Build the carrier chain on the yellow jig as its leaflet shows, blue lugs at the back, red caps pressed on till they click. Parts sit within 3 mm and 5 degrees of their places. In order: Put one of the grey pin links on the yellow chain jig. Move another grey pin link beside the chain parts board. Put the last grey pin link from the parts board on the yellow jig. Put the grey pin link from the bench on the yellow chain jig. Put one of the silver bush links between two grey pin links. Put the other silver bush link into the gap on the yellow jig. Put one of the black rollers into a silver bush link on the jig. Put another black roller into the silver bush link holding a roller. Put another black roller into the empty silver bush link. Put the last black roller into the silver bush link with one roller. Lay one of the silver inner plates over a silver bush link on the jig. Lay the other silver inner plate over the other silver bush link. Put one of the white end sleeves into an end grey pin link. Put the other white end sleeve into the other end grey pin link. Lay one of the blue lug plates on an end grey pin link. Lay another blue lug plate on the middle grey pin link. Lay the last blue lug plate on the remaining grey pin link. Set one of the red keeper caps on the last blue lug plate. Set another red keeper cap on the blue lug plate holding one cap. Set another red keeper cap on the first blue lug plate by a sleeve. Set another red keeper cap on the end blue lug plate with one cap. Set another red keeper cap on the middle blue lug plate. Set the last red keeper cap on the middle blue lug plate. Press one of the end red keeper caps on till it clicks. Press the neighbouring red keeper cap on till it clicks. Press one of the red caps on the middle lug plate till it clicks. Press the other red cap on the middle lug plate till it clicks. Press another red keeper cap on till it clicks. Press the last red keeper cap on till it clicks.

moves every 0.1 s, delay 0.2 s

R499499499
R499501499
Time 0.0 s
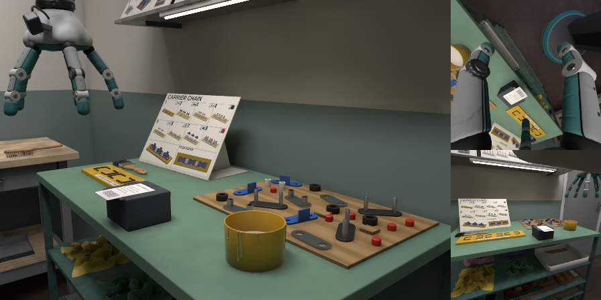C511 R430515417500600500436500577158t500410647i585472647m553573647r447573647l415472647e351389405

R499506499e500507500
R499513499e499514500
R499518500e500519500
R499522500e502521500
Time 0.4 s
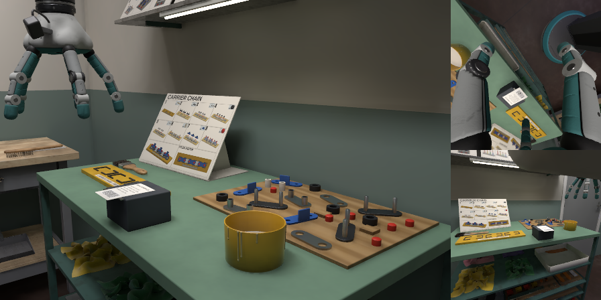C511 R430517417500600500436500577158t500410647i585472647m553573647r447573647l415472647e351390405

R499525499e503522500
R499522499e501521500
R499519499e499520500
R499519499e500520500
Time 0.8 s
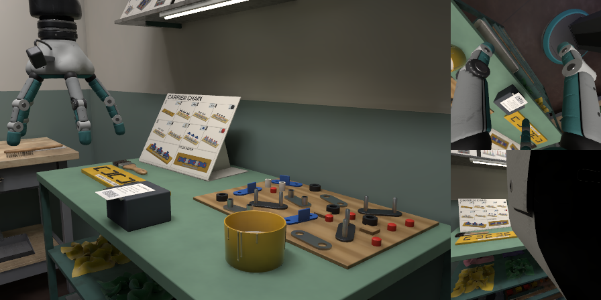C511 R430528417500600500436500577158t500410647i585472647m553573647r447573647l415472647e352400405

R499518499e500520500
R499518500e499520500
R499520500e500521500
R499520499e500521500
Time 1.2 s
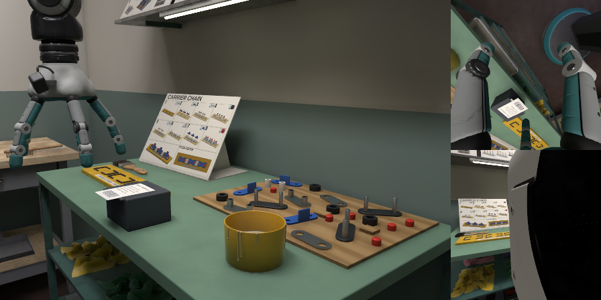C511 R430537417500600500436500577158t500410647i585472647m553573647r447573647l415472647e352408405

R500519499e500520500
R500518499e500520500
R499518499e499520500
R499515499e497519500
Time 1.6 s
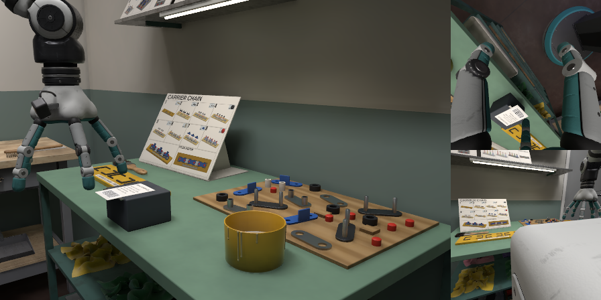C511 R430546417500600500436500577158t500410647i585472647m553573647r447573647l415472647e352418405

R499510500e496514500
hold
hold
hold
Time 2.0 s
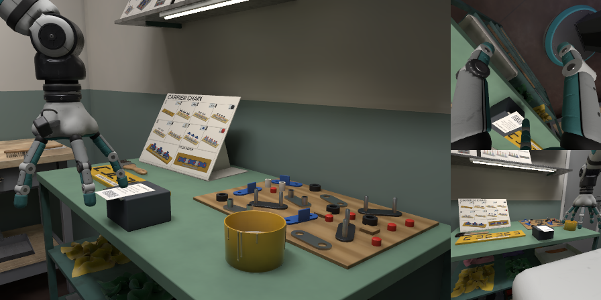C511 R430552417500600500436500577158t500410647i585472647m553573647r447573647l415472647e351426405

hold
R499500499
hold
B503496500
B508488499
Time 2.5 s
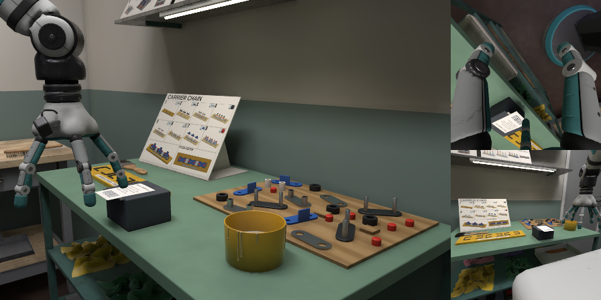C511 R430552417500600500436500577158t500410647i585472647m553573647r447573647l415472647e351426405

B513480499
B517473499
B522466498
B526460497
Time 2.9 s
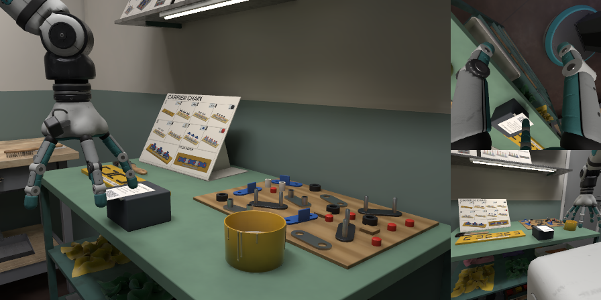C511 R437551414500600500436500577158t500410647i585472647m553573647r447573647l415472647e357426403

B529455497
B532451498
B534447497
B536445497
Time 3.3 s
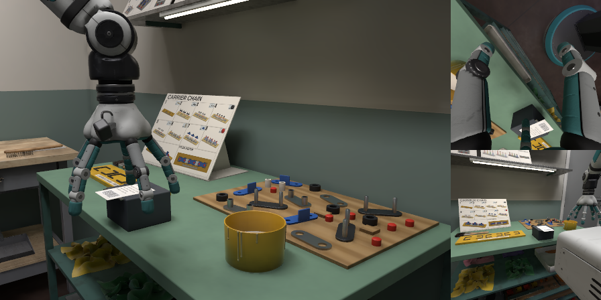C511 R458551407500600500437500578158t500410647i585472647m553573647r447573647l415472647e376426397

B537443497
B537442497
B536443497
B536445497
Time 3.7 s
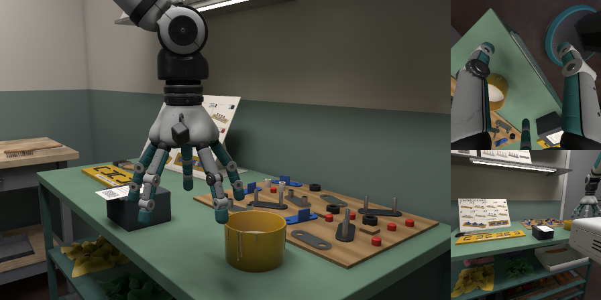C511 R486552396500600500438500578158t500410647i585472647m553573647r447573647l415472647e404426387

B534448497
B531452497
B528457497
B525462498
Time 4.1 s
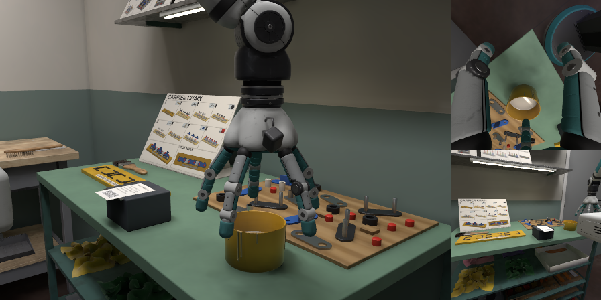C511 R514552386500600500438500579158t500410647i585472647m553573647r447573647l415472647e431426378

B521468498
B516475498
B511482499
B507490500
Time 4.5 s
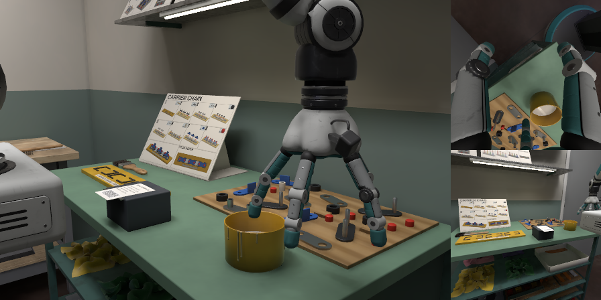C511 R532552379500600500439500579158t500410647i585472647m553573647r447573647l415472647e451426371

hold
hold
hold
hold
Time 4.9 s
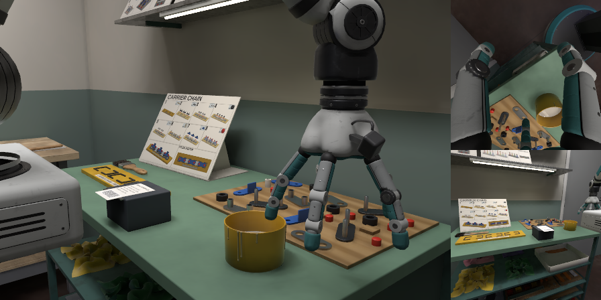C511 R536552377500600500439500579158t500410647i585472647m553573647r447573647l415472647e456426369

hold
Ri501500500l499500500
Ri507498497l493498497
Ri514496493l486496493
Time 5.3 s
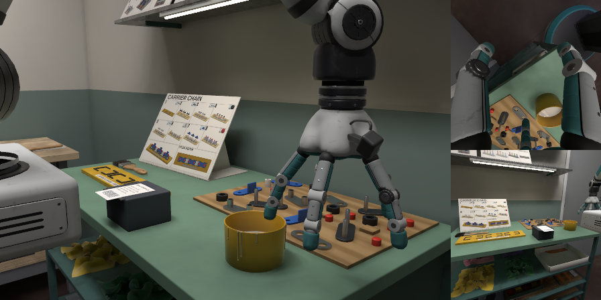C511 R536552377500600500439500579158t500410647i585472647m553573647r447573647l415472647e457426369

Ri523493485l477493485
Ri519494487l481494487
hold
Ri507497494l493497494
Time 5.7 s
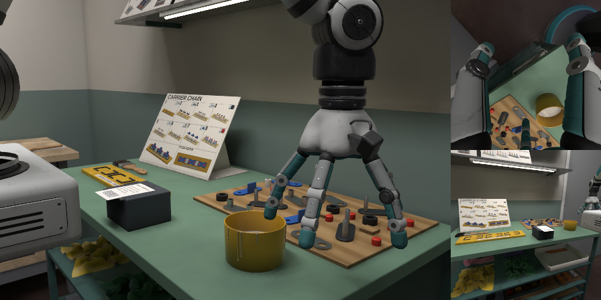C511 R536552377500600500439500579158t500410647i602467638m553573647r447573647l398467638e457426369

hold
hold
R502496505500499500500t500503500m498498500r502498500
R505494513500496499500t500506500m496495500r504495500
R511498525501492499500t500509500m495493500r505493500
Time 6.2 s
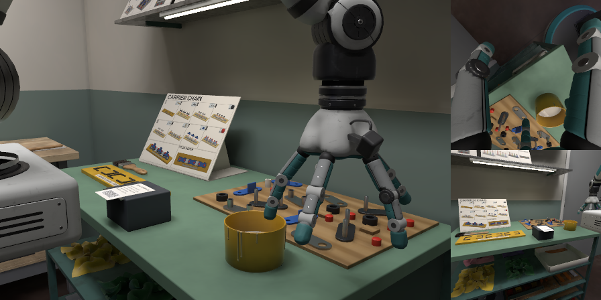C511 R536552377500600500439500579158t500410647i612463630m553573647r447573647l388463630e456426369

R517504536501488499500t500510500m494492500r506492500
R521507543501485498500t500510500m494492500r506492500
R522508546501484497500t500507500m494491500r506491500
R521508546502483497500t500505500m494491500r506491500
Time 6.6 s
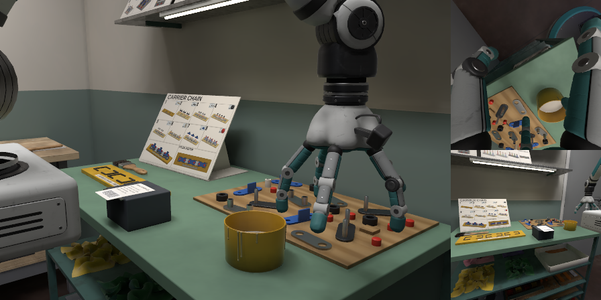C511 R541551388501600500430500572145t500420647i612463629m547565647r453565647l388463629e460428372

R521508546502483497500t500505500m494491500r506491500
R522508546501483497500t500506500m494491500r506491500
R522509546501483497500t500507500m493491500r507491500
R522509546501483497500t500508500m493491500r507491500
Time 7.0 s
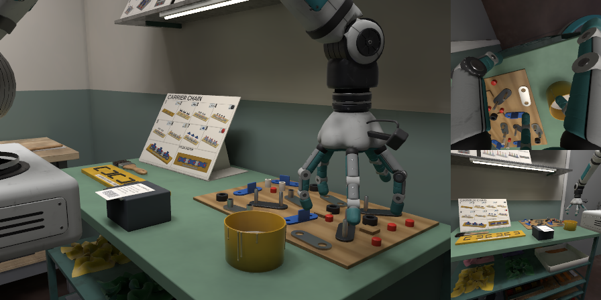C511 R551555409504600502414502552122t500428647i612463629m540555647r460555647l388463629e469434381

R521508546501483496500t500508500m493491500r507491500
R521508546501483496500t500508500m493491500r507491500
R522508545501483497500t500508500m493491500r507491500
R522508545501484497500t500508500m493490500r507490500
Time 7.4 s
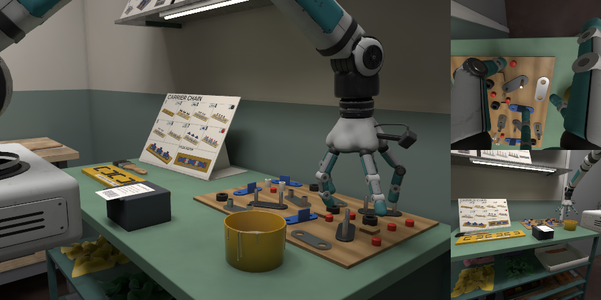C511 R561560430507600504404506528099t500437647i612463629m532544647r468544647l388463629e477444391

R522509546501484496500t500509500m493490500r507490500
R522508546500483496500t500510500m493490500r507490500
R522508544500483496500t500511500m493490500r507490500
R520508540500485496500t500511499m493490499r507490499
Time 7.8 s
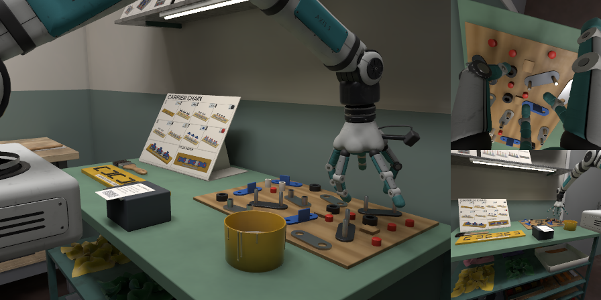C511 R571564451510599507401510502074t500447647i612463629m524533647r476533647l388463629e484458401

R517508536500488496500t500511499m493490499r507490499
R513508528501491497500t500511500m493491500r507491500
R508508517501494498500t500511500m497496500r503496500
R504505507t500511500m497496500r503496500
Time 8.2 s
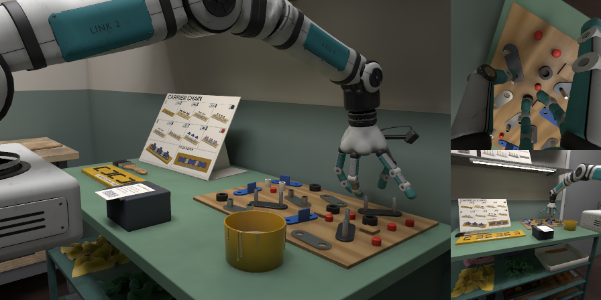C511 R580568469513599508403514479046t500461646i612463629m516522647r484522647l388463629e489478410

R501502502t500511500
Rt500502499m498498499r502498499
Rt500508496i498501502m495493496r505493496l502501502
Rt500502500i501500500m500499500r500499500l499500500
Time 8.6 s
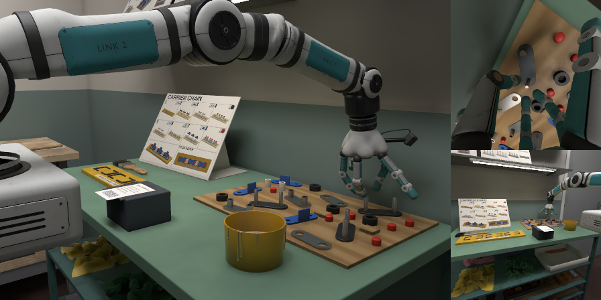C511 R583570474514599509405516474028t500474647i612463629m512516647r488516647l388463629e491487413

Rm501501501r499501501
R499498498t500500502
Rt500502499m499499499r501499499
R499498498t500509495i498501502m495493495r505493495l502501502
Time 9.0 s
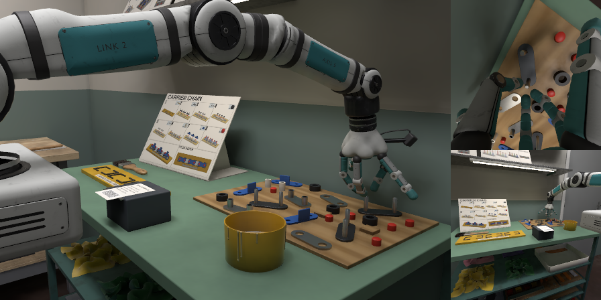C511 R583570474514599509405516474021t500479646i613463629m510514646r490514646l387463629e491487413

Rt500502500i501500499m501501500r499501500l499500499
Rt500499502m502503502
R499499498
R499500498
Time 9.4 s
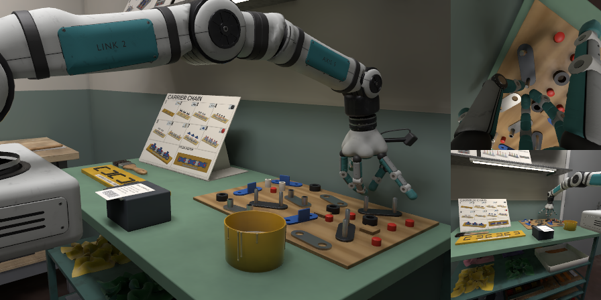C511 R583570474514599509405516474013t500484643i611464631m508511644r492511644l389464631e491486413

R501505498500499500500
R502510499500499501500
R501516499
R500517499
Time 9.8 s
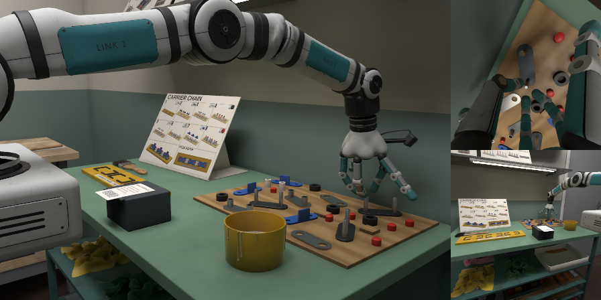C511 R583571474514599509405516474023t500480647i611464631m511515647r488515646l389464631e491487413

R500514498
R499510498
R499504499
hold
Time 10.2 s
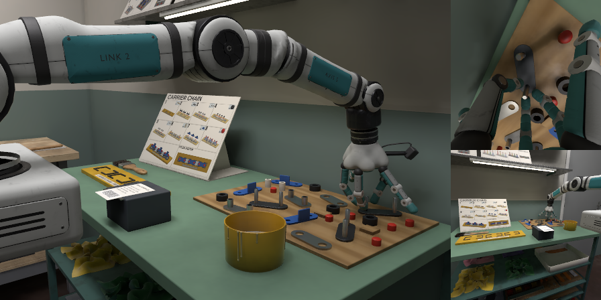C511 R584578474513599509405515474023t500480647i611464631m511515647r488516646l389464631e492494413

hold
R499494498
R499488498
R498482498
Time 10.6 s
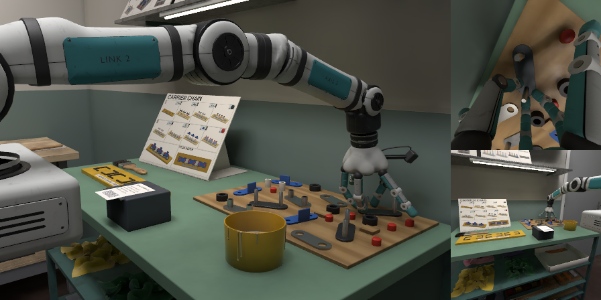C511 R584580474513599509405515474023t500480647i611464631m511515647r488516646l389464631e492495413

R498480499
R498482499
R498486499
hold
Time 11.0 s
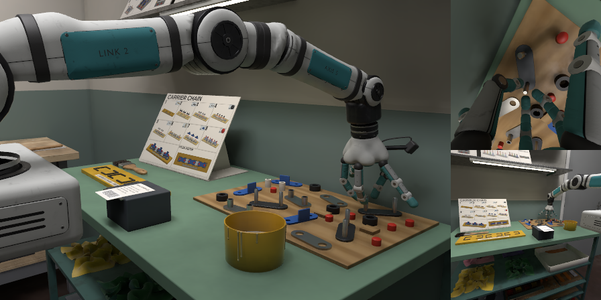C511 R583573474513599509405515474023t500480647i611464631m511515647r488516646l389464631e492490413

R499497499
hold
hold
R500504498
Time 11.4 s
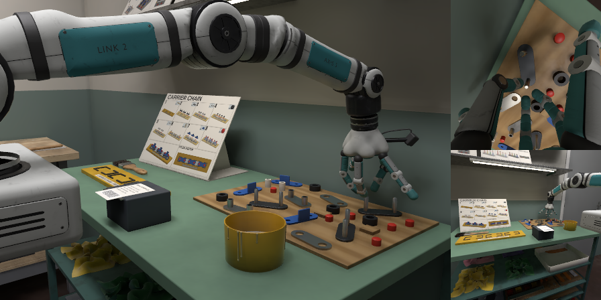C511 R583570474513599509405515474023t500480647i611464631m511515647r488516646l389464631e491488413

R501510498500499499500
R501516498
R500518499
R499516499
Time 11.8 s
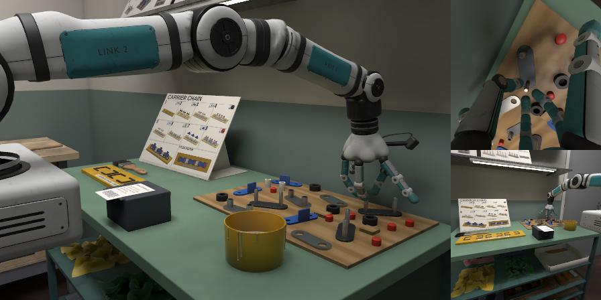C511 R584573474514599509405516473023t500480647i611464631m511515647r488516646l389464631e492489413

R499511499
R499505499
hold
hold
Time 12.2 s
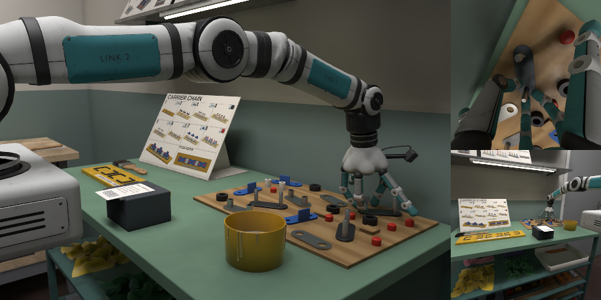C511 R584580474514599509405516473023t500480647i611464631m511515647r488516646l389464631e492494413

Rt500502500m499499500r501499500
Rt500505500m497496500r503497500
Rt500505500
Rt500505500m497496500r503497500
Rt500505500m497496500r503496500
Rt500505500m497496500
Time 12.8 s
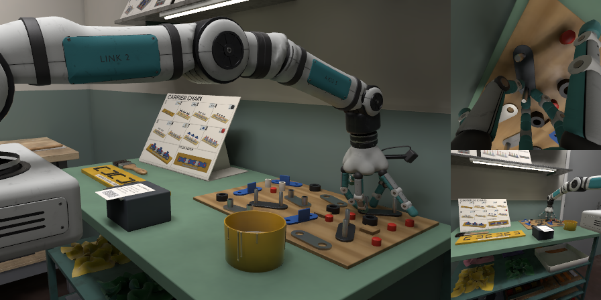C511 R584580474514599509405516473016t500484647i611464631m509513647r490514646l389464631e492494413

Rt500505500m497495500r503496500
R499499498t500505500m500500499r500500499
Rt500505497i501499499m497496497r503496497l499499499
Rt500512491i499500501m492490492r507490493l501500501
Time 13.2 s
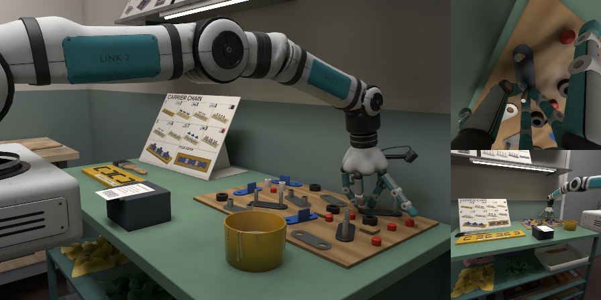C511 R584580474514599509405516473008t500489647i611464631m507509648r492511647l389464631e492494413

Rt500519486i496501504m488484488r511485489l504501504
Rt500520486i493502506m488484487r512484488l507502506
R499498499i493503506m488485488l507503506
Ri494502505m489486489r512486489l506502505
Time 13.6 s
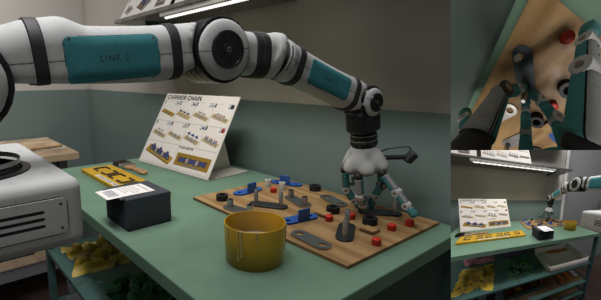C511 R584580474514599509405516473005t500491646i610464632m506508646r492510646l390464632e492494413

Ri495502504l505502504
hold
R499497499
R499491499
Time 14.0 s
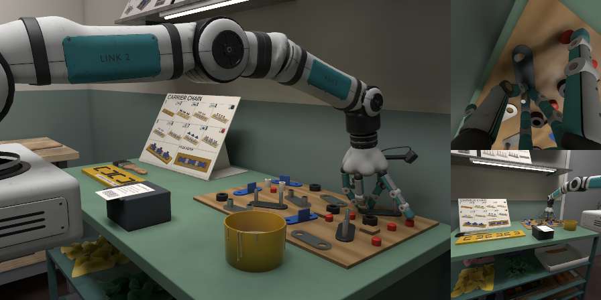C511 R584580474514599509405516473004t500491646i603467638m506508646r493509646l397467638e492494413

R499485499
R499482499
R499483498
R499489498
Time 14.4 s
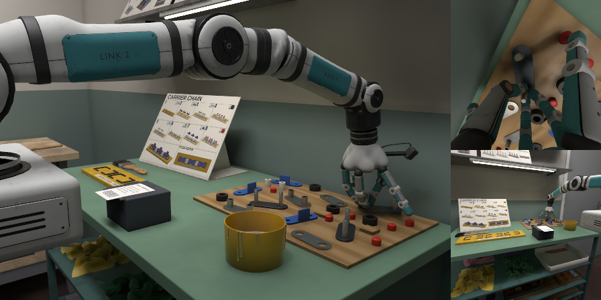C511 R584577474514599509405516473004t500491646i601467640m506508646r493509646l399467640e492492413

hold
Ri499500501m488487489l501500501
hold
R499497499
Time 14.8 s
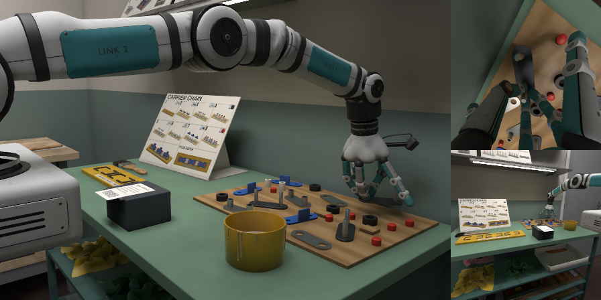C511 R584573474514599509405516473004t500491646i601467640m506508646r493509646l399467640e492489413

R499489499
R496480500500501500500
R483474505500502500500
R469474510499503500500
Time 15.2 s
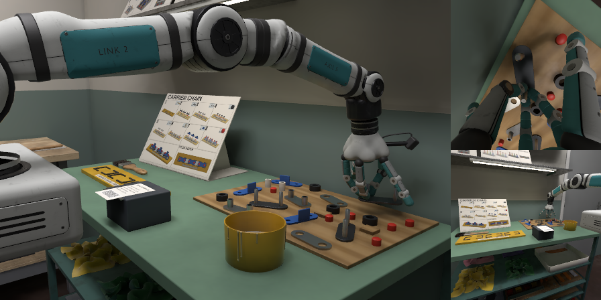C511 R584571474514599509405516473004t500491646i599468640m506508646r493509646l401468640e491489413

R457482515499505501500
R451494517499506502500
R449500518498506502500
R449500518498507501500
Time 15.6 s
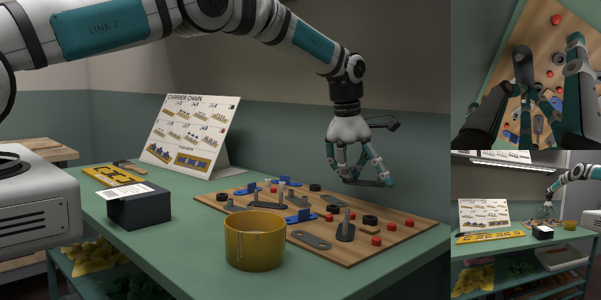C511 R572562479513599508404515478004t500491646i599468640m506508646r493509646l401468640e485473414

R449500518499507501500
R450500518499506502500
R450500518499506502500r513486488
R450500518499507502500
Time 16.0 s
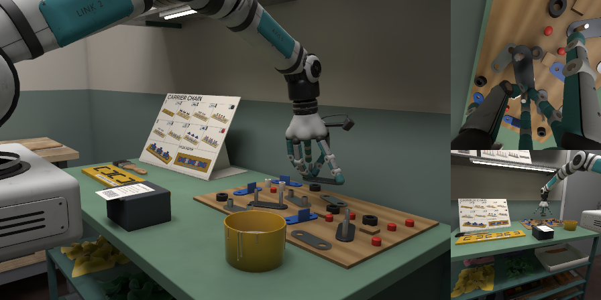C511 R549563487512599505402513487004t500491646i599468640m506508646r493509646l401468640e474461418

R449500518499507502500
R449501518499507501500
R449501517498506501500
R449500518498506502500
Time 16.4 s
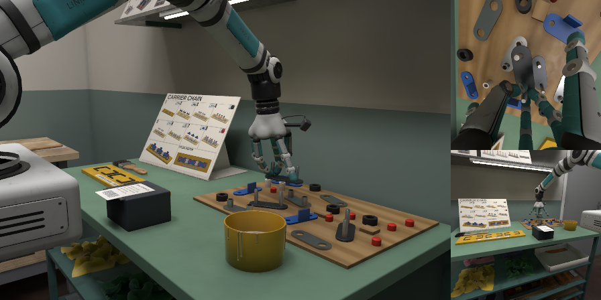C511 R527564496510599502401510497004t500491646i599468640m506508646r493510646l401468640e464456422

R450500518499507502500
R450501518499507501500
R449501518499506501500m488488489
R449500518499506501500
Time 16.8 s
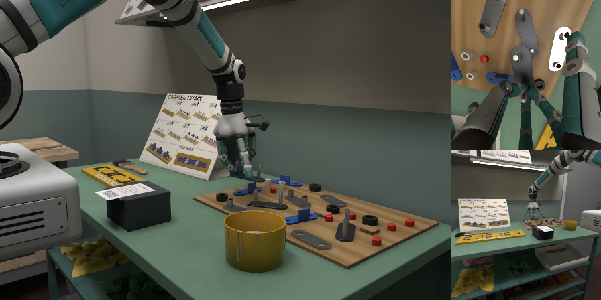C511 R504565504508600499401509507004t500491646i599468640m506507646r493510646l401468640e454454427

R450500518498507501500
R450500518498507501500
R449501518499506501500
R449500518499506501500
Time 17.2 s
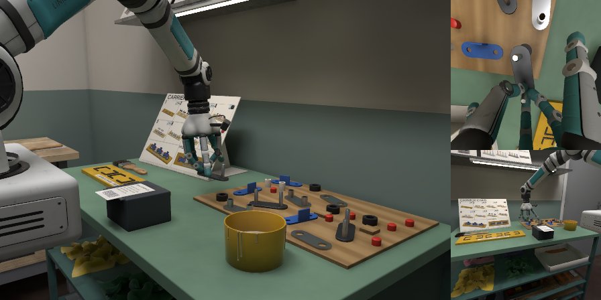C511 R482566513507600495402508517004t500491646i599468640m506507646r493510646l401468640e445454432

R450500518498507501500
R450501518498507501500
R450501518499506501500
R450502517499506501500
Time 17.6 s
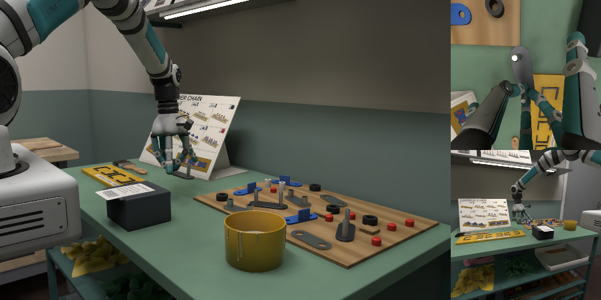C511 R459567522505600492404507527004t500491646i599468640m506507646r493510646l401468640e436458437

R454507516499506501500
R460513514499505500500t499519486m488489490r512485488
R476517507
R491516502500501501500
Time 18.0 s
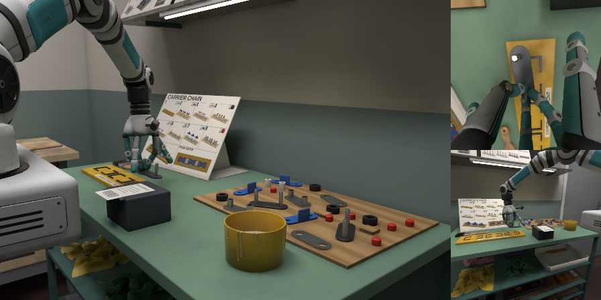C511 R437569530504599490407507536004t500491646i599468640m506507646r493510646l401468640e426465443

R500509499
R501502498
hold
hold
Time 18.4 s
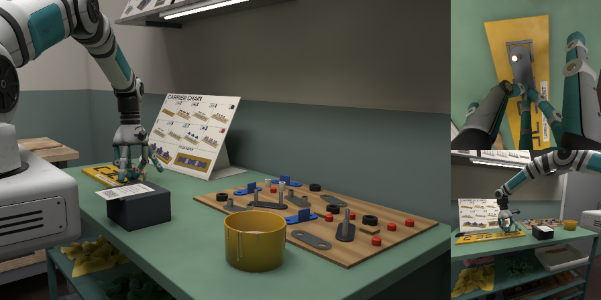C511 R431576532503599488408507539004t500491646i599468640m505508646r493510646l401468640e424471446

R500498499499503500500
R500499499498506500500
R500500499
R500500498
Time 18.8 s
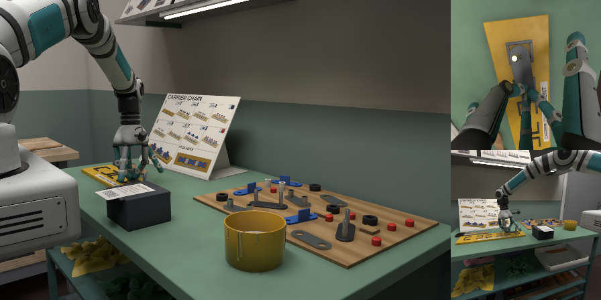C511 R431576532502599488409507540004t500491646i599468640m505508646r493510646l401468640e424472446

R500501498
hold
R501500499
R502499499t499519486r511484487
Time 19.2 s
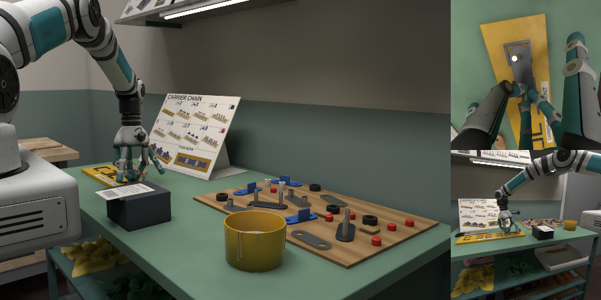C511 R431577532502599487410507543004t500491646i599468640m505508646r493510646l401468640e424473447

R503499498
R502499498500501499500
R500500498502501496500
R499501497503500493500
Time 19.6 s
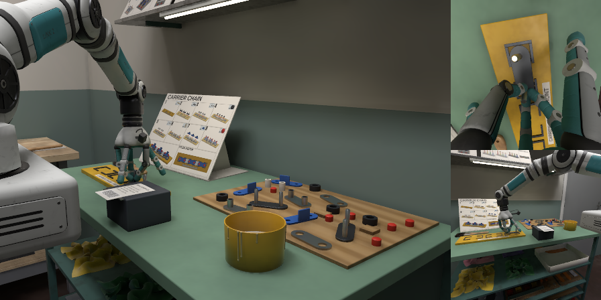C511 R432577532502599487410507543004t500491645i599468640m505508646r493510646l401468640e425474447

R498501497503500492500
R497502498503500492500t499518487m488489490
hold
hold
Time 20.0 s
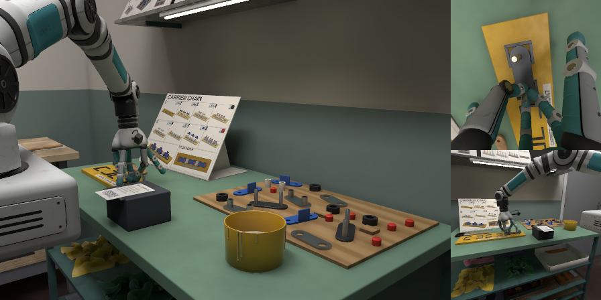C511 R431578532510599490411513544004t500492645i599468640m505508646r493510646l401468640e422471446

hold
Rt499510494m494495496r506491495
Rt500499500m499500500r500499500
Rm500501500r500501500
Rm500501500r500501500
Rt500500499m500501499r500501499
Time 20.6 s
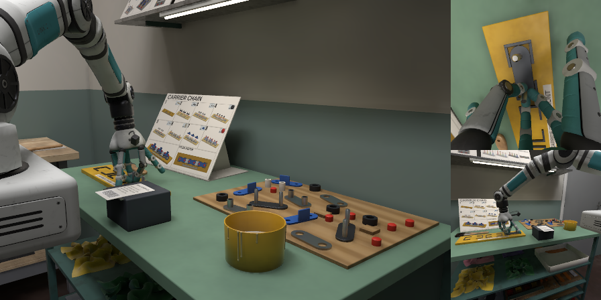C511 R431579532514599492412516545006t500490646i599468640m506508646r492510646l401468640e421470446

Rm500501499r499501499
Rt500495499i501500499m503504499r497504499l499500499
Rt500491500i507498495m505507500r495506500l493498495
Rt500492501i508498494l492498494
Rt500496501i508497493m503504501r498503501l492497493
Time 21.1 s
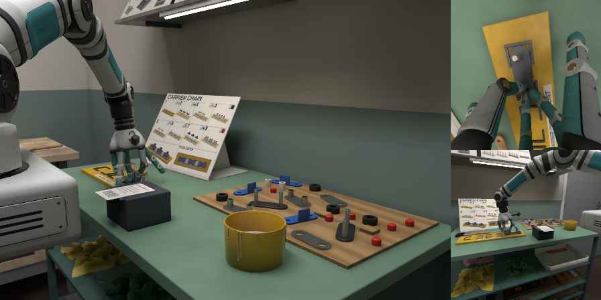C511 R431579532514599491412516545013t500487645i599468640m508511645r490513645l401468640e421470446

Rt500499501i507498493r499501502l493498493
Ri507498494m501501501l493498494
R500496498i508497493m501501501r499501502l492497493
R500489498
R500479499i503499497r500501500l497499497
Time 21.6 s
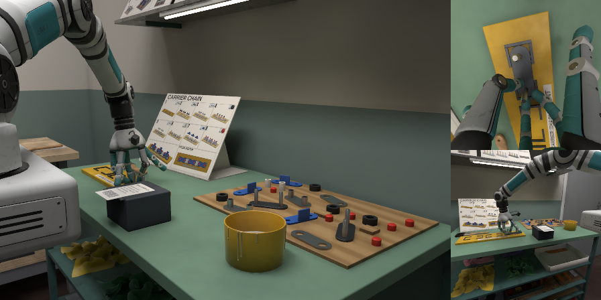C511 R431579532514599492412516545023t500480646i607465634m511515646r488516646l393465634e421470446

R500470499r501499500
R500469499
R500475498r501499500
R500485498i502499498l498499498
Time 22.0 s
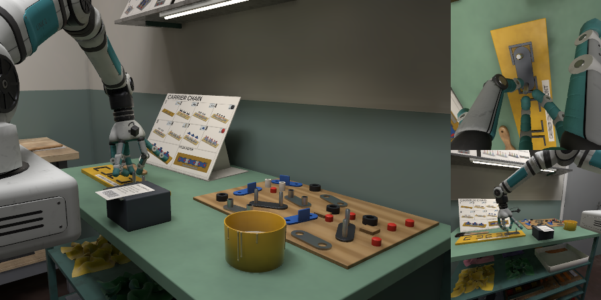C511 R431571532514599492412516545024t500480647i612464630m512516647r487517647l388464630e421466444

hold
hold
R499499499i501500499l499500499
hold
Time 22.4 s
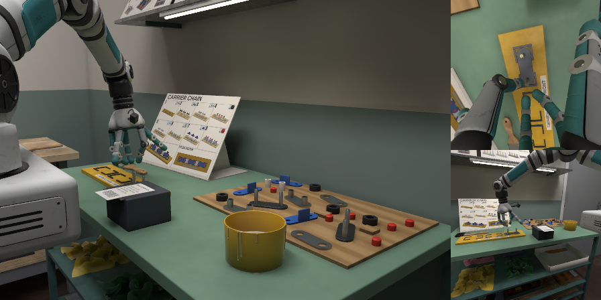C511 R431564532514599492412516545024t500480647i612463630m512516647r488516647l388464630e421463442

B500502500
B500509500
Ri502499498l498499498 B500519500
B501529499
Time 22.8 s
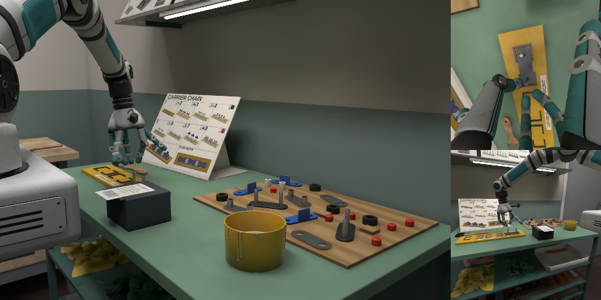C511 R431564532514599491412516545024t500480647i611464631m512516647r488516647l389464631e420463443

B501538499
Ri501500499l499500499 B501545500
B501549500
B501552499
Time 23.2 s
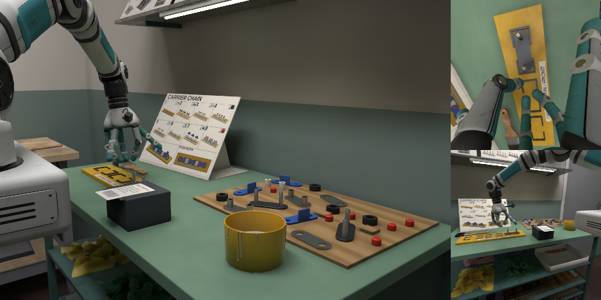C511 R424564542514599491412516545024t500480647i613463629m512516647r488516647l387463629e413464452

B501554499
B501554499
B501551499
B501546499
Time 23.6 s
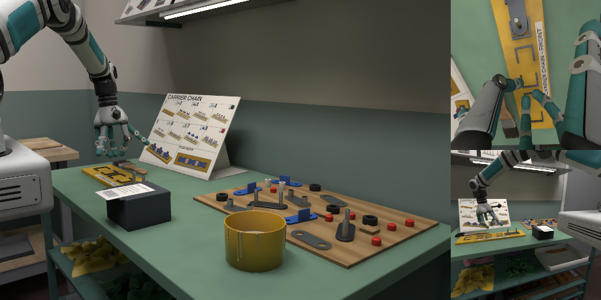C511 R411564560514599491412516545024t500480647i611464631m512516647r488516647l388464630e400463471

B501540500
B501533500
B500524500
B500514500
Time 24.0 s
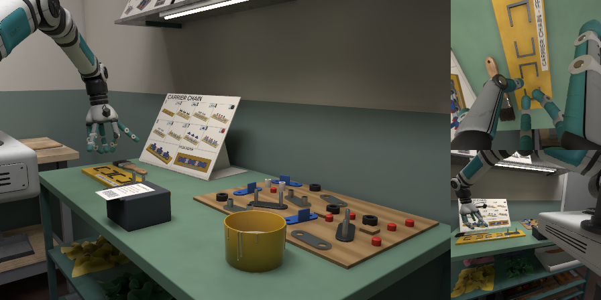C511 R399564577514599491412516545024t500480647i611464631m512516647r488516647l388464630e388463487

hold
hold
hold
hold
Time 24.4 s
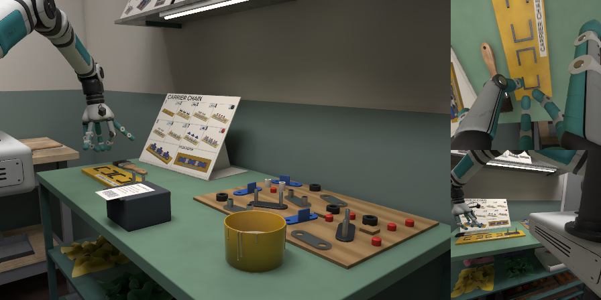C511 R395564582514599491412516545024t500480647i611464631m512516647r488516647l388464630e384463493

hold
hold
hold
R505495495501502500500
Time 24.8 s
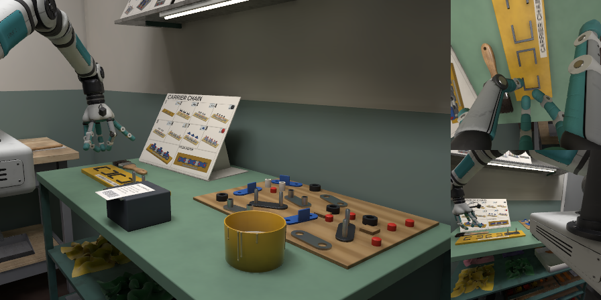C511 R395564582514599491412516545024t500480647i611464631m512516647r488516647l388464630e384463493

R512491490501504500500
R523493482501509500500
R532497476502514500500
R536499473503516499500
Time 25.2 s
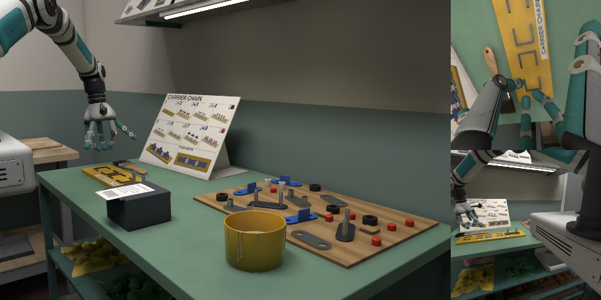C511 R398562581514599492414516548024t500480647i611464631m512516647r488516647l388464630e385461491

R535500473503517499500
R534500474503518500500
R535500474503518500500
R535501474502518499500
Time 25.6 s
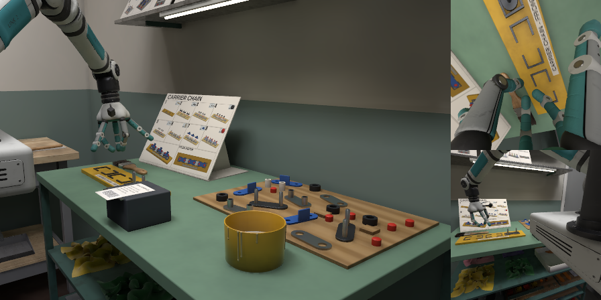C511 R413562570512599493427514567024t500480647i611464631m512516647r488516647l388464630e392452485

R535501474502518499500
R535500474502518500500
R535500473502518500500
R536500474503518499500
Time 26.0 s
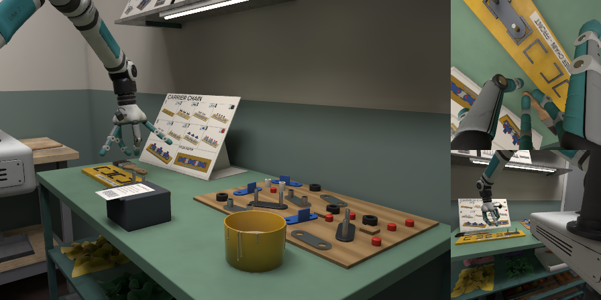C511 R428563559511599493449511585024t500480647i611464631m512516647r488516647l388464630e399447479

R535501474503518499500
R535500474502518500500
R535500474502518500500
R535501473502518500500
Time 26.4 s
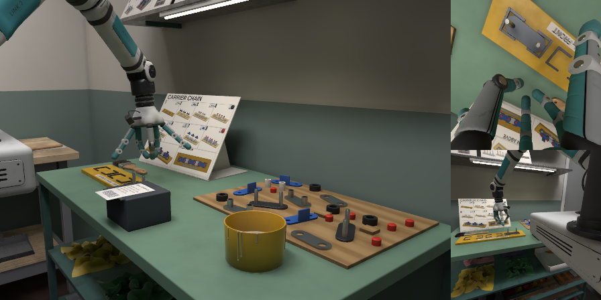C511 R444564548509599495474507596024t500480647i611464631m512516647r488516647l388464630e406443473

R535501474502518500500
R535500474502518500500
R535500474501518500500
R535501474501518500500
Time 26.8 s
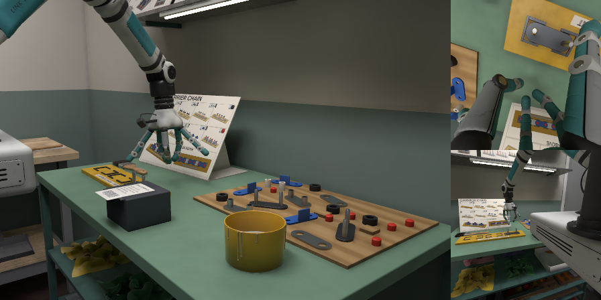C511 R459565537507600496502504600024t500480647i611464631m512516647r488516647l388464630e413442468

R535501474502518500500
R535501474502518500500
R535500474502518500500
R535501474501518500500
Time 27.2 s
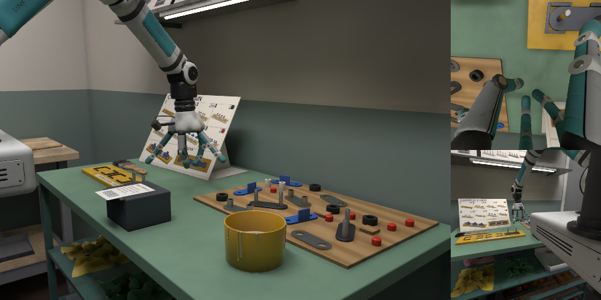C511 R475565526506600496530502596024t500480647i611464631m512516647r488516647l388464630e420442463

R535501474501519500500
R535501474501519500500
R535500474501518500500
R535501474501518500500
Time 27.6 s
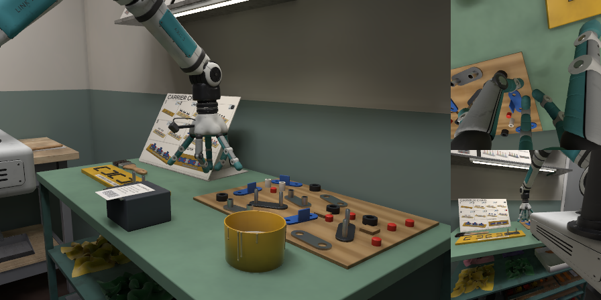C511 R491566515504600497555500583024t500480647i611464631m512516647r488516647l388464630e428444459

R535501474502518500500
R535500473502518500500
R534501473501518501500
R535501474501518501500
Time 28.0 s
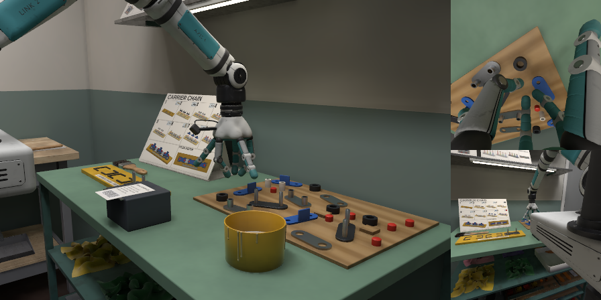C511 R506567504503600498576499564024t500480647i611464631m512516647r488516647l388464630e436448454

R535501474501518500500
R535501474500517500500
R533502476500515501500
R525505482501510500500
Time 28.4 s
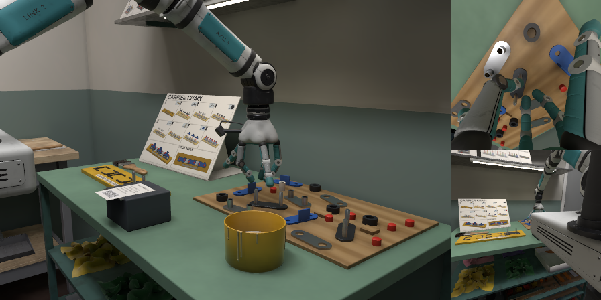C511 R522568492501600500591499541024t500480647i611464631m512516647r488516647l388464630e444453450

R515506488501506499500
R505503494
R501500498
R499499500
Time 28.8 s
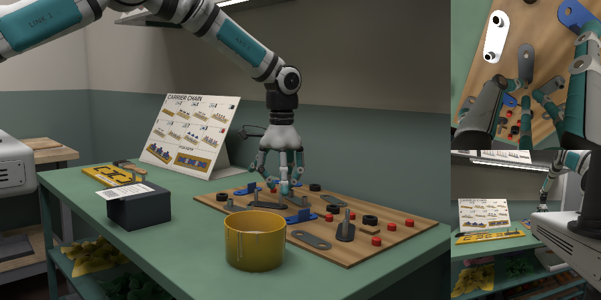C511 R533570484500600500597500525024t500480647i611464631m512516647r488516647l388464630e451460446

hold
hold
hold
R499505500
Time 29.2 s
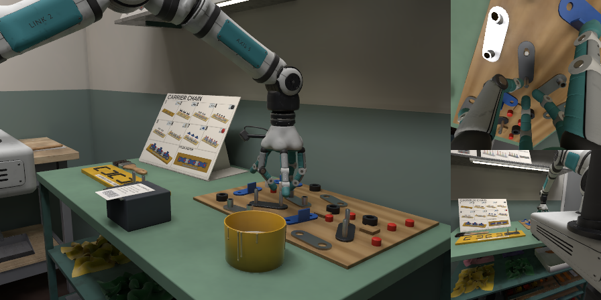C511 R534570484500600500597500524024t500480647i611464631m512516647r488516647l388464630e451460446

R498511500500500501500
R498516500
R499517500
R499515500
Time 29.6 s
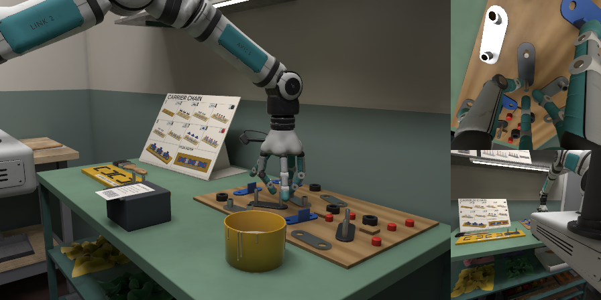C511 R533574484499600500597501524024t500480647i611464631m512516647r488516647l388464630e452462447

R499512499
hold
R500501499
hold
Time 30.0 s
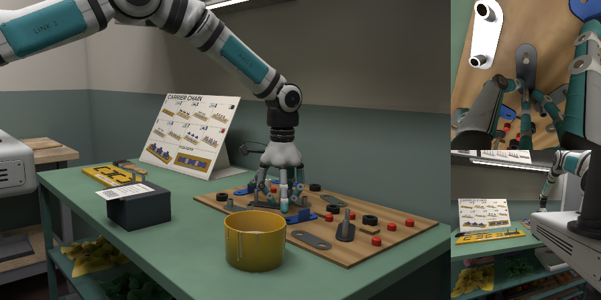C511 R533580484499600500597501524024t500480647i611464631m512516647r488516647l388464630e454465448

hold
Rt500502500m499499500r502498499
Rt500505500m497496500r504495499
Rt500505500
Rt500505500m497496500r503496500
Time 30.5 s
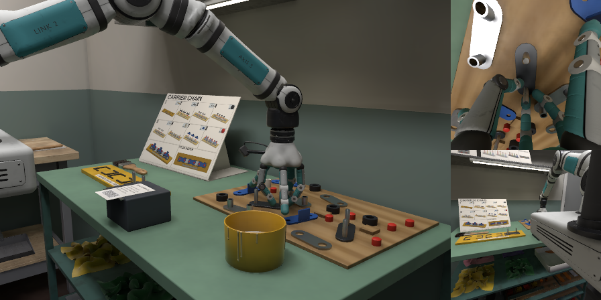C511 R533580484499600500597501524022t500481647i611464631m512516647r489516647l388464630e454465448

Rt500505500m497496500r503496500
Rt500505500m497496500r502496500
Rt500505500m496495500r503496500
R499499499m496495500r500500499
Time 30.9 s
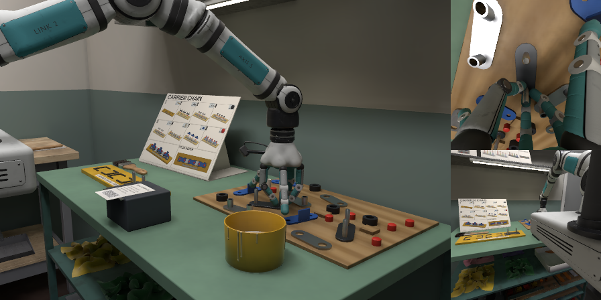C511 R533580484499600500597501524010t500488647i611464631m508511647r492511647l388464630e454465448

Rt500505497i501499499m497496497r503496497
Rt500513491i499500501m493491492r507490492l501500501
Rt500520486i496501504m489485487r512484488l504501504
Rt500515490i493503506m491488491r509487492l507502506
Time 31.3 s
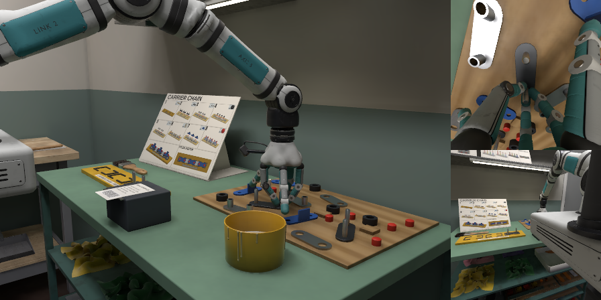C511 R533580484499600500597500524007t500490647i611464631m507509648r493510647l388464630e454465448

Rt500514491i493503506m492489492r508488492l507502506
Ri494502505l506502505
Ri494502505l505502504
hold
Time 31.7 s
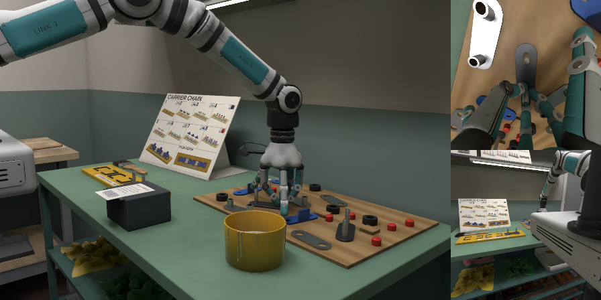C511 R533580484499600500597501524005t500491646i605466636m506508647r493509647l395466636e454465448

R499497499
R499491499l502501501
R499485499
R500483500
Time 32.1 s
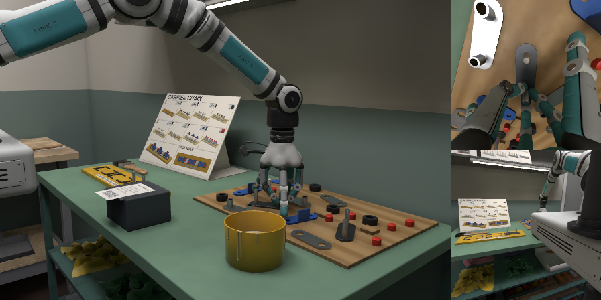C511 R533580484499600500597501524005t500491646i600468640m506508647r493509646l399467639e454465448

R500484500m492490492l504501502
R499489499t500516490r509488492l505501503
R499495499t500518488m490488490r510487490l506501503
Rt500520487m489486489r511485489l505501502
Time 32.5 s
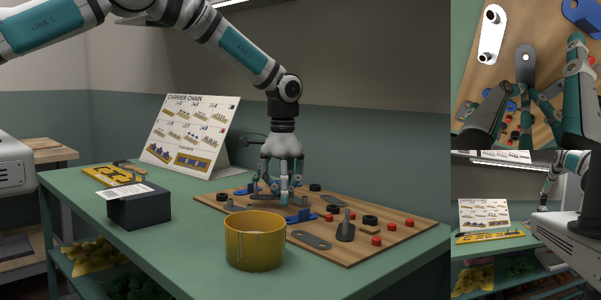C511 R533574484500600500597500524005t500490646i600468640m506508646r493509646l402469641e452462447

Rt500520485m489486488r511485488l503501502
R498498500l504502502
R494494503500501500500
R487490507t500520486l502501501
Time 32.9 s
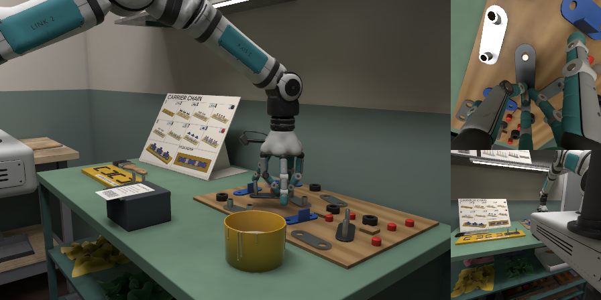C511 R533573484500600500597500524004t500491646i600468640m506508646r494509646l407470644e452462447

R474490516500502500500
R462493524501504500500
R455495528501505500500
R453495529501506500500
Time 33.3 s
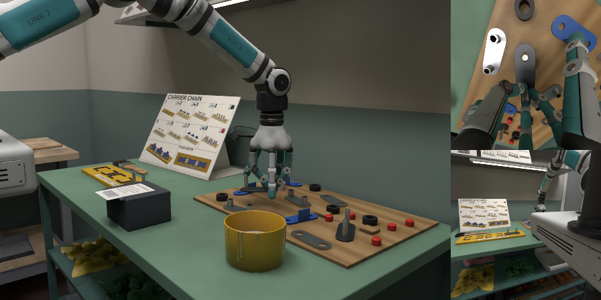C511 R525570490500600500598500522004t500490646i600468640m506508646r494509646l410471645e448457448

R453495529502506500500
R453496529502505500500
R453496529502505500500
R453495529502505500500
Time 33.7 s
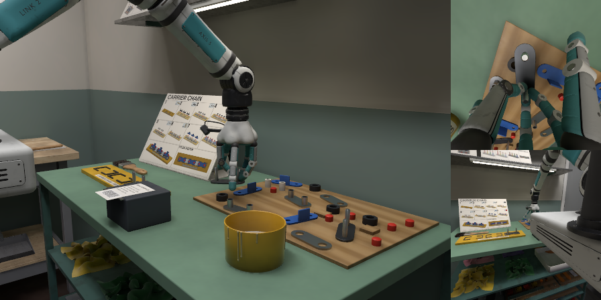C511 R505569503501600502599499513004t500490646i600468640m506508646r494509646l410471645e437448453

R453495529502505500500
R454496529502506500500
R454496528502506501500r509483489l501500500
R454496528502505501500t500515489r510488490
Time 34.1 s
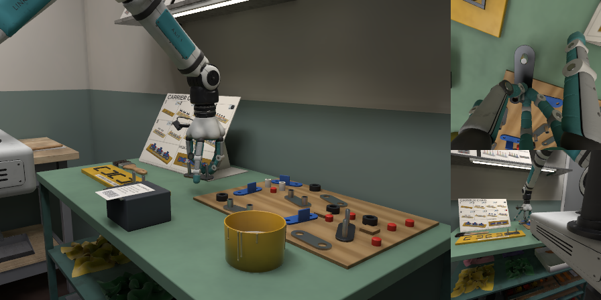C511 R484568517502600504600497505000t500495644i600468640m504504644r495506644l410471645e427442457

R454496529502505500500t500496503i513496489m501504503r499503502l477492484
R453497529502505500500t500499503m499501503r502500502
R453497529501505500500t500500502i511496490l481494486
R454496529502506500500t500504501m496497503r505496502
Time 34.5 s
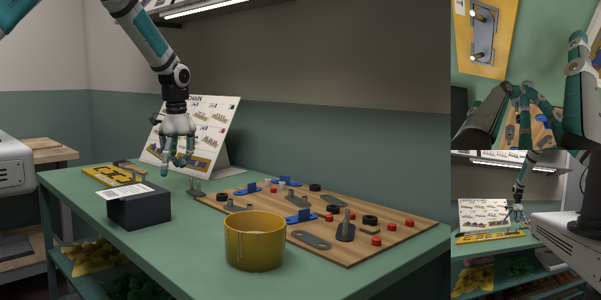C511 R463566530503600506600497496000t500493645i605466636m506505645r493507646l399467639e417439462

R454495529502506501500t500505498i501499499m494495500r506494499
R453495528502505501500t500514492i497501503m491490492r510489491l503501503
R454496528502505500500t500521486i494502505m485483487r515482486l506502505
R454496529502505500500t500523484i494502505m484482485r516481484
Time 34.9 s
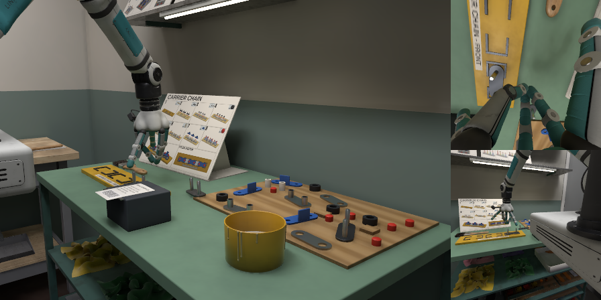C511 R443565544504600508599497487000t500494647i612463629m506505650r494506650l388464630e408438466

R453496529502505501500i494502505l506502505
R454497529502505501500i494502505r515482485l506502505
R454498528502505500500i494502504l506502504
R455502528502505500500i494502504l506502504
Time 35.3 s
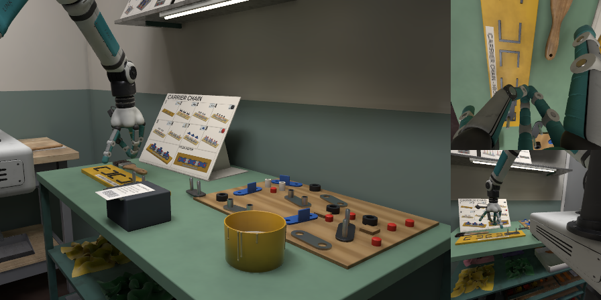C511 R422564558504599510598498479000t500496646i606466635m506504649r494505649l394466635e399440471

R461514523502505501500i494502504l506502504
R471525517502503501500i493502504l507502504
R485526509i493502504l507502504
R496521502501501500500i494502503
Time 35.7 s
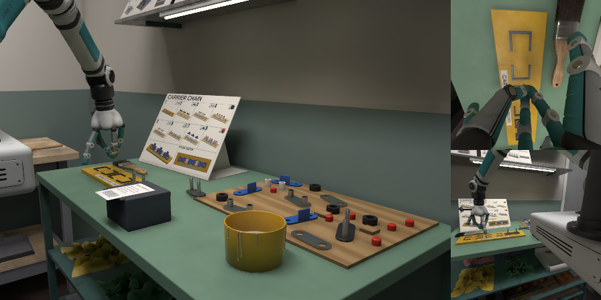C511 R404568569505599512596498472000t500496646i598468640m506504649r494505649l402468640e391445479

R500511499i494502503l504502502
Rl504501502
hold
Rl502501501
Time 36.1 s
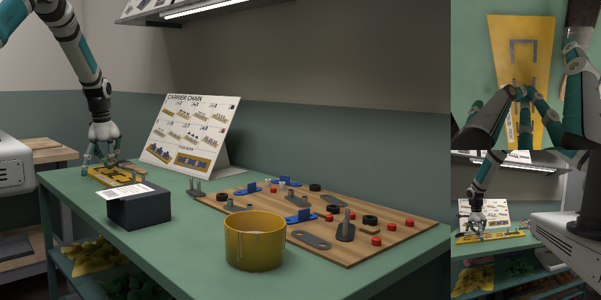C511 R402576571505599512596499471000t500496646i591470644m506504649r494505649l408470644e390450484

R501498498t500520485
R505494495500501500500t500512491i506498497m489489490r510489490l494498497
R511490490500502500500t500496498i513496492m498502496r499504499l487496492
R522492480500505501500t500487500i518494489m505511499r494511499l483494490
R532495470499508502500t500485501i517495488m504509497r493513501l482494487
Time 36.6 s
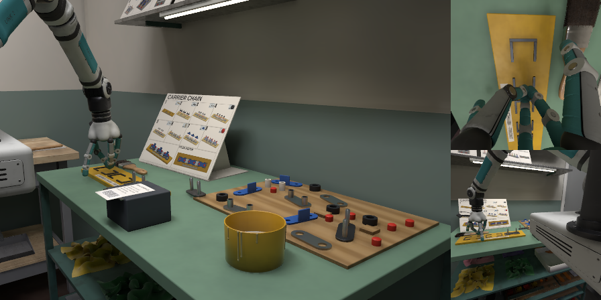C511 R403575570505599512595499470000t500496646i590471645m506504649r494505649l410471645e390449483

R538497465499511502500t500489502i513496490m505510499r496509499l487496490
R540497465499512502500t500495501i506498495r498504499
R541497464499512502500
R541498464499512501500
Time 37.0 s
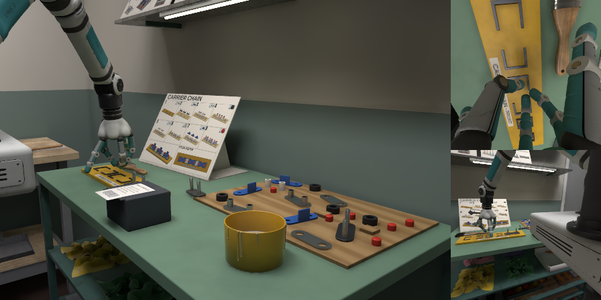C511 R415573559504599511591501460019t500482646i609465633m509512646r489515648l390464632e396444477

R540498464499512501500
R540497464498512501500
R541497464498512501500
R541498464499512501500
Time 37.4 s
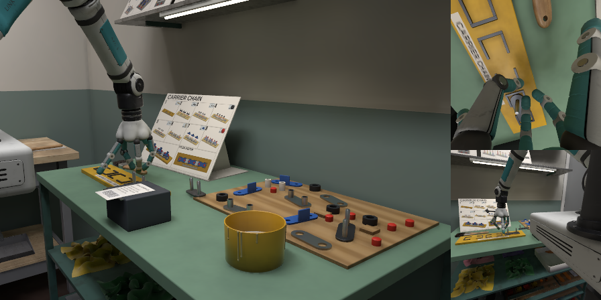C511 R433572544503599510582503443023t500481647i612463629m512516646r488516647l387464629e404439469

R541498464499512501500
R540497464498512501500
R540497465498511501500
R541498464499511501500
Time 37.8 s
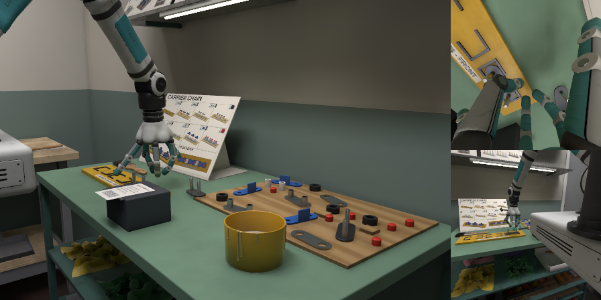C511 R452572528502600507570503429023t500481647i613463629m512516646r488516647l387464629e412437462

R541498464499512501500
R541497464498512500500
R540497464498512500500
R540498464498512501500
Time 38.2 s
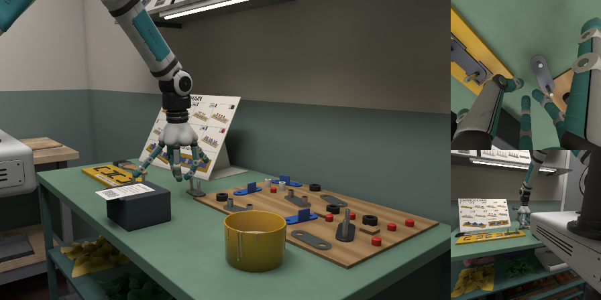C511 R470571512501600505557504418023t500481647i613463629m512516646r488516647l387464629e420437456

R541498464498512501500
R541498464498512500500
R540498464499511500500
R540498464499510500500
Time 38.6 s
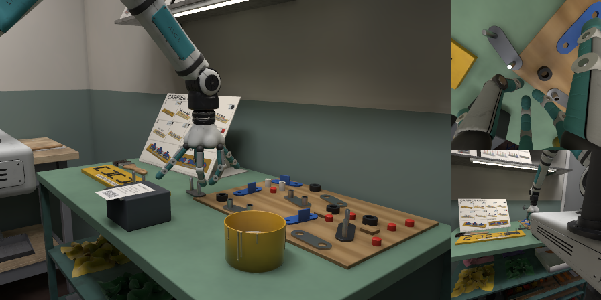C511 R488570497500600502540502409023t500481647i613463629m512516646r488516647l387464629e428439450

R541497464499507500500
R541498465499504500500
R540498464499502499500
R540498464
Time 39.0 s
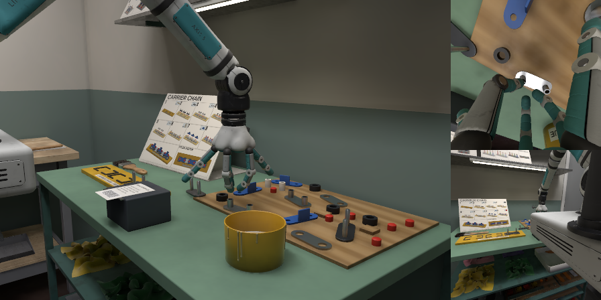C511 R506570481500600501527501404023t500481647i613463629m512516646r488516647l387464629e437442444

R540497465
R540498465
R540498464
R540498464
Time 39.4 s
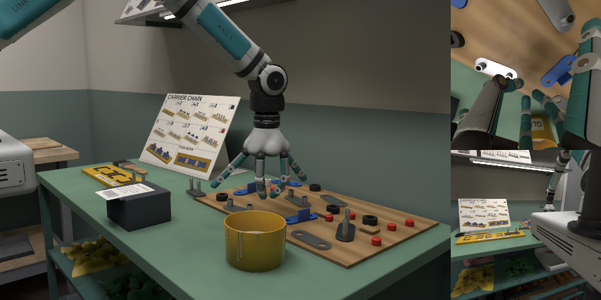C511 R524569466500600500525500403023t500481647i613463629m512516646r488516647l387464629e445448437

R540498465
R539498465
R538498466
R535499469
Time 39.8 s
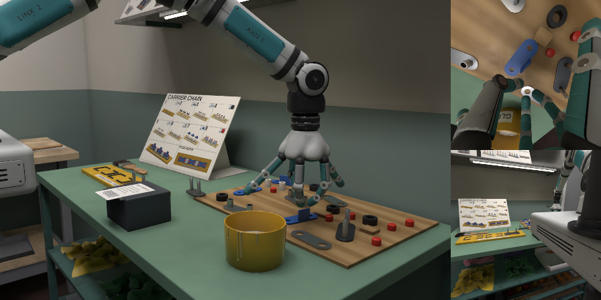C511 R542569450500600500525500403023t500481647i613463629m512516646r488516647l387464629e455458431

R524503478
R513505487
R506502495
R501500499
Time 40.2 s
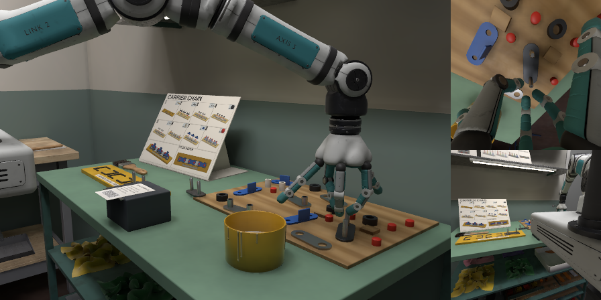C511 R557569437500600500525500403023t500481647i613463629m512516646r488516647l387464629e462470425

hold
hold
hold
hold
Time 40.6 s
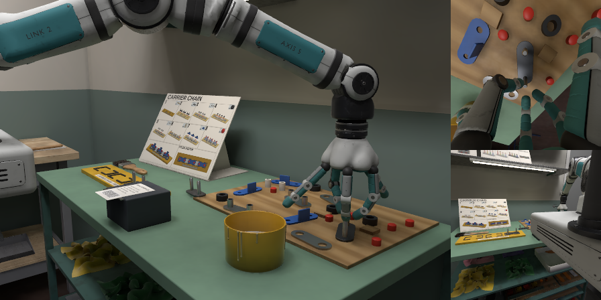C511 R559570436500600500525500403023t500481647i613463629m512516646r488516647l387464629e464472424

hold
R498498501
hold
R499499501
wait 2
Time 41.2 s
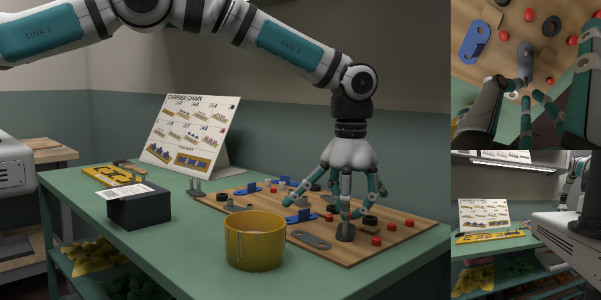C511 R559570436500600500525500403023t500481647i613463629m512516646r488516647l387464629e463472425

R499504500
R499510501
R499516501500500501500
R499518500
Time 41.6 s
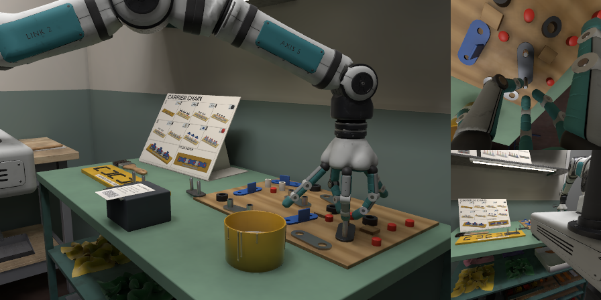C511 R559571436500600500525500403023t500481647i613463629m512516646r488516647l387464629e464473425

R499516500
R498512500
R498505500
hold
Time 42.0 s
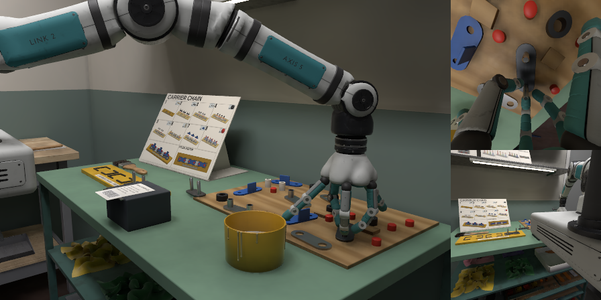C511 R559579436499600500525500403023t500481647i613463629m512516646r488516647l387464629e465477425

R499499499
hold
R499499500
hold
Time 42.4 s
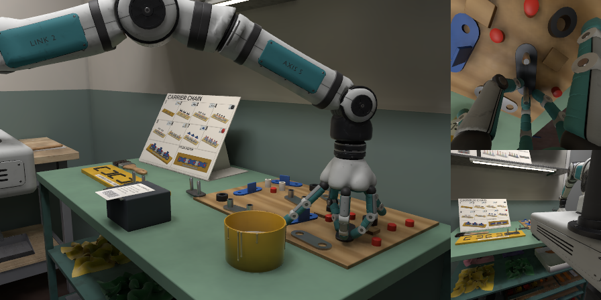C511 R559580436499600500525500403023t500481647i613463629m512516646r488516647l387464629e466478425

Rt500504500m498498500r502497500
Rt500505500m497497500r503496500
Rt500505500m497497500r503496500
Rt500505500m497496500r503495500
Rt500505500m498496500r503495500
Rt500505500m498496500r503495500
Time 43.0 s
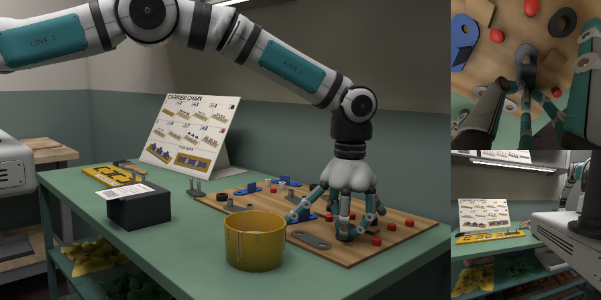C511 R559580436499600500525500403016t500485647i613463629m510514646r491513647l387464629e466478425

Rt500505500m497496500r501499499
Rt500501500m497496500
Rt500504497m498497498r504495497
Rt500512492i497501503m494492493r509488493l502501502
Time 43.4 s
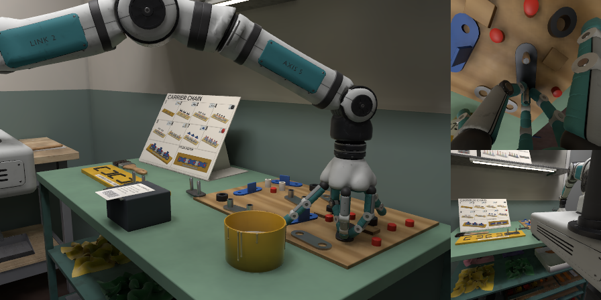C511 R559580436499600500525500403008t500490647i613463629m508510647r492510648l387464629e466478425

Rt500516490i494502505m492489491r511485491l506502505
Ri494502505r510487491l507502506
R499495500i494502505l506502505
R499488500i494502505l506502505
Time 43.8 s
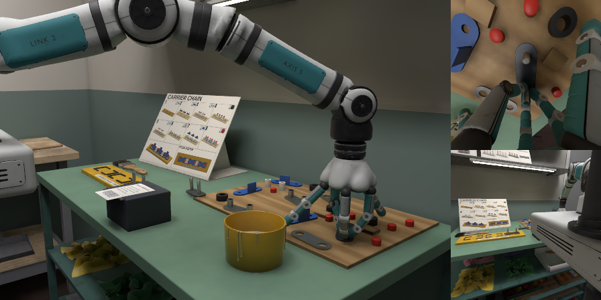C511 R559580436499600500525500403005t500491646i610464631m507509646r493509647l389464631e466478425

R499483500i494502505l506502505
R499482500i494502504m491491492r508488491l506502504
R499485500i495502504
Rt500518488m490489491r509486490
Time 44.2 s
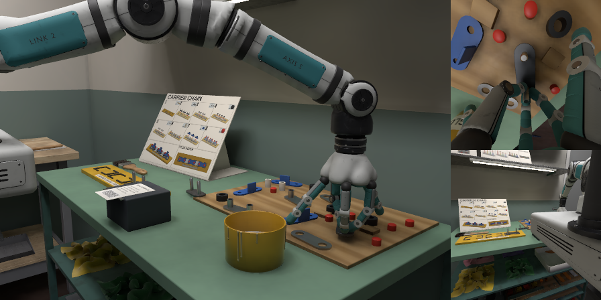C511 R559577436499600500525500403005t500490647i603466637m508508646r494509647l397467637e465476425

Rt500520487i496501502m489488490r511485489l505501503
Rt500521485i500500499m488487489r512484488l506502503
hold
R498493500l504501502
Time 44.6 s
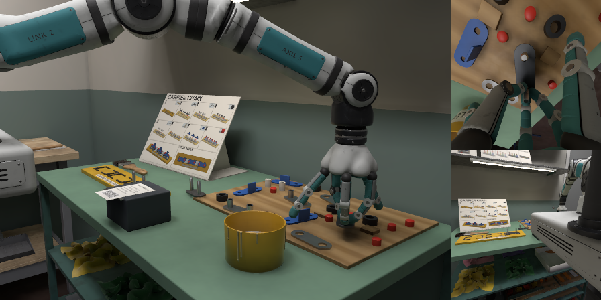C511 R559573436499600500525500403005t500491647i598468641m507508646r494509647l402468640e464475425

R498484500l504501502
R492476505501499499500
R481473515501497499500
R470476525500495500500
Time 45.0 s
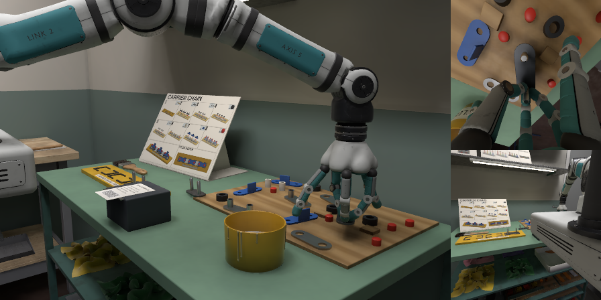C511 R559570437499600500525500403004t500491646i595469643m507508646r494509647l408470644e464473425

R462486532500494500500
R458495534501493500500
R457498535501493500500
R458498535501492500500
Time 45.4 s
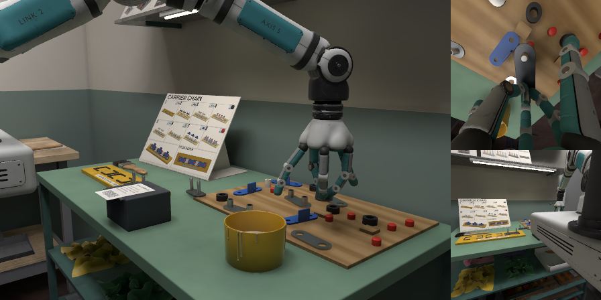C511 R547562446500600500531500405004t500491646i595469643m507508646r494509647l410471645e455458429

R458498534501492499500
R458499534501493499500
R458499534501493500500
R458498534501492500500m487487489r511483488l501500500
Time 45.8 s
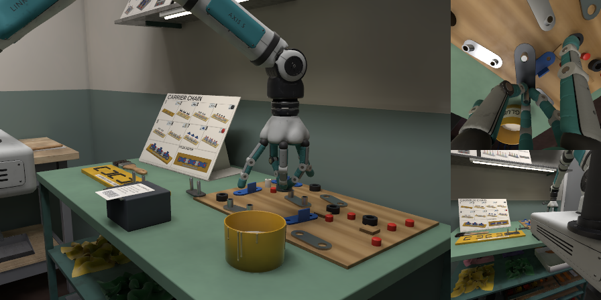C511 R529562462501600502542501409004t500491646i595469643m507508646r494509647l410471645e445446435

R458498534502492500500
R458499534502492500500
R459499534501493500500
R459498534501493500500
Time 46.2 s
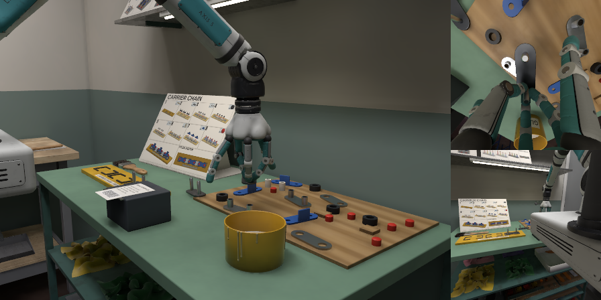C511 R511562478502600503553501415004t500491646i595469643m507508646r493509647l411471645e435439440

R458498534501492500500
R458499534501492499500
R459499534501493499500
R459499534501493500500
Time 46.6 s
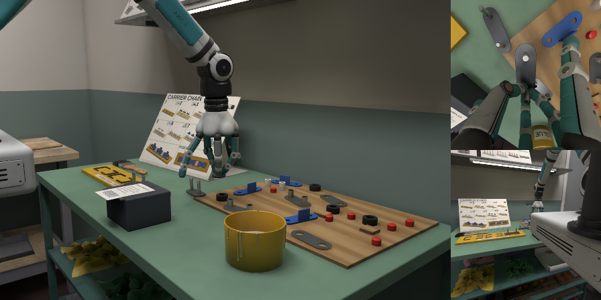C511 R492562493503600504562501422004t500491646i595469643m507509646r493508647l411471645e426435445

R459498533501492500500
R459498533502492500500
R459498533502493500500
R459499533501493500500
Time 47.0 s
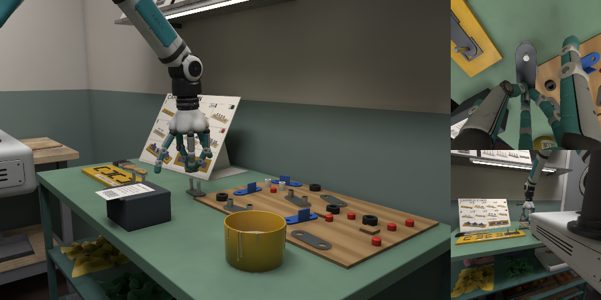C511 R474562509504600505571501429004t500491646i595469643m507509646r493508647l411471645e417433451

R459499533501492499500
R459499533501492499500
R458499533501492500500
R458499534501493500500
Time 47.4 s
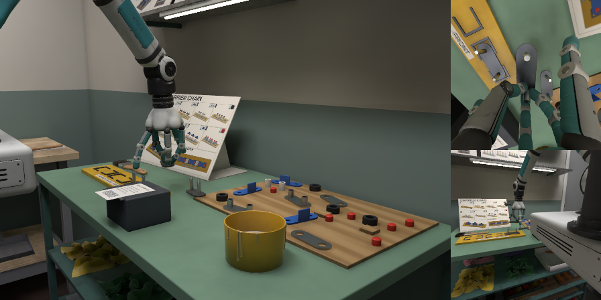C511 R456562525504600506579500438004t500491646i595469643m507509646r493508647l411471645e410433456

R459498534502493499500
R459498533502492499500m487486488r513484488
R459498533501492500500
R459498533501493500500
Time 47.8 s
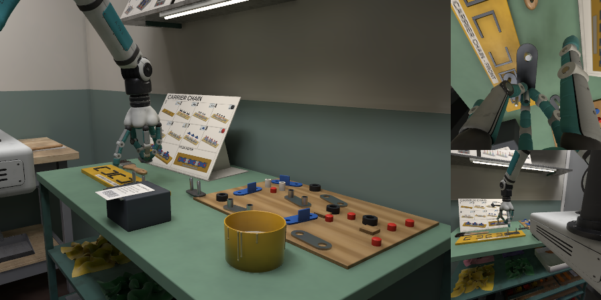C511 R437562540505600508585500447004t500491646i595469643m507509646r493508647l411471645e403434463

R459499533501493499500
R459500533501492499500
R459502533501492499500
R464510529501494500500
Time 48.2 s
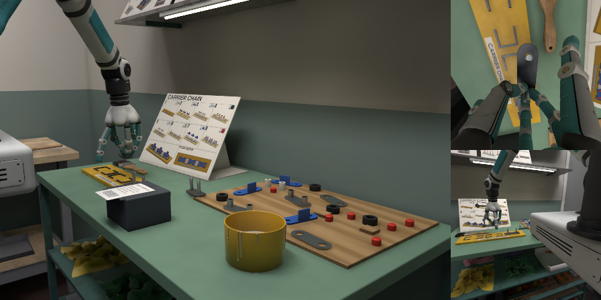C511 R419562556506599509591498458004t500491646i595469643m507509646r493508647l411471645e396438471

R471523523501495500500
R482528514
R493524505501498500500
R499514499
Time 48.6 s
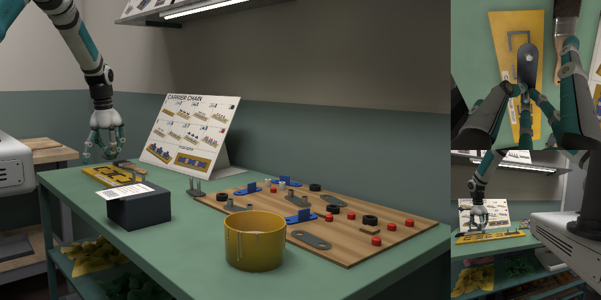C511 R404568569506599509594497467004t500491646i595469643m507509646r493508647l411471645e390446480

R500505498
hold
hold
hold
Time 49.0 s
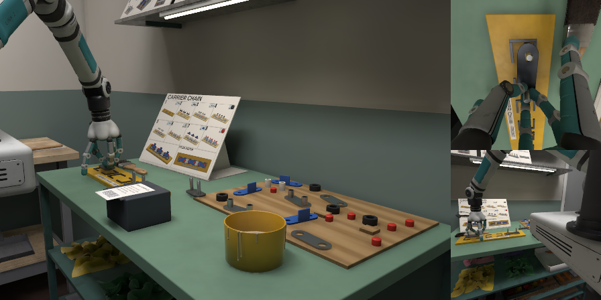C511 R402576571506599510595497469004t500491646i595469643m507509646r493508647l411471645e389451484

hold
R501498498
R501498497t500520486m487485487r513485487
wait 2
R500498499
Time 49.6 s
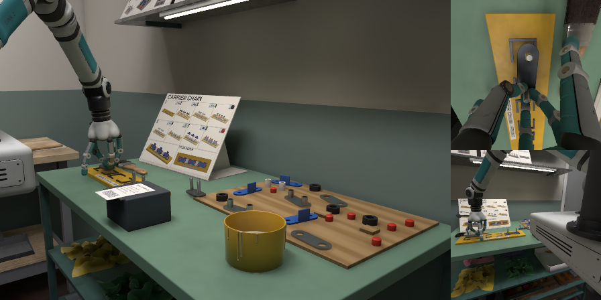C511 R402576570506599510595497469004t500491646i595469643m507509646r493508647l411471645e390450484

R500498499501499500500
R500500499501496499500
R499501499500493499500
R499501499500494499500
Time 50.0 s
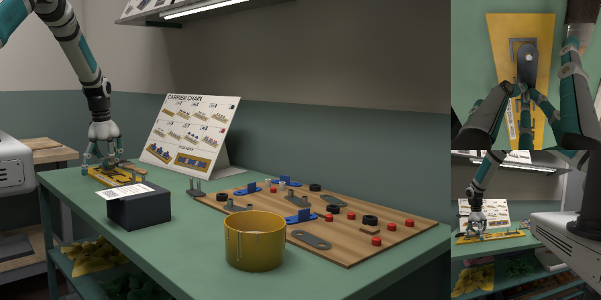C511 R402576570506599510595498469004t500491646i595469643m507509646r493508647l411471645e390450484

R499501499
R499501498
R500501499r514486488
R499500499
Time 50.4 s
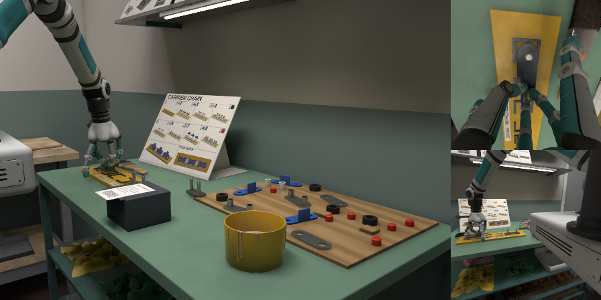C511 R402577571507599511597496476004t500491646i595469643m507509646r493508647l411471645e389451484

R498499499
R497499499
R497499499500500501500
R499500499499500504500
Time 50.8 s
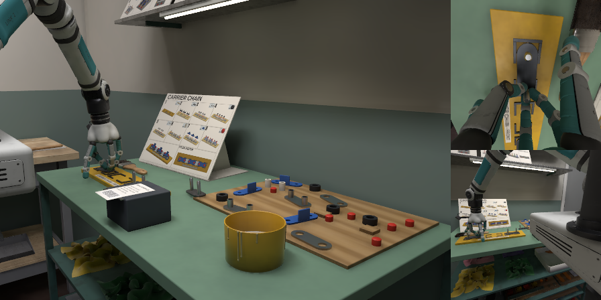C511 R401578571507599511597496476004t500491646i595469643m507509646r494508647l411471645e389451484

R501501500498500506500
R502502500497500507500
R503501500498500508500
R502500500499500505500
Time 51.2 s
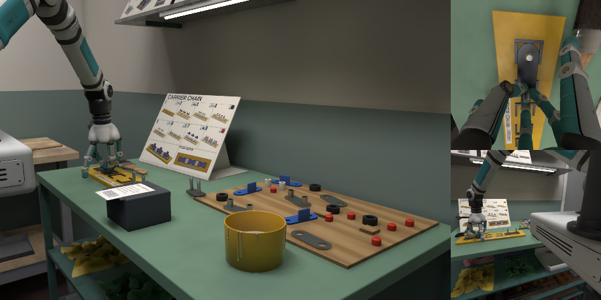C511 R401578571502600509597500476004t500491646i595469643m507509646r493508647l411471645e390453485

hold
hold
R500500499t500515490i504499498m490488490r511489491
Rt500505497i501500499m496496497r504496497
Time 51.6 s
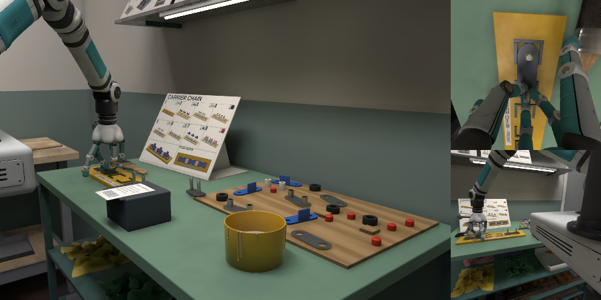C511 R402579571495600506597506476004t500491646i595469643m507509646r494508647l411471645e393454486

Rt500499500i499500500m500501500r500501500
Ri499500501
Rm500501500r500501500
Rt500500499m500501499r499501500
Rt500497500i502499499m502502500r498504500l496499498
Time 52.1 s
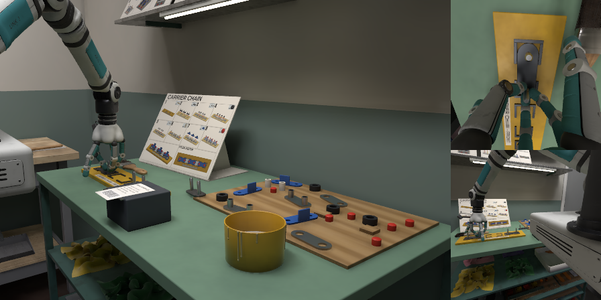C511 R402579571495600506597506476008t500489647i596469643m508510647r493509647l411471645e393454486

Rt500492500i508498495m504506500r496507500l489497494
Rt500491500i508497494m505506500r495509500l484495491
Rt500494500i512496491m503504500r495509500l485495490
Rt500498500r495507500l487496491
Ri507498494r496505501l491497493
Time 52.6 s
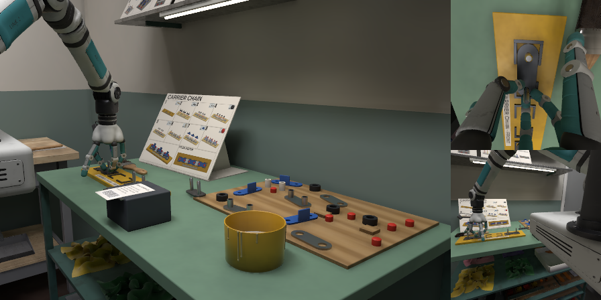C511 R402579571495600506597506476018t500483647i600468640m511514646r490513646l402468640e393455486

Rl494498495
Ri504499497r500499501
R500498499m500501501r502497501
R500490499l499500499
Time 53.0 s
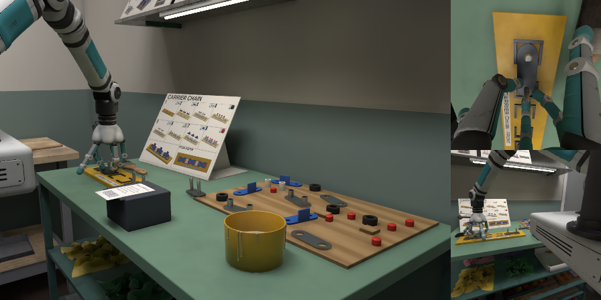C511 R402579571495600506597506476026t500480647i606466636m512516646r486519646l388464630e393454486

R500479498m499500500r502497500
R504466494i504499496l498499498
R511459490499501500500
R523465481498503499500
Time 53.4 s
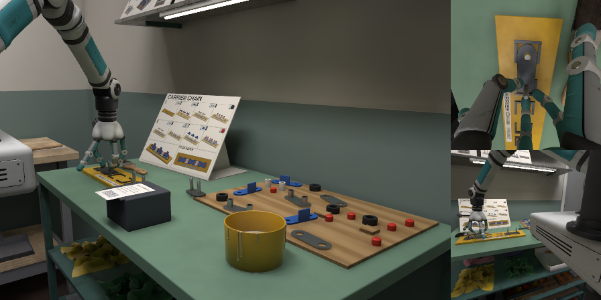C511 R402575571495600507597506476025t500480647i608465633m512517647r488517647l389464631e393452485

R534478473498504498500i502499498l499500499
R541491469498504498500
R542499467498504498500i505498496
R542503466497505498500i506498494
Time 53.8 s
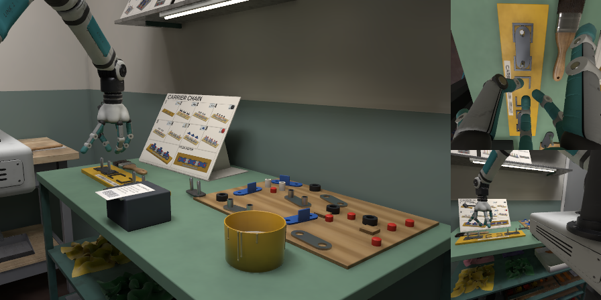C511 R411561563497600505596505472023t500480647i608465633m511516647r489516647l387463629e395443476

R542504466497505498500i504499496
R543504466498505497500
R543505466498505497500
R542505467497504497500
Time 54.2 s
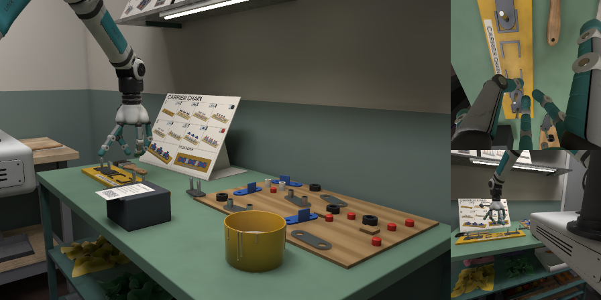C511 R430562549499600502594501466023t500480647i612464630m511516647r489516647l387463629e402439470

R542504467497504497500
R542504466498505497500
R543504466498505497500
R542504466498504497500
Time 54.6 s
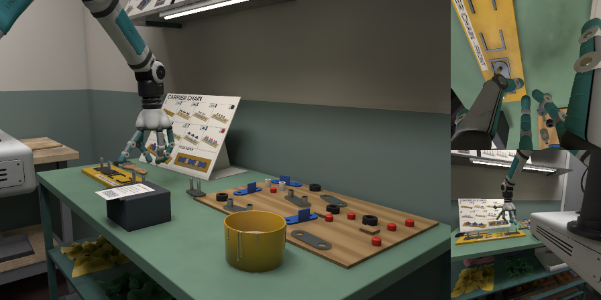C511 R449565535503600498591496459023t500480647i612464629m511516647r489516647l387463629e409438465

R542504466498504497500
R540504468498505497500
R536505471498504497500
R526507479499502498500
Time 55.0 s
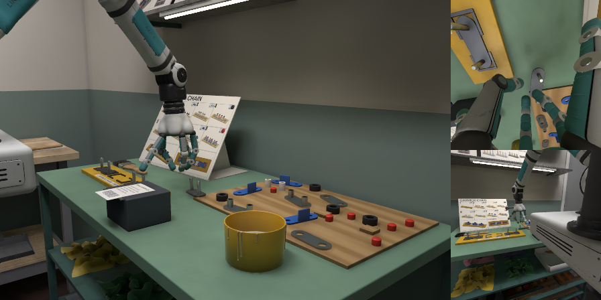C511 R469567520507600495588492453023t500480647i613464629m511516647r489516647l387463629e417438461

R515507487500501499500
R506504494500501499500
hold
R500499499
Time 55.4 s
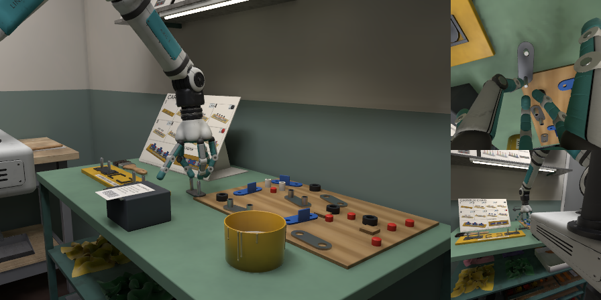C511 R481570511509599493586489450023t500480647i613464629m511516647r489516647l387463629e423440458

hold
R500500498
R500505499499500501500
R499510499499500502500
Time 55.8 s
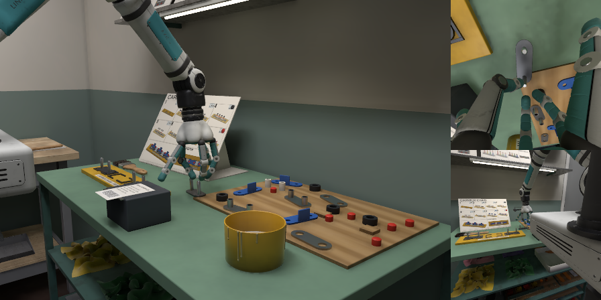C511 R481570510509599493585489449023t500480647i613464629m511516647r489516647l387463629e423441459

R499515499
R500518499500501501500
R500516499
R500512499
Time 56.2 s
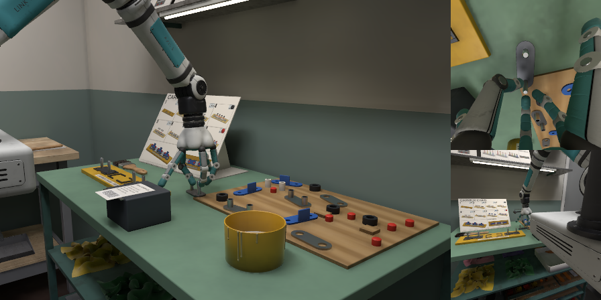C511 R481576510507599492586490449023t500480647i613464629m511516647r489516647l387463629e425443461

hold
R500501498
hold
hold
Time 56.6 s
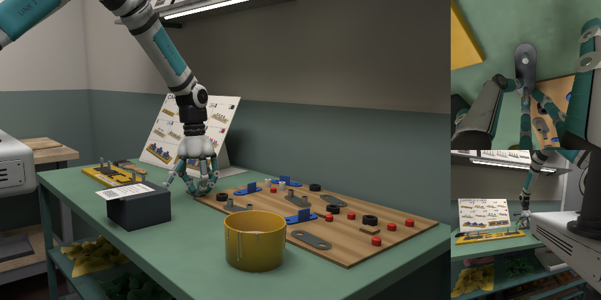C511 R481580510507599492585490449023t500480647i613464629m511516647r489516647l387463629e427446463

R499499499t500502500m499498500r501499500
Rt500505500m497496500r503496500
hold
Rt500505500m497496500r503496500
Rt500505500m497496500r503496500
Rt500505500m497496500r503496500
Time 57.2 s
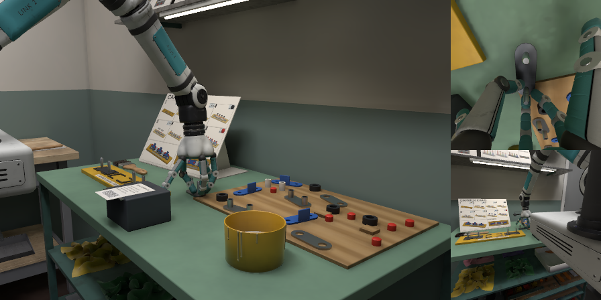C511 R481580510507599492585490449016t500484647i613464629m509514647r490513647l387463629e427446463

R500498499t500505500m497495500r503496500
R500493499t500501500m497495500r500500499
R500486499t500505497m497496497r503496497l501500501
R499483499t500513491i496501504m493491492r508490492l504501504
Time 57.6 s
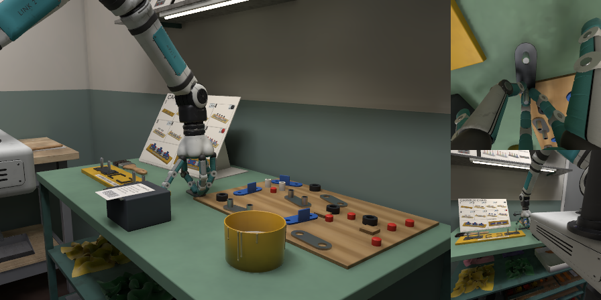C511 R481580510507599492585490449008t500489647i613464629m507510648r493510648l387463629e427446463

R499484499t500520487i494502505m490487488r511486490l506502505
R500489499t500521485i494502505m489486488r510486489l506502506
Rt500521485i494502505m489486488l506502505
Ri494502505r510486490l506502505
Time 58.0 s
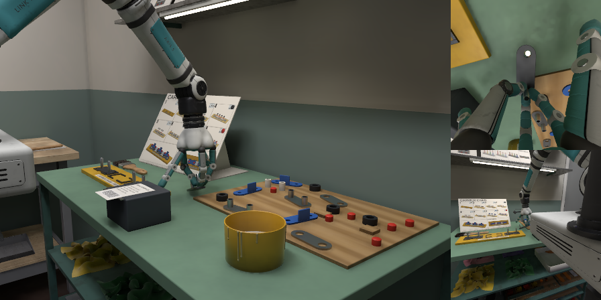C511 R481574510507599492585490449005t500489647i610464632m506508646r494508646l390464632e425443460

Ri494502505l506502505
R500498499i494502504l506502504
R499494502i494502504l503501502
R497490508502500501500
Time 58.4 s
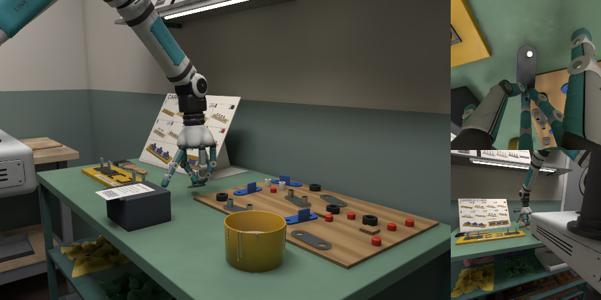C511 R481574510507599492585490449004t500490646i603467638m506508646r494508646l397467638e425443460

R495491518505500503500i495502503r509486490l503501502
R494495524507499505500
R495502519505499505500
R497507510503500503500t500521485i497501502
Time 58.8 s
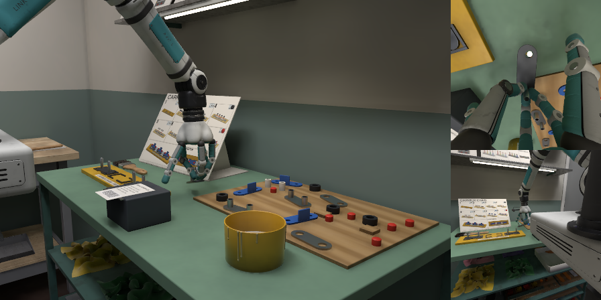C511 R480571515505600495585493448004t500490646i597469642m506508646r494508646l401468640e424442461

R499505503
hold
hold
R499504498i500500499m490486489
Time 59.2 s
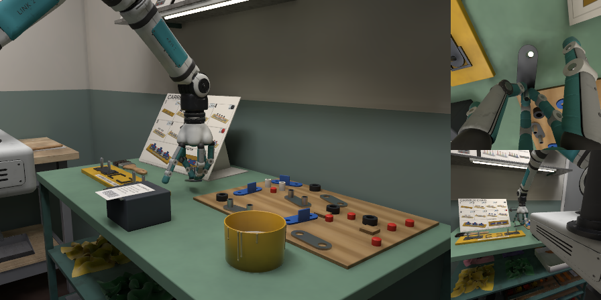C511 R478573521500600500586500449004t500490646i593470644m506508646r494508646l403469642e425445463

R499510499
R500512499
R500511499501500500500i497501501
R500512498
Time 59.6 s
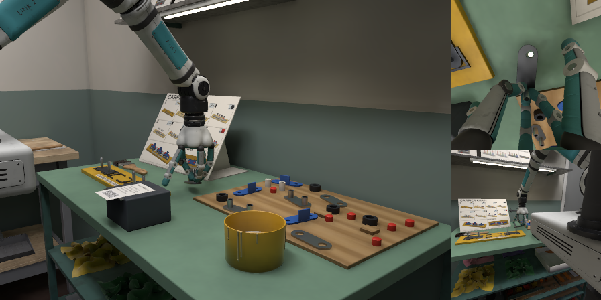C511 R478576521500600500586500449004t500490646i592471644m506508646r494508646l403469642e426446464

R499511498
R500505499
hold
R500499499
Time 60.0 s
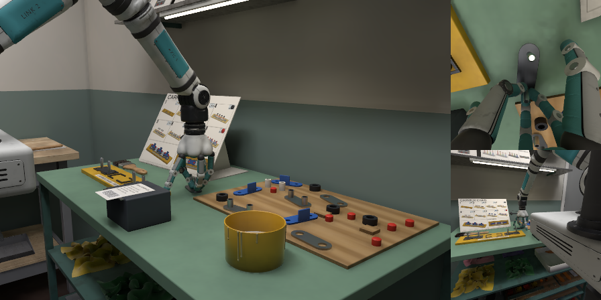C511 R478581521500600500586500449004t500490646i590471645m506508646r494508646l403469642e428449465

hold
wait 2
Rt500511494m495492495r505492495
Rt500499500m500499500r500499500
Rm500501500r500501500
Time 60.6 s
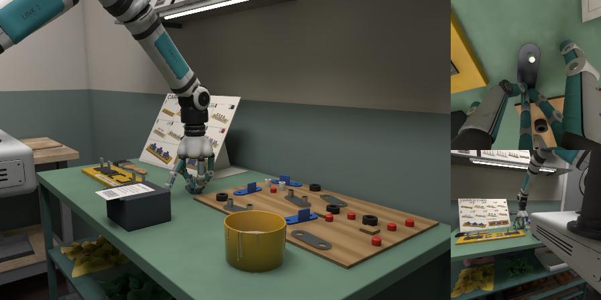C511 R478582521500600501586500449004t500491646i589471645m506509646r494508646l403469642e428449465

Rm500501499
Rt500500499m500501499r500501499
Rm501501499r499501499
Rt500496499i502499499m503504499r497504499l499500499
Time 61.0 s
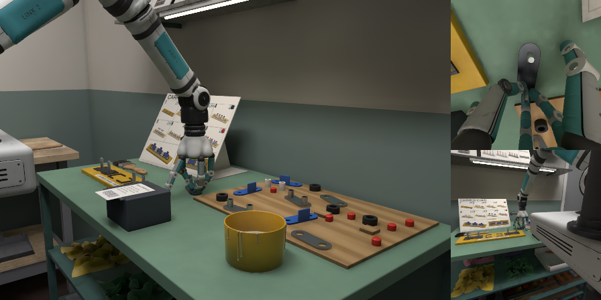C511 R478582521500600500586500449008t500488647i589471645m507510647r493510647l403469642e428449465

Rt500490500i511496494m505507500r495507500l492497494
Rt500488500i516495491m507509500r494509500l488496491
Rt500491501m505507501l489496492
Ri512496491l491497492
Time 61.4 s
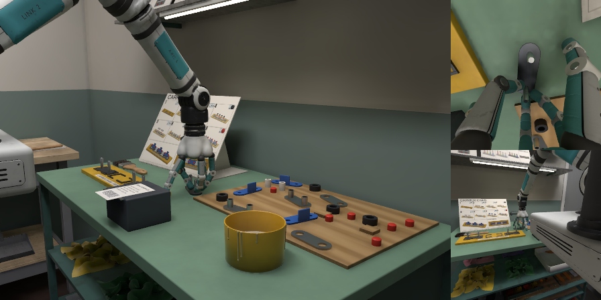C511 R478582521500600500586500449020t500482646i595469642m510514646r489514646l400467639e428449465

Ri509497492l494498495
hold
Ri504498496l496499496
Rl498499498
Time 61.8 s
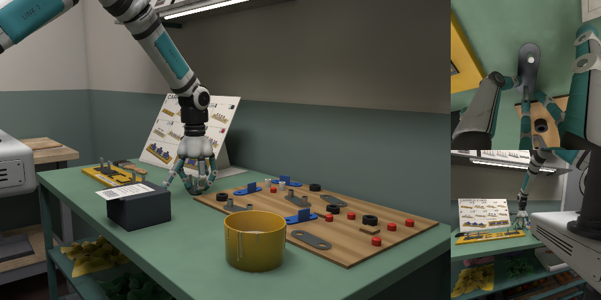C511 R478582521500600500586500449033t500475647i609465632m514520646r486520646l390464632e428449465

Rl498500498
R500496498i501500499
R500491498
R499484499l497499497
R500478499
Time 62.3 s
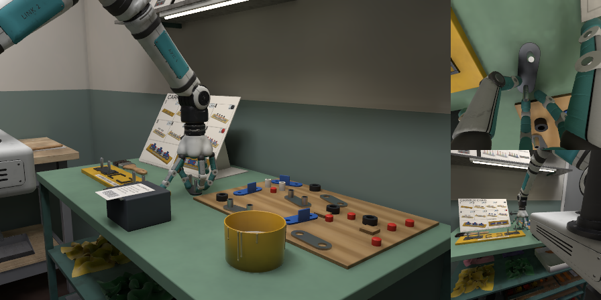C511 R478581521500600500586500449033t500475647i612463629m514520646r486520646l389464631e428449465

R500478499
R500482499
R500488499l498499498
hold
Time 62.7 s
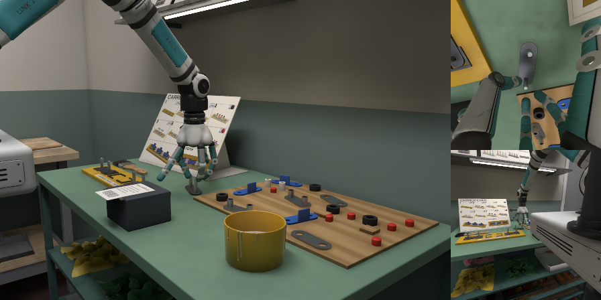C511 R478572521500600501586500449033t500475647i613464629m514520646r486520646l388464630e425445463

hold
Rl500500499
hold
R500497499500501500500t500504500m499498500r501498500
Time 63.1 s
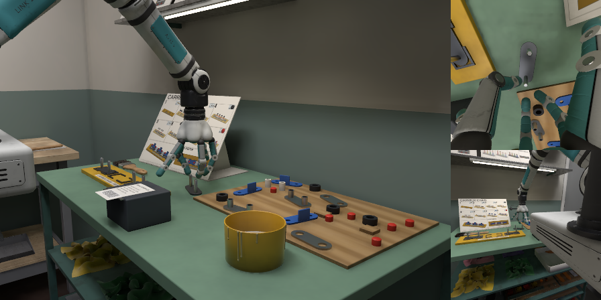C511 R478571521500600500586500449033t500475647i613464629m514520646r486520646l387463629e425444462

R500494499t500505500m498496500r502497500
R500496499500503500500
R500502498500506500500t500501500m500499500r501500500
R500506498500507500500t500505497i499500501m497497498r503497498l497499497
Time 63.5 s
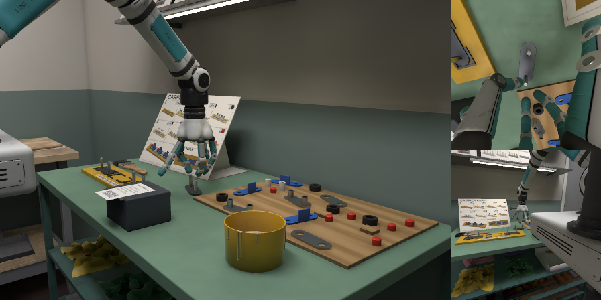C511 R478569521500600500585500448028t500479647i613464629m513518646r487518646l391465633e424443461

R500507499500505500500t500501500i500500501m499499500r500499500l496499496
R500505499t500501500
Rt500504499i497501503m498497499r502497499l498499498
Rt500510495i494502505m495493496r505493496l501500501
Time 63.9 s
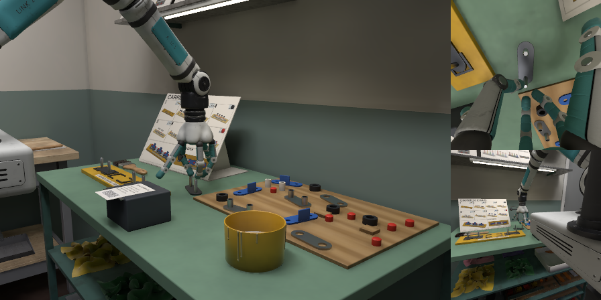C511 R478572521500600500580500441022t500482646i613463629m511515646r488516646l391465633e425445462

Rt500498501i500500499m500501501r501500501l498499498
Rm502503502r499502502l496499496
R499502499l496499497
R498507499i502499499l496499496
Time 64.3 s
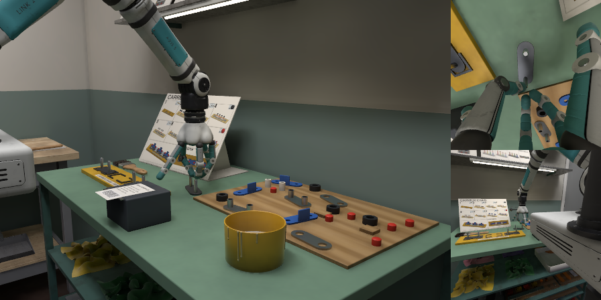C511 R478572521500600500581500441015t500485645i609464632m509513645r490513645l392465634e425445462

R498513500
R499517500500501499500l497499497
R500517499
R500514498500500500500
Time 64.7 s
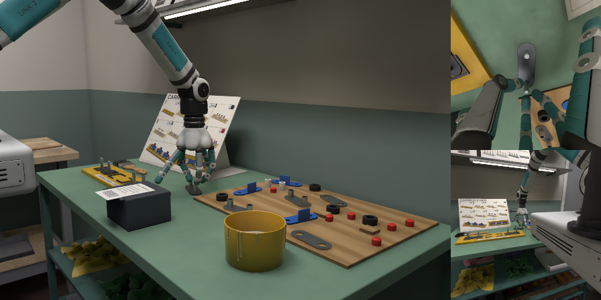C511 R478577521500600500580500441023t500480647i613463629m511516647r489516646l389464630e426446464

R500508498
R500503498
hold
hold
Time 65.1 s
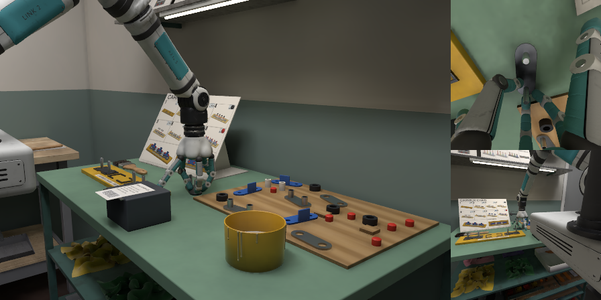C511 R478582521500600500580500440023t500480647i612463630m511516647r489516646l387463629e428450466

Rt500504500m498497500r502497500
R500499499t500505500m497496500r503496500
Rt500505500m497495500r503496500
Rt500505500m497495500r503496500
Rt500505500m497495500r503496500
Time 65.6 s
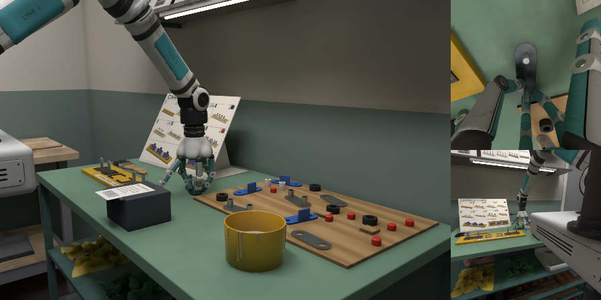C511 R478582521500600500580500440018t500483647i612463630m510514647r490514647l387463629e428450466

Rt500505500m497495500r503495500
Rt500506500m496495500r503495500
Rt500505497m497496497r503496497l501500501
R499497499t500512491i498501502m493491492r507491492l505501504
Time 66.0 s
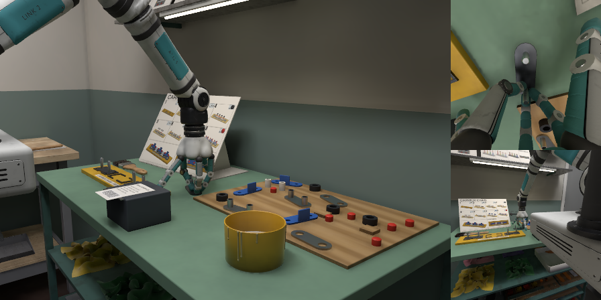C511 R478582521500600500580499440008t500489647i612463630m507509648r493510648l387463629e428450466

R499491499t500519486i495502505m489485487r511485487l506502505
R500484499t500521485i493503506m488484487r512484487l506502505
R500482499i493502506m489486488r511486488l506502505
R501485499i494502505l506502505
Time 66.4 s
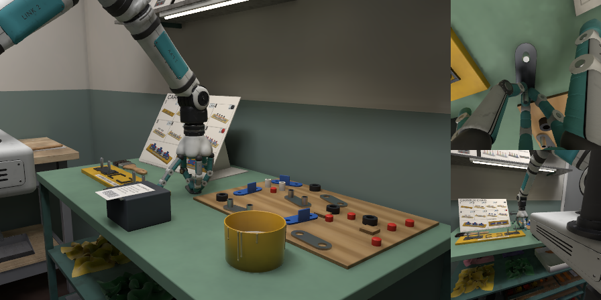C511 R478581521500600500580499440005t500490646i611464631m506508646r493509646l391464632e427449465

R500492499t500518487i494502505m490488490r510487490l506502504
Rt500520486m489486489r511486489l506502504
Rl506502504
Rl507502504
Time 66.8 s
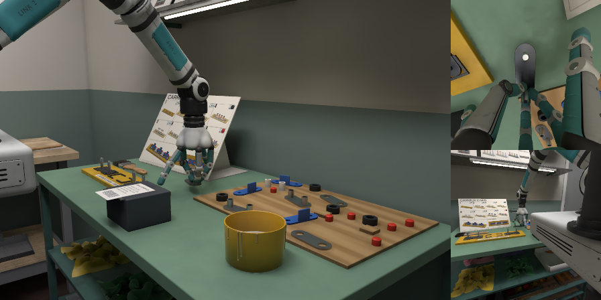C511 R478576521500600500580499440004t500490646i603467638m506507646r494508646l397467637e426446464

R498496500l507502504
R493491501501499500500l507502504
R483488505502497499500l506502503
R471488510502495499500
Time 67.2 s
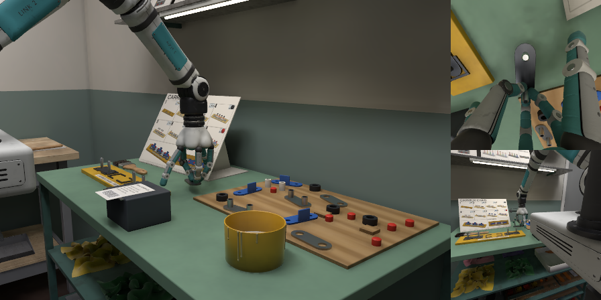C511 R478575522500600500580499440004t500490646i600467640m506507646r494508646l405469642e426446464

R461489515502493499500
R456490517503492499500
R455490517503491499500
R455489517503491498500
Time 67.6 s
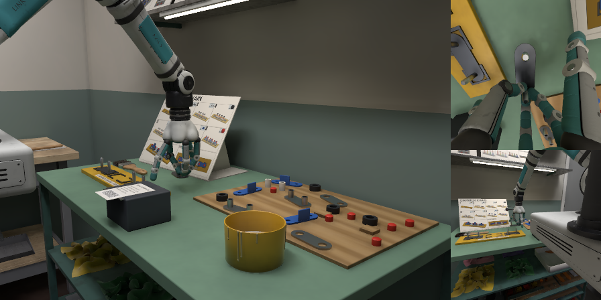C511 R466571527502600502584499446004t500490646i600468640m506507646r494508646l411471645e418441463

R455489517503492498500
R454489517503492499500
R454491517503491499500
R454495517503491498500
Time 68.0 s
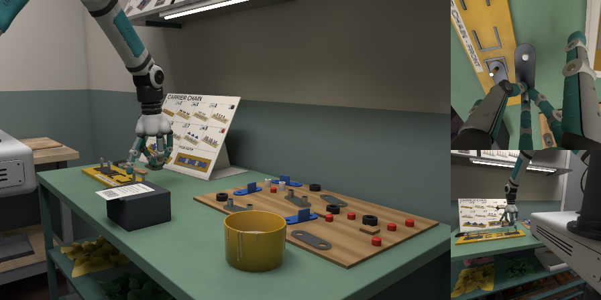C511 R446567535505600507591498458004t500490646i600468640m506507646r494508646l411471645e408436463

R460505516502493498500
R470518511502494499500
R482524506
R492521501501499500500
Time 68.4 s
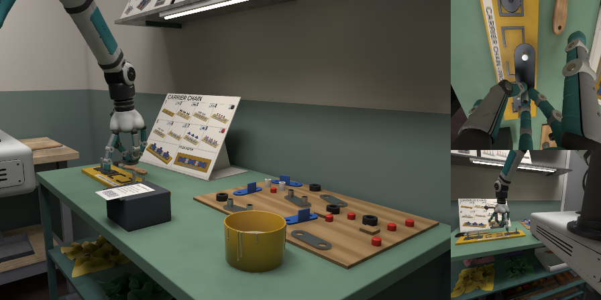C511 R426566543507599511595497469004t500490646i600468640m506507646r494508646l411471645e399435465

R498513499
R500505498
hold
hold
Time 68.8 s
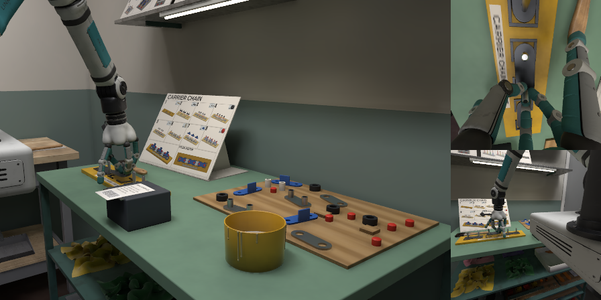C511 R422575545507599512596496472004t500490646i600468640m506507646r494508646l411471645e398439470

R500499499501500500500
R500500499502500500500
R500500499t500521486r510486490
R500500499
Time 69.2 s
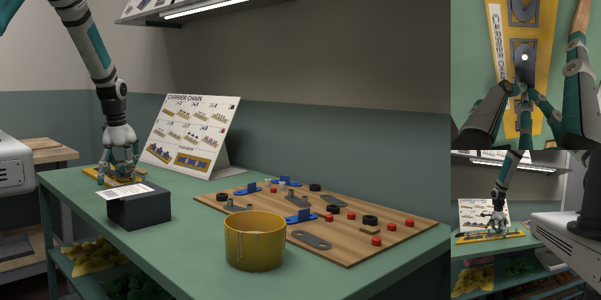C511 R422576545507599513596496472004t500490646i600468640m506507646r494508646l411471645e398439471

R500501499
R499501499
R498500499
R498499499
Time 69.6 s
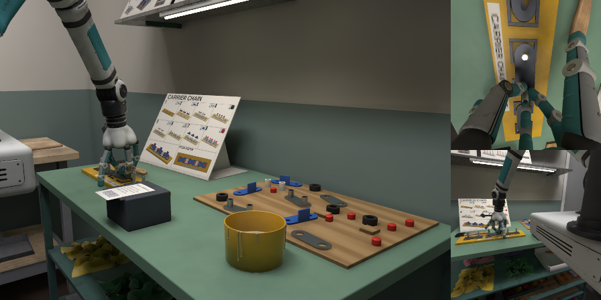C511 R422577545507599513596497472004t500490646i600468640m506507646r494509646l411471645e398439471

R497499499
hold
R500500499499501503500
R502502499498501506500
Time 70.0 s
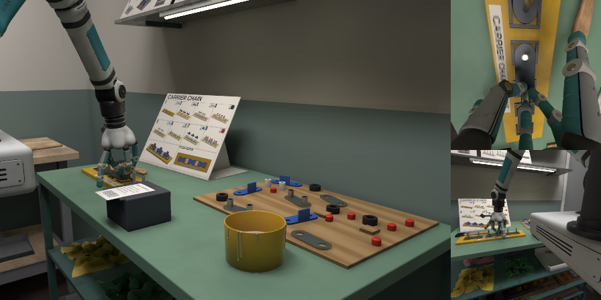C511 R421577545507599513596497472004t500490646i600468640m506507646r494509646l411471645e398439471

R503503499497500507500
R503501500497500507500
R502500499498500505500
hold
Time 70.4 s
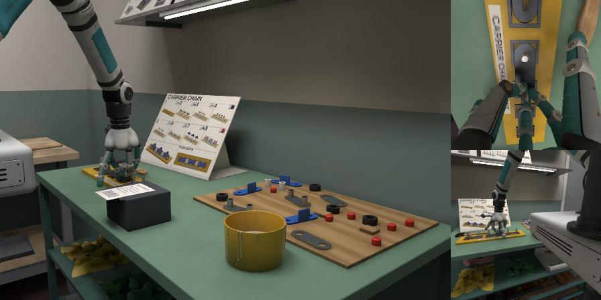C511 R421579546499600510596504471004t500490646i600468640m506507646r494509646l411471645e400441473

hold
hold
R498497499502500497500
R496495498503500493500
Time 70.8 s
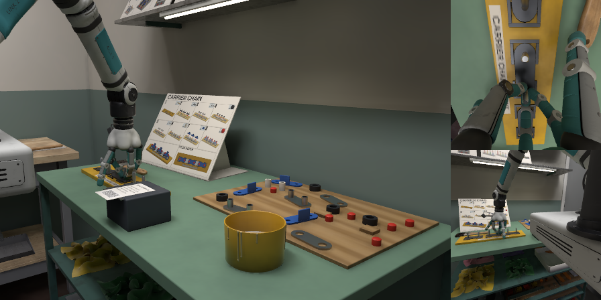C511 R422579546496600509596506471004t500490646i600468640m506507646r494509646l411471645e402442473

R497495498503500492500
R499495498503500493500
R501495498502500496500
R502495498501500498500
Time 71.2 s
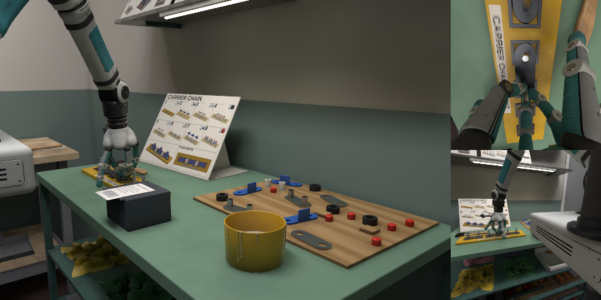C511 R421578545505599512596498472004t500490646i600468640m506508646r493509646l411471645e399440472

R502494498
R501492499
R500493499
hold
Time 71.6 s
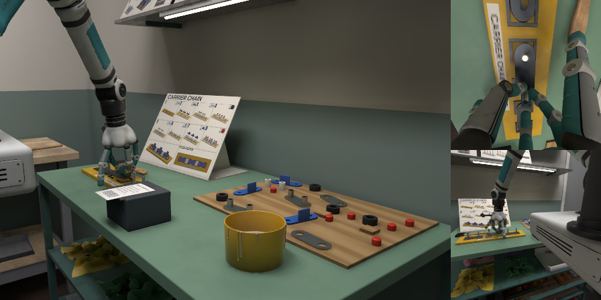C511 R422576545508599513596496472004t500490646i600468640m506507646r493509646l411471645e398439471

hold
hold
R499502499499499500500
R499504499497499500500
R500503499
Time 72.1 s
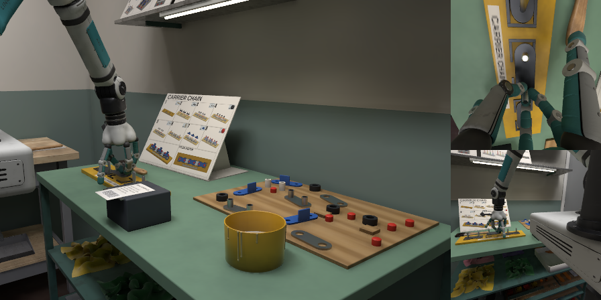C511 R422575545508599513596496471004t500490646i600468640m506507646r493509646l411471645e398438470

hold
R500500498
R499500498
R499501499
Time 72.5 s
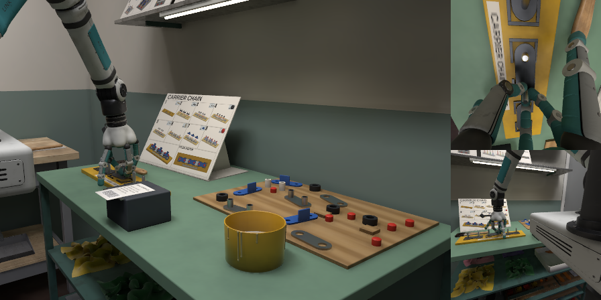C511 R422577545508599510596495472004t500490646i600468640m506507646r493509646l411471645e398440472

R499501499
R499500499
R498499499
R497499499
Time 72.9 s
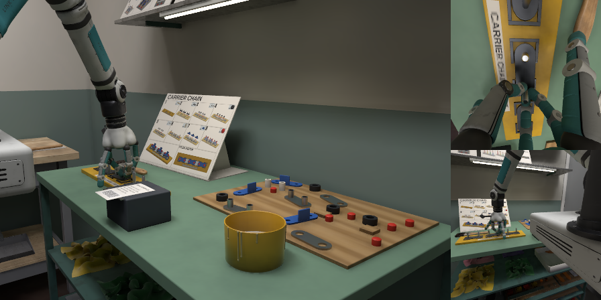C511 R421578545508599510596495472004t500490646i600468640m506507646r493509646l411471645e398440472

R497499499500500501500
R499500499499500504500
R501501500498500507500
R502502500497500508500
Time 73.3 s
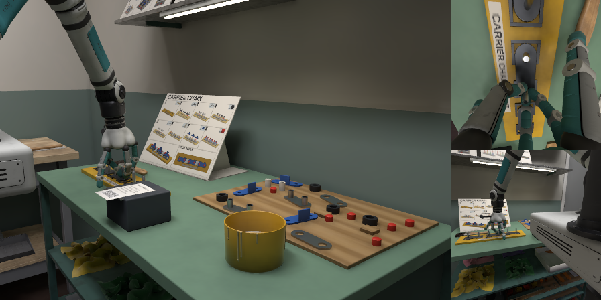C511 R421578545508599510596495472004t500491646i600468640m506508646r494509646l411471645e398440472

R503502499497500507500
R501501499499500505500
R500500499500500502500
hold
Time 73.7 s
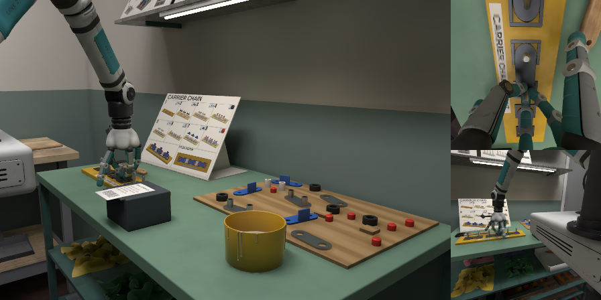C511 R421579546498600506596504472004t500491646i600468640m506508646r493509646l411471645e401443474

hold
R500501499t500511494m494493495r505492495
Rt500499500m500499500r500499500
Rm500501500r500501500
Rm501501500r500501500
Rt500500499r500501500
Rm501501500r499502500
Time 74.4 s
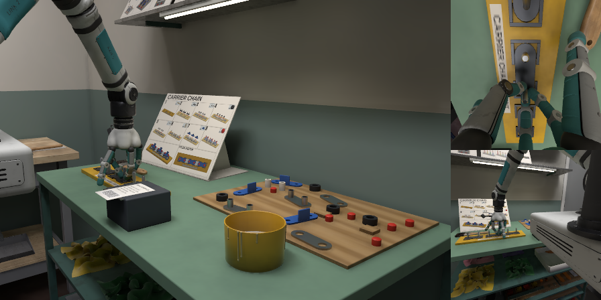C511 R422579546496600506596505472007t500488647i600468640m506508647r493509646l411471645e402443474

Rt500496499i501500499m504505500r497505500l498500499
Rt500492500i506498495m506509500r495508501l488496494
Ri509497492m507510500r495509501l487496492
Ri509497493m506509501r495509502l487496492
Rt500499500i508497494m505506501r495508502l489496491
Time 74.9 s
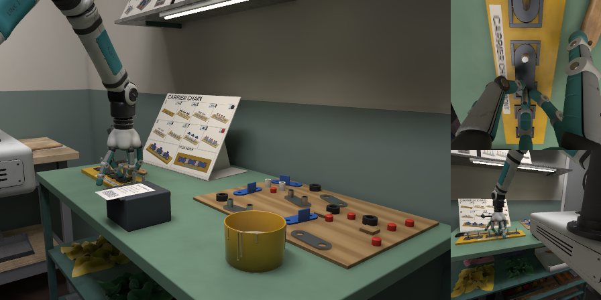C511 R421579546496600506596506472016t500483646i603467638m509513645r491512645l404469642e402443475

Ri505498496m501501501l490497492
Rm498497500l492497493
hold
R500495497i501500499m497497500r497504503
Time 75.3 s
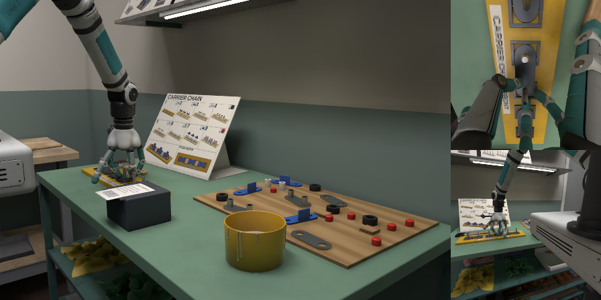C511 R421579546496600506596506472027t500480646i612464630m514519647r488517645l391465633e402443475

R500486497m499498500l498500499
R502473497r500499501
R506461494r503496499
R516460486r503495499
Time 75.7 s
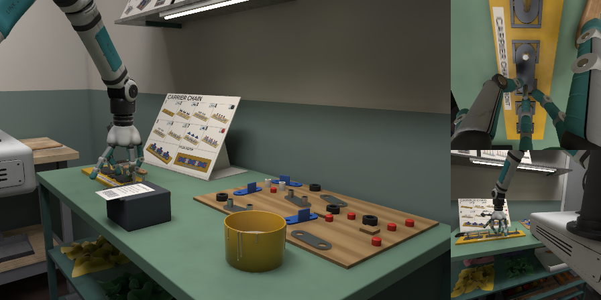C511 R422575545496600506596506472027t500480646i612464630m511516647r485521648l387463629e401442473

R528468477499499500500
R537481470499498499500
R541491467499498499500
R542497465
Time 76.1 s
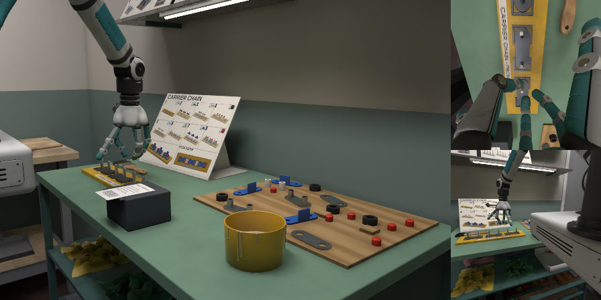C511 R431560538496600506596505473024t500480646i613464629m512515646r488516647l387464629e402434463

R542500465499498499500
R542500465499498499500
R542500465499498499500
R543500465499498499500
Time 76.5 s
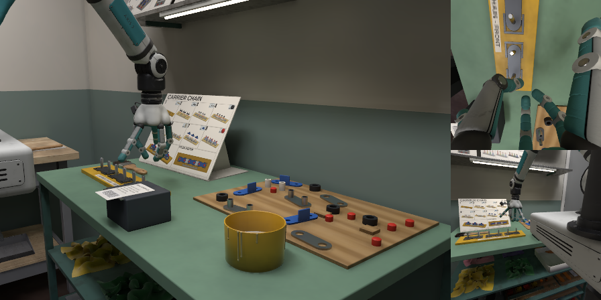C511 R449560523497600505597504476023t500480646i613464629m512515646r488516647l387464629e408431456

R542500466
R542500466498499499500
R542500465498498499500
R542501465499498499500
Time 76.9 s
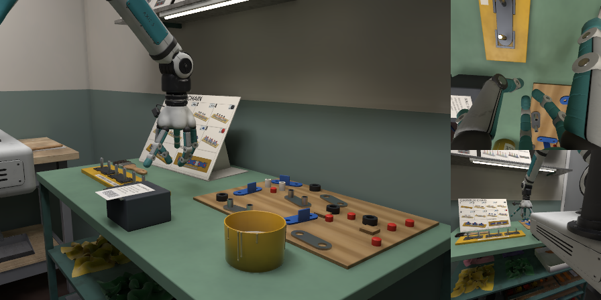C511 R468560508497600504598504478023t500480646i613464629m512515646r488516647l387464629e415432450

R542500465
R542500466499499499500
R542500466499498498500
R542502465499498499500
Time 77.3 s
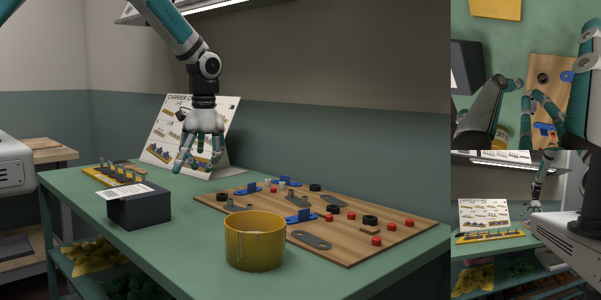C511 R487560493498600502598503481023t500480646i613464629m512515646r488516647l387464629e423434446

R542503465499498499500
R538510469
R531520474499499499500
R521525482499499499500
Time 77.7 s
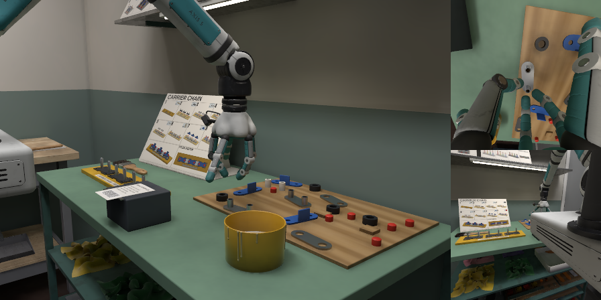C511 R506562479499600501599502484023t500480646i613464629m512515646r488516647l387464629e432438441

R509523492
R501515498
R498506499
hold
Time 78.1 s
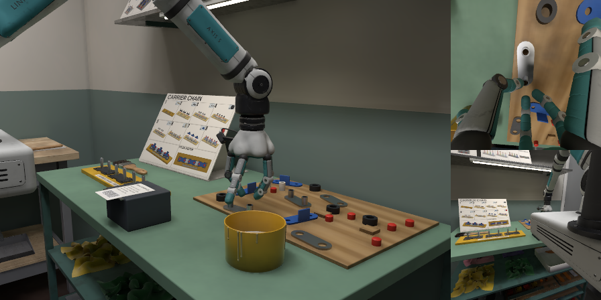C511 R514572472499600500599501485023t500480646i613464629m512515646r488516647l387464629e441445440

hold
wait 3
R499500500
hold
hold
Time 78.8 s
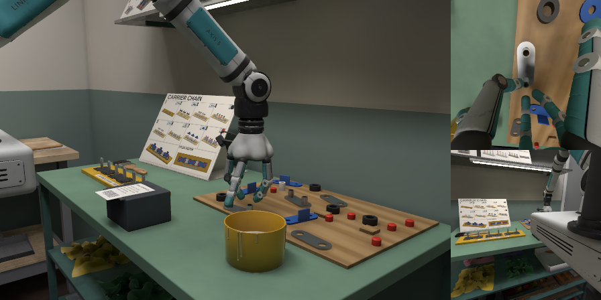C511 R513573472499600500599501485023t500480646i613464629m512515646r488516647l387464629e441445441

hold
R499506499t500499500m501502500r499501500
R499513499500500499500
R499516500
R500514500
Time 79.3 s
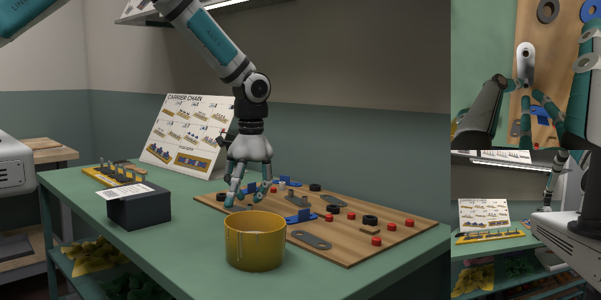C511 R513574473499600500599501485023t500480646i613464629m512516646r488516647l387464629e442446441

R500508499
hold
R499499499
hold
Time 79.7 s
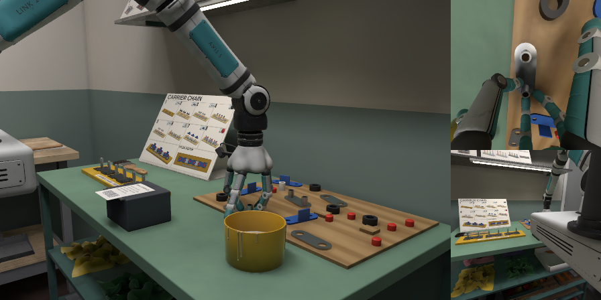C511 R513580473500600500599500485026t500479646i613464629m513517647r487517647l387464629e444449442

Rt500501500m499499500r502498500
Rt500504500m497496500r504496500
Rr504496500
R499499499t500504500m497496500r504495499
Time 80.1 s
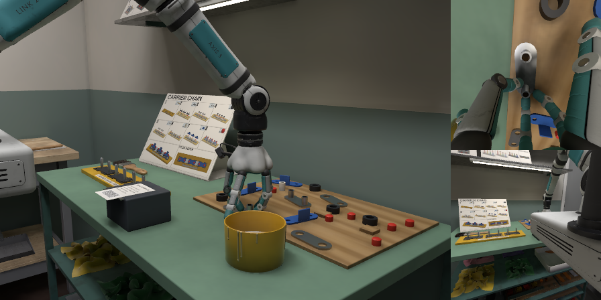C511 R513580473500600500599500485025t500480646i613464629m512517647r488516647l387464629e444449442

Rt500505500m497496500r503495499
Rm497496500r502497500
Rm497496500r500500499
Rt500499500
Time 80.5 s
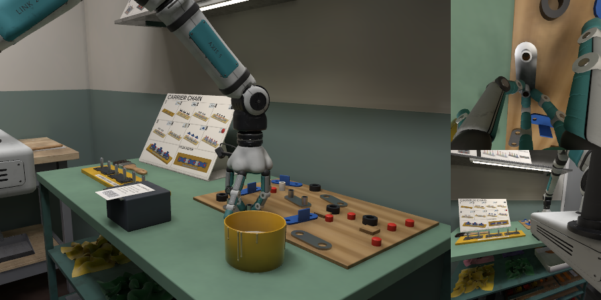C511 R513580473500600500599500485014t500485647i613464629m509512647r492512647l387464629e444449442

Rt500508496i498500502m496494496r505493496l501500501
Rt500515491i495502505m493490492r508488493l504501504
Rt500513493i494502505m495492494r507490495l508502506
Rt500513493i493502506m494492494r507490494l507502506
Rt500514492i494502505m494491494r507489493l506502505
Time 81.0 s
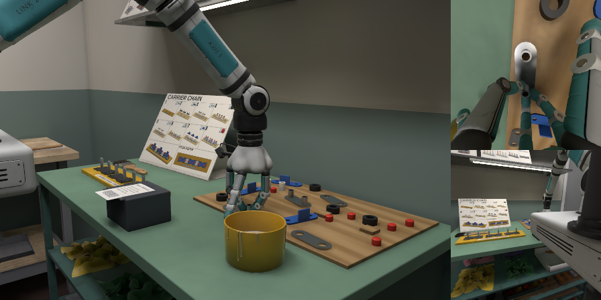C511 R513580473500600500599500485010t500486647i611464631m507510647r492511646l388464630e444449442

Ri494502505l506502505
R499498499i494502505l506502505
R499492499i496501503l506502504
R500486499l502501502
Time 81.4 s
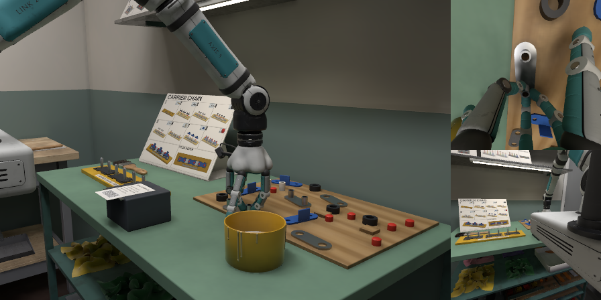C511 R513580473500600500599500485010t500487646i604466637m507510646r493511647l396466637e444449442

R500483500
R499484500t500515491m493491493
R499489499t500516490m492490492r507487492
R500495499t500518489m491488491r508486491
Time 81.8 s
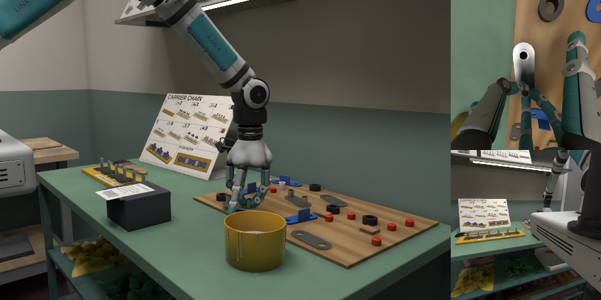C511 R513576473500600500599500485010t500486647i600467640m508510646r493511646l403469642e442446441

Rt500519487m490488490r509485490
hold
R499498499
R497490501
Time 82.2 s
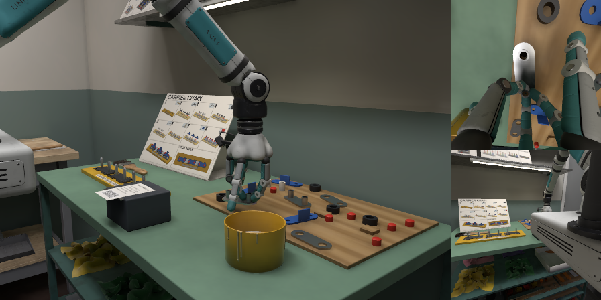C511 R513573473500600500599500485009t500487646i600467640m507509646r493511646l402469642e441445441

R494482504
R482481514500501501500
R468484525500502501500
R461489532501502500500
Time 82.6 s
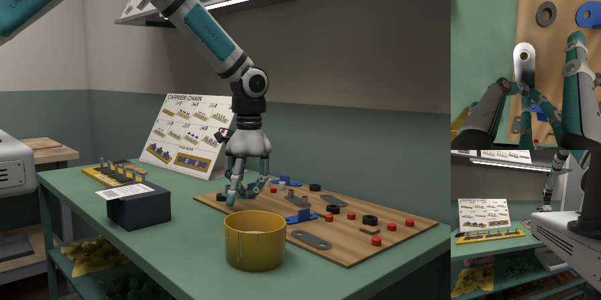C511 R512570474500600500599500485009t500487646i600467640m507510646r493511646l402469642e439443441

R458494534501502501500
R457496534501502501500
R457496534501502501500t500519488m492488491r508484490
R458495534501502501500
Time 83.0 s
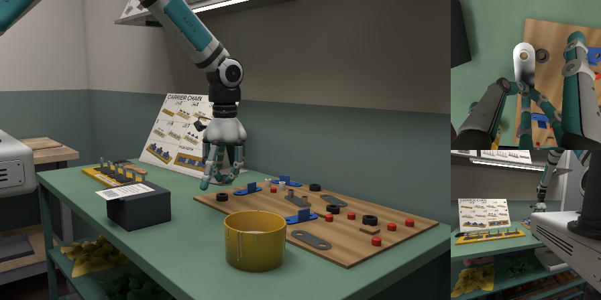C511 R496565487500600500598500482009t500487646i600467640m507510646r493511646l402469642e430437445

R458495534501502501500
R458495535501503501500
R458496534501503502500
R458496534501502502500
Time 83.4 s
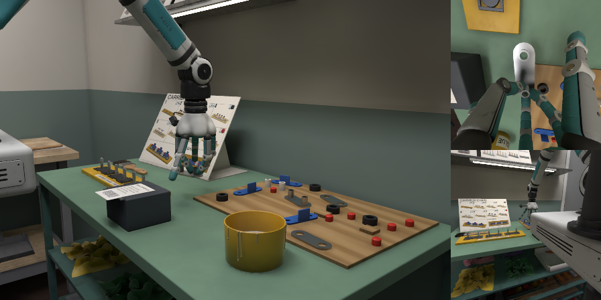C511 R478564503499600501598501479009t500487646i600467640m507509646r493511646l402469642e421434450

R458495534501502501500
R458495534501502501500
R458495534501502501500
R458496533501502501500
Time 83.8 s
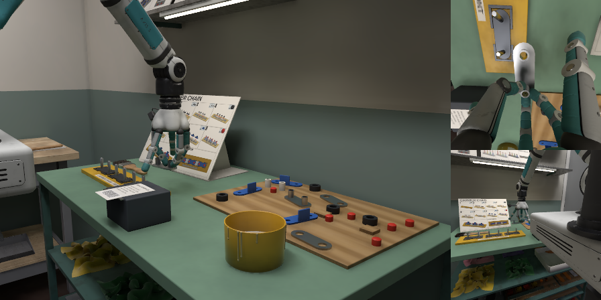C511 R459562519498600502597502475009t500487646i600467640m507509646r492510646l402469642e413433456

R458496533501502502500
R458495534501502502500
R458495534502502501500
R458495534502502501500
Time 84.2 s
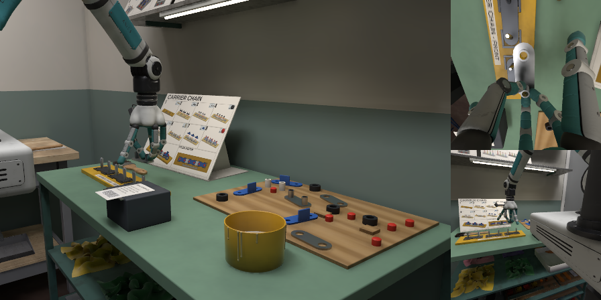C511 R440561534497600502596504472009t500487646i600467640m507509646r492510646l402469642e406434462

R458497533501503501500
R461503531
R466509527501501501500
R479514516501501501500m492489492
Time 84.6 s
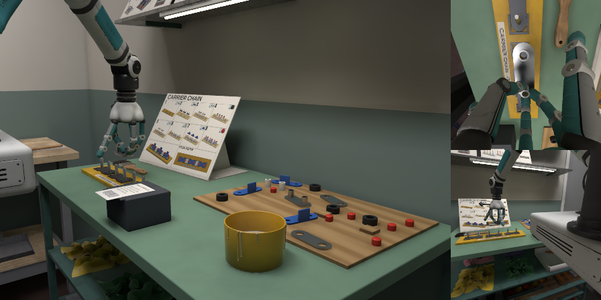C511 R421560550496600503595505468009t500487646i600467640m507509646r492510646l402469642e399437469

R492516505501501501500
R499510499
hold
hold
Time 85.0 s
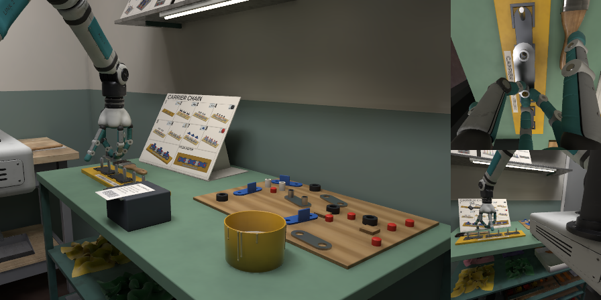C511 R412566558495600503594505466009t500487646i600467640m507509646r492510646l402469641e396443476

hold
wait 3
R501498498
hold
hold
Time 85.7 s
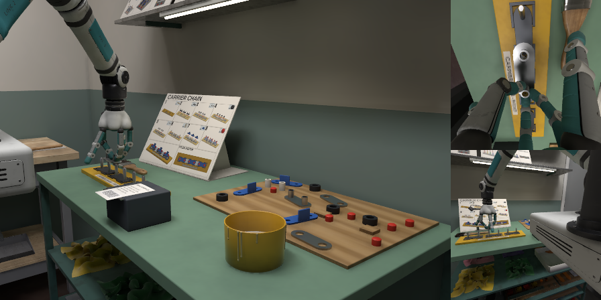C511 R412567558495600504594506466009t500487646i600467640m507509646r492510646l402469641e396443476

hold
R499500499501499500500
R499501499502499500500
R499502499502499500500
R500501499
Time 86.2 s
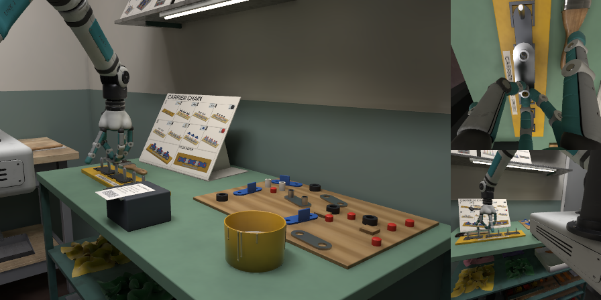C511 R412567558495600504594506467009t500487646i600467640m507509646r492510646l402469641e396443476

R500502499t499519487m492490492r508484489
R500502499
R500503499
R500503499
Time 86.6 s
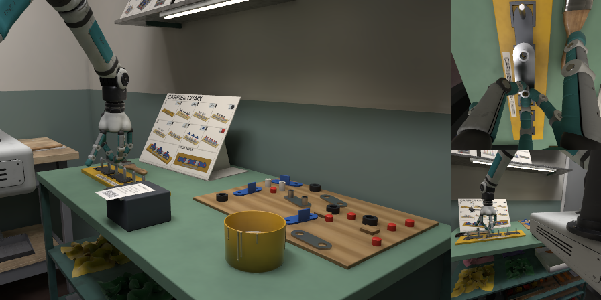C511 R412568558495600506594506468009t500487646i600467640m507509646r492510646l402469641e396443476

hold
hold
hold
R499504498t499519487
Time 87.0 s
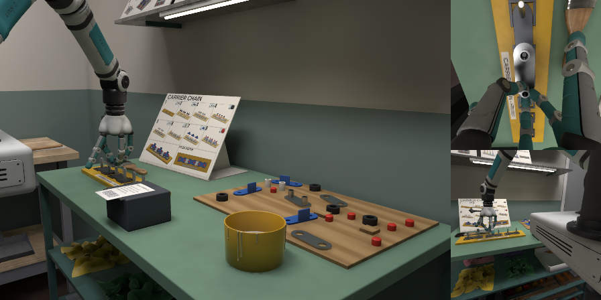C511 R412570558495600506594506468009t500487646i600467640m506510646r492510646l402469641e397444477

R500510498t499519487m493490493
R500513499t499519487
R500512499t499519487
R499509498t499519488
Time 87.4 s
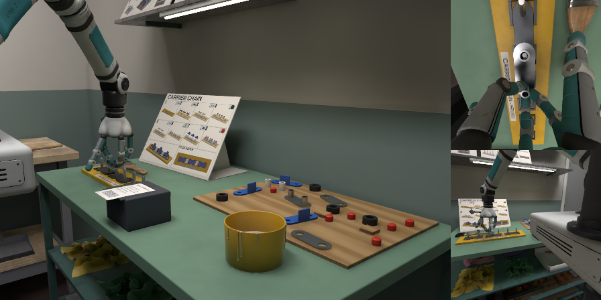C511 R412572558495600506595506468009t500487646i600467640m506510646r492510646l402469641e397445478

R500505498t499519488
R500503499t499519488r509483489
R500501499t499519487
Rt499519487
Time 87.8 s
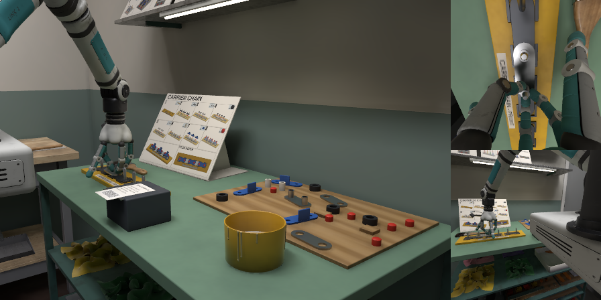C511 R412577558495600506595506468009t500487646i600467640m507510646r492510646l402469641e397447480

Rt498519487
Rt498519487
Rt498519487
Rt499515491m495492495r507487492l499499499
Rt500505497m498497498r502496497l499500500
Rt500499500m500501500r500501500
R500500499m500501500
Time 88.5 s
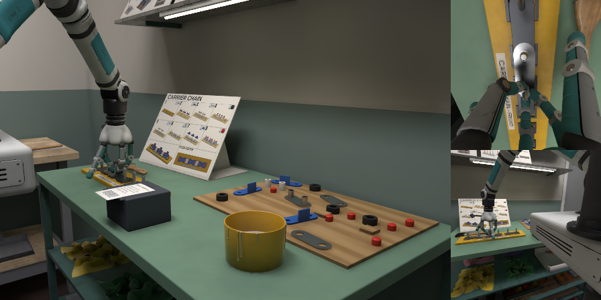C511 R412578558495600506594506468010t500487646i600467640m507510646r492511646l403469642e397448480

Rm500501500r499500500
Rt500500499m501501500r499500500l501500501
Rt500498500m502502500r498502500
Rt500494500i504499497m504505500r496506500l495498497
Rt500493500i508497493m504505500r495507500l492497494
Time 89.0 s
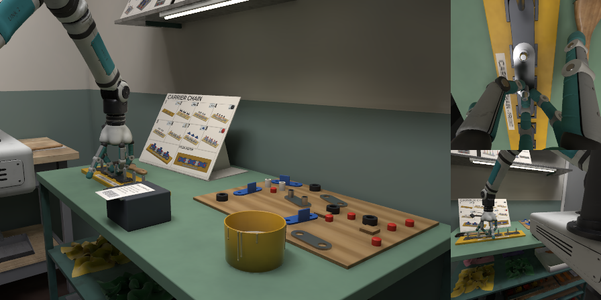C511 R412578558495600506594507468013t500484646i600467640m508511646r491512646l402469641e397448480

Rt500496500r495507501l491497493
Rt500499500i506498495l494498495
Ri506499496r497504501l491497492
R500497498i505499496r500500501
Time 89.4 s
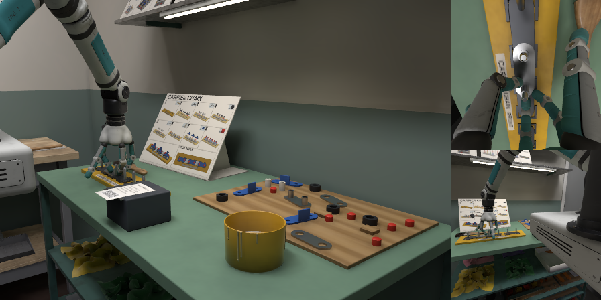C511 R412578558495600506594507468026t500478646i603466637m511516646r487518646l396466637e397448480

R499490498i508498493r502498500l492497493
R500480498l493498494
R501467497l496499496
R503457494i502499498l498499498
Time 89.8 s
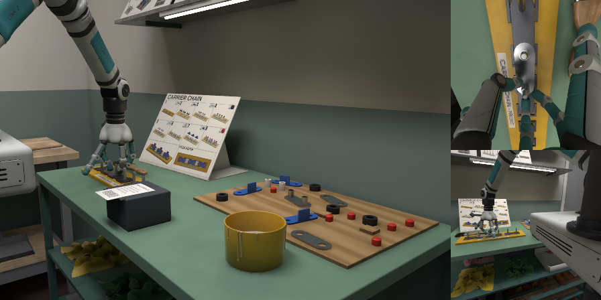C511 R412575558495600506594507468027t500479646i610465632m512517646r487518647l390464632e397447479

R509456485500501500500l498499498
R515462474499502499500
R522477465499502499500l499500499
R528492459499502500500
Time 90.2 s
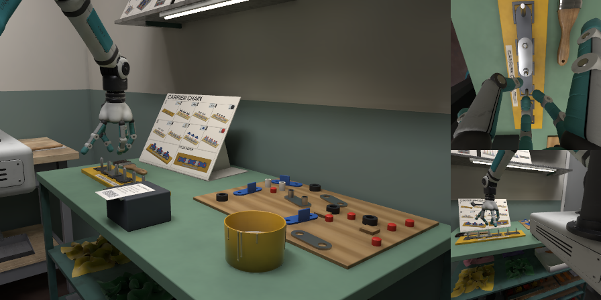C511 R415558554496600506594506467026t500479646i612464630m512517646r488517647l388464630e396438470

R534501460499502500500
R538503464499502500500
R541504468499502499500
R544504471499502499500
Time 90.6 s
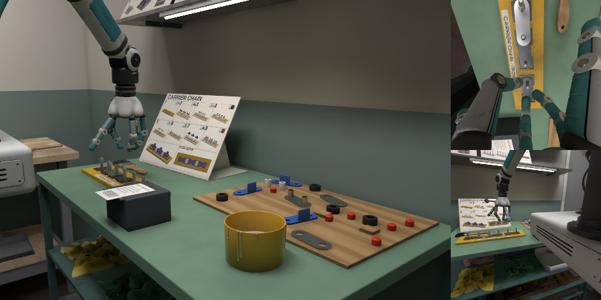C511 R428555537496600506593506464026t500479646i612463629m512517646r488517647l388464630e399431459

R546504474499502499500
R547503477499503499500
R548503479499503499500
R548504480499502499500
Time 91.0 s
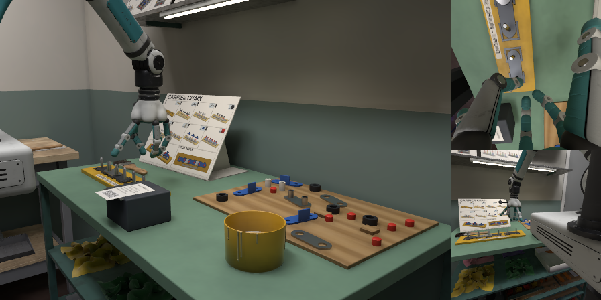C511 R448557525497600505592505461026t500479646i612463629m512517646r488517647l388464630e406431455

R549504481499502499500
R549504481499502499500
R548503481499502499500
R548503481500503499500
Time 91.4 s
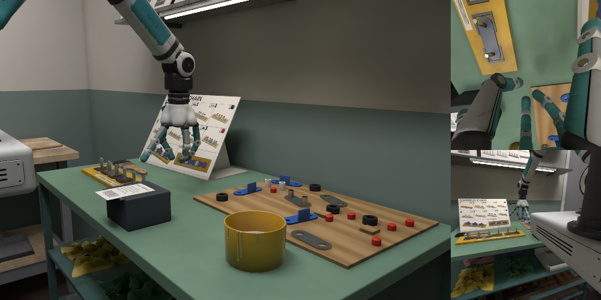C511 R470559517497600503590504458026t500479646i612463629m512517646r488517647l388464630e416434454

R549503481500503499500
R549504481499502499500
R549504481499502499500
R548504481499502499500
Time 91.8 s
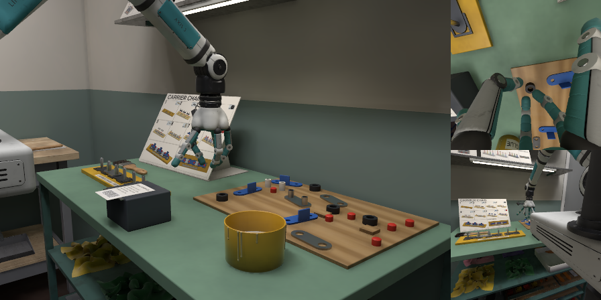C511 R491561509498600503589503454026t500479646i612463629m512517646r488517647l388464630e427440453

R548503481500502499500
R549503481500502499500
R549503481499503499500
R548504481
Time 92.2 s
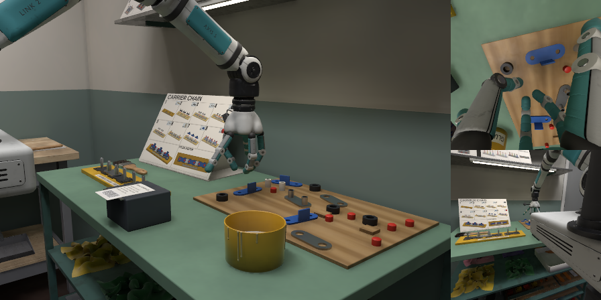C511 R513563501498600502587502451026t500479646i612463629m512517646r488517647l388464630e438448452

R548504481500502499500
R548505481500503498500
R545508482
R538512485499501499500
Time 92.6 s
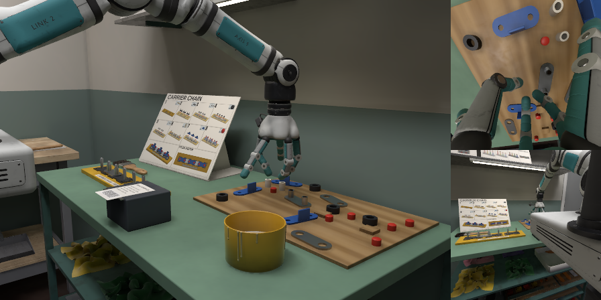C511 R535565493499600501585502448026t500479646i612463629m512517646r488517647l388464630e450461450

R523516490
R509516496500501499500
R502508499
hold
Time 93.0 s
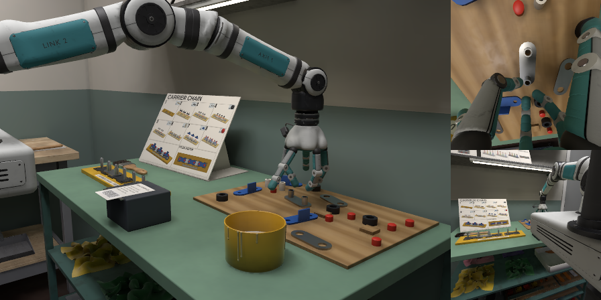C511 R549571488499600500585501447026t500479646i612463629m512517646r488517647l388464630e459478448

R499499500
hold
hold
hold
hold
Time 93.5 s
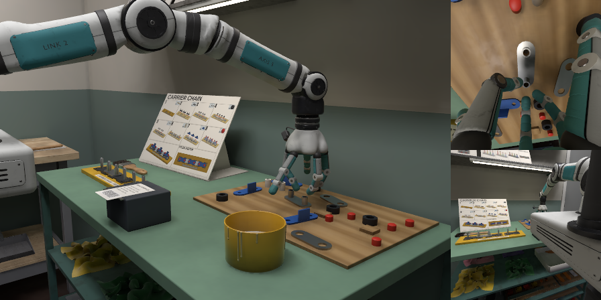C511 R549573488500600500584500446026t500479646i612463629m512517646r488517647l388464630e460480449

R498499500
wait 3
R499506499
R500513499
R500516500
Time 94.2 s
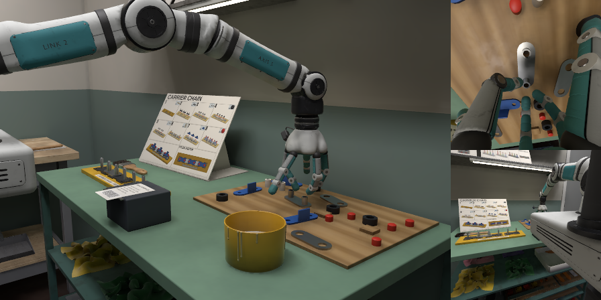C511 R549573488500600500584500446026t500479646i612463629m512517646r488517647l388464630e460479449

R500515500
R499509499
hold
hold
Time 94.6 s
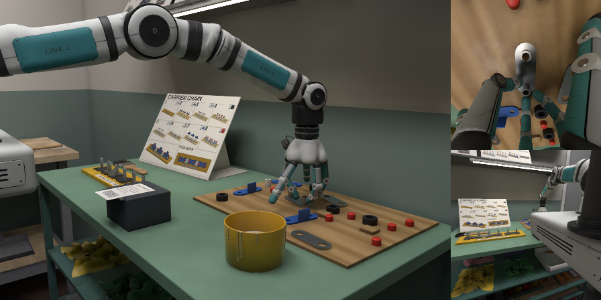C511 R549580488500600500584500446026t500479646i612463629m512517646r488517647l388464630e461484449

hold
Rt500501500m500499500r501499500
Rt500505500m498497500r503496500
R499499500
Rt500505500m498497500r503496500
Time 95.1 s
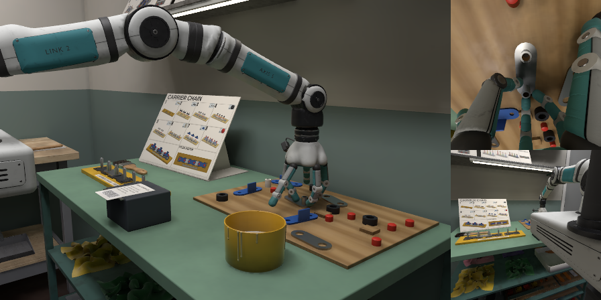C511 R549580488500600500584500446025t500479646i612463629m512516646r488517647l388464630e461484449

Rt500505500m498497500r503495500
Rt500505500m498497500
Rt500505500m498497500r500499499
Rt500500499m497496500
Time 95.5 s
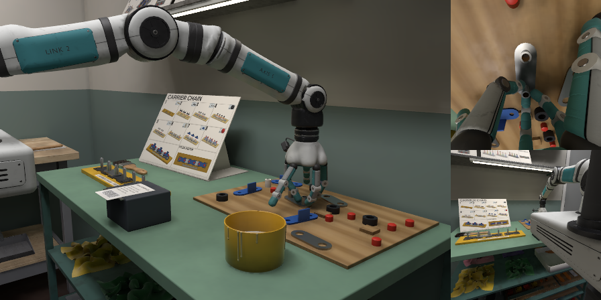C511 R549580488500600500584500446015t500486647i612463629m509513646r491513647l388464630e461484449

Rt500502499m500499500r502497499
Rt500509495i498501502m496495496r506492496l502500502
Rt500515492i495502505m494491493r509488493l506502505
Rt500515491i494502505m493491493r509488492
R499497499i494502505l506502505
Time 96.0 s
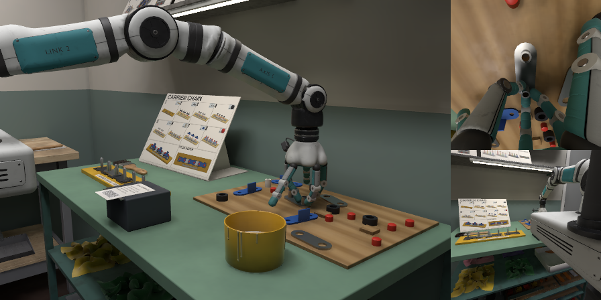C511 R549580488500600500584500446011t500487647i612464630m508511646r491512647l388464630e461484449

R499491499i494502505r508488492l506502505
R499485499i494502505m493490493r508487491l506502505
R500482499t500515491i494502505l506502504
R500483499t500516490i496501503m492490492r509486491l506502504
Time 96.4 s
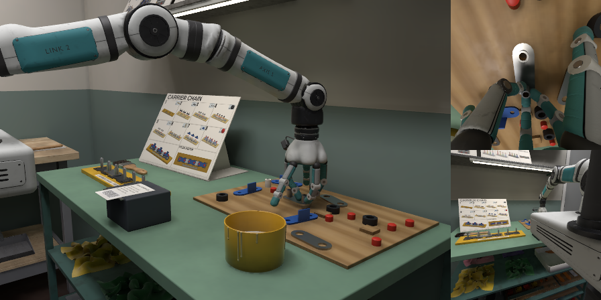C511 R549578488500600500584500446010t500488646i605466636m508511646r492512647l396466637e461483449

R499490499t500518489m490489491r509485491
Rt500519488m489488491r510485490l505502503
R499498500
Rm489489491l504501502
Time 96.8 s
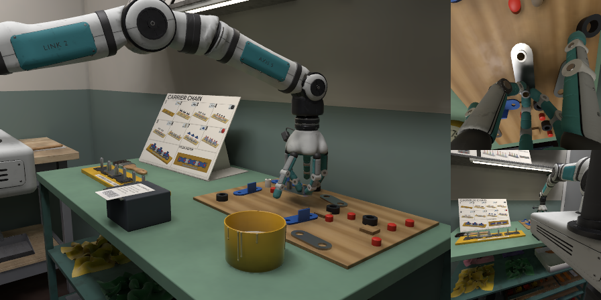C511 R549573488500600500584500446010t500488646i600467640m508510646r492511647l402468641e460480449

R498497500l504501502
R494494501
R487490504
R474490509500499501500i499500500r509484489l503501501
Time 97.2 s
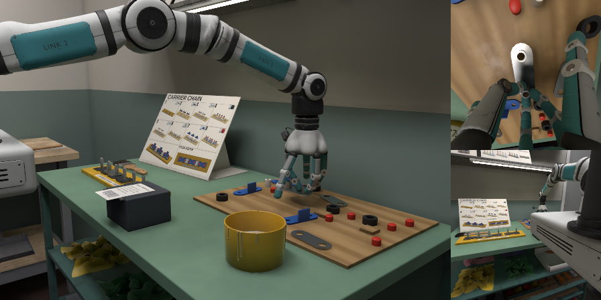C511 R549573488500600500584500446010t500488646i600467640m508510646r492511647l407470643e460480449

R462491513500498501500
R454492516500498501500
R451493517501498501500i496501502l501500500
R450494517501498501500i495502503
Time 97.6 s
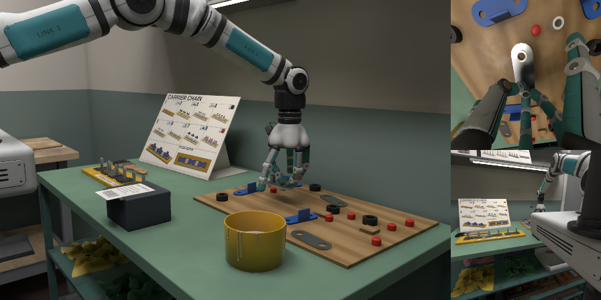C511 R536570493500600500585500448010t500488646i599468640m508510646r492511647l410471645e454468450

R451494517501498501500i494502503
R452493518500497501500
R452493518500497501500i496501502
R451493517501498502500i496501502
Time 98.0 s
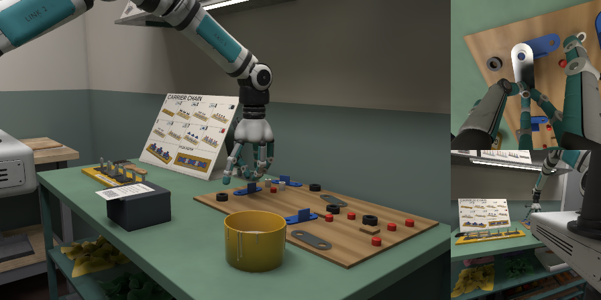C511 R514567501499600501587501450010t500488646i593470643m508510646r492511647l411471645e443453453

R451494516501498502500
R452494517501498501500
R451494517501498501500
R451493517501498501500
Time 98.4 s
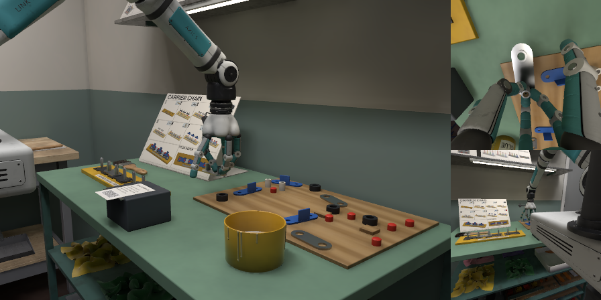C511 R493565509498600501589503454010t500488646i590471645m508510646r492511647l411471645e432444455

R452493517500498502500
R452494517500498502500m489489490r511486490
R452494517501497501500
R452493516501497501500
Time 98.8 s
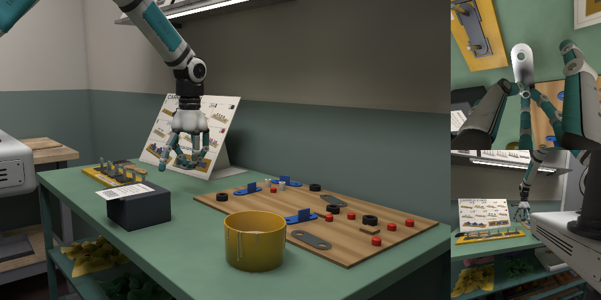C511 R471563518496600502590504457010t500488646i589471645m508510646r492511647l411471645e421438456

R452493516501498501500
R452494517501498501500
R452496517501498502500
R456501515
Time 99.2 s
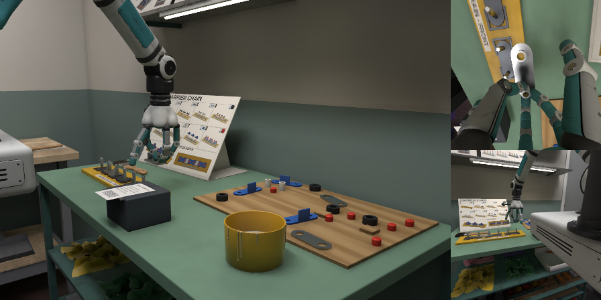C511 R450561526496600502592505460010t500488646i589471645m508510646r492511647l411471645e411434457

R462508512501499501500
R477514507
R492515502500499501500
R499509499
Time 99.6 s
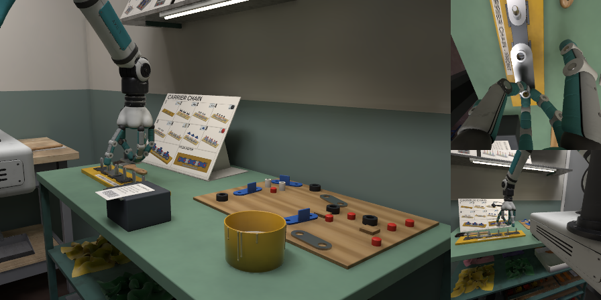C511 R432563533495600503592506462010t500488646i589471645m508510646r492511647l411471645e403433460

hold
R500499498501500500500
hold
hold
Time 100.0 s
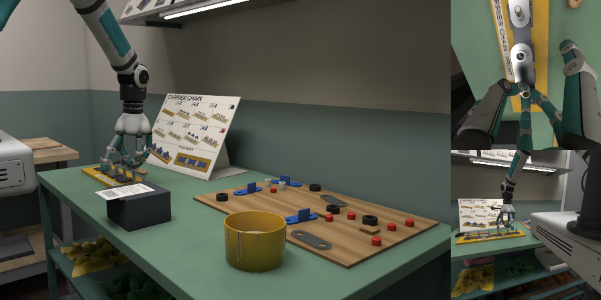C511 R431567533494600503592506462010t500488646i589471645m508510646r492511647l411471645e404435463

hold
hold
R500498498
R501498498
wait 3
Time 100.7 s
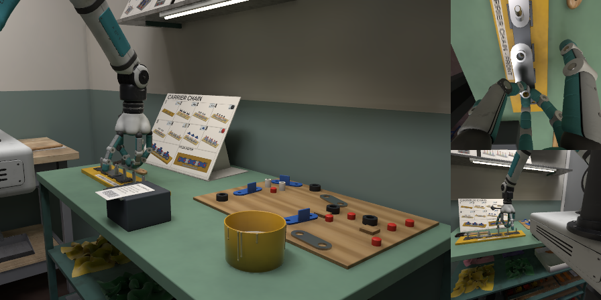C511 R431567533494600503592506463010t500488646i589471645m508510646r492511647l411471645e404434463

R499500498501501500500
R499502498502501500500
R499502498
R500502499
R500502499
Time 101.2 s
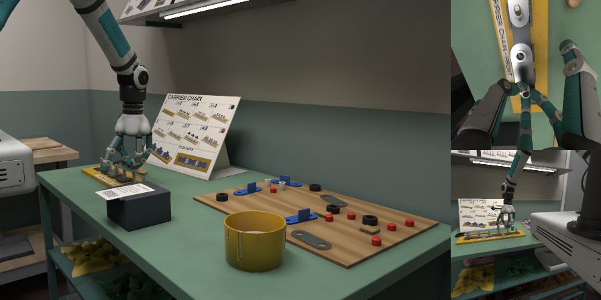C511 R431567532494600504592507462010t500488646i589471645m508510646r492511647l411471645e404434462

R500502499
R500503499
R500503499
hold
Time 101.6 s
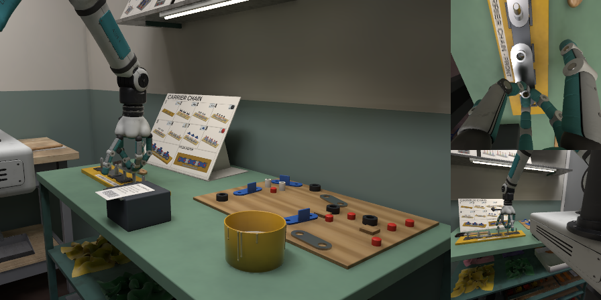C511 R431569533494600505592507462010t500488646i589471645m508510646r492511647l411471645e404435463

hold
hold
R499505498
R500511498
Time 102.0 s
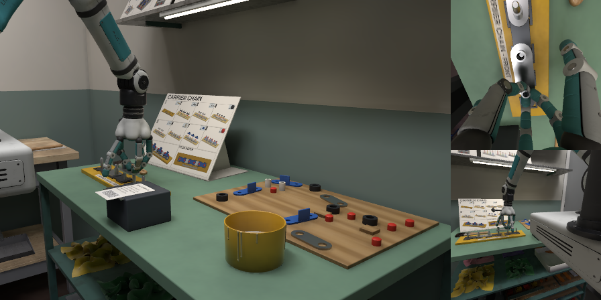C511 R431570533494600505592507462010t500488646i589471645m508510646r492511647l411471645e405435464

R500513499
R500511499
R500508498
R500506498
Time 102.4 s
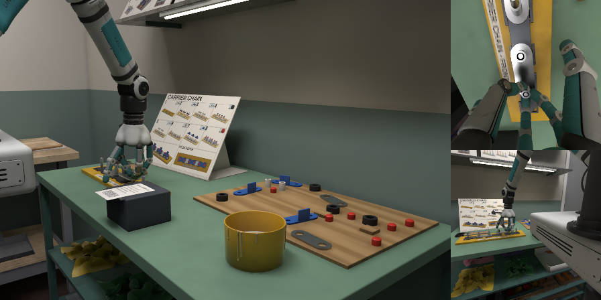C511 R431575533494600505592507462010t500488646i589471645m508510645r492511647l411471645e406437466

R499503499
R500501499
hold
hold
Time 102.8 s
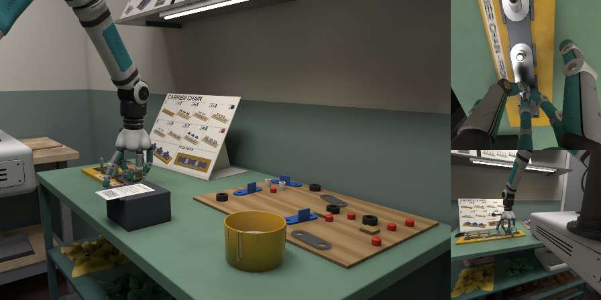C511 R431578533494600505592507462010t500488646i589471645m508511645r492511647l411471645e406439468

R499500499t500514491m491492493r508489492
Rt500505498m497497498r503496498
Rt500499500m500501500r500501500
hold
R500500498t500499499m500501500r499501500
Rm500501499r499501500
Rt500497499i502500499m502502499r498503500l498500499
Rt500493500i509497495m504506500r495506500l491497495
Rt500493500i515495491r495507500l487496493
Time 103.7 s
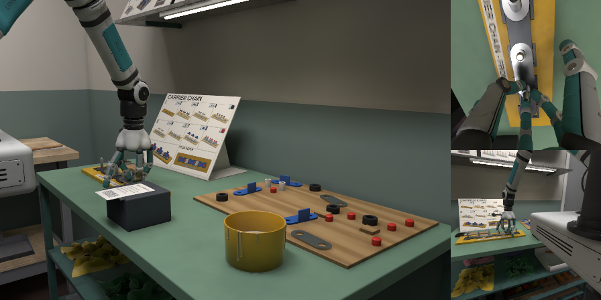C511 R431578533494600505592507462014t500485647i589471645m509512646r491512646l411471645e406439468

Rt500496500i515495490m503504501r495507500l483494489
Rt500499500i514496490m501501501r496505501l486495491
Ri510497492r499502501l490497493
R500497499i507498494r501499501l494498495
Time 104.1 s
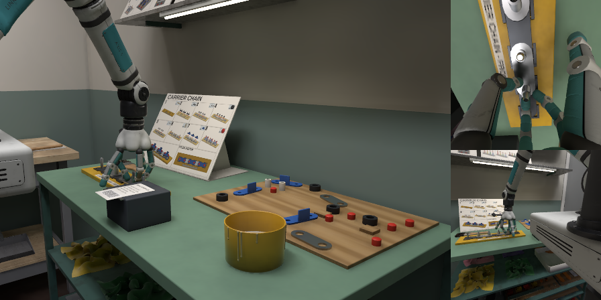C511 R431578532494600505592507462027t500479646i602467638m512517646r487517646l399467638e406439468

R500489499r502498500l497499497
R501479498500500499500i502499498r502498500
R508468495l496499497
R517462490
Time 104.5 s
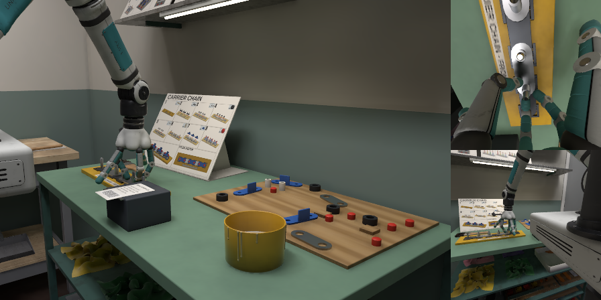C511 R431576533494600505592507462028t500479646i611464630m513517646r486519647l390464632e406438467

R531469483499498500500l497499497
R542481478499497499500
R548492477499497499500
R549498476499497498500
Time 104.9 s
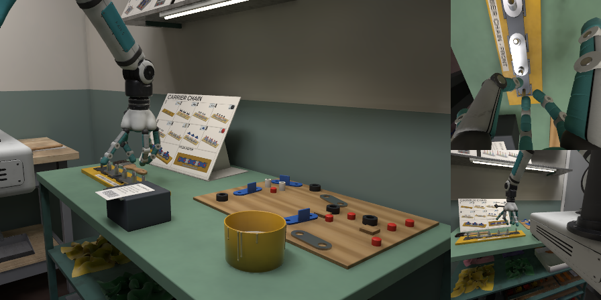C511 R439562528495600504593506463027t500479646i612463629m513517646r488518647l387463629e406432458

R549501475499497498500
R549501475499497498500
R549501474499496498500
R549501475499496498500
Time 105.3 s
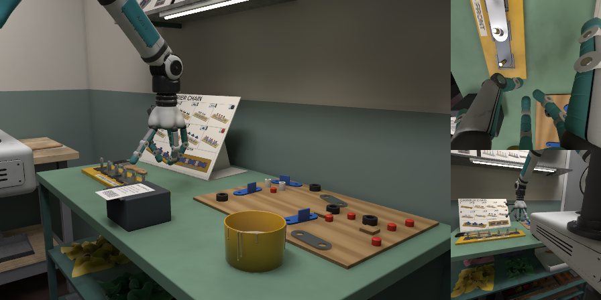C511 R461561518497600503594504467027t500479646i612463629m513517646r488518647l387463629e414433455

R549503475498497498500
R547506476498497499500
R541515479499498499500
R532524483500498498500
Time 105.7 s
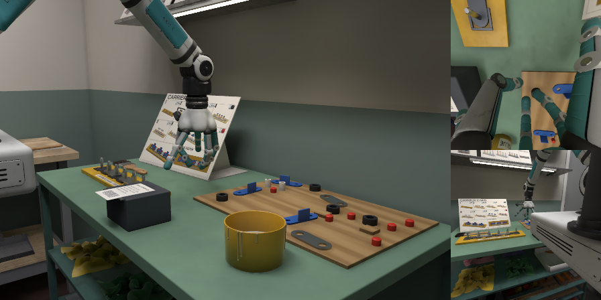C511 R483562507499600501596502472027t500479646i612463629m513517646r488518647l387463629e424437452

R518525490
R505520496
R500511499
hold
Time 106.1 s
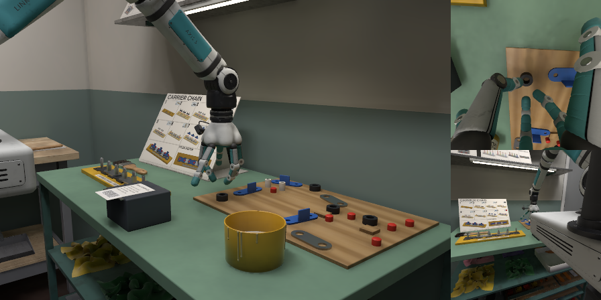C511 R497571501499600500597501475027t500479646i612463629m513517646r488518647l387463629e433444453

hold
R499499499500500500500
R499500499t500498500m501502500r499501500
R500506499t500495500m503504500r497504500
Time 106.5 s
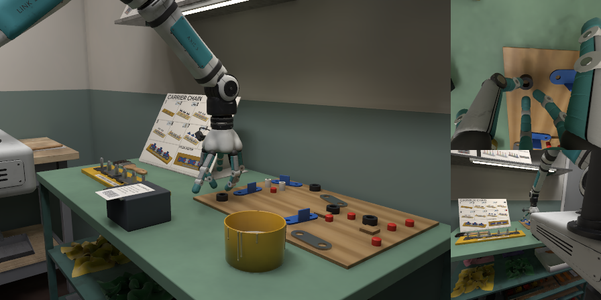C511 R497574500500600500597500475027t500479646i612463629m513517646r488518647l387463629e434446454

R500513499t500493500m504506500r495506500
R500516499t500494500r496505500
R499514499
R499508499
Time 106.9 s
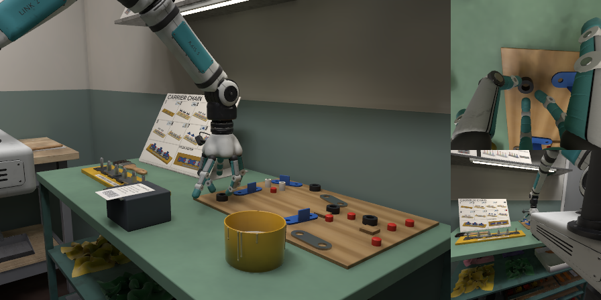C511 R497578501500600500597500475037t500473646i612463629m515521646r485521647l387463629e435447455

hold
hold
hold
Rt500503500m498497500r502497500
Rt500505500m497496500r503496500
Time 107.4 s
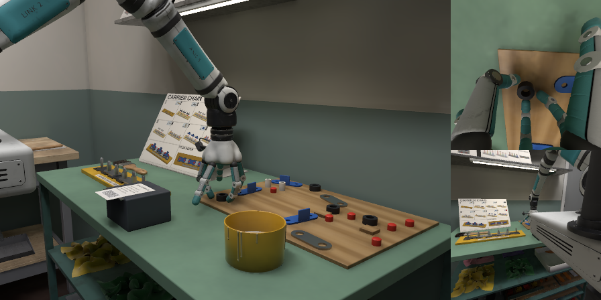C511 R497582501500600500597500475042t500471646i612463629m517523647r483523647l387463629e437449456

Rr503496500
Rt500505500m497496500r503496500
Rt500505500m497496500r503496500
Rt500505500m497496500r503495500
Rt500505500m497496500r503495500
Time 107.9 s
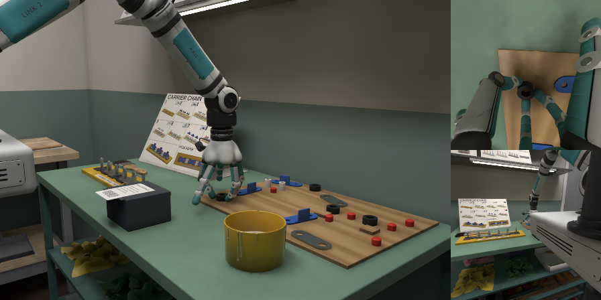C511 R497582501500600500597500475032t500476646i612463629m514519647r486519647l387463629e437449456

Rt500503498m498497498r502497498l501500501
Rt500508495i496501503m496494495r505494495l505502504
Rt500512492i494502505m493491493r507490493l506502505
Rt500513493i494502505m493491494l506502505
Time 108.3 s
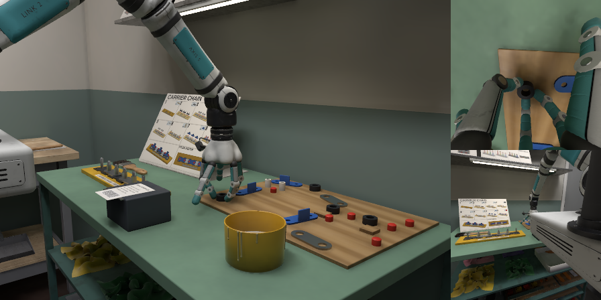C511 R497581501500600500597500475027t500479648i612463629m512517648r487517648l387463629e437449456

Rt500512494i494502505l506502505
Ri494502505l506502505
Ri494502504l506502504
R500495499i494502504l506502504
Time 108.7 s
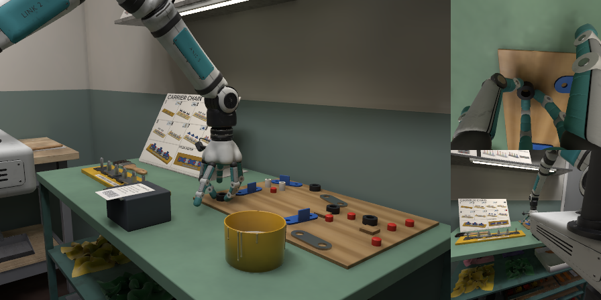C511 R497582501500600500597500475025t500480646i606465634m512517646r488516646l394466635e437449456

R500489499i494502504l506502504
R500484499i494502504l507502504
R500483499i493502504r508492494l507502504
R500487499i493502504l507502504
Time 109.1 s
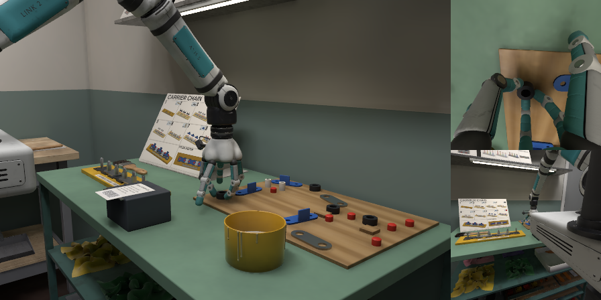C511 R497580501500600500597500475025t500480646i599467639m512516646r487516646l401468640e436448455

Rt500509495i494502503l506502503
R500498499
hold
Rm492493495
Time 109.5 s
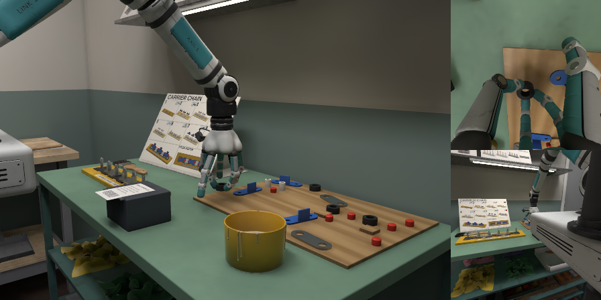C511 R497575501500600500597500475022t500482645i592470644m512515646r488515646l409470644e435446454

R497496501500499500500
R492491504500498500500
R482489512501494500500
R469491520501489500500
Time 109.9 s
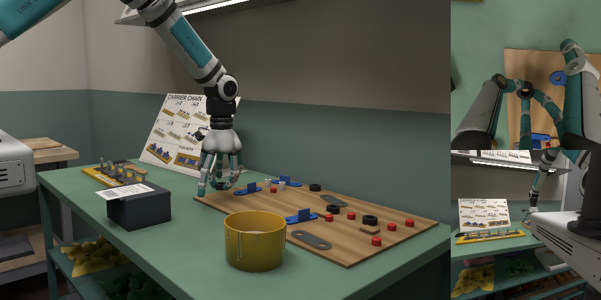C511 R496574501500600500597500476022t500482645i590470644m512516646r488515646l411471645e434446454

R461493526502485499500m492493495r508493495
R458494529502482499500
R458494529502481499500
R458494529502481499500
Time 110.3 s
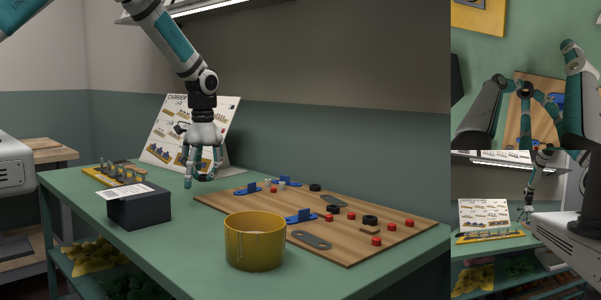C511 R482570511501600502600499495022t500482645i590470645m512516646r488516646l411471645e427441456

R457494529503481499500
R457494530503482499500
R458494529502482499500
R458494529502481499500
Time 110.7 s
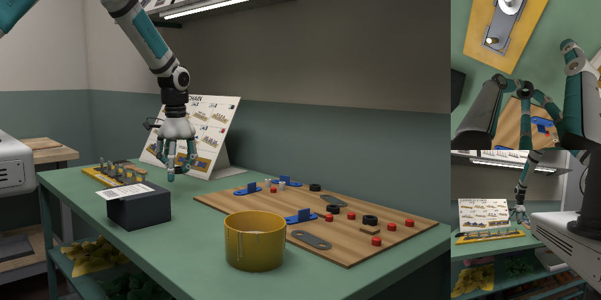C511 R463568525502600506597497524022t500482645i590470645m512516646r488516646l411471645e417438460

R458494529502481499500m491494495r509494495
R457493529502482498500
R457493530503482498500
R458494530503481498500
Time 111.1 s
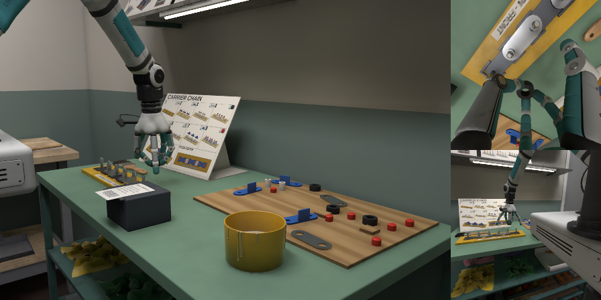C511 R445566539503600508586494550022t500482645i590470645m511516646r489516646l411471645e409437464

R458494529502481498500
R457494529502482498500
R457494529502482497500
R458494529502482497500
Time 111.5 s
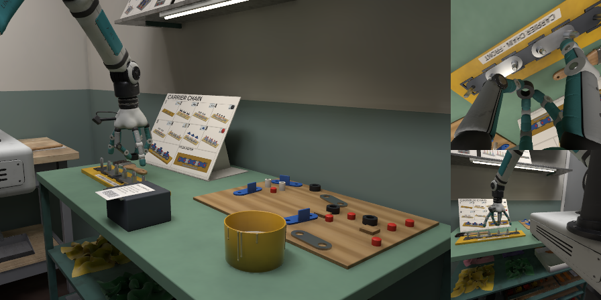C511 R426563553503599512568489572022t500482645i590470645m511516646r489516646l411471645e400437468

R459497528502483498500
R461504526502484498500
R471511519501488498500
R486516509501494499500
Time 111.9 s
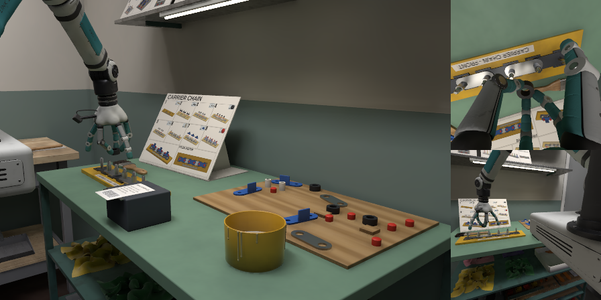C511 R407563566504599516546484587022t500482645i590470645m511516646r489516646l411471645e392440474

R496513502501498500500
R500506499501499500500
R500500498
hold
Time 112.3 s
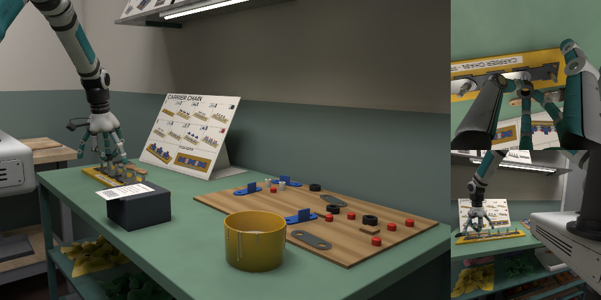C511 R402569571504599517538483591022t500482645i590470645m511516646r489516646l411471645e389445479

hold
R500499499500500499500
R499500499501501498500
R499502498
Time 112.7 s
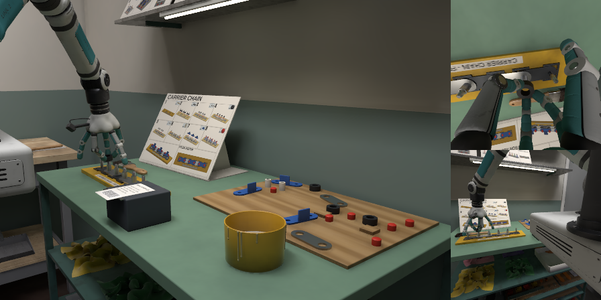C511 R402569570505598517538483591022t500482645i590470645m511517646r489517646l411471645e389445479

R499504497
R500505498t500508496m492492495r507492495
R500505498
R500504498
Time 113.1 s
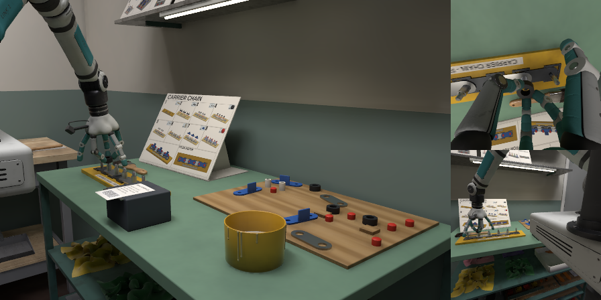C511 R401570570506598518538481591022t500482645i590470645m511517646r489517646l411471645e389445479

R500502498
R500500499
R500500500
R500499501
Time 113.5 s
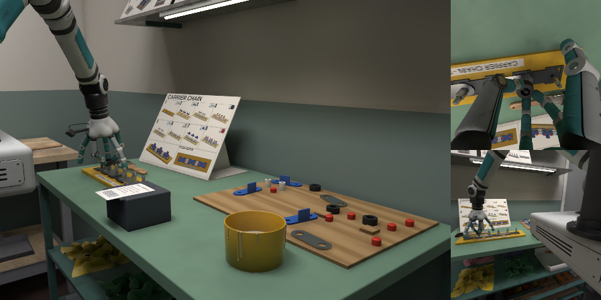C511 R401572570506598518538481591022t500481645i590470645m511516646r489516646l411471645e389446480

R500499501499500500500
R501500501497500501500
R501501500495500502500
R500501500492500503500
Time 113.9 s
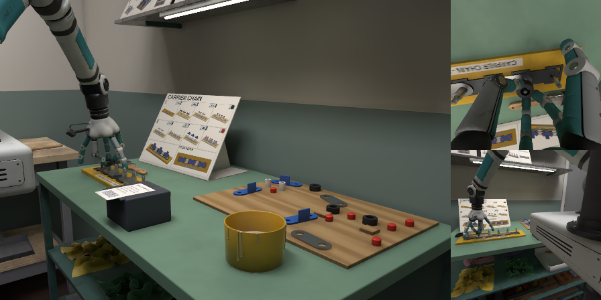C511 R402573571506598516538483591022t500481645i590470645m511516646r489516646l411471645e389447481

R500500500491500504500
R500500499494500503500t500509495m494492495r506492495
R501499499
hold
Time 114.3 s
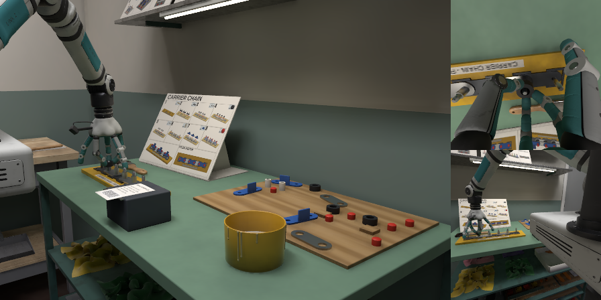C511 R402574571501600505539495592022t500481645i590470645m510516646r489516646l411471645e391452484

hold
R500502499498500501500
R500506499495500502500
R500507499
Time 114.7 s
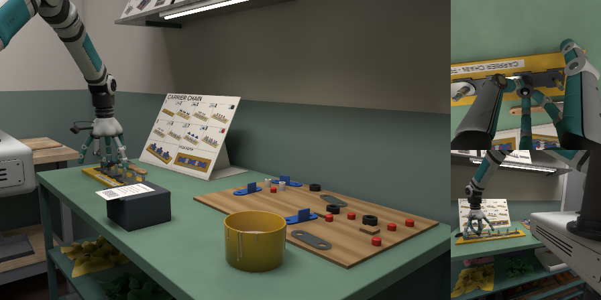C511 R402574571501600504539496592022t500481645i590470645m510516646r489516646l411471645e391452485

R500506499
R500503499
R500502498
Rm495491495
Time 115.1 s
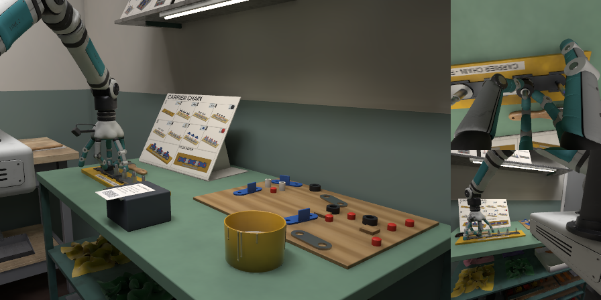C511 R402577571499600500539501592022t500481645i590470645m510516646r489516646l411471645e392456488

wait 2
Rt500508496m496493496r504494497
Rt500503499m499498499r501498499
Rt500501500m500501500r499500500
Rt500500499
Rt500500499m501500500r500501500
Rt500500499m501500499r500501499
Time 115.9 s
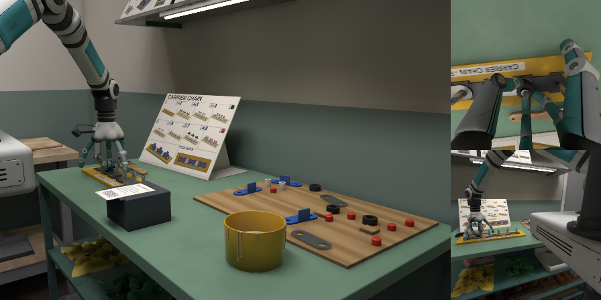C511 R402577571499600500539501592026t500479646i590470645m511517646r488517646l411471645e392456488

Rt500498500m502502500r499502500
Rt500494500i508498496m504505500r496505500l492497496
Rt500493500i515495491m505506500r495505500l485495491
Ri516495490m504504501r496504501l484495490
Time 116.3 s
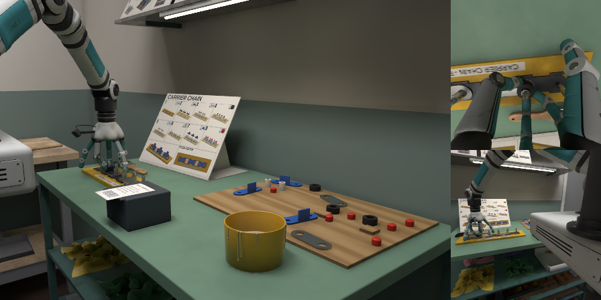C511 R402577571499600500539501592030t500477646i590470644m513519646r488519646l411471645e392456488

Rt500498501i514495490m502502501l486496490
Ri509497493l490497492
R500498499i506498495l493498494
R500493499i504499497l495498496
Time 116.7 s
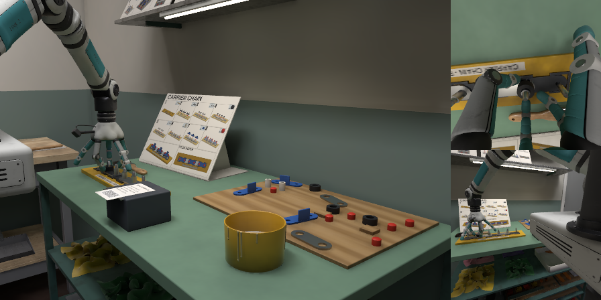C511 R402578571499600500539501592042t500471646i607465634m517524647r483524647l394466634e392456488

R500487499
R500480498
R500476498
R500479499i501500499
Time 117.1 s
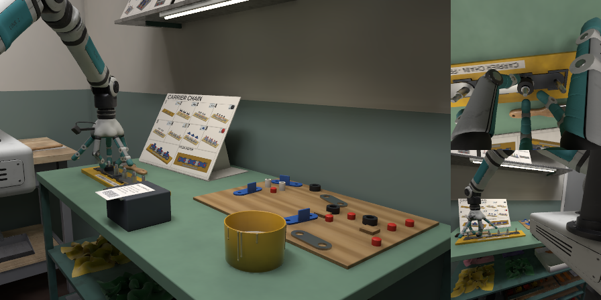C511 R402574571499600500539501592042t500471647i612463630m517524647r483524647l387463629e392455487

R499485499
R499492499
Ri502499498
hold
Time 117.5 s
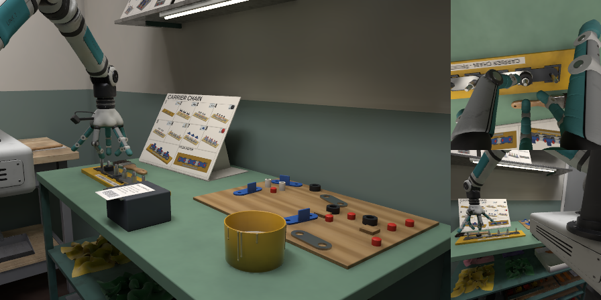C511 R402566571499600500539500592042t500471647i611464631m517524647r483524647l387463629e391451484

hold
Rt500510502i503499497m496494501r504494501l498499498
Ri491503508l510503508
Rt500510502i488504510m496494501r504494501l512504510
Rt500513498i486505511m496494500r504494500l514505511
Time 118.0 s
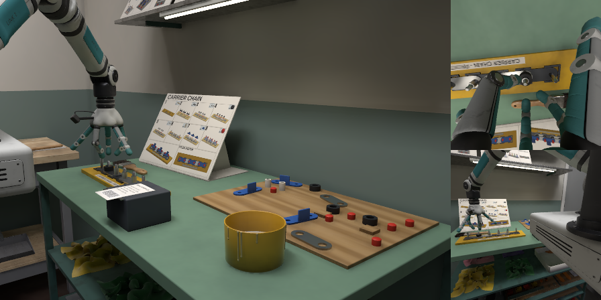C511 R402566571499600500539501592036t500475648i613463629m516522648r484522648l387463629e391451484

Rt500512498i486505510m496494500r504494500l515505510
Ri485505509m496494500r504494500l515505509
Rt500504499i485505508m496494500r504494500l515505508
Ri484505507m496494499r504494499l516505507
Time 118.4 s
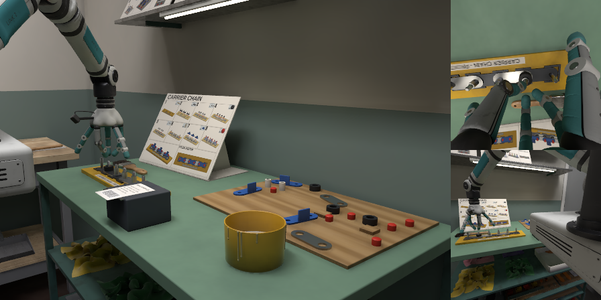C511 R402566571499600500539501592015t500490647i597468642m511515648r489515648l404469642e391451484

Ri484505506m495494498r505494498l516505506
Ri484505505l516505505
Ri483505504l517506504
Ri483505503l517506503
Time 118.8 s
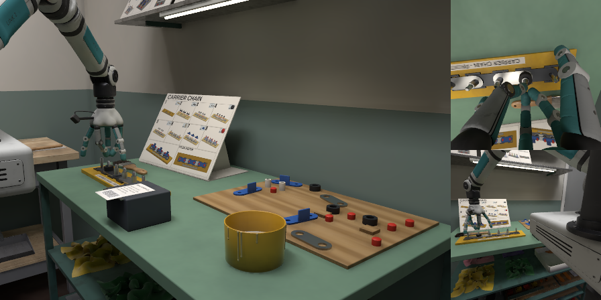C511 R402566571499600500539501592004t500492647i578475650m507508648r493508648l422475650e391451484

R501498498i483506502l517506502
R506494497i483506501l517505501
R514491494500501499500i483506500l517505500
R528493490501502498500i485505500l515505500
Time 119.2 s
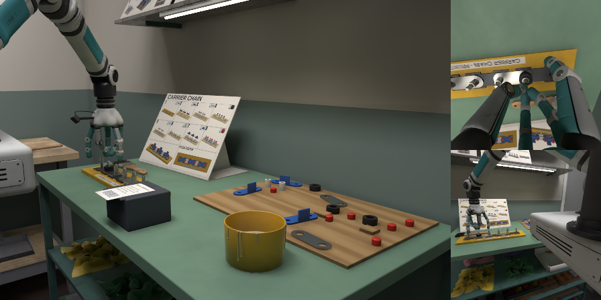C511 R402566571499600500539501592002t500492647i558481654m507507647r493507647l442481654e391451484

R540497486502503498500i487504500l513504500
R547500484502504497500t500501499i488504499l512504499
R550501483502504496500t500502498i488504499l512504499
R551500483502505496500t500501499i488504498l512504498
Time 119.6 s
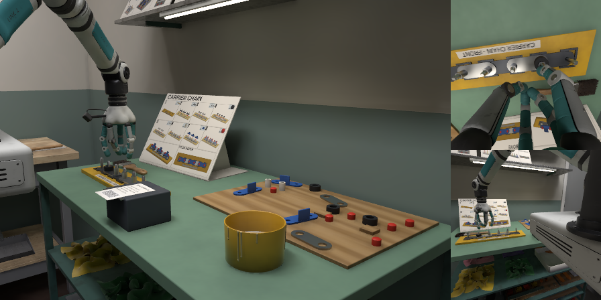C511 R416564567502600501542498591002t500492647i541487654m507507647r493507647l459487654e396448481

R551500483503505496500t500499500i488504498l512504498
R551500483503504496500t500499501i489504498l512504498
R550501483502504496500t500499501i489503498l511504498
R550500483502505496500i489503497l511504497
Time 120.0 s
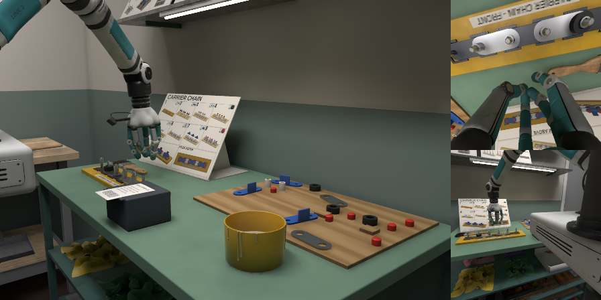C511 R439565560507600505548492588002t500493646i527491652m507507647r493507647l473491652e404446477

R550500483503505496500i489504497l512504496
R551500483503505496500i489504496l511503496
R551501483503504496500i491503497
R551501483503504496500
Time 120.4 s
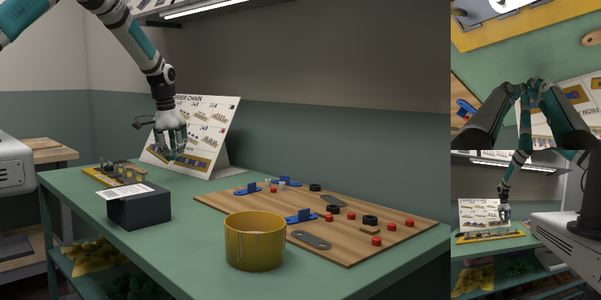C511 R462566553513599508553487584002t500492647i515495649m507507647r494507647l486495649e412447473

R550501483503505496500
R550500483503505497500
R551500483503504497500
R551501483503504496500
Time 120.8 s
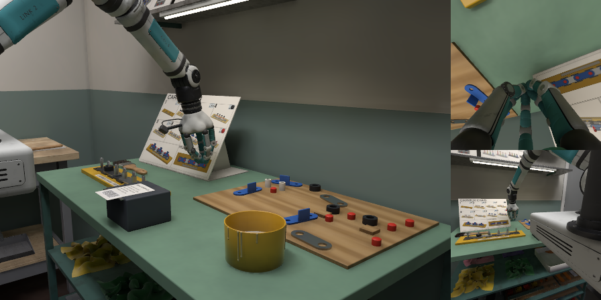C511 R485566546519598511558480579002t500492647i513496649m506508647r494508647l487496649e421449470

R550500483504505496500
R550500483504505496500
R551500483503504496500
R550501483503504497500
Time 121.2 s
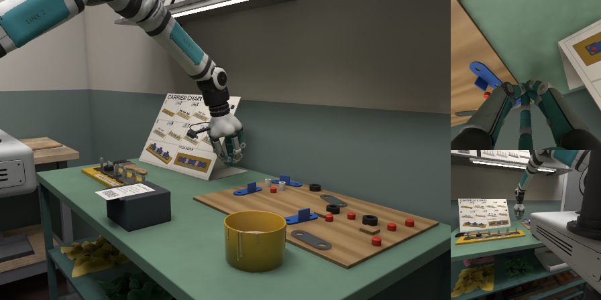C511 R508567539524596514562473573002t500492647i512496649m506508647r494508647l487496649e431453467

R550501483504505497500
R550501483504505496500
R550501483504504496500
R551500483504504497500
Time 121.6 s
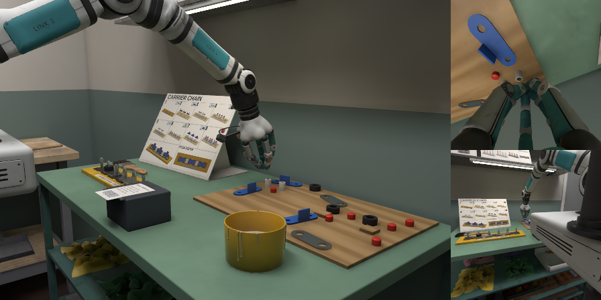C511 R530568532529594517566467568003t500492647i512496649m506508647r494508647l487496649e441461464

R551500482504504497500
R548501483503504496500
R543502485503503497500
R531503489503502498500
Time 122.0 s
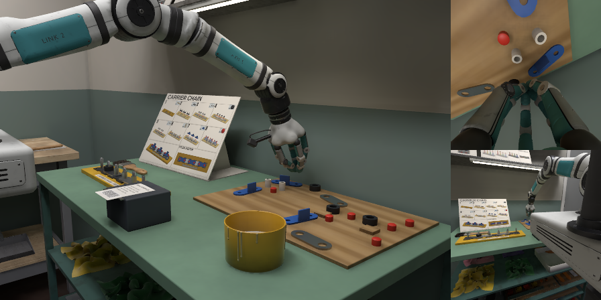C511 R553568525534592520568461562003t500492647i512496649m506508647r494508647l487496649e450473460

R519504493
R508502497501501499500
R502500499
hold
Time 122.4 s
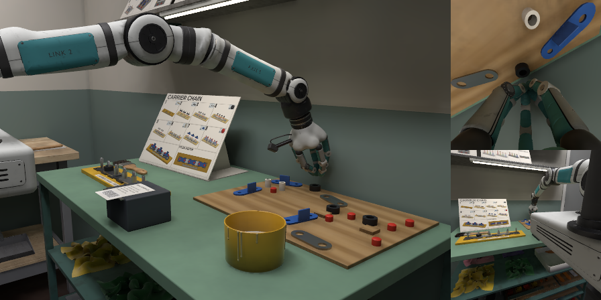C511 R566570521536591522569458559003t500492647i512496649m506508647r494508647l487496649e457486458

hold
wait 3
R498499499
hold
hold
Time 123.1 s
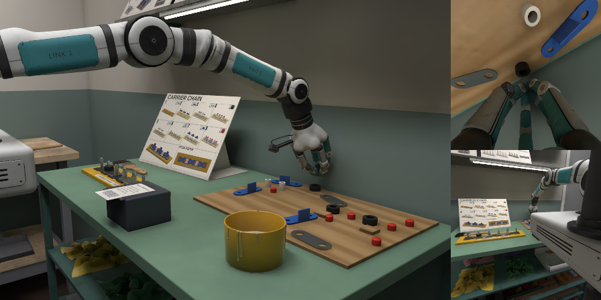C511 R566570521537590522569457558003t500492647i512496649m506508647r494508647l487496649e457487458

hold
R499504499
R499509499
R499512499
R499511499
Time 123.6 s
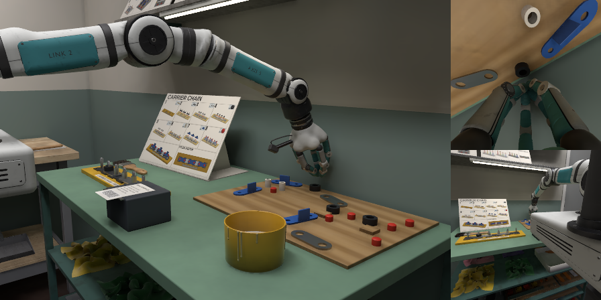C511 R566571521537590522569457558003t500492647i512496649m506508647r494508647l487496649e457487458

R499509499
R499506499
R499503499
R498501498i494502497r502499499
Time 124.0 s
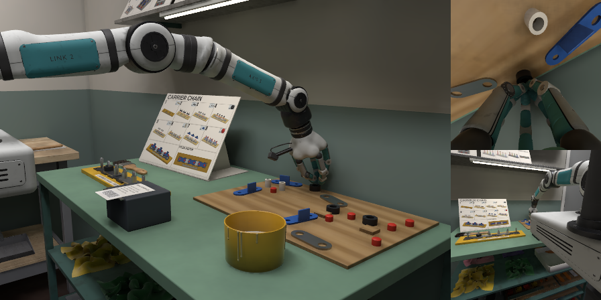C511 R565576521537590522569458558003t500492647i512496649m506508647r494508647l487496649e458490458

R492501495
R486501491i492502496
R481500488i491502495
R478500486499500500500i488502493
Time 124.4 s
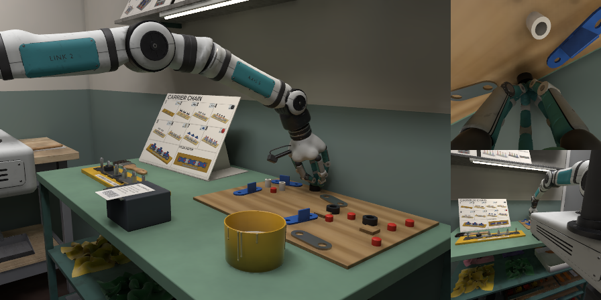C511 R564577520537590522569457558003t500493646i512497649m506508648r493508648l487496649e457488458

R477500486i490502494
R478500487i494501497
R478500487i496501498m499498499
R478500486
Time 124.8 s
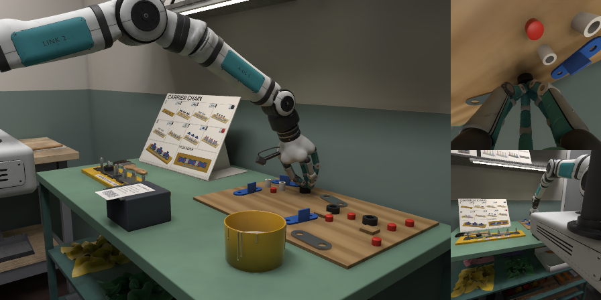C511 R555578515538590521569457558003t500493646i511497648m506509648r493508648l487496649e454474456

R480500488i496500498
R484499490
R491498494
R497496497
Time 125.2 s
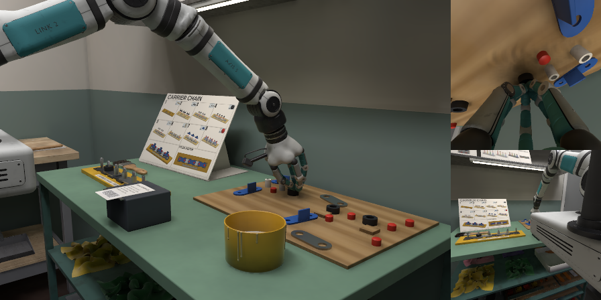C511 R546578510538590521569457558003t500493646i512497648m506509648r493508648l487496649e450464454

R500490499
R500484499
R500479499
R499478499
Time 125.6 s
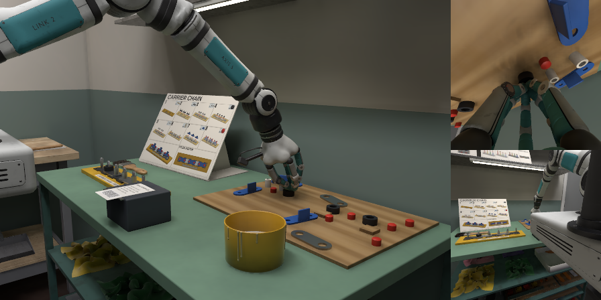C511 R544576509537590521569458559003t500492646i512496649m507508648r493508648l488496649e448461453

R499486499
hold
hold
R500499499
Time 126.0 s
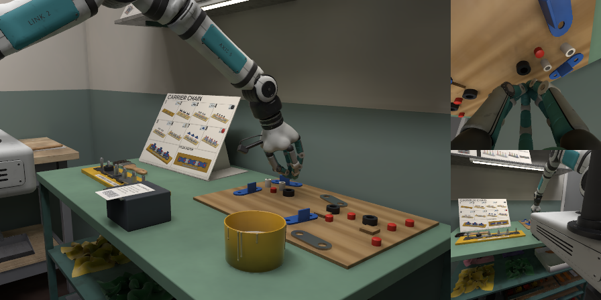C511 R544568508537590521569458559003t500492647i512496649m507508648r493508648l488496649e446457452

hold
R500498499
hold
hold
hold
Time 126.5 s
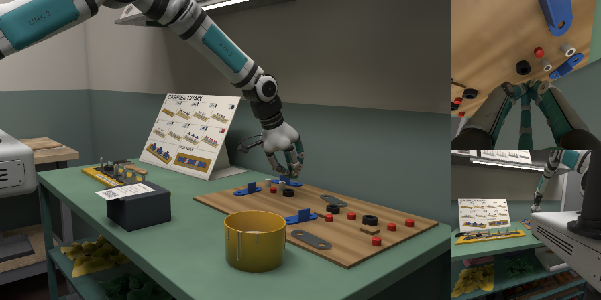C511 R544568509537590521569458559003t500492647i512496649m507508648r493508648l488496649e446457452

R499498500500500501500t500496500i546485507m500501499r500501499l455485506
R499498501499501503500t500492500i594469487m502504499r498504499l407470486
R499500501496502508500t500490500m504507499r496507499l412472484
R500504501494503513500t500489500i558481477m506509500r494509500l441481478
R500506502493504515500t500489500i524493485m507510500r493510500l478493487
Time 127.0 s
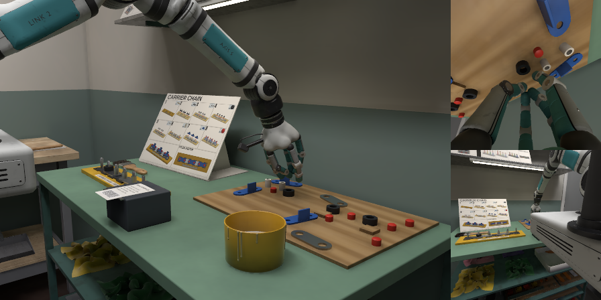C511 R544568509535591520570460558007t500489646i549484656m507509647r493509647l452484656e446458452

R500507502492504515500t500489500m507510500r493510500l488496491
R500506501492503515500i508497493l492497493
R500506500493503513500i505498495
R499506499495503509500
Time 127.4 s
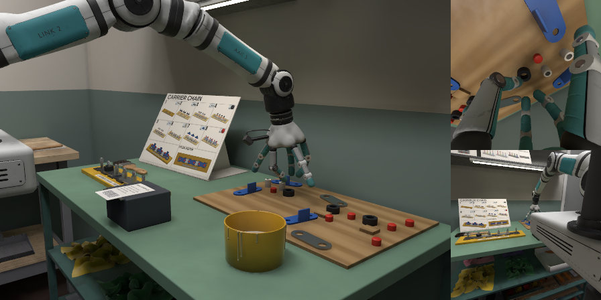C511 R543571510516598509580482557032t500475646i608465634m514519646r486519646l393465634e452470456

R498506499497501506500l498499498
R499503499499500503500
hold
R499499499l499500499
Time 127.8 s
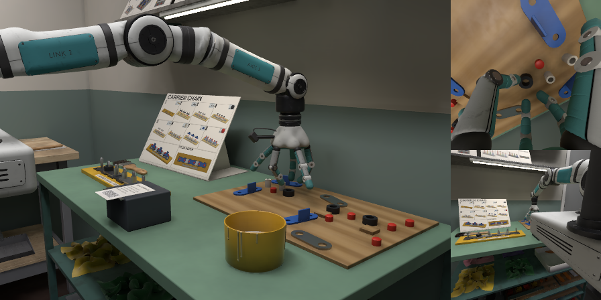C511 R543574510501600500583499556041t500471646i612463629m517523646r483523646l389464631e457487459

hold
hold
Rl498500498
R499503499
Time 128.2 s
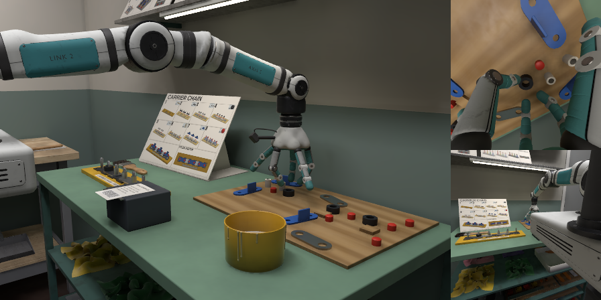C511 R543574510500600500583500555041t500471646i613463629m517523646r483523646l389464631e457489459

R499510499
R499515499
R499516499l497499497
R499511499
R499505499
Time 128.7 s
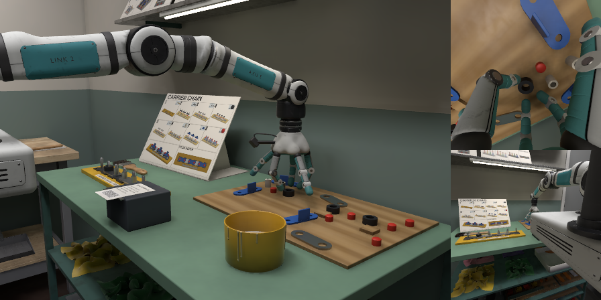C511 R543578510500600500583500555041t500471646i613463629m517523646r483523646l389464631e457492459

Rl498499498
hold
hold
hold
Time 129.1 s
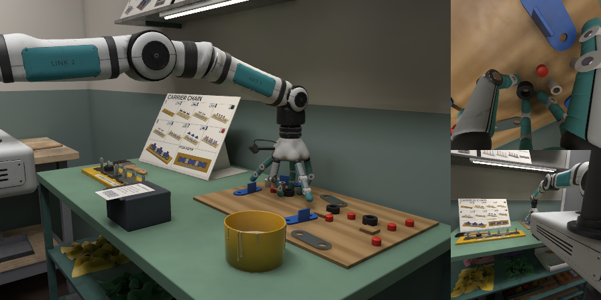C511 R543582510500600500583500555042t500471646i613463629m517523646r483523646l387463630e458494459

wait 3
Rt500503500m498498500r502498500
Rt500505500m497496500r502496500
hold
Rt500505500m497496500r502496500
Rt500505500m497496500r503497500
Rt500505500m497496500r503497500
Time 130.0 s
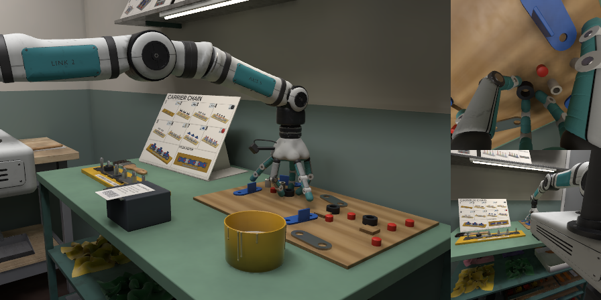C511 R543582510500600500583500555034t500475646i613463629m515521646r485521646l387463629e458494459

Rt500505500m497496500r503496500
Rt500502499m499498499r501498499l501500501
Rt500507495i498501503m496494496r504495496l503501502
Rt500512493i495502504m494491494r507491494l506502505
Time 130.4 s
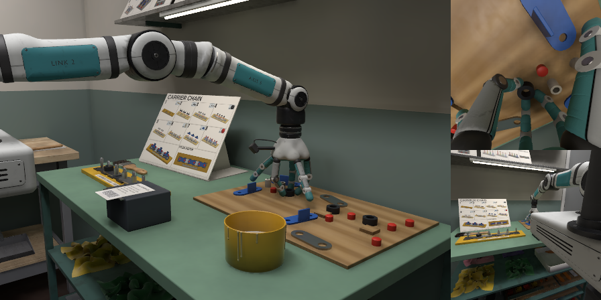C511 R543582510500600500583500555027t500479647i613463629m513518647r487518647l387463629e458494460

Rt500513493i494502505m493491494l506502505
Ri494502505l506502505
Ri494502505l506502505
Ri494502505l506502505
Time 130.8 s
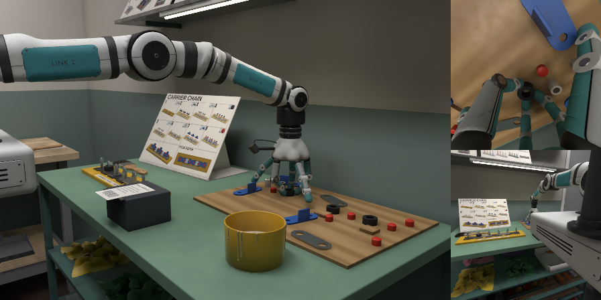C511 R543582510500600500583500555025t500480646i608465633m512517646r487517646l393465634e458494459

R499495498i494502504l506502504
R499489498i494502504l506502504
R499484499i493502504l506502504
R498483499i493502504l507502504
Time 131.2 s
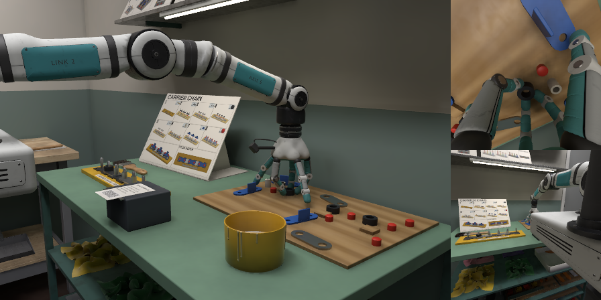C511 R543581510500600500583500555025t500480646i601467639m512517646r487517646l400467639e458493459

R499487499i493502504
R499493499t500511494i494502503
Ri495502503l503501501
hold
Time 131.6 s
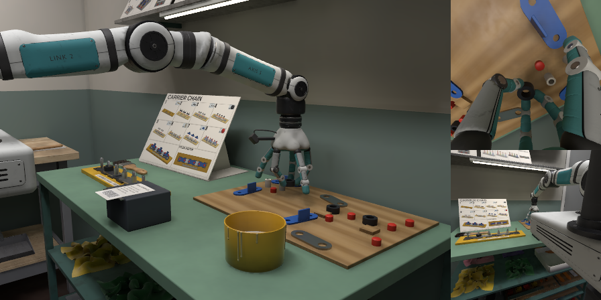C511 R543575510500600500583500555025t500480646i593470643m512517646r487517646l407469643e457489459

Rl503501501
R496496500
R491492501
R481490505500501499500
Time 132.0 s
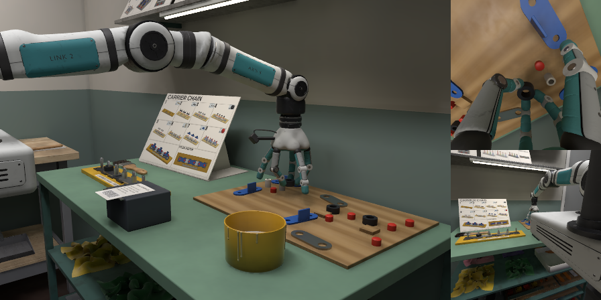C511 R543575510500600500583500555025t500480646i589471645m512517646r487517646l410470644e457489459

R468493510
R458495514501501499500
R453496515501502498500
R451496516501502498500
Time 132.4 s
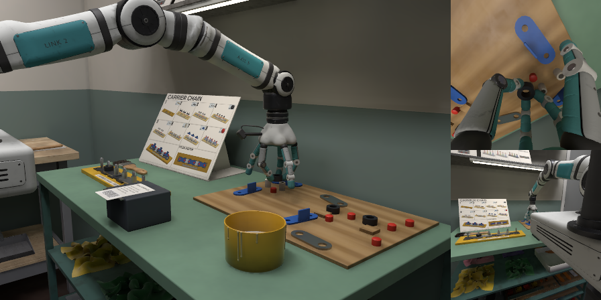C511 R532572514501600500584499555025t500480646i589471645m512517646r487517646l410471645e453477460

R450496517501501499500
R451496516501501499500
R451496516501502499500
R451496516502502499500
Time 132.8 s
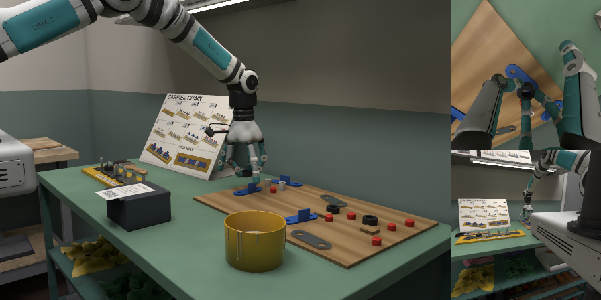C511 R511571522504600502585495553025t500480646i589471645m512517646r487517646l410471645e441460463

R451497516502501499500
R451497515501501498500
R451496516501501498500
R450496516501502499500m492492494
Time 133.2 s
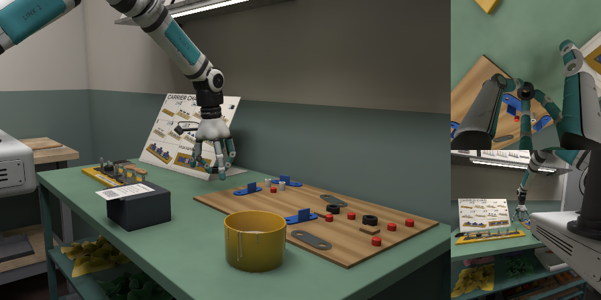C511 R489570529507600504586492550025t500480646i589471645m512517646r487517646l410471645e430450465

R451497516502502499500
R451497516502501499500
R451496516501501499500
R451496516501502499500
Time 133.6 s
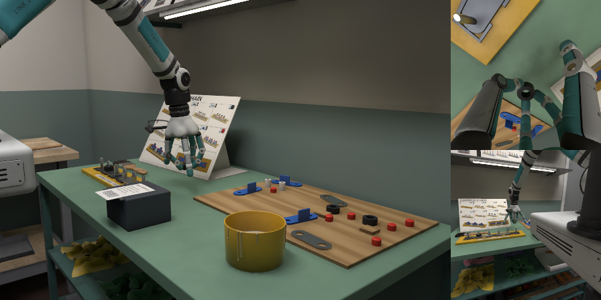C511 R468569537511599506587488548025t500481646i589471645m512517646r487517646l410471645e418444467

R451497516502502499500
R451497516502501498500
R451496515501501498500
R451496515501501499500
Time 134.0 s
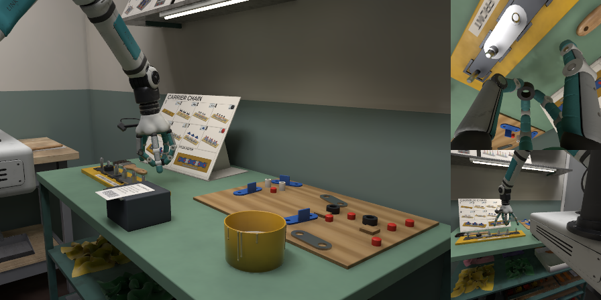C511 R446568545513599507588485545025t500481646i589471645m512517646r487517646l410471645e407440469

R451497516502501499500
R452497516502502499500
R455498514
R464502511501501499500t500511495r508492495
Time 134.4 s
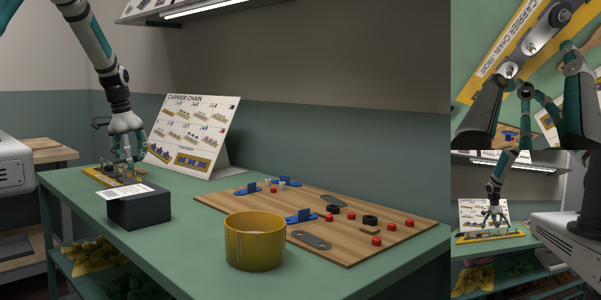C511 R424567553516598509588481543025t500481646i589471645m512517646r487517646l410471645e397439471

R478507506
R490508503
R497504500
hold
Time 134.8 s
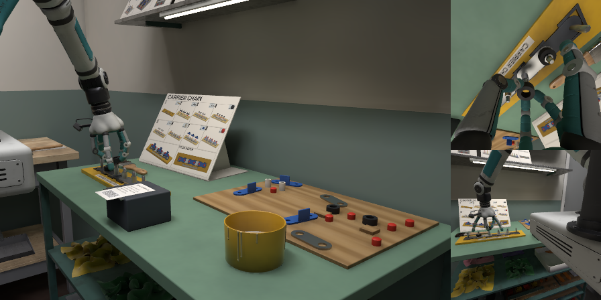C511 R411569557518598510589480542025t500481646i589471645m512517646r487517646l410471645e390440474

hold
R500498499
hold
hold
hold
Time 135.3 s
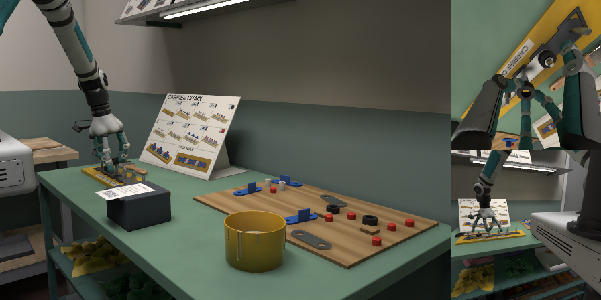C511 R411569558517598510589480542025t500481646i589471645m512517646r487517646l410471645e390441475

R501498499
hold
R500499499
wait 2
R499500498
R499502499499500500500
R499504499
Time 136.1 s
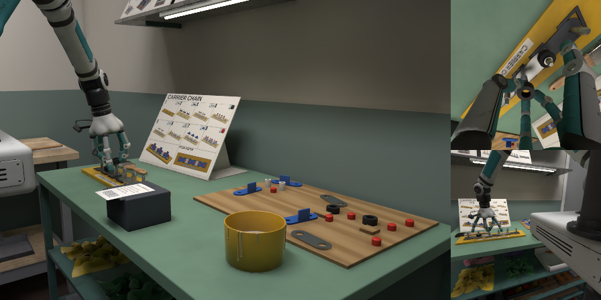C511 R411569558517598510589480542025t500481646i589471645m512517646r487517646l410471645e390441475

R499505498499500500500
R500505498
R500504498
R500503498
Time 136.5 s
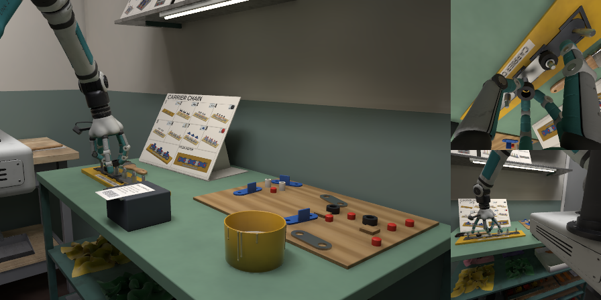C511 R410571558517598508589481542025t500481646i589471645m512517646r487517646l410471645e390442476

R500503499
hold
R501500499
R501499499
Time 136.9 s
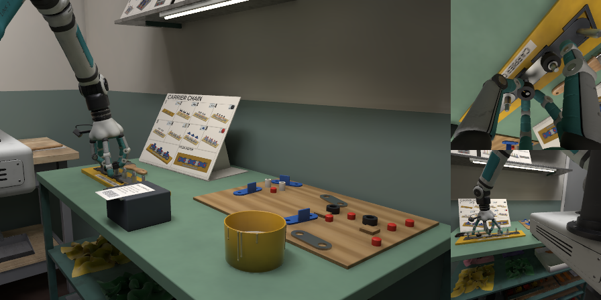C511 R411573558517598508589481542025t500481646i589471645m512517646r487517646l410471645e390443477

R502499500
R502500500499500502500
R501501499498500505500
R501501499497500508500t500511494m493492495r509493495
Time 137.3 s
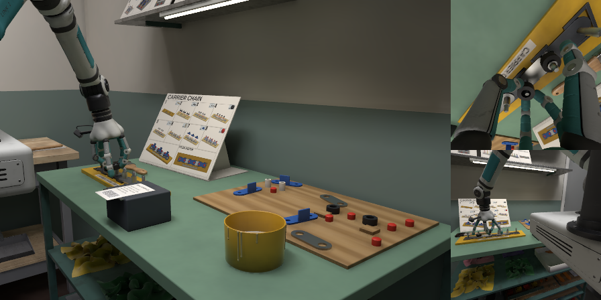C511 R411574558517598508589481542025t500481646i589471645m512517646r487517646l410471645e390444477

R501501499496500509500
R501500499497500507500
hold
hold
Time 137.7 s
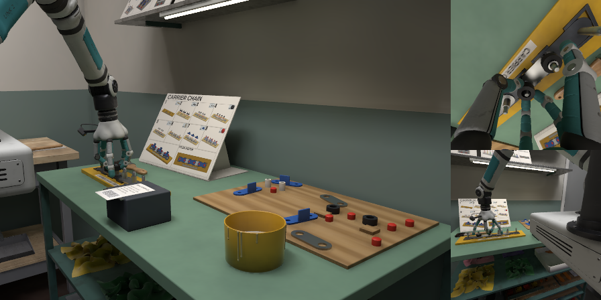C511 R411575558507600504590492543025t500481646i589471645m512517646r488518646l410471645e393446479

hold
R500502499499500502500
R501506499498500504500
R501507499498500504500
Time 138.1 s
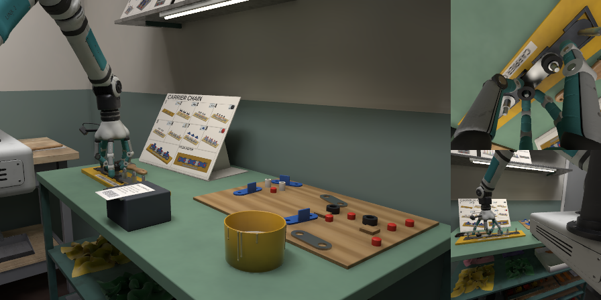C511 R411575558504600502590495543025t500481646i589471645m513517646r488518646l410471645e394446479

R500505499
R499503499m492492495r507491495
R500502499
hold
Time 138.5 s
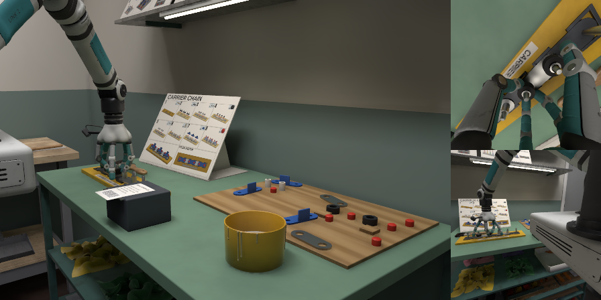C511 R412578558500600500590500543025t500481646i589471645m513517646r488518646l410471645e396449481

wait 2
Rt500505497m496496497r504496497
Rt500501500m500499500r501500500
Rt500499500m500501500r500501500
Rm500501500r500501500
Rt500499500m500501500r499501500
Rm501501500r499501500
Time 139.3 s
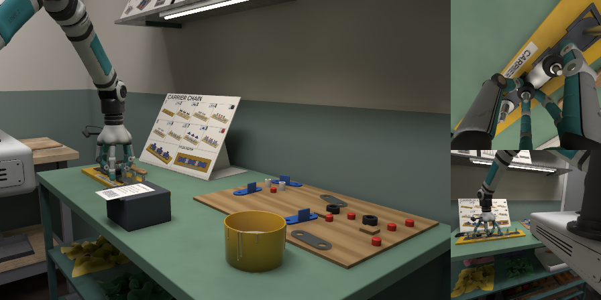C511 R412578558500600500590500543028t500479646i589471645m513518646r487518646l410471645e396449482

Rt500495500i502499499m503504500r497504500l498500499
Rt500492500i512496493m504505500r496505500l489496494
Ri516495490m503504500r497504500l484495491
Ri516495489
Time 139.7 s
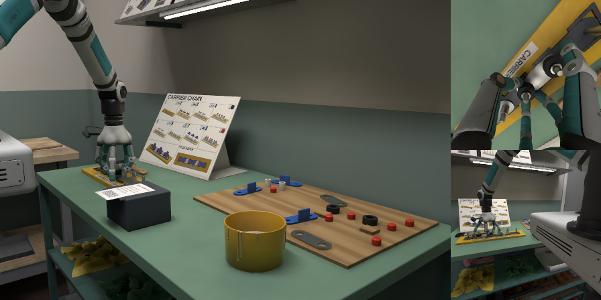C511 R412579558500600500590500543034t500476646i590471645m515520646r485521646l410471644e396449482

Rt500499500i512496491l488496491
Ri509497493l492497493
Ri506498495l493498494
hold
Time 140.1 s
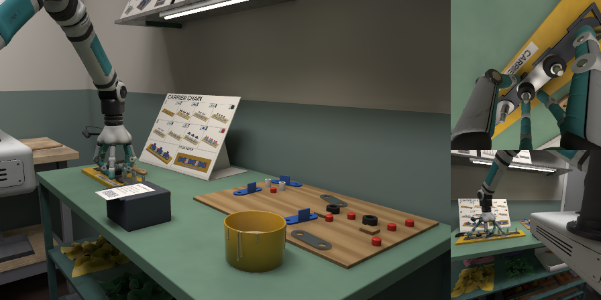C511 R412579558500600500590500543042t500471646i608465633m517523646r483524646l393465634e396449482

R499496499
R499490499
R500482498
R500473498
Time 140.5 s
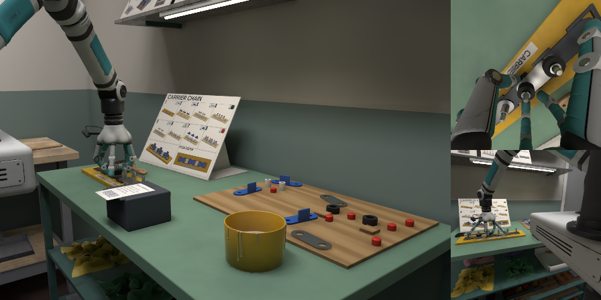C511 R411578558500600500590500543042t500471646i612464630m517523646r483524646l387463629e396449482

R500468499i501500499
R500467499
R500472499
R500479499
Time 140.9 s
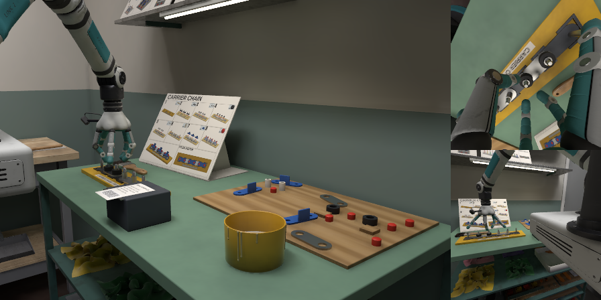C511 R412566558500600500590500543042t500471646i612464629m517523646r483524646l387463629e395444477

R500488499
R500495499
hold
hold
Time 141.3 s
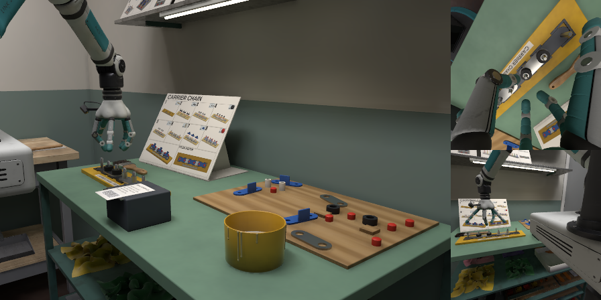C511 R412559558500600500590500543042t500471646i613464629m517523646r483524646l387463629e394441474

hold
hold
R499499498
hold
R500499498
R500499498
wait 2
B500497500
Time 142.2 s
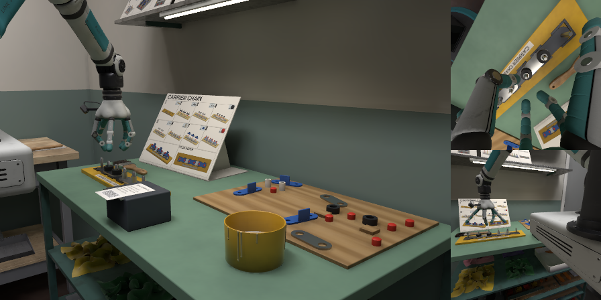C511 R411559558500600500590500543042t500471646i613464629m517523646r483524646l387463629e394441474

B500487500
B500472501
B500459501
R502497496501500500500 B500449501
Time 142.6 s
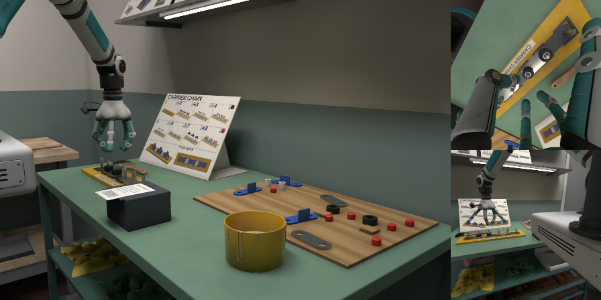C511 R413559556500600500590500543042t500471646i613464629m517523646r483524646l387463629e396441472

B501443501
B501441501
B500443500
B500449500
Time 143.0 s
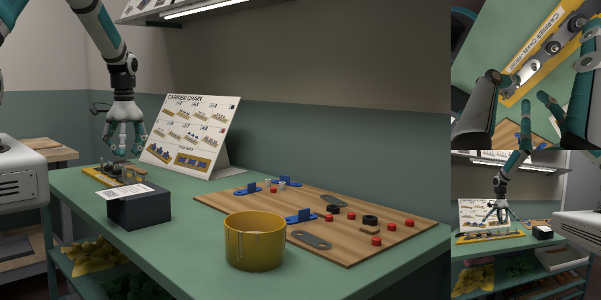C511 R428558536500600500590500543042t500471646i613464629m517523646r483524646l387463629e408440455

B500457501
B500468501
B500482500
hold
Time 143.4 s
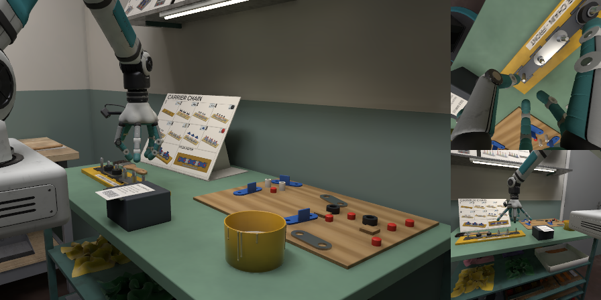C511 R440559520500600500590500544042t500471646i613464629m517523646r483524646l387463629e422441437

hold
hold
hold
hold
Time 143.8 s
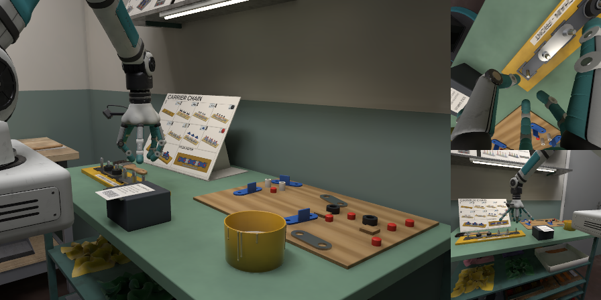C511 R441559518500600500590500544042t500471646i613464629m517523646r483524646l387463629e425441434

hold
hold
hold
R505495497500499500500
R513492494500497500500
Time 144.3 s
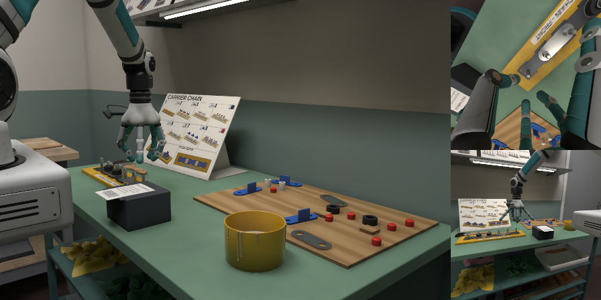C511 R442559518500600500590500544042t500471646i613464629m517523646r483524646l387463629e425440433

R527496489500493500500
R539501485500490500500
R545504483500487500500
R548505482500485500500
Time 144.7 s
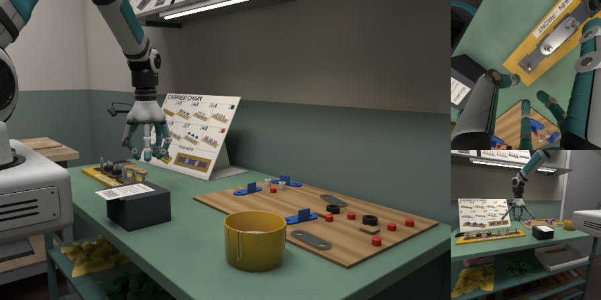C511 R448557516500600500587500549042t500471646i613464629m517523646r483524646l387463629e427440432

R548506481500485500500
R548505482500485499500
R549505482500485499500
R549505482500485499500
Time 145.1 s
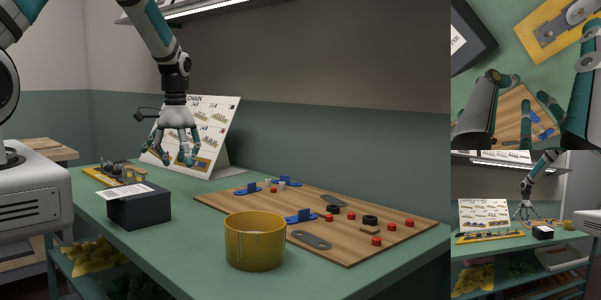C511 R469560508499600500575501566042t500471646i613464629m517523646r483524646l387463629e436440430

R548506481500485500500
R548505482500485500500
R548505482500485499500
R548505482500485499500
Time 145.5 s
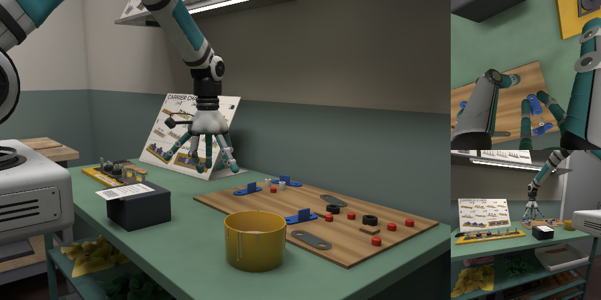C511 R490563501499600500558500582042t500471646i613464629m517523646r483524646l387463629e446443428

R548506481500485499500
R549505481500485499500
R549505482500485500500
R548506482500485500500
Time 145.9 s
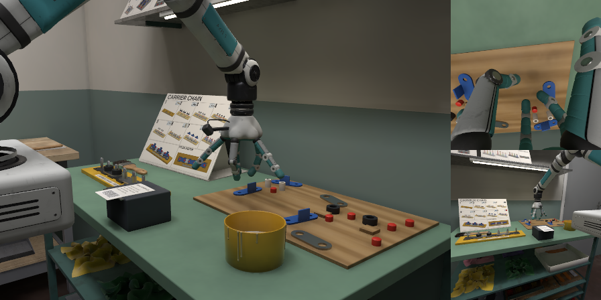C511 R512566493500600500537500593042t500471646i613464629m517523646r483524646l387463629e457449427

R548506482501485499500
R548505482501485499500
R548505482500485499500
R548505482500485499500
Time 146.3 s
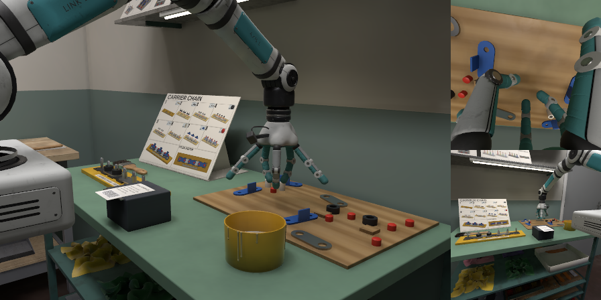C511 R534568486499600500514500599042t500471646i613464629m517523646r483524646l387463629e468457425

R546506483500486500500
R541506484500488500500
R529507488500492499500
R516507493500496499500
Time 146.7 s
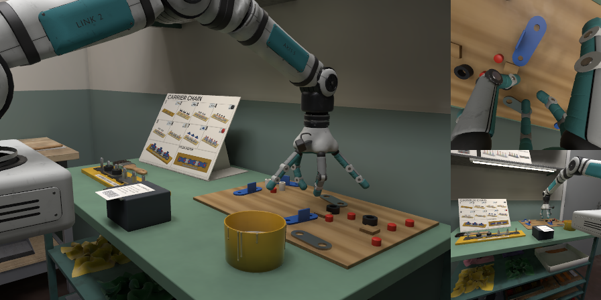C511 R555571478499600500491500600042t500471646i613464629m517523646r483524646l387463629e479470422

R506504496
R501501498
hold
hold
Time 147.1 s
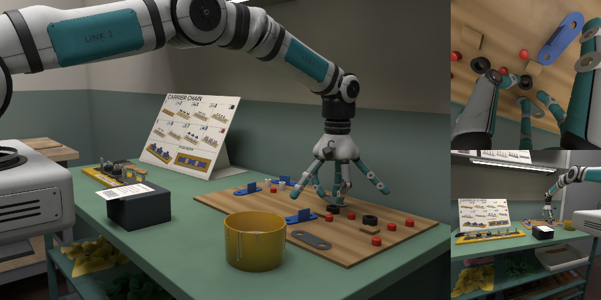C511 R564574475499600500483500599042t500471646i613464629m517523646r483524646l387463629e483479421

hold
hold
R499499500
hold
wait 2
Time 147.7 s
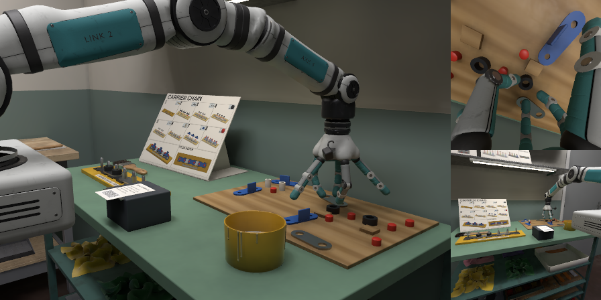C511 R564574475500600500484500599042t500471646i613464629m517523646r483524646l387463629e483479421

R500506499
R500513499501499499500
R500516498
R499514498
R499508499
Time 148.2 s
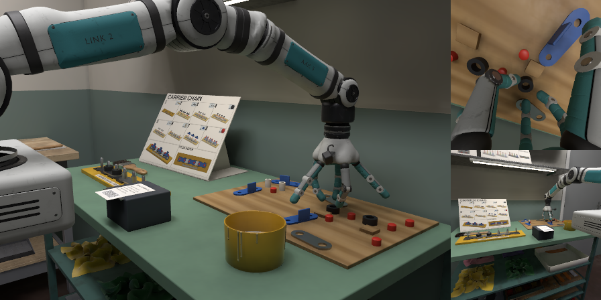C511 R564577475500600500483500599042t500471646i613464629m517523646r483524646l387463629e484480422

hold
hold
hold
Rt500503500m498498500r502498500
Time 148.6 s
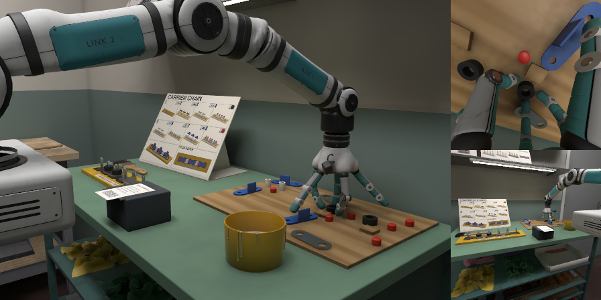C511 R564582475500600500483500598042t500471646i613464629m517523646r483524646l387463629e484482422

Rt500505500m497496500r502497500
Rr502497500
Rt500505500m497496500r502496500
Rt500505500m497496500r502496500
Rm497496500r503496500
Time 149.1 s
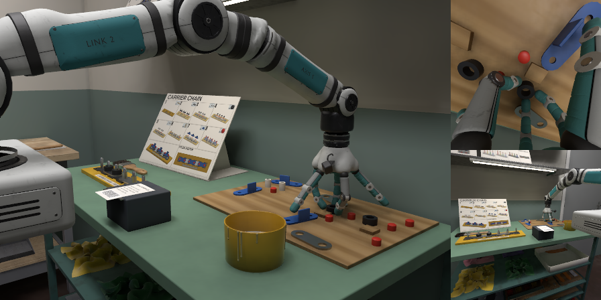C511 R564581475500600500483500598035t500475646i613464629m515520646r485521646l387463629e484482422

Rt500499500m500499500r503497500
Rm500500499r503496500
Rt500504498i499500501m498497498r501499499
Rt500510496i496501503m495493497r503496497l502501502
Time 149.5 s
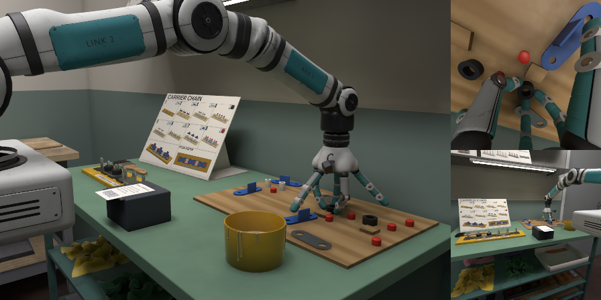C511 R564581475500600500483500598029t500477647i613464629m513519647r487518647l387463629e484482422

Rt500512495i494502505m494492497r503496497l506502505
Ri494502505m495492496r503495497l507502506
R499496499i494502505m496491496l506502505
R499489499t500509496i494502505l506502505
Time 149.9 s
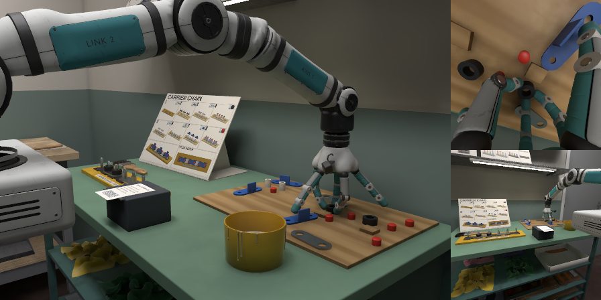C511 R564581475500600500483500598026t500479646i609465632m512518647r488517646l391465633e484482422

R500484499i494502504l506502505
R500483498i494502504l506502504
R499487498i493502504
R499493499i493502504
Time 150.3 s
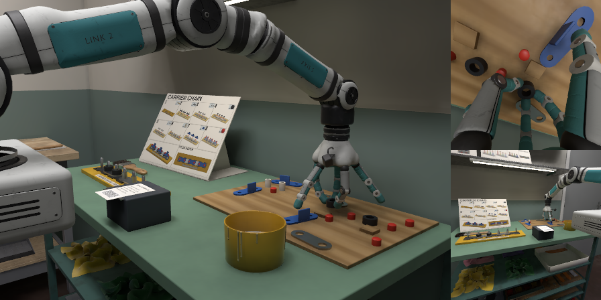C511 R564577475501600500483500598026t500479646i602467638m512518647r488516646l398467638e484480422

Ri494502504l504501502
Ri495501503m496490496l506502503
Ri495501503m496490495l506502503
R496497500i495501503l505502503
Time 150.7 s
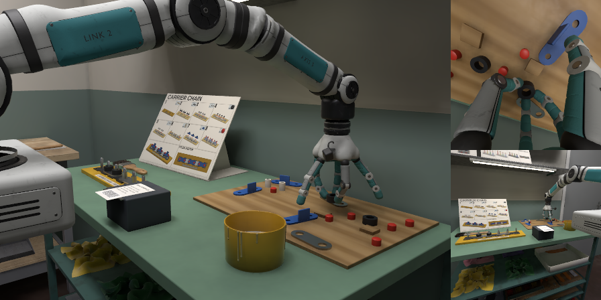C511 R564574475500600500483500598026t500479646i595469642m512518647r488516646l403468641e483478421

R491492503500498501500l505502502
R481490508499494501500
R468492514499489501500
R459496519499486501500
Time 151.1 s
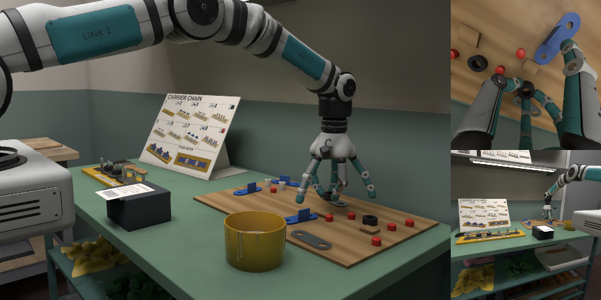C511 R561573476500600500480500598026t500479647i590471645m512517647r488516646l410471645e482477422

R456497521499484501500
R455497521499482502500
R455496521499482502500
R455497521499482502500m497490495r502496498
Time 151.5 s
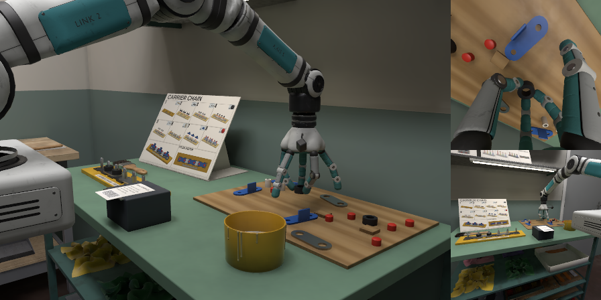C511 R543571485499600498459501591026t500479647i589471645m512517647r488516646l411471645e475467425

R455497521499482503500
R455497521500482503500
R456496520500482502500
R456497520500482502500
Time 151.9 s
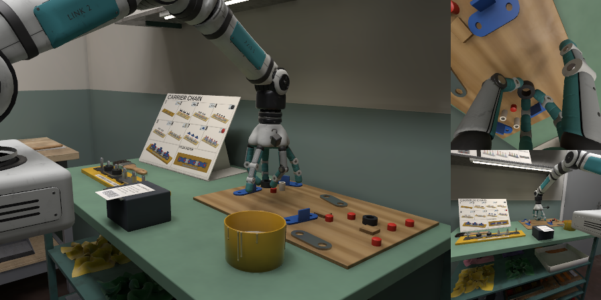C511 R524570495496600496435501576026t500479647i589471645m513517647r488516646l411471645e466461430

R455497521500482503500
R455497521500482503500
R456496521500482503500
R455497521500482503500
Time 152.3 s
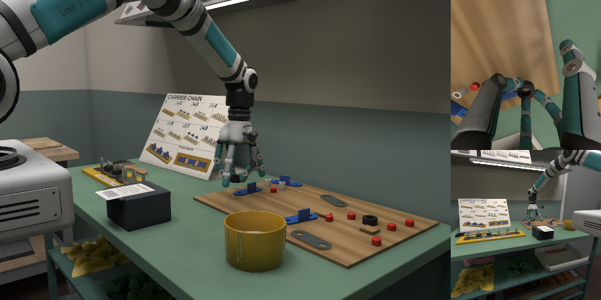C511 R504570505494600494417498555026t500479647i589471645m513517647r488516646l411471645e457458435

R455497521500482503500m497489495r501496498
R455497520500482503500
R456497520500482504500
R456496521501482504500
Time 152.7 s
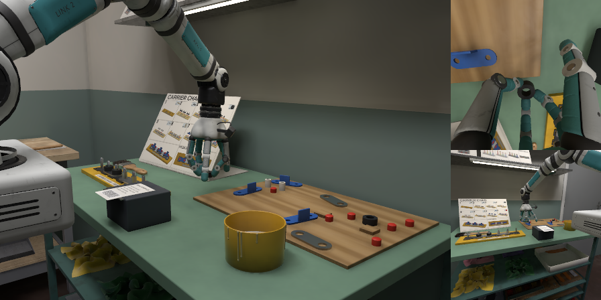C511 R484569515492599492405495530026t500479647i589471645m513517647r488516646l411471645e448457440

R456496521501483503500
R455497520501483503500
R455498521501482504500
R455497521501482504500
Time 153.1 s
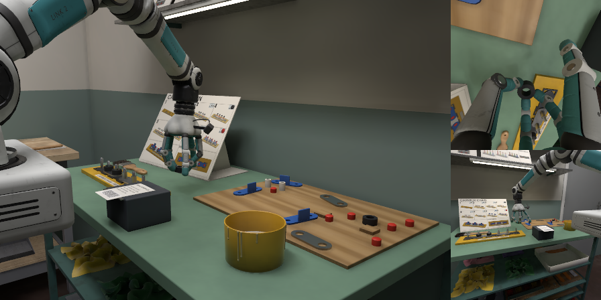C511 R464568525490599490400491503026t500479647i589471645m513517647r488516645l411471645e440459445

R455497520501482504500
R455497520501482504500r500496499
R456496521501483504500
R456497521502484504500
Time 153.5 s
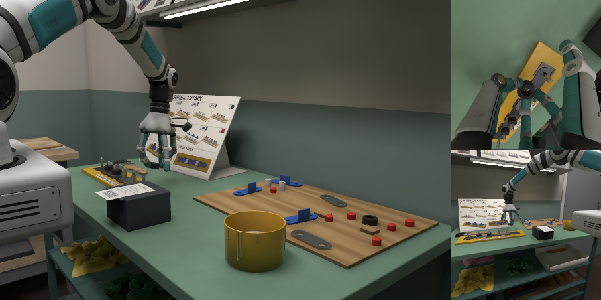C511 R444567534488598488404485475026t500479647i589471645m513517647r488516645l411471645e432463450

R458499519502485504500
R466502515501488503500
R479507509501493502500t500510495m496489494
R491508503501497501500
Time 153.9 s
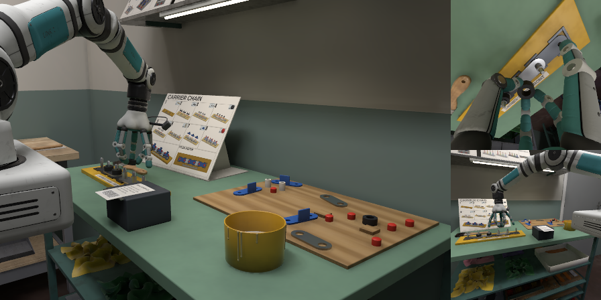C511 R425566544486598486414481453026t500479647i589471645m513517647r488516646l411471645e424471456

hold
hold
R500499498
hold
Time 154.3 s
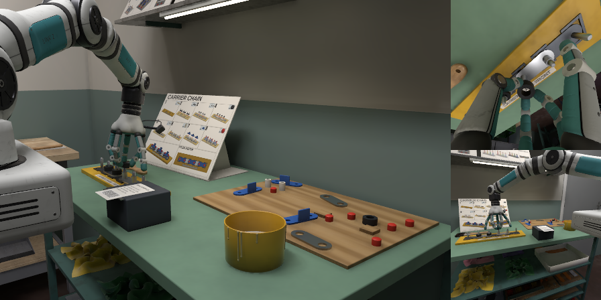C511 R422569546485598486416480449026t500478647i589471645m513517646r488516646l411471645e421476458

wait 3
R500498498
hold
hold
R500499498
hold
R500499498501500499500
R500499498502500499500
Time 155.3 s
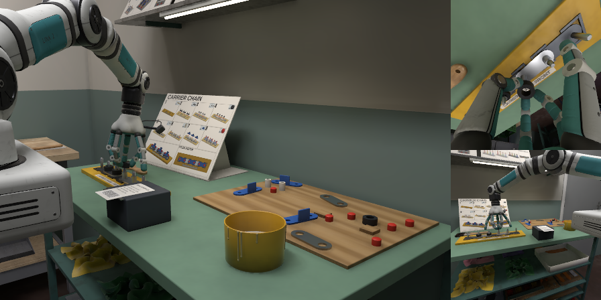C511 R422569546485598486416480449026t500478647i589471645m513517646r488516646l411471645e421475458

R500501499502500499500
R501504499
R500506499
R500505499
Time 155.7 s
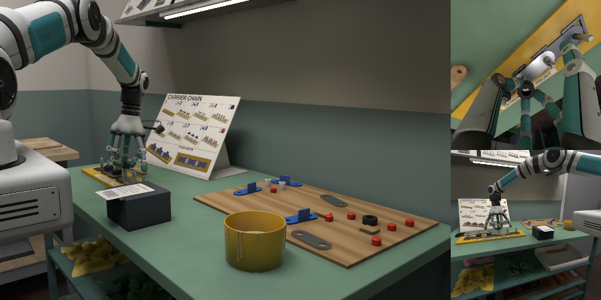C511 R422570546487598488416482449026t500478647i589471645m513517646r488516646l411471645e421474457

R500503499
R500502498
R499501498
R498500497
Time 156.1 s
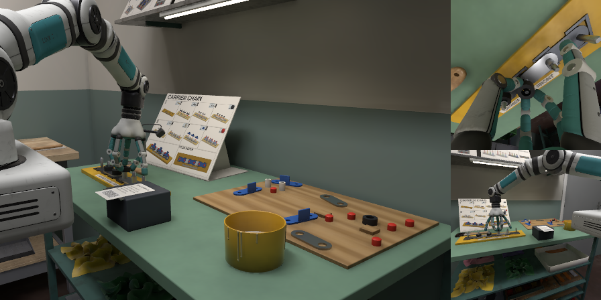C511 R422573546487598488416482449026t500478647i589471645m513517646r488516646l411471645e421475458

hold
R498499497
R498500497502500498500
R498500497503500495500t501511494r500497499
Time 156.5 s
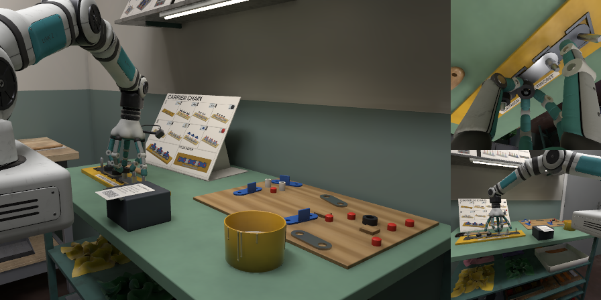C511 R421573546487598488416482449026t500478647i589471645m513517646r487516646l411471645e421475458

R498500497505500493500t501513494m495489495r501496499
R498501497505500492500t501514493m495488494r502495498
R499500498503500494500t501514493m495487493
Rt501514493r503495497
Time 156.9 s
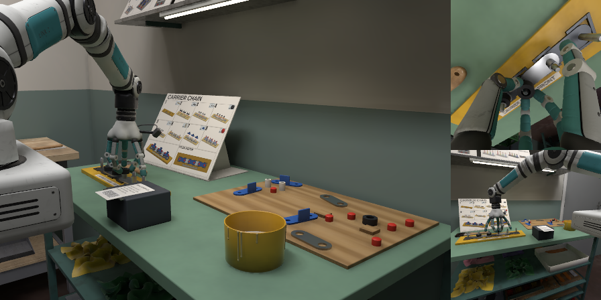C511 R421574545494600494415492448026t500479646i589471645m513517646r487516646l411471645e419471456

Rt501514493
hold
R500499498
R500502498502500497500t501510495m496490495r499498500
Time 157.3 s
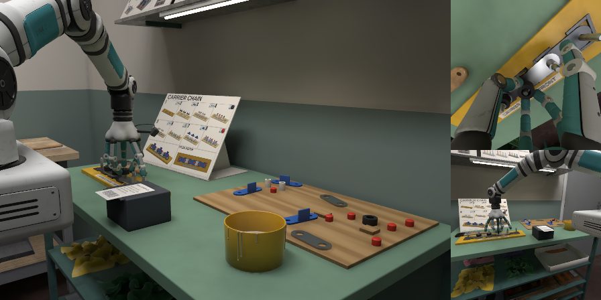C511 R421574545498600495415496448025t500479646i589471645m513517646r488516646l411471645e417469455

R499505498503500495500t501510495
R499506498t501510495
R500506499501500499500m496489495
R500504499
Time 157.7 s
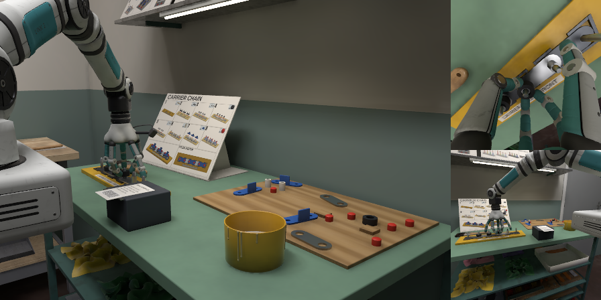C511 R421576545502600498415501448026t500479646i589471645m513517646r487516646l411471645e416468455

R500501498
R500500498t501511495r501497499
Rm496488494r502497498
hold
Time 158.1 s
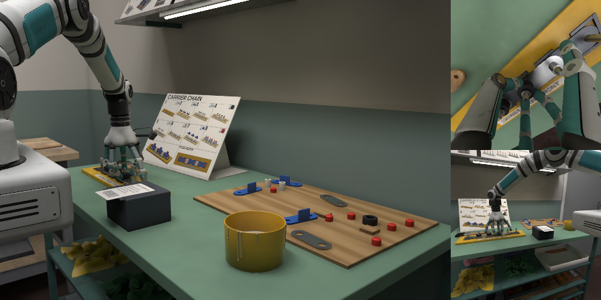C511 R421578545503600498415501448026t500479646i589471645m513517646r486516646l411471645e416469455

Rt501512494m495487494r503496498
Rt501510495m496490495r502497498
Rt500503499m499496499r501499500
Rt500499500m501500500r499500500
Rm501501500r499501500
Rt500499500
Rt500499500m501501500r499501500
Rt500497500i503499499m502502500r498503500l497499499
Rt500494499i510497495m504505500r497506500l490497495
Ri516495490m505506500l487496493
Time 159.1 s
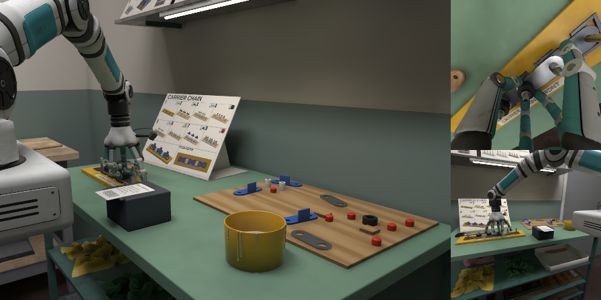C511 R421578545503600498415501448030t500477647i589471645m514519646r486517646l411471645e416469455

Rt500497500i514496490l487496492
Rm501502500l488496491
Ri509497493m499500500l490496492
R500497499i507498494l492497494
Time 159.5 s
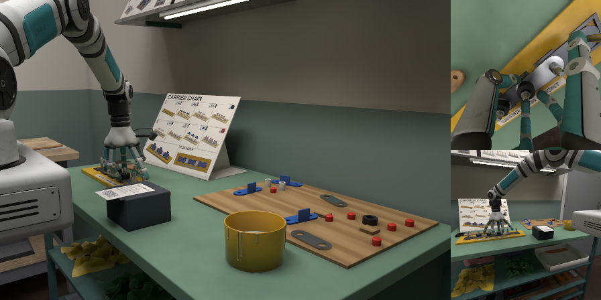C511 R421578545503600498415501448042t500471646i603467638m518524646r483522646l399468639e416469455

R500489499l495498496
R501479498500502500500i503499497l497499498
R508467493500506500500
R517461489501510500500
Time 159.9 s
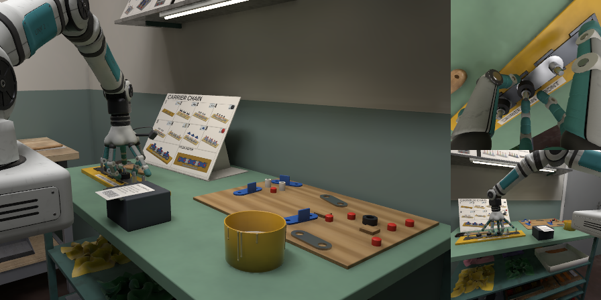C511 R421576545503600498415501448042t500471647i611464631m517524646r483523646l388464630e416468455

R527469484501515500500
R533483480500518500500
R534494480500519500500
R533499481500519500500
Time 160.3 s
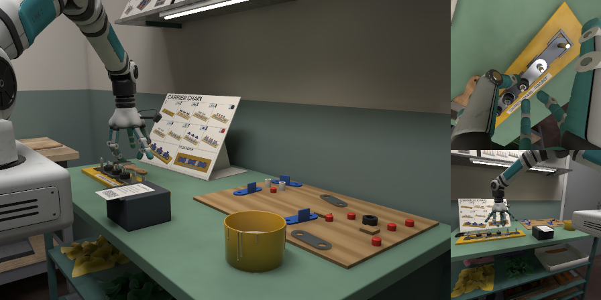C511 R428563541502600499408502461042t500471647i613464629m517524646r483523646l388463630e419458449

R532500480500518499500
R532501480500518499500
R531501481501519500500
R531502481500519500500
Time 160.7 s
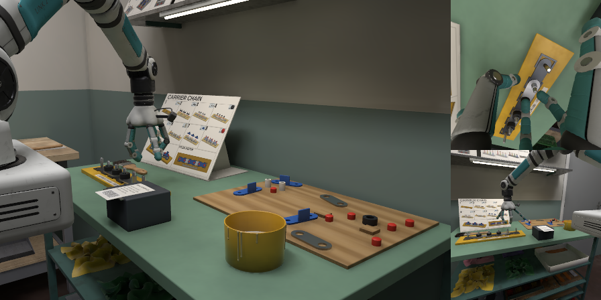C511 R443562533502600498401502489042t500471647i613463629m517524646r483523646l387463629e426452444

R532501481500519499500
R532501481500519499500
R532501480501519500500
R532501480501519500500
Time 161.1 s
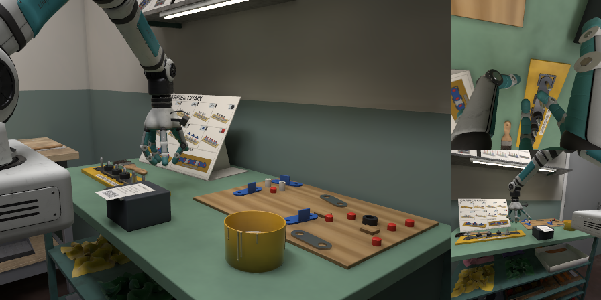C511 R457563525502600498402502519042t500471647i613463629m517524646r483523646l387463629e432449440

R532501481500518500500
R532501482500518499500
R532502481500519499500
R531501480500519500500
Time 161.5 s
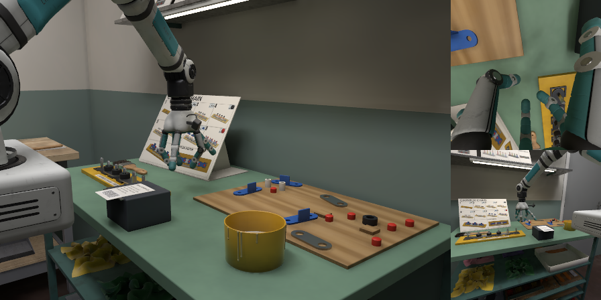C511 R472564517501600499411502546042t500471647i613463629m517524646r483523646l387463629e438448437

R531501480501519500500
R532501481501519499500
R532501481500519500500
R532502481500519500500
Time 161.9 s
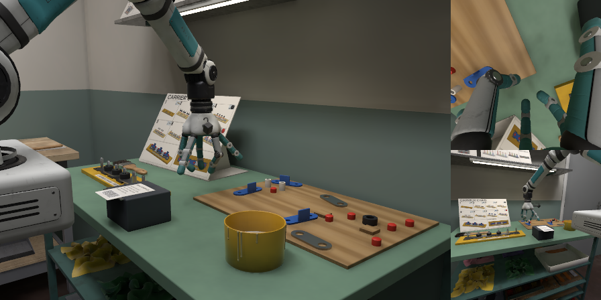C511 R486565509501600499429502570042t500471647i613463629m517524646r483523646l387463629e444447433

R532502481500518500500
R532501481500518500500
R532501480500519499500
R531501480501519499500
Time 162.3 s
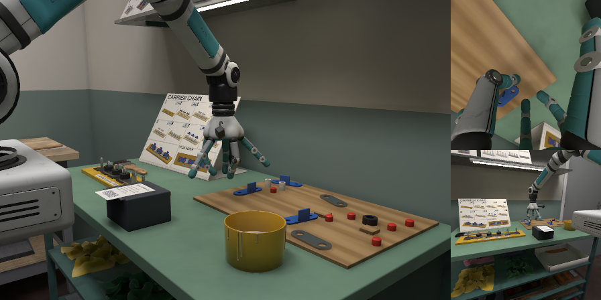C511 R500566501501600499452501588042t500471647i613463629m517524646r483523646l387463629e451448430

R531501481501519500500
R532501481500519500500
R532502481500519500500
R532501481500519499500
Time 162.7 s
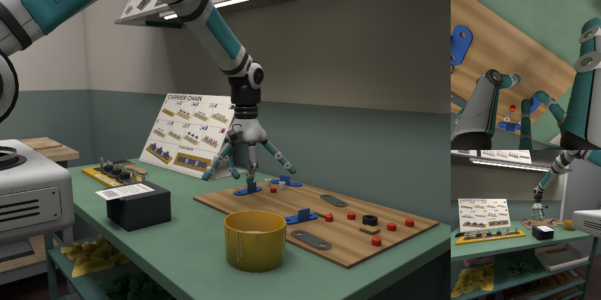C511 R514567493501600499479501598042t500471647i613463629m517524646r483523646l387463629e458450427

R531502481500519499500
R532501481500518500500
R532501481501518500500
R532502481501519500500
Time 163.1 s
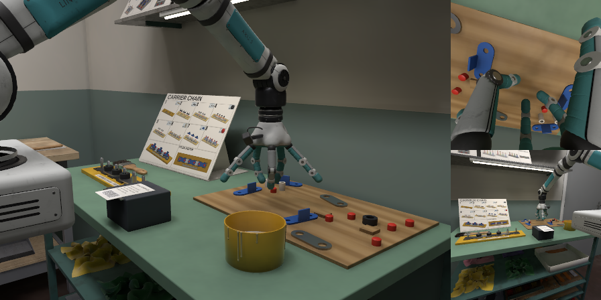C511 R528568485501600499509501600042t500471647i613463629m517524646r483523646l387463629e465454424

R531502481500519500500
R531501481500519499500
R532501481500519499500
R532501480500519500500
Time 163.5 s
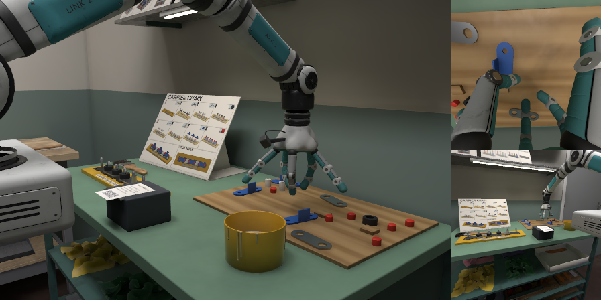C511 R543569477500600499537501593042t500471647i613463629m517524646r483523646l387463629e472459421

R532502480500519500500
R531502481501519500500
R531502481501518500500
R532501481500518499500
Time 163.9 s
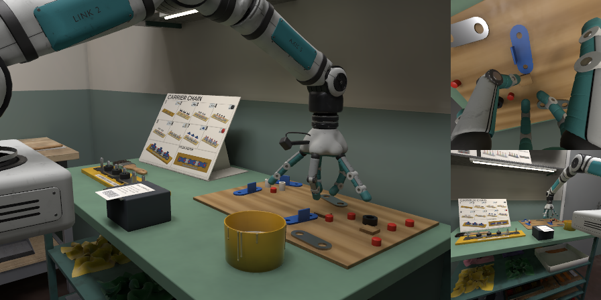C511 R557570469500600499562501578042t500471647i613463629m517524646r483523646l387463629e479466418

R533502480500518499500
R532503481500517500500
R525505485500512500500
R516507490500507499500
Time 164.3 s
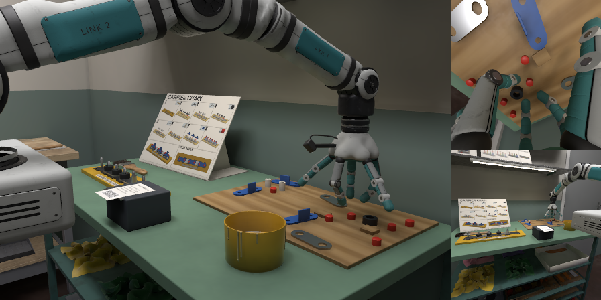C511 R571572461500600500582500558042t500471647i613463629m517524646r483523646l387463629e486476414

R507504495500504499500
hold
hold
hold
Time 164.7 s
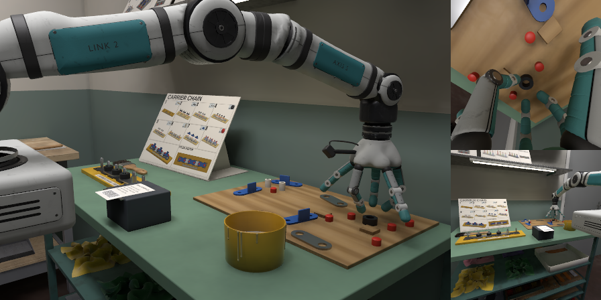C511 R580574456500600500589500546042t500471647i613463629m517524646r483523646l387463629e491486413

hold
hold
R499499500
hold
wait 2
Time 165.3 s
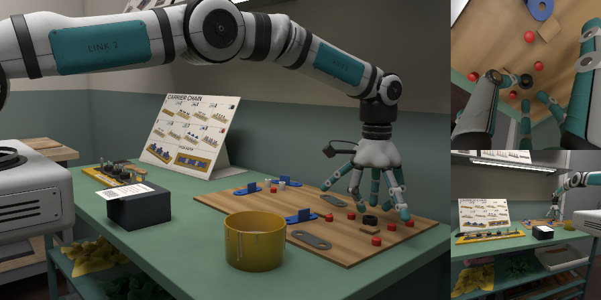C511 R580574456500600500589500546042t500471647i613463629m517524646r483523646l387463629e491486413

R498507499500499500500
R497514499
R498517499
R499514499
R499508499
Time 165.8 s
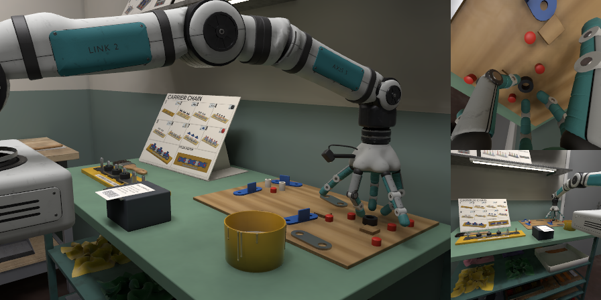C511 R579578456500600500588500547042t500471647i613463629m517524646r483523646l387463629e491488413

hold
R499499499
hold
Rt500502500m500499500r501500500
Rt500505500m498496500r503497500
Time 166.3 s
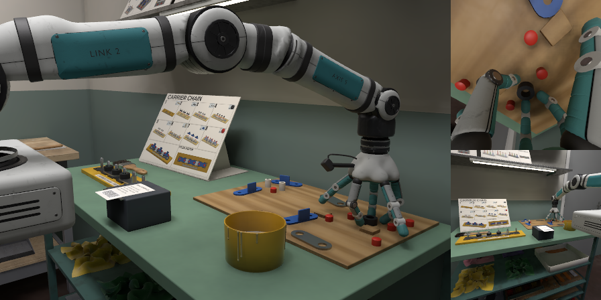C511 R579582456500600500588500547042t500471647i613463629m517524646r483523646l387463629e491490413

Rt500505500
Rt500505500m497497500r502497500
Rt500505500m497497500r502496500
Rt500505500m497497500r502497500
Rt500505500m497496500r502497500
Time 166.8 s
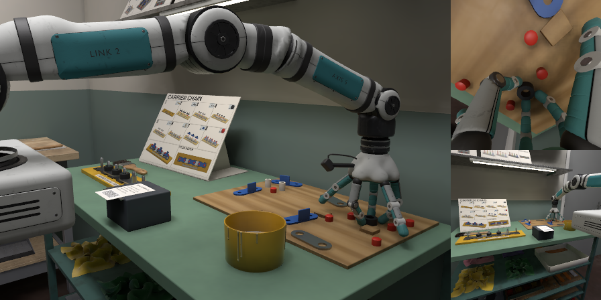C511 R579582456500600500588500547033t500477647i613463629m515520646r486520646l387463629e491490413

Rt500501500m500499500r501500500
Rt500506497i498500502m498496498r503496498l501500501
Rt500510494i495501504m495492495r506493495l504501504
Rt500513492i494502505m493490494r507490494l506502505
Rt500512493i494502505l507502506
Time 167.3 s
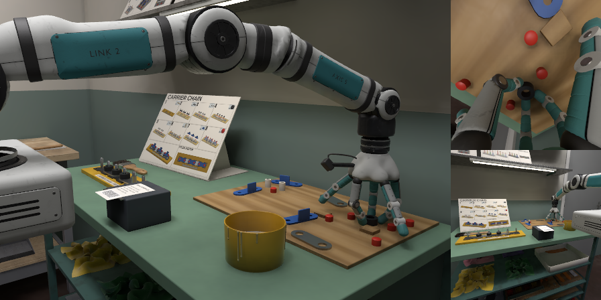C511 R579582456500600500588500547029t500479647i613463629m514519647r487519647l387463629e491490413

Rt500512494i494502505l506502505
Ri494502505r507491495l506502505
R499498499i494502504l506502505
R499492499i494502504m493490495l505502504
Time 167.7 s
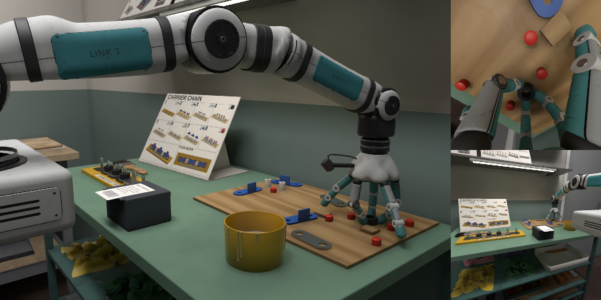C511 R579582456500600500588500547026t500481646i606465635m513518646r487517646l394465635e491490413

R499485499i494502504l503501502
R499483499i493502504
R499484499i493502504
R499490499i494502503
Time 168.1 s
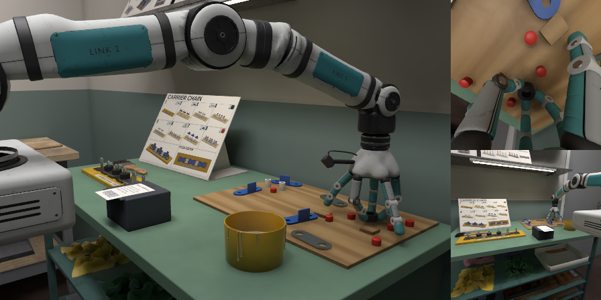C511 R579579456500600500588500547025t500481646i599468640m513518646r487517646l400467640e491488413

Ri495502503
R499499499
hold
R498498500
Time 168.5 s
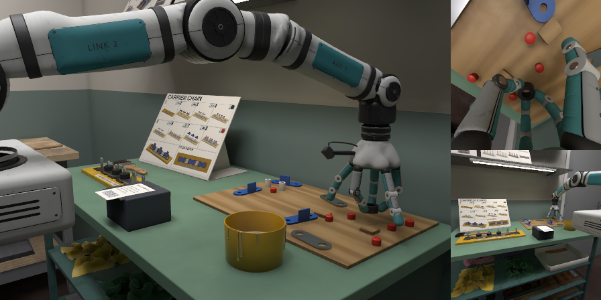C511 R579575456500600500588500547025t500481646i591470644m513517646r487517646l403469642e490486413

R494494502m492491494r508492495
R487490505501500500500
R473490512501500499500
R461493518501499499500
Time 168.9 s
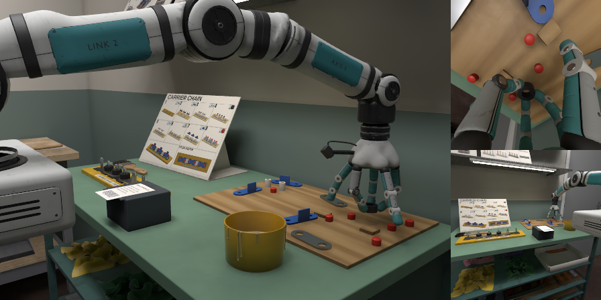C511 R578574457500600500588500547025t500481646i589471645m513518646r487517646l403469642e490484413

R454494522501499499500
R452495523501500499500
R451495523501499499500
R451496523502499499500
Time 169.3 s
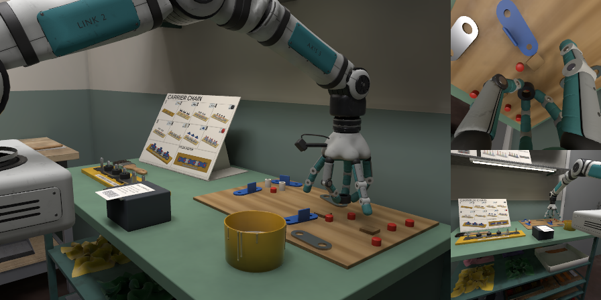C511 R563571464501600501588498547025t500481646i589471645m513518646r487517646l403469642e482468416

R452496523502500499500
R452495523501500499500
R452495523501499499500
R452495523502499499500
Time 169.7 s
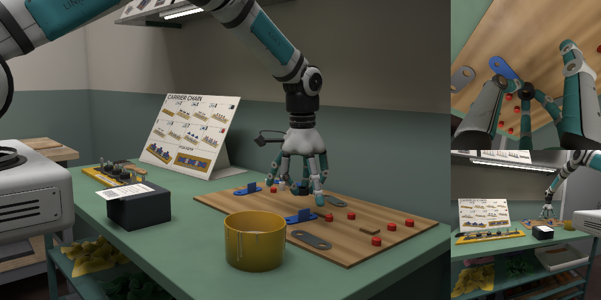C511 R542570475504600504588495548025t500481646i589471645m513518646r487517646l403469642e470455419

R452495523502499499500
R452495523501499499500
R452496522501499499500
R452496522502499499500t500511495m491492494
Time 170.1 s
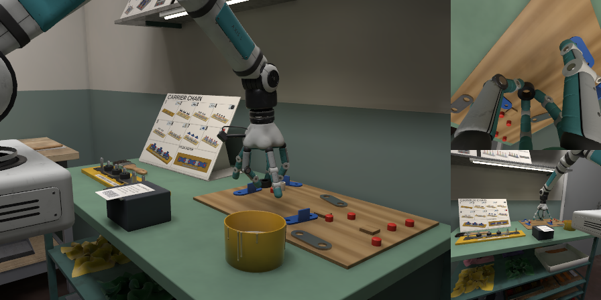C511 R521568486506600506587492549025t500481646i589471645m513518646r487517646l403469642e459447422

R452495522
R452495523501500499500
R452495523502499499500
R452496522502499499500
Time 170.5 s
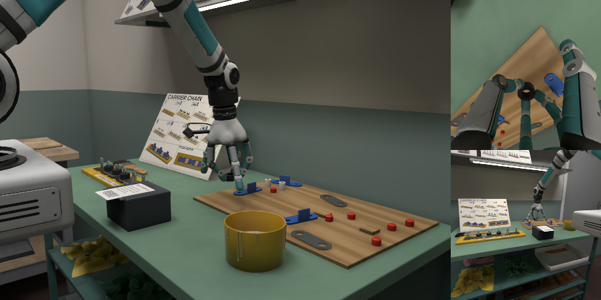C511 R499566497508599507586489550025t500481646i589471645m512518646r487517646l403469642e448442425

R453495522
R452495523501499499500
R452495523502499498500
R452496522
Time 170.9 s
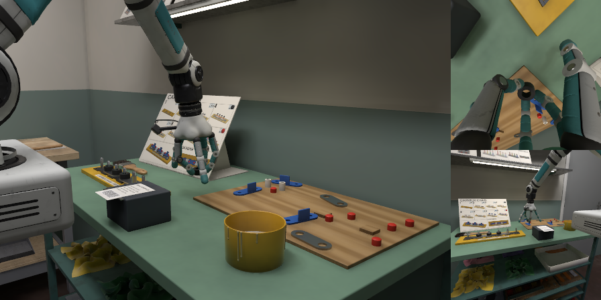C511 R478565508510599509586487550025t500481646i589471645m512518646r487517646l403469642e438440429

R452495522501499499500
R452495523502499499500
R452495523502499499500
R453497522502499499500
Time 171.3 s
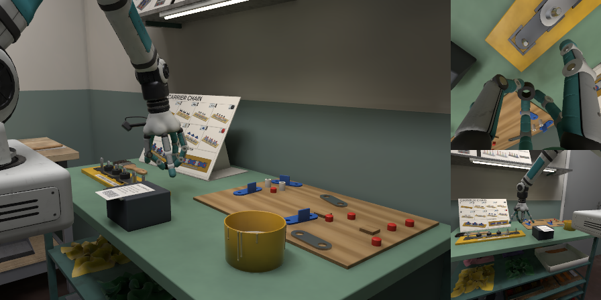C511 R457563518513599511585483551025t500481646i589471645m512518646r487517646l403469642e428440432

R456503521r509493495
R462510517501500499500
R477515510
R491515503
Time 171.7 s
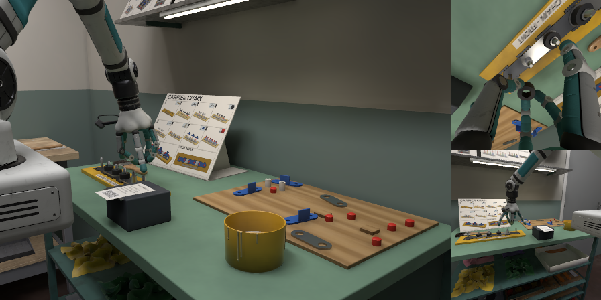C511 R436563529515598513584481551025t500481646i589471645m512518646r487517646l403468642e419443437

R499509499
hold
hold
R500499499
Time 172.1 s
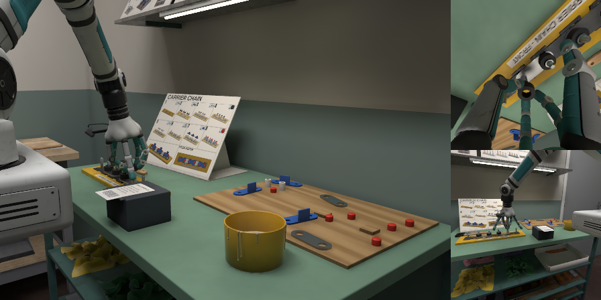C511 R430569532516598513584480551025t500481646i589471645m512518646r487517646l403468642e416447441

hold
hold
hold
R501499498
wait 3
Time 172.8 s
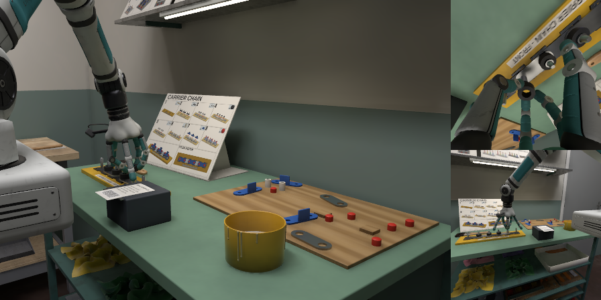C511 R430569532515598514584480551025t500481646i589471645m512518646r487517646l403468642e417447441

hold
R499501498499499500500
R499504498
R499505498
R499505498
R500504499m490491494r510493495
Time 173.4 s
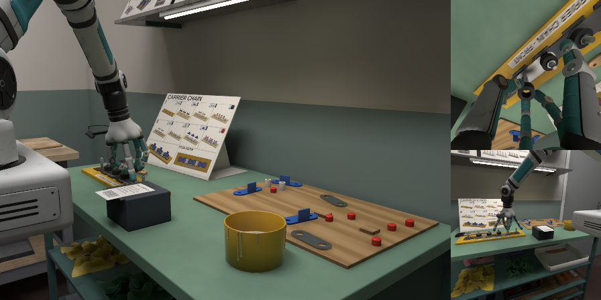C511 R430571532515598513583480552025t500481646i589471645m512518646r487517646l403468642e417448442

R500503499
R500502499
R500501499
R501500499
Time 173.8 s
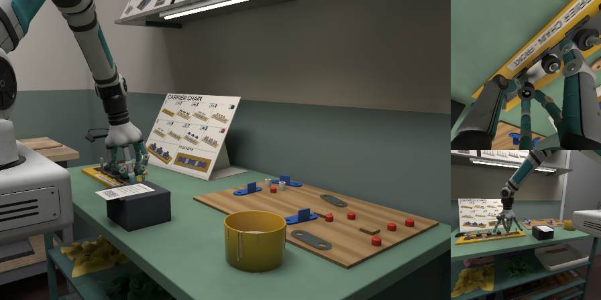C511 R430573532515598513583480552025t500482646i589471645m512518646r487518646l403468642e417449443

R502500499
hold
R502500500499501502500
R502500500497500505500
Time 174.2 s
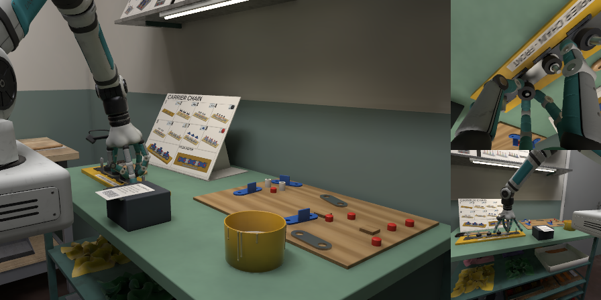C511 R431574532515598513583480552025t500482646i589471645m512518646r487518646l403468642e417449443

R502501500495500507500
R501501500495500508500
R501501499497500506500
hold
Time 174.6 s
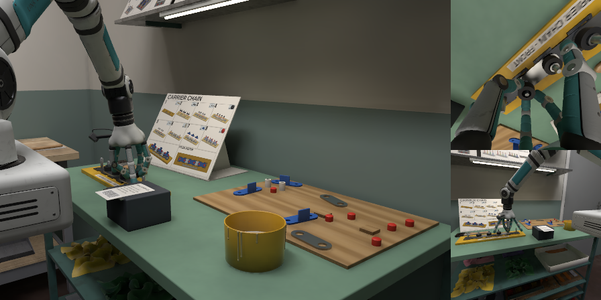C511 R431574532509599508584488552025t500482646i589471645m512518646r487518646l403468642e419452445

hold
hold
hold
R500502499499500502500
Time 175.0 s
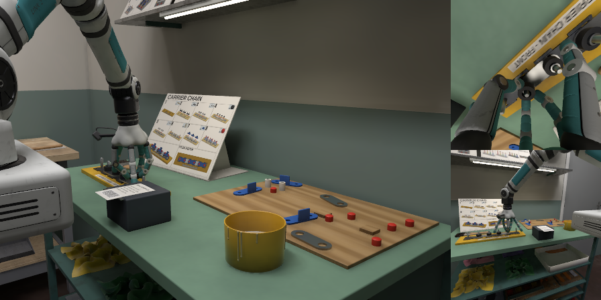C511 R431575532504600506585494552025t500482646i589471645m512518646r487518646l403468642e420453446

R500505499497500504500
R500506499498500504500
R500505499
R500503498
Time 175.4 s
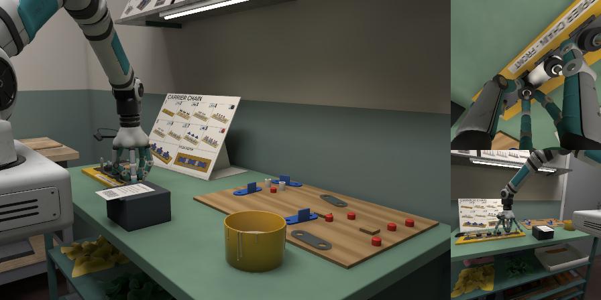C511 R431577532500600503585499553025t500482646i589471645m512518646r487518646l403468642e421455447

R500502498
hold
Rt500509495m489491493r510492494
hold
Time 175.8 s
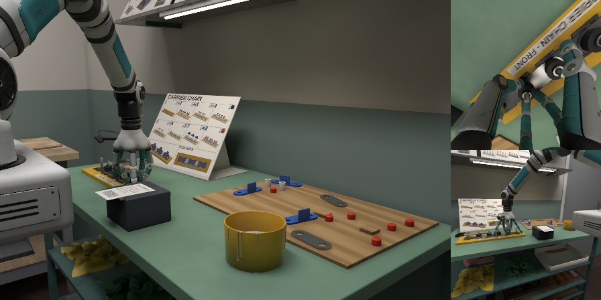C511 R431578532499600503585499553025t500481646i589471645m512518646r488518646l402468642e422456448

hold
Rt500505498m495495497r505496497l499500499
Rt500501500m500500501r500500501l499500500
Rt500499500m500501500r500501500
Rm500501500r500501500l499499499
Rt500499499m500501499r500501499
Rt500499500i502500499m501501500r499501500l499500500
Rt500494500i503499499m503505500r497504500l499500499
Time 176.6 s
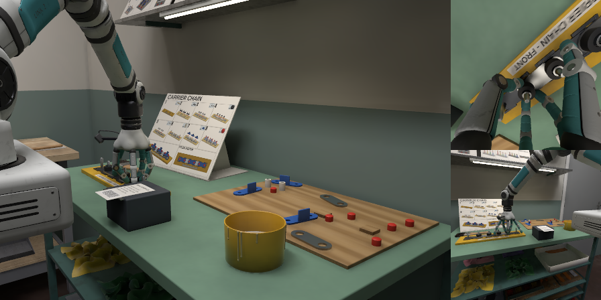C511 R431578532499600503585499553028t500480646i589471645m514519647r486519647l403468642e422456448

Rt500491500i513496492m505507500r496506500l492498494
Rt500493500i516495489m505508500r497504500l490497493
Ri515495489m505507500
R500499499i512496491m501501500l494498495
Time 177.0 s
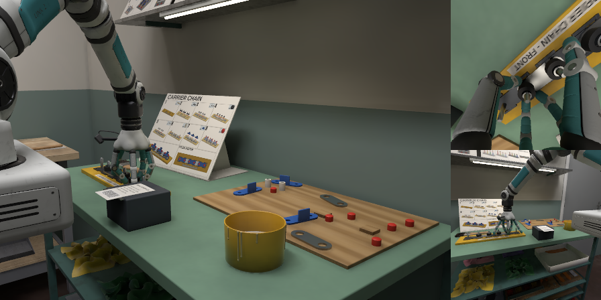C511 R431578532499600503585499553040t500473646i596469642m516523646r484523646l402468641e422456448

Rm499498500l493498494
R500494499i505498496l494498494
R500485499m498497500
R504473497l497499497
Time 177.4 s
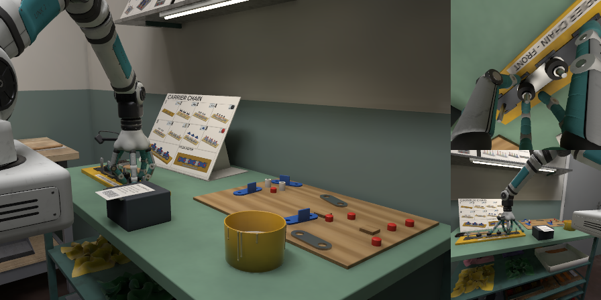C511 R431578532499600503585499553044t500471646i611464631m518526646r483524646l391465633e422456448

R512463495500500499500
R526465492500499499500
R540476488501499498500
R549489485501499498500
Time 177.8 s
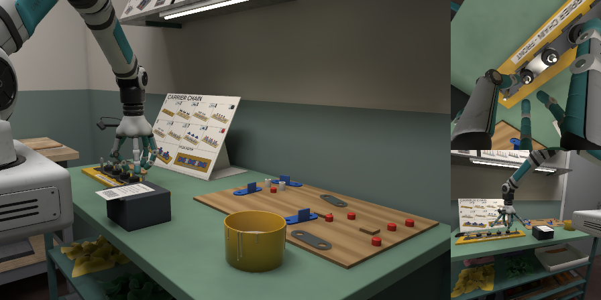C511 R435566531500600503585498553042t500471646i612463630m517523646r483524646l387464629e422451444

R551498484501499498500
R552502484501499498500
R552503484501499498500
R552503484501499497500
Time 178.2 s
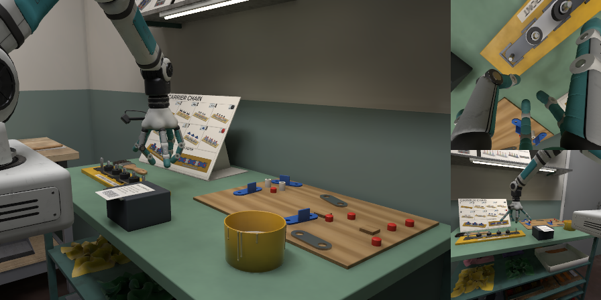C511 R457563525502600505584495554042t500471646i612463630m517523646r483524646l387464629e430447438

R551503484501499497500
R551503484502499497500
R552503484
R552503484501499497500
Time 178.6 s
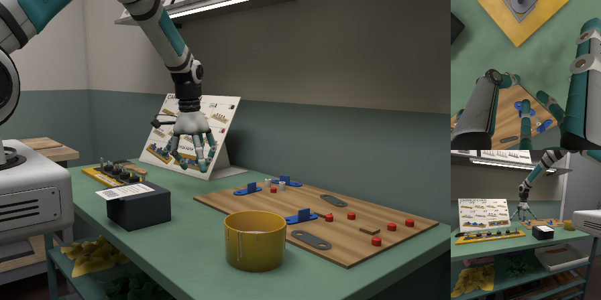C511 R480564519505600507583492555042t500471646i612463630m517523646r483524646l387464629e439447436

R552503484501499497500
R551503484501499497500
R551503484502499497500
R551503484
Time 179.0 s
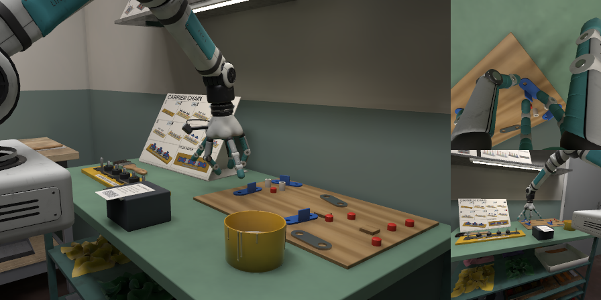C511 R503566512509599508582488557042t500471646i612463630m517523646r483524646l387464629e449450433

R552503484501499498500
R552503484501499497500
R552503484502499497500
R552503484502499497500
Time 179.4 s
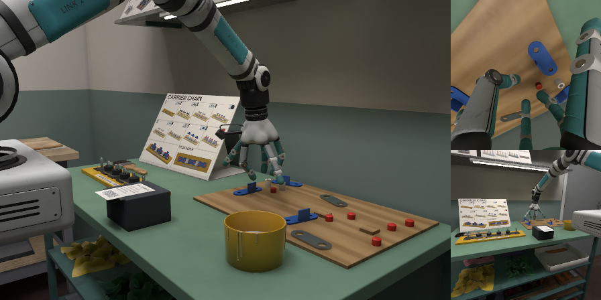C511 R526568506511599510580485558042t500471646i612463630m517523646r483524646l387464629e460456431

R552503484501499497500
R551503484501499497500
R551503484501499497500
R550503485501500497500
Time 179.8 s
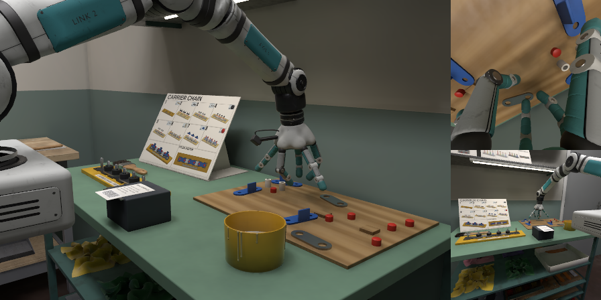C511 R550570499515598512579481559042t500471646i612463630m517523646r483524646l387464629e470465429

R548504486502500497500
R539505488
R525506491
R513505495500499499500
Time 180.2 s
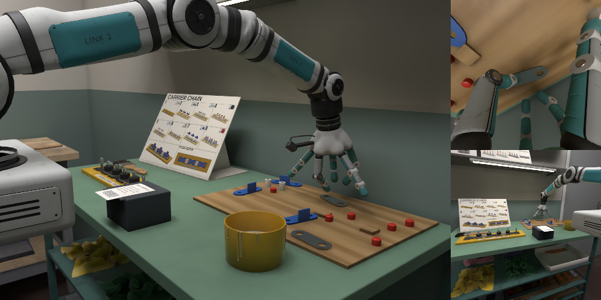C511 R572572493518597514577477559042t500471646i612463630m517523646r483524646l387464629e481480426

R504502498
hold
hold
hold
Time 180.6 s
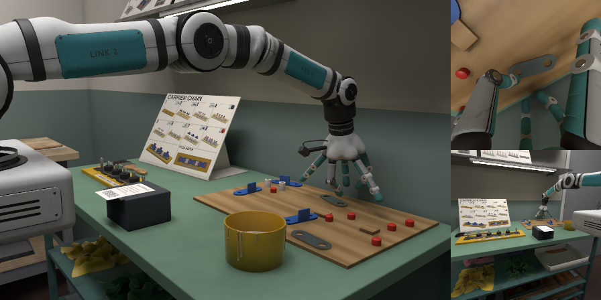C511 R577574492518597514577477560042t500471646i612463630m517523646r483524646l387464629e484490425

hold
hold
R498499498
hold
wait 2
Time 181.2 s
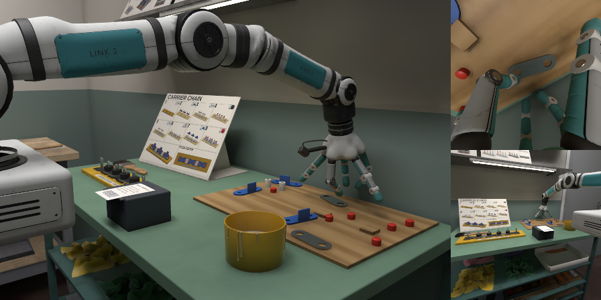C511 R577574492518597514577477560042t500471646i612463630m517523646r483524646l387464629e484489425

R500502499501501499500t500501500r501499500
R501506499t500504500m498497500r503496500
R500507499
R500508498t500504500r503496500
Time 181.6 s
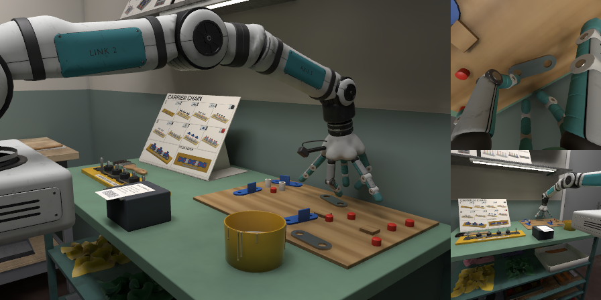C511 R577575492519597515577476559042t500471646i612463630m517523646r483524646l387464629e484488425

R499508498t500501500m501500500r500499500
R499507499t500506498i499500501m497496499r503496498l502500502
R499505499t500501500i500500499m500500501r501499500l500499500
R499504499m500501500l500499500
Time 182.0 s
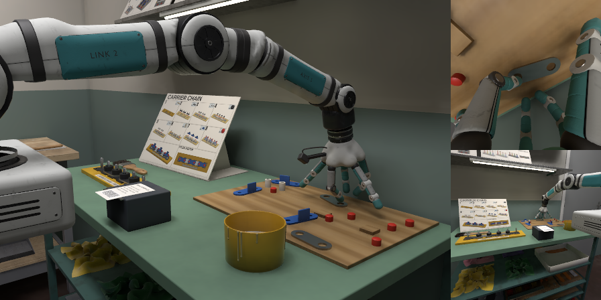C511 R577579492519597515577476559034t500476646i612463630m515521646r486520646l387464629e484491425

R494502497t500505498i499500501m497496498r503496498l502501502
R488500495t500499501i502499498m499499501r500500501l500501500
R485499494t500501500i503499497m499498500r501498500
R484498494t500495502i503499497m501501501r498502501
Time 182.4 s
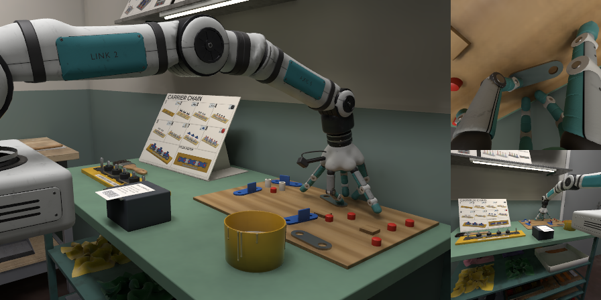C511 R576581491519597515577476559029t500479645i609464632m514520646r487518646l388463629e484490425

R484499494t500496502i503499497
R484499494t500495502
R484499494
R484500494
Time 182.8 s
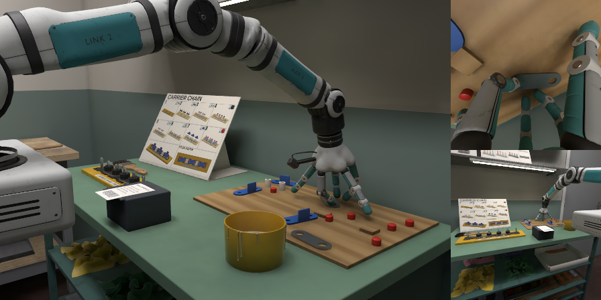C511 R569581489520597515577475559028t500479645i610464632m514519646r487518646l388464629e481479424

R485500493t500496501
R485500493t500496502
R485499494
R487500495t500496502
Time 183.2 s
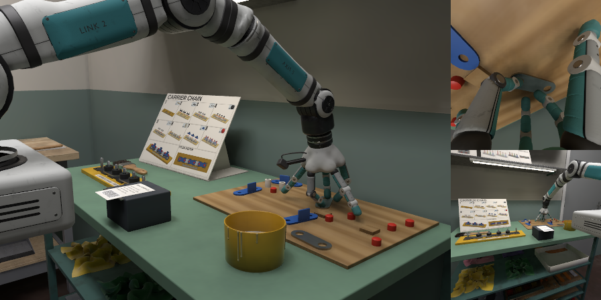C511 R563581487519597515577475559029t500478646i611464631m514519646r486518646l387464629e478471424

R492500497
hold
R499495499t500495502
R500490499
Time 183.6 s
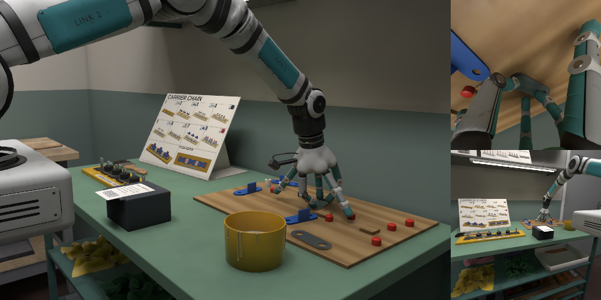C511 R558581485519597515577475559030t500478646i611464631m514519646r486518646l387464629e476467423

R500482500
R500479499t500502499
R500485499t500504498
hold
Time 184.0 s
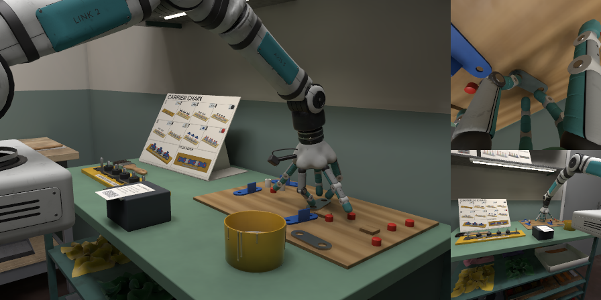C511 R558577486519597515577476559033t500473648i611464631m514519646r486518646l387464629e475464422

hold
hold
hold
Rt500497502m502502502r498503502
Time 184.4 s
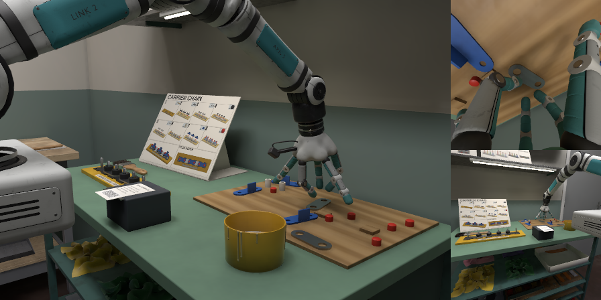C511 R558573486519597515577476559030t500477646i611464631m514519646r486518646l387464629e475463422

Rt500481506m511515506r489516506
Rt500462506m524534506r476534506
Rt500443500m532545500r468545500
Rt500452495m529540495r471540495
hold
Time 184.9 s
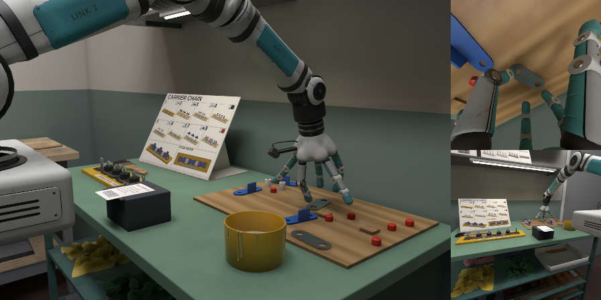C511 R558573486519597515577476559082t500450653i611464631m529540653r471540653l387464629e475463422

Rt500488496m509512495
hold
hold
hold
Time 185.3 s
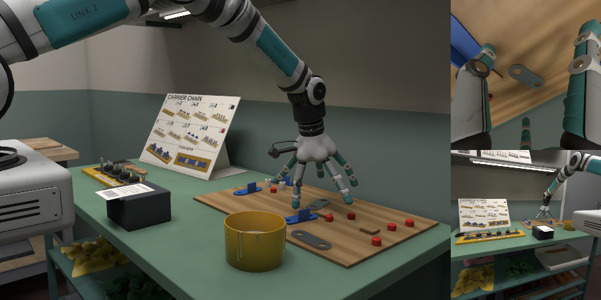C511 R558573486519597515577476559158t500411647i611464631m552572647r448572647l387464629e475463422

R501495500500502501500t500509500m498497500r501498499
R501491501500505501500t500513500m496494500r503495499
R501493502501510502500t500512500m494492500r505493500
R501498502501514504500t500508500m494492500r506492500
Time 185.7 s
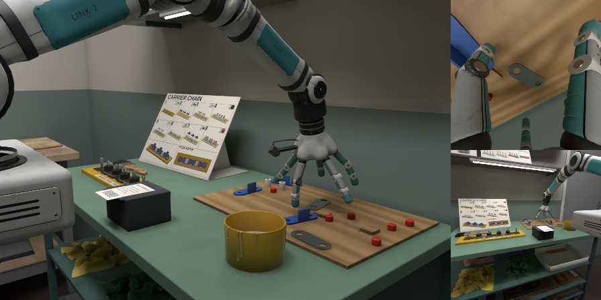C511 R558572486519597515579476557157t500415647i611463631m551571647r449571647l387464629e475463422

R501500501501517505500t500506500m494492500r506491500
R501500501501518505500m494491500r507491500
R501499501501518505500t500504500m493491500r507491500
R501500501501518505500t500505500m493491500r507491500
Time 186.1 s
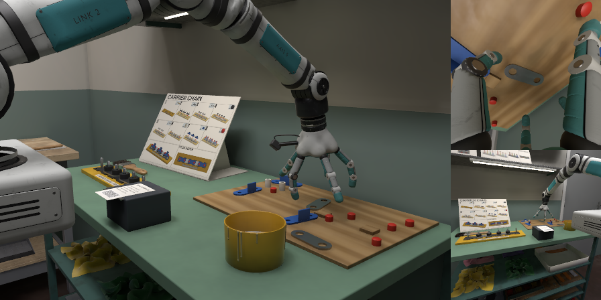C511 R558571487516598512591481538133t500427647i611463631m544561647r456561647l387464629e475465423

R501500501500518505500t500506500m493491500r507491500
R500501500500518505500t500507500m493490500r507491500
R500501500500518504500t500507500m493490500r507490500
R501501500500519504500t500508500m493490500r507490500
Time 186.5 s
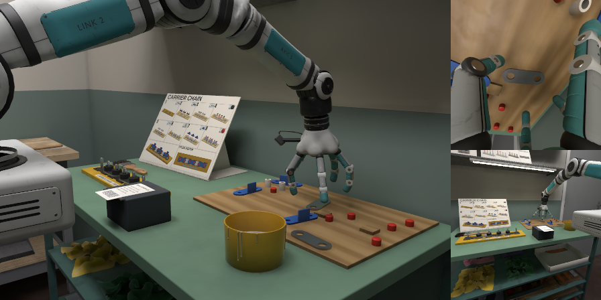C511 R559572488511599508599488511111t500433647i611463631m536550647r464550647l387464629e477470424

R501501500500519504500t500508500m493490500r507490500
R500502499499518504500t500508499m493490496r507490496
R500501499499518503500t500509499m493490492r507490492
R500501500499518503500t500510500m493491489r506491490
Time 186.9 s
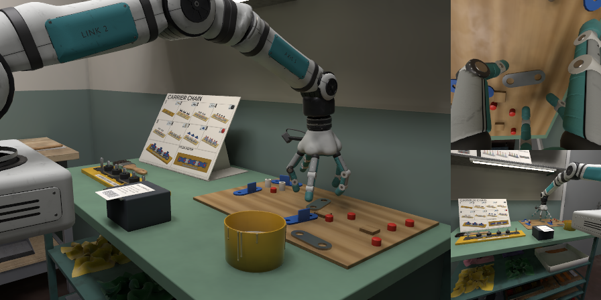C511 R559573488507600505598494482086t500442647i611463631m528538647r472539647l387464629e479475426

R500501500499518503500t500510499m497496494r503496494
R500502499499518503500t500511495m498497494r503496494
R500501499499518503500t500511491m499498496r502497495
R500503499499516503500t500511489
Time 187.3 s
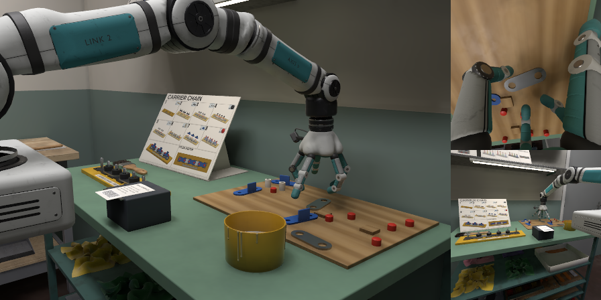C511 R559574489503600502589498455062t500454646i611463630m520528637r479529637l387464629e480481427

R500508499499510501500t500505494m499499498
R500512499499504500500t500503496
R499508499500501500500t500502497
Rt500502500i501500499m499498499r501498499l501500501
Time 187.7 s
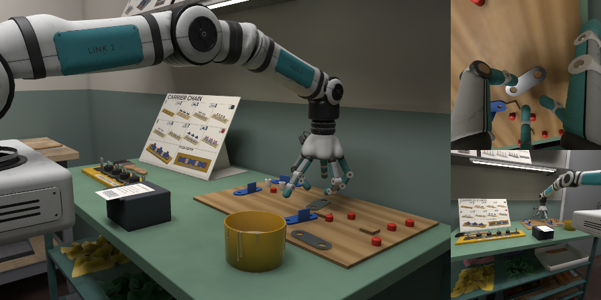C511 R559577489500600500579500439050t500466635i611463630m519526633r481526633l387464629e481487428

Rt500499502m500499500r500501500l500499500
R500499498500500500500t500501500r501500500
R500499499t500501498i503499497m500501501r500501501
Ri503499497
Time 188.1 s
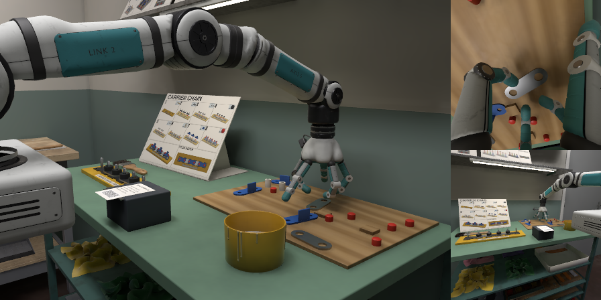C511 R559578489500600500579500438048t500467635i611464631m518525632r482525632l387463629e482488428

R499500498
R498506498
R499513498
R499516499
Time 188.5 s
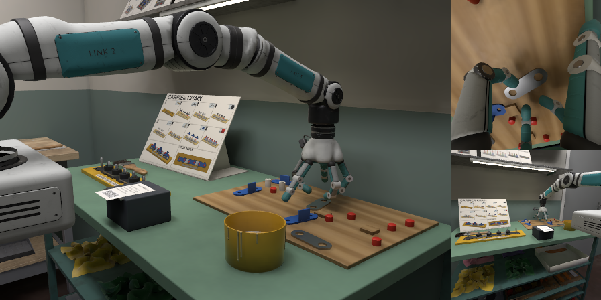C511 R559579489500600500579500438048t500468633i611464631m518526633r481526633l387463629e482489428

R499514499
R499508499
hold
Rm501500500
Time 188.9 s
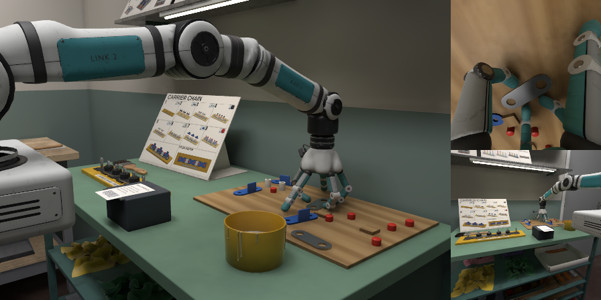C511 R559586489500600500579500438048t500468633i611464631m518526633r482526633l387463629e482492429

hold
Rt500501500i502500498m499498500r500499500
Rt500504500m497496500r503496500
hold
Rm497496500r503496500
Rm497496500r503496500
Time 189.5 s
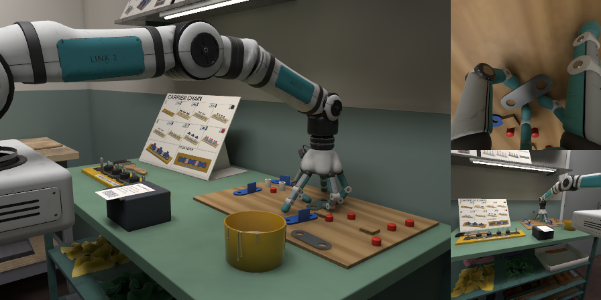C511 R559586489500600500579500438043t500471632i611464631m517524632r483524632l387463629e482493429

Rt500504500m497496500r503496500
Rt500501500m500500501r503496500
Rt500502499i502499498m500499499r500499499l501501501
Rt500504497i500499500m498497497r501497497l503502503
Rt500507496i496501503m497496496r502496496l506502505
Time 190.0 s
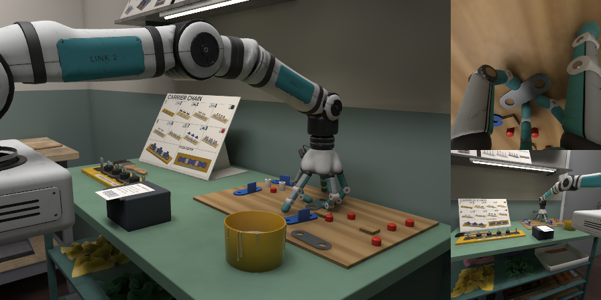C511 R559585489500600500579500438036t500472633i610465632m515521633r486521633l387463629e482493429

Rt500506497i494502505m497496497l506502505
Ri493502506m498495498l506502505
R499499498i494502505r502495498l506502505
R499496498i494502505l506502505
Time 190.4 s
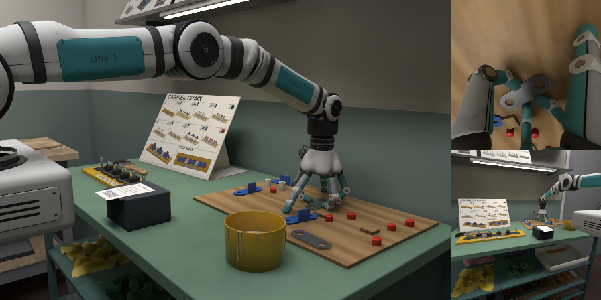C511 R559586489500600500579500438036t500473632i608465633m514521632r486521632l392465633e482493429

R499492498i493502505l506502505
R500489498m499495497r501495498l506502504
R500487498i497501502l506502504
R499486498i496501502
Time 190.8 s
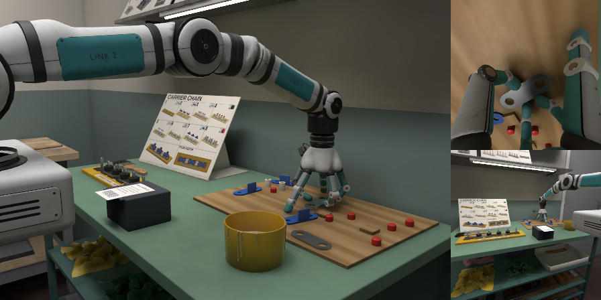C511 R559584489500600500579500438035t500473632i602467639m514521632r486521632l397467638e482491428

R499488499i495502503l505502503
R499493499
Ri495502503m500495498l504501502
Rr500495498l503501502
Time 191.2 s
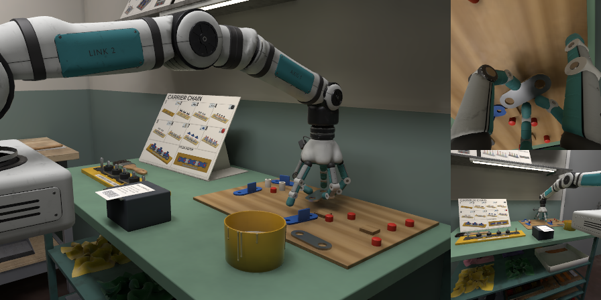C511 R559579489500600500579500438035t500473633i597469642m513521632r486521632l404469642e482489428

hold
R499496499l503501501
R498489499500499500500i499500500l501500500
R493482501501498500500
R478481507501494499500t500507496i499500500m501494498l502501501
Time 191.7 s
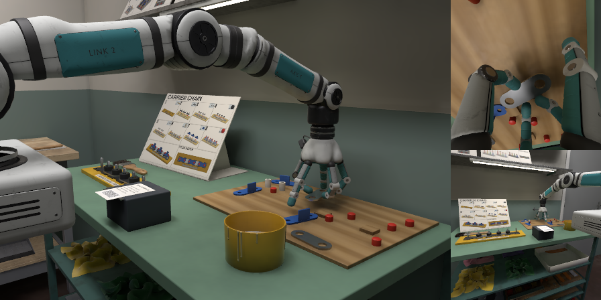C511 R559579489500600500579500438035t500473633i593470644m513520632r486521632l407470644e481488428

R463484512500491499500i497501501l503501501
R453489516500488499500
R450494518501486499500
R449496518501485499500
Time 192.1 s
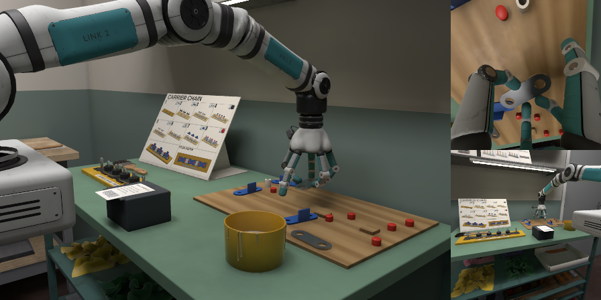C511 R550572492501600500584499445035t500473633i591470644m514520632r486520632l410471645e476475429

R449495517501485498500
R449495517500485498500
R450495518500485499500
R450496518500485499500
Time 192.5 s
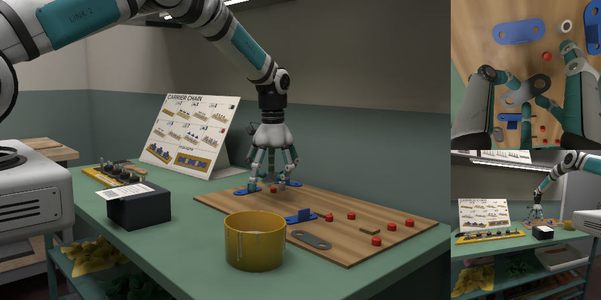C511 R528570501504600502594497465035t500473633i589471645m514520632r486520632l411471645e464461432

R449496518500485499500
R449496518500485499500
R450495518501486498500r499495498
R450495517500486498500
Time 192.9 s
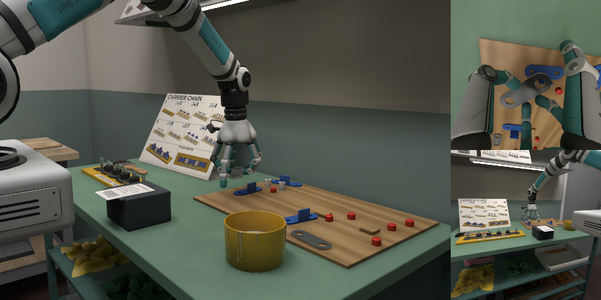C511 R505569509506600503599495488035t500473633i589471645m514520632r486520632l411471645e453454434

R449495517500485498500
R449496518500485498500
R449496518500485498500
R449496518500485499500
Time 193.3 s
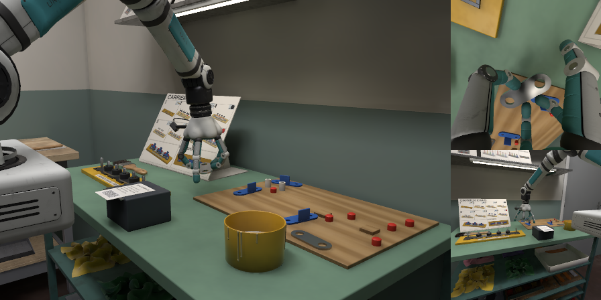C511 R483567518508600504599491510035t500473633i589471645m514520632r486520632l411471645e442450437

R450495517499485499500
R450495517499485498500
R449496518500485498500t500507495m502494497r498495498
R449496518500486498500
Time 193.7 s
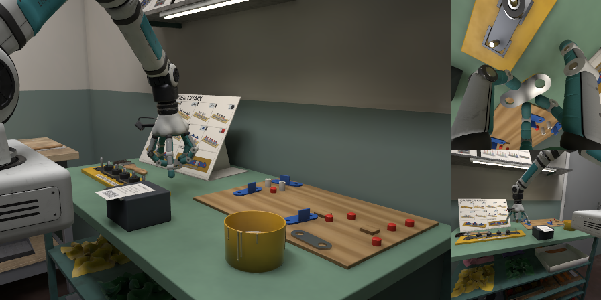C511 R461566526510599506594489533035t500473633i589471645m514520632r486520632l411471645e431449440

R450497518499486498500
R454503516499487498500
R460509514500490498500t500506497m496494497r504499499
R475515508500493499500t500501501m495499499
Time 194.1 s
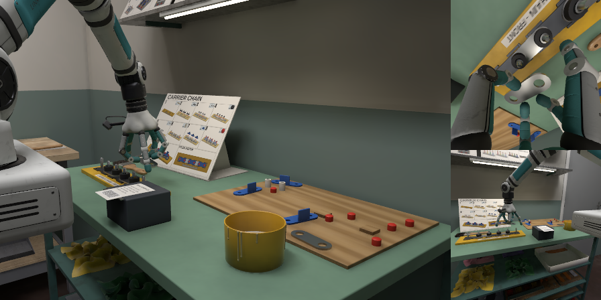C511 R438565535513599507584486553034t500474632i589471645m517520633r484517631l411471645e421450444

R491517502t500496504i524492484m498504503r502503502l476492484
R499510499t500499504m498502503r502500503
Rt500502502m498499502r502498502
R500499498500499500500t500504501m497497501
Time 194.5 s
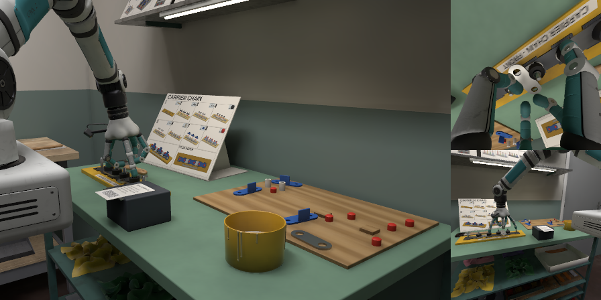C511 R427571540514599507577485562025t500479630i593470643m513516630r487517630l407470643e415456448

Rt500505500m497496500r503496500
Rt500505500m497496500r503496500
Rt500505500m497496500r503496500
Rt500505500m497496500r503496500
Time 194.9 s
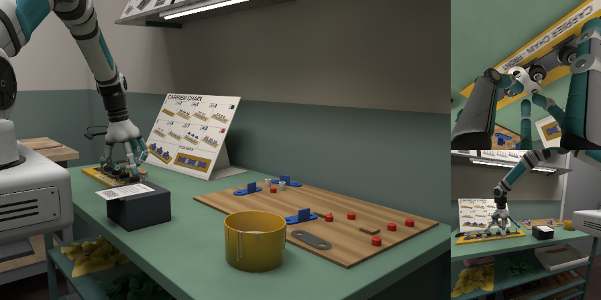C511 R427572540514599507576485563021t500481633i613463629m511515633r489515633l388463630e415456448

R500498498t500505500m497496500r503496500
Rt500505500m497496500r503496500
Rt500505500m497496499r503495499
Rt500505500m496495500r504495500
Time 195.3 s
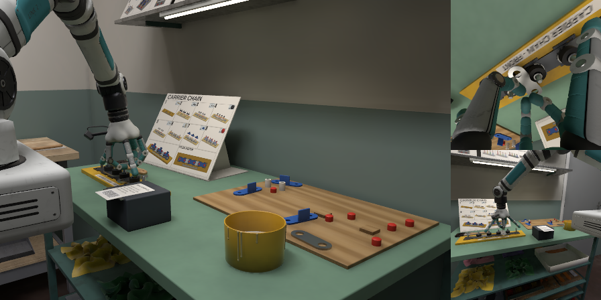C511 R427572540514599507576485563009t500487632i613463629m507510633r493510633l387463629e415456448

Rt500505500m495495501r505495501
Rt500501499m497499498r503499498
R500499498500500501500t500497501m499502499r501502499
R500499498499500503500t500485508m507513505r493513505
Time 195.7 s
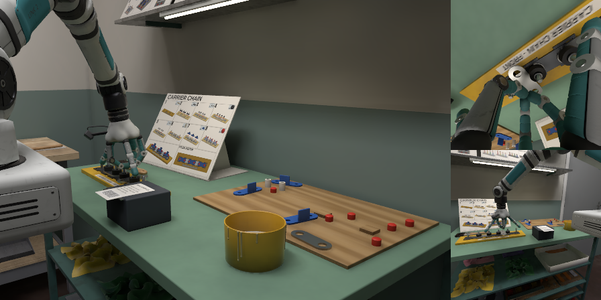C511 R427572539514599507576485563000t500493633i613463629m507506635r494506635l387463629e415456448

R500498498497499505500t500471513m516525511r484524511
R499498497496498507500t500468511m519527511r481527511
R499499497496499508500m514520507
R500498498497499506500
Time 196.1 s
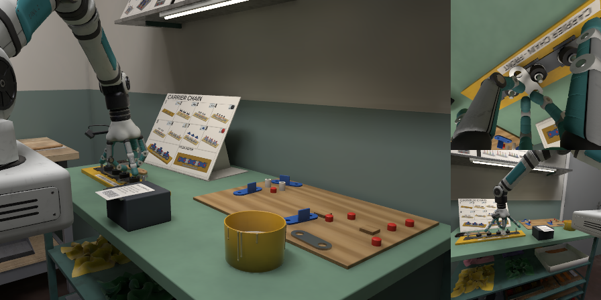C511 R427572539509599505577489563025t500479641i613463629m512516640r488516640l387463629e417457448

R500498498498499504500
hold
Rt500498500
hold
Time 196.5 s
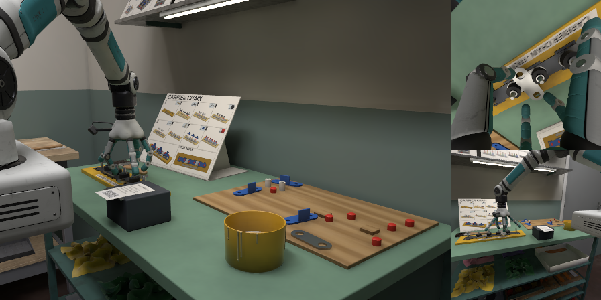C511 R426572539500600500576499565071t500457646i613463629m526535647r474535646l387463629e419458449

hold
R499504499t500497500m502503500r498503500
R499509499t500494500m504505500r496505500
R500512499
R500511499
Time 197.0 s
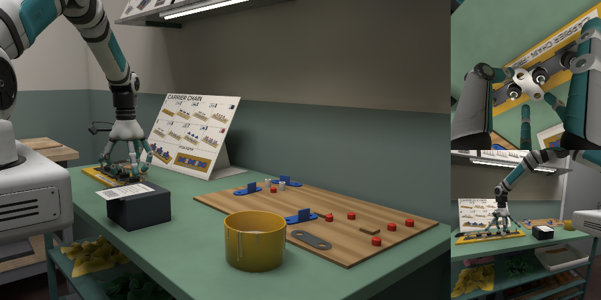C511 R426573538500600500576500565073t500455646i613463629m526536647r474536646l387463629e419459450

R500511498
R500510498
R500505499
hold
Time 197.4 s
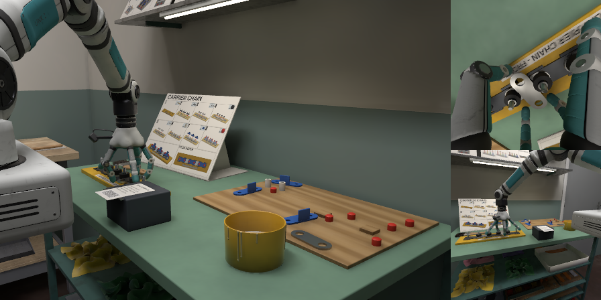C511 R426578538500600500576500565084t500450646i613463629m530540647r470540646l387463629e419462451

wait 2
Rt500503500m498497500r502498500
Rt500505500m497496500r503496500
Rm497496500
Rt500505500m497496499r503496500
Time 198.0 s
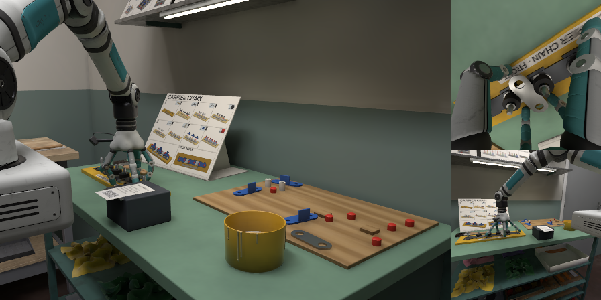C511 R426580539500600500576500565083t500450646i613463629m529540647r470540646l387463629e419463452

Rt500505498m497496497r503496498
Rt500505496m497496496r503496496
Rt500505494m497496494r503496494
Rt500501500m499500500r501500500
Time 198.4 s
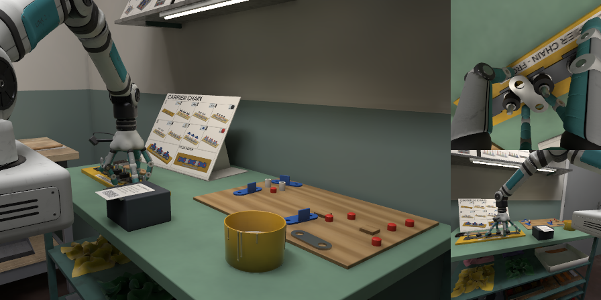C511 R426580539500600500576500565071t500456646i613463629m526535646r474535646l387463629e419463452

Rt500503501i499501501m497498501r503498501l502501502
Rt500507501i496502504m495495501r505495501l506502505
Rt500508498i493502506m495493499r505493499
Rt500501500m498498500r502498500l506502505
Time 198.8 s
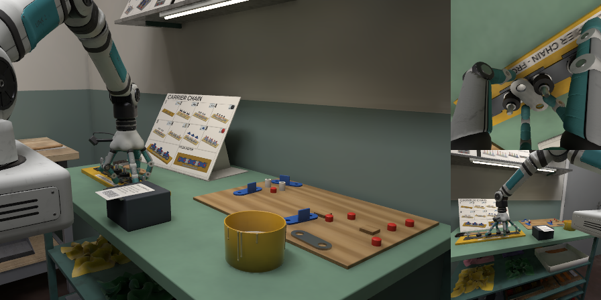C511 R426580539500600500576500565066t500460644i613463629m524533643r476533644l388463629e419463452

Rl506502505
R499500498t500501500i496501503m497499499r502499499l506502505
Rt500503498i496502503m496498498r503498498l506502504
Ri496502503m497497498l503501502
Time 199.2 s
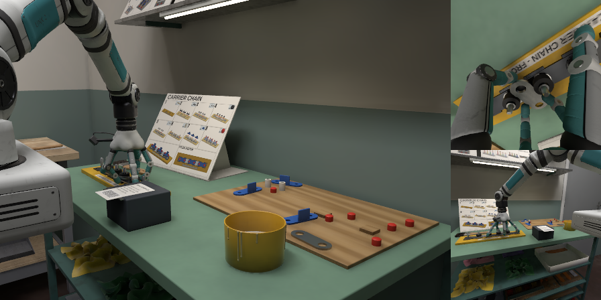C511 R426580539500600501576500565060t500463644i606465635m524531644r476531644l395466635e419463452

Ri496502503m496497498r504497498l502501501
Rt500503499i495501503m496496498r504496498l504501502
R500497498t500504498i495501503m495495497r505496498
R500494498t500505498i495501503r505495498l505502503
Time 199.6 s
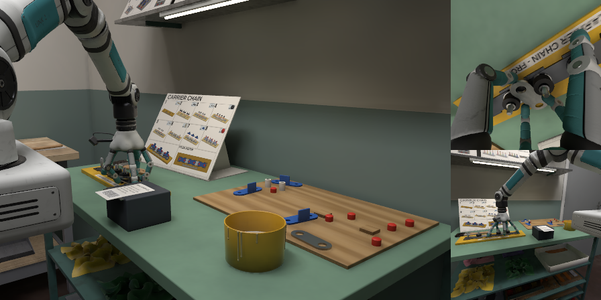C511 R426580539500600501576500565059t500465642i602467638m523530643r476530643l400468639e419463452

R500492499i495502503m494495498l505502503
R500491499t500504498i495502503m494495497r505496497l506502503
R500492499t500503497i496502502m493495496r506497496
Rt500502498i496501502r507498496l504501502
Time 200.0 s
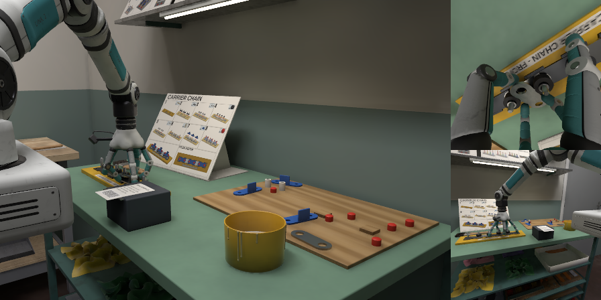C511 R426579538500600500576500565054t500468641i596469642m523528642r477528642l405469642e419462451

Rm492498496r508499496
Rt500502498i497501501m494498497r506497497
Rm494498497
R500495499t500501498m494498497
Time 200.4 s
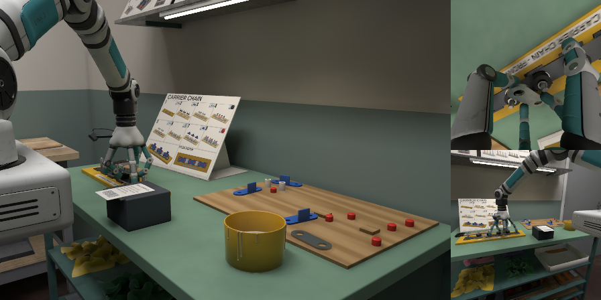C511 R426577539500600500576500565050t500471639i592470644m523525640r477526640l410471645e419461451

R500489498t500501498m494498496r507497496
R500484498m494498496
R499482498t500501498r508497495
R503481500
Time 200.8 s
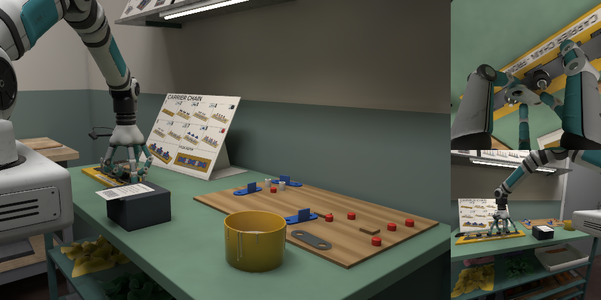C511 R426575539500600500576500565047t500472636i589471645m522524638r476525640l411471645e419460450

R509482501
R518486503r507498497
R526493505500502500500
R530498504499504499500
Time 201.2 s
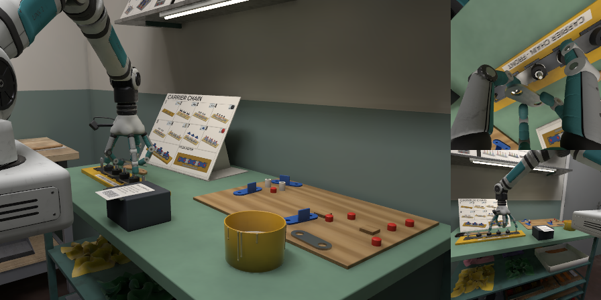C511 R428568539500600500576500565046t500473634i589471645m523523636r477524638l411471645e420457448

R531500502500506499500
R531501498500506500500
R531503494500506500500
R530504492501506500500
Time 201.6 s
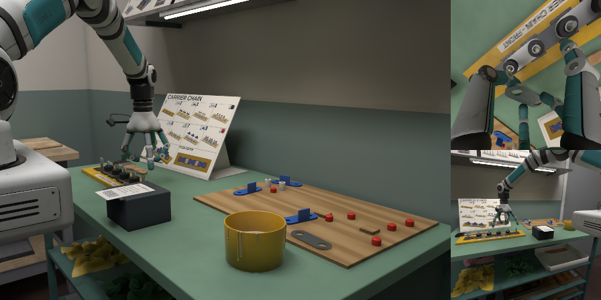C511 R440567541500600500579500561046t500473634i589471645m523523636r477524638l411471645e425460450

R529505489501506499500
R529505487500506499500
R528506485500506500500
R527507484500506500500
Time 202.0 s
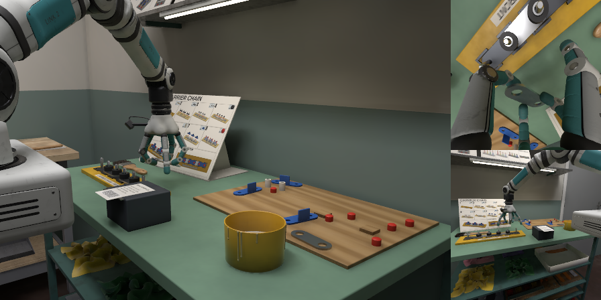C511 R454569538500600500585500553046t500473634i589471645m523523636r477524638l411471645e432461449

R527507484500506500500
R525510485500504499500
R522513487
R516513490
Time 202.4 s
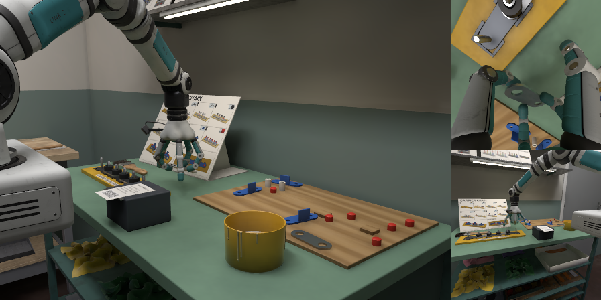C511 R466572532500600500589500545046t500473634i589471645m523523636r477524638l411471645e438461447

R510512493500500500500
R505508496
hold
hold
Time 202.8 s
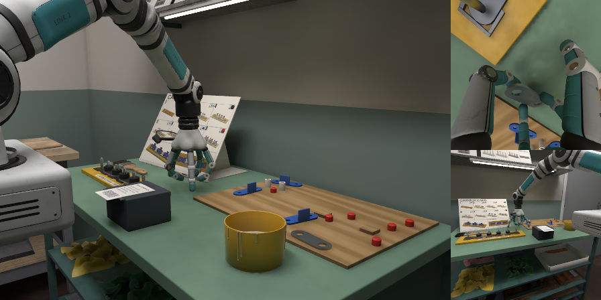C511 R474579528501600500590500544046t500473634i589471645m523523636r477524638l411471645e441463447

hold
hold
R496500502
R493501506
R492502508
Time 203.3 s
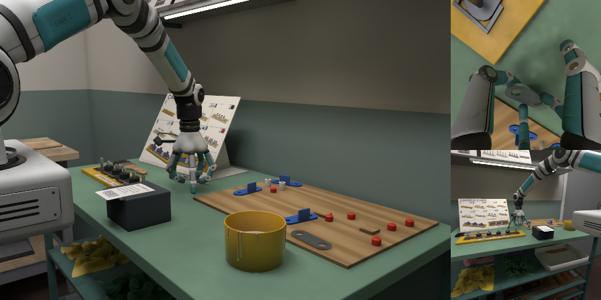C511 R474580528501600500590500544046t500473634i589471645m523523636r477524638l411471645e442463447

R493502508
R495504505
R497506502
R498504500
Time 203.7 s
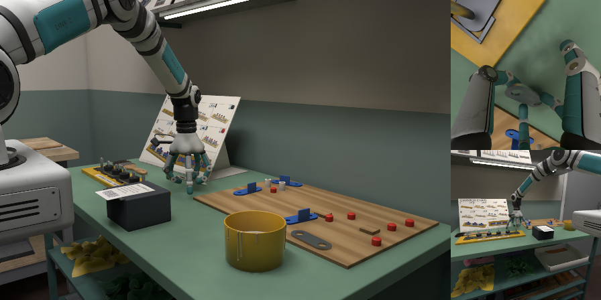C511 R471581531501600499590500544046t500473634i589471645m523523636r477524638l411471645e440466449

hold
hold
hold
Rt500497503i502499499m496500500r505499499l498499499
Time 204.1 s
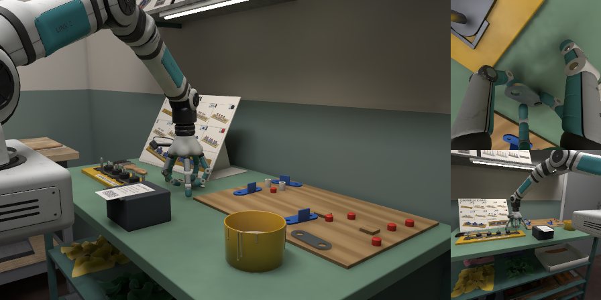C511 R470583532501600500590499544046t500473635i589471645m522523636r477524638l411471645e440468450

Rt500490507i510497495m501506505r500505504l489496494
Rt500483510i517494490m506514509r494512508l481494488
Rt500481509i517495489r493514508l483495488
Rt500485505i512496491m506514506r495513505l488496491
Rt500492502i509497492m503507503r498507502l492497493
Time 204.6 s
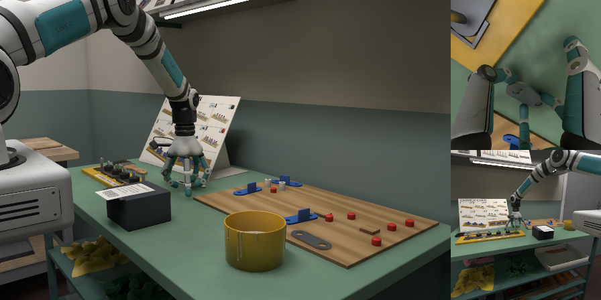C511 R470583532501600500590499544058t500463641i598468641m524528641r475528641l402468640e440468450

Rt500498500
hold
hold
hold
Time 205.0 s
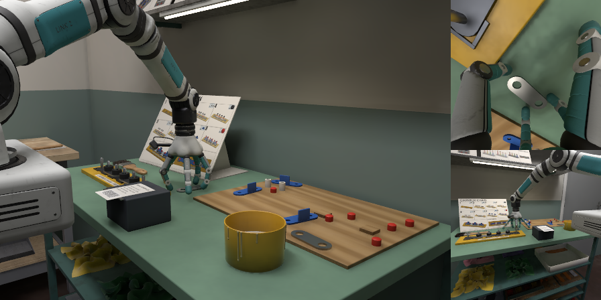C511 R470583532501600500590499544084t500449647i611464630m530540647r470540647l389464630e440468450

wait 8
R500496499
R500490499
R500485498
R500485498
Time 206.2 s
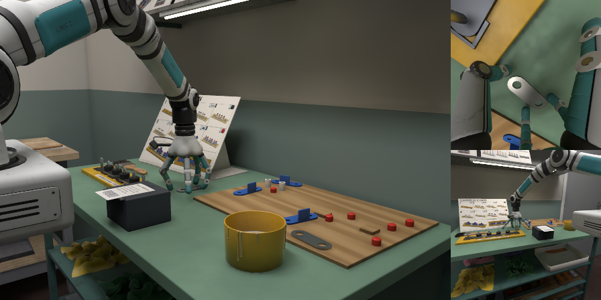C511 R470583532501600499590500544084t500450646i613463629m530540647r470540647l387463629e440468450

R500489499
R500494499
hold
hold
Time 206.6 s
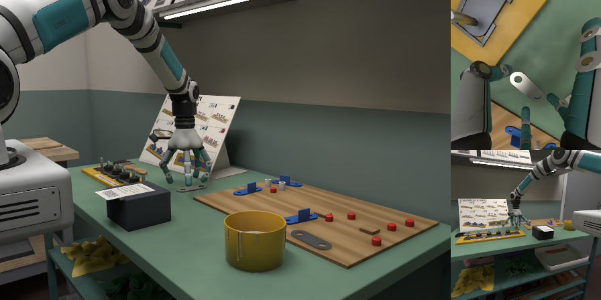C511 R471578532501600500590499544084t500450646i613463629m530540647r470540647l387463629e440465449

hold
R500495499500498500500t500503500m497497500r502497500
R501491499500496500500t500506500m495494498r504495499
R502492499500491500500t500509496m494492494r506492495
R502495499500486501500t500511492m493491491r507491491
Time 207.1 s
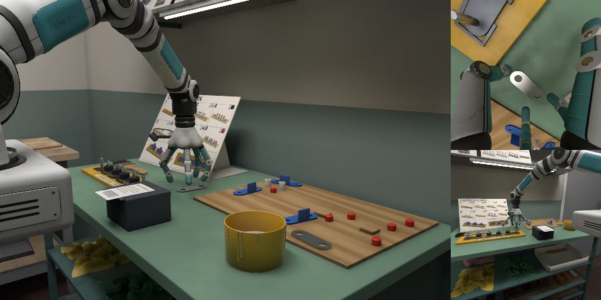C511 R471577532501600499589500545083t500450646i613463629m529540647r471540647l387463629e440464448

R502498499500483501500t500511489m494491489r507491489
R502498499500482500500m497496494r503496494
R501498499500482500500m498497494r503497494
R501498500501482500500t500501498m499499497
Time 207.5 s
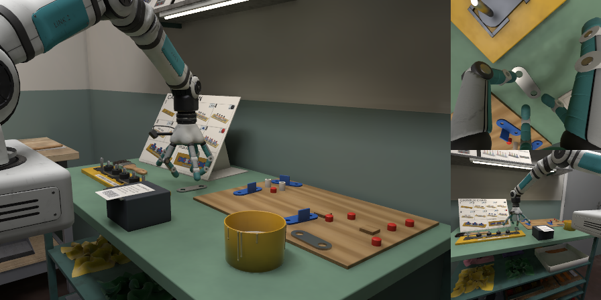C511 R472575533500600499579500561057t500463639i613463629m521529638r479529638l387463629e440464448

R502499499501482500500m499499498
R502498499500482500500t500501498
R501498499500482500500t500501502i499500501m498498499r501498499l501501501
R501499499500482500500t500499502i500500501m500499500r499500500l499500500
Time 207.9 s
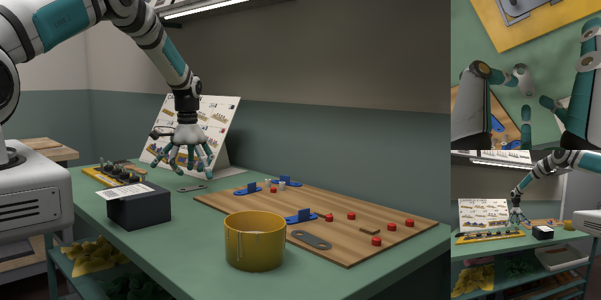C511 R472575533500600500559500581049t500467634i613463629m519526633r482526633l387463629e440464448

R502499499500482500500t500501500m500499500r500499500
R502500499500482500500t500501497m501501500r499501500
R501500499500482500500
R501500499500482500500t500500499i501500498
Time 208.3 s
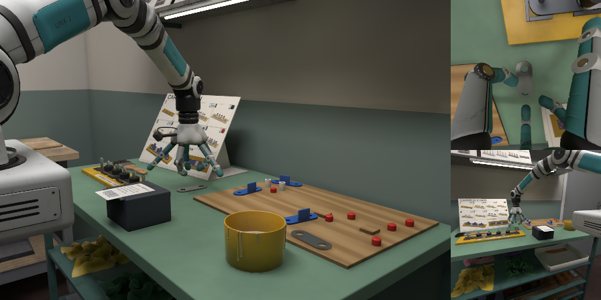C511 R473574533500600500534500594048t500467635i613463629m518525632r481525632l387463629e441465448

R501500499500482500500
R501501498500482500500i503499497
R500501498500482500500
R500500499500482500500
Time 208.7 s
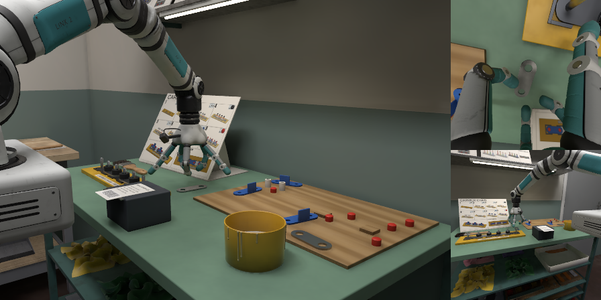C511 R474575533500600500507500600048t500468633i610464632m519526632r481526632l387463629e441465448

R500500499500482500500
R500501499500482500500
R501501499500482500500
R501500499500482500500
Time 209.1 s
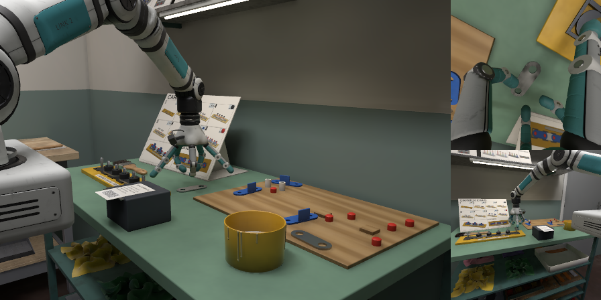C511 R474576533500600499479501598049t500468633i612464630m519526632r481526632l387463629e441466449

R500500498501483500500
R500502498501485500500
R500507499500491500500
R500511499500496500500
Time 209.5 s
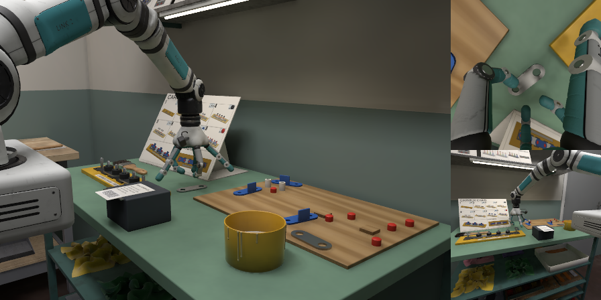C511 R474577533500600500453500588049t500468633i612464630m519526632r481526632l387463629e441466449

R500507499
R500502498
hold
hold
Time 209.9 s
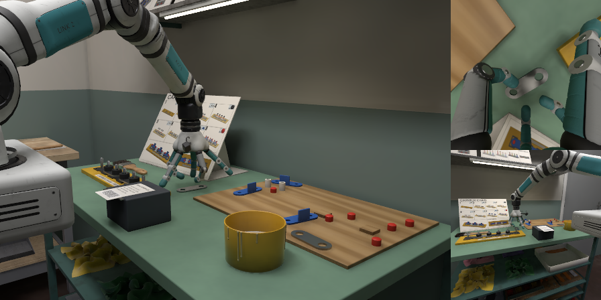C511 R474580533500600500445500583049t500468633i612464630m519526632r481526632l387463629e442468450

R500506499
R500513500
R500516499
R499513499
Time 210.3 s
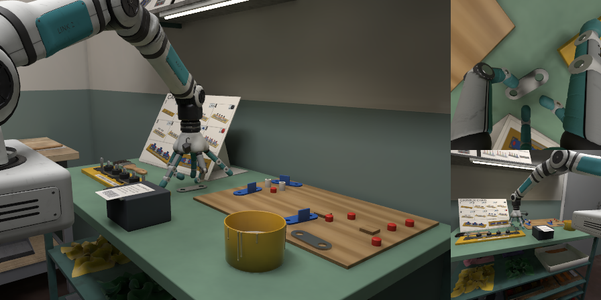C511 R474582533500600500445500583049t500468633i612464630m519526632r481526632l387463629e442469450

R499507499
R500501499i501500499
Ri499501501
hold
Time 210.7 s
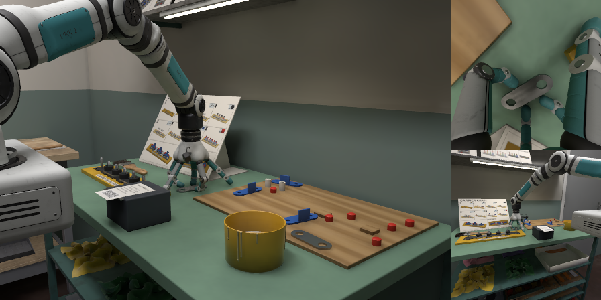C511 R474588534500600500445500583048t500468633i612463629m519526632r481526632l387463629e443473451

Rt500501500i501501499m499499500r501498500
Rt500504500m497496500r503496500
hold
Rm497496500r503497500
Rm497496500r503496500
Rt500502500m497496500
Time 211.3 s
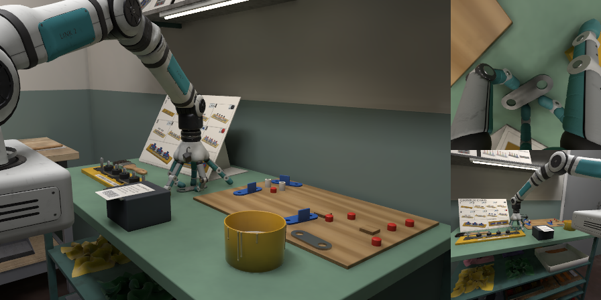C511 R474588533500600499445500583042t500471632i611463631m517523632r483523632l387463629e443473451

Rt500506500m497496500r502496500
Rt500502500m500500499r500499500l501500501
Rt500503498i500501500m499498498r501498498l503501503
Rt500505496i497502503m498496496r502496496l506502505
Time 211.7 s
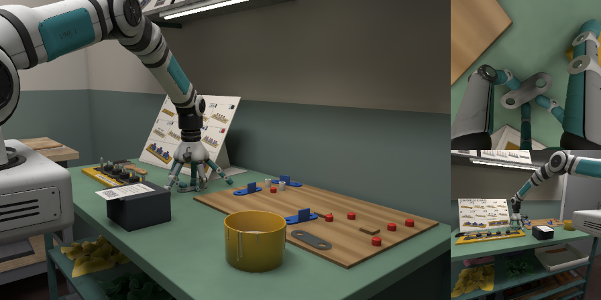C511 R474587533500600500445500583036t500472633i611463631m515521633r485521633l387463629e443473451

Rt500506496i494503505m497495497r503495497l506502506
Ri493503506l506502505
Ri493503506l506502505
R499496500i494503505l506502505
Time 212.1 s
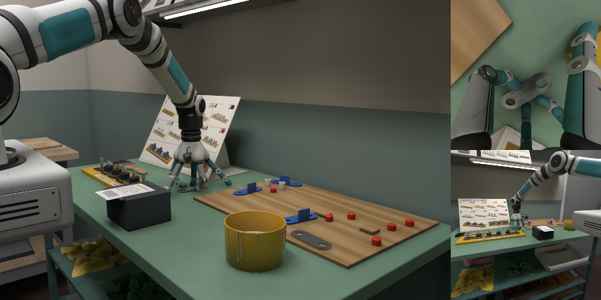C511 R474588533500600499445500583036t500473632i608464633m514521632r485521632l391465633e443473451

R499492500m499494497l506502505
R500488500i495504504r501495497l506502505
R500486499
R500486499
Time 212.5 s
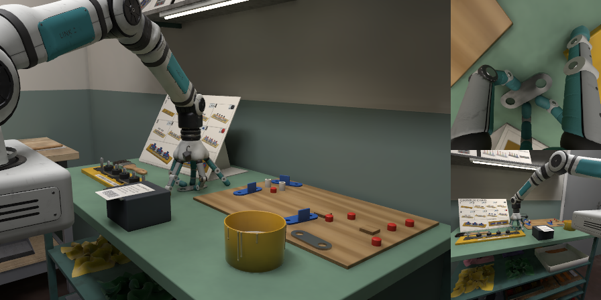C511 R474586533500600499444501583035t500473632i603464637m514521632r486521632l396466637e442472451

R499488499i497503502
R500492499
Ri496501502
R500498498500500501500i496502502
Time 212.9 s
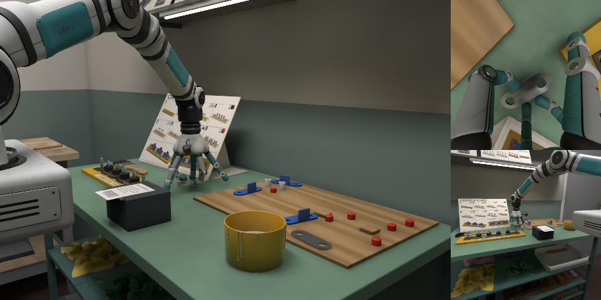C511 R474582534500600500445500583035t500473633i599468640m514521632r487521632l400467640e442469450

hold
Ri496502502m500494498r500495498
R500497499i496501502
R500490499
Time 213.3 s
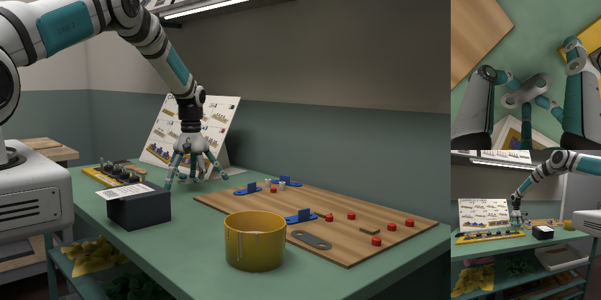C511 R474581533499600500445500583035t500473633i594470643m514521632r487521632l400467640e442469450

R498481499500501500500
R492476499501506499500
R486475500501512499500
R482479501501516499500
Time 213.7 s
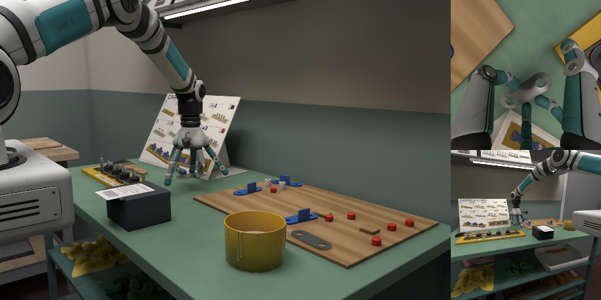C511 R474576534499600500447500585035t500473633i590471645m514520632r487521632l400467640e442467449

R481485501502517498500
R481489501502518498500
R481491501502518499500t500507496i499500500r499494498
R480493501502518500500
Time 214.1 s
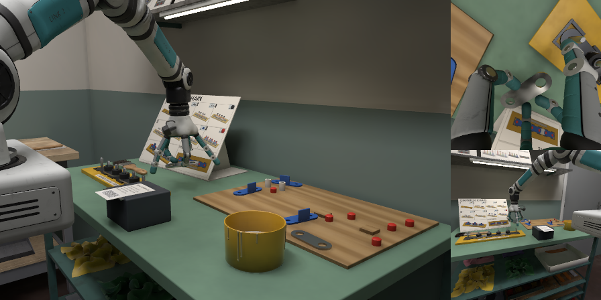C511 R466568535502600502468499595035t500473633i590471645m514520632r487521632l400467640e437460446

R480493501502518500500
R480493501502518499500
R480494500502518499500
R479494500502517499500m501494498r499495498
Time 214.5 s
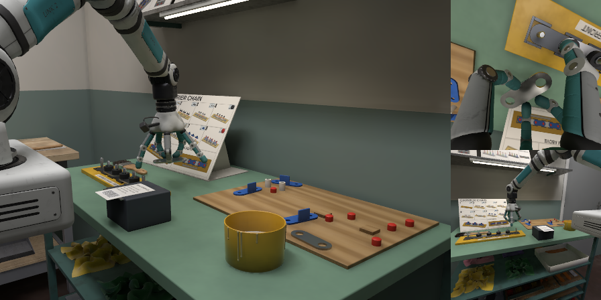C511 R457565536504600504496496600035t500473633i589471645m514520632r486520632l400467640e432456445

R480494501503517500500
R479495501503518500500
R480494501503518500500
R479494501503518500500
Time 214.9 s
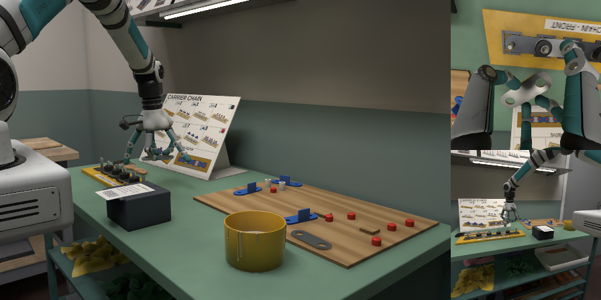C511 R448564537507600506523492597035t500473633i589471645m514520633r486520632l400467640e427453444

R480494501503518500500
R479495501503518500500
R479497501503518500500
R479499501503517500500
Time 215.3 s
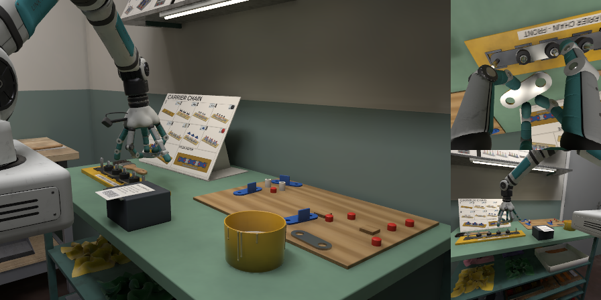C511 R439562538509599509549488586035t500473633i589471645m514520633r486520632l400467640e423451443

R480503500504517500500m502494497r498495498
R481512500504516500500
R484519500503513501500
R491522500501507501500
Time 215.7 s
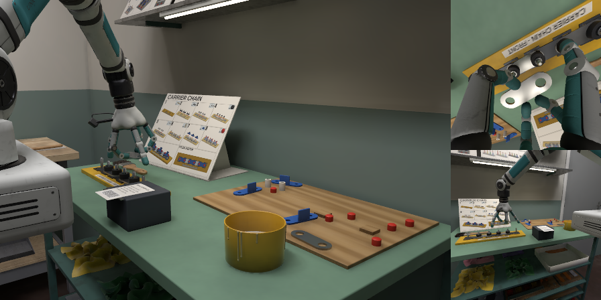C511 R430563539512599511570484569035t500472633i589471645m514520633r486520632l400467640e418450443

R497518499
R500509499501500500500
R500502498
hold
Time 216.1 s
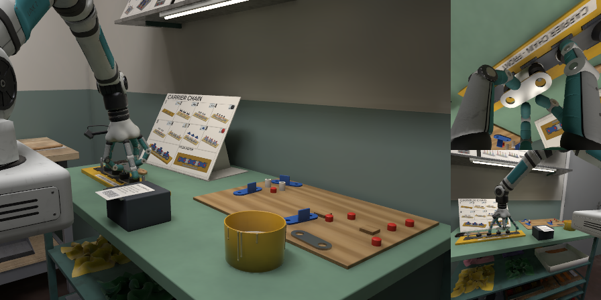C511 R427572539512599511576483562036t500472633i589471645m515520632r485520632l400467640e416454447

hold
R500498499499501500500
R500499499
R499502499499501499500
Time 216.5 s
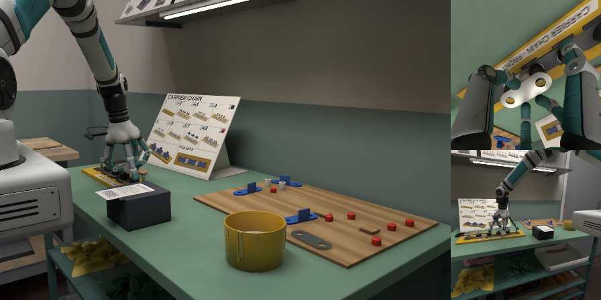C511 R427572539512599511577483562036t500472633i589471645m515520632r485520632l400467640e416454447

R499504498
R499504498
R499504498
R500503499
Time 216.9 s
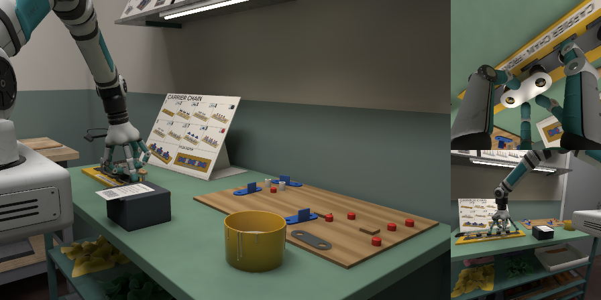C511 R427574539513599510577483561036t500472633i589471645m515520632r485520632l400467640e416455448

R500502499
R500501499
R501500499
hold
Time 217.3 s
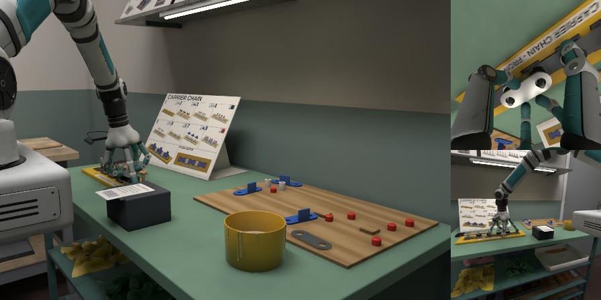C511 R427576539513599510577483561036t500472633i589471645m515520632r485520632l400467640e416456448

R502499500500500501500
R501500500498500503500
R501500499495500506500
R501500499495500507500
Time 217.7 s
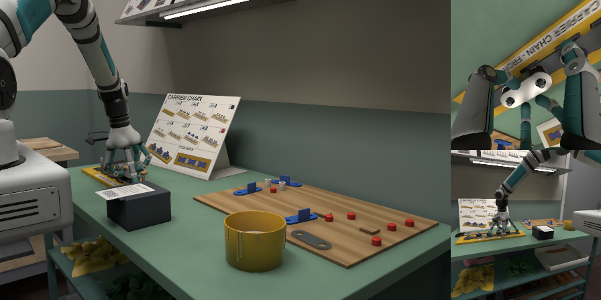C511 R427576540512599509577485561036t500472633i589471645m515520632r485520632l400467640e416457449

R501501499495500507500
R500500499495500506500t500508494m501495498
R499500499496499505500
R500499499498500503500
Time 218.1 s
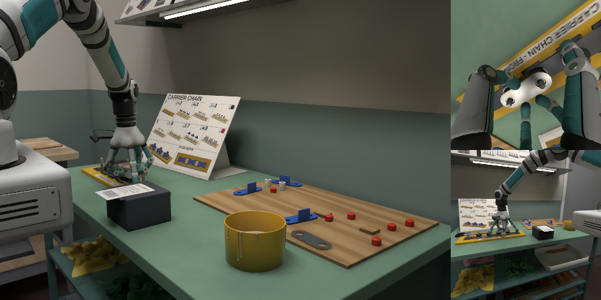C511 R427577540502600501578497562036t500472633i589471645m515520632r485520632l400467640e419461451

R500499499
hold
hold
Rt500506496m501496499r500496499
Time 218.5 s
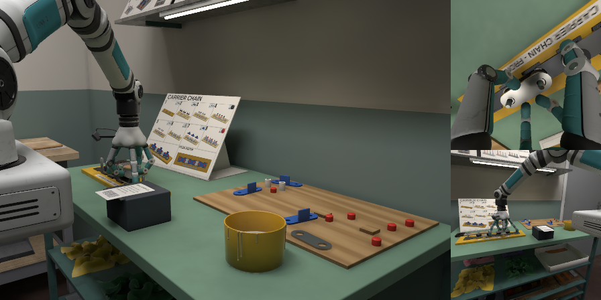C511 R427578540499600498578502562036t500472633i589471645m515520632r485520632l400467640e420463452

Rt500502499m500499500r500499500
Rt500499500m500501500r500501500
Rr499501500
Rt500498500m501501500
Rt500497500i509497495m503503500r497503500l495499497
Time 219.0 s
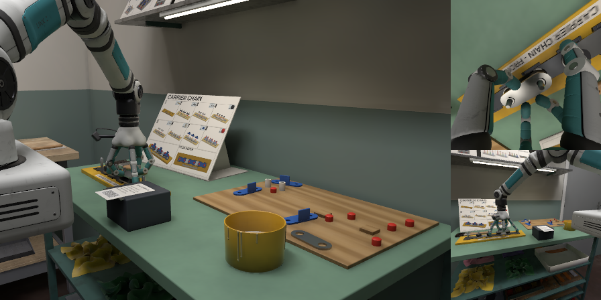C511 R427578540499600498578502562036t500472633i589471645m515520633r485520633l400467640e420463452

Rt500496500i516495491m504505500r497505500l494498495
Ri516495490l491497493
Ri514496490
Ri509497492r499501500
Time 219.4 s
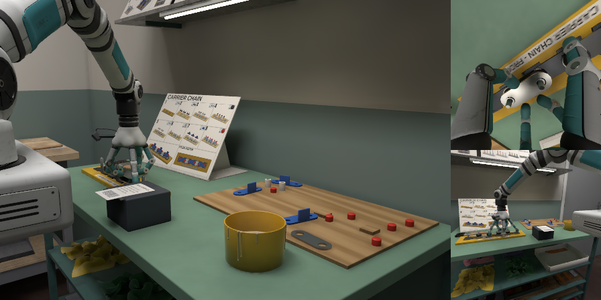C511 R427578540499600498578502562043t500469633i597468641m517523633r483523633l397467638e420463452

R500498498i507498494
R500493498l496499497
R500487499
R500480499l496499496
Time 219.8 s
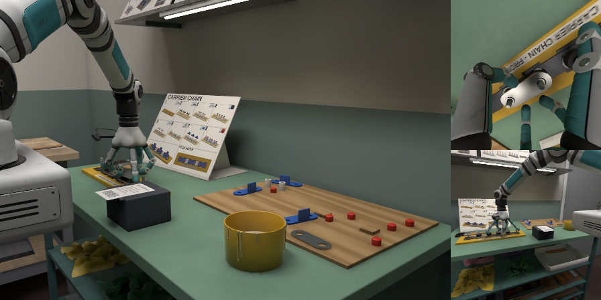C511 R427577540499600498578502562048t500468633i610464631m519526633r481526633l392465634e420463452

R500476499l497499497
R500479499
R500485498
R500492499
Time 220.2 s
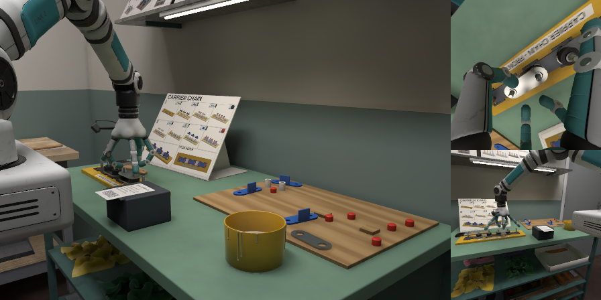C511 R427570540499600499578502562048t500468633i613464629m519526633r481526633l388464630e420460450

hold
hold
B500503500
B500510500
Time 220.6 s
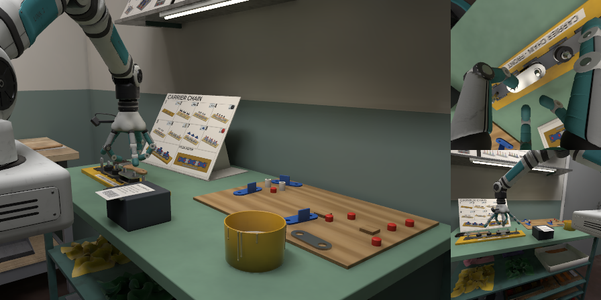C511 R427566540499600498578502562048t500468633i613464629m519526633r481526633l387464629e420458449

R499499499 B500521500
B500532500
B500541500
B500547500
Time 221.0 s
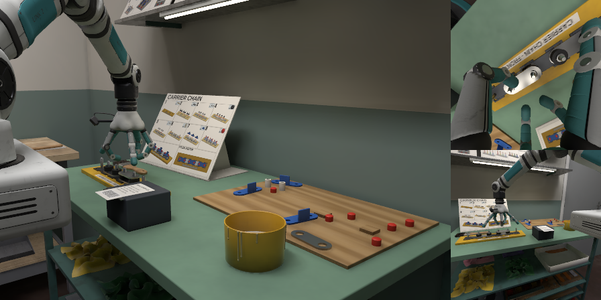C511 R425566543498600499578502562048t500468633i613463629m519526633r481526633l387464629e417458453

B500551500
B500552500
B500550500
B500546500
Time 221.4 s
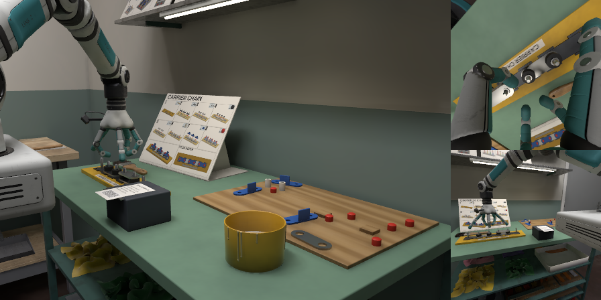C511 R412567559499600498578502562048t500468633i613464629m519526633r481526633l387464629e405458469

B500539500
B500531500
B500521500
B500509500
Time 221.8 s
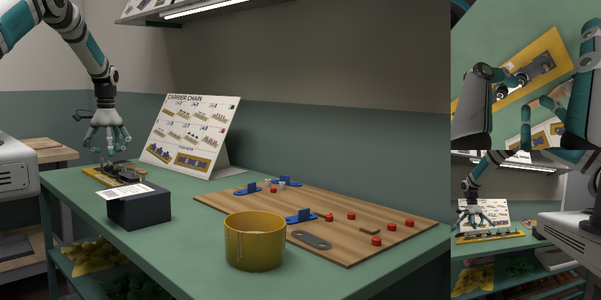C511 R400567576499600498578502562048t500468633i613464629m519526633r481526633l387464629e393458485

hold
hold
hold
hold
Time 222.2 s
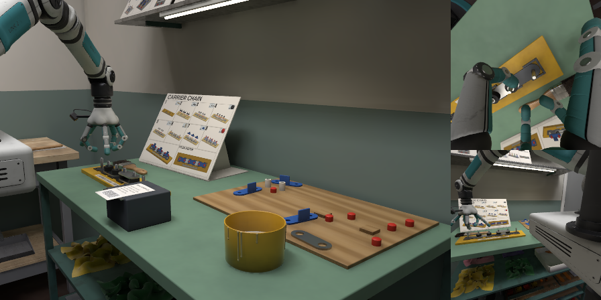C511 R397566579499600498578502562048t500468633i613464629m519526633r481526633l387464629e389458489

hold
hold
hold
R505494494
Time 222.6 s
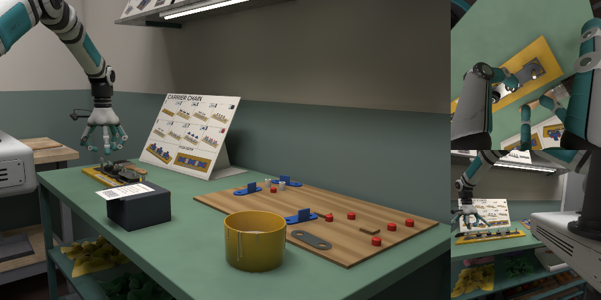C511 R397566580499600498578502562048t500468633i613464629m519526633r481526633l387464629e389458489

R511491488
R521492477
R530496467
R537498462500499500500
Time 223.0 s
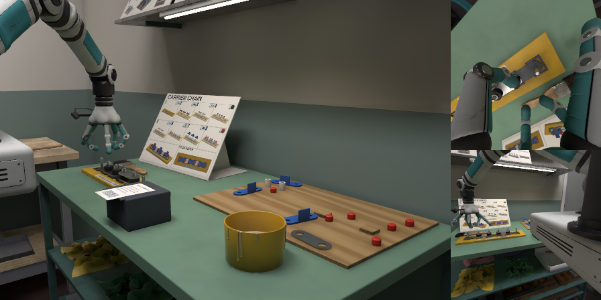C511 R399565577499600498578502562048t500468633i613464629m519526633r481526633l387464629e390456487

R539499461
R538500460
R538500460
R539499460500499499500
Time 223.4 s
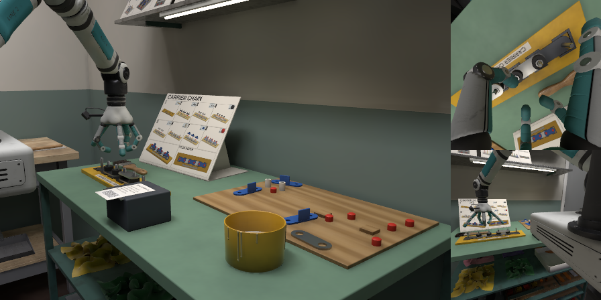C511 R414564562498600499578502563048t500468633i613464629m519526633r481526633l387464629e397446479

R539499460
R538499460
R538500460
R538500460500499500500
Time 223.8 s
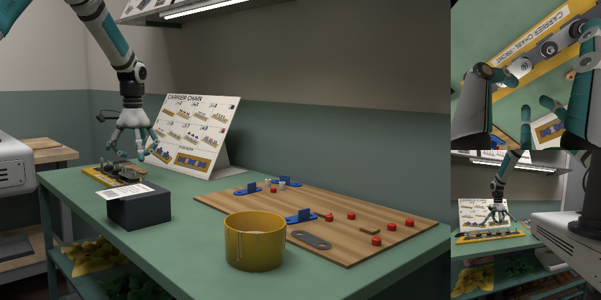C511 R431564545499600499577501564048t500468633i613464629m519526633r481526633l387464629e403439470

R539500460
R539499460
R538500460
R538499461500499499500
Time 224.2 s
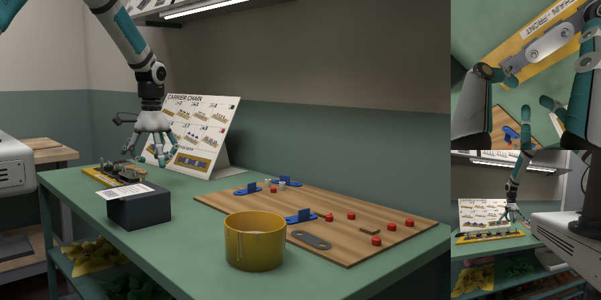C511 R449565528498600500577501564048t500468633i613464629m519526633r481526633l387464629e410436461

R538500460
R539500460
R539500460
R538500460499499499500
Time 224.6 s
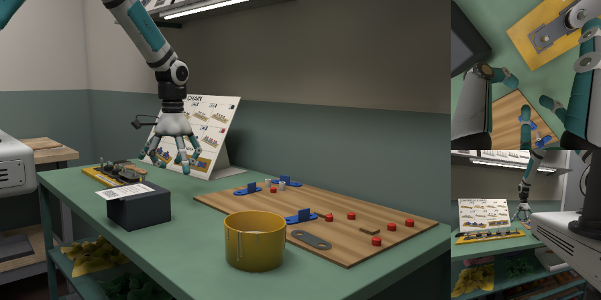C511 R466565510499600500576501565048t500468633i613464629m519526633r481526633l387464629e417434453

R538500460
R538499460
R538499460500499500500
R539500460
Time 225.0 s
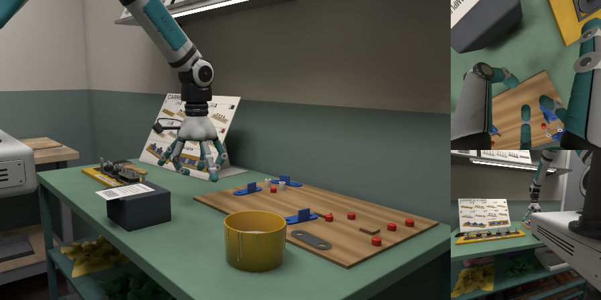C511 R483565493499600499575501566048t500468633i613464629m519526633r481526633l387464629e424434447

R539500460500500499500
R538500461500500499500
R538500461
R538500460500499499500
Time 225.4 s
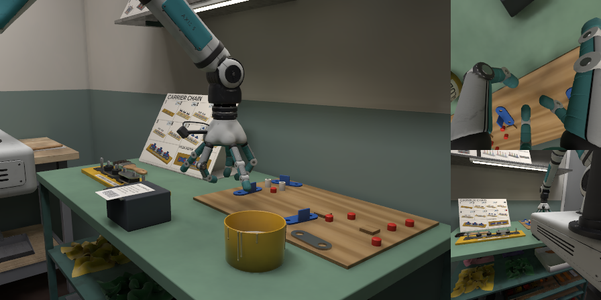C511 R500566475499600500575501567048t500468633i613464629m519526633r481526633l387464629e432437440

R539499460
R538500461
R538501461
R538501461
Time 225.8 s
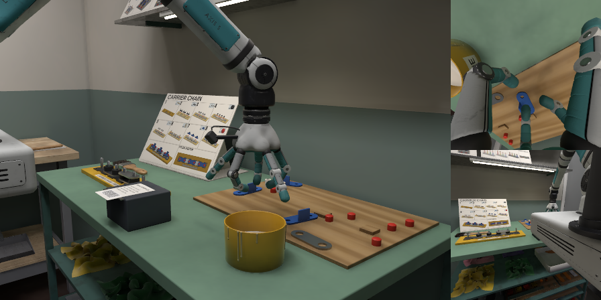C511 R518566458499600500574500567048t500468633i613464629m519526633r481526633l387464629e440442433

R537504462500499499500
R532515467
R524524474
R513525485
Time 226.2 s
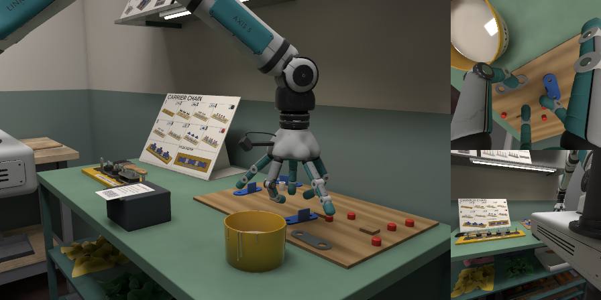C511 R535567441500600500573500568048t500468633i613464629m519526633r481526633l387464629e450450426

R504520495
R499510500
hold
R499499500
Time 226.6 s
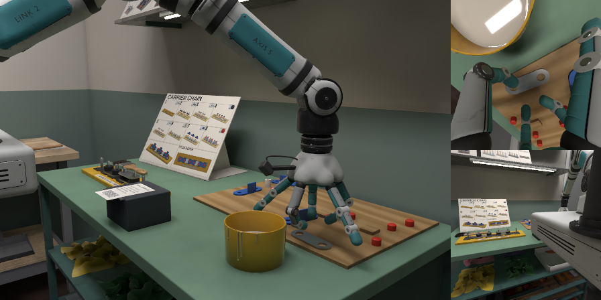C511 R542578434500600500573500568048t500468633i613464629m519526633r481526633l387464629e457459423

hold
hold
hold
R498499501
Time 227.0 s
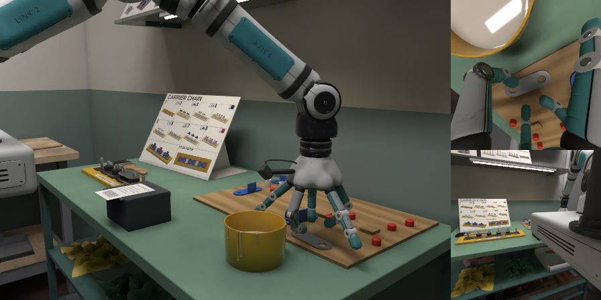C511 R542578434500600500573500568048t500468633i613464629m519526633r481526633l387464629e457459423

R498499502
hold
hold
hold
R499506499500499500500
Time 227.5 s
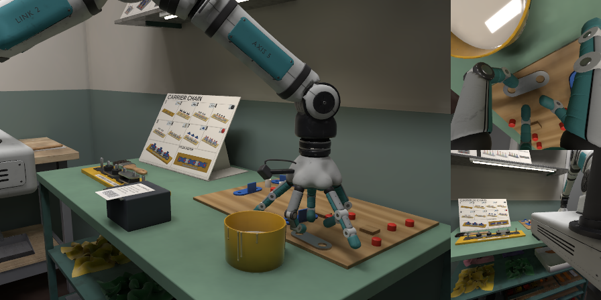C511 R542578434500600500573500568048t500468633i613464629m519526633r481526633l387464629e457459424

R499513499
R499516500
R499515500
R499509500
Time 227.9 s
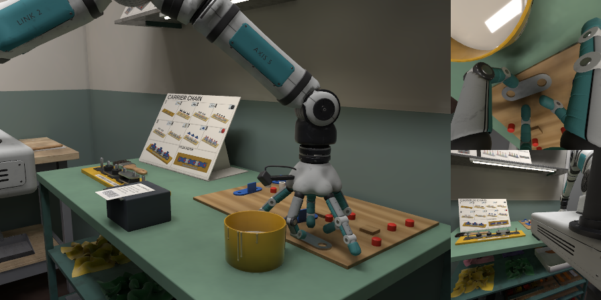C511 R542582434500600500573500569048t500468633i613464629m519526633r481526633l387464629e458461424

hold
hold
Rt500503500m498497500r502497500
Rt500504500m497496500r503496500
hold
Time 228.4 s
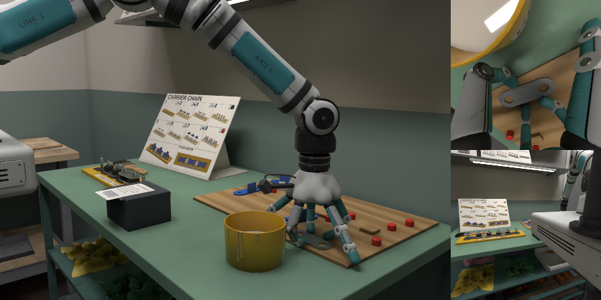C511 R542586434500600500573500569048t500468632i613464629m519526632r481526632l387464629e459463424

Rm500501500r503496500
Rr503496500
Rt500496501
Rr503496500
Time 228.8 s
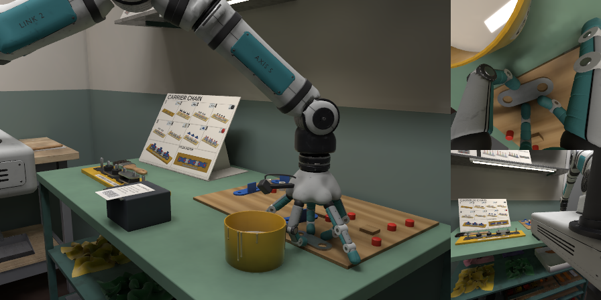C511 R542586434500600500573500569040t500472632i613464629m517523632r485521632l387464629e459463424

Rr503496500
hold
Rt500501500m499499500r500500499l501500500
Rt500503498i496501503m498497498r501499498l504501503
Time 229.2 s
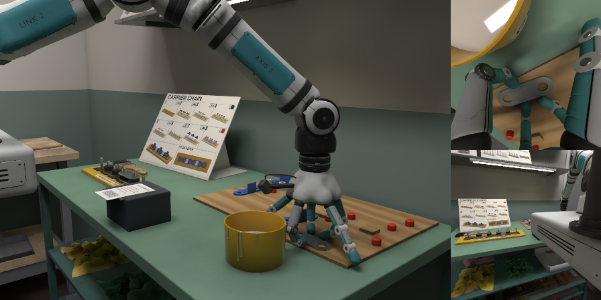C511 R542586434500600500573500569039t500469632i613464629m518525632r488517632l387464629e459463424

Rt500505497i494502505m497495497r502497497l506502505
R499497499i494502505m497496498l506502505
R499493500t500504498i494502505l506502505
R499489500i494502505l506502505
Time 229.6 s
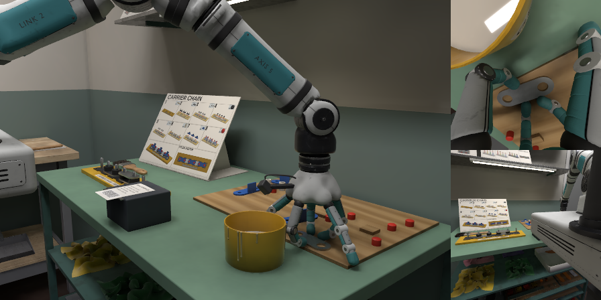C511 R541586434500600500573500569036t500470632i609465632m516522631r488517632l391465632e459463424

R499487500i494502504l506502504
R499486500i494502504l506502504
R499487500i494502504r502496498l506502504
R499491500i493502504l507502504
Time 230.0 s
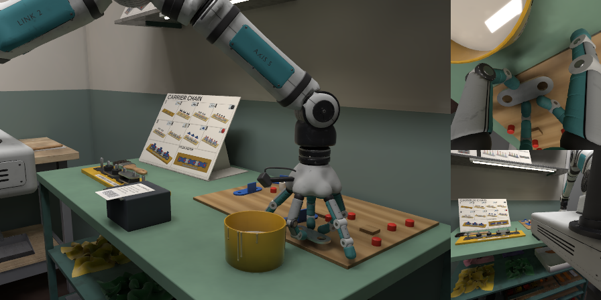C511 R541582434500600500573500569036t500470632i602467638m516522631r488517632l398467638e458461424

Ri493502504l507502504
Ri493502504l507502504
hold
Ri496501502l504501502
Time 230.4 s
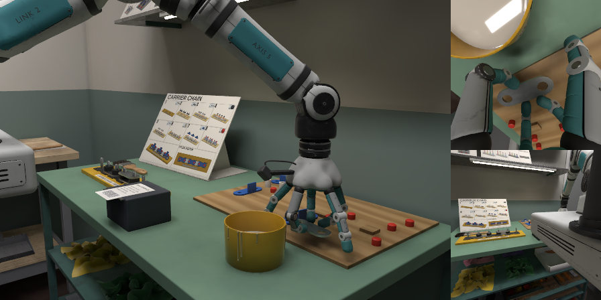C511 R541579434500600500573500569036t500470632i594469642m516522631r488517632l406469642e457459424

R500495500
R502490501
R508488505
R516490511
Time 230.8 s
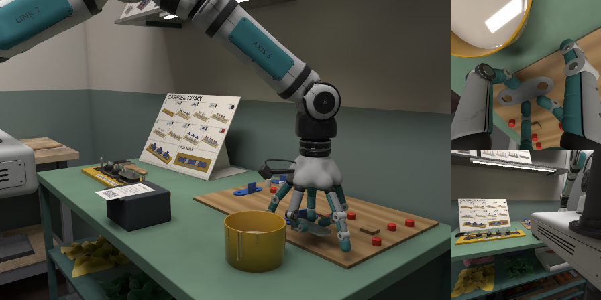C511 R542578434500600500573500569036t500470632i590471645m516522631r488517632l410471645e457459424

R517496511
R510503506
R503505502500499500500
R500502501
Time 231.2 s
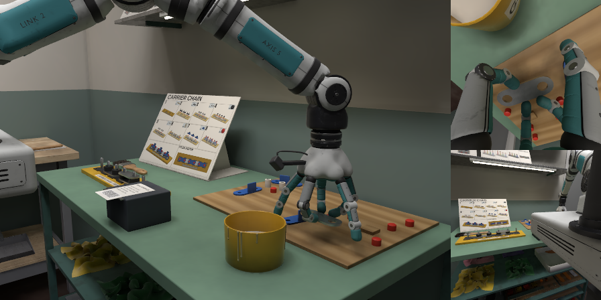C511 R548575438500600500573500569036t500470632i590471645m516522631r488517632l410471645e459463425

hold
Rt500504498m497498498r501495497
hold
R499502499
R499507499
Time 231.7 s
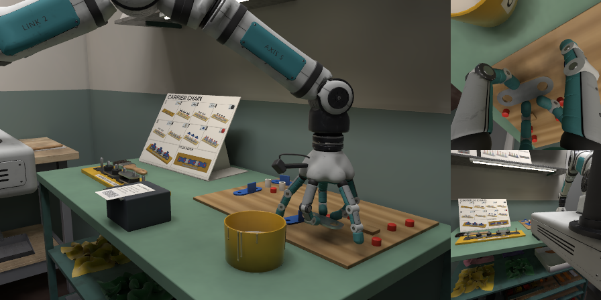C511 R549577439500600500572500569036t500470632i590471645m515522631r488517632l410471645e460465426

R499511500500501500500
R499513500
R499513500
R499511500
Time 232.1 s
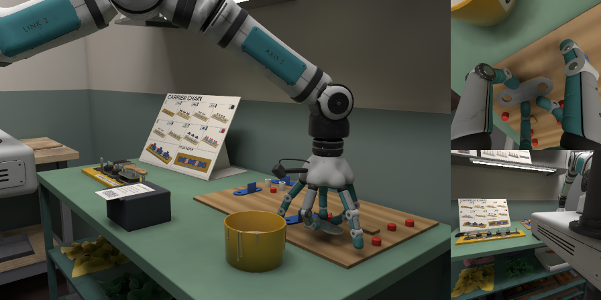C511 R549580439500600500573500569036t500470632i590471645m514522631r487517632l410471645e461467426

R498509500
R498508499500500500500
hold
Rt500505497m500497499r503497497
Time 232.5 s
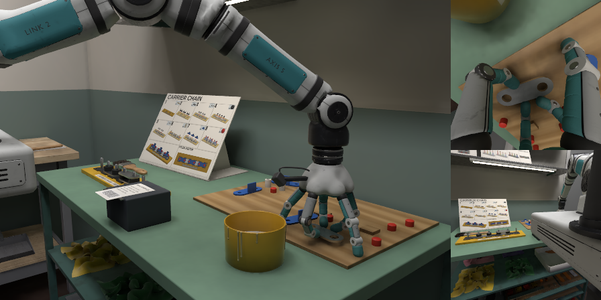C511 R549583439500600500573500569036t500470632i591470644m514522631r487517632l410470644e462469426

hold
R497508499t500502499i499501501m500499500r501498499
Rt500499500i500501500m499500500r499500500l500501500
Rt500499501i500501500m499501500l500501500
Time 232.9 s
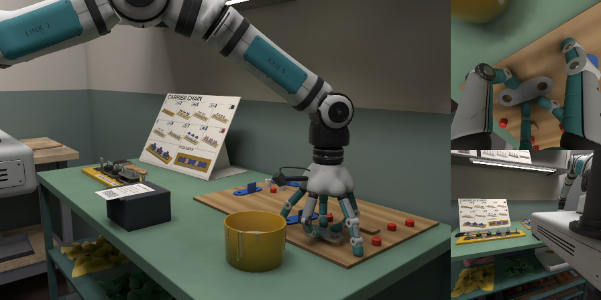C511 R549583439499600499573501569036t500470632i591469644m515522631r488517632l410470644e462470426

Rt500499500i499500500m500502500r499501500l500500501
Rt500499501i500500501r499501500l500500501
Rt500499502i500500501m501502500r498502501l501500500
Rt500495507i501500500m503504503r496505500l500500499
Rt500493509i507498496m505506507r494509503l489498494
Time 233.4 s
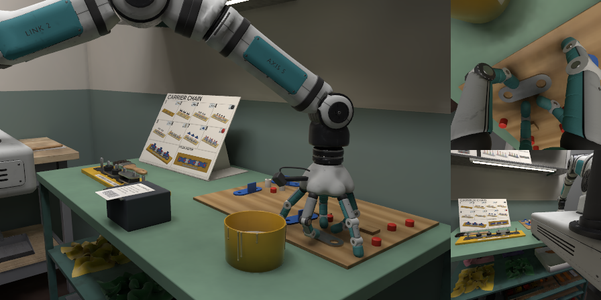C511 R549584439499600499573501569038t500469632i592469643m515523631r487518632l409469644e462470426

Rt500494506i517496488m505505506r493511506l487497492
Rt500497501i518496488l480495486
Rt500495502i515496488m502502502l484496488
Rt500495501i507498494l490497493
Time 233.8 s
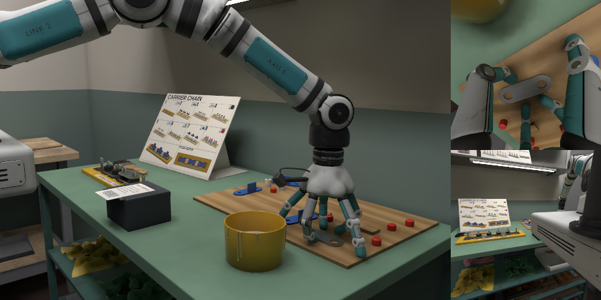C511 R549584438499600499573501569051t500465639i599467639m519528637r481525635l401467639e463470426

Rt500494502m502502502
Rt500497499i503499497r498502502l501500501
Rt500498498i504498496m503503502r498503502
Rt500499498m503504503
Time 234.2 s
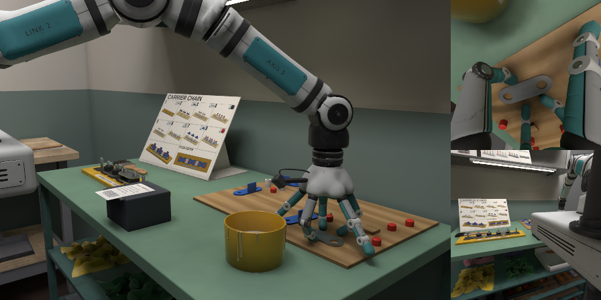C511 R549584439500600499573500569053t500465637i610465632m520528637r479528637l386463628e462470426

Rt500501500i502499498m504505503r498504503
Rt500501502r497504503
R498501500t500500503m504505503
R498495500m504506503
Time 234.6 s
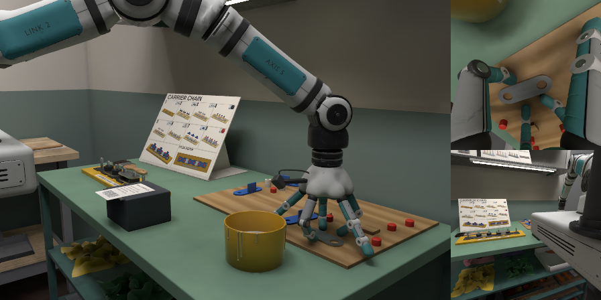C511 R549584439501600500573499569055t500463635i613463629m520528637r480528637l387464629e462469426

R498488500m504505503r497504503
R498479500m501501501r499501501
R498477500m498498499r501499499
R499481500m498497498r501498498
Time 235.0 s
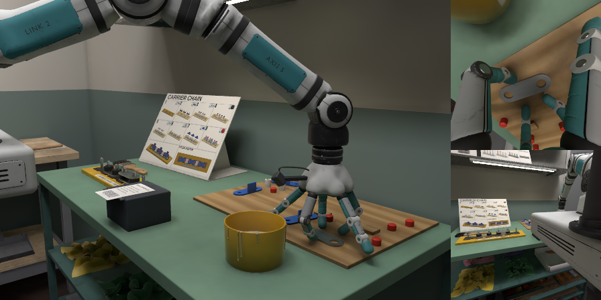C511 R549582439500600500573500569062t500463638i613463629m524533640r477532640l387464629e461468426

R499489499r501498498
hold
hold
R499499500
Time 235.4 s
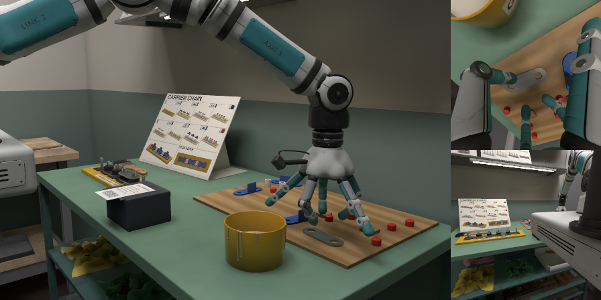C511 R549575439500600500573500569059t500464638i613463629m522531639r478530639l387464629e460464426

hold
R499498500500501500500t500503497m497497496r502497496
R498498499500502500500t500504495m497495494r503496494
R498501498500506500500t500505497i499500500m498498500r501498500
R498506498500511500500t500507497i497501502m496494498r504495498l502501502
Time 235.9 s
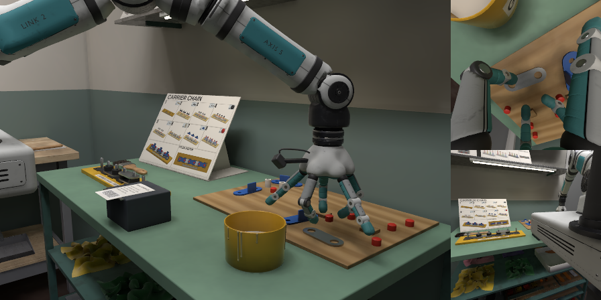C511 R549574439500600500573500568055t500465637i613463629m521529637r479528636l387464629e460464426

R499509499500511499500t500499500i500500499m499499498r501499498l500500499
R499509499500508499500t500501500i502499498m499499499r501499499l500500499
R498506499500505500500t500504498i502500498m496495495r504495495l502500501
Rt500499499i504499496m501501500r499501500l498499499
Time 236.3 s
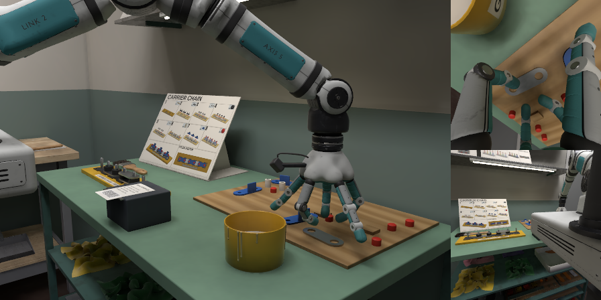C511 R549577438500600500582500557045t500469634i608465633m518525633r482525633l389464631e460464426

R499499500m501501499l499500500
Ri504499496l498500499
Rm501502500
R499503500500499500500
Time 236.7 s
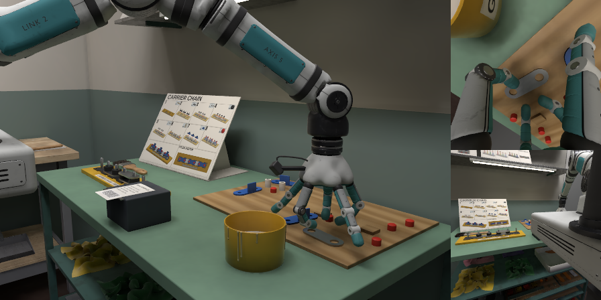C511 R548578438500600500584500555046t500469633i608465634m518525632r482525633l387463629e460465426

R500510500
R500516500501499500500
R499516500i504498497
R499511500
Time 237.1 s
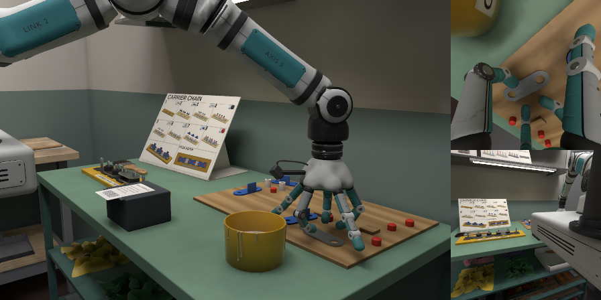C511 R548582438500600500583500556048t500468633i608465634m518526632r481526633l387464629e461467426

R499505500
Ri503499497
hold
hold
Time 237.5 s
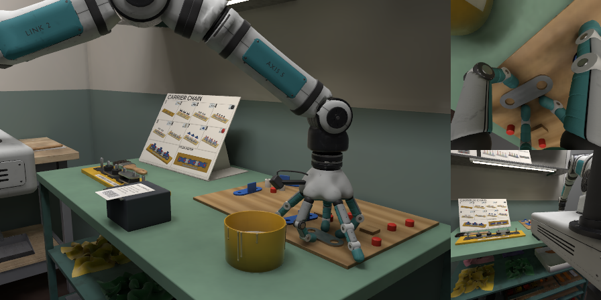C511 R549586438500600500583500556048t500468632i611464631m519526632r481525632l387464629e462469426

Rt500503500m498497500r502498500
Rt500504500m497496500r503496500
hold
Rm498496500r503497500
Rm498496501r503497501
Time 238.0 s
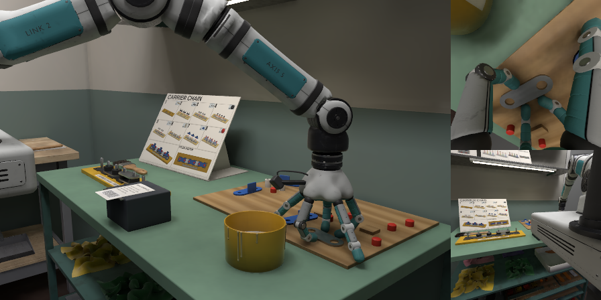C511 R549586438500600500583500556041t500471632i612463629m517523632r483523632l387464629e462470426

Rt500503501m500500501r503497501
Rt500500501m501501500r503496500
Rr503496500
Rt500502499m498498499r501498499l501500501
R498501499t500505497i496502504m497495498r502497497l503501503
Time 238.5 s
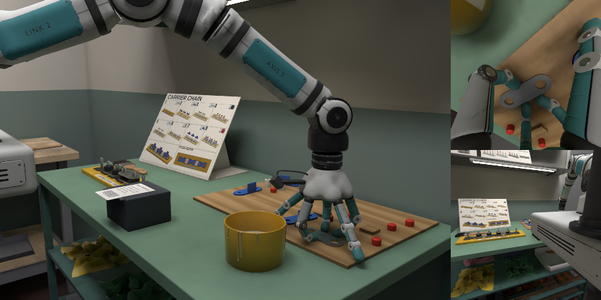C511 R549586438500600501583500556037t500472633i612463629m516522633r486520633l387464629e462469426

Rt500507496i494502505m496494497r502495496l507502506
Rt500506497i494502505l508502506
R498498500i494502505l507502506
R498494500i494502505l506502505
R499490500i494502505l506502505
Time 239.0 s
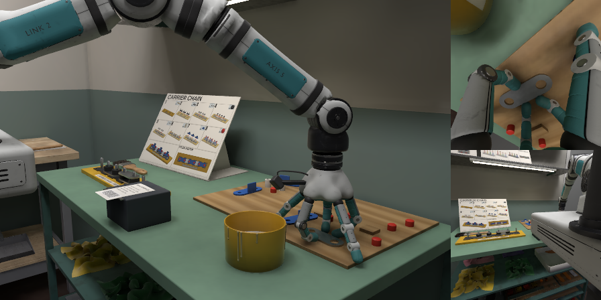C511 R549586438500600501583500556036t500473632i608465633m514521632r487520632l391465633e462469426

R499487499i494502504m499496498l506502505
R499487499i494502504l505501503
R499487500i494502504r501495498l503501502
R499490500i493502504
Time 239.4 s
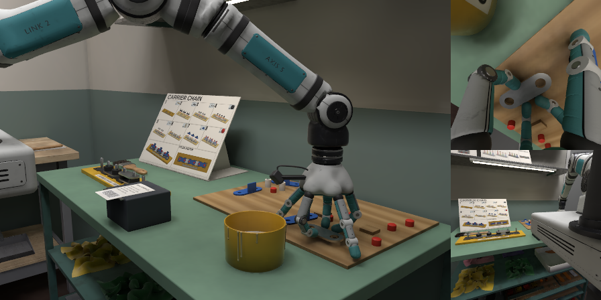C511 R549582438500600500583500556035t500472633i602467638m514520632r487520632l397467638e461467426

hold
hold
Ri497501501m500496498r500494497
hold
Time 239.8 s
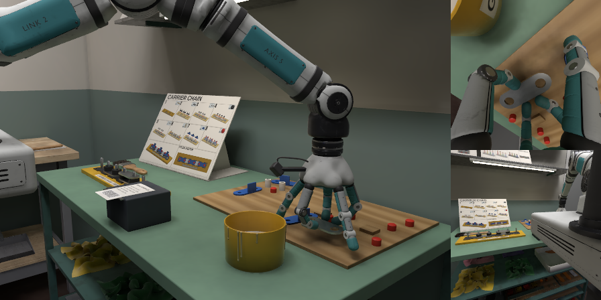C511 R548579438500600501583500556034t500472633i594470643m514520632r487520632l403469642e461466425

R499493500500499500500i497501501
R499484500500497500500
R492477506500494500500
R480473516499490500500
R472476524499485500500
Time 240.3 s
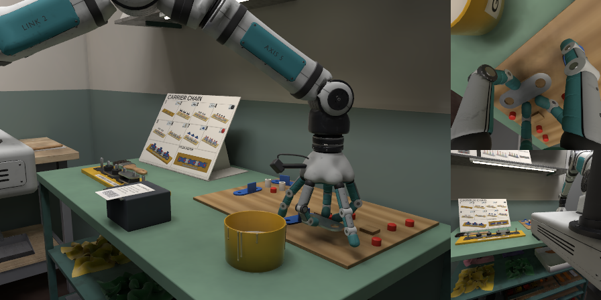C511 R549576438500600501582500558034t500472633i590471644m514520632r487520632l403469642e460464425

R468486527499482501500t500507496r499494498
R469495527500482501500
R470498526500481501500
R470498525500481501500m501495499
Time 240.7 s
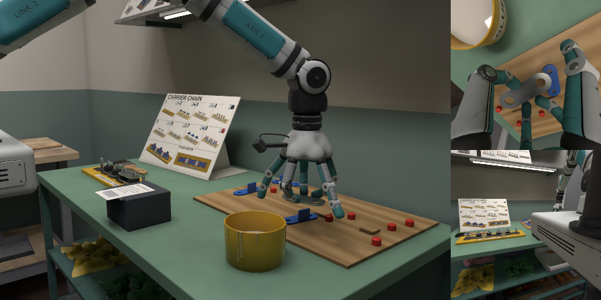C511 R538567447500600499568501573034t500472633i590471645m514520632r487520632l403469642e452453429

R470498525500481501500
R471498525500481501500
R471498525499481501500
R471498524499481502500
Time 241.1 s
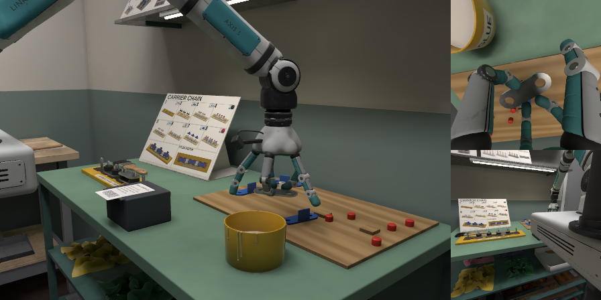C511 R525567459499600499544501590035t500472633i590471645m514520632r487520633l403469642e445447434

R471498524500481502500
R471498525501481501500r498493498
R470498525501482501500
R470498524500482502500
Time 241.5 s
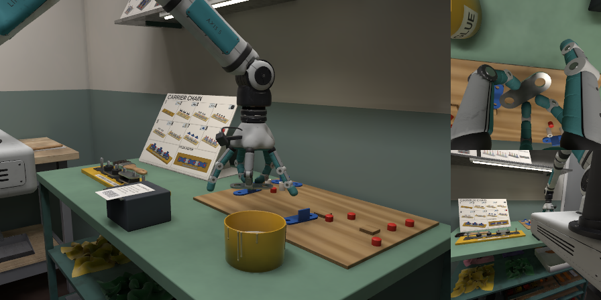C511 R512567470498600497516503599035t500472633i590471645m514520633r487520633l403469642e439442439

R471498524500481502500
R471498525500481501500
R471499525500481501500
R471498524501481502500
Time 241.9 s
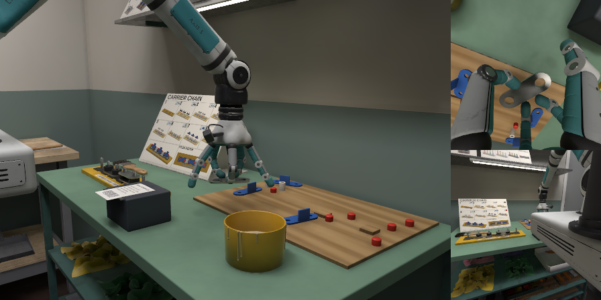C511 R499566481497600497487503599035t500472633i590471645m514520633r486519633l403469642e433439444

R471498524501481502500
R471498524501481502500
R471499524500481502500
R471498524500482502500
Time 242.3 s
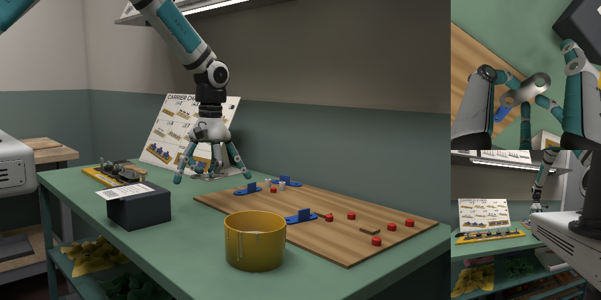C511 R487566493496600496458502591035t500472633i590471645m514520633r486519633l403469642e427437448

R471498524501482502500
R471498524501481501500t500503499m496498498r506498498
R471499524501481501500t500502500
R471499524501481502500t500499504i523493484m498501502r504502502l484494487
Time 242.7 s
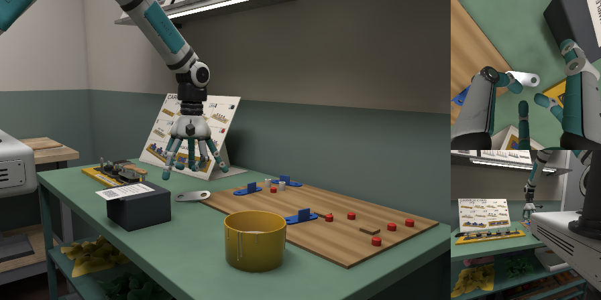C511 R474566504495600495434501575026t500478629i590471645m515516631r484513631l403469642e422437453

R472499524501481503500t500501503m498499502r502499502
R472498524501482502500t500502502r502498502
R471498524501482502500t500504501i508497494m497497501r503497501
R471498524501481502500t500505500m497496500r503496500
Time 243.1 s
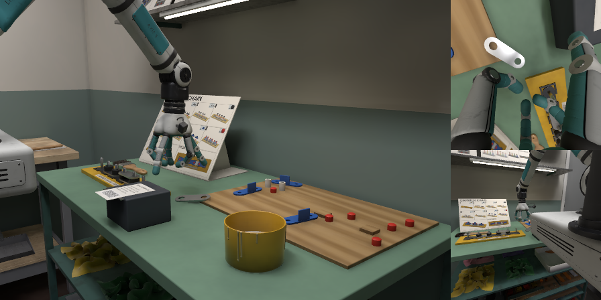C511 R461566515494600494415498553023t500479632i605466635m512516632r490514632l394465635e417437458

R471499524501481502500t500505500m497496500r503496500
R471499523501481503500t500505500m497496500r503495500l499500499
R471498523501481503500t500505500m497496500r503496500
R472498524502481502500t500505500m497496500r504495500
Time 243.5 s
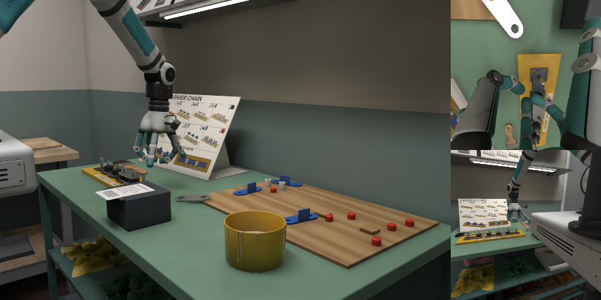C511 R448565527494600493404496526012t500485633i614463629m508512633r493510633l388463630e412438464

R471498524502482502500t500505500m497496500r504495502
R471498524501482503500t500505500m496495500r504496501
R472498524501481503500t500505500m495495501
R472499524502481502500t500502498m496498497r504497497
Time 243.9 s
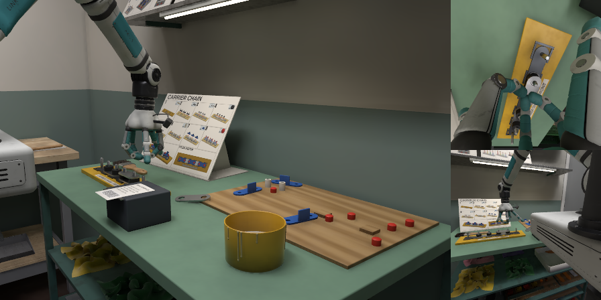C511 R435565538492599492400492497003t500491633i613463629m507508634r495505635l389464631e407440469

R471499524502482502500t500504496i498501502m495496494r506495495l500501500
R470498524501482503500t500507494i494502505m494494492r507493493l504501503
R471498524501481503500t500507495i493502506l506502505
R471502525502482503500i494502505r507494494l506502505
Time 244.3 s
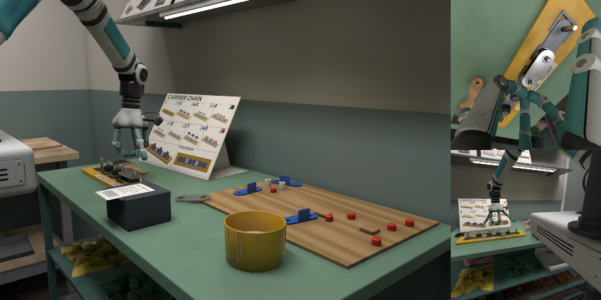C511 R423565549491599491406489469000t500493633i613463629m507506635r495504636l390464632e402444475

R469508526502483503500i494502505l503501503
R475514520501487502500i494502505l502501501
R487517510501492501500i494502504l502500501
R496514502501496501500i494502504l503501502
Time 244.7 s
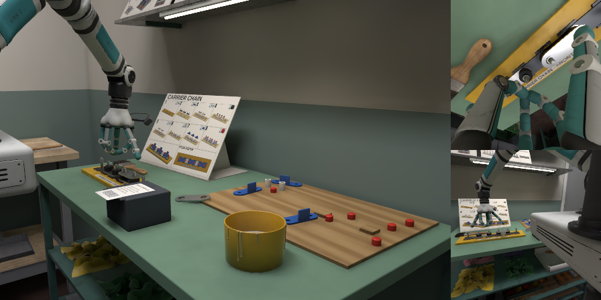C511 R409566561490599490419486444000t500493633i605466636m507505634r495504636l398467639e397451482

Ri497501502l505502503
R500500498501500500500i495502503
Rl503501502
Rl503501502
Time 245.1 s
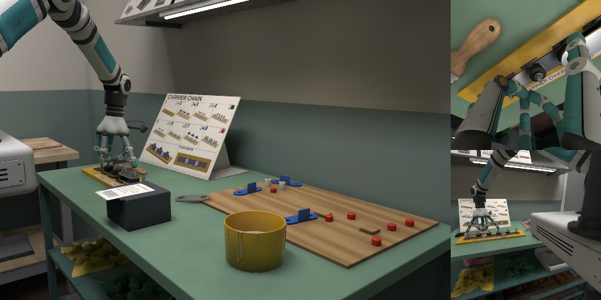C511 R406572564489599489424485437000t500493633i599468640m507505634r495504636l402468641e396455486

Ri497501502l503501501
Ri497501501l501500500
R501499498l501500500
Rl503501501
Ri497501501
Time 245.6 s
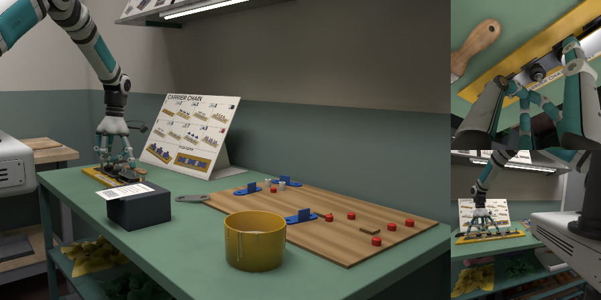C511 R406572564490599490424486437000t500493633i593470644m507505634r495504636l407470643e396455486

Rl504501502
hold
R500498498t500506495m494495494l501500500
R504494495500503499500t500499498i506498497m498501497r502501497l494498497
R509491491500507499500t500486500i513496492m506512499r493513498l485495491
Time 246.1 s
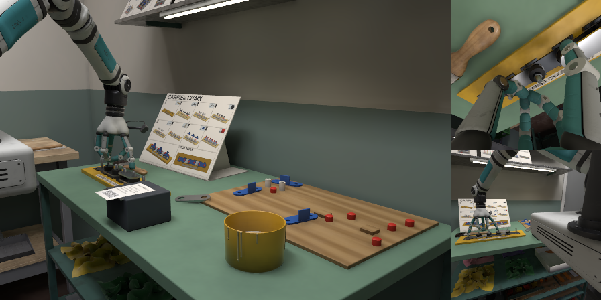C511 R406572564490599490424486437000t500493633i589471645m507505634r495504636l411471645e396455486

R513493487500512499500t500478500i518494489m511519499r489519498l482494489
R517497484500516498500t500479502i514495491m509516500r488519499l485495489
R519499483500518497500t500486501i510497492m508512500r491514499l489496491
R518499483500518497500t500494500i507498494l493498494
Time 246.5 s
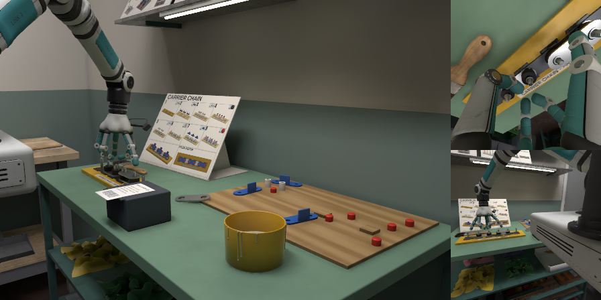C511 R411570560490599491415487448027t500477633i604467637m513517633r488516633l396466637e398451483

R517499483500518498500
R517499484500519498500
R518499484500519497500
R518499484500519497500
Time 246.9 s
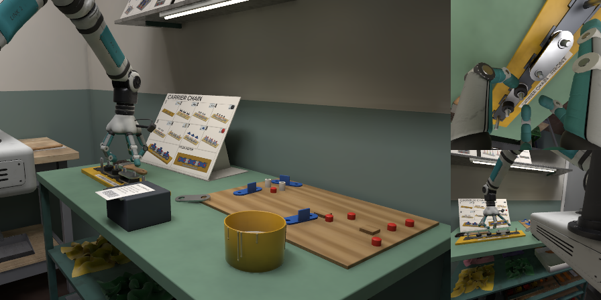C511 R419570553491599494404490474047t500468633i613464629m519525633r482526632l388463629e401447479

R518500484500519498500
R517500483500518499500
R518499484501518498500
R517499484501519498500
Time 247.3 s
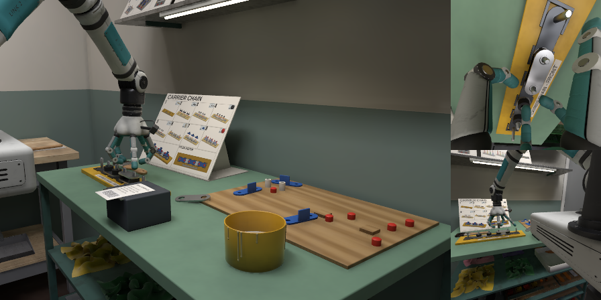C511 R427571546493600496400493503048t500468633i613464629m519526633r482526632l387463629e404444475

R517499484500519498500
R518499483500519499500
R518500483501519499500
R517500484501519499500
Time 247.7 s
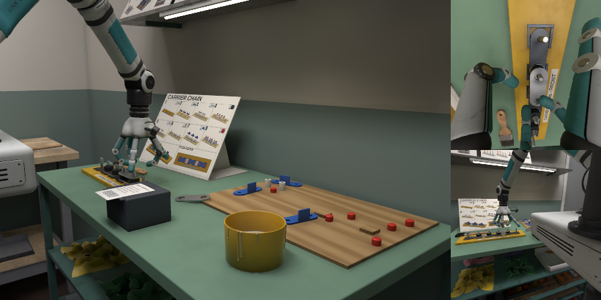C511 R435571540495600499405496532048t500468633i613464629m519526633r482526632l387463629e406441470

R517499484501519499500
R518499484501519499500
R518500483501518499500
R518500484501518499500
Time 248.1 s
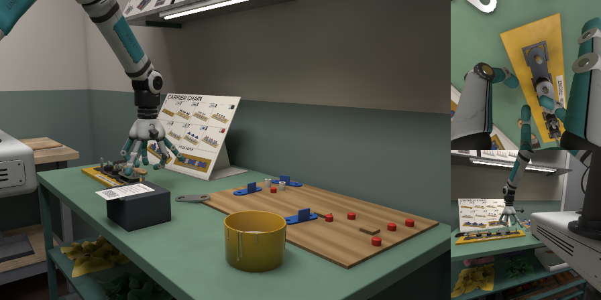C511 R443571533496600502419496558048t500468633i613464629m519526633r482526632l387463629e409439466

R517499484501519499500
R517499484501519499500
R517500483501519500500
R518500484502519500500
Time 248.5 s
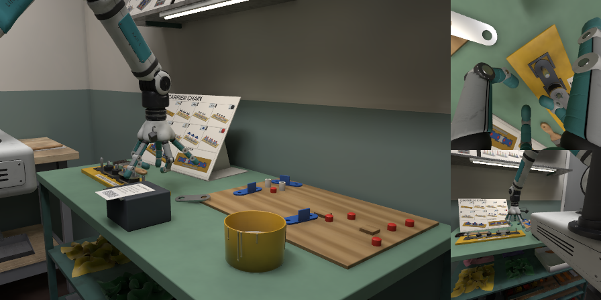C511 R451571527498600504439496579048t500468633i613464629m519526633r482526632l387463629e412438463

R518499484502519500500
R517499483501518500500
R517500484501518500500
R518500484502519500500
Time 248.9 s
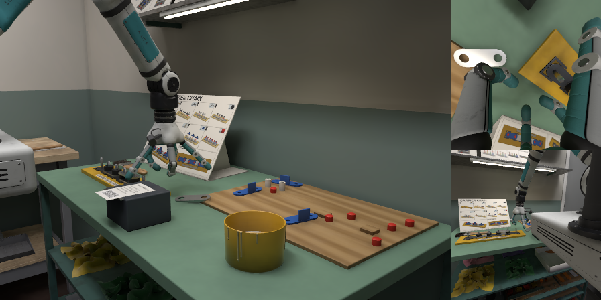C511 R459571520500600507464493593048t500468633i613464629m519526633r482526632l387463629e415436459

R518499484502519500500
R518499483502519501500
R517501483502519501500
R517502484502518501500
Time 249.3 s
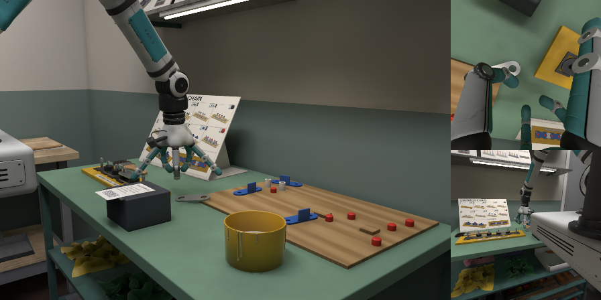C511 R467572513501600509492491599048t500468633i613464629m519526633r482526632l387463629e418436455

R518504484502518501500
R518508484502517501500
R512513488501512500500
R506515493501507500500
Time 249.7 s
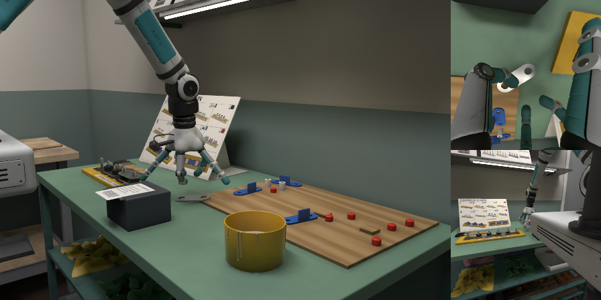C511 R475574507502599512521488597048t500468633i613464629m519526633r482526632l387463629e422436452

R502509497
R500502499500501500500
hold
hold
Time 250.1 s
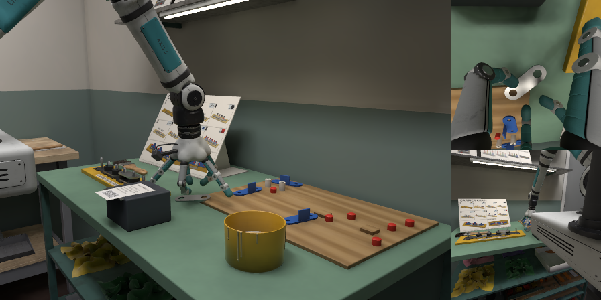C511 R477579504503599513530487594048t500468633i613464629m519526633r482526632l387463629e426439453

R500507499501500499500
R501514499
R500517499
R500515499
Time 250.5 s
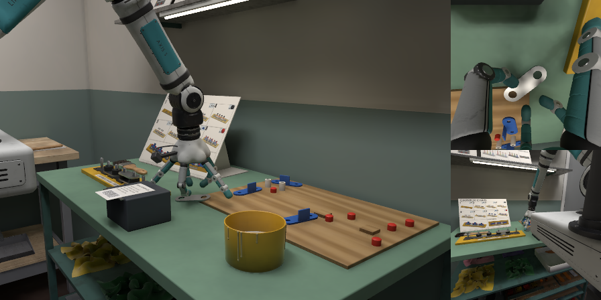C511 R477581505504599513530486594048t500468633i613464629m519526633r482526632l387463629e426439453

R500509499
hold
hold
Rt500501500m499499500r501498500
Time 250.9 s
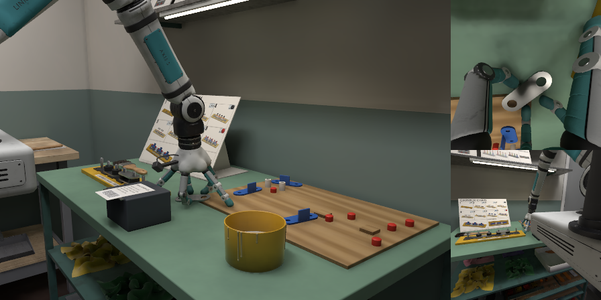C511 R478586505504599513530487594048t500468633i614463628m519526633r482526632l386463628e429442456

Rt500505500m497496500r503496500
hold
Rt500503500m497496500r503496500
Rt500502500m497496500r503496500
Rt500505500m497496500r500499500
Rt500501500m497496500r499500500
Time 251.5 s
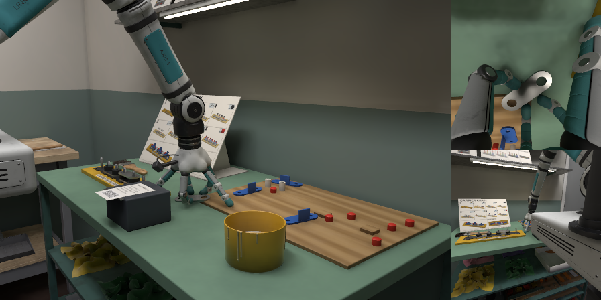C511 R478586505503599513530487594039t500472633i614463628m516522633r484523633l386463628e429443456

Rt500502499m500499499r501498499
Rt500503497i497501503m499497497r503496498l504501504
Rt500506496i494502505m498495496r504494497l506502505
Rt500506496m497495496
Rl506502505
hold
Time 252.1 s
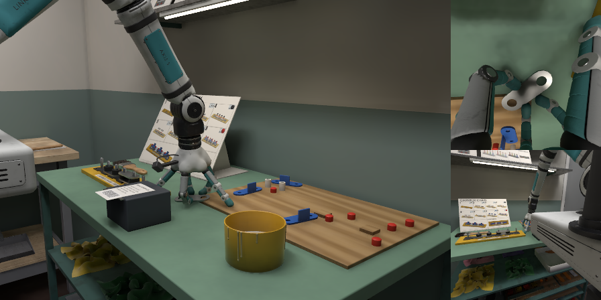C511 R478586505504599513530487594035t500473633i614463628m514520633r486521633l386463628e429443456

Rm498494497
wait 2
R499501499
R499497499
R499493499
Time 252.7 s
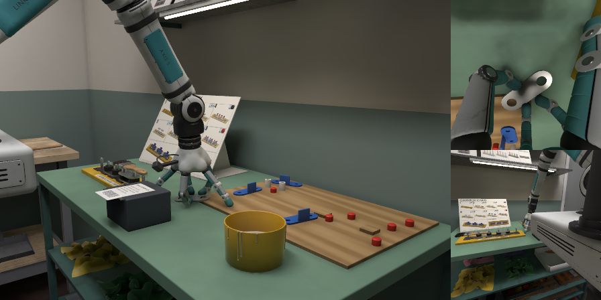C511 R477586505503599513530487594035t500473633i614463628m514521633r486521632l387464629e429443456

R499489499t500507496i494502505m499494497r501496498l506502505
R499487498t500505498i494502505m500495498r500497499l506502505
R500488498t500505497i494502505l506502505
R500489499i494502505l506502504
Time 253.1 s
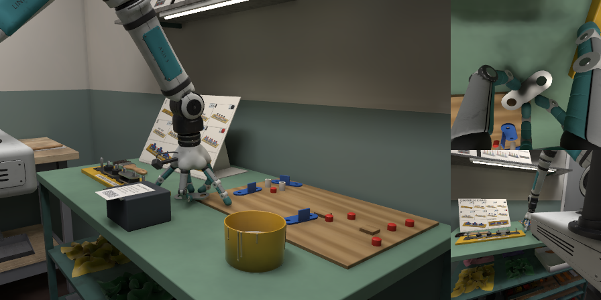C511 R477583505504599513530487594035t500473633i608464633m513520633r486520632l392465633e428441455

R500493499t500506496i494502504m500495497l506502504
Rt500507496i494502504m499494497r501496498l507502504
Ri494502504l507502504
Rt500507495i494502504l507502504
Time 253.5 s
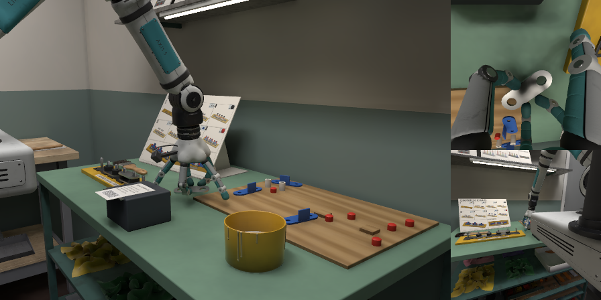C511 R477579505504599513530486594035t500473633i602467638m514520632r486520632l399468638e426439453

R500497499i493503504l506502503
R499492500m500494497l505501503
R498486501i496502502l504501502
R496479503500502500500i497501501m500493497l503501502
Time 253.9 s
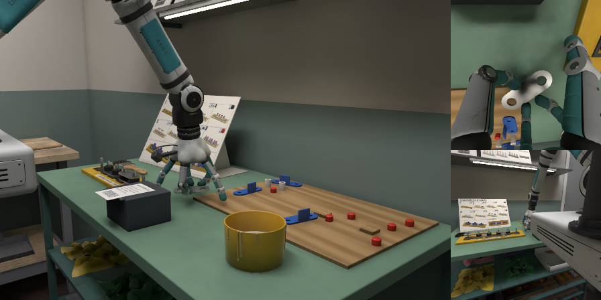C511 R477579505504599513530486594035t500473633i594469643m514520632r486520632l407470643e426439453

R493474507500504500500
R485477516501506501500
R477484525501508501500
R473491529501510501500
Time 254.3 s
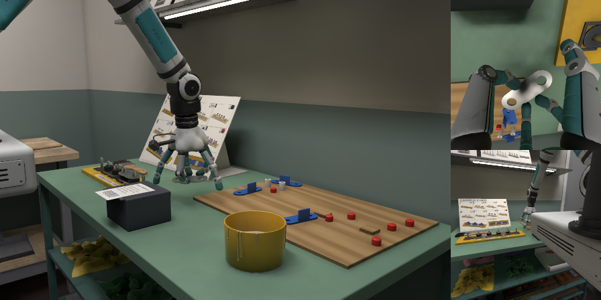C511 R476571507504599513533486593035t500473633i590471645m514520632r486520632l410471645e421435451

R472496531501510501500
R472498531501509501500
R471499531501509501500
R471499531501509501500
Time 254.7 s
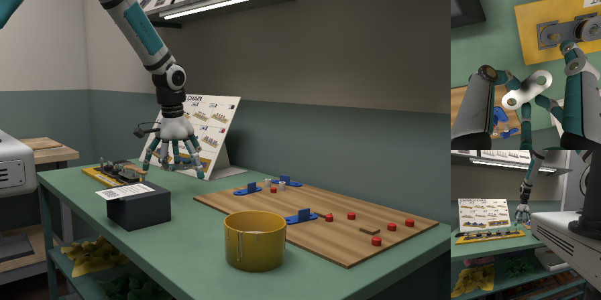C511 R464567519505599514546486588035t500473633i589471645m514520632r486520632l411471645e415434454

R472499531502509501500
R472499530502509501500
R472498530502509501500
R471498530501509501500m500493497r500496499
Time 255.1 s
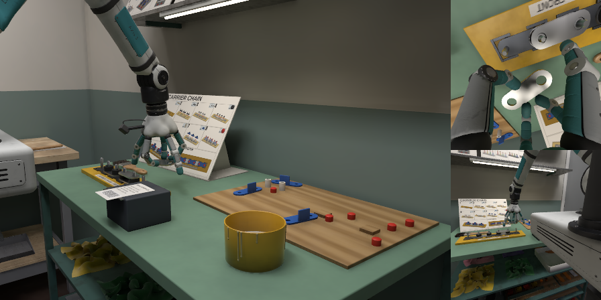C511 R452567534506599514558485580035t500473633i589471645m514520632r486520632l411471645e410435461

R470499530501509501500
R468499528502510502500
R467499526502510502500
R465498523501509501500
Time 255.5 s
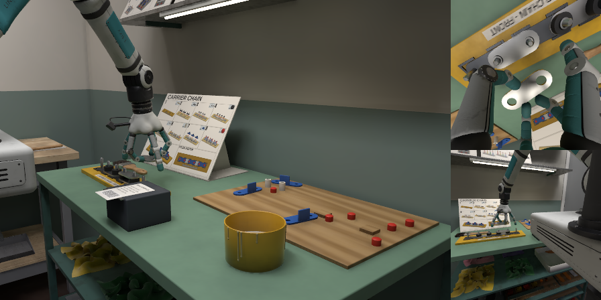C511 R439567548507599514569485571034t500473633i589471645m514520632r486520633l411471645e405438467

R463499520501508501500
R462499516501506501500
R462499512
R466503509
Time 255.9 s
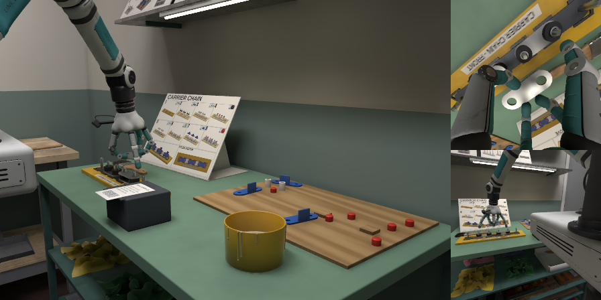C511 R424567559507599515579485560034t500473633i589471645m514520632r486520633l411471645e398441473

R473508507501500500500
R485511503
R495510500t500508495m501493498r499496499
R500506498
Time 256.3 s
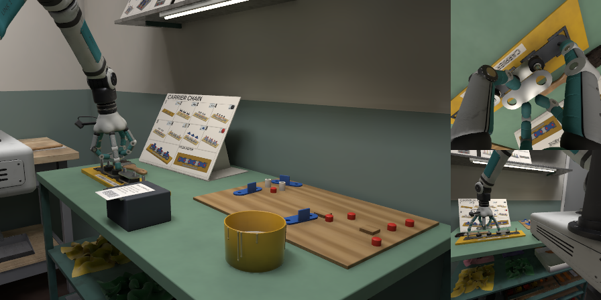C511 R409569564508599515581485557034t500473633i589471645m514520632r487520633l411471645e392443476

hold
hold
hold
R500499499500501501500
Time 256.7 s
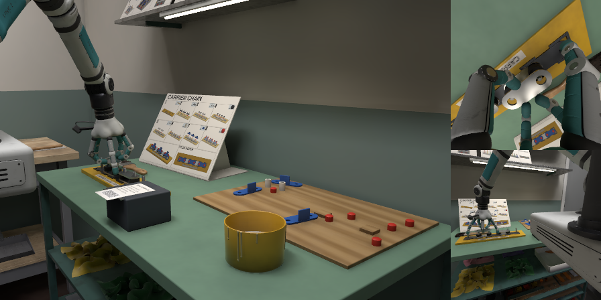C511 R408572564507599515580485557035t500473633i589471645m514520633r486520633l411471645e392444478

R500500498501502501500
R499502498
R499504498
R499505498
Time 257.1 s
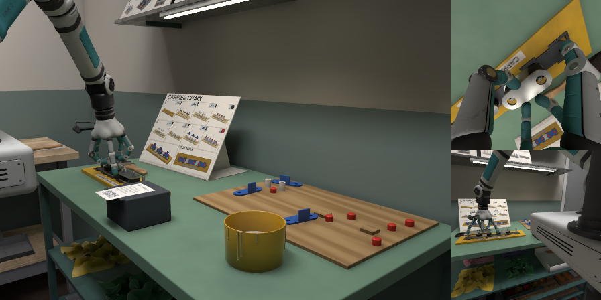C511 R408573564507598516582485556035t500473633i589471645m514520633r486520633l411471645e392444478

R500504498
R500503498
R500503499
hold
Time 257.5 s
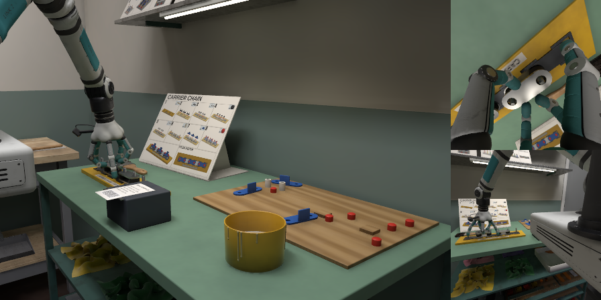C511 R407575564507598516582485556035t500473633i589471645m514520633r486520633l411471645e392445479

R501499500
hold
R501499499499500500500
R501500499497500503500
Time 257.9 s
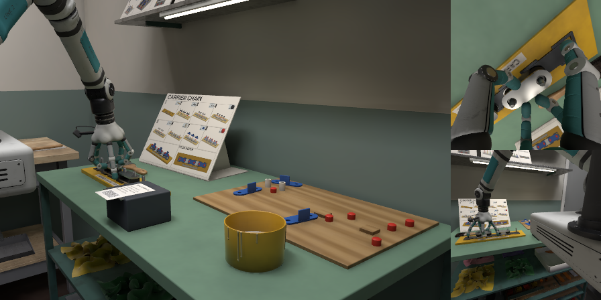C511 R408576565507598516582485556035t500473633i589471645m514520633r486520633l411471645e392446479

R501500500496500506500
R501501499495500507500
R500501499495500507500m501493497r498496499
R500500499495500507500
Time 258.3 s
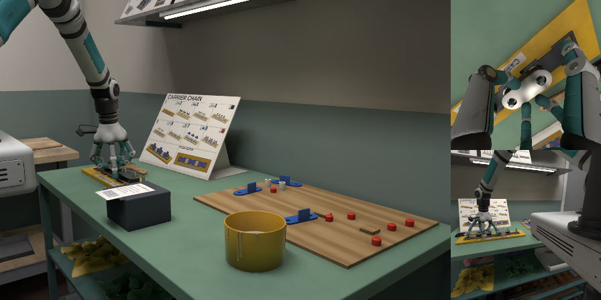C511 R408577565501599511582493556035t500473633i589471645m515520633r486520633l411471645e394448481

R500500499496500506500
R500500499498500503500
hold
hold
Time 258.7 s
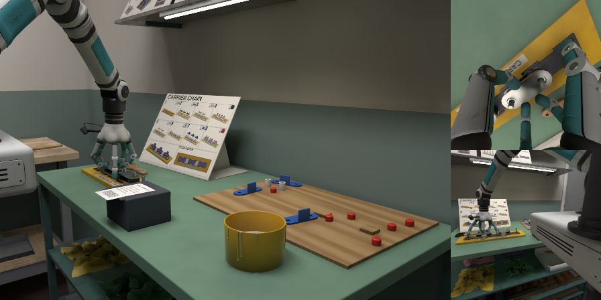C511 R408577565492600505582504557035t500473633i589471645m515520633r485520633l411471645e397451483

Rt500506496m500495497r499498499
Rt500502499m500498499r500499500
Rt500499500m500501500r500501500
hold
Rt500499500m501501500r499501500
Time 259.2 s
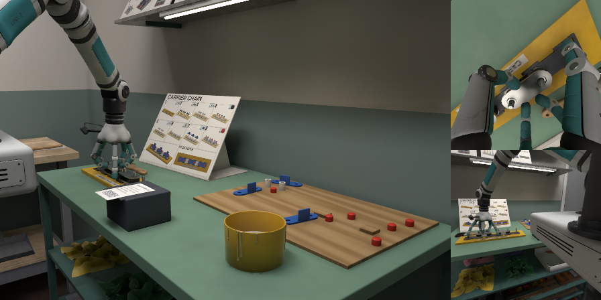C511 R408578565492600504582504557035t500473633i589471645m515520633r485520633l411471645e397452483

Rt500498500m501502500r499501500
Rt500496500m503503500r497503500
Rt500495501i508497496m504506500r496505500l492497496
Rt500497500i515495491m503505500l485495491
Rt500499499i516495491r498503499l482494488
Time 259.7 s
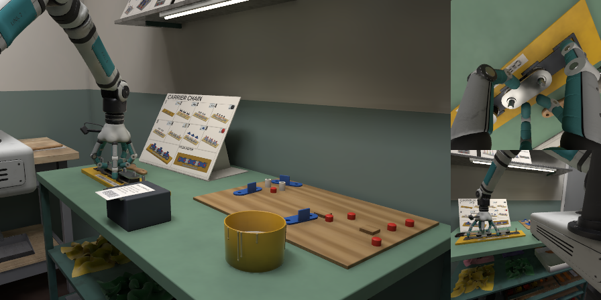C511 R408578565492600504582504557039t500470633i589471645m516521633r484521633l411471645e397452483

Ri515495490m500501500
Ri510497492l490497492
R500498499l493498495
R500491499i504499496
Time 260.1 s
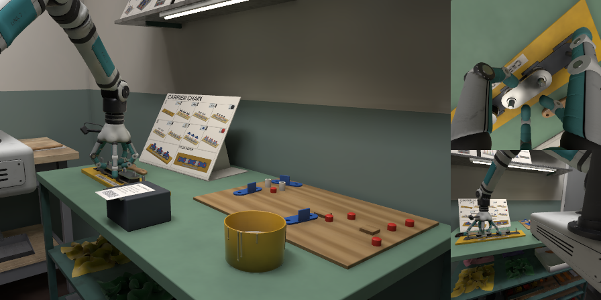C511 R408578565492600504582504557048t500467633i607465635m519526633r481526633l394466635e397452483

R500484499i504499496
R500482498i504499496
R500483499l499500499
R500490499
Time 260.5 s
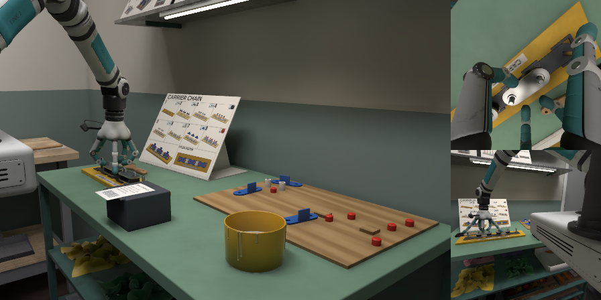C511 R408574565492600504582504557048t500467633i609465633m519526633r481526632l388464630e396450482

R500496499
hold
hold
Rt500498502m501502502r499502502
Rt500486511m508512510r492512511
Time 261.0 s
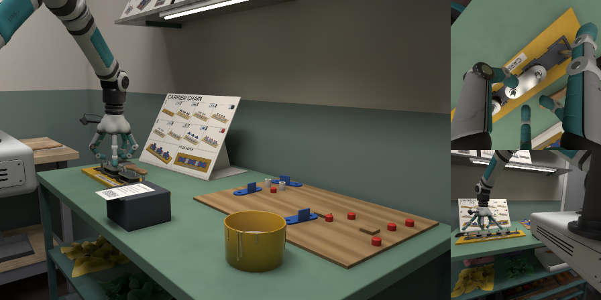C511 R408570565492600504582504557048t500467633i609465633m519526633r481526632l387464629e396448480

Rt500466516m521529515r479529516
Rt500456512m529540511r471540512
Rt500458503m526535503r474535503
Rt500473498m516521498
Rm507509498r493509498
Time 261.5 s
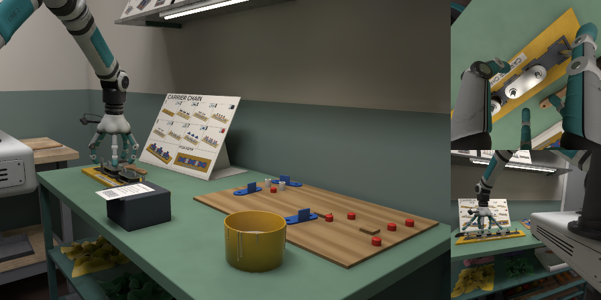C511 R408570565492600504582504557110t500437649i609465633m537551648r463551649l387464629e396448480

hold
hold
hold
R501490497t500509500i504498496m498497500r502497500
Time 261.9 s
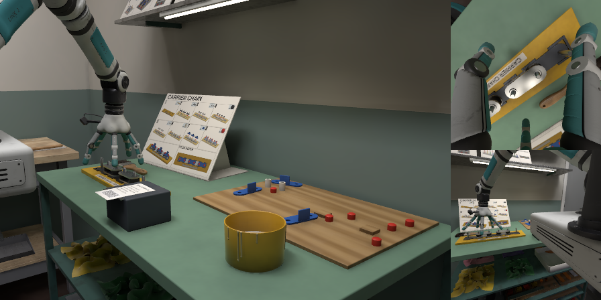C511 R408570565492600504582504557158t500410647i609465633m553573646r447573647l387464629e396448480

R506482495t500513500m495494500r504494500
R521483487t500512500m494492500r506492500
R537490479499500499500t500508500i503499497m494491500r506492500
R546496475t500506500m494491500r506492500
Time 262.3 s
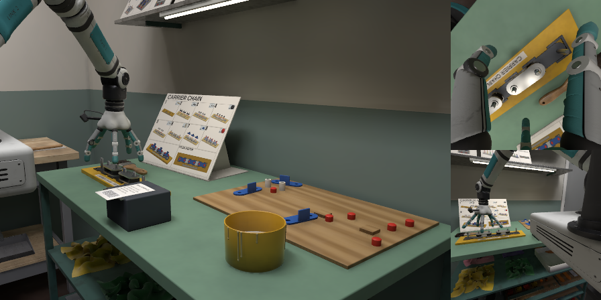C511 R409566564492600504582504557154t500418647i610464632m551570647r449570647l387464629e396446479

R548501474500500499500m494491500r506492500
R548503473t500504500m493491500r506492500
R547503472499500498500t500505500m493491500r506492500
R548502473t500506500m493491500r506492500
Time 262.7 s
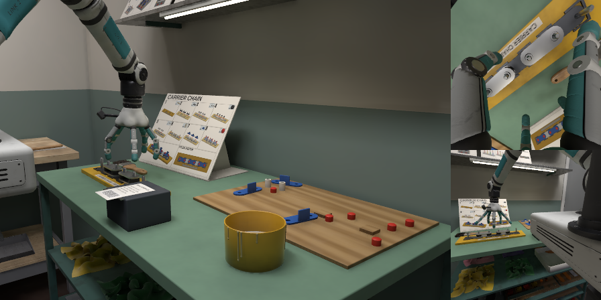C511 R428565554493600504582504557130t500427647i610464631m543559647r457560647l387464629e404443473

R548502473499501498500t500507500m493490500r506491500
R548503473t500508500m493490500r506491500
R548503473500500498500t500508500m493490500r507491500
R548503473t500508500m493491500r507491500
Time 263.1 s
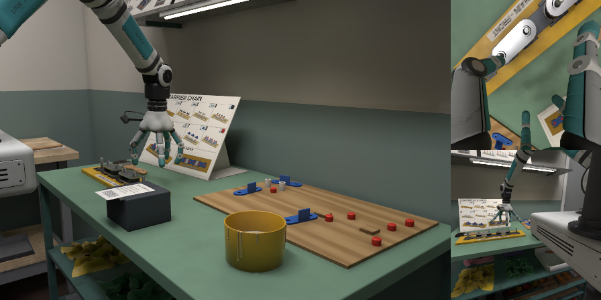C511 R449566543495600503583503556109t500434647i610464631m535548647r464550647l387464629e413443469

R548503473500500498500t500508500m493491500r507491500
R548502473t500508500m493490500r507490500
R549502475499501498500t500509500m493490500r507490500
R550503477t500510500m493490500r507490500
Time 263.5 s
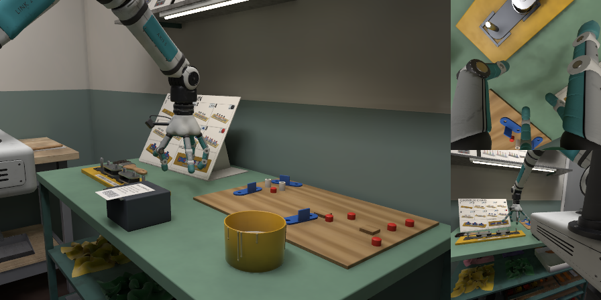C511 R471568531497600503583501556085t500444647i610464631m527537647r471540647l387464629e422444465

R551503481499500498500t500511500m493490500r507490500
R553502487t500511500m493490500r507490500
R553502493500500498500t500511499m497495499r507490499
R552501504t500511499m497495499r504495499
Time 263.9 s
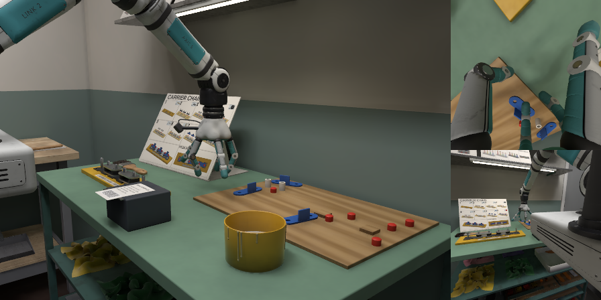C511 R493570521499600502583500556058t500455647i610464631m519526647r479528647l387464629e432450462

R549500513500500498500t500511500m498497500r504495500
R541501517t500512500r502498500
R533501517t500502499m498498499r502497499l501500501
R528500515500501498500t500510495i500500499m493491495r507490495l504501504
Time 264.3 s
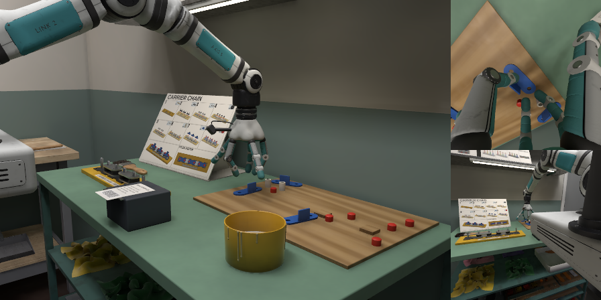C511 R516570523500600502583499556037t500469646i610464631m514519646r486520647l387464629e444465464

R521503512t500502500i502499498m499500500r500499500l500499500
R514505508t500503499m499498499r501498499l501500500
R507503503t500508497i501500499m496494497r504495497l502500501
Rt500498501i503499497m502503501r498503501l499500499
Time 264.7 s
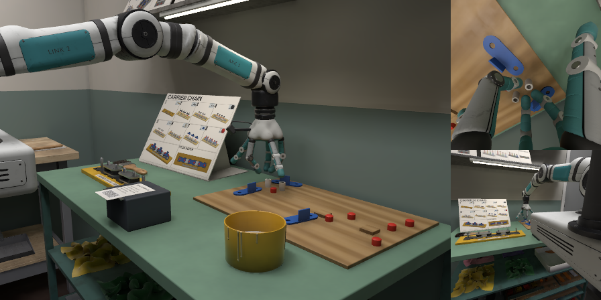C511 R529572530501600501583498555021t500479644i609465633m510514644r490513645l388464631e450485468

Rt500497502m501502501r499502501
Rt500502500i502500499m499499500r501499500l502501502
Rt500499502i504499496m502503502r498503502l499500499
Ri503499497l499500499
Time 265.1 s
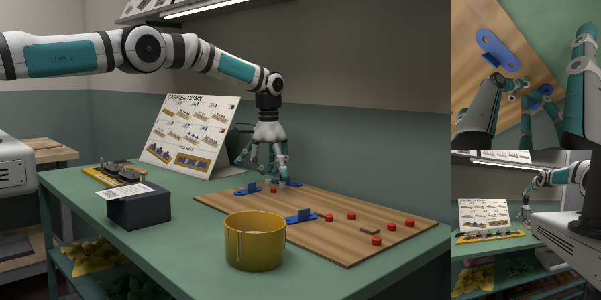C511 R531573531502600501583498555022t500479645i609464632m511515645r489515645l388464630e451489468

R499500498t500497502m503504502
R498500498
Rr499501500
hold
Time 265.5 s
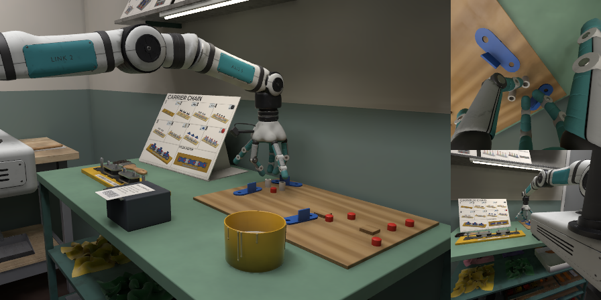C511 R531573531502600501583498555026t500478647i612463629m512517646r488517647l388464629e451489468

hold
R500506499
R501513499500499500500
R500516499
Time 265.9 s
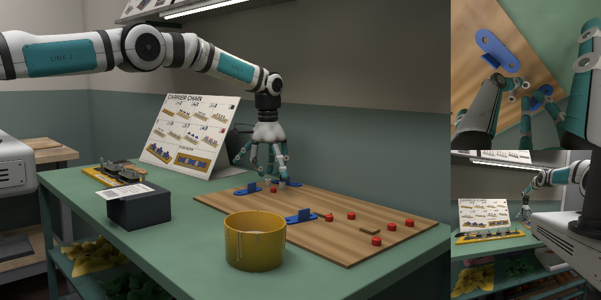C511 R531573531502600501583498555028t500478647i613463629m513518647r487518647l387464629e451489468

R500514498
R499508498
hold
hold
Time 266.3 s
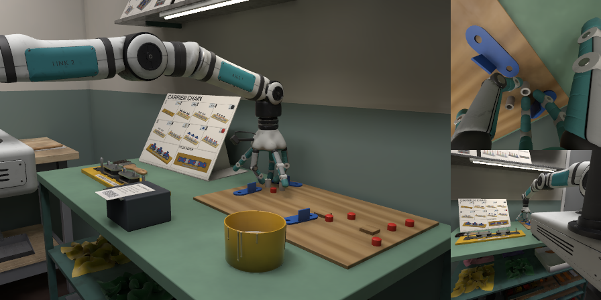C511 R531580531502600501583498556028t500478647i613463629m513518647r487518647l387464629e452494469

hold
Rt500502500m499498500r501498500
Rt500505500m497496500r503496500
Rt500505500
Rt500505500m497496500r503496500
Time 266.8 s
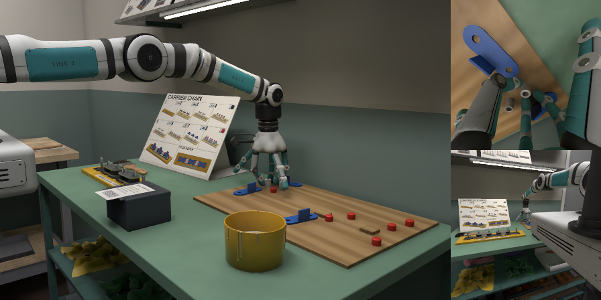C511 R531580531502600501583498556026t500479647i613463629m512517647r487517647l387464629e452494469

Rt500505500m497495500r503496500
Rt500505500m497495500r503496500
Rt500505500m496495500r504495500
Rt500503498m498497498r502497498l501500501
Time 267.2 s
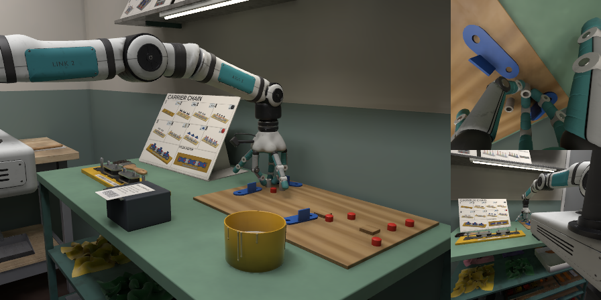C511 R531580531502600501583498556015t500485647i613463629m509512647r490513647l387464629e452494469

Rt500507495i496501504m496495495r504495495l504501503
Rt500510493i494502505m494492493r506492493l506502505
Ri494502505r506493495l506502505
Ri494502505l506502505
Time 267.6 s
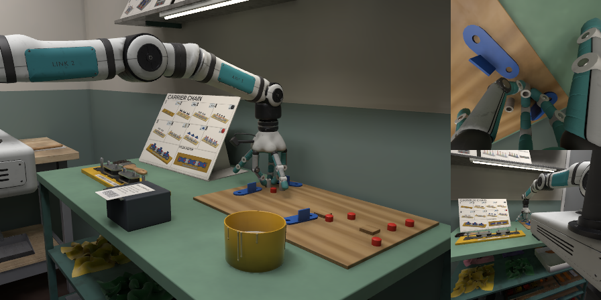C511 R531580531502600501583498556013t500486647i611464631m509511647r491512647l390464631e452494469

Ri494502505m494493496l506502505
Ri494502505l506502504
Ri494502504m494493495l506502504
R499492498i495502503l506502504
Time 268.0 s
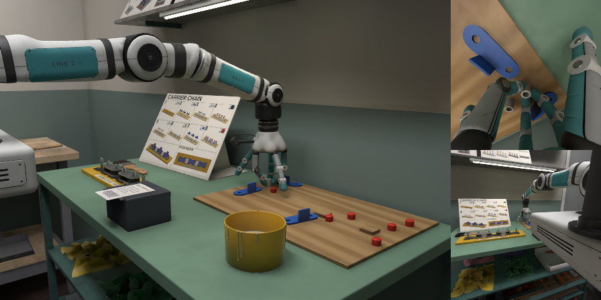C511 R531580531502600501583498556012t500486646i604466637m509511647r491512647l396466637e452494469

R499485498l507502504
R500482499i495502503l507502504
R499485499i494502503l507502504
R499491499
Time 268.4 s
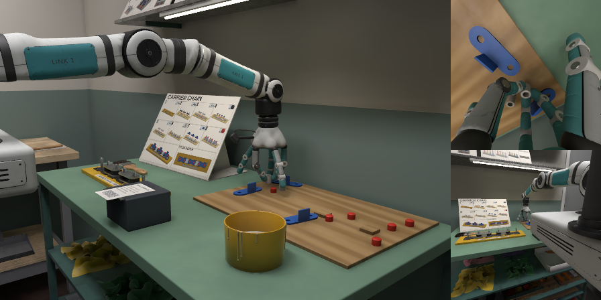C511 R531576531502600501583498556012t500486646i598468641m509511647r491512647l404469641e451492469

R499496498i496501502l504501502
Ri496501502
hold
R498498499
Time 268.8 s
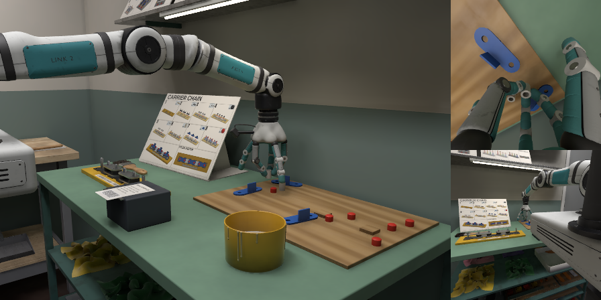C511 R531573531502600501583498556012t500486646i592470644m509511647r491512647l410471645e451490468

R493494499
R485490499
R473491499
R462494499500501500500
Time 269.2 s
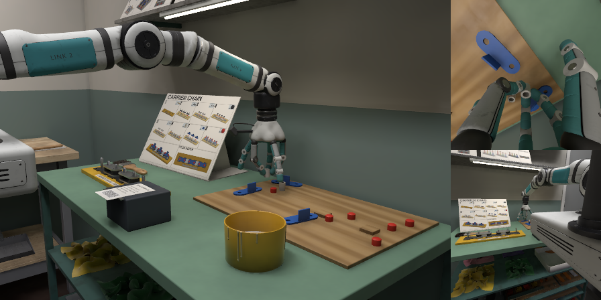C511 R529572531502600501583498556012t500486646i589471645m509511647r491512647l411471645e450488468

R453496500
R448497501
R445497504
R445496506
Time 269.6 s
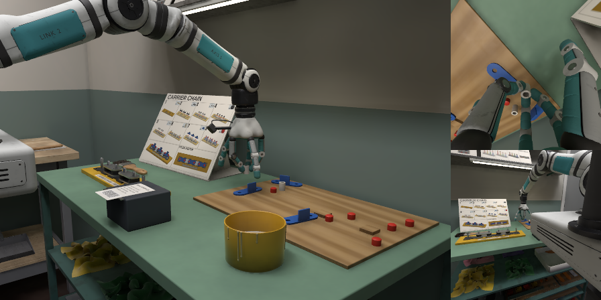C511 R512570532502600501583497555012t500486646i589471645m509511647r491512647l411471645e442468468

R446496509
R446496512500501500500
R447496514
R448496517
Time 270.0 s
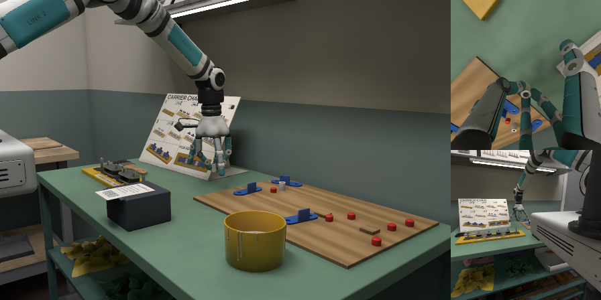C511 R487569536503600501584497555012t500486646i589471645m509511647r491512647l411471645e430454468

R449496520
R450496522
R451495523
R451496524501501501500
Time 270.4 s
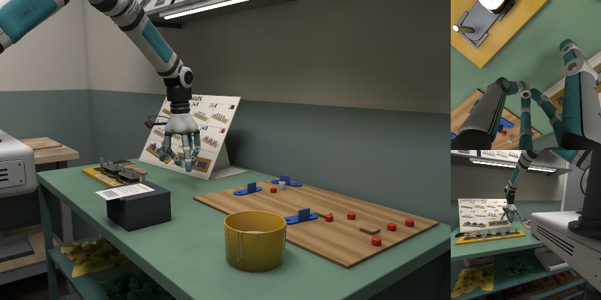C511 R465568544503600501584497554012t500486646i589471645m509511647r491512647l411471645e419448471

R451496525
R451496525500501500500
R451496525
R451496525
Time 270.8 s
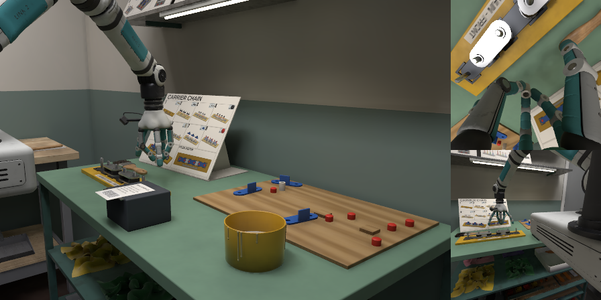C511 R443566556503600501585497553012t500486646i589471645m509511647r491512647l411471645e409447475

R452495525
R452495525
R451496524
R451496525501501500500t500508495m493494495r506493495
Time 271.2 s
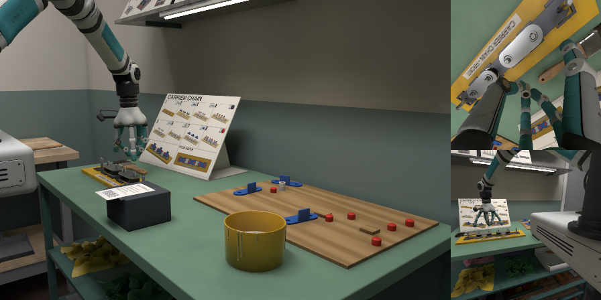C511 R421565568503600501585497553012t500486646i589471645m509511647r491512647l411471645e400449481

R453496524
R455497523
R465502517
R480508510
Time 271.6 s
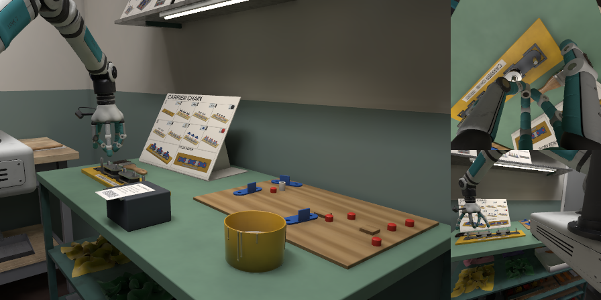C511 R400564579504600501585496552012t500486646i589471645m508511646r491511646l411471645e390454486

R492508504
R497503500
hold
R500498498
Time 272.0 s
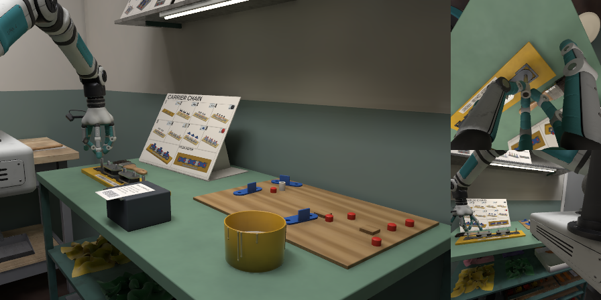C511 R392567584503600501585496552012t500486646i589471645m508511646r491511646l411471645e386460490

hold
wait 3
R501498498
hold
R500498499
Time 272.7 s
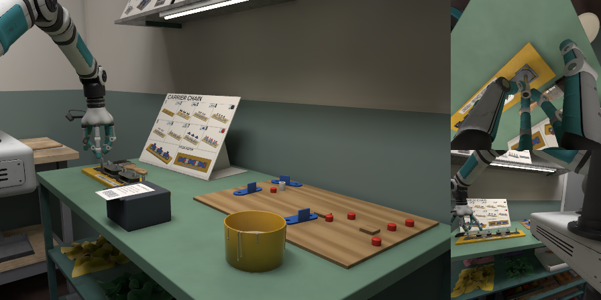C511 R392567583503600502585496552012t500486646i589471645m508511646r491511646l411471645e386459490

hold
hold
R500501499
R500502499
R500503499501500499500
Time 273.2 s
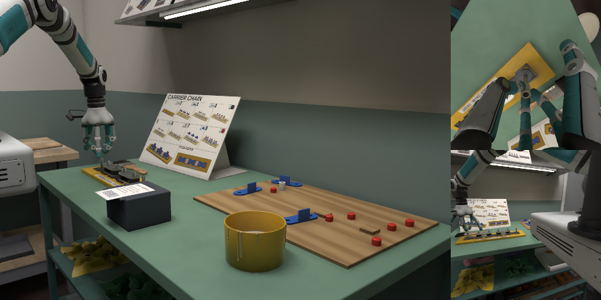C511 R392566584503600502585496552012t500486646i589471645m508511646r491511646l411471645e386459490

R499502499
R499502498
R500502499
R500503499
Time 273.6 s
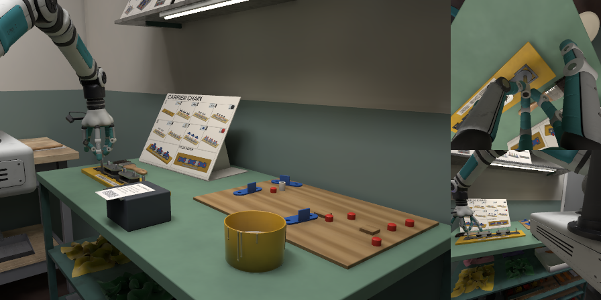C511 R392568584504600502585495552012t500486646i589471645m508511646r491511646l411471645e386460490

R500505499
R500508498
R500511498
R500512498
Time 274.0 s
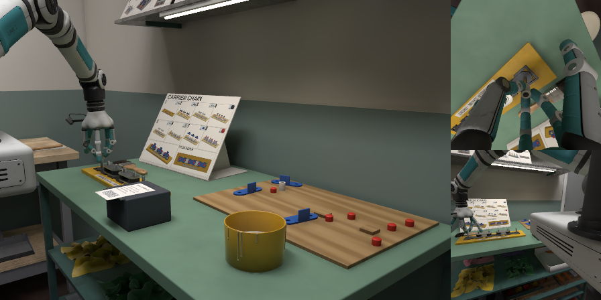C511 R392570584504600502585495552012t500486646i589471645m508511646r491511646l411471645e386461491

R500511499t500508496m494493495r507494495
R500509499
R500506499
R500503499
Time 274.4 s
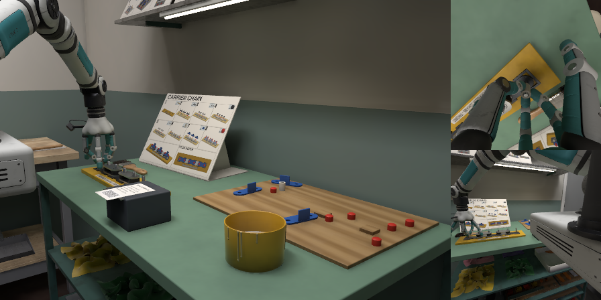C511 R392575584504600502585495552012t500486646i589471645m508511646r491511646l411471645e386463493

R500501499
hold
hold
Rt500506497m495496497r505496497
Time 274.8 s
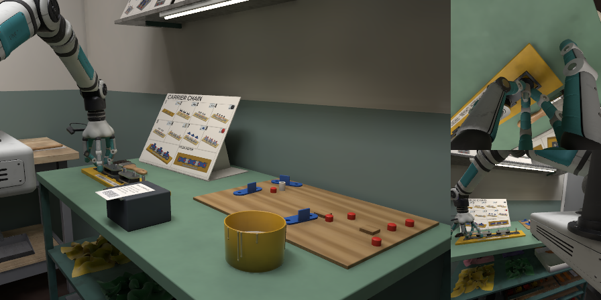C511 R392578584504600502585495552012t500486646i589471645m508511646r492511646l411471645e386465493

Rt500502499m499499499r501499499
Rt500499500m500501500r500501500
Rm500501500
Rt500499500m500501500r500501500
Rt500499500m501501500r500501500
Rt500497500m502503500r498503500
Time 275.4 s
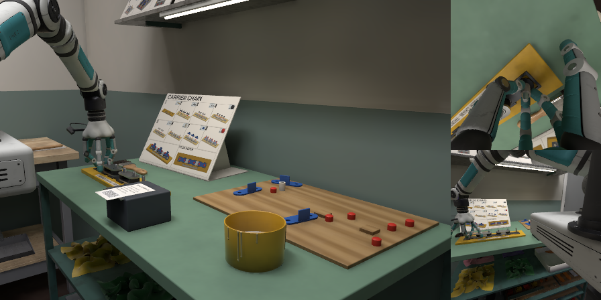C511 R392578584504600502585495552015t500484646i589471645m509512647r490512647l411471645e386465493

Rt500493500i509497495m504505500r496505500l491497495
Rt500495500i515495491r497504500l487496492
Ri515495490r498503500l487496492
Ri514496490l488496492
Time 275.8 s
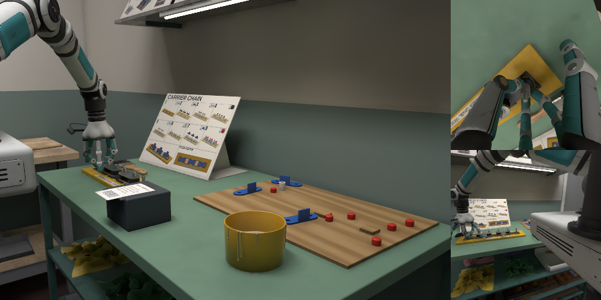C511 R392578584504600502585495552021t500481646i591470645m511514646r489515646l409470644e386465493

Ri510497492m500501500l491497494
R500497499i507498494l492498494
R500489499i504499496l494498495
R501479497
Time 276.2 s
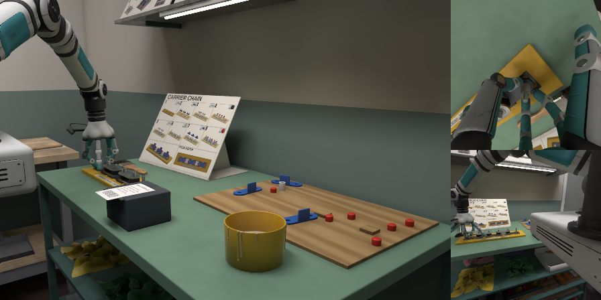C511 R392578584504600502585495552027t500478647i608465633m513517647r487517646l393465634e386465493

R504467492500501500500i502499499
R510462486500503500500
R519469474500504500500
R528481464500505500500
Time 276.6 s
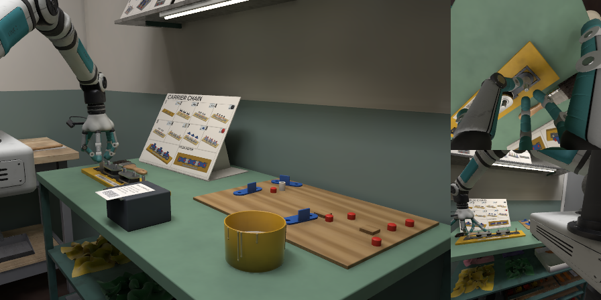C511 R393570583504600502585495552028t500478647i612464629m513518646r487517646l387463629e386460490

R533492461500506500500
R537499462500506500500
R540501465500506500500
R543501469500507500500
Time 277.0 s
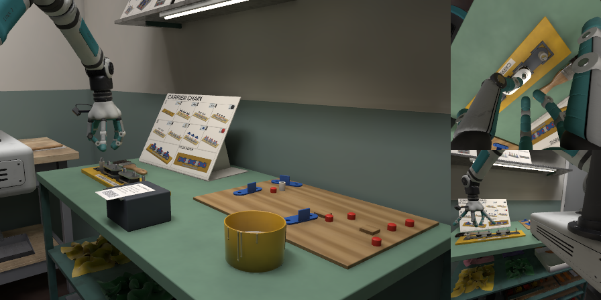C511 R404561569504600503589495545028t500478647i613463629m513518646r487517646l387463629e391446480

R545501472500507500500
R546501474500506500500
R547501476500506500500
R548501478500507499500
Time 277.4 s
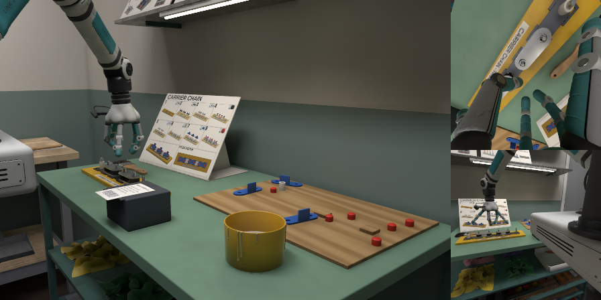C511 R423562556504600503593495536028t500478647i613463629m513518646r487517646l387463629e398441473

R548501478500507499500
R548501478500506500500
R548501479500506500500
R548501479501507499500
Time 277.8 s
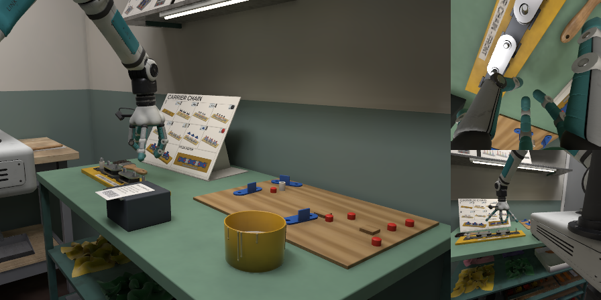C511 R444563546504600503596495526028t500478647i613463629m513518646r487517646l387463629e407440469

R548501479501507499500
R548501479500506500500
R549501480500506500500
R550501481500507499500
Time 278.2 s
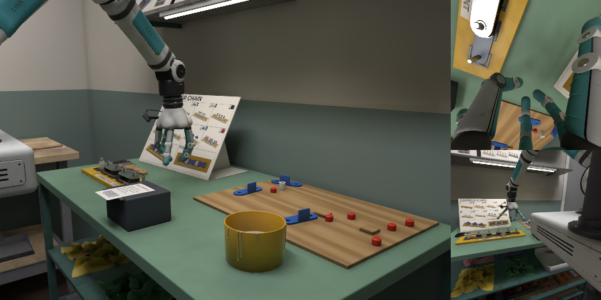C511 R466564537504600503599495517028t500478647i613463629m513518646r487517646l387463629e417442466

R550501483501506499500
R550501485501506499500
R551501487500507500500
R551501489500507500500
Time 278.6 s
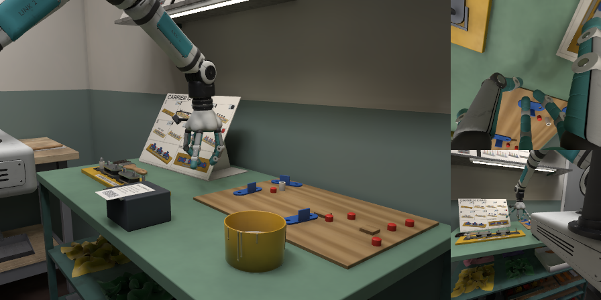C511 R488565529504600503600495507028t500478647i613463629m513518646r487517646l387463629e427447463

R551501491501506499500
R551500493501506499500
R552500494501506499500
R551502495501506499500
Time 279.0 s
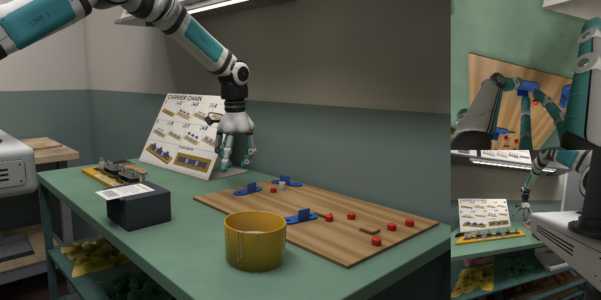C511 R511565525505600503600496497028t500478647i613463629m513518646r487517646l387463629e439457463

R543505496500505500500
R536508497500504500500
R527510498501503499500
R514514498
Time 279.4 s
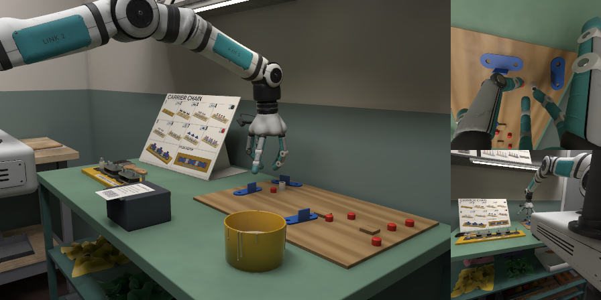C511 R532567523504600503599496488028t500478647i613463629m513518646r487517646l387463629e450476463

R505512498
hold
R499500499
hold
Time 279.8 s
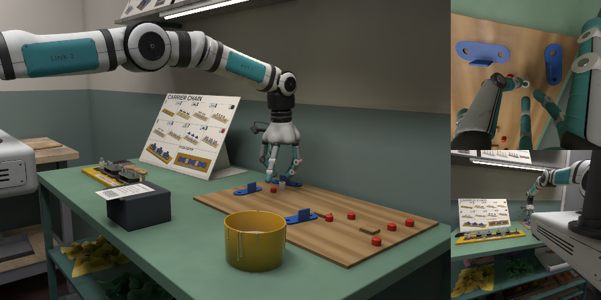C511 R540573522505600504599496486028t500478647i613463629m513518646r487517646l387463629e454489464

hold
hold
R499499499500501500500
hold
R498499499
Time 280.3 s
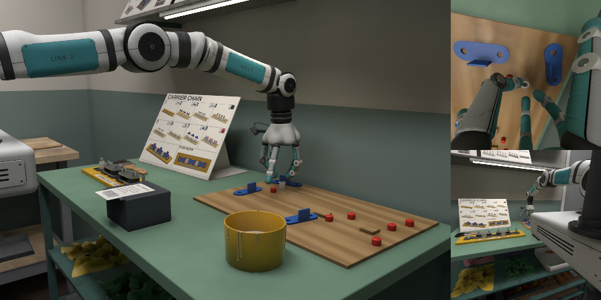C511 R540573522505600504599495486028t500478647i613463629m513518646r487517646l387463629e454489464

hold
hold
hold
R500506498
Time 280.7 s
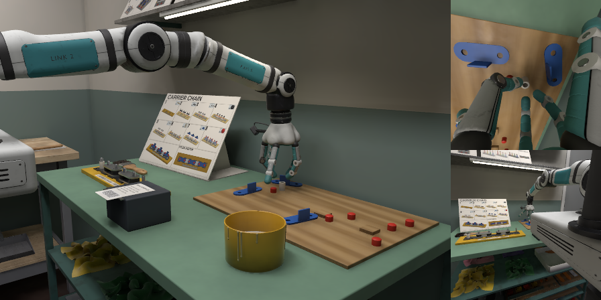C511 R540573523505600503599495485028t500478647i613463629m513518646r487517646l387463629e454489464

R500514498500499500500
R500517498
R500514498
R499508498
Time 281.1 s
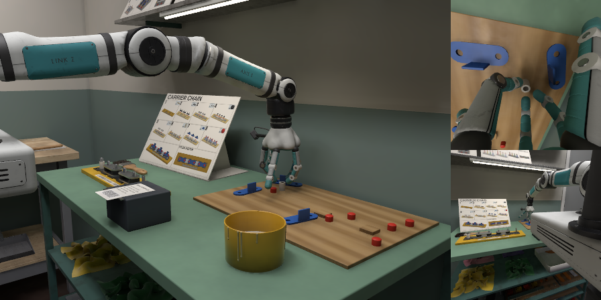C511 R540577522505600503599496486028t500478647i613463629m513518646r487517646l387463629e455491464

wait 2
Rt500502500m499499500r501499500
Rt500505500m497496500r503496500
hold
Rt500505500m497496500r503496500
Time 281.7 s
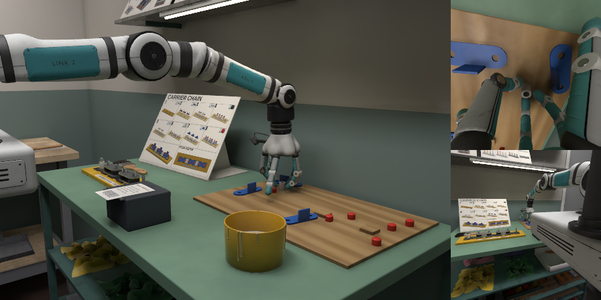C511 R540580522505600503599495486027t500478646i613463629m513518646r487517646l387463629e455494464

Rt500505500m497496500r503496500
Rt500505500m497496500r503496500
Rt500500499m500499500r503496500
Rt500503498i499500501m498497498r502498498
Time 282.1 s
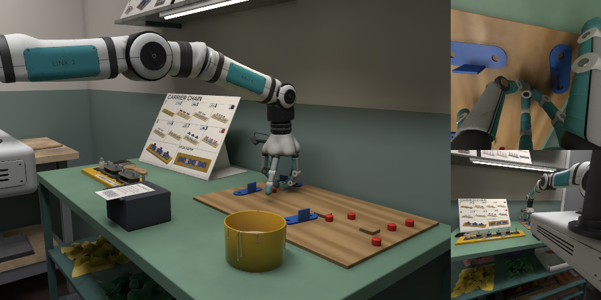C511 R540580522505600503599495486017t500484647i613463629m510514647r490513647l387463629e455494464

Rt500507496i497501503m496495496r504495496l502501502
Rt500510495i494502505m495494495r504495495l506502505
R499498499t500508496i493502506m496495497r503496497l507502506
R499492499i494502505m497495497l506502505
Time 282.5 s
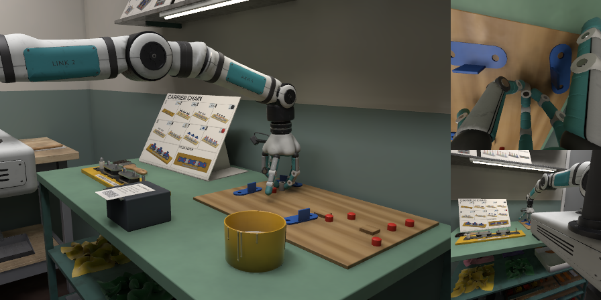C511 R540580522505600503599495486014t500485647i612463630m509512647r491512647l388463630e455494464

R499485499i494502505l506502505
R499483498i494502505m497494497l506502505
R499485498i494502504l506502504
R499490498
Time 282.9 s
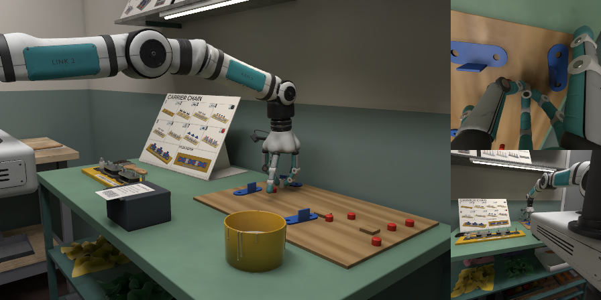C511 R540577522505600503599495486013t500486646i605466636m509513646r491511646l395466636e455492464

hold
Ri496502502l505502503
Ri495502503m497494497l506502503
R498498499i494502503l506502503
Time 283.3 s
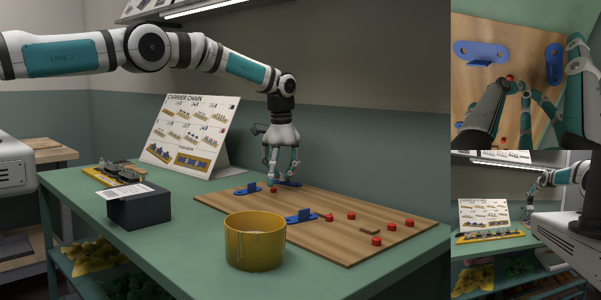C511 R540573522505600503599495486013t500486646i599468640m509513646r491511646l401468640e454489464

R493494499i495502503l504501502
R485489498i496501502l504501502
R474488498i496501502
R464491498500499500500
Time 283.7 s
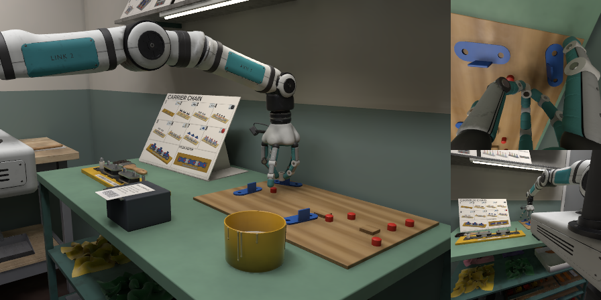C511 R539573522505600503599495486013t500486646i593470643m509512647r491511646l407470643e454487464

R455493497
R449492497
R445492497501499500500
R444492497t500508495m497493496
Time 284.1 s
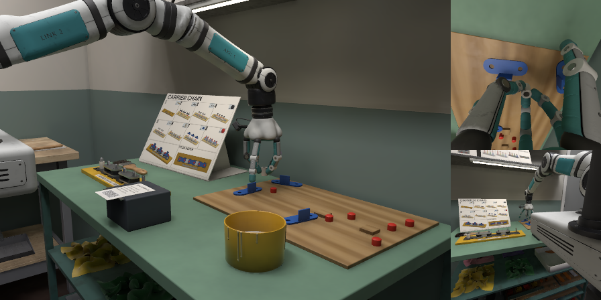C511 R524569522506600504599495487013t500486646i589471645m509512647r491511646l410471645e446467463

R444492497500499501500t500509495m496492496r504495497
R445492497m496491495
R445493497500499501500t500509495
R445492496500498501500
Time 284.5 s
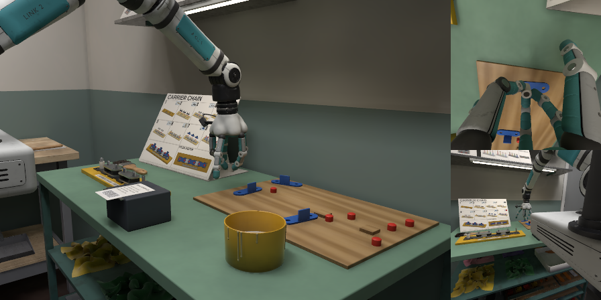C511 R500566521506600505599495488013t500486646i589471645m509512647r491511646l410471645e432449460

R445492496
R445492497500499501500
R445493497501499501500
R445492497501499501500
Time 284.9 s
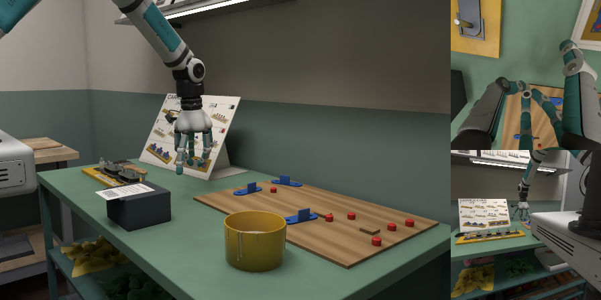C511 R476563520506600505599495490013t500486646i589471645m509512646r492511646l410471645e419437457

R447496497500499501500
R450502497500499501500
R462510498
R481516498
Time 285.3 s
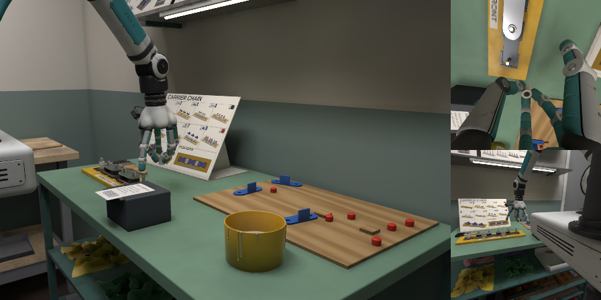C511 R451560520505600506599495491013t500486646i589471645m509512646r492511646l410471645e407430452

R495515498
hold
R500500499
hold
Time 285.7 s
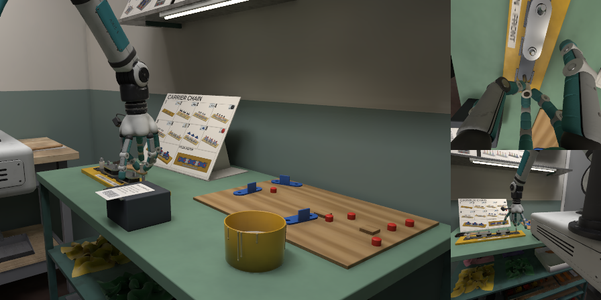C511 R441566519505600506600496492013t500486646i589471645m509512646r492511646l410471645e404430454

hold
R500501498501499499500
R500502498502499498500
R500502498
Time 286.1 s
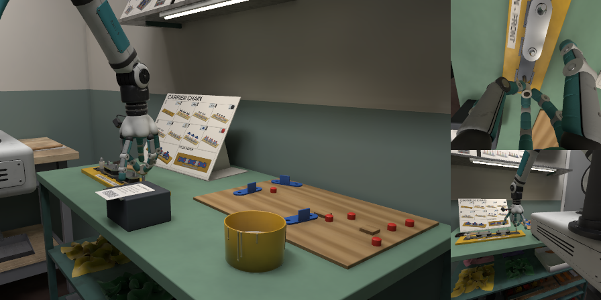C511 R441567519505600506600496492013t500486646i589471645m509512646r492511646l410471645e404430454

R500502498
R500503498
R500503499
R500503499
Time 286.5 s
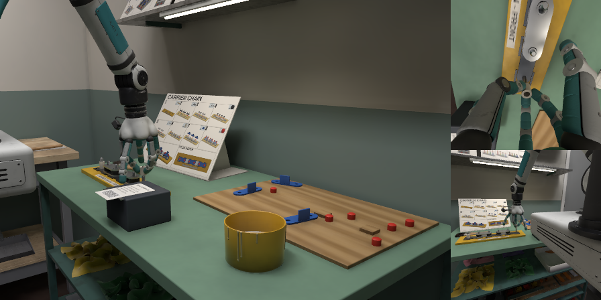C511 R441568519506600507600494492013t500486646i589471645m509512646r492511646l410471645e404430455

R500504499
R499508498
R499511498
R500513499
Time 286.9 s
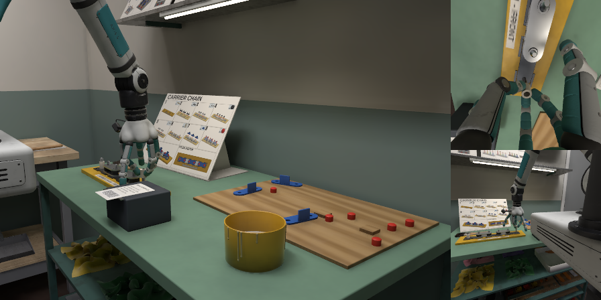C511 R441570519506600507600494492013t500486646i589471645m509512646r492511646l410471645e405431456

R500512499t501509495m494491494
R500509499
R500506499
R500503499
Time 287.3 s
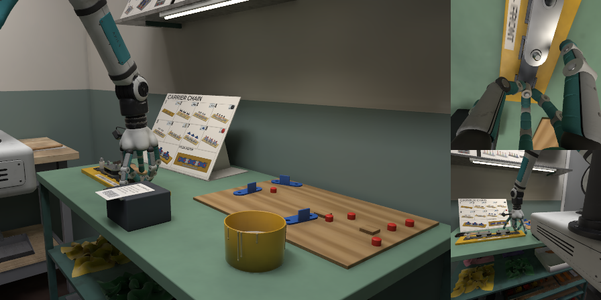C511 R441576519506600507600494492013t500486646i589471645m509512646r492511646l410471645e407433459

R500501499
R500500499
hold
hold
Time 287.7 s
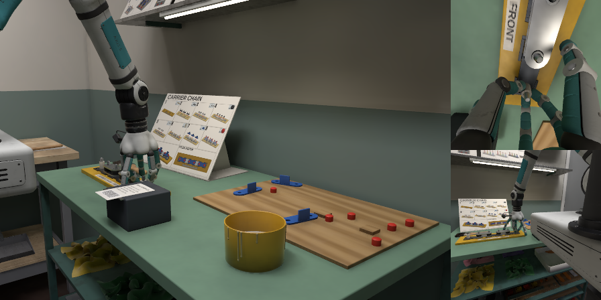C511 R441578519506600507600494492013t500486646i589471645m509512646r492511646l410471645e407434460

hold
Rt501507497m497493496r503497498
Rt500502499m499498499r501499499
Rt500499500m500501500r500501500
hold
Rt500499500m500501500r499501500
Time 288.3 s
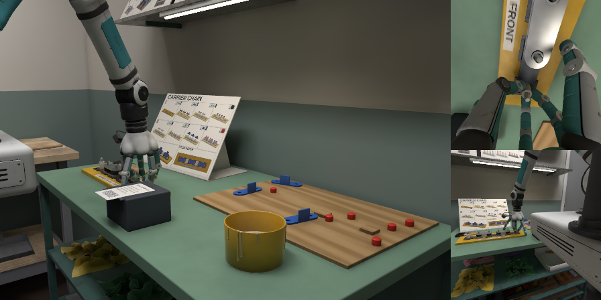C511 R441578519506600507600494492014t500485646i589471645m509513647r491512646l410471645e408434460

Rm501500500
Rt500497500m502502500r498503500
Rt500494499i508497496m503504499r497504500l492498496
Rt500495500i513496492m503503500r497504500l487496492
Ri517495489l487496492
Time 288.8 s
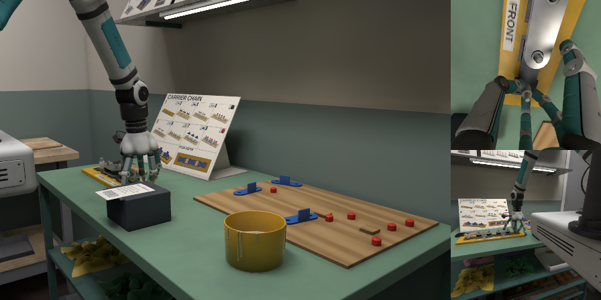C511 R441578519506600507600494492019t500483646i589471645m510515647r490514646l410471645e408434460

Ri515495489r499502501l487496491
Ri511497492l489497492
R500498498i507498494m500501500l491497493
R500491498
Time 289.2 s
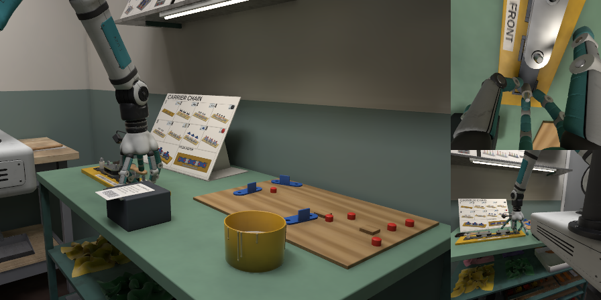C511 R441578519506600507600494492027t500478646i607465634m513517647r487517646l395466635e408434460

R500481499
R502469499
R507460498500501500500i502499498l499500499
R519461498500505501500
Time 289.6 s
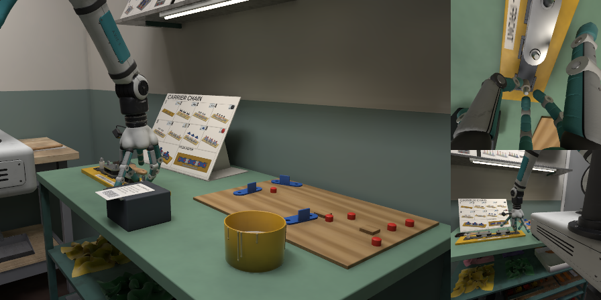C511 R441572519506600508600494492028t500478646i609465633m513518647r487518647l388464630e406432458

R532468498499510502500
R544483497499513502500i504499496
R549496497499515502500l498499498
R550505497499515502500
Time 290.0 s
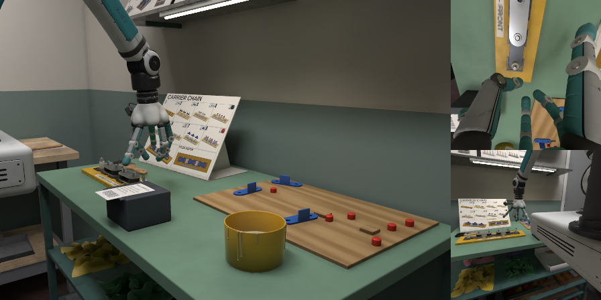C511 R452557519505600507598496482028t500478646i608465633m513518647r487518647l388464631e405428450

R550509497499515501500
R549511496500515501500l500500499
R549511496500515501500
R549511496499515501500
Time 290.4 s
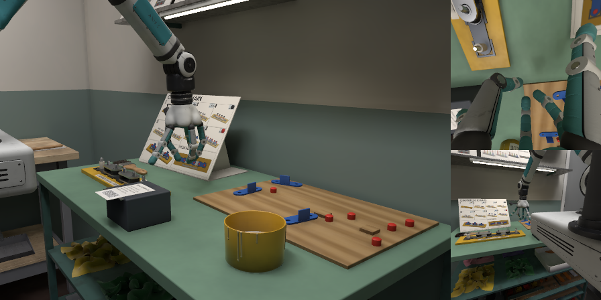C511 R474560518503600504592499460028t500478646i609465633m513518647r487518647l387463629e417434454

R549511497499515501500
R550511497499515500500l500500501
R549510496499515500500
R546510496499514501500l500500501
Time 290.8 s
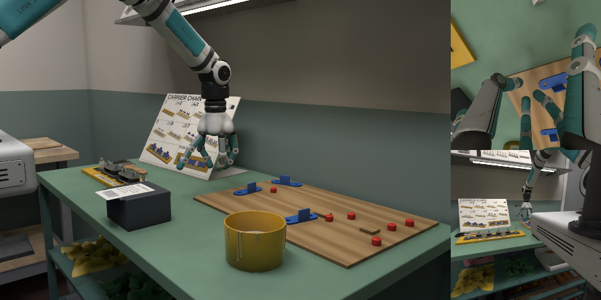C511 R496565517501600502580500440028t500478646i609465633m513518647r487518647l388464629e430445458

R541510497500512501500
R529510498500508500500
R516509498500505499500l499500499
R506505498
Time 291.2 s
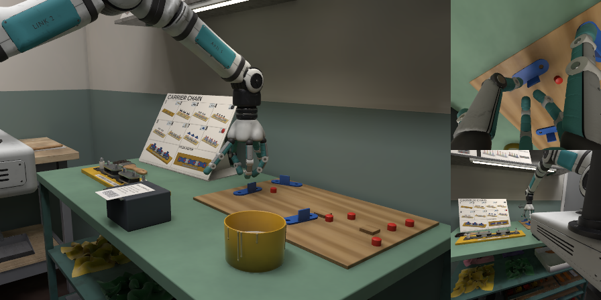C511 R515570516499600500566501425028t500478646i609465633m513518647r487518647l388464630e442459460

R502501499
R500499499l498499498
hold
R499500499t500501500i504498496m499498500r501498500l499499498
R499507499500501500500t500505500m497496500r503495500
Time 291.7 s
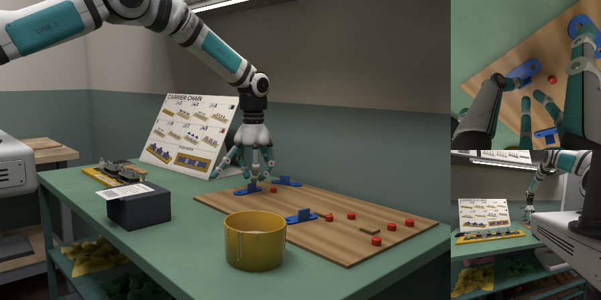C511 R518573516500600500564500423028t500478646i609465633m513518647r487518647l389464631e445464461

R499513499499502500500
R499516499t500501500m500499500r501499499
R499515499t500505497i502500498m497495497r504495497l498500498
R499508499t500501500i503499497m499499500r501499500l496499496
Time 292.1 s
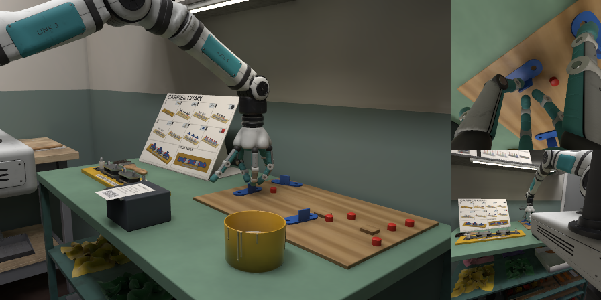C511 R518576516500600499563500422020t500482647i610464632m511515647r489514647l391464632e446465462

R500501499t500503499m498497499r502497499l496499497
Rt500507497i501500499m496495497r504495497l498499499
Rt500512493i497501503m493491494r507491494l502501502
Rt500498502i503499497m501501502r499501502l498499498
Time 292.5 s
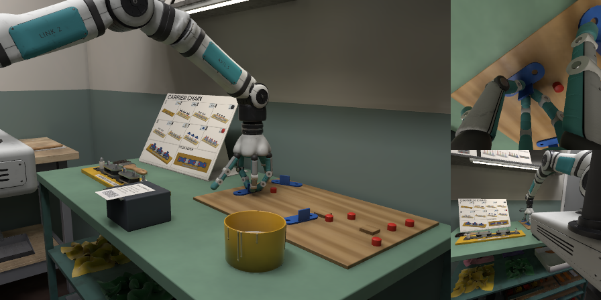C511 R518580516500600499563499422015t500484646i609464632m509513646r491512646l391465633e446467463

Rt500493504m500501503r497504503l497499497
Rt500497502m501502501r499502501
Rt500509495i498501501m495494495r506493495l501500500
Rt500517490i494502505m492489491r510487491l504501503
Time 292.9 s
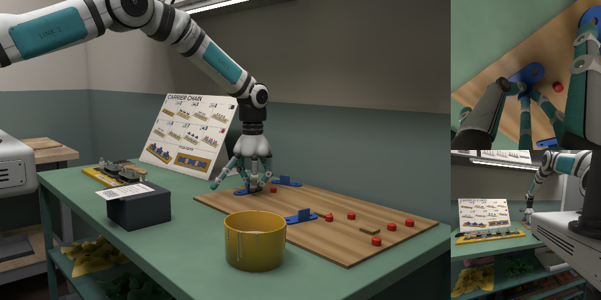C511 R518580516500600499563499422010t500487645i610464632m508511646r492510646l390464632e446468463

Rt500499502i502499499m499500502r500500502l497499497
Rt500498502i503499498m500501501r500501501l495499495
Rt500505497i499500501m496496497r504496496l496499496
Rt500513490i494502505m492490491r508490490l501501501
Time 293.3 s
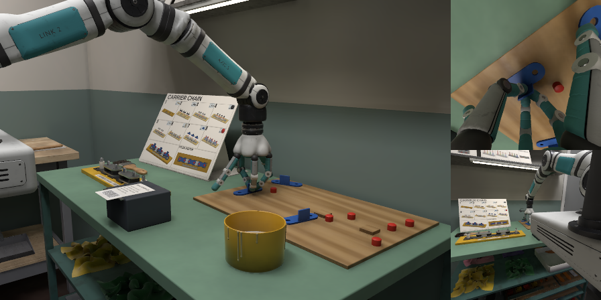C511 R518580516500600499563499422003t500491643i608465633m507508644r494507645l394465636e446468463

Rt500513491i494502505r508490491l504501503
Rt500512492i494502505m492491492r508490492l504501503
Ri494502505m492491493r508490493l504501503
Ri494502504
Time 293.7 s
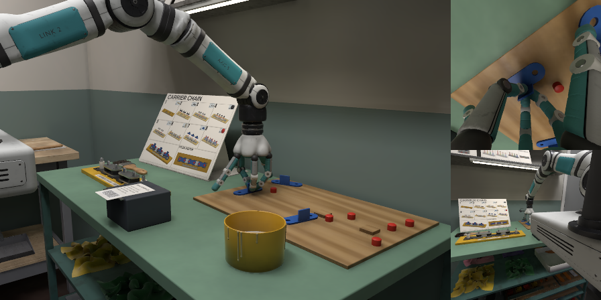C511 R518580516500600499563499422002t500492643i606465635m506507644r494507643l395466637e446468463

Ri494502504
R499497499
R499492499i495502503
R500486499
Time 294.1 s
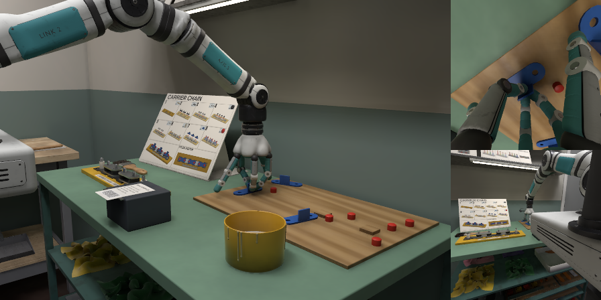C511 R518580516500600499563499422002t500492643i599468640m506507644r494507644l400468640e446468463

R500482499
R500483498t500511493i496501502l500500499
R499490498
R500496499
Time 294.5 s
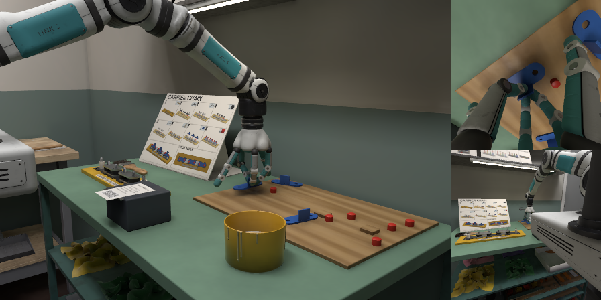C511 R518575516500600499563499422002t500492643i595469643m506507644r494507644l400468640e445465462

Ri497501501
hold
R498498499
R493494499501498500500
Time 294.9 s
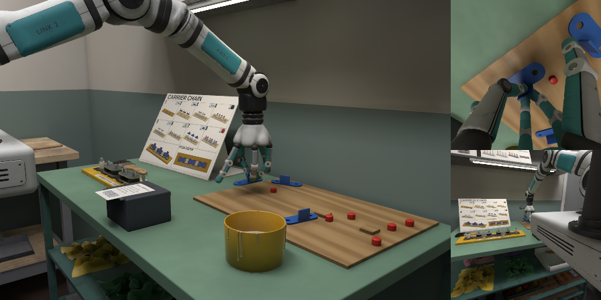C511 R518573516500600499563499422002t500491643i592470644m506507644r494506644l405469643e445464461

R485490500501496500500
R470490501500492501500
R456493504500487501500
R449496506500484500500
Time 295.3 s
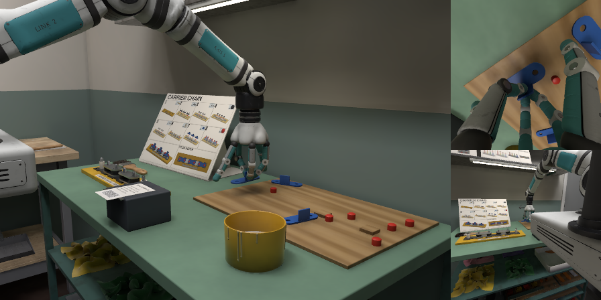C511 R515571516500600500565500424002t500491643i590471645m506507644r494506644l405469643e443461461

R446496508500482501500
R447496511500482501500
R448496514500482501500
R449496518500481501500i499500500r509490492
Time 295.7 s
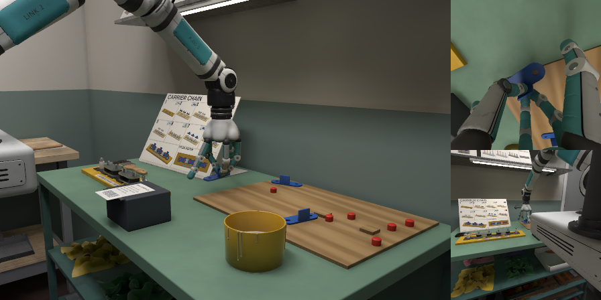C511 R494570519500600500581500441001t500491643i590471645m506507644r494506644l405469643e432449461

R450495521501481501500
R452495524501482501500
R454496526500482502500
R455496529500482502500
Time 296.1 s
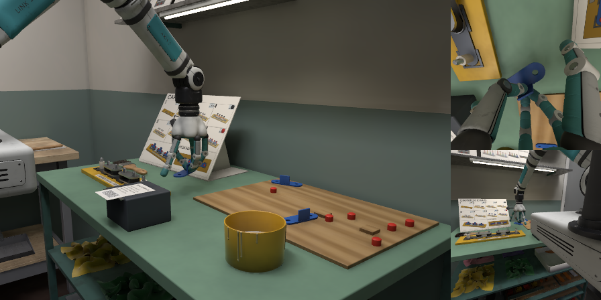C511 R471568527499600500594500467001t500491643i589471645m506507644r494506644l405469643e421443464

R456495531501482501500
R457495532501482501500
R457495532501482501500
R457496532501481501500
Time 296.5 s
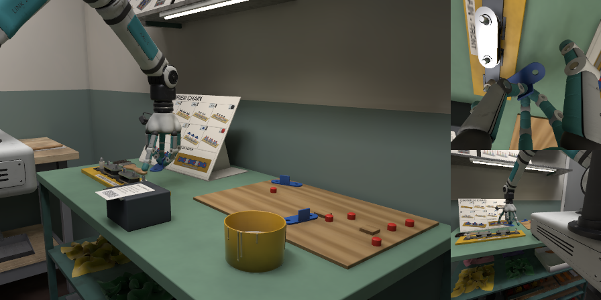C511 R451567541498600500600502494001t500491643i589471645m506507644r494506644l405469643e412443469

R457495532501481501500t500510494m491491492r509490491
R457495532501482501500
R457496532501482501500
R457495532501482501500t500511493m492491493
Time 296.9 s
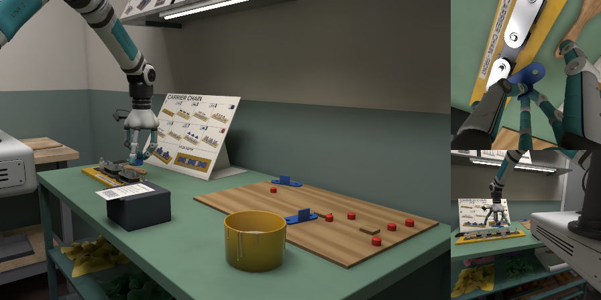C511 R432565555497600500597503523001t500491643i589471645m506506644r494506644l405469643e405446476

R457495531501482501500
R459496530501483501500
R463498527501486500500
R474504519501490500500
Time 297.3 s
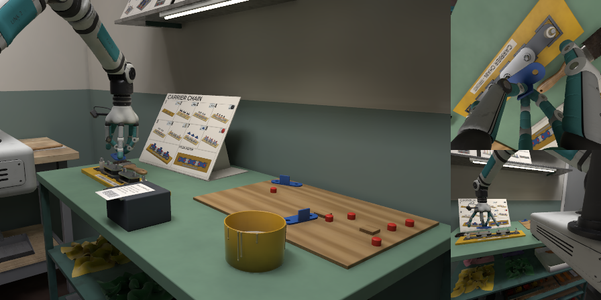C511 R413564570497600499587503549001t500491644i589471645m506506644r494506644l405469643e397451483

R486508509501495501500
R495506502501498501500
hold
hold
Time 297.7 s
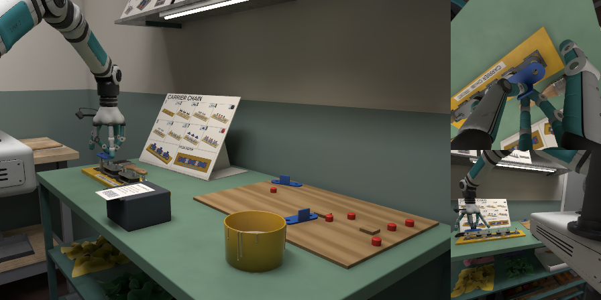C511 R401566579496600499578503562001t500491644i589471645m506506644r494506644l405469643e392458489

hold
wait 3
R501498498
hold
Rt500511494m492490492r509491492
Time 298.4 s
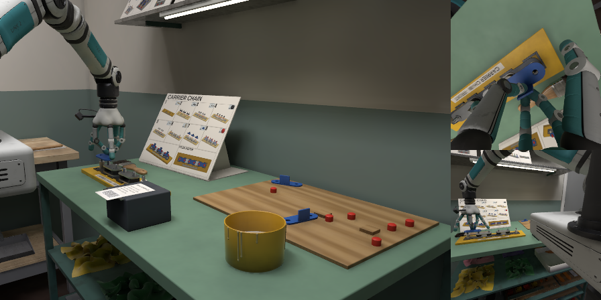C511 R400567580496600500578503563001t500491644i589471645m506506644r494506644l405469643e392458489

hold
hold
R500499500498500503500
R500500500497500505500
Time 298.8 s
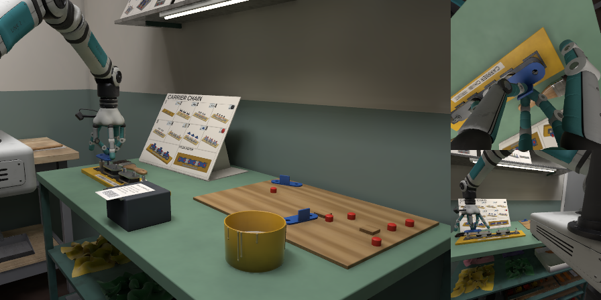C511 R401567580496600500578503563001t500491644i589471645m506506644r494506644l405469643e392458489

R501502499498500504500
R500502499
R499502499
R499502499
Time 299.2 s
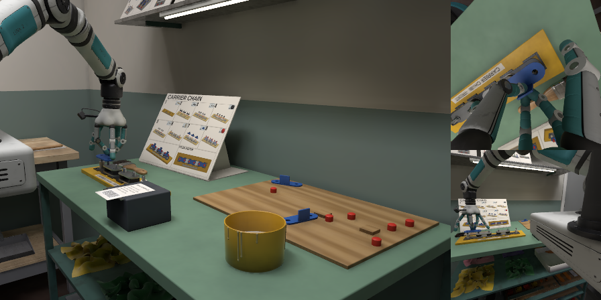C511 R401567580491600497578509562001t500491644i589471645m506506644r495506644l405469643e393461490

R500503498m491489491r509490492
R500504498
R500504499
R500503499
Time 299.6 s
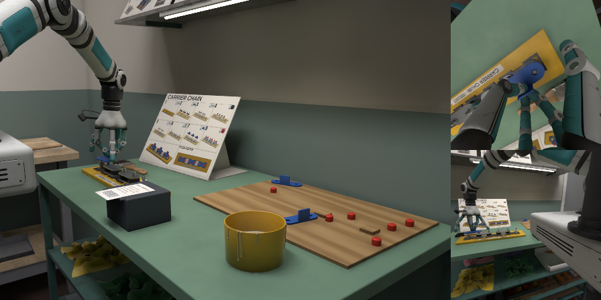C511 R401569580491600497578509562001t500491644i589471645m506506644r494506644l405469643e393462491

R500503499
R500502499t500512492
hold
R500500499
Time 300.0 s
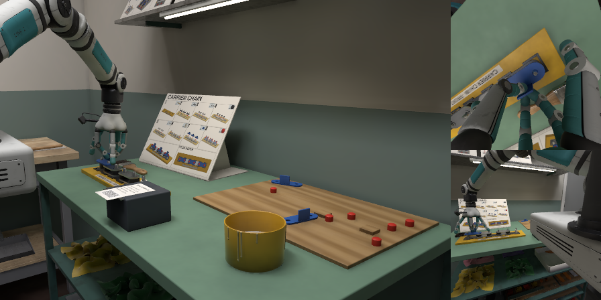C511 R401572580491600497578509562001t500491645i589471645m506506644r494506644l405469643e393463491

hold
hold
Rt500509495m493491494r507493495l496499498
Rt500503498m498497498r502498498l499500499
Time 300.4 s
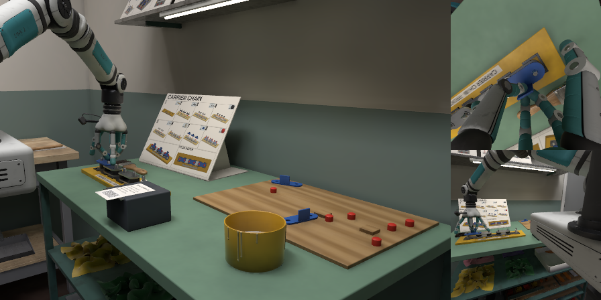C511 R401572580491600497578509562001t500491644i589471645m506506644r494506644l405469643e393463492

Rt500499500m500500499r500500499l501500500
Rm500501500r500501500l501500501
Rt500499500m501501500r500501500
Rr500501500
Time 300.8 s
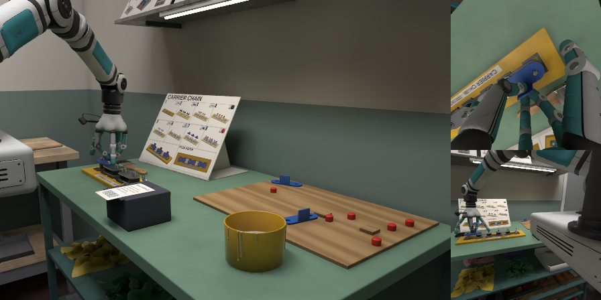C511 R401572580491600497578509562003t500490645i589471645m507506644r494506644l404469643e394463492

Rt500498500i504499498m501501500r499502500l498500499
Rm500501500l497499498
R500498498
R500493498i507498497m500501500r500502500l496499497
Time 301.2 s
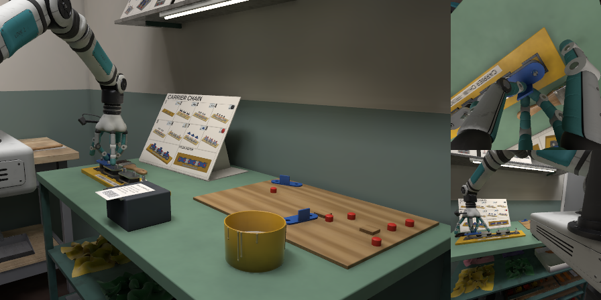C511 R401572580491600497578509562006t500488645i589471644m508508644r493508644l404469642e393463492

R500487499t500498501i513496492m501503501r499503501l491497493
R500480499i514495491m501504502r499503502l492498494
R500476499t500498501i513496490l488496490
R500479498m501502501r499502501
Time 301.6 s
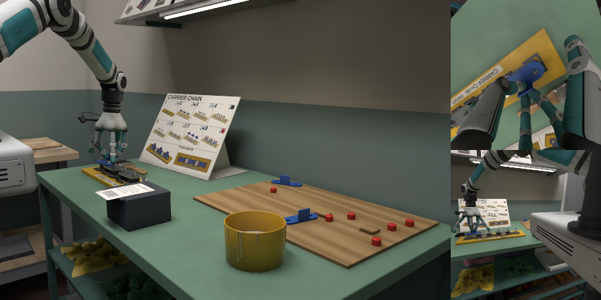C511 R401570580491600497578509562009t500487645i598468641m508509645r492510645l401468641e393462491

R500485498t500499501i506498495l492497493
R499491499l495498496
hold
Ri501500499l496499497
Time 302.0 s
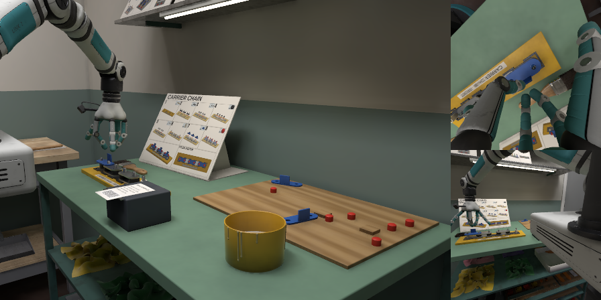C511 R401561580491600497578509562015t500485646i610464631m509512646r491512646l394466635e393458489

R500499498l496499496
Rt500508500i500500499m496494500r504494500l496499496
Ri490503508l507502506
Ri486504511m496494499r504494499l506502505
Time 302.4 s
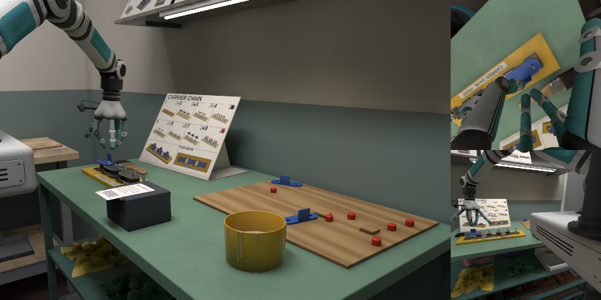C511 R401561580491600497578509562015t500484647i612464629m509512646r491513646l391465633e393458489

Ri486505510m497497500r503497500l514505510
Ri485505509m498499500l515505509
Ri485505508r502499500l515505509
Ri484505507l516505508
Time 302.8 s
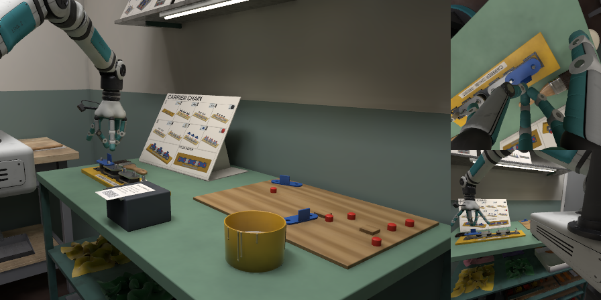C511 R401561580491600497578509562002t500492647i599468639m507507647r493507647l402468642e393458489

Ri484505506l516505507
Ri484505505l516505506
Ri484505504l517505505
Ri485505504l517505504
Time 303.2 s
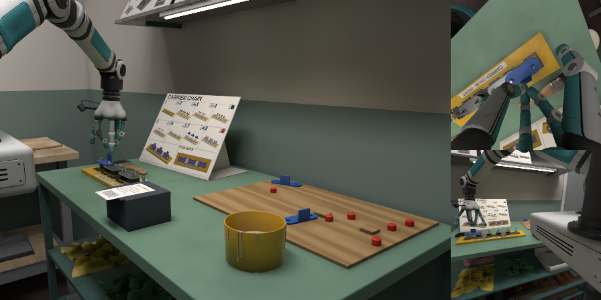C511 R401561580491600497578509562002t500492647i580474648m507507647r493507648l423475652e393458489

Ri487504503l517506503
Ri488504502l517506502
R501498498i488504502l517506501
R505495495500501500500i488504501l517506500
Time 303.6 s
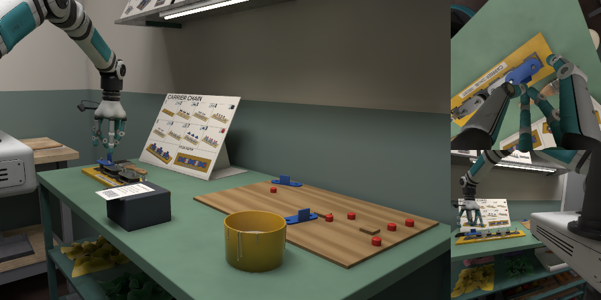C511 R401561580491600497578509562002t500492647i564479652m507507647r493507648l442481657e393458489

R512492491500503499500i489504501l517505499
R524494485501506498500t500501499i488504501l517505498
R536499478501509497500t500502498i489504501l517505497
R543501473502511497500t500502498i489504500l517505496
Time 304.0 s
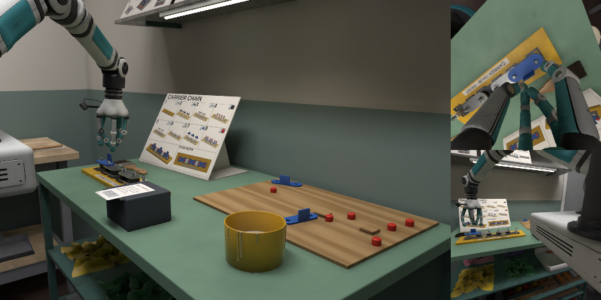C511 R405559578492600498580508560002t500492647i550484654m507507647r493507648l462488657e394456487

R544502472502513496500i488504499l516506495
R544502472502514496500t500501500i487504499l513504495
R545503472502514496500t500498501i488504499l509503496
R545502472503513496500i488503498l507502496
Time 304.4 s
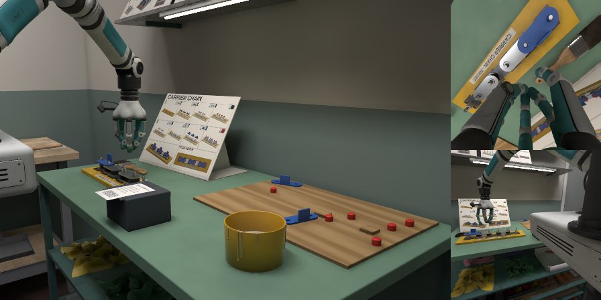C511 R424560567497600501590502544001t500494645i537488654m507507647r493507648l482494652e400449480

R545502472503513496500i488504497l506502496
R545502472503514496500t500499501i487504497
R545503472503514496500i489504497l505502497
R545503472503513496500i489504496
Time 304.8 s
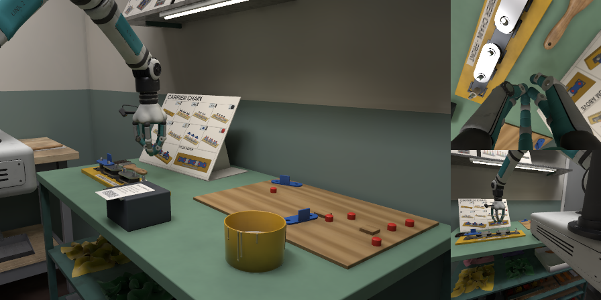C511 R444562555503600506597496525002t500493646i523493651m507507647r494507648l487495649e407444473

R545502472504513496500i490503496
R545502472504514497500
R545502472504514497500
R545503472504513497500
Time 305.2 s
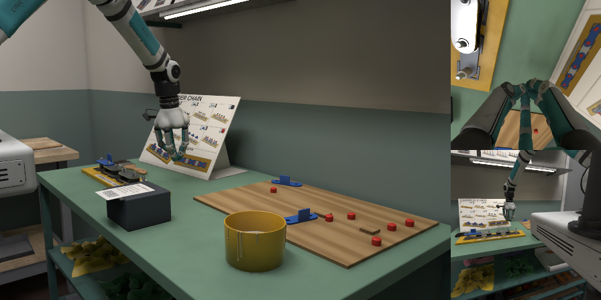C511 R464563543510599510599490504002t500493646i513496649m506507647r493508648l487495649e414442467

R545503474505513497500
R547503477505514497500
R548502480505514497500
R550502486505513497500
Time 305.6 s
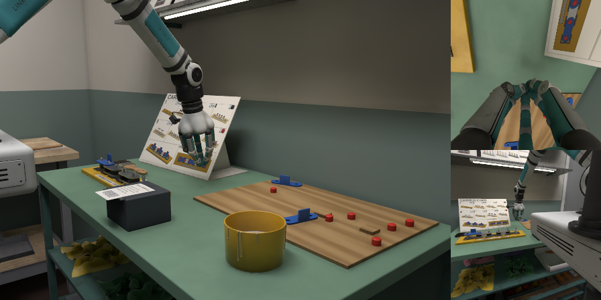C511 R485565532516598514598487482002t500493646i513496649m506507647r493508648l487495649e421442462

R551502492505513498500
R552501501506513498500
R551501508506513498500
R548500516506513498500
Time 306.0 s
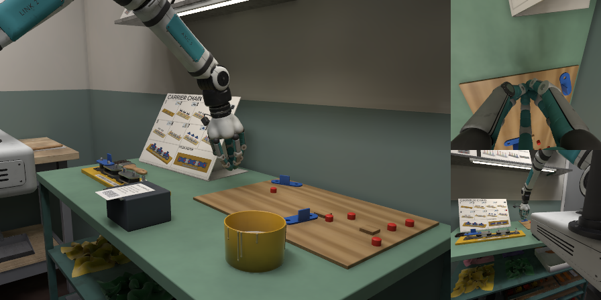C511 R508566528522596518591487462002t500493646i513496649m506507647r493508648l487495649e431447460

R546499522507513498500
R545499525507513498500
R543500526507512498500
R537503523506510498500
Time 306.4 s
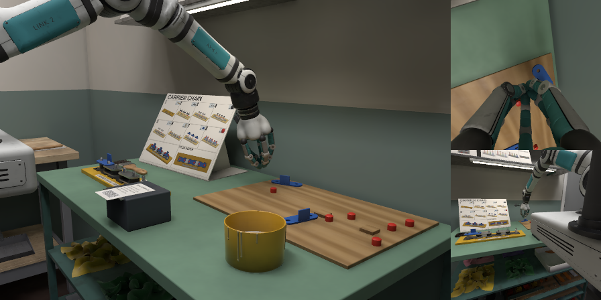C511 R529567536527594522581489443002t500493646i513496649m506507647r493508648l487495649e441460463

R531505520505507498500
R523508515504505499500
R513512508503504499500
R505512503
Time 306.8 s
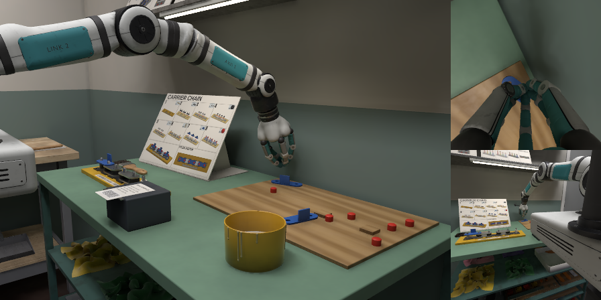C511 R545569546532592524573493432002t500493646i513496649m506507647r493508648l487495649e448480468

R501505501
hold
hold
hold
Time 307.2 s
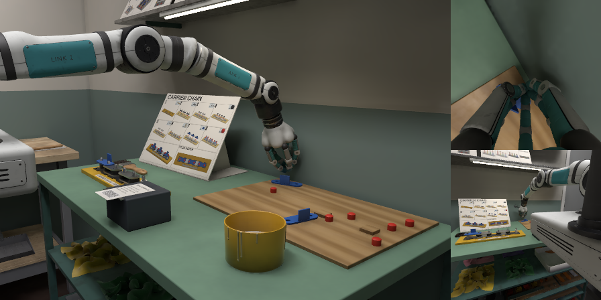C511 R548573548533591525571494430002t500493646i513496649m506507647r493508648l487495649e450490469

hold
hold
R499499498
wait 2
R499504498
R499510498
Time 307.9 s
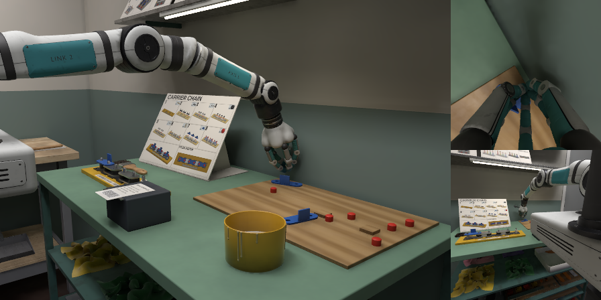C511 R548573548533591525571494430002t500493646i513496649m506507647r493508648l487495649e450489469

R499512498
R499510499
R499508499
R499506498
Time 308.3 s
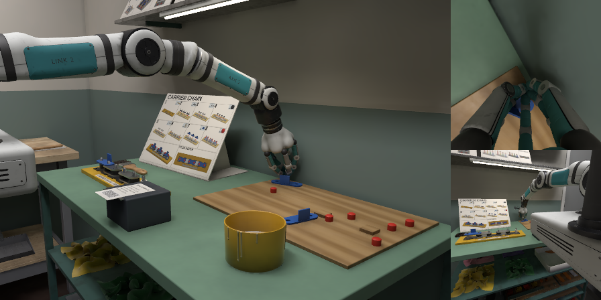C511 R548577547533591525571494430002t500493646i513496649m506507647r493508648l487495649e450491470

R500504498
R500502497l506503497
R500501491
R501500482l506503497
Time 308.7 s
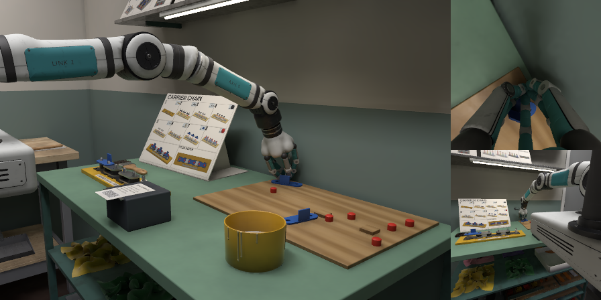C511 R548580547533591525571494430002t500493646i513496649m506507647r493508648l488495649e451493470

R502499477l505503497
R503499475l504502498
R502499475
R502499475
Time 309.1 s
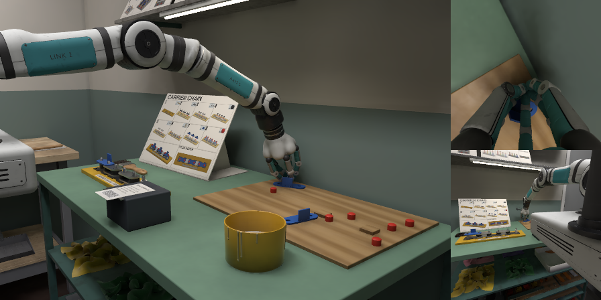C511 R548580540533591525571494430002t500493646i513496649m506508648r493508648l488495649e451487467

R503500475
R503500475
R503499475
R502499475
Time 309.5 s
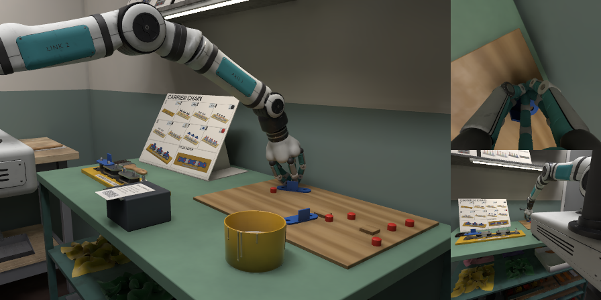C511 R550580530533591526571494430002t500493646i513496649m506508648r493508648l488495649e452480463

R503499475
R503500475
R502500478
R502499481r503498498
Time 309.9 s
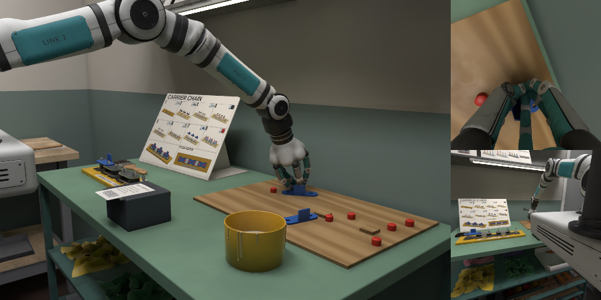C511 R551580519533591525571494430002t500493646i513496649m506508648r493508648l488495649e453474458

R501498489r504497497
R500496496
R499490499r502498498
R499483499r502499499
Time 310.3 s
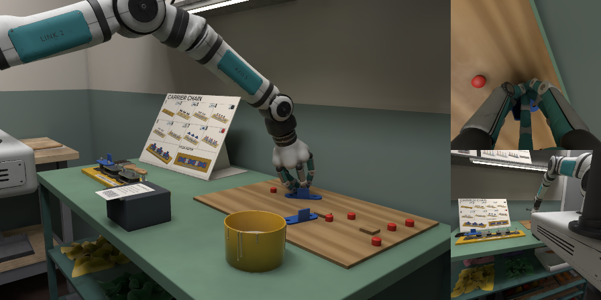C511 R552580513533591525571494430002t500493646i513496649m506508648r494508647l488495649e454471454

R500479499
R500478500
R500486500
Rr502498499
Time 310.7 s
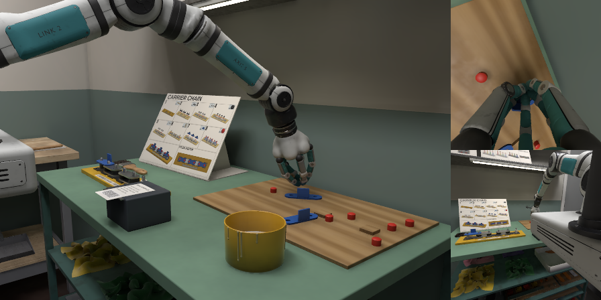C511 R552573513533591525571494430003t500493646i513496649m506508648r493508648l488496649e452468453

hold
hold
R498494492500501501500
R497490484499502502500
R495491469498505506500
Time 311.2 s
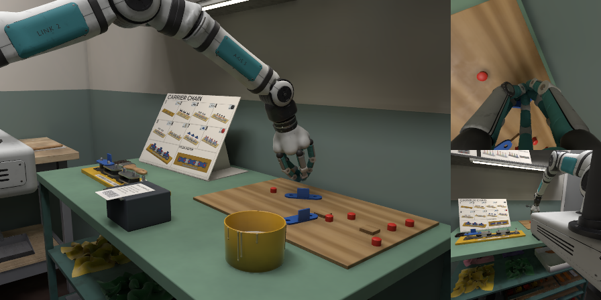C511 R552571513533591525571494430003t500493646i513496649m506508648r493508648l488496649e452466453

R493495457496507510500
R493497449495508512500
R493498447494509512500
R492499446493510512500
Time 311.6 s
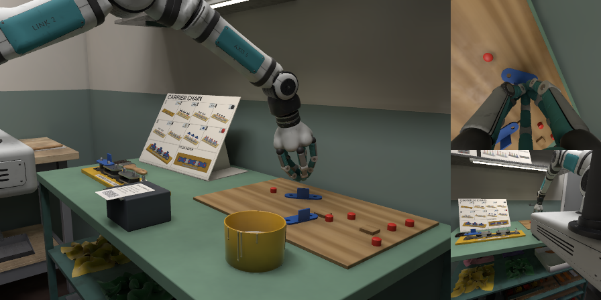C511 R550568501527594520566497425003t500493646i513496649m506508648r493508648l488496649e451462448

R492499446493510512500
R493498448493509511500
R493498452493508510500
R494499463495506507500
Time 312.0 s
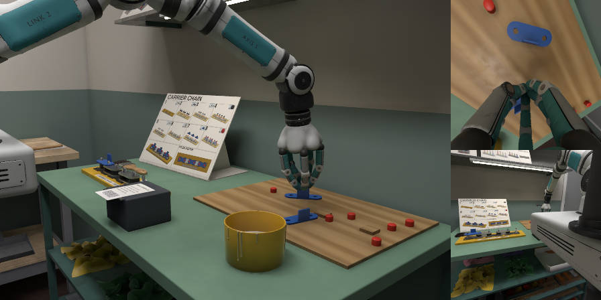C511 R546568477511599509555501416003t500493646i513496649m506508648r493508648l488496649e453459440

R496501476497504504500
R497500488498502502500
hold
R499499500
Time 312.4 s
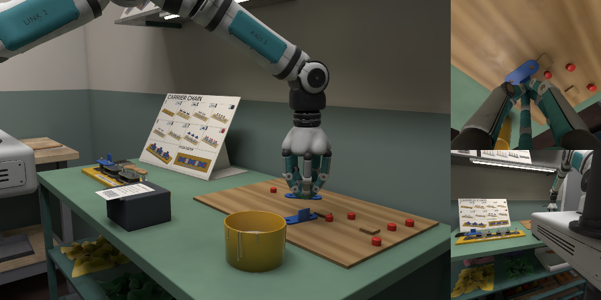C511 R544568460501600501547500412003t500493646i513496649m506508648r493508648l488496649e455459435

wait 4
R499499500
hold
R499499500
hold
hold
R499502500t500496500i545486507m500502499r500501499l454486506
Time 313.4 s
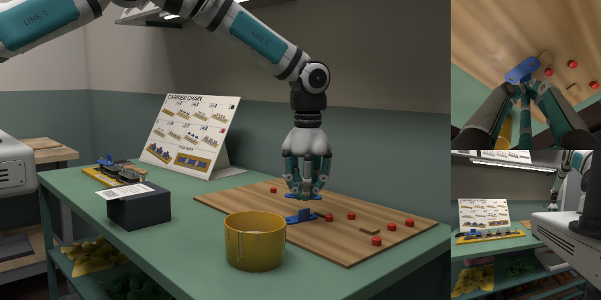C511 R543568460501600500546500411003t500493646i513496649m506508648r493508648l488496649e455459435

R499505500t500492500i593470486m503505499r498504499l406470486
R499506499t500492500r498505499
R499506499499500500500i559481477l441481478
R499506499i522493486
R499506500500500501500i512496491r499501500
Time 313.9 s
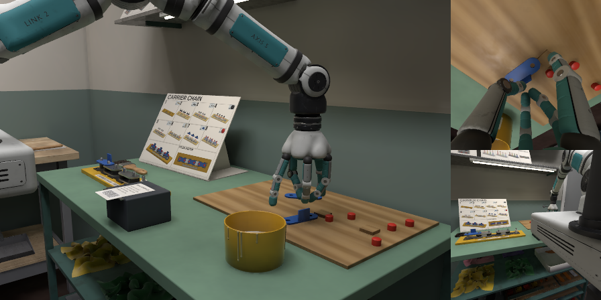C511 R543570460500600500546500411011t500486646i584473648m508511646r492511647l414472648e456460435

Ri508497494l496499497
Ri506498495
Rl496499497
Rl495498495
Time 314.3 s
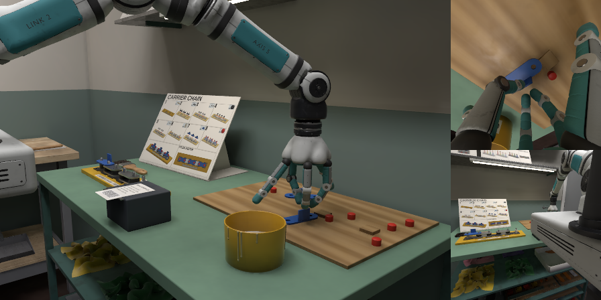C511 R543573460499600500546500411016t500484646i610464631m509512647r491513646l393466635e457462436

R500500500i502499498
R500507499500500499500i503499497
R499514499501500499500l496499496
R498516499i501500499
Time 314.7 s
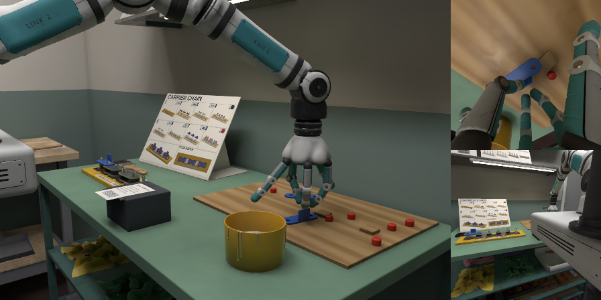C511 R543573460499600500546500411016t500484646i611464631m509512647r491513646l390464632e457462436

R499514499i501500499
R500508499
Ri502499498
hold
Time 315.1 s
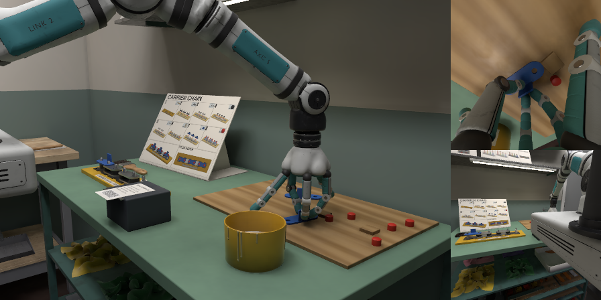C511 R543579460500600500546500411016t500484646i611464631m509512647r491513646l389464631e458465436

R498499500
Rt500501500i501500499m499499500r501499500l498499498
Rt500505500m497496500r503496500
hold
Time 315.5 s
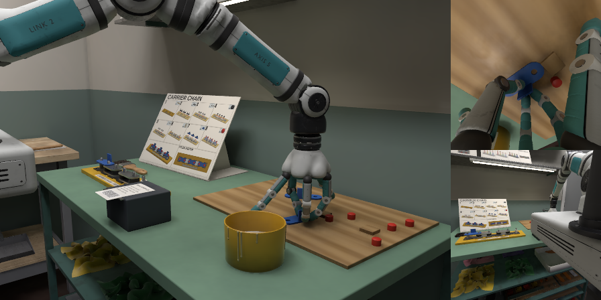C511 R543580460500600500546500411016t500484646i612463629m509512647r491513646l389464631e458465436

Rt500505500m497496500r503496500
Rt500505500m497496500r503496500
Rt500505500m496495500r504496500
Rt500502500m495494502r505494502
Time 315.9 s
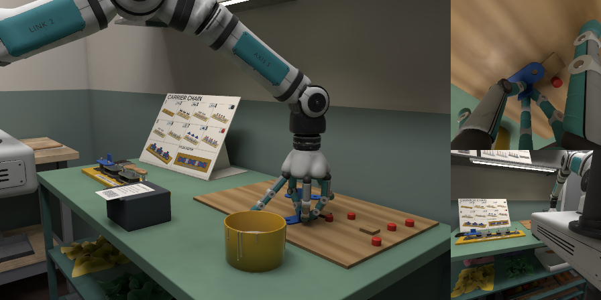C511 R543580460500600500546500411007t500489647i611464631m507509647r493510647l388464630e458465436

Rt500504498m496496498r505493500
Rt500511493i499500501m492491491r507491491l501500501
Rt500518487i496501503m488486484r511486484l504501504
Rt500520486i493502505m488485485r512486484l507502506
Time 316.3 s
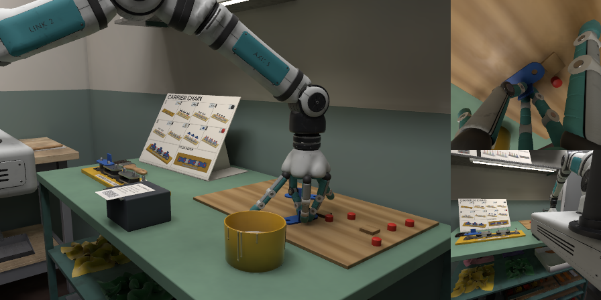C511 R543580460500600500546500411004t500491647i611464631m506507651r493508651l388464630e458465436

Ri493502505m488484486r512484486l507502506
Rt500517489i494502505m488483487l506502505
Ri494502504r512484488l506502504
R499497499i494502504
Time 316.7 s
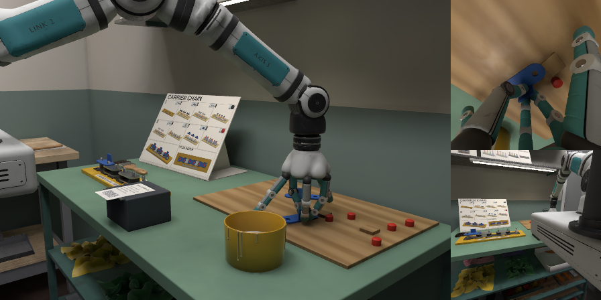C511 R543580460500600500546500411001t500493645i605466636m505508647r494508648l394465635e458465436

R500491500i494502504l503501502
R500485500i493502504l505502503
R499483500l506502504
R499484499
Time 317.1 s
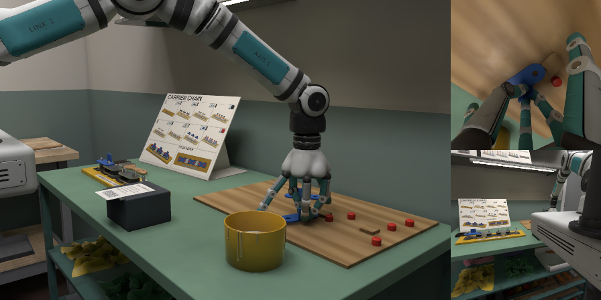C511 R543579460500600500546500411001t500493645i598468641m505508648r494508648l400467640e458465436

R499490499i497501502m488482487
Rt500518488i497501501
R499498500
hold
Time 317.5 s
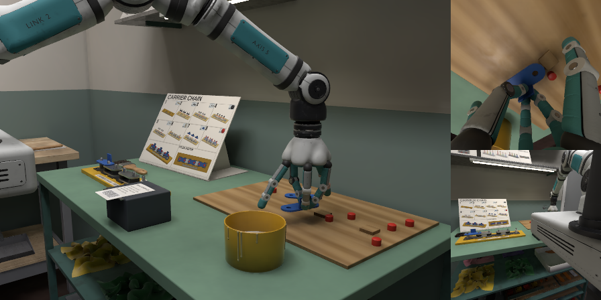C511 R543573460500600500546500411001t500493645i592470644m505508648r494508648l405469643e457462435

R498498500
R494494503500498500500
R488490508500496500500i499501501m488482486r512485489
R477491517500493500500
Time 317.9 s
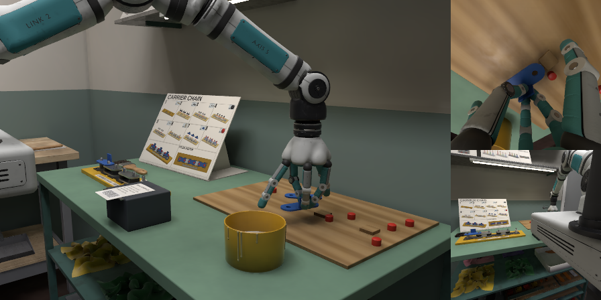C511 R543573460500600500546500411001t500493646i590471645m505508648r494508648l406469643e456462435

R466494525500489500500
R460495529500485500500
R458496531501483500500
R457496531501483500500
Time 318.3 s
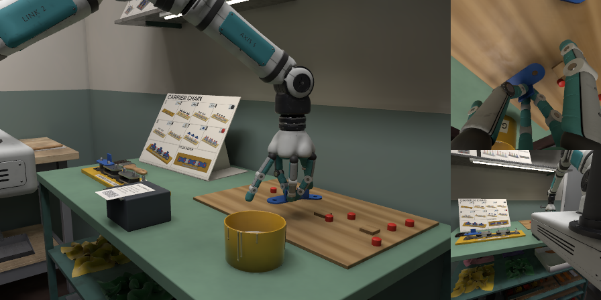C511 R534570467500600500556500417001t500493646i589471645m505508648r494508648l406469643e451455438

R457496531500483500500
R457496531500482500500
R457496531501482500500
R457496531501483501500
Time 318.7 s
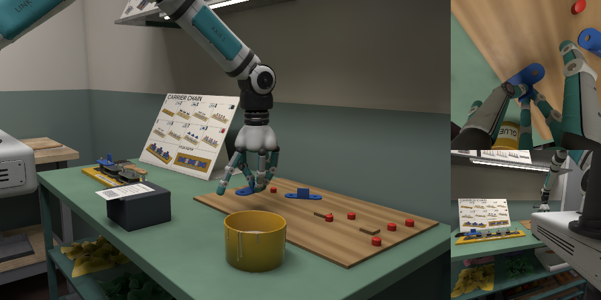C511 R515569481501600501576500435001t500493646i589471646m505507648r494508648l406469643e441446444

R458496531501483501500
R458496531501483500500t500519487m488482485r511486489
R457496531501482500500
R457496531500482500500
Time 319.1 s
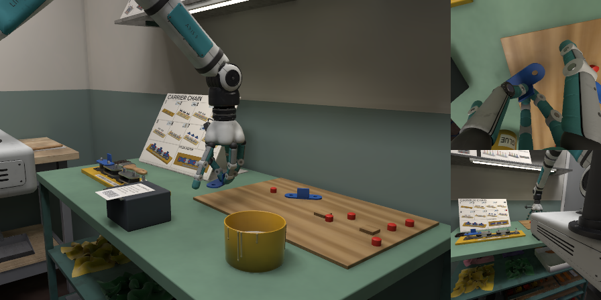C511 R496568496501600502590500457001t500493646i589471646m505507648r494508648l406469643e431440449

R458497530500483500500
R458497530501483500500
R458496530501483500500
R458495531501483500500
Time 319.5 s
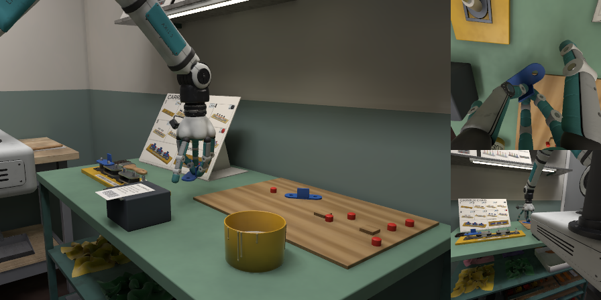C511 R478567510501600502599499483001t500494646i589471646m505508648r494508648l406469643e422437454

R458496531501482500500
R458497530501482500500
R458496530501483500500
R458496530501483500500r511487490
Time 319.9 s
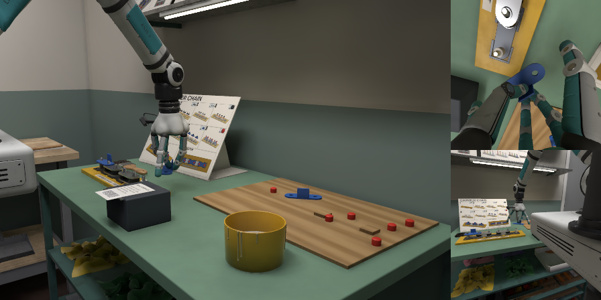C511 R459566524501600503599498510001t500494646i589471646m505507648r494508648l406469643e414436459

R458496531500483500500
R458496531500483500500
R458496530501483500500
R460497529501484500500
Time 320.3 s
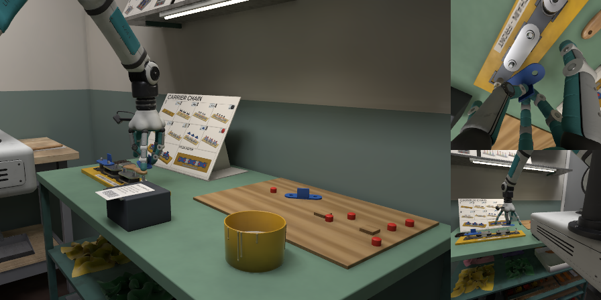C511 R440564538501600503593498536001t500494646i589471646m505508648r494508648l406469643e406437465

R464499526501487500500
R476504517501491500500
R487508508501495501500
R496506502
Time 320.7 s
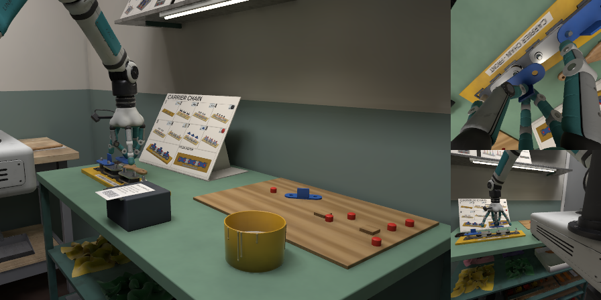C511 R423564552501600504582497557001t500494646i589471646m505508648r494508648l406469643e399439471

R499501499500500500500
R500499498500500500500t499520486m488481485r510488490
hold
hold
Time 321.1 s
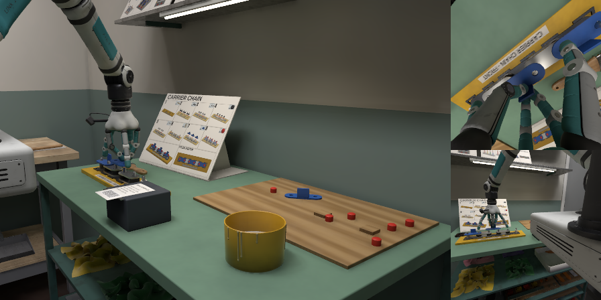C511 R420567554501600504580497560001t500494646i589471646m505508648r494508648l406469643e398441473

R500498499
hold
R500498498
R501498498
hold
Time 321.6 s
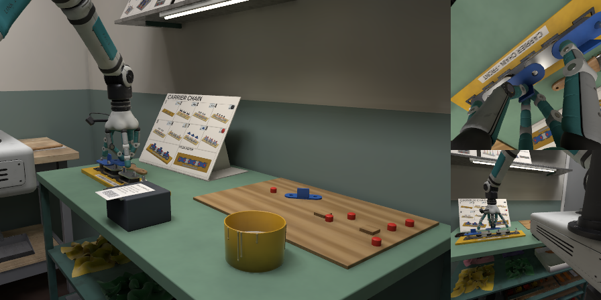C511 R419567554500600504580497561001t500494645i589471646m505508648r494508648l406469643e398441473

hold
Rt499519486r510488491
hold
R499499498
R499500498502501499500
R499502498
R499502498
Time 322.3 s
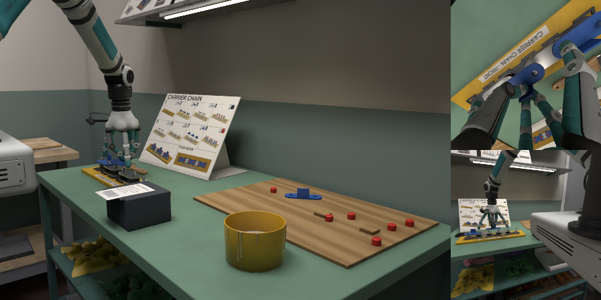C511 R420567554500600504580497561001t500494645i589471646m505508648r494508648l406469643e398441473

R499503498
R500503498t499520486m487481485r509489492
R500503498
R500502499
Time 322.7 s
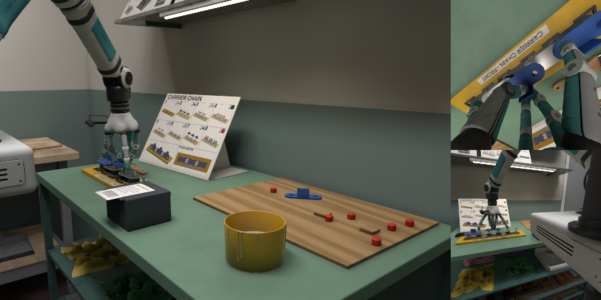C511 R419568554501600506580495560001t500494645i589471646m505508648r494508648l406469643e398441473

R500503499
R500504499
R500504498
R500503498
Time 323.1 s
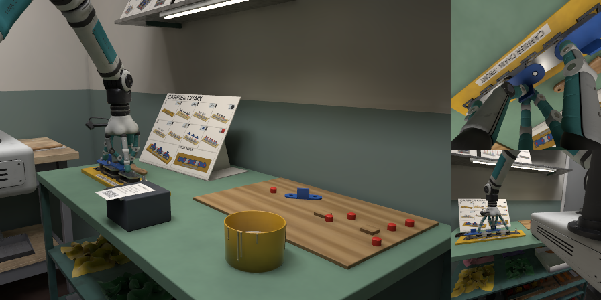C511 R420570554501600506580495560001t500494645i589471646m505508648r494509648l406469643e398442474

R500501499t499519486m487480484
Rt499519486
Rt499519486
Rt499520486
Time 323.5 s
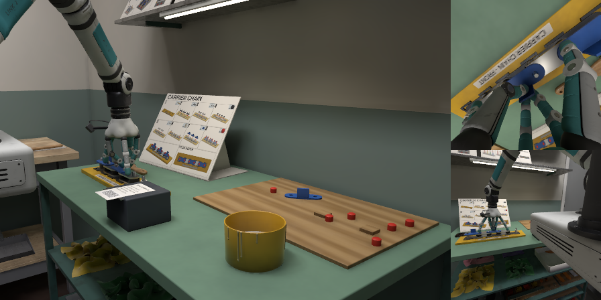C511 R420572554501600506580495560001t500494645i589471646m505508648r494509648l406469643e399443475

Rt499520486
Rt499510494m493489493r505494497
Rt500499500m500499500r500499500
R500499498m501500500r500500499
Rm500500499r500500499
Rt500500499m500500499r500501499
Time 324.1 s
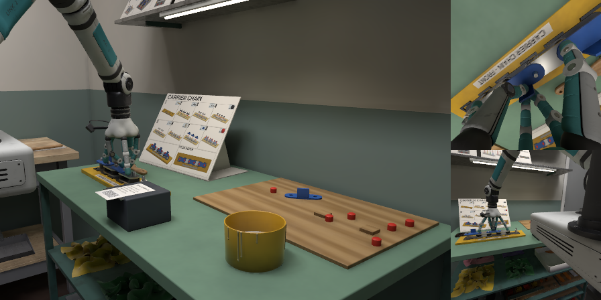C511 R420572554501600506580495560003t500494646i589471646m505509648r493509649l406469643e399443475

Rt500499499m500501499
Rt500495499i502499499m503503499r498503499l499500499
Rt500491500i512496493m503504499r498504499l490497493
Rt500492501i515495491m503503499r498503499l489496493
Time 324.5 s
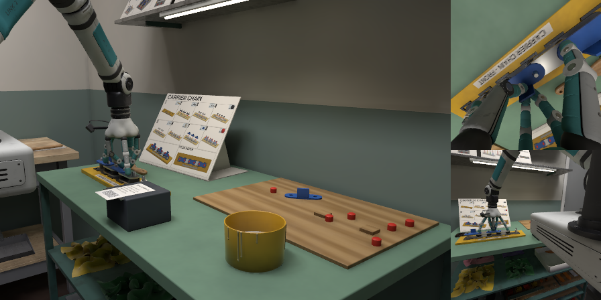C511 R420572554501600506580495560006t500492645i589471646m506510648r492510649l406469643e399443475

Rt500496501i515495490l488496491
Rt500499501i514495490r500500499l489496491
Rt500500501
R499496499i507498494l494498495
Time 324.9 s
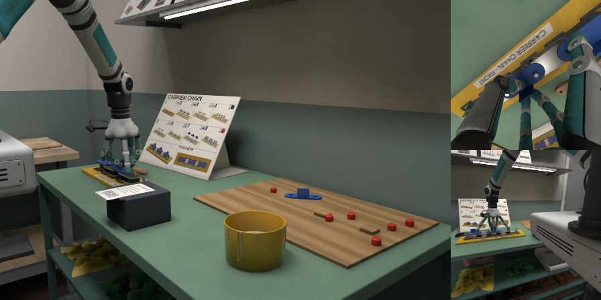C511 R420572554501600506580495560016t500484645i602467638m509513647r490513647l396466637e399443475

R499491499t500499501i503499497
R500484499m500499500
R500478499
R500477498
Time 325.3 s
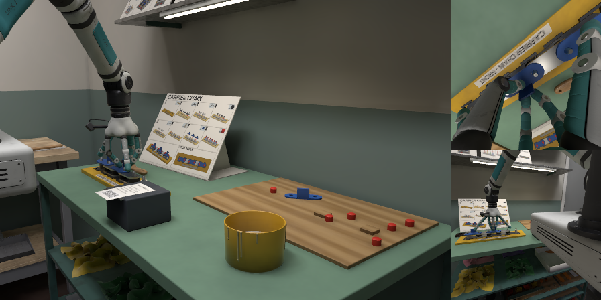C511 R419571554501600506580495560017t500484646i612464630m510514647r491513646l387463629e398442474

R500482498
R500489499
R500494500
hold
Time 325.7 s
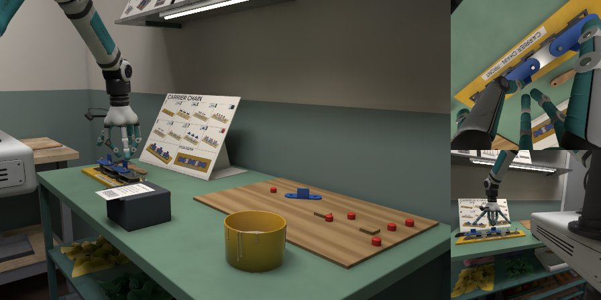C511 R419562554501600506580495560016t500484647i612463629m510513647r491513646l387463629e397439470

hold
hold
R500499498
hold
R500500498
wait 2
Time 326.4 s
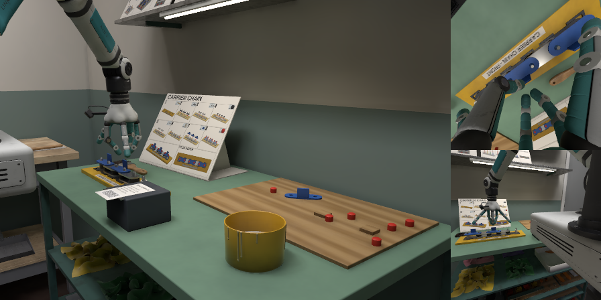C511 R420561554501600506580495560016t500484647i612463629m510513647r491513646l387463629e397438470

hold
B500497500
B500488500
B500475500
B500462500
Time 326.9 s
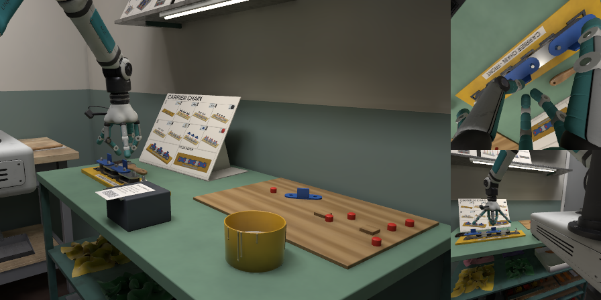C511 R420561554501600506580495560016t500484647i612463629m510513647r491513646l387463629e398438470

B500452499
B500445499
B500440499
B500438500
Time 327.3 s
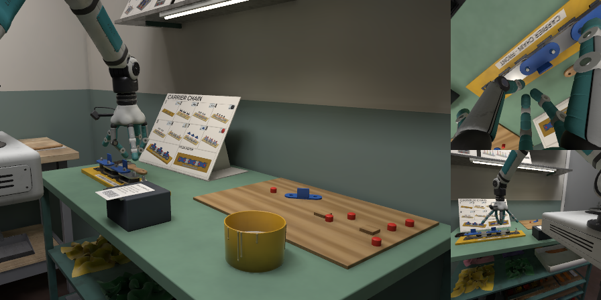C511 R429561541501600506580495560016t500484647i612463629m510513647r491513646l387463629e407438457

B500439500
R499499499 B500443499
B500450499
B500459500
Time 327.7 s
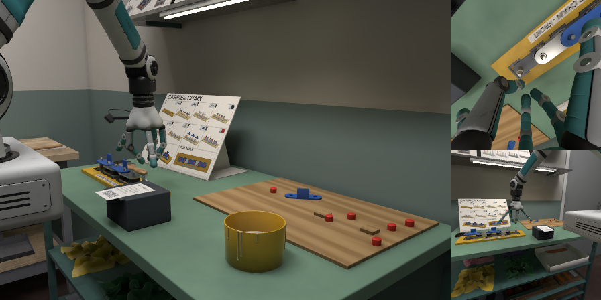C511 R446561520501600506580495560016t500484647i612463629m510513647r491513646l387463629e423438436

B500470500
B500483499
hold
hold
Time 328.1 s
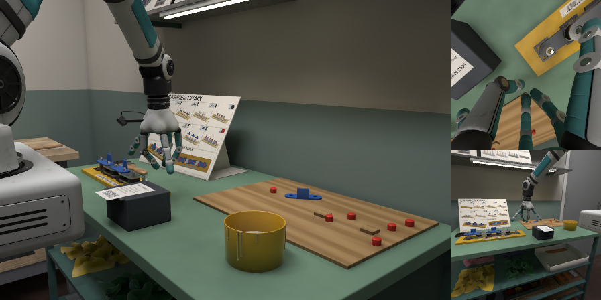C511 R458561505501600506580495559016t500484647i612463629m510513647r491513646l387463629e435438422

hold
hold
hold
hold
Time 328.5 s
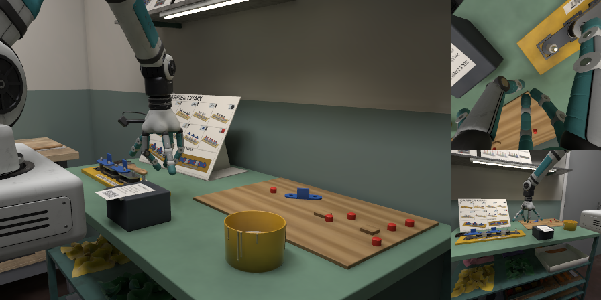C511 R458561504501600506580495559016t500484647i612463629m510513647r491513646l387463629e436438421

hold
hold
R505495498500499500500
R513492498500498500500
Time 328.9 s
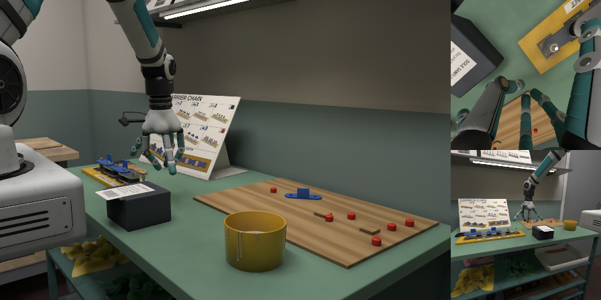C511 R458561504501600506580495559016t500484647i612463629m510513647r491513646l387463629e436438420

R527496498500495500500
R540502498500492499500
R548504498499490499500
R550505498499489499500
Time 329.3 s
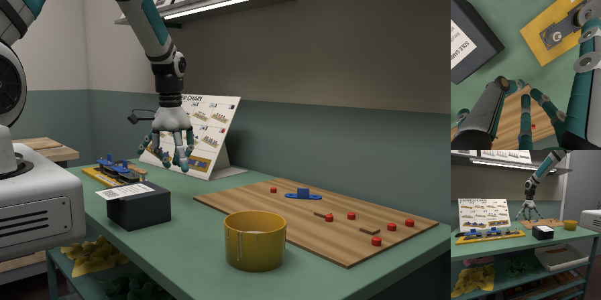C511 R467560503501600506577495564016t500484647i612463629m510513647r491513646l387463629e438439420

R550505498500489499500
R550505498500489499500
R550505498499489499500
R550506497499489499500
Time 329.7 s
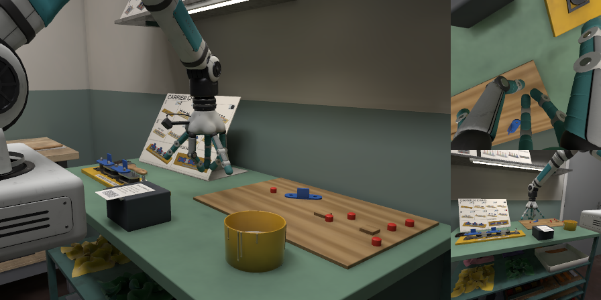C511 R489563503501600505565496576016t500484647i612463629m510513647r491513646l387463629e448444422

R550506497500489499500
R550505498500489498500
R550505498499489498500
R551506498499489499500
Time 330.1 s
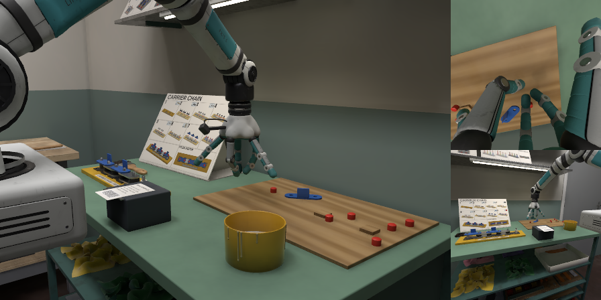C511 R512566503501600504551496586016t500484647i612463629m510513647r491513646l387463629e459453425

R551506498500489499500
R549505497500490499500
R545505497500491499500
R540506498500491499500
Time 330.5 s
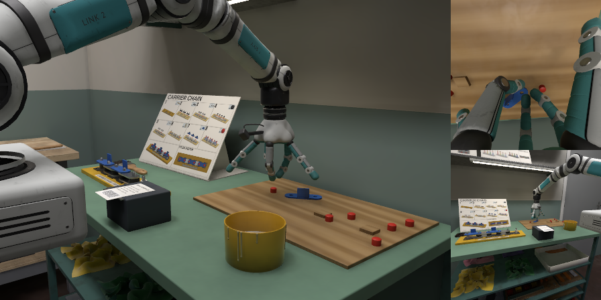C511 R534568502501600503535497593016t500484647i612463629m510513647r491513646l387463629e471467427

R530507498500493499500
R518507498500496499500
R508504499
R502501499
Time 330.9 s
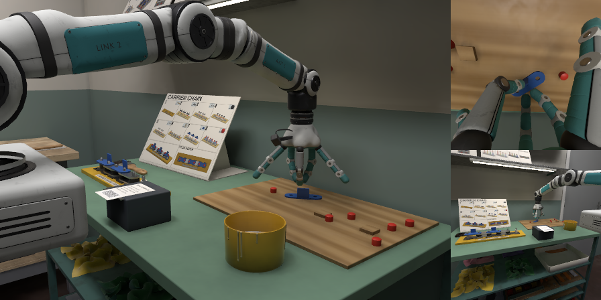C511 R550572502501600502524498597016t500484647i612463629m510513647r491513646l387463629e480485428

hold
hold
R500506499
R500514499
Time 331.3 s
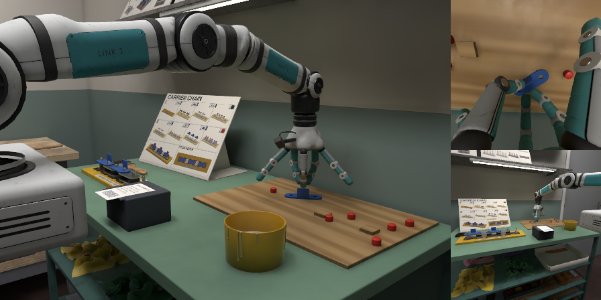C511 R551573502502600502524497597016t500484647i612463629m510513647r491513646l387463629e481489428

R499517499
R499514499
R499508498
hold
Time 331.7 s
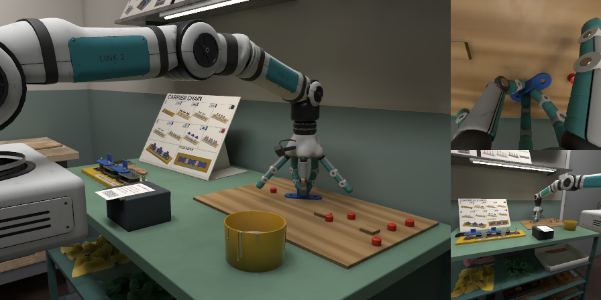C511 R551579502502600502524497597016t500484647i612463629m510513647r491513646l387463629e481493428

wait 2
Rt500502500m499499500r501499500
Rt500505500m497496500r503496500
Rt500505500
Rt500505500m496496500r503496500
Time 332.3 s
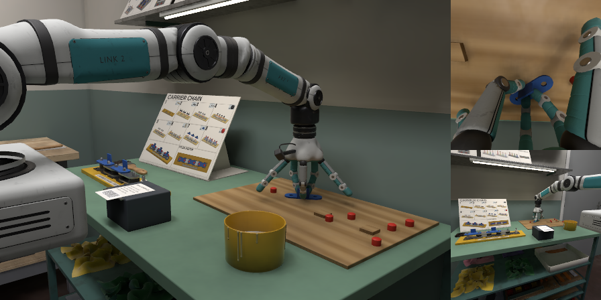C511 R551580502502600502524497597016t500484647i612463629m510513647r491513646l387463629e481494428

Rt500505500m496495500r503496500
Rt500505500m496495500r503496500
Rt500500499m495494501r505495501
Rt500503498m496496499r505494501
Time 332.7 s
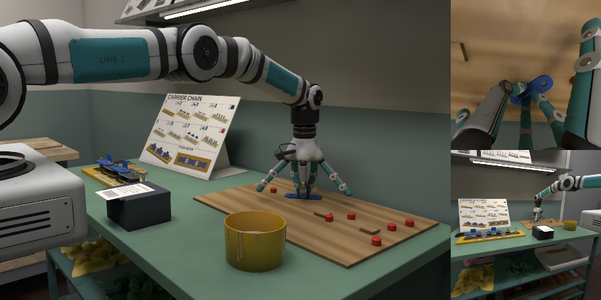C511 R551580502502600502524497597006t500490647i612463629m507509648r493509647l387463629e481494428

Rt500510494i498501502m493492493r506493494l501501501
Rt500517490i494502505m490487488r510488488l504502504
Rt500521486m487484484r512486483l507502506
Ri494502505m488484486r512486486
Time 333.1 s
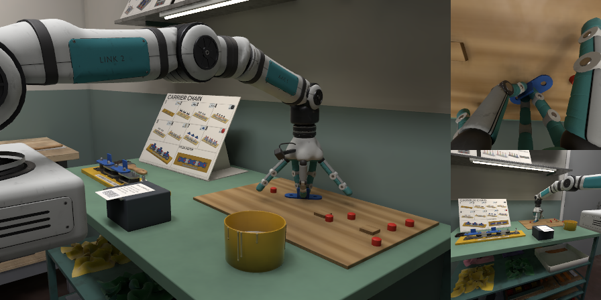C511 R551580502502600502524497597002t500490647i612463629m506506650r494506650l388463630e481494428

Rt500519488i494502505m488484486r512485487l506502505
Ri494502505l506502505
R499497498i494502504l506502505
R499491498i494502504m488483486
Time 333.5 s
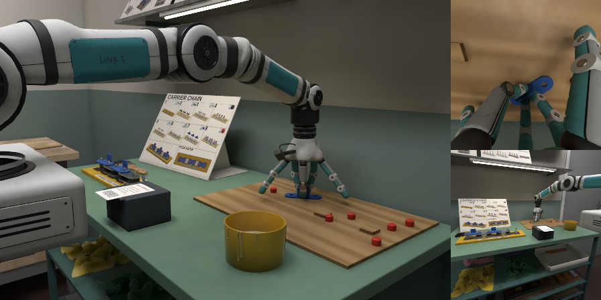C511 R551580502502600502524497597001t500493646i605466635m505507648r494507647l394466635e481494428

R500485499i493502504
R500482499i493502504m487482486
R499484498i493502504
R499489498i494502503
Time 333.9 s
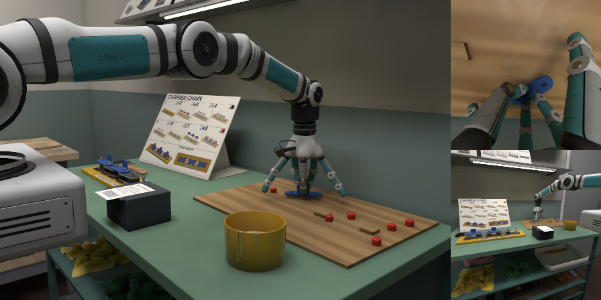C511 R551577502502600502524497597001t500493646i598468640m505507648r494508647l400467640e481492428

hold
hold
hold
R494494499500497500500
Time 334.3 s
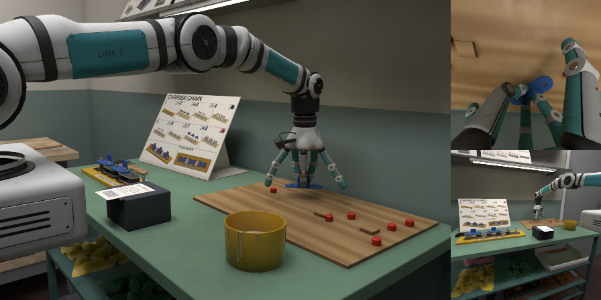C511 R551573502502600502524497597001t500493646i590471644m505507648r494508647l400468640e481490428

R487489501500494500500
R479490503500490500500i499500501m487482485r512485488
R473494504499485500500
R470496506499483500500
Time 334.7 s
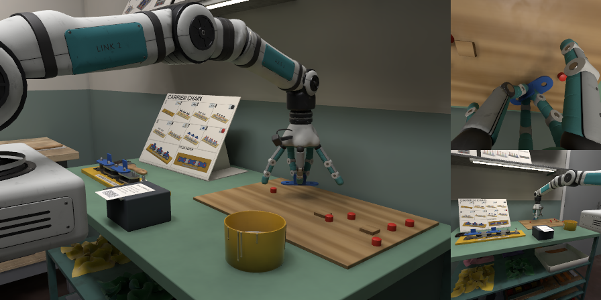C511 R548571503502600502517497598001t500493646i590471645m505507648r494508647l400468640e479486428

R471496506499482500500
R472496505499482501500
R472496505499482501500
R472496505500482501500
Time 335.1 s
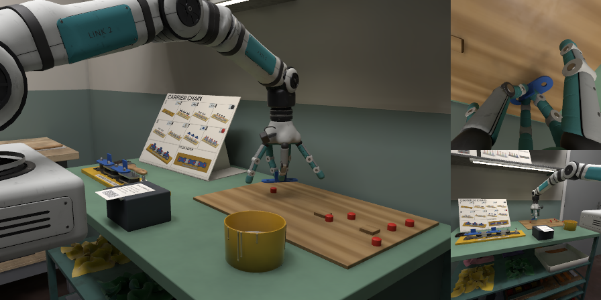C511 R535570506502600501491499600001t500494646i589471645m505507648r494508648l400468640e474476429

R471497505500482501500
R471496505499482501500r511486489
R472496505499482501500
R472496505500481501500
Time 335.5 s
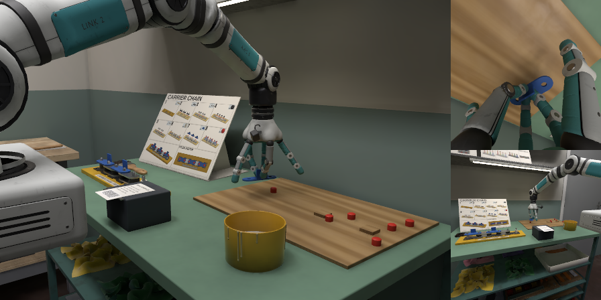C511 R522569509500600500464500593001t500494646i589471645m505507648r494508648l400468640e468470430

R472497505500481501500
R472496506500482501500
R472497505499482501500
R472496505500482501500m486481484
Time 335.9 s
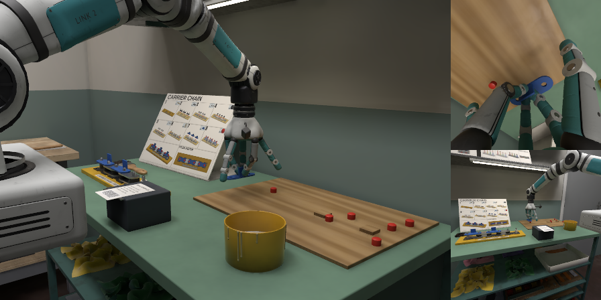C511 R510568512499600499439500579001t500494646i589471645m505507648r494508648l400468640e462465432

R472497505500482501500
R471497505500482501500
R472496505500482501500
R472496505500482501500
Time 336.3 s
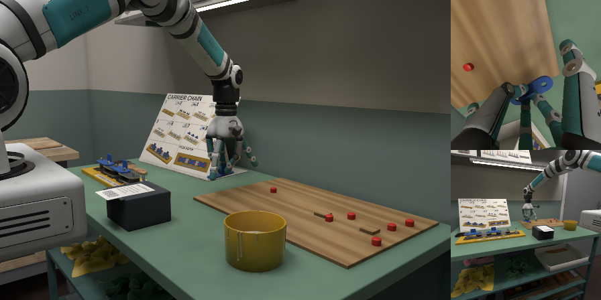C511 R498567515498600498419500559001t500494646i589471645m505507648r494508648l400468640e457462433

R472497505500482501500
R472496505500482501500
R472496506500482502500
R472496506500482502500
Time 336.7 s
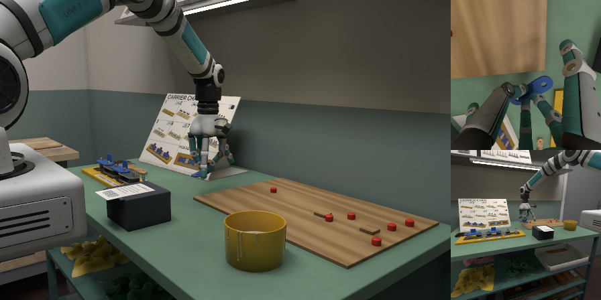C511 R485566518498600498406499534001t500494646i589471645m505507648r494508648l400468640e451459434

R472497505500482501500t499518488r511487490
R472497505500482501500
R472497505500482502500
R472496505500482502500
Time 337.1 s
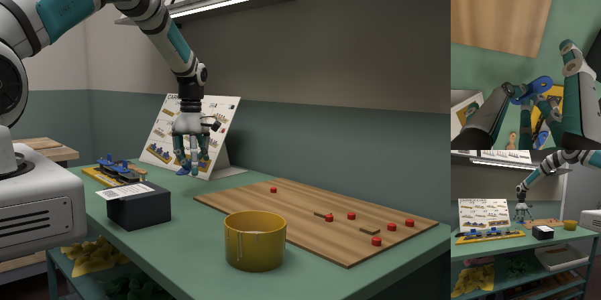C511 R473565521497600496400497507001t500494646i589471645m505508648r494508648l400468640e445458435

R472496505501482502500
R471496506501482502500
R472497505501482501500
R472497505500482501500
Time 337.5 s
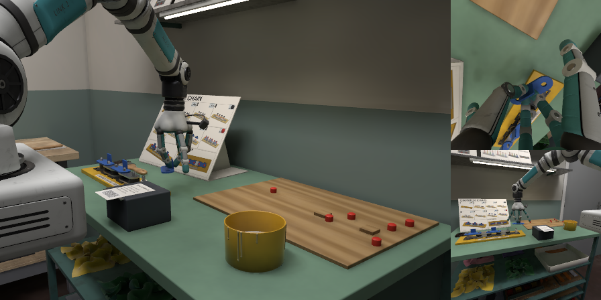C511 R460565524495600496402494479001t500494646i589471645m505508648r494508648l400468640e440458437

R472497505500482502500
R472497505501483502500
R472499505501484502500
R479504504500488501500
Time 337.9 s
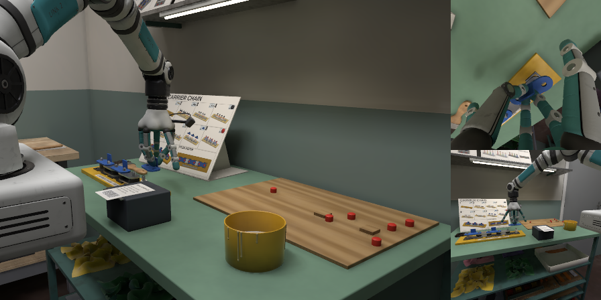C511 R448564527494600494412493453001t500494646i589471645m505508648r494508648l400468640e435458438

R488509502500493501500t499518488m485480483r511488490
R495505500501497501500
Rt499518488
R499498498t499518488
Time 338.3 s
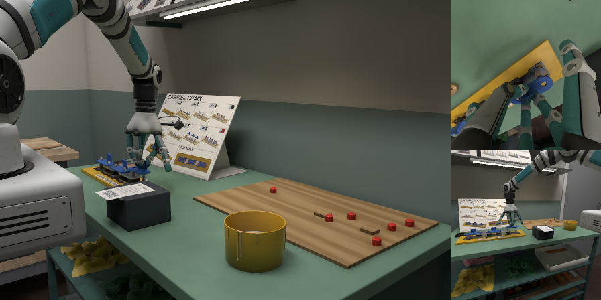C511 R440567529494600494421491440001t500494646i589471645m505508648r494508648l400468640e431460440

R500499498500500500500t499518488
Rt499518488
R500499499500501502500t499518488
R500500499499501504500t499518488
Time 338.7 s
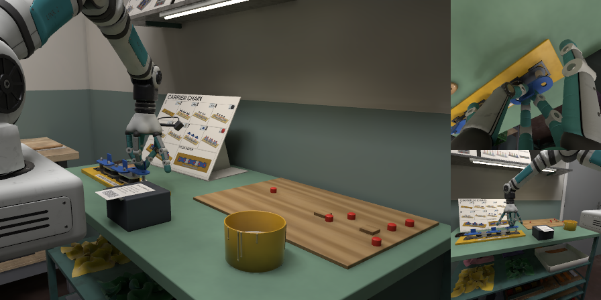C511 R440567528494600494421492439001t500494646i589471645m505508648r494508648l400468640e431460440

R500501498t498518488
R500502498t498518488r511488491
R500502498t498518488
R500503499t498518488
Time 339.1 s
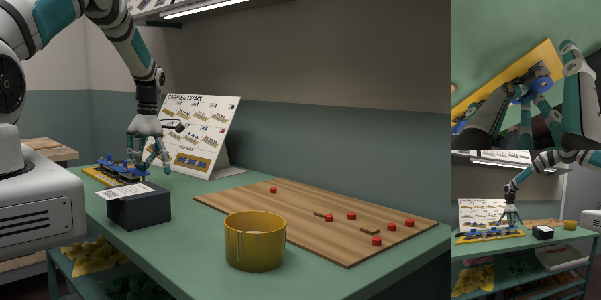C511 R440568528490599493421488440001t500494646i589471645m505508648r494508648l400468640e432462441

R500503499t498518488
R500503499t498518488
R500503498t498518488
R500504498t498518488
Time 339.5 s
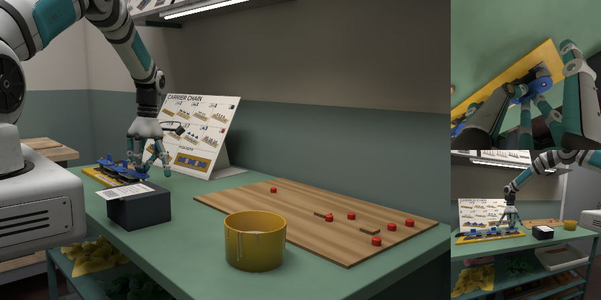C511 R440570529490599493421488440001t500494646i589471645m505508648r493508648l400468640e432463441

R500504498t498518488
R500502498t498518488
R500500499t498518488
Rt498518488
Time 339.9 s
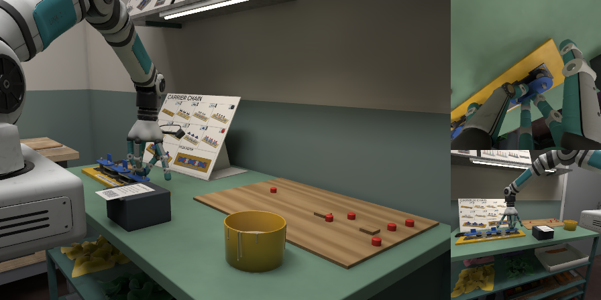C511 R440572528490599493421488440001t500494646i589471645m505508648r493508648l400468640e432464442

Rt498518488
Rt498518488
R499500498t498513491m489485488r509491493
Rt500505497m496494496r503497498
Rt500499500m500501500r500501500
hold
Rt500499500m500500499r500501500
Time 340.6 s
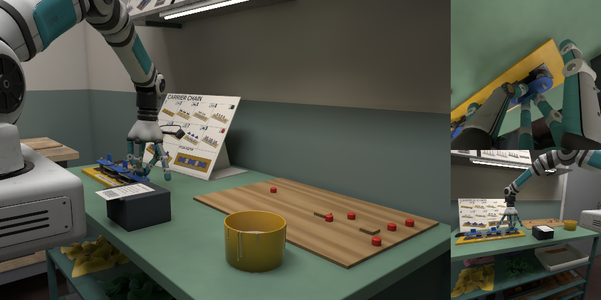C511 R440572529490599493421488440003t500493646i589471645m505509648r493509648l400468640e432464442

Rm500500499r500501499
Rt500498499m501502499r498502499
Rt500493499i508498496m503505499r497505499l496499497
Rt500491499i513496492m504504499r498504499l493498495
Rt500494501i516495489
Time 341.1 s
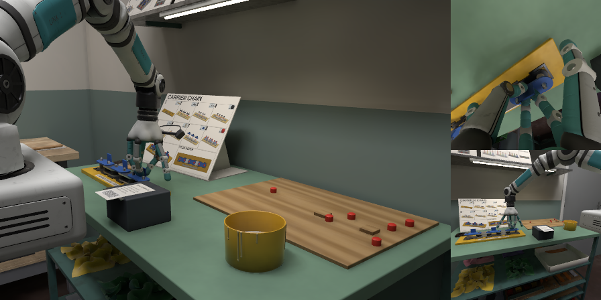C511 R440572528490599493421488440006t500491646i589471645m506510648r492510648l400468640e432464442

R500498499i515495489m502501500r500501500l494498495
Ri511496492
R500497499i507498494r500499500l496499497
R500490498i504499497l496499497
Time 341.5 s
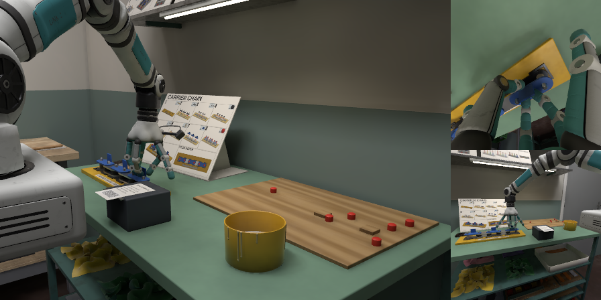C511 R440572528490599493421488440018t500483646i605466636m510513647r490514647l394466636e432464442

R501481496501501500500l496499497
R508474486l496498496
R515472475500502500500
R522482464500503499500l497499497
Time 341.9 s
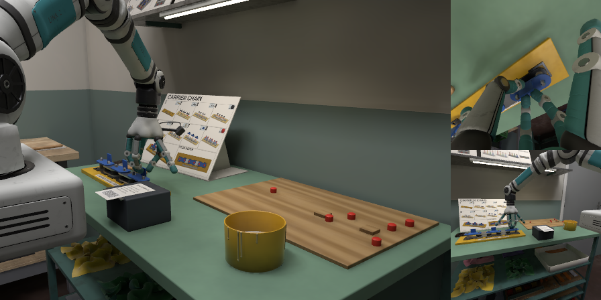C511 R440568528490599494421488440017t500484647i612464630m510513647r490513647l391465633e432461441

R528495458500503499500
R534502459500503499500
R539504464500504498500
R543504469499504498500
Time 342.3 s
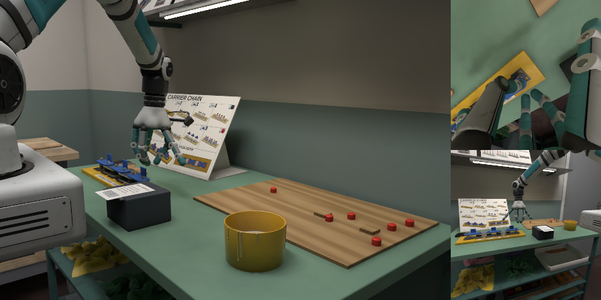C511 R449561514491599495418490443017t500484647i612464630m510513647r490513647l387463629e435448430

R546503473499504499500
R548503476500504499500
R548504478501504498500
R549503480500503498500
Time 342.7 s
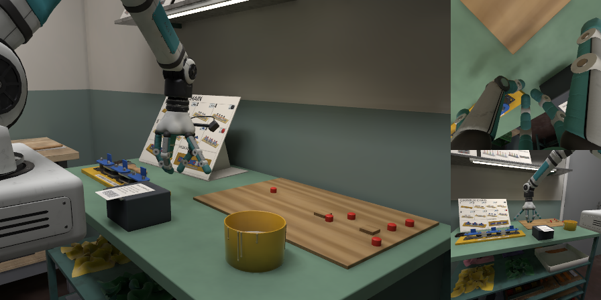C511 R468563500492600495415491448017t500484647i612464630m510513647r490513647l387463629e443444424

R550503481500503498500
R550503482500504498500
R550503482500504498500
R550503482501504498500
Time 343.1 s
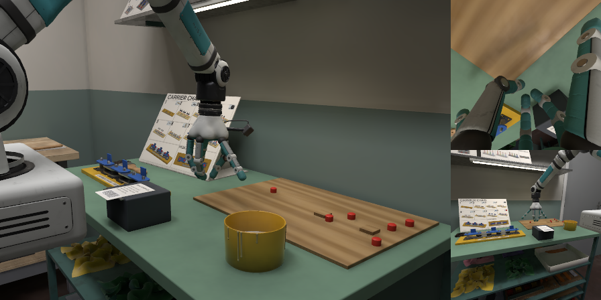C511 R490565492494600496412493453017t500484647i612464630m510513647r490513647l387463629e452445421

R549503482501504499500
R549503482500504499500
R550503482500504498500
R550504481501504498500
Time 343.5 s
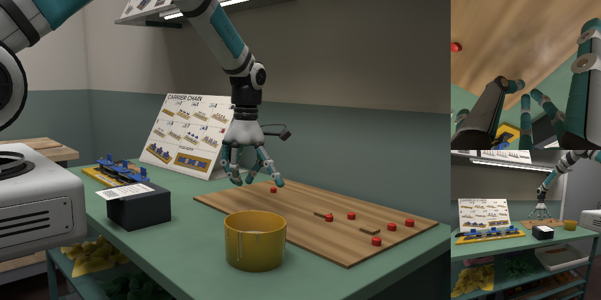C511 R512567484495600497409494459017t500484647i612464630m510513647r490513647l387463629e462449418

R550504481501504498500
R550503482501503498500
R550503482501503498500
R549503482500504498500
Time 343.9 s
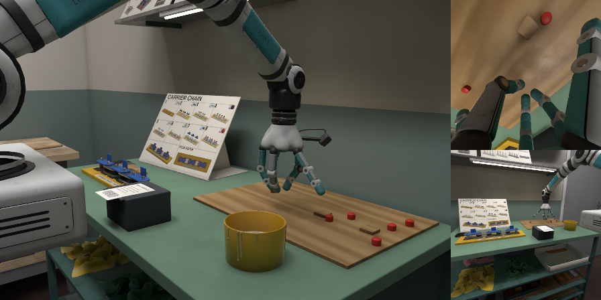C511 R535569477497600498407496464017t500484647i612464630m510513647r490513647l387463629e473456416

R549503482500504498500
R547503483501503499500
R543504484501503499500
R531506488
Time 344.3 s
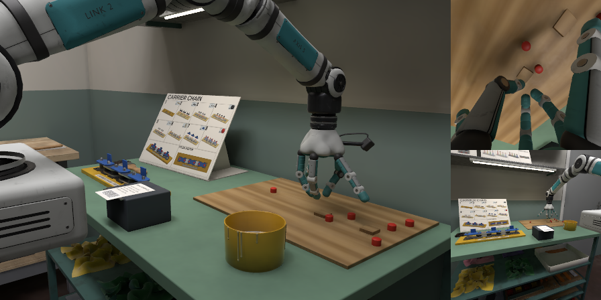C511 R557571469499600499405498469017t500484647i612464630m510513647r490513647l387463629e484466413

R517507493500501499500
R507504496
hold
hold
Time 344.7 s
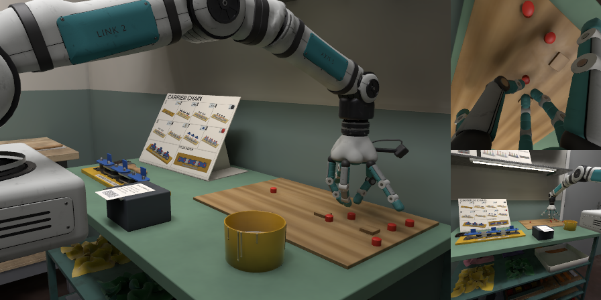C511 R571574464499600499404499472017t500484647i612464630m510513647r490513647l387463629e491478411

hold
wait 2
R499499500
hold
hold
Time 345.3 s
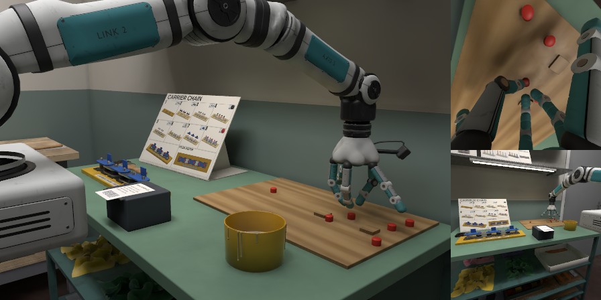C511 R572574464500600499404500472017t500484647i612464630m510513647r490513647l387463629e491478411

R499499499
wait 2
R499506499501501500500t500497500m502503500r498503500
R499514498t500494500m503504500r497505500
R500517498t500495500
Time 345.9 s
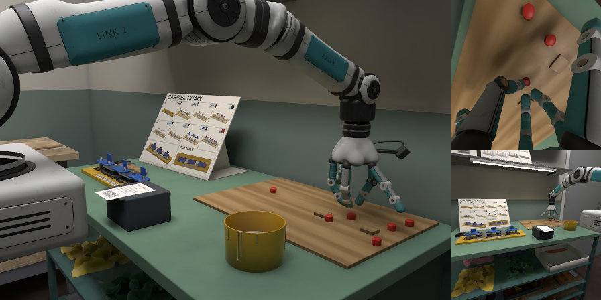C511 R572574464500600499404500473017t500484647i612464630m510513647r490513647l387463629e491479411

R500514499501500499500
R499508499
hold
hold
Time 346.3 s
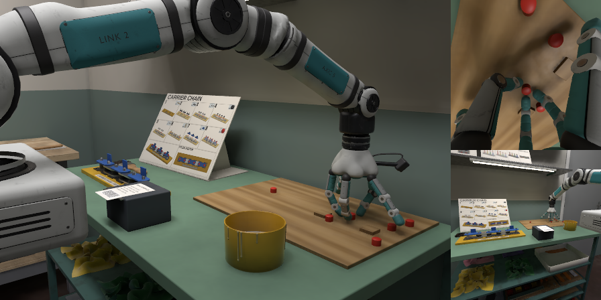C511 R572582464500600500404500473027t500478647i612464630m513517647r487517647l387463629e492481412

hold
Rt500504500m498497500r502497500
Rt500505500m497496500r503496500
Rt500505500m497496500r503496500
Rt500505500m497496500r503495500
Rt500505500m497496500r503495500
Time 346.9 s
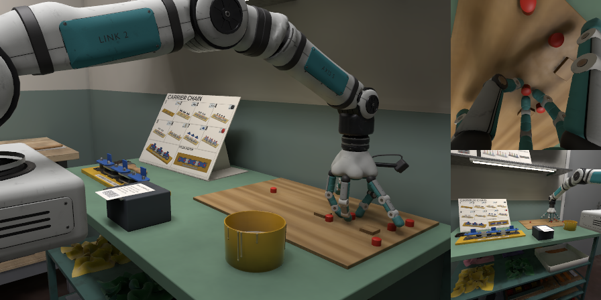C511 R571582464500600501404501473023t500481647i612464630m512516647r488516647l387463629e492481412

Rt500505500m497496500r503495500
Rt500502499m498498499r502498499
Rt500505496i499500501m497496496r503496496l503501502
Rt500509494i496501504m495493494r505494494l506502505
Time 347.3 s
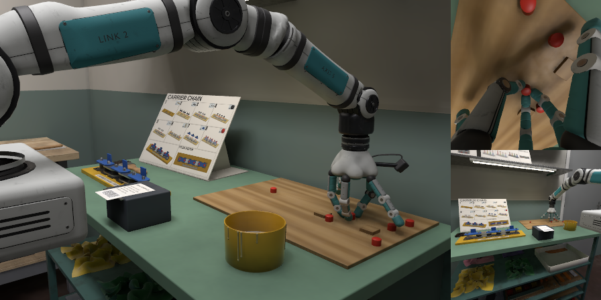C511 R571581464501600501404501473015t500485648i612464630m509513648r491512648l387463629e492481412

Ri494502505r505494495l506502505
R500495499i493502506l506502505
R500488499i494502505m496494497l506502505
R499483499i494502505l506502505
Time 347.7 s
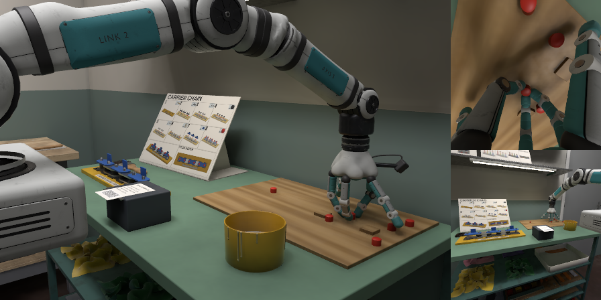C511 R571582464500600501404501473013t500485646i609464632m509512646r492511646l392465633e492481412

R499483499i494502505l506502504
R500487499r504494497l506502504
R500494499l507502504
Rl507502504
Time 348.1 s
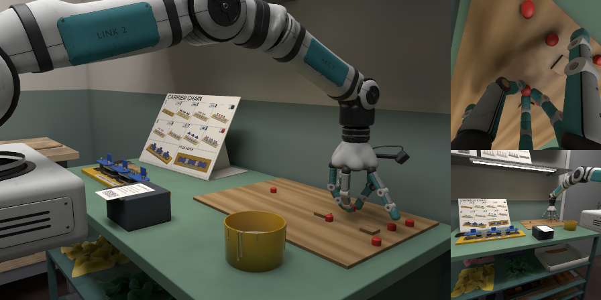C511 R571576464501600501404501473013t500485646i602467638m509512646r492512646l398467638e491478411

Rl507502504
Rl506502503
R496496500
R491492502
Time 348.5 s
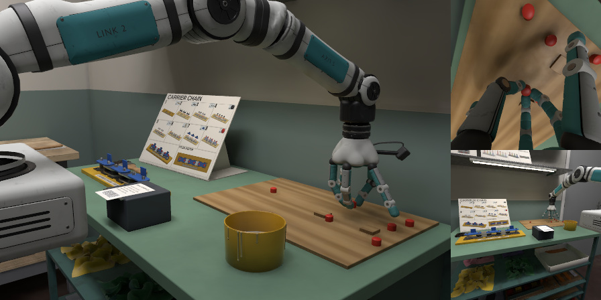C511 R572575464501600501404501473013t500485646i600467640m509512646r492511646l406470643e491478411

R481490507
R467492512
R457494516499501500500
R453496519
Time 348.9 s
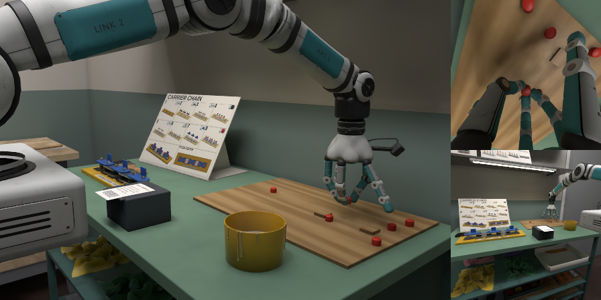C511 R567572466501600501404501473013t500485646i600467640m509512646r492511646l410471645e488473411

R452496520
R451496519
R451496519
R452496519
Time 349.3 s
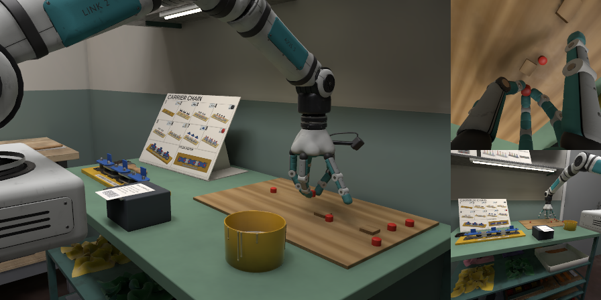C511 R548571475501600500403501474013t500485646i600467640m509512646r492511646l410471645e478461415

R452496519
R452496519500501500500
R452496519
R452496518
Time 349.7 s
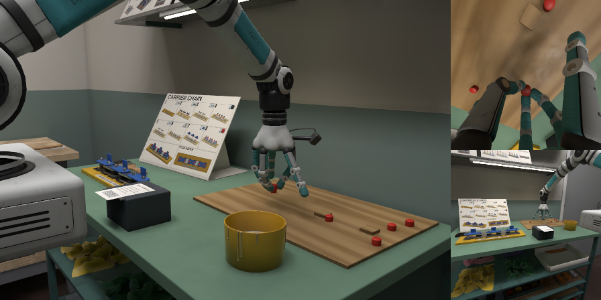C511 R526569484501600500403501474013t500485646i600467640m509512646r492511646l410471645e468453418

R452496519
R452496519
R452496519
R452496519500501501500
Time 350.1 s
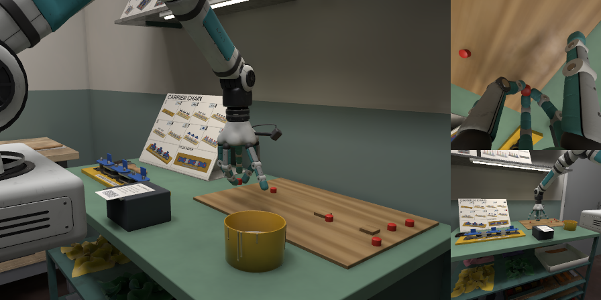C511 R505568493502600500403501475013t500485646i600467640m509512646r492511646l410471645e457449422

R451496519
R451496519
R452496519500500500500
R452496519
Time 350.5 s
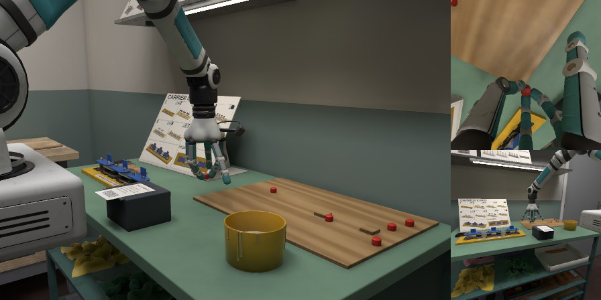C511 R483567502501600499403501476013t500485646i600467640m509512646r492512646l410471645e448447425

R452496519
R452496519500501500500
R453497518
R456498517
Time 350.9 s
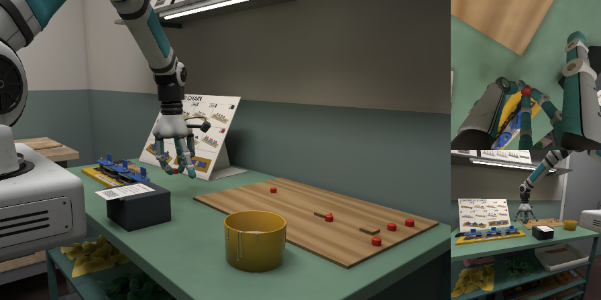C511 R462566511502600499403501476013t500485646i600467640m509512646r492512646l410471645e438447429

R465501513
R479507507
R491508502
R498503500
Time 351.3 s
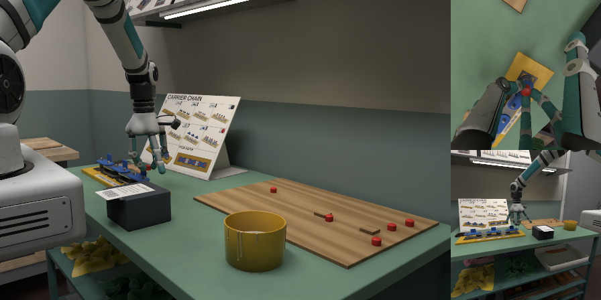C511 R443566519502600499403502477013t500485646i600467640m509512646r492512646l410471645e430450433

hold
hold
hold
hold
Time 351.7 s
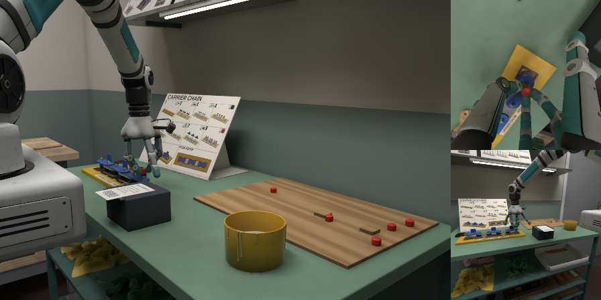C511 R441568520502600499403501477013t500485646i600467640m509512646r492512646l410471645e429451434

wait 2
R501499498
R501501499500500499500
R500502499t500509495r503494497l501500501
R499503499
R500503498
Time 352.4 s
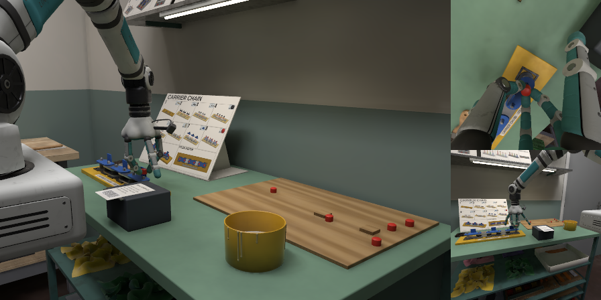C511 R441569520502600499403502477013t500485646i600467640m509512646r492512646l410471645e429451434

R500503498
R500502499
R500502499
R500502499
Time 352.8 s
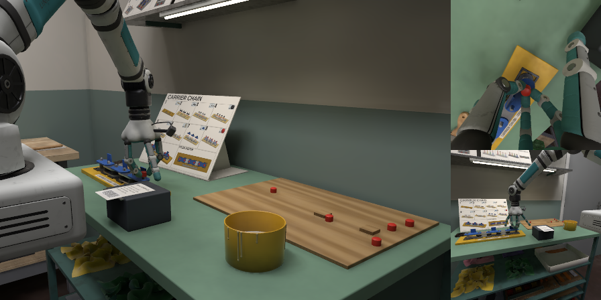C511 R441570520502600499403502477013t500486646i600467640m509512646r491512647l411471645e429452435

R500501498
R500500498
hold
hold
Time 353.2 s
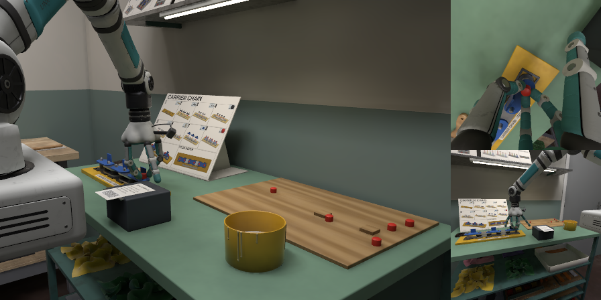C511 R441572520502600499403502477013t500486646i600467640m509512647r491512647l411471645e429453435

Rt500504498m498497498r502497498
Rt500499500m500499500r501500500
Rm500501500r500501500
Rm501501500r499501500
Rt500500499
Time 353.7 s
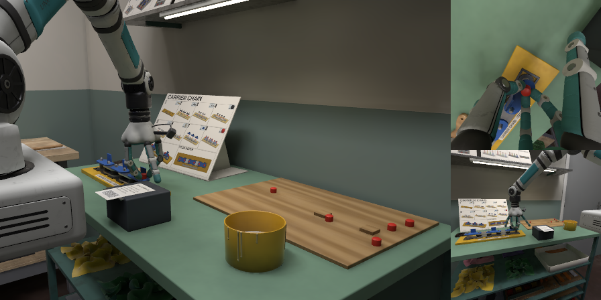C511 R441572520502600499403502477014t500485646i600467640m509512647r491512647l411471645e429453435

Rt500499500m501501500r499501500
Rt500495500i501500499m503504500r497504500l498500499
Rt500494500i507498495r497505500l488496493
Rl484495490
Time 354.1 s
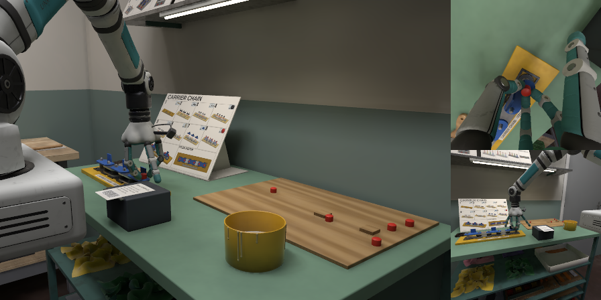C511 R441572520502600499403502477017t500484646i600467640m510514647r490513647l411471645e429453435

Rt500498500i509497493r499502500l483494488
Ri507498494l488496491
Rl491497493
Ri504499496
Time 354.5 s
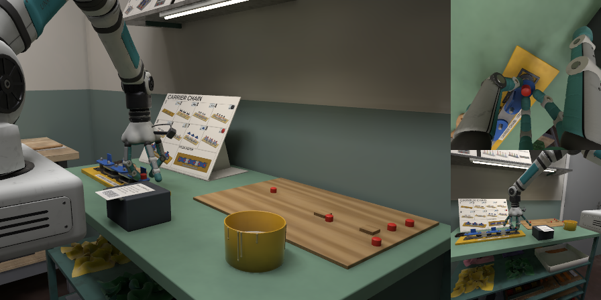C511 R441572520502600499403502477027t500478646i606466635m512517647r487518647l397467637e429453435

Rl497499497
R500494498i504499496
R502487497
R513484493
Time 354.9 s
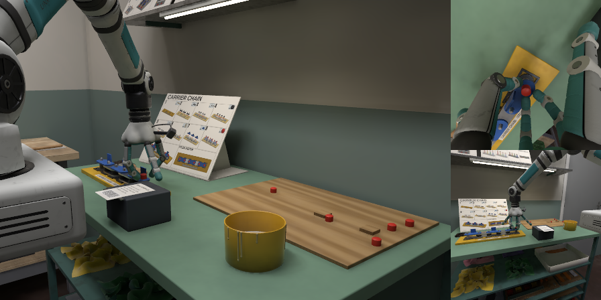C511 R441572520502600499403502477028t500478646i610465632m513517647r487518647l388463630e429453435

R528487485l498499498
R539492479i504498496
R545497477
R546500476500501500500i503499497l496499496
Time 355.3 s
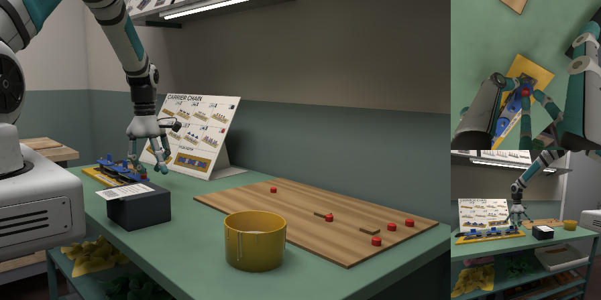C511 R447566517502600499403502477028t500478646i610465632m513517647r487518647l391464632e432449432

R546501475i501500499
R547501476501501500500
R547501476
R547501476
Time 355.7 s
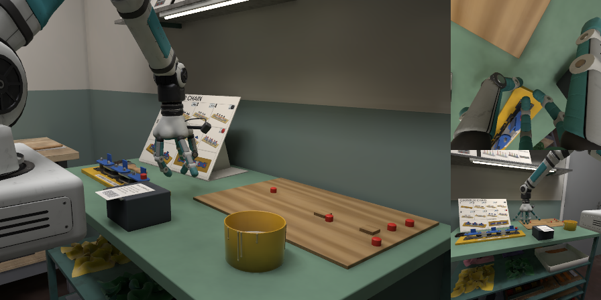C511 R468566507502600499403502478028t500478646i613464629m513517647r487518647l390464632e441446427

R546501475500501500500i502499498
R546501475
R547501475
R547501476i500500499
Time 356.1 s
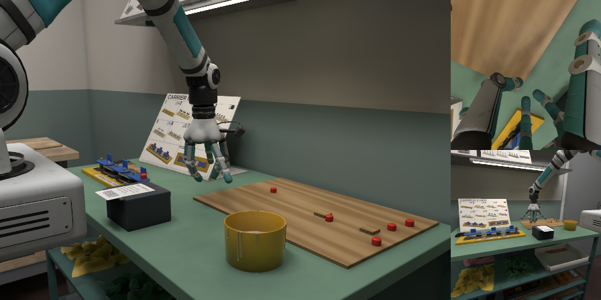C511 R489567496501600500402501479028t500478646i612464630m513517647r487518647l390464632e450445422

R546501476500501500500
R546501476
R546501476
R547501476i500500501
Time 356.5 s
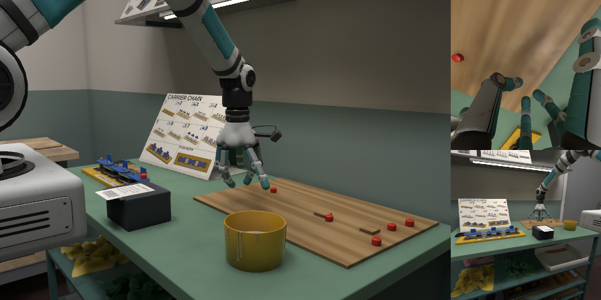C511 R509568486501600500402501480028t500478646i612464630m513517647r487518647l390464632e460447418

R547501475500501499500
R546502475i500500501
R546501476500501500500
R546501476
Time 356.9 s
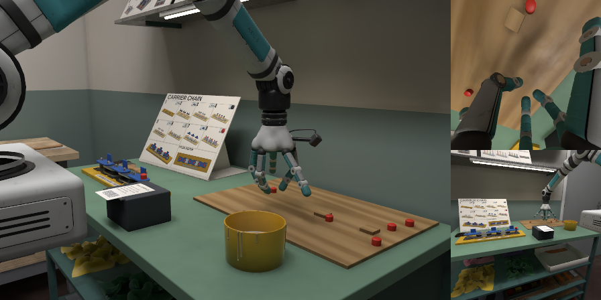C511 R530569476501600500402501481028t500478646i613463629m513517647r487518647l390464632e470451414

R547501476i501500499
R547501476
R546501475500501500500
R546502475i502499498
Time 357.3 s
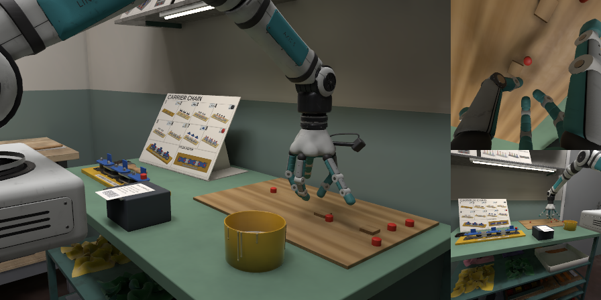C511 R551570465500600500402500481028t500478646i612464630m513517647r487518647l390464632e480459411

R546502476
R545502477500501499500
R543501478i500500499
R534503482
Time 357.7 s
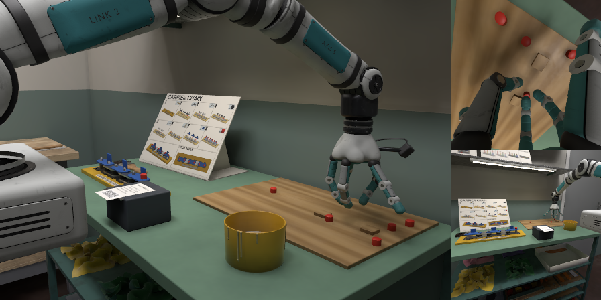C511 R572571455500600500402499482028t500478646i612464630m513517647r487518647l390464632e490471406

R521506488
R510505494
R503502497i500500501
hold
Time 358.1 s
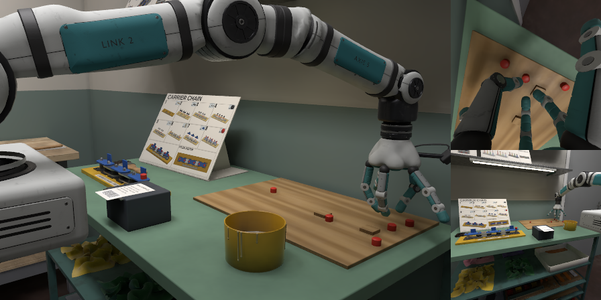C511 R587573447500600500401500483028t500478646i612464629m513517647r487518647l390464632e498486403

Ri500500501
hold
hold
R499499500i501500499
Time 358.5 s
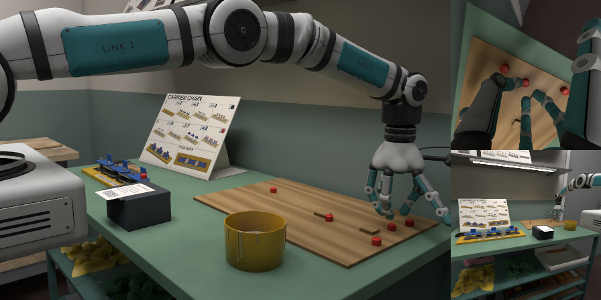C511 R588574447500600500401500483028t500478646i613463629m513517647r487518647l390464632e498488403

hold
R498499500
hold
Ri502499498
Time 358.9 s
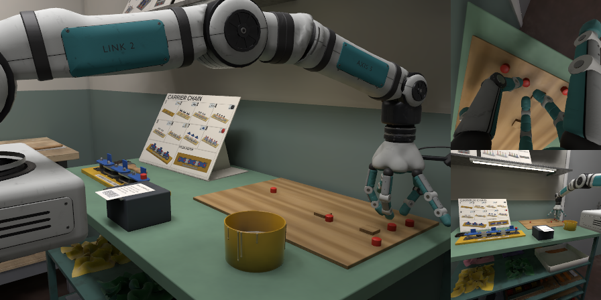C511 R588574447500600500401500483028t500478646i611464631m513517647r487518647l390464632e498488403

hold
R499500499
R499506499501500501500
R499513499
R499517499
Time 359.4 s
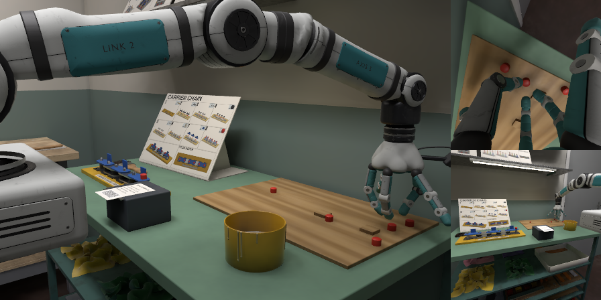C511 R588574447500600500401500483028t500478646i613463629m513517647r487518647l390464632e498488403

R499515499
R499508499
hold
hold
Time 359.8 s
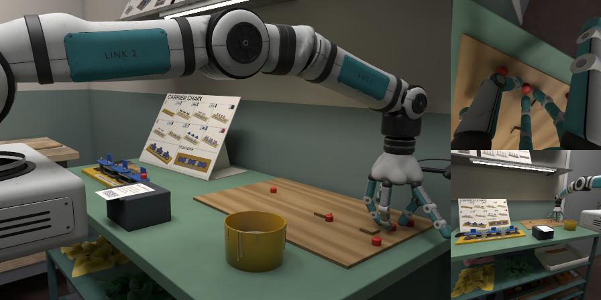C511 R588581447499600500401499483028t500478646i613463629m513517647r487518647l390464632e499493403

hold
Rt500503500m498497500r502497500l497499497
Rt500505500m497495500r503495500
Rr503495500
Rt500505500m496495499r504495499
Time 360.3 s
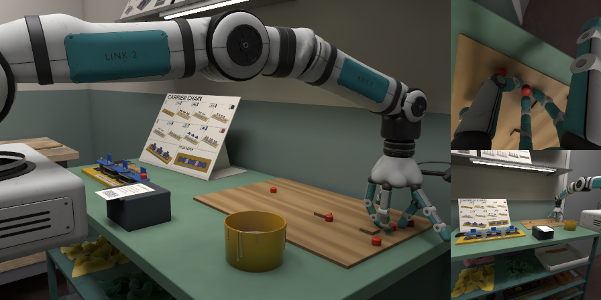C511 R588582447499600500401499483025t500479646i613463629m512516647r488517647l390464632e499493403

Rt500505500m496495499r504495499
Rt500505500r504495500
Rt500502498i499500501m499498498r502498498l498499498
Rt500505496i497501502m497496496r503496496l500500499
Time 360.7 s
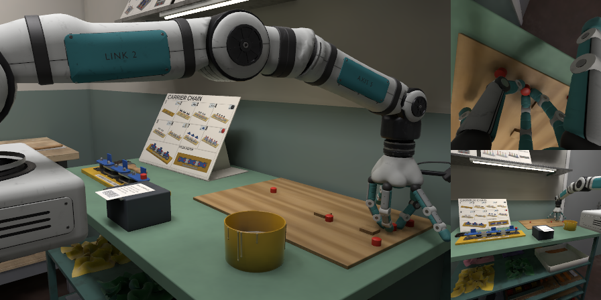C511 R588581447499600500401500483015t500484647i613463629m509512647r491512647l390464631e499493403

Rt500509494i494502506m495493495r505493494l503501503
Ri494502505m495494496r504494496l506502505
R499495499t500508496i494502505l506502505
R499488499i494502505l506502504
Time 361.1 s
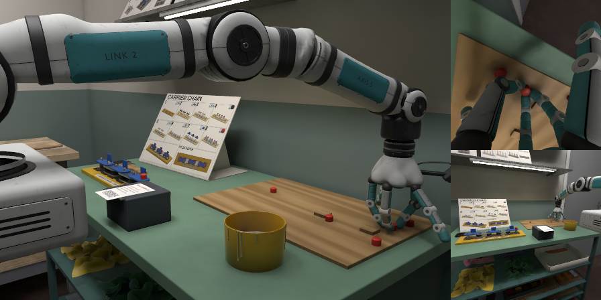C511 R588582447499600500401499483013t500484646i609464632m508511646r491511646l392465634e499493403

R498484499i494502505m496494497l505502504
R498484499i494502504
R499487499i494502504l505502503
R499493499i497501502l501500501
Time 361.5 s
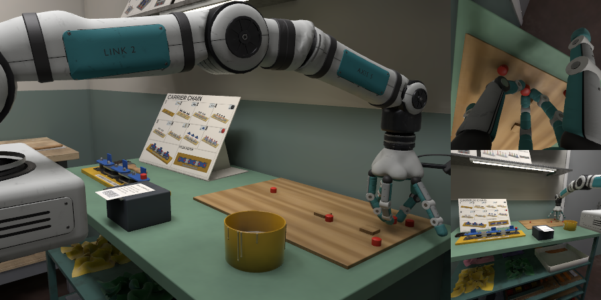C511 R588577447499600500401500483013t500485646i603466638m508511646r491511646l399467639e499490403

Ri495502503
Rl502501501
Ri497501502l501501501
R496497500i497501501
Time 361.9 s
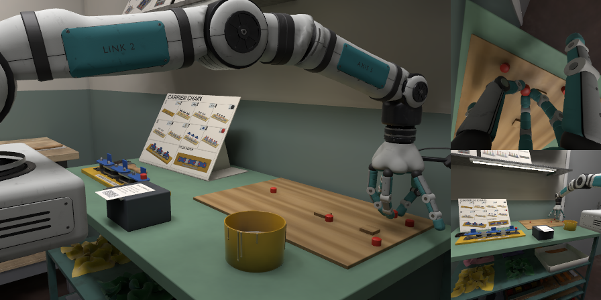C511 R588574447499600500401500483013t500485646i597469642m508511646r491511646l400467640e499489403

R491492503l501500501
R481489509l499499499
R467492517i497501501r505495497
R458494522500499500500
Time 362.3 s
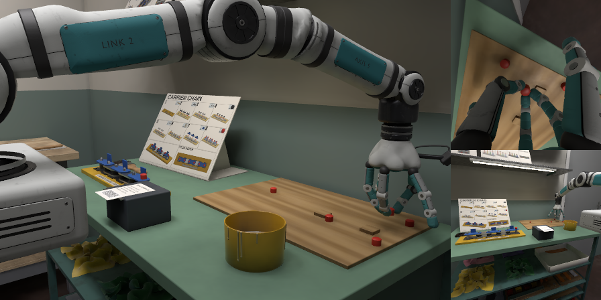C511 R585573448499600500401500483013t500485646i593470643m508511646r491511646l402468641e498485403

R454495524500498500500
R452495524
R452495524500499500500
R453495524500498500500
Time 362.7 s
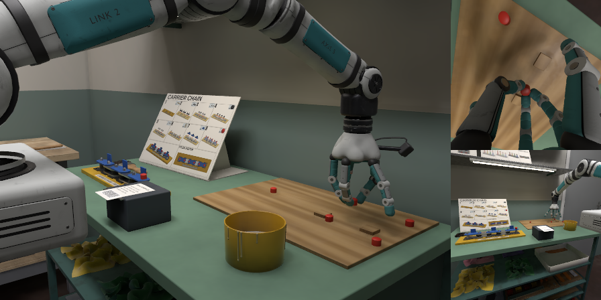C511 R567571459500600500402500481013t500485646i590471644m508511647r491511647l404468642e489469407

R453495524
R452495524499498500500
R453495525
R453495525500499501500
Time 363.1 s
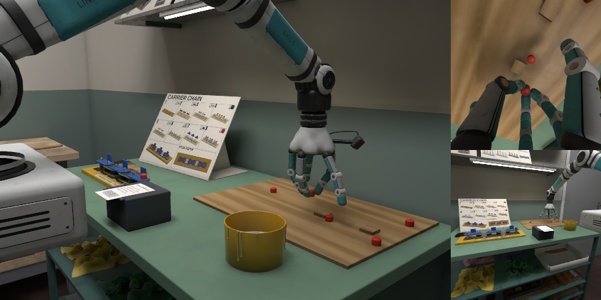C511 R546569470501600500402501479013t500485646i590471644m508511647r491512647l404468642e478458412

R453495524500498501500
R453496523500498500500
R453496524
R453495524500499500500
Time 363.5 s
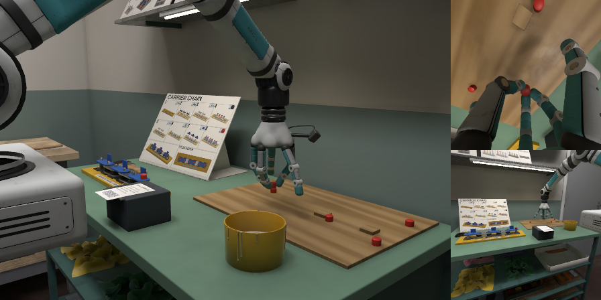C511 R525567481501600499403500477013t500485646i590471644m508511647r491512647l404468642e468452416

R453495524500498501500
R453495524500498501500
R453495524500498500500
R453495524
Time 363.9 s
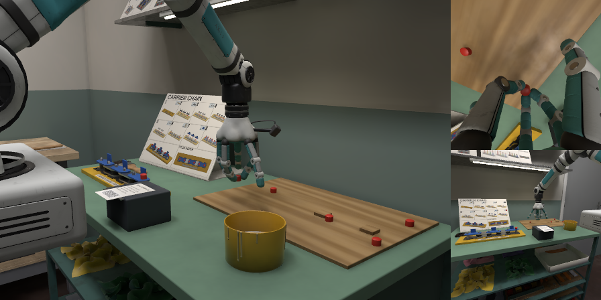C511 R504566493501600499403500475013t500485646i590471644m508511647r491512647l404468642e458448421

R453495524500499500500
R453495524500498501500
R453496524
R454496524500499500500i499500501m497494496r504494496
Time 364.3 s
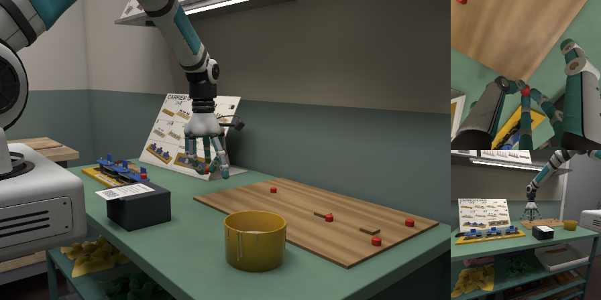C511 R483564504502600498404501473013t500485646i590471644m508511647r492512647l404468642e448447425

R453495524500498500500
R453495524
R453495524501499500500
R453496524500498500500
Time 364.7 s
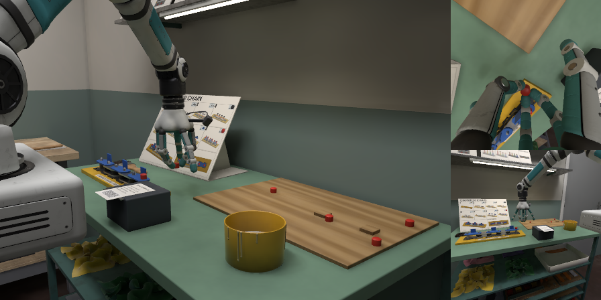C511 R462562515501600498405501470013t500485646i590471645m509511646r492511646l404468642e439449430

R453495524
R455500523500499501500
R459506521
R470512514501499500500
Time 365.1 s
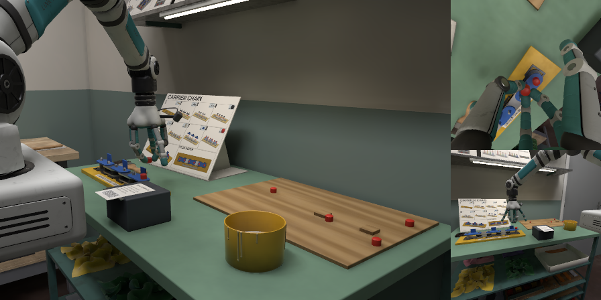C511 R442561527502600498405501468013t500485646i589471645m509511646r492511646l403468642e430453436

R485516506
R496513501
R500505499
hold
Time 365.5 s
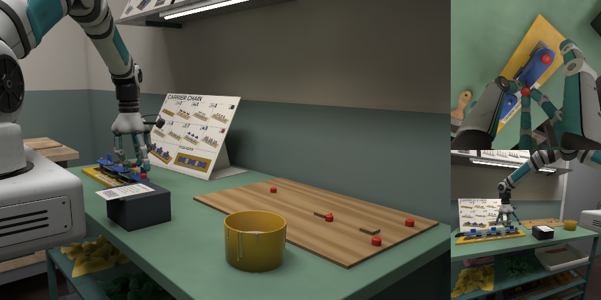C511 R431567532502600498406501467013t500485646i589471645m509511646r492511646l403468642e425460441

R500499498
hold
hold
hold
R501498498
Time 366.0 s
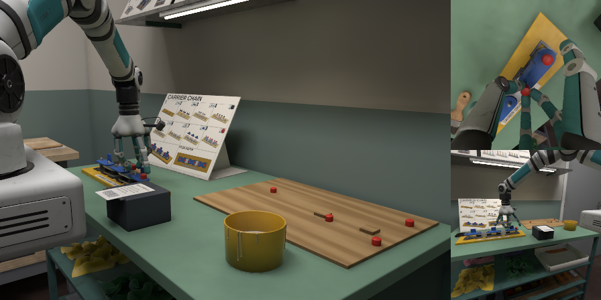C511 R431568532502600498406501467013t500485646i589471645m509511646r492511646l403468642e425461441

hold
hold
R500499498
hold
Rm496496497r503494496
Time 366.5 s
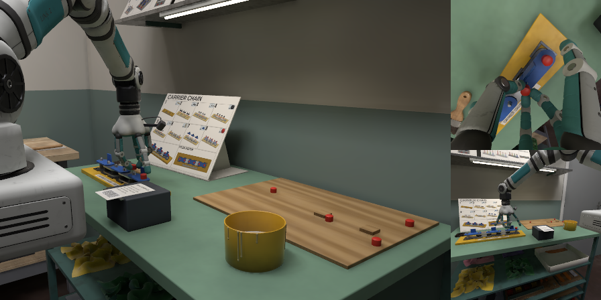C511 R431568532502600498406501467013t500485646i589471645m509511646r492511646l403468642e425461441

R500500499
R499501500499499500500
R499502499
R500502499
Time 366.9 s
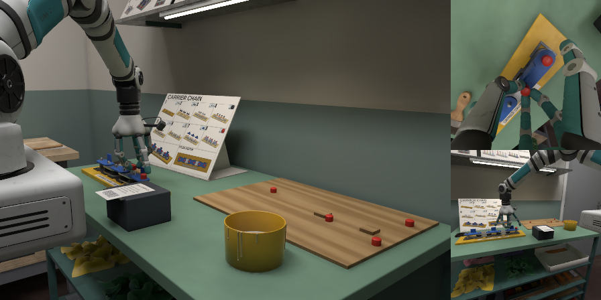C511 R431568532502600498406501467013t500485646i589471645m508511646r491511646l403468642e425461441

R500502498
R500502498
R500503499
R500503499
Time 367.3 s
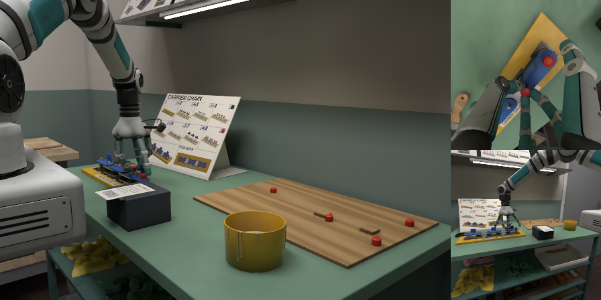C511 R431570532502600497406501466013t500485646i589471645m508511646r491511646l403468642e425462442

R500502499
R499501498
hold
R500499499
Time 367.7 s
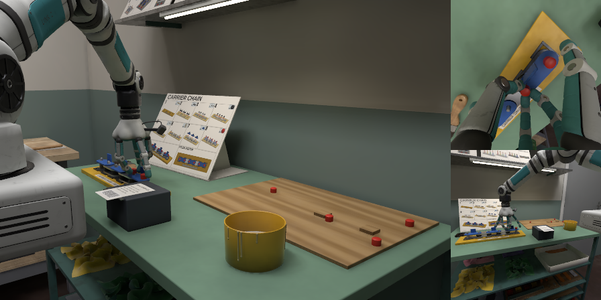C511 R431571533502600497406501466013t500485646i589471645m508511646r491511646l403468642e425463443

R500499499
Rt500508495r505495497
Rt500506496m497497498r504496498
Rt500502499m499499499r501499499l499500500
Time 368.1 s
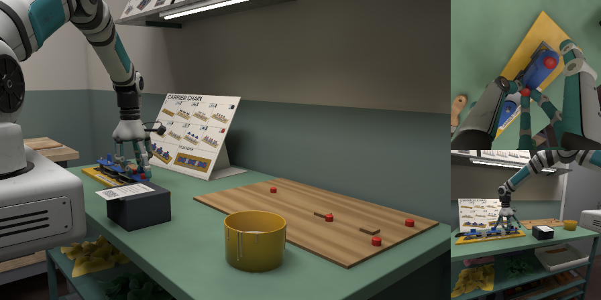C511 R431572532502600497406501466013t500485646i589471645m508511646r491511646l403468642e425463443

Rt500499501m500500499r499500500
Rm500501500
Rt500499500m501501500r499500500
Rt500499499r499501499l501500501
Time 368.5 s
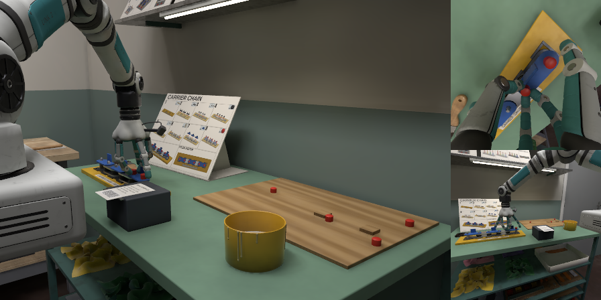C511 R431572532502600497406501466015t500484646i589471645m509512646r491512646l403468642e425463443

Rt500497499i502500499m502503500r498503499l500500501
Rt500495500i509497495m503504500r497504500l495498496
Ri513496492m503504501r498504501l492498494
Ri516495490m502503501r499503501l488496490
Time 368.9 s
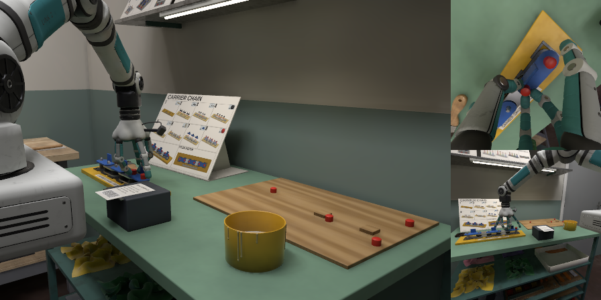C511 R431572533502600497406501466018t500482646i589471645m510513646r489513646l402468642e425463443

Ri513496491l488496490
Ri511497492l491497493
R500497498i506498495l495498496
R500489498500501499500m500501500r500501500l496499496
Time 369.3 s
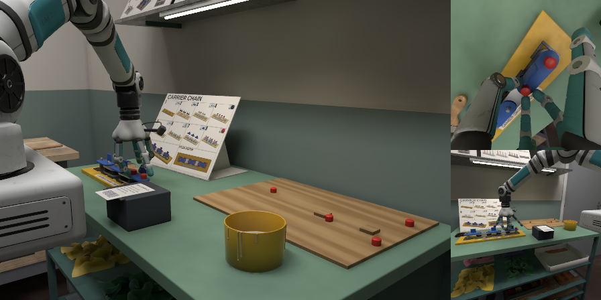C511 R431572533502600497406501466026t500478646i606466635m512517647r488517646l396466637e425463443

R501479498500502499500i502499498l496499497
R509468494501505500500i502499498l496499496
R520463489501509500500l496499497
R533471483501513499500
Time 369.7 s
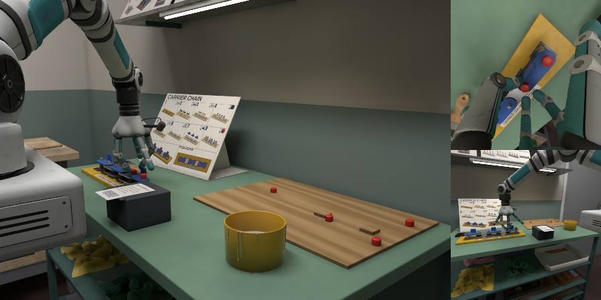C511 R431567532502600497405501468027t500478646i611464631m513517647r488517647l393465634e425461441

R541484480501516498500l496499496
R544493478501518498500l497499497
R544498478501519499500
R544500478502519499500
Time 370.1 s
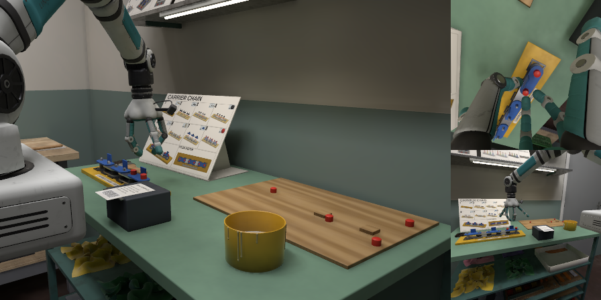C511 R445556526503600499401503486028t500478646i613463629m513518647r488518647l390464631e430451434

R543501478502518498500
R543500478502518498500
R543501478501519498500
R544500478502519498500
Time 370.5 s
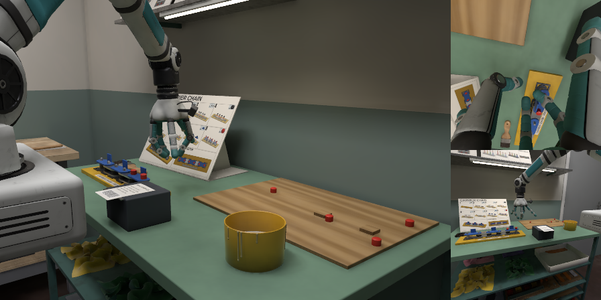C511 R464556517505600500401505515028t500478646i613463629m513518647r488518647l388464629e438447429

R543500478502519499500
R543501477502519499500
R543501478502519499500
R543500478502518499500
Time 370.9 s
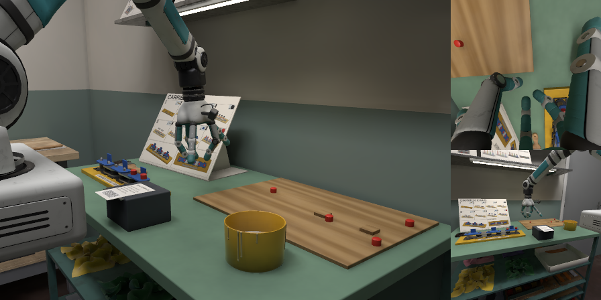C511 R484557508507600501410506543028t500478646i613463629m513518647r488518647l388464629e445445424

R544500478503518498500
R544501478503519498500
R543501478503519499500
R543501478502518499500
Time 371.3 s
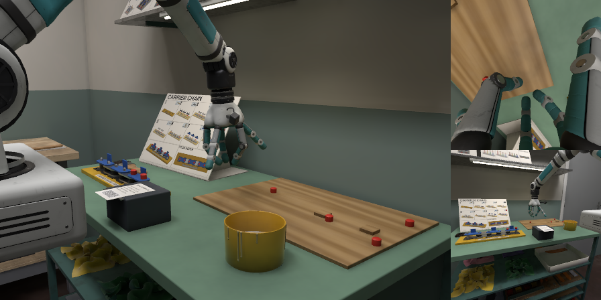C511 R503558498509600503426505567028t500478646i613463629m513518647r488518647l388464629e453444420

R543501478502518499500
R543500478503519499500
R543500478503519499500
R544500478503519499500
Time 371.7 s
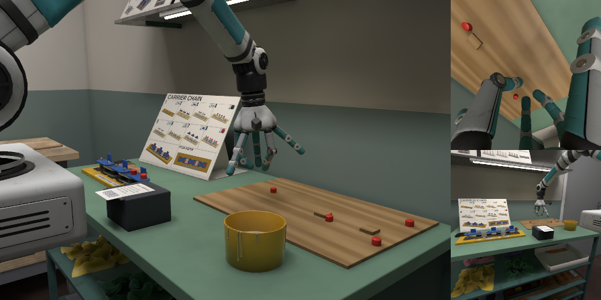C511 R523559489510599503448502585028t500478646i613463629m513518647r488518647l388464629e461446417

R544501478504519499500
R543501478504518499500
R543501478503518499500
R543500478503519500500
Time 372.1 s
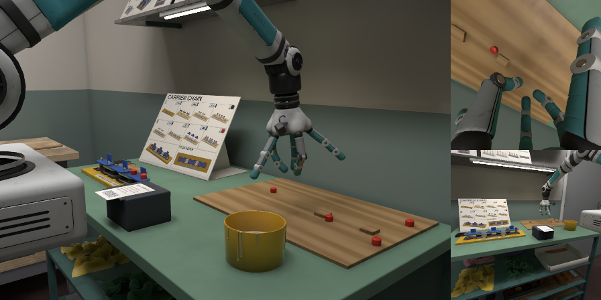C511 R542559480513599505475498597028t500478646i613463629m513518647r488518647l388464629e470450413

R543501478504519500500
R544501478504518499500
R543501478504518499500
R543500478504519499500
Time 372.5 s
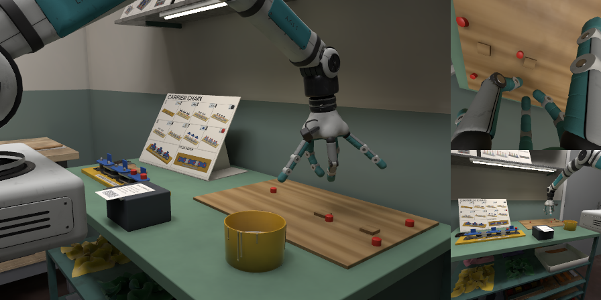C511 R561560471514599506504493600028t500478646i613463629m513518647r488518647l388464629e479456410

R543501478504519500500
R544502478504518500500
R543506478504517500500
R539515480504515499500
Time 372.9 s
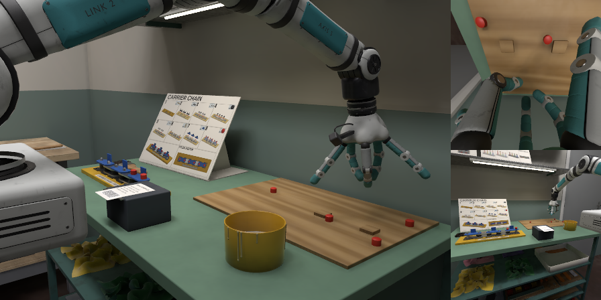C511 R581561462516598508532487594028t500478646i613463629m513518647r488518647l388464629e488466406

R532525484503513499500
R518526491502508499500
R505521496501504499500
R499509499
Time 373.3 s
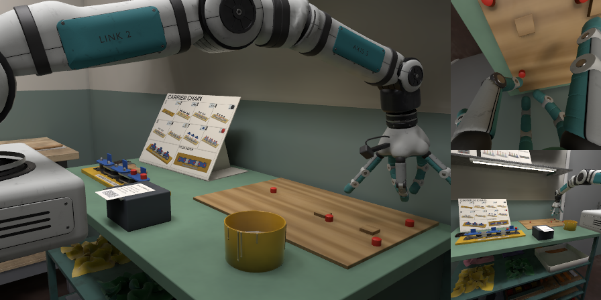C511 R598567453518598509553483583028t500478646i613463629m513518647r488518647l387464629e498485403

hold
R499499500
hold
hold
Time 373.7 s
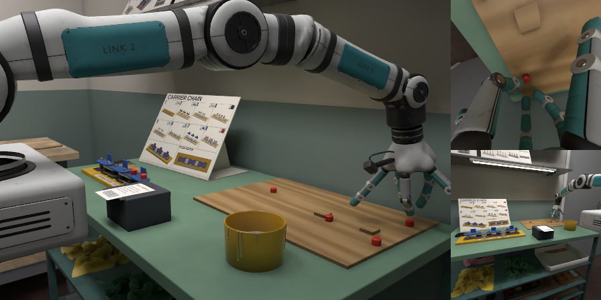C511 R600573452519598509556482581028t500478646i613463629m513518647r488518647l387464629e499489403

hold
hold
R498499499
R497499499
hold
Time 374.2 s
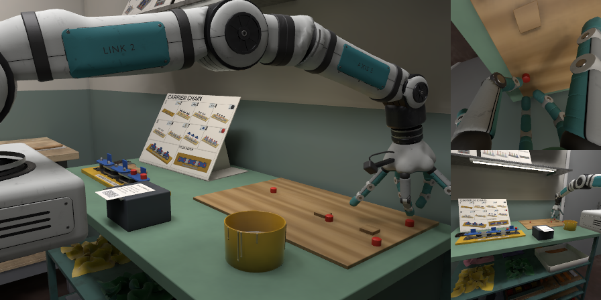C511 R600573453519598509556482581028t500478646i613463629m513518647r488518647l387464629e499489403

hold
hold
R500506500500500501500
R500513500
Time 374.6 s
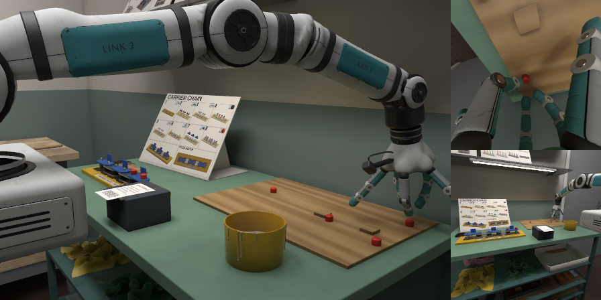C511 R600573453519598509556482581028t500478646i613463629m513518647r488518647l387464629e498488403

R499517500
R499514499
R499508499
hold
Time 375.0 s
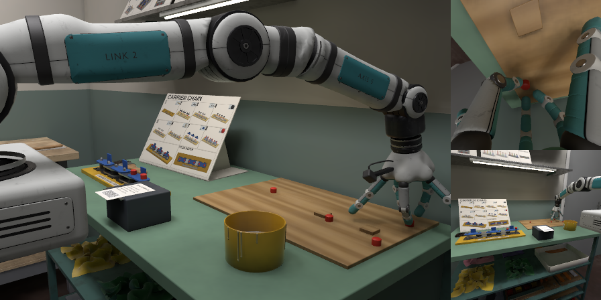C511 R600579453518598509556483581028t500478646i613463629m513518647r488518647l387464629e499493403

hold
hold
R495500495499500502500
R491500490498500504500
R489500488498500505500
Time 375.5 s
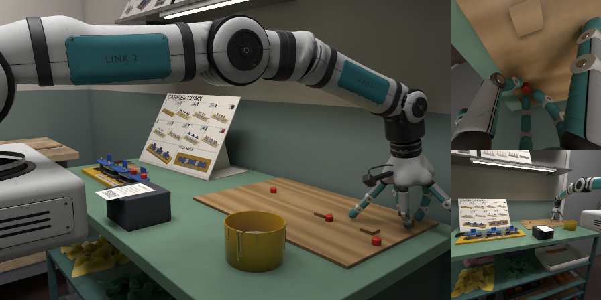C511 R600581453518598509556482581028t500478646i613463629m513518647r488518647l387464629e499495404

R489499487498500506500
R489499487497500506500t500499501
R489500488497500505500
R489500488498500505500
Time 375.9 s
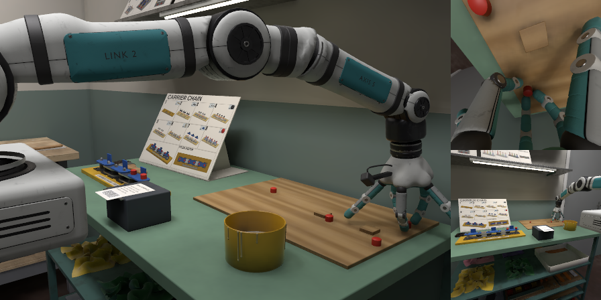C511 R596581449511599506557489582027t500478646i613463629m513518647r488518647l387464629e500493402

R491499490498500505500
R497499496
R501500503
hold
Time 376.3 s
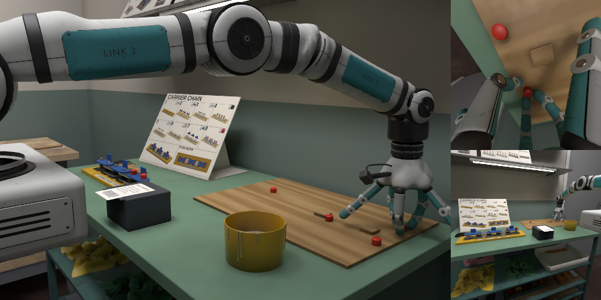C511 R591581444503600502557496582028t500478647i613463629m513518647r488518647l387464629e500491401

hold
hold
Rt500504500m498497500r502497500
Rt500505500m497496500r503496500
Rt500506500m497496500
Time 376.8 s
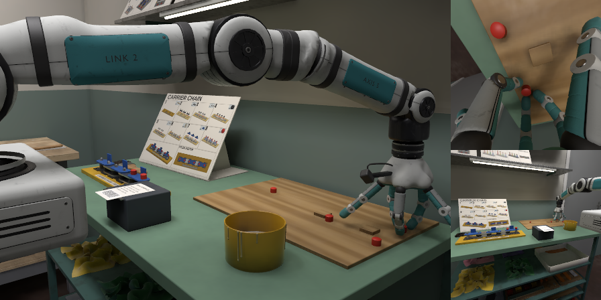C511 R592582445502600502557497582028t500478647i613463629m513518647r488518647l387464629e500495402

Rt500506500m497496500r503496500
Rt500505500m497496500r503496500
Rm497495500r503496500
Rt500503498i499500500m498497498r501498498
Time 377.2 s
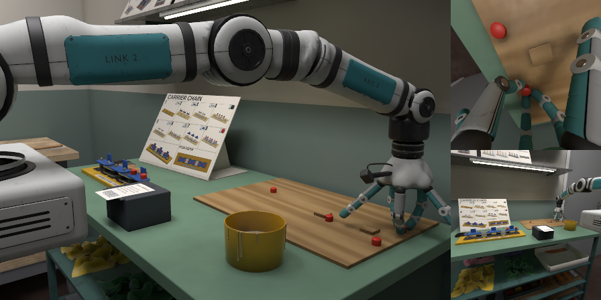C511 R592582445502600502557497582017t500484647i613463629m510514647r490514647l387464629e500495402

Rt500506496i498501502m497495496r503496496l503501503
Rt500510494i495502505m495494495r504494495l506502505
Ri494502505
R499495499i494502505l506502505
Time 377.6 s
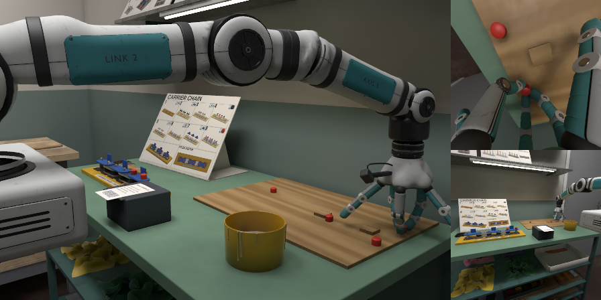C511 R592581445502600502557497582015t500485647i612464630m509512647r491513647l388464630e500495402

R499487499i494502505l506502505
R499482499i494502505l506502505
R499481499i494502504l506502504
R499486499i494502504l506502504
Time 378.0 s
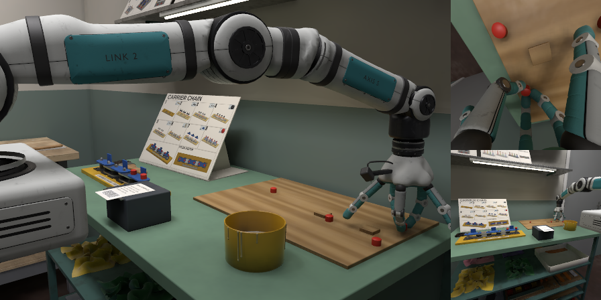C511 R592579445502600502557497582014t500486646i606466635m508512647r491513646l395466636e500493402

hold
Ri495502503l506501503
hold
Ri495501503l504501502
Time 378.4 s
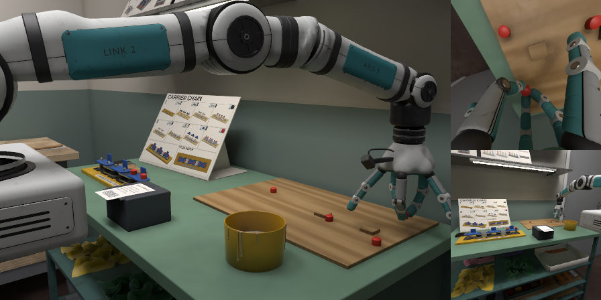C511 R592574445502600502557497582014t500486646i599468640m508512647r491513646l402468641e500490401

Ri496501502l504502502 B500503500
B500513500
R498498500 B500526500
Ri498501501m496493496l503501501 B500539500
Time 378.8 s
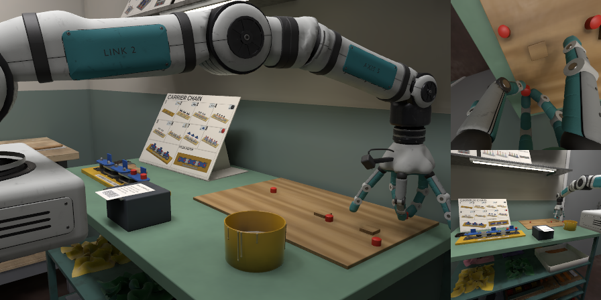C511 R592574445502600502557497582014t500486646i594469643m508512647r491513646l407470643e499491402

B500549500
B499556500
B499560500
B500560500
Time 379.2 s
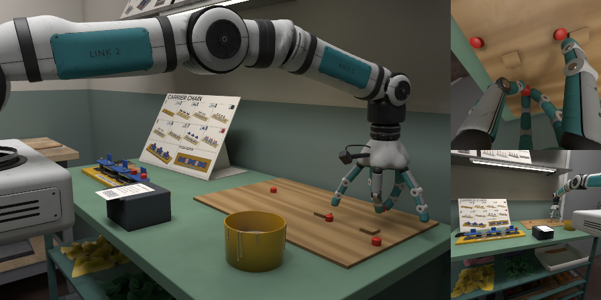C511 R582574458502600502557497582014t500486646i591470644m509512647r491513646l411471645e490490415

B500557500
B499551501
B499542500
B500530500
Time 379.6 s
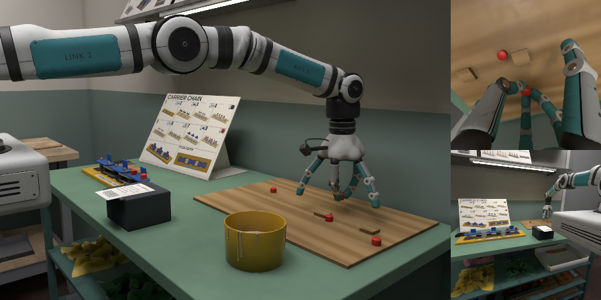C511 R566574479503600502557497582014t500486646i591471645m509512647r491513646l412472645e474490435

B500516500
Ri498500500m495494496r505494497
hold
hold
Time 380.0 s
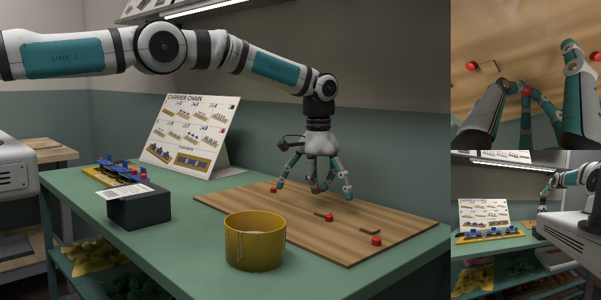C511 R557574490503600501557497582014t500486646i591471645m509512647r491513646l412472645e465491446

hold
hold
hold
hold
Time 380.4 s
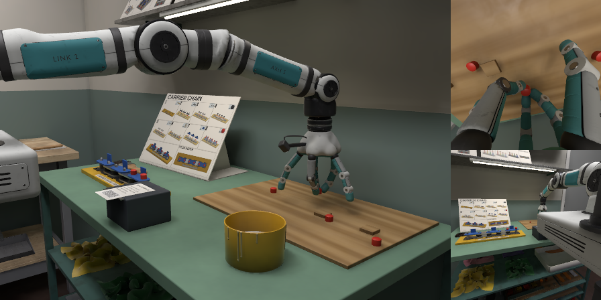C511 R558574489502600502557497582014t500486646i589471645m509512647r491513647l412471645e465490446

R493494502
R486490506
R474490514
R462494520
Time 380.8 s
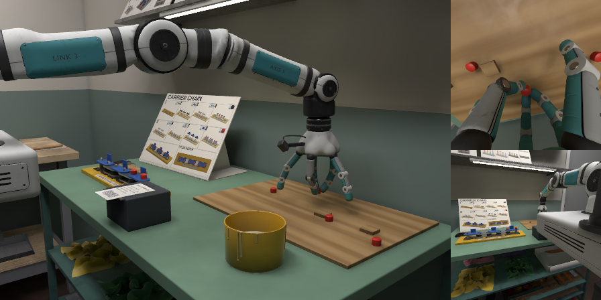C511 R557573490502600502557497582014t500486646i589471645m509512647r491513647l412471645e465488446

R455495524500499500500
R453495525
R453495525
R453496525500499501500
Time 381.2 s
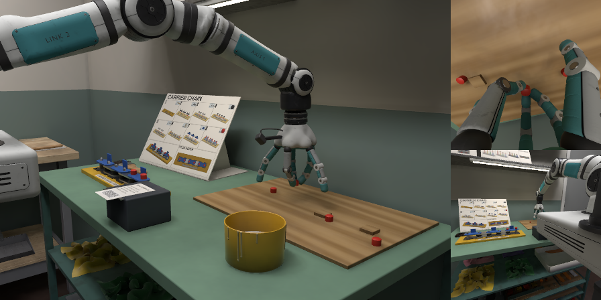C511 R542571498503600502557497582014t500486646i589471645m509512647r491513647l412471645e457471450

R453496525t500508496m494495496r504493495
R453496525
R453495525
R453495525
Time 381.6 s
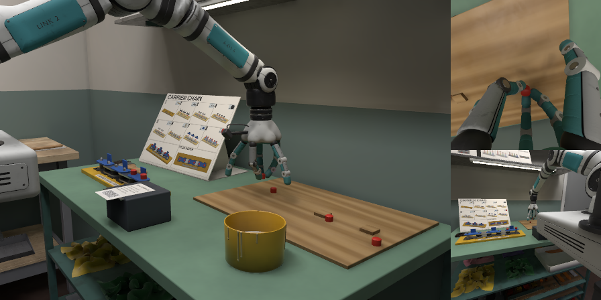C511 R521569510503600502556497583013t500486646i589471645m508512646r491513647l412471645e447460454

R453496525501499501500
R453496525
R453495525500499501500
R454496525
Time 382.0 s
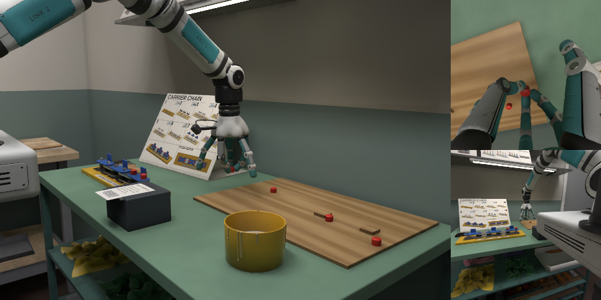C511 R501568522502600502556497583013t500486647i589471645m508512646r491513646l412471645e437452459

R454496525
R453496525m496494496
R453495525501499501500
R453495525
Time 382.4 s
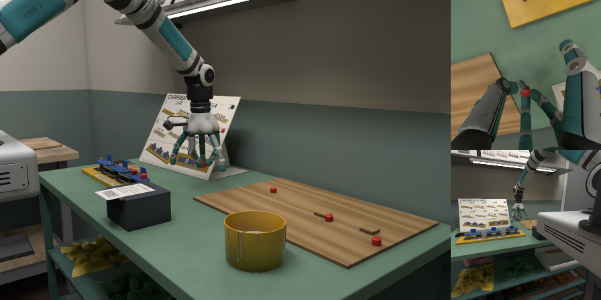C511 R480566533502600502555497584013t500486647i589471645m508512646r491513646l412471645e427449463

R454495525
R454496525
R454496525500499500500
R453496524
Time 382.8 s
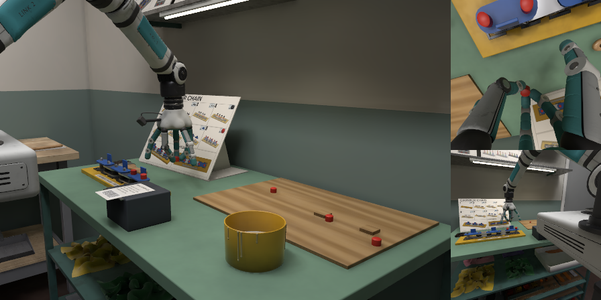C511 R459565545502600502554497584013t500486647i589471645m508512646r491512646l412471645e417447468

R453496524500499501500
R454496525m496495497
R454495525501499501500
R453495525
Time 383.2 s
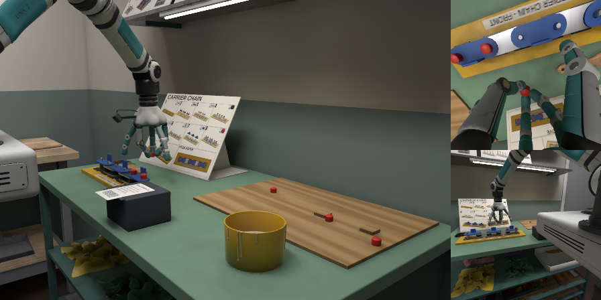C511 R438563557502600502553498585013t500486647i589471645m508512646r491512646l412471645e408448473

R453496525
R453496525
R454496524
R454496524501499500500
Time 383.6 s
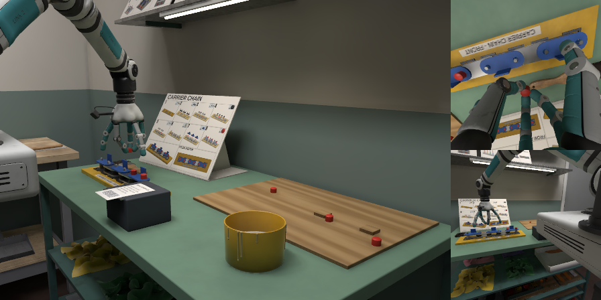C511 R418562569501600502553497585013t500486647i589471645m508512646r491512646l412471645e400452478

R457503523
R463510520500499501500
R478515511
R492516503
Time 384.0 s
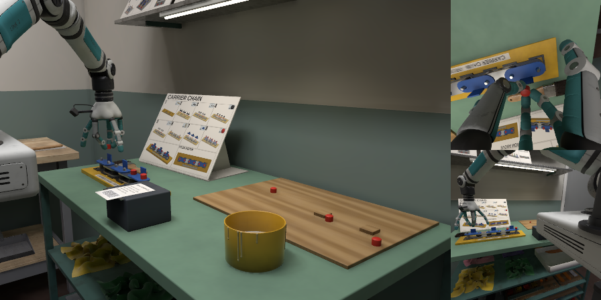C511 R398562580501600503552497585013t500486647i589471645m508512646r491512646l412471645e391459484

R499509499
hold
R500499498501500500500
hold
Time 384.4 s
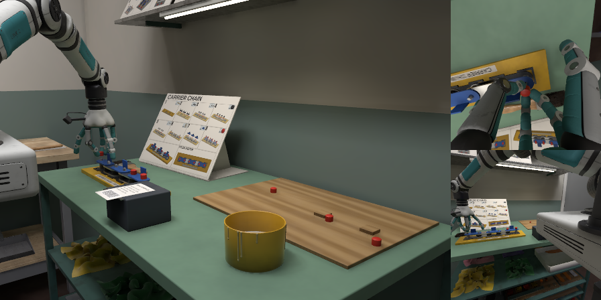C511 R392568584500600502551498586013t500486647i589471645m508512646r491512646l412471645e389465488

hold
R500498499
hold
R500499499
R501501499500500498500
R501502499t499509495m497495497
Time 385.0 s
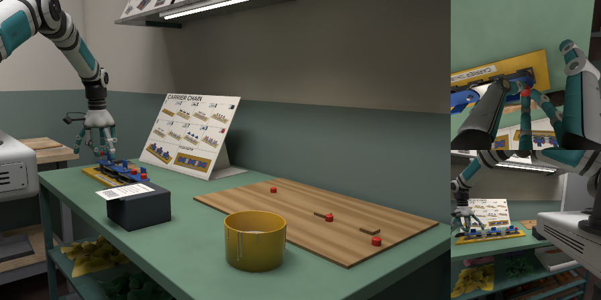C511 R392568584500600503551497586013t500486647i589471645m508512646r491512646l412471645e389465488

R500503499
R500503499
R500503499
R500502499
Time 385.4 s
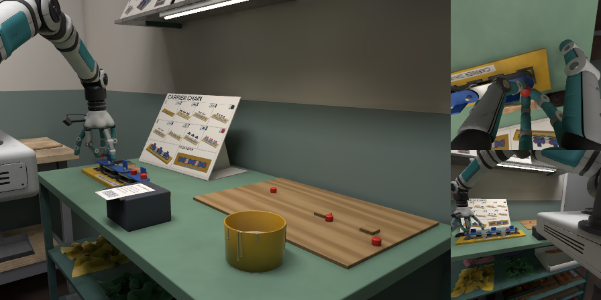C511 R392569584502600503551497586013t500486646i589471645m508512646r491512646l412471645e388466488

R500502498
R500503498
R500503499
hold
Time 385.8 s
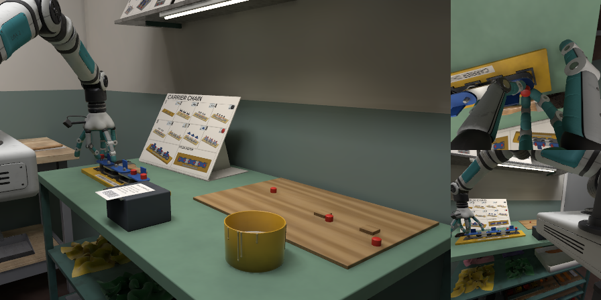C511 R392571584502600503551497586013t500486646i589471645m509512646r491512646l412471645e388466489

hold
Rt499506496m497497498r503495497
Rt500502499m499499499r501498499
Rt500499500m500501500r500501500
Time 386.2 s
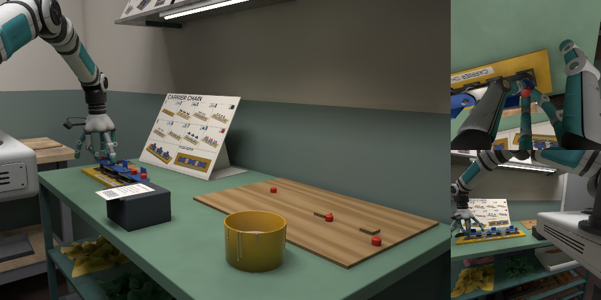C511 R392572584502600502551497586013t500486646i589471645m509512646r491512646l412471645e388467489

Rr500501500
R500499498m501501500r499501500
Rt500499500m501501500r499501500
Rt500497500i502500499m502503500r498503500l498499499
Rt500493500i509497496m503504500r497504500l491497495
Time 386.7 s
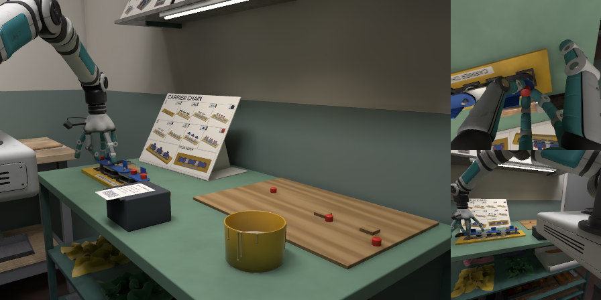C511 R392572584502600503551497586016t500484647i589471645m509513646r490514646l412471645e388467489

Rt500492499i516495491l487496493
Rt500495500i513496492l483494490
Rt500499500i513496491l486495490
Ri510497492m501501500l489496491
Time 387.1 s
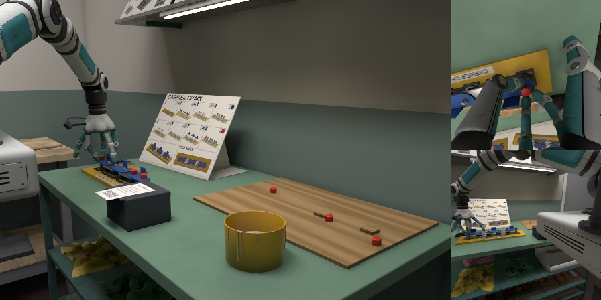C511 R392572584502600503551497586025t500479646i597468641m512516646r488517646l405469642e388467489

R500497499
R500490499i503499497l493498494
R501481498i504499496
R508470494500501500500i504499496l496499496
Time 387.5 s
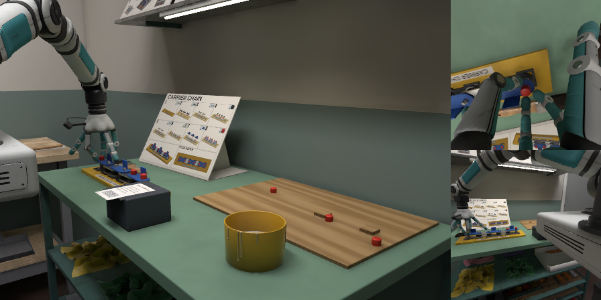C511 R392572584502600503551497586028t500478646i610464632m513517646r487518646l392465634e388467489

R517465490500502500500l497499497
R531472484500503500500
R541485479499503500500
R546496477499504500500
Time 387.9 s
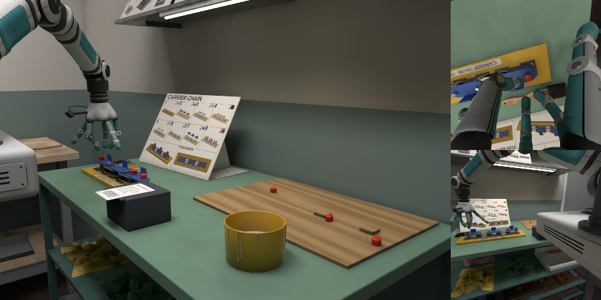C511 R396561582502600503553496585028t500478646i609465632m513518646r487518646l389464631e390460485

R547502477500504500500
R547504477500504500500
R547505476499505500500
R547504477500505500500
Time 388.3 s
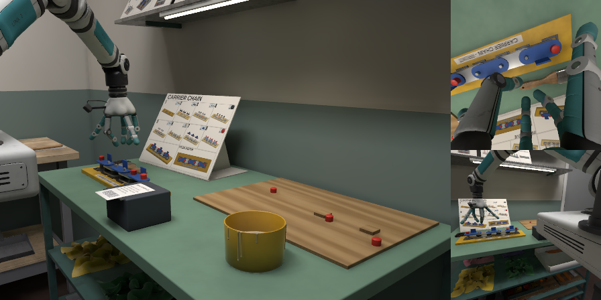C511 R416558573502600502557497582028t500478646i609465633m513518646r487518646l388464630e398453479

R547504477500504500500
R546505476500504500500
R546505476500504500500
R547504477499504500500
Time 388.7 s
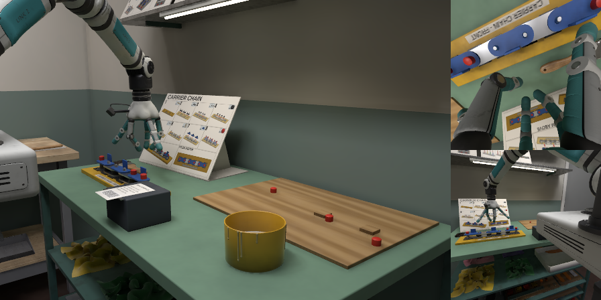C511 R437560563501600502563498578028t500478646i609465633m513518646r487518646l388464630e408451475

R547504477499505500500
R547504477500505500500
R546504477500504500500
R546505476500504500500
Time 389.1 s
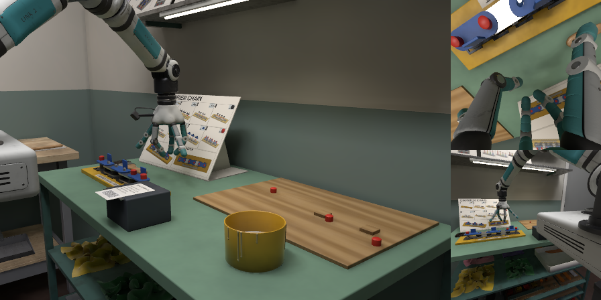C511 R457563553501600501568499573028t500478646i609465633m513518646r487518646l388464630e417451472

R547505476500504499500
R547504477500504499500
R546504477500505500500
R547504477500505500500
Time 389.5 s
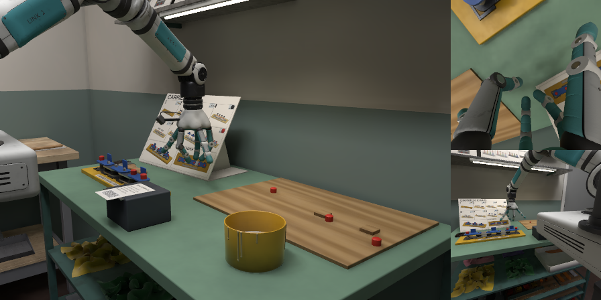C511 R478565543501600501572499569028t500478646i609465633m513518646r487518646l388464630e427454468

R547505476499504500500
R547505476499504500500
R547505477500504500500
R546504477500504499500
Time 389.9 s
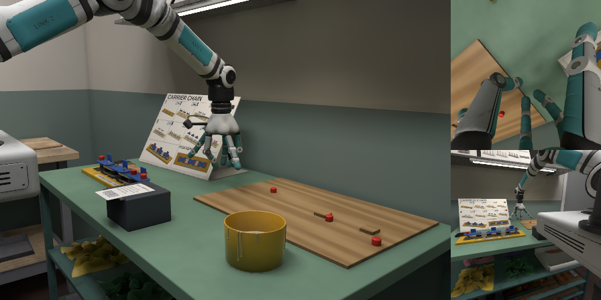C511 R499568533500600500577500564028t500478646i609465633m513518646r487518646l388464630e437460465

R546504477500505499500
R544505478500504500500
R540506480500503500500
R528507485500502499500
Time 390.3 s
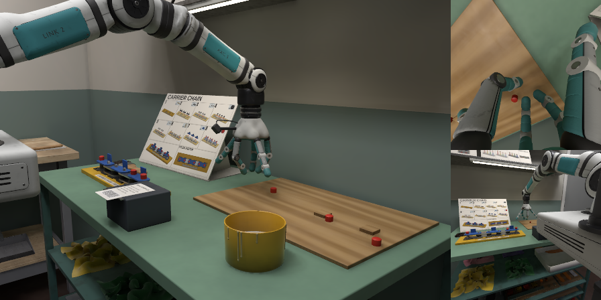C511 R520570524500600500581500558028t500478646i609465633m513518646r487518646l388464630e448470462

R516507491500502499500
R506504496
hold
hold
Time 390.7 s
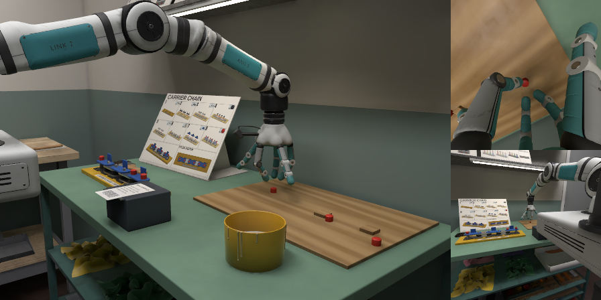C511 R533574517500600500583500555028t500478646i609465633m513518646r487518646l388464630e455480460

R499506498
R499514498
R499517498
R500515499
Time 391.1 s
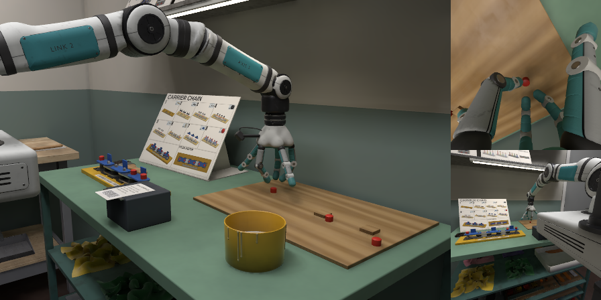C511 R533575517500600500583500555028t500478646i609465633m513518646r487518646l388464630e455481460

R500508499
R499502499
hold
hold
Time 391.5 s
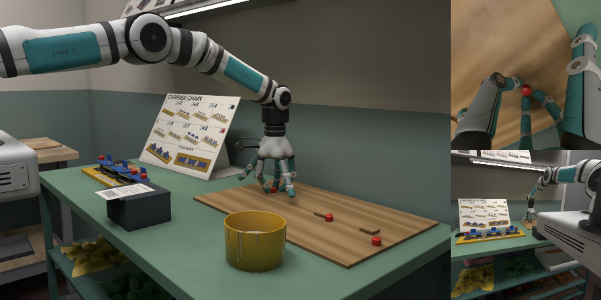C511 R534582517500600500583500555028t500478646i609465633m513518646r487518646l388464630e456485460

Rt500501500m499499500r500499500l499500499
Rt500504500m497497500r502496500
Rt500504500
Rt500505500m497497500r503497500
Rt500505500m497496500r503496500
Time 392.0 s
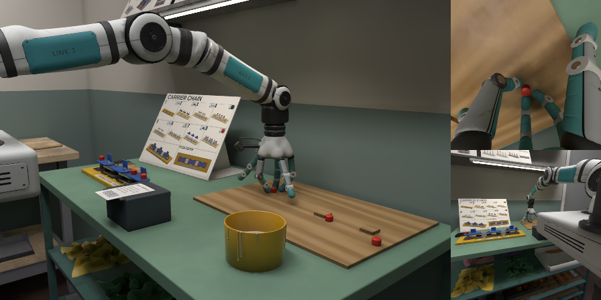C511 R533582517500600500583500555024t500480646i609465633m512516646r488516646l389464631e456485460

Rt500504500r503497500
Rt500505500m497496500r503496500
Rt500501499m500499499r501499499
Rt500504498i503499497m498497498r502497498l499500499
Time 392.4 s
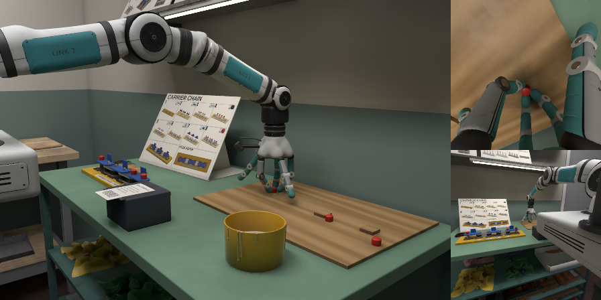C511 R533582517500600500583500555016t500484647i609465633m509513647r490513647l389464631e456485460

Rt500507495i499500500m496494496r504495496l502500502
Rt500509495i496501503m495494496r505494496l505501505
Ri495502504l507502506
Ri496501503m495494496r504494496l507502506
Rl505502504
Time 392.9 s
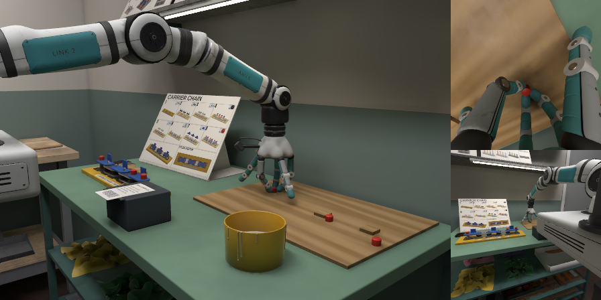C511 R533582517500600500583500555014t500486646i604466637m509513646r491512646l392465634e456485460

R500498499i499500500l504501503
R500492499
R499486498
R499483498
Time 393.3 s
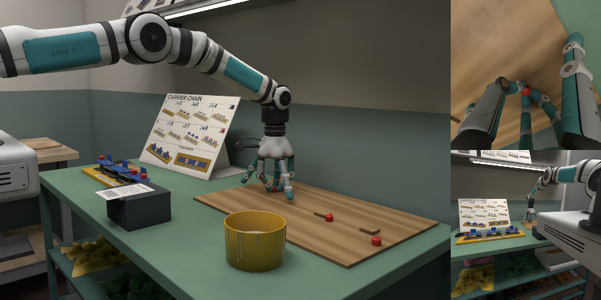C511 R534581517500600500583500555014t500486646i598468641m509513646r491512646l399467639e456485460

R499484498
R500489499
hold
hold
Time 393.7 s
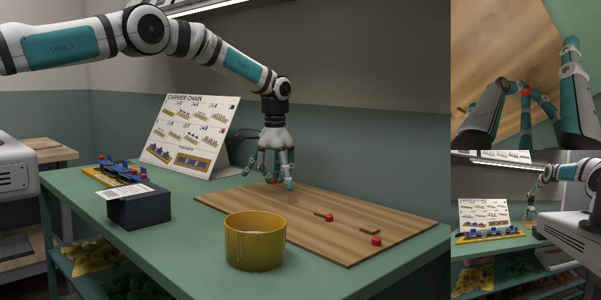C511 R533575517500600500583500555014t500486646i595469643m509513646r491512646l400467640e455481460

hold
hold
R494494501
R486490504
R472489510501501500500
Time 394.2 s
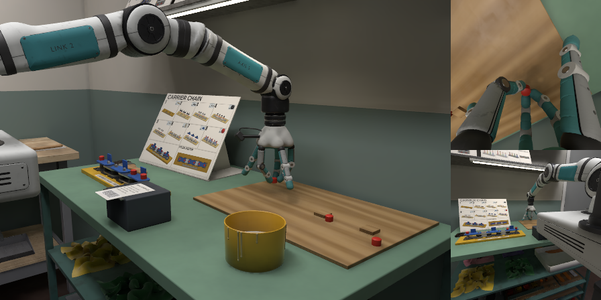C511 R534575517500600500583500555014t500486646i595469643m509513646r491512646l400467640e455481460

R460492515
R453494517500502500500
R451495518500503500500
R450494519500503501500
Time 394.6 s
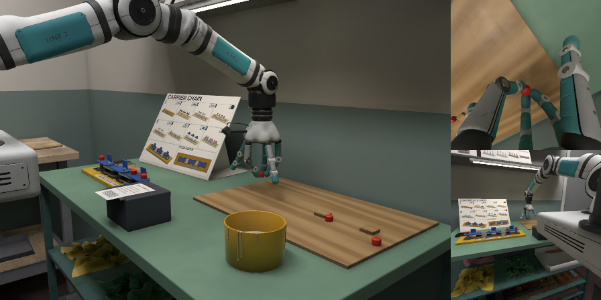C511 R522571522500600501584499554014t500486646i595469643m508513646r491512646l400467640e449470461

R450494519501503501500
R451494519
R451494518500502501500
R451494518500503501500
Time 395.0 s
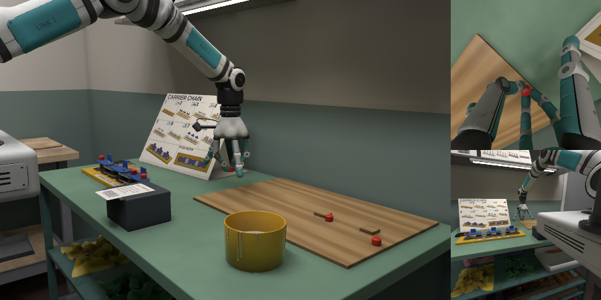C511 R500569531500600501586499550014t500486646i595469643m508513646r491512646l400467640e438459464

R451495519501503500500
R450494519501503500500m496493496l501501500
R450494518500502501500
R451494518500502501500
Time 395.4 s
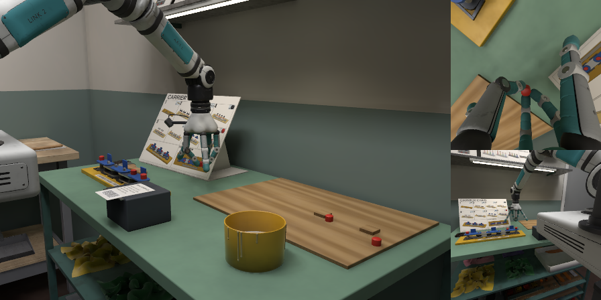C511 R479567540500600501588499547014t500486646i595469643m508513646r491512646l400467640e427452467

R451494518501503501500l504501503
R451494519501503501500l507502504
R451495518501502501500l505502503
R451494519501502500500l500500499
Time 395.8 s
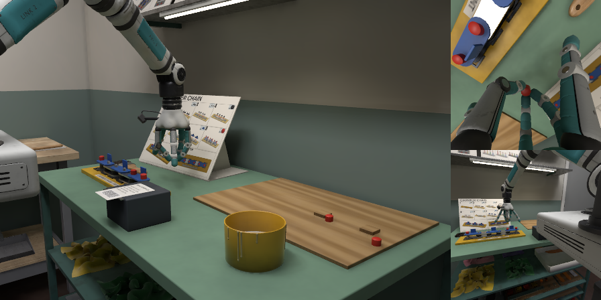C511 R457565548500600502590499543014t500486646i595469643m509512646r491512646l401468640e417449470

R451494519500503500500l501500500
R450494518500503501500
R450495518501503501500l504501502
R451494518
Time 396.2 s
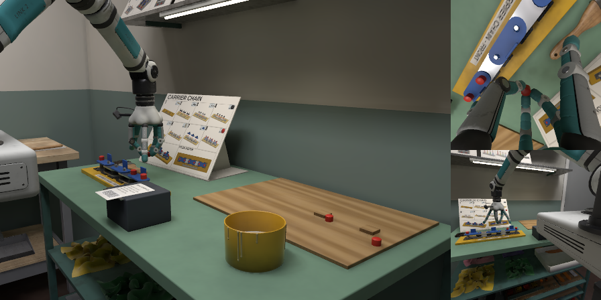C511 R435563557500600502592499540014t500486646i595469643m509512646r491512646l406469643e407448473

R452496518500502501500m495493496l503501501
R455502517501503501500
R460509514
R476514508
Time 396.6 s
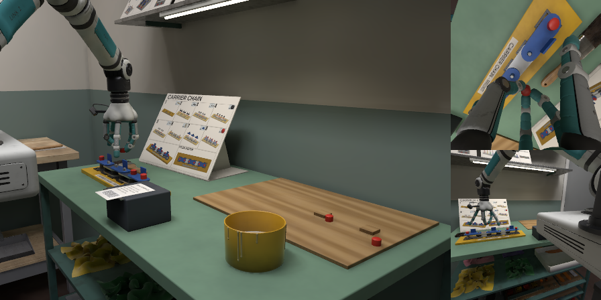C511 R413561566500600503593499536013t500486646i595469643m509512646r491512646l410470645e398449476

R492515502500501500500
R499510499
R500502499
hold
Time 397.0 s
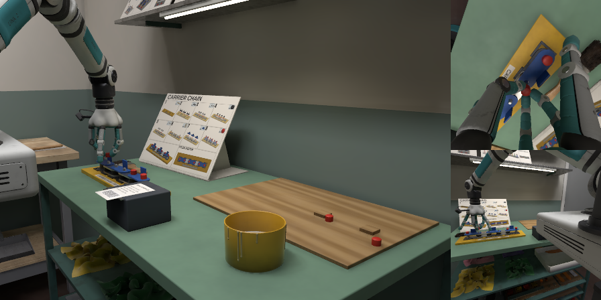C511 R402567571500600503594499534013t500486646i595469643m509512646r491512646l411471645e393453480

hold
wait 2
R501499498
hold
hold
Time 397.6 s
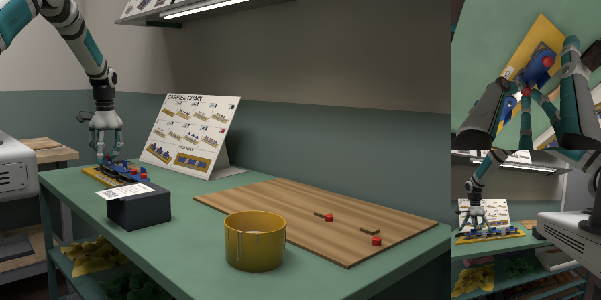C511 R402568571499600503594499534013t500486646i595469643m509512646r491512646l411471645e393454481

hold
R500500499
R500501499
R500502499
R500502498
R500502498
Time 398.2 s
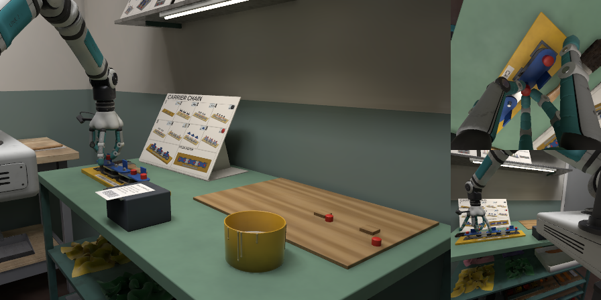C511 R402569571499600503594499534013t500486646i595469643m509512646r491512646l411471645e394454481

R500502499
R499503499
R499503499r504495497
R500502498
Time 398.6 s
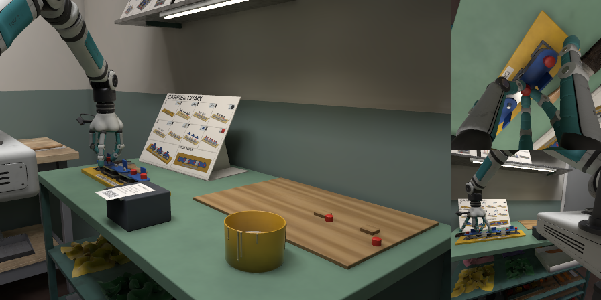C511 R402570571499600503594500534013t500486646i595469643m509512646r491512646l411471645e394455481

R500501498
hold
hold
hold
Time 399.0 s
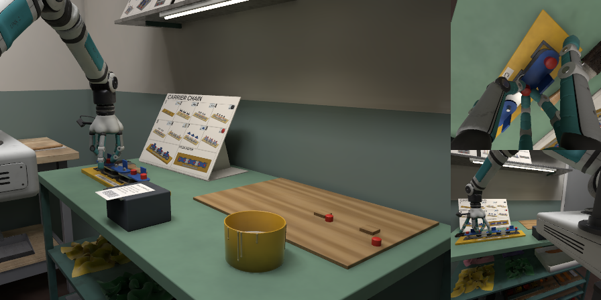C511 R402572571499600503594499534013t500486646i595469643m509512646r491512646l411471645e394455482

Rt500504498i502499499m497496498r502498499
Rt500501500i501500500m500499500r500499500
Rt500499500m500501500r500501500
R500499499m500501500r499501500
Rt500499499m501501499
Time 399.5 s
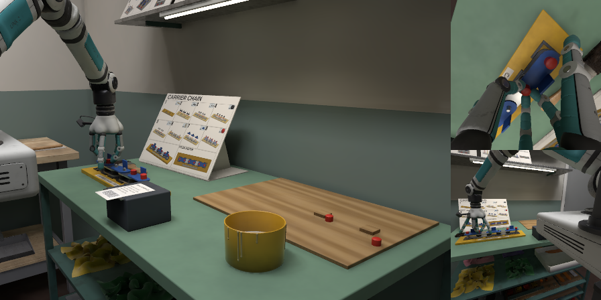C511 R402572571499600503594499534015t500485647i595469643m509513647r491512646l411471645e394455482

Ri502499499m501501500r499501500l498500499
Rt500495500i505498497m503504500r497504500l494498497
Rt500495500i510497493m503504500l488496493
Ri513496490l487496492
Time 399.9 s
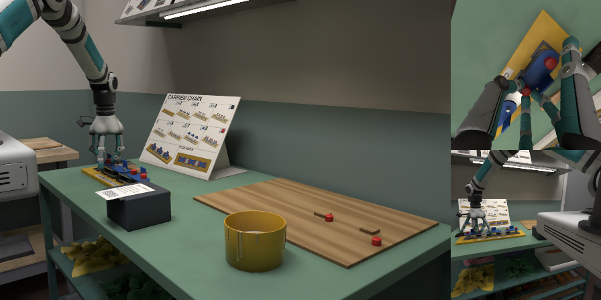C511 R402572571499600503594499534018t500483646i595469643m510514646r490513646l410471644e394455482

Rr499502500l487496492
Ri507498494l490497493
Ri505498496l491497493
R500494498
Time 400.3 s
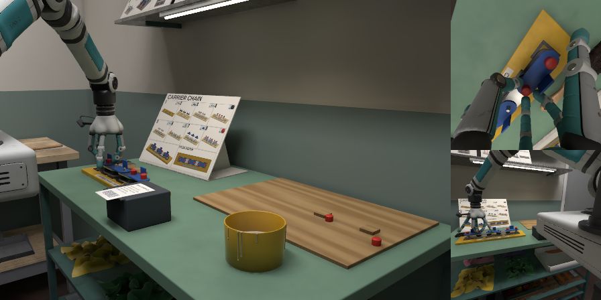C511 R402572571499600503594499534027t500479646i604466637m513518646r487517646l394466635e394455482

R501485498i509497492
R508478493i507498494l497499497
R521475484500501500500i504499496
R533481476
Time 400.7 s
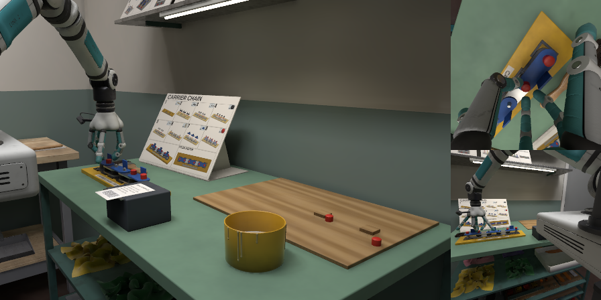C511 R403568570500600503594499534027t500479646i610464632m513518646r487517646l388464630e394454481

R540491471500502500500
R543499468499502500500l498499498
R544501468499502500500
R544502468500503500500
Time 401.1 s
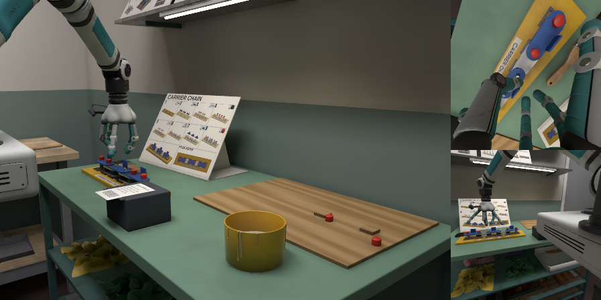C511 R418562560499600503595500531027t500479646i612464630m513518646r487517646l389464631e399446474

R544502468500503500500l499500499
R544502467499502500500
R544502468499502499500
R543502468500502499500
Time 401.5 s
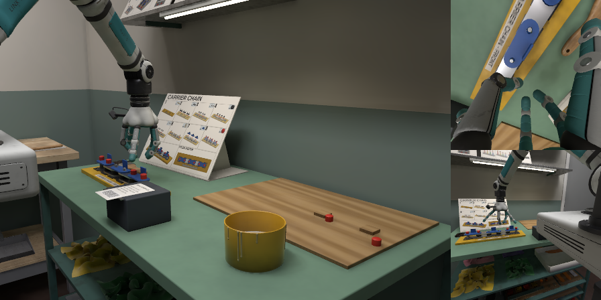C511 R437563546499600503596500528027t500479646i612464630m513518646r487517646l388463630e407442467

R543502468500502500500l498499498
R544502468499503500500
R544502468499503499500
R543502468500502499500l499500499
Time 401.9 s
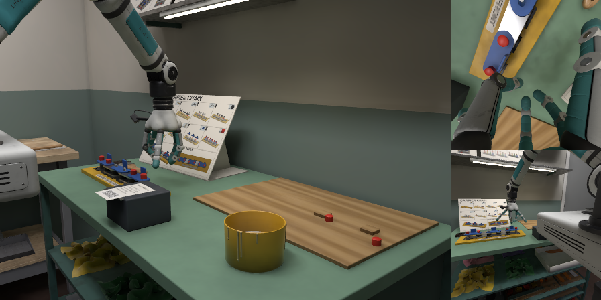C511 R457565532499600503597501525027t500479646i612464630m513518646r487517646l388464630e415440461

R544502468500502500500
R544502468499502500500
R544502468499503499500
R543502468
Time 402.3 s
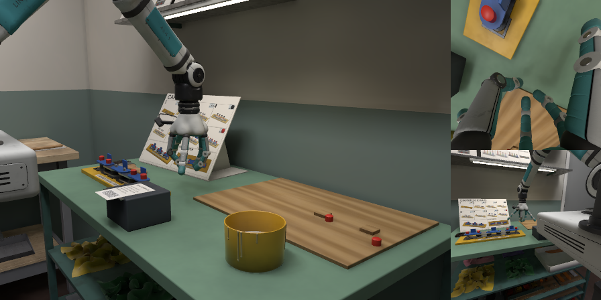C511 R476566518499600502598501521027t500479646i612464629m513518646r487517646l388464630e424441456

R543503467500502499500
R544502468500503500500
R544502468499503500500
R544502468499502499500
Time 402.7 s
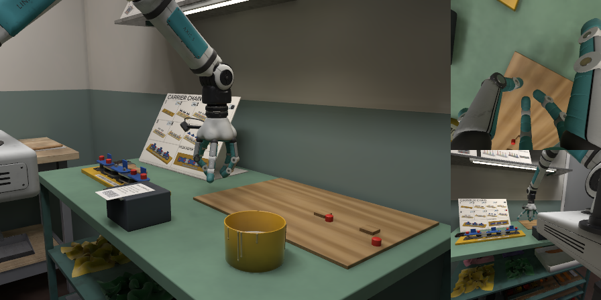C511 R496568504499600502598500518027t500479646i612464629m513518646r487517646l388464630e433443451

R543503468500502499500
R544502468500502499500
R544502468500502499500
R544502468500503499500
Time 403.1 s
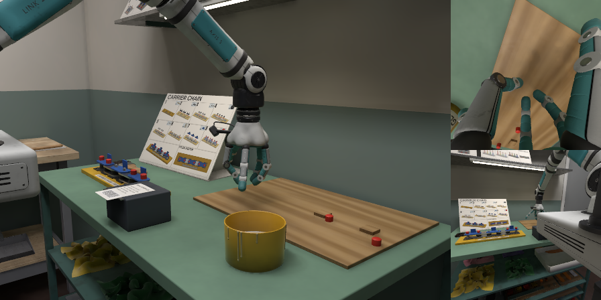C511 R515569491499600501599500514027t500479646i612464629m513518646r487517646l388464630e443448446

R543503468499503500500
R543503469499502500500
R544502469500502499500
R542502469500502499500
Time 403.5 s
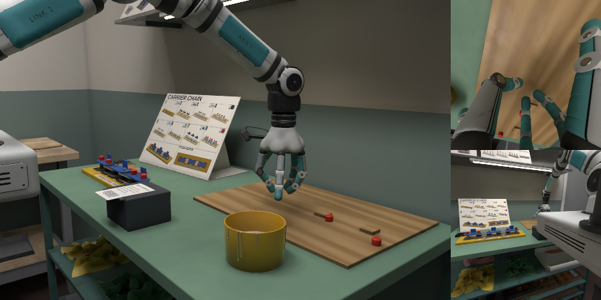C511 R535570477499600501599501510027t500479646i612464629m513518646r487517646l388464631e453457440

R540503470500502499500
R532505476
R521506485499501499500
R510505492
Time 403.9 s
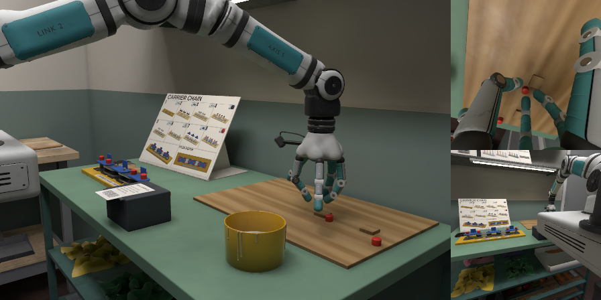C511 R554572464499600501600500508027t500479646i612464629m513518646r487517646l388464631e463469435

R503502497
hold
hold
hold
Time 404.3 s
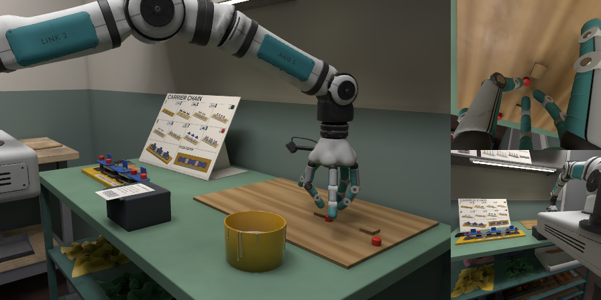C511 R558574461500600500600500507027t500479646i612464629m513518646r487517646l388464631e466476433

hold
R498499501
hold
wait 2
R499507500501501500500
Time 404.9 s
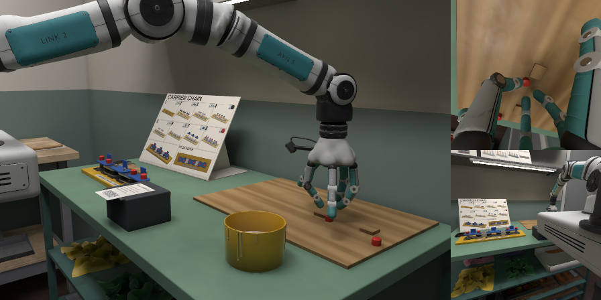C511 R558574461500600500600500507027t500479646i612464629m513518646r487517646l388464631e466476433

R499514500
R500517499
R500514499
R499508499
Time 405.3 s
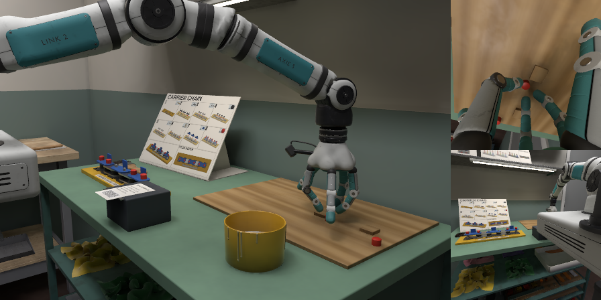C511 R558578461500600501600500506027t500479646i612464629m513518646r487517646l388464631e467478433

hold
hold
hold
R499499500
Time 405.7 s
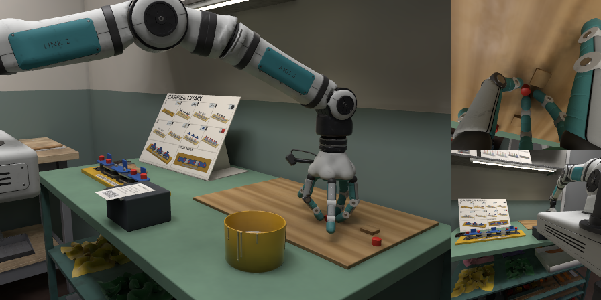C511 R558582461500600501600500506027t500479646i612464629m513518646r487517646l388464631e467480434

Rt500502500m498497500r502498500
Rt500504500m497496500r502497500
Rr502497500
Rt500504500m497496500r502496500
Rt500504500m497496500r503496500
Rt500504501m497496500
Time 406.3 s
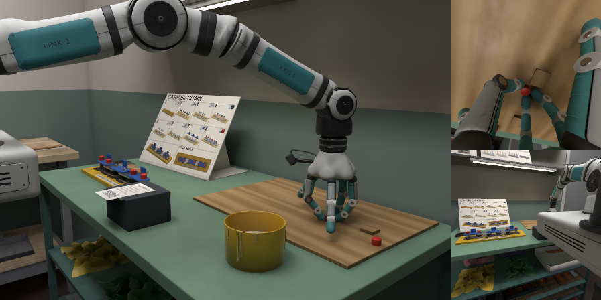C511 R558582461500600501600500506020t500482646i612464629m510514647r489515646l388464631e467480434

Rt500500501m497495500
Rt500502498m498498498r502498498l499499499
Rt500505496i497501503m497496496r503496497l501500501
Rt500508495i494502505m497495495r504495496l505501504
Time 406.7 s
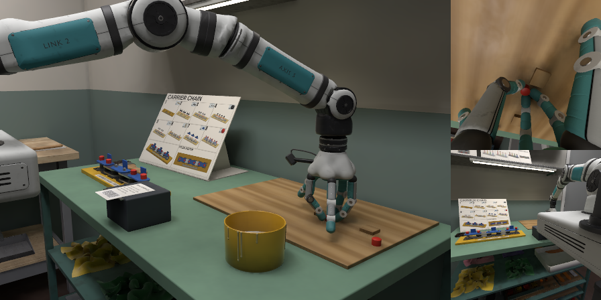C511 R558581461500600501600500506015t500484648i612464629m509512648r490513647l388464631e467480434

Rt500506497m497496498r503496498l507502506
Ri494502505m498497498l507502506
Ri494502505l506502505
Ri494502504l505502504
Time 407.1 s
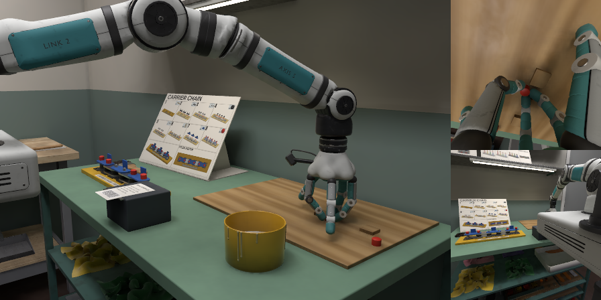C511 R558582461500600501600500506014t500485646i607465634m508511646r491512646l393465635e467480434

R499495499i494502504
R499489499i494502504
R499484499i493502504r502496497
R499483500
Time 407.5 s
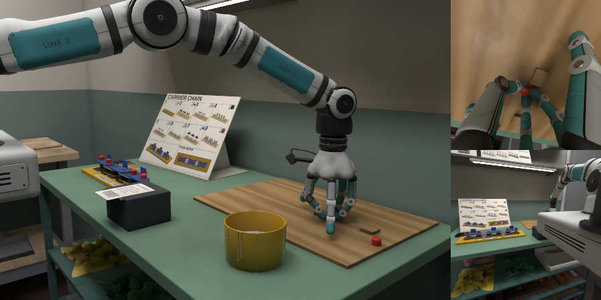C511 R558580461500600501600500506014t500485646i600468639m509511646r491512647l399467639e467480434

R499487500i494502503
R499493500
hold
hold
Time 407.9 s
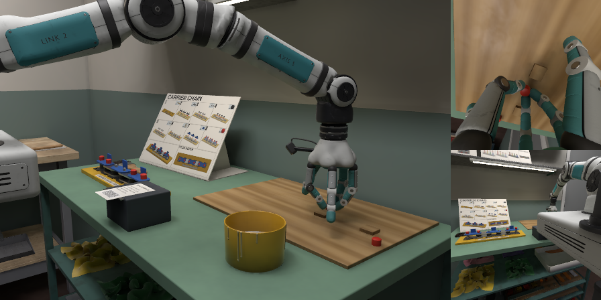C511 R558575461500600501600500506014t500485646i593470643m508511646r491512646l399467639e466476433

R494495502
R487490507500501500500
R475490515
R464493523500502500500
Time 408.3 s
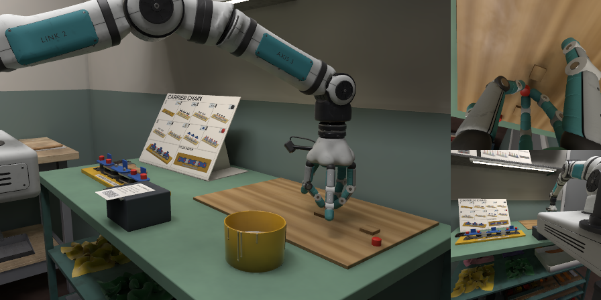C511 R556574462500600501600500506014t500485646i592470644m508511646r491512646l399467639e466475433

R458495527500503500500
R456495528500503501500
R455495528500503501500
R456495528500503501500t500506497i498501501m497497498r503495498l501500501
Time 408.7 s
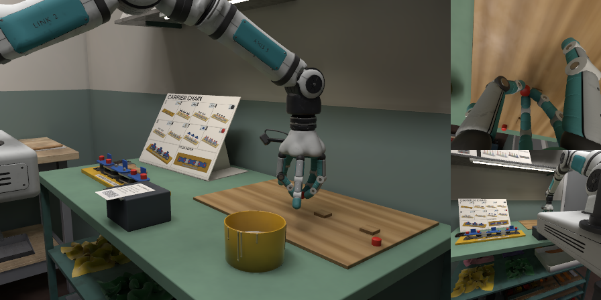C511 R541571472500600501600500502014t500485646i592470644m508511646r491512646l399467639e458462437

R456495528500503500500
R456496529500503500500t500507496m497496498
R455495529500503501500
R455495528500503501500
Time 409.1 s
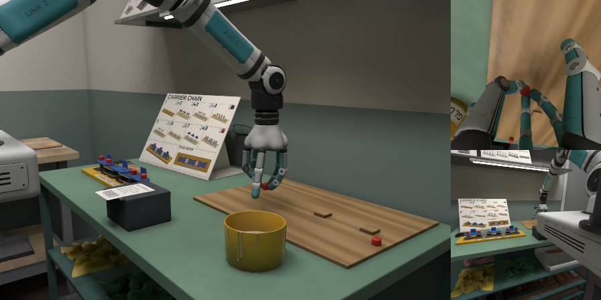C511 R521569485500600500600500498014t500485646i590471644m508512646r491512646l401468640e448452443

R456495527500503501500i499500501r504494497
R456496528501503501500r504494496
R456496528501503501500
R456495528500503500500t500506497
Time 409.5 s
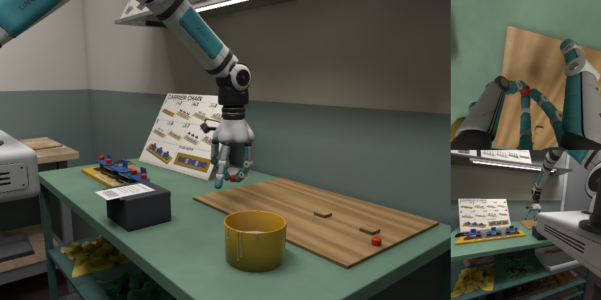C511 R502568498500600500600500493014t500485645i590471645m508512646r490512647l402468641e438445448

R456495527500503500500
R456496527500503501500t500507496m497495497
R456496527500503501500
R456495528501503501500
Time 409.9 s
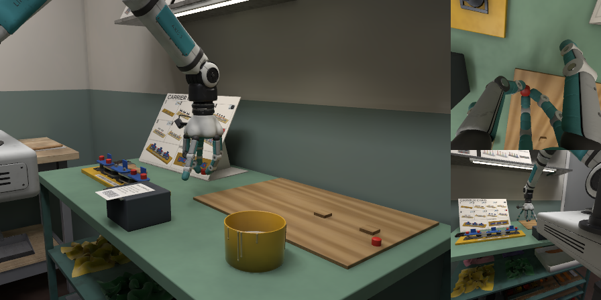C511 R482566511500600500599500488014t500485646i589471645m508512646r491512646l402468641e428441452

R456495528501503500500r504494496
R456496527500503500500
R456496527500503501500
R456495528501503501500
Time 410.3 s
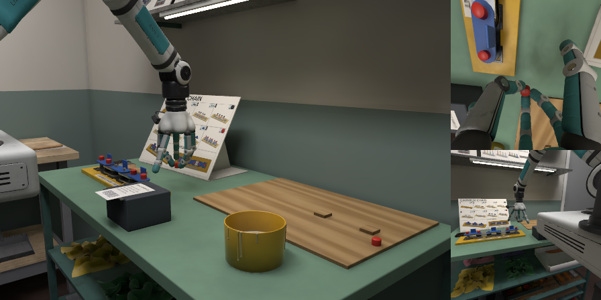C511 R463565524500600500599500483013t500485645i589471645m508512646r491512646l402468641e419439457

R456495528501503501500
R457495528500503500500
R457496528500503500500
R456496527500503501500
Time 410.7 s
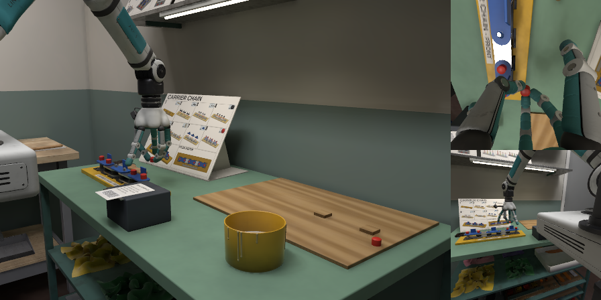C511 R443563537499600500598501479013t500485645i589471645m508512646r491512646l402468641e411439462

R456495527501503501500
R457496527501503500500
R460503525
R465510521500502501500
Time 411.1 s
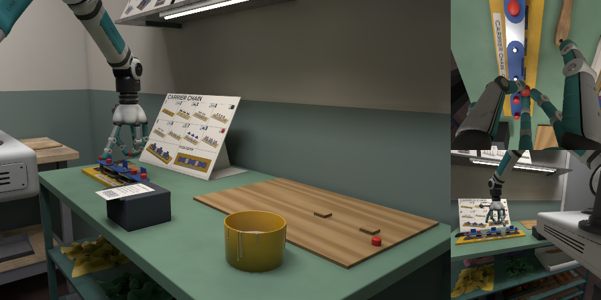C511 R424561550500600500597500474013t500485645i589471645m508512646r491512646l402468641e403441468

R479515512
R493516503
R500509499
R500502498501500500500
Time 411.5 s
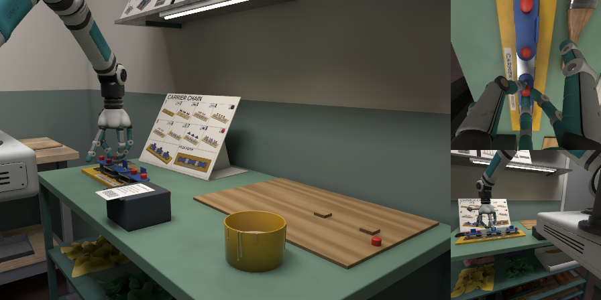C511 R412567558499600499596501472013t500485645i589471645m508512646r491512646l402468641e398447474

hold
hold
R500499499
hold
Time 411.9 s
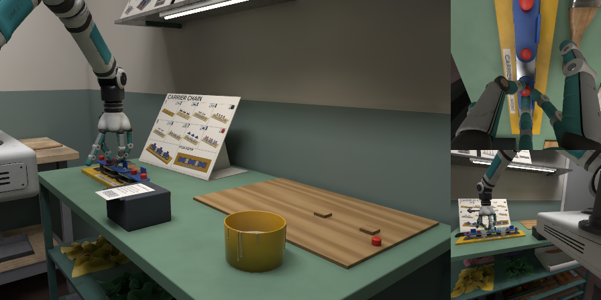C511 R412568558499600500596501472013t500485645i589471645m508512646r491512646l402468641e398448475

hold
R501499498
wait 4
R499500499500500499500
R499501499
R500502498
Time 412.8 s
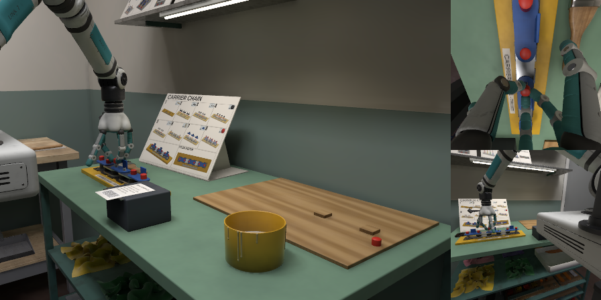C511 R412569558499600500596501472013t500485645i589471645m508512646r491512646l402468641e398448475

R500503498
R500503499
R500502499
R500502499
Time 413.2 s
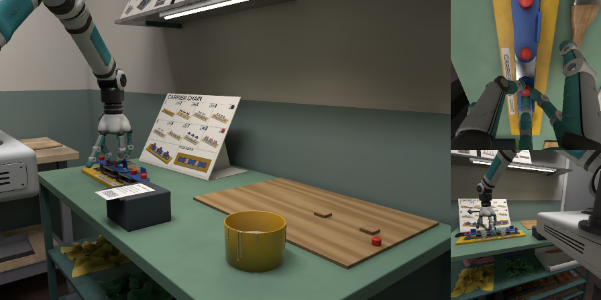C511 R412570558500600500596500472013t500485645i589471645m508512646r491512646l402468641e398448476

R500503498
R500502498
Rt500507497m495496497
hold
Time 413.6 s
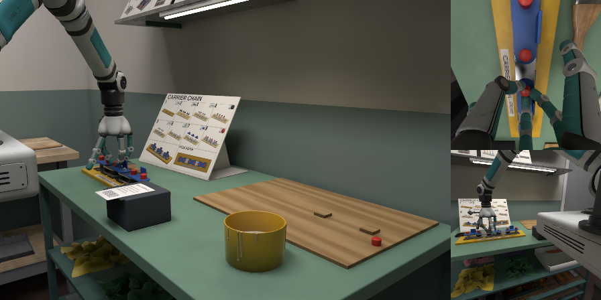C511 R412572558500600500596500472013t500485645i589471645m508511646r491512646l402468641e398449476

hold
Rt500504498m498498499r502497499l499500500
Rt500500499m501500500r501500500
Rr500501500
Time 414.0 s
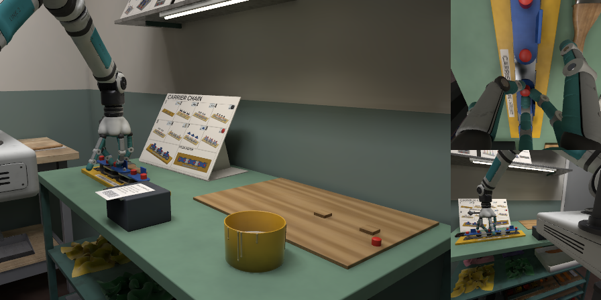C511 R412572558500600500596500472013t500485646i589471645m508511646r491512646l402468641e398449476

Rt500499500m501501500
Rr499501500l501500501
Rt500499500m500502500r499501500l500500501
Rt500496499m502504500r497503500l501500501
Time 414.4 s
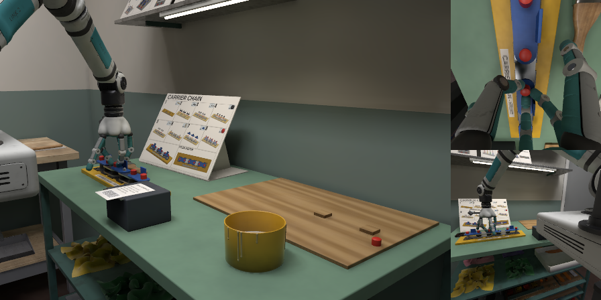C511 R412572558500600500596500472016t500483646i589471645m510512646r491513646l401468641e398449476

R499499499t500496499m502503500
Ri503499499m502503500l498499499
Rt500499501i513496492m502503500r499502500l493498495
Ri516495490l491497493
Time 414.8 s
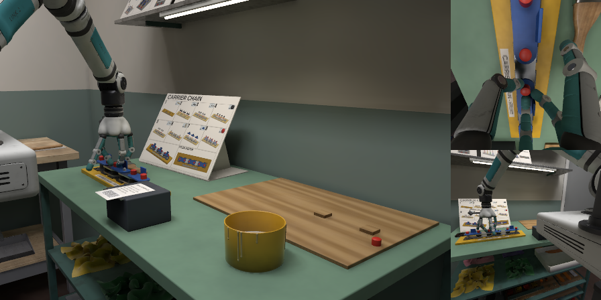C511 R412572558500600500596500472022t500480645i589471645m511515646r489515646l402468641e398449476

Rt500499501i516495489l494498495
R500494499i512496491r499501501l491497493
R500485499i508497493l492498493
R504474495
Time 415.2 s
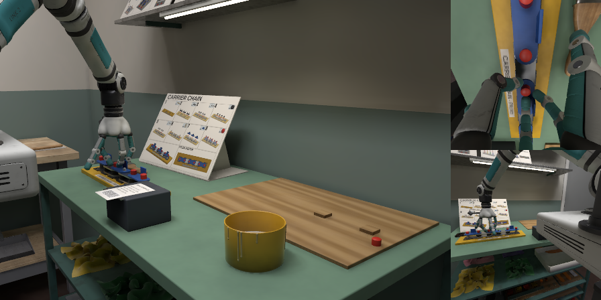C511 R412572558500600500596500472026t500479646i604466637m513517646r488517646l396466637e398449476

R512464489i503499497l493498494
R523466480l496499496
R533477472l496499496
R539489467l497499497
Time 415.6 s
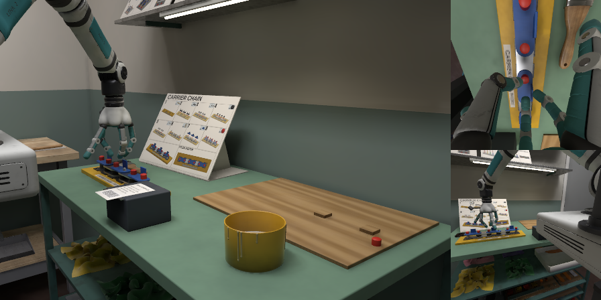C511 R414562556500600500596500472028t500478646i612464630m513517646r487518647l391465633e398444471

R542496465l498499498
R543500465
R542501465500499499500l496499496
R542501464
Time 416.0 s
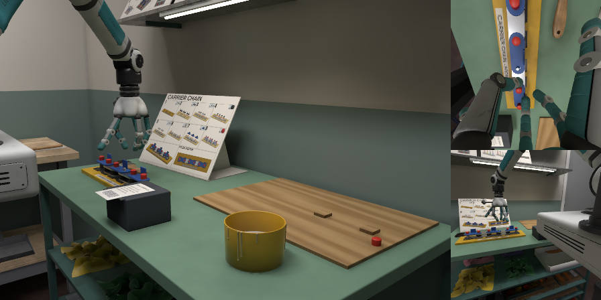C511 R431556543500600500596500472028t500478646i612463629m513517646r487518647l390464632e404437462

R542500464
R542501465
R542501465
R542501465
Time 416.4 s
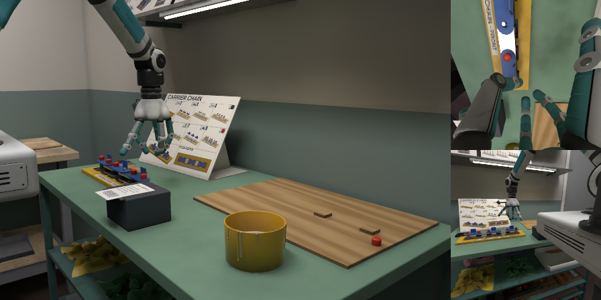C511 R450557528500600501596500472028t500478646i612463629m513517646r487518647l389464631e411434454

R542500465
R542501465
R542501464
R542501464
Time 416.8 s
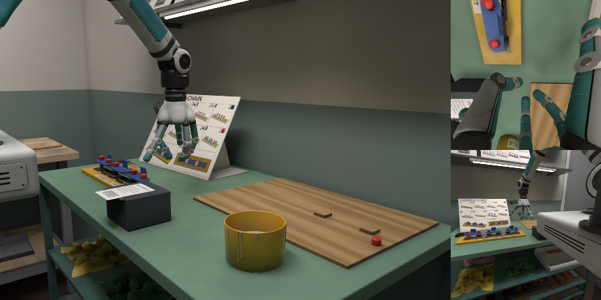C511 R468557513500600501596500473028t500478646i612463629m513517646r487518647l389464631e418433449

R542501465500499499500
R542501465
R542501465
R542501465
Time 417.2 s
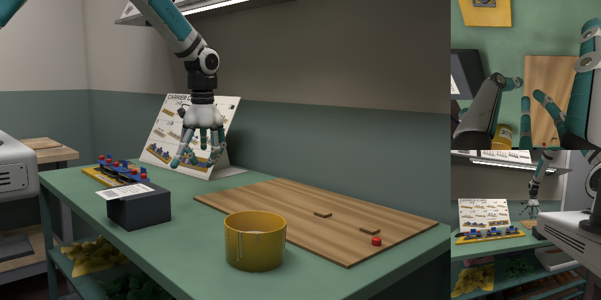C511 R487558497500600501596500473028t500478646i612463629m513517646r487518647l389464631e425434443

R542501465
R542501465
R542501465
R542501465
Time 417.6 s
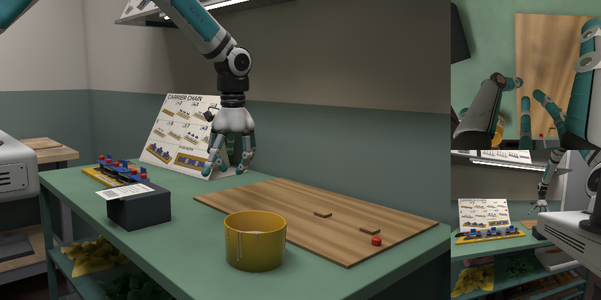C511 R506559482500600501596500473028t500478646i612463629m513517646r487518647l389464631e434438438

R541501465499499500500
R542501465
R542501465500500499500
R541501465
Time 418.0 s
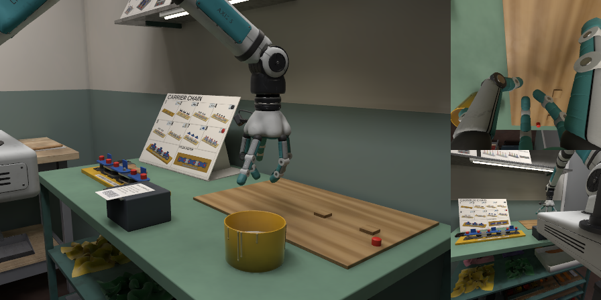C511 R525560467500600500597500474028t500478646i612463629m513517646r487518647l389464631e445444433

R541501465
R542501466
R542501466
R541502466500499499500
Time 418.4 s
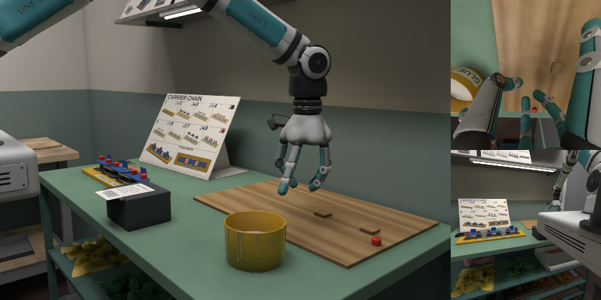C511 R544561451500600501597500474028t500478646i612463629m513517646r487518647l389464631e455453428

R540504467
R536510469
R530520474
R522525482
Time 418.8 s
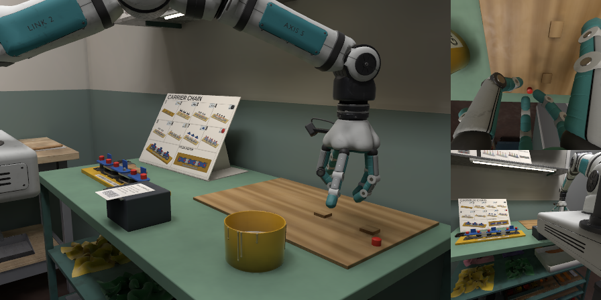C511 R562562437500600501597500475028t500478646i612463629m513517646r487518647l389464631e466469421

R510524492
R502516498
R499506500
hold
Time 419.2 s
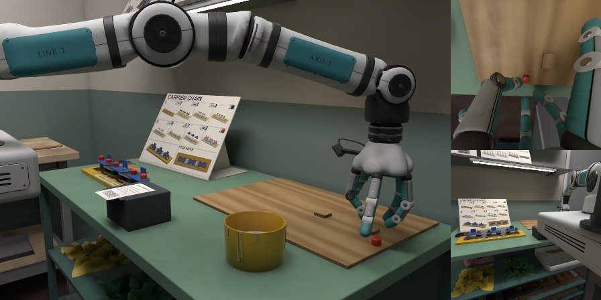C511 R572572428500600501597500475028t500478646i612463629m513517646r487518647l389464631e473488418

hold
hold
hold
R498498501
R497498501
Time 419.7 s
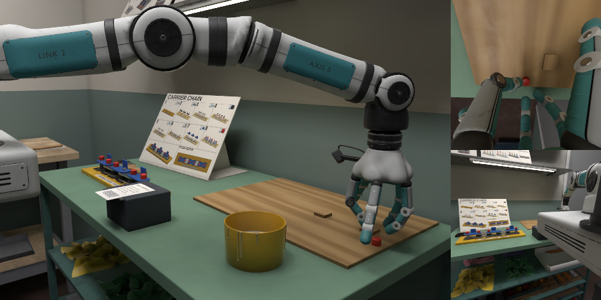C511 R572574428501600501597499475028t500478646i612463629m513517646r487518647l389464631e473489418

hold
hold
R499506500499500500500
R500514501
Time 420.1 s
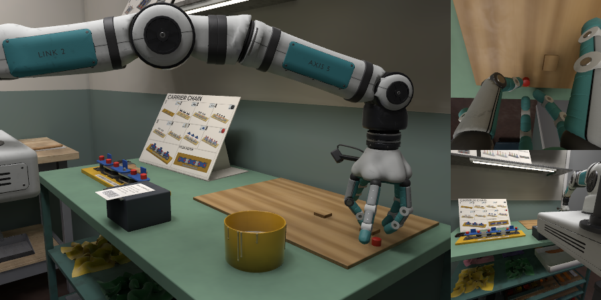C511 R572574429501600501597499475028t500478646i612463629m513517646r487518647l389464631e473488418

R500517501
R499514500
R498508500500500500500
hold
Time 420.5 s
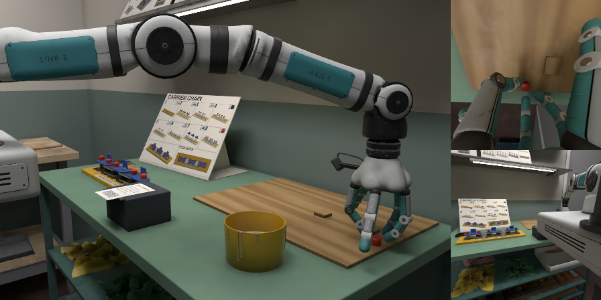C511 R572579429500600500597500475028t500478646i613463629m513517646r487518647l389464631e473493419

hold
hold
Rt500503500m498498500r503497499l498499498
Rt500505500m497497500r504496499
Rm497497500r503496500
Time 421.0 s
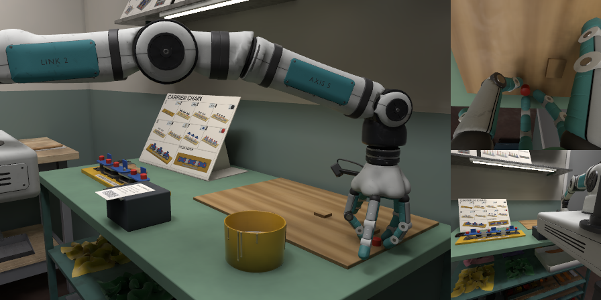C511 R572582429500600500597500475028t500478646i613463629m513517646r487517647l389464631e474494419

Rt500505500m497496500r503496500
Rt500505500m498496500r502496500
Rm498496500r503496500
Rt500499500m497496500r500500499
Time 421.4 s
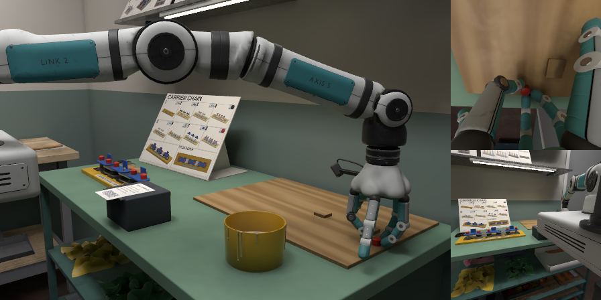C511 R572582429500600500597500475017t500484647i613463629m510514647r490513647l388464630e474494419

Rt500503498m499498499r502498498
Rt500507496i497501503m497497497r503495497l501500501
Rt500510495i494502505m497496496r504494496l504501504
R499495500t500507496m497496497r503495497l507502506
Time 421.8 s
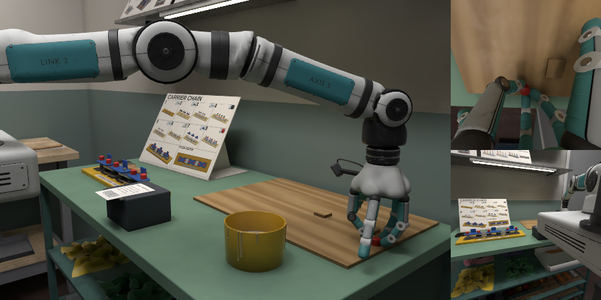C511 R572581429500600500597500475015t500484647i612463629m509512647r491513647l388464630e474494419

R499489500t500506497i494502505l507502506
R498484500i494502505l506502505
R498482499i494502505l505502504
R499486499i494502504
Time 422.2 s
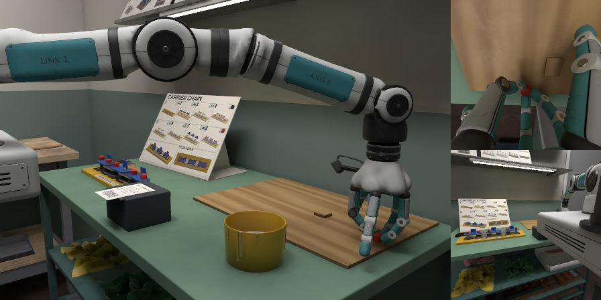C511 R572579429500600500597500475014t500485646i606466635m508512646r491512646l395466636e473493419

R499493500i494502504
Ri493502504l502500501
R498499500i493502504
hold
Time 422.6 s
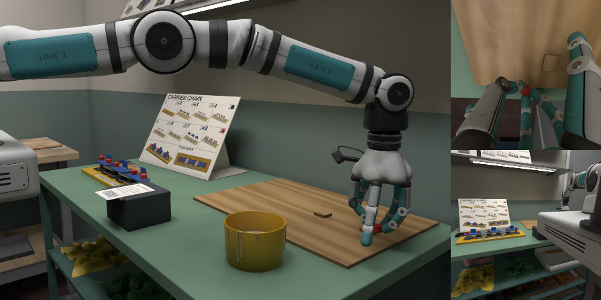C511 R573575429500600500597500475014t500485646i599468640m508512646r491512646l398467639e473490418

Ri495502502l502501501
R498494500l503501502
R498485500l504501502
R492477505l504501502
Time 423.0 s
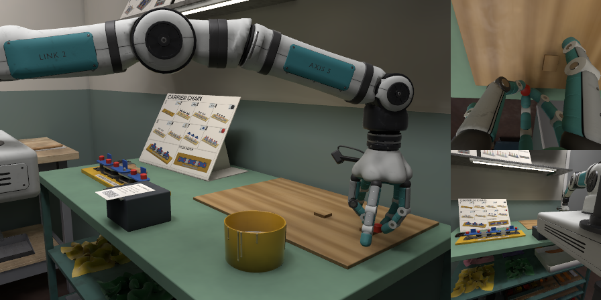C511 R572574429500600500597500475014t500485646i592470644m508512646r491512646l401468640e473490418

R481474514
R470476523l503501502
R461485529t500507497r503494497l503501502
R456493532i499500501m497495497l503501502
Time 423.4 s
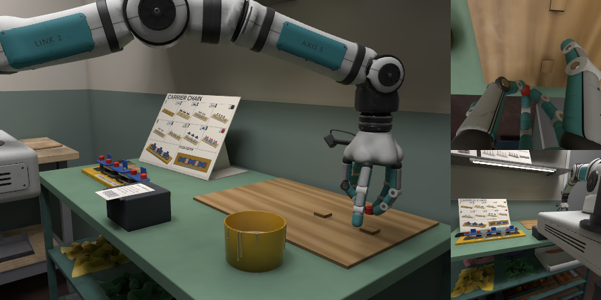C511 R567565433501600500597499475014t500485646i590471644m508512646r491512646l405469642e470479420

R455496533r504494497l502501501
R455497533t500508495m496494496r504493496
R455498533501501500500t500509495
R456498533l501500500
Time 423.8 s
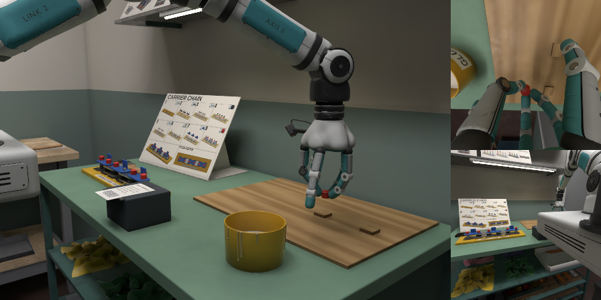C511 R549562447501600499597499475014t500485647i590471645m509512646r491512646l408470644e459458425

R456498533
R456498533r505493496l501501500
R456498533l502501501
R455498533
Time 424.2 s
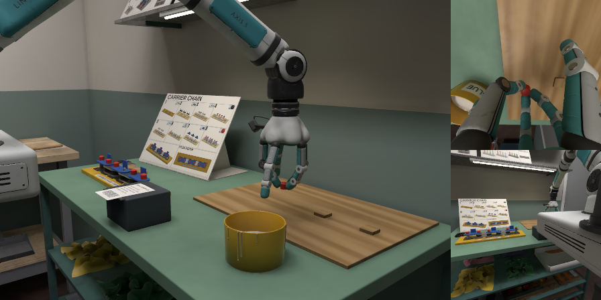C511 R529562462501600500597499474013t500486646i590471645m508512646r491512646l410470645e448447431

R455498533501500501500
R456498532
R456498532
R456498533
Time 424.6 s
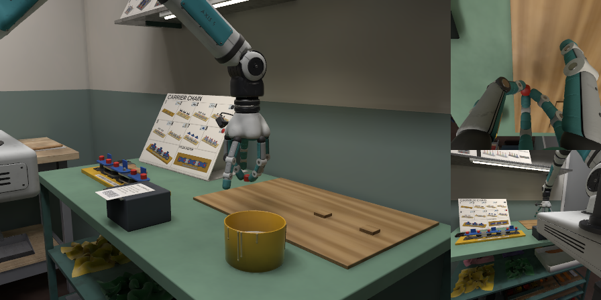C511 R510562477501600500597499474013t500486646i590471645m508512646r491512646l411471645e438439437

R456498533
R456498532501501500500
R456498532
R456498532
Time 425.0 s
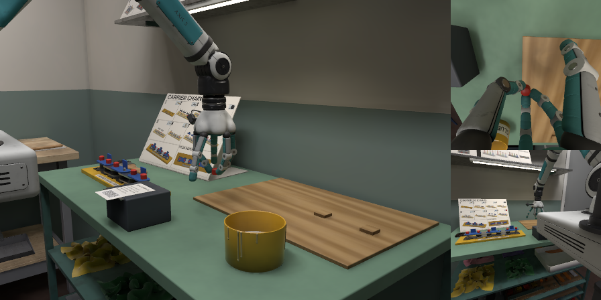C511 R490561492501600501597499474013t500486646i590471645m508512646r491512646l411471646e428435442

R457498532
R457498532
R457498532
R456498532
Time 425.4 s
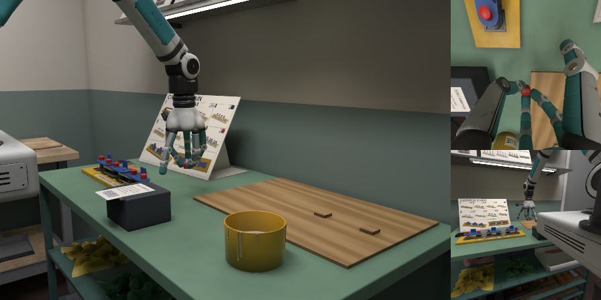C511 R471561507502600501596499473013t500486646i590471645m508512646r491512646l411471646e420433447

R456498532501501500500
R457498532
R457498532
R456498532
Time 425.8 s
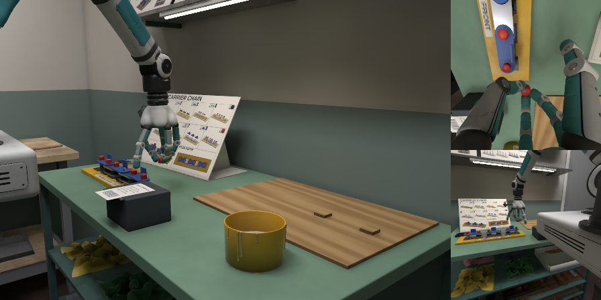C511 R451560522502600501596498472013t500486646i590471645m508512646r491512646l411471646e412433452

R456498532
R458501530501500501500
R461507528
R468512523
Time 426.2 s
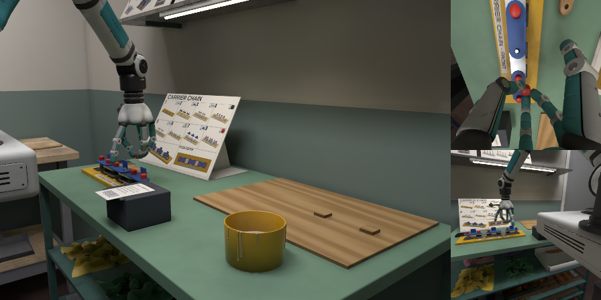C511 R432560537502600501596498472013t500486646i590471645m508512646r491512646l411471646e405435459

R483516512501500500500
R495515502
R500508499
hold
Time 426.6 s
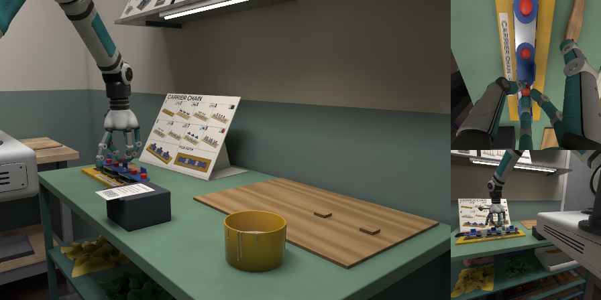C511 R421566546502600502596499472013t500486646i590471645m509512646r491512646l411471646e401439466

hold
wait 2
R500499498
R501499497
hold
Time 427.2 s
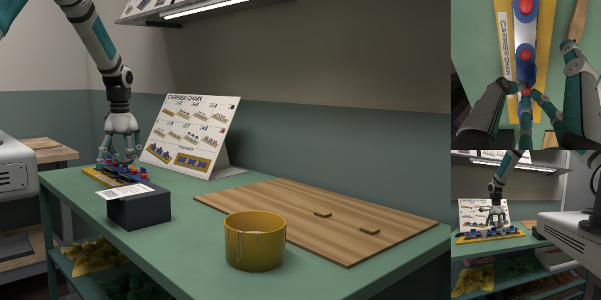C511 R421568546502600502596499472013t500486646i590471645m509512646r491512646l411471646e401440467

hold
hold
R500500498
R500502498
R500503498
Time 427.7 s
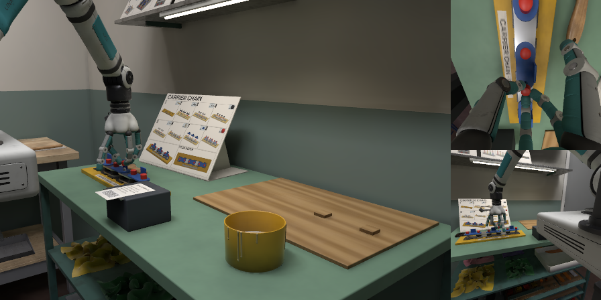C511 R422568545502600502596499472013t500486646i590471645m509512646r491512646l411471646e401440467

R500503499
R500503499
R500503498
R500503498
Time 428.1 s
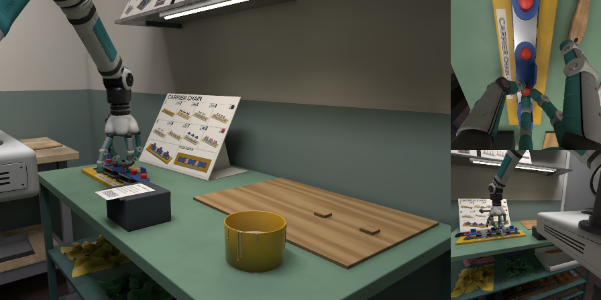C511 R422569545502600502596499472013t500486646i590471645m509512646r491512646l411471646e401441468

R500503498
R500502499
R500502499
Rt500507497i499500500m496496498r504494497
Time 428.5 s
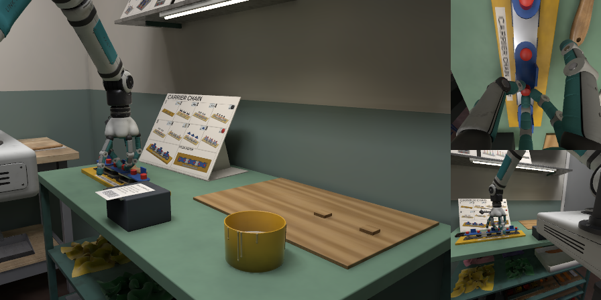C511 R422571545502600502596499472013t500486646i590471645m509512646r491512646l411471646e401442469

hold
Rt500508496
Rm496496497
Rt500506497m497497498r503496498
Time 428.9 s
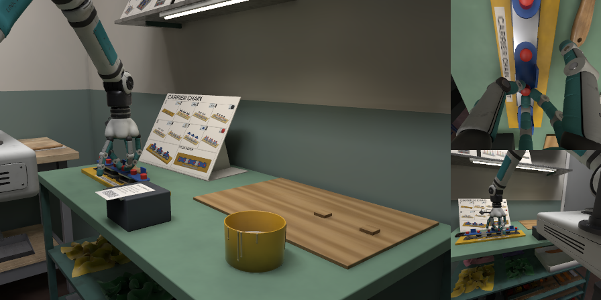C511 R422572545502600502596499472013t500485647i588471645m508512646r491512647l411471646e401442469

Rt500502499m499499499r501499499
Rt500499500m501500500r500501500
Rm501501500
Rt500499500r499501500
Rm500501500
Rt500497500i502500499m502503500r498503500l498499499
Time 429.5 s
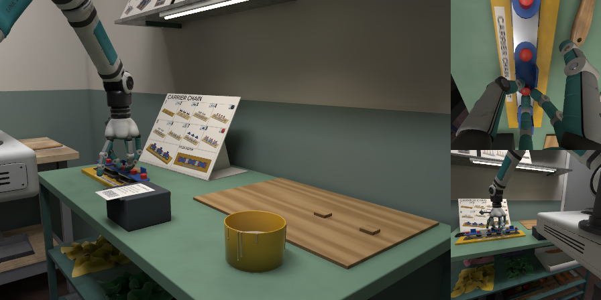C511 R422572545502600502596499472016t500483647i589471645m509512647r491513647l411471646e401442469

Rt500494499i509497495m503505500r497505500l491497495
Ri516495491l485495492
Rt500497500m502503500r498503500l482494488
Ri514495490l488496491
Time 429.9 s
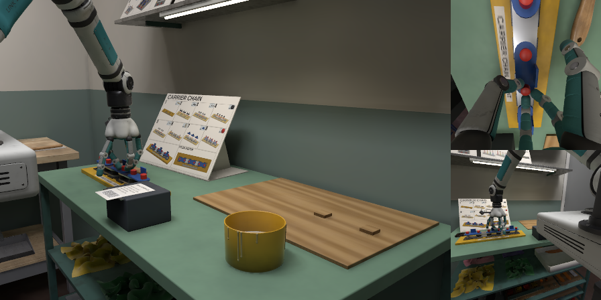C511 R422572545502600502596499472022t500480647i591470644m511515646r489515647l409470644e401442469

Ri510497492l492497493
R500497498l492497493
R500491498500501500500i504499496
R502485496500502500500i502499498l496499496
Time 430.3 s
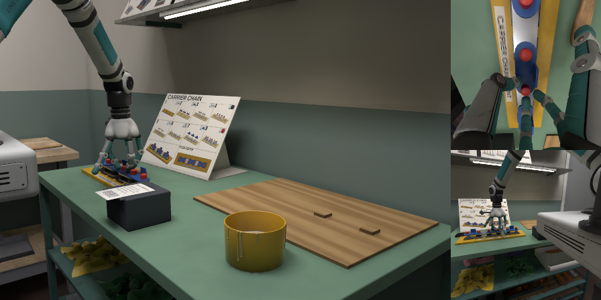C511 R422572545502600502596499472028t500477647i608465633m513518646r487518647l395466636e401442469

R506484490500507501500l498500498
R511486484500512501500l499500499
R513489482500515500500i501500500
R514492481500516500500
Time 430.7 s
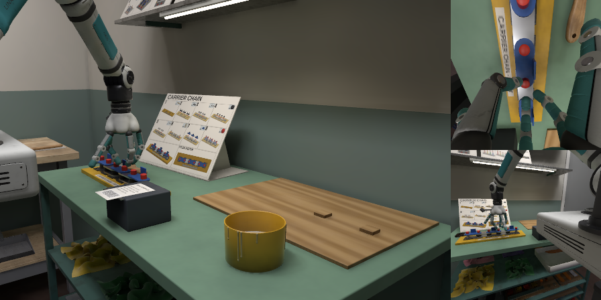C511 R423567543501600502594499467028t500477647i612463629m513518646r487518647l389464630e402439466

R514494481499516501500
R514495480499517501500
R514495480500517500500
R514495480500517500500
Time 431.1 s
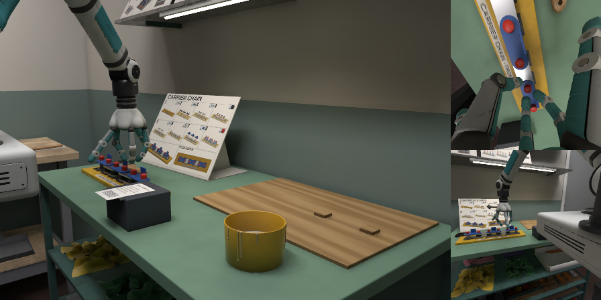C511 R429563535501600501584500446028t500477647i613463629m513518646r487518647l387463629e403435460

R514496480499517501500
R515497480499516500500
R514500481499515500500
R512502483500514500500
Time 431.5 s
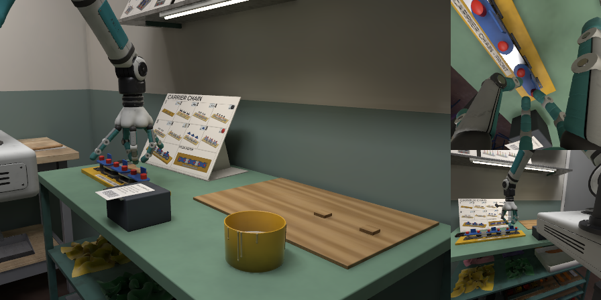C511 R435562527500600501567501425028t500477647i613463629m513518646r487518647l387463629e405432455

R508506487500509500500
R505509492500504500500
R502507496500502500500
hold
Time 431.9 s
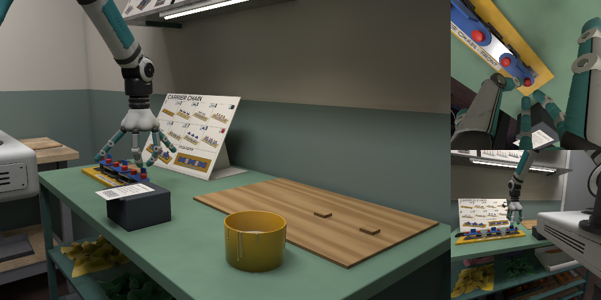C511 R441563520500600500551500414028t500477647i613463629m513518646r487518647l387463629e407431453

R500499498
hold
Rt500503500m499499500r501498500
R499499500t500506500m497496500r503496500
R498499501r503496500
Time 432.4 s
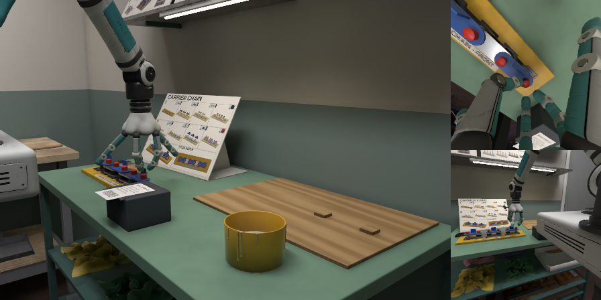C511 R441565519500600500549500413028t500477647i613463629m513518646r487518647l387463629e408432453

R499500500t500506500m497496500r503495500
Rt500506500m497496500r503495500
R500501499t500506500m497496500r503495500
R499501499t500506499m497496500r504495499
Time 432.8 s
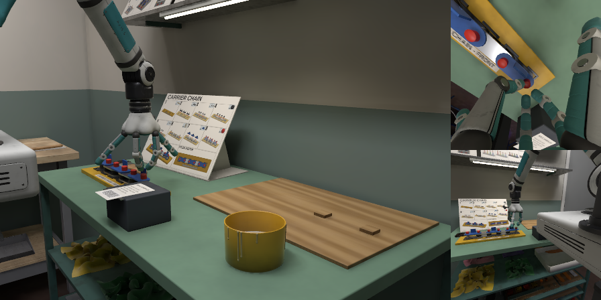C511 R441565520500600500549500413018t500484647i613463629m510514647r490514647l387463629e408432454

R499503499t500506499m497495499r504495499
R500505498t500506500m497495500r504495500
R500508498t500505500m497496500r504495501
R500510498m496495501r505495502
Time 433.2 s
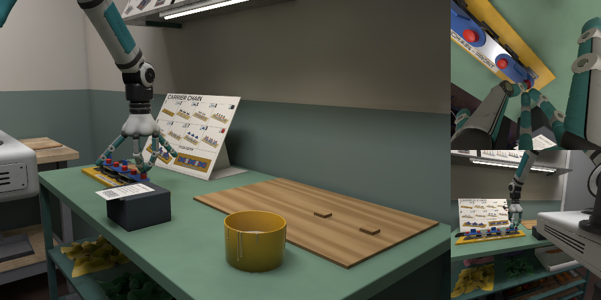C511 R441566520500600500549500413006t500491647i613463629m507510647r493509647l387463629e408433454

R500509499t500502499m495495501
R500512500t500507495i499500501m495495495r505495494l502501502
Ri498501502m494496494l504501503
R500511501500500500500t500508496i497501503l504501504
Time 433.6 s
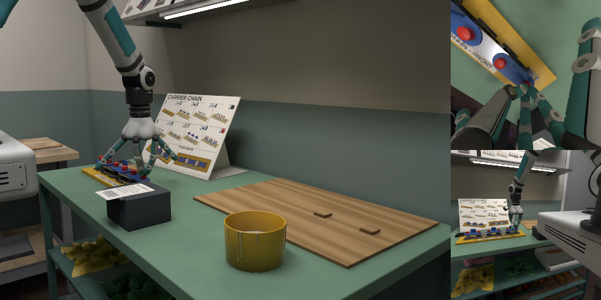C511 R441568520500600500549500413000t500493648i613463629m507506650r495504650l387463629e409434456

R500504501l504501503
R500497500t500506497
R499491500l501500500
R497488502t500505497i499500501
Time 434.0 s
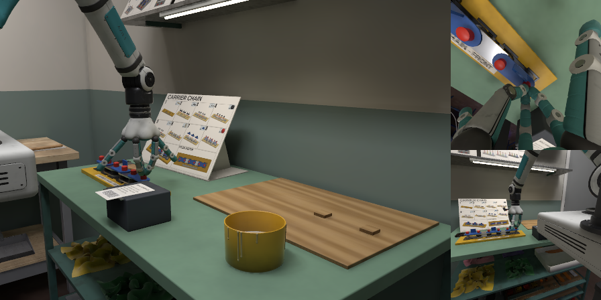C511 R441569520500600499549499413001t500495647i611464631m508507648r494507648l390464632e409434456

R490490511t500506497m494495496r506493496
R483495521t500507496i499500501m494494495r507492495l496499497
R479499526i499500501m493493495
R479502526t500509494i498501501m493493494r508491494
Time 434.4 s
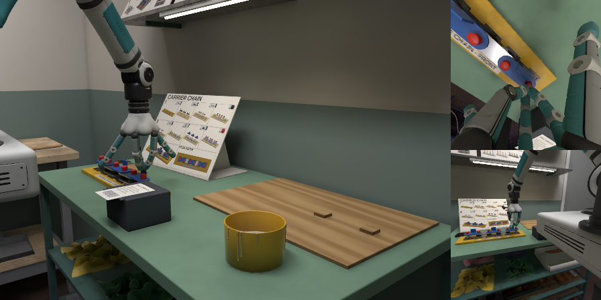C511 R439565523500600500549500413000t500496646i610464632m507507648r494507648l396466637e407433455

R487505515i498501501m492492494r508490494l499500499
R496507503t500510493i499501501m492492493r509489493
R500508498t500511493i495502504m491491493
R501509498t500512493r510488492l502501502
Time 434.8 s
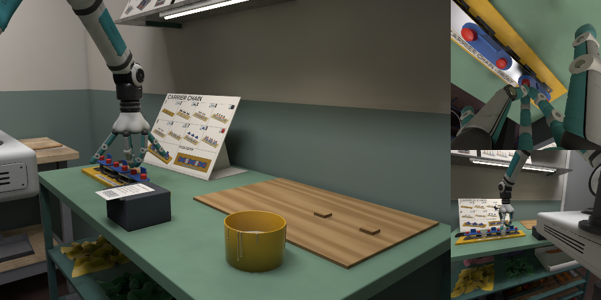C511 R431567533500600499549499413000t500496646i607465634m507506647r494506648l392465634e405436461

R500509499t500509495i496501503m492493495r508491494l503501502
R500511500t500505498m495496497r506494496l502501501
R500512500i501499499l499500499
R500511500i502499498l499500499
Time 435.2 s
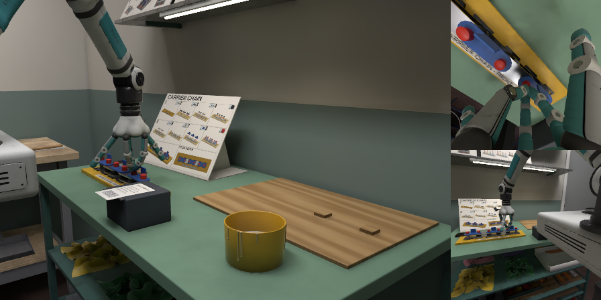C511 R431569532500600500549500413000t500497646i603467637m507506647r494506648l394466636e405437462

R500504499i503499498l499499499
R500497499
R500492500
R498488502t500505497i501500499
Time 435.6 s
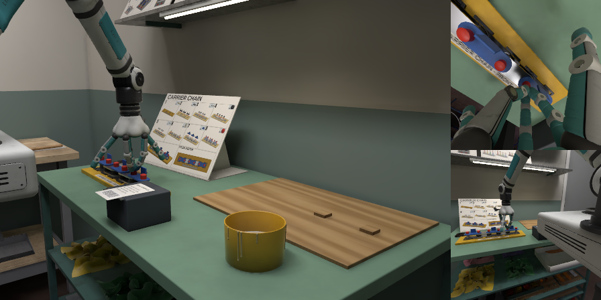C511 R431569533501600500549500413000t500497646i605466636m507507647r494507649l395466635e405437462

R490490510t500506496i502499498m494494496r507492496
R482494520t500507496i502500499r508491496
R478499527t500508495i499500501m493493495r508490495l501500501
R479502526t500509495i498501501m492493494r508490494l501501501
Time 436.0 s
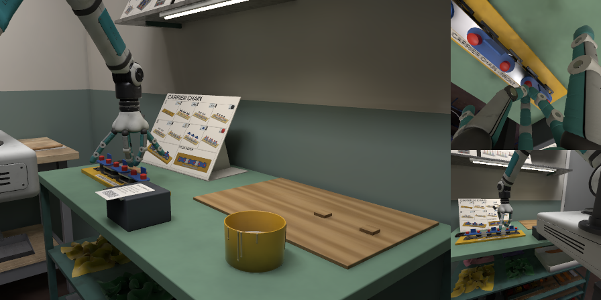C511 R429565535500600500549500413000t500496646i606465635m507507648r494507649l395465635e404437462

R487505515t500510494i499500500m492492494r509489493l502501502
R496507503t500511493m491492493r510489492
R500508498t500512493i503499498m491491493r510488492l502501502
R500509498t500513492m491491492r511488491
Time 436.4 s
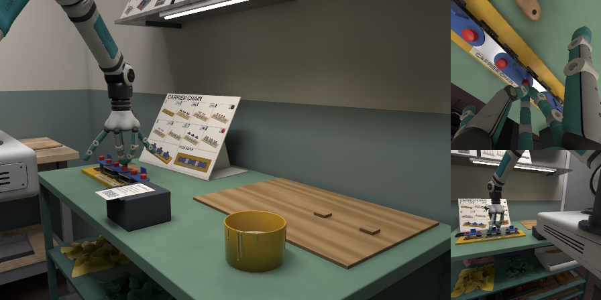C511 R421567546500600499549499413000t500496647i604466637m507506647r494505650l395466636e401441468

R500511499t500508495m493494495r508491494l501500500
R500512500t500506497i502499498m494496497r506493496l498499498
R500513501i502499498
R501512500
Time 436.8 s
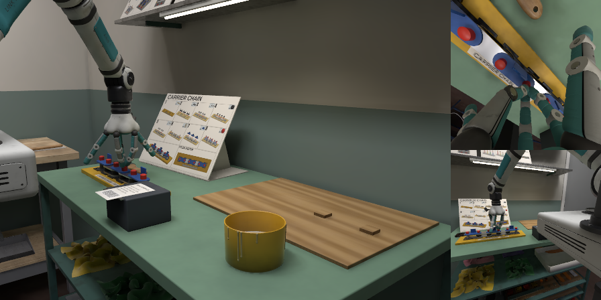C511 R421568545500600500549499413000t500496647i606466635m507506647r495505650l397467638e401442469

R501505500i500501500m494496496
R500498500i499501501l499500499
R500493500
R498490502l499500499
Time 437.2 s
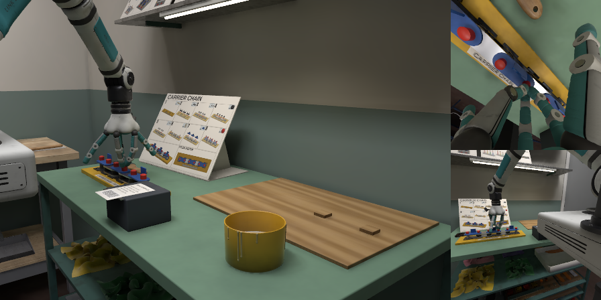C511 R421568545500600499549499413000t500495647i608465634m507506648r495505650l395466636e401442469

R490490510m494495496r507492495
R482494520t500507496r508492495
R478499526t500508495i499500501m493494495r508491494l500500501
R480502526r509490494l501500501
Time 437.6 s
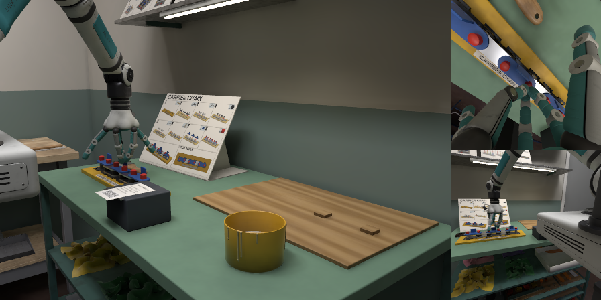C511 R419565548500600500549500413000t500496647i607466635m507506647r494506651l394466635e400442469

R487505515t500509494m492493494l502501502
R496507503t500511493i501499499m491492493r510488492l501500501
R500508499t500512493m491491493l502500501
R500509498t500513492i501500499m490490493r511487491l501500500
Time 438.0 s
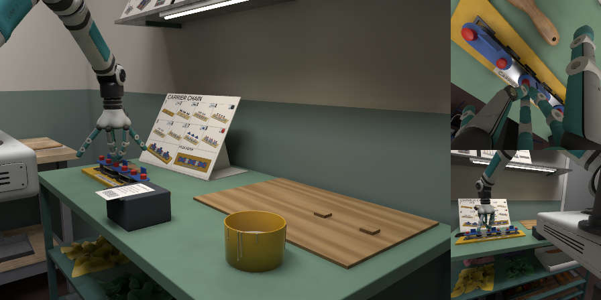C511 R411567558500600499549499413000t500496647i606466635m507506647r494505651l395466636e397447475

R500510499t500511494m492493494r510489493l500500499
R500513499t500506497m494496497r507493496l501500500
Ri502499498m494496496l499500500
Rt500507496i504499497l499500500
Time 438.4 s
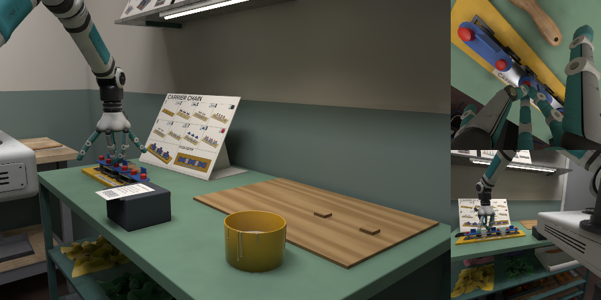C511 R411568558500600500549500413000t500496647i606466636m507505647r495505650l396466636e397448476

Ri504498496l498500499
hold
Ri503499497
hold
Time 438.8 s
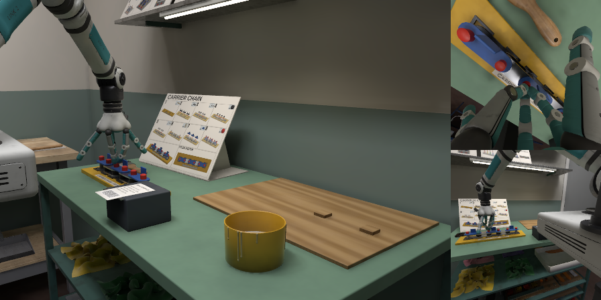C511 R412569559501600500549500413000t500494648i606466635m507505647r495504650l395466636e397449476

R499508498
R499500498
R499494499
R499490499t500508495r507493495
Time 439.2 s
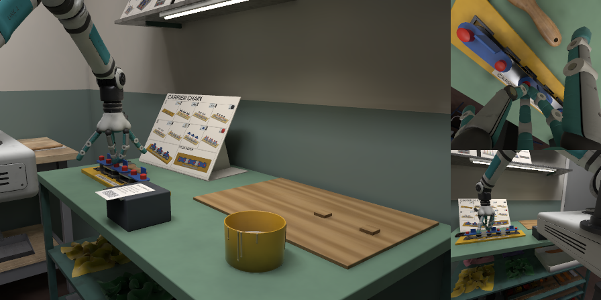C511 R412569559501600500549499413000t500494648i605466636m507505647r495504650l394466635e397448476

R494489505
R486492515t500509495i504499497m493495496r508492495
R480497524t500511494i503499497m492494495r509491494l501500501
R479501527t500511493m492493494r509490493l502500501
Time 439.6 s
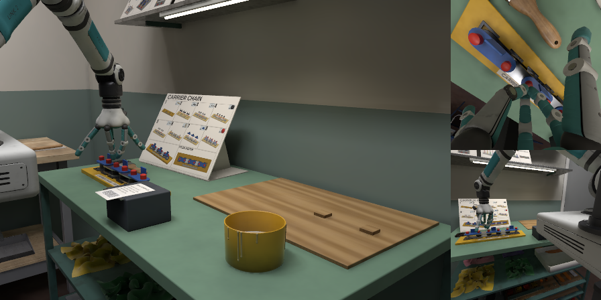C511 R409565561500600500549500413000t500495647i605466636m507505647r495504650l394466635e397447475

R483504520t500511493i501500499
R492506509t500512492i497501502m491492493r510489492
R498507501t500513492i495502504m490491493r511487491l502501501
R501508498t500514491m490490492l502501502
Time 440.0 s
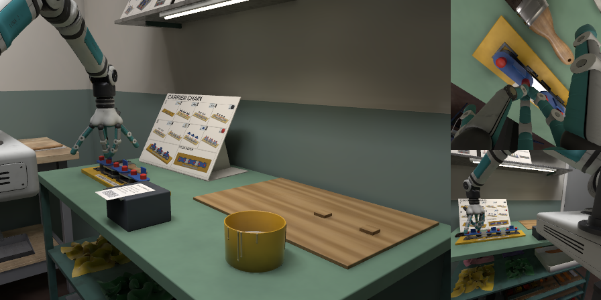C511 R402567571500600499549499413000t500496647i607465634m507505647r495505650l396466637e393454481

R500510498t500512493i496501503m491491493r511488492l502501502
R500512499t500508496i498500501m494495496r508492495l501500501
R500511499t500506497i501499499m495496497r507493496l499500499
Ri503499498m495496497l497499498
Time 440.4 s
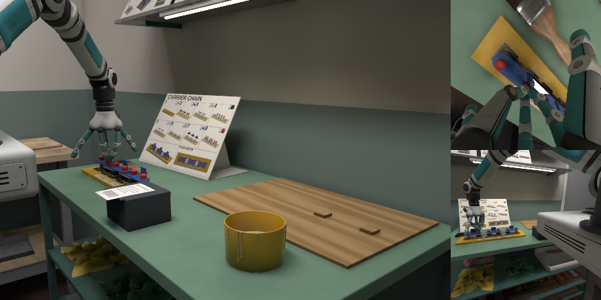C511 R402569571500600500549500413000t500496647i602467638m506505647r494504650l398467638e393456483

R500507499i504499497l496499497
R500500498
R500494498
R499490499t500506496i502499499r507494496
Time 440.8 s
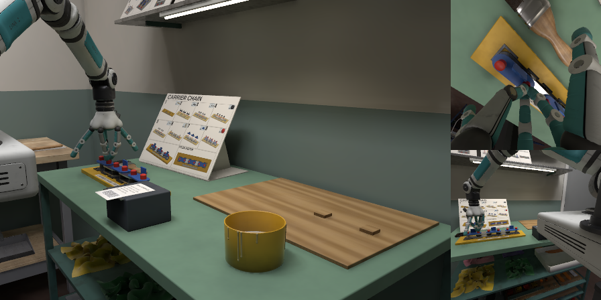C511 R402569571501600500549500413000t500495647i604466636m506505647r494504650l395466636e393457483

R494489505t500507496l499499499
R486492516t500508495m493495496r508493495
R480497524t500510494i501500499m493494495r509491494l501500500
R478501528t500511494m492493495l502501501
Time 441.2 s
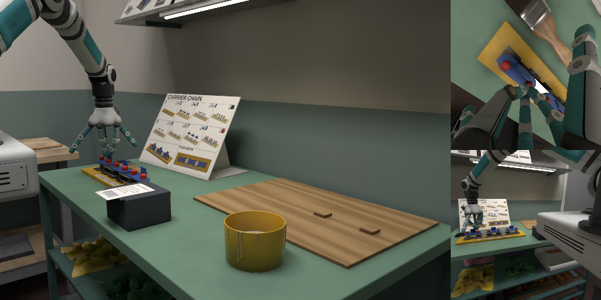C511 R400565574500600500549500413000t500495647i607465634m507505647r494504650l394466635e393456482

R483503521t500511493m492493494r510490493l502501502
R492506508t500512493i501500499l502501502
R499507500
R501508498t500513492m491492493r511489492
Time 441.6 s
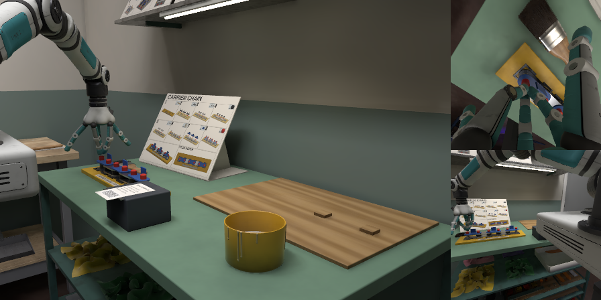C511 R392566584500600499549499413000t500495647i605466636m507505647r495504650l395466636e389466489

R500509498t500514491i502499498m490491492r511488491l502501501
R500511499t500512493m492494494r509491493
R500512499t500507496i503499497m494497497r507495496l499500500
Ri505498496l497499498
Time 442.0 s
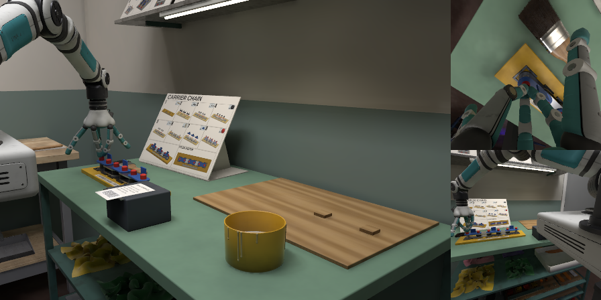C511 R392569584500600500549500413000t500495647i603467637m507504647r495503650l398467638e389468489

Rl497499498
Rt500508496i506498495l496498496
hold
R500508499
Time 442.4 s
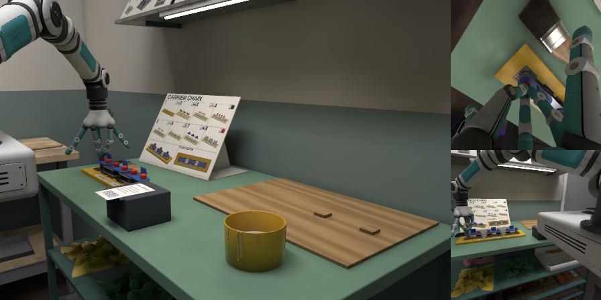C511 R392569584500600500549500413000t500494647i606465635m507505647r495503650l398467638e389468490

R500502499l494498495
R500493499
R500484498
R500482497t500507496
R500489497t500508495r507494496
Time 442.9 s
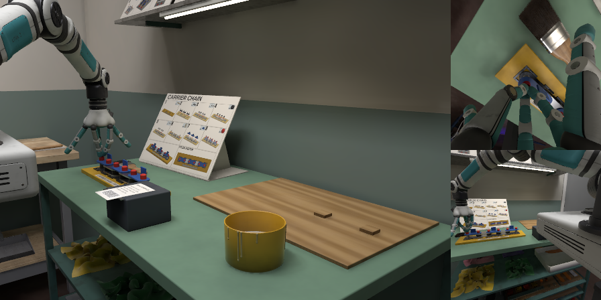C511 R392568584500600499549499413000t500494648i607465634m507505647r495504650l395465636e389468489

R500497498t500509495m493495496r507493495
Rt500510494i501500499m493495495r508492494l498500499
Rt500511494m492494495r509491494l499500499
Rt500511493i500500499m492493494r509491493
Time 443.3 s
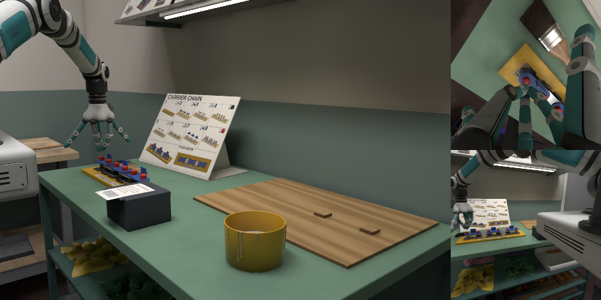C511 R392563584500600500549500413000t500495647i607465634m507505647r495504650l393465635e389465488

R500497498i502499498m492494495r509491494
R500490498t500496499m500505499r501502499l498500499
R498482497t500472503i503499498m511520501r486522500l496499497
R492474493t500463501i504499497m519532500r478534497l496499496
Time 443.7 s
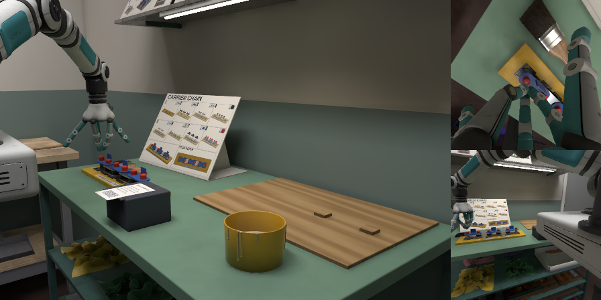C511 R392563584500600500549500413000t500495647i605466636m507505647r495504650l392465634e389465488

R485470487t500466500m516525500l497499497
R479472483t500479497i505499496m514519499
R477478481i504499496r492511498
R481484484t500496499i504499496
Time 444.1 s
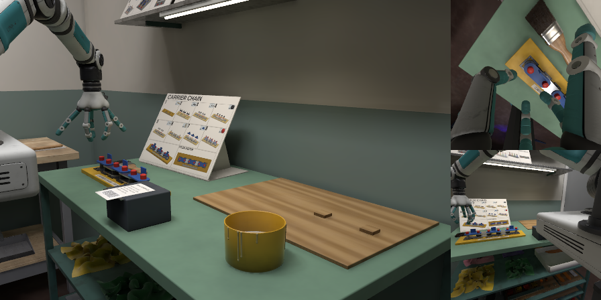C511 R388552581500600500549500413064t500458648i608465634m522531647r477532648l388464630e387458484

R487489489i504499496m502503500
R494495494i504499496
hold
Ri504498496
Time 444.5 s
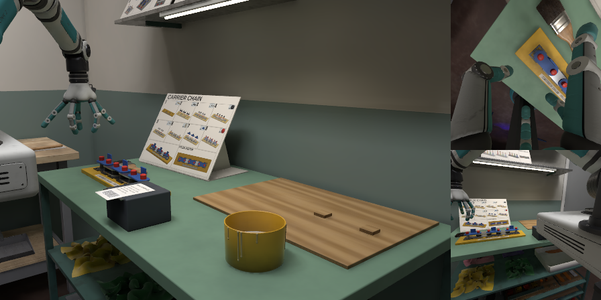C511 R380546575500600500549500413080t500452646i609465632m528538646r472539647l388464630e384450478

hold
hold
hold
hold
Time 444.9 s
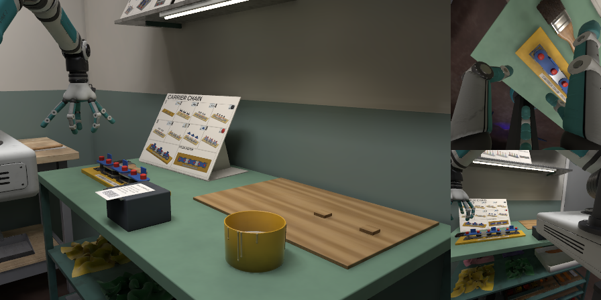C511 R380546575500600500549500413080t500452646i611464631m528539647r472539647l388464630e384450478

hold
hold
hold
hold
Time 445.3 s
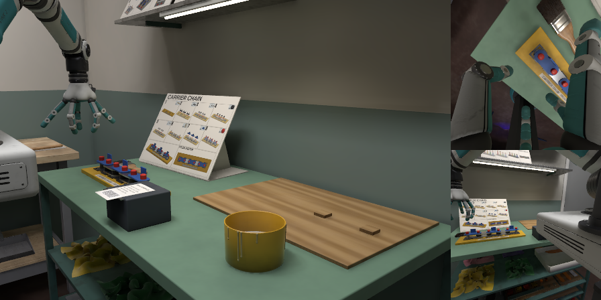C511 R380546575500600500549500413080t500452646i612463630m528539647r472539647l388464630e384450478

hold
hold
hold
hold
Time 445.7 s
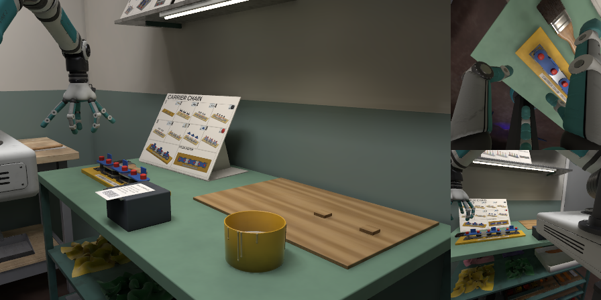C511 R380546575500600500549500413080t500452646i612463630m528539647r472539647l388464630e384450478

done
